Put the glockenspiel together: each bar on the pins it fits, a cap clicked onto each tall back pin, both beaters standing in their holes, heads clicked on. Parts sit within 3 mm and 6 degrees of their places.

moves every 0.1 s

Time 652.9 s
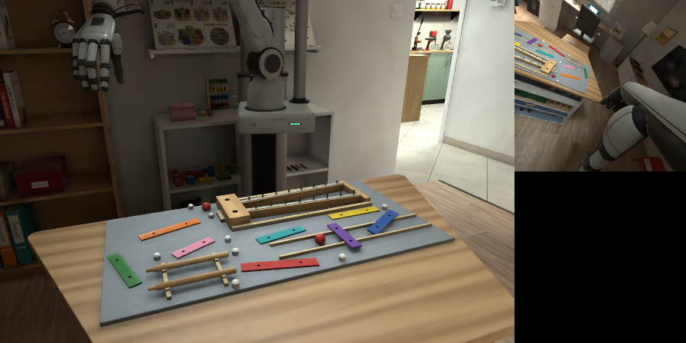C520 R393527528501600500503500400136t521485675i530648677m506649678r482650673l460647646e476441607

R501499500
B503498500
B509492500
B518485500
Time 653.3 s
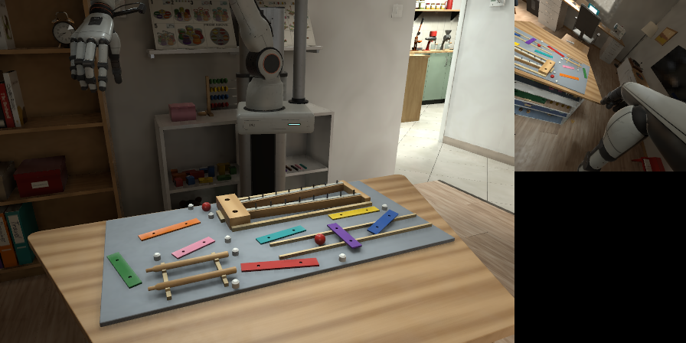C520 R391526526501600499503499400136t521484675i530648677m506649678r482650673l460647646e475441606

B528477500
B536471500
B541466501
B546462501
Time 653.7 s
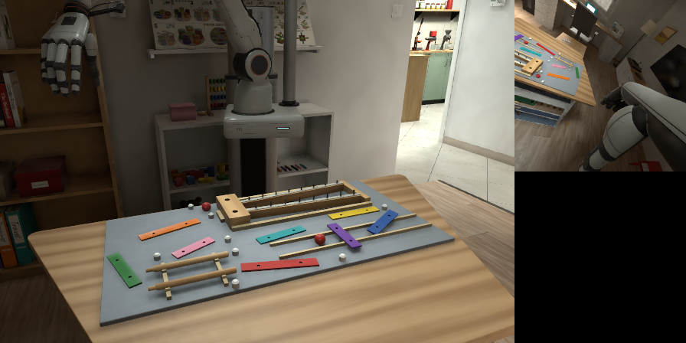C520 R378527509501600499503499400136t521484675i530648677m506649678r482650673l460647646e463441591

B550460500
B550459500
B550459501
B547461501
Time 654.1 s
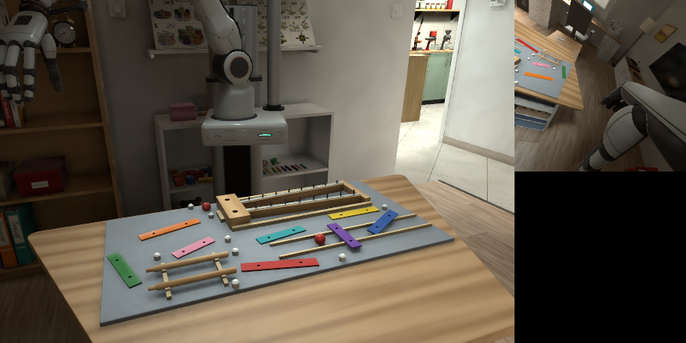C520 R361527487501600500503500400136t521484675i530648677m506649678r482650673l460647646e446441569

B543465500
B536471500
B529476500
B521483500
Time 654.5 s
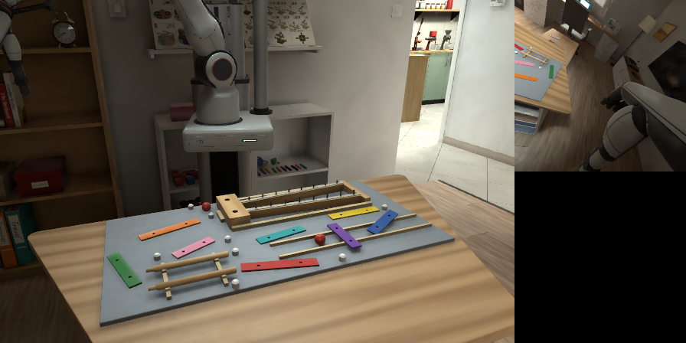C520 R349527471501600500503500400136t521484675i530648677m506649678r482650673l460647646e434441552

B512490500
hold
hold
hold
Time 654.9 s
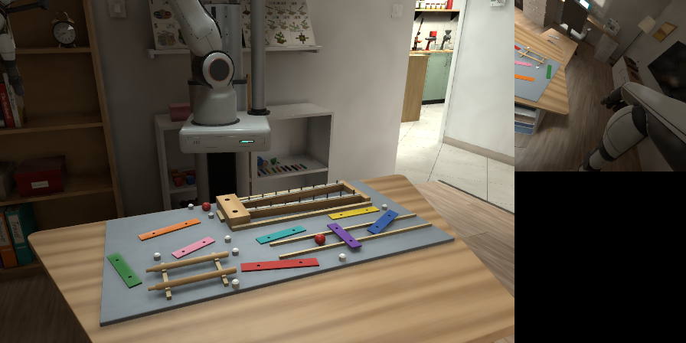C520 R348526470501600500503500400136t521484675i530648677m506649678r482650673l460647646e431441549

hold
hold
R501501501
R501506501e500507500
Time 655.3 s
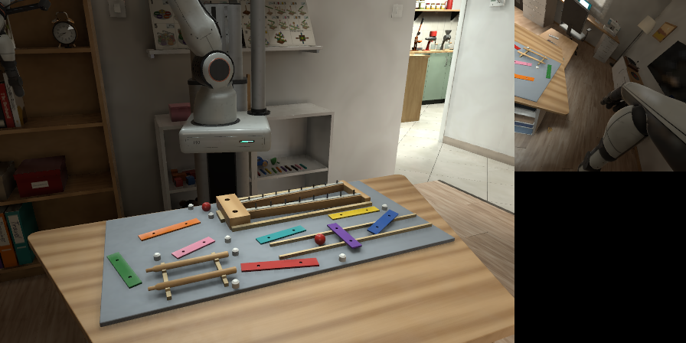C520 R348527470501600500503500400136t521484675i530648677m506649678r482650673l460647646e431441549

R501512500e500514500
R501518500e500519500
R501521500e500520500
R501525501e499521500
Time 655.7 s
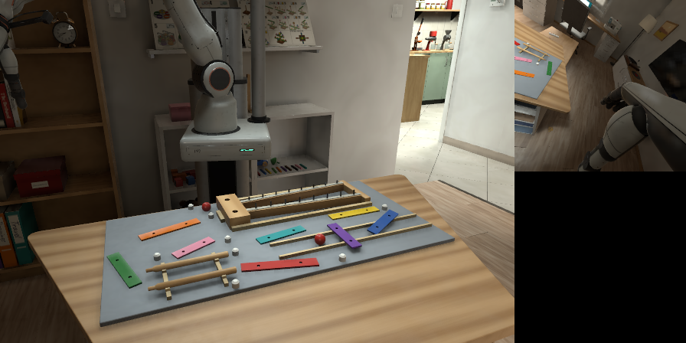C520 R348536470501600500503500400136t521484675i530648677m506649678r482650673l460647646e431448549

R501522501e500521500
R501520500e500521500
R501520500e500521500
R501521500e500520500
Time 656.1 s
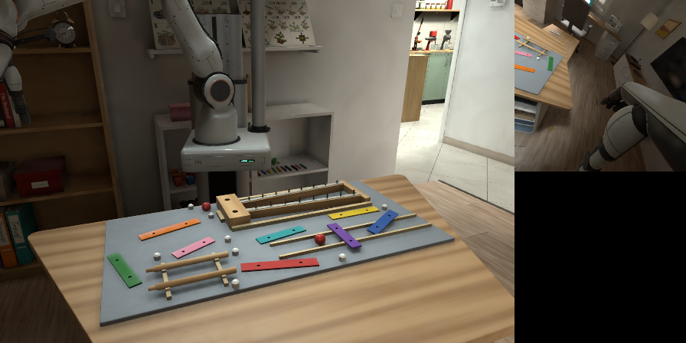C520 R348546470501600500503500400136t521484675i530648677m506649678r482650673l460647646e431458549

R501519501e500520500
R501519501e500520500
R501518501e500520500
R501519500e500520500
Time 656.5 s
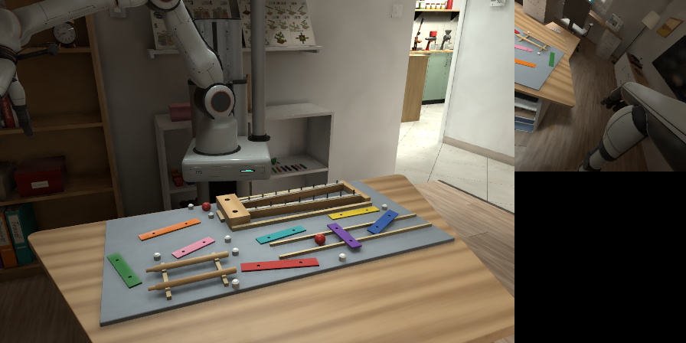C520 R348555470501600500503500400136t521484675i530648677m506649678r482650673l460647646e431466549

R501518500e500520500
R501518500e500520500
R501518500e500520500
R501520501e500520500
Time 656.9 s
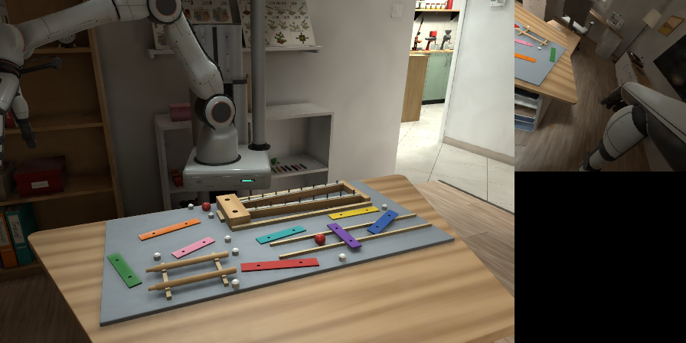C520 R348563470501600500503500400136t521484675i530648677m506649678r482650673l460647646e431475549

R501520501e500520500
R501520500e500520500
R501518500e500520500
R501517500e501520500
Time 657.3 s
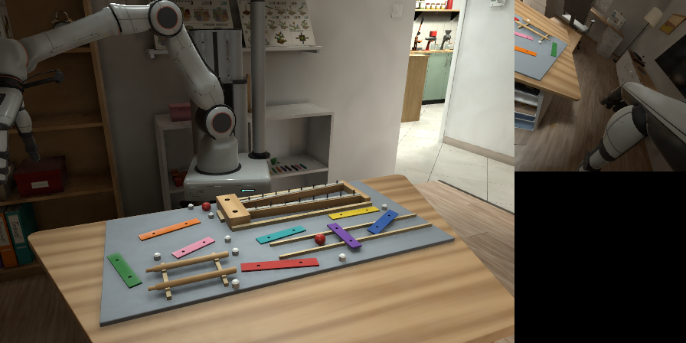C520 R348572470501600500503500400136t521484675i530648677m506649678r482650673l460647646e431484549

R501513501e501520501
R501509501e501515501
hold
hold
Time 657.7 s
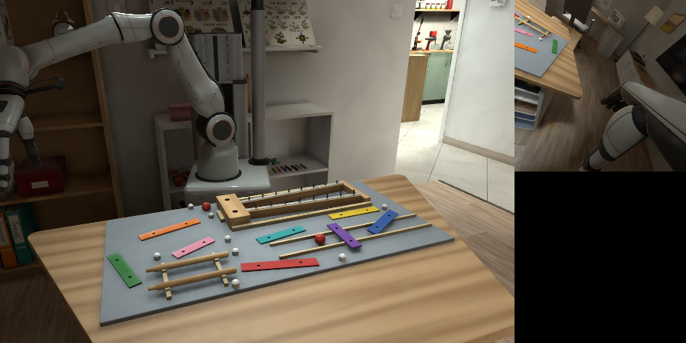C520 R348575470501600500503500400136t521484675i530648677m506649678r482650673l460647646e431490549

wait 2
R501500500
hold
Ri499500500m500493500r500499500
Ri496500500m500459494r500474501l501492504
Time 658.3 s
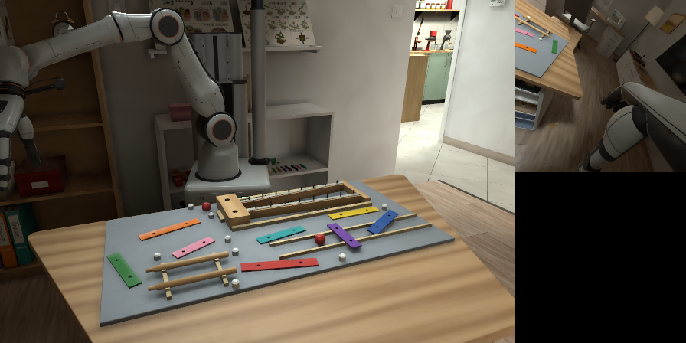C520 R348576470501600500503500400136t521485675i529649677m506644678r482648673l460647646e431490549

Ri493500500m501425465r501432485l504456509
Ri493500499m503429440r503413443l509416484
Rm504459439r503441428l509420443
Rm502488464r502478446l506460435
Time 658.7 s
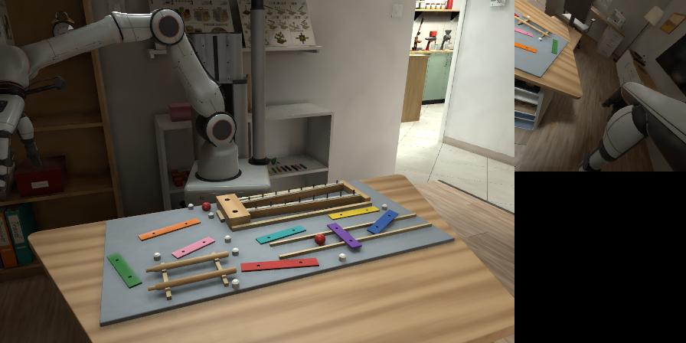C520 R348575470501600500503500400098t521484675i522644678m509563613r485557609l471554612e431490549

Rr501498480l501495461
Rm500499496l499504488
R501499500t500502500i500499500r500501494l501500494
R502495500t500507501i500494500r500501494
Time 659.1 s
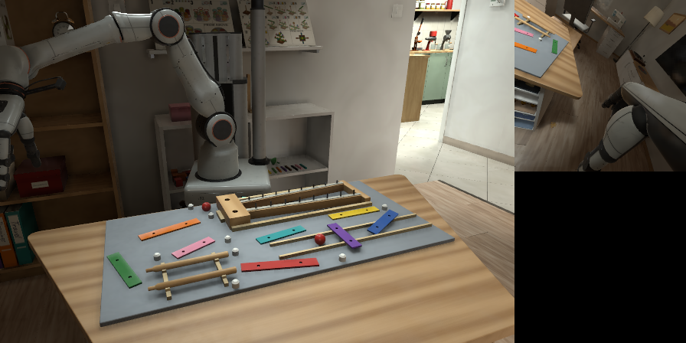C520 R348575470501600500503500400093t522486676i522640679m509562606r486557596l470556586e431490549

R505490499500499500500t500512501i500491500
R514486496500498500500t500515501i500492499
R523486493500497500500t500513500i500491499
R528489491500496500500t500512500i500489500
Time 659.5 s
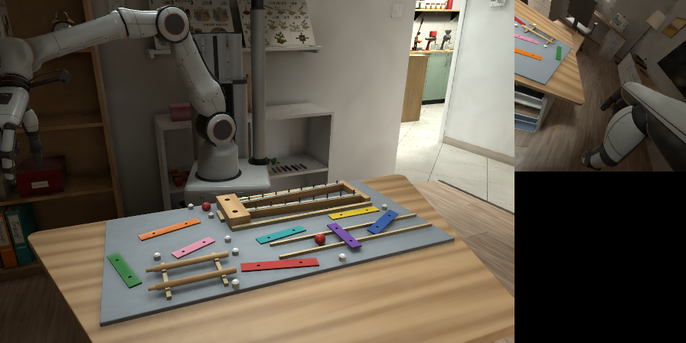C520 R355570467501600500507499400070t522503677i522628678m509562606r486557594l470555585e435488550

R530493491500495500500t500512500i500488500
R531496490500495500500t500512500i500488500
R531498490500495499500t500511500i500489495
R531499491500495499500t500509497i500488488
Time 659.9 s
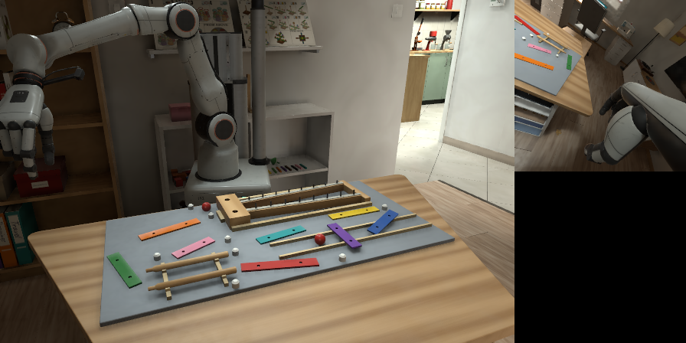C520 R368569463501600500514500401048t522517676i522612675m509562606r486557594l470555585e442486552

R530500491500495500500t500509491i502488480
R530501490500495500500t501510483i502489484
R531502490500495499500t500507486i501490491
R531503491500496499500t500503491i501492498
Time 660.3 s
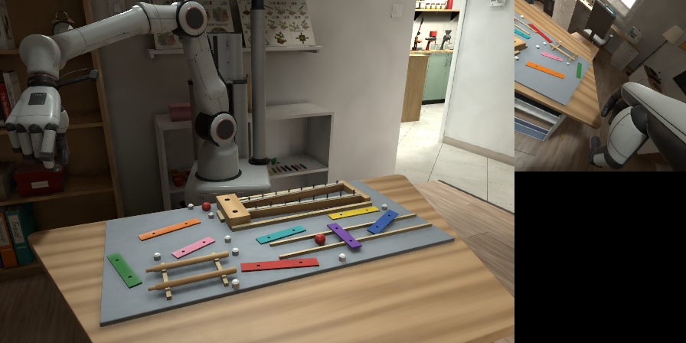C520 R381570459500600500522500402028t522529660i524597657m509562606r486557594l470555585e448484553

R530503491499496499500t501507494i500496500
R530504491499495499500t502511495i500497500
R530504491500495500500t500504499i500496498m500500499r500500499l500500499
R530504490500495500500t500497499i500498500m500501500r500500499l500501500
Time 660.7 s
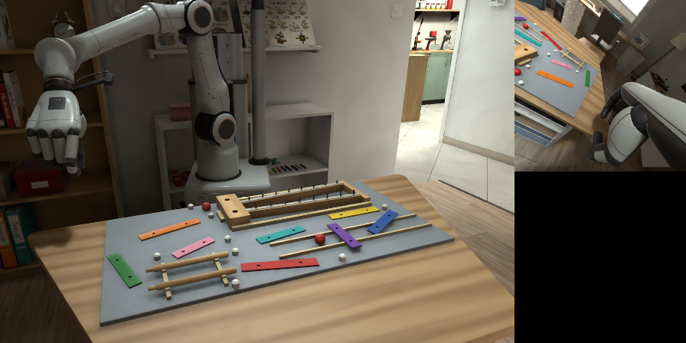C520 R394571455500600500528500404019t523537656i524592656m509561605r486557594l470555584e452483555

R530505491500495499500t500500499r500501500l501500500
R530505491499496499500i500499500r500501500
R530505491499496500500t501510497i501492497m500500497r500500497l500500498
R530506491500495500500t501504500i500500499m500499500r500499500l500500501
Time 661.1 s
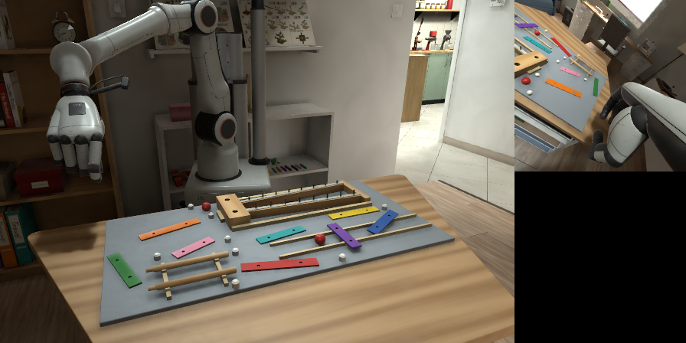C520 R408574450500600500535500406013t524541653i525588655m509562604r486557592l470556583e455483556

R530507491500495499500t501505499i501497499m500500499r500500499l500500499
R529507491499495499500t500499501i499504501m500500502r500500502l500500501
R529507491499495499500
R528508491499496500500i499503501
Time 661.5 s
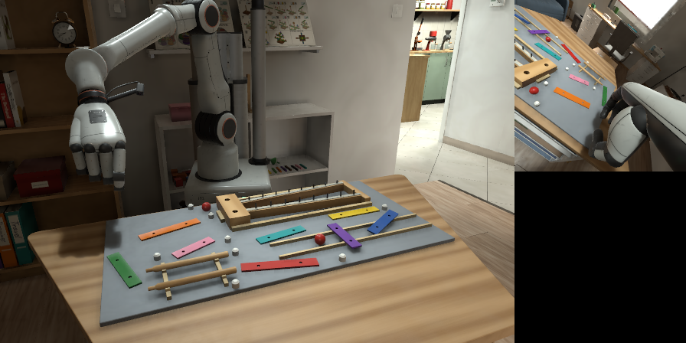C520 R420578446501600500542500409014t524541654i524592656m509562605r486557594l469556584e457483556

R529509491499496500500
R529510491500496499500
R528510491500496499500
R528511491499495500500
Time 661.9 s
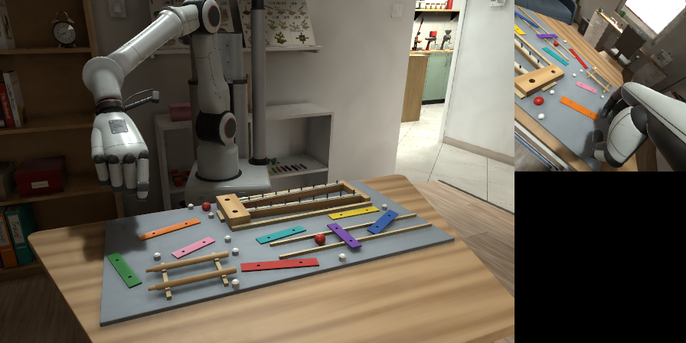C520 R433582442500600501547500412015t524541654i524592656m509562605r486557594l469556584e458483555

R528511492499495500500
R527513492499496499500
R526515492499496499500
R522517493499497499500
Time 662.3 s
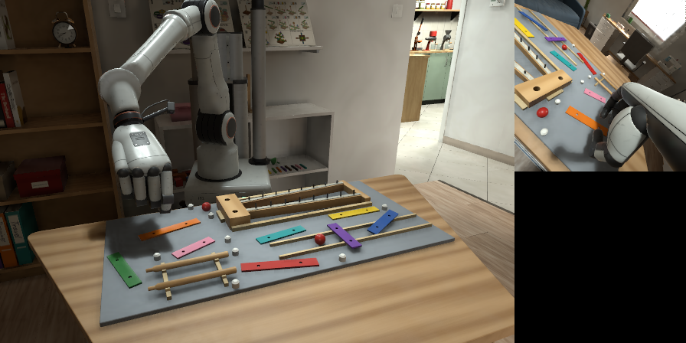C520 R445589438501600500553500415015t524541654i524592656m509562605r486557594l469556584e458483552

R519519495499497500500
R512516497
R506511499
R501505500
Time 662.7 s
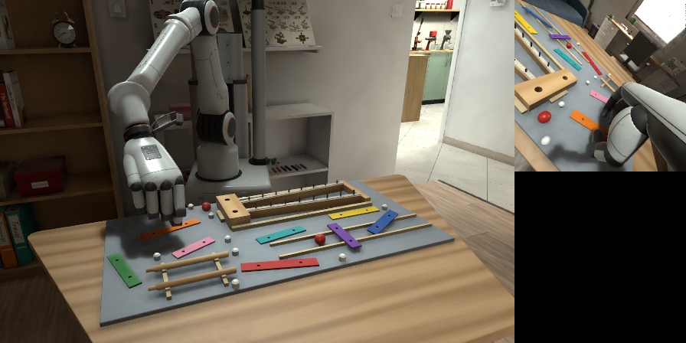C520 R449595437500600500555500416015t524541654i524592656m509562605r486557594l469556584e458484549

hold
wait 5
R500499501
hold
hold
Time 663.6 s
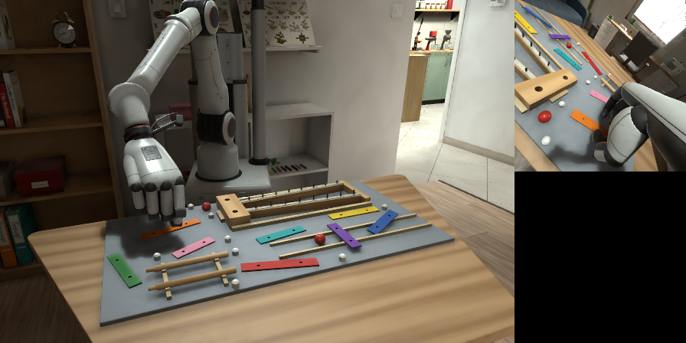C520 R449595437501600500555499416015t524541654i524592656m509562605r486557594l469556584e458484549

R500506500500499500500
R500512499
R500513499
R501509500t500504500i500498500
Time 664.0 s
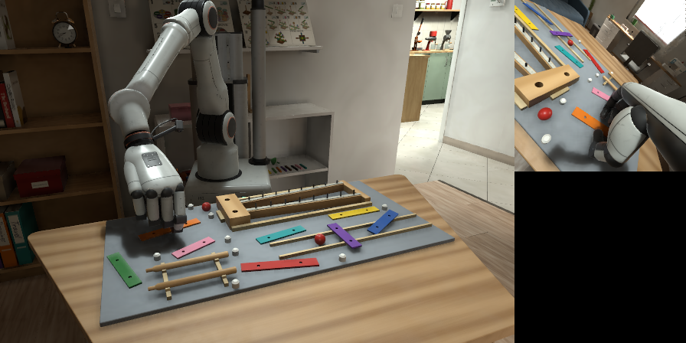C520 R449599436501600500556500417015t524541654i524592656m509562605r486557594l469556584e457484546

R500505501t500506500i500496500
R500502501i500495500
Ri500495500
Ri500495500
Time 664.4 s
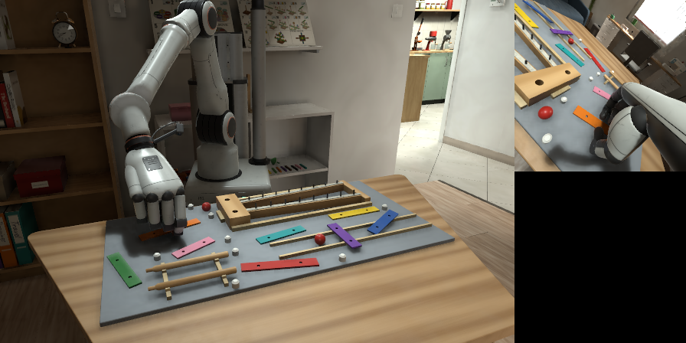C520 R449601436501600500555499417007t524546654i525588656m509562605r486557594l469556584e457484546

Rt500501500i500495500
Rt500502500i500495500
Rt500499500i500499500
Rt501504498i501495498m500500498r500500498l501500499
Rt501509496i502491495m500499495r500500496l501501496
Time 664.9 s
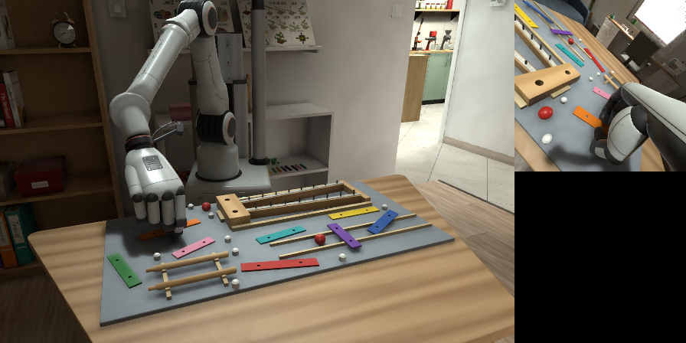C520 R449601436501600500555499417006t524546655i525586657m509562604r486557593l470556584e457484546

Rt501513494i502488493r500500496
Ri502488494m500500495r500500496l501501496
R500495501t501514494i502486494m500500495r500500496l501501497
R501489501r500500496l501501497
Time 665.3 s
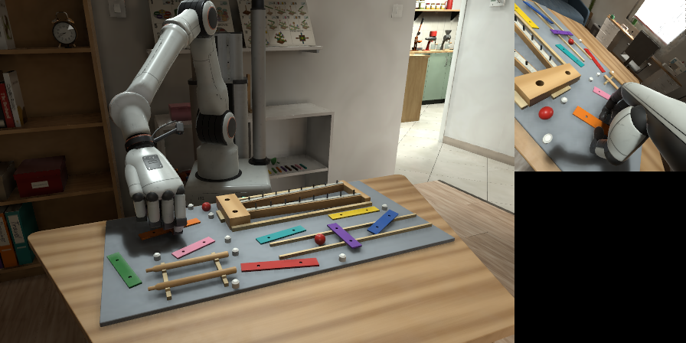C520 R449599437501600500555499417005t524546655i525585657m509561597r486557587l470557579e457484546

R508480503500497500500t502514494m500500496r500501496l500501497
R517474507500493500500m500500496r500501496l500500497
R530475511500489500500m500500496r500501496l500501497
R540478515500485499500m500501496r499501496l500501497
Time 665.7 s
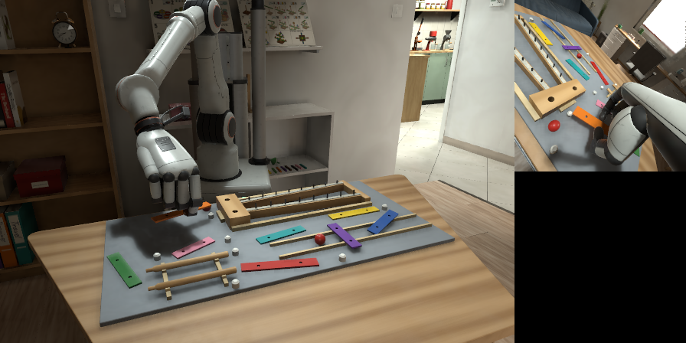C520 R459590440500600499565499424005t524546655i525585657m509561592r486558583l470558575e460483552

R546483518501483499500
R547486519501482500500m500502498r499502498l500501498
R548488519501482499500
R548489519501482499500
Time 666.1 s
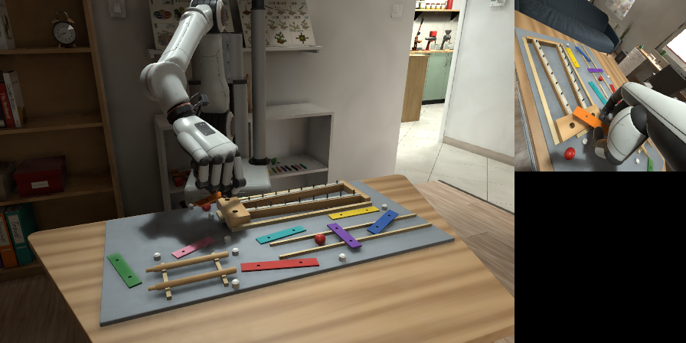C520 R479584448500600499583500444006t524546655i525585657m509563590r486560580l469560573e463482558

R548492519501482499500m500501499r500502499
R549493519501482498500
R548494519501482498500
R548495519501482498500
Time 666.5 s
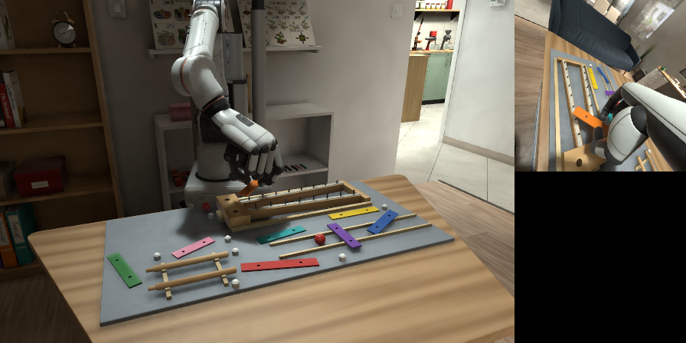C520 R501581457500600500595500469007t524546655i525585657m509564589r486561579l469560572e464482560

R548496519501482499500
R548497519501481499500
R549499519501481498500
R549500519501482498500
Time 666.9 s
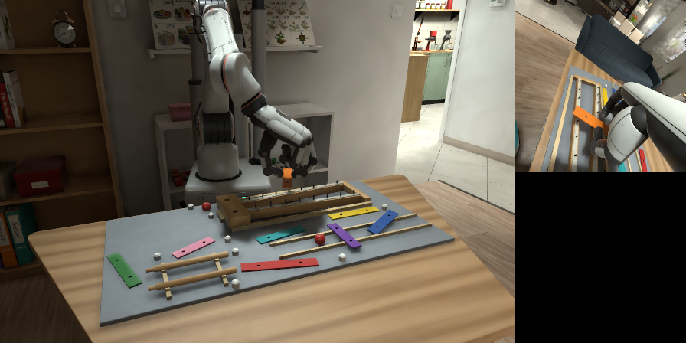C520 R522580465499600500600501496007t525546655i525585657m509564589r486561579l469560572e466482557

R548502520501482498500
R548504519500482498500
R546507518500483498500
R543510517501485498500
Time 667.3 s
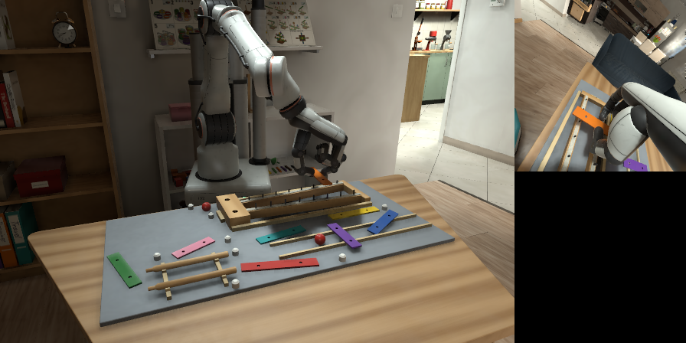C520 R542583473499600500598500522007t525546655i525585657m509564589r486561579l469560572e470483551

R533513514501488498500
R523515509500491499500
R513513505500495498500
R505510502
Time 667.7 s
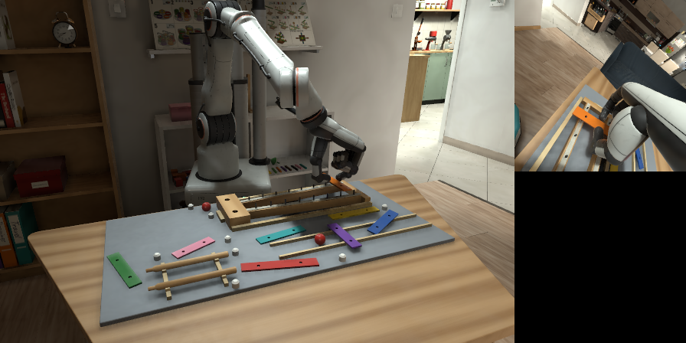C520 R551589477500600501594500533007t525546655i525585657m509564589r486561579l469560572e475485545

hold
R499500501500500499500
R499499501
hold
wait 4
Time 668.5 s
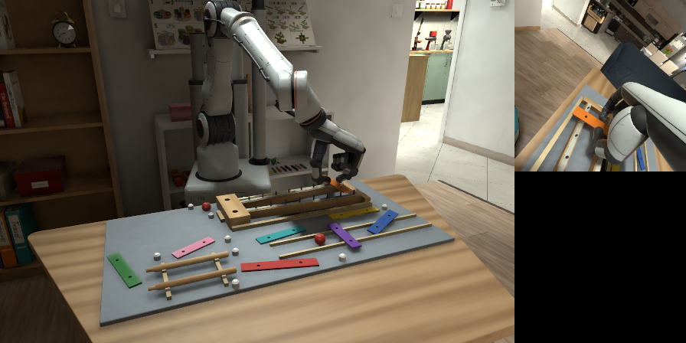C520 R551589477501600501594499533007t525546655i525585657m509564589r486561579l469560572e475485544

hold
hold
R498499500502499501500
R498500499503498501500
R499501499502498501500
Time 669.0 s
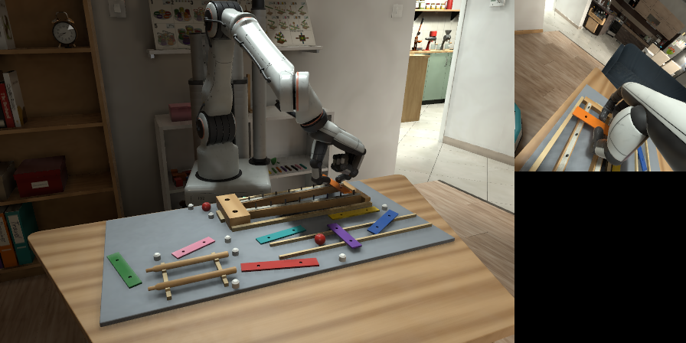C520 R551590477500600503594499535007t525546655i525585657m509564589r486561579l469560572e476486542

hold
R499500500
hold
R499502500
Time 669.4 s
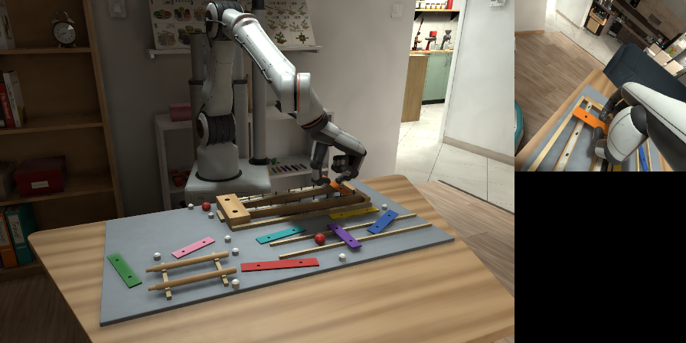C520 R551590476499600504594499535007t525546655i525585657m509564589r486561579l469560572e477486542

R499503501
R499504501
R499504501
R499506501
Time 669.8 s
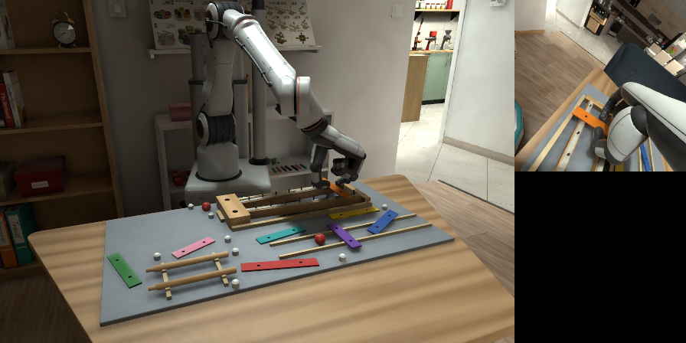C520 R551593476499600504594499535007t525546655i525585657m509564589r486561579l469560572e477486541

R499507500
R499504500
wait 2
Rt500510496i502490495
Rt500504498i501496498
Rt500499500i500501500
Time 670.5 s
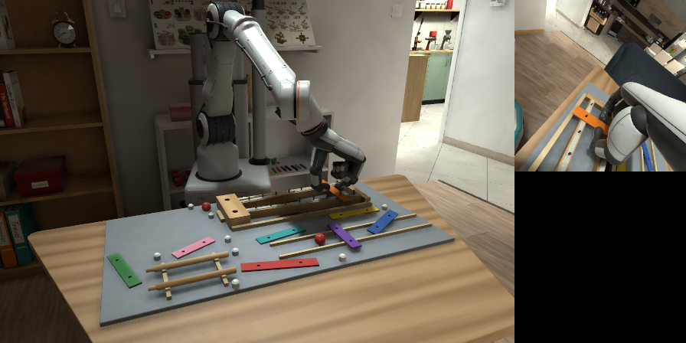C520 R551594476499600504594499535007t525546655i525585657m509564589r486561579l469560572e477487540

Rt500498500
Rt500497500i500503500
Rt500497500i499504500m500500501r500500501l500500501
Rm500499507r500499502l500499502
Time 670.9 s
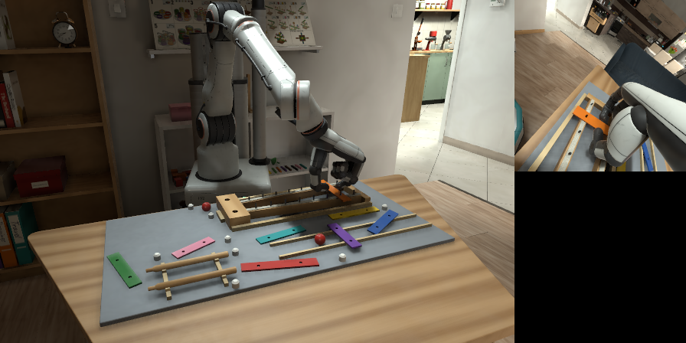C520 R551594476499600504594499535012t525543655i525589657m509564589r486561580l469560573e477487540

Rm500499508r500497508l501497507
Rm500500508r500498505l501498505
Rt500501500m500500508r500496506l501498507
R500497501t500501500m500499507r500497505l501499506
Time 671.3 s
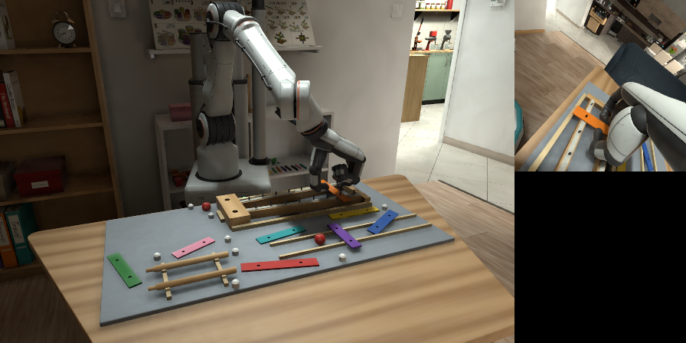C520 R551594476499600504594499535012t525543655i525590657m509563601r486557588l469556580e477487540

R500493501m500498506
R499488500t500499500i500501500m500500503r500500503
R501486496500503500500i500501499m500500502r500501502l500500501
R505486492501508501500r500501502
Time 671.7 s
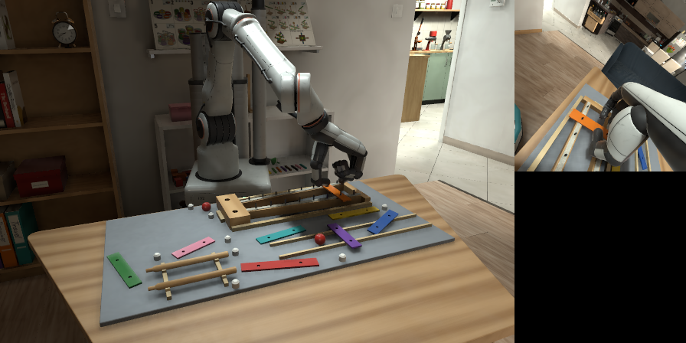C520 R551589475499600504595500532012t525543655i525591657m509562605r486556592l470556584e477486541

R508489487501512501500r500501502
R510492483501515502500
R512495481501517502500
R513497481501518502500
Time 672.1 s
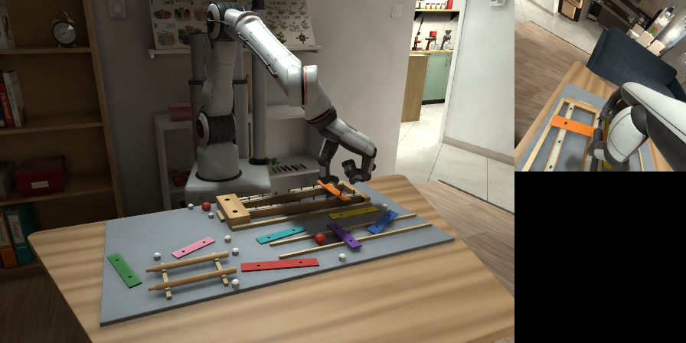C520 R556587468497600507600503510012t525542655i525591656m509562605r486557593l469556584e478487540

R513497480500519502500
R512497479500519501500
R512499480500518501500
R512500480500518502500
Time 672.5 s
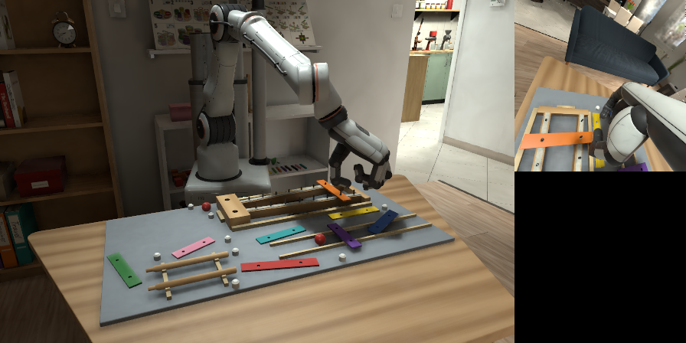C520 R562587459495599511598507482013t525542655i525591656m509562605r486557594l469556584e480488538

R513500480500518502500
R512501480500518501500
R512502480500519501500
R513503480499518502500
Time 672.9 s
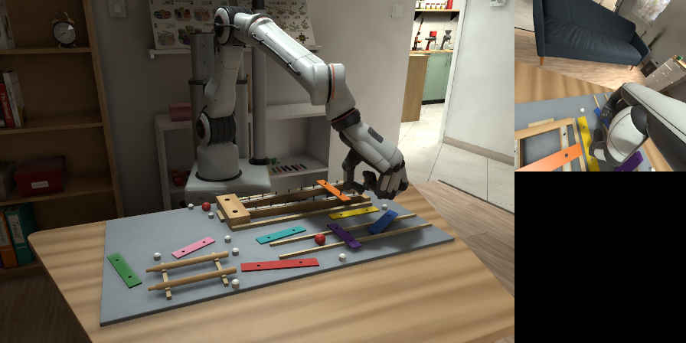C520 R568588450495599515589511456013t525542655i525591656m509562605r486557594l469556584e484490534

R513504481499517502500
R511506481500517502500
R509507484500514501500
R508508489499511501500
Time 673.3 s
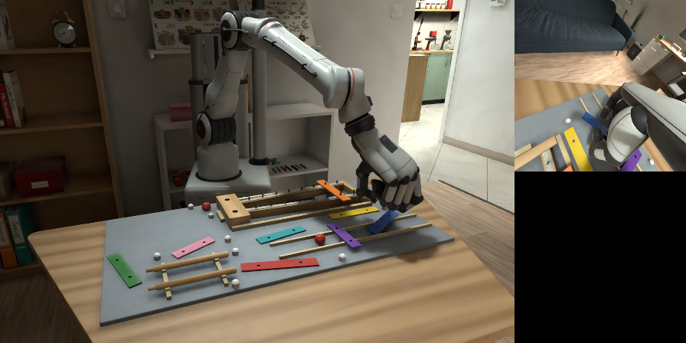C520 R573591443496598517576514437013t525542655i525591656m509562605r486557594l469556584e489493530

R505508493499507501500
R502507497499504500500
R500504499
R499501501499500500500
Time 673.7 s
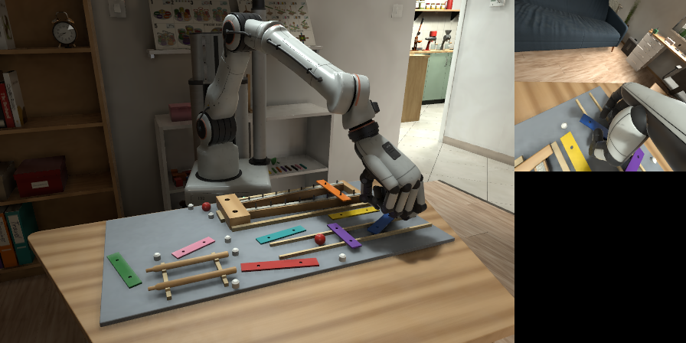C520 R574594441496598517572515433013t525542655i525591656m509562605r486557594l469556584e490494529

hold
hold
hold
R501499502501500501500
R503499504
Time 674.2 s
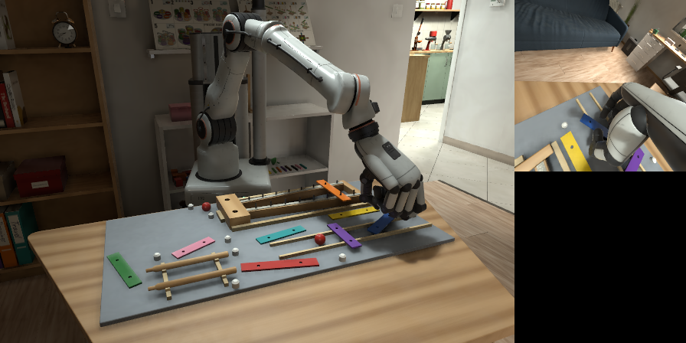C520 R574594441495598517572515433013t525542655i525591656m509562605r486557594l469556584e491494529

R503504504501500501500
R500508502
R499510500
R499508500t500503500i500498500
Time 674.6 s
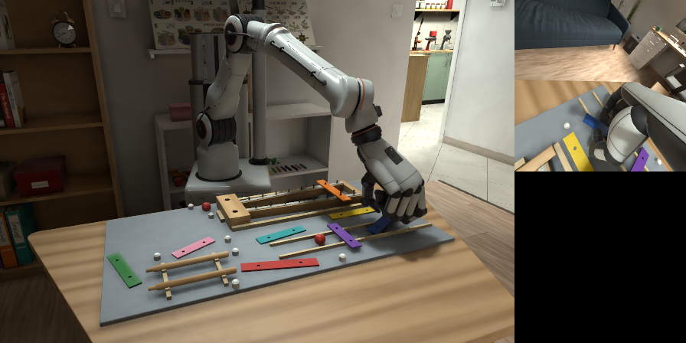C520 R575597442494598518572517433013t525542655i525591656m509562605r486557594l469556584e492495528

R499505501t500505500i501495500
R499502501
Rt500503500i501495500
Rt500502500i500495500
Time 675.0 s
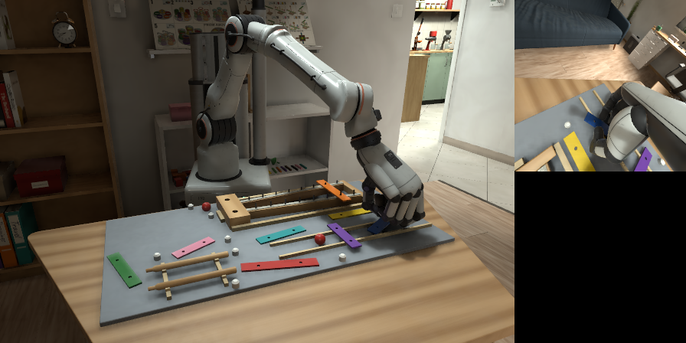C520 R575599442494598518572517433006t525547655i526586657m509562605r486557594l469556584e492496527

Rt500499499i500498499
Rt501505497i501494497m500500497r500501497l501500498
Rt501510494i502490494m500499495r500500496l501501496
Rt501513494i502489494r500500496
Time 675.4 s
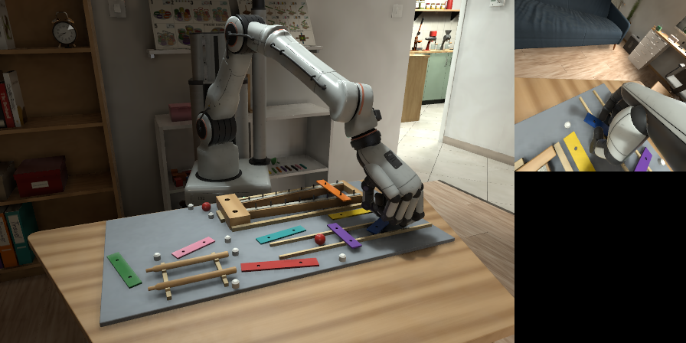C520 R575599442494598518572517433006t525546655i526585656m509561602r486557590l470557581e492496527

Rt501514494i502487494m500500495r500500496l501501496
Rm500500495r500500496l501501497
R499498501r500501496l500501497
R499494501m500500496r500501496l500501497
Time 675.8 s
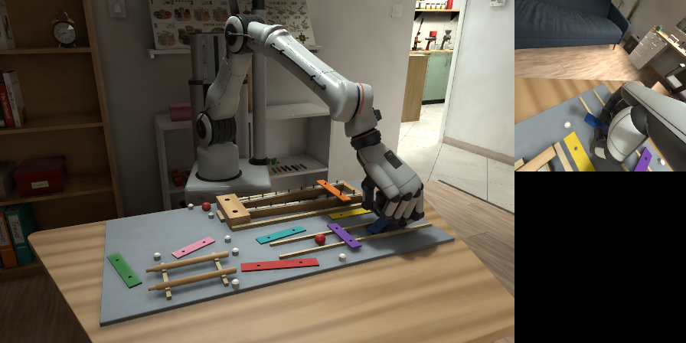C520 R575598442494598518572517433006t525546655i525585657m509561596r486557586l470558577e492496527

R498488501m500500496r499501496l500501497
R492480504499496499500
R483475508499492499500m500501496r499501497l500501497
R474477512499487498500
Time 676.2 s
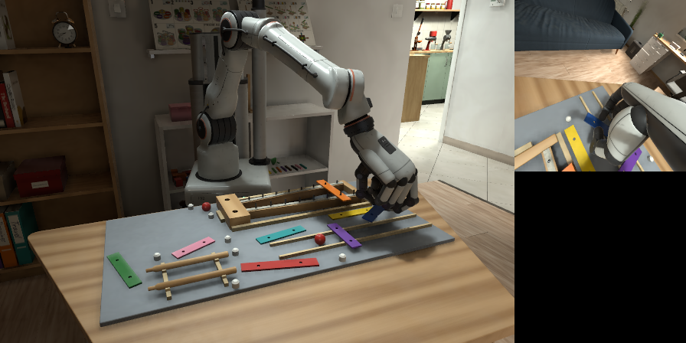C520 R570590444494599516578514439006t525546655i525585657m509562591r486558581l469559574e488493531

R468482514499484498500
R465487515498482498500m500502498r500502498l500500499
R464489516499482498500
R464492516499482498500
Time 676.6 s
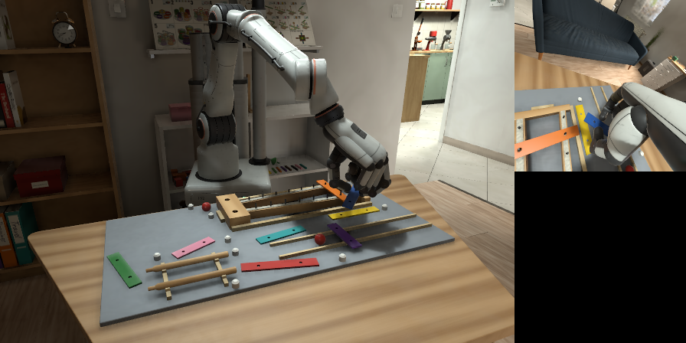C520 R555585450495599511592509461007t525546655i525585657m509564589r486560579l469559572e480488537

R463493516499482498500
R464494516500482498500
R464495516500482498500
R463497516500481498500
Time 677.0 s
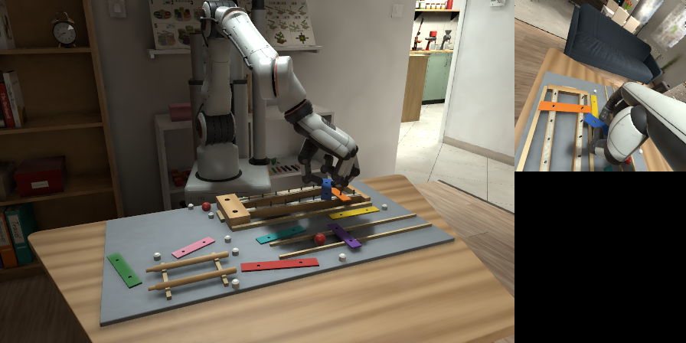C520 R540582456497600506599504487007t525546655i525585657m509564589r486560579l469559572e473485543

R463498516500481499500
R464500516499482499500
R464502516499482499500
R465505515500482499500
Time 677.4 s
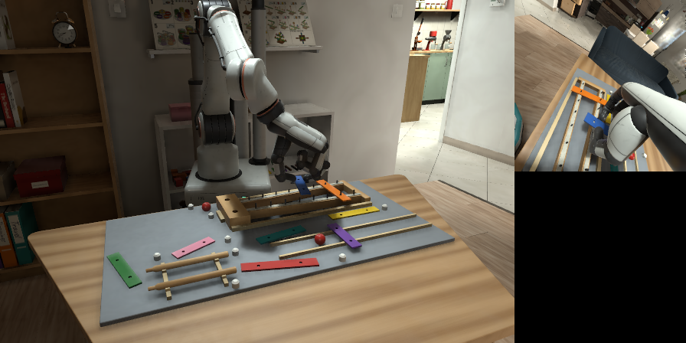C520 R525583462499600501599501514007t525546655i525585657m509564589r486560579l469559572e469484546

R468507514500484499500
R472510512501486500500
R479512509501489500500
R487512506501494500500
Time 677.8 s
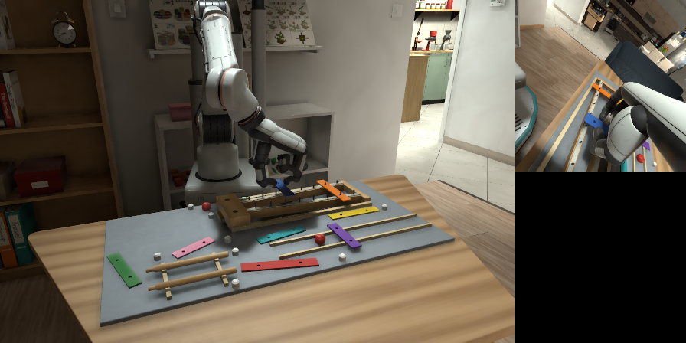C520 R514587467501600500595499532007t525546655i525585657m509564589r486560579l469559572e467484546

R494510503501497501500
R497505501
hold
R499499501
hold
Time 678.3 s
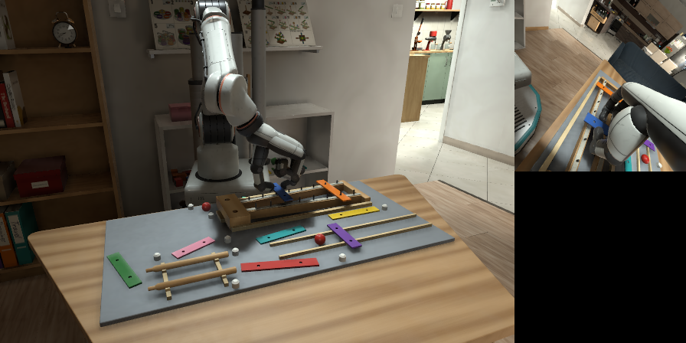C520 R513589467500600500594500534007t525546655i525585657m509564589r486560579l469559572e467485544

hold
R500500501500499500500
R501501502500498500500
R500502502500498500500
R499502501
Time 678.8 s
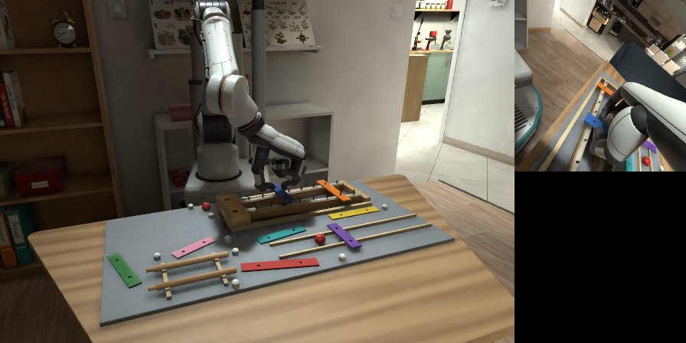C520 R514590467500600500593500536007t525546655i525585657m509564589r486560579l469559572e468485544

R499502500
R500503500
R500505501
R500505501
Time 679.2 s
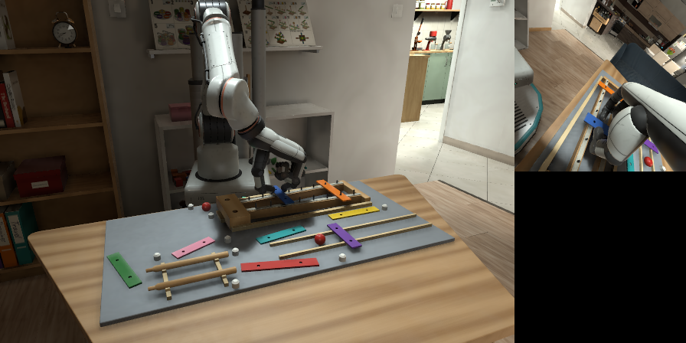C520 R514592467500600501593500536007t525546655i525585657m509564589r486560579l469559572e468485543

R499506501
R499506501
R499504501
hold
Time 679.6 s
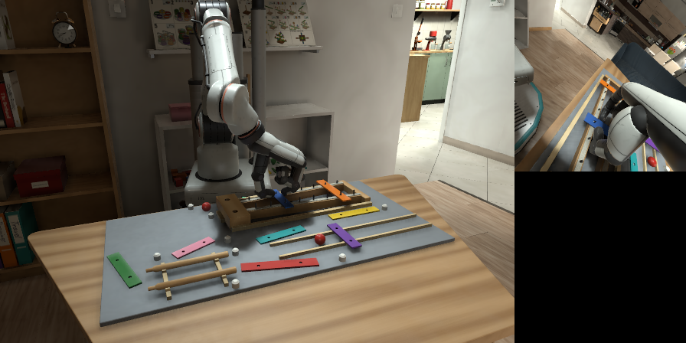C520 R514594467500600501593500536007t525546655i525585657m509564589r486560579l469559572e468485542

hold
R499495500
R499490501
R500487501
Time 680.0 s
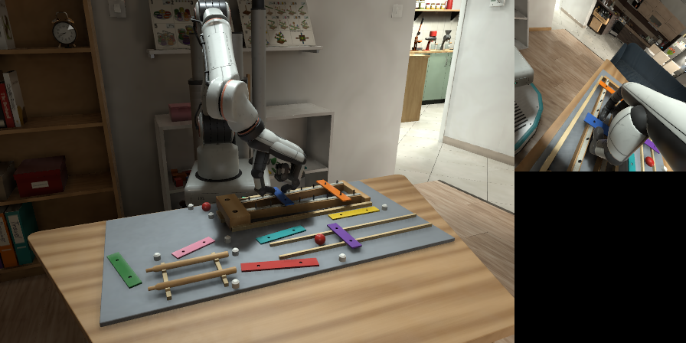C520 R514592467500600500593500536007t524546655i525585657m509564589r486560579l469559572e468485543

R500488501
R500492501
R499497500
hold
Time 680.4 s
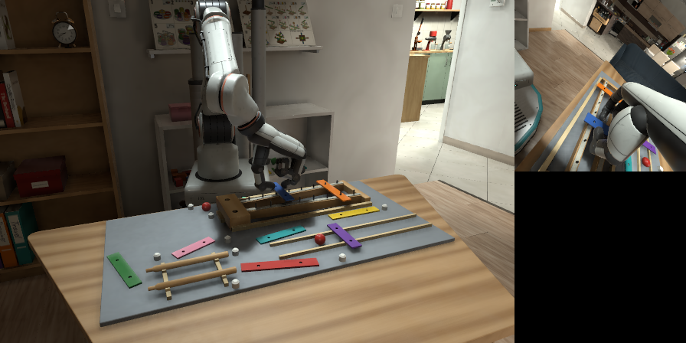C520 R514589467500600500593500536007t524546655i525585657m509564589r486560579l469559572e468485544

hold
hold
R500501500
R500503500500501500500
R500504500
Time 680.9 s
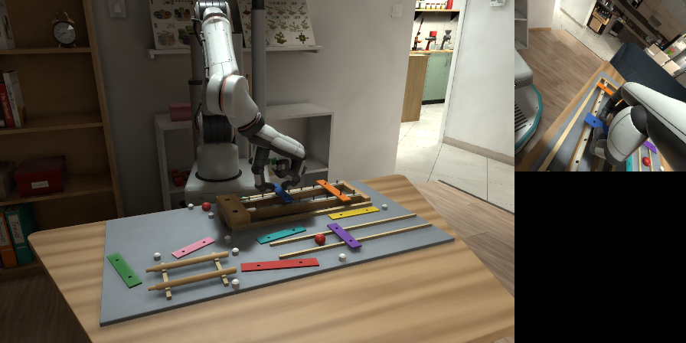C520 R514590467500600501594500535007t524546655i525585657m509564589r486560579l469559572e468485544

R499503500
R499504501
R499505501
R500506501
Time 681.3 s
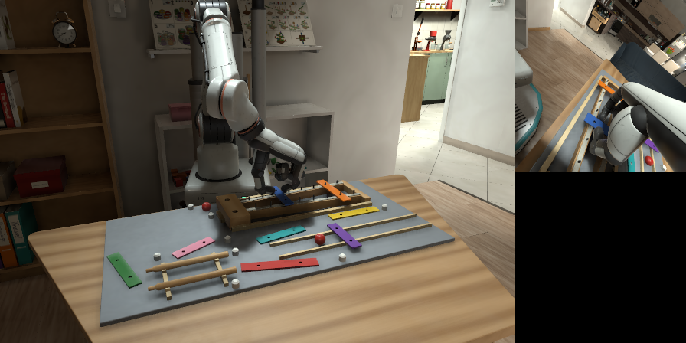C520 R514592467500600501594500535007t524546655i525585657m509564589r486560579l469559572e468485543

R500506500
R499504501
R499501501
hold
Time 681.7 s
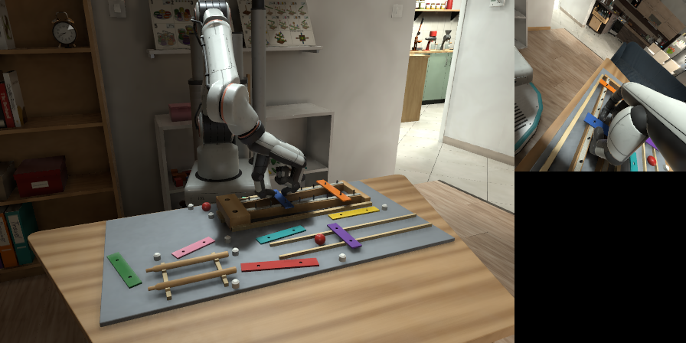C520 R514594467500600501594500535007t524546655i525585657m509564589r486560579l469559572e468485542

hold
Rt500507497i501493497
Rt500501500i500499500
Rt500499500i500501500
Rt500498500i500502500
Rt500497500i500503500
Ri499504500m500499505r500498503l500499502
Rm500499508r500498509l501497507
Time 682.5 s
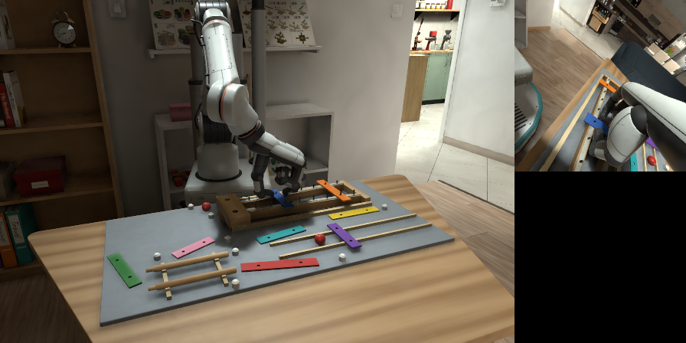C520 R514594467500600501594500535011t524543655i525589657m509563591r486559581l468559574e468485542

Rm500499508l501498505
Rm499500509r500499505l501498507
R499498500t500501500m499499508r500500503l501499506
R499496500m500500503r500500503
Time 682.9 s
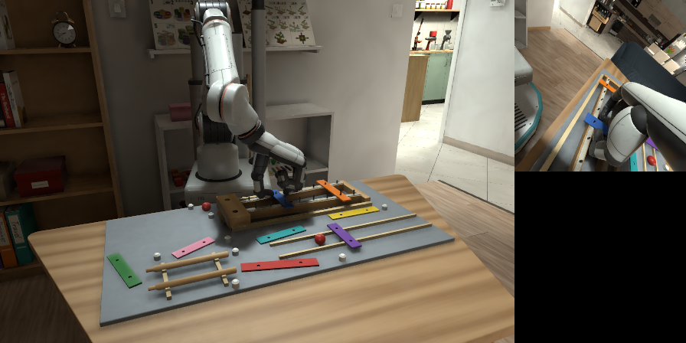C520 R514594467500600501594500535012t524543655i524590657m509562602r486558589l469556583e468485542

R500492501m500500503r500500503
R502487498t500502499i500498499r500499503
R506483493t500504498i501496498m500499500r499500500l501500498
R513483484t500501499i500498499m500500502r500500502l500500501
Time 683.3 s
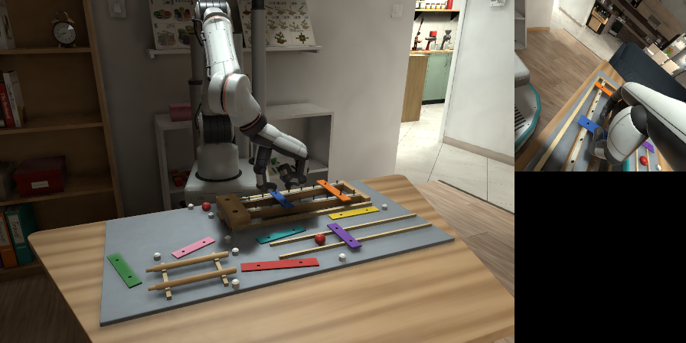C520 R516588465500600500594500535007t524546654i525588656m509561603r486557592l470556583e468485543

R521487474t500502499i500497499m500500499r500500499l500500499
R527492466t500498501i500501501m500501502r500500502l500500502
R529496463
R530499463499501499500m500500502
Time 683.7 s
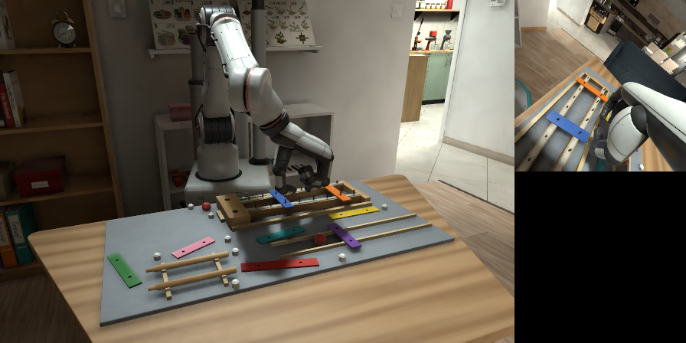C520 R528585450499600502594500535009t524545654i525589656m509562605r486557593l469556585e473490530

R531502463
R530505463499501499500
R527508466
R523510472
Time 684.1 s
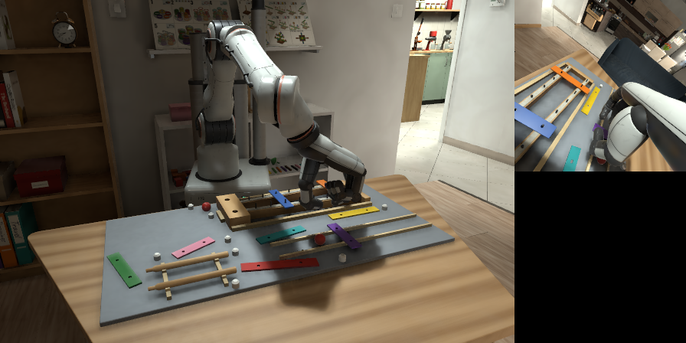C520 R540588435499600502594500534009t524544655i525589657m509562605r486557594l469556585e480500515

R517512479
R510512486498501499500
R504510493
R501505498
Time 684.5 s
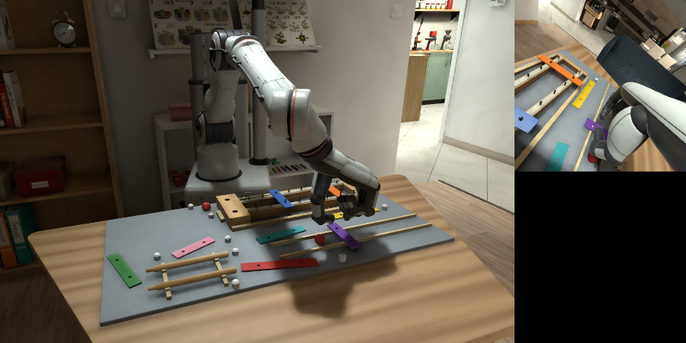C520 R545593430499600502594500534009t524544655i525589657m509562605r486557594l469556585e483506508

hold
hold
hold
hold
hold
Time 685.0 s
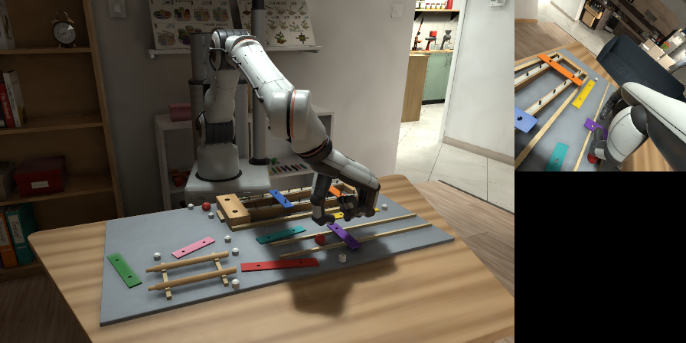C520 R545593430500600501594500534009t524544655i525589657m509562605r486557594l469556585e483505509

R499505501
R499510501
R499511501
R499508501499500499500t500503500i500497500
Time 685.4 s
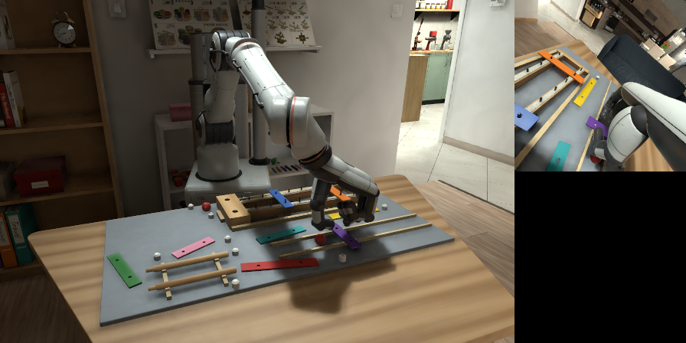C520 R545597430500600501594500534009t524544655i525589657m509562605r486557594l469556585e483506508

R499505501t500506500i500495500
R499502501i500495500
Rt500499500i500498500
Rt501503497i501495497m500500499r500500499l501500498
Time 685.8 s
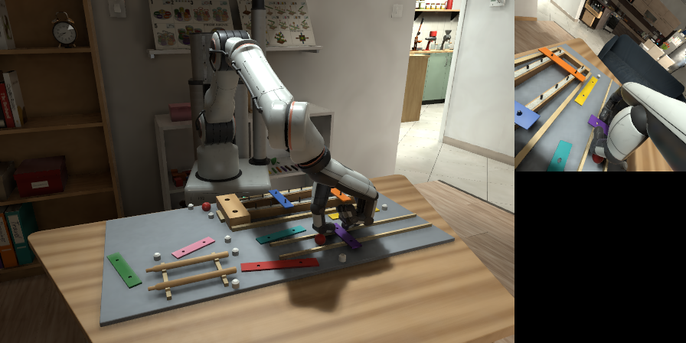C520 R545598430501600500594499534006t524547655i525586657m509561605r486557594l469556585e483506508

Rt501508495i502490495m500500496r500500496l501500496
Rt501513494i502487494m500500495
Ri502488494m500500495r500500496l501501496
Rt501514494i502487494m500500495r500500496l501501496
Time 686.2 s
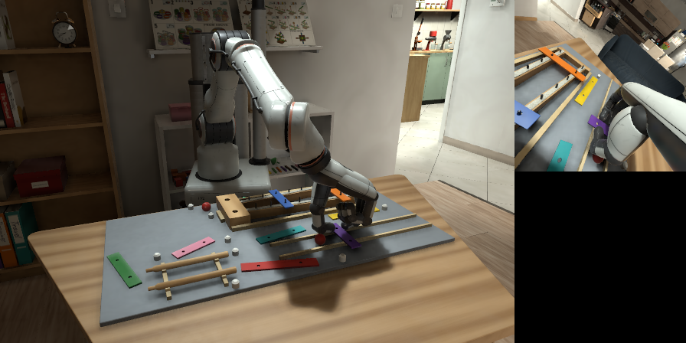C520 R545599430501600500594499534006t524546654i525586657m509562599r486557589l470556580e483506508

Rm500500496r500501496
Rm500500496r500501496l500501497
R499498501m500500496r500501496l500501497
R499494501
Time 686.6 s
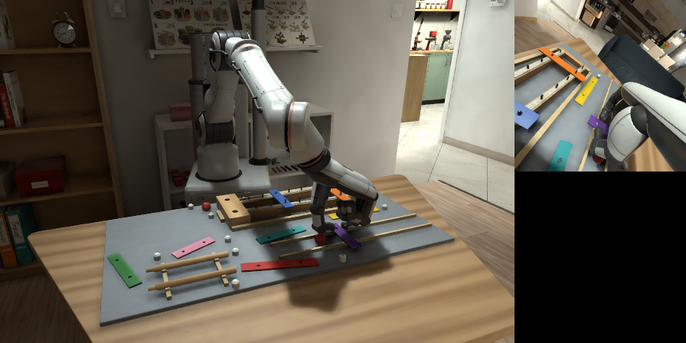C520 R545598430501600500594499534006t524547655i525586657m509562594r486558584l470558576e483506508

R498488502m500500496r500501496l500501497
R493481506
R486477513m500501497r499502498l500501497
R475477523
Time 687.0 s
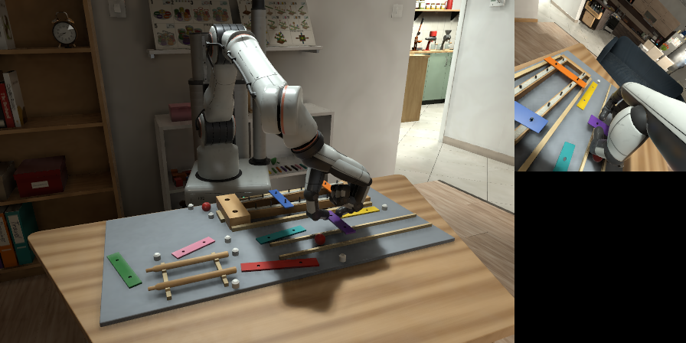C520 R540591433501600500594499534006t524547655i525586657m509562590r486559580l469559573e481502512

R467481530m500502498r499502499
R462485534
R461489535
R460493535
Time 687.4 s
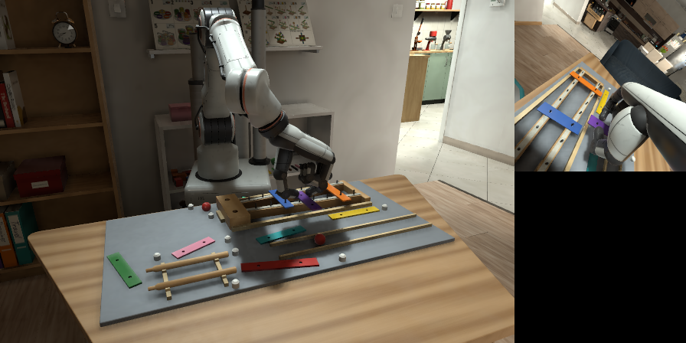C520 R524585447502600498594499533007t524547655i525586657m509564589r485560580l469559572e473491527

R461495535
R462499535
R465502532502499501500
R471507526
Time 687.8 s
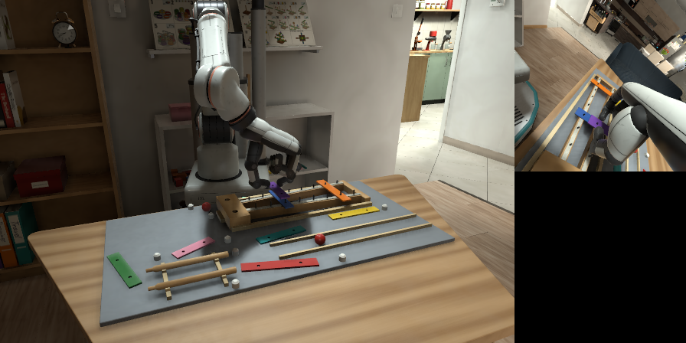C520 R509585461502600499594498534007t524547655i525586657m509564589r485560580l469559572e467485541

R478510519
R487511512
R494509505
R498505502
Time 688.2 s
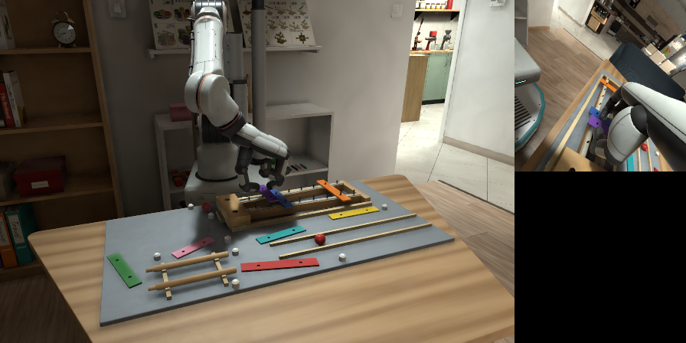C520 R504589465501600500594499534007t524547655i525586657m509564589r485560580l469559572e466484544

hold
hold
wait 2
R500501500500500501500
R500503500
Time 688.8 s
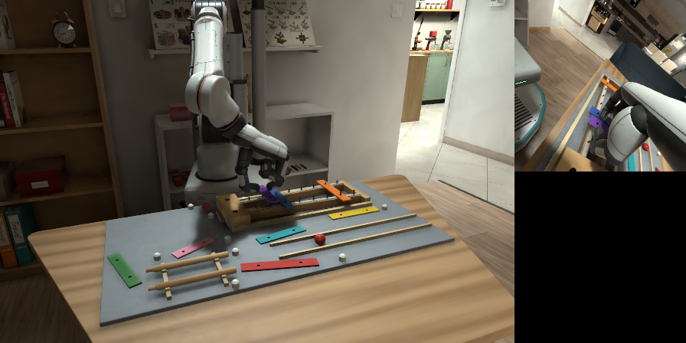C520 R504590466500600500594500534007t524547655i525586657m509564589r485560580l469559572e466485544

R500504501
R500504501
R500504501
R500505501
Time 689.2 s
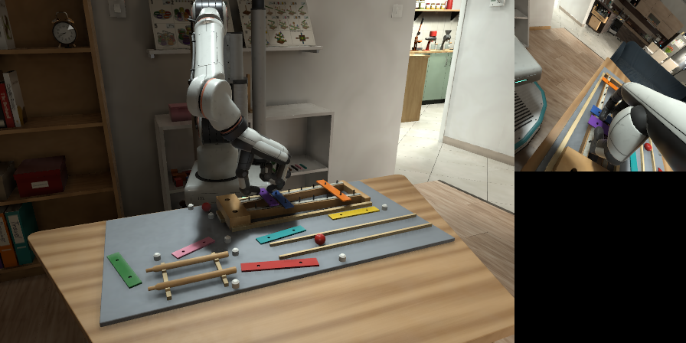C520 R504592466500600500594500534007t524547655i525586657m509564589r485560580l469559572e466485543

R499505501
R499504500
R499502500
hold
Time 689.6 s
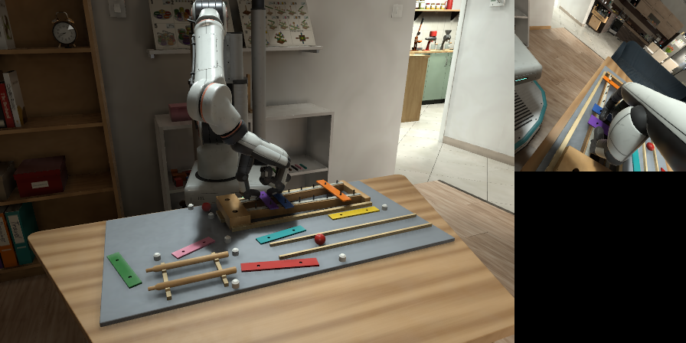C520 R504594465500600500594500534007t524547655i525586657m509564589r485560580l469559572e466485542

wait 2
Rt501507497i501493497
R500499501t500499500i500499500
Ri500501500
Rt500498500i500502500
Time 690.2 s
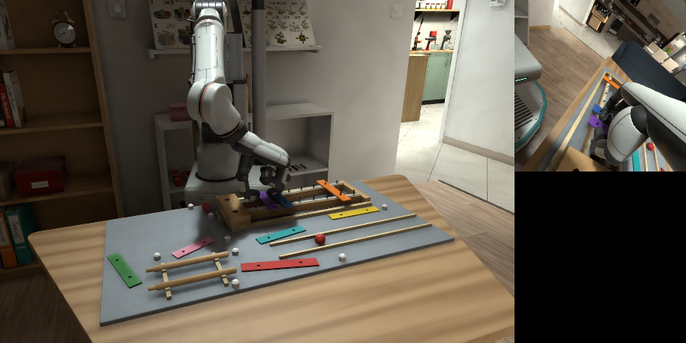C520 R504594466500600500594500534007t524546655i525585657m509564589r485560580l469559572e466485542

Rt500497500i500503500
Ri499504500m500499505r500499502l501498503
Rm500498507l501497503
Rr500499502l501498503
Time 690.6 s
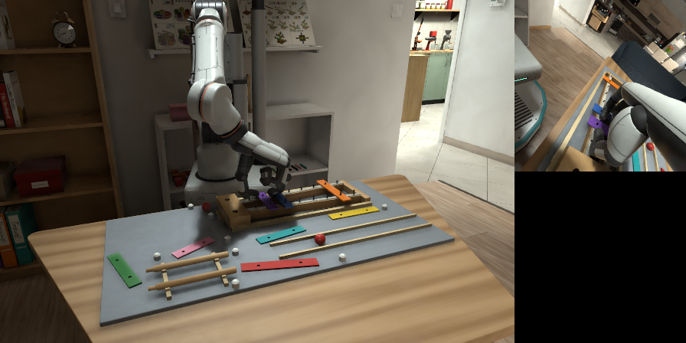C520 R504594466500600500594500534010t524544654i525588656m509563593r486559582l469557574e466485542

Ri499503500r500499503l500500502
hold
Ri499504501r500500502l500500502
R500498501r500500501
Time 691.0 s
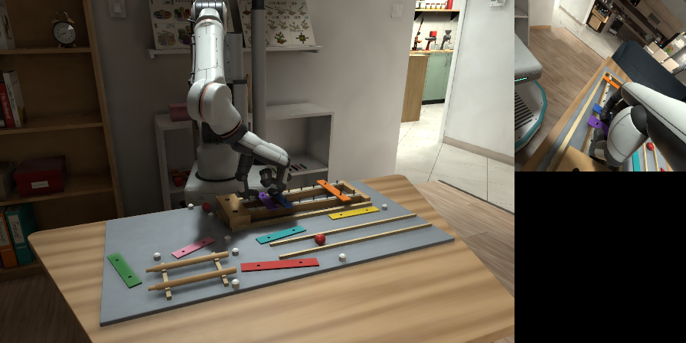C520 R504594466500600500594500534010t524544654i525588656m509562595r486559585l469557576e466485542

R500495501
R500490501
R497485497500502500500t500499500m500500503r500500503l501500502
R492482491500507500500m500500506r500498504
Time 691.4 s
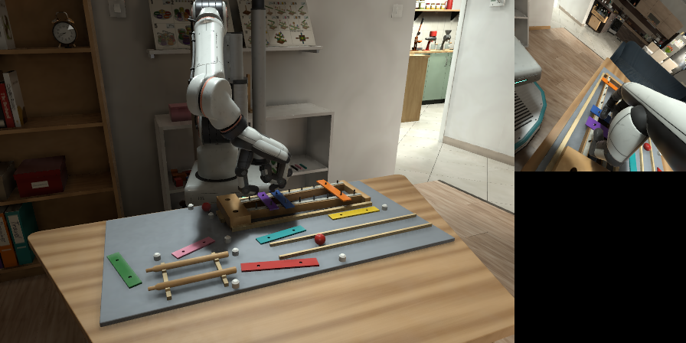C520 R504590465500600500594500533013t524543655i524592657m509562596r486559586l469556578e466485544

R486483483500512500500i500499500m500500507r500499506l501500502
R481487477500516499500m500500506r500498504l500500502
R479492474500518499500r500500503l500500502
R478496474500518500500m500500502r500500503l500500502
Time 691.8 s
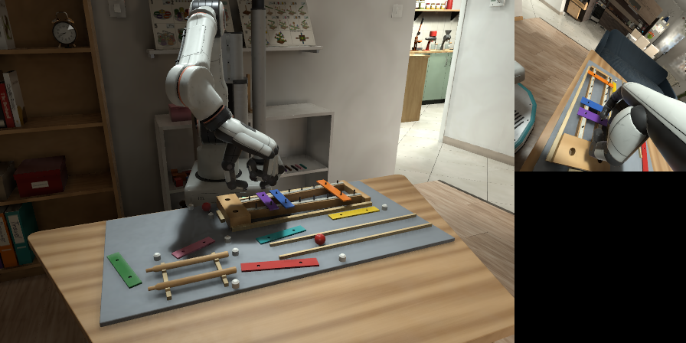C520 R497584456501600501599499511013t524542655i524591657m509562604r486556592l469556581e464485544

R477498474500519501500l501500502
R477499473499519501500l501500502
R478499473498519500500l501500502
R478501473498519500500
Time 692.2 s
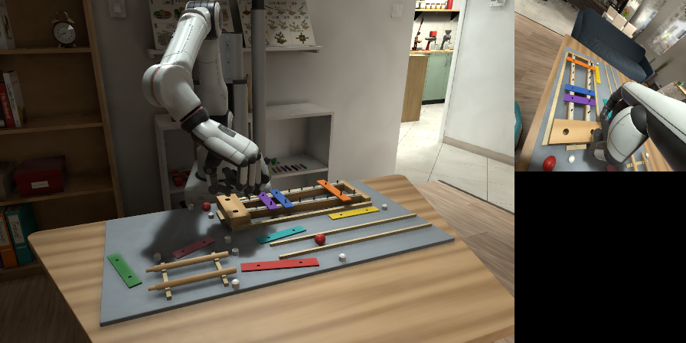C520 R487584444501600501598499483013t524542655i524591657m509561605r486557594l470556583e462485541

R478502474499519501500l500499501
R478504474499519501500
R478504473498518501500m499500501
R478506473498518501500
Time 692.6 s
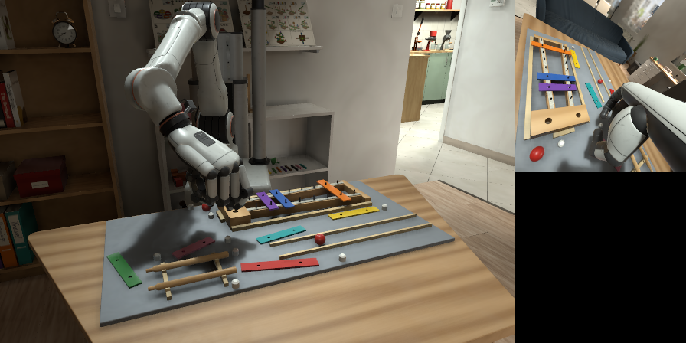C520 R478586432501600502590500456013t524542655i524591657m509561605r486557594l469555584e459487537

R479508474498519500500
R479510475498519501500
R481512478498516501500
R485513482498513501500
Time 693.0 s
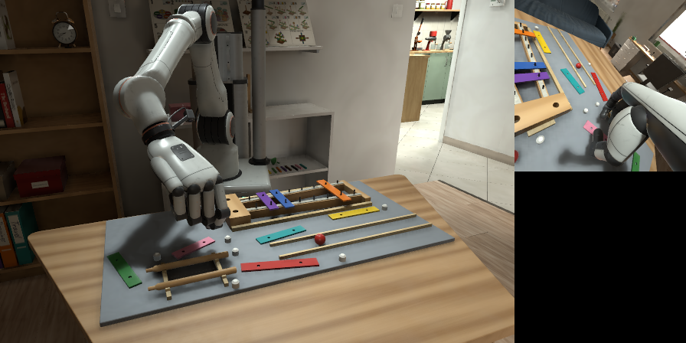C520 R469590421501600501575500434013t524542655i524591657m508561605r486557594l469555584e458488533

R489514487498509501500
R495511494498505501500
R498508499
hold
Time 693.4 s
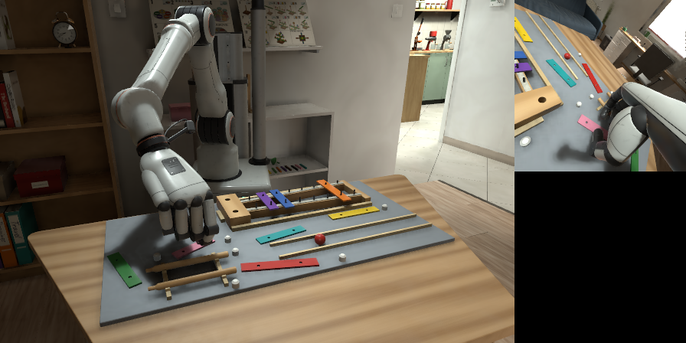C520 R466595417501600501568500427013t524542655i524591657m508561605r486557594l469555584e457489530

hold
R500499500500500500500
hold
hold
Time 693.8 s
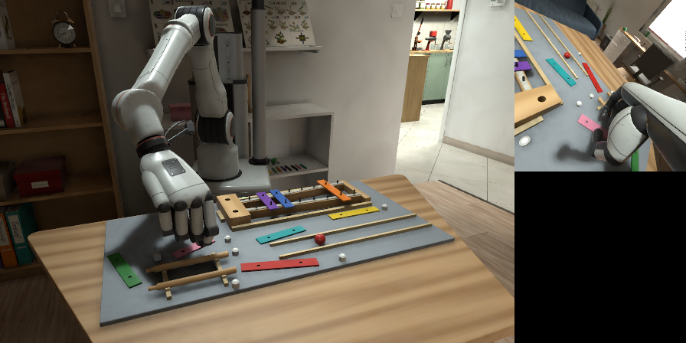C520 R466595417501600501568500427013t524542655i524591657m508561605r486557594l469555584e457490530

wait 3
R501499501
hold
hold
R500499501
hold
hold
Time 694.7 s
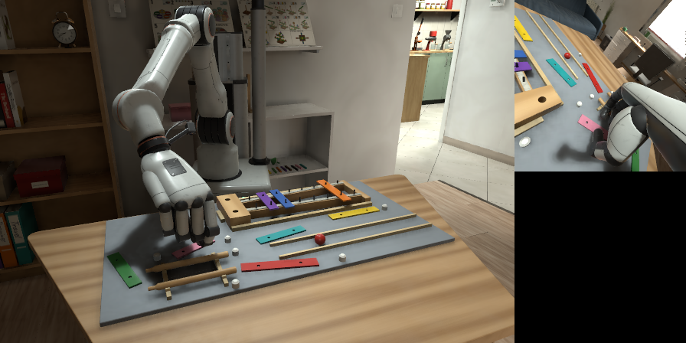C520 R466595417501600500568500427013t524542655i524591657m508561605r486557594l469555584e457490530

R500505502
R500510502
R499512502
R500509501t500503500i500496499
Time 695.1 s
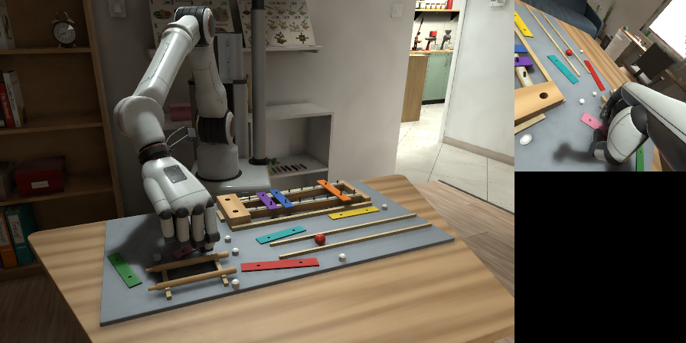C520 R466600417501600501568500427013t524542655i524591657m508561605r486557594l469555584e457490529

R500505501t500505500i501494499
R500502501
Rt500503500i501495500
Rt500502500i500495500
Rt500497500i499500500
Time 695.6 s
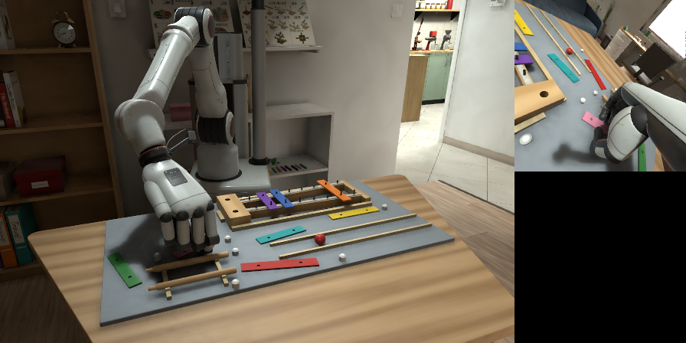C520 R466600417501600500568500427006t524546655i525586657m508561605r486557594l469555584e457490529

Rt501502498i501496498m500501498r500500498l501500499
Rt501508496i502491496m501500496r500500496l501501496
Rt501509497m501500495r500500496
Ri501491496m500500495r500500496l501501496
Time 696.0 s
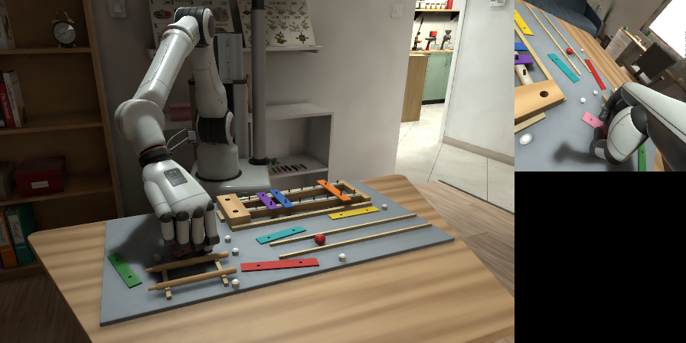C520 R466601417501600500568500427006t525546655i526585657m509561601r486557590l470556580e457490528

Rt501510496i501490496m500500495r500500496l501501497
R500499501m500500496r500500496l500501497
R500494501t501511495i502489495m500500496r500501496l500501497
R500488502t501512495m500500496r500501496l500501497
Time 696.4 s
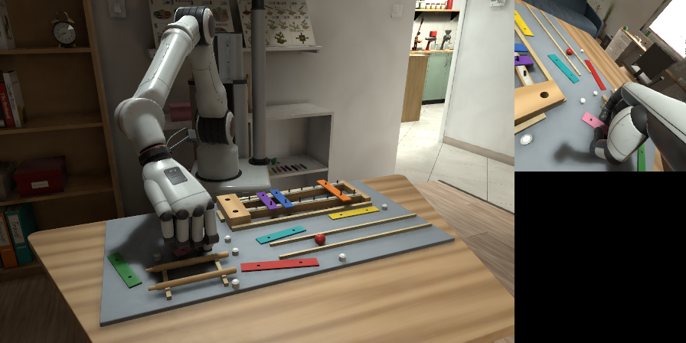C520 R466599417501600500568500427006t524546655i525585657m509562595r486557585l469558576e457490529

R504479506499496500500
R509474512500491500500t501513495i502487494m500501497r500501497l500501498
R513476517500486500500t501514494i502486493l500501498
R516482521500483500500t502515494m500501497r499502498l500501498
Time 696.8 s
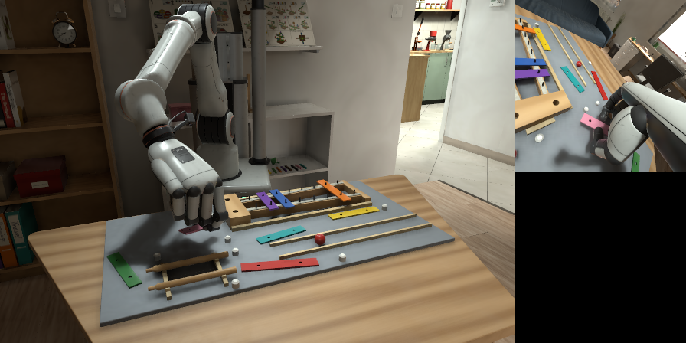C520 R470590422500600499579499438006t524546655i525585657m509563591r486558582l469559574e458488534

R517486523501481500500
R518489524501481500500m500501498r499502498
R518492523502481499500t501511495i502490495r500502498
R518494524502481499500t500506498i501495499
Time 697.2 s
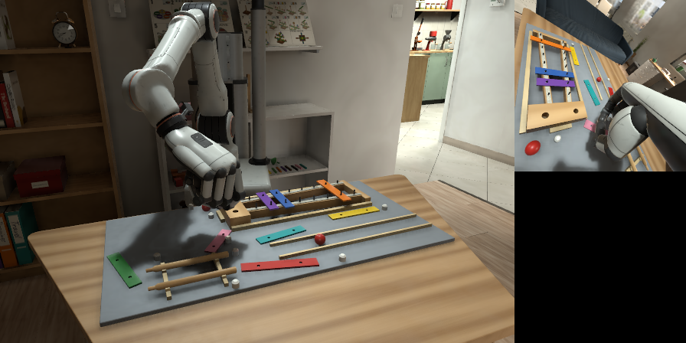C520 R478586432500600499593500463000t526557651i527574652m509564589r486561580l469559573e459487537

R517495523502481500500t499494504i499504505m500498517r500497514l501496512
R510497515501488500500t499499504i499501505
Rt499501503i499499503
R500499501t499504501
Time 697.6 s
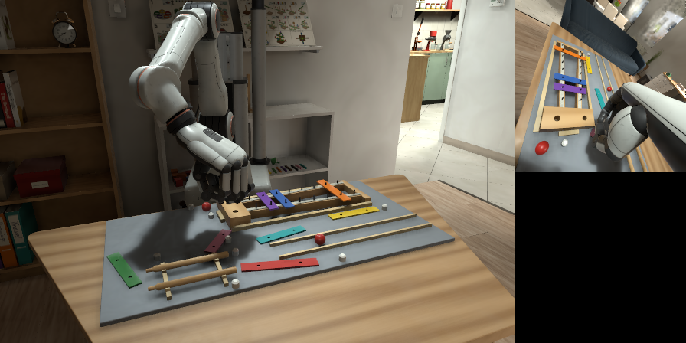C520 R482585437500600499597500476000t525556655i526576657m509561605r486557594l469555585e460486538

R500499501500500500500t500501499i500499499
R499498499t500497499i500502499
R498497495500501500500t500491500i499509500
R496501487500502500500t500486503i498515500
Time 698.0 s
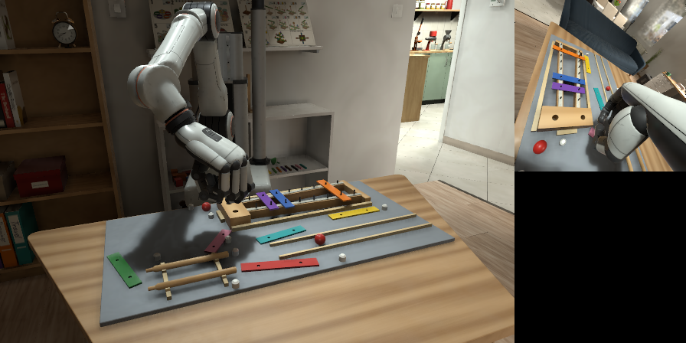C520 R481584436500600499597500476000t524551655i526581657m509562606r486557594l469555585e460487537

R495506480500503499500t500487500i498514500
R494512475500503499500t500492500
R493515473500503500500
R494516476500503500500t500499500i500501500
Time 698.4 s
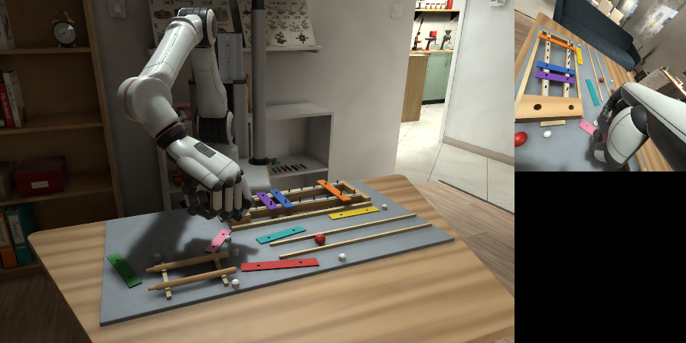C520 R479590424500600500596500471015t524540655i524592657m509562606r486557594l469555585e458491527

R495515481499503500500
R496512489499502500500
R498508495
R499504498
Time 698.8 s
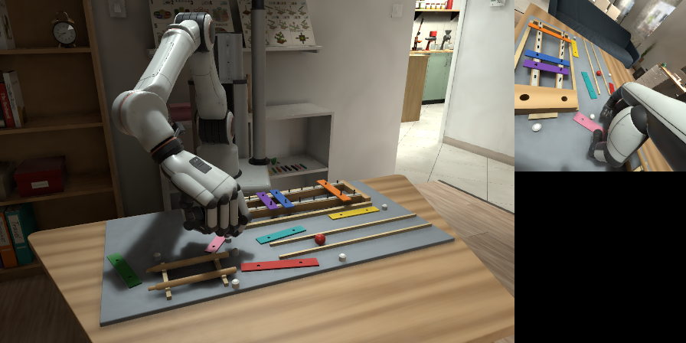C520 R478595420501600501595500469015t524540655i524592657m509562606r486557594l469555585e457494521

hold
R499499501499501500500
hold
hold
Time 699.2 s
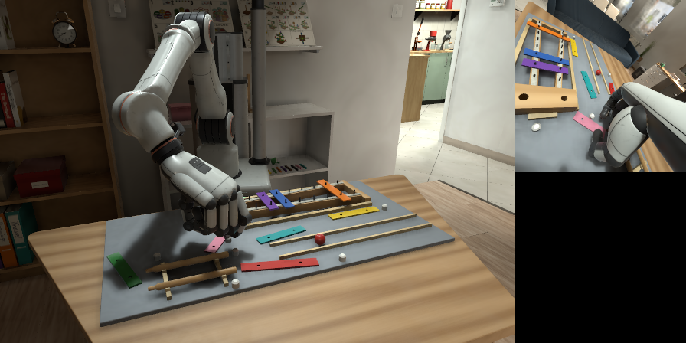C520 R477595420501600500595499468015t524540655i524592657m509562606r486557594l469555585e457494521

hold
R500506500
R501512500
R501513501
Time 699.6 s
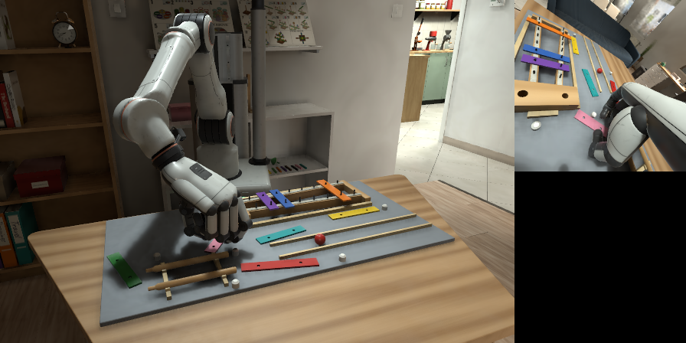C520 R478599419501600500595500468015t524540655i524592657m509562606r486557594l469555585e457495520

R500509501t500504500i500497500
R499505501t500506500i500495500
hold
Ri501495500
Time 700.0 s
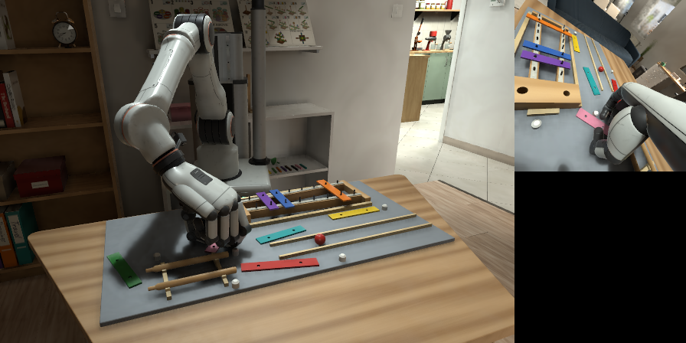C520 R478601419501600500595499468008t524546655i525589657m509561606r486557594l469555585e457495519

Rt500502500i501495500
R500500501i501495500
Rt500503499i500495500
Rt500503498i500496498m500500498r500500498l501500499
Rt501508495i501492495m500499495r500500496l501501496
Rt502513493i503488493r500500496
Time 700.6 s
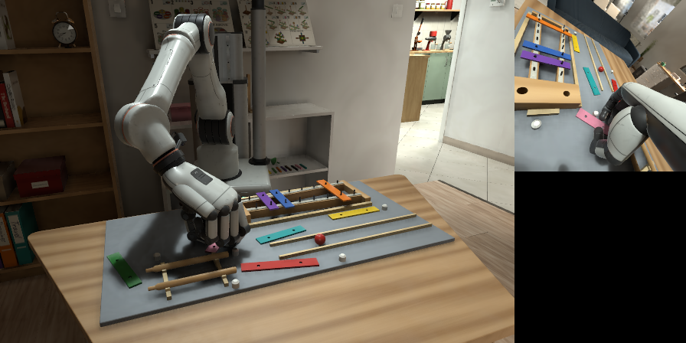C520 R478601419501600500595499468006t524546655i525585656m509561604r486557592l470556583e457495519

Ri502488494m500500495r500500496l501501496
Rt501514494i502487494m500500495r500500496l501501496
R500495501r500501496
R500488501m500500496r500501496l500501497
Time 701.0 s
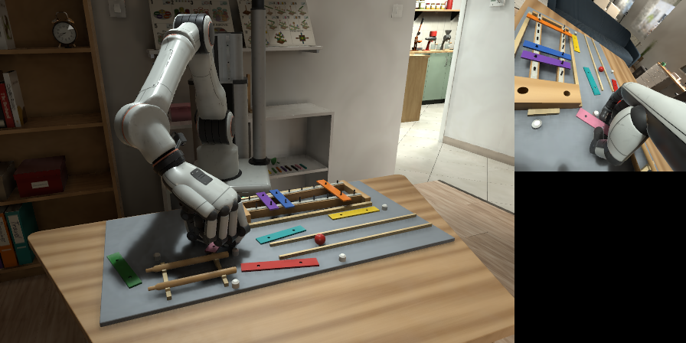C520 R478600420500600500595499468006t524546655i525585656m509561597r486558587l470557578e457495520

R500476501m500500496r500501496l500501497
R500465502500499500500
R502456504500498500500t502514494m500501496r500501496l500501497
R504451507500496500500
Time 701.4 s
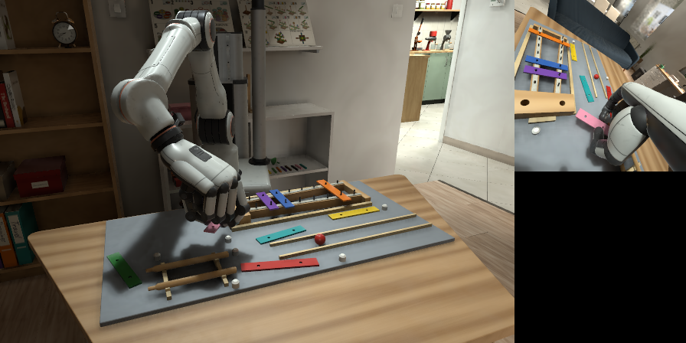C520 R478586420501600499595499470006t524546655i525585656m509561593r486558583l469558575e458492524

R507451512501493500500
R511454518501490500500m500502498r499502498l500501499
R516464525501487500500
R519477531501484500500
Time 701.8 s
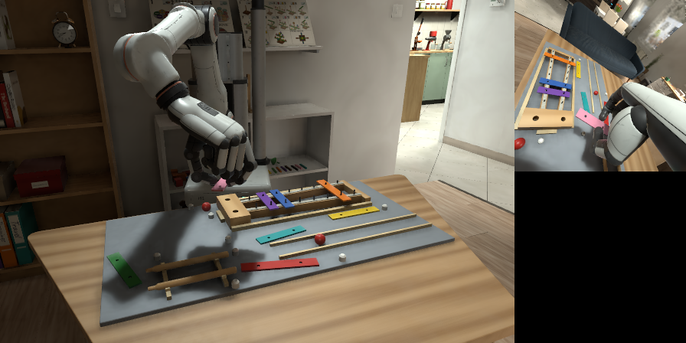C520 R483567428501600498599499483007t524546655i525585656m509564590r485560580l469560573e460489531

R520493534502482500500
R521505534502481500500
R521517534502481500500
R520526534502482500500
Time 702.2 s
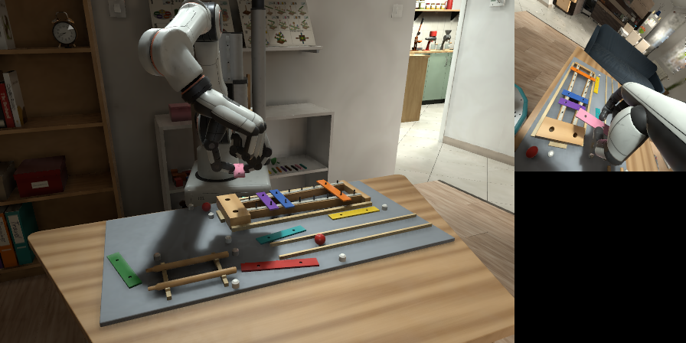C520 R491569442500600499599500511007t525546655i525585656m509564589r485560580l469560573e463487536

R517534530502485500500
R515537525502487500500
R510534517501491499500
R505527510501495499500
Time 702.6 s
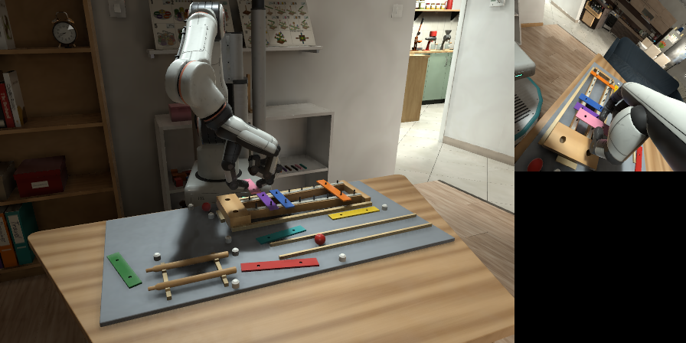C520 R498584452500600500596500529007t525546655i525585656m509564589r485560580l469560573e465487536

R502519505
R501511502500499500500
R500505502
hold
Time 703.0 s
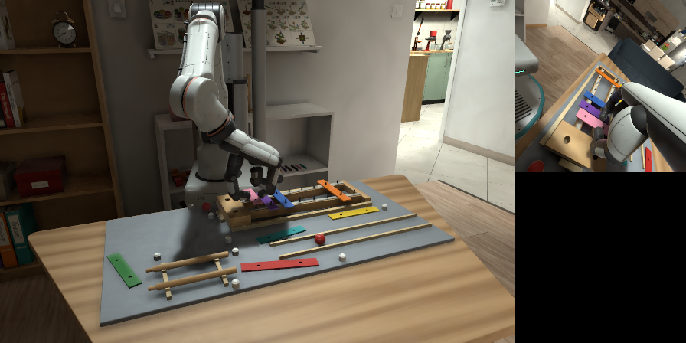C520 R498590454500600500595500532007t525546655i525585656m509564589r485560580l469560573e465488534

hold
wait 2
R500500501500499500500
R501500501500498499500
R500501501
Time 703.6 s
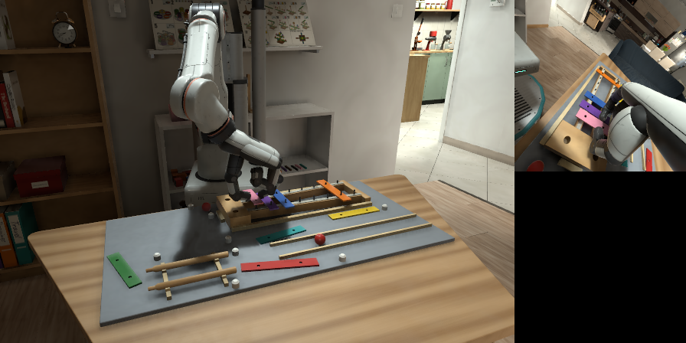C520 R499590454501600500594499533007t525546655i525585656m509564589r485560580l469560573e465488534

R499501501
R500502501
R500503501
R500504501
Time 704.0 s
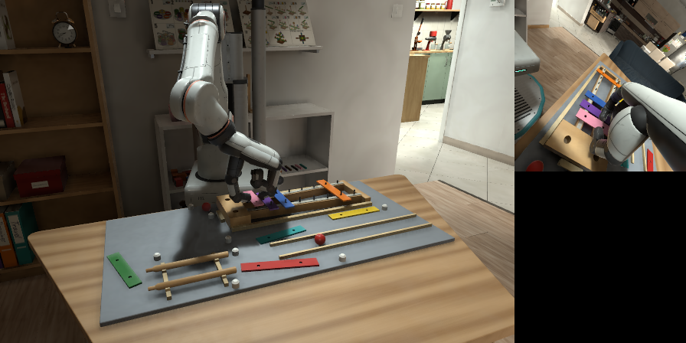C520 R499591454501600500594499533007t525546655i525585656m509564589r485560580l469560573e465488534

R499505501
R499505500
R500505500
hold
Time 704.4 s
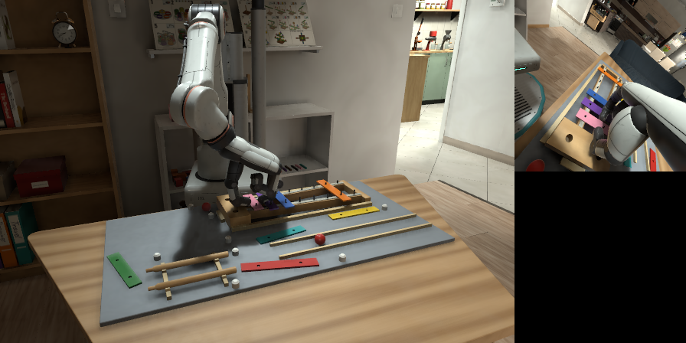C520 R499594454501600500594499533007t525546655i525585657m509564589r485560580l469560573e465488532

hold
hold
R499500501t500507497i501493497
Rt501500500i500499500
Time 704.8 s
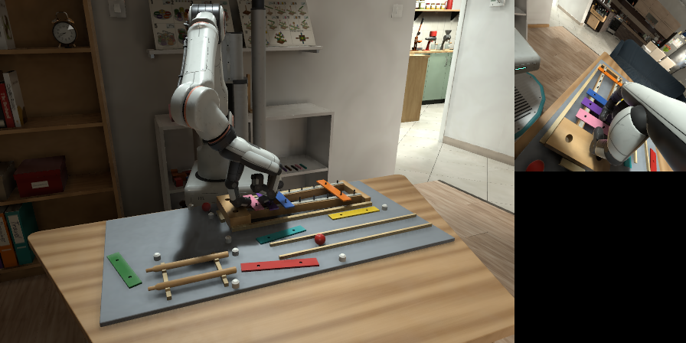C520 R499594454501600500594499533007t524546655i525585657m509564589r485560580l469560573e465488533

Rt500499500i500501500
Rt500498500i500502500
Rt500497500i500503499
R499499501500500500500t500496501
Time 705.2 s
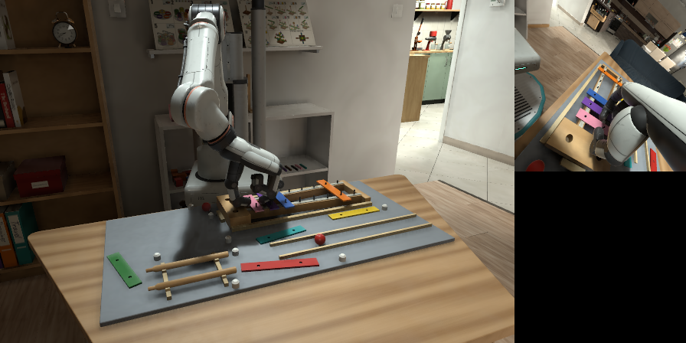C520 R499594454501600500594499533009t524545654i525587656m509564589r485560580l469560573e465488533

Rt500495501i499503500
hold
Rt501496501
hold
R500497500r501500500l499500500
R500492501t500497501
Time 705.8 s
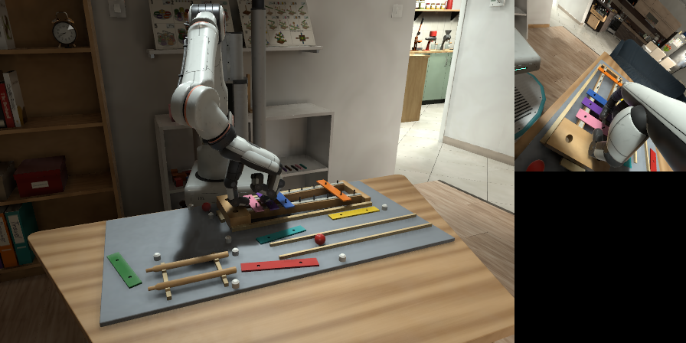C520 R499593454500600500594500533014t525541655i525590656m509564589r486560580l468560573e465488533

R503486500501502499500t499494500i499506500m500499505r501498503l500499502
R510480498502504499500t498490501i498511500m500498510r500497509l501497506
R519480494504508498500t494488509i497515509m500497511l503495506
R526483491506512497500t496490512i498509510m499500508r499499505l502498507
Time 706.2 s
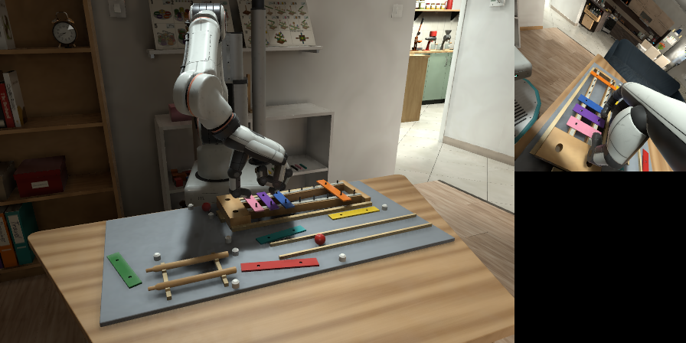C520 R503586453502600503596497527029t523531658i523601659m509561599r486557587l469556578e466488534

R527488488507514496500t498494509m499500506r500500503l500501504
R525492486507516496500t500498503i500503504r500500503l500501504
R521495484507516495500t499501501m500500503r500500503
R516497482506516495500t499501500r500500503
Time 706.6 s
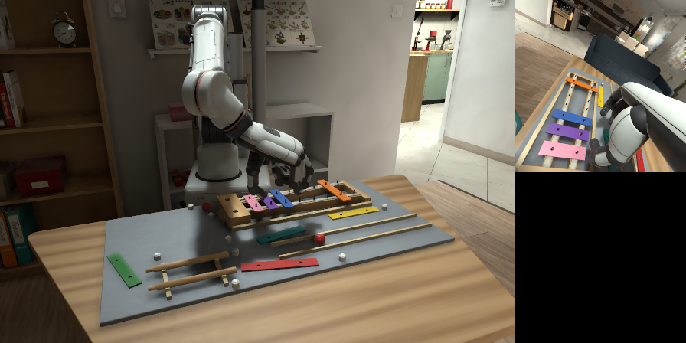C520 R515582447509599514599491504037t520526667i522607668m508561605r486557591l469556583e467490529

R512498479506516495500t501499501r500500503l501499501
R507500477506516495500t502499500
R502502475506516496500l500499501
R498504473506516496500
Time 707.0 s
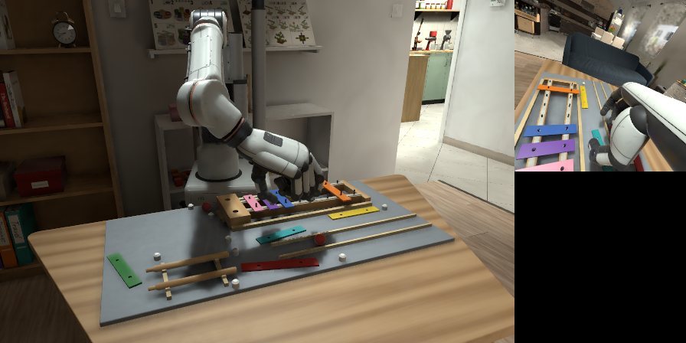C520 R519582437518596522597486480038t521525667i522608668m509562605r486557594l470555584e467493523

R495506472506516496500
R491508471505515496500
R489511474504513496500
R488514479503511497500
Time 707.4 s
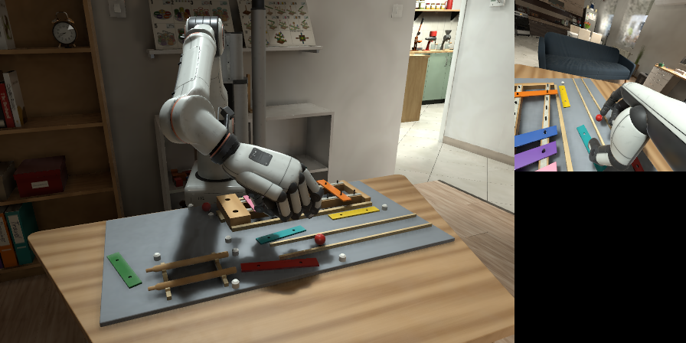C520 R517585425529592526590484458038t522525667i522608668m509562605r486557594l469555585e465498515

R491514486502507498500
R495511492500504499500
R498507498
R499502500
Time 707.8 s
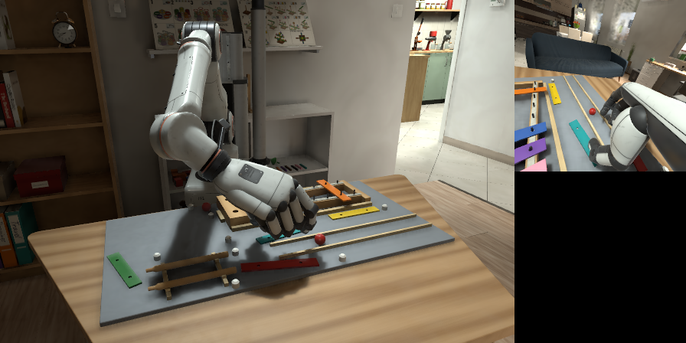C520 R515590421532591527586483452038t522525667i522608668m509562605r486557594l469555585e463500512

hold
hold
R499500501500500500500
hold
hold
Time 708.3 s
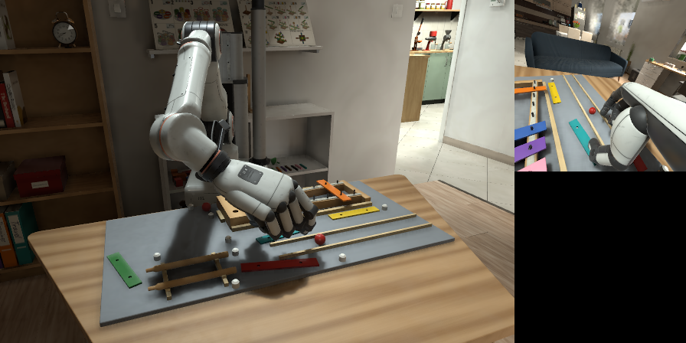C520 R515591421532591526586483452038t522525667i522608668m509562605r486557594l469555585e463500512

hold
R501504502
R501509502
R501510501
R500507501
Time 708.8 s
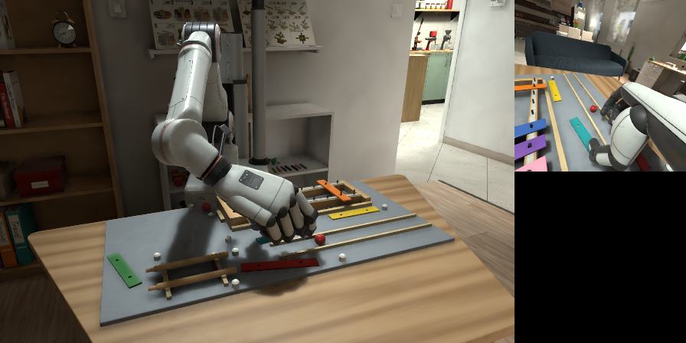C520 R515594421532591526586483452038t522525667i522608668m509562605r486557594l469555585e464501511

R499504501
hold
R499502500t499498501
R498501500
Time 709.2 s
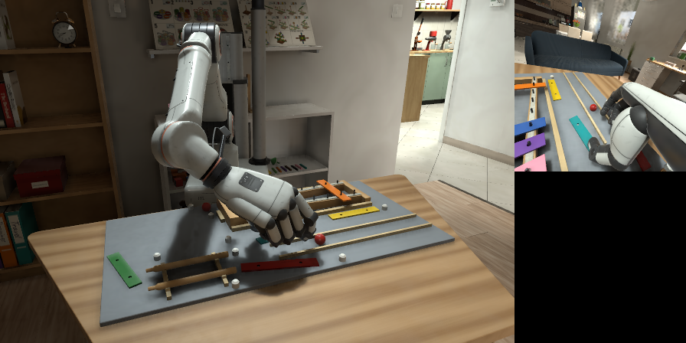C520 R515594421532591526586484452037t523527667i522608668m509562605r486557594l469555585e464501510

R496501499t498497501
R494501498t497497501
R491501497t496496501
R487500495
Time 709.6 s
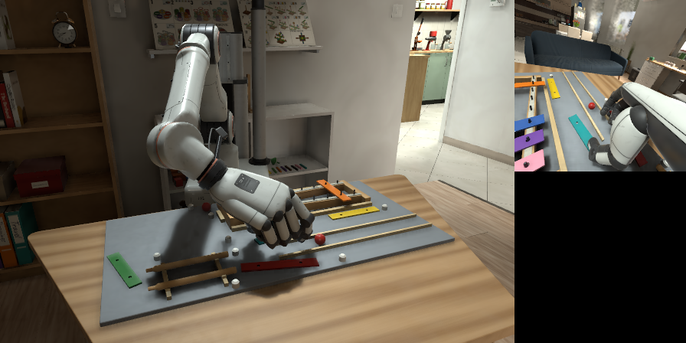C520 R512595420532591526586484452037t523526668i522608668m509562605r486557594l469555585e463502510

R483501492
R481501491
R482501492t496497500
R484501493
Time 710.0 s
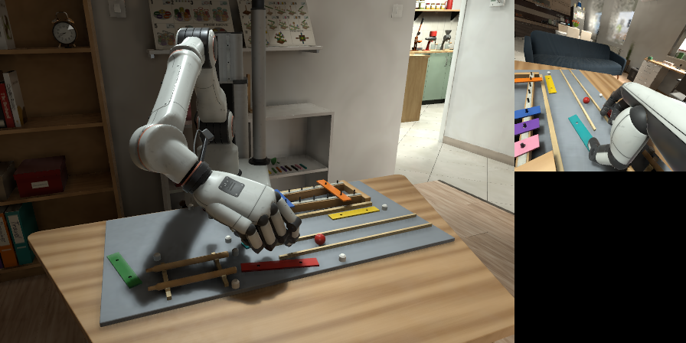C520 R505595416532591526586484452037t523526667i522608668m509562605r486557594l469555585e460504507

R489501496t496496500
R493500498
R497498499t496495501
R499496501
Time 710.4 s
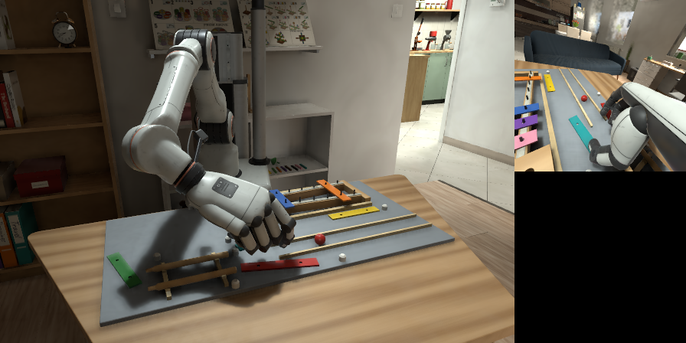C520 R503594415532591526586484452039t520524668i522608668m509562605r486557594l469555585e459505506

R500492502
R500488501t501502496i500497495
R500487501t505511487i502492488
R500489501t505514487i502489489
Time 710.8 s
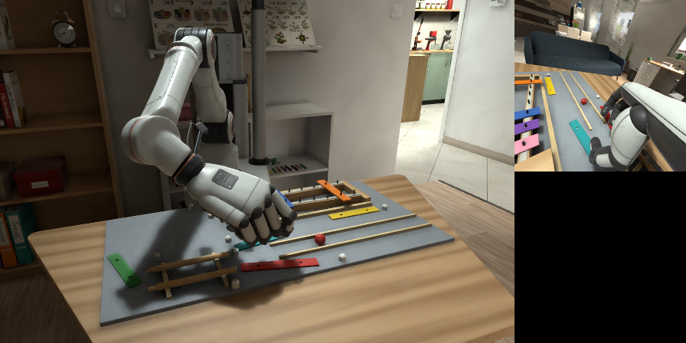C520 R503590415532591526586484452030t522530660i523601659m509562605r486557594l469555585e459504507

R500491501500501501500t503512492i502490494
R499494502499503502500t501508498i501492499
R499497504498506504500
R498500506497509506500
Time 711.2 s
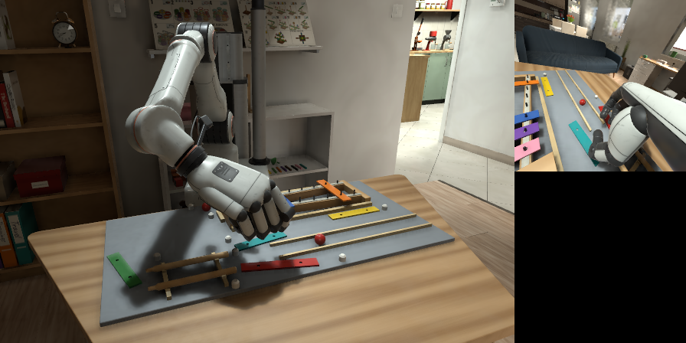C520 R503588416530593523583486446015t524540655i524592657m509562605r486557594l469555585e460501511

R498502507497512508500t499491502
R498503508496514509500t500498499i501495499m500500499r500500498l501501499
R498503509496514510500t501501499i500499500m500501500r499500500l501500500
R498503509495514510500t501505498i500498499m500501500
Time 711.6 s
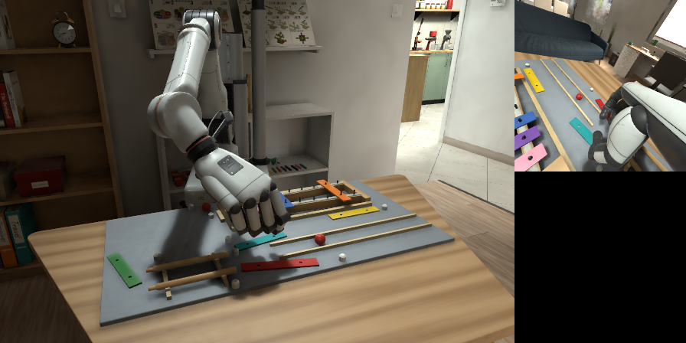C520 R502590418521597513572494431016t524538655i525590656m509562605r486557593l470555584e462493523

R498503508495513510500t500505500i499502500m500500501r500500501
R498504508496513510500t500503500
R498504507496513510500
R498504507496512509500
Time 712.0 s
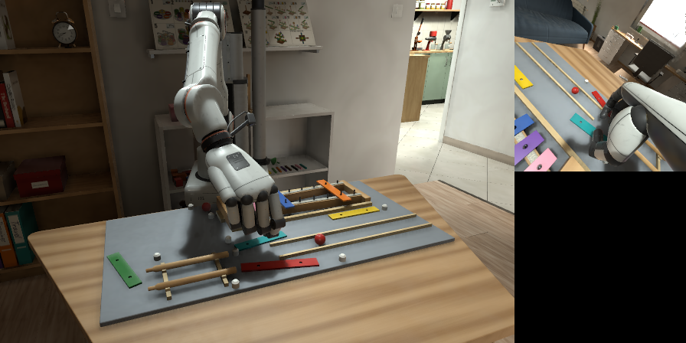C520 R500593421509599505557499418013t524542655i524591656m509562606r486557594l470555585e465487535

R499503506496510508500
R500503505497508506500
R500503503498505504500
R499503502498503503500
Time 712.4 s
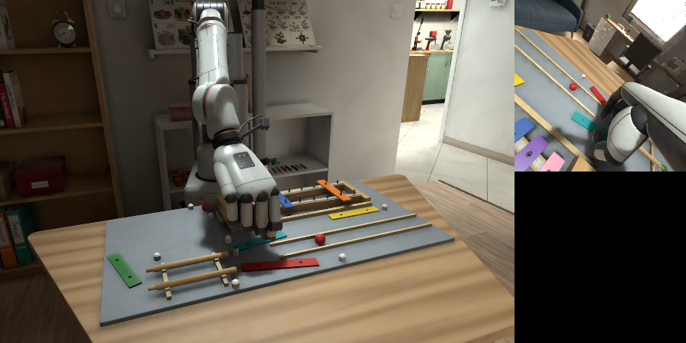C520 R500595422502600501548500412013t524542654i524591656m509562606r486557594l470555585e467486541

R499501501499501502500
hold
hold
hold
hold
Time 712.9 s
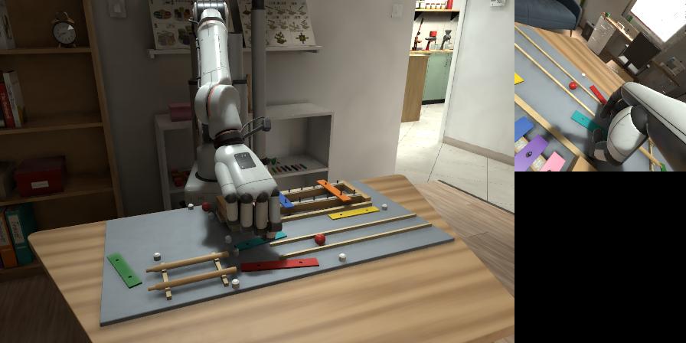C520 R500595422501600500547500412013t524542654i524591656m509562606r486557594l470555585e467485541

R499506501
R499512501
R499513501500501500500
R500508501t500502500i500497500
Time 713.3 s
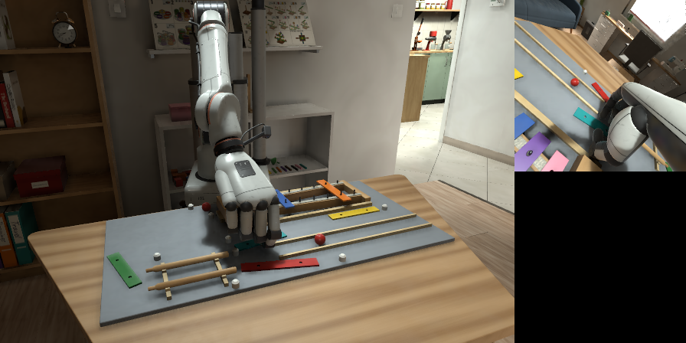C520 R499600422501600501546500411013t524542654i524591656m509562606r486557594l470555585e467486539

R500504501500500500500t500504500i500495500
R499502501
Rt500503500i500495500
Rt500503500i500495500
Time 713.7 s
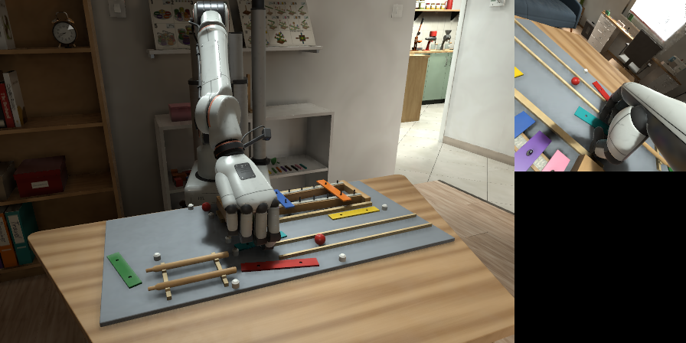C520 R499601422501600501547500412007t524546655i525586657m509562605r486557594l470555585e467486539

R500500501i501495500
Rt500499500i500499500
Rt501504497i501495497m500500498r500500498l500501498
Rt501509496i502491495m500499495r500500496l501500496
Rt501513494i502487493r500500496l501501496
Rm500500495r500500496l501501496
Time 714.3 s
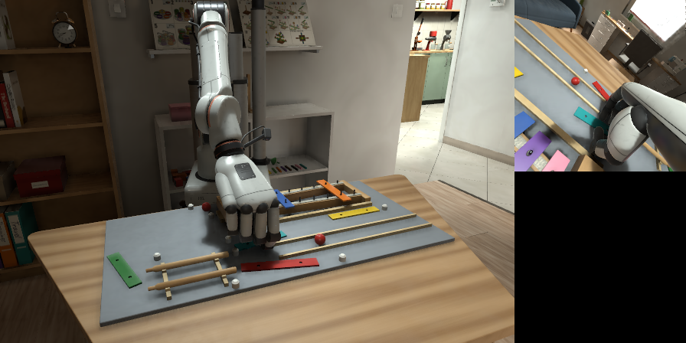C520 R499601422501600501547500412006t524546654i525585656m509561601r486557590l470556581e467486539

R500499501t501514495i502486494m500500495r500500496l501501496
R499494501r500500496
R500488502t502514494m500500496r500501496l500501497
R501483504499504500500m500500496r500501496l500501497
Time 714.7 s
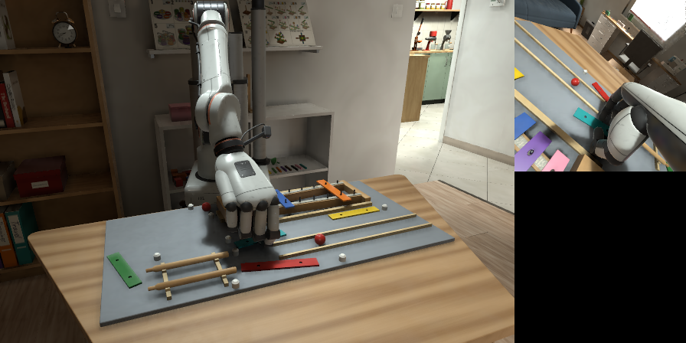C520 R500599422500600501547501412006t524546655i525584657m509561596r486557586l470557577e467486540

R504482508500509500500
R505485512500512500500m500501496r499501496l500501497
R506489514500513500500
R507491515500514500500
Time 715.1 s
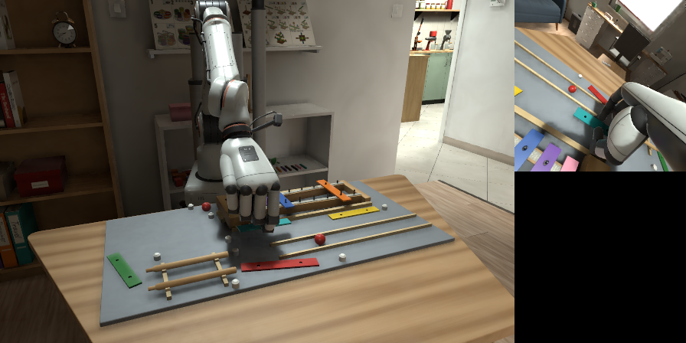C520 R502593427501600501531500405006t524546655i525584657m509562591r486558581l469559573e467484548

R508492515500515501500m500502498r500502499l500501499
R508492515500515501500
R507493516500515501500
R507494517501517500500r499502499
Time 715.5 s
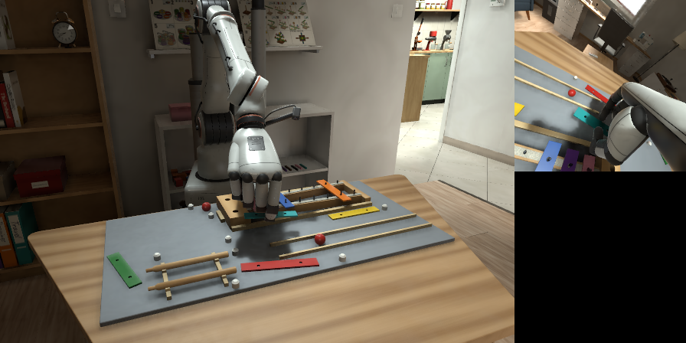C520 R505590433501600500508500400007t524546655i525584657m509564589r486560580l469560572e467483556

R509494518501518500500
R509494519501519501500
R509495519500519501500
R509495518500519501500
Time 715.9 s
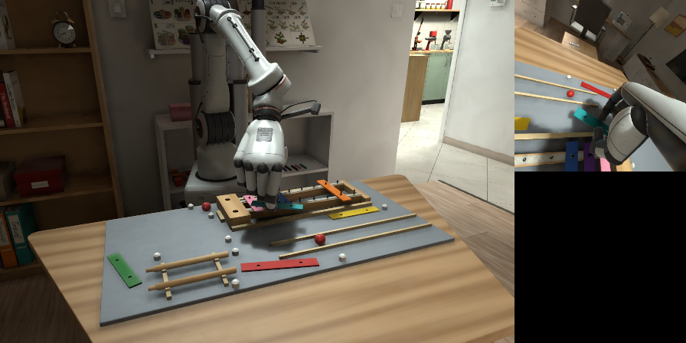C520 R508587441501600500480500402007t524546655i525584657m509564589r485561580l469560572e467482560

R509495518501519501500
R509496519501519501500
R509497520502519501500
R509498519502519500500
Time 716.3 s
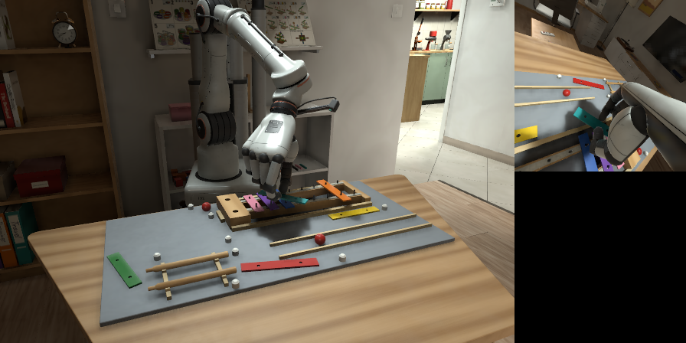C520 R512585449500600499452499412007t525546655i525584657m509564589r485561580l469560572e468482560

R509499519501520500500
R509499520501520501500
R509500519502519501500
R509500519502519500500
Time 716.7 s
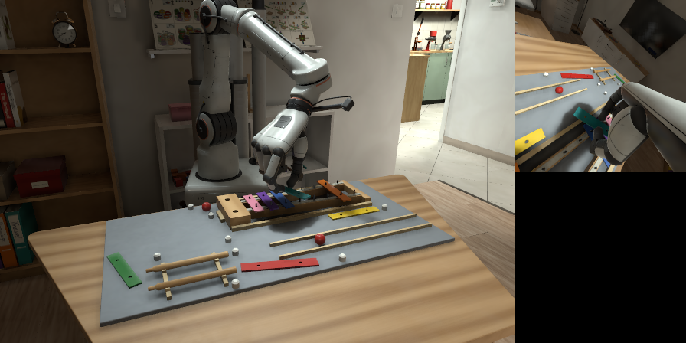C520 R517585457500600498428499430007t525546655i525584657m509564589r485561580l469560572e472483557

R508501519502519500500
R508502519502519500500
R509504519502518500500
R508506517502516500500
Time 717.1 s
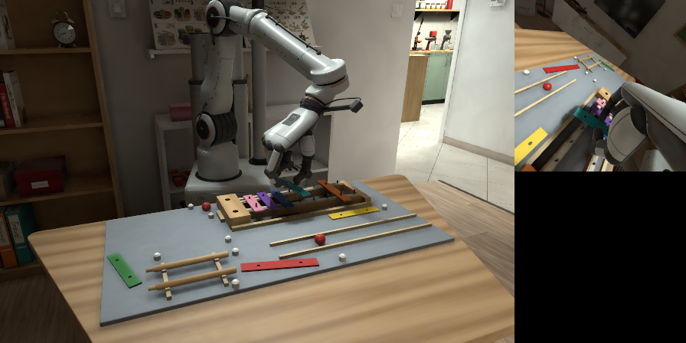C520 R521586465500600499412499453007t525546655i525584657m509564589r485561580l469560572e477484553

R506507514502514500500
R504508510502510500500
R502508506501506500500
R500506503
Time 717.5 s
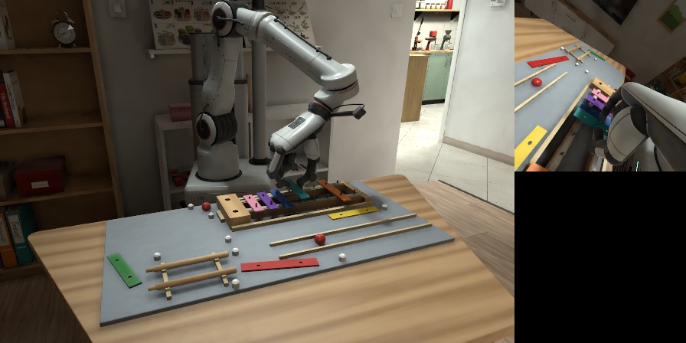C520 R523589470500600499405499468007t525546655i525584657m509564589r485561580l469560572e481485550

hold
R499500501
hold
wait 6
R498500499
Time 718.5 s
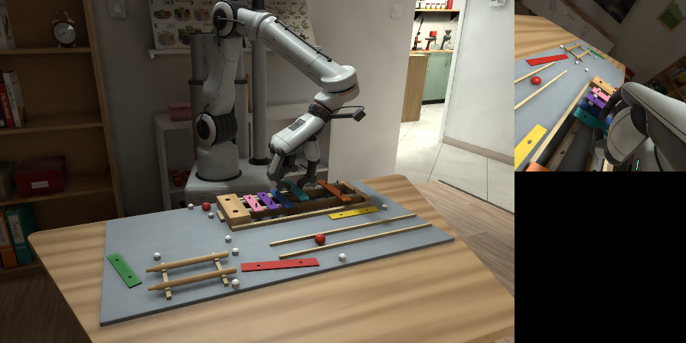C520 R523590470500600500405500468007t525546655i525584657m509564589r485561580l469560572e482485550

R498500499500499499500
R498501500
R499501500
R499502500
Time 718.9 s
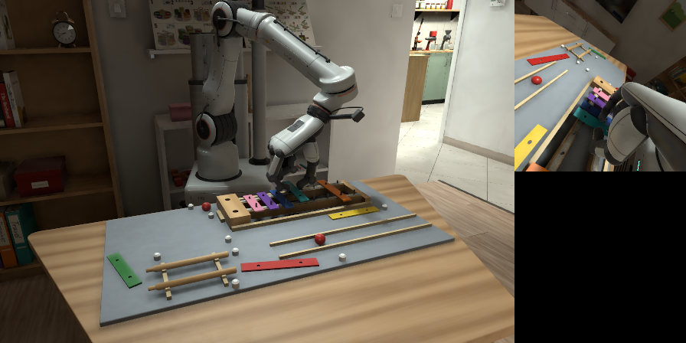C520 R523591470501600500406500467007t525546655i525584657m509564589r485561580l469560572e481485550

R499503500
R499504501
R499505501
R499506501
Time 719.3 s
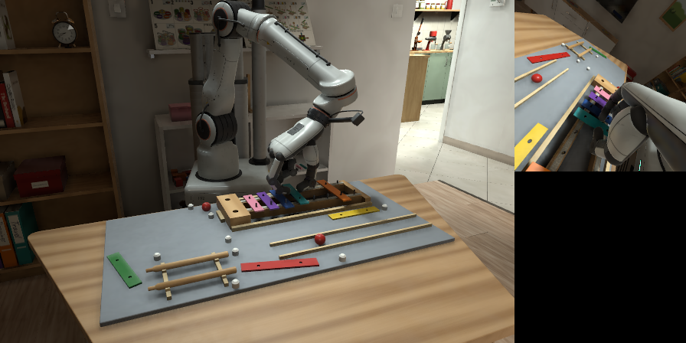C520 R522593470500600500406500467007t525546655i525584657m509564589r485561580l469560572e482485549

R499506500
hold
hold
hold
Rt501511495i502490495
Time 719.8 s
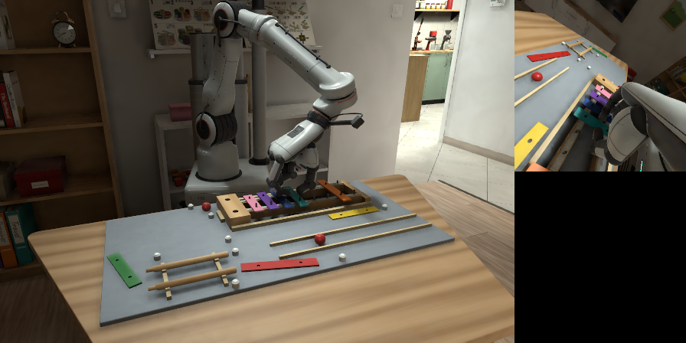C520 R522594470500600500406500467007t525546655i525584657m509564589r485561580l469560572e482486549

Rt500504498i500497498
Rt500499500i500501500
Rt500498500
Rt500497500i500502500
Rt500497500i499503500
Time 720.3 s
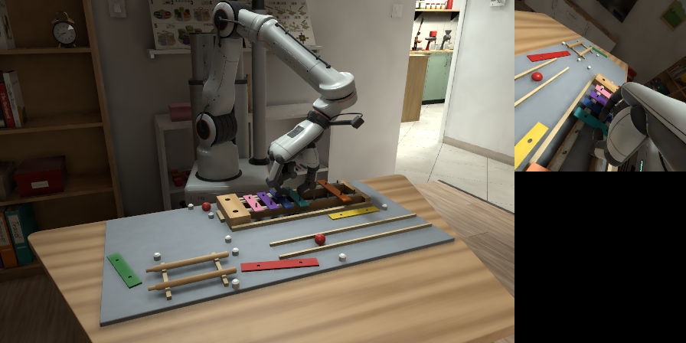C520 R522594470500600500406500467010t524544655i525586657m509564589r485561580l469560572e482486549

Rt500497500i499504500
Rt500499500
Ri499503500
Ri499503501
Ri499504501r501500500l499500500
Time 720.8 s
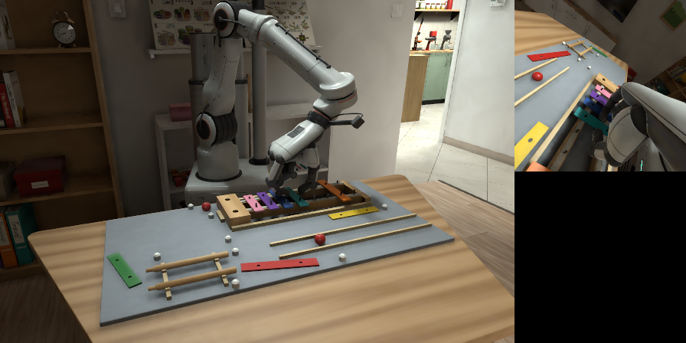C520 R523594470500600500406500467012t524542655i525587656m509564589r485561580l469560572e482486549

hold
R499498500
R499493500i499504501
R497487499t500499500i499506501m500499503r499499502l501500502
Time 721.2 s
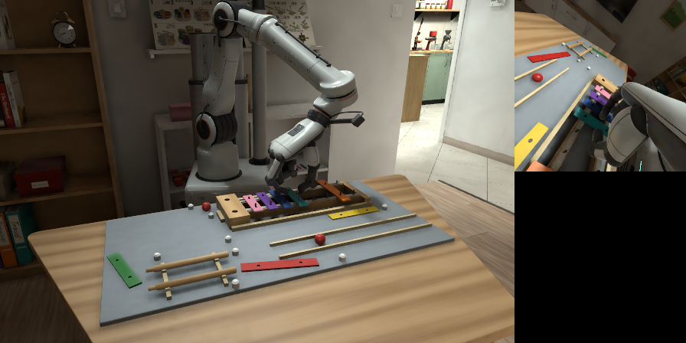C520 R523592470500600500406500467014t524542655i524591657m509564589r486561580l468560572e482485549

R491481495500499500500i499503501m500499508r499498506l502498505
R483477488i500500499m500497511r499498505l502497508
R472479480500497500500t500500499i500498499m500499510r500498509l501498504
R463484473500496500500m500500508l501497505
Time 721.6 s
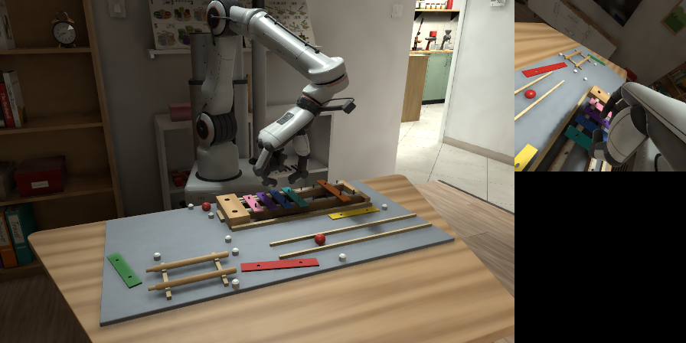C520 R513584463501600500407501464014t524541655i524592657m509561601r486558588l469557579e477484551

R458489470500496500500t500501500i500499500r500499507l501498504
R457492469500496501500i500499500m500500503r500500503
R457494469499496501500r500500502l501500502
R458496468498496501500r500500501l500501502
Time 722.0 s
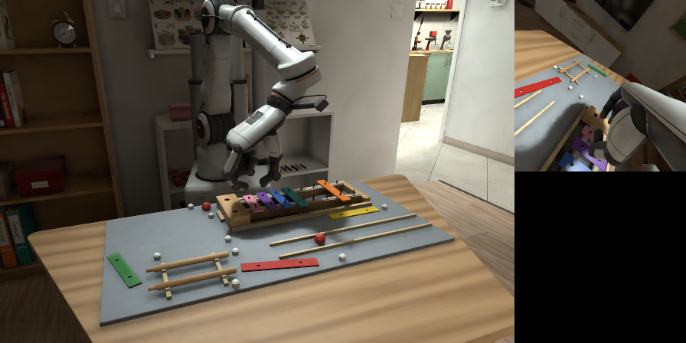C520 R495581449501600501409502458013t524542655i524592657m509561605r486557593l470555583e473483552

R457498468498496501500
R457499469499496501500
R457500468499496501500
R457501468498496501500
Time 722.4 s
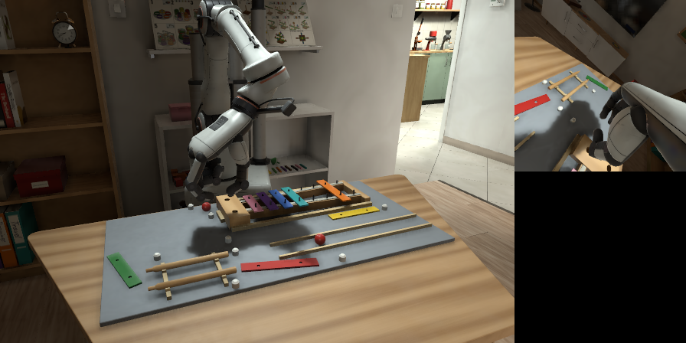C520 R477581435501600502412502452013t524542655i524592657m509561605r486557594l469556585e470484548

R457503469498495501500
R457504469498496501500
R458505468498496501500
R458506468498496500500
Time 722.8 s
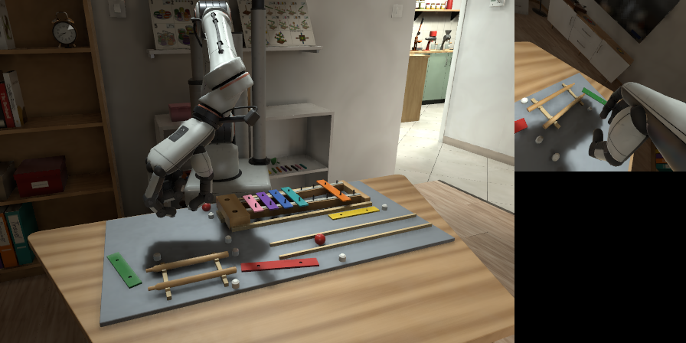C520 R458583421501600501416502446013t524542655i524592657m509561605r486557594l469556585e468486541

R458508469498496500500
R459510470498496501500
R460513471498496501500
R464516473499496501500
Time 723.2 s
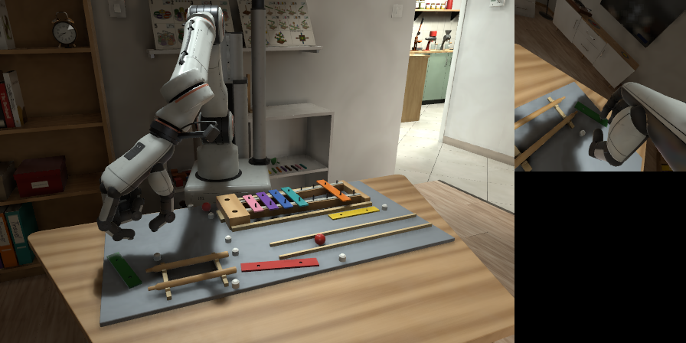C520 R441588408501600502419502441013t524542655i524592657m509561605r486557594l469556585e464489530

R471518479
R480518485498498501500
R490514492
R496510497
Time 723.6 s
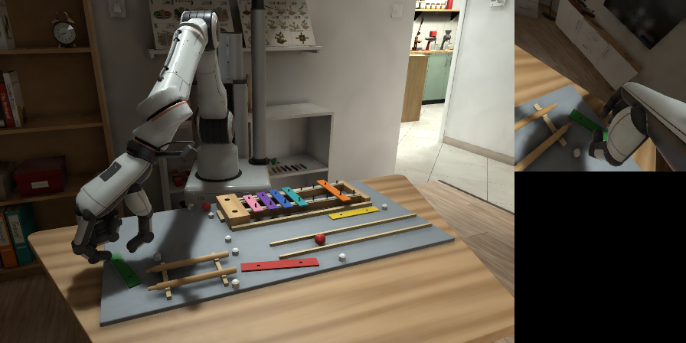C520 R433595402501600501421501439013t524542655i524592657m509561605r486557594l469556585e461493523

hold
R500502500
hold
hold
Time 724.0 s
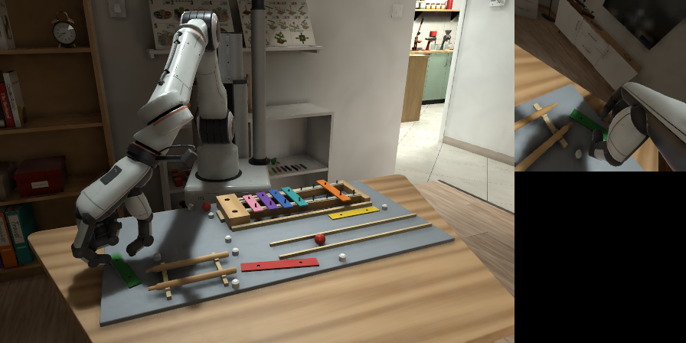C520 R433596401500600500421500439013t524542655i524592657m509561605r486557594l469556585e461493522

hold
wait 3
R501498501
hold
R500499501
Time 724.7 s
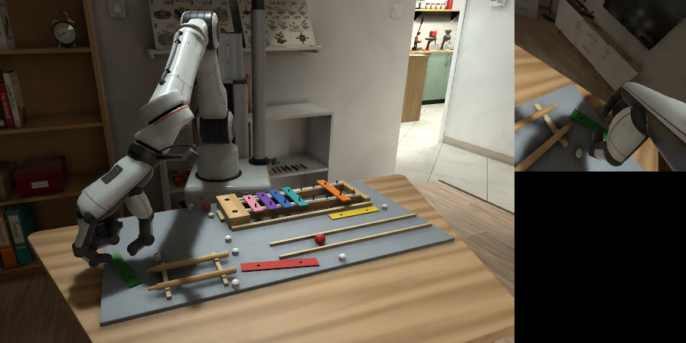C520 R433596401500600500421500439013t524542655i524592657m509561605r486557594l469556585e461493522

hold
hold
R500505501
R500510500
R500512500
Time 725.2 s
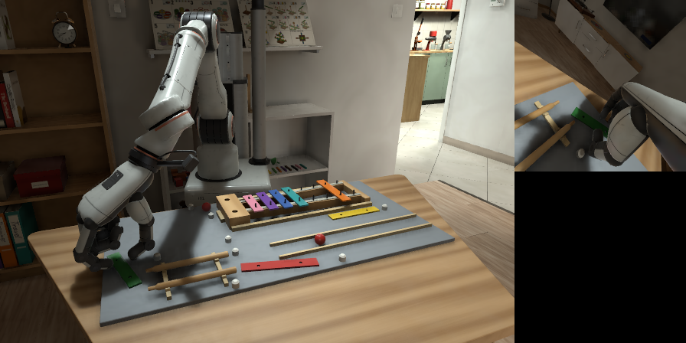C520 R433599401500600500421500439013t524542655i524592657m509561605r486557594l469556585e461494521

R500508501t500502500i500497500
R500505501t500505500i501495500
R500502501i501495500
Ri501495500
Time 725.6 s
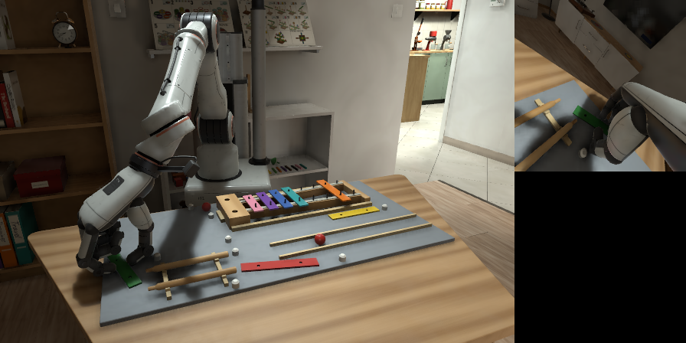C520 R433601401500600500421500439007t524546655i525587657m509561605r486557594l469556585e461494520

R500500501t500502500i500495500
Rt500502500i500495500
Rt500501498i500497498l501500499
Rt501506496i501493496m500500497r500500497l501500497
Rt501511494i502489494m500500495r500500496l501501496
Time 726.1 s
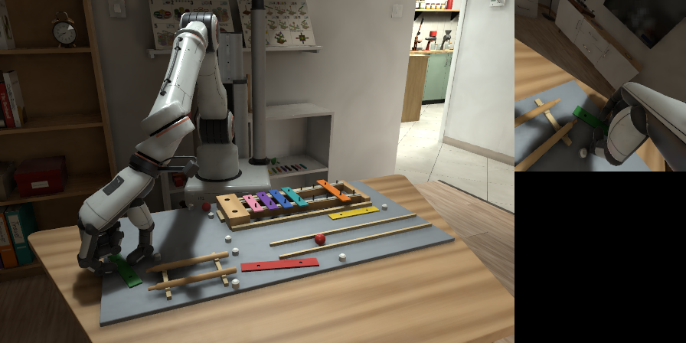C520 R433601401500600500421500439006t524546655i525585656m509561603r486557592l470556583e461494520

Rt501513494i502488494r500500496
Rt502514494i503487494m500500495r500500496l501501496
R500499501m500500496r500500496
R500494501m500500496r500501496l501501497
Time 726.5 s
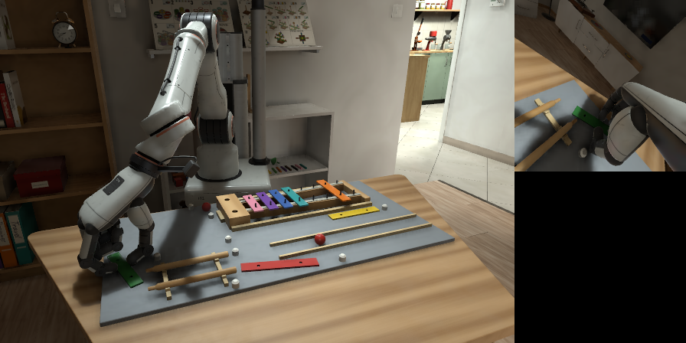C520 R433601401500600500421500439006t525546655i526585657m509562597r486557587l470557578e461494520

R501486501t501514494m500500496r500501496l500501497
R503473501m500500496r500501496l500501497
R506463502500501499500m500500496r500501496l500501497
R516456504500502499500m500501496r499501496l500501497
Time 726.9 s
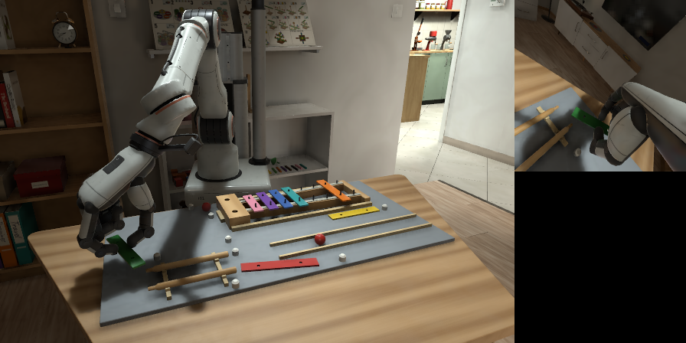C520 R435589402501600500420501440006t524546655i527585657m509562592r486559582l470558574e462492524

R526456508500502500500
R536460511500502501500m500502498r499502498l500501498
R542467514501503500500
R546474516501504500500
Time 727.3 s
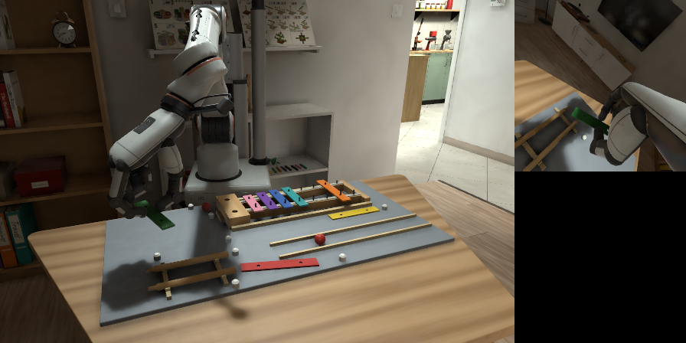C520 R452573407500600499418500443007t524546655i527585657m509564589r485560580l469560572e466489531

R548479519501504499500
R548483522501503499500
R549487524501504500500
R549491526501504500500
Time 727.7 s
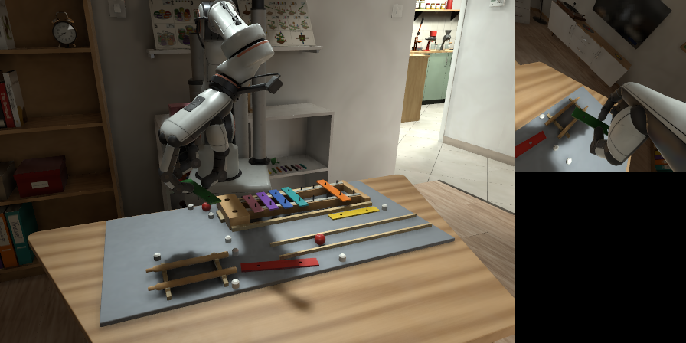C520 R473566416500600499414499448007t524546655i527585657m509564589r485560580l469560572e471487537

R547494527502504499500
R546496530502504499500
R546499532501504499500
R545502534501504499500
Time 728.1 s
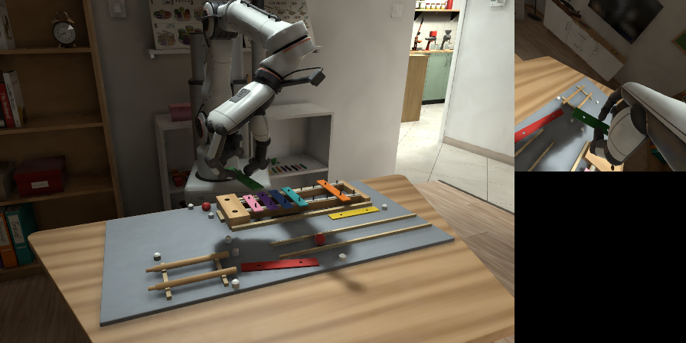C520 R493565429500600499411499454007t524546655i527585657m509564589r485560580l469560572e475486542

R543504535502504499500
R541507537502504499500
R539509538501504499500
R537511540501504499500
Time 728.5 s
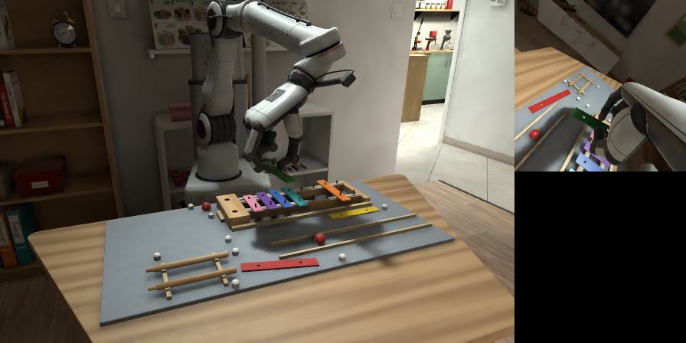C520 R511568445500600499409500459007t524546655i527585657m509564589r485560580l469560572e478485546

R536513541502504499500
R533516541502503500500t503514494r500501499
R531520540501503500500
R527525539501504499500
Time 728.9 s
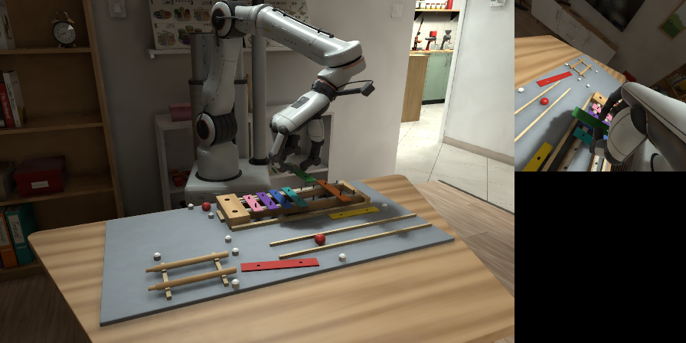C520 R525576463499600499407499464007t525546655i527585657m509564589r486561579l469560572e481485549

R523528535
R516528526502502499500
R510526518
R505520509501501499500
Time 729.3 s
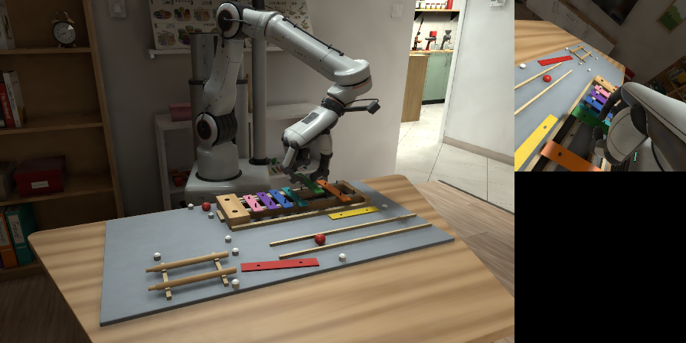C520 R532587473500600500406499467007t525546655i527585657m509564589r486561579l469560572e485486549

R501513504
R500505501
R499501501
hold
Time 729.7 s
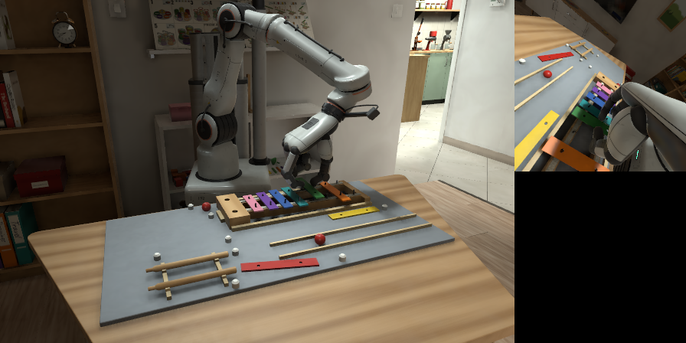C520 R532590473500600500405500468007t525546655i527585657m509564589r486561579l469560572e486486548

hold
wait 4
R498500500
hold
R499499500
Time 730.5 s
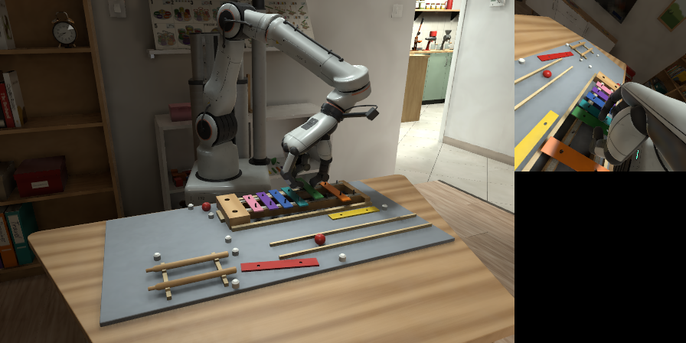C520 R531590473500600500405500468007t525546655i527585657m509564589r486561579l469560572e486486548

hold
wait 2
R498500500500501500500
hold
R498501501
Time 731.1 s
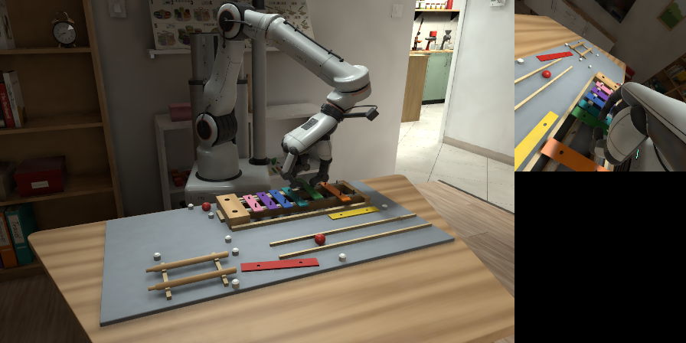C520 R531590473500600500405500468007t525546655i527585657m509564589r486561579l469560572e486486548

R499502501
R499503500
R499504500
R499505500
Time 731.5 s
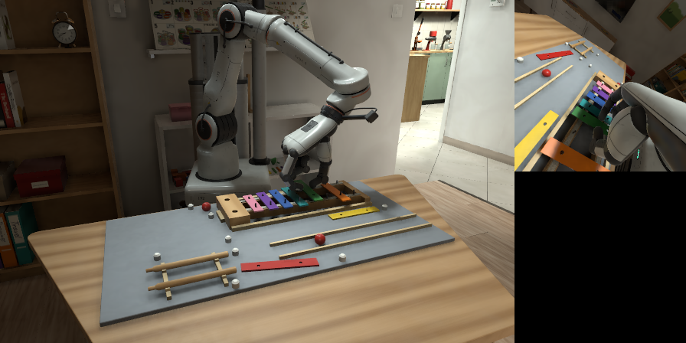C520 R531592473500600500405500468007t525546655i527585657m509564589r486561579l469560572e486487548

R499506501
R499506501
R500504501
hold
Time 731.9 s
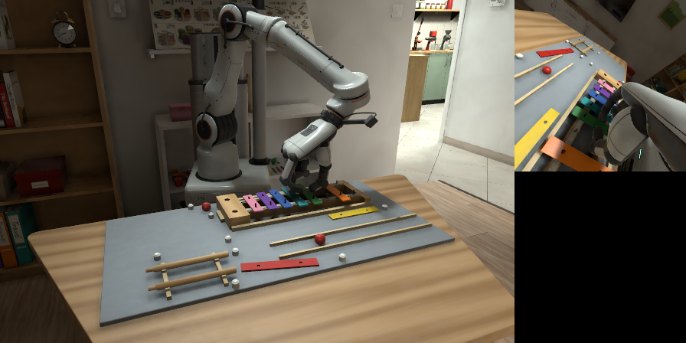C520 R531594473500600500405500468007t525546655i527585657m509564589r486561579l469560572e487487547

hold
R499499500
Rt502511495i501490495
Rt500504499i500497499
Rt500499500i500501500
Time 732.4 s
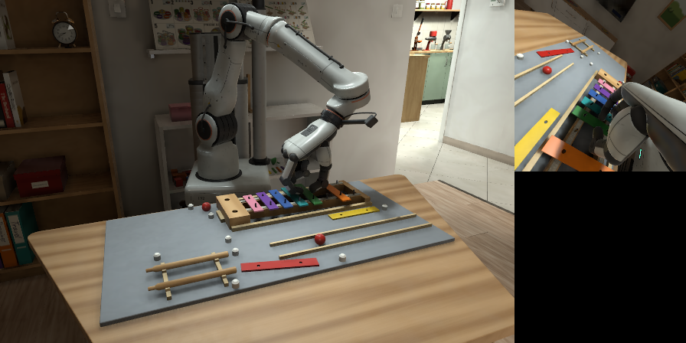C520 R531594473500600500405500468007t526546655i526585657m509564589r486561579l469560572e487487547

Rt500498500
Rt500497500i500503500
Rt500497500i500503500
Ri500504500
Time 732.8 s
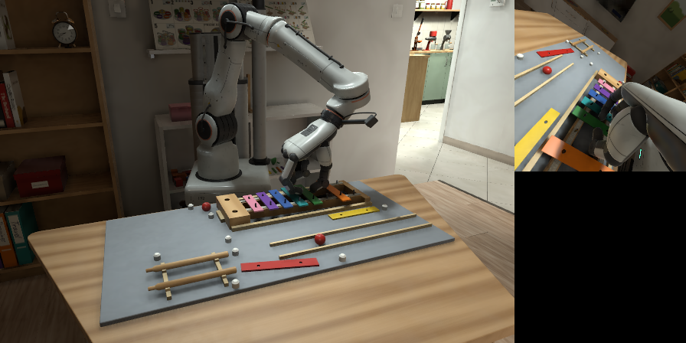C520 R531594473500600500405500468011t525543655i526587657m509564589r486561579l469560572e487487547

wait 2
Ri500503501
hold
Ri499503501r501500500l499500500
R499497500
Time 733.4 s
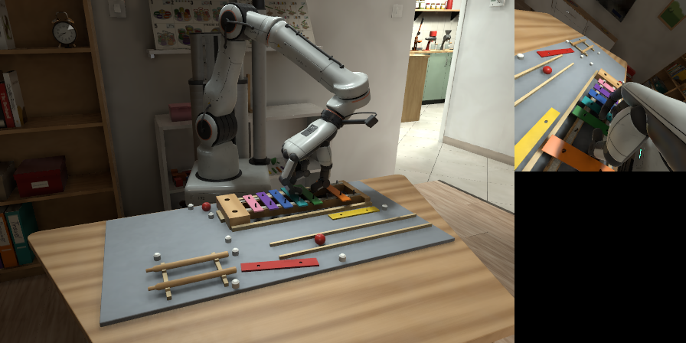C520 R531594473500600500405500468012t525542655i526588656m509564589r486561579l468560572e487487547

R499492500
R498487499500499500500t500498500i499506501m500500502r500499501l501499501
R495481491500495500500t499498500i499503500m500499508r499499505l502497506
R492478482500490500500m500499508r499498505l501498505
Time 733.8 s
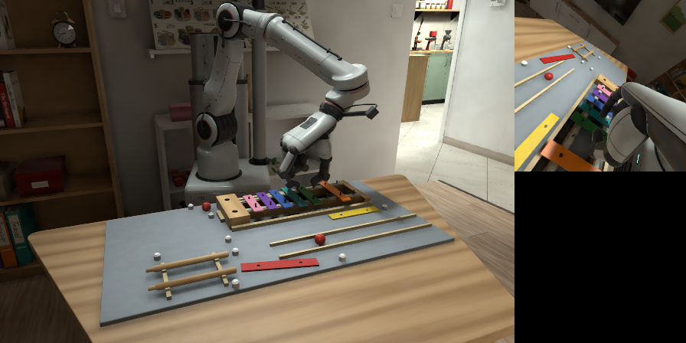C520 R530588470500600500407500463016t525541655i525593657m509563595r486560582l469557575e485486548

R489481473500486500500i499499499m500500509r499498510l501498508
R488486467499483500500m500499508r500499506
R487491464499481500500m500499507r500500505l500501504
R487494465499481500500r500500503l501500502
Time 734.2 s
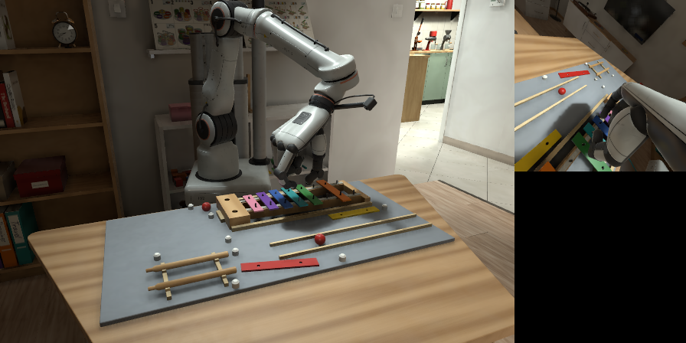C520 R525583456500600501420501440016t524540655i524593656m509562604r486558590l469557582e480485549

R486496464499481500500r500500503l501500502
R486497465499481499500l501498503
R486499465498481499500r500499502l500499502
R486500465498481499500
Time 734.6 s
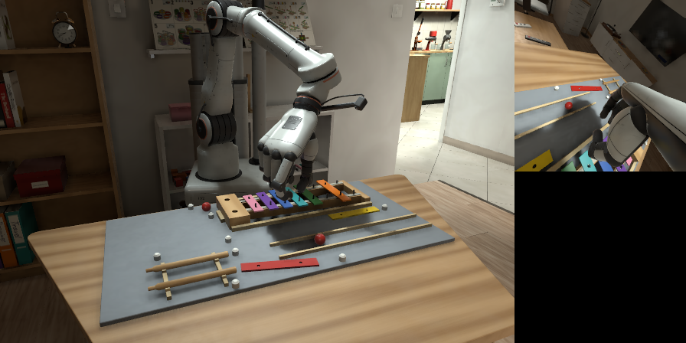C520 R520582440500600501440501420016t524540655i524593656m509562605r486557593l469555585e477485548

R487501465498481499500
R487502465498481499500l501500500
R486503465498481500500
R486504464498481499500
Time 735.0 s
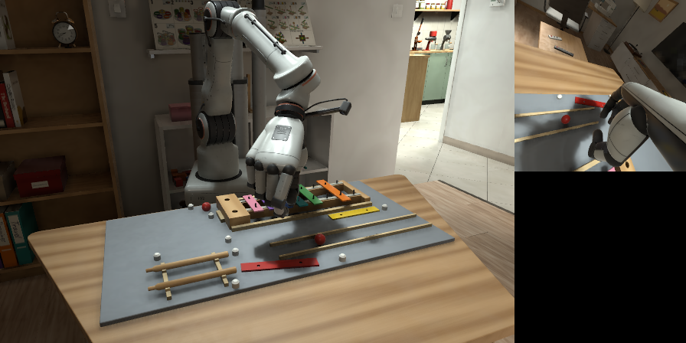C520 R514584424500600502466501406016t524540655i524593656m509562605r486557594l470555585e475485544

R487506464498481499500
R487508465498481499500
R487510466498482499500
R487512467498483499500
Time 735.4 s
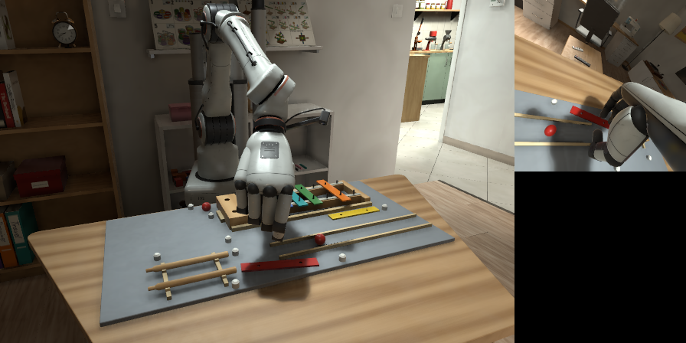C520 R509588409499600502494502400016t524540655i524593656m509562605r486557594l470555585e475488535

R489515472498485499500
R491516479498489499500
R494514488499494499500
R497511495499497499500
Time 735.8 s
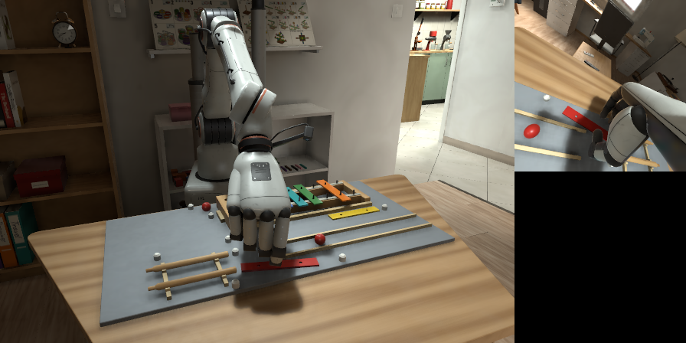C520 R506594400500600502509502400016t524540655i524593656m509562605r486557594l470555585e474492526

R499506499
hold
hold
hold
R500499501
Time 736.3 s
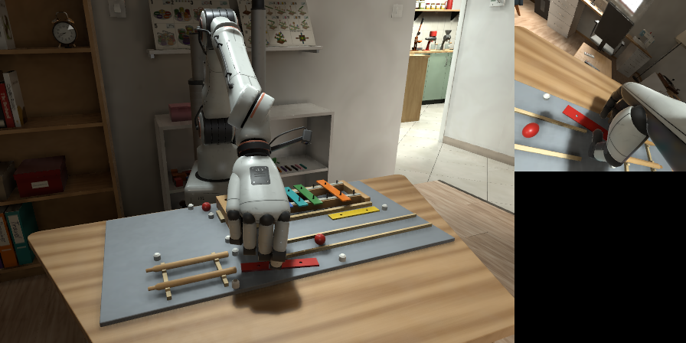C520 R506596400500600501510501400016t524540655i524593656m509562605r486557594l470555585e474492526

hold
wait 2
R500505501
R500510502
R499512501
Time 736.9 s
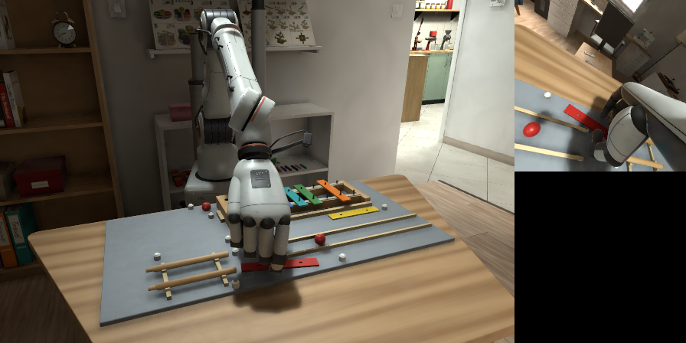C520 R506598401500600501510501400016t524540655i524593656m509562605r486557594l470555585e474492525

R499509501t500503499i500497500
R499506501t500505499i501495500
hold
Rt500503500i501495500
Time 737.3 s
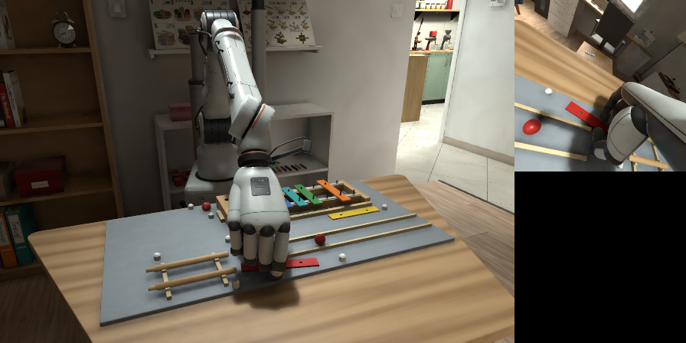C520 R506601400500600501510501400010t524544654i525589656m509562605r486557594l470555585e474493524

Ri500495500
Rt500502500i500495500
Rt500503500i500495500
Rt500501499i500498499
Rt500506497i501494496m500500497r500501497l500501497
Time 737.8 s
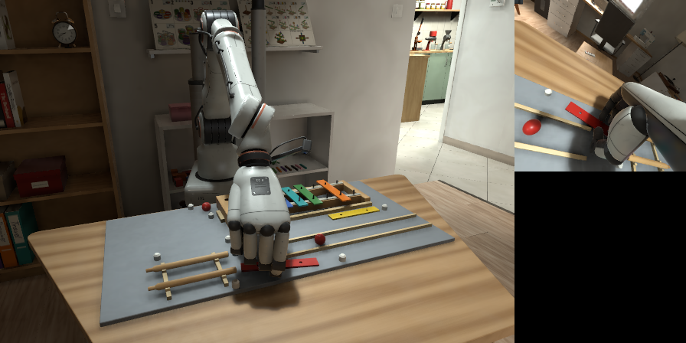C520 R506601400500600501510501400006t524546655i525585657m509562605r486557594l470555585e474493524

Rt501511495i502489494m500499495r500500496l501500496
Rt501513495i502488494r500500496l501501496
Rt501514495i502486494m500500495r500500496l501501496
R500494501t501514494m500500495r500500496l501501496
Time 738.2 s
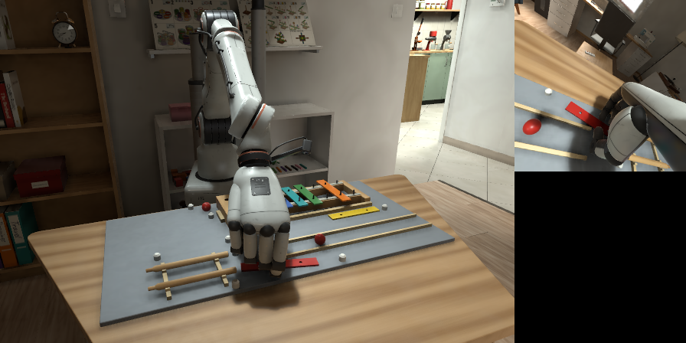C520 R506601401500600501510501400006t524546655i525585657m509561599r486557589l470557580e474493524

R501487502499501500500i503486493r500501496
R505477510499505500500m500500496r500501496l500501497
R512471520500509500500m500500496r500501496l500501497
R520472531500513500500
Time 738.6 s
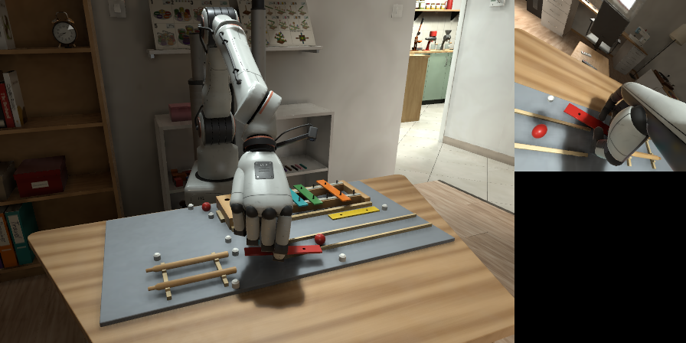C520 R508593405501600500502500400006t524546655i526584657m509561594r486558584l470558576e474490530

R524478539501517500500m500501497r499501497l500501497
R526482543501520500500
R526485543501520501500m500502498r499502498
R526489543501519501500
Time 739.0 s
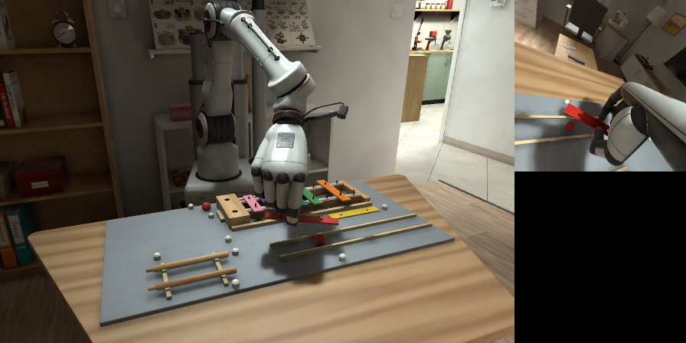C520 R519585422501600499475499403006t524546655i526584657m509563591r486559581l469559573e476486542

R527491544501519501500
R527492543502519501500t502514494m500501499r500502499l500501499
R527493543502519500500
R526495542502519500500
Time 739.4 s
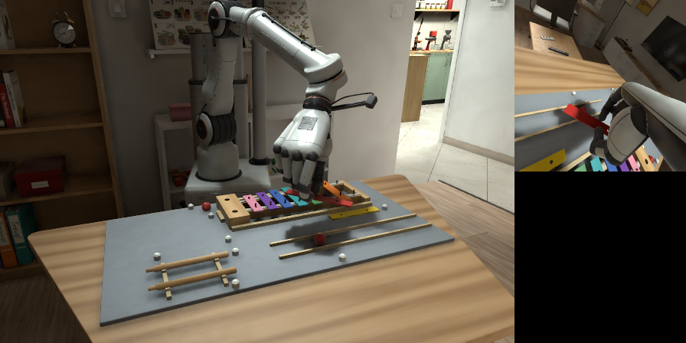C520 R531581440501600498448499415007t524546655i526584657m509564589r486561580l469560572e479485548

R526497543502520500500
R527498543502520500500
R527499543502519500500
R526502543503519500500
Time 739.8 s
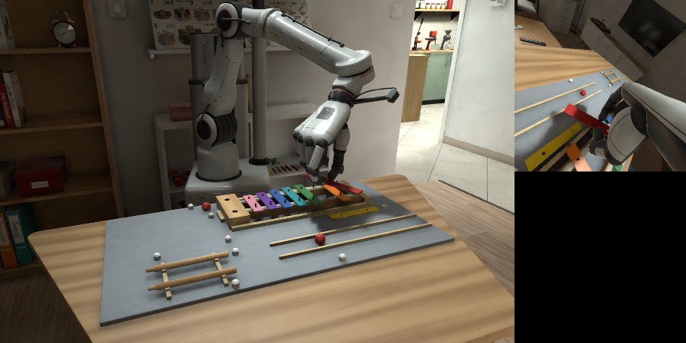C520 R542580459501600498425499434007t524546655i526584657m509564589r486561580l469560572e485486548

R526504543503519500500
R526507542502519500500
R524510540502518500500
R520514533502515500500
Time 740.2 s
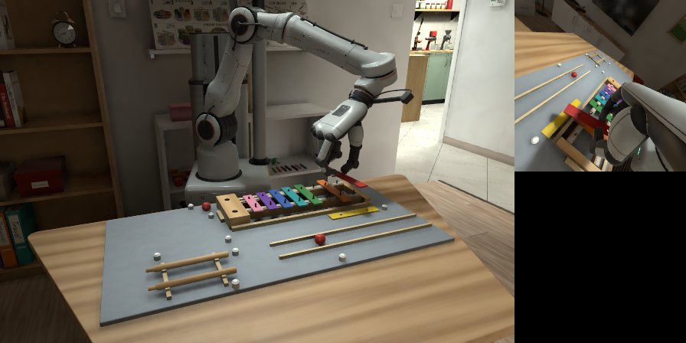C520 R553583477500600498410500457007t524546655i526584657m509564589r486561580l469560572e495490547

R515516525502511500500
R508515515502507500500
R503511507
R500506502
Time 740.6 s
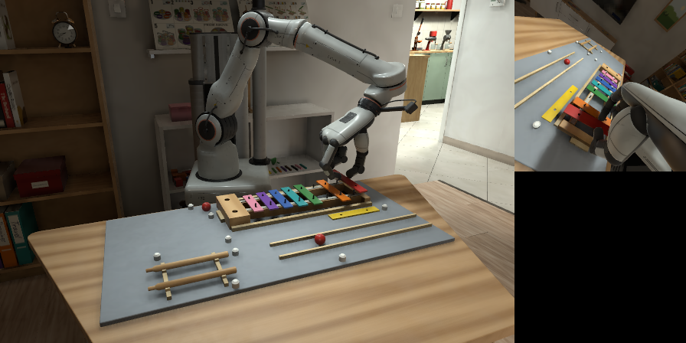C520 R558589484499600499405499468007t524546655i526584657m509564589r486561580l469560572e501492546

hold
hold
hold
hold
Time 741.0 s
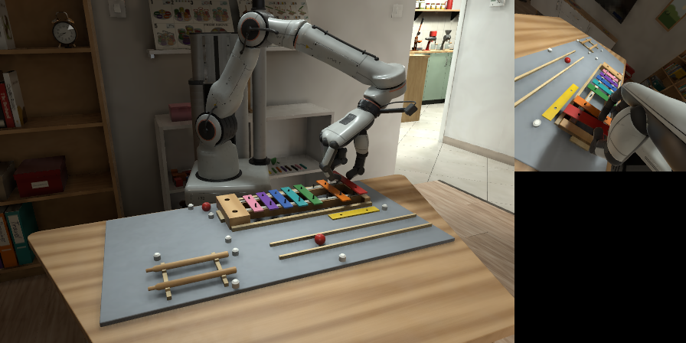C520 R558590484500600500405500468007t524546655i526584657m509564589r486561580l469560572e501492546

R499499500499503499500t503514493i502487493
R498500500498505499500
hold
R498500501
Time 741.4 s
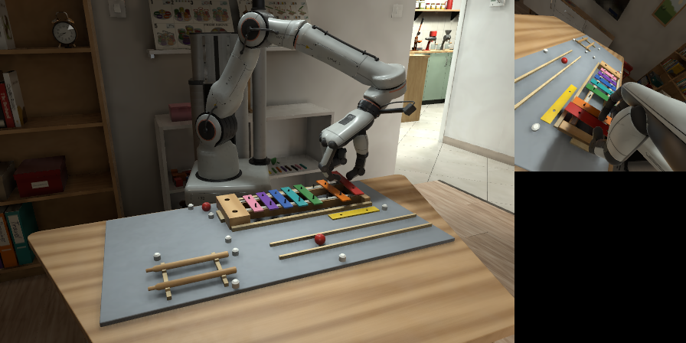C520 R558590484501600498404500472007t526546655i526584657m509564589r486561580l469560572e501492546

R499500501
hold
R499502500
R499503500
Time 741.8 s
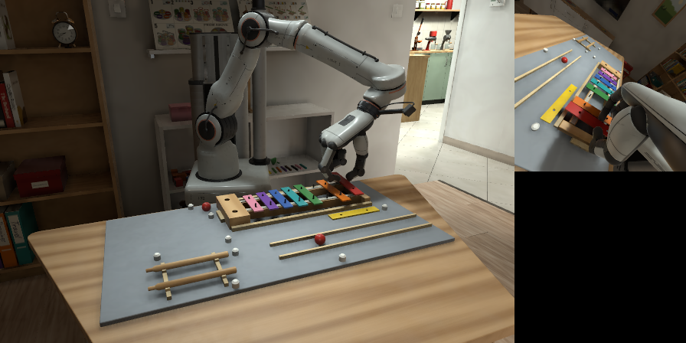C520 R557591484501600499404500472007t526546655i526584657m509564589r486561580l469560572e501493546

R499504500
R499505500
R499507500
R499508501
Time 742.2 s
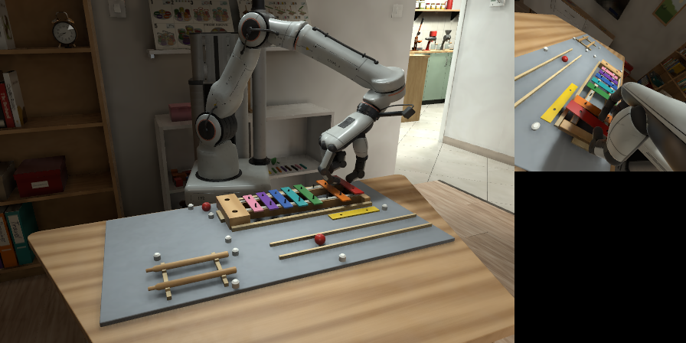C520 R558592484501600498404500472008t526545654i526584656m509564589r486561580l469560572e501493545

R499508501500500500500
hold
hold
R499502500
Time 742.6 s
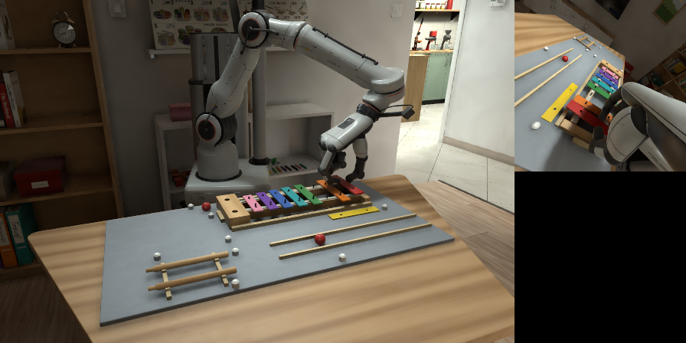C520 R558593484501600498404500472007t526546653i526585656m509564589r486561580l469560572e501493545

R499498500
R499495500t500511497i501489495
R499492500t500509498i501490496m500499501r500499501l501499501
hold
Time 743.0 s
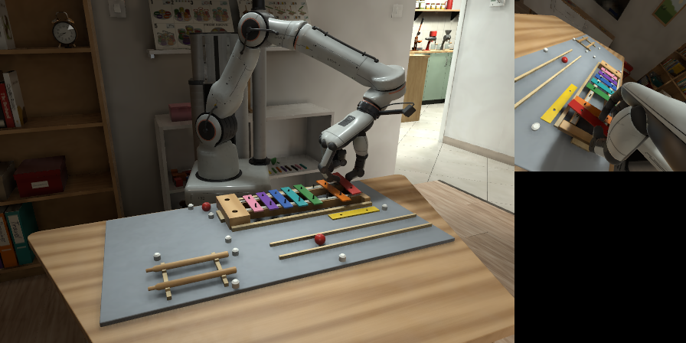C520 R558591484501600498404500472005t526548654i525585658m509564590r486561580l469559572e501493546

R499497501t500508497i502489494m500499502r500499502l501499502
R499499501
hold
hold
R499499500501492500500
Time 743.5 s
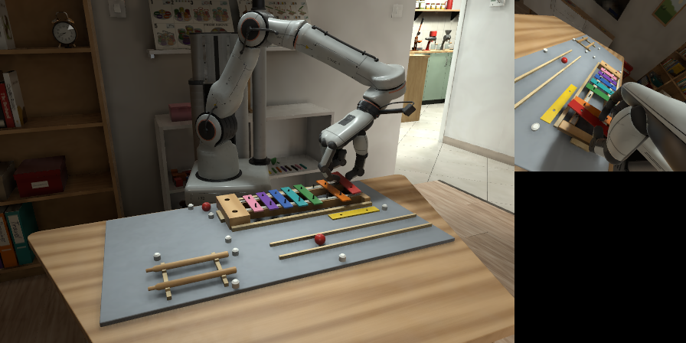C520 R558591484501600499404500471005t526548654i525585658m509563591r486560582l469559574e501492546

R500499500502485500500
R499499501501489500500
hold
hold
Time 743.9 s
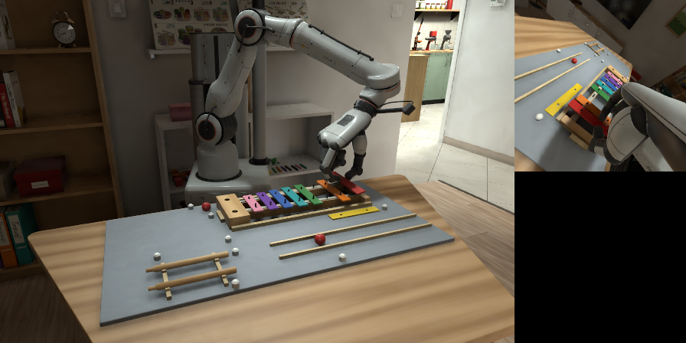C520 R558591484501600500409501458005t526548654i525585658m509563591r486560582l469559574e498491548

R500500500
R500501500t499507497m500500501
R499503500
R499504501
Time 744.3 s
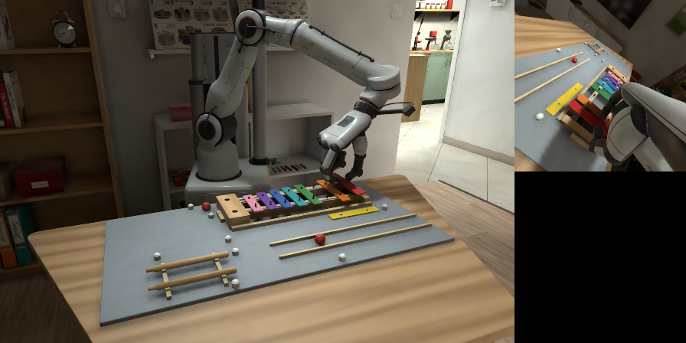C520 R558592484501600500409501459005t526547654i525585658m509563592r486560582l469559574e499491547

R499505501
R499505500t499508497i503488493
R499506500
Rt499509496i503487492m500500499r500500499
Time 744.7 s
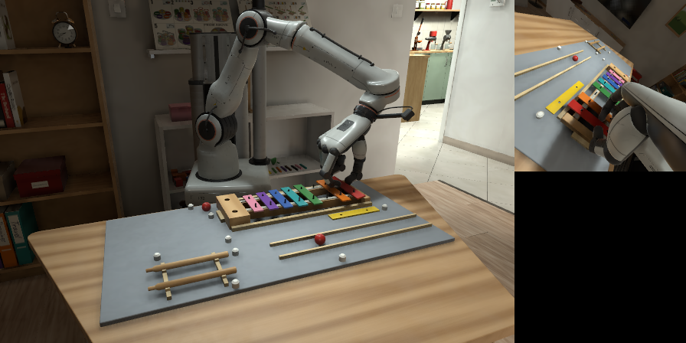C520 R558594484501600500409500459005t526547654i526585657m509563592r486560582l469559574e500491547

hold
Rt499510496i502486492m500501498r499501498l500500499
hold
Rt499508497i501489494r500501499
Rt500503499i501496498m500499501r501500500l501500500
Rt501500500i501501500r501499501l501500501
Rt501498500i501502500r500499501
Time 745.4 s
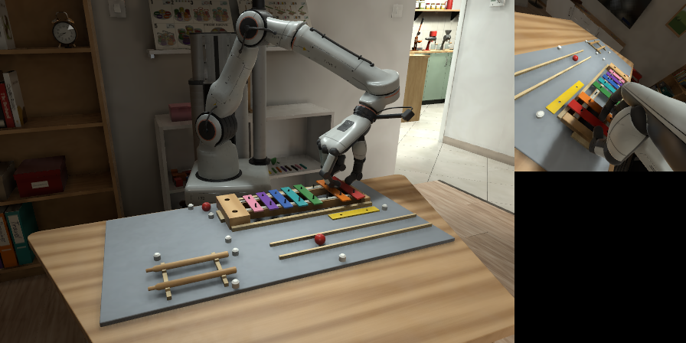C520 R558594484501600500409501459006t526547654i526585657m509563591r486560581l469559573e500492547

Rt500497500i500503500l500500501
Rt500497500
Ri500503500
Ri500503500
hold
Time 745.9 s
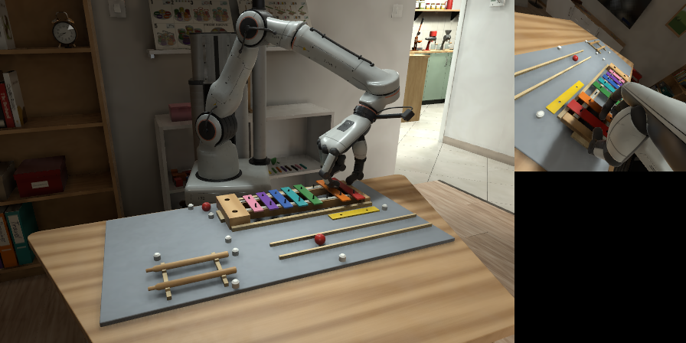C520 R558594484501600500409500458011t527544654i526589657m509563591r486560582l469559574e500492547

Ri499503501
hold
R499499500
R499498500
R499494500
R499489499t498501500i499500500m499499514r500497512l501497511
R504485494t498503499i500496498m499499513r500497511l501497510
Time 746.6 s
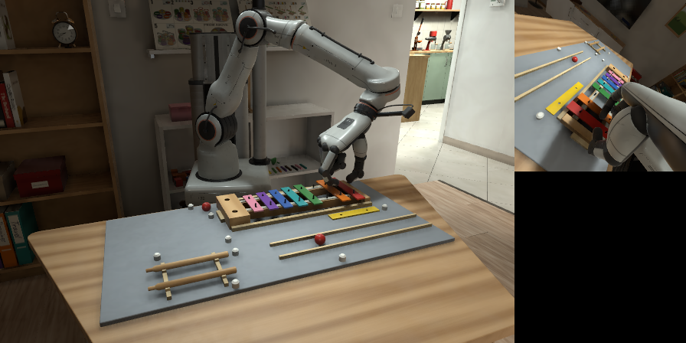C520 R558592484501600500409501459011t526544654i525591658m509562594r486559584l469557576e499491547

R511485488t499505499i501493497m500500507r500499506l501499505
R521489478t499501500i500498499m500501503r500500503l501500502
R529493468t500502499i500498499m500501500r500501500l501500500
R532498464t499499501i499502501m500500503r500500502l500499502
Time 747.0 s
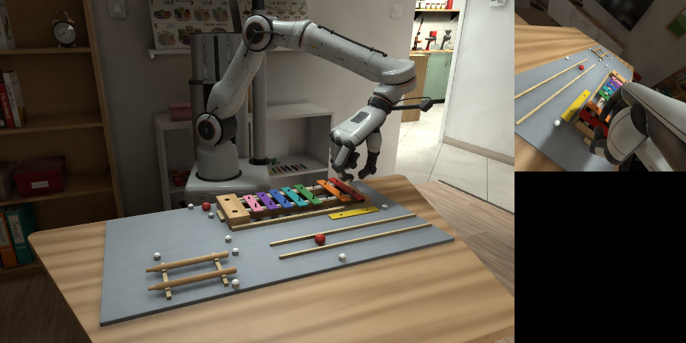C520 R566587475500600500409500459006t525547654i525586656m509562604r486557593l470556584e506496542

R532502465t500499501l500500501
R527506470
R520508478
R512508487499499499500
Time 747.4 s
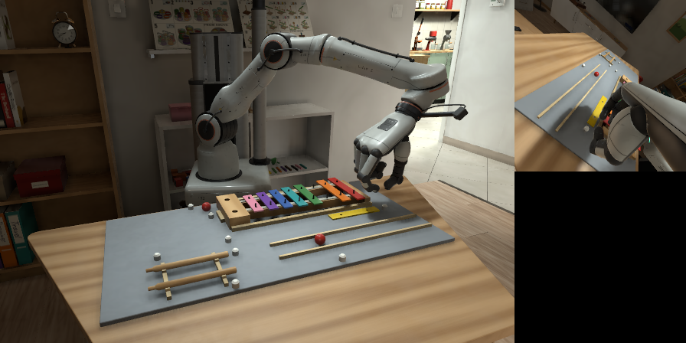C520 R578589462500600501409500459007t524546654i525588656m509562605r486557593l470556585e518509533

R505507494
R501504498
hold
hold
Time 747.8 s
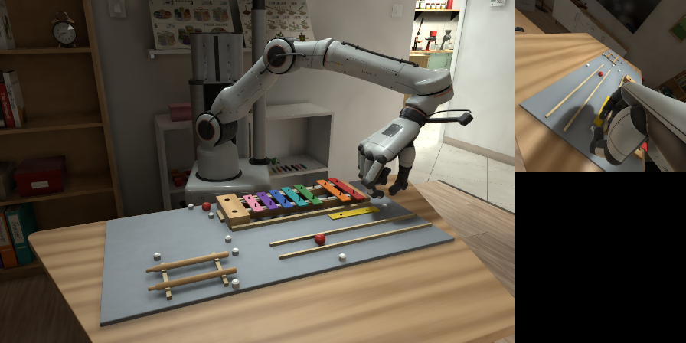C520 R580592461500600500409500458007t524546654i525588656m509562605r486557593l470556585e520510532

hold
hold
R500508500
R500516500
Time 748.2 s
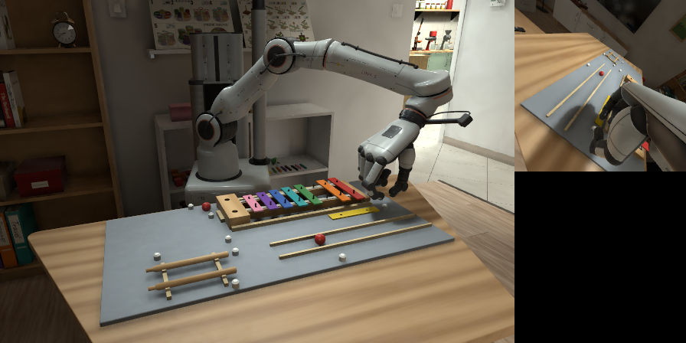C520 R580594460500600500409500458007t524546654i525588656m509562605r486557593l470556585e520510532

R499518501
R499514501t500503500i500498500
R499508501t500505500i501495500
R499503501
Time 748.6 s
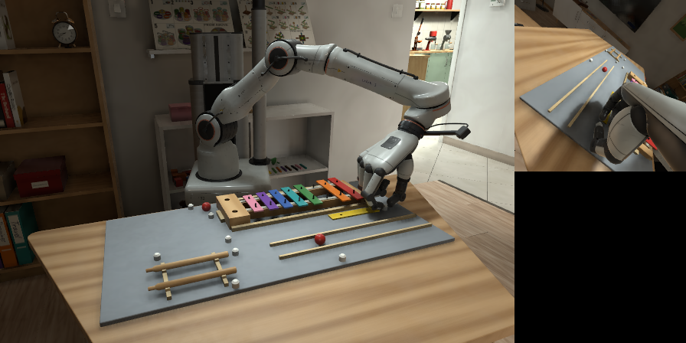C520 R580600460500600500409500458002t525550654i525585657m509562605r486557593l470556585e521512531

Rt500503500i501495500
Rt500502500i500495500
Rt500502500i500495500
Rt500503500i500495500
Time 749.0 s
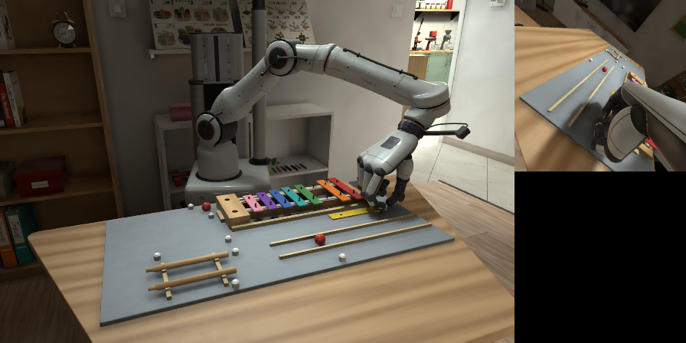C520 R580600460500600500409500458000t524552655i526580657m509562605r486557593l470556585e521512531

Rt500500499i500499499
Rt501504497i501496497m500500497r500500498l500500498
Rt501507496i502493496m500499495r500500496l501500496
Rt501508496i501492496r500500496l501501496
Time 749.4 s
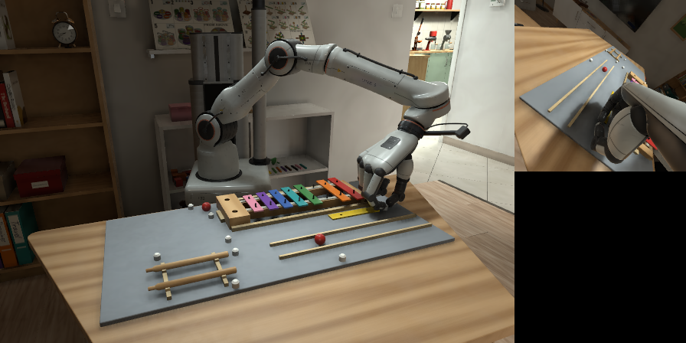C520 R580600460500600500409500458000t525551654i526580656m509561602r486557590l470556582e521512531

Rt501509496m500500495r500500496l501501496
R499494500m500500495r500500496l501501496
R498488501t501508497i501493497r500500496
R493480504500498500500t501505498i501495498m500500496r499501496l500501497
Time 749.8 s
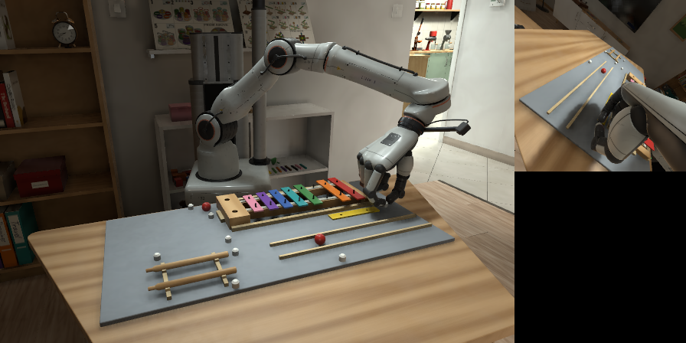C520 R579597461500600500409500458000t524551655i526580657m509561596r486557586l470557577e520511531

R486475509500496500500t501504498i501496498m500500496r499501496l500501497
R475475515500493500500t501505498m500500496r499501496l500501497
R468481519500491500500i501495498m500501497r500501497l500501497
R469489519500492500500t501507497i501494497m500501497r500502498
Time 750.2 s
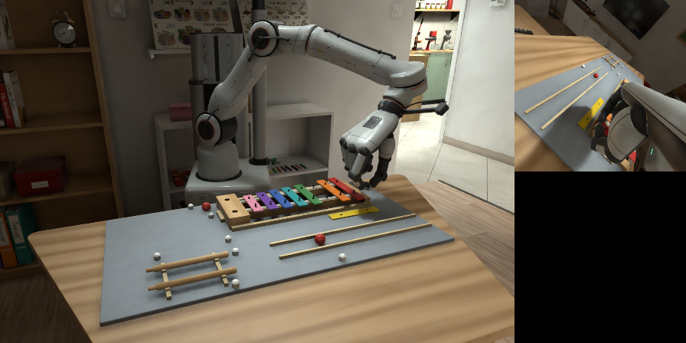C520 R568588467501600500415501448000t524551655i526579657m509562591r486558581l469559574e509499539

R475496516500494500500i501493497m500502498l500501498
R483501510500496501500t501508496i501492496m500502498r499502499
R491503505500498501500t501509496r499502499
R496503502
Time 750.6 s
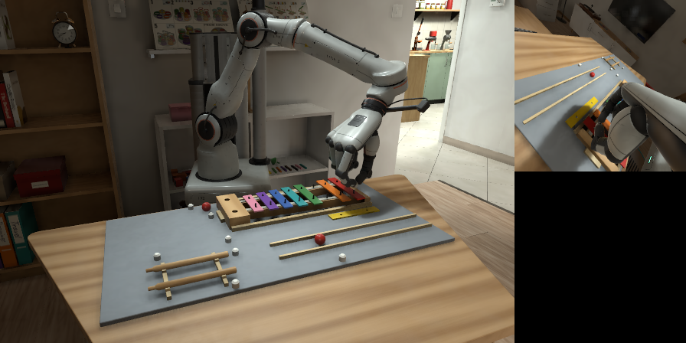C520 R562588471501600500418501443000t524551655i526579657m509564589r485561580l469559572e501493544

Rt501508496i501493496r500501499
Rt501505498i501496498
Rt501504498
Rm500500501
Rr500500501l501500501
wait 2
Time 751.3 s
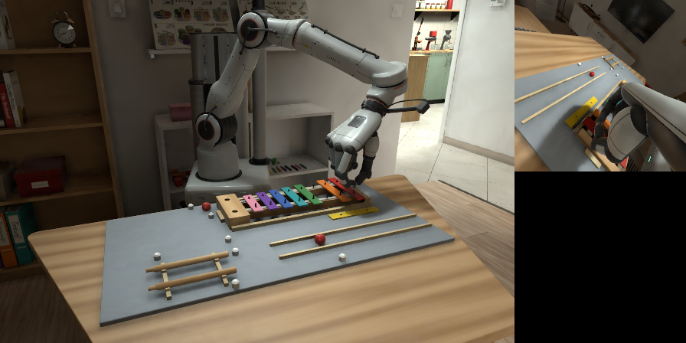C520 R562589470501600500418501443000t524551655i526579657m509564590r486561580l469559573e501493544

R499501500
R498503500
R498504500
R499503500500499500500
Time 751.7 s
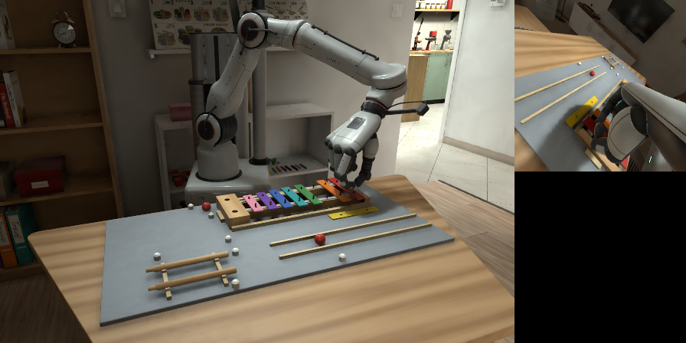C520 R562590470501600500417500443000t524551655i526579657m509564590r486561581l469559573e501493544

R499504500
R499505501
R499506501
R499505500
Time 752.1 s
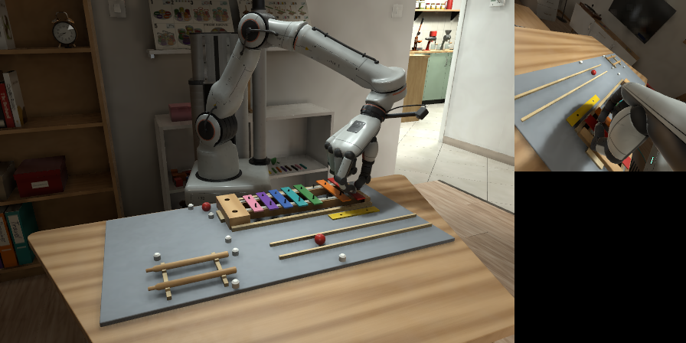C520 R562592470500600500418500443000t524551654i526579657m509564590r486561581l469559573e501493543

R499505500t501505498
R499506500t501506498r500500499
R499505501t502507498i501495498
Rt502508497i501494497m500500499
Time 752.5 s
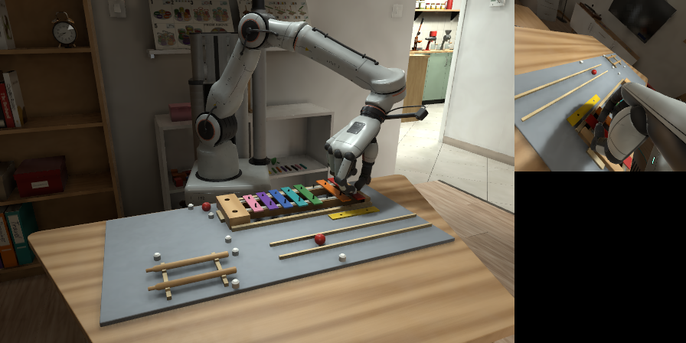C520 R562593470501600500418500443000t524551654i526579656m509564590r486561580l469559573e501493543

Rt502509497i501493497l500500499
Ri501492497
Rt501507498i501494498
R499503500t500502499i500498499l500500501
R499501500t500499500i500501500
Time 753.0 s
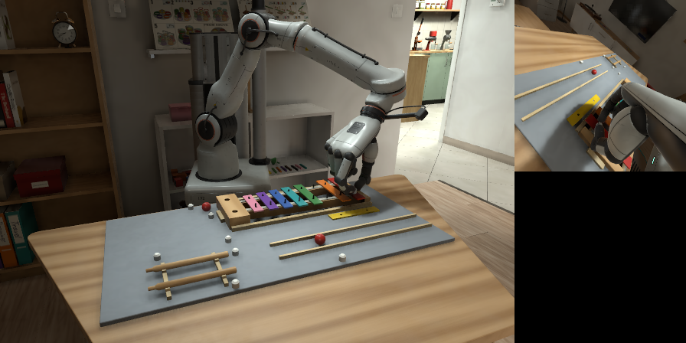C520 R562593470501600500418500443000t524551654i526579656m509564589r486561580l469559572e501493543

R499500500t500498500
R499498500t500497500i500503500l501500500
R499493500i500503500
R499488500i499504500m500499504r500499502l501499502
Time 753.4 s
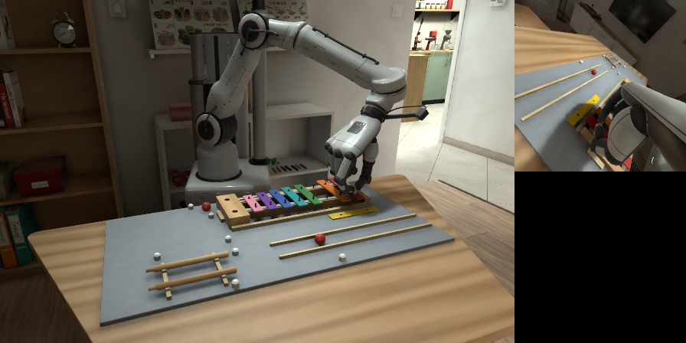C520 R562592470500600500418500443003t524548654i526582656m509564589r486561580l469559573e501493543

R500486500501497501500t501493500i499508500m500498509r500499505l502496504
R502487499503494502500t500488501i498513500m500497511r500498505l501498504
R504490498505490503500t499483504i498516501m499499510r500496506l501498508
R505493497507487505500t495484513i496517511m499500507r500498508
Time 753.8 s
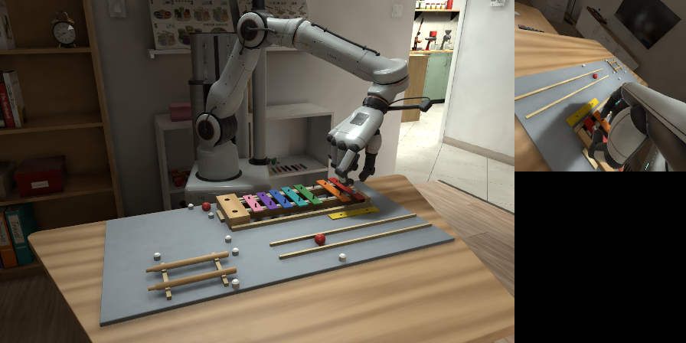C520 R563587470498600504423501436020t524537655i524596656m509561601r486558586l470556578e501493544

R507495497508485505500t494489512i498508510
R507497496508485505500t497496507i499503508m500501502r500501505l500500503
R507498496507484505500t501498502i500502504
R507500497507484504500m500500501
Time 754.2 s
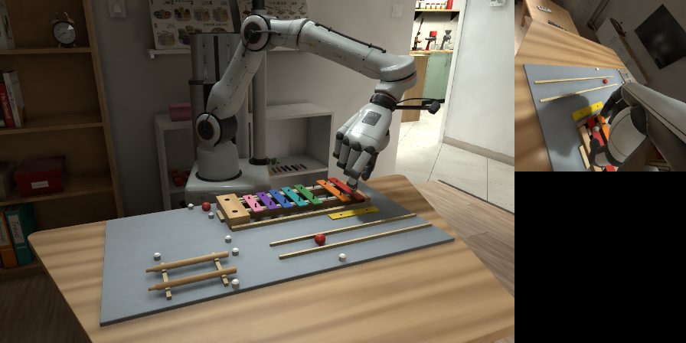C520 R566585469487598515440504420036t520526667i522605668m509562605r486557593l469556584e504495541

R508501497507484504500
R508501497508484504500i500501500
R507503497508485504500
R506504497507486504500
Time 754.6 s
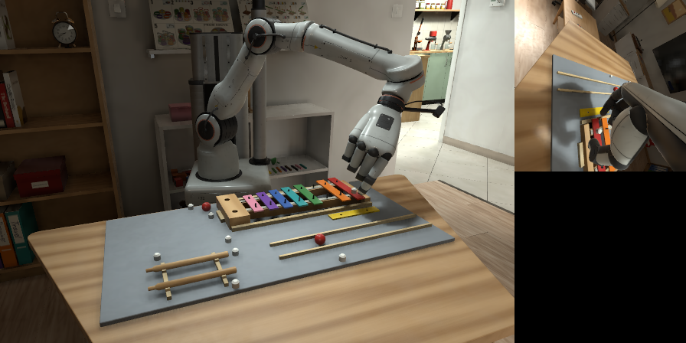C520 R569586468476594522460511409038t521525667i521608669m508562605r486557594l469556584e507497539

R505506498505488503500
R504507499504491502500
R502507500503494501500
R501507500501497501500
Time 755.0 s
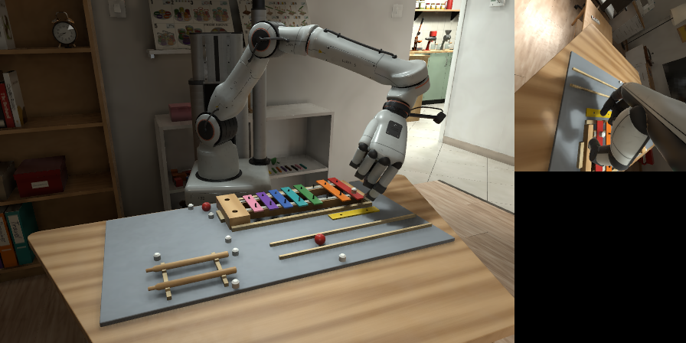C520 R570589467468591525474516405039t521525667i521608669m508562605r486557594l469556584e509500537

R500503500500499500500
hold
hold
hold
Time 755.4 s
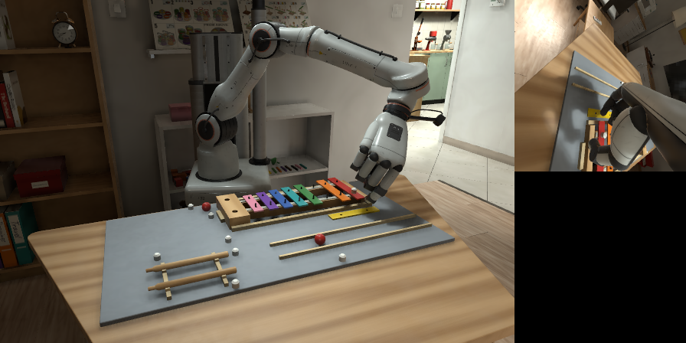C520 R571590467467591525475517405039t521525667i521608669m508562605r486557594l469556584e509500537

hold
R498506500
R498513500
R498513500
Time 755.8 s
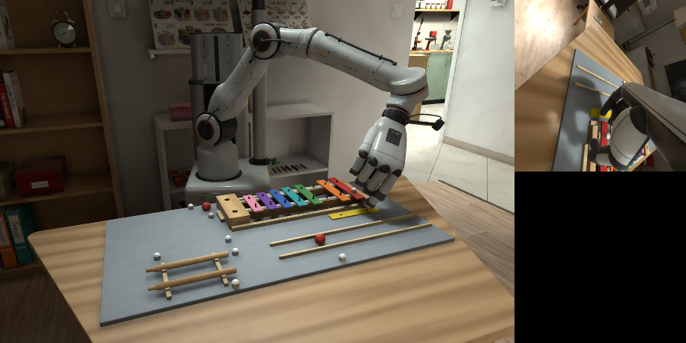C520 R570594467467591525474517405039t521525667i521608669m508562605r486557594l469556584e510500537

R499507500
R499503501
R500501501
R501501502
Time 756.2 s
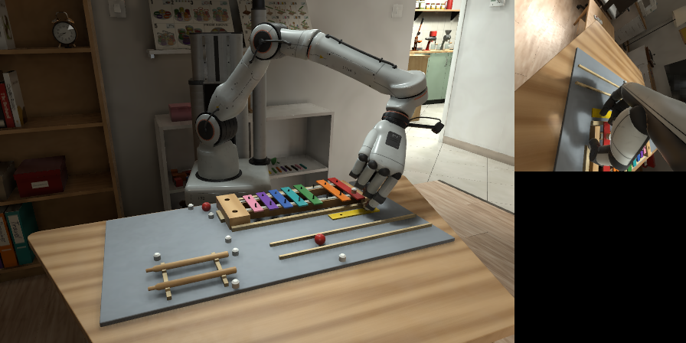C520 R571595467467591524474516405038t521525667i521607669m508562605r486557594l469556584e510501536

R502501502
R503500502
R506500503
R510500505
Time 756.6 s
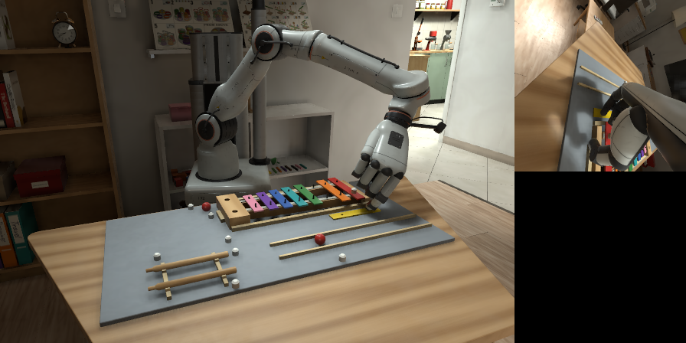C520 R573595468467591524474516405039t521525667i521609669m508562605r486557594l469556584e511501536

R516500507i501501500
R522501508
R526501510
R527501511i501498501
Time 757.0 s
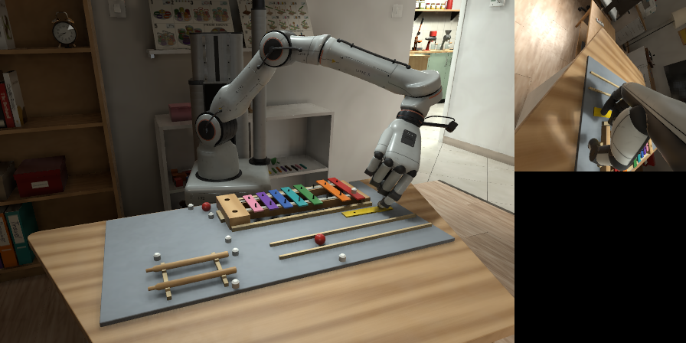C520 R582595471467591524474516405040t521525667i521610669m508562605r486557594l469556584e517506536

R527500511
R523501509
R519501508i501497500
R513501507
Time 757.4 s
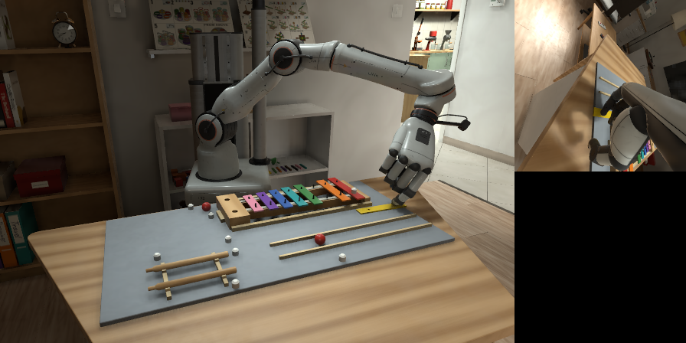C520 R592595474467591524474515405039t521525667i521609669m508562605r486557594l469556584e524512536

R508501505
R503498502i502497499
R499496501
R498491500
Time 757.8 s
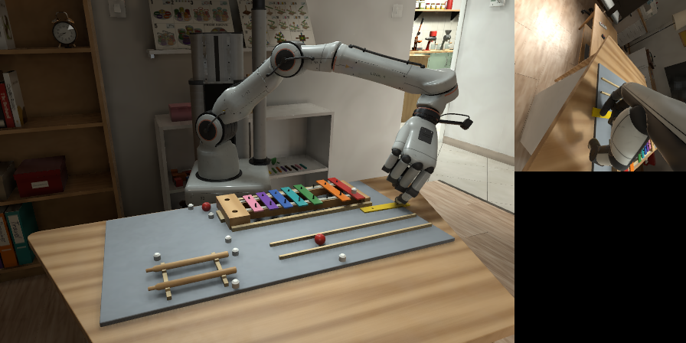C520 R593595475467591524474516405038t521525667i522606668m508562605r486557594l469556584e525513536

R498488500t500502496i500498495
R499486500t502508487i501493488
R499487500t503512488i502490489
R498490500499498499500t502511493i501490494
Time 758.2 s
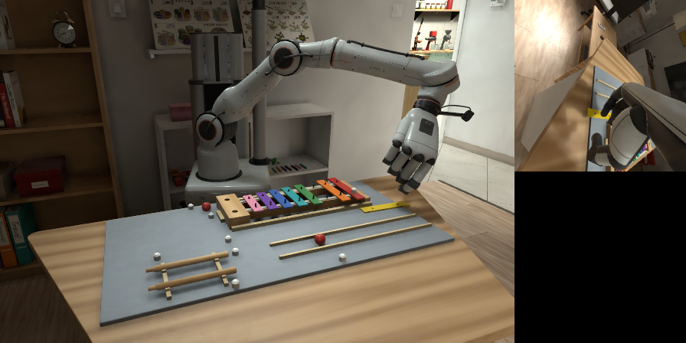C520 R593589475468592524475516405023t524535655i524597657m508562605r486557594l469556584e524512536

R496495499499496497500t500501501i500500498
R493497496498493495500t500500499i500499499m500500498r500500498l501500499
R490498493497490492500t500497499i500497500m500500501r499500500l501500500
R488500491496487490500t501504498m500500501r500500501
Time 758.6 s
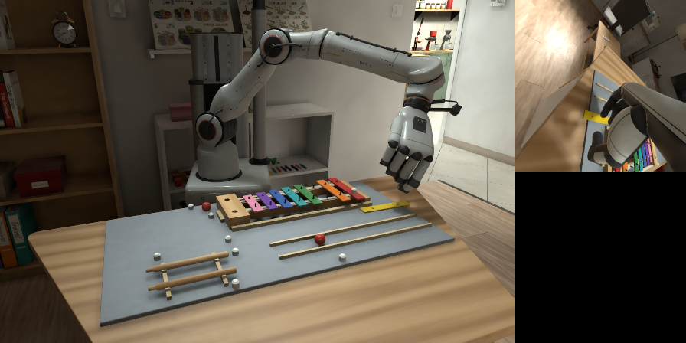C520 R590589472473595518489515402021t524535655i524594656m509561605r486557593l470556584e517504539

R486502490496486488500t500501499i500496500m500500501r500500501
R486504491496485488500t500506498i501493498m500500496r500500497l500500497
R486504490495485488500t500501500i500499500m500501500r499500500l500500501
R486505490495486488500t500503500i500497499m500501500r500500499l500500499
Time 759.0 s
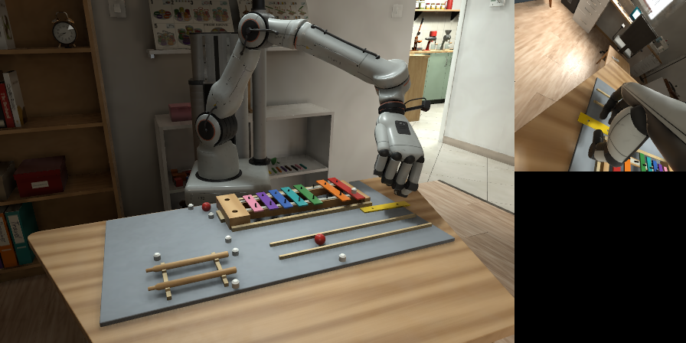C520 R585591466486599507513509401015t524540654i525591656m509562603r486557593l470556584e501493544

R486506490496486488500t500501501i499503501m500501503r500500502l500500502
R488506492496488489500
R490505494497491491500
R493505496498494494500
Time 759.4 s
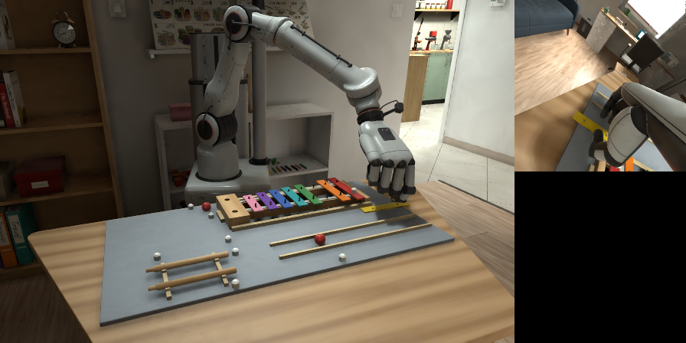C520 R581594462498600501530502405015t524541654i524593657m509562605r486557594l469556585e490488547

R495505498498496497500
hold
R499500500
hold
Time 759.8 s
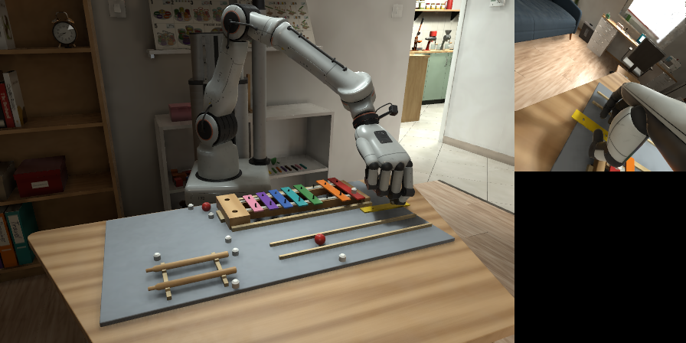C520 R581595462500600500532500405015t524541654i524593657m509562605r486557594l469556585e489487547

hold
hold
R499499501500503499500
R499500501500505499500
R499505501
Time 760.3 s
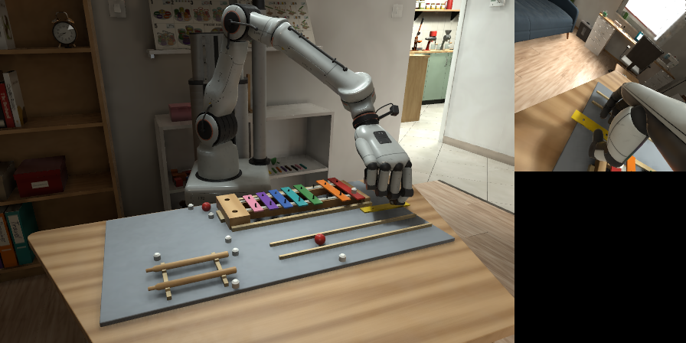C520 R581596462501600500529500404015t524541654i524593657m509562605r486557594l469556585e489488547

R499510501
R499512501
R499509500t500503500i500497500
R499505500500500500500t501505500i501495500
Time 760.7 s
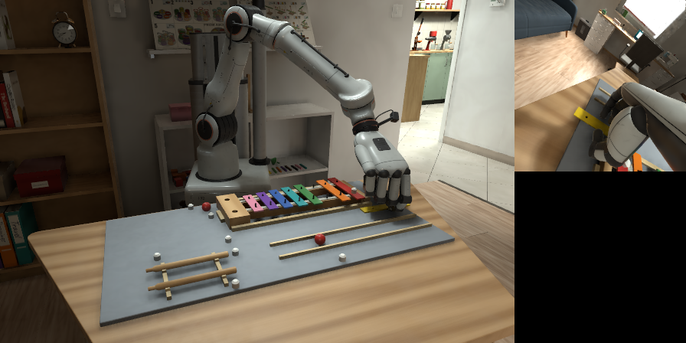C520 R581600462501600500528500404015t524541654i524593657m509562605r486557594l469556585e491488546

R499502500i501495500
Rt500503500i501495500
Ri500495500
Rt499502500i500495500
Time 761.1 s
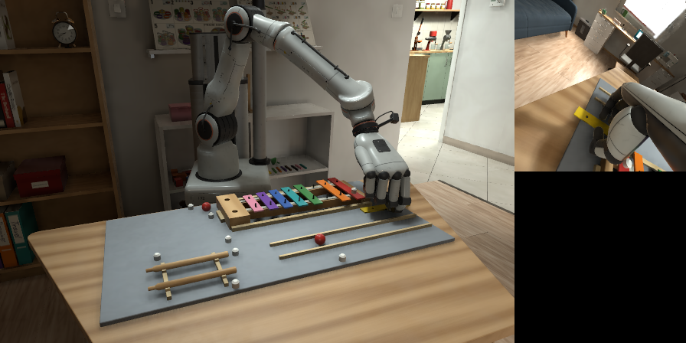C520 R581601462501600500528500404007t525546655i525587657m509562605r486557594l469556585e491488546

Rt500502500i500495500
Rt500499500i500499500
Rt501503498i501495497m500500498r500500498l501500498
Rt501509496i502490495m500499495r500500496l501501496
Rt501513494i502487493r500500496
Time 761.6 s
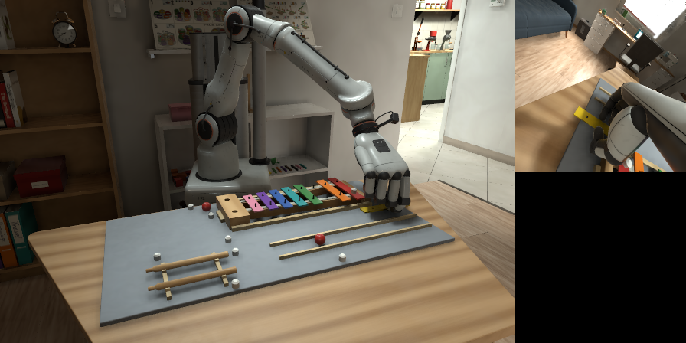C520 R581601462501600500528500404006t524546654i525585656m509562602r486557591l470556582e491489546

R499499501i502487494m500500495r500500496l501501496
R499494501t501514494m500500495r500500496l501501497
R498487500500499500500r500501496l501501497
R494480496500495500500m500500496r500501496l500501497
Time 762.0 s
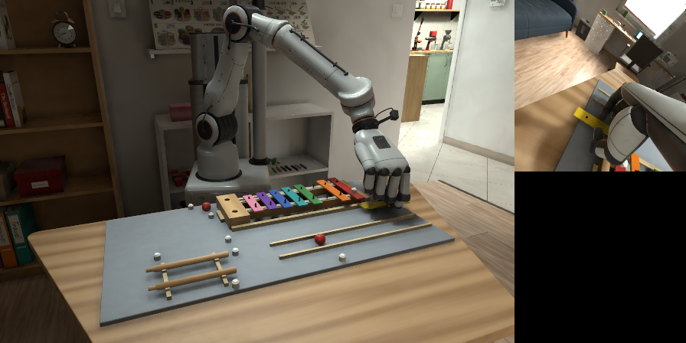C520 R580598462500600500529500404006t524546655i525585657m509561596r486558586l470558578e490488547

R488479493500490500500t502514494m500500496r500501496l500501497
R483482491500485500500
R480486490500482500500m500501496r500501496l500501497
R480489491500483500500
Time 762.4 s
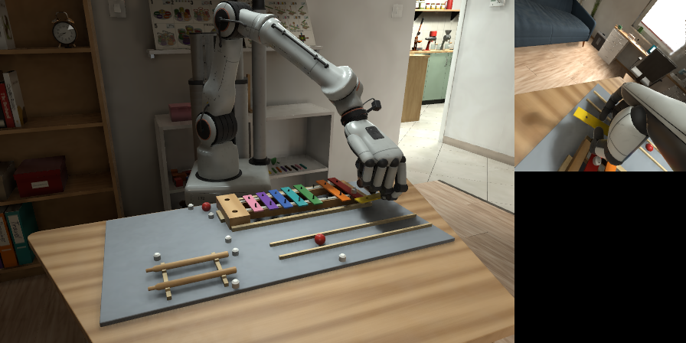C520 R573591458500600500551500414006t524546655i525585657m509562591r486558582l469559574e483486548

R481491492500484499500
R483493494501484499500m500502498r499502498l500500499
R483494495500485500500
R483495497500485500500
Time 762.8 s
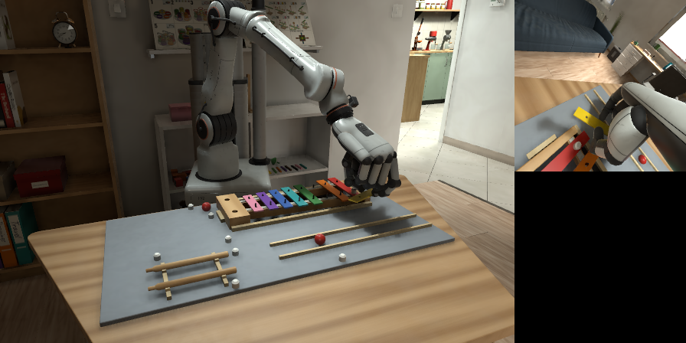C520 R566588455500600500570500428007t524546655i525585657m509564589r486560580l469559573e478485549

R483496499501484500500
R483496500501482500500
R483495501500481500500
R483496503500481499500
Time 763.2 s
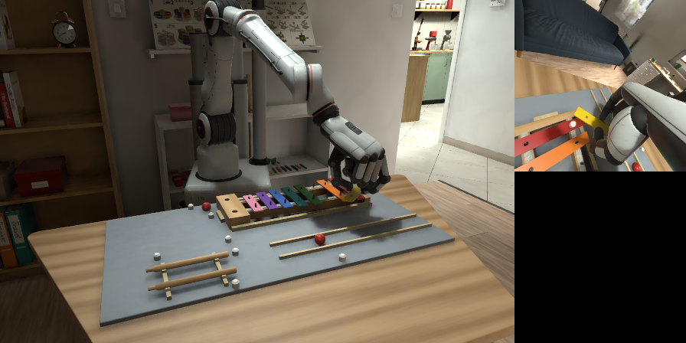C520 R559587455500600500587500450007t524546655i525585657m509565589r486560579l469559573e475484549

R483496505501481499500
R483497507501481500500
R483498509501480500500
R484499511501480501500
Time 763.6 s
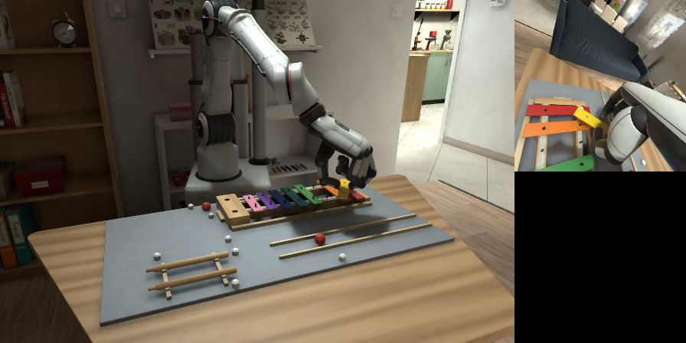C520 R553585458502600499597498477007t524546655i525585657m509565589r486560579l469559573e473484547

R484499512501481501500
R484500514502481501500
R485501516502481501500
R487502518502481501500
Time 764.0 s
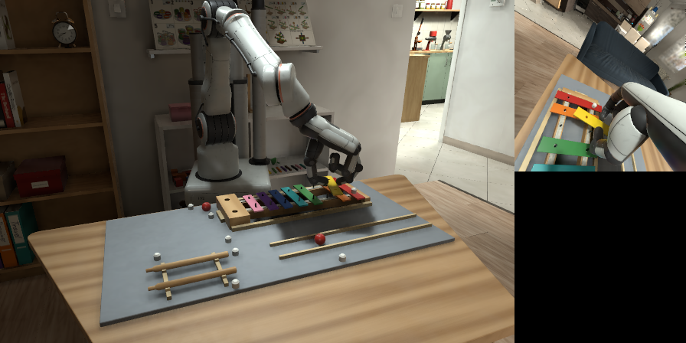C520 R547585464502600499600499506007t524546655i525585657m509565589r486560579l469559573e473485546

R487503520501481501500
R488505519501483501500
R490506516502486501500
R493507513502490501500
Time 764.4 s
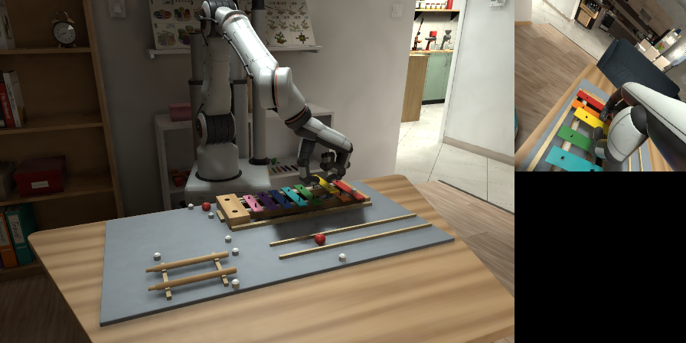C520 R543587471502600499596498529007t524546655i525585657m509565589r486560579l469559573e473485545

R495507509502494501500
R497506505501497501500
R498503502501499501500
hold
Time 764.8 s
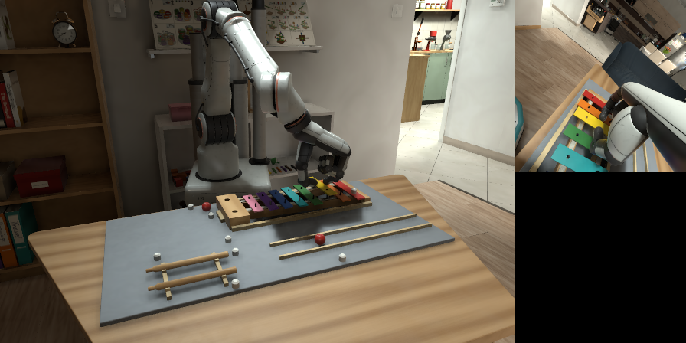C520 R542590473501600501595499532007t524546655i525585657m509565589r486560579l469559573e473485544

hold
hold
R500499501500499501500
R500500501
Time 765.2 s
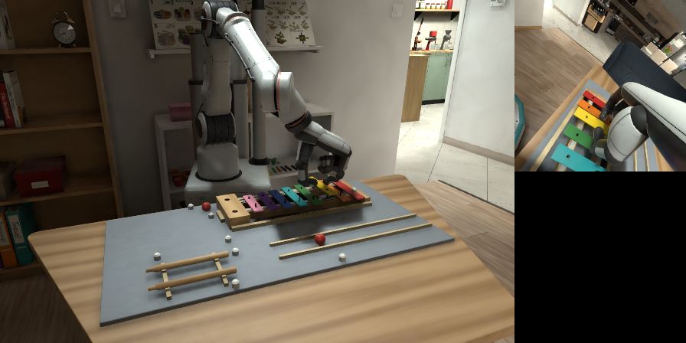C520 R542590473500600501594500533007t524546655i525585657m509565589r486560579l469559573e473485544

R500501501500499500500
R499501500
R499502500
R499503500
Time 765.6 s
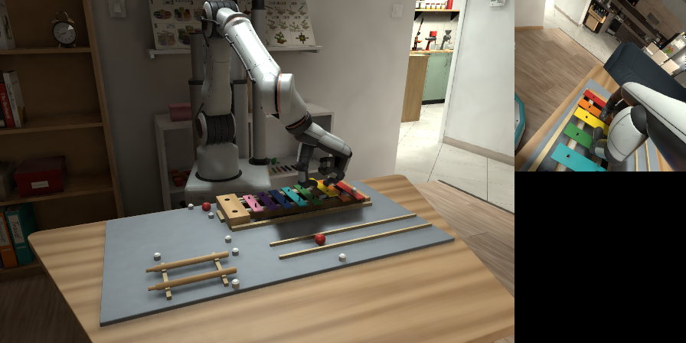C520 R542591473500600501594499534007t524546655i525585657m509565589r486560579l469559573e474485543

R499505501
R499505501
R499505501
R499505501
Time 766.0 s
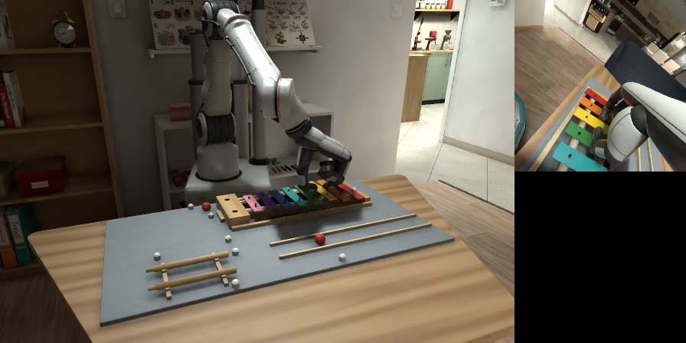C520 R542593473500600501594499534007t524546655i525585657m509565589r486560579l469559573e474486542

R499503501
hold
hold
Rt501511495i502490496
Rt500504499i500497499
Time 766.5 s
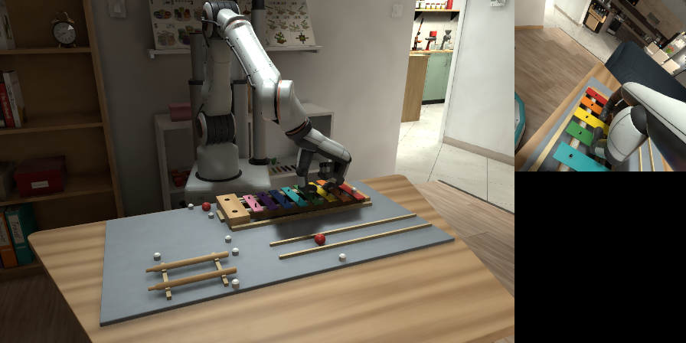C520 R542594473500600501594499534007t524546655i525585657m509565589r486560579l469559573e474486542

Rt500499500i500501500
Rt500498500
Rt500497500i500503500
Rt500497500i499503500
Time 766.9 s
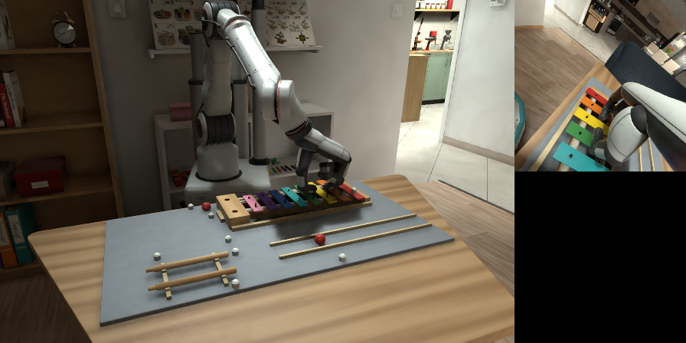C520 R542594473500600501594499534010t524544655i525587657m509565589r486560579l469559573e474486542

Rt500497500i499503500
Rt500497500i499503500
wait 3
R500499500t500498501
R500498500i499503501
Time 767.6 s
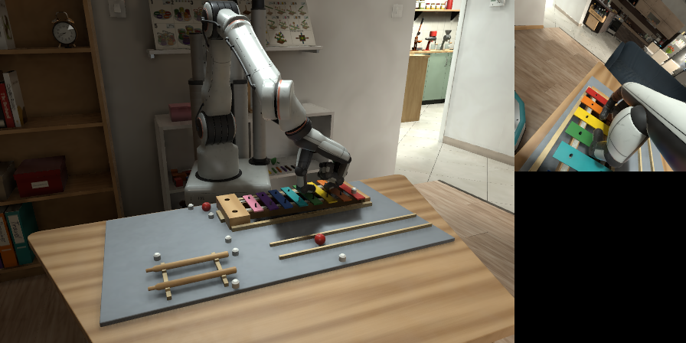C520 R542594473500600501594500534013t524542654i525588656m509565589r486560579l469559573e474486542

R500493501
R498487501t500504500i500500501m500497517r501497514l501496512
R490480500500504500500t500505499i500496499m500497516l501496511
R481476498500509500500t500504500i500497500m500499513l501498510
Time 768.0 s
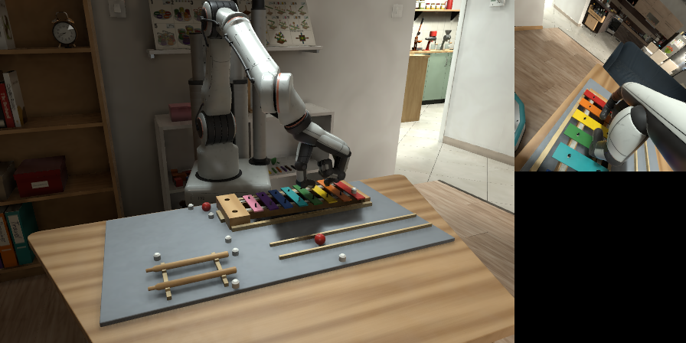C520 R540589473500600501595500532010t524544655i525589657m509561602r487557591l469555582e473485545

R471477498500513500500t500503499i500496498m500501502r499500502l501500502
R464483497500516500500t500506498i501494497m500500496r499501497l501501497
R460487496500518500500t500499500i500499500m500500501r499500501l501500500
R460491496500519500500t500498501i500502501r500500502l500500501
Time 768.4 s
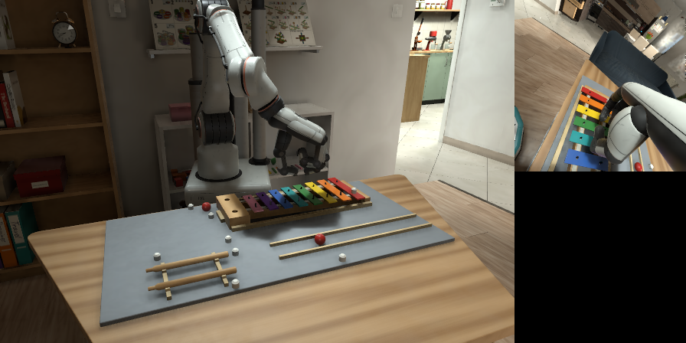C520 R526581471501600500600499509003t524549653i526584655m509561602r486557591l470556582e466482557

R460494497501519501500
R460495497501518501500
R460496496500518501500
R460497496499518502500
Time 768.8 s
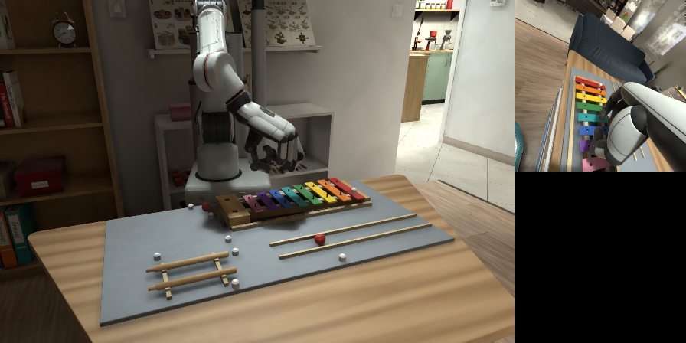C520 R509579469502600501598498481008t524545655i525588656m509561605r486557594l470556584e464482568

R460499496500518502500
R460500496500518502500
R460501496500518502500
R461501496500518501500
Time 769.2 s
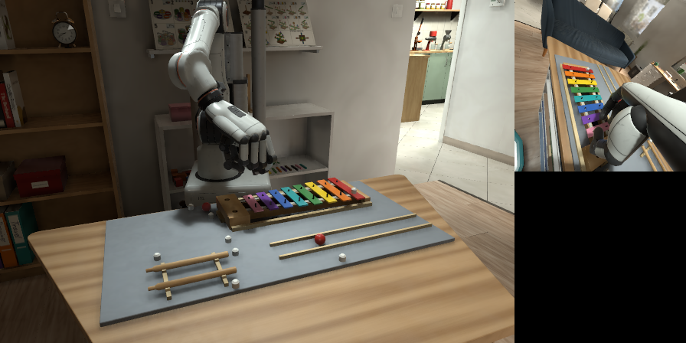C520 R492579468502600501589499455008t524545655i525588656m509561605r486557594l470556584e465482576

R461503496500518501500
R460504496500518502500
R460506496500518502500
R460508496500518502500
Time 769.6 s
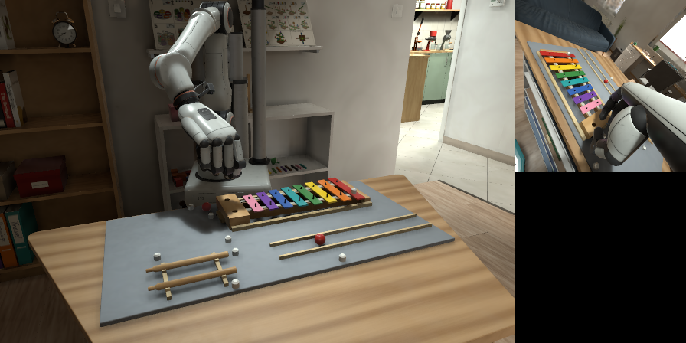C520 R475580466502600500573499432008t524545655i525588656m509561605r486557594l470556584e467483580

R462511497500518502500
R464513497500517502500
R470516497500514502500
R478518497500510501500
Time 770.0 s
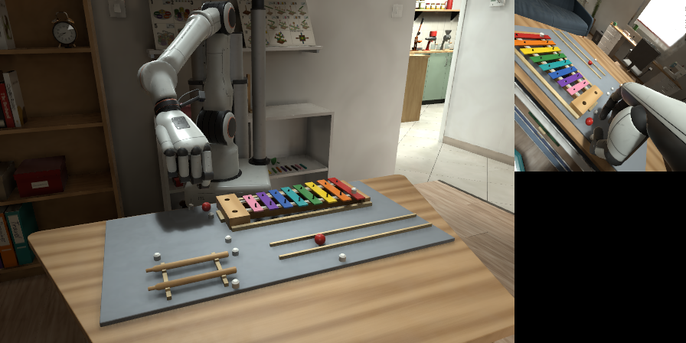C520 R460586464502600500554499416008t524545655i525588656m509561605r486557594l470556584e469483579

R487516499500505501500
R494512500499502502500
R499505500499501502500
R500501500
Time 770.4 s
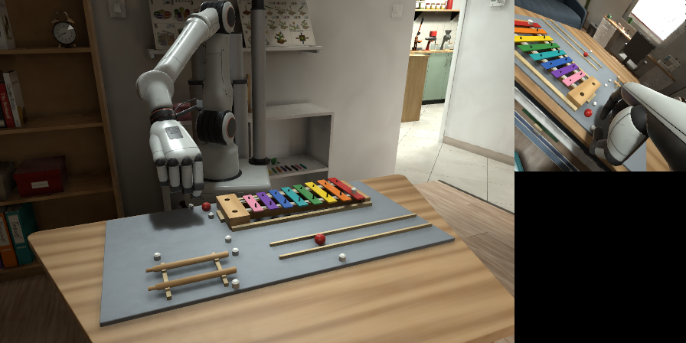C520 R456591464501600500550499413008t524545655i525588656m509561605r486557594l470556584e468483577

hold
hold
R500500500
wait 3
R500508500
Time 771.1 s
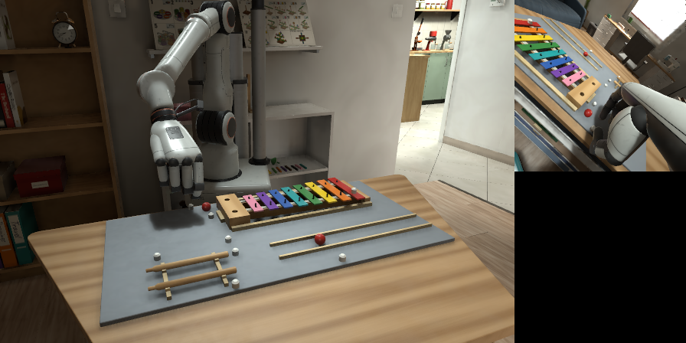C520 R456591464501600500550500413008t524545655i525588656m509561605r486557594l470556584e468483577

R500517499
R500519500
R499515500t500504500i500497500
R500509500t500506500i500495500
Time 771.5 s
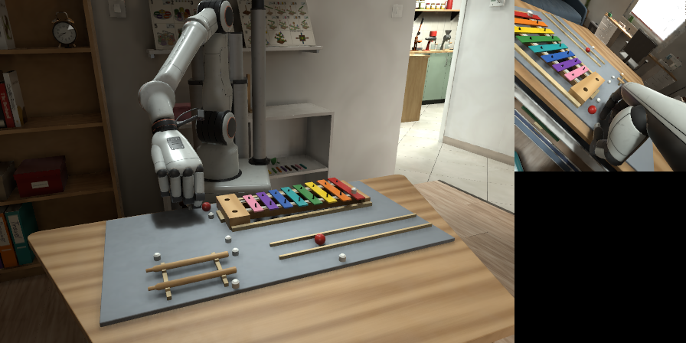C520 R456598463501600500550500413007t524546655i525587656m509561605r486557594l470556584e467482573

R500504500
Rt500503500i500495500
Rt500502500i501495500
Rt500503500i501495500
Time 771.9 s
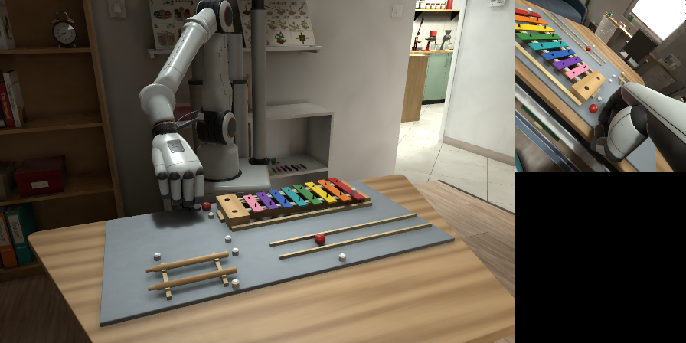C520 R456599463501600500550500413000t524552655i526581657m509561605r486557594l470556584e467482572

Rt500503500i501495500
Rt500502498i500497498m500500499r500500499
Rm500500496r500500497l500500497
Rt501505497i501495497r500500496l501500496
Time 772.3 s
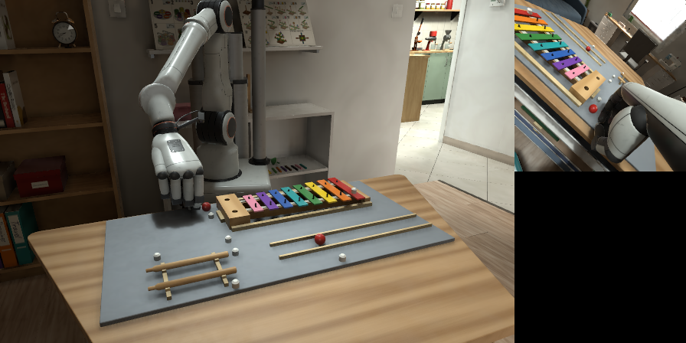C520 R456599463501600500550500413000t524552655i526579657m509562604r486557593l470556584e467482572

Rm500500496r500500496
Rt501506498i501495498m500500495r500500496l501501496
R500495501r500500496
R501489500m500500496r500501496l501501497
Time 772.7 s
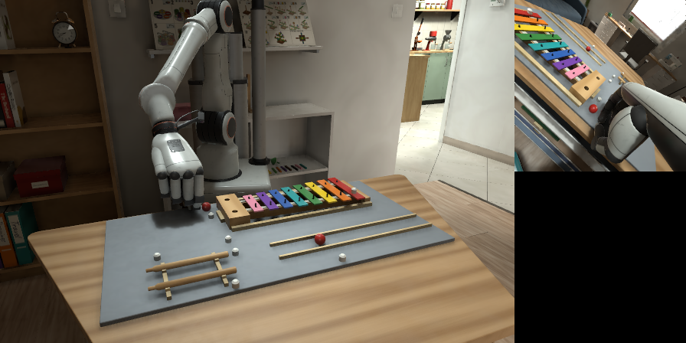C520 R456598463501600500550500413000t524552655i526579657m509562598r486557587l470556579e467482573

R507482498500498500500m500500496r500501496l500501497
R517479497500495500500m500500496r500501496l500501497
R530479494500491500500t501505498m500500496l500501497
R541481492500488500500m500501497r499501497l500501498
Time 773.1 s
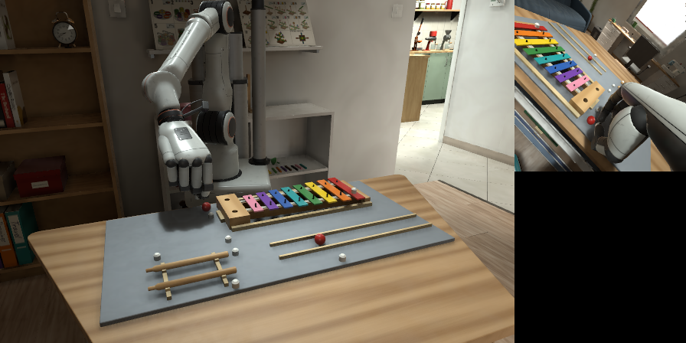C520 R464590462500600500556500417000t524552655i526579657m509562593r486558583l470558575e467483577

R546484491501486499500t501506498m500501497r499502498
R548487491500485499500t501507497i501494497m500502498l500501499
R549491490500485499500t501508497i501493497m500501498r500502498l500501499
R550493490500486498500t501508496i501492496r500502498
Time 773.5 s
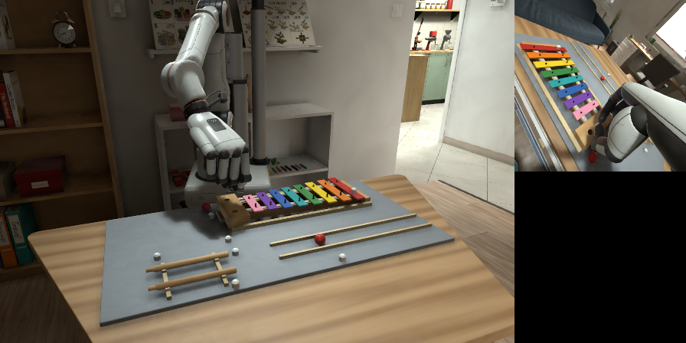C520 R485584458499600500573501431000t524552655i526579657m509564590r486560581l469559573e465482573

R547497491500486498500t501509496i501491496
R543500492499487498500t502510495i502491495
R536505493499490498500
R527509495500493498500
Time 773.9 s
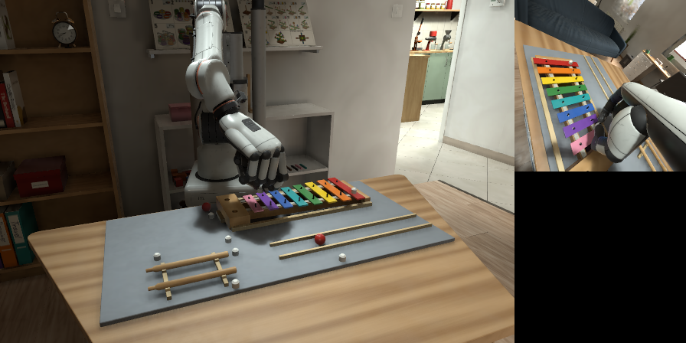C520 R503585454499600500584501446000t524552655i526579657m509564589r486561580l469560573e464482564

R515510497500495498500
R506508498
R501504500
Rt501509496i501492496l501500499
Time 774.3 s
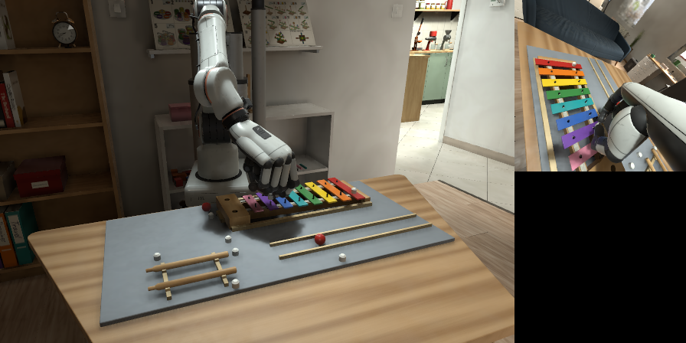C520 R508588454500600501587500450000t524552655i526579657m509564589r486561580l469560573e465482559

Rt501506497i501495497
Rt501505498i501495498
Rl500500501
Rm500500501r500500501
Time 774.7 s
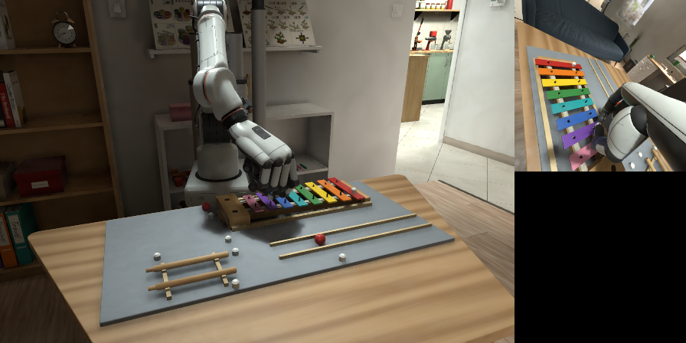C520 R508588454501600500586500450000t524552655i526579657m509564589r486561579l469560572e465482559

Rt501505497
hold
R500500500
R500502500
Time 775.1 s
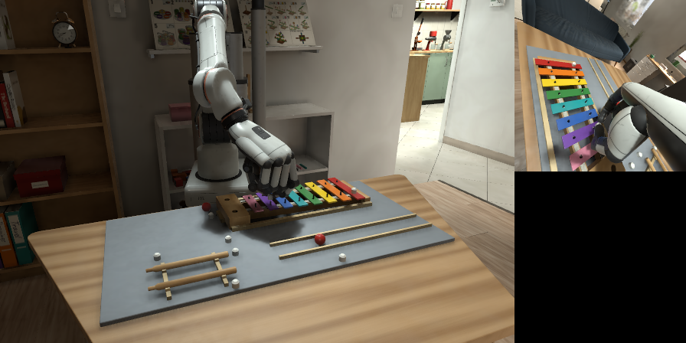C520 R508588454501600500586500450000t524552655i526579657m509564590r486561580l469560573e465482559

R499503500
R499503500
R499503500
R500505501
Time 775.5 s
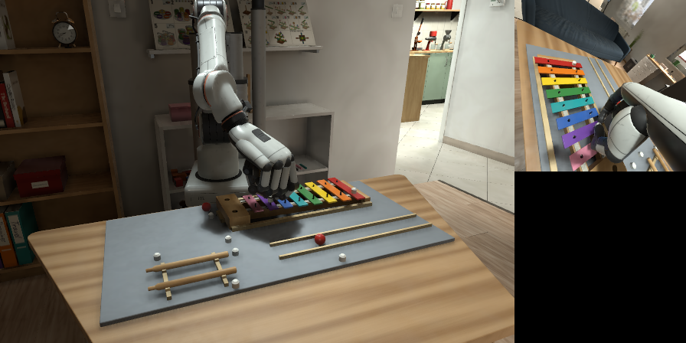C520 R508590453501600501586500450000t525552655i526579657m509564590r486561580l469560573e465482558

R500506501
R499506500
R499505500
R499506501t501506498l501499500
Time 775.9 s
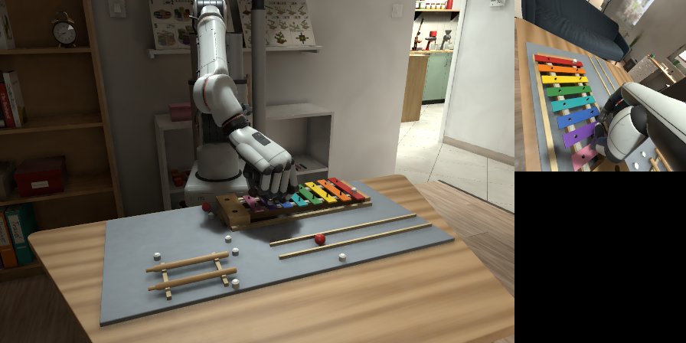C520 R508592453501600500586499450000t525551655i527579657m509564590r486561580l469560573e465482557

R499507501t501507497i500495497
Rt501508497i500494497m500500499r499500499
Rt502509497i501493497l500500499
Rt502510497
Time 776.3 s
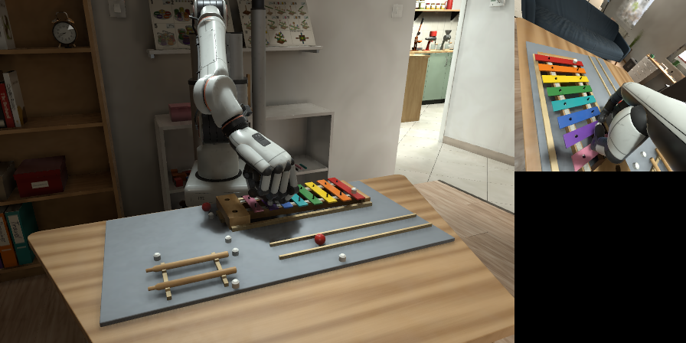C520 R508592453501600500586499450000t525551654i526579656m509564589r485561580l468559572e465482557

Rt502511496i502491496
Rt501508497i501493497
R499504501t500503499i500498499
R499502501t500499500i500501500
R499501500t500498500
R499499500t500497500i500502500
R499494501t500497500i499503500
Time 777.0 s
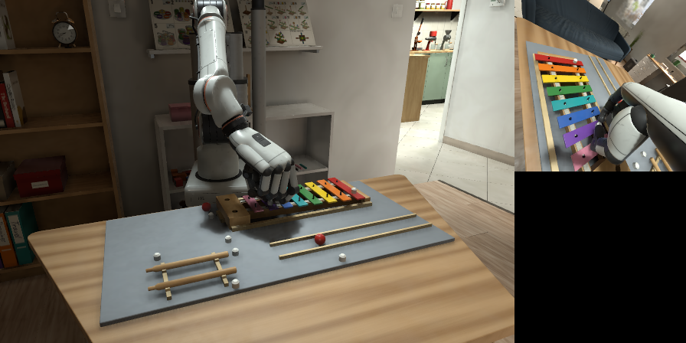C520 R508592453501600500586500450001t525550654i526580656m509564589r485561580l468559572e465482557

R499489500
R496486495t500496500i499506500m500499507r500499502l500499502
R491485489t500498501m500499508r500497509l501497508
R482487479m499500508r500498506l501498506
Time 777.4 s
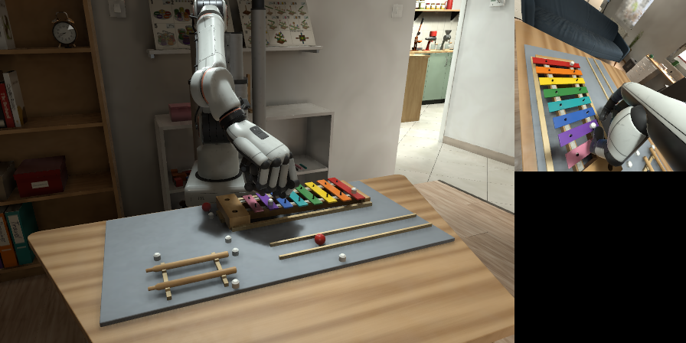C520 R506587451501600500586499450007t525546654i525586656m509562595r485559583l468557575e465482558

R475492470i500501501m499500508r500499504l502497505
R470497464m500499507r500500503l502498504
R469500462
R471504465m500500503r500500503
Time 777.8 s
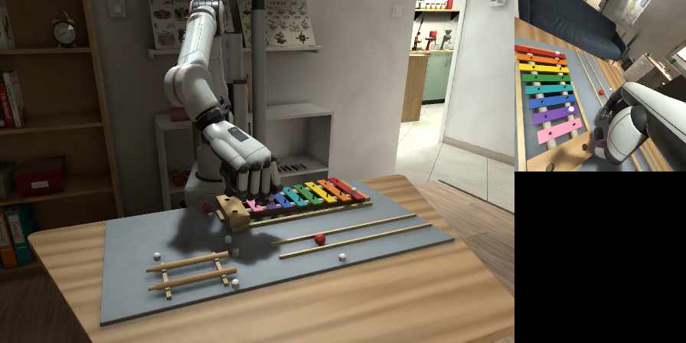C520 R494585436501600501587499450007t525546655i525588657m509561603r486558589l470554582e463484545

R473507468r500500503l500501502
R478509474r500500503
R484510481m500500501r500500503l500501502
R491509490r500499502
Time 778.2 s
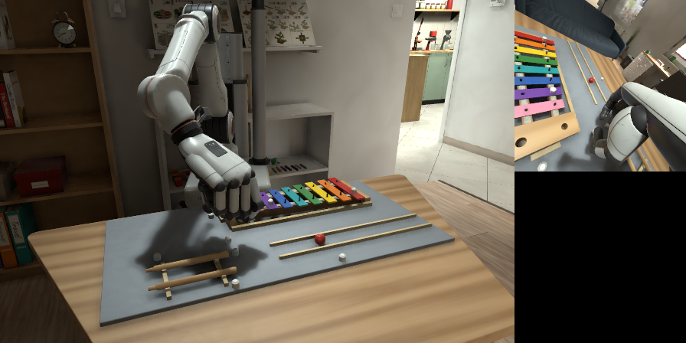C520 R485589424501600501587500450007t525546655i525588657m509562605r486558593l470555584e461488532

R496507496
R499503500
hold
hold
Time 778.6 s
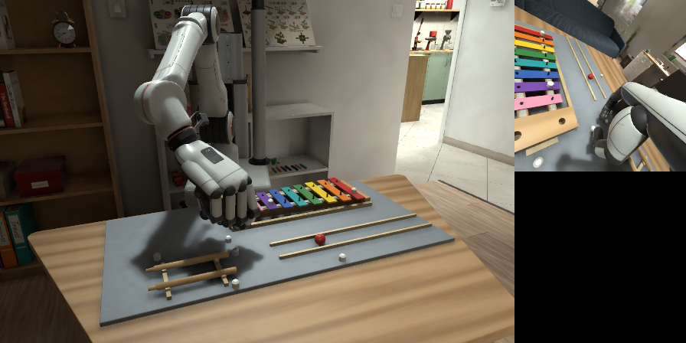C520 R484591423501600501586500450007t525546655i525588657m509561605r486557594l470555585e460489531

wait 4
R500499501
hold
hold
R500508501
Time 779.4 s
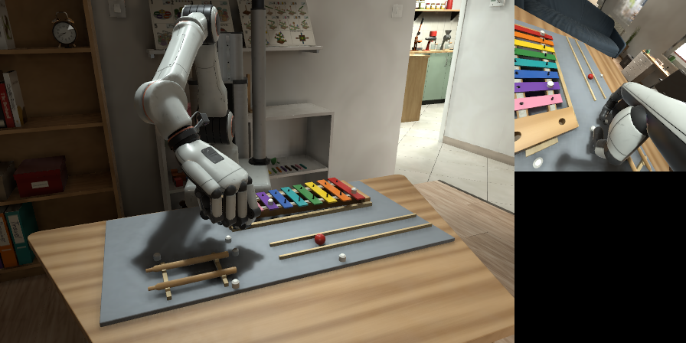C520 R484591423501600500586499450007t525546655i525588657m509561605r486557594l470555585e461489531

R500516501
R500518502
R500514501t500503500i500497500
R500508501t500505500i500495500
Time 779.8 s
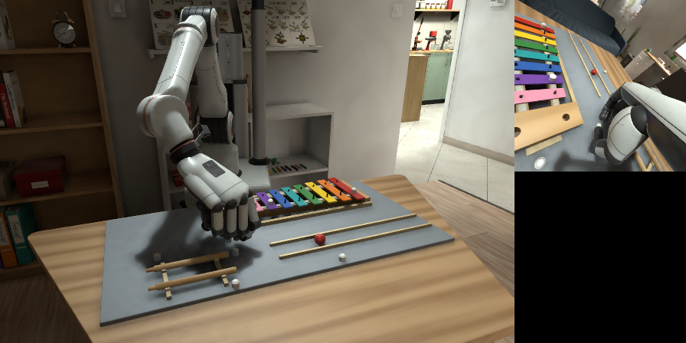C520 R484599423501600501586500450005t525548655i525586657m509561605r486557594l470555585e460490528

R499504501i501494500
Rt500504500i501494500
R500499501t500503500i501494500
Rt500503500i500494500
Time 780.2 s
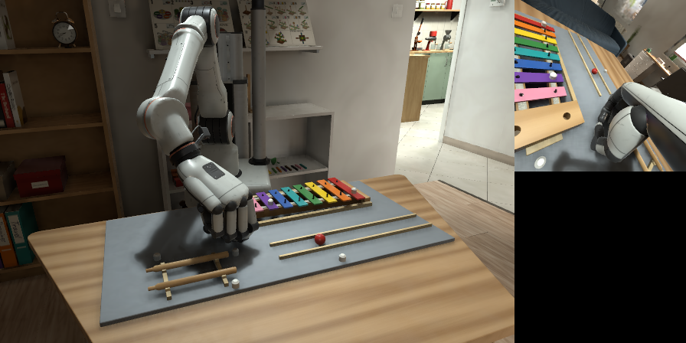C520 R484599423501600500586499450000t524552655i526580658m509562605r486557594l470555585e460490528

Rt500500498i500498498
Rt500502498i500497497m500500497r500501497l501501498
Rm500500496r500500496l501501496
Rt501505498i501495498m500500495r500500496
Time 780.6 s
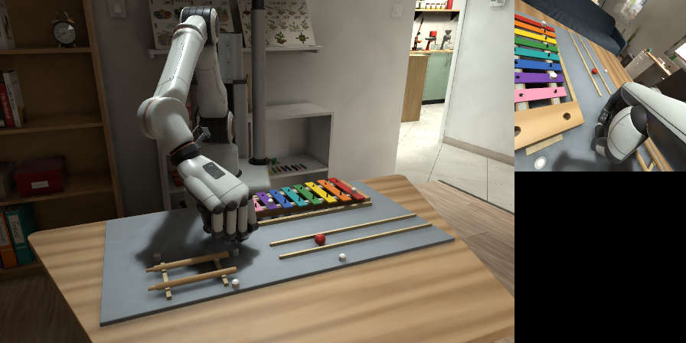C520 R484599423501600500586500450000t524551655i526579656m509562602r486557591l470556582e460490528

Rm500500495r500500496l501500496
Rm500500495r500500496l501501497
R500494501t500505498m500500496r500501496l501501497
R501487502m500500496r500501496l500501497
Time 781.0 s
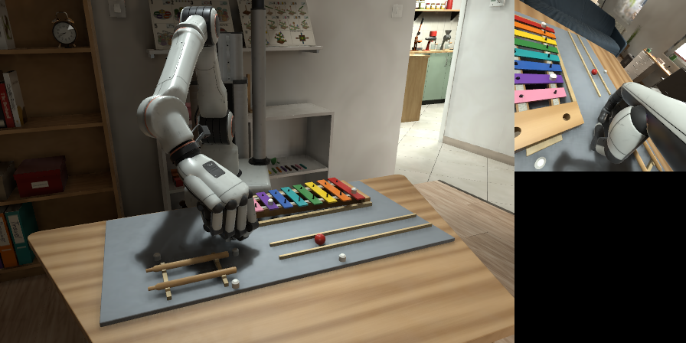C520 R484598423501600500586499450000t525551655i526579657m509562596r486558586l470557578e460490528

R507480508m500500496r500501496l500501497
R515477516
R525478525m500501497r500501497l500501497
R532481533t501507497i501495497m500501497
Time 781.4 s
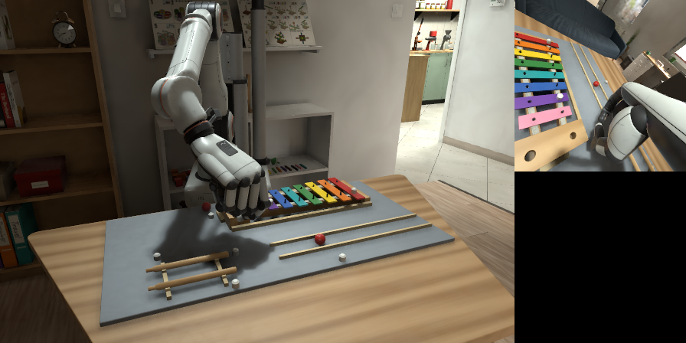C520 R492589431501600500586499450000t524551655i526579657m509562592r486559582l469559574e463486538

R536485537i501494497m500501497r499502498l500501498
R538488538t501508497i501493497m500501498r499502498
R537492538t501509496i501492496
R535496536t501510495i502491495r500501499
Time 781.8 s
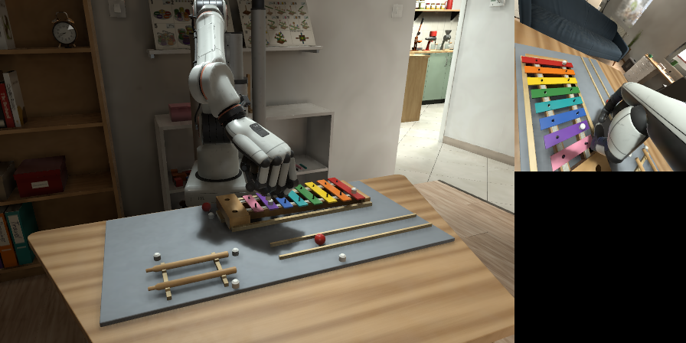C520 R508585448500600500586500450000t525551655i526579657m509564589r485560580l469559573e465483554

R529501530r500501499
R523505523
R513508514
R506508507
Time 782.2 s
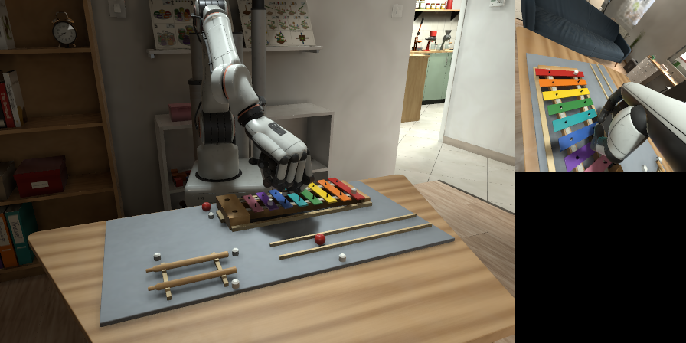C520 R517587456500600500586500450000t525552655i527579657m509564589r486561580l469559573e465482561

R501505502
Rt500507497i500493496
Rt500504498i500495498
hold
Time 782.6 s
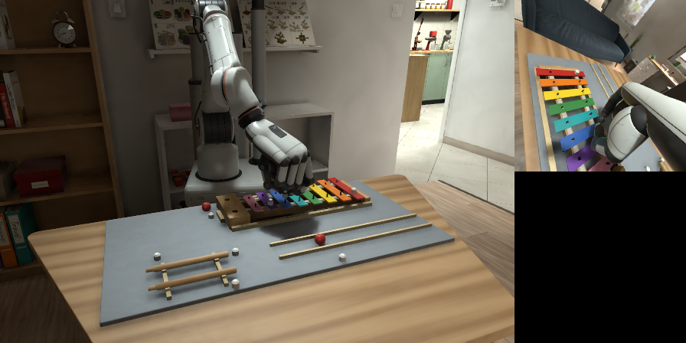C520 R517588457501600501586500450000t524551655i526579657m509564589r486561580l469559573e465482561

hold
Rm500500501
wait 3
R499501500
R499503499
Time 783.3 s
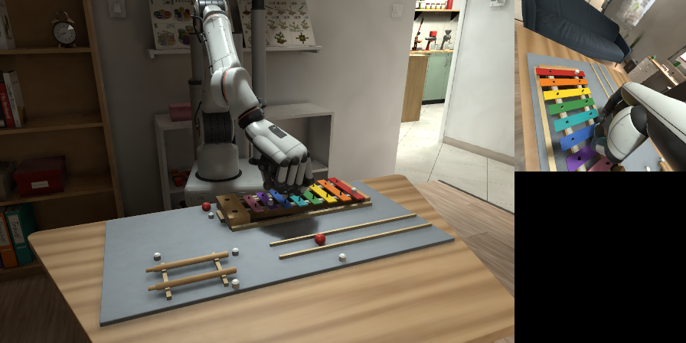C520 R517589456501600501586500450000t524551655i526579658m509564590r486561580l469559573e465482561

R499504500
R500504501
R500504501
R499505500
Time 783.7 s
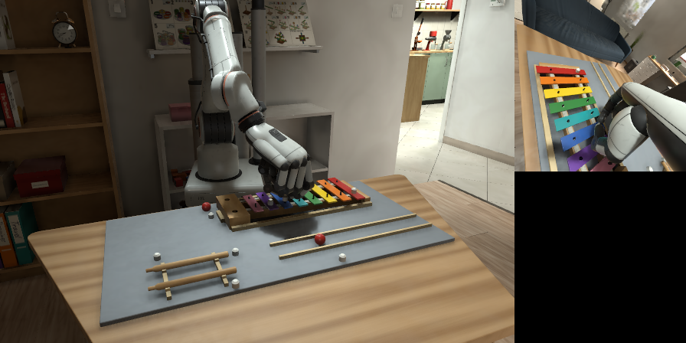C520 R517591456501600501587500450000t524551655i526579658m509564590r486561580l469559573e465482560

R499505500
R499505500
R499505501t500505498i501495497r500500501
R499506501t500506498i501494497m500500499r499500500
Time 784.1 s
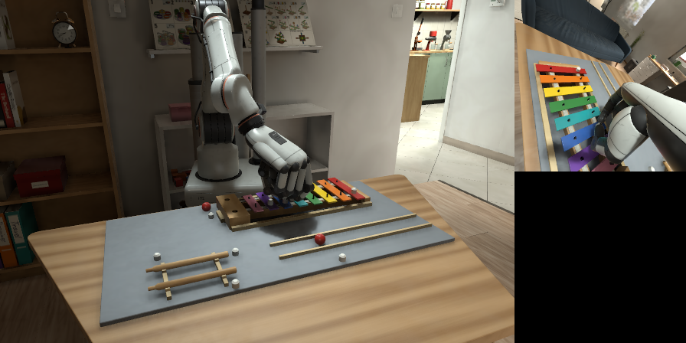C520 R517592456501600500586499450000t525551654i526579657m509564590r486561580l469559573e465482559

Rt500507498
R499505500t501508498i502492497r500501499
Rt501508497i502491496
Rt501509497
R499505501t500507498i501493497
R499503501t500502499i500498499
R499501501t500499500i500501500
R499500501t500498500
R499498501t500497500i500502500
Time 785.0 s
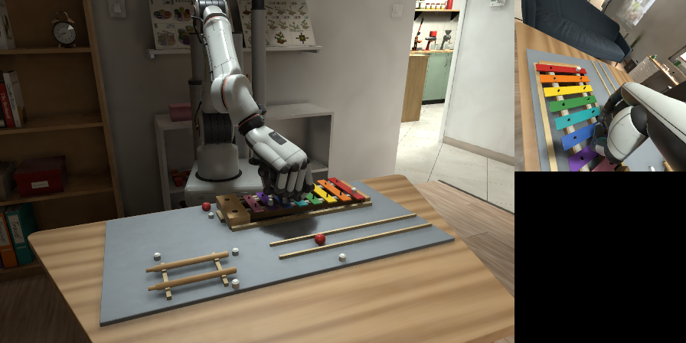C520 R517592456501600501586500450000t525550654i527579656m509564589r486561580l469559573e465482559

R499494500t500497500i500503500
R498488499
R493480496t500496500i499507500m500499506r500500504l500500503
R486475490t500498500m500499508r500497508l500499505
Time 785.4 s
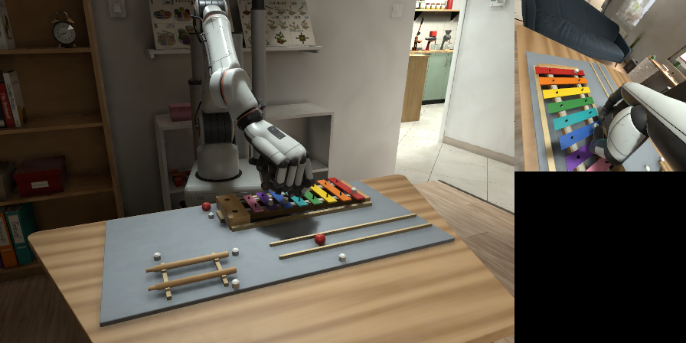C520 R516587455501600500586499450005t525547654i526584656m509563591r486561581l469559573e465482561

R474478482m500500508r500498505l500498505
R465482475t499500501i499501500m499500509r500497507l501497508
R460488472m499499508r500498507
R458492471m500500503l501498504
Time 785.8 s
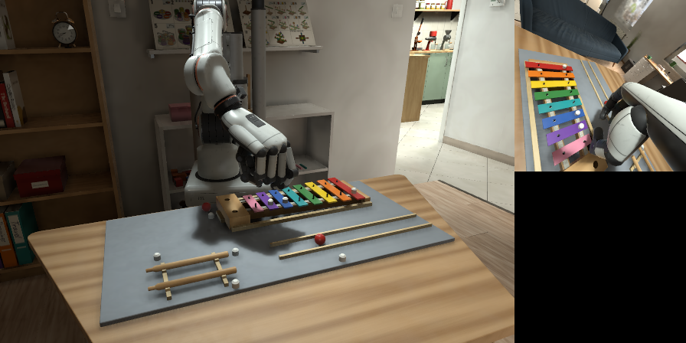C520 R503579446501600500587499450008t524545655i525588657m509562603r486557590l469556582e464482556

R458495471m500500503l501500502
R458497470r500500501l501500501
R458499470
R457500471l500500501
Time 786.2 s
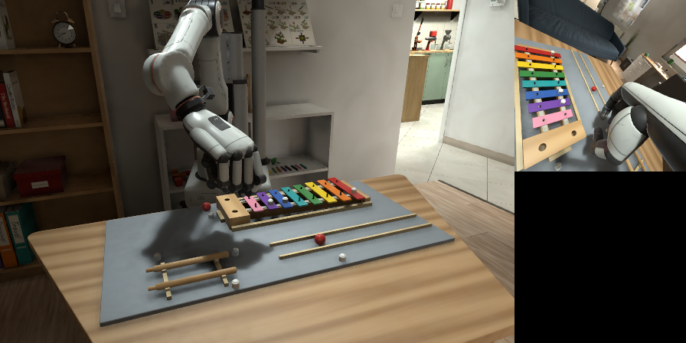C520 R485578432501600500587499450008t524546655i525588657m509562605r486557593l470556584e462485543

R458502472
R459504471
R459507471
R459509472
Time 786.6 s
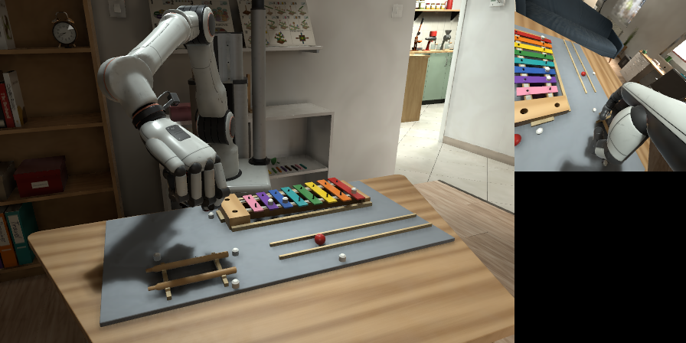C520 R466580419501600501587499450008t524546655i525588657m509562605r486557593l470556585e456490529

R462512474
R466515476
R474517482
R482517489
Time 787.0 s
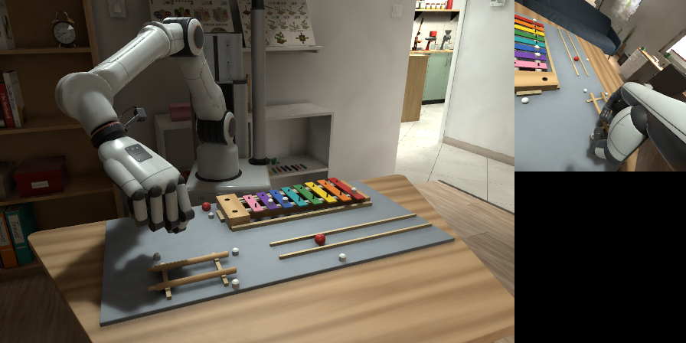C520 R452586409502600501587499450008t524546655i525588657m509562605r486557593l470556585e449498517

R491514494
R497509498
R500504500
hold
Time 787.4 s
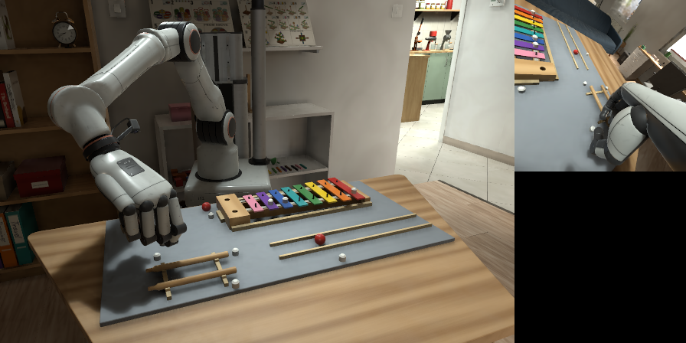C520 R449591407501600501586499450008t524546655i525588657m509562605r486557593l470556585e447500514

hold
hold
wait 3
R500498501
hold
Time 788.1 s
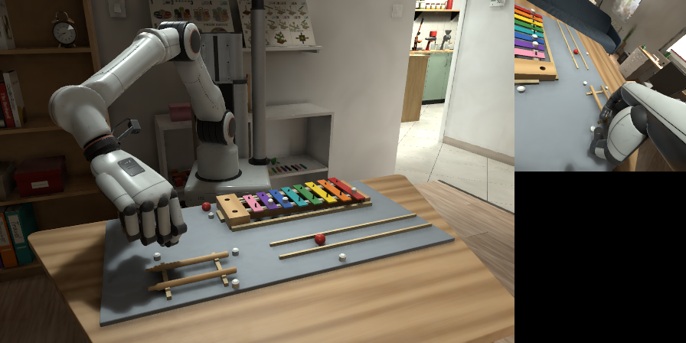C520 R449591407501600500586499450008t524546655i525588657m509562605r486557593l470556585e447500515

hold
hold
R500508501
R500517502
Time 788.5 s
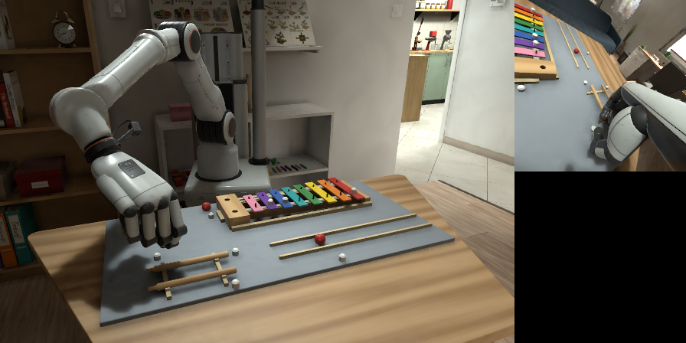C520 R449593407501600500586500450008t524546655i525588657m509562605r486557593l470556585e447500514

R500519502
R500515501t500503500i500497500
R500509501t500505500i500495500
R500503501
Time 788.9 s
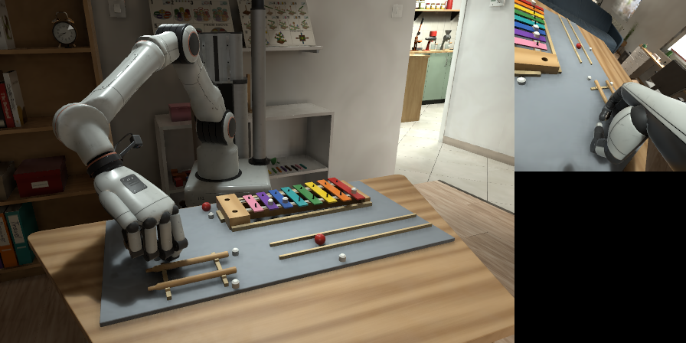C520 R449599407501600501586499450003t524549655i525585657m509562605r486557593l470556585e447501513

Rt500504500i501495500
Ri501495500
Rt500503500i501495500
Rt500503500i500495500
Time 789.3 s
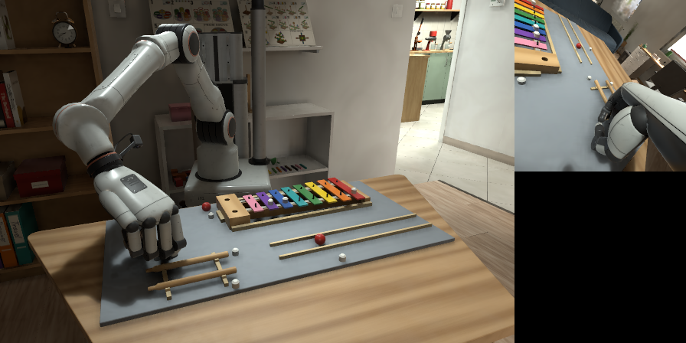C520 R449599407501600500586499450000t524552655i526580657m509562605r486557593l470556585e447501513

Rt500499499i500499499
Rt501502498i501496498m500500499r500500499l501500499
Rt501503497i501496497m500500496r500501497l501500497
Rt501505498m500500495r500500496l501500496
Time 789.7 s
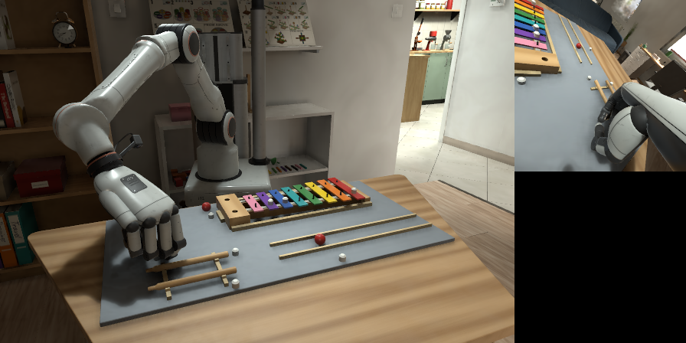C520 R449599407501600500586499450000t524551655i527579657m509562603r486557591l470556583e447501513

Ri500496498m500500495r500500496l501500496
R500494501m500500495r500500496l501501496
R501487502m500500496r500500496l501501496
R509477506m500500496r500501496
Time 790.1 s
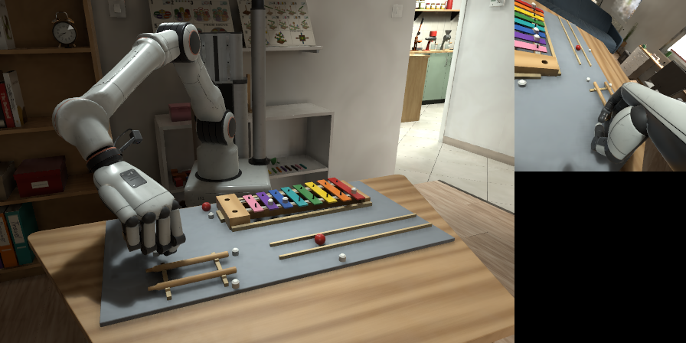C520 R449596408501600500586499450000t524551655i526579657m509562597r486557586l470557578e447501514

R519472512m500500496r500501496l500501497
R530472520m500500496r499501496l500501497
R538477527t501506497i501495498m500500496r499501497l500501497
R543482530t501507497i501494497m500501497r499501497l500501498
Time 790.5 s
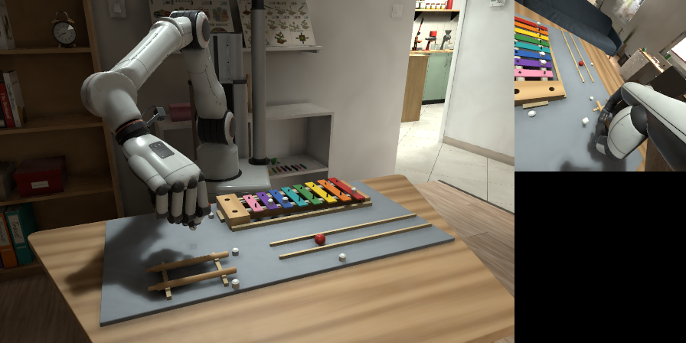C520 R463585417500600500586499450000t525556653i527576655m509562591r486558582l470558574e453493524

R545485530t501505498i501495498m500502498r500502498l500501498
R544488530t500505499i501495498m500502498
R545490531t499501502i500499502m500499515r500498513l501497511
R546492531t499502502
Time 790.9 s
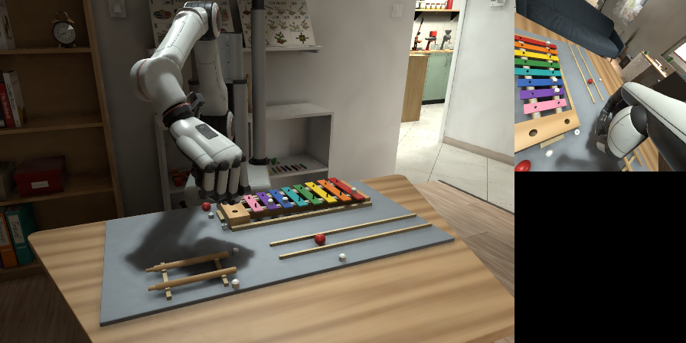C520 R483580430500600500586500450000t524557654i527575656m509562598r486557588l470556579e461486539

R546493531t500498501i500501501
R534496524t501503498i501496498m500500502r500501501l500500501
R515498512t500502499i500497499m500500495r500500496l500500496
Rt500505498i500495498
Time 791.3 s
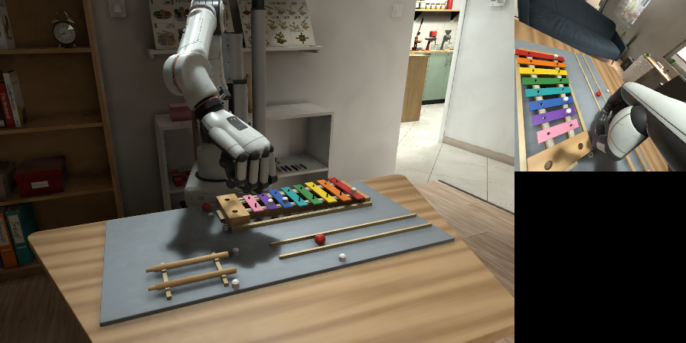C520 R495579438500600500586500450000t524557654i527575657m509562601r486557591l470556581e464483549

Rt500502499i500498499m500500495r500500496l501501496
R499499500500501500500t500501499i500499499
R498498501501502499500t500497500i499504500m499500501r500501501l501500501
R496499500503503497500t500491501i499510500m500500503r500500503l500499503
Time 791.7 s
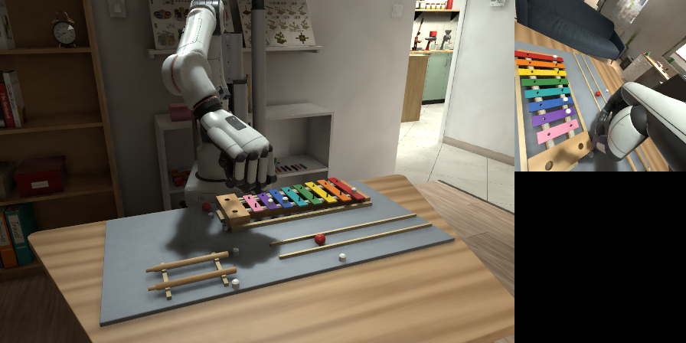C520 R494579438501600501585500448000t524555654i526576657m509562599r486557589l470556580e464483549

R493501498505506494500t500489501i498512500m500500503l500499505
R490504497507510492500t500492500i499509500m500500503r500500503l500500503
R488506498509512491500m499500503r500500503l500500503
R486508498509512490500m499500503l500500501
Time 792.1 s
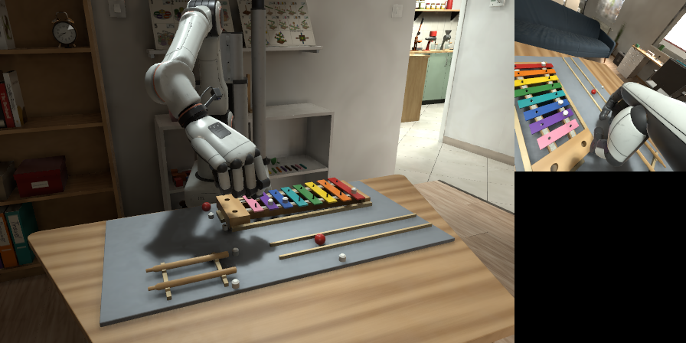C520 R491581437514598512576497436007t524546654i525587657m509562604r486557593l470556584e462484545

R486510497509512489500m500500502
R486511497510513489500
R487511498510513489500
R487511498509513490500
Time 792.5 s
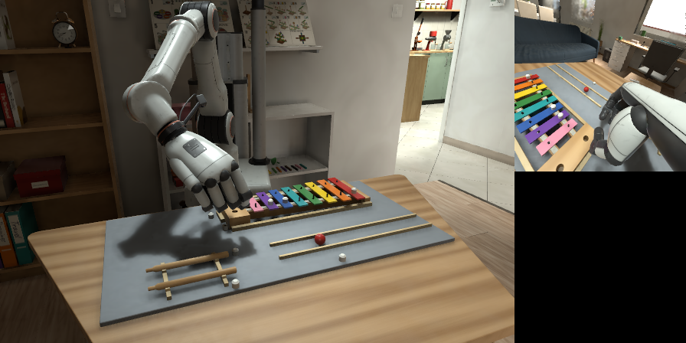C520 R486585436534592521562495422007t524546654i525588657m509561605r486557594l470556585e459486539

R487511499509512490500
R488511499508511491500
R490511499507510493500
R493509499505507494500
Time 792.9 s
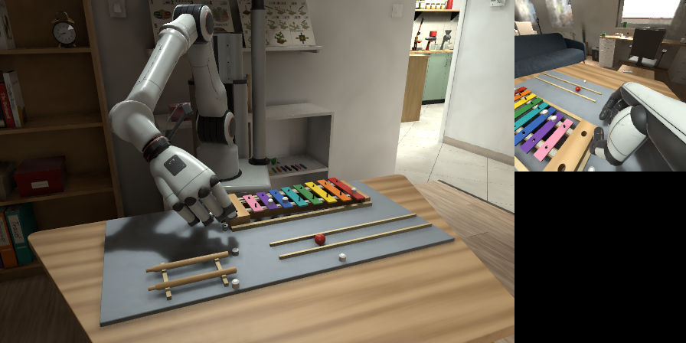C520 R482590436549583526548498413007t524546654i525588657m509561605r486557594l470556585e455488534

R495507500503505496500
R497504501502503498500
R499501501501501500500
R500500501
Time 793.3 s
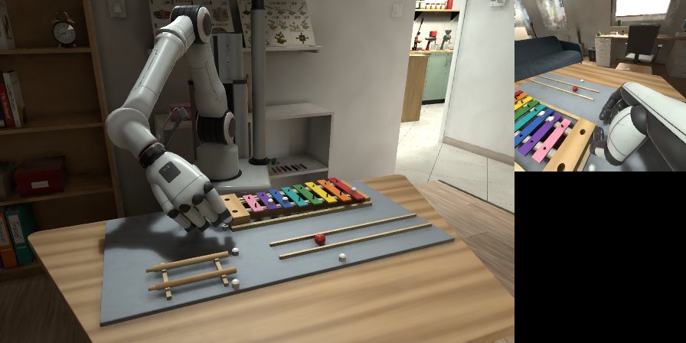C520 R481591435552581526545500411007t524546654i525588657m509561605r486557594l470556585e454489532

hold
hold
hold
R500508501
R500516501
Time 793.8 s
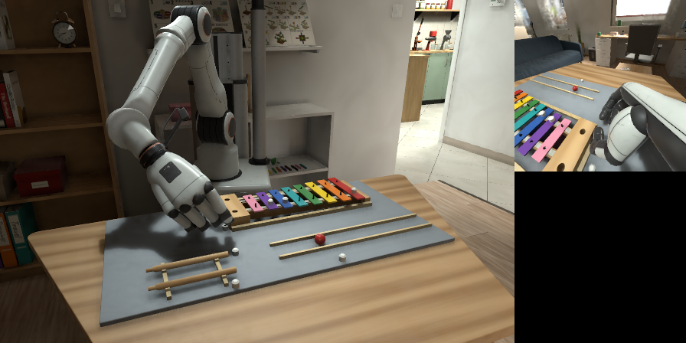C520 R481593436552582526545500411007t524546654i525588657m509561605r486557594l470556585e454489531

R500519501
R500514501t500503500i500497500
R500509501t500505500i500495500
hold
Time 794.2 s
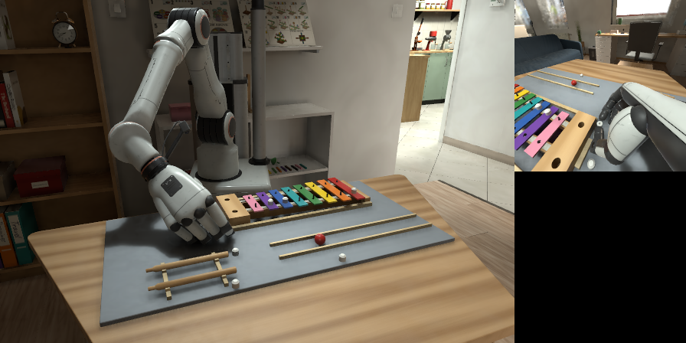C520 R481599436552581526545500411004t524548654i525585657m509561605r486557594l470556585e453491528

R499500501t500503500i501495500
Rt500502500i501495500
Rt500502500i501495500
Rt500500499i500498499
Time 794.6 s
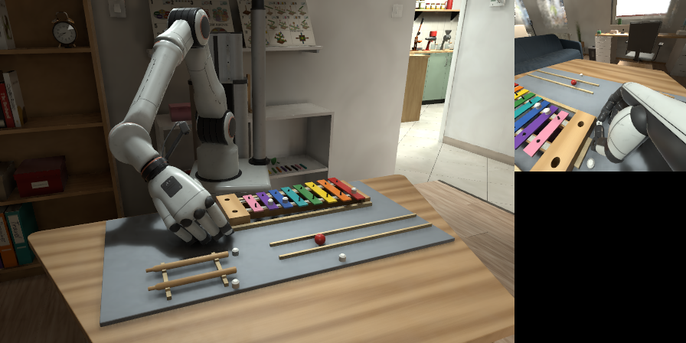C520 R481600436552581526545500411000t524551655i526581658m509561605r486557594l470556585e453491528

Rt501503498i501496497m500500497r500501497l501500497
Rt501507496i501493495m500500495r500500496
Rt501508496r500500496l501501496
Rt501508497i501492497m500500495r500500496l501501496
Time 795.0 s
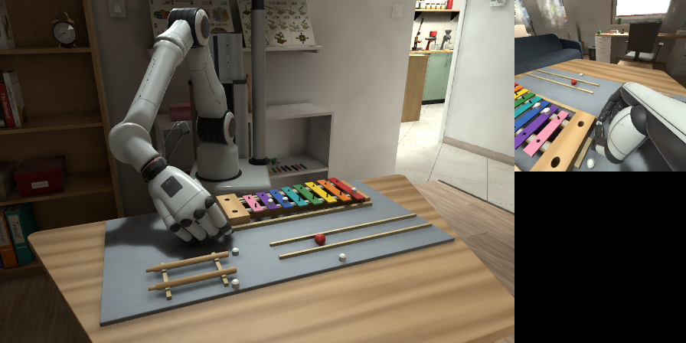C520 R481600436552581526545500411000t525551654i526580656m509562600r486557590l470556581e453491528

R500498501t501508497m500500496r500500496
R500493501m500500496r500500496l500501497
R500488500500500501500t501509497m500500496r499501496l500501497
R498486499499501504500m500500496r499501496l500501497
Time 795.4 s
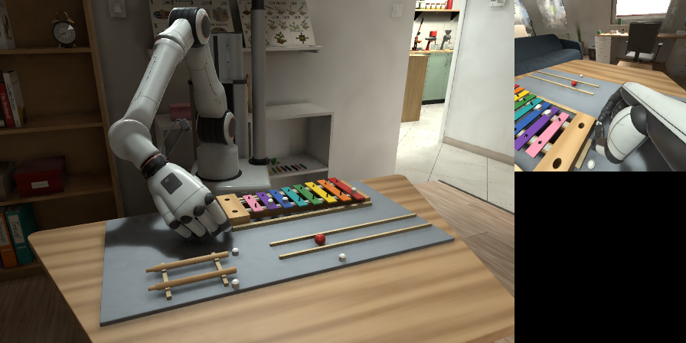C520 R481597436551582526545500411000t525551654i526579657m509562595r486557585l470557577e453490530

R496488498498502508500t501509496m500500496r500501496l500501497
R494489497497503512500i502492495m500501496r500501497l500501497
R492491496497504516500
R491492495496504518500m500502498r499502498l500501498
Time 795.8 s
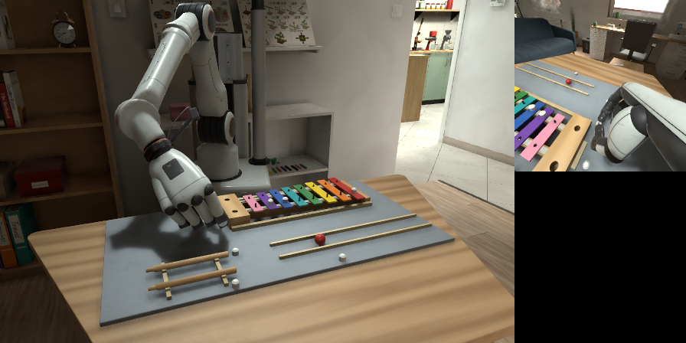C520 R478593434538590521541504409000t525552654i526580657m509563590r486558581l469559573e457487537

R491493495496504518500
R491494495496505519500
R491495495496505520500r500502499
R491495494495505519500
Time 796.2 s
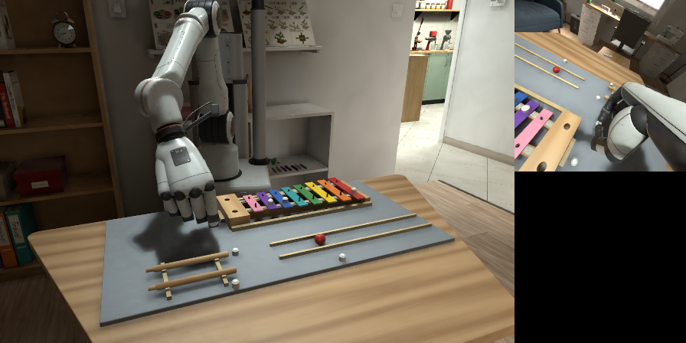C520 R473592431513598514532510406000t525552654i527580657m509564589r486560580l469559572e461484545

R491496494495504519500
R491498495496504520500
R492498494496504519500
R493498495496504516500
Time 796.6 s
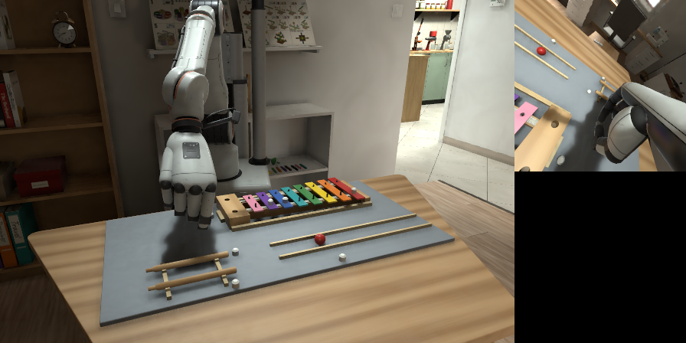C520 R467591428487599508522511403000t525552654i527580657m509564589r486561579l469559572e464483549

R494499497497503512500
R495500498498502510500
R495501497498502511500
R494501496498503513500
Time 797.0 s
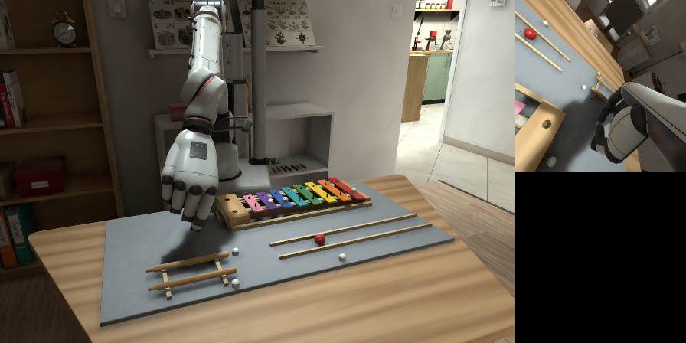C520 R464591426471596506516510402000t525552654i527580657m509564589r486561579l469559572e465483549

R493501495497504516500
R491501495496504518500
R490502494496504519500
R490503493496505519500
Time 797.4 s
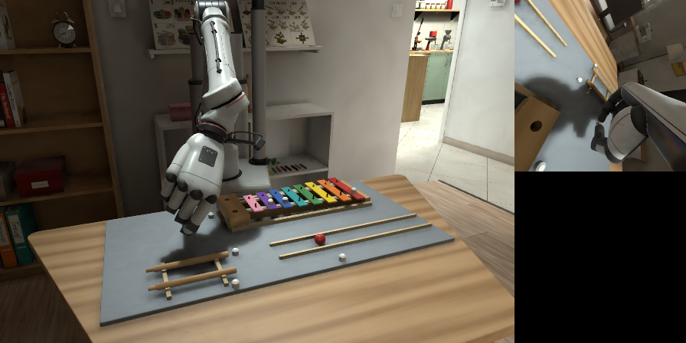C520 R459591423449586504507508401000t525552654i527580657m509564589r486561579l469559572e468484545

R490504493496505520500
R490505494497505520500
R490506494497504519500
R491507494497503517500
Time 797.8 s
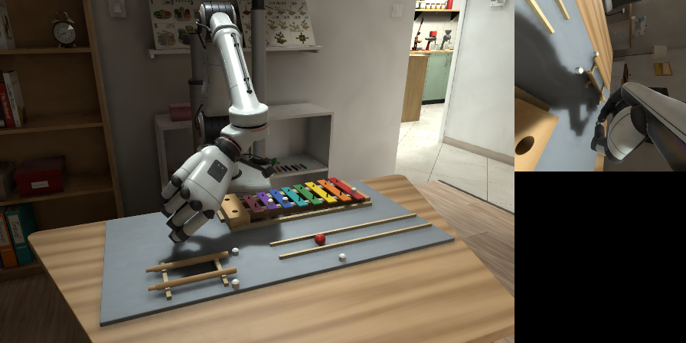C520 R453592420428569504498503400000t525552654i527580657m509564589r486561579l469559572e472488535

R493508496497503514500
R495508498498503510500
R496507499499501506500
R497504500
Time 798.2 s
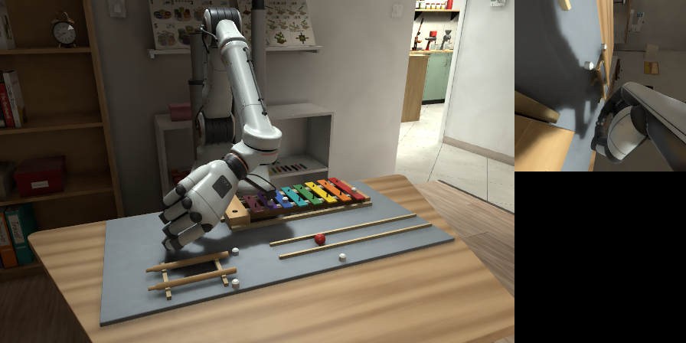C520 R451595418419558505494499400000t525552654i527580657m509564589r486561579l469559572e476491528

R498501501500500501500
hold
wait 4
R499500502
hold
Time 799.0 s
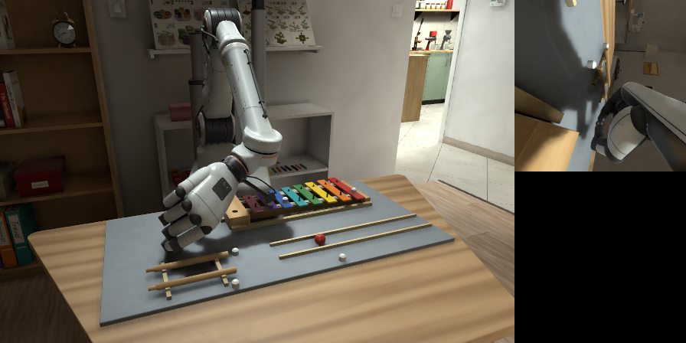C520 R450595418418558505494499400000t525552654i527580657m509564589r486561579l469559572e476491527

hold
hold
R499501500
R499503500
R499505501
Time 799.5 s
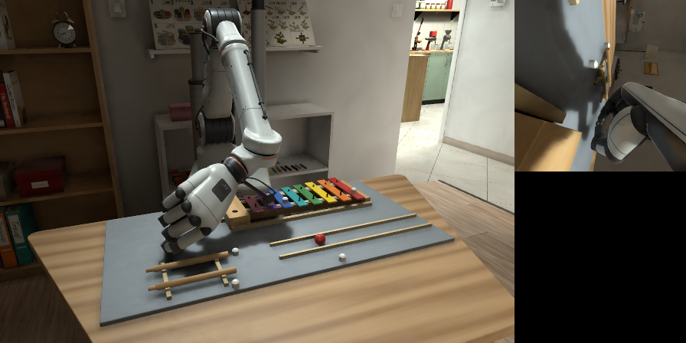C520 R450596418418558505494499400000t525552654i527580657m509564589r486561579l469559572e476492527

R499506501
R499505501
R500503501
R500501501
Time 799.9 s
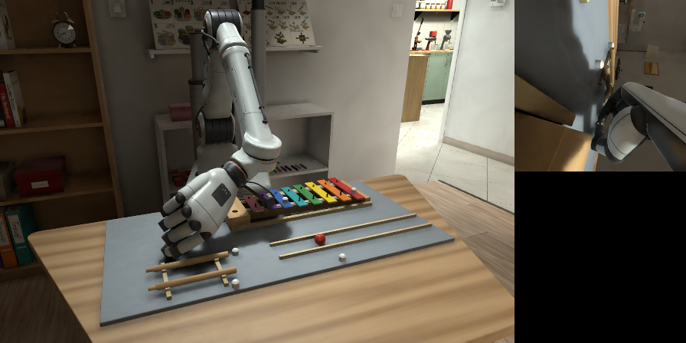C520 R450598418418558505494499400000t524552654i527580657m509564589r486561579l469559572e477492526

hold
hold
Rt501504498i500496498
R499500501t501500500i500499500
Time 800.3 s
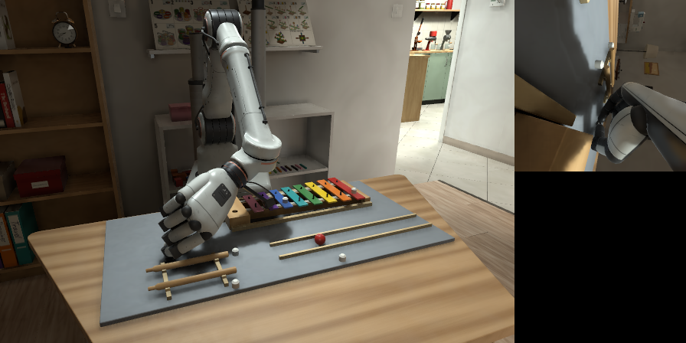C520 R450598418418558505494499400000t524552654i526580657m509564589r486561579l469559572e477492526

R499499500t500499500i500501500
R499498500t500498500i500502500
R499495501t500498500i500503500
R500491501t500497500i500503500
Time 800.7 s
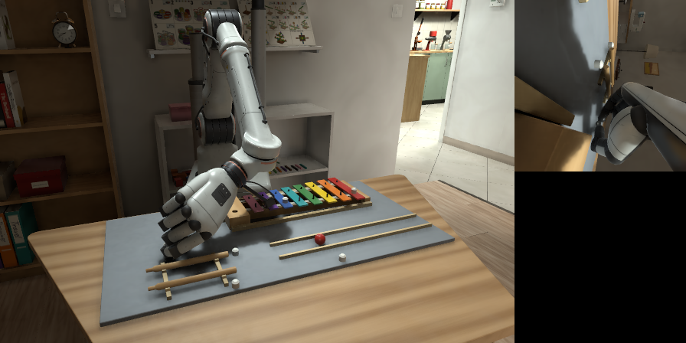C520 R450598418418558505494499400002t524550654i526582657m509564589r486561579l469559572e476492526

R500491501500501497500t500497500i499505500m500499506r500498505l501498504
R499493501500501492500m500499508l500498504
R497494501499500488500m500500508r500497510l501497508
R497494501498500484500m499500508l500499505
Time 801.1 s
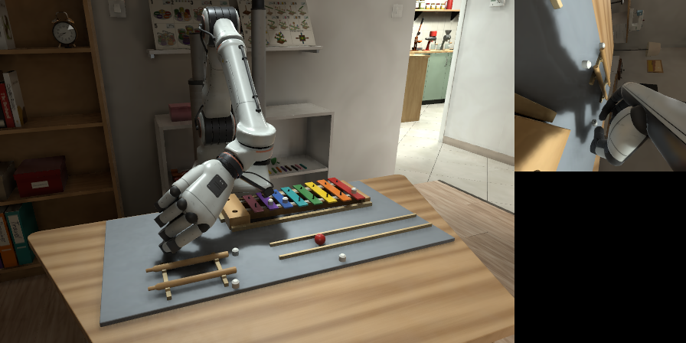C520 R450595418425565505493500400006t524547654i525587657m509563597r486558585l469557577e474490530

R498494501499500482500m499499507r500500505
R498493501499500481500r500500503l500500502
R497493501498500480500m500500503r500500503l501500502
R497494501498500480500t501499500i500500499m500500502l501500502
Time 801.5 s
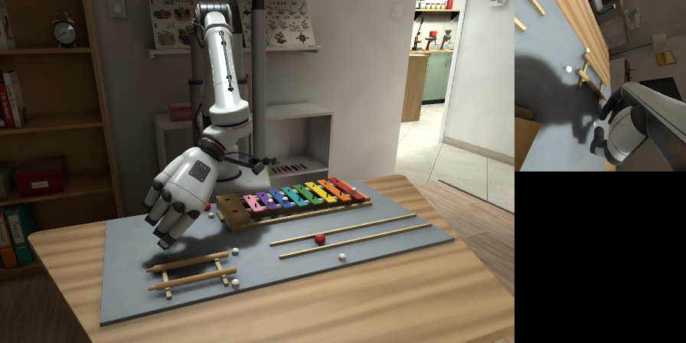C520 R450594418445583504493500400006t524547654i525587657m509562604r486558592l469556582e468486538

R497495502499500481500r500499502l501500502
R497495502499500481500t500499500
R496495501499500482500m500500501l500499502
R496496501499500483500
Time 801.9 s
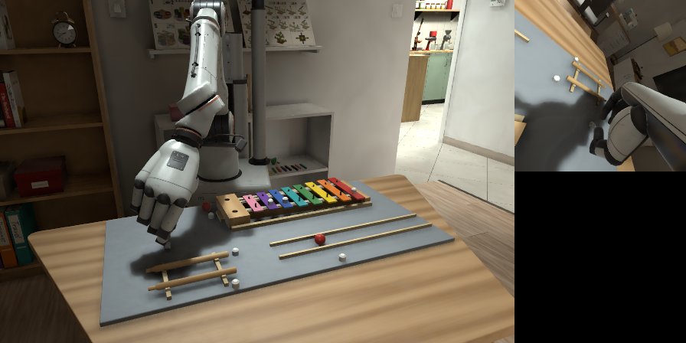C520 R451593418470595502494501400007t524546654i525587656m509562605r486557594l470556584e464485543

R497497501499500483500
R497498501499500484500
R497498501499500485500l501500500
R497498501499501485500
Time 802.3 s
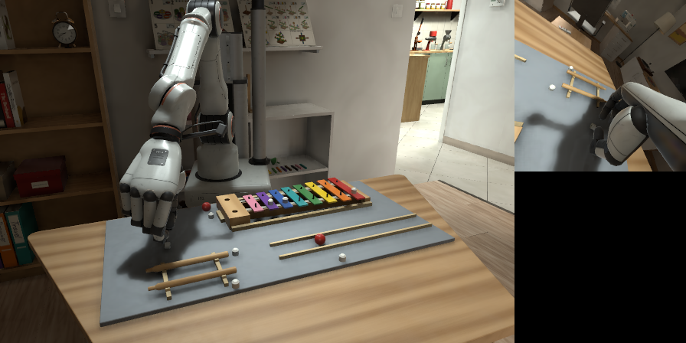C520 R451593418493600501495501400007t524546654i525588656m509561605r486557594l469555584e462484545

R497498501499501485500
R497498501499500484500
R498499501499500482500
R498499501499500481500
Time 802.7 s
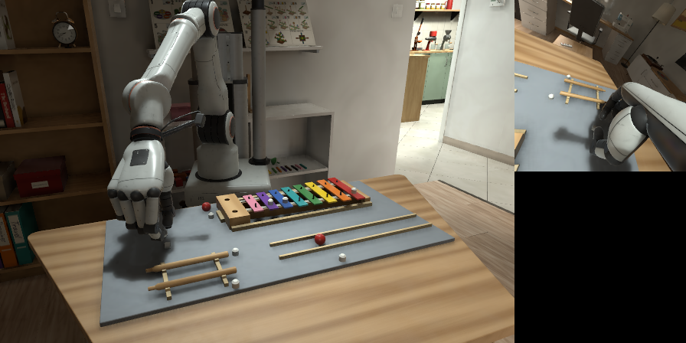C520 R451592418517599500495500400007t524546654i525588656m509561605r486557594l470555584e459485543

R498500501499500481500
R497500501498500481500
R498501501499500481500
R498500501499500484500
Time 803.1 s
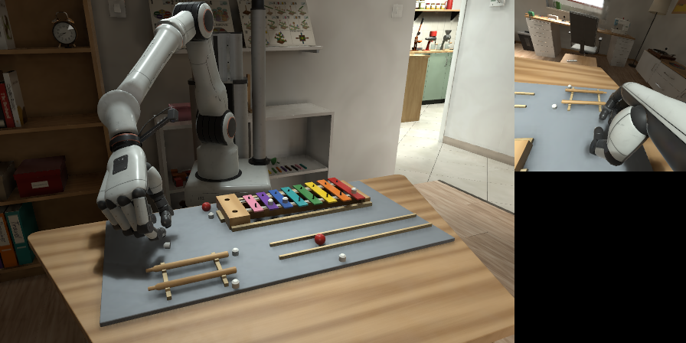C520 R452591418543590498495500400007t524546654i525588656m509561605r486557594l470555584e454487539

R499501501499500488500
R500501501499500491500
R500502501500500494500
hold
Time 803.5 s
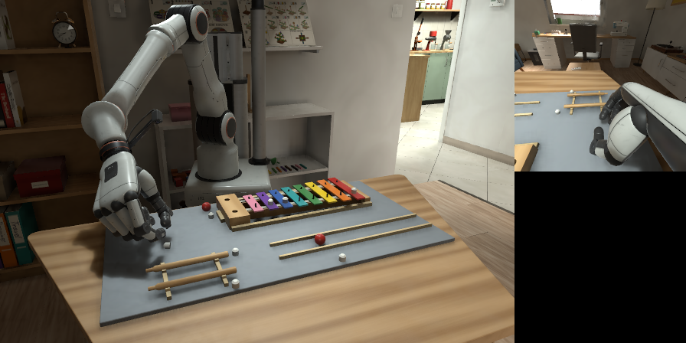C520 R452591418555584497495499400007t524546654i525588656m509561605r486557594l470555584e450488535

R500500501
hold
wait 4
R501499501
hold
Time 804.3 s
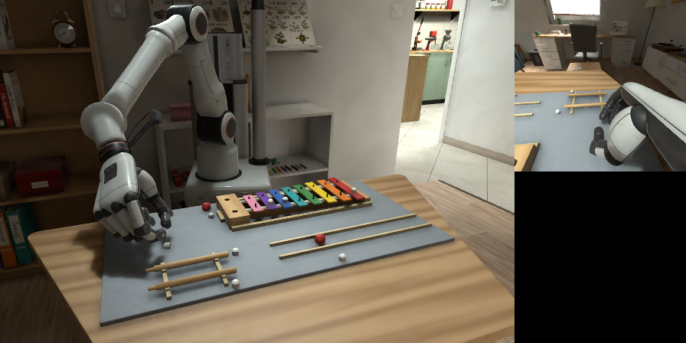C520 R452591418555583497495500400007t524546654i525588656m509561605r486557594l470555584e450488535

hold
hold
R500497500500498500500
R500496500500496499500
R500496500500493498500
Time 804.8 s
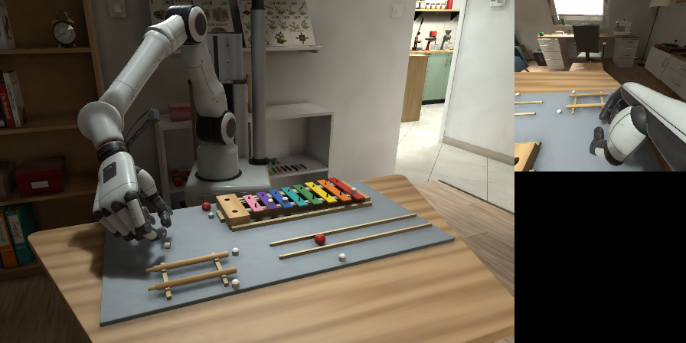C520 R452591418556583499499500400007t524546654i525588656m509561605r486557594l470555584e450489534

R499497500500489498500
R499499500500488498500
R500501500500490498500
R500502500500493499500
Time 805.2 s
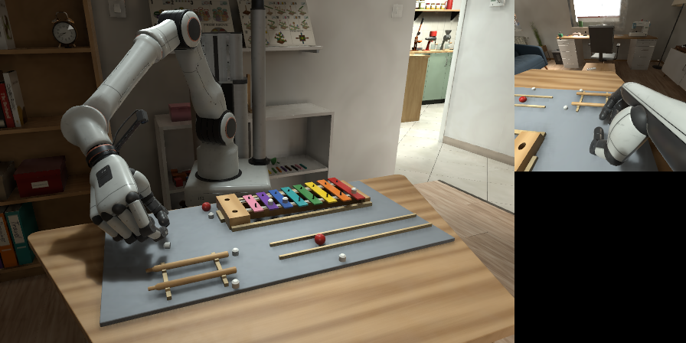C520 R452591418557582508515499401007t524546654i525588656m509561605r486557594l470555584e446492528

R500503500500496499500
R500502500500498499500
hold
hold
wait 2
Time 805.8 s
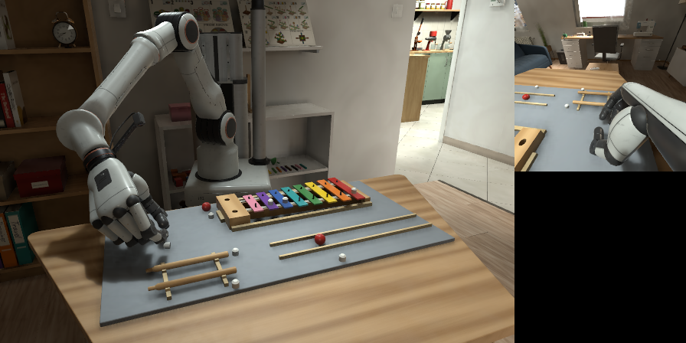C520 R452592418557581510518499402007t524546654i525588656m509561605r486557594l470555584e445494526

R500499502500506500500
R500500502500510500500
R500507502500508500500
R500515501
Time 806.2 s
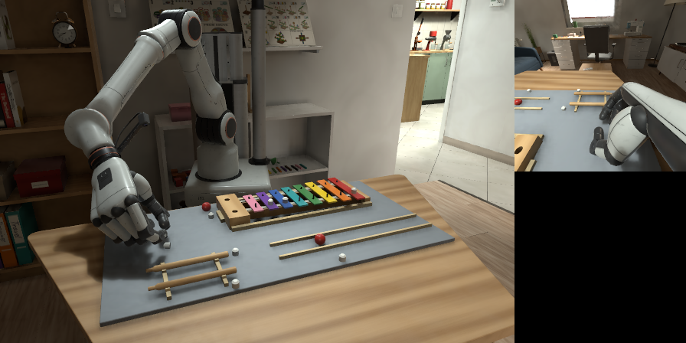C520 R452593418558581504508500400007t524546654i525588656m509561605r486557594l470555584e446492529

R501518501
R500515501t500503500i500498500
R500508501t500505500i500496500
R500503501
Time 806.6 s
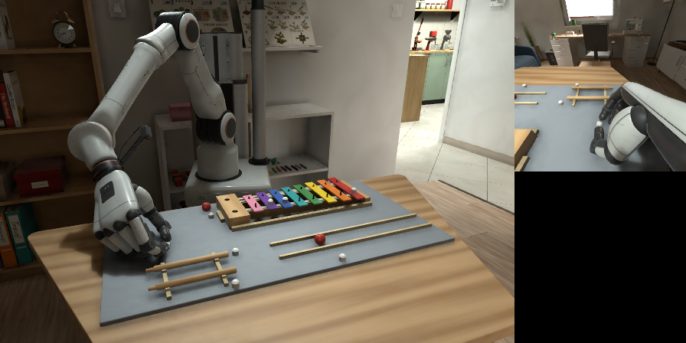C520 R452599418558581504508500400004t524548654i525586656m509561605r486557594l470555584e445493526

Rt500503500i500496500
Rt500502500i500495500
Rt500502500
Rt500503500i501495500
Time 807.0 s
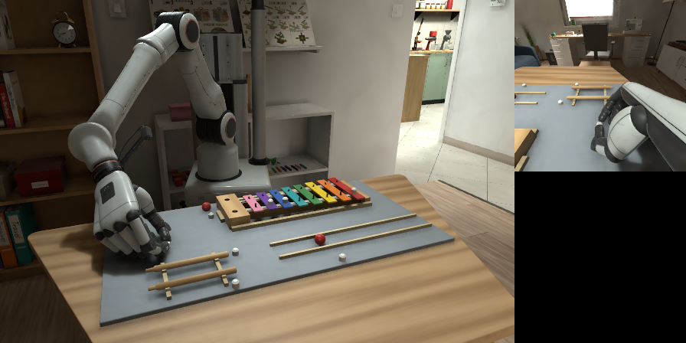C520 R452600418558581504508500400000t524552654i526581657m509561605r486557594l470555584e445493526

Rt500503500i501495500
Rt500500499i500499499
Rt500502498i500497497m500500498r500501498l500500498
Rt501506497i501494496m500499495r500500496l501500496
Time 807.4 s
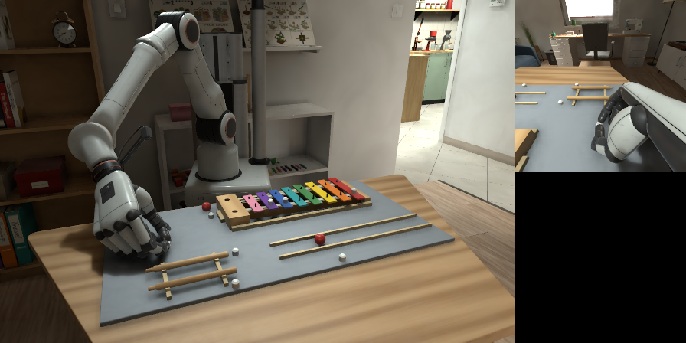C520 R452599418558581504508500400000t524552654i526580656m509561605r486557593l470555584e445493526

Rt501507497i501493497r500500496
R500495501i501494497m500500495r500500496l501501496
R500492501500500501500t501504499i501496499m500500495r500500496l501501496
R501492501500501505500r500500496
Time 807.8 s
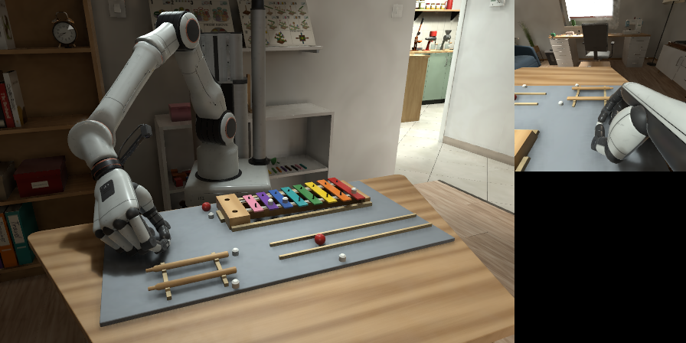C520 R452598418558582504507500400000t524552654i526580657m509561598r486557588l470556579e445493527

R502495501501502509500m500500496r500501496l500501497
R503495501503503513500i500496497m500500496r499501496l500501497
R502495501504504516500t501505498m500500496r499501496l500501497
R503494501503505518500t501506497i501494497m500501496r499501497l500501497
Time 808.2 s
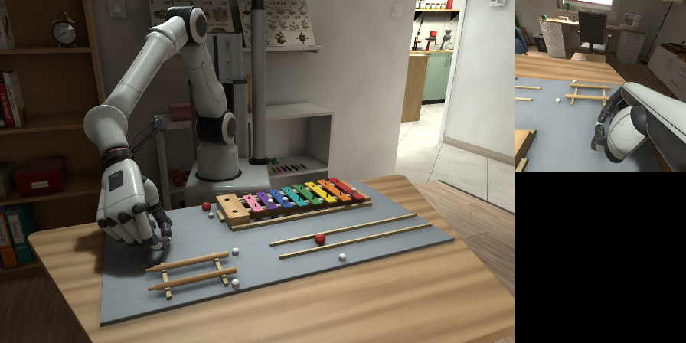C520 R452597418543590505502505400000t524552655i526580657m509561593r486557583l470558575e451489533

R503495501503505519500t501507497i501493497r500502498
R504496500503504519500t501508496i501493496m500502498r500502498l500501499
R503496500503504519500i501492495m500502498l500501499
R503496500503504518500i502492495r499502498
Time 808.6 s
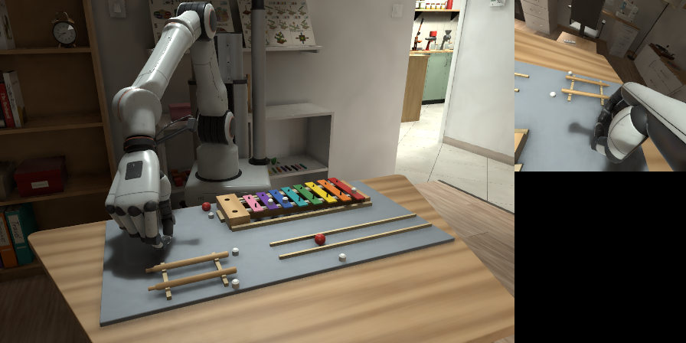C520 R452597419518598508493510401000t524552654i526580657m509563590r486559580l469559573e458486538

R503496500503504517500t502509496i502491495
R503498500503504517500
R503498500503504517500
R503498500504504518500
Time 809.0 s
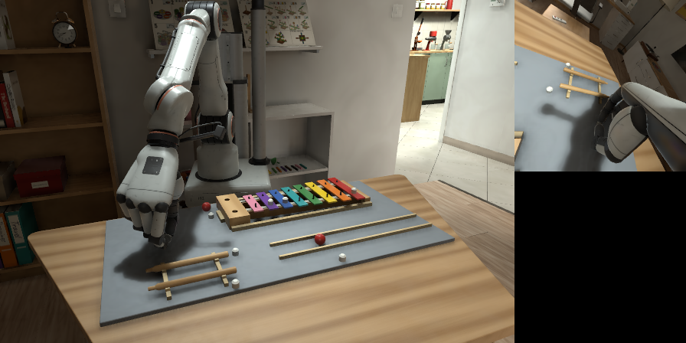C520 R452596419494599512484511402000t524552655i526580657m509564589r485561579l469559572e462486539

R503499500504504519500
R503500500504504519500
R502500499504504520500
R502499499504505520500
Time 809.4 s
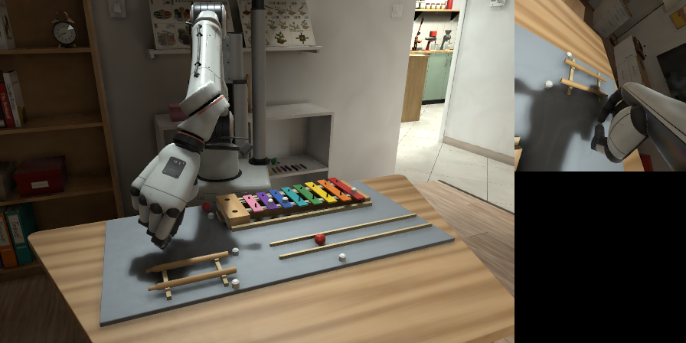C520 R451595419469593518474510404000t524552655i526580657m509564589r485561579l469559572e467488534

R502500500504505519500
R502501500504505519500
R502502500504505520500
R502502500504505520500
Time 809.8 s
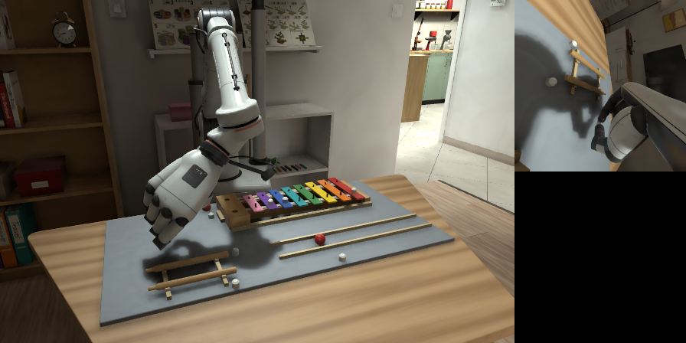C520 R451595419447580526464506407000t525552655i526580657m509564589r485561579l469559572e473492525

R501503500505504519500
R500503500504504517500
R500503501503504515500
R501502501503503512500
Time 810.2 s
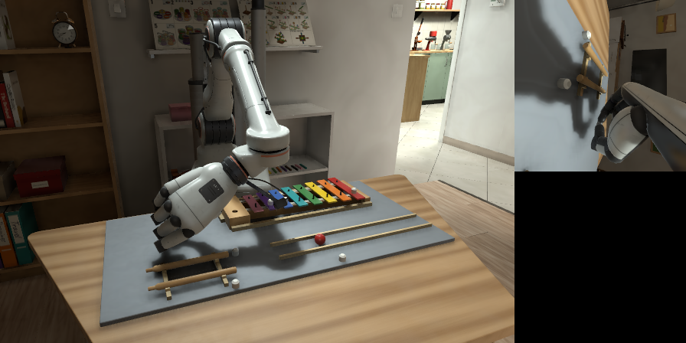C520 R451595419431564533458501409000t525552655i526580657m509564589r485561579l469559572e479499516

R500503501503502508500
R499502501502501505500
Ri501492496
Rt501506497i501495497r500501499
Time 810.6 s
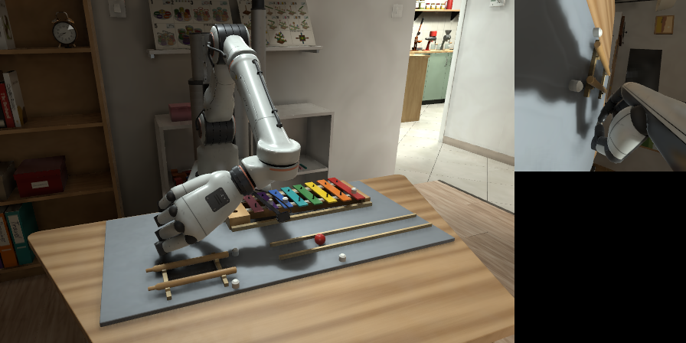C520 R451596419426558536456499410000t524552655i526580657m509564589r485561579l469559572e482502512

Rt501504498i501496498r500501500
Rm500500501
Rl501500501
Ri500496498
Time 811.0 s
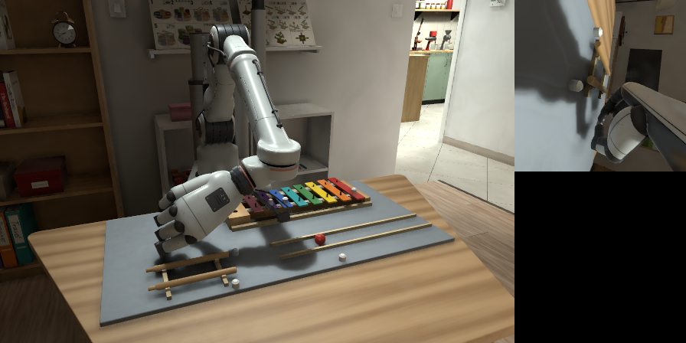C520 R451596419426558536456500410000t525552654i526580657m509564590r486561580l469559572e482502512

hold
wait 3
R499499501
hold
hold
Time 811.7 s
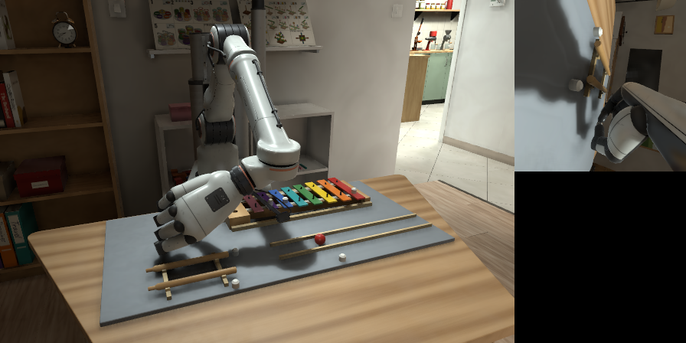C520 R451596419426558536456500410000t525552655i526580657m509564590r486561580l469559573e481502512

R499502501
R499505501
R499506500
R499506500
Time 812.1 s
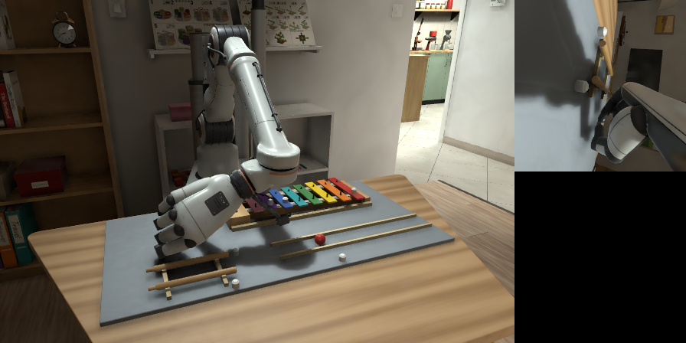C520 R451598419426557536456500410000t525552655i526580657m509564590r486561580l469559573e482503511

R499505501
R499503501
R500501501t501505498i501495498
Rt501506498
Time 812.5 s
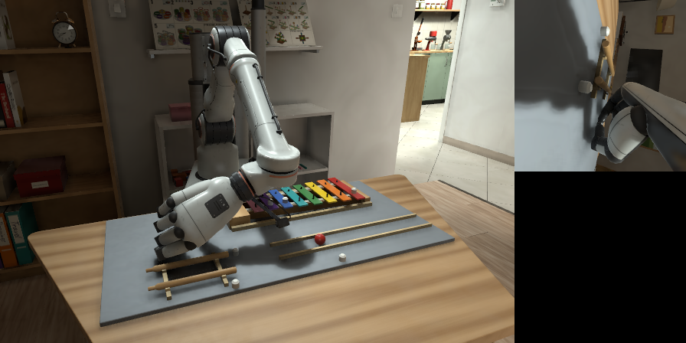C520 R451599419426558536456499410000t524552654i526580657m509564590r486561580l469559573e482503511

Rt501507497i501494497
Rt501508497i501493496
Rt501506497i501494497
Rt500502499i500498499
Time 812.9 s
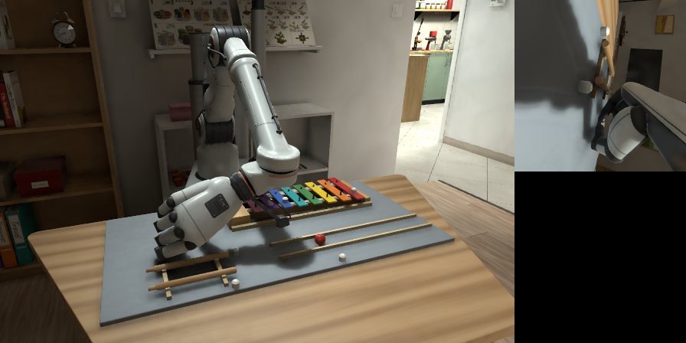C520 R451599419427558536456499410000t524552654i526580657m509564590r486561580l469559573e482503511

R500500501t500499500i500501500
R500499501t500498500
R500498501t500497500i500503500
R499496501499500500500t500497500
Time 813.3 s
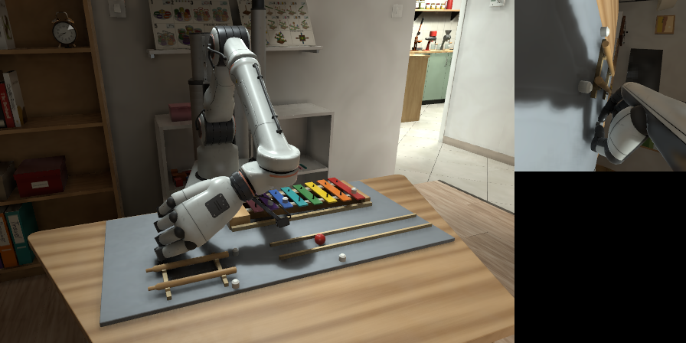C520 R451599419427558536456499410002t524550655i526582657m509564590r486561580l469559573e482503511

R499493501499501499500t500495500i499506500m500499502r500499502l500499502
R499492501498501496500t500497500m500499508r500500505l500500504
R499493501496501493500m500499508r500497508l501497507
R498493501494502490500m500500509r500499504l500499504
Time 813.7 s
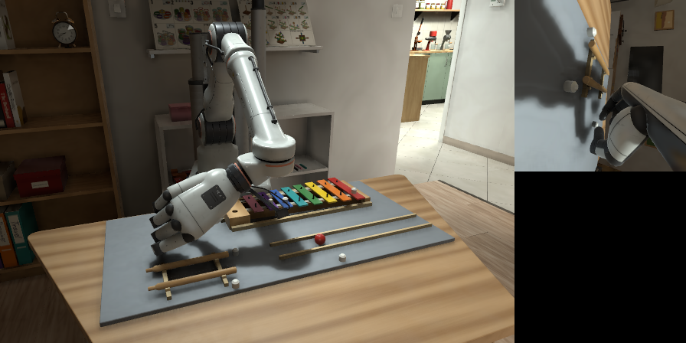C520 R451596419431564534454499411007t524546655i525587657m509562597r486559587l469557578e480501514

R498492501492502487500m500500503r500496506l501497505
R498491501491503485500m500500503r500498505l501498504
R497491502491503485500t500499500m500500503r500498505l501498504
R497492502490503484500r500500503l501500503
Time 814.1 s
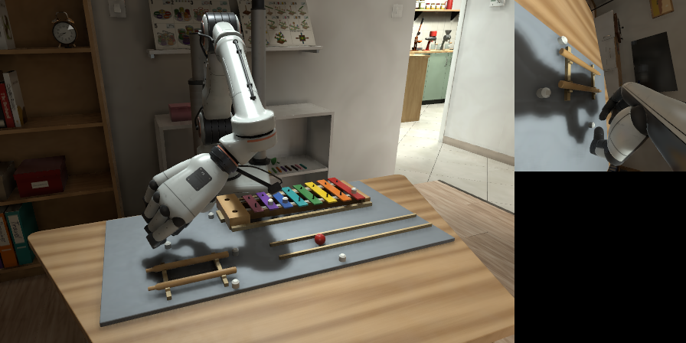C520 R451594419448581527450498413007t524546655i525587657m509562602r486557592l470555583e475494521

R497493502490503484500m500500503
R497492502490503484500m500500503
R497493502491503484500
R496494503491503484500
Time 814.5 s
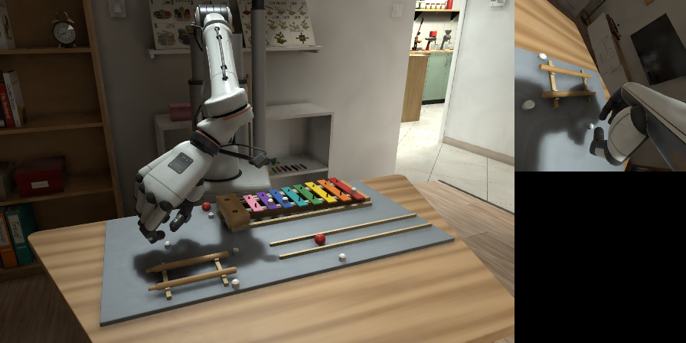C520 R451592419470594517446498416008t524545655i525587657m509562605r486557593l470555584e470489531

R496495503490503485500
R497495502490503485500
R497495502491503486500
R497497502493503488500
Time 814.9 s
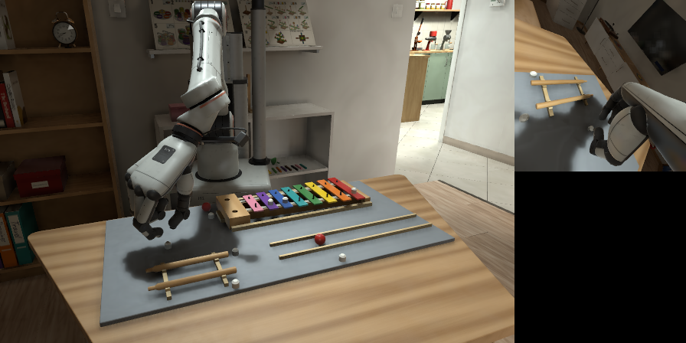C520 R451591418491599505442499418008t524545655i525587657m509562605r486557593l470555584e466486540

R498498502494502490500
R499499502496501494500
R499500502498501496500
hold
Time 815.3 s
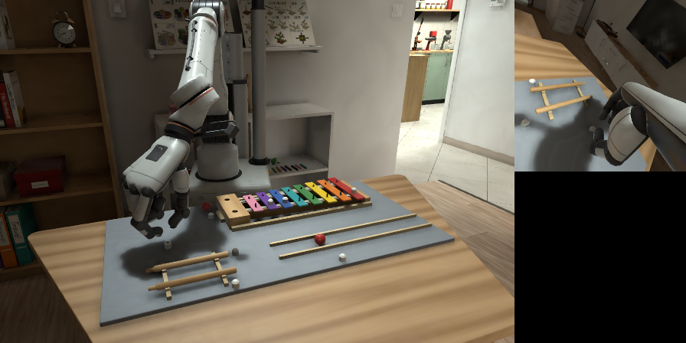C520 R451591419500600500441500420008t524545655i525587657m509562605r486557593l470555584e464485543

hold
hold
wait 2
R500509500
R500517500
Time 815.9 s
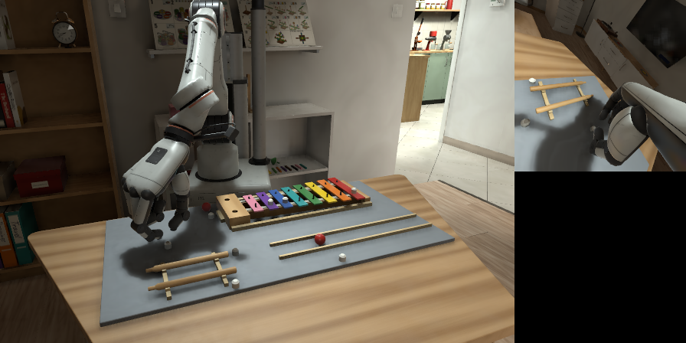C520 R451594418500600500441500420008t524545655i525587657m509562605r486557593l470555584e464485542

R500520501
R500515501499500500500t500503500i500497500
R500509501t501505500i501494500
hold
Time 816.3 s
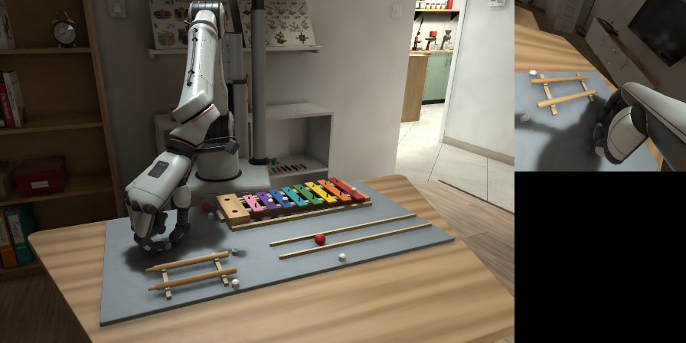C520 R451600418500600500441500420002t524549654i525583657m509562605r486557593l470555584e464486539

R499500501t500504500i501494499
Ri501494499
Rt500503500
Rt500500499i500499499
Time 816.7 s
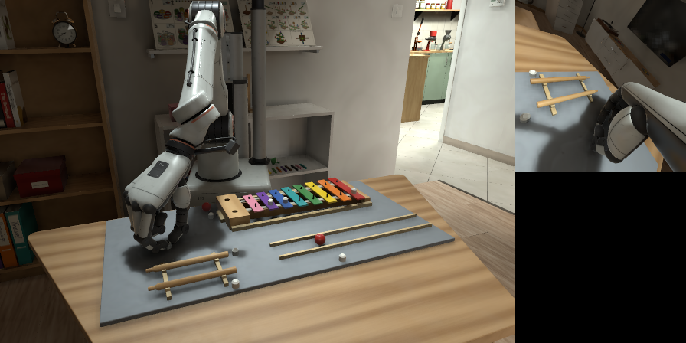C520 R451600418500600500441500420000t525551655i526579657m509562605r486557593l470555584e464486539

Rt500502498i500497498m500500497r500501498l500501498
Rm500500496r500501496l500501497
Rt500504499i500496499m500500495r500500496l501500496
Rt501505498m500500495r500500496l501501496
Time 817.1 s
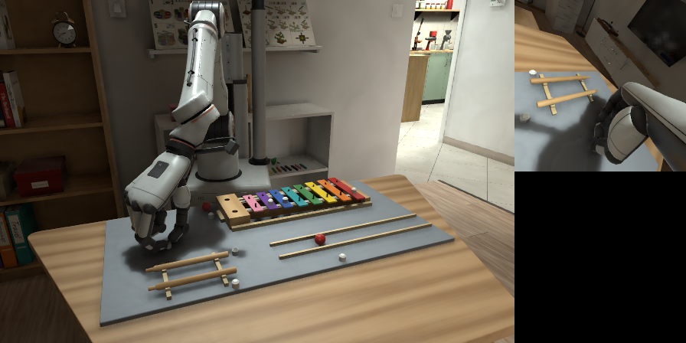C520 R451600418500600500441500420000t524551654i526579657m509562601r486557590l470556581e464486539

R500498501m500500496r500500496
R500494501i501496498m500500496r500501496l500501497
R501488501m500500496r500501496l500501497
R508480506m500500496r500501496l500501497
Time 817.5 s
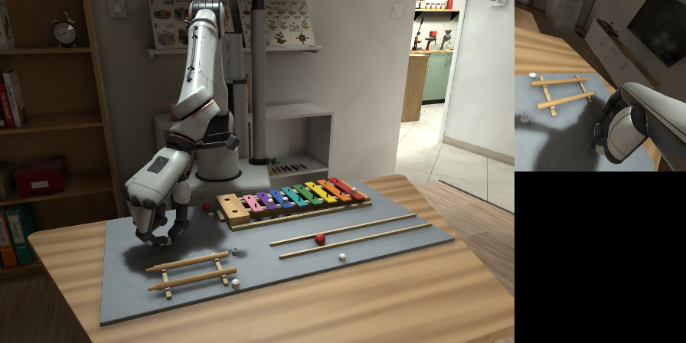C520 R451596419500600500440500420000t525551654i526579657m510562595r486558585l470558577e464485541

R517476513m500500496r500501497l500501497
R529476521m500501496r499501497l500501497
R537481527t501506498i501495497r499501497
R541485530i501494497m500501498r499502498l500501498
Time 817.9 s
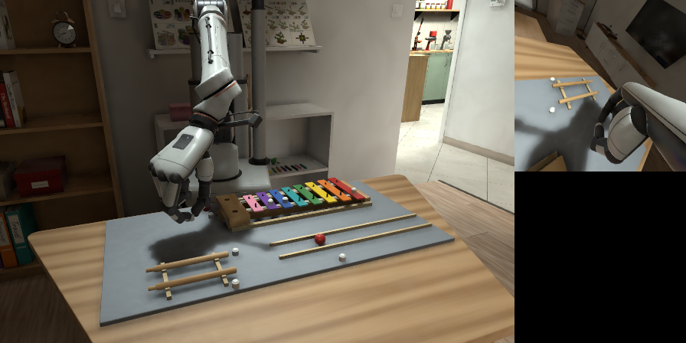C520 R465587428499600499440499420000t525551655i526579657m510563591r486559581l469559573e466483552

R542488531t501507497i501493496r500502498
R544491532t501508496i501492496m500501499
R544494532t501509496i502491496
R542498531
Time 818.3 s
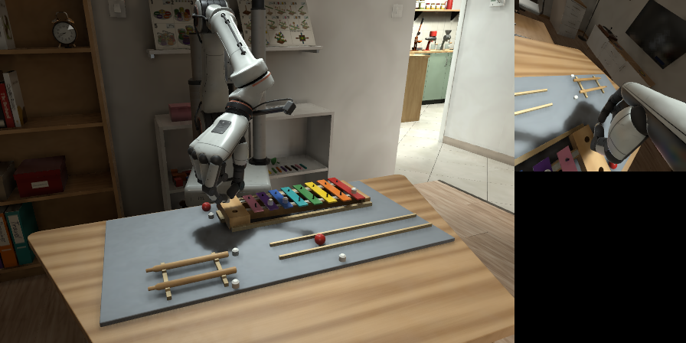C520 R484583442499600498440498420000t525551655i526579657m510564589r486561580l469560572e465482562

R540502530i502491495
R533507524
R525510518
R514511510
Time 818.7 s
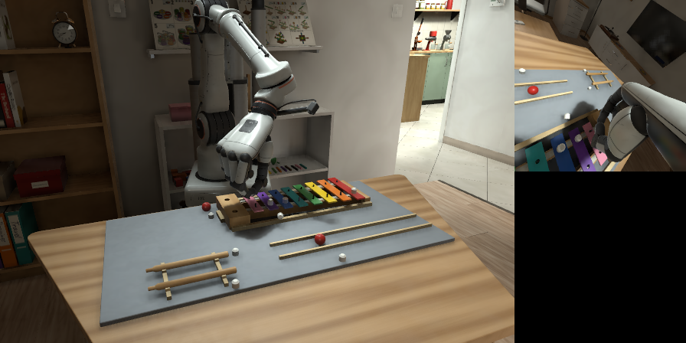C520 R497586451499600498440498420000t525556652i528573654m510564589r486561579l469560572e465482564

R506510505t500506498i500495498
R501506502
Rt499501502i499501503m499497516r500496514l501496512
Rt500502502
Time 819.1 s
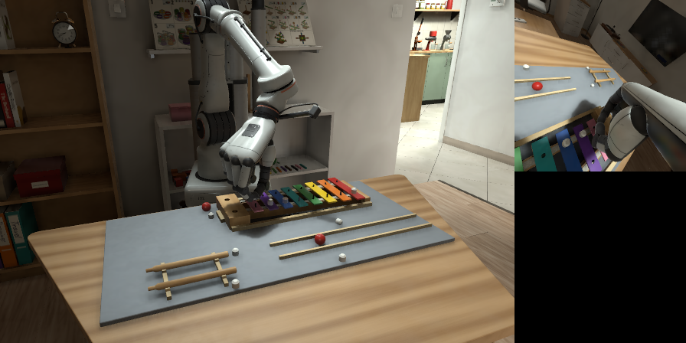C520 R498589452500600499440499420000t524556654i527574656m509561598r486557587l469556579e465482563

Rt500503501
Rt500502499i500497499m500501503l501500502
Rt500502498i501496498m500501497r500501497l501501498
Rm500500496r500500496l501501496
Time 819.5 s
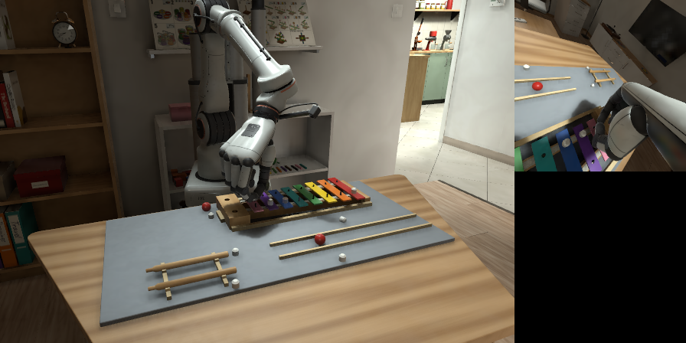C520 R498589452500600500441500420000t524557655i527574657m509562603r486557592l470556583e465482563

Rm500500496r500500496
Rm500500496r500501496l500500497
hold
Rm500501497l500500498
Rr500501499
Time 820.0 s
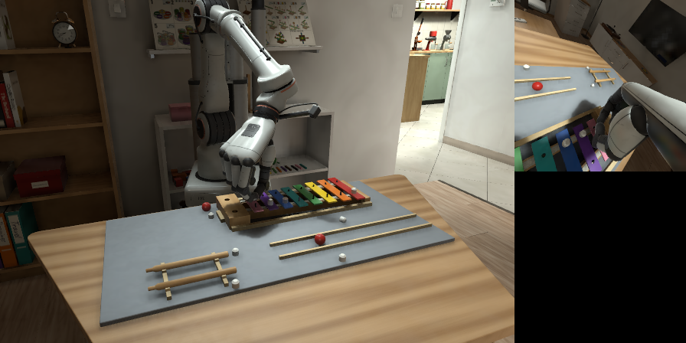C520 R498589452500600500441500420000t524556654i527574657m509562597r486558587l469557579e465482563

Ri500498499
Rt500502499
hold
R500498500t500501499i500499499
R503493500501500501500t500497500i500505500m500500503r500499502l501500502
R511488498502501503500t500491500i499512500m500498505r500500503l500500504
R524486495505502506500t500489500i498514500m500498506r500500503l500500504
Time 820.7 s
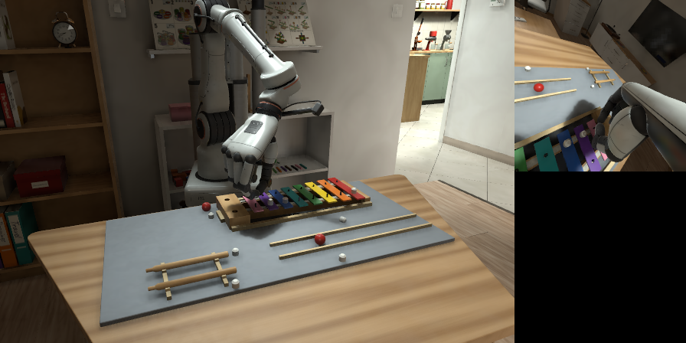C520 R500586452498600501440499420000t524553654i526579656m509562600r486558588l470556580e466482562

R537488493508503508500t500492500m500499505r500500503
R545492491510504510500r500500503l500500502
R548496490511505512500m499501502r500500503
R548500491511504512500r500499502l501499502
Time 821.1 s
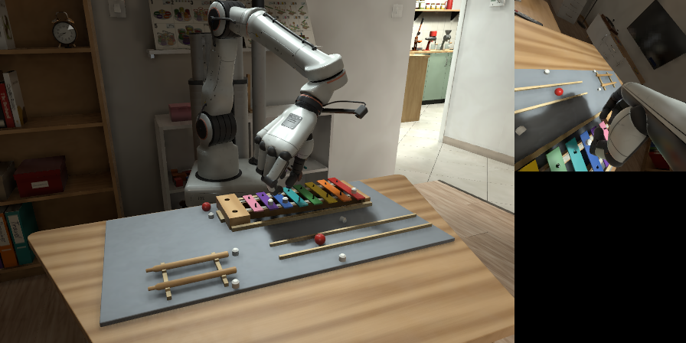C520 R517582449484598514435500424009t524545654i525589656m509561605r486558592l469556583e482486544

R546504492510503510500r500499502
R543506492509503509500
R540508492509504509500t500501500
R537509493508504508500
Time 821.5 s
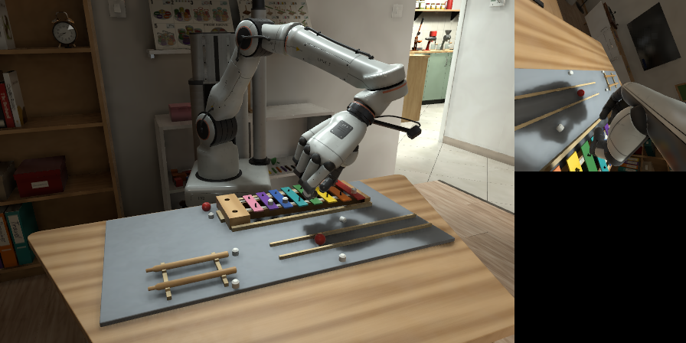C520 R536584446471591529431500428009t524545654i525589656m508561605r486557594l470555585e502500527

R534512494508503507500
R530515495507502507500
R521516497505502505500
R511513499503501502500
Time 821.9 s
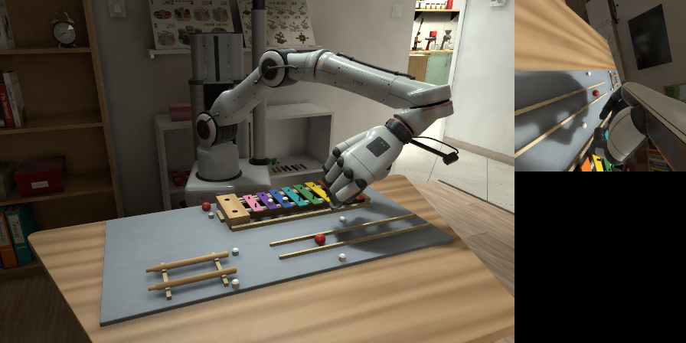C520 R549590445463585538428500431008t524546654i525589656m508561605r486557594l470555585e517519516

R503507499
hold
R499500501
hold
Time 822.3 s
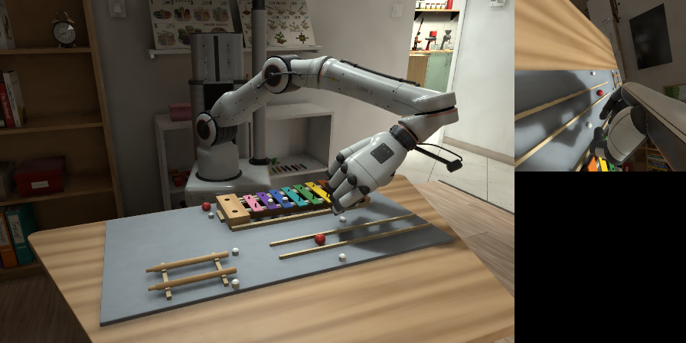C520 R550592445463584539428500431008t524546654i525589656m508561605r486557594l470555585e518522515

hold
R499500500
R499508501500498500500
R500516502501497501500
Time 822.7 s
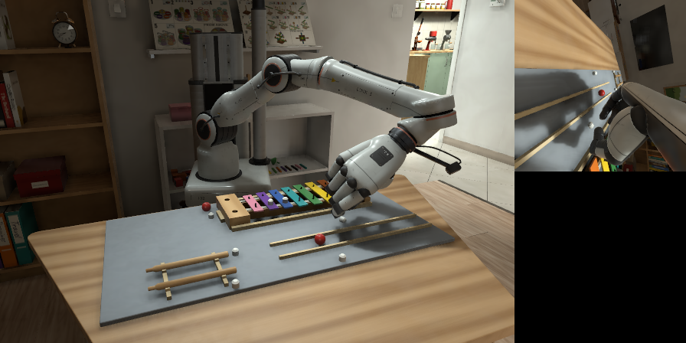C520 R549594445462584539429501430008t524546654i525589656m508561605r486557594l470555585e518522515

R500517503
R500514501500499500500t500502500i500498500
R499508500t500504500i500496500
R499503501
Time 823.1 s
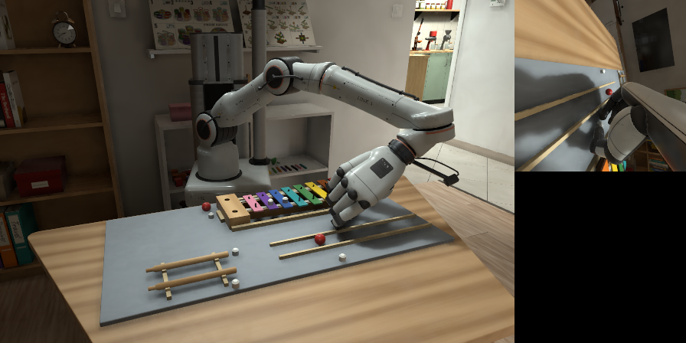C520 R550600445461583539430500428005t524548654i525588657m508561605r486557594l470555585e519523515

Rt500503500i500496500
Rt500502500i500496500
Rt500502500i501496500
Rt500503500i501495500
Rt500503500
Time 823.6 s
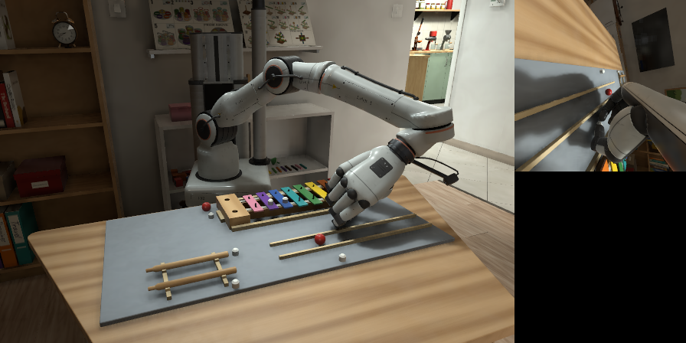C520 R550600445461583539430500429000t524552655i526583657m508561605r486557594l470555585e519523515

Rt500503500i500495499
Rt500499500i500495499
Rt500500499i500498498
Rt501503498i501497498m500501498r500500498l500500498
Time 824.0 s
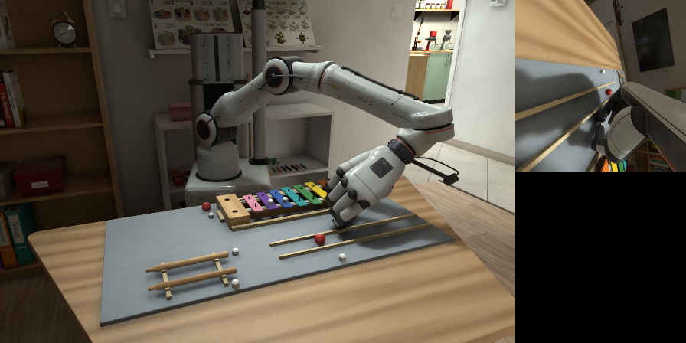C520 R550600445461583539430500429000t524552654i526581657m508561605r486557594l470555585e519523515

R499495501i501497498m500500496r500500496l500500496
R498488500499500499500m500500496r500500496
R491480498496501497500i500497499m500500495r500500496l501501496
R482476496493502495500m500500495r499500496l501501496
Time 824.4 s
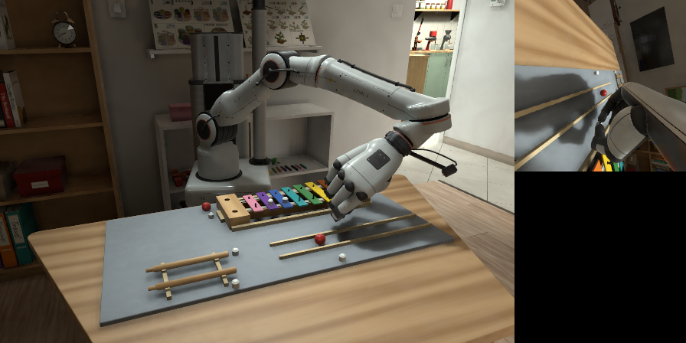C520 R547594444463586536429500429000t524553654i526581656m509562599r486557589l470556580e517519516

R473478493490503492500t500504499i500496499m500500496r499500496
R468483491487503490500t501505498i501496498m500500496r500501496l500501497
R465487491486504489500t501506497i501495497m500500496r500501496l500501497
R464490491485504489500t501506497i501494497m500500496r500501496l500501497
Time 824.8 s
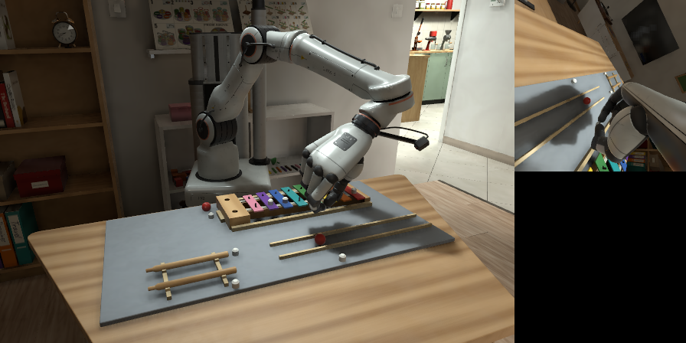C520 R534588439478595521425498433000t524553654i526581657m509562593r486558583l469558575e503503524

R464492491485504489500t501508497i501493497m500501496r500501497l500501497
R465494491485504489500t501508496r500502498l500501498
R464495491485504490500t501509496i501492496m500502498
R464497491485504490500i501491496r499502499l500501499
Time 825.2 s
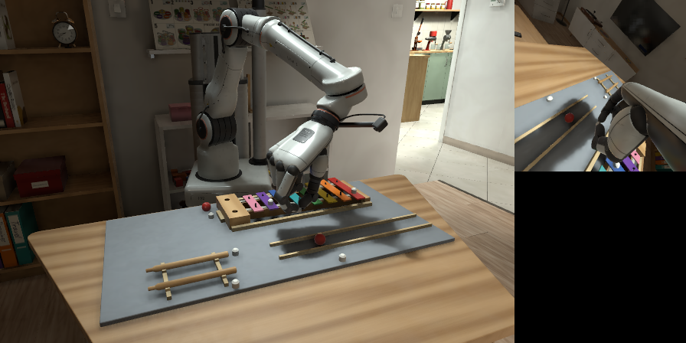C520 R520587433495600500421496439000t524553654i526581657m509563590r486559581l469559573e488491534

R464498491485504490500r499502498
R464499491485504489500
R464500491485504489500
R464502491485504490500
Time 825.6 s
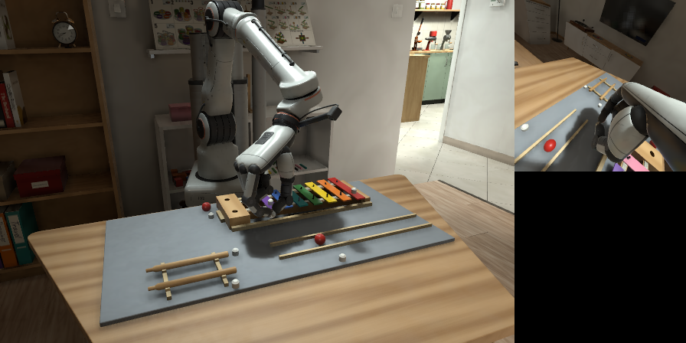C520 R505587427511597478417497444000t524553654i526581657m509564590r486561579l469559572e476485545

R464504491485504490500
R465506490486504490500
R465509491486504491500
R468511492486504492500
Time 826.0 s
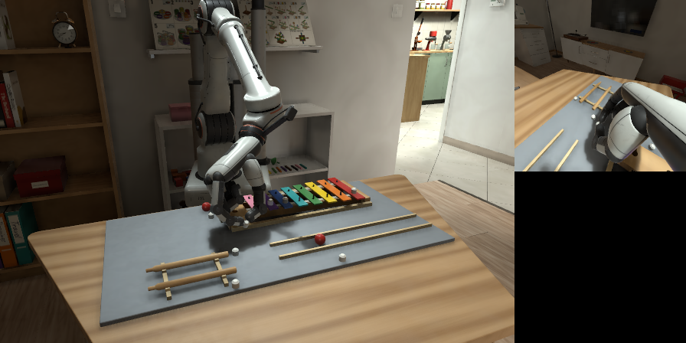C520 R491590422524588458414499449000t524553654i526581657m509564590r486561579l469559572e470483551

R475513494489504493500
R483513495493503495500
R490512497496502498500
R496508499497501500500
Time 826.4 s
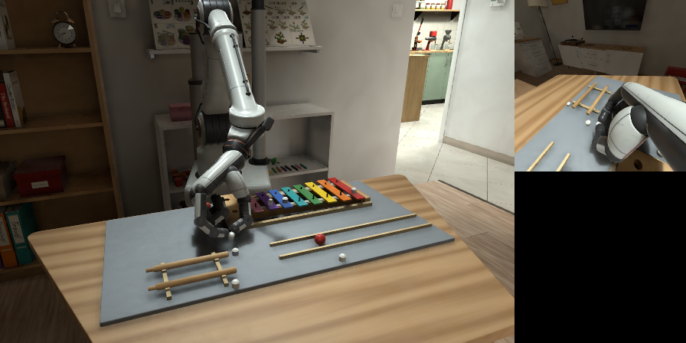C520 R485595419528581449412500452000t524553654i526581657m509564590r486561579l469559572e469483551

R499504500
Rt501506497i501493496m500500499
Rt501504498i501496497
hold
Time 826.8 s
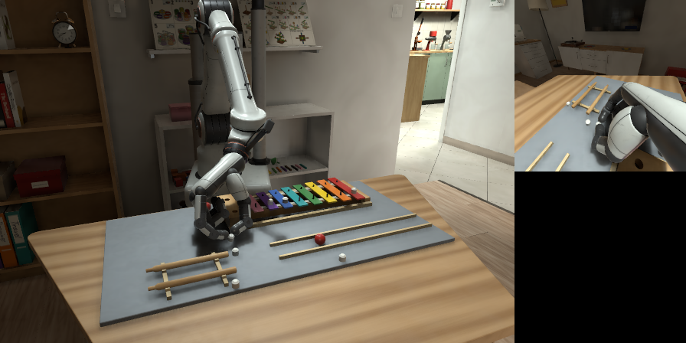C520 R485596419528581448412499452000t524553654i526581657m509564589r486561579l469559572e469483550

Ri501496498m500500501
Rr500500501
hold
hold
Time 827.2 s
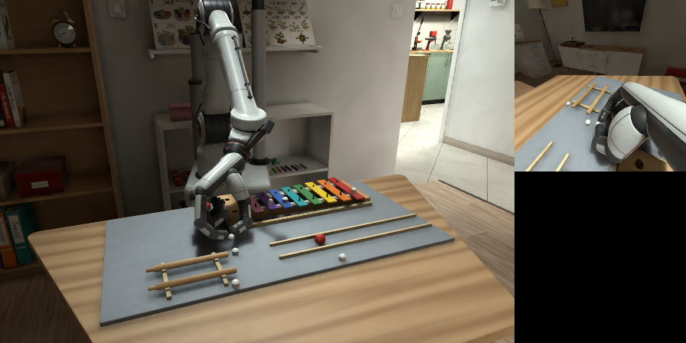C520 R485596419528581448412499452000t524553654i526581657m509564590r486561580l469559572e469484550

R499502501
R499504501
R499506501
R500506500
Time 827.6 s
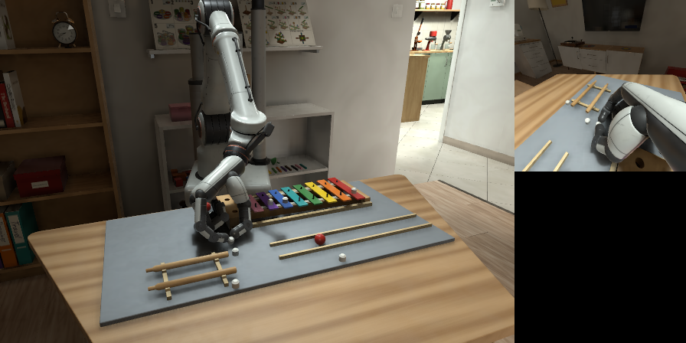C520 R485598419527581448412499452000t524553654i526581657m509564590r486561580l469559572e469484549

R500505500
R500503501
hold
R499501501l501500501
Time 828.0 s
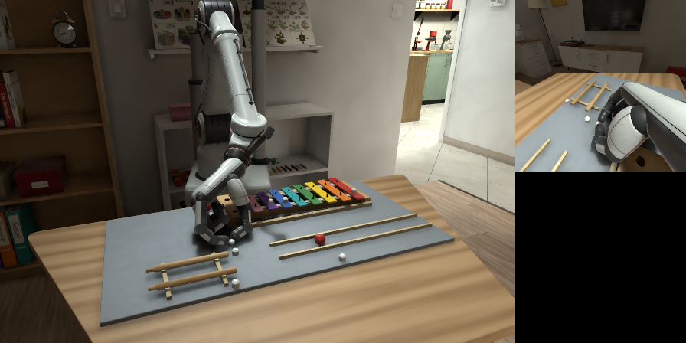C520 R485599419527581448412499452000t524553654i526581657m509564590r486561580l469559572e470484547

Rr500500499l501500500
hold
hold
R500500500t500501499i500499499r500500501
Rt500499500i500501500l500500501
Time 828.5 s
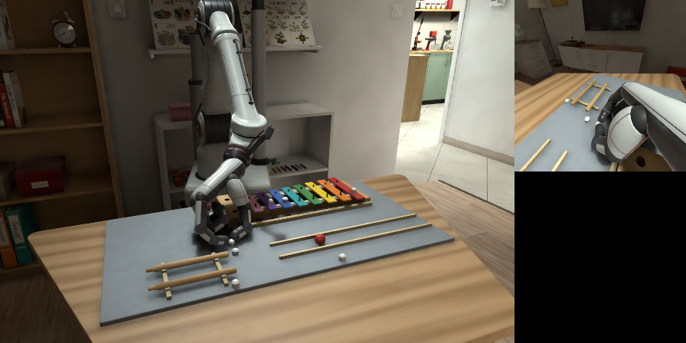C520 R485599419527581448412499452000t524553654i526581657m509564590r486561580l469559572e470484547

Rt500498500i500502500
Rt500498500i500503500
Rt500497500i500503500
Rt500495500i499505500m500499506r500498503l501498503
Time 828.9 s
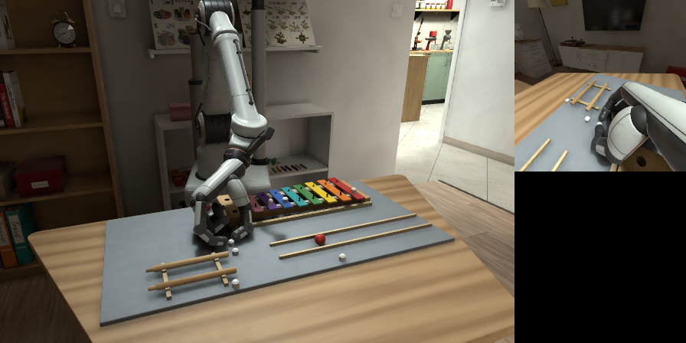C520 R485599419527581448412499452001t524551654i526584657m509564590r486561581l469559573e470484547

Rm500498510r500497505
Ri499502500m500498511r500499504l501497507
Rm500500503r500497505l500499505
Rm500500503r500497505l500500505
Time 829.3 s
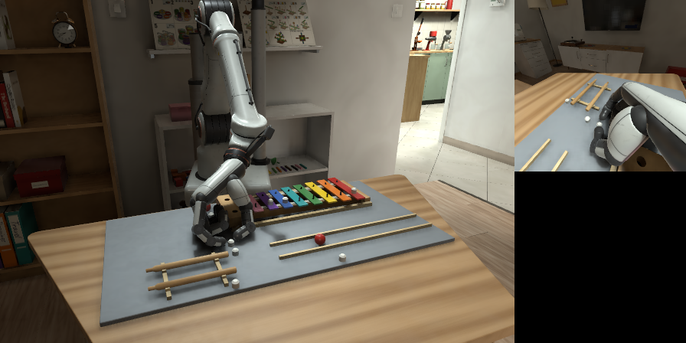C520 R485599419527581448412499452006t524547654i525587657m509561600r486558587l469556580e470484547

R499498501m500500503r500498505l501500502
Rm500500503l501500502
R500496501501500500500m500500503r500501502l501500502
R500494500m500501503r500501502l500500502
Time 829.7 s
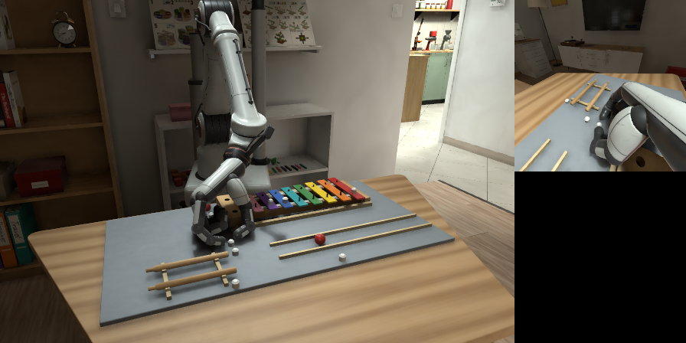C520 R485599419527581449412499452006t524547654i525587657m509561603r486556592l470556583e470484548

R499492499503499502500l500499502
R499492499506498504500r500501502
R500491499508497506500m500500501
R501491499511496507500t500499501
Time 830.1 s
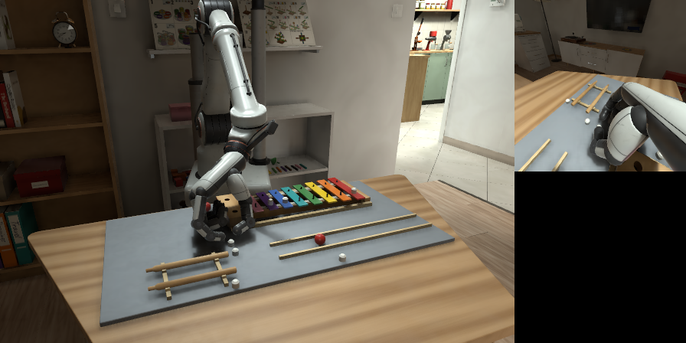C520 R484596419524587456413499450007t524547654i525587657m509562605r486557594l469555585e469484548

R501491498513496508500l501500500
R501491498514495509500t500499500i500500499
R501492498514495509500
R501492498514495509500
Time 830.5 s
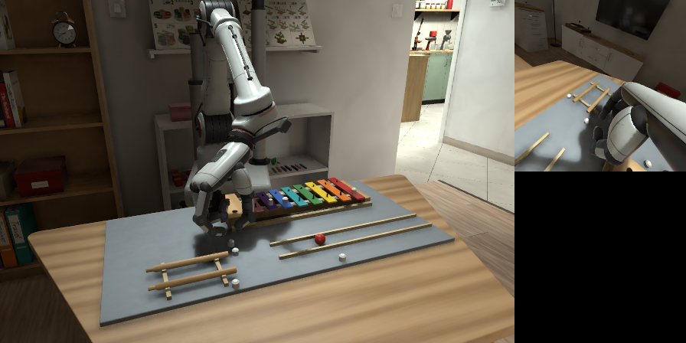C520 R485593420515596476417499444008t524546655i525587656m509562605r486557594l470555585e471485545

R501493498513495509500
R500494498512496508500
R500496499510497507500
R500498499508497505500
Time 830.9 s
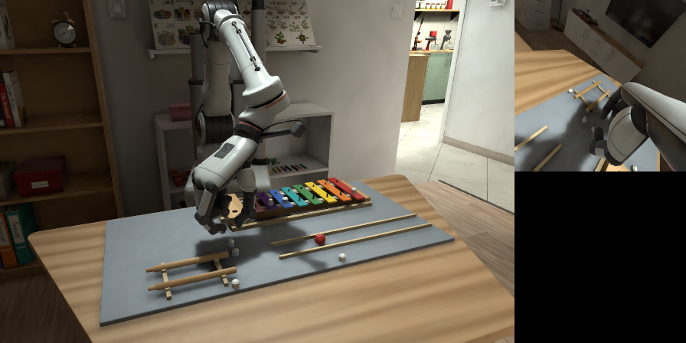C520 R485591420504600495421500439008t524545654i525588656m509562605r486557594l470555585e474487538

R500499500505498503500
R500500500503499502500
hold
hold
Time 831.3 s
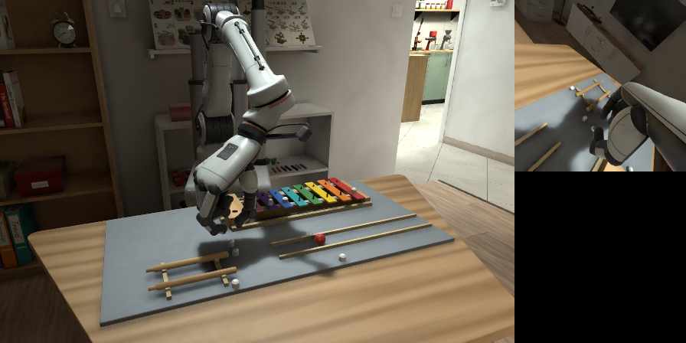C520 R485591420500600500422500438008t524545654i525588656m509562605r486557594l470555585e475488535

hold
hold
hold
R499509501
R498518502
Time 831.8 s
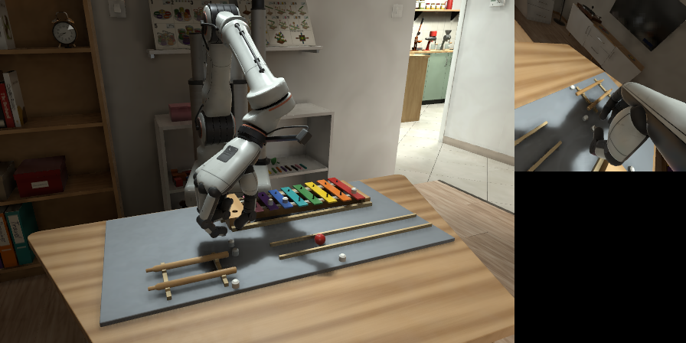C520 R485594420500600500422500438008t524545654i525588656m509562605r486557594l470555585e475488535

R498520502
R499514500t500503500i500498500
R499508500t500505500i500496500
R499503501
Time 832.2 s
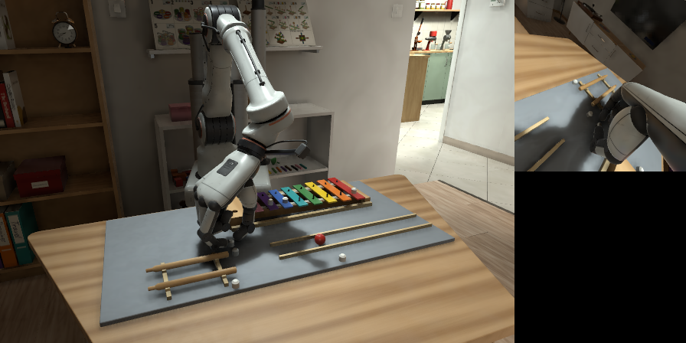C520 R484600420500600500422500438003t524549654i525585656m509562605r486557594l470555585e476489532

Rt500503500i500495500
R500499501t500502500i500495500
Rt500502500
Rt500503500i501495500
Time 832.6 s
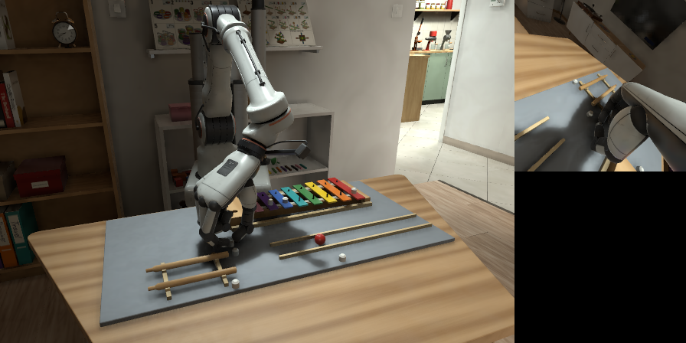C520 R485600420500600500422500438000t524551655i526581657m509562605r486557594l470555585e476489532

Rt500499500i500499500
Rt501502498i501497498m500500499r500500498l500500499
Rm500500496r500500496l500501497
Rt500504499i500496499m500500495r500500496l500500496
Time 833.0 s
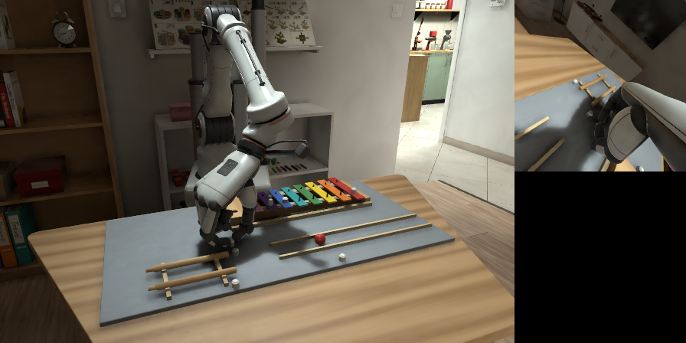C520 R485600420500600500422500438000t525551654i526579656m509562603r486557591l470556583e476489532

R499499501t500504499m500500495r500500496l500500496
R499494501t500505499i500496499m500500495r500500496l501501497
R500489503500499500500t501506498i501495498m500500496r500500496l501501497
R503482509500497500500i501496498m500500496r500501496l501501497
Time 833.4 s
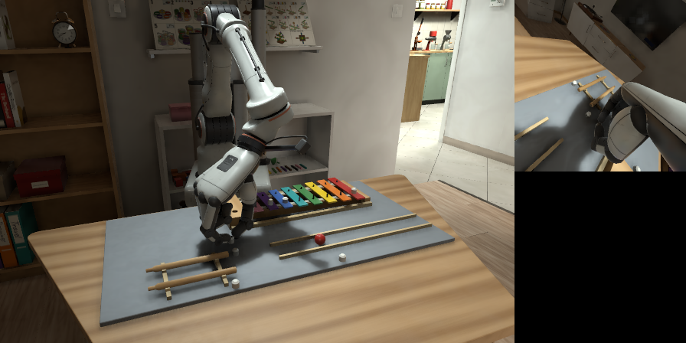C520 R485597421500600500423500437000t524551655i526579657m509562597r486557587l470557578e475489533

R507479518500495500500t501505498m500500496r499501496l500501497
R512479531499491500500m500500496r499501496l500501497
R516481541500487500500m500501496l500501497
R519484546501485500500r500502497
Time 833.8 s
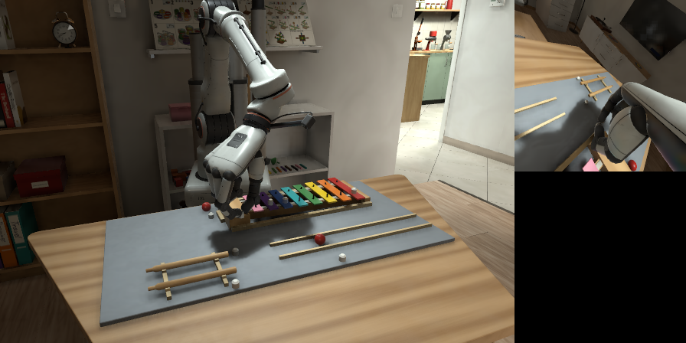C520 R491588435500600499433499426000t524552655i526579657m509563592r486558582l469558574e471484548

R519489545501486500500t501506497i501495497m500501497l500501498
R516495540501488499500t501507497i501494497m500501498r500502498
R512500531501490499500t501508496i501493496r499502498
R507504519501494499500t501509496i501492496
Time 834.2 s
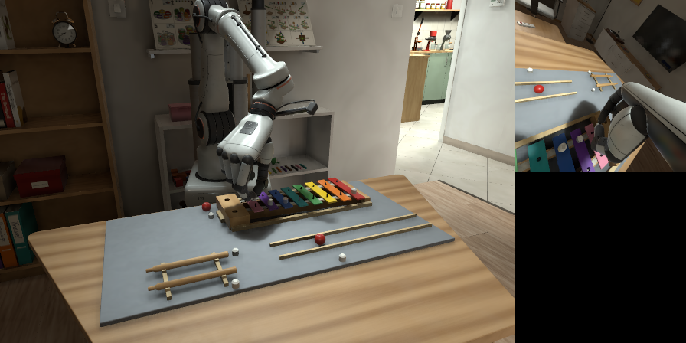C520 R497587450500600499447499415000t524552655i526579657m509564590r486561580l469559573e465482564

R504506510501497499500t502510495
R501504503
R499502501t501507496i501494497m500500499l500500499
R499500500501500500500t501505497i501496498
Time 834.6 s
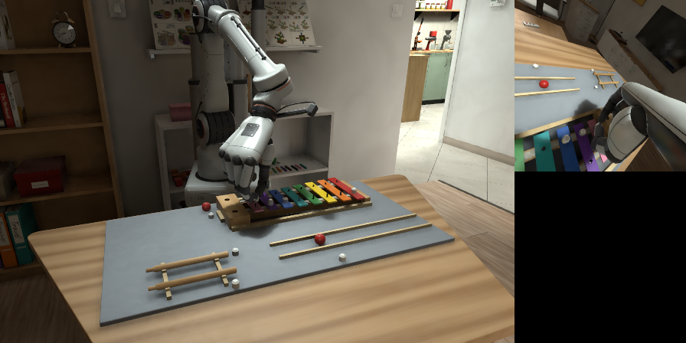C520 R498588452500600500448500415000t524552655i526579657m509564589r485561579l468559572e464482566

Rm499500500l501500500
Rm500500501
Rt501505498r500500501
hold
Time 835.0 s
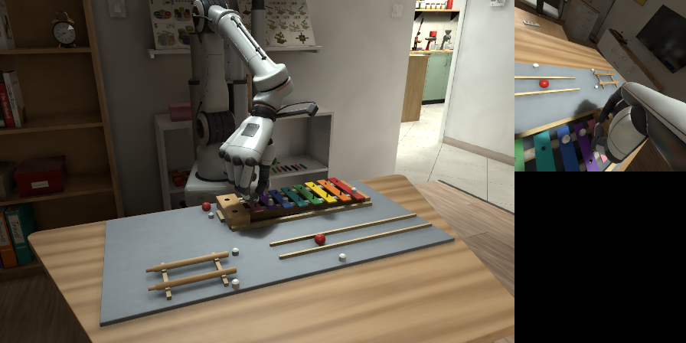C520 R498588452500600500448500414000t524551655i526579657m509564590r485561580l469559572e464482565

hold
R499502500
R499504500
R499504500
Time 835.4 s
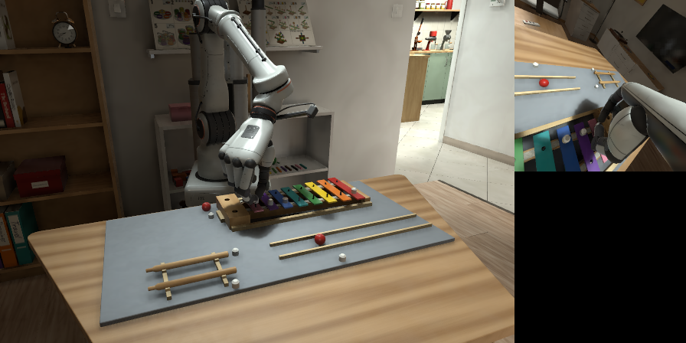C520 R498589452500600500448500415000t524551655i526579657m509564590r485561580l469559573e464482565

R499503500
R499504500
R499505500
R499506500
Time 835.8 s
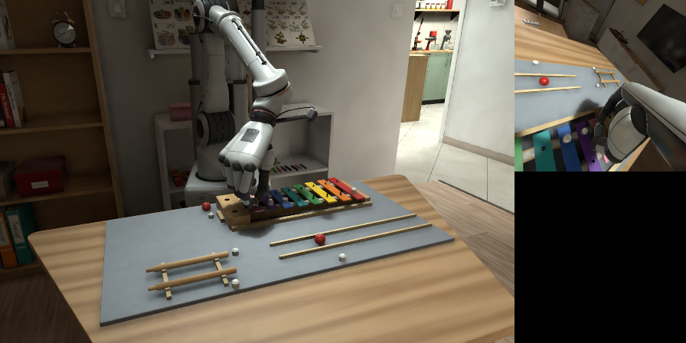C520 R498592451500600500448500414000t524551655i526579657m509564590r485561580l469559573e465482564

R500505501
R500505501t501506498
R500507501t502507497i501495498r500500499
Rt502508497i501494498
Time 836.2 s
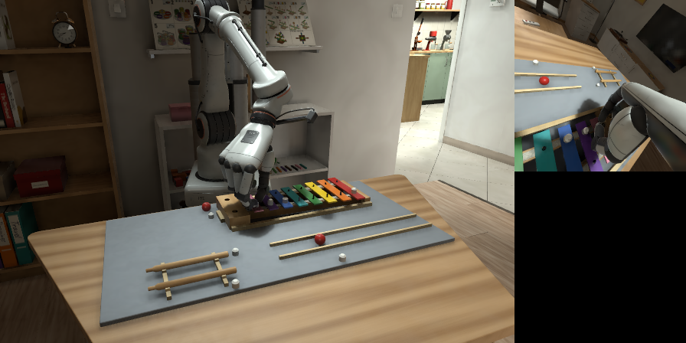C520 R498592451500600500448500415000t524551654i526579656m509564590r486561580l469559572e465482564

Ri501493498
Rt502509496i501492497m500500499
Rt502510496
Rt502508497i501494498
R499503500t500503499i500498499m500500501
R499501500t500499500i500501500m500500501
R499500500t500498500
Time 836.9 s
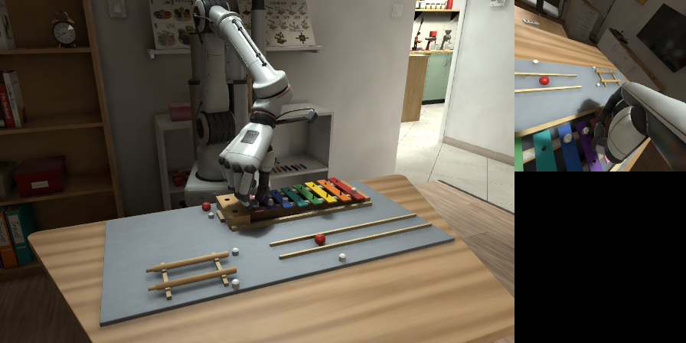C520 R498592451500600500448500415000t524551654i526580656m509564590r486561580l469559572e465482564

R499498500t500497500i500503500
R500493500t500497500i500503500
R500488499500499500500i499504500m500499504r500499502l501498503
R498485494500496500500t500497500i499505500m500498510r501495505l501496504
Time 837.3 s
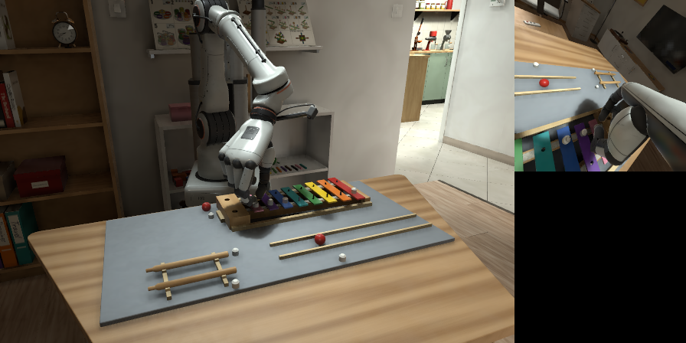C520 R498589451500600500449500414004t524548654i526584656m509563592r486560581l469558574e465482565

R495485487500492500500m500498511r500497508l501498507
R493488478500487500500m499500509r500499505l500499505
R492492473500483500500m499499504r500500504l500500503
R492496471500481499500m500500503r500500503l500500502
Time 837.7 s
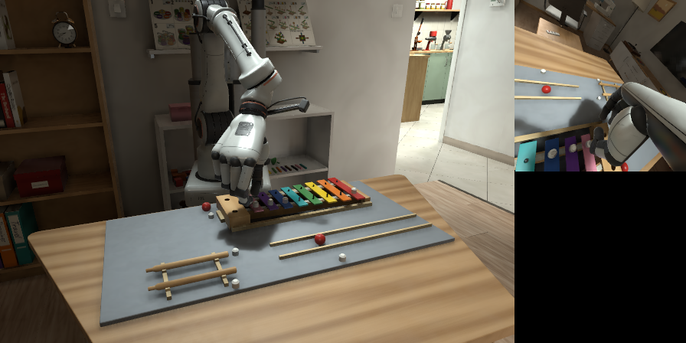C520 R495585441500600501469501405007t524546654i525587656m509561603r486557588l469556580e465482563

R491497470499480499500m500500503r500500503l501500502
R491499469498481499500r500500503l501500502
R491500469498481500500r500500503l501500502
R491501470498482500500r500500503l500500503
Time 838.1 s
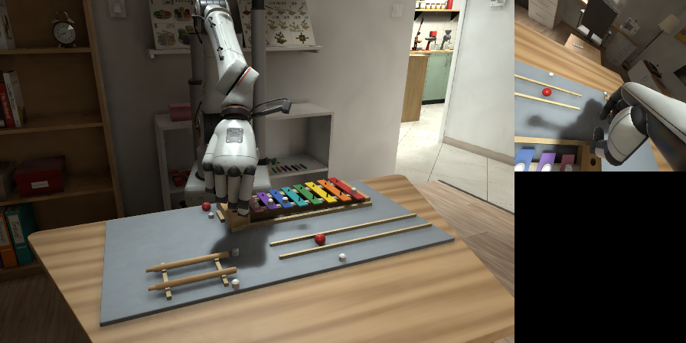C520 R492585428499600502498502400007t524546654i525587656m509561605r486557592l470556583e466483556

R491502472499483499500
R492504474499484499500
R492506474498484499500
R493508477498486499500
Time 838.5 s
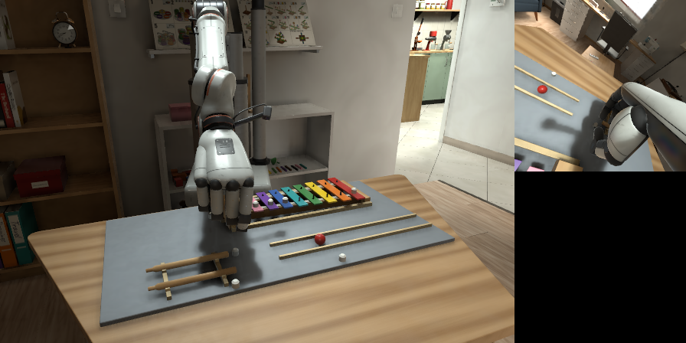C520 R489587416500600501523501403007t524546654i525587656m509561605r486557594l469556584e466485544

R494509482499489499500
R497509488499492499500
R498509494499496499500
hold
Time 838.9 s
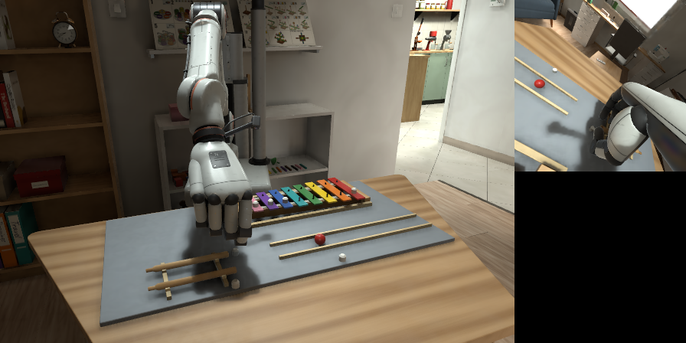C520 R488591411500600501533501406007t524546654i525587656m509561605r486557594l469556584e466487536

R500502501
hold
hold
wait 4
R500498501
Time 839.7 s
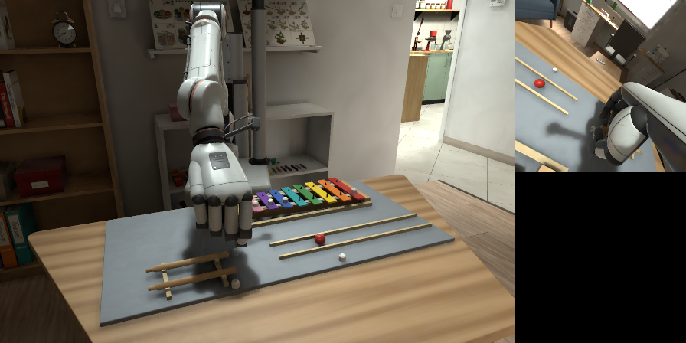C520 R488592411501600500533500406007t524546654i525587656m509561605r486557594l469556584e466487536

hold
hold
hold
R500508500
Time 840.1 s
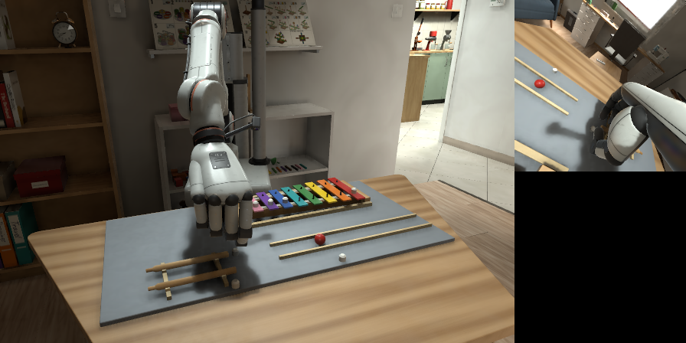C520 R488591411501600500533500406007t524546654i525587656m509561605r486557594l469556584e466487536

R500516500
R500519501
R500514501t500503500i500498500
R500509501t500505500i500496500
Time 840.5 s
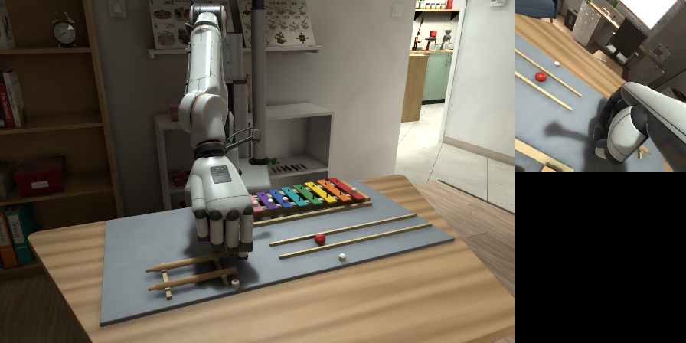C520 R488599411501600500533500406005t524547654i525587656m509561605r486557594l469556584e466488533

R499504501
Rt500503500i500496500
Rt500502500i500495500
Rt500502500
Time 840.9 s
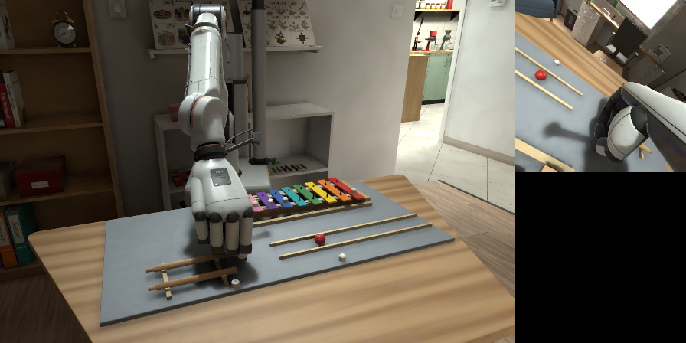C520 R488600411501600500533500406000t524551654i526582657m509561605r486557594l469556584e466488533

Rt500503500i500495500
Rt500504500i500495500
Rt500501499i500498499
Rt501502498i501497497m500501497r500500497l501500498
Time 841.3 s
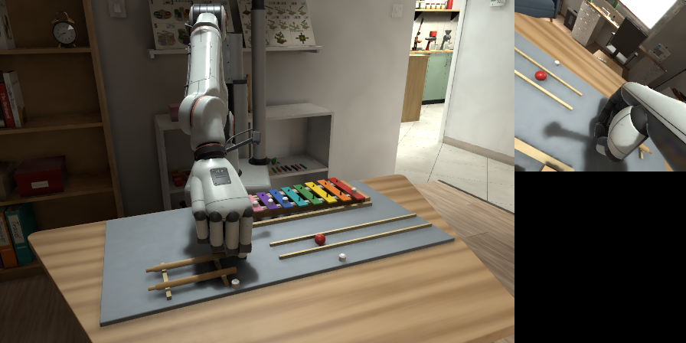C520 R488599411501600500533500406000t524552655i526580657m509561605r486557594l469556584e466488533

Rm500500496r500500496l501500496
Rt501505498i501495498m500500496r500500496
Rm500500496r500501496l500501497
R500496501t501506498i501495498m500500496r500501496l500501497
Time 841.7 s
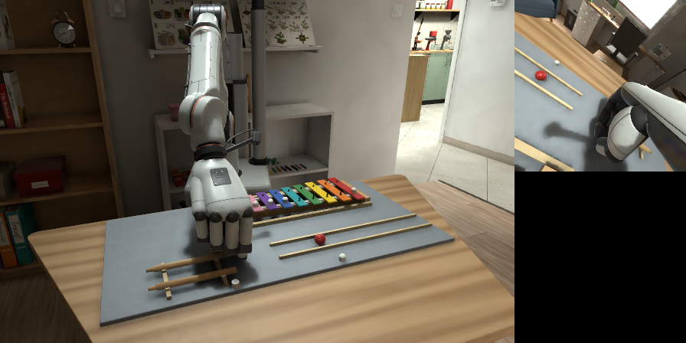C520 R488599411501600500533500406000t524552654i526579657m509562599r486558588l470557580e466488533

R500491501t501507498i501494498m500500496l500501497
R504483505500501500500t501507497i501493497m500500496r499501497l500501497
R511475512500503500500
R519473522500506500500t501508496i501492495m500501496r499501497l500501497
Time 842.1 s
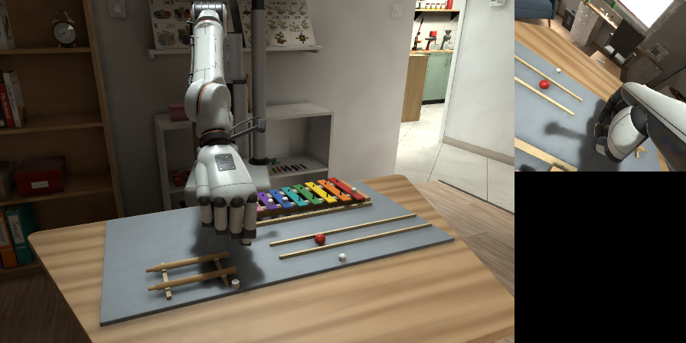C520 R491592414501600500530500404000t525552655i526580657m509562595r486558585l469558577e466487537

R527476532500509500500
R533481537500510500500t501509496i502491495m500501497r500501497l501501497
R534485537501510500500m500501497r500501497
R535489538501511500500
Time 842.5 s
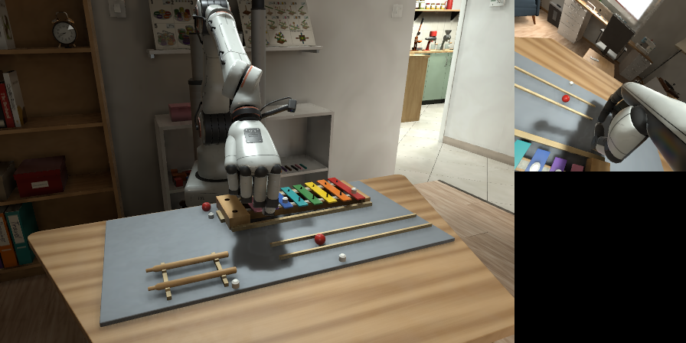C520 R505584430501600499514499401000t525552655i526579657m509564591r486559581l469559573e467483553

R536492540501511501500t501510495r500502498l500500499
R537494541501512501500
R536496540501512500500
R536499540502511500500
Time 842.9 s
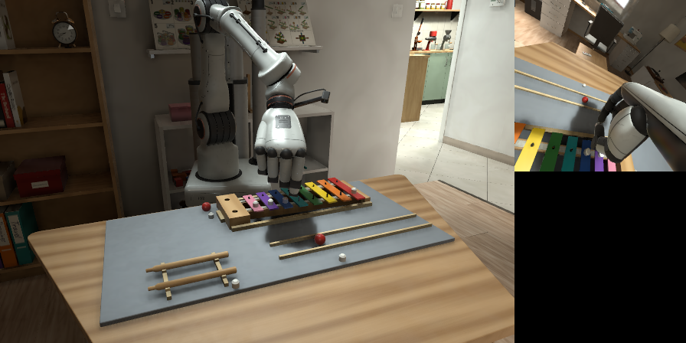C520 R521581447500600498495498400000t525552655i526580657m509564590r486561580l469559573e465482563

R535503539502511500500
R532508536502510500500
R525512528502507500500
R517514519502505500500
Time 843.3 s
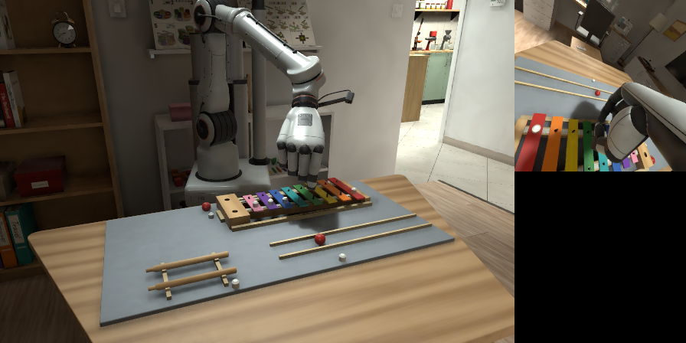C520 R533585460500600499482499402000t525552655i526580657m509564590r486561580l469559573e466482564

R509514510
R503510504
hold
hold
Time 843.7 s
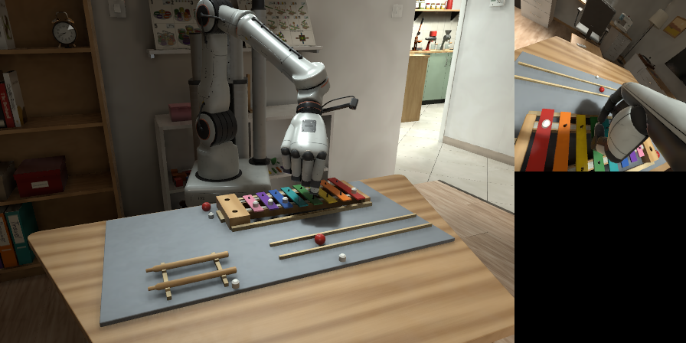C520 R535589462500600500481500402000t525552655i526580657m509564590r486561580l469559573e468482562

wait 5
R499500500
hold
hold
hold
R498501500
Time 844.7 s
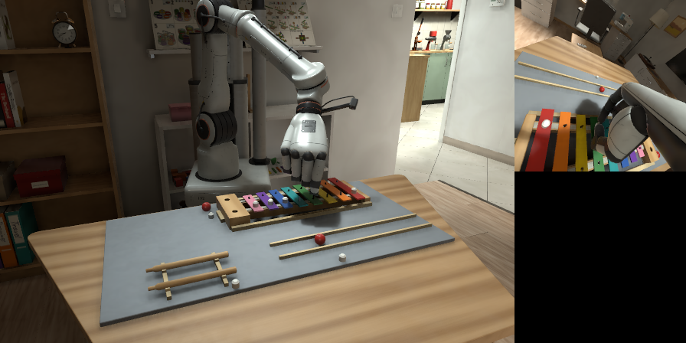C520 R535589462500600500481500402000t525552655i526580657m509564590r486561580l469559573e468482562

R497503499
R498504499
R499503500
R499504501
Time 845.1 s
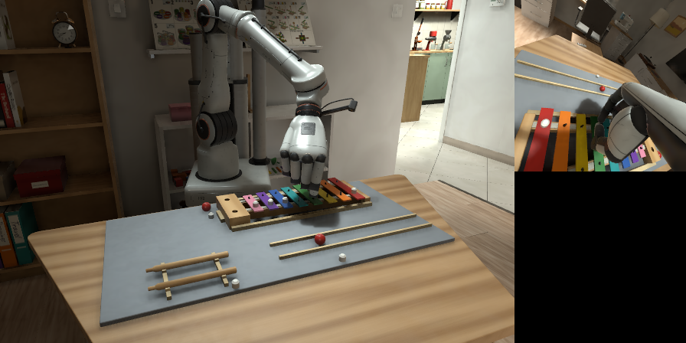C520 R534590462500600500481500402000t525552655i526580657m509564590r486561580l469559573e468482561

R499506500
R499506500
R499505500
R499506500
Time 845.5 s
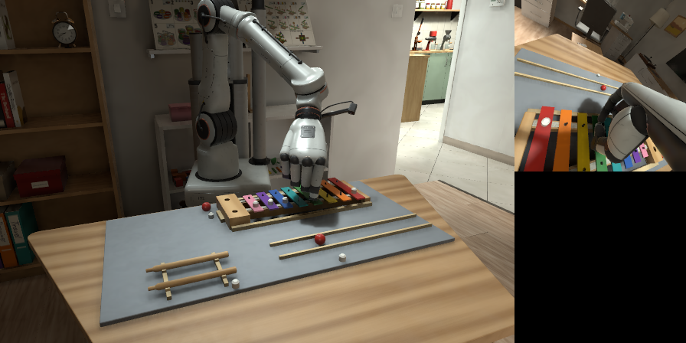C520 R534592462500600500481500402000t524552654i527579656m509564590r486561580l469559573e469482561

R499507500
R499507500
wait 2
R499504500t501505498i501496498
R499502500t500500501i500499500
R499501500t500499500i500501500
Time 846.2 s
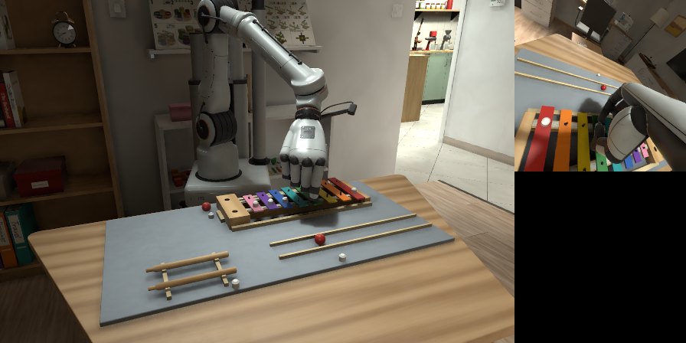C520 R534592462500600500481500402000t525551654i527579656m509564590r486561580l469559573e469482560

R499499500t500498500i500502500
R499494500t500497500i500503500
R498487499499501500500t499500500i499500500
R494479493499502500500t500495500i499506500m500499506r500498505l501498505
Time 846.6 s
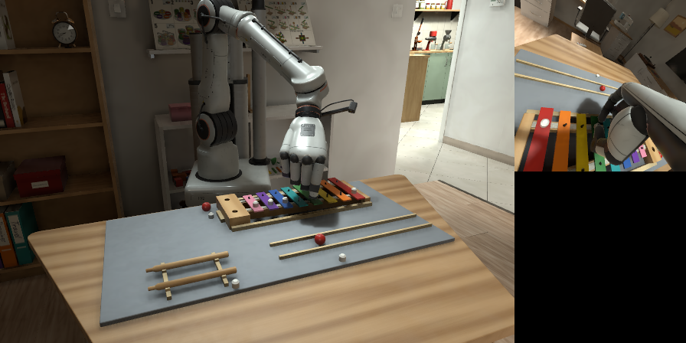C520 R534590461500600500480500402002t524549654i526581656m509564590r486561580l469559573e468482561

R489475484500504500500t500497500m500499508
R482477471501508500500i499506501m500500508r500496506l501497505
R476481461500511500500m500500508r500498507l501499506
R473487457500512500500m500499507r500499507
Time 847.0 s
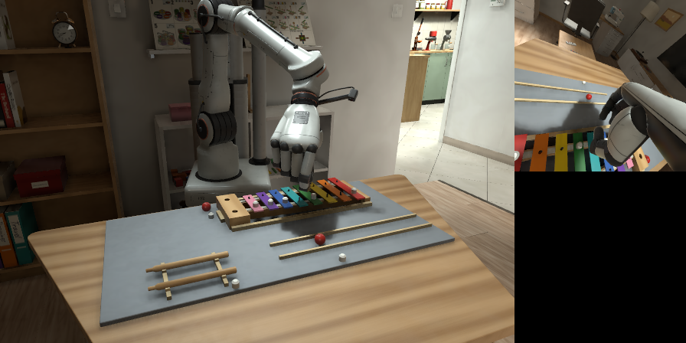C520 R527580450501600500470500405008t524546654i525588657m509563600r486557587l470556579e469482559

R472491456500512500500r500501505l500500505
R472495455499512501500t500500501r500500503
R472497455499512501500m499500502r500500502
R472499456499512501500l501500501
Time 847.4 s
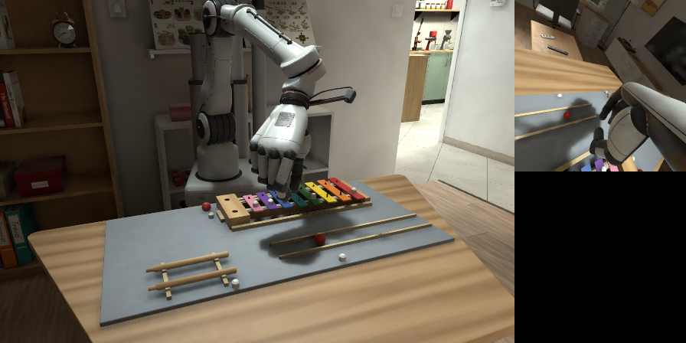C520 R515578430501600501453502412008t524546655i525588657m509561604r486557593l469556584e475485547

R471500455498512501500
R472502455498512500500
R472504456499512500500
R472507455499512501500
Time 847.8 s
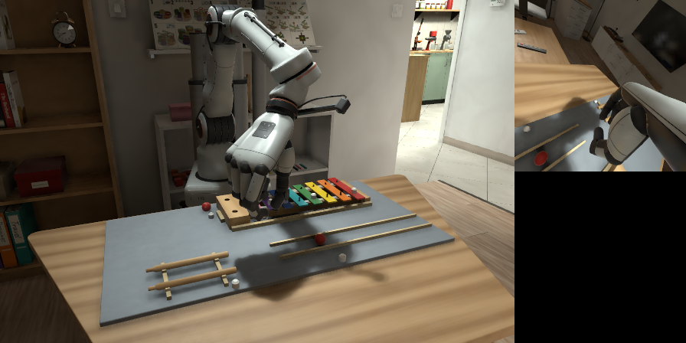C520 R503579411501600501438502422008t524546655i525588657m508561605r486557594l470556585e478490532

R472509456498512501500
R474512459498511501500
R477515463498510501500
R482518471499508501500
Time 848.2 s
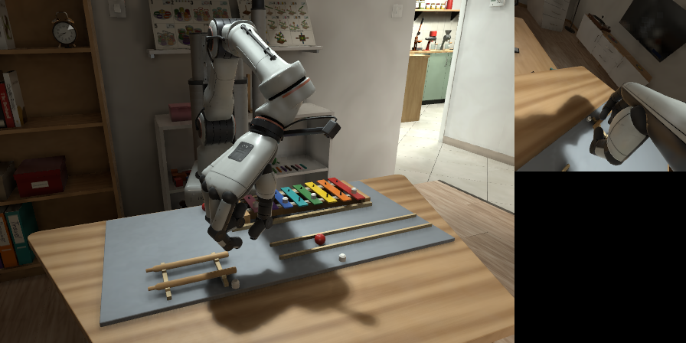C520 R493584393501600501426501433008t524546655i525588657m508561605r486557594l470556585e481500515

R486519480499506500500
R493515490498503500500
R497510496
R499504499
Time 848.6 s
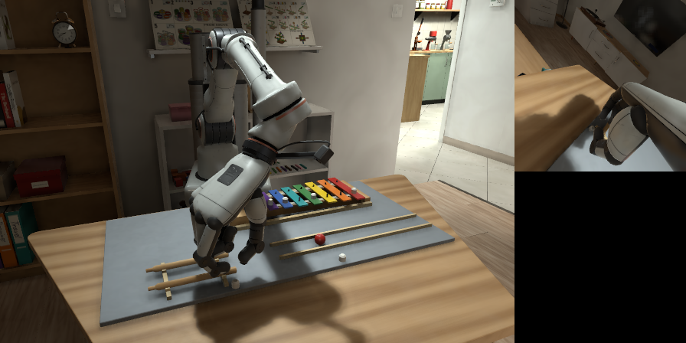C520 R489591387501600500422501437008t524546655i525588657m508561605r486557594l470556585e481505508

R500501501
hold
hold
hold
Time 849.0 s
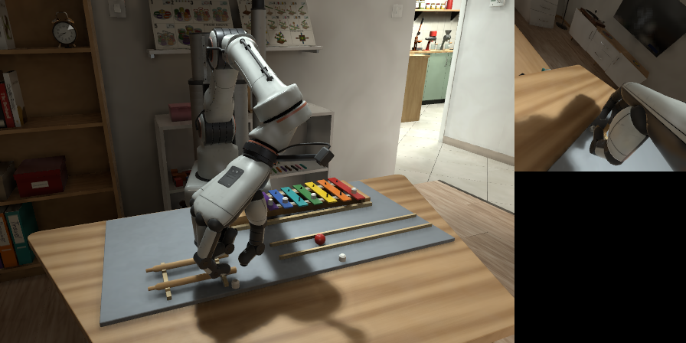C520 R489592387501600500422500437008t524546655i525588657m508561605r486557594l470556585e481505509

R499507500
R500516500
R500519500
R500514501t500503500i500497500
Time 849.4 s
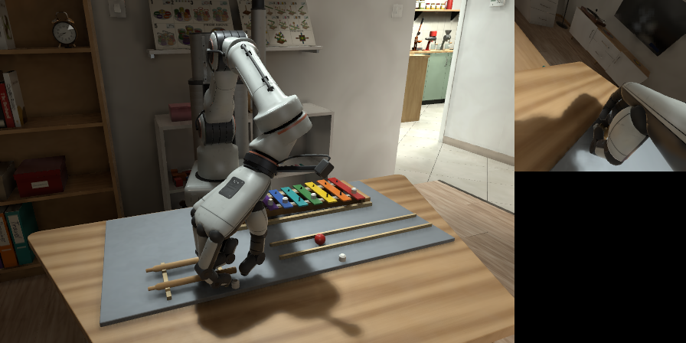C520 R489597386500600500422500437008t524546655i525588657m508561605r486557594l470556585e482506507

R499508501500500500500t500505500i500494500
R499503501
Rt500503500i501494500
Rt500503499i501494499
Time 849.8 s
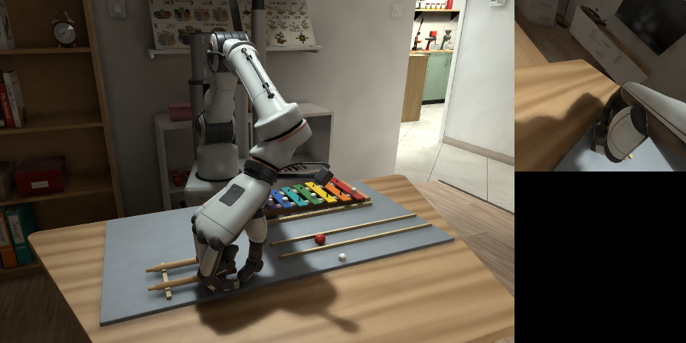C520 R489600386500600500422500437000t524551655i525583658m508561605r486557594l470556585e482507507

Ri501494499
Rt500503500i500494499
Rt500501499i500497498m500501499l500500499
Rt501502498i501497497m500500497r500500497l500500497
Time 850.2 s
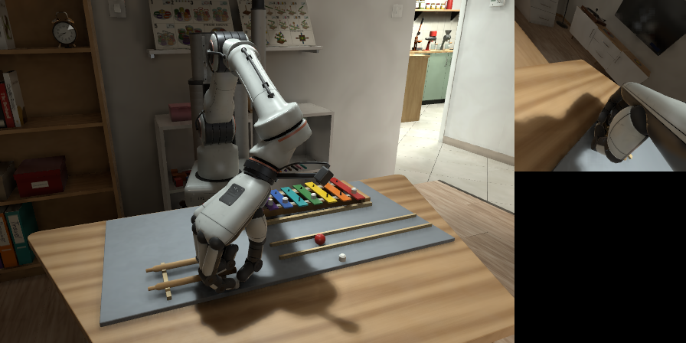C520 R489600386500600500422500437000t524551655i526579657m509561605r486557594l470556584e482507507

Rt501504498i501495498m500500496r500500496l500500496
Rt501505498m500500495r500500496
R500498501t501506498i501495498m500500495r500500496l501501497
R500494501t501507497i501494497m500500496r500500496l501501497
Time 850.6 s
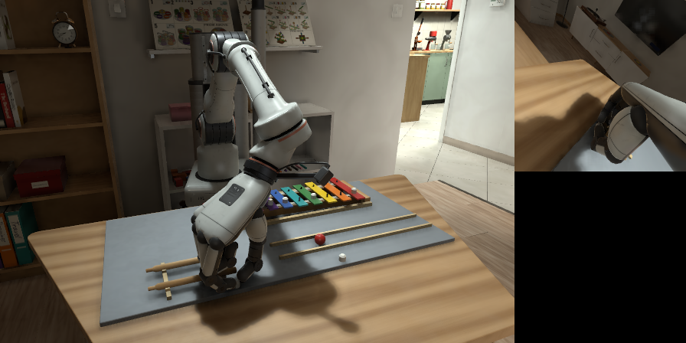C520 R489600386500600500422500437000t524551655i526579657m509562599r486557589l470556580e482507507

R500488502t501508497m500500496r500501496l501501497
R504480507i501493497m500500496r500501496l500501497
R509474514500499500500t501507497i501494497m500500496r500501496l500501497
R517473526500498500500t501505497i501496498m500501496r499501496l500501497
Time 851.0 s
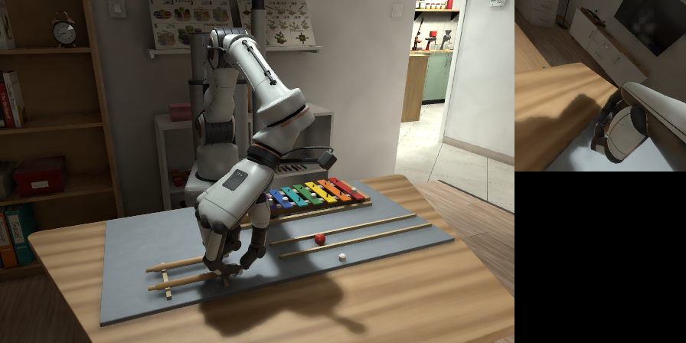C520 R491592389500600500422500437000t524551655i526579657m509562594r486558584l470558576e482503511

R524477535500498500500t501506497i501495497l500501497
R527482540500498500500t501507497m500501497r499502498l500501498
R528485541501497500500i500493497m500501498r500502498
R528488541t501509496i501493496l500501499
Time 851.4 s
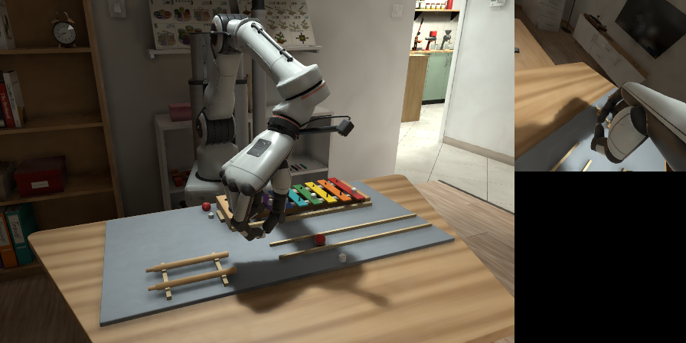C520 R502584405500600499425499434000t524551655i526579657m509563590r486560581l469559573e482494524

R528490542501498500500t501510495i501492496m500501499r500502499
R529492543501497500500i502491495
R529493543502497500500
R529494543502497500500t502511495r500500499
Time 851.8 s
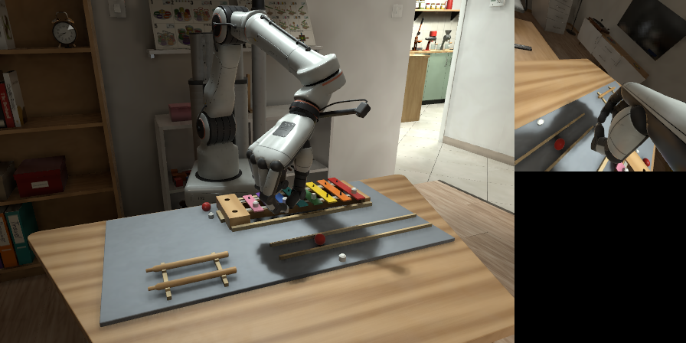C520 R515580424500600499427499431000t524551655i526579657m509564589r486561580l469560572e482489536

R529496543501497500500
R529498543501497499500
R529499543502497499500
R528501543502498500500
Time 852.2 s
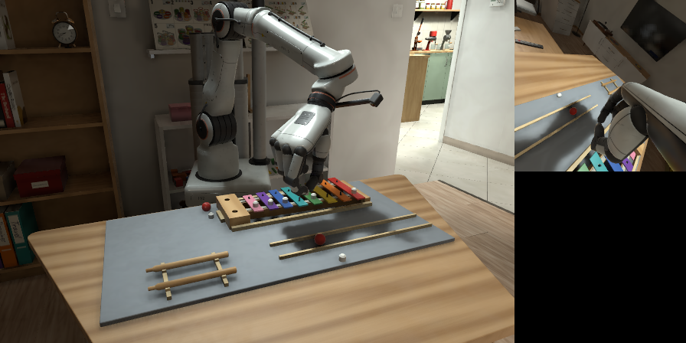C520 R528579442500600499430499428000t524551655i526579657m509564589r486561579l469560572e481486545

R529504542501498500500
R527507540501497499500
R524511536502497499500
R519514529
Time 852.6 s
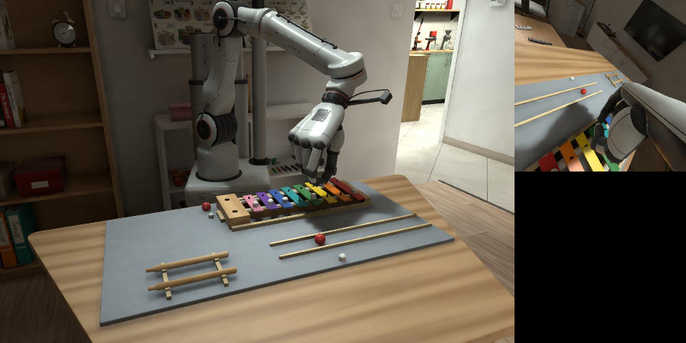C520 R540582459500600499433499426000t524551655i526579657m509564589r486561579l469560572e482485551

R514516520501499500500
R508514511
R503510505
hold
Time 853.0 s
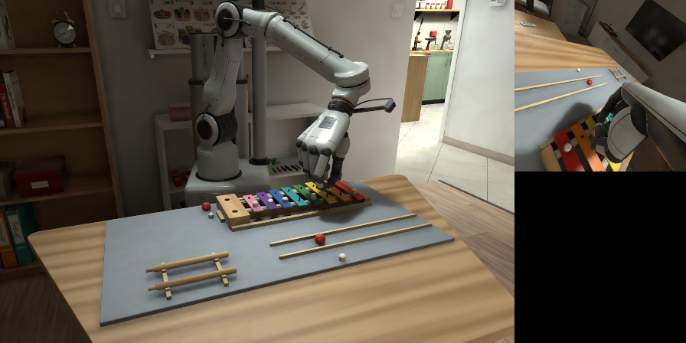C520 R544588465500600499434499425000t524551655i526579657m509564589r486561579l469560572e484486551

R499501500t501508496i501494497
R499499500501500499500t501506497i500496498
hold
Rr499500500
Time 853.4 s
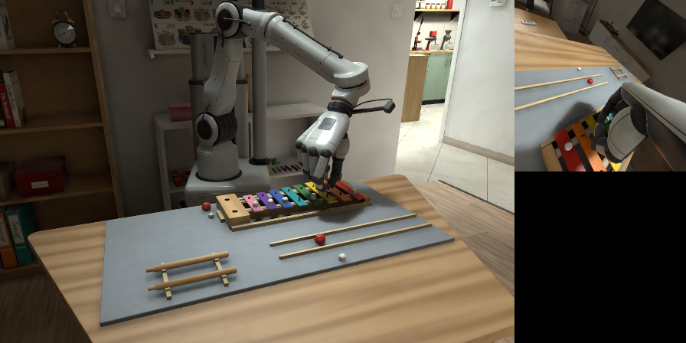C520 R544588465500600500434500425000t524551655i526579657m509564589r486561579l469560572e484486551

Rm500500501
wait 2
R499502500
R498504499
R498504499
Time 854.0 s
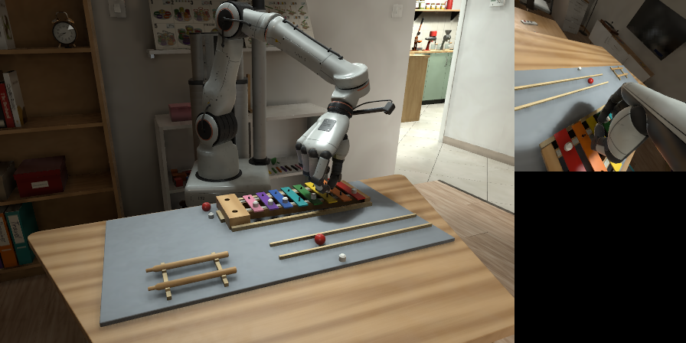C520 R544590465500600500434500425000t524551655i526579657m509564590r485561580l468560572e484486550

R499503500
R499504501
R499505501
R499506500
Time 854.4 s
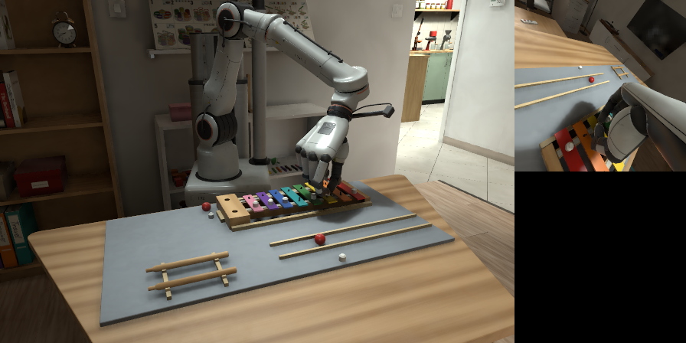C520 R544592465500600500434500425000t524551655i526579657m509564590r485561580l468560572e485486550

R499505500
R499506501r500500501l501499501
R499507501t501507497i501494498
Rt501508497m500500499r500500499l501500500
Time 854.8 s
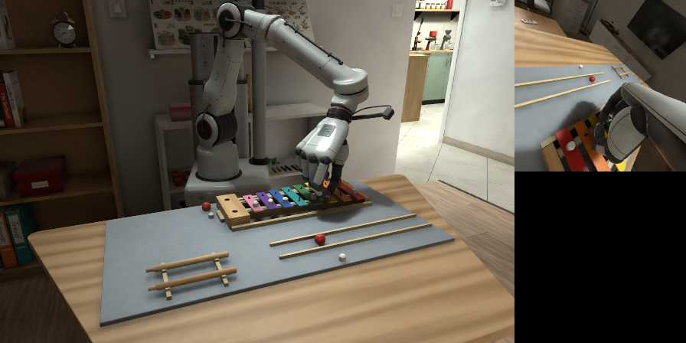C520 R544593465501600500434500425000t524551654i526579657m509564590r485561580l469559573e485486550

Ri501492497
Rt502509496
Rt502510496i502490496
R498505500500499501500t501508497i501493497
R499503500t500503499i500497499
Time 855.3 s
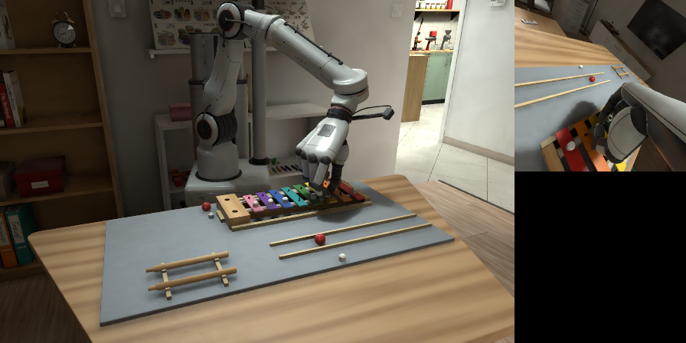C520 R544593465500600500434500425000t524551654i526579657m509564589r485561579l469559572e485486550

R499502501t500499500i500501500l500500501
R498500501i500502500l500500501
R498498500t500497500i500503500l501500500
R499493500t500497500l501500500
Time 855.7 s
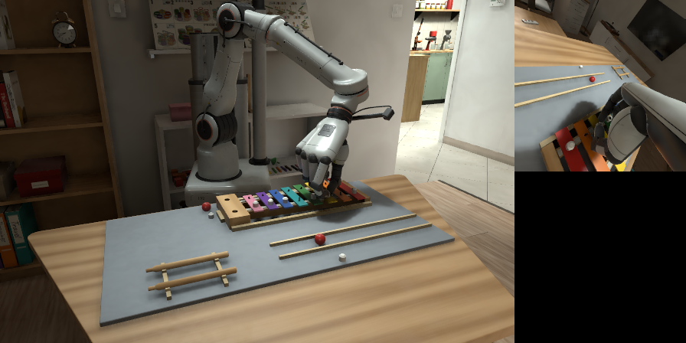C520 R544592465500600500434500425001t524550654i526581657m509564589r485561579l468559573e485486550

R499487499
R499481489t500496501i499506500m500498507r500498506l501497504
R498479477t500498501m500499508r500498505l500498504
R497483462i499504500m500500508r500498510l501498507
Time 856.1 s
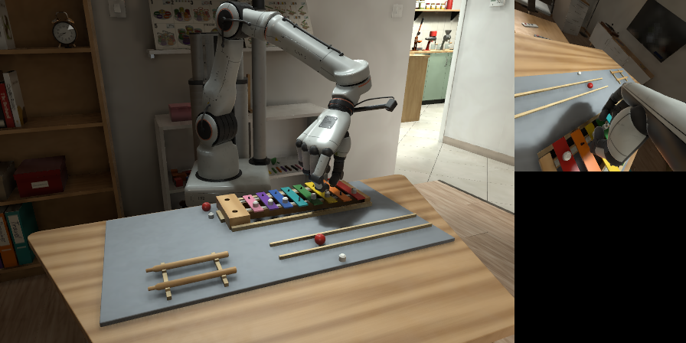C520 R543585460500600500434500424007t524546655i525587657m509562595r486559584l469557576e485486549

R497488451m500500509
R496493446m500500503r500500505
R496497445m500500503r500500503l501500502
R496500445m500500503r500500503l500500502
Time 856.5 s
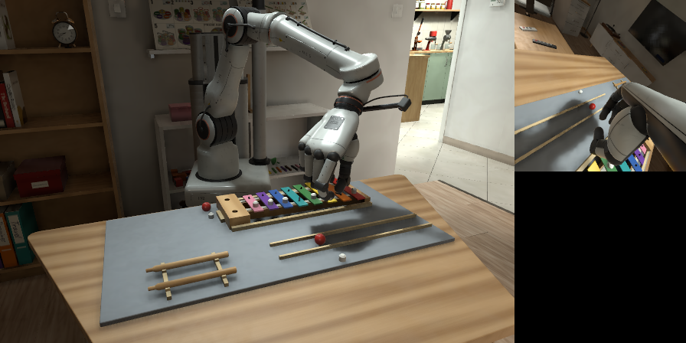C520 R542582437500600501434501425008t524546655i525588657m509562601r486558591l469556581e491491537

R496503446m500500503l500500502
R497506447m500500503r500499502l500500502
R497510451
R497514460l501499501
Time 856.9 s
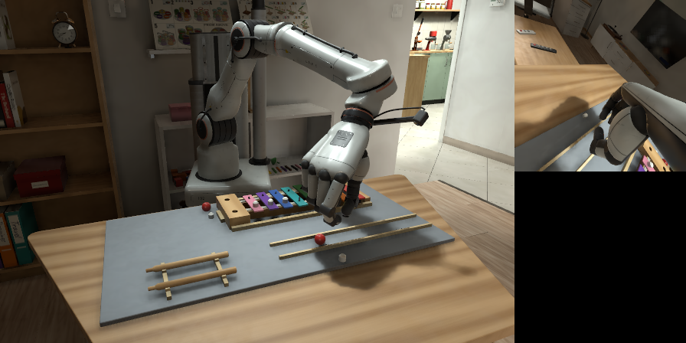C520 R541585414499600502434501425007t524546655i525588657m509562604r486557594l469556583e497500522

R498515471l501499501
R499513483
R500509493
R500504499
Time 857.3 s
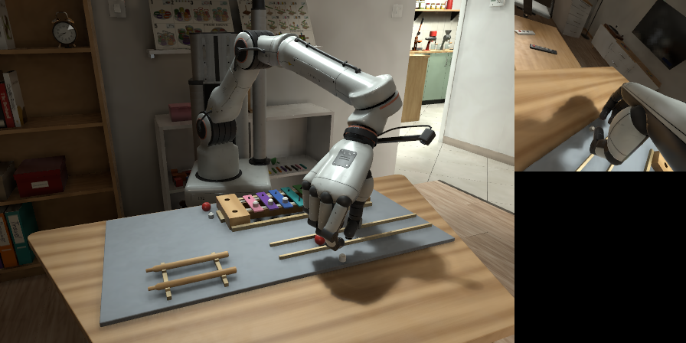C520 R541591405500600501434501424007t524546655i525588657m509562605r486557594l470555584e499506516

hold
hold
hold
hold
R499499501
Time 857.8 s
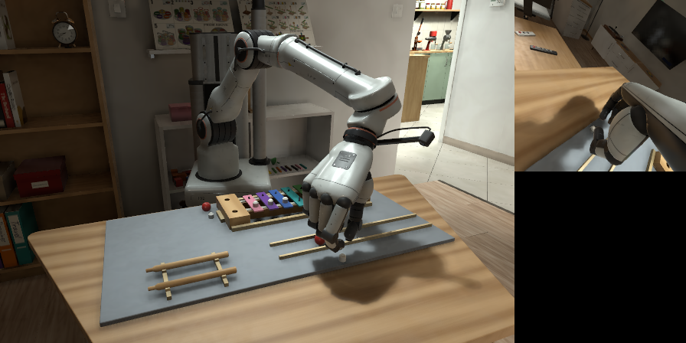C520 R541592405500600500434500424007t524546655i525588657m509562605r486557594l470555584e499506516

R499501501
R499508501
R500515501
R500518501
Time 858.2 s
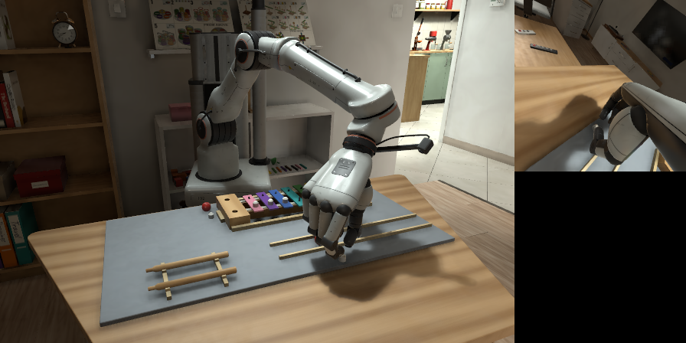C520 R541596405500600500434500424007t524546655i525588657m509562605r486557594l470555584e499506516

R499515501t500503500i500497500
R499508501t501505500i501495500
R499502501t500505500i501494500
Ri501494500
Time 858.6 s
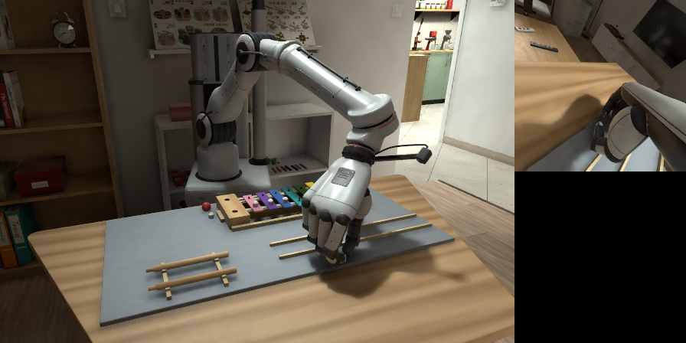C520 R541600406500600500434500424000t524551655i526583657m509562605r486557594l470555584e500507515

Rt500503500i501494500
Ri500494500
Rt500500499i500498499
Rt500502498i500497497m500500498r500501497l500501498
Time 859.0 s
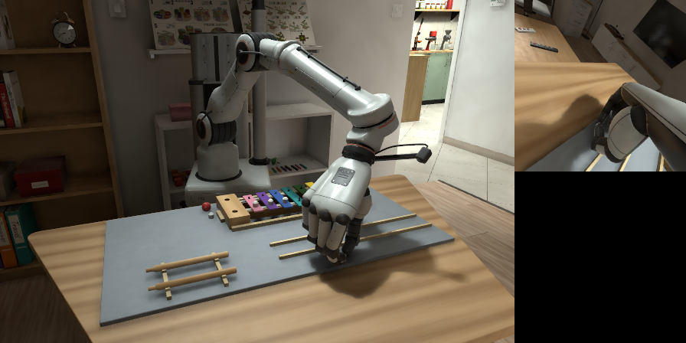C520 R541600405500600500434500424000t524551655i526580658m509562605r486557594l470555584e500507515

Rm500500496r500500496l501501497
Rt501505498i501496498m500500495r500500496l501501496
Ri501495499m500500495r500500496l501501496
R499498501m500500496r500500496
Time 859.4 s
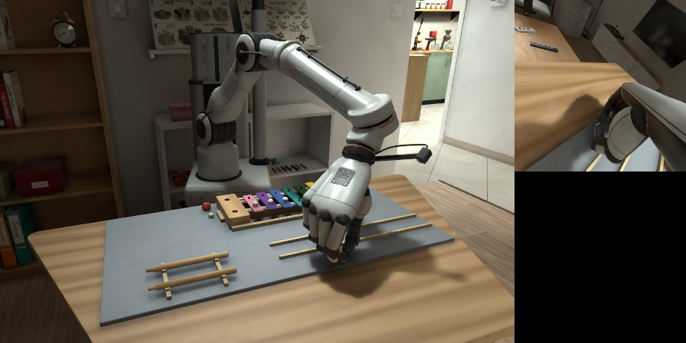C520 R541600406500600500434500424000t524551655i526579657m509562599r486557589l470557579e500507515

R499494501m500500496r500501496l500501497
R500489502m500500496r500501496l500501497
R501480509m500500496r500501496l500501497
R503475518500499499500m500500496r500501496l500501497
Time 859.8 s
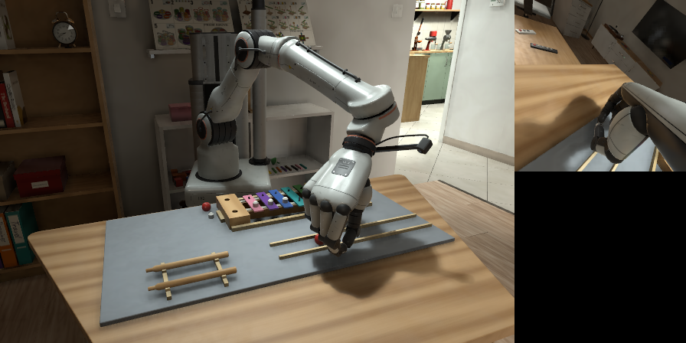C520 R541594408500600500435500424000t524551655i526579657m509562594r486558584l469558575e499505517

R506475531500497499500
R507479542500497500500m500501497r499502498
R508483548500497501500t501506497r499502498l500500499
R509486550501496501500t501507497i501495497
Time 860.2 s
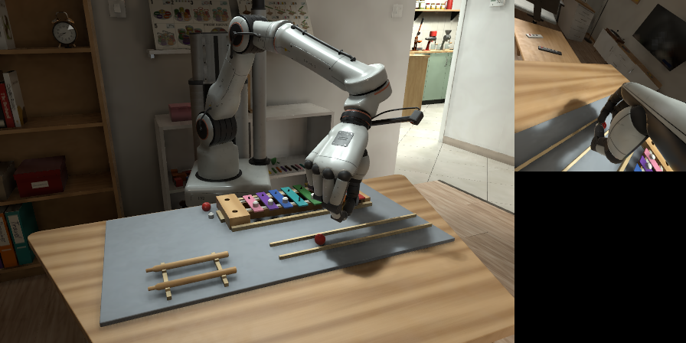C520 R545586426500600499438499421000t524551655i526579657m509563590r485560581l469559574e495496529

R509490550501496500500t501508497i501494497m500501499r500501498l500500499
R509492550501496500500t501509496i501493496
R509495551502496500500t501510496i501492496r500501499
R510497551502496500500t501511495i501491495
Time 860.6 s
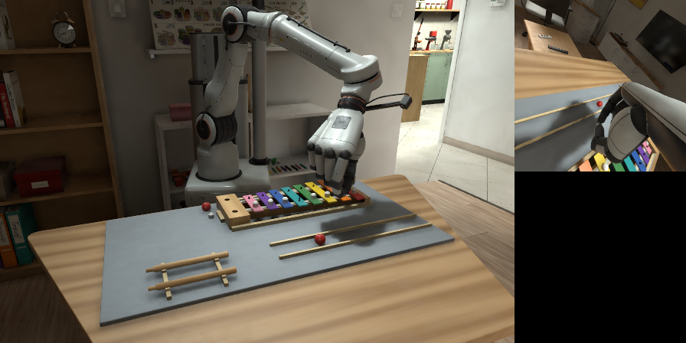C520 R549583447501600499444499417000t524551655i526579657m509564590r486561580l468559573e489489543

R509501549502496500500
R508504545501497500500l501501499
R506509536501497500500
R505512526
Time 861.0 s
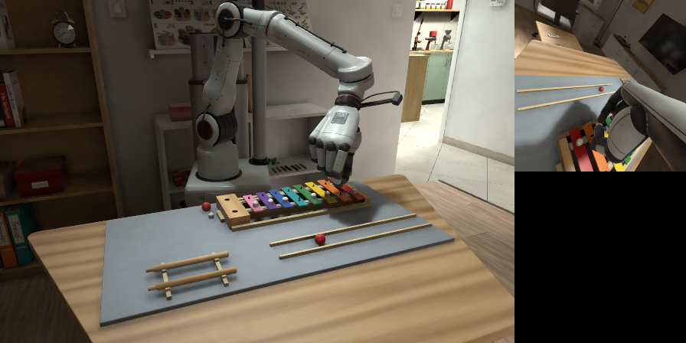C520 R553585465501600498448499415000t524551655i526579657m509564590r486561579l469560572e484486551

R502511514502499500500
R500509507t501509495i501493496m500500499
R499505502t501508496i501494497
R500501500501500500500t501506497i501496498
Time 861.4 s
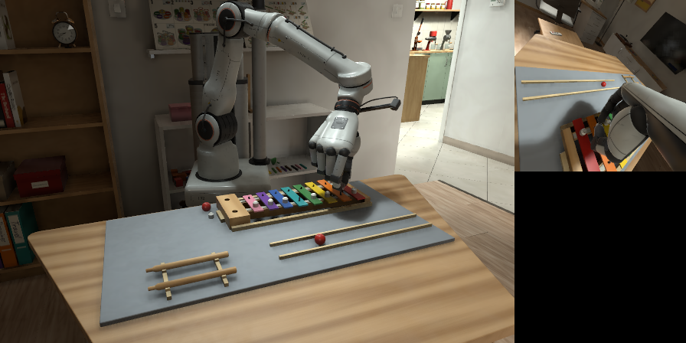C520 R553589468500600500448500414000t524551655i526579657m509564589r486561579l469560572e485486552

Rm500500501l500499500
R499499500l500499501
hold
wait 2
R498501500
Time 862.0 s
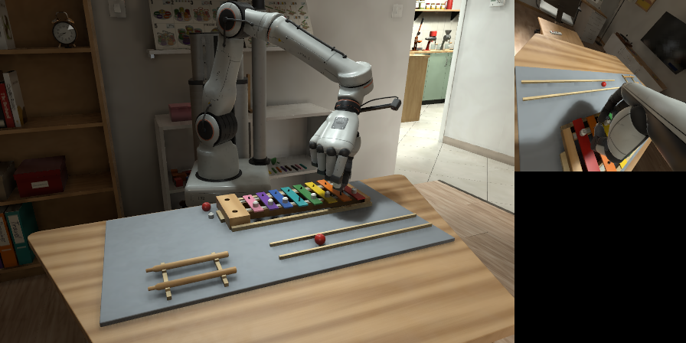C520 R553589468500600500448500414000t524551655i526579657m509564590r486561580l468559573e485486552

R498503500
R498504500
R499504500
R499504500
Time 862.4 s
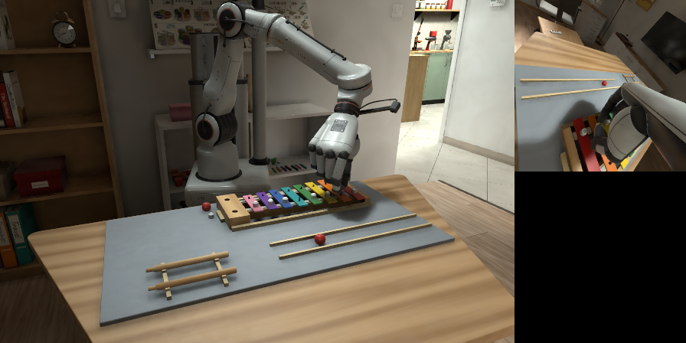C520 R553590467500600500448500414000t524551655i526579657m509564590r486561580l468559573e485486551

R499505501
R499506501
R499506501
R499505501l501500500
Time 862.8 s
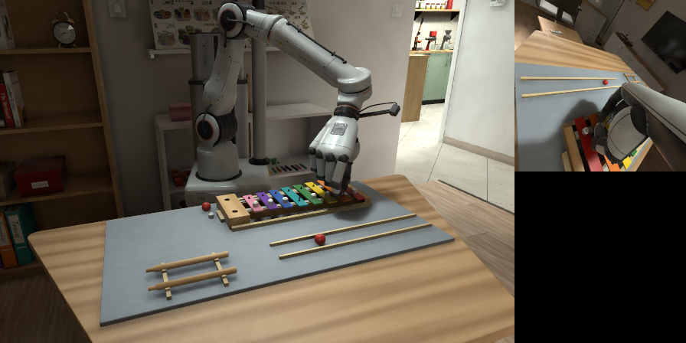C520 R553592467501600500448500414000t525551655i526579657m509564590r486561580l468559573e486486551

R499506500t501507497i501494497
Rt501508497i501493497
R498505501i501492497m500500499
Rt501510496i501492496
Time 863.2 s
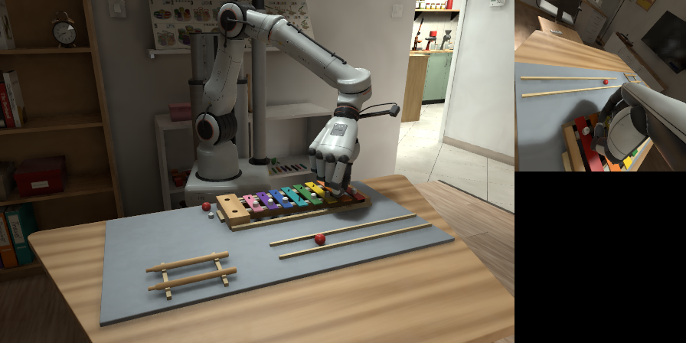C520 R553593467501600500448500414000t524551654i526579657m509564590r486561580l469559573e486486551

Ri501491496
Rt501508497i501493497
R498503501t500503499i500498499
R498501501t500499500i500501500
R498500500t500498500
R499498500t500497500i500502500
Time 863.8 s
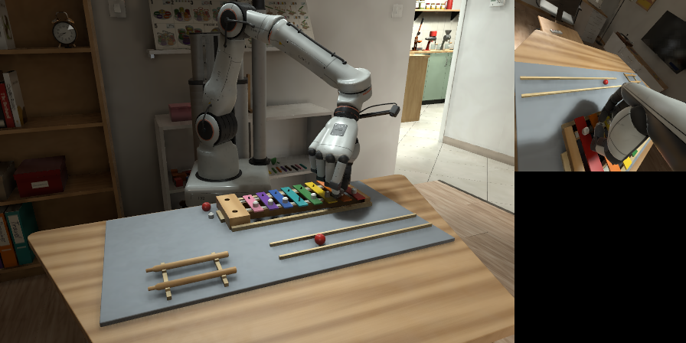C520 R553593467500600500448500414001t525550654i526580657m509564589r486561580l469559573e486486551

R499494501t500497500i500503500
R498488501500501500500
R494481500500505500500t500493500i499509500m500499506r500499502l500499502
R488479499500510500500t499491501i498511500m500499508r500500505l500499505
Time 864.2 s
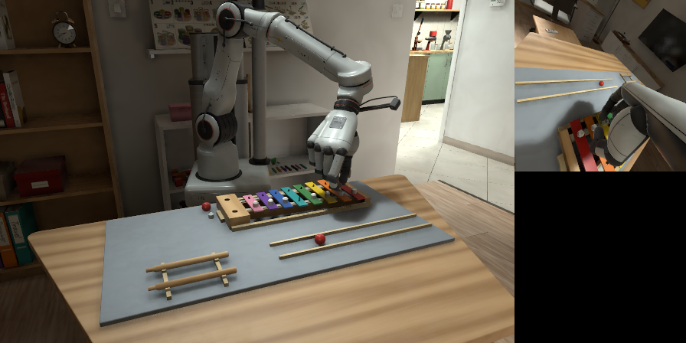C520 R551587467501600500444500417009t525545654i525587656m509563592r486560581l468558574e485486552

R483482499500514500500t500493501m500499508r500498505l501498504
R480487499500517501500m499500508r500497509l502498508
R479491499500519501500m499499508l501498506
R478493499500519501500m500499506r500501505l501499506
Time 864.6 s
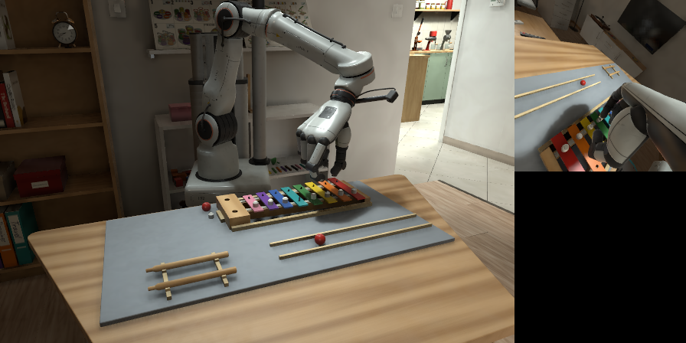C520 R543582467501600500424500435017t524539655i524594657m509562603r486557591l469556582e484485551

R477495499500519501500m500500503r500500503
R478495499500519500500m500500502
R478496499501519500500
R478497499501519501500r500499501
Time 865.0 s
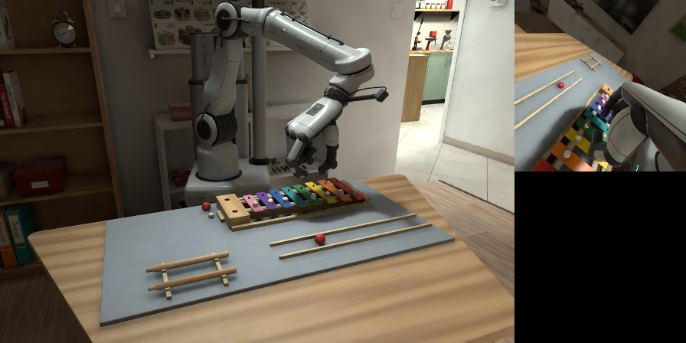C520 R533580467501600500409501459017t524539655i524594657m509562605r486558593l470555584e484486549

R478497498500519501500
R478497499500519501500
R477498499501519501500
R478499499501519501500
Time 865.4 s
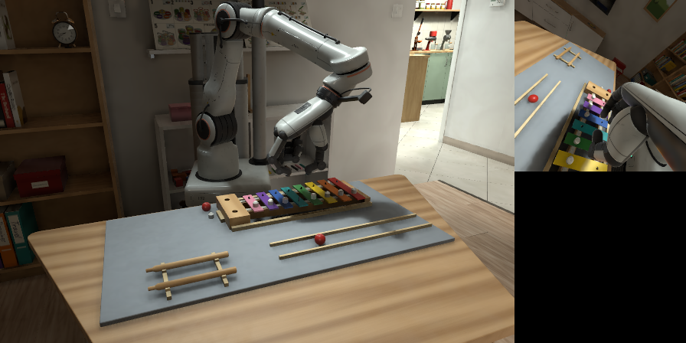C520 R524579466501600500401501486017t524540655i524594657m509562605r486557593l470555584e484486546

R478499499500519501500
R477498499500519501500
R477499498500519500500
R478500499501519500500
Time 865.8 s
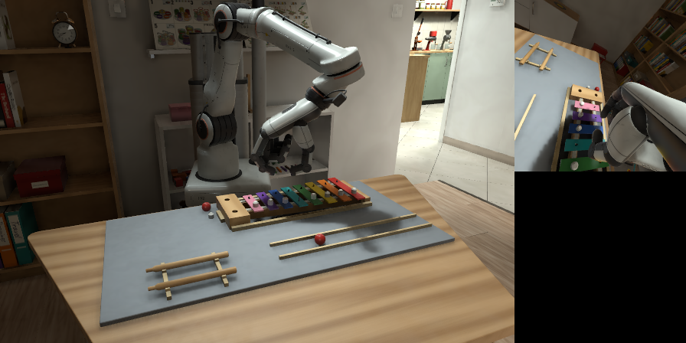C520 R515578465501600499401501515017t524539655i524594657m509562605r486557593l470555584e483487543

R478500499501518501500
R478500499500518501500
R478500499500519500500
R478500500500519500500
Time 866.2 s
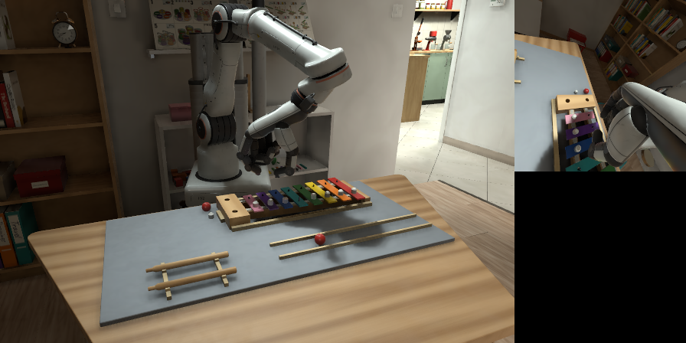C520 R506578465501600499410501543017t524539655i524594657m509562605r486557593l470555584e482488539

R478501499500518500500
R477501499501518500500
R477502499501519500500
R478502499500519500500
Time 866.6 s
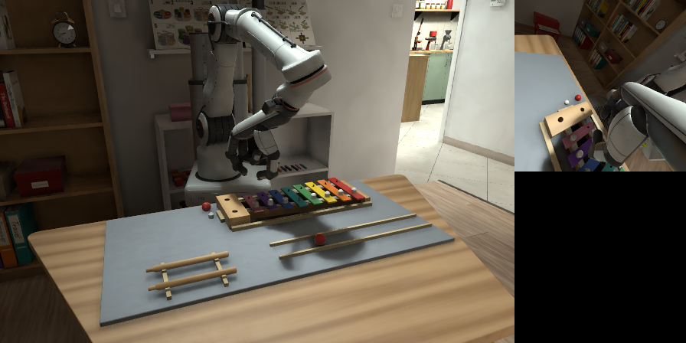C520 R496579464501600500425501566017t524539655i524594657m509562605r486557593l470555584e479488536

R478502500500519501500
R478502500500518501500
R478503499500518500500
R478503499500519500500
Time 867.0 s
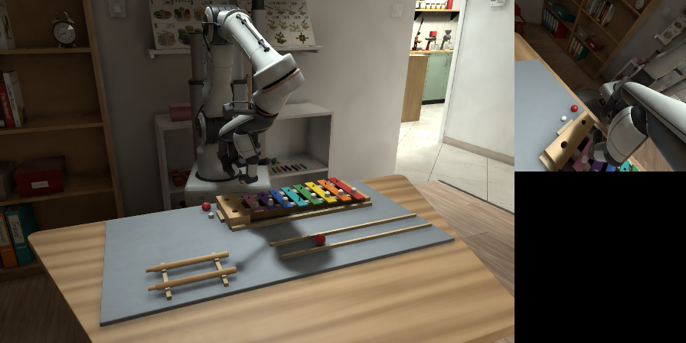C520 R487581463500600500447501585017t524539655i524594657m509562605r486557593l470555584e476489533

R478504500500519500500
R478505500500518500500
R478506500500518500500
R478507499500519500500
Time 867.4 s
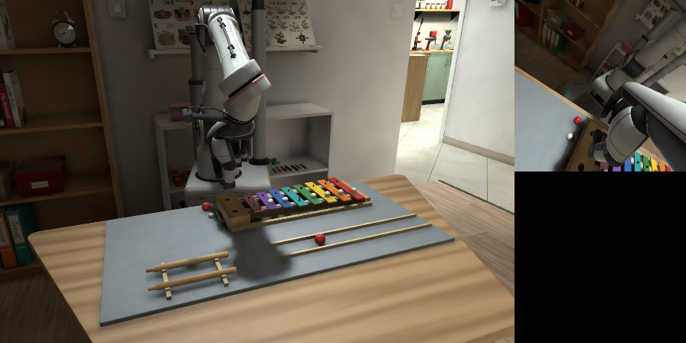C520 R478583463500600500473500596017t524539655i524594657m509562605r486557593l470555584e472490530

R478508499500518500500
R480509500500517499500
R483511500500514500500
R486512500500511500500
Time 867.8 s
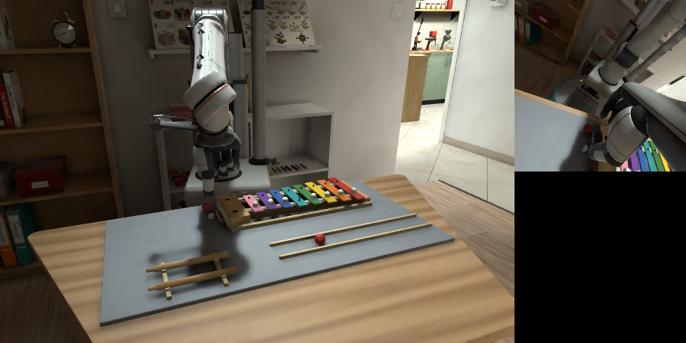C520 R470588462500600500497500600017t524539655i524594657m509562605r486557593l470555584e468491527

R491512500499507500500
R496509501499503500500
R499505501
hold
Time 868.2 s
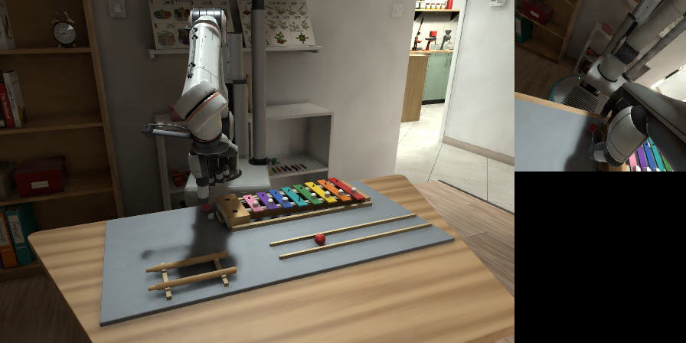C520 R468592462500600500502500600017t524539655i524594657m509562605r486557593l470555584e466492525

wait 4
R500499501
hold
hold
R501507501
R502515500
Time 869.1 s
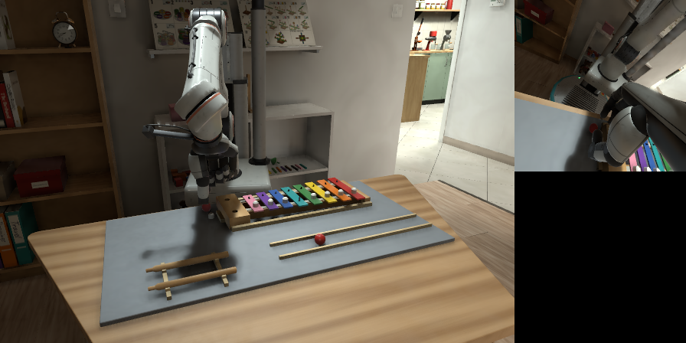C520 R468593462500600500502500600017t524539655i524594657m509562605r486557593l470555584e466492525

R501517500
R499514501t500503500i501497500
R499508501t500505500i501495500
Ri501495500
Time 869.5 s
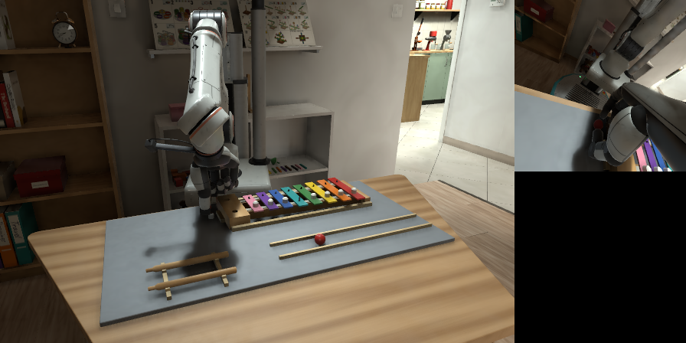C520 R468599462500600500502500600013t525542655i525592657m509562605r486557593l470555584e467493523

R500500501i500495500
Rt500502500i500495500
Ri500495500
Rt500503500i501495500
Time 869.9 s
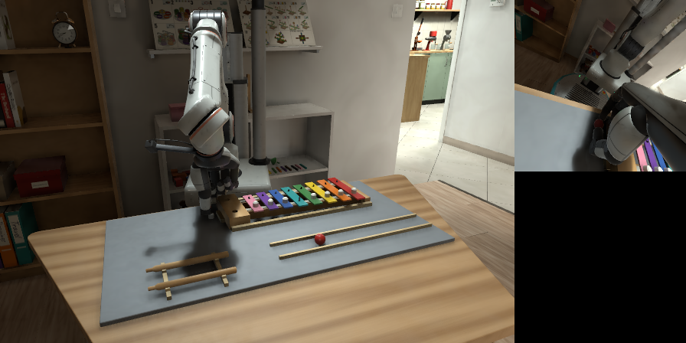C520 R469599462500600500502500600007t525545655i525586657m509562605r486557593l470555584e467493523

Rt500499499i500499499
Rt500504497i501495497m500500498r500500498l500500499
Rt501509496i502491495m500499495r500500496l501500496
Rt501513495i502488494r500500496
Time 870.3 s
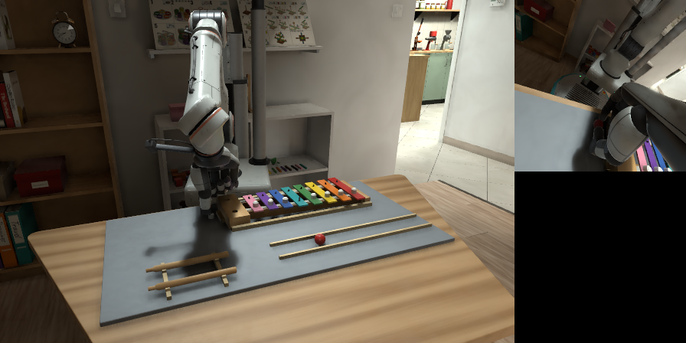C520 R469599462500600500501500600005t524546654i526584656m509561603r486557592l470555583e467493523

R499498500m500500495r500500496l501501496
R499494500t502513495i502488495m500500495r500500496l501501496
R499489501r500501496
R493487499m500500496r500501496l500501497
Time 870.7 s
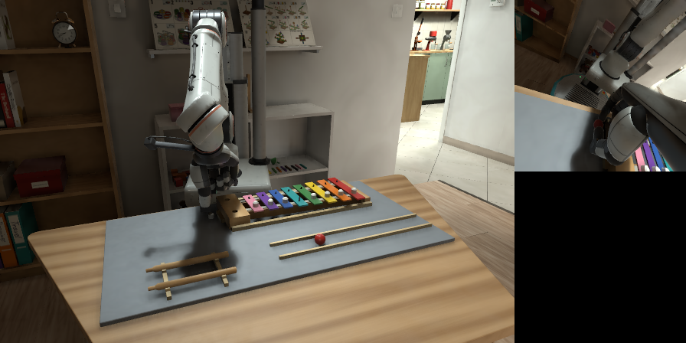C520 R468597462500600500501500600004t524547655i526583656m509561597r486557586l470557578e467492524

R484487495t502514494m500500496r500501496l500501497
R471489491
R461492488m500501496r499501497l500501497
R462497488
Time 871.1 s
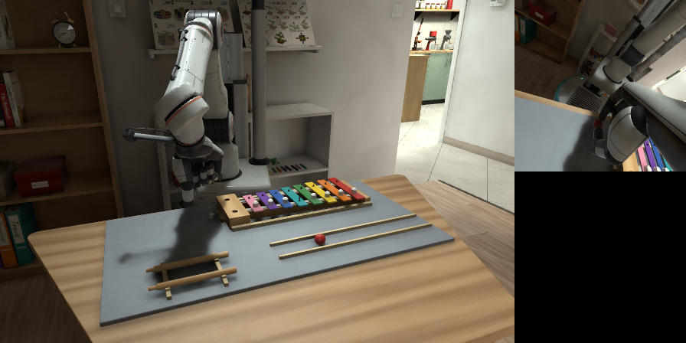C520 R457592458501600500502500600004t524547655i526583656m509561592r486558582l470558574e463493522

R468501490r499502498l500501498
R478504494m500502498l500501499
R489506498
Rr500502499
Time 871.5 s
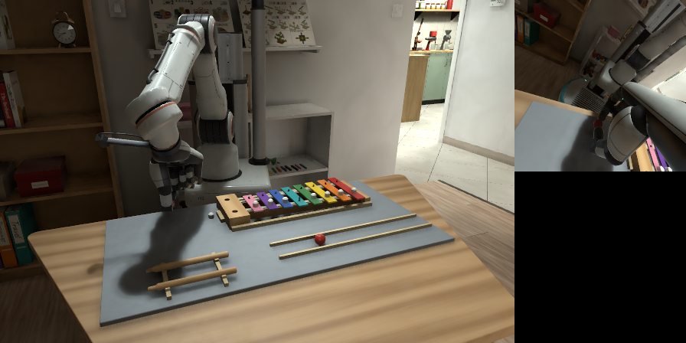C520 R447594455501600500502500600005t524547655i526583656m509564589r486559580l469559572e460495519

R499501500
hold
hold
hold
R500503502
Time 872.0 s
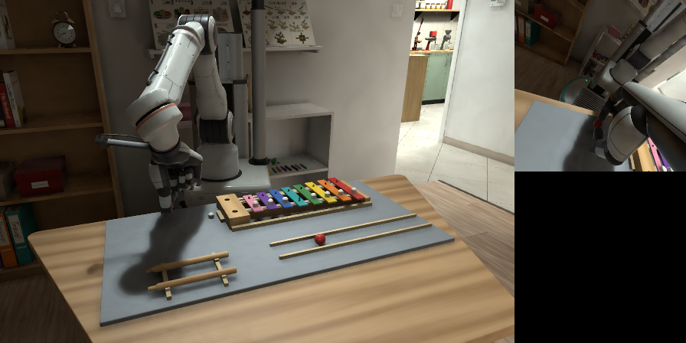C520 R447595454500600500502500600005t524547655i526583656m509564589r486561580l469559572e460496518

R501508502
R501509502
R500507501
R499505501
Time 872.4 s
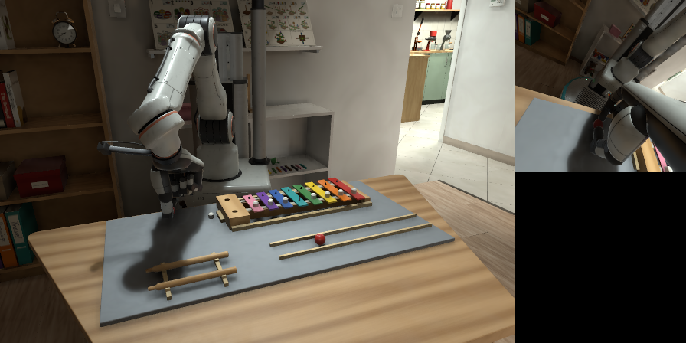C520 R447599455500600500502500600005t524547655i526583656m509564589r486561580l469559572e460496518

R500503501
hold
hold
hold
Rt501507497i500494497
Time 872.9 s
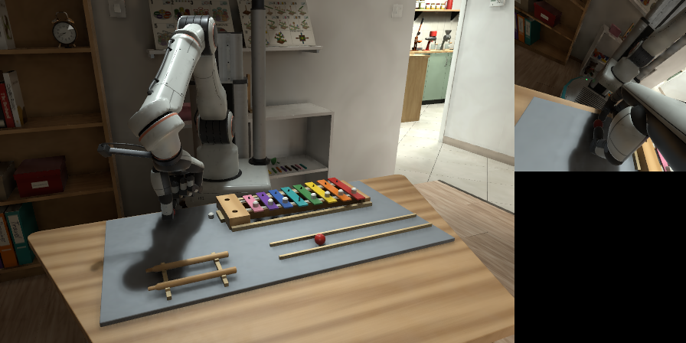C520 R447599455500600500502500600005t524547655i526583656m509564589r486561580l469559572e460496517

Rt500501500i500499500
Rt500499500i500501500
Rt500498500i501502500
R499499501t500497500i500502500
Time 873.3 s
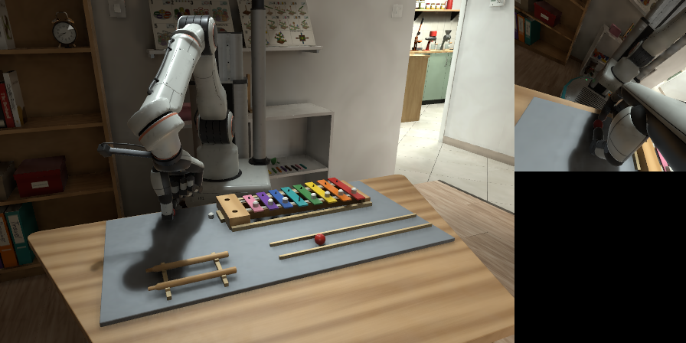C520 R447599455500600500502500600008t524545655i526585657m509564589r486561580l469559572e460496517

Rt500497500i500503500
Rt500494500i499508500m500498506r500499502l501498503
R500499501t500496500i499507500m500499508r500497509l501496505
Ri499505500m500499508r500499507l501497508
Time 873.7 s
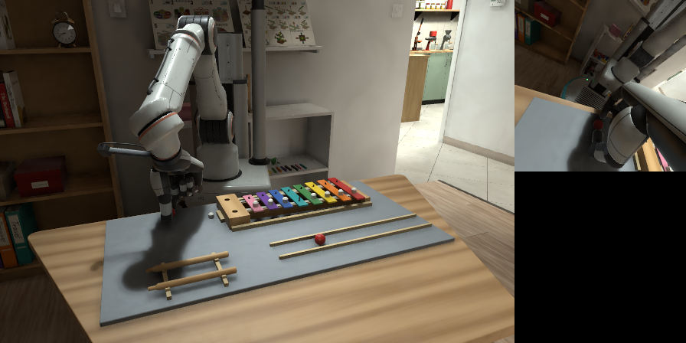C520 R447599455500600500502500600017t524540655i525593657m509562595r486558585l469556576e460496517

Ri499501500m500500509r500499504l500499504
Rm500500508r500500503l500500502
Rt500501500m500500506l501500502
Rr500500503
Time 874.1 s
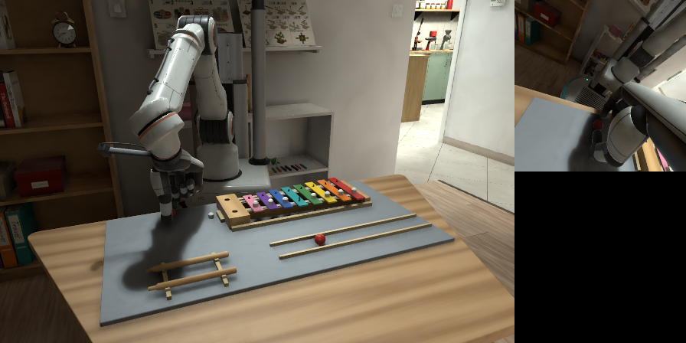C520 R447599455500600500502500600017t524540655i525593657m509562604r486558589l470556581e460496517

Rr500500503l501500502
R500496501m500500501r500500503l500500503
R500492501
R502489500t500505500i500495500r500499502l500500502
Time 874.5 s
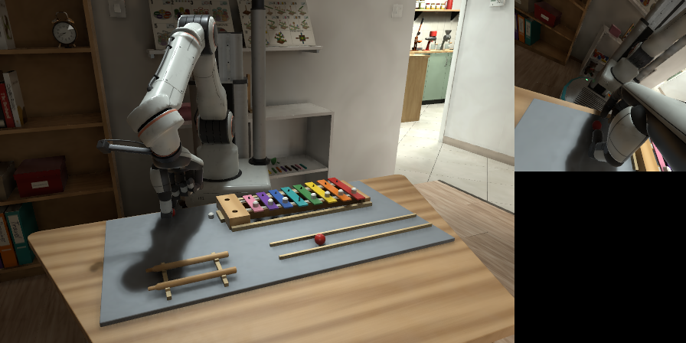C520 R447597455500600500502500600016t524540655i525593657m509562605r486558593l469555584e460496518

R506487500500499500500
R515486499500497500500
R526487498500495500500t500499499i500499499
R534489496500493500500t500502498i501495498m500500498r500500498l501500498
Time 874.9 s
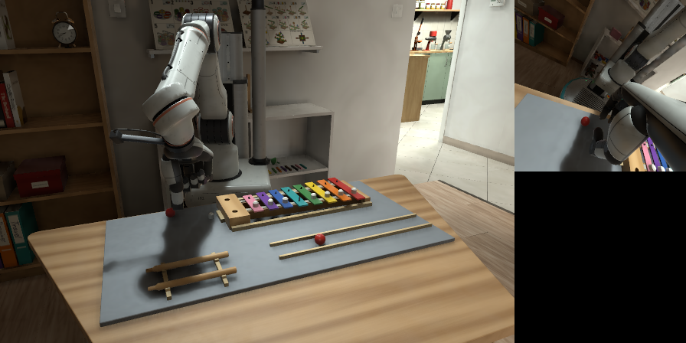C520 R456591454500600500496500600010t524544654i525589656m509562605r486557594l469555584e462495519

R538491496500492500500t500501500i500499500m500500501r500499500l501500500
R536495497501493500500t501503499i501496499m500500499r500500499l501500499
R529499497500494500500t500500501i500501501m500500501r500500501l500500501
R520502498500496499500l500500501
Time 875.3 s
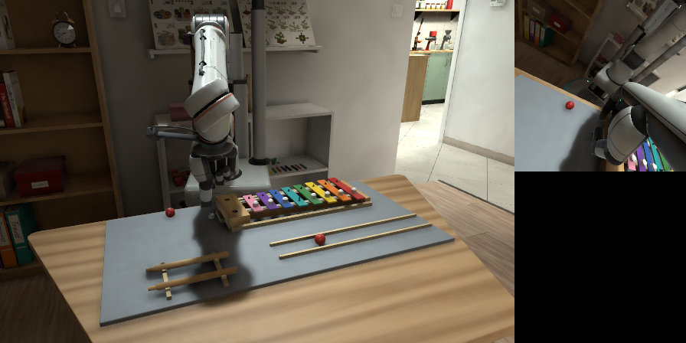C520 R470590452500600500486500599007t525546654i525586656m509562605r486557593l470555584e469496519

R511504499500498499500
R504504500
hold
hold
hold
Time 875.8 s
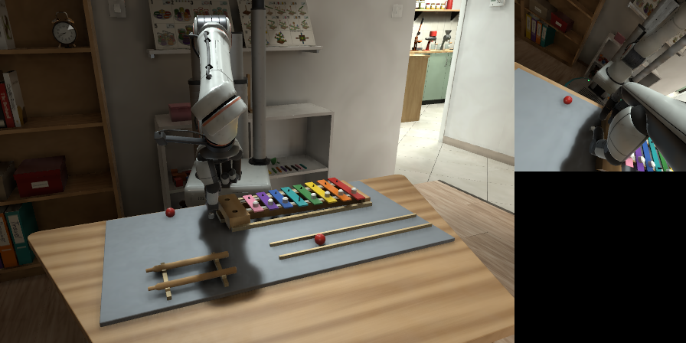C520 R472591452500600500485500599008t525546655i525587657m509562605r486557594l470555585e470496518

hold
hold
R499508501
R499516501
R499518501
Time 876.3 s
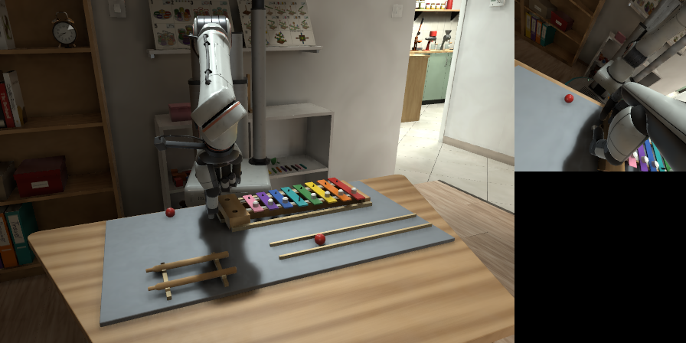C520 R472595452500600500485500599008t525546655i525587657m509562605r486557594l470555585e470497517

R500514501t500503500i500497500
R500509501t500505500i500495500
Rt500505500i500495500
R499500501t500504500i501495500
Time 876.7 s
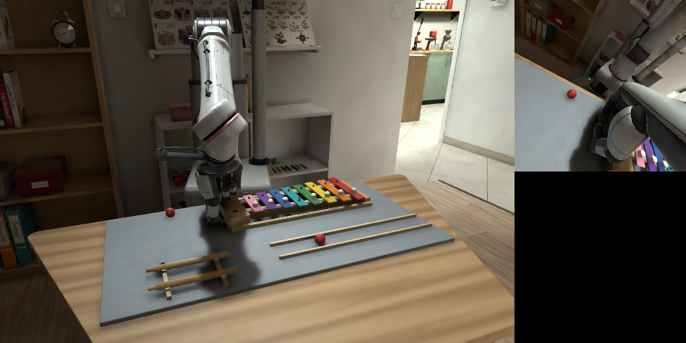C520 R472600452500600500485500599001t525550655i525583657m509562605r486557594l470555585e470498515

R499499501i501495500
Rt500503500i501495500
Rt500499499i500499499
Rt500502498i500497497m500500499r500500498l500500499
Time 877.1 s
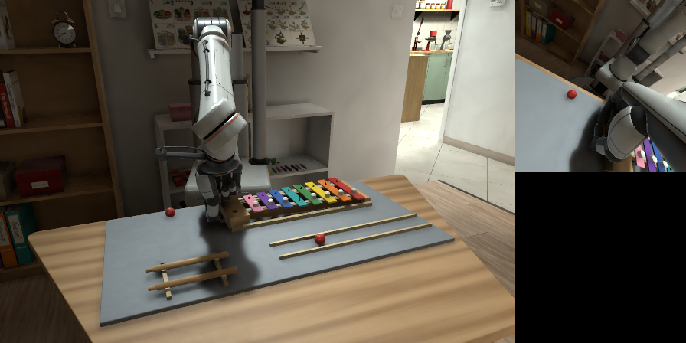C520 R472599452500600500485500599000t524551655i526580657m509562605r486557594l470555585e470498515

Rm500500496r500500496l500501497
Rt500504499i500496499m500500495r500500496l501500496
Rt501505498i501496499m500500495r500500496l501501496
R500498501m500500495r500500496l501501496
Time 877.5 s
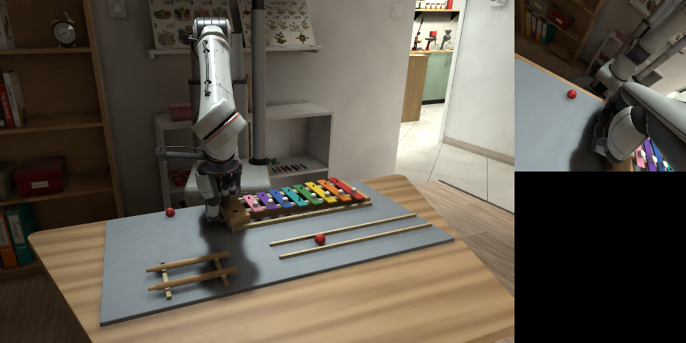C520 R472600452500600500485500599000t524551654i526579657m509562600r486557589l470556581e470498515

R500494501t501504498m500500496r500500496
R501487501m500500496r500501496l500501497
R506476502m500500496r500501496l500501497
R514467503500501500500
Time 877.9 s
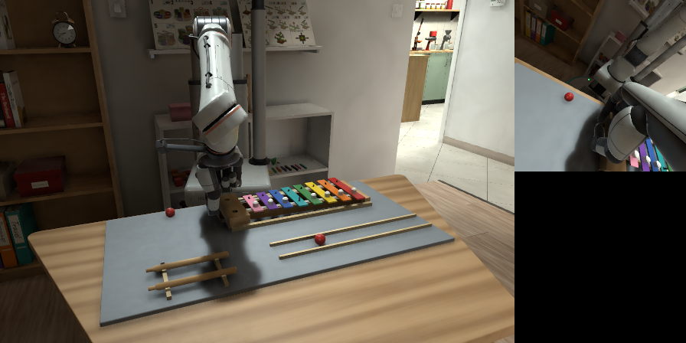C520 R473594452500600500485500599000t525551654i526579657m509562595r486558584l470558576e470496517

R528467504500503500500t500505498m500501496r499501497l500501497
R541473506500504500500t501506498i501495498
R549481508500505500500t501507497i501494497m500501497r499502498l500501498
R553487509500505500500m500501498r500502498
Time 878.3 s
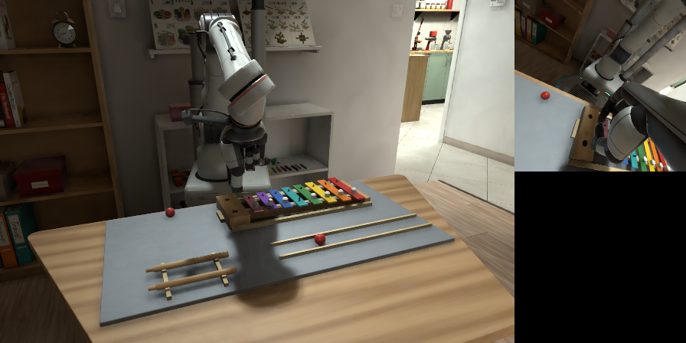C520 R489582454500600499490501600000t524551655i527579657m509563590r486559581l469559573e474495521

R554494508501505500500t501508496i501492496
R555498508501505499500t501509496r500502499
R551504508500505499500
R548508508499504498500
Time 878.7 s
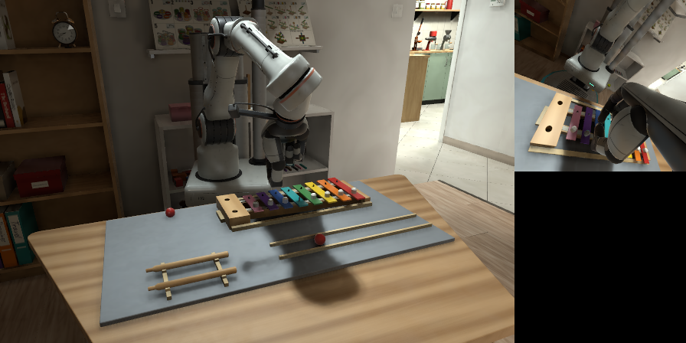C520 R513581458499600500497499600000t524551655i526579657m509564589r486561580l469559573e482497519

R540512507500504498500l500500499
R529514505500503498500
R516513503
R506509501
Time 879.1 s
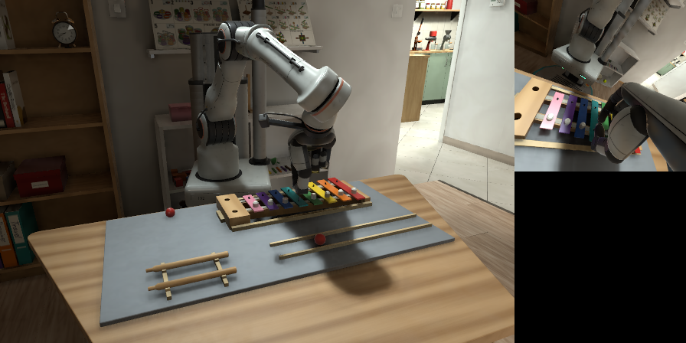C520 R526587460499600501501499600000t524551655i526579657m509564589r486561580l468559572e487500517

R501505501
Rt502508496i501493496
Rt502505498i501495498r499500499
Rt501504498i500496498
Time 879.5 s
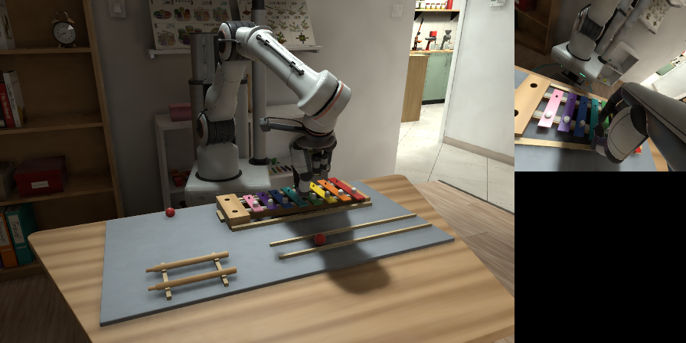C520 R527588460500600501501499600000t525551655i526579657m509564589r486561580l468559572e487500517

Rr500499500l501500501
Rm500500501r500500501
hold
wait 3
R498499500
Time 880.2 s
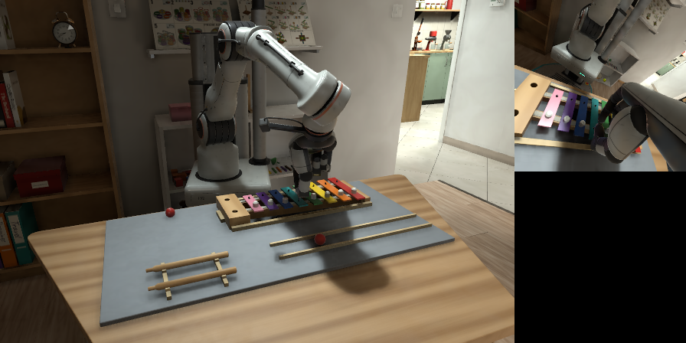C520 R527588460500600501501499600000t525551655i526579657m509564590r486561580l469559573e487500517

hold
hold
hold
R499500502500501500500
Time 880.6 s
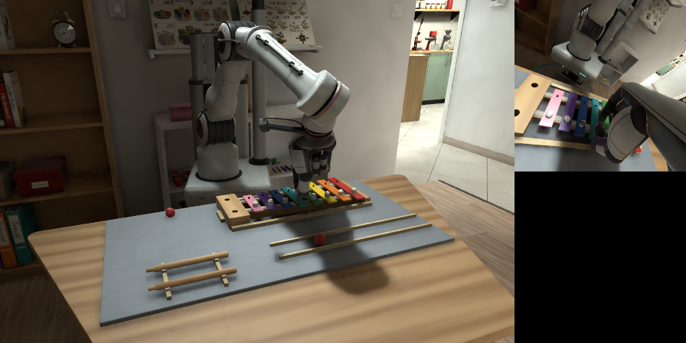C520 R527588460500600501501499600000t525551655i526579657m509564590r486561580l469559573e487500517

R499502502
R498503501
R499504501
R499504501
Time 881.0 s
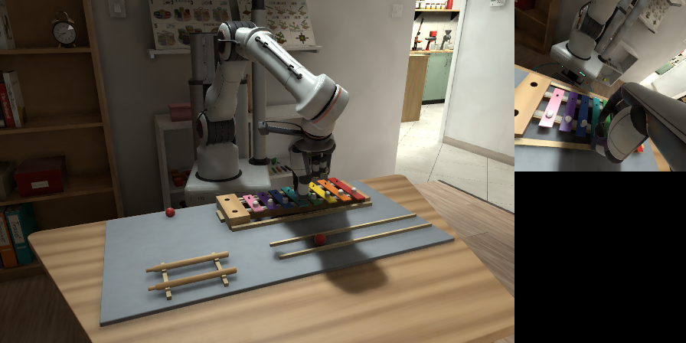C520 R527590460500600501502499600000t525551655i526579657m509564590r486561580l469559573e487500517

R499505501
R499505501
R499505501
R499504501
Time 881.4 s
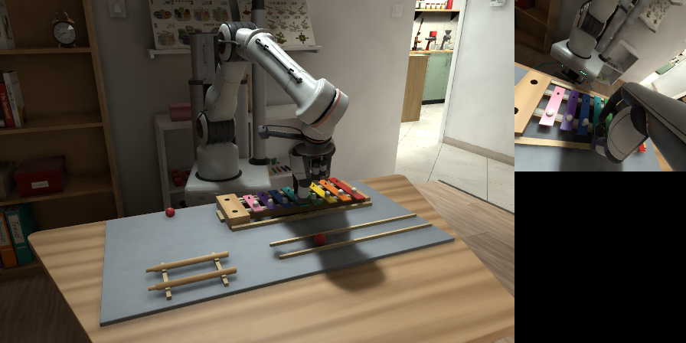C520 R527592460500600501502499600000t525551654i526579657m509564590r486561580l469559573e487501516

R499505501t501505498
R499505501t501506498i501495498m500500499r500500499
Rt501507497i501494497
Rt501508498i501493497
Rt501509497i502492496
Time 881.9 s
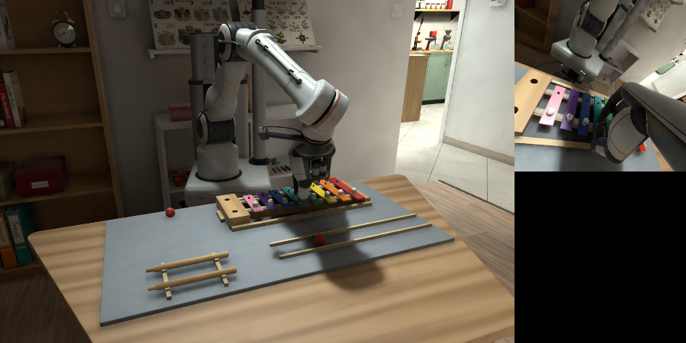C520 R527593460500600500502500600000t525551654i526579656m509564589r486561580l469559573e487501516

Rt501507498i501494497
R499502501t500502499i500498499
R498500501t500499500i500501500
R499499501t500498500
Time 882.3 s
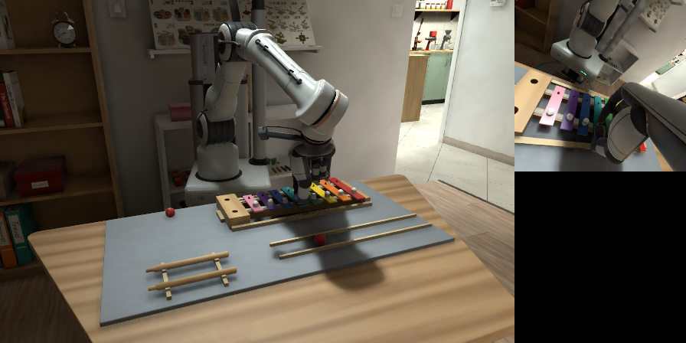C520 R526593460500600501502499600000t525550654i526580656m509564589r486561580l469559573e487501516

R499498501t500497500i500503500
R499493501t500497500i499503500
R498487501500499500500i499504500m500499503r500499502l500499502
R496483498500495500500t500497500i499505500m500499508r500497505
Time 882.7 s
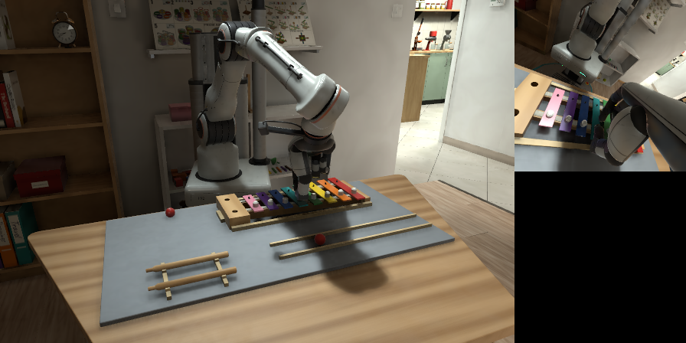C520 R526589460500600501501499600005t524547654i525584656m509563591r486560581l469558574e487500517

R494482495499491501500t500498501m500499508r501495506l501498507
R492484492499487502500t500499501m499500509r500498508l501499505
R490488491500483503500i500501500m500500503
R489492490500481503500m500500503r500501505l501498504
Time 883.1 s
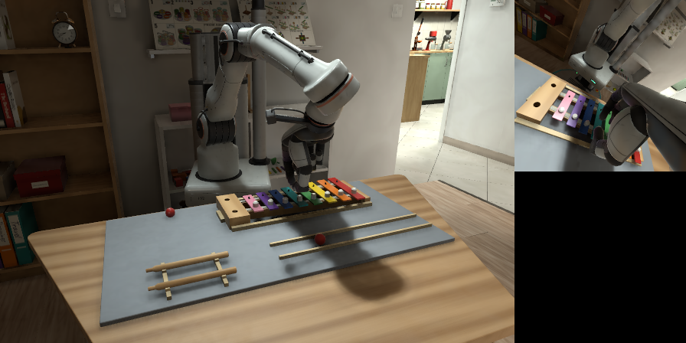C520 R523583456499600499479500598008t524546655i525588656m509562600r486557590l469557579e489501516

R489494490500481503500m500500503r500500503l501498504
R489494490499481504500r500500503l501499504
R488495490499481504500m500500503
R488495490498481503500m500500503
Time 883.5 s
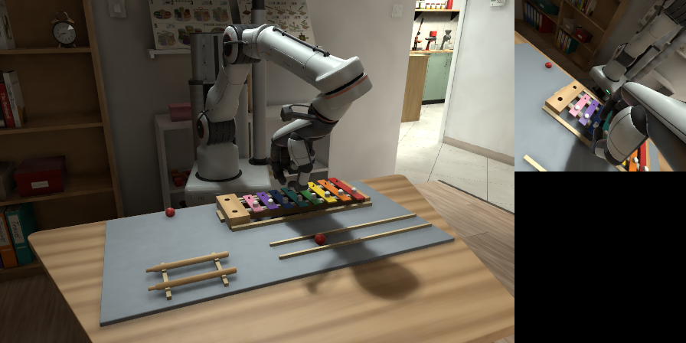C520 R518581451496600497452500588008t524546655i525588656m509562603r486557593l470555584e491502516

R488496490498481503500l500500501
R488496491498481503500
R488497490498481503500
R488497490498481503500
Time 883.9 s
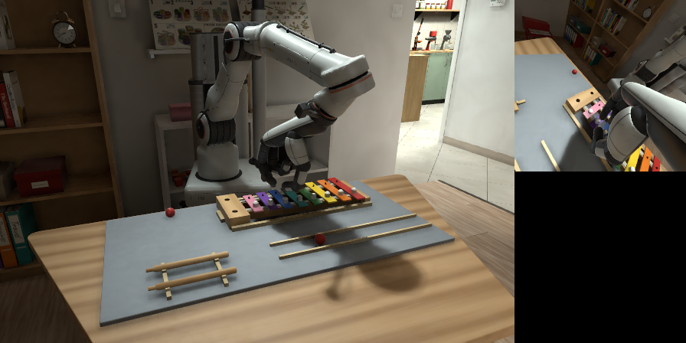C520 R513580446494600493429501571008t524546655i525588656m509562605r486557593l470555584e491500519

R489497491498481502500
R488497491497481502500
R488497491497482502500
R488497490497482502500
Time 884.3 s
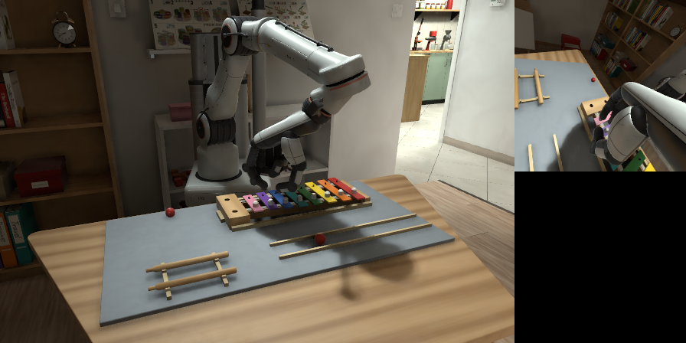C520 R508579442494599488412500548008t524546655i525588656m509562605r486557593l470555585e490497524

R488497490497481501500
R487497491497481501500
R487498491497481501500
R487498491497481501500
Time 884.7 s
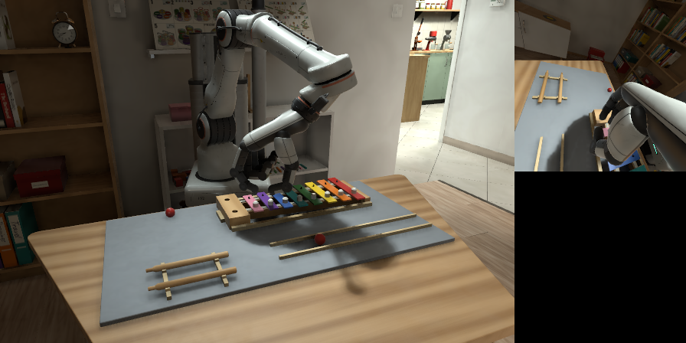C520 R503579437497599484402501521008t524546655i525588656m509562605r486557593l470555585e486492530

R487498491497481501500
R487498491497482500500
R487499490497482500500
R487499490497481500500
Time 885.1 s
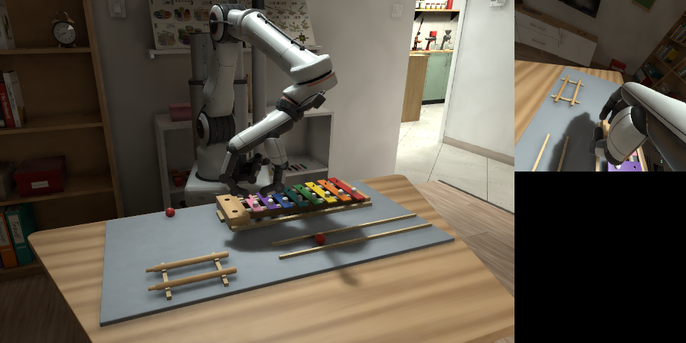C520 R498579432502598480400500492008t524546655i525588656m509562605r486557593l470555585e480488537

R487499491497481500500
R486499491496482499500
R486499490496482499500
R486499490497481499500
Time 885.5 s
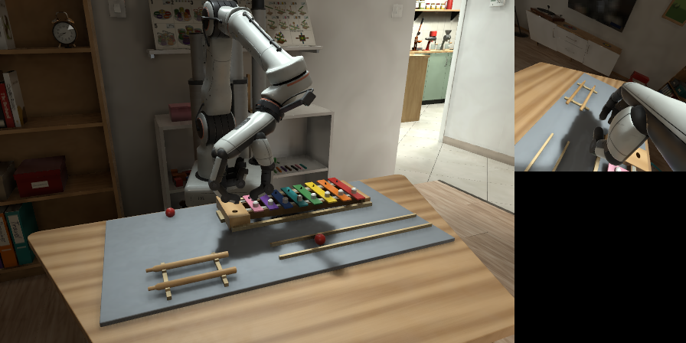C520 R492579427509597478407500464008t524546655i525588656m509562605r486557593l470555585e474485545

R487499490497481499500
R486500490497481498500
R486500490497482498500
R486500490497482498500
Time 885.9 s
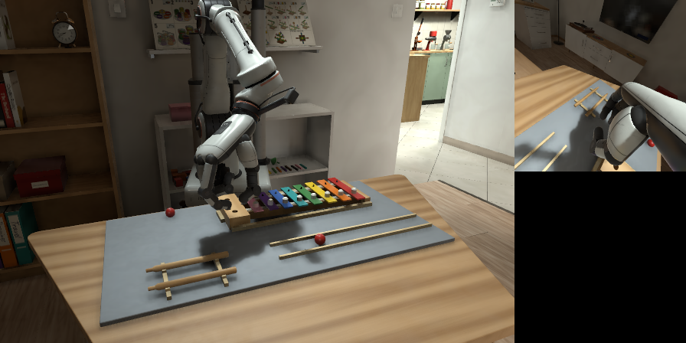C520 R487579422517596479421501439008t524546655i525588656m509562605r486557593l470555585e469483551

R486500489497481498500
R486501489497482498500
R487501489498482498500
R487501490498482498500
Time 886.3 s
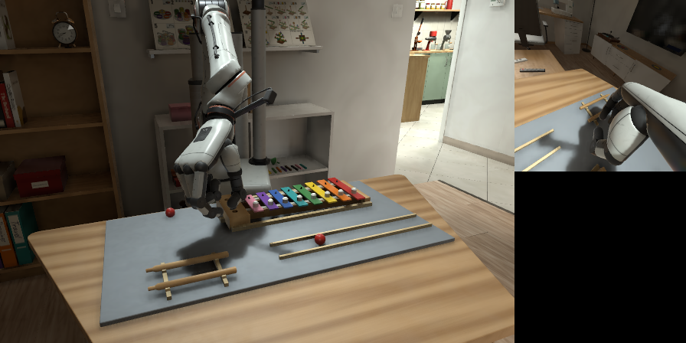C520 R483580417525595483442501419008t524546655i525588656m509562605r486557593l470555585e466483553

R487501490497484497500
R488501491498486497500
R489500491498487498500
R490500492498488498500
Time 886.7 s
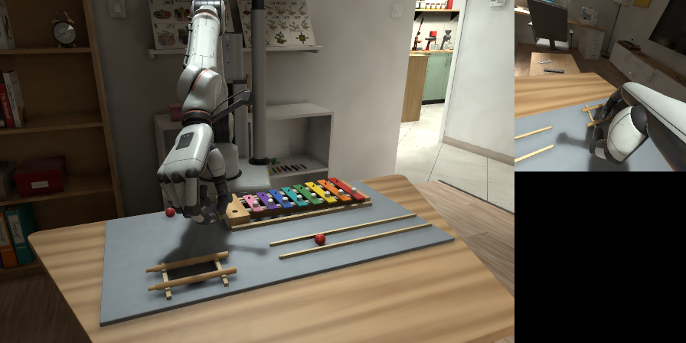C520 R479581413531594488461501408008t524546655i525588656m509562605r486557593l470555585e465483550

R491501492498488498500
R491502492499488498500
R490502492499488498500
R490502491499486497500
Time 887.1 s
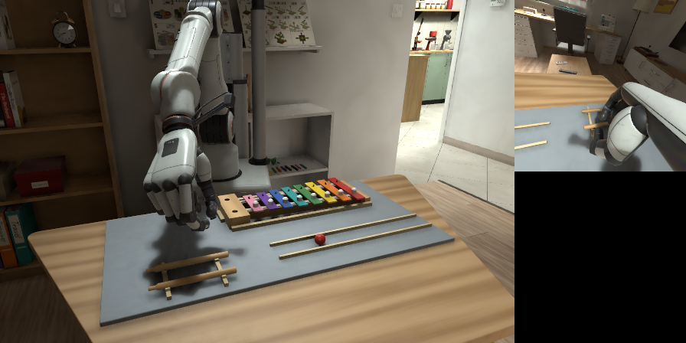C520 R476582410535593493480501402008t524546655i525588656m509562605r486557593l470555585e463485544

R489503489499484497500
R488504487499482497500
R488505487500481496500
R487506487500481496500
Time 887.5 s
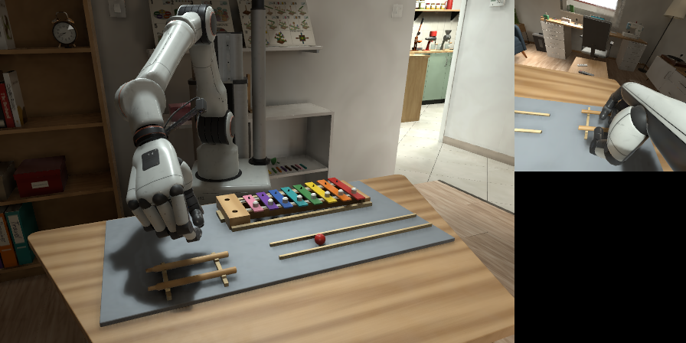C520 R471584405539592504508501400008t524546655i525588656m509562605r486557593l470555585e458489532

R488508488500482496500
R490509490500485497500
R492511492500488497500
R494510494500491498500
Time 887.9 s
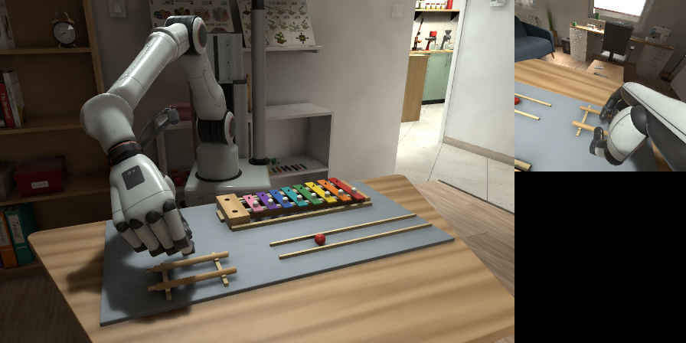C520 R467589401540591512530500404008t524546655i525588656m509562605r486557593l470555585e452496519

R496510497500495499500
R499506499500498499500
R499502500
hold
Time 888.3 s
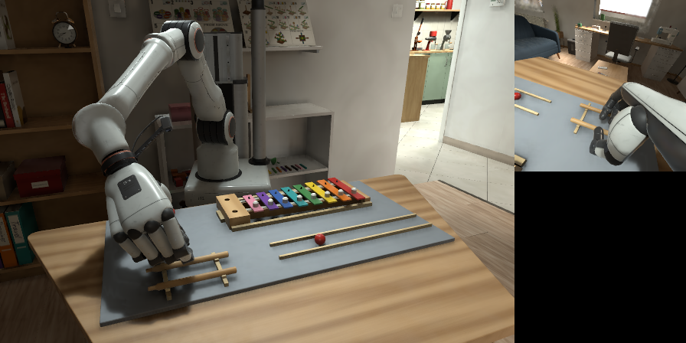C520 R466591400541590514533500406008t524546655i525588656m509562605r486557593l470555585e450499515

R500499501
hold
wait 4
R501499501
hold
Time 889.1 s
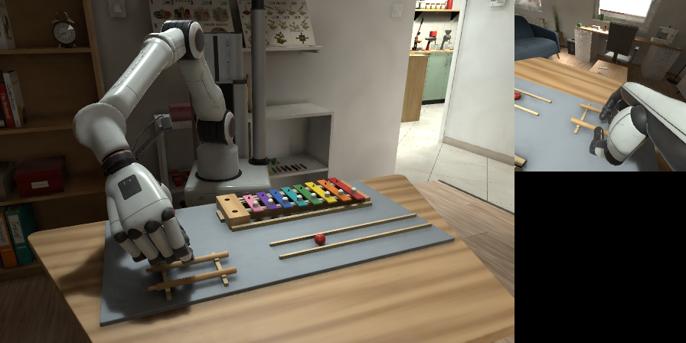C520 R467591400541590514533500405008t524546655i525588656m509562605r486557593l470555585e450499515

hold
hold
R501499501498500506500
R502500501496500512500
R503505501496499509500
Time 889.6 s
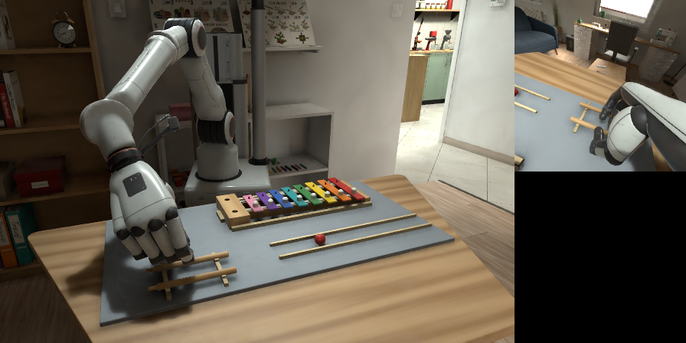C520 R467592400533594511533500405008t524546655i525588656m509562605r486557593l470555585e452497517

R501511500
R499514500500500501500
R500511501t500503500i500497500
R500507501t500505500i500495500
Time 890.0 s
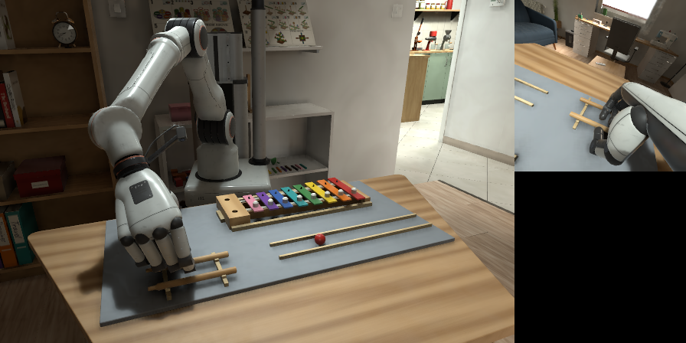C520 R467597400530595510533500406007t524546655i525587656m509562605r486557593l470555585e453498516

R500503501
Rt500503500i501495500
Rt500502500i501495500
Rt500503500i501495500
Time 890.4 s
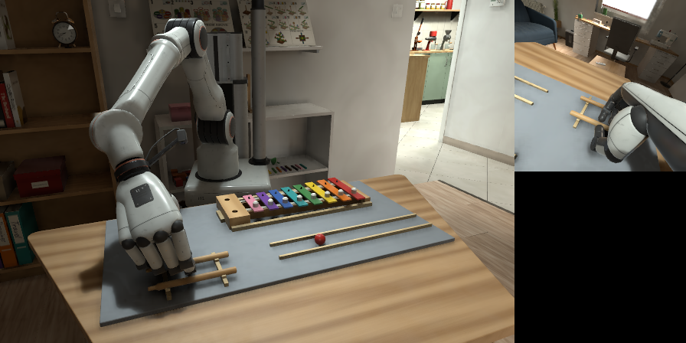C520 R467598400530595510533500406000t525551655i526581657m509562605r486557593l470555585e452498516

Rt500503500i500495500
Rt500499500i500499500
Rt500503498i500496498m500500499r500500499l501500499
Rt501508496i502492495m500500495r500500496l501501496
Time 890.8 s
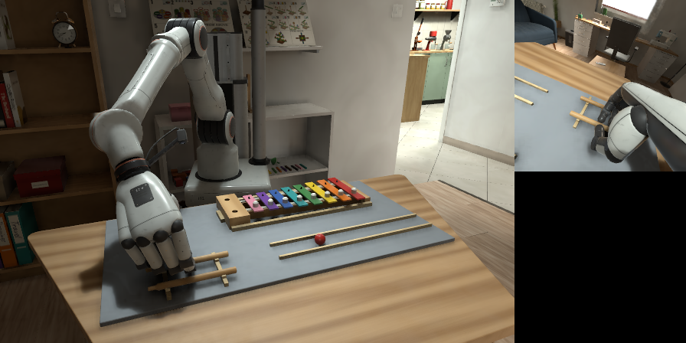C520 R467598400530595510533500406000t524552655i526579657m509562605r486557593l470555584e452498516

Rt501512494i502489493
R500498501t501509495i501492495m500500495r500500496l501501496
R500493501t500504498i500496498m500500496r500500496l501501496
R501487502i501496498m500500496r500500496
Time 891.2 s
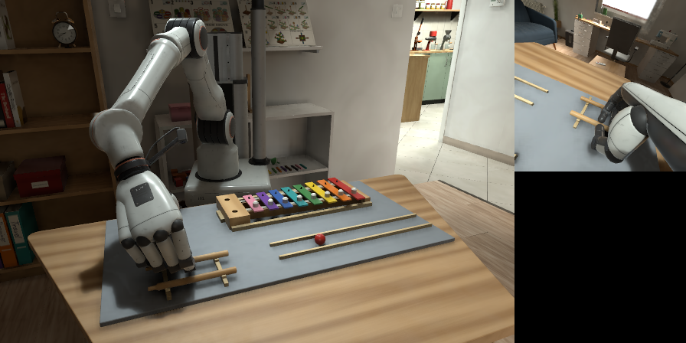C520 R467597400530595510533500406000t524552654i526578656m509562598r486557588l470557579e453498516

R502480507499501505500m500500496r500501496l500501497
R505475514498502510500t501505498m500500496r500501496l500501497
R508474521497502515500m500500496r499501496l500501497
R508478525498503518500t501506497i501494497m500500496r499501496l500501497
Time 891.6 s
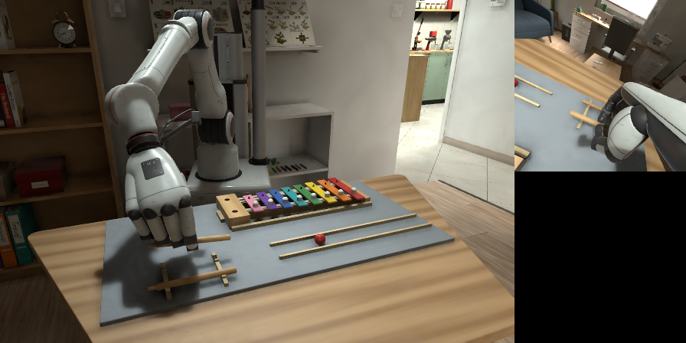C520 R468588405518598507530501405000t525552654i526578657m509562593r486558583l470558575e457491527

R509481527498503519500t501507496i501493496m500501496
R509482527498503519500t501508496i501492496r500502498l500501498
R509484527498503519500t501510496i502491495m500501498
R509486526498502519500t501511495i502490494r500502499
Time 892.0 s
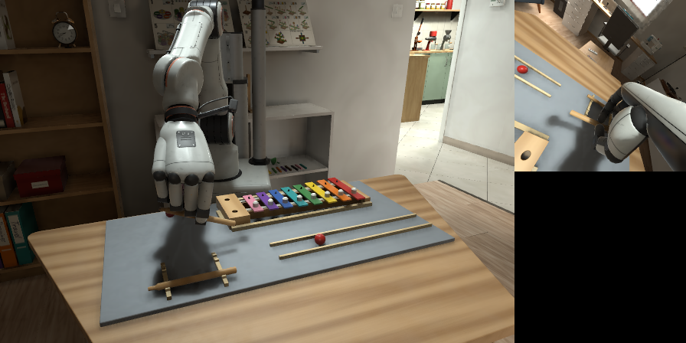C520 R470581416491600503524505403000t525552654i526578656m509563589r486560580l469559572e464485544

R509487525498502519500m500501500
R509488525498503519500t501512495i502488494
R509489525498503519500
R508490526498503519500
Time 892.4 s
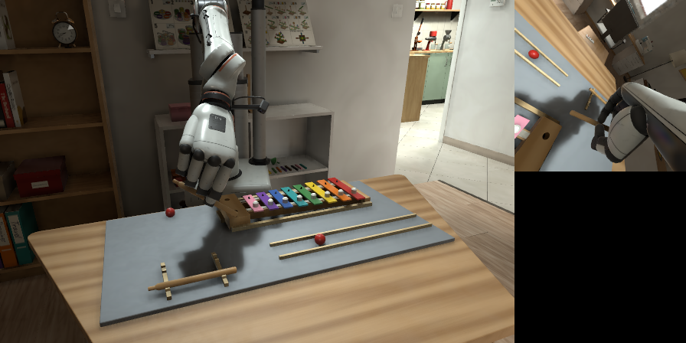C520 R472576427464593500518507402000t524553655i526578657m509564589r486561580l469559572e466482556

R508491526498503519500
R508492525498503519500
R508493525498504520500
R508494526498504520500
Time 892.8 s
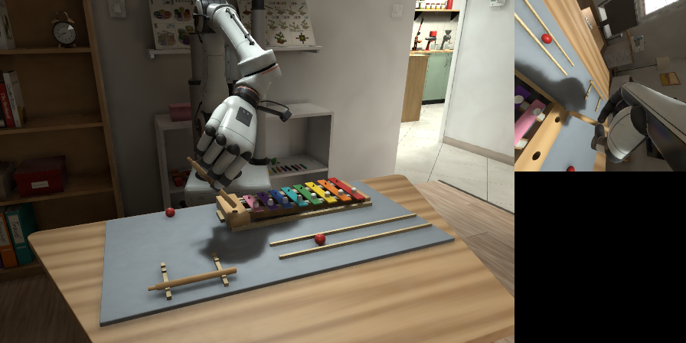C520 R474572438440580498511505401000t524553655i526578657m509564589r486561580l469559572e466482562

R508495526498504520500
R507495525499504519500
R507497524499504519500
R507499525499504519500
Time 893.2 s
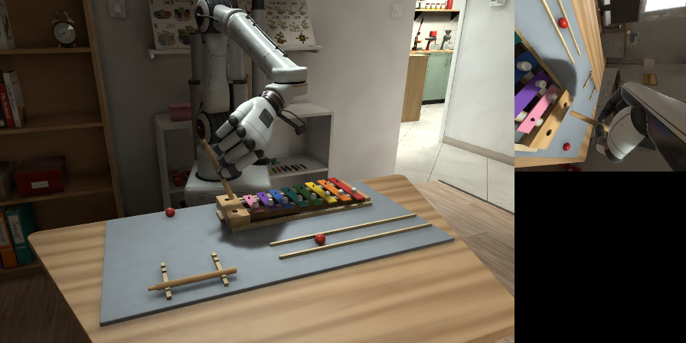C520 R476569449421561498504503400000t524553655i526578657m509564589r486561580l469559572e468482560

R506501524499504519500
R505503523499504518500
R504505520499504516500
R504507516499503513500
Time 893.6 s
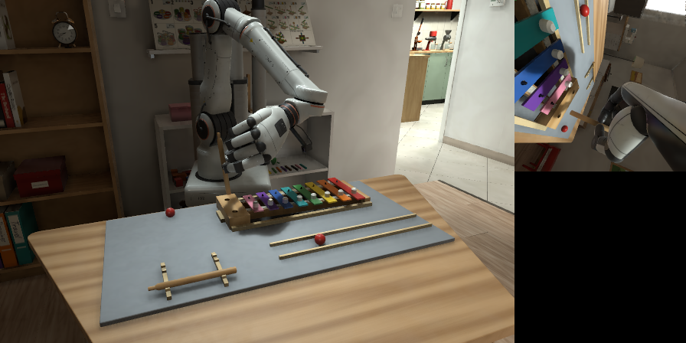C520 R478568458408540500500500400000t524553655i526578657m509564589r486561580l469559572e474483555

R502509511500502509500
R500509506500502505500
R499506502
hold
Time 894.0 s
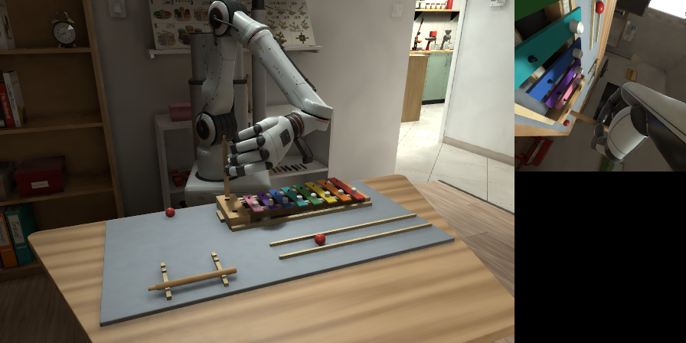C520 R479571462405532502498498400000t524553655i526578657m509564589r486561580l469559572e479484551

Rt501511495i502490494
Rt501507496i501493496m500500499r499501499
Rt501505497i501495497
hold
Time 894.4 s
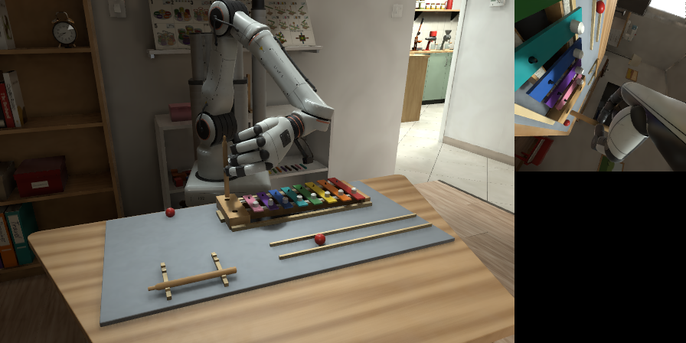C520 R479571462405532502497499400000t524553655i526578657m509564588r485561579l469559572e479484551

hold
Rm500500501
hold
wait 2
R498502500
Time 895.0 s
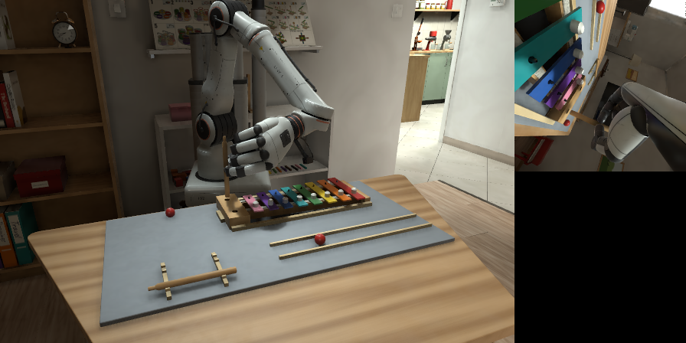C520 R479571461405532502497499400000t525552655i526578657m509564589r485561579l469559572e479484551

R498505500
R498505500501500501500
R499504501
R499503501
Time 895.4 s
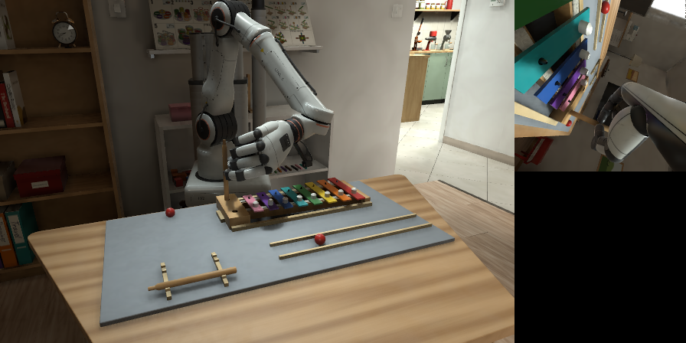C520 R479574461405531502497500400000t525552655i526578657m509564589r485561579l469559572e480485550

R499503500
R499502500
hold
hold
R499503501
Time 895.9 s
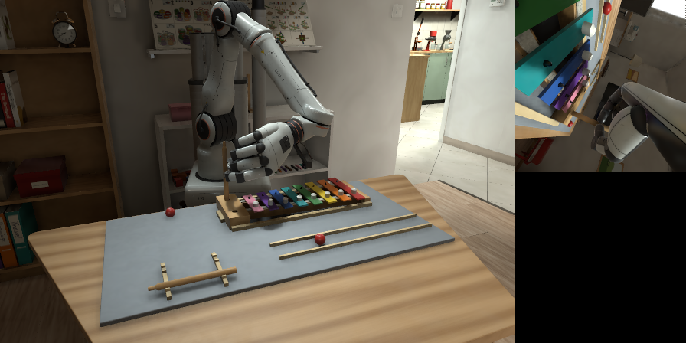C520 R479575461405531502497500400000t525552655i526578657m509564589r485561579l469559572e481485549

R499508500
R499510500
R499510500
R499509501
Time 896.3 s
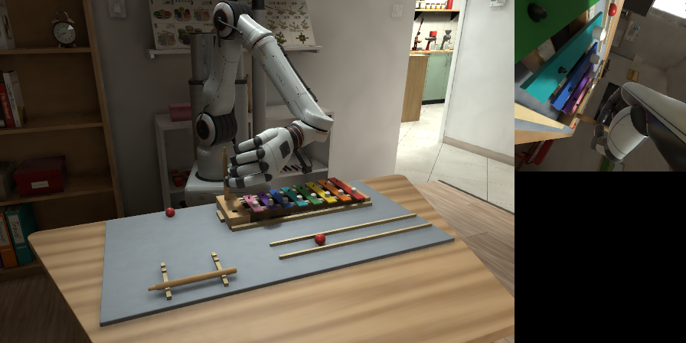C520 R479579461405531502497500400000t525552655i526578657m509564589r485561579l469559572e483486547

R499507501
hold
R499501501500500499500i501494497
R499501500t501507497i501493496
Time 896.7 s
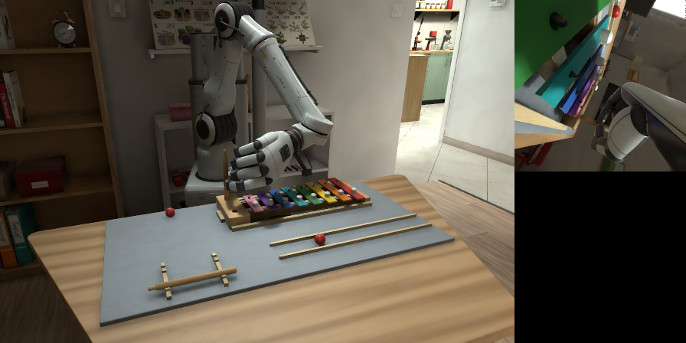C520 R479580461405531502497499400000t524553654i526578657m509564589r485561579l469559572e483486547

Rt501509496i501492495
Rt501507497i501493496
R499500501t501502499i501498499
Rt500499500i500501500
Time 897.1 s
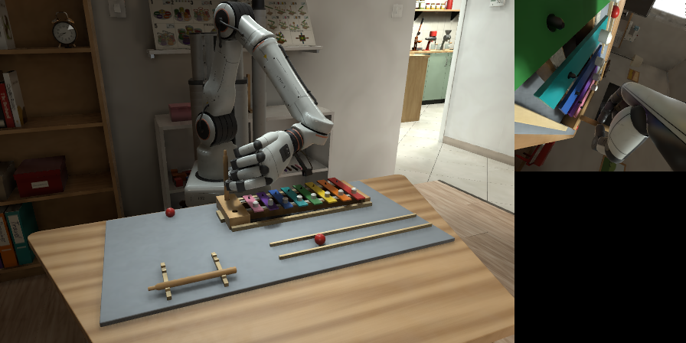C520 R479580461405531502497499400000t524552654i526578657m509564589r485561579l469559572e483486547

Rt500498500
Rt500498500i499502500
Rt501497500i500503500
Rt501493500i499509500m500498506r500499502l500499502
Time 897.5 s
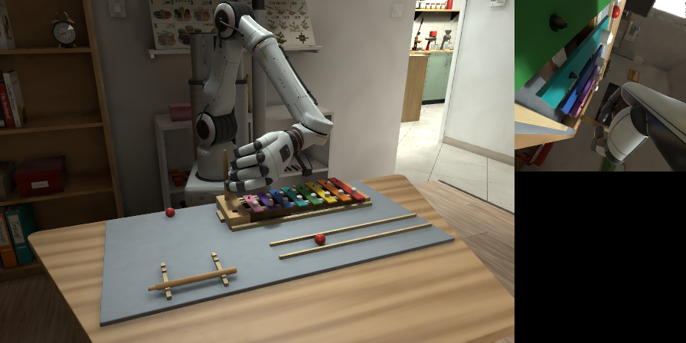C520 R479581461405531502497499400002t524549655i526581657m509564589r485561579l469559572e483486547

Rt501493500i499509500m500497510r500497509l501497508
Rm500497511r500498506l501498505
Rm499500509r501496506l501498508
Rm499501506r501497505l501499506
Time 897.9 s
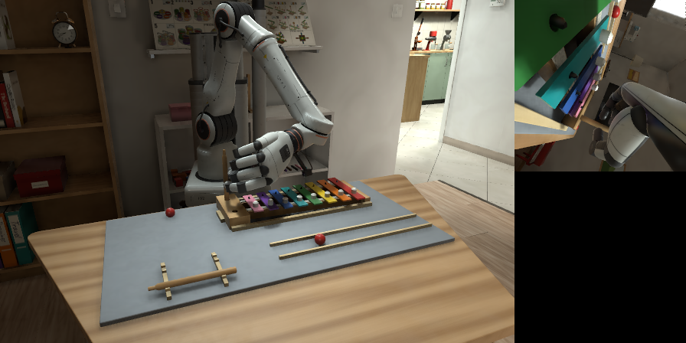C520 R479580461405531502497499400011t525543655i525590657m509561602r486557588l469556580e483486547

Rm500501503
Rm500500502r500500503
R499499501r499501502l500500501
R500498501
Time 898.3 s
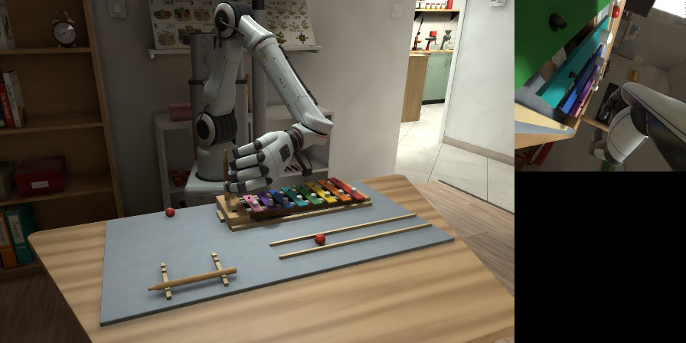C520 R479580461405531502497500400011t525543655i525590657m509561605r486556592l470556584e483486547

R504497500r500501502
R509496499t500503500i500498499
R513494494500499496500t500502499i500497498
R514492488501499492500t500502500i500498500
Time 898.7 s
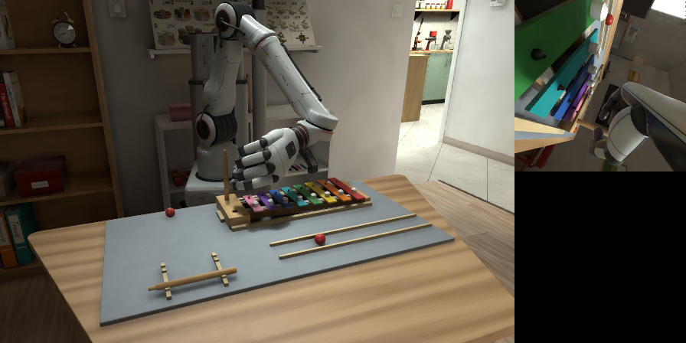C520 R484579459406535502498500400008t525545654i525588656m509561605r486557594l469556584e484486547

R508492481502498487500t500501499i500498499
R502493476503497483500t500504498i501495498m500500496r500501496l501500497
R498493473502497481500t500500501i500499500m500501501r499500500l501500500
R496494472502497481500t500501500i500499500m500501501
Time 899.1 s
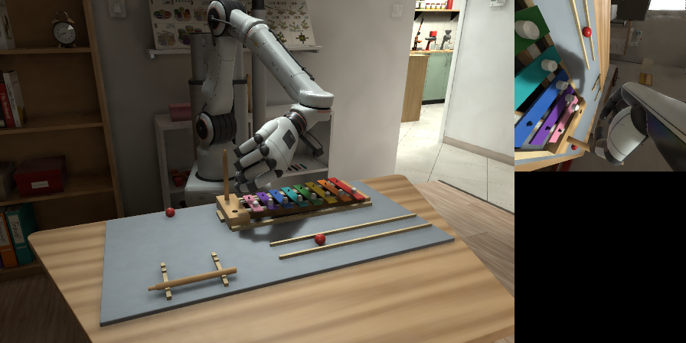C520 R485577449417556501502505400006t525547654i525586656m509561604r486557592l470556583e478485549

R494496472502496481500t500498501i500502501m500501503l500500502
R493496473502496480500i500501501m500500501r500500501
R491497473502497480500
R491497472501497480500
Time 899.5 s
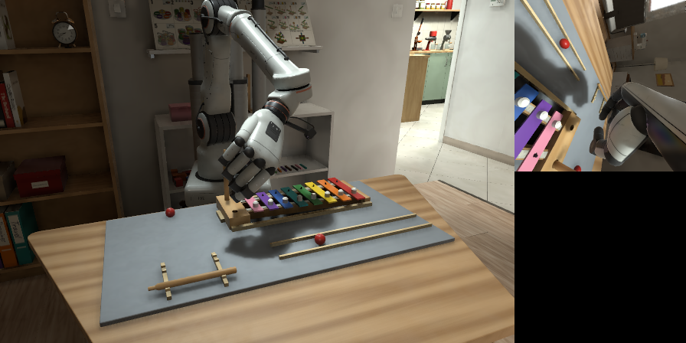C520 R484578436435576502508509401008t525546654i525588657m509562605r486557594l470556585e472483552

R490498472501496480500
R490498473501496480500
R489498472501497480500
R489500472502497480500
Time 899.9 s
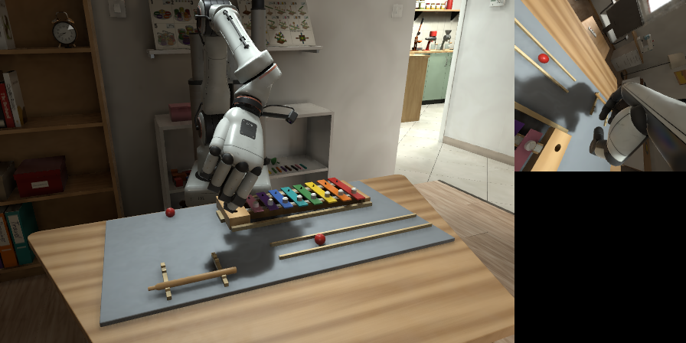C520 R481578424459591503515510402008t525546654i525588657m509562605r486557594l470556585e469484550

R488501472502497480500
R487501471501497481500
R487502471501497481500
R487503471501498480500
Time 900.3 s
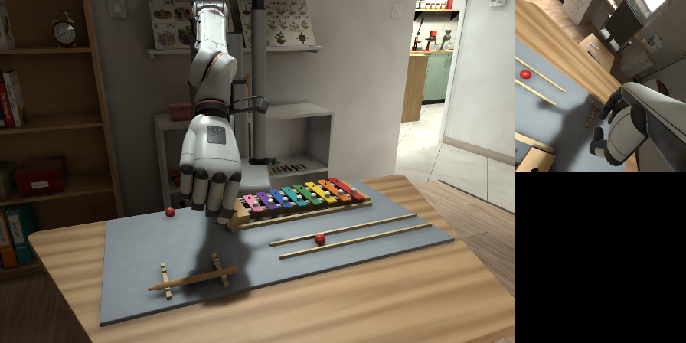C520 R478580412485599506523509403008t525546654i525588657m509562605r486557594l470556585e467486540

R487504472501498480500
R486505472502498480500
R486507471502497480500
R487509471502497480500
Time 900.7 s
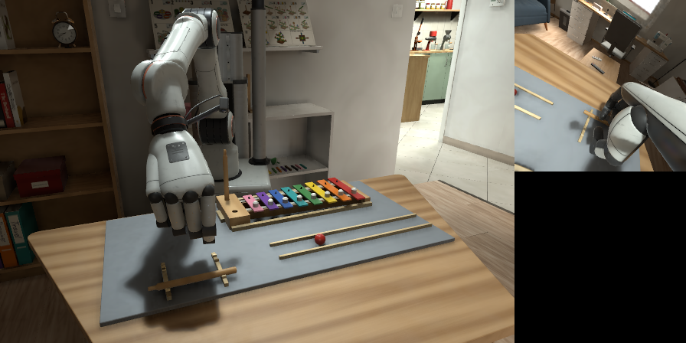C520 R475583399513599510529506405008t525546654i525588657m509562605r486557594l470556585e461491526

R487511472501498481500
R488512475501498482500
R490514479501499484500
R492516484501499487500
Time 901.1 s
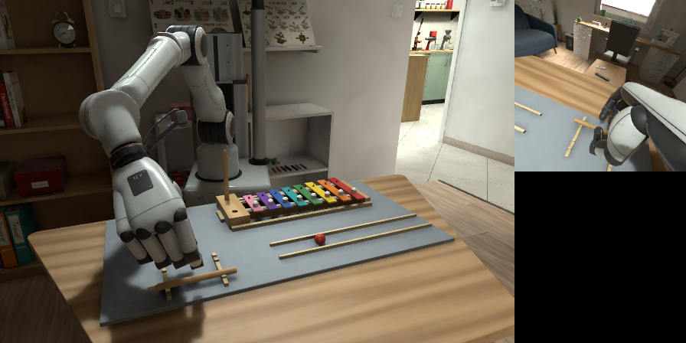C520 R472588389535593514533501406008t525546654i525588657m509562605r486557594l470556585e453502510

R495514490501500492500
R498511496500500496500
R500505499
hold
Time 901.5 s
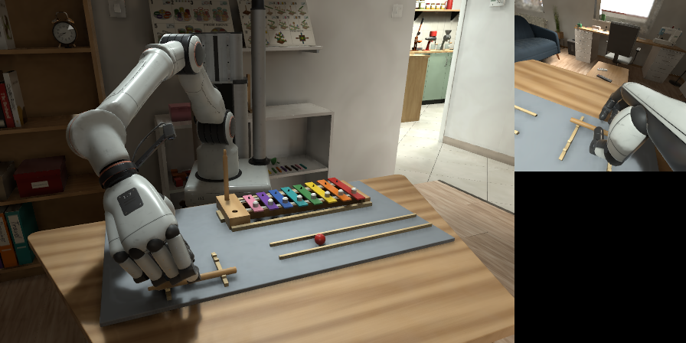C520 R471592387540590514534500406008t525546654i525588657m509562605r486557594l470556585e450508505

R500499501
hold
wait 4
R501499501
hold
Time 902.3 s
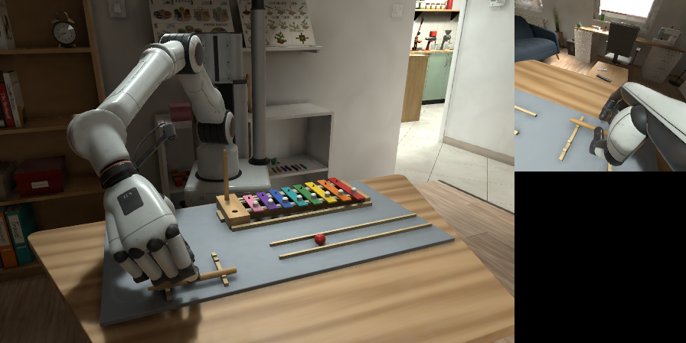C520 R471592387540590514534500406008t525546654i525588657m509562605r486557594l470556585e450507505

hold
hold
R500505502
R500512502
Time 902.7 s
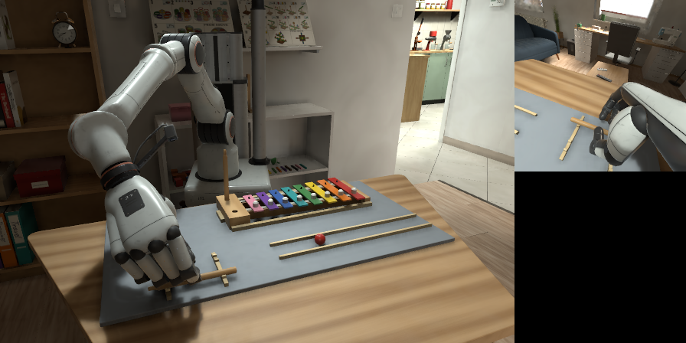C520 R471593387540590514534500406008t525546654i525588657m509562605r486557594l470556585e450507505

R500514502
R500511501t500503501i500497500
R500506501t499505501i500495500
R500503501t500505500i501494499
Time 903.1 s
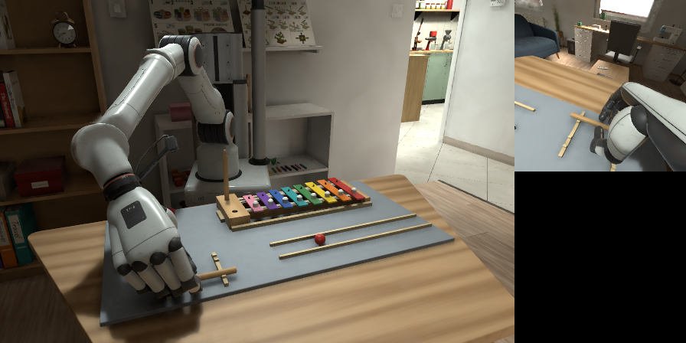C520 R471598387541590514534500406003t524549655i525584657m509562605r486557594l470556585e450509504

Rt500504500i501494500
Rt500503500i500495500
Ri500495500
Rt500503500i500494500
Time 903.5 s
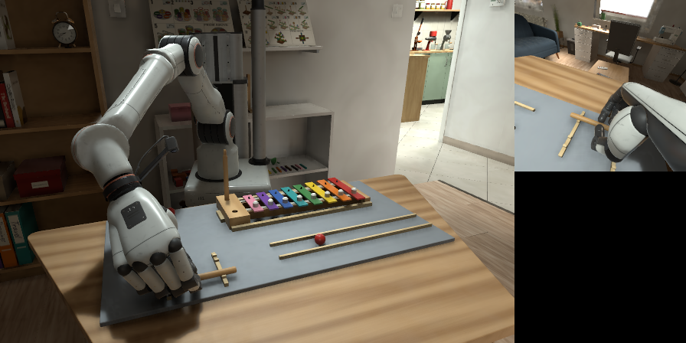C520 R471598387541590514534500406000t524552655i526579657m509561605r486557594l470556585e450508504

Rt501501498i501497498
Rt501505496i501495496m500500496r500501496l501500497
Rt501509495i502492494m500499495r500500496
Ri502491495m500500495r500500496l501501496
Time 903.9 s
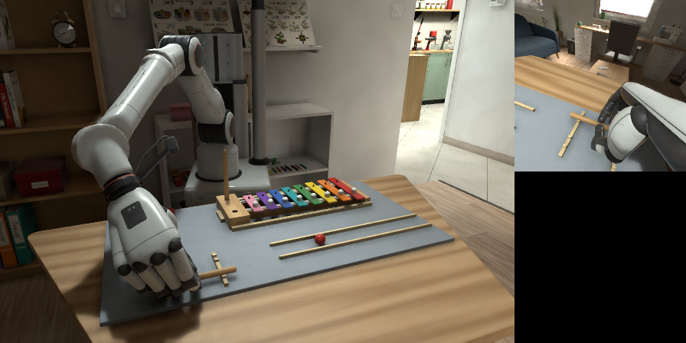C520 R471598387540590514534500406000t525552654i526578656m509561601r486557590l470556582e450508504

R500498501t501505498i501495497m500500495r500500496l501501496
R500493501t500504498i500496498m500500495r500500496
R500487502500500501500m500500496r500501496l501501497
R502480507499501505500m500500496r500501496l500501497
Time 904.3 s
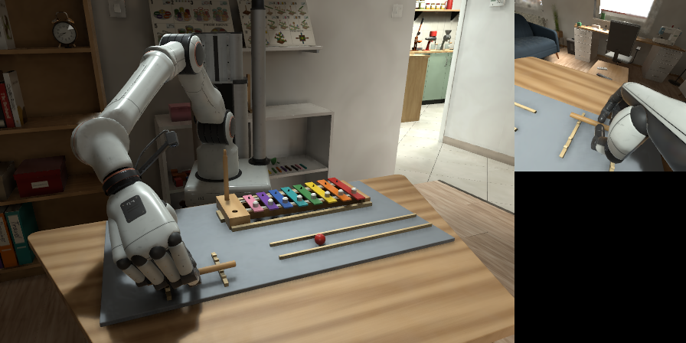C520 R471595388539591514533500406000t524552654i526578656m509561595r486558586l470557578e450507505

R505476513498501509500t501505498m500500496r500501496l500501497
R507475520496501514500m500500496r500501496l500501497
R508478523496501517500t501506497i501494497m500501497l500501497
R510480525496501518500t501507497i501493496m500502498r499502497l500501497
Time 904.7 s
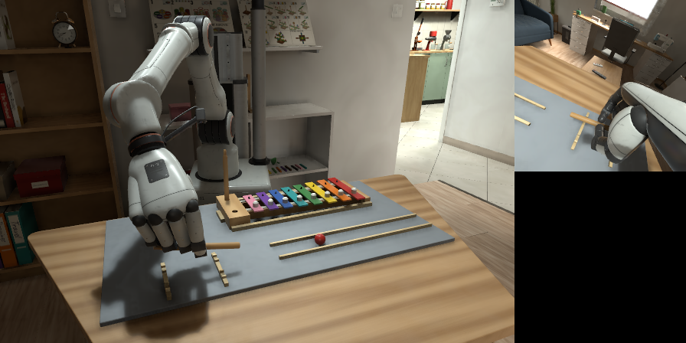C520 R473585396520598508531501405000t524552654i526578656m509562591r486559581l469559574e457496518

R510483525496501519500t501508496i502492495m500502498
R510485526496501519500t501510496i502491495r499502499
R510486526496501519500t501511495i502490494r500502499
R509487525496501519500
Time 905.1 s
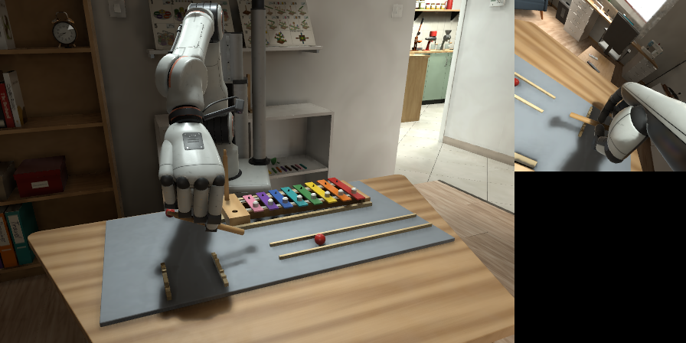C520 R476580406493600501527503404000t524553654i526578656m509564589r486561580l469559572e464488534

R510488525496501519500t502512494i502488494
R510489525497501519500
R510489525497501519500
R509490525496502519500
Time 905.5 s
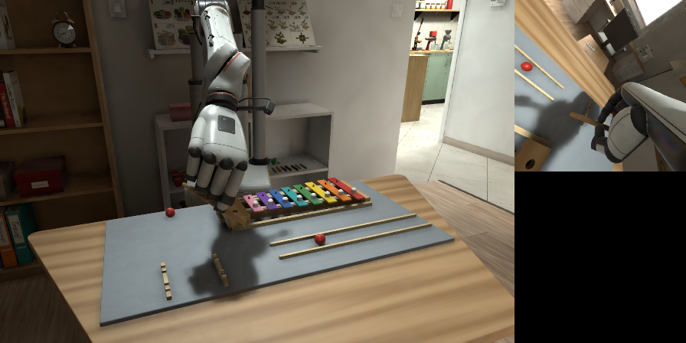C520 R478575416466594495524503403000t525552654i526578657m509564589r486561579l469559572e467484547

R508491525496502519500
R508493524496501519500
R508494524496501519500
R508494524497502519500
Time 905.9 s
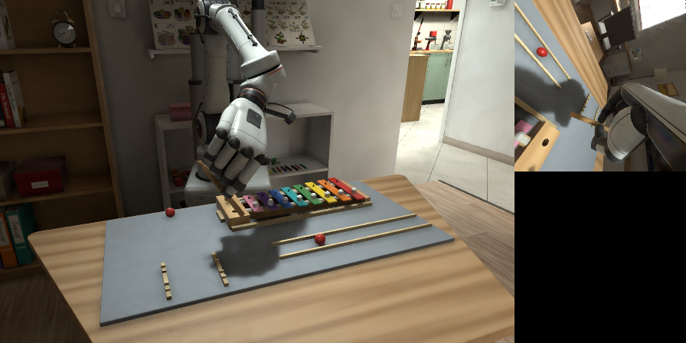C520 R480571427442581489521502402000t525552654i526578657m509564589r486561579l469559572e468483555

R508495524497502519500
R508497524496502519500
R508498524496503519500
R507500523497503518500
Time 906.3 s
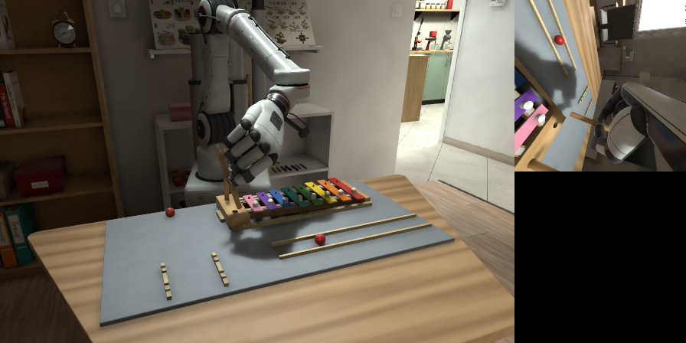C520 R483569437423562486518500402000t525552654i526578657m509564589r486561579l469559572e470483557

R506502522497502517500
R505504519497502515500
R504506514498502512500
R502509509500502508500
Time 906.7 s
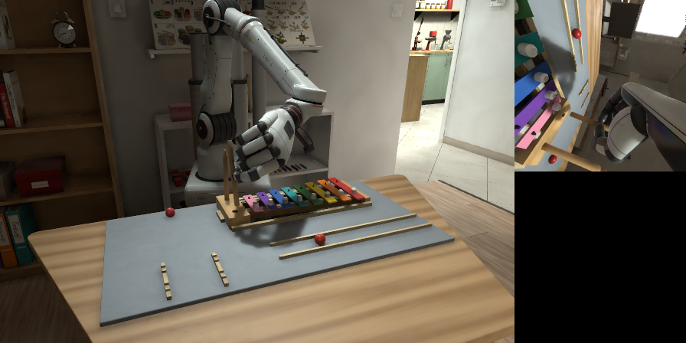C520 R485570444412545485516498401000t525552654i526578657m509564589r486561579l469559572e474483554

R500508505500501505500
R499505503
Rt501511495i502490494
R499500500501501500500t501509496i502491495
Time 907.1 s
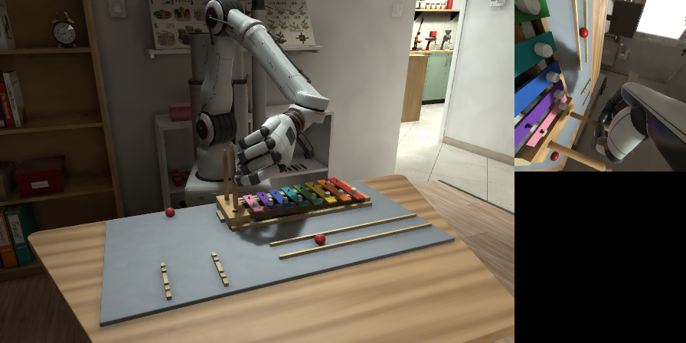C520 R485572445411543485516499401000t524552654i526578657m509564589r486561579l469559572e476484552

Rt500506498i501494497
Rt501505498i501495498
R499499501
Ri501495497
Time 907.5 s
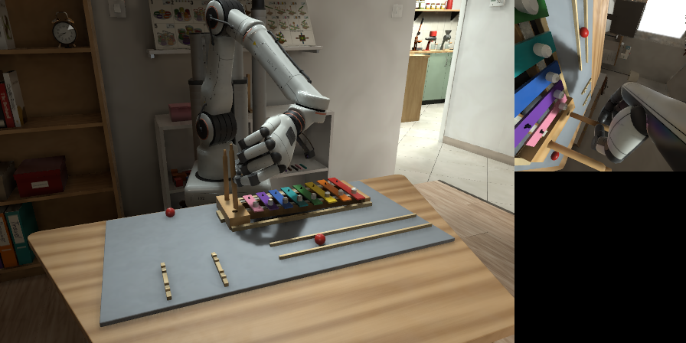C520 R485572445411543486515500401000t525552655i526578657m509564589r486561579l469559572e476484551

hold
hold
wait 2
R498500500
hold
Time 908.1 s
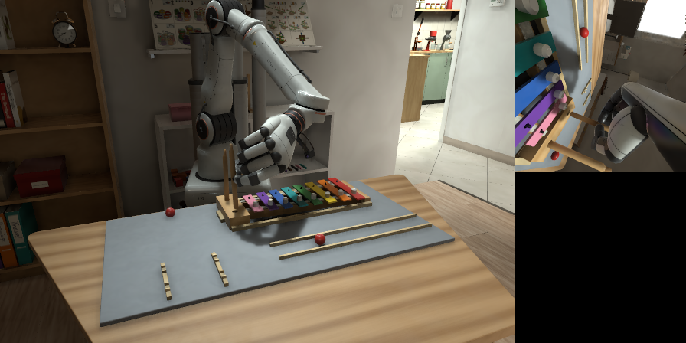C520 R485572445411543486515500401000t525552655i526578657m509564589r486561579l469559572e476484551

hold
hold
R500500500499500502500
R501501500499500504500
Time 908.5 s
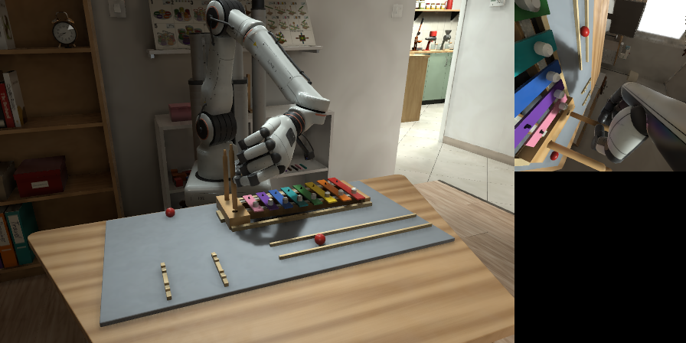C520 R485572445410541486515499401000t525552655i526578657m509564589r486561579l469559572e477484551

R501502501
R499502501
R498501500500500501500
R499501500
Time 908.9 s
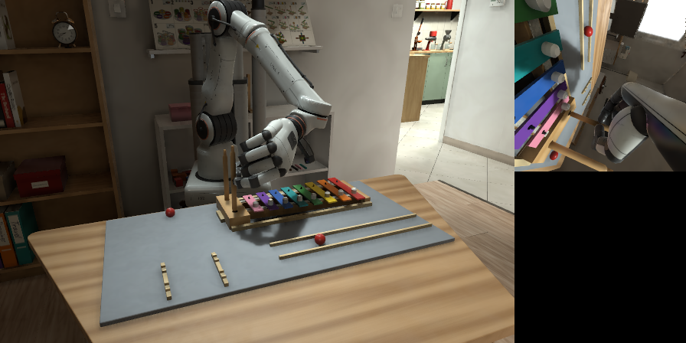C520 R485573444409538486515499401000t525552655i526578657m509564589r486561579l469559572e478485550

R499502500
R499503501
R499503501
R499503501
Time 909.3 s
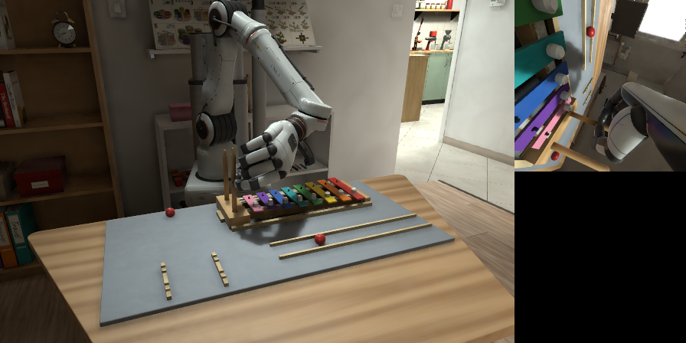C520 R485574445409538486515499401000t525552655i526578657m509564589r486561579l469559572e479485549

hold
hold
hold
R499502500
R499505500
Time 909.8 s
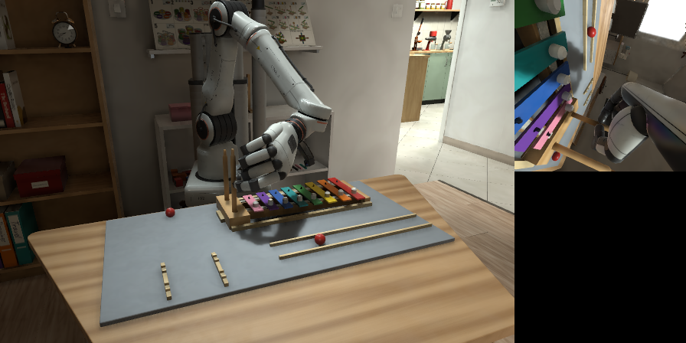C520 R485575445409538486515499401000t525552655i526578657m509564589r486561579l469559572e479485548

R499508500
R500510501
R500509501
R499506501
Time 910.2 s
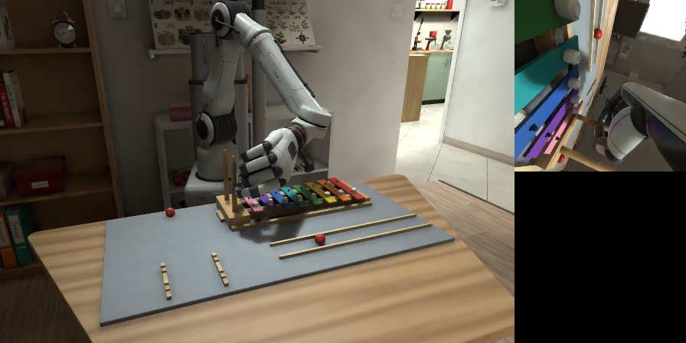C520 R485579445409538486515500401000t525552655i526578657m509564589r486561579l469559572e481486546

R499503500
hold
hold
hold
Rt500503499i500497499
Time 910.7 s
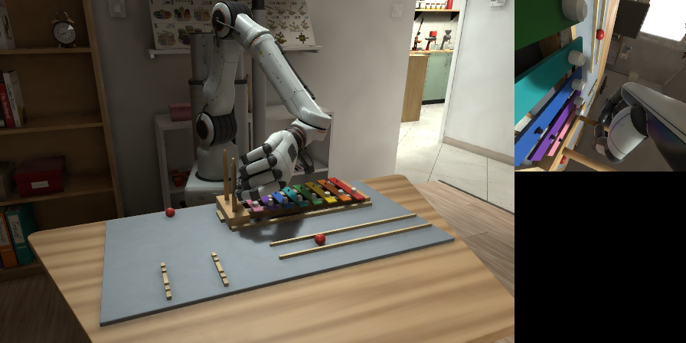C520 R485580444409538486515499401000t525552655i526578657m509564589r486561579l469559572e482486546

R499498501t499500500i500499500
Rt500499500i500501500
Rt500498500i500502500
Rt501497500i500503500
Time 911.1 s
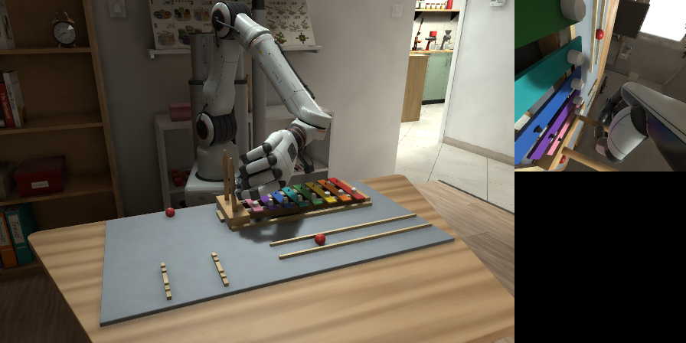C520 R485580445409538486515499401000t524551655i526579657m509564589r486561579l469559572e481486546

Rt500495500i499506500m500499503r500499502l500499502
Rt500492500i499510500m500499508r500498506l501498505
Rt500495500m500499508r500495507l500498504
Rm499500509r500498508l501498507
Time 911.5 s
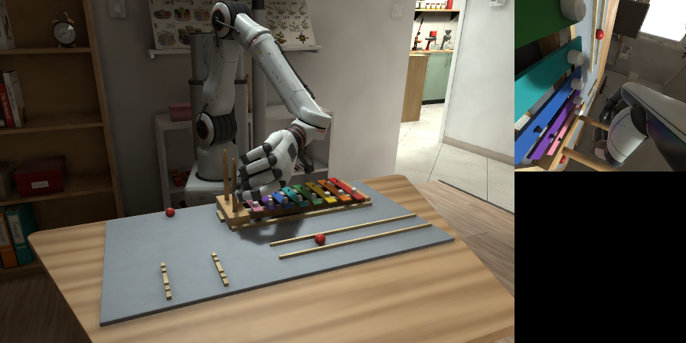C520 R485580445409538486515499401010t524544655i525589657m509562596r486558585l469557576e481486546

Rm499500508
Rm500500507r500501505l501500504
Rm500500503r500500503l501500502
Rm500500502r500500503l500500503
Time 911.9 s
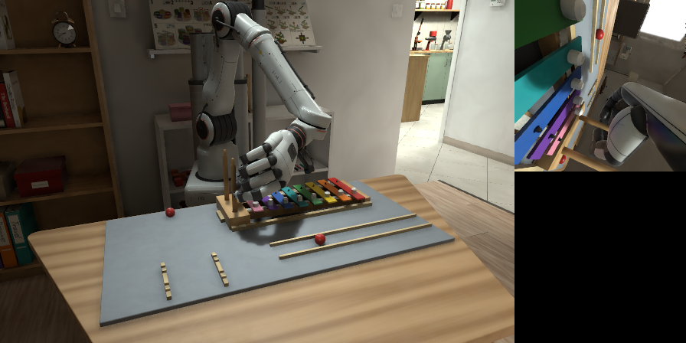C520 R485580445409538486515499401011t525544655i525590657m509562604r486558591l470556582e481486546

R499499500r500499502
R502498500l500500502
R506496502
R512494501499501498500t499496499i499503499
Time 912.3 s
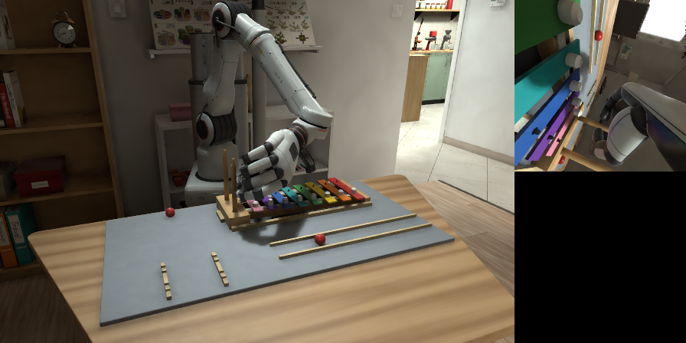C520 R486579445409538486515499401011t525544655i525590657m509562605r486557594l469556584e482486546

R518493499498504495500
R522494495497507492500t500497500
R522496492496509489500
R520497490495510487500
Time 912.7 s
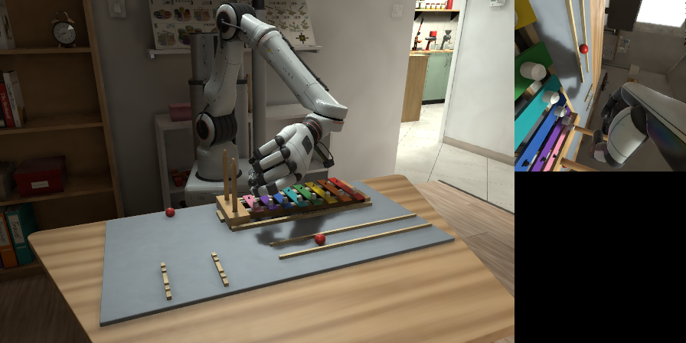C520 R495577443413548492505494400016t524540655i524593656m509562605r486557594l469556584e486487543

R517498490495510486500
R516499489495510486500
R515499489495511486500
R516499489494511486500
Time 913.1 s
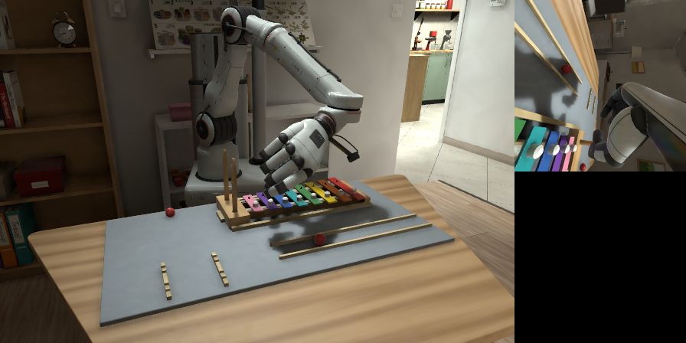C520 R504578439424565502487487402016t524540655i524593656m509562605r486557594l469556584e489490539

R515499490494510486500
R514500491495510487500
R514501490495511487500
R513502490494511486500
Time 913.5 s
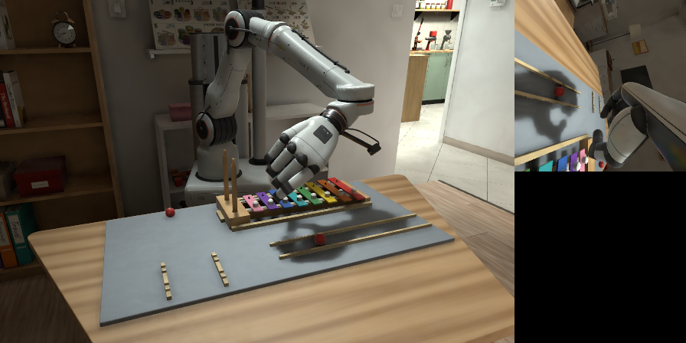C520 R512579435439579507468484406016t524540655i524593656m509562605r486557594l469556584e492492534

R513501490494510486500
R512502491495510486500
R513503491495511486500
R513503490494511486500
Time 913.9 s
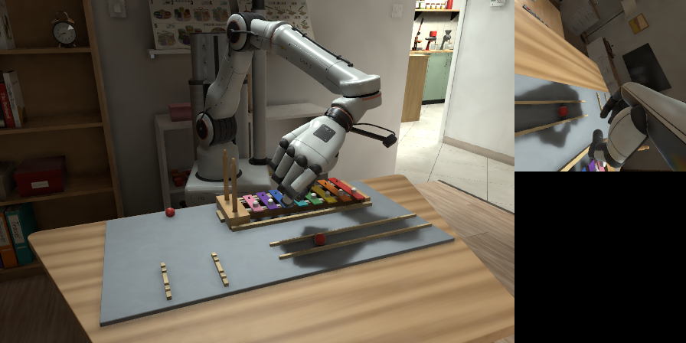C520 R519582430459591509450486415016t524540655i524593656m509562605r486557594l469556584e493494531

R512503490494510486500
R511504491495510486500
R511505492495511486500
R512507492494510486500
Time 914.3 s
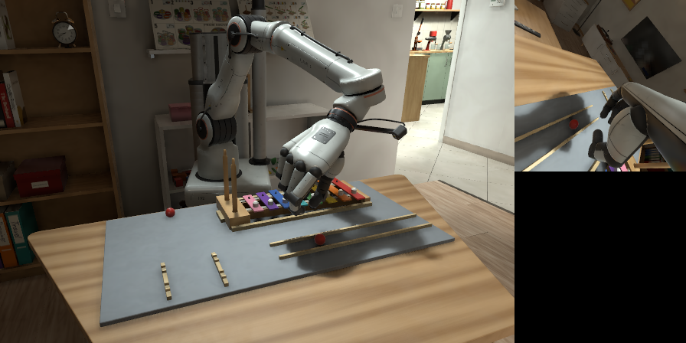C520 R525584426479598507434491425016t524540655i524593656m509562605r486557594l469556584e494496528

R511509492495510487500
R509509493495509489500
R507509494496507491500
R505509497497505493500
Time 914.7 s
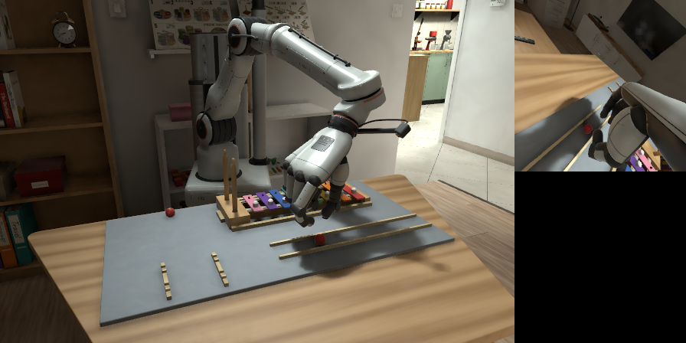C520 R531589422496600501424498435016t524540655i524593656m509562605r486557594l469556584e494497526

R503509498498502496500
R501506500499501498500
hold
hold
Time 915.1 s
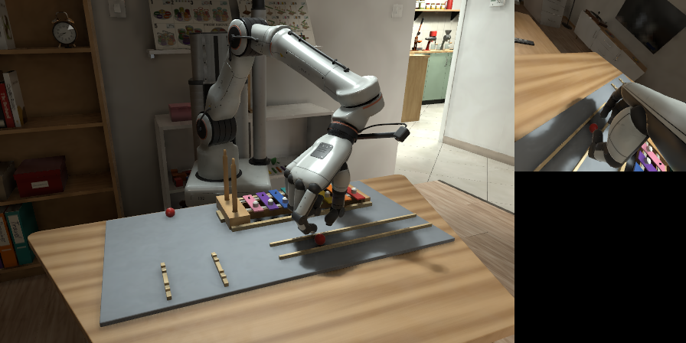C520 R532592421500600500422500437016t524540655i524593656m509562605r486557594l469556584e494498525

R499499501
hold
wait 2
R499507501
R499515501
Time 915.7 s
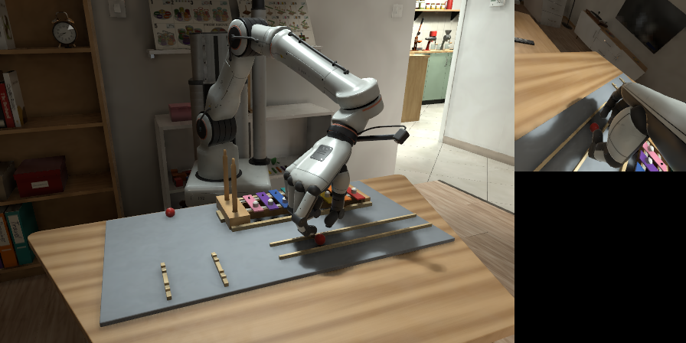C520 R532594422500600500422500437016t524540655i524593656m509562605r486557594l469556584e494498525

R499517501
R499513501t500505500i500497500
R499507500t500507500i500495500
R499503501
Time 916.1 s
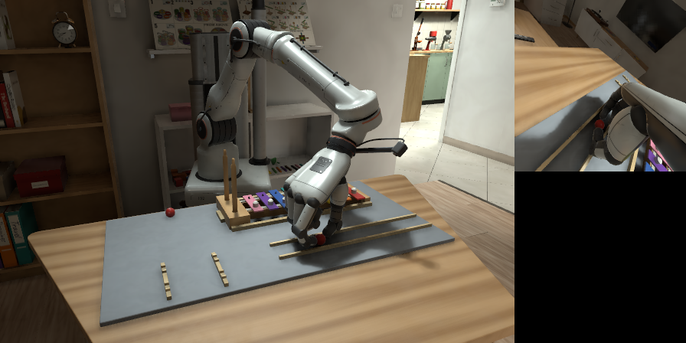C520 R532600421500600500422500437010t524545655i525590657m509562605r486557594l469556584e496499524

R499500501t500502500i501495500
Ri501495500
Rt500501500i501495500
Rt500503500i500498500
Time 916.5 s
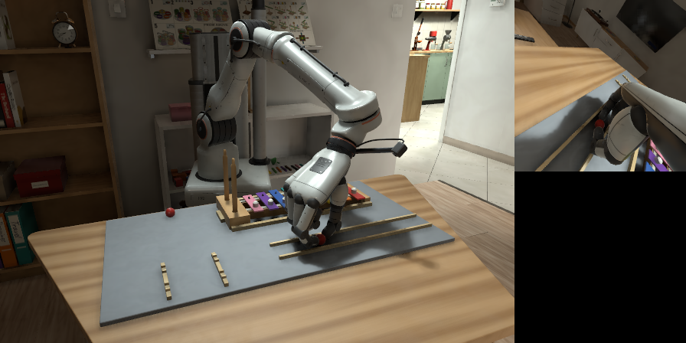C520 R532600421500600500422500437006t524546655i526586657m509562605r486557594l469556584e496499524

Rt500501499i500498499
Rt501506496i501493496m500500496r500501497l501500497
Rt501511495i502488494r500500496l501501496
Rt501511495i502488494m500500495r500500496
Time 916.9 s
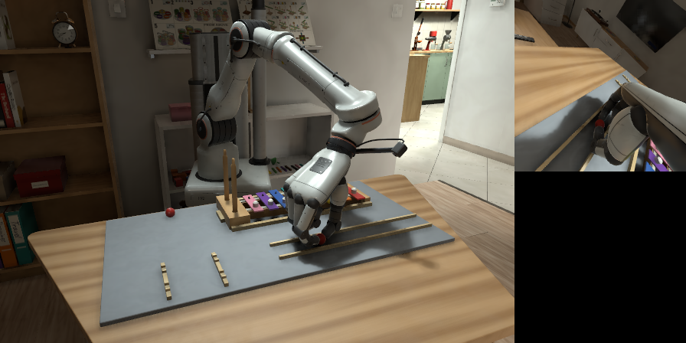C520 R532600421500600500422500437004t524547654i526584656m509562602r486557590l470557581e496499524

R500498501t502513495i502488495m500500495r500500496l501501496
R500494501t502513495r500500496
R498488501m500500496r500501496l500501497
R493479503m500500496r500501496l500501497
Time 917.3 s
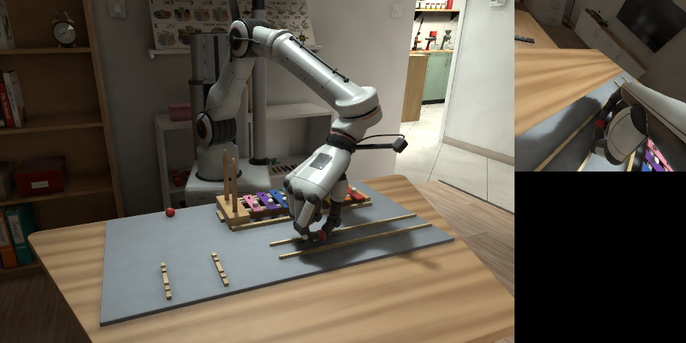C520 R532597422500600500422500437004t524547654i526584656m509562596r486557586l470558577e495498524

R487471507
R478465512m500500496r499501496l500501497
R471464516m500500496l500501497
R467464517
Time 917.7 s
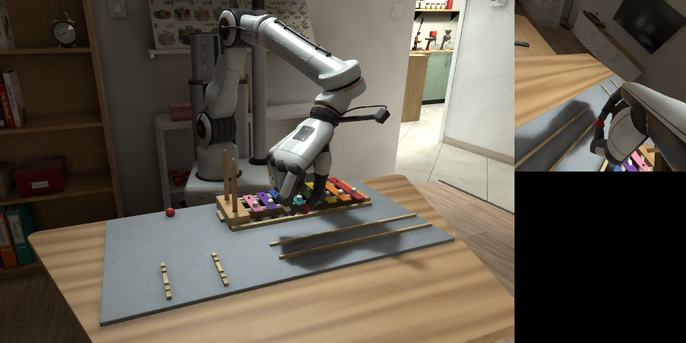C520 R522582427500600499422500437004t524547654i526584656m509562591r486558581l469559574e487492533

R466465518m500502498r500502498
R464466519
R463468520
R463469520m500500499r499502499l500500499
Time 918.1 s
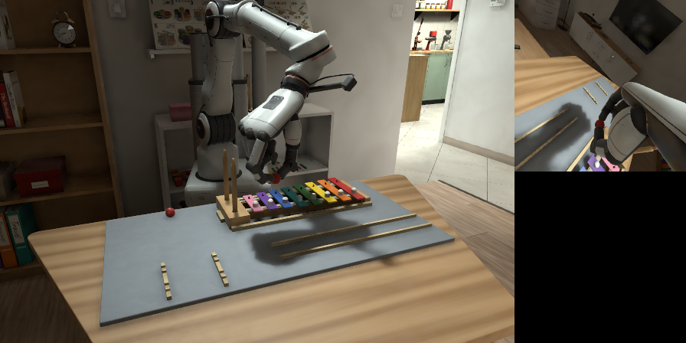C520 R506568435501600499422500437005t524547654i526584656m509564590r486560580l469559573e476485546

R462470520
R463474519
R465477519
R470484516
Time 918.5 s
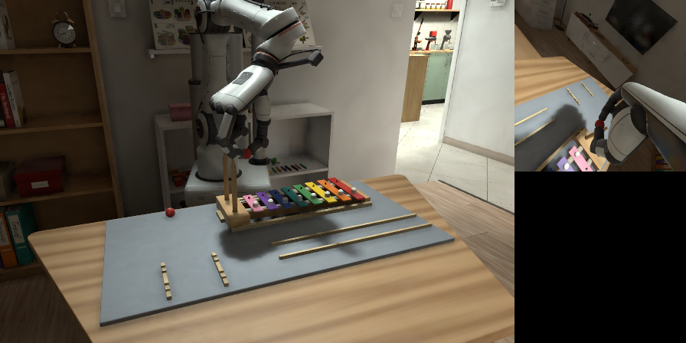C520 R491557443501600499422500437005t524547654i526584656m509564589r485561579l469559572e467482559

R475492513
R484500509
R492504504
R497504501
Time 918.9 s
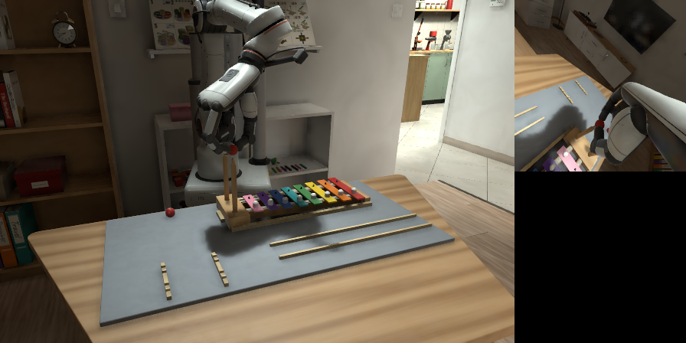C520 R485557446501600500422500437005t524547654i526584656m509564589r485561579l469559572e464482565

hold
hold
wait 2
R500502500
R501504499
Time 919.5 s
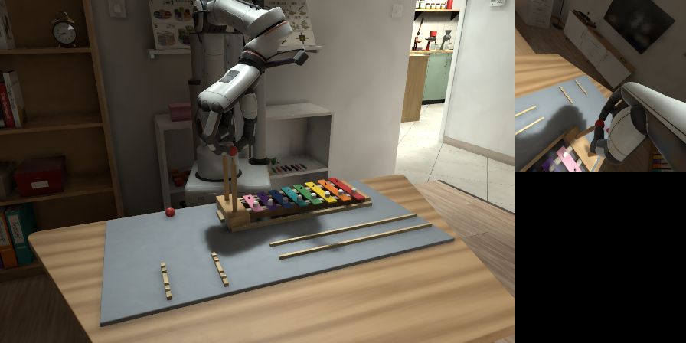C520 R485558446500600500422500437005t524547654i526584656m509564589r485561579l469559572e465482564

R501505500
R500504501
R499504501
R499503500
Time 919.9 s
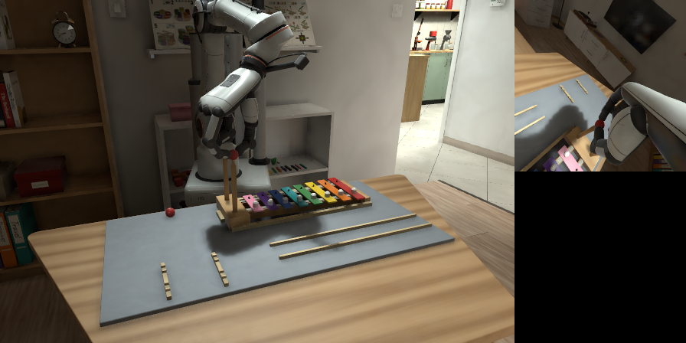C520 R486560446500600500422500437005t524547654i526584656m509564589r485561579l469559572e465482564

R499502500
hold
hold
hold
R500503501t503517492i503485493
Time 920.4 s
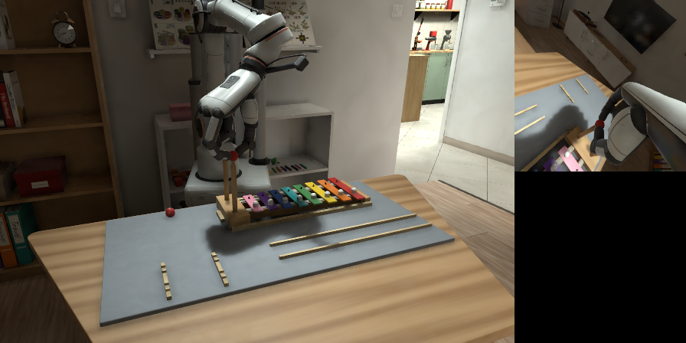C520 R486560445500600500422500437005t524548654i526584656m509564589r485561579l469559572e465482564

R500506501t503518491i503484492
R499508500t503519491i503483492
R499509500
R499510501
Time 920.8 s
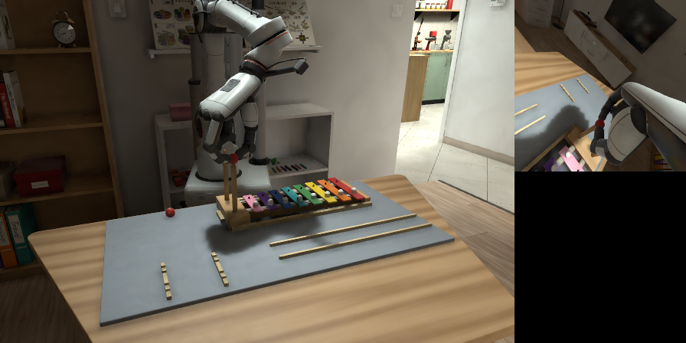C520 R486563445500600499422500437005t524548654i527584656m509564589r485561579l469559572e465482563

R500510501
R500508501
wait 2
R499507501
hold
R499506501t502509497i501491497
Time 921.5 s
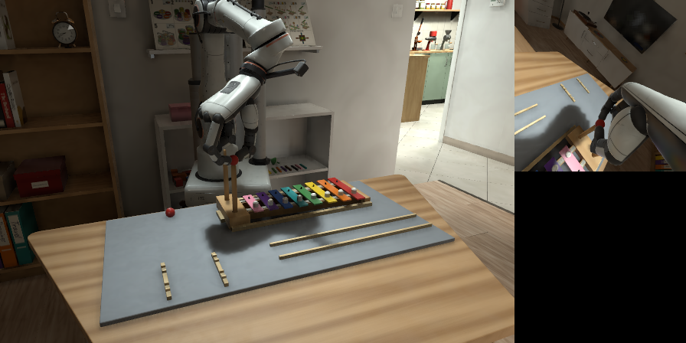C520 R486563445500600499422500437004t524548653i527584656m509564589r485561579l469559572e465482563

R499503501t500501500i500499500
R499501501501500500500t500499500i500501500
R500500501t500499500i500502500
R500497501t500498500i500502500
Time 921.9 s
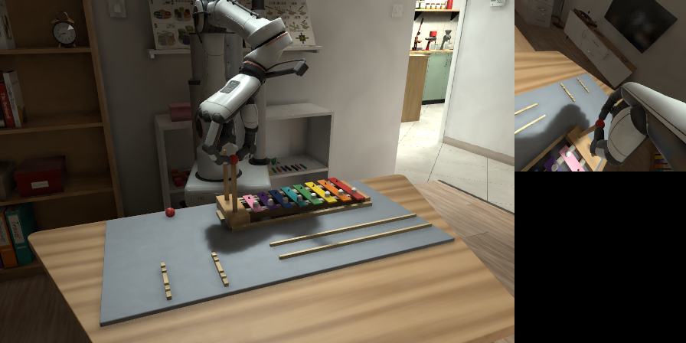C520 R486563445500600500422500437007t524546654i527586656m509564589r485561579l469559572e465482563

R499491500t500497500i500502500
R495483501500501500500t500493502i499507500m500499506r500497504l501498504
R488477503500504500500t500495500i498506500m500499508r501496505
R477484506500509500500t500497500m500499508r500497510l501497508
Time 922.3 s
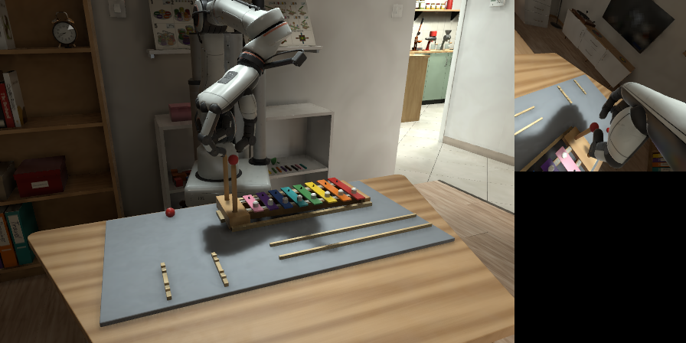C520 R484557446500600500421500439016t524540655i526592656m509563594r486558583l469558575e464482565

R464499510500513500500m500500509r500499507l500499505
R455515512500516500500m500500508r500499505l501499503
R453526512500517500500m500500506r500500503l501500502
R456533511501517501500r500500503l501500502
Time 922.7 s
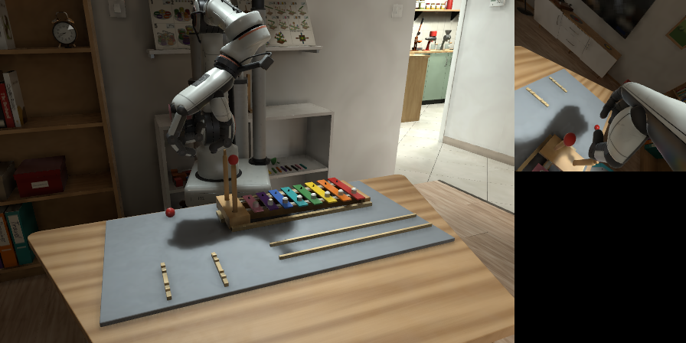C520 R466561450501600499409501458017t524540654i525593656m509562604r486557590l469556580e463482567

R459537511501516501500m500500502r500500503l500500502
R463540510500514501500l500500503
R468542509500512501500
R475541507500509501500r500500501
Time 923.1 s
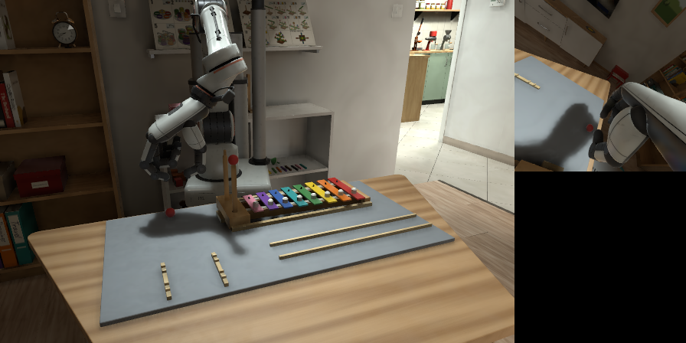C520 R450578454502600500402502478016t524540654i525593656m509562606r486557593l469556584e464482564

R483535505500506502500
R491527503500504502500
R496518501
R498510501
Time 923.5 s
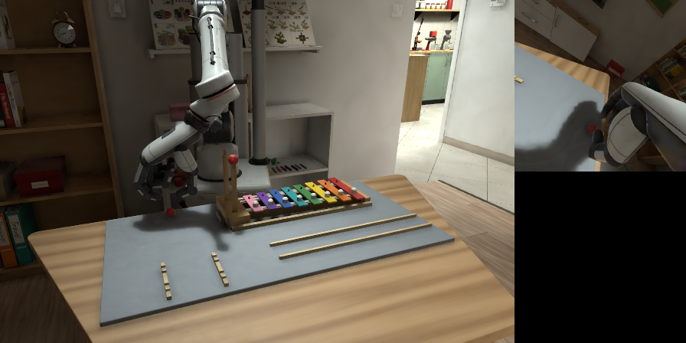C520 R445591455500600500401500484016t524540654i525593656m509562606r486557594l469556584e465482559

hold
R500501501
hold
hold
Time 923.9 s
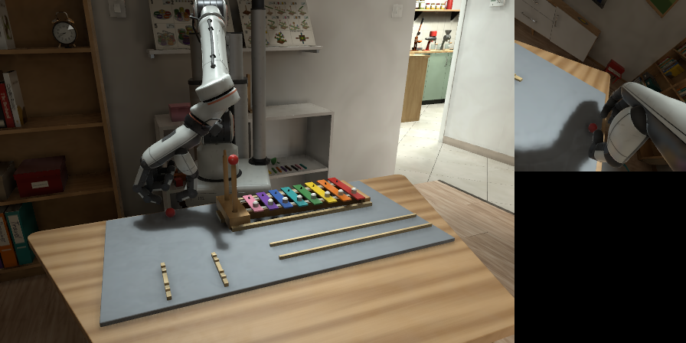C520 R445592455500600500401500484016t524540654i525593656m509562606r486557594l469556584e465482558

hold
R500507500
R501515499
R501518499
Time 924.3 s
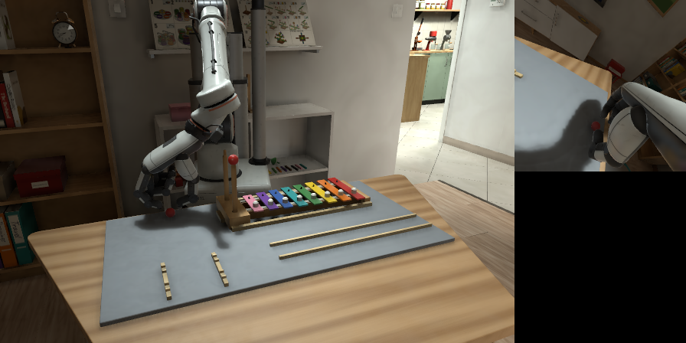C520 R445596455500600500401500484016t524540654i525593656m509562606r486557594l469556584e465482556

R500514500t501503501i500498501
R499508501t501505501i500496501
R499504501i500495500
Rt500503500i500495500
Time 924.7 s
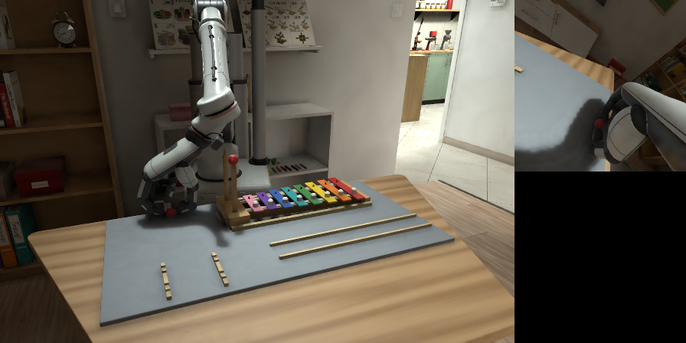C520 R445600455500600500401500484010t525544655i525589657m509562606r486557594l469556584e466483554

Rt500502500i501495500
R500499500i501495500
Rt500503500i501494500
Rt500501498i500497498m500500499r500500499
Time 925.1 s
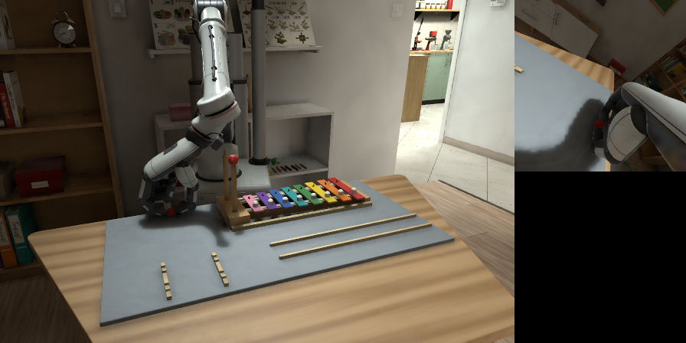C520 R445599455500600500401500484007t525545655i526585658m509562606r486557594l469556584e466483554

Rt501506496i501493496m500500496r500501496l501500497
Rt501511494i502489493m500499495r500500496l501501496
Rt501511495i502490495m500500495r500500496
Rt501513495i502488494m500500495r500500496l501501496
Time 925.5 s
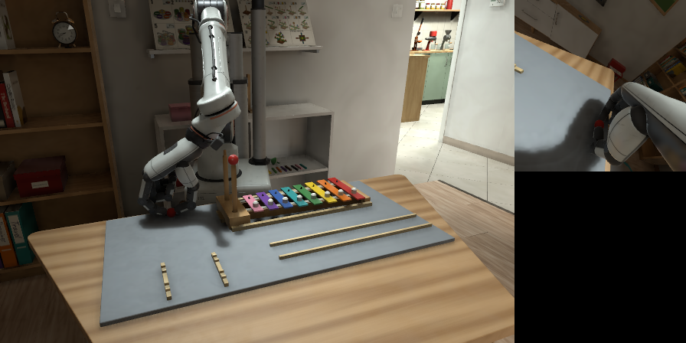C520 R445599455500600500401500484005t525546654i526584656m509562600r486557589l470557581e466483554

Rm500500496r500500496
R500497501t501513495m500500496r500501496l501501497
R500491501m500500496r500501496l500501497
R501485504
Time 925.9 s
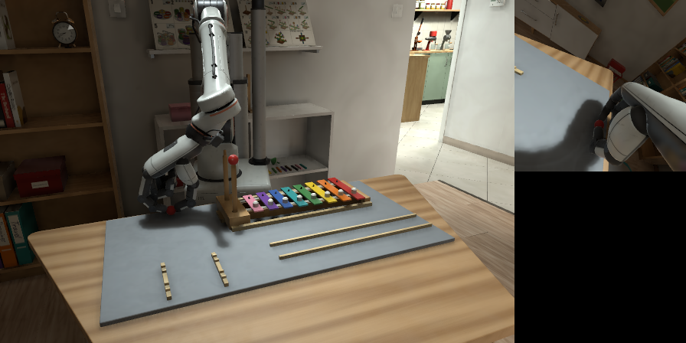C520 R445597455500600500401500484005t525547654i525584656m509562594r486558584l470558576e465483555

R504480510m500500496r500501496l500501497
R510474519
R516467526m500501497r499501497l500501497
R522463528
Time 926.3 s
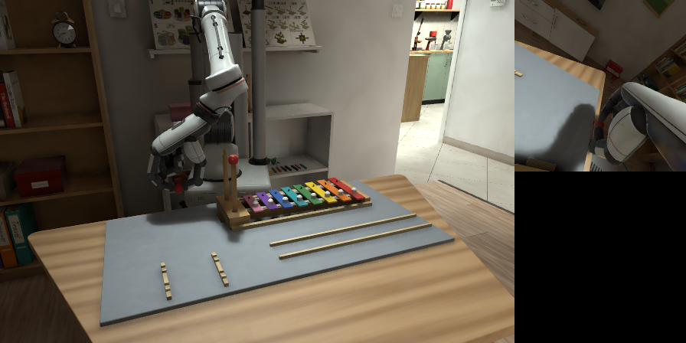C520 R451585464499600499401499484005t525547654i525584656m509563591r486559581l469559573e464482567

R526462525m500502498r499502499
R531460519501500499500
R534460510
R536463499r500502499
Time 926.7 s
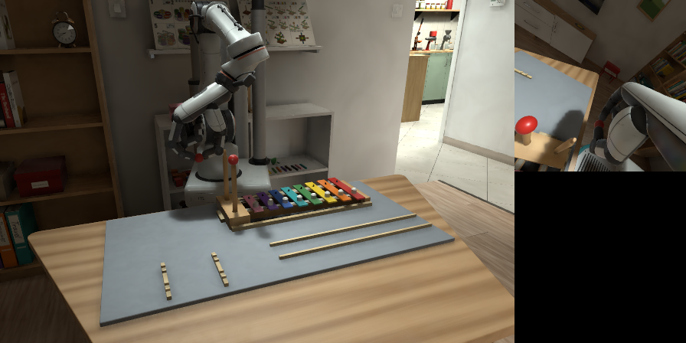C520 R465567471500600498401499484006t525547654i525584656m509564589r485560580l469560572e460483577

R536467489
R533474484
R527482482
R520490485
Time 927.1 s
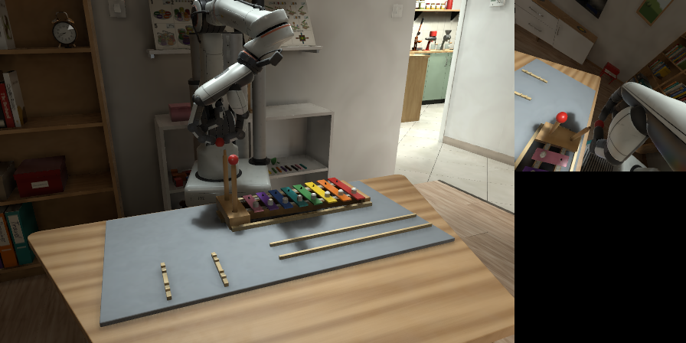C520 R478557465500600500401500485006t525547654i525584656m509564589r486561579l469560572e463482568

R512498489
R505501494
R502501498
hold
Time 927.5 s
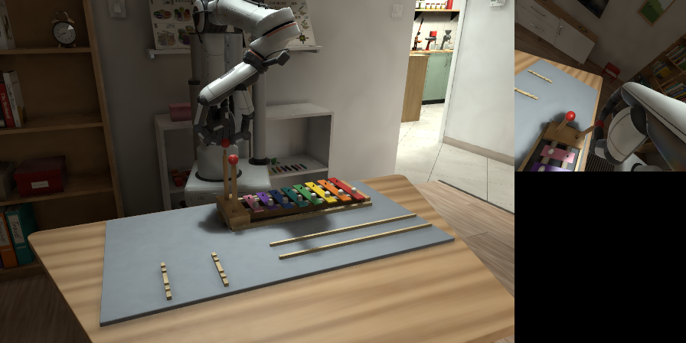C520 R481557462500600500401500484006t525547654i525584656m509564589r486561579l469560572e465482564

hold
hold
hold
R498502500
R497504501
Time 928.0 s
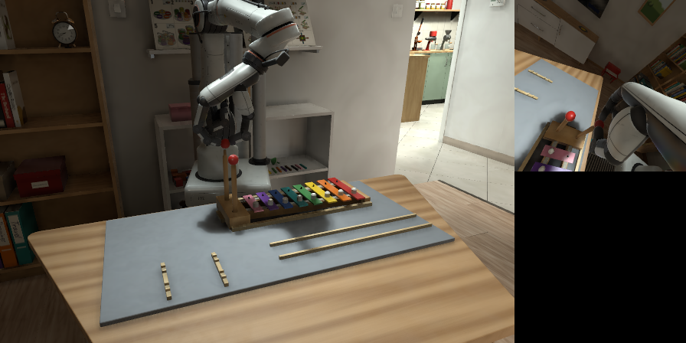C520 R480558462500600500401500484006t525547654i525584656m509564589r486561579l469560572e465482564

R498505501
R499504501
R499504500
R499504500
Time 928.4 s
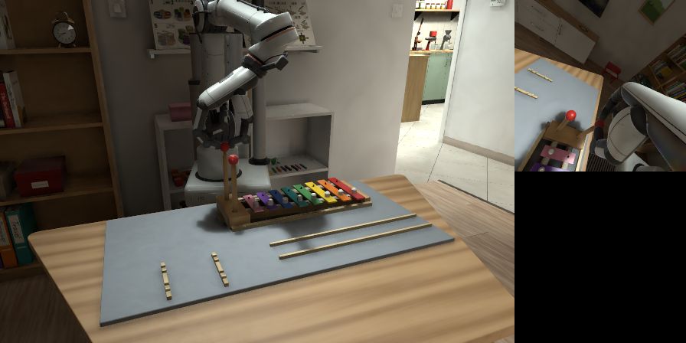C520 R480560462500600500401500484006t525547654i525584656m509564589r486561579l469560572e465482564

hold
hold
hold
R500504501t501517492i503484492
R500507501t501518492i503483492
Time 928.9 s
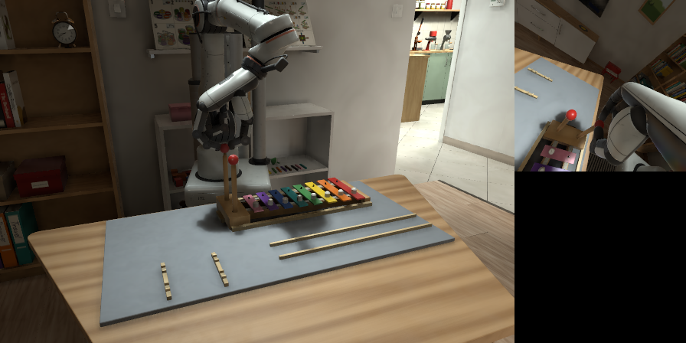C520 R480561463501600500401500484006t525547654i525584656m509564589r486561579l469560572e465482564

R500508500
R499509500t502519492
R499510501
R499510501
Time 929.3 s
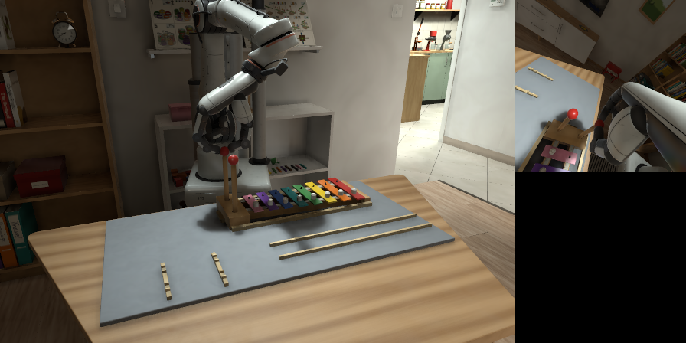C520 R480563462501600499401500484006t525547654i525584656m509564589r486561579l469560572e465482564

hold
Rt501518493i503482491
hold
hold
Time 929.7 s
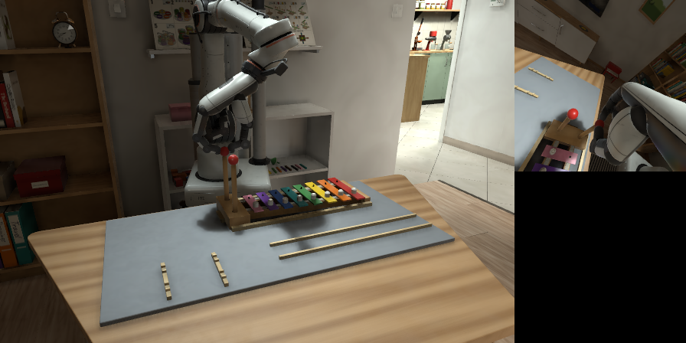C520 R480563462501600499401501484006t525547653i525584656m509564589r486561579l469560572e465482564

hold
R500505501t501509497i502491496
R500502501t500501500i500499500
R499501501t500499500i500501500
R499499501t500498500i500502500
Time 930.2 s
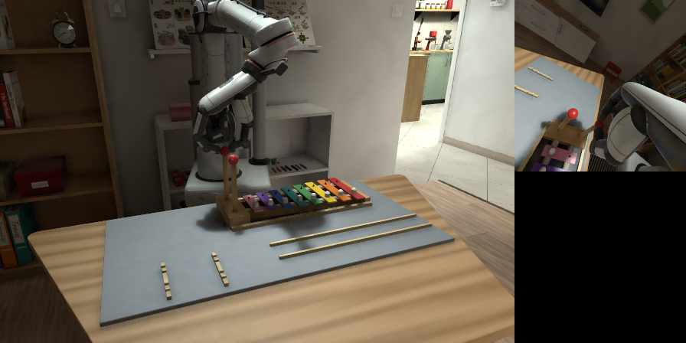C520 R480563462501600500401501484007t525546654i525585656m509564589r486561579l469560572e465482564

R499495501t500498500i500502500
R500490500t500501500i500499500
R500482500t500495500i499506500m500499502r500499502l500499502
R499475500t499489502i498512500m500499508r500500505
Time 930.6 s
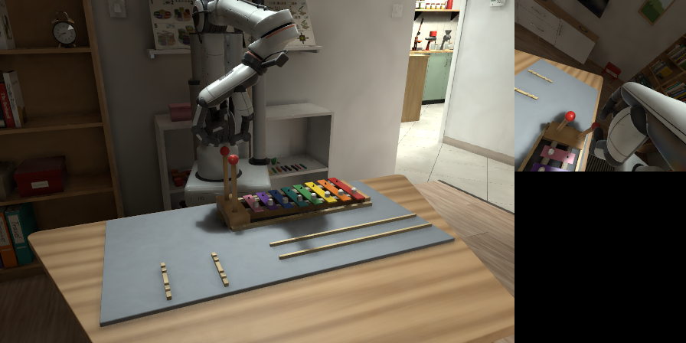C520 R480557463501600500401501484012t525543654i525589656m509564590r486561581l469559573e464482565

R499472501t497484507i497517504m500499508r500499506l501497507
R499471500t495485515i497517515m500500509r500495507l501498504
R500472500t497486519i498511520m499499508r500496506l501498507
R500472500t502492514i500505514m499499507r500498506l501499506
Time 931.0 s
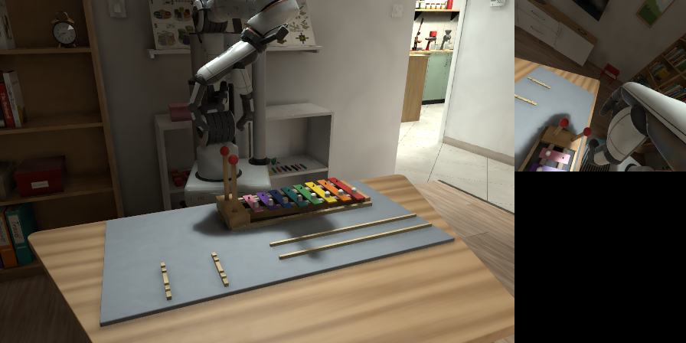C520 R480544462501600499401501484042t521522672i521609675m509562602r486557589l469556580e464482565

R499475501t502497507i500502506m500499504r500501505
R499479501t500498502i500504502m500500502r500500503
R499486500t502499500r500500502l500500501
R500493500t502498500
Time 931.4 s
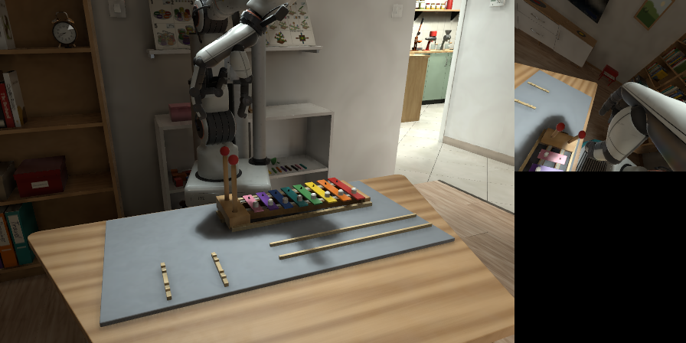C520 R480536463501600500401501484046t524520676i521613678m509562605r486557593l470555584e464482565

R500498500t499499500
hold
hold
hold
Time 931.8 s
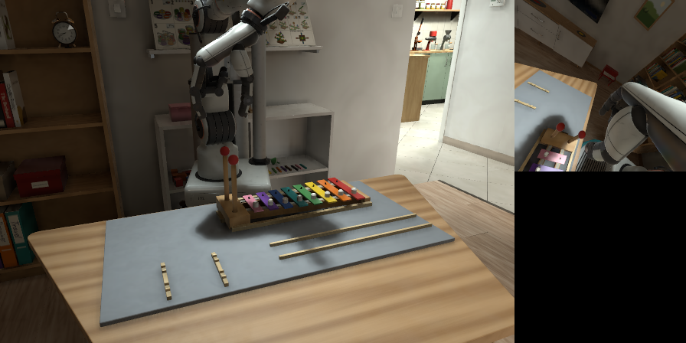C520 R480536463501600500401501484047t522519676i521613678m509562605r486557594l469555584e464482565

hold
hold
hold
hold
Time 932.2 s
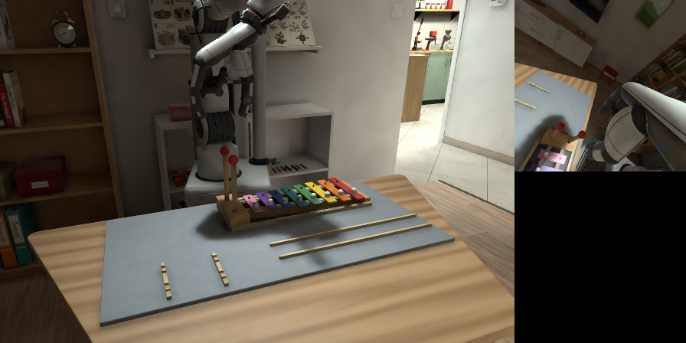C520 R480536463501600500401501484047t522519676i521613678m509562605r486557594l469555584e464482565

done
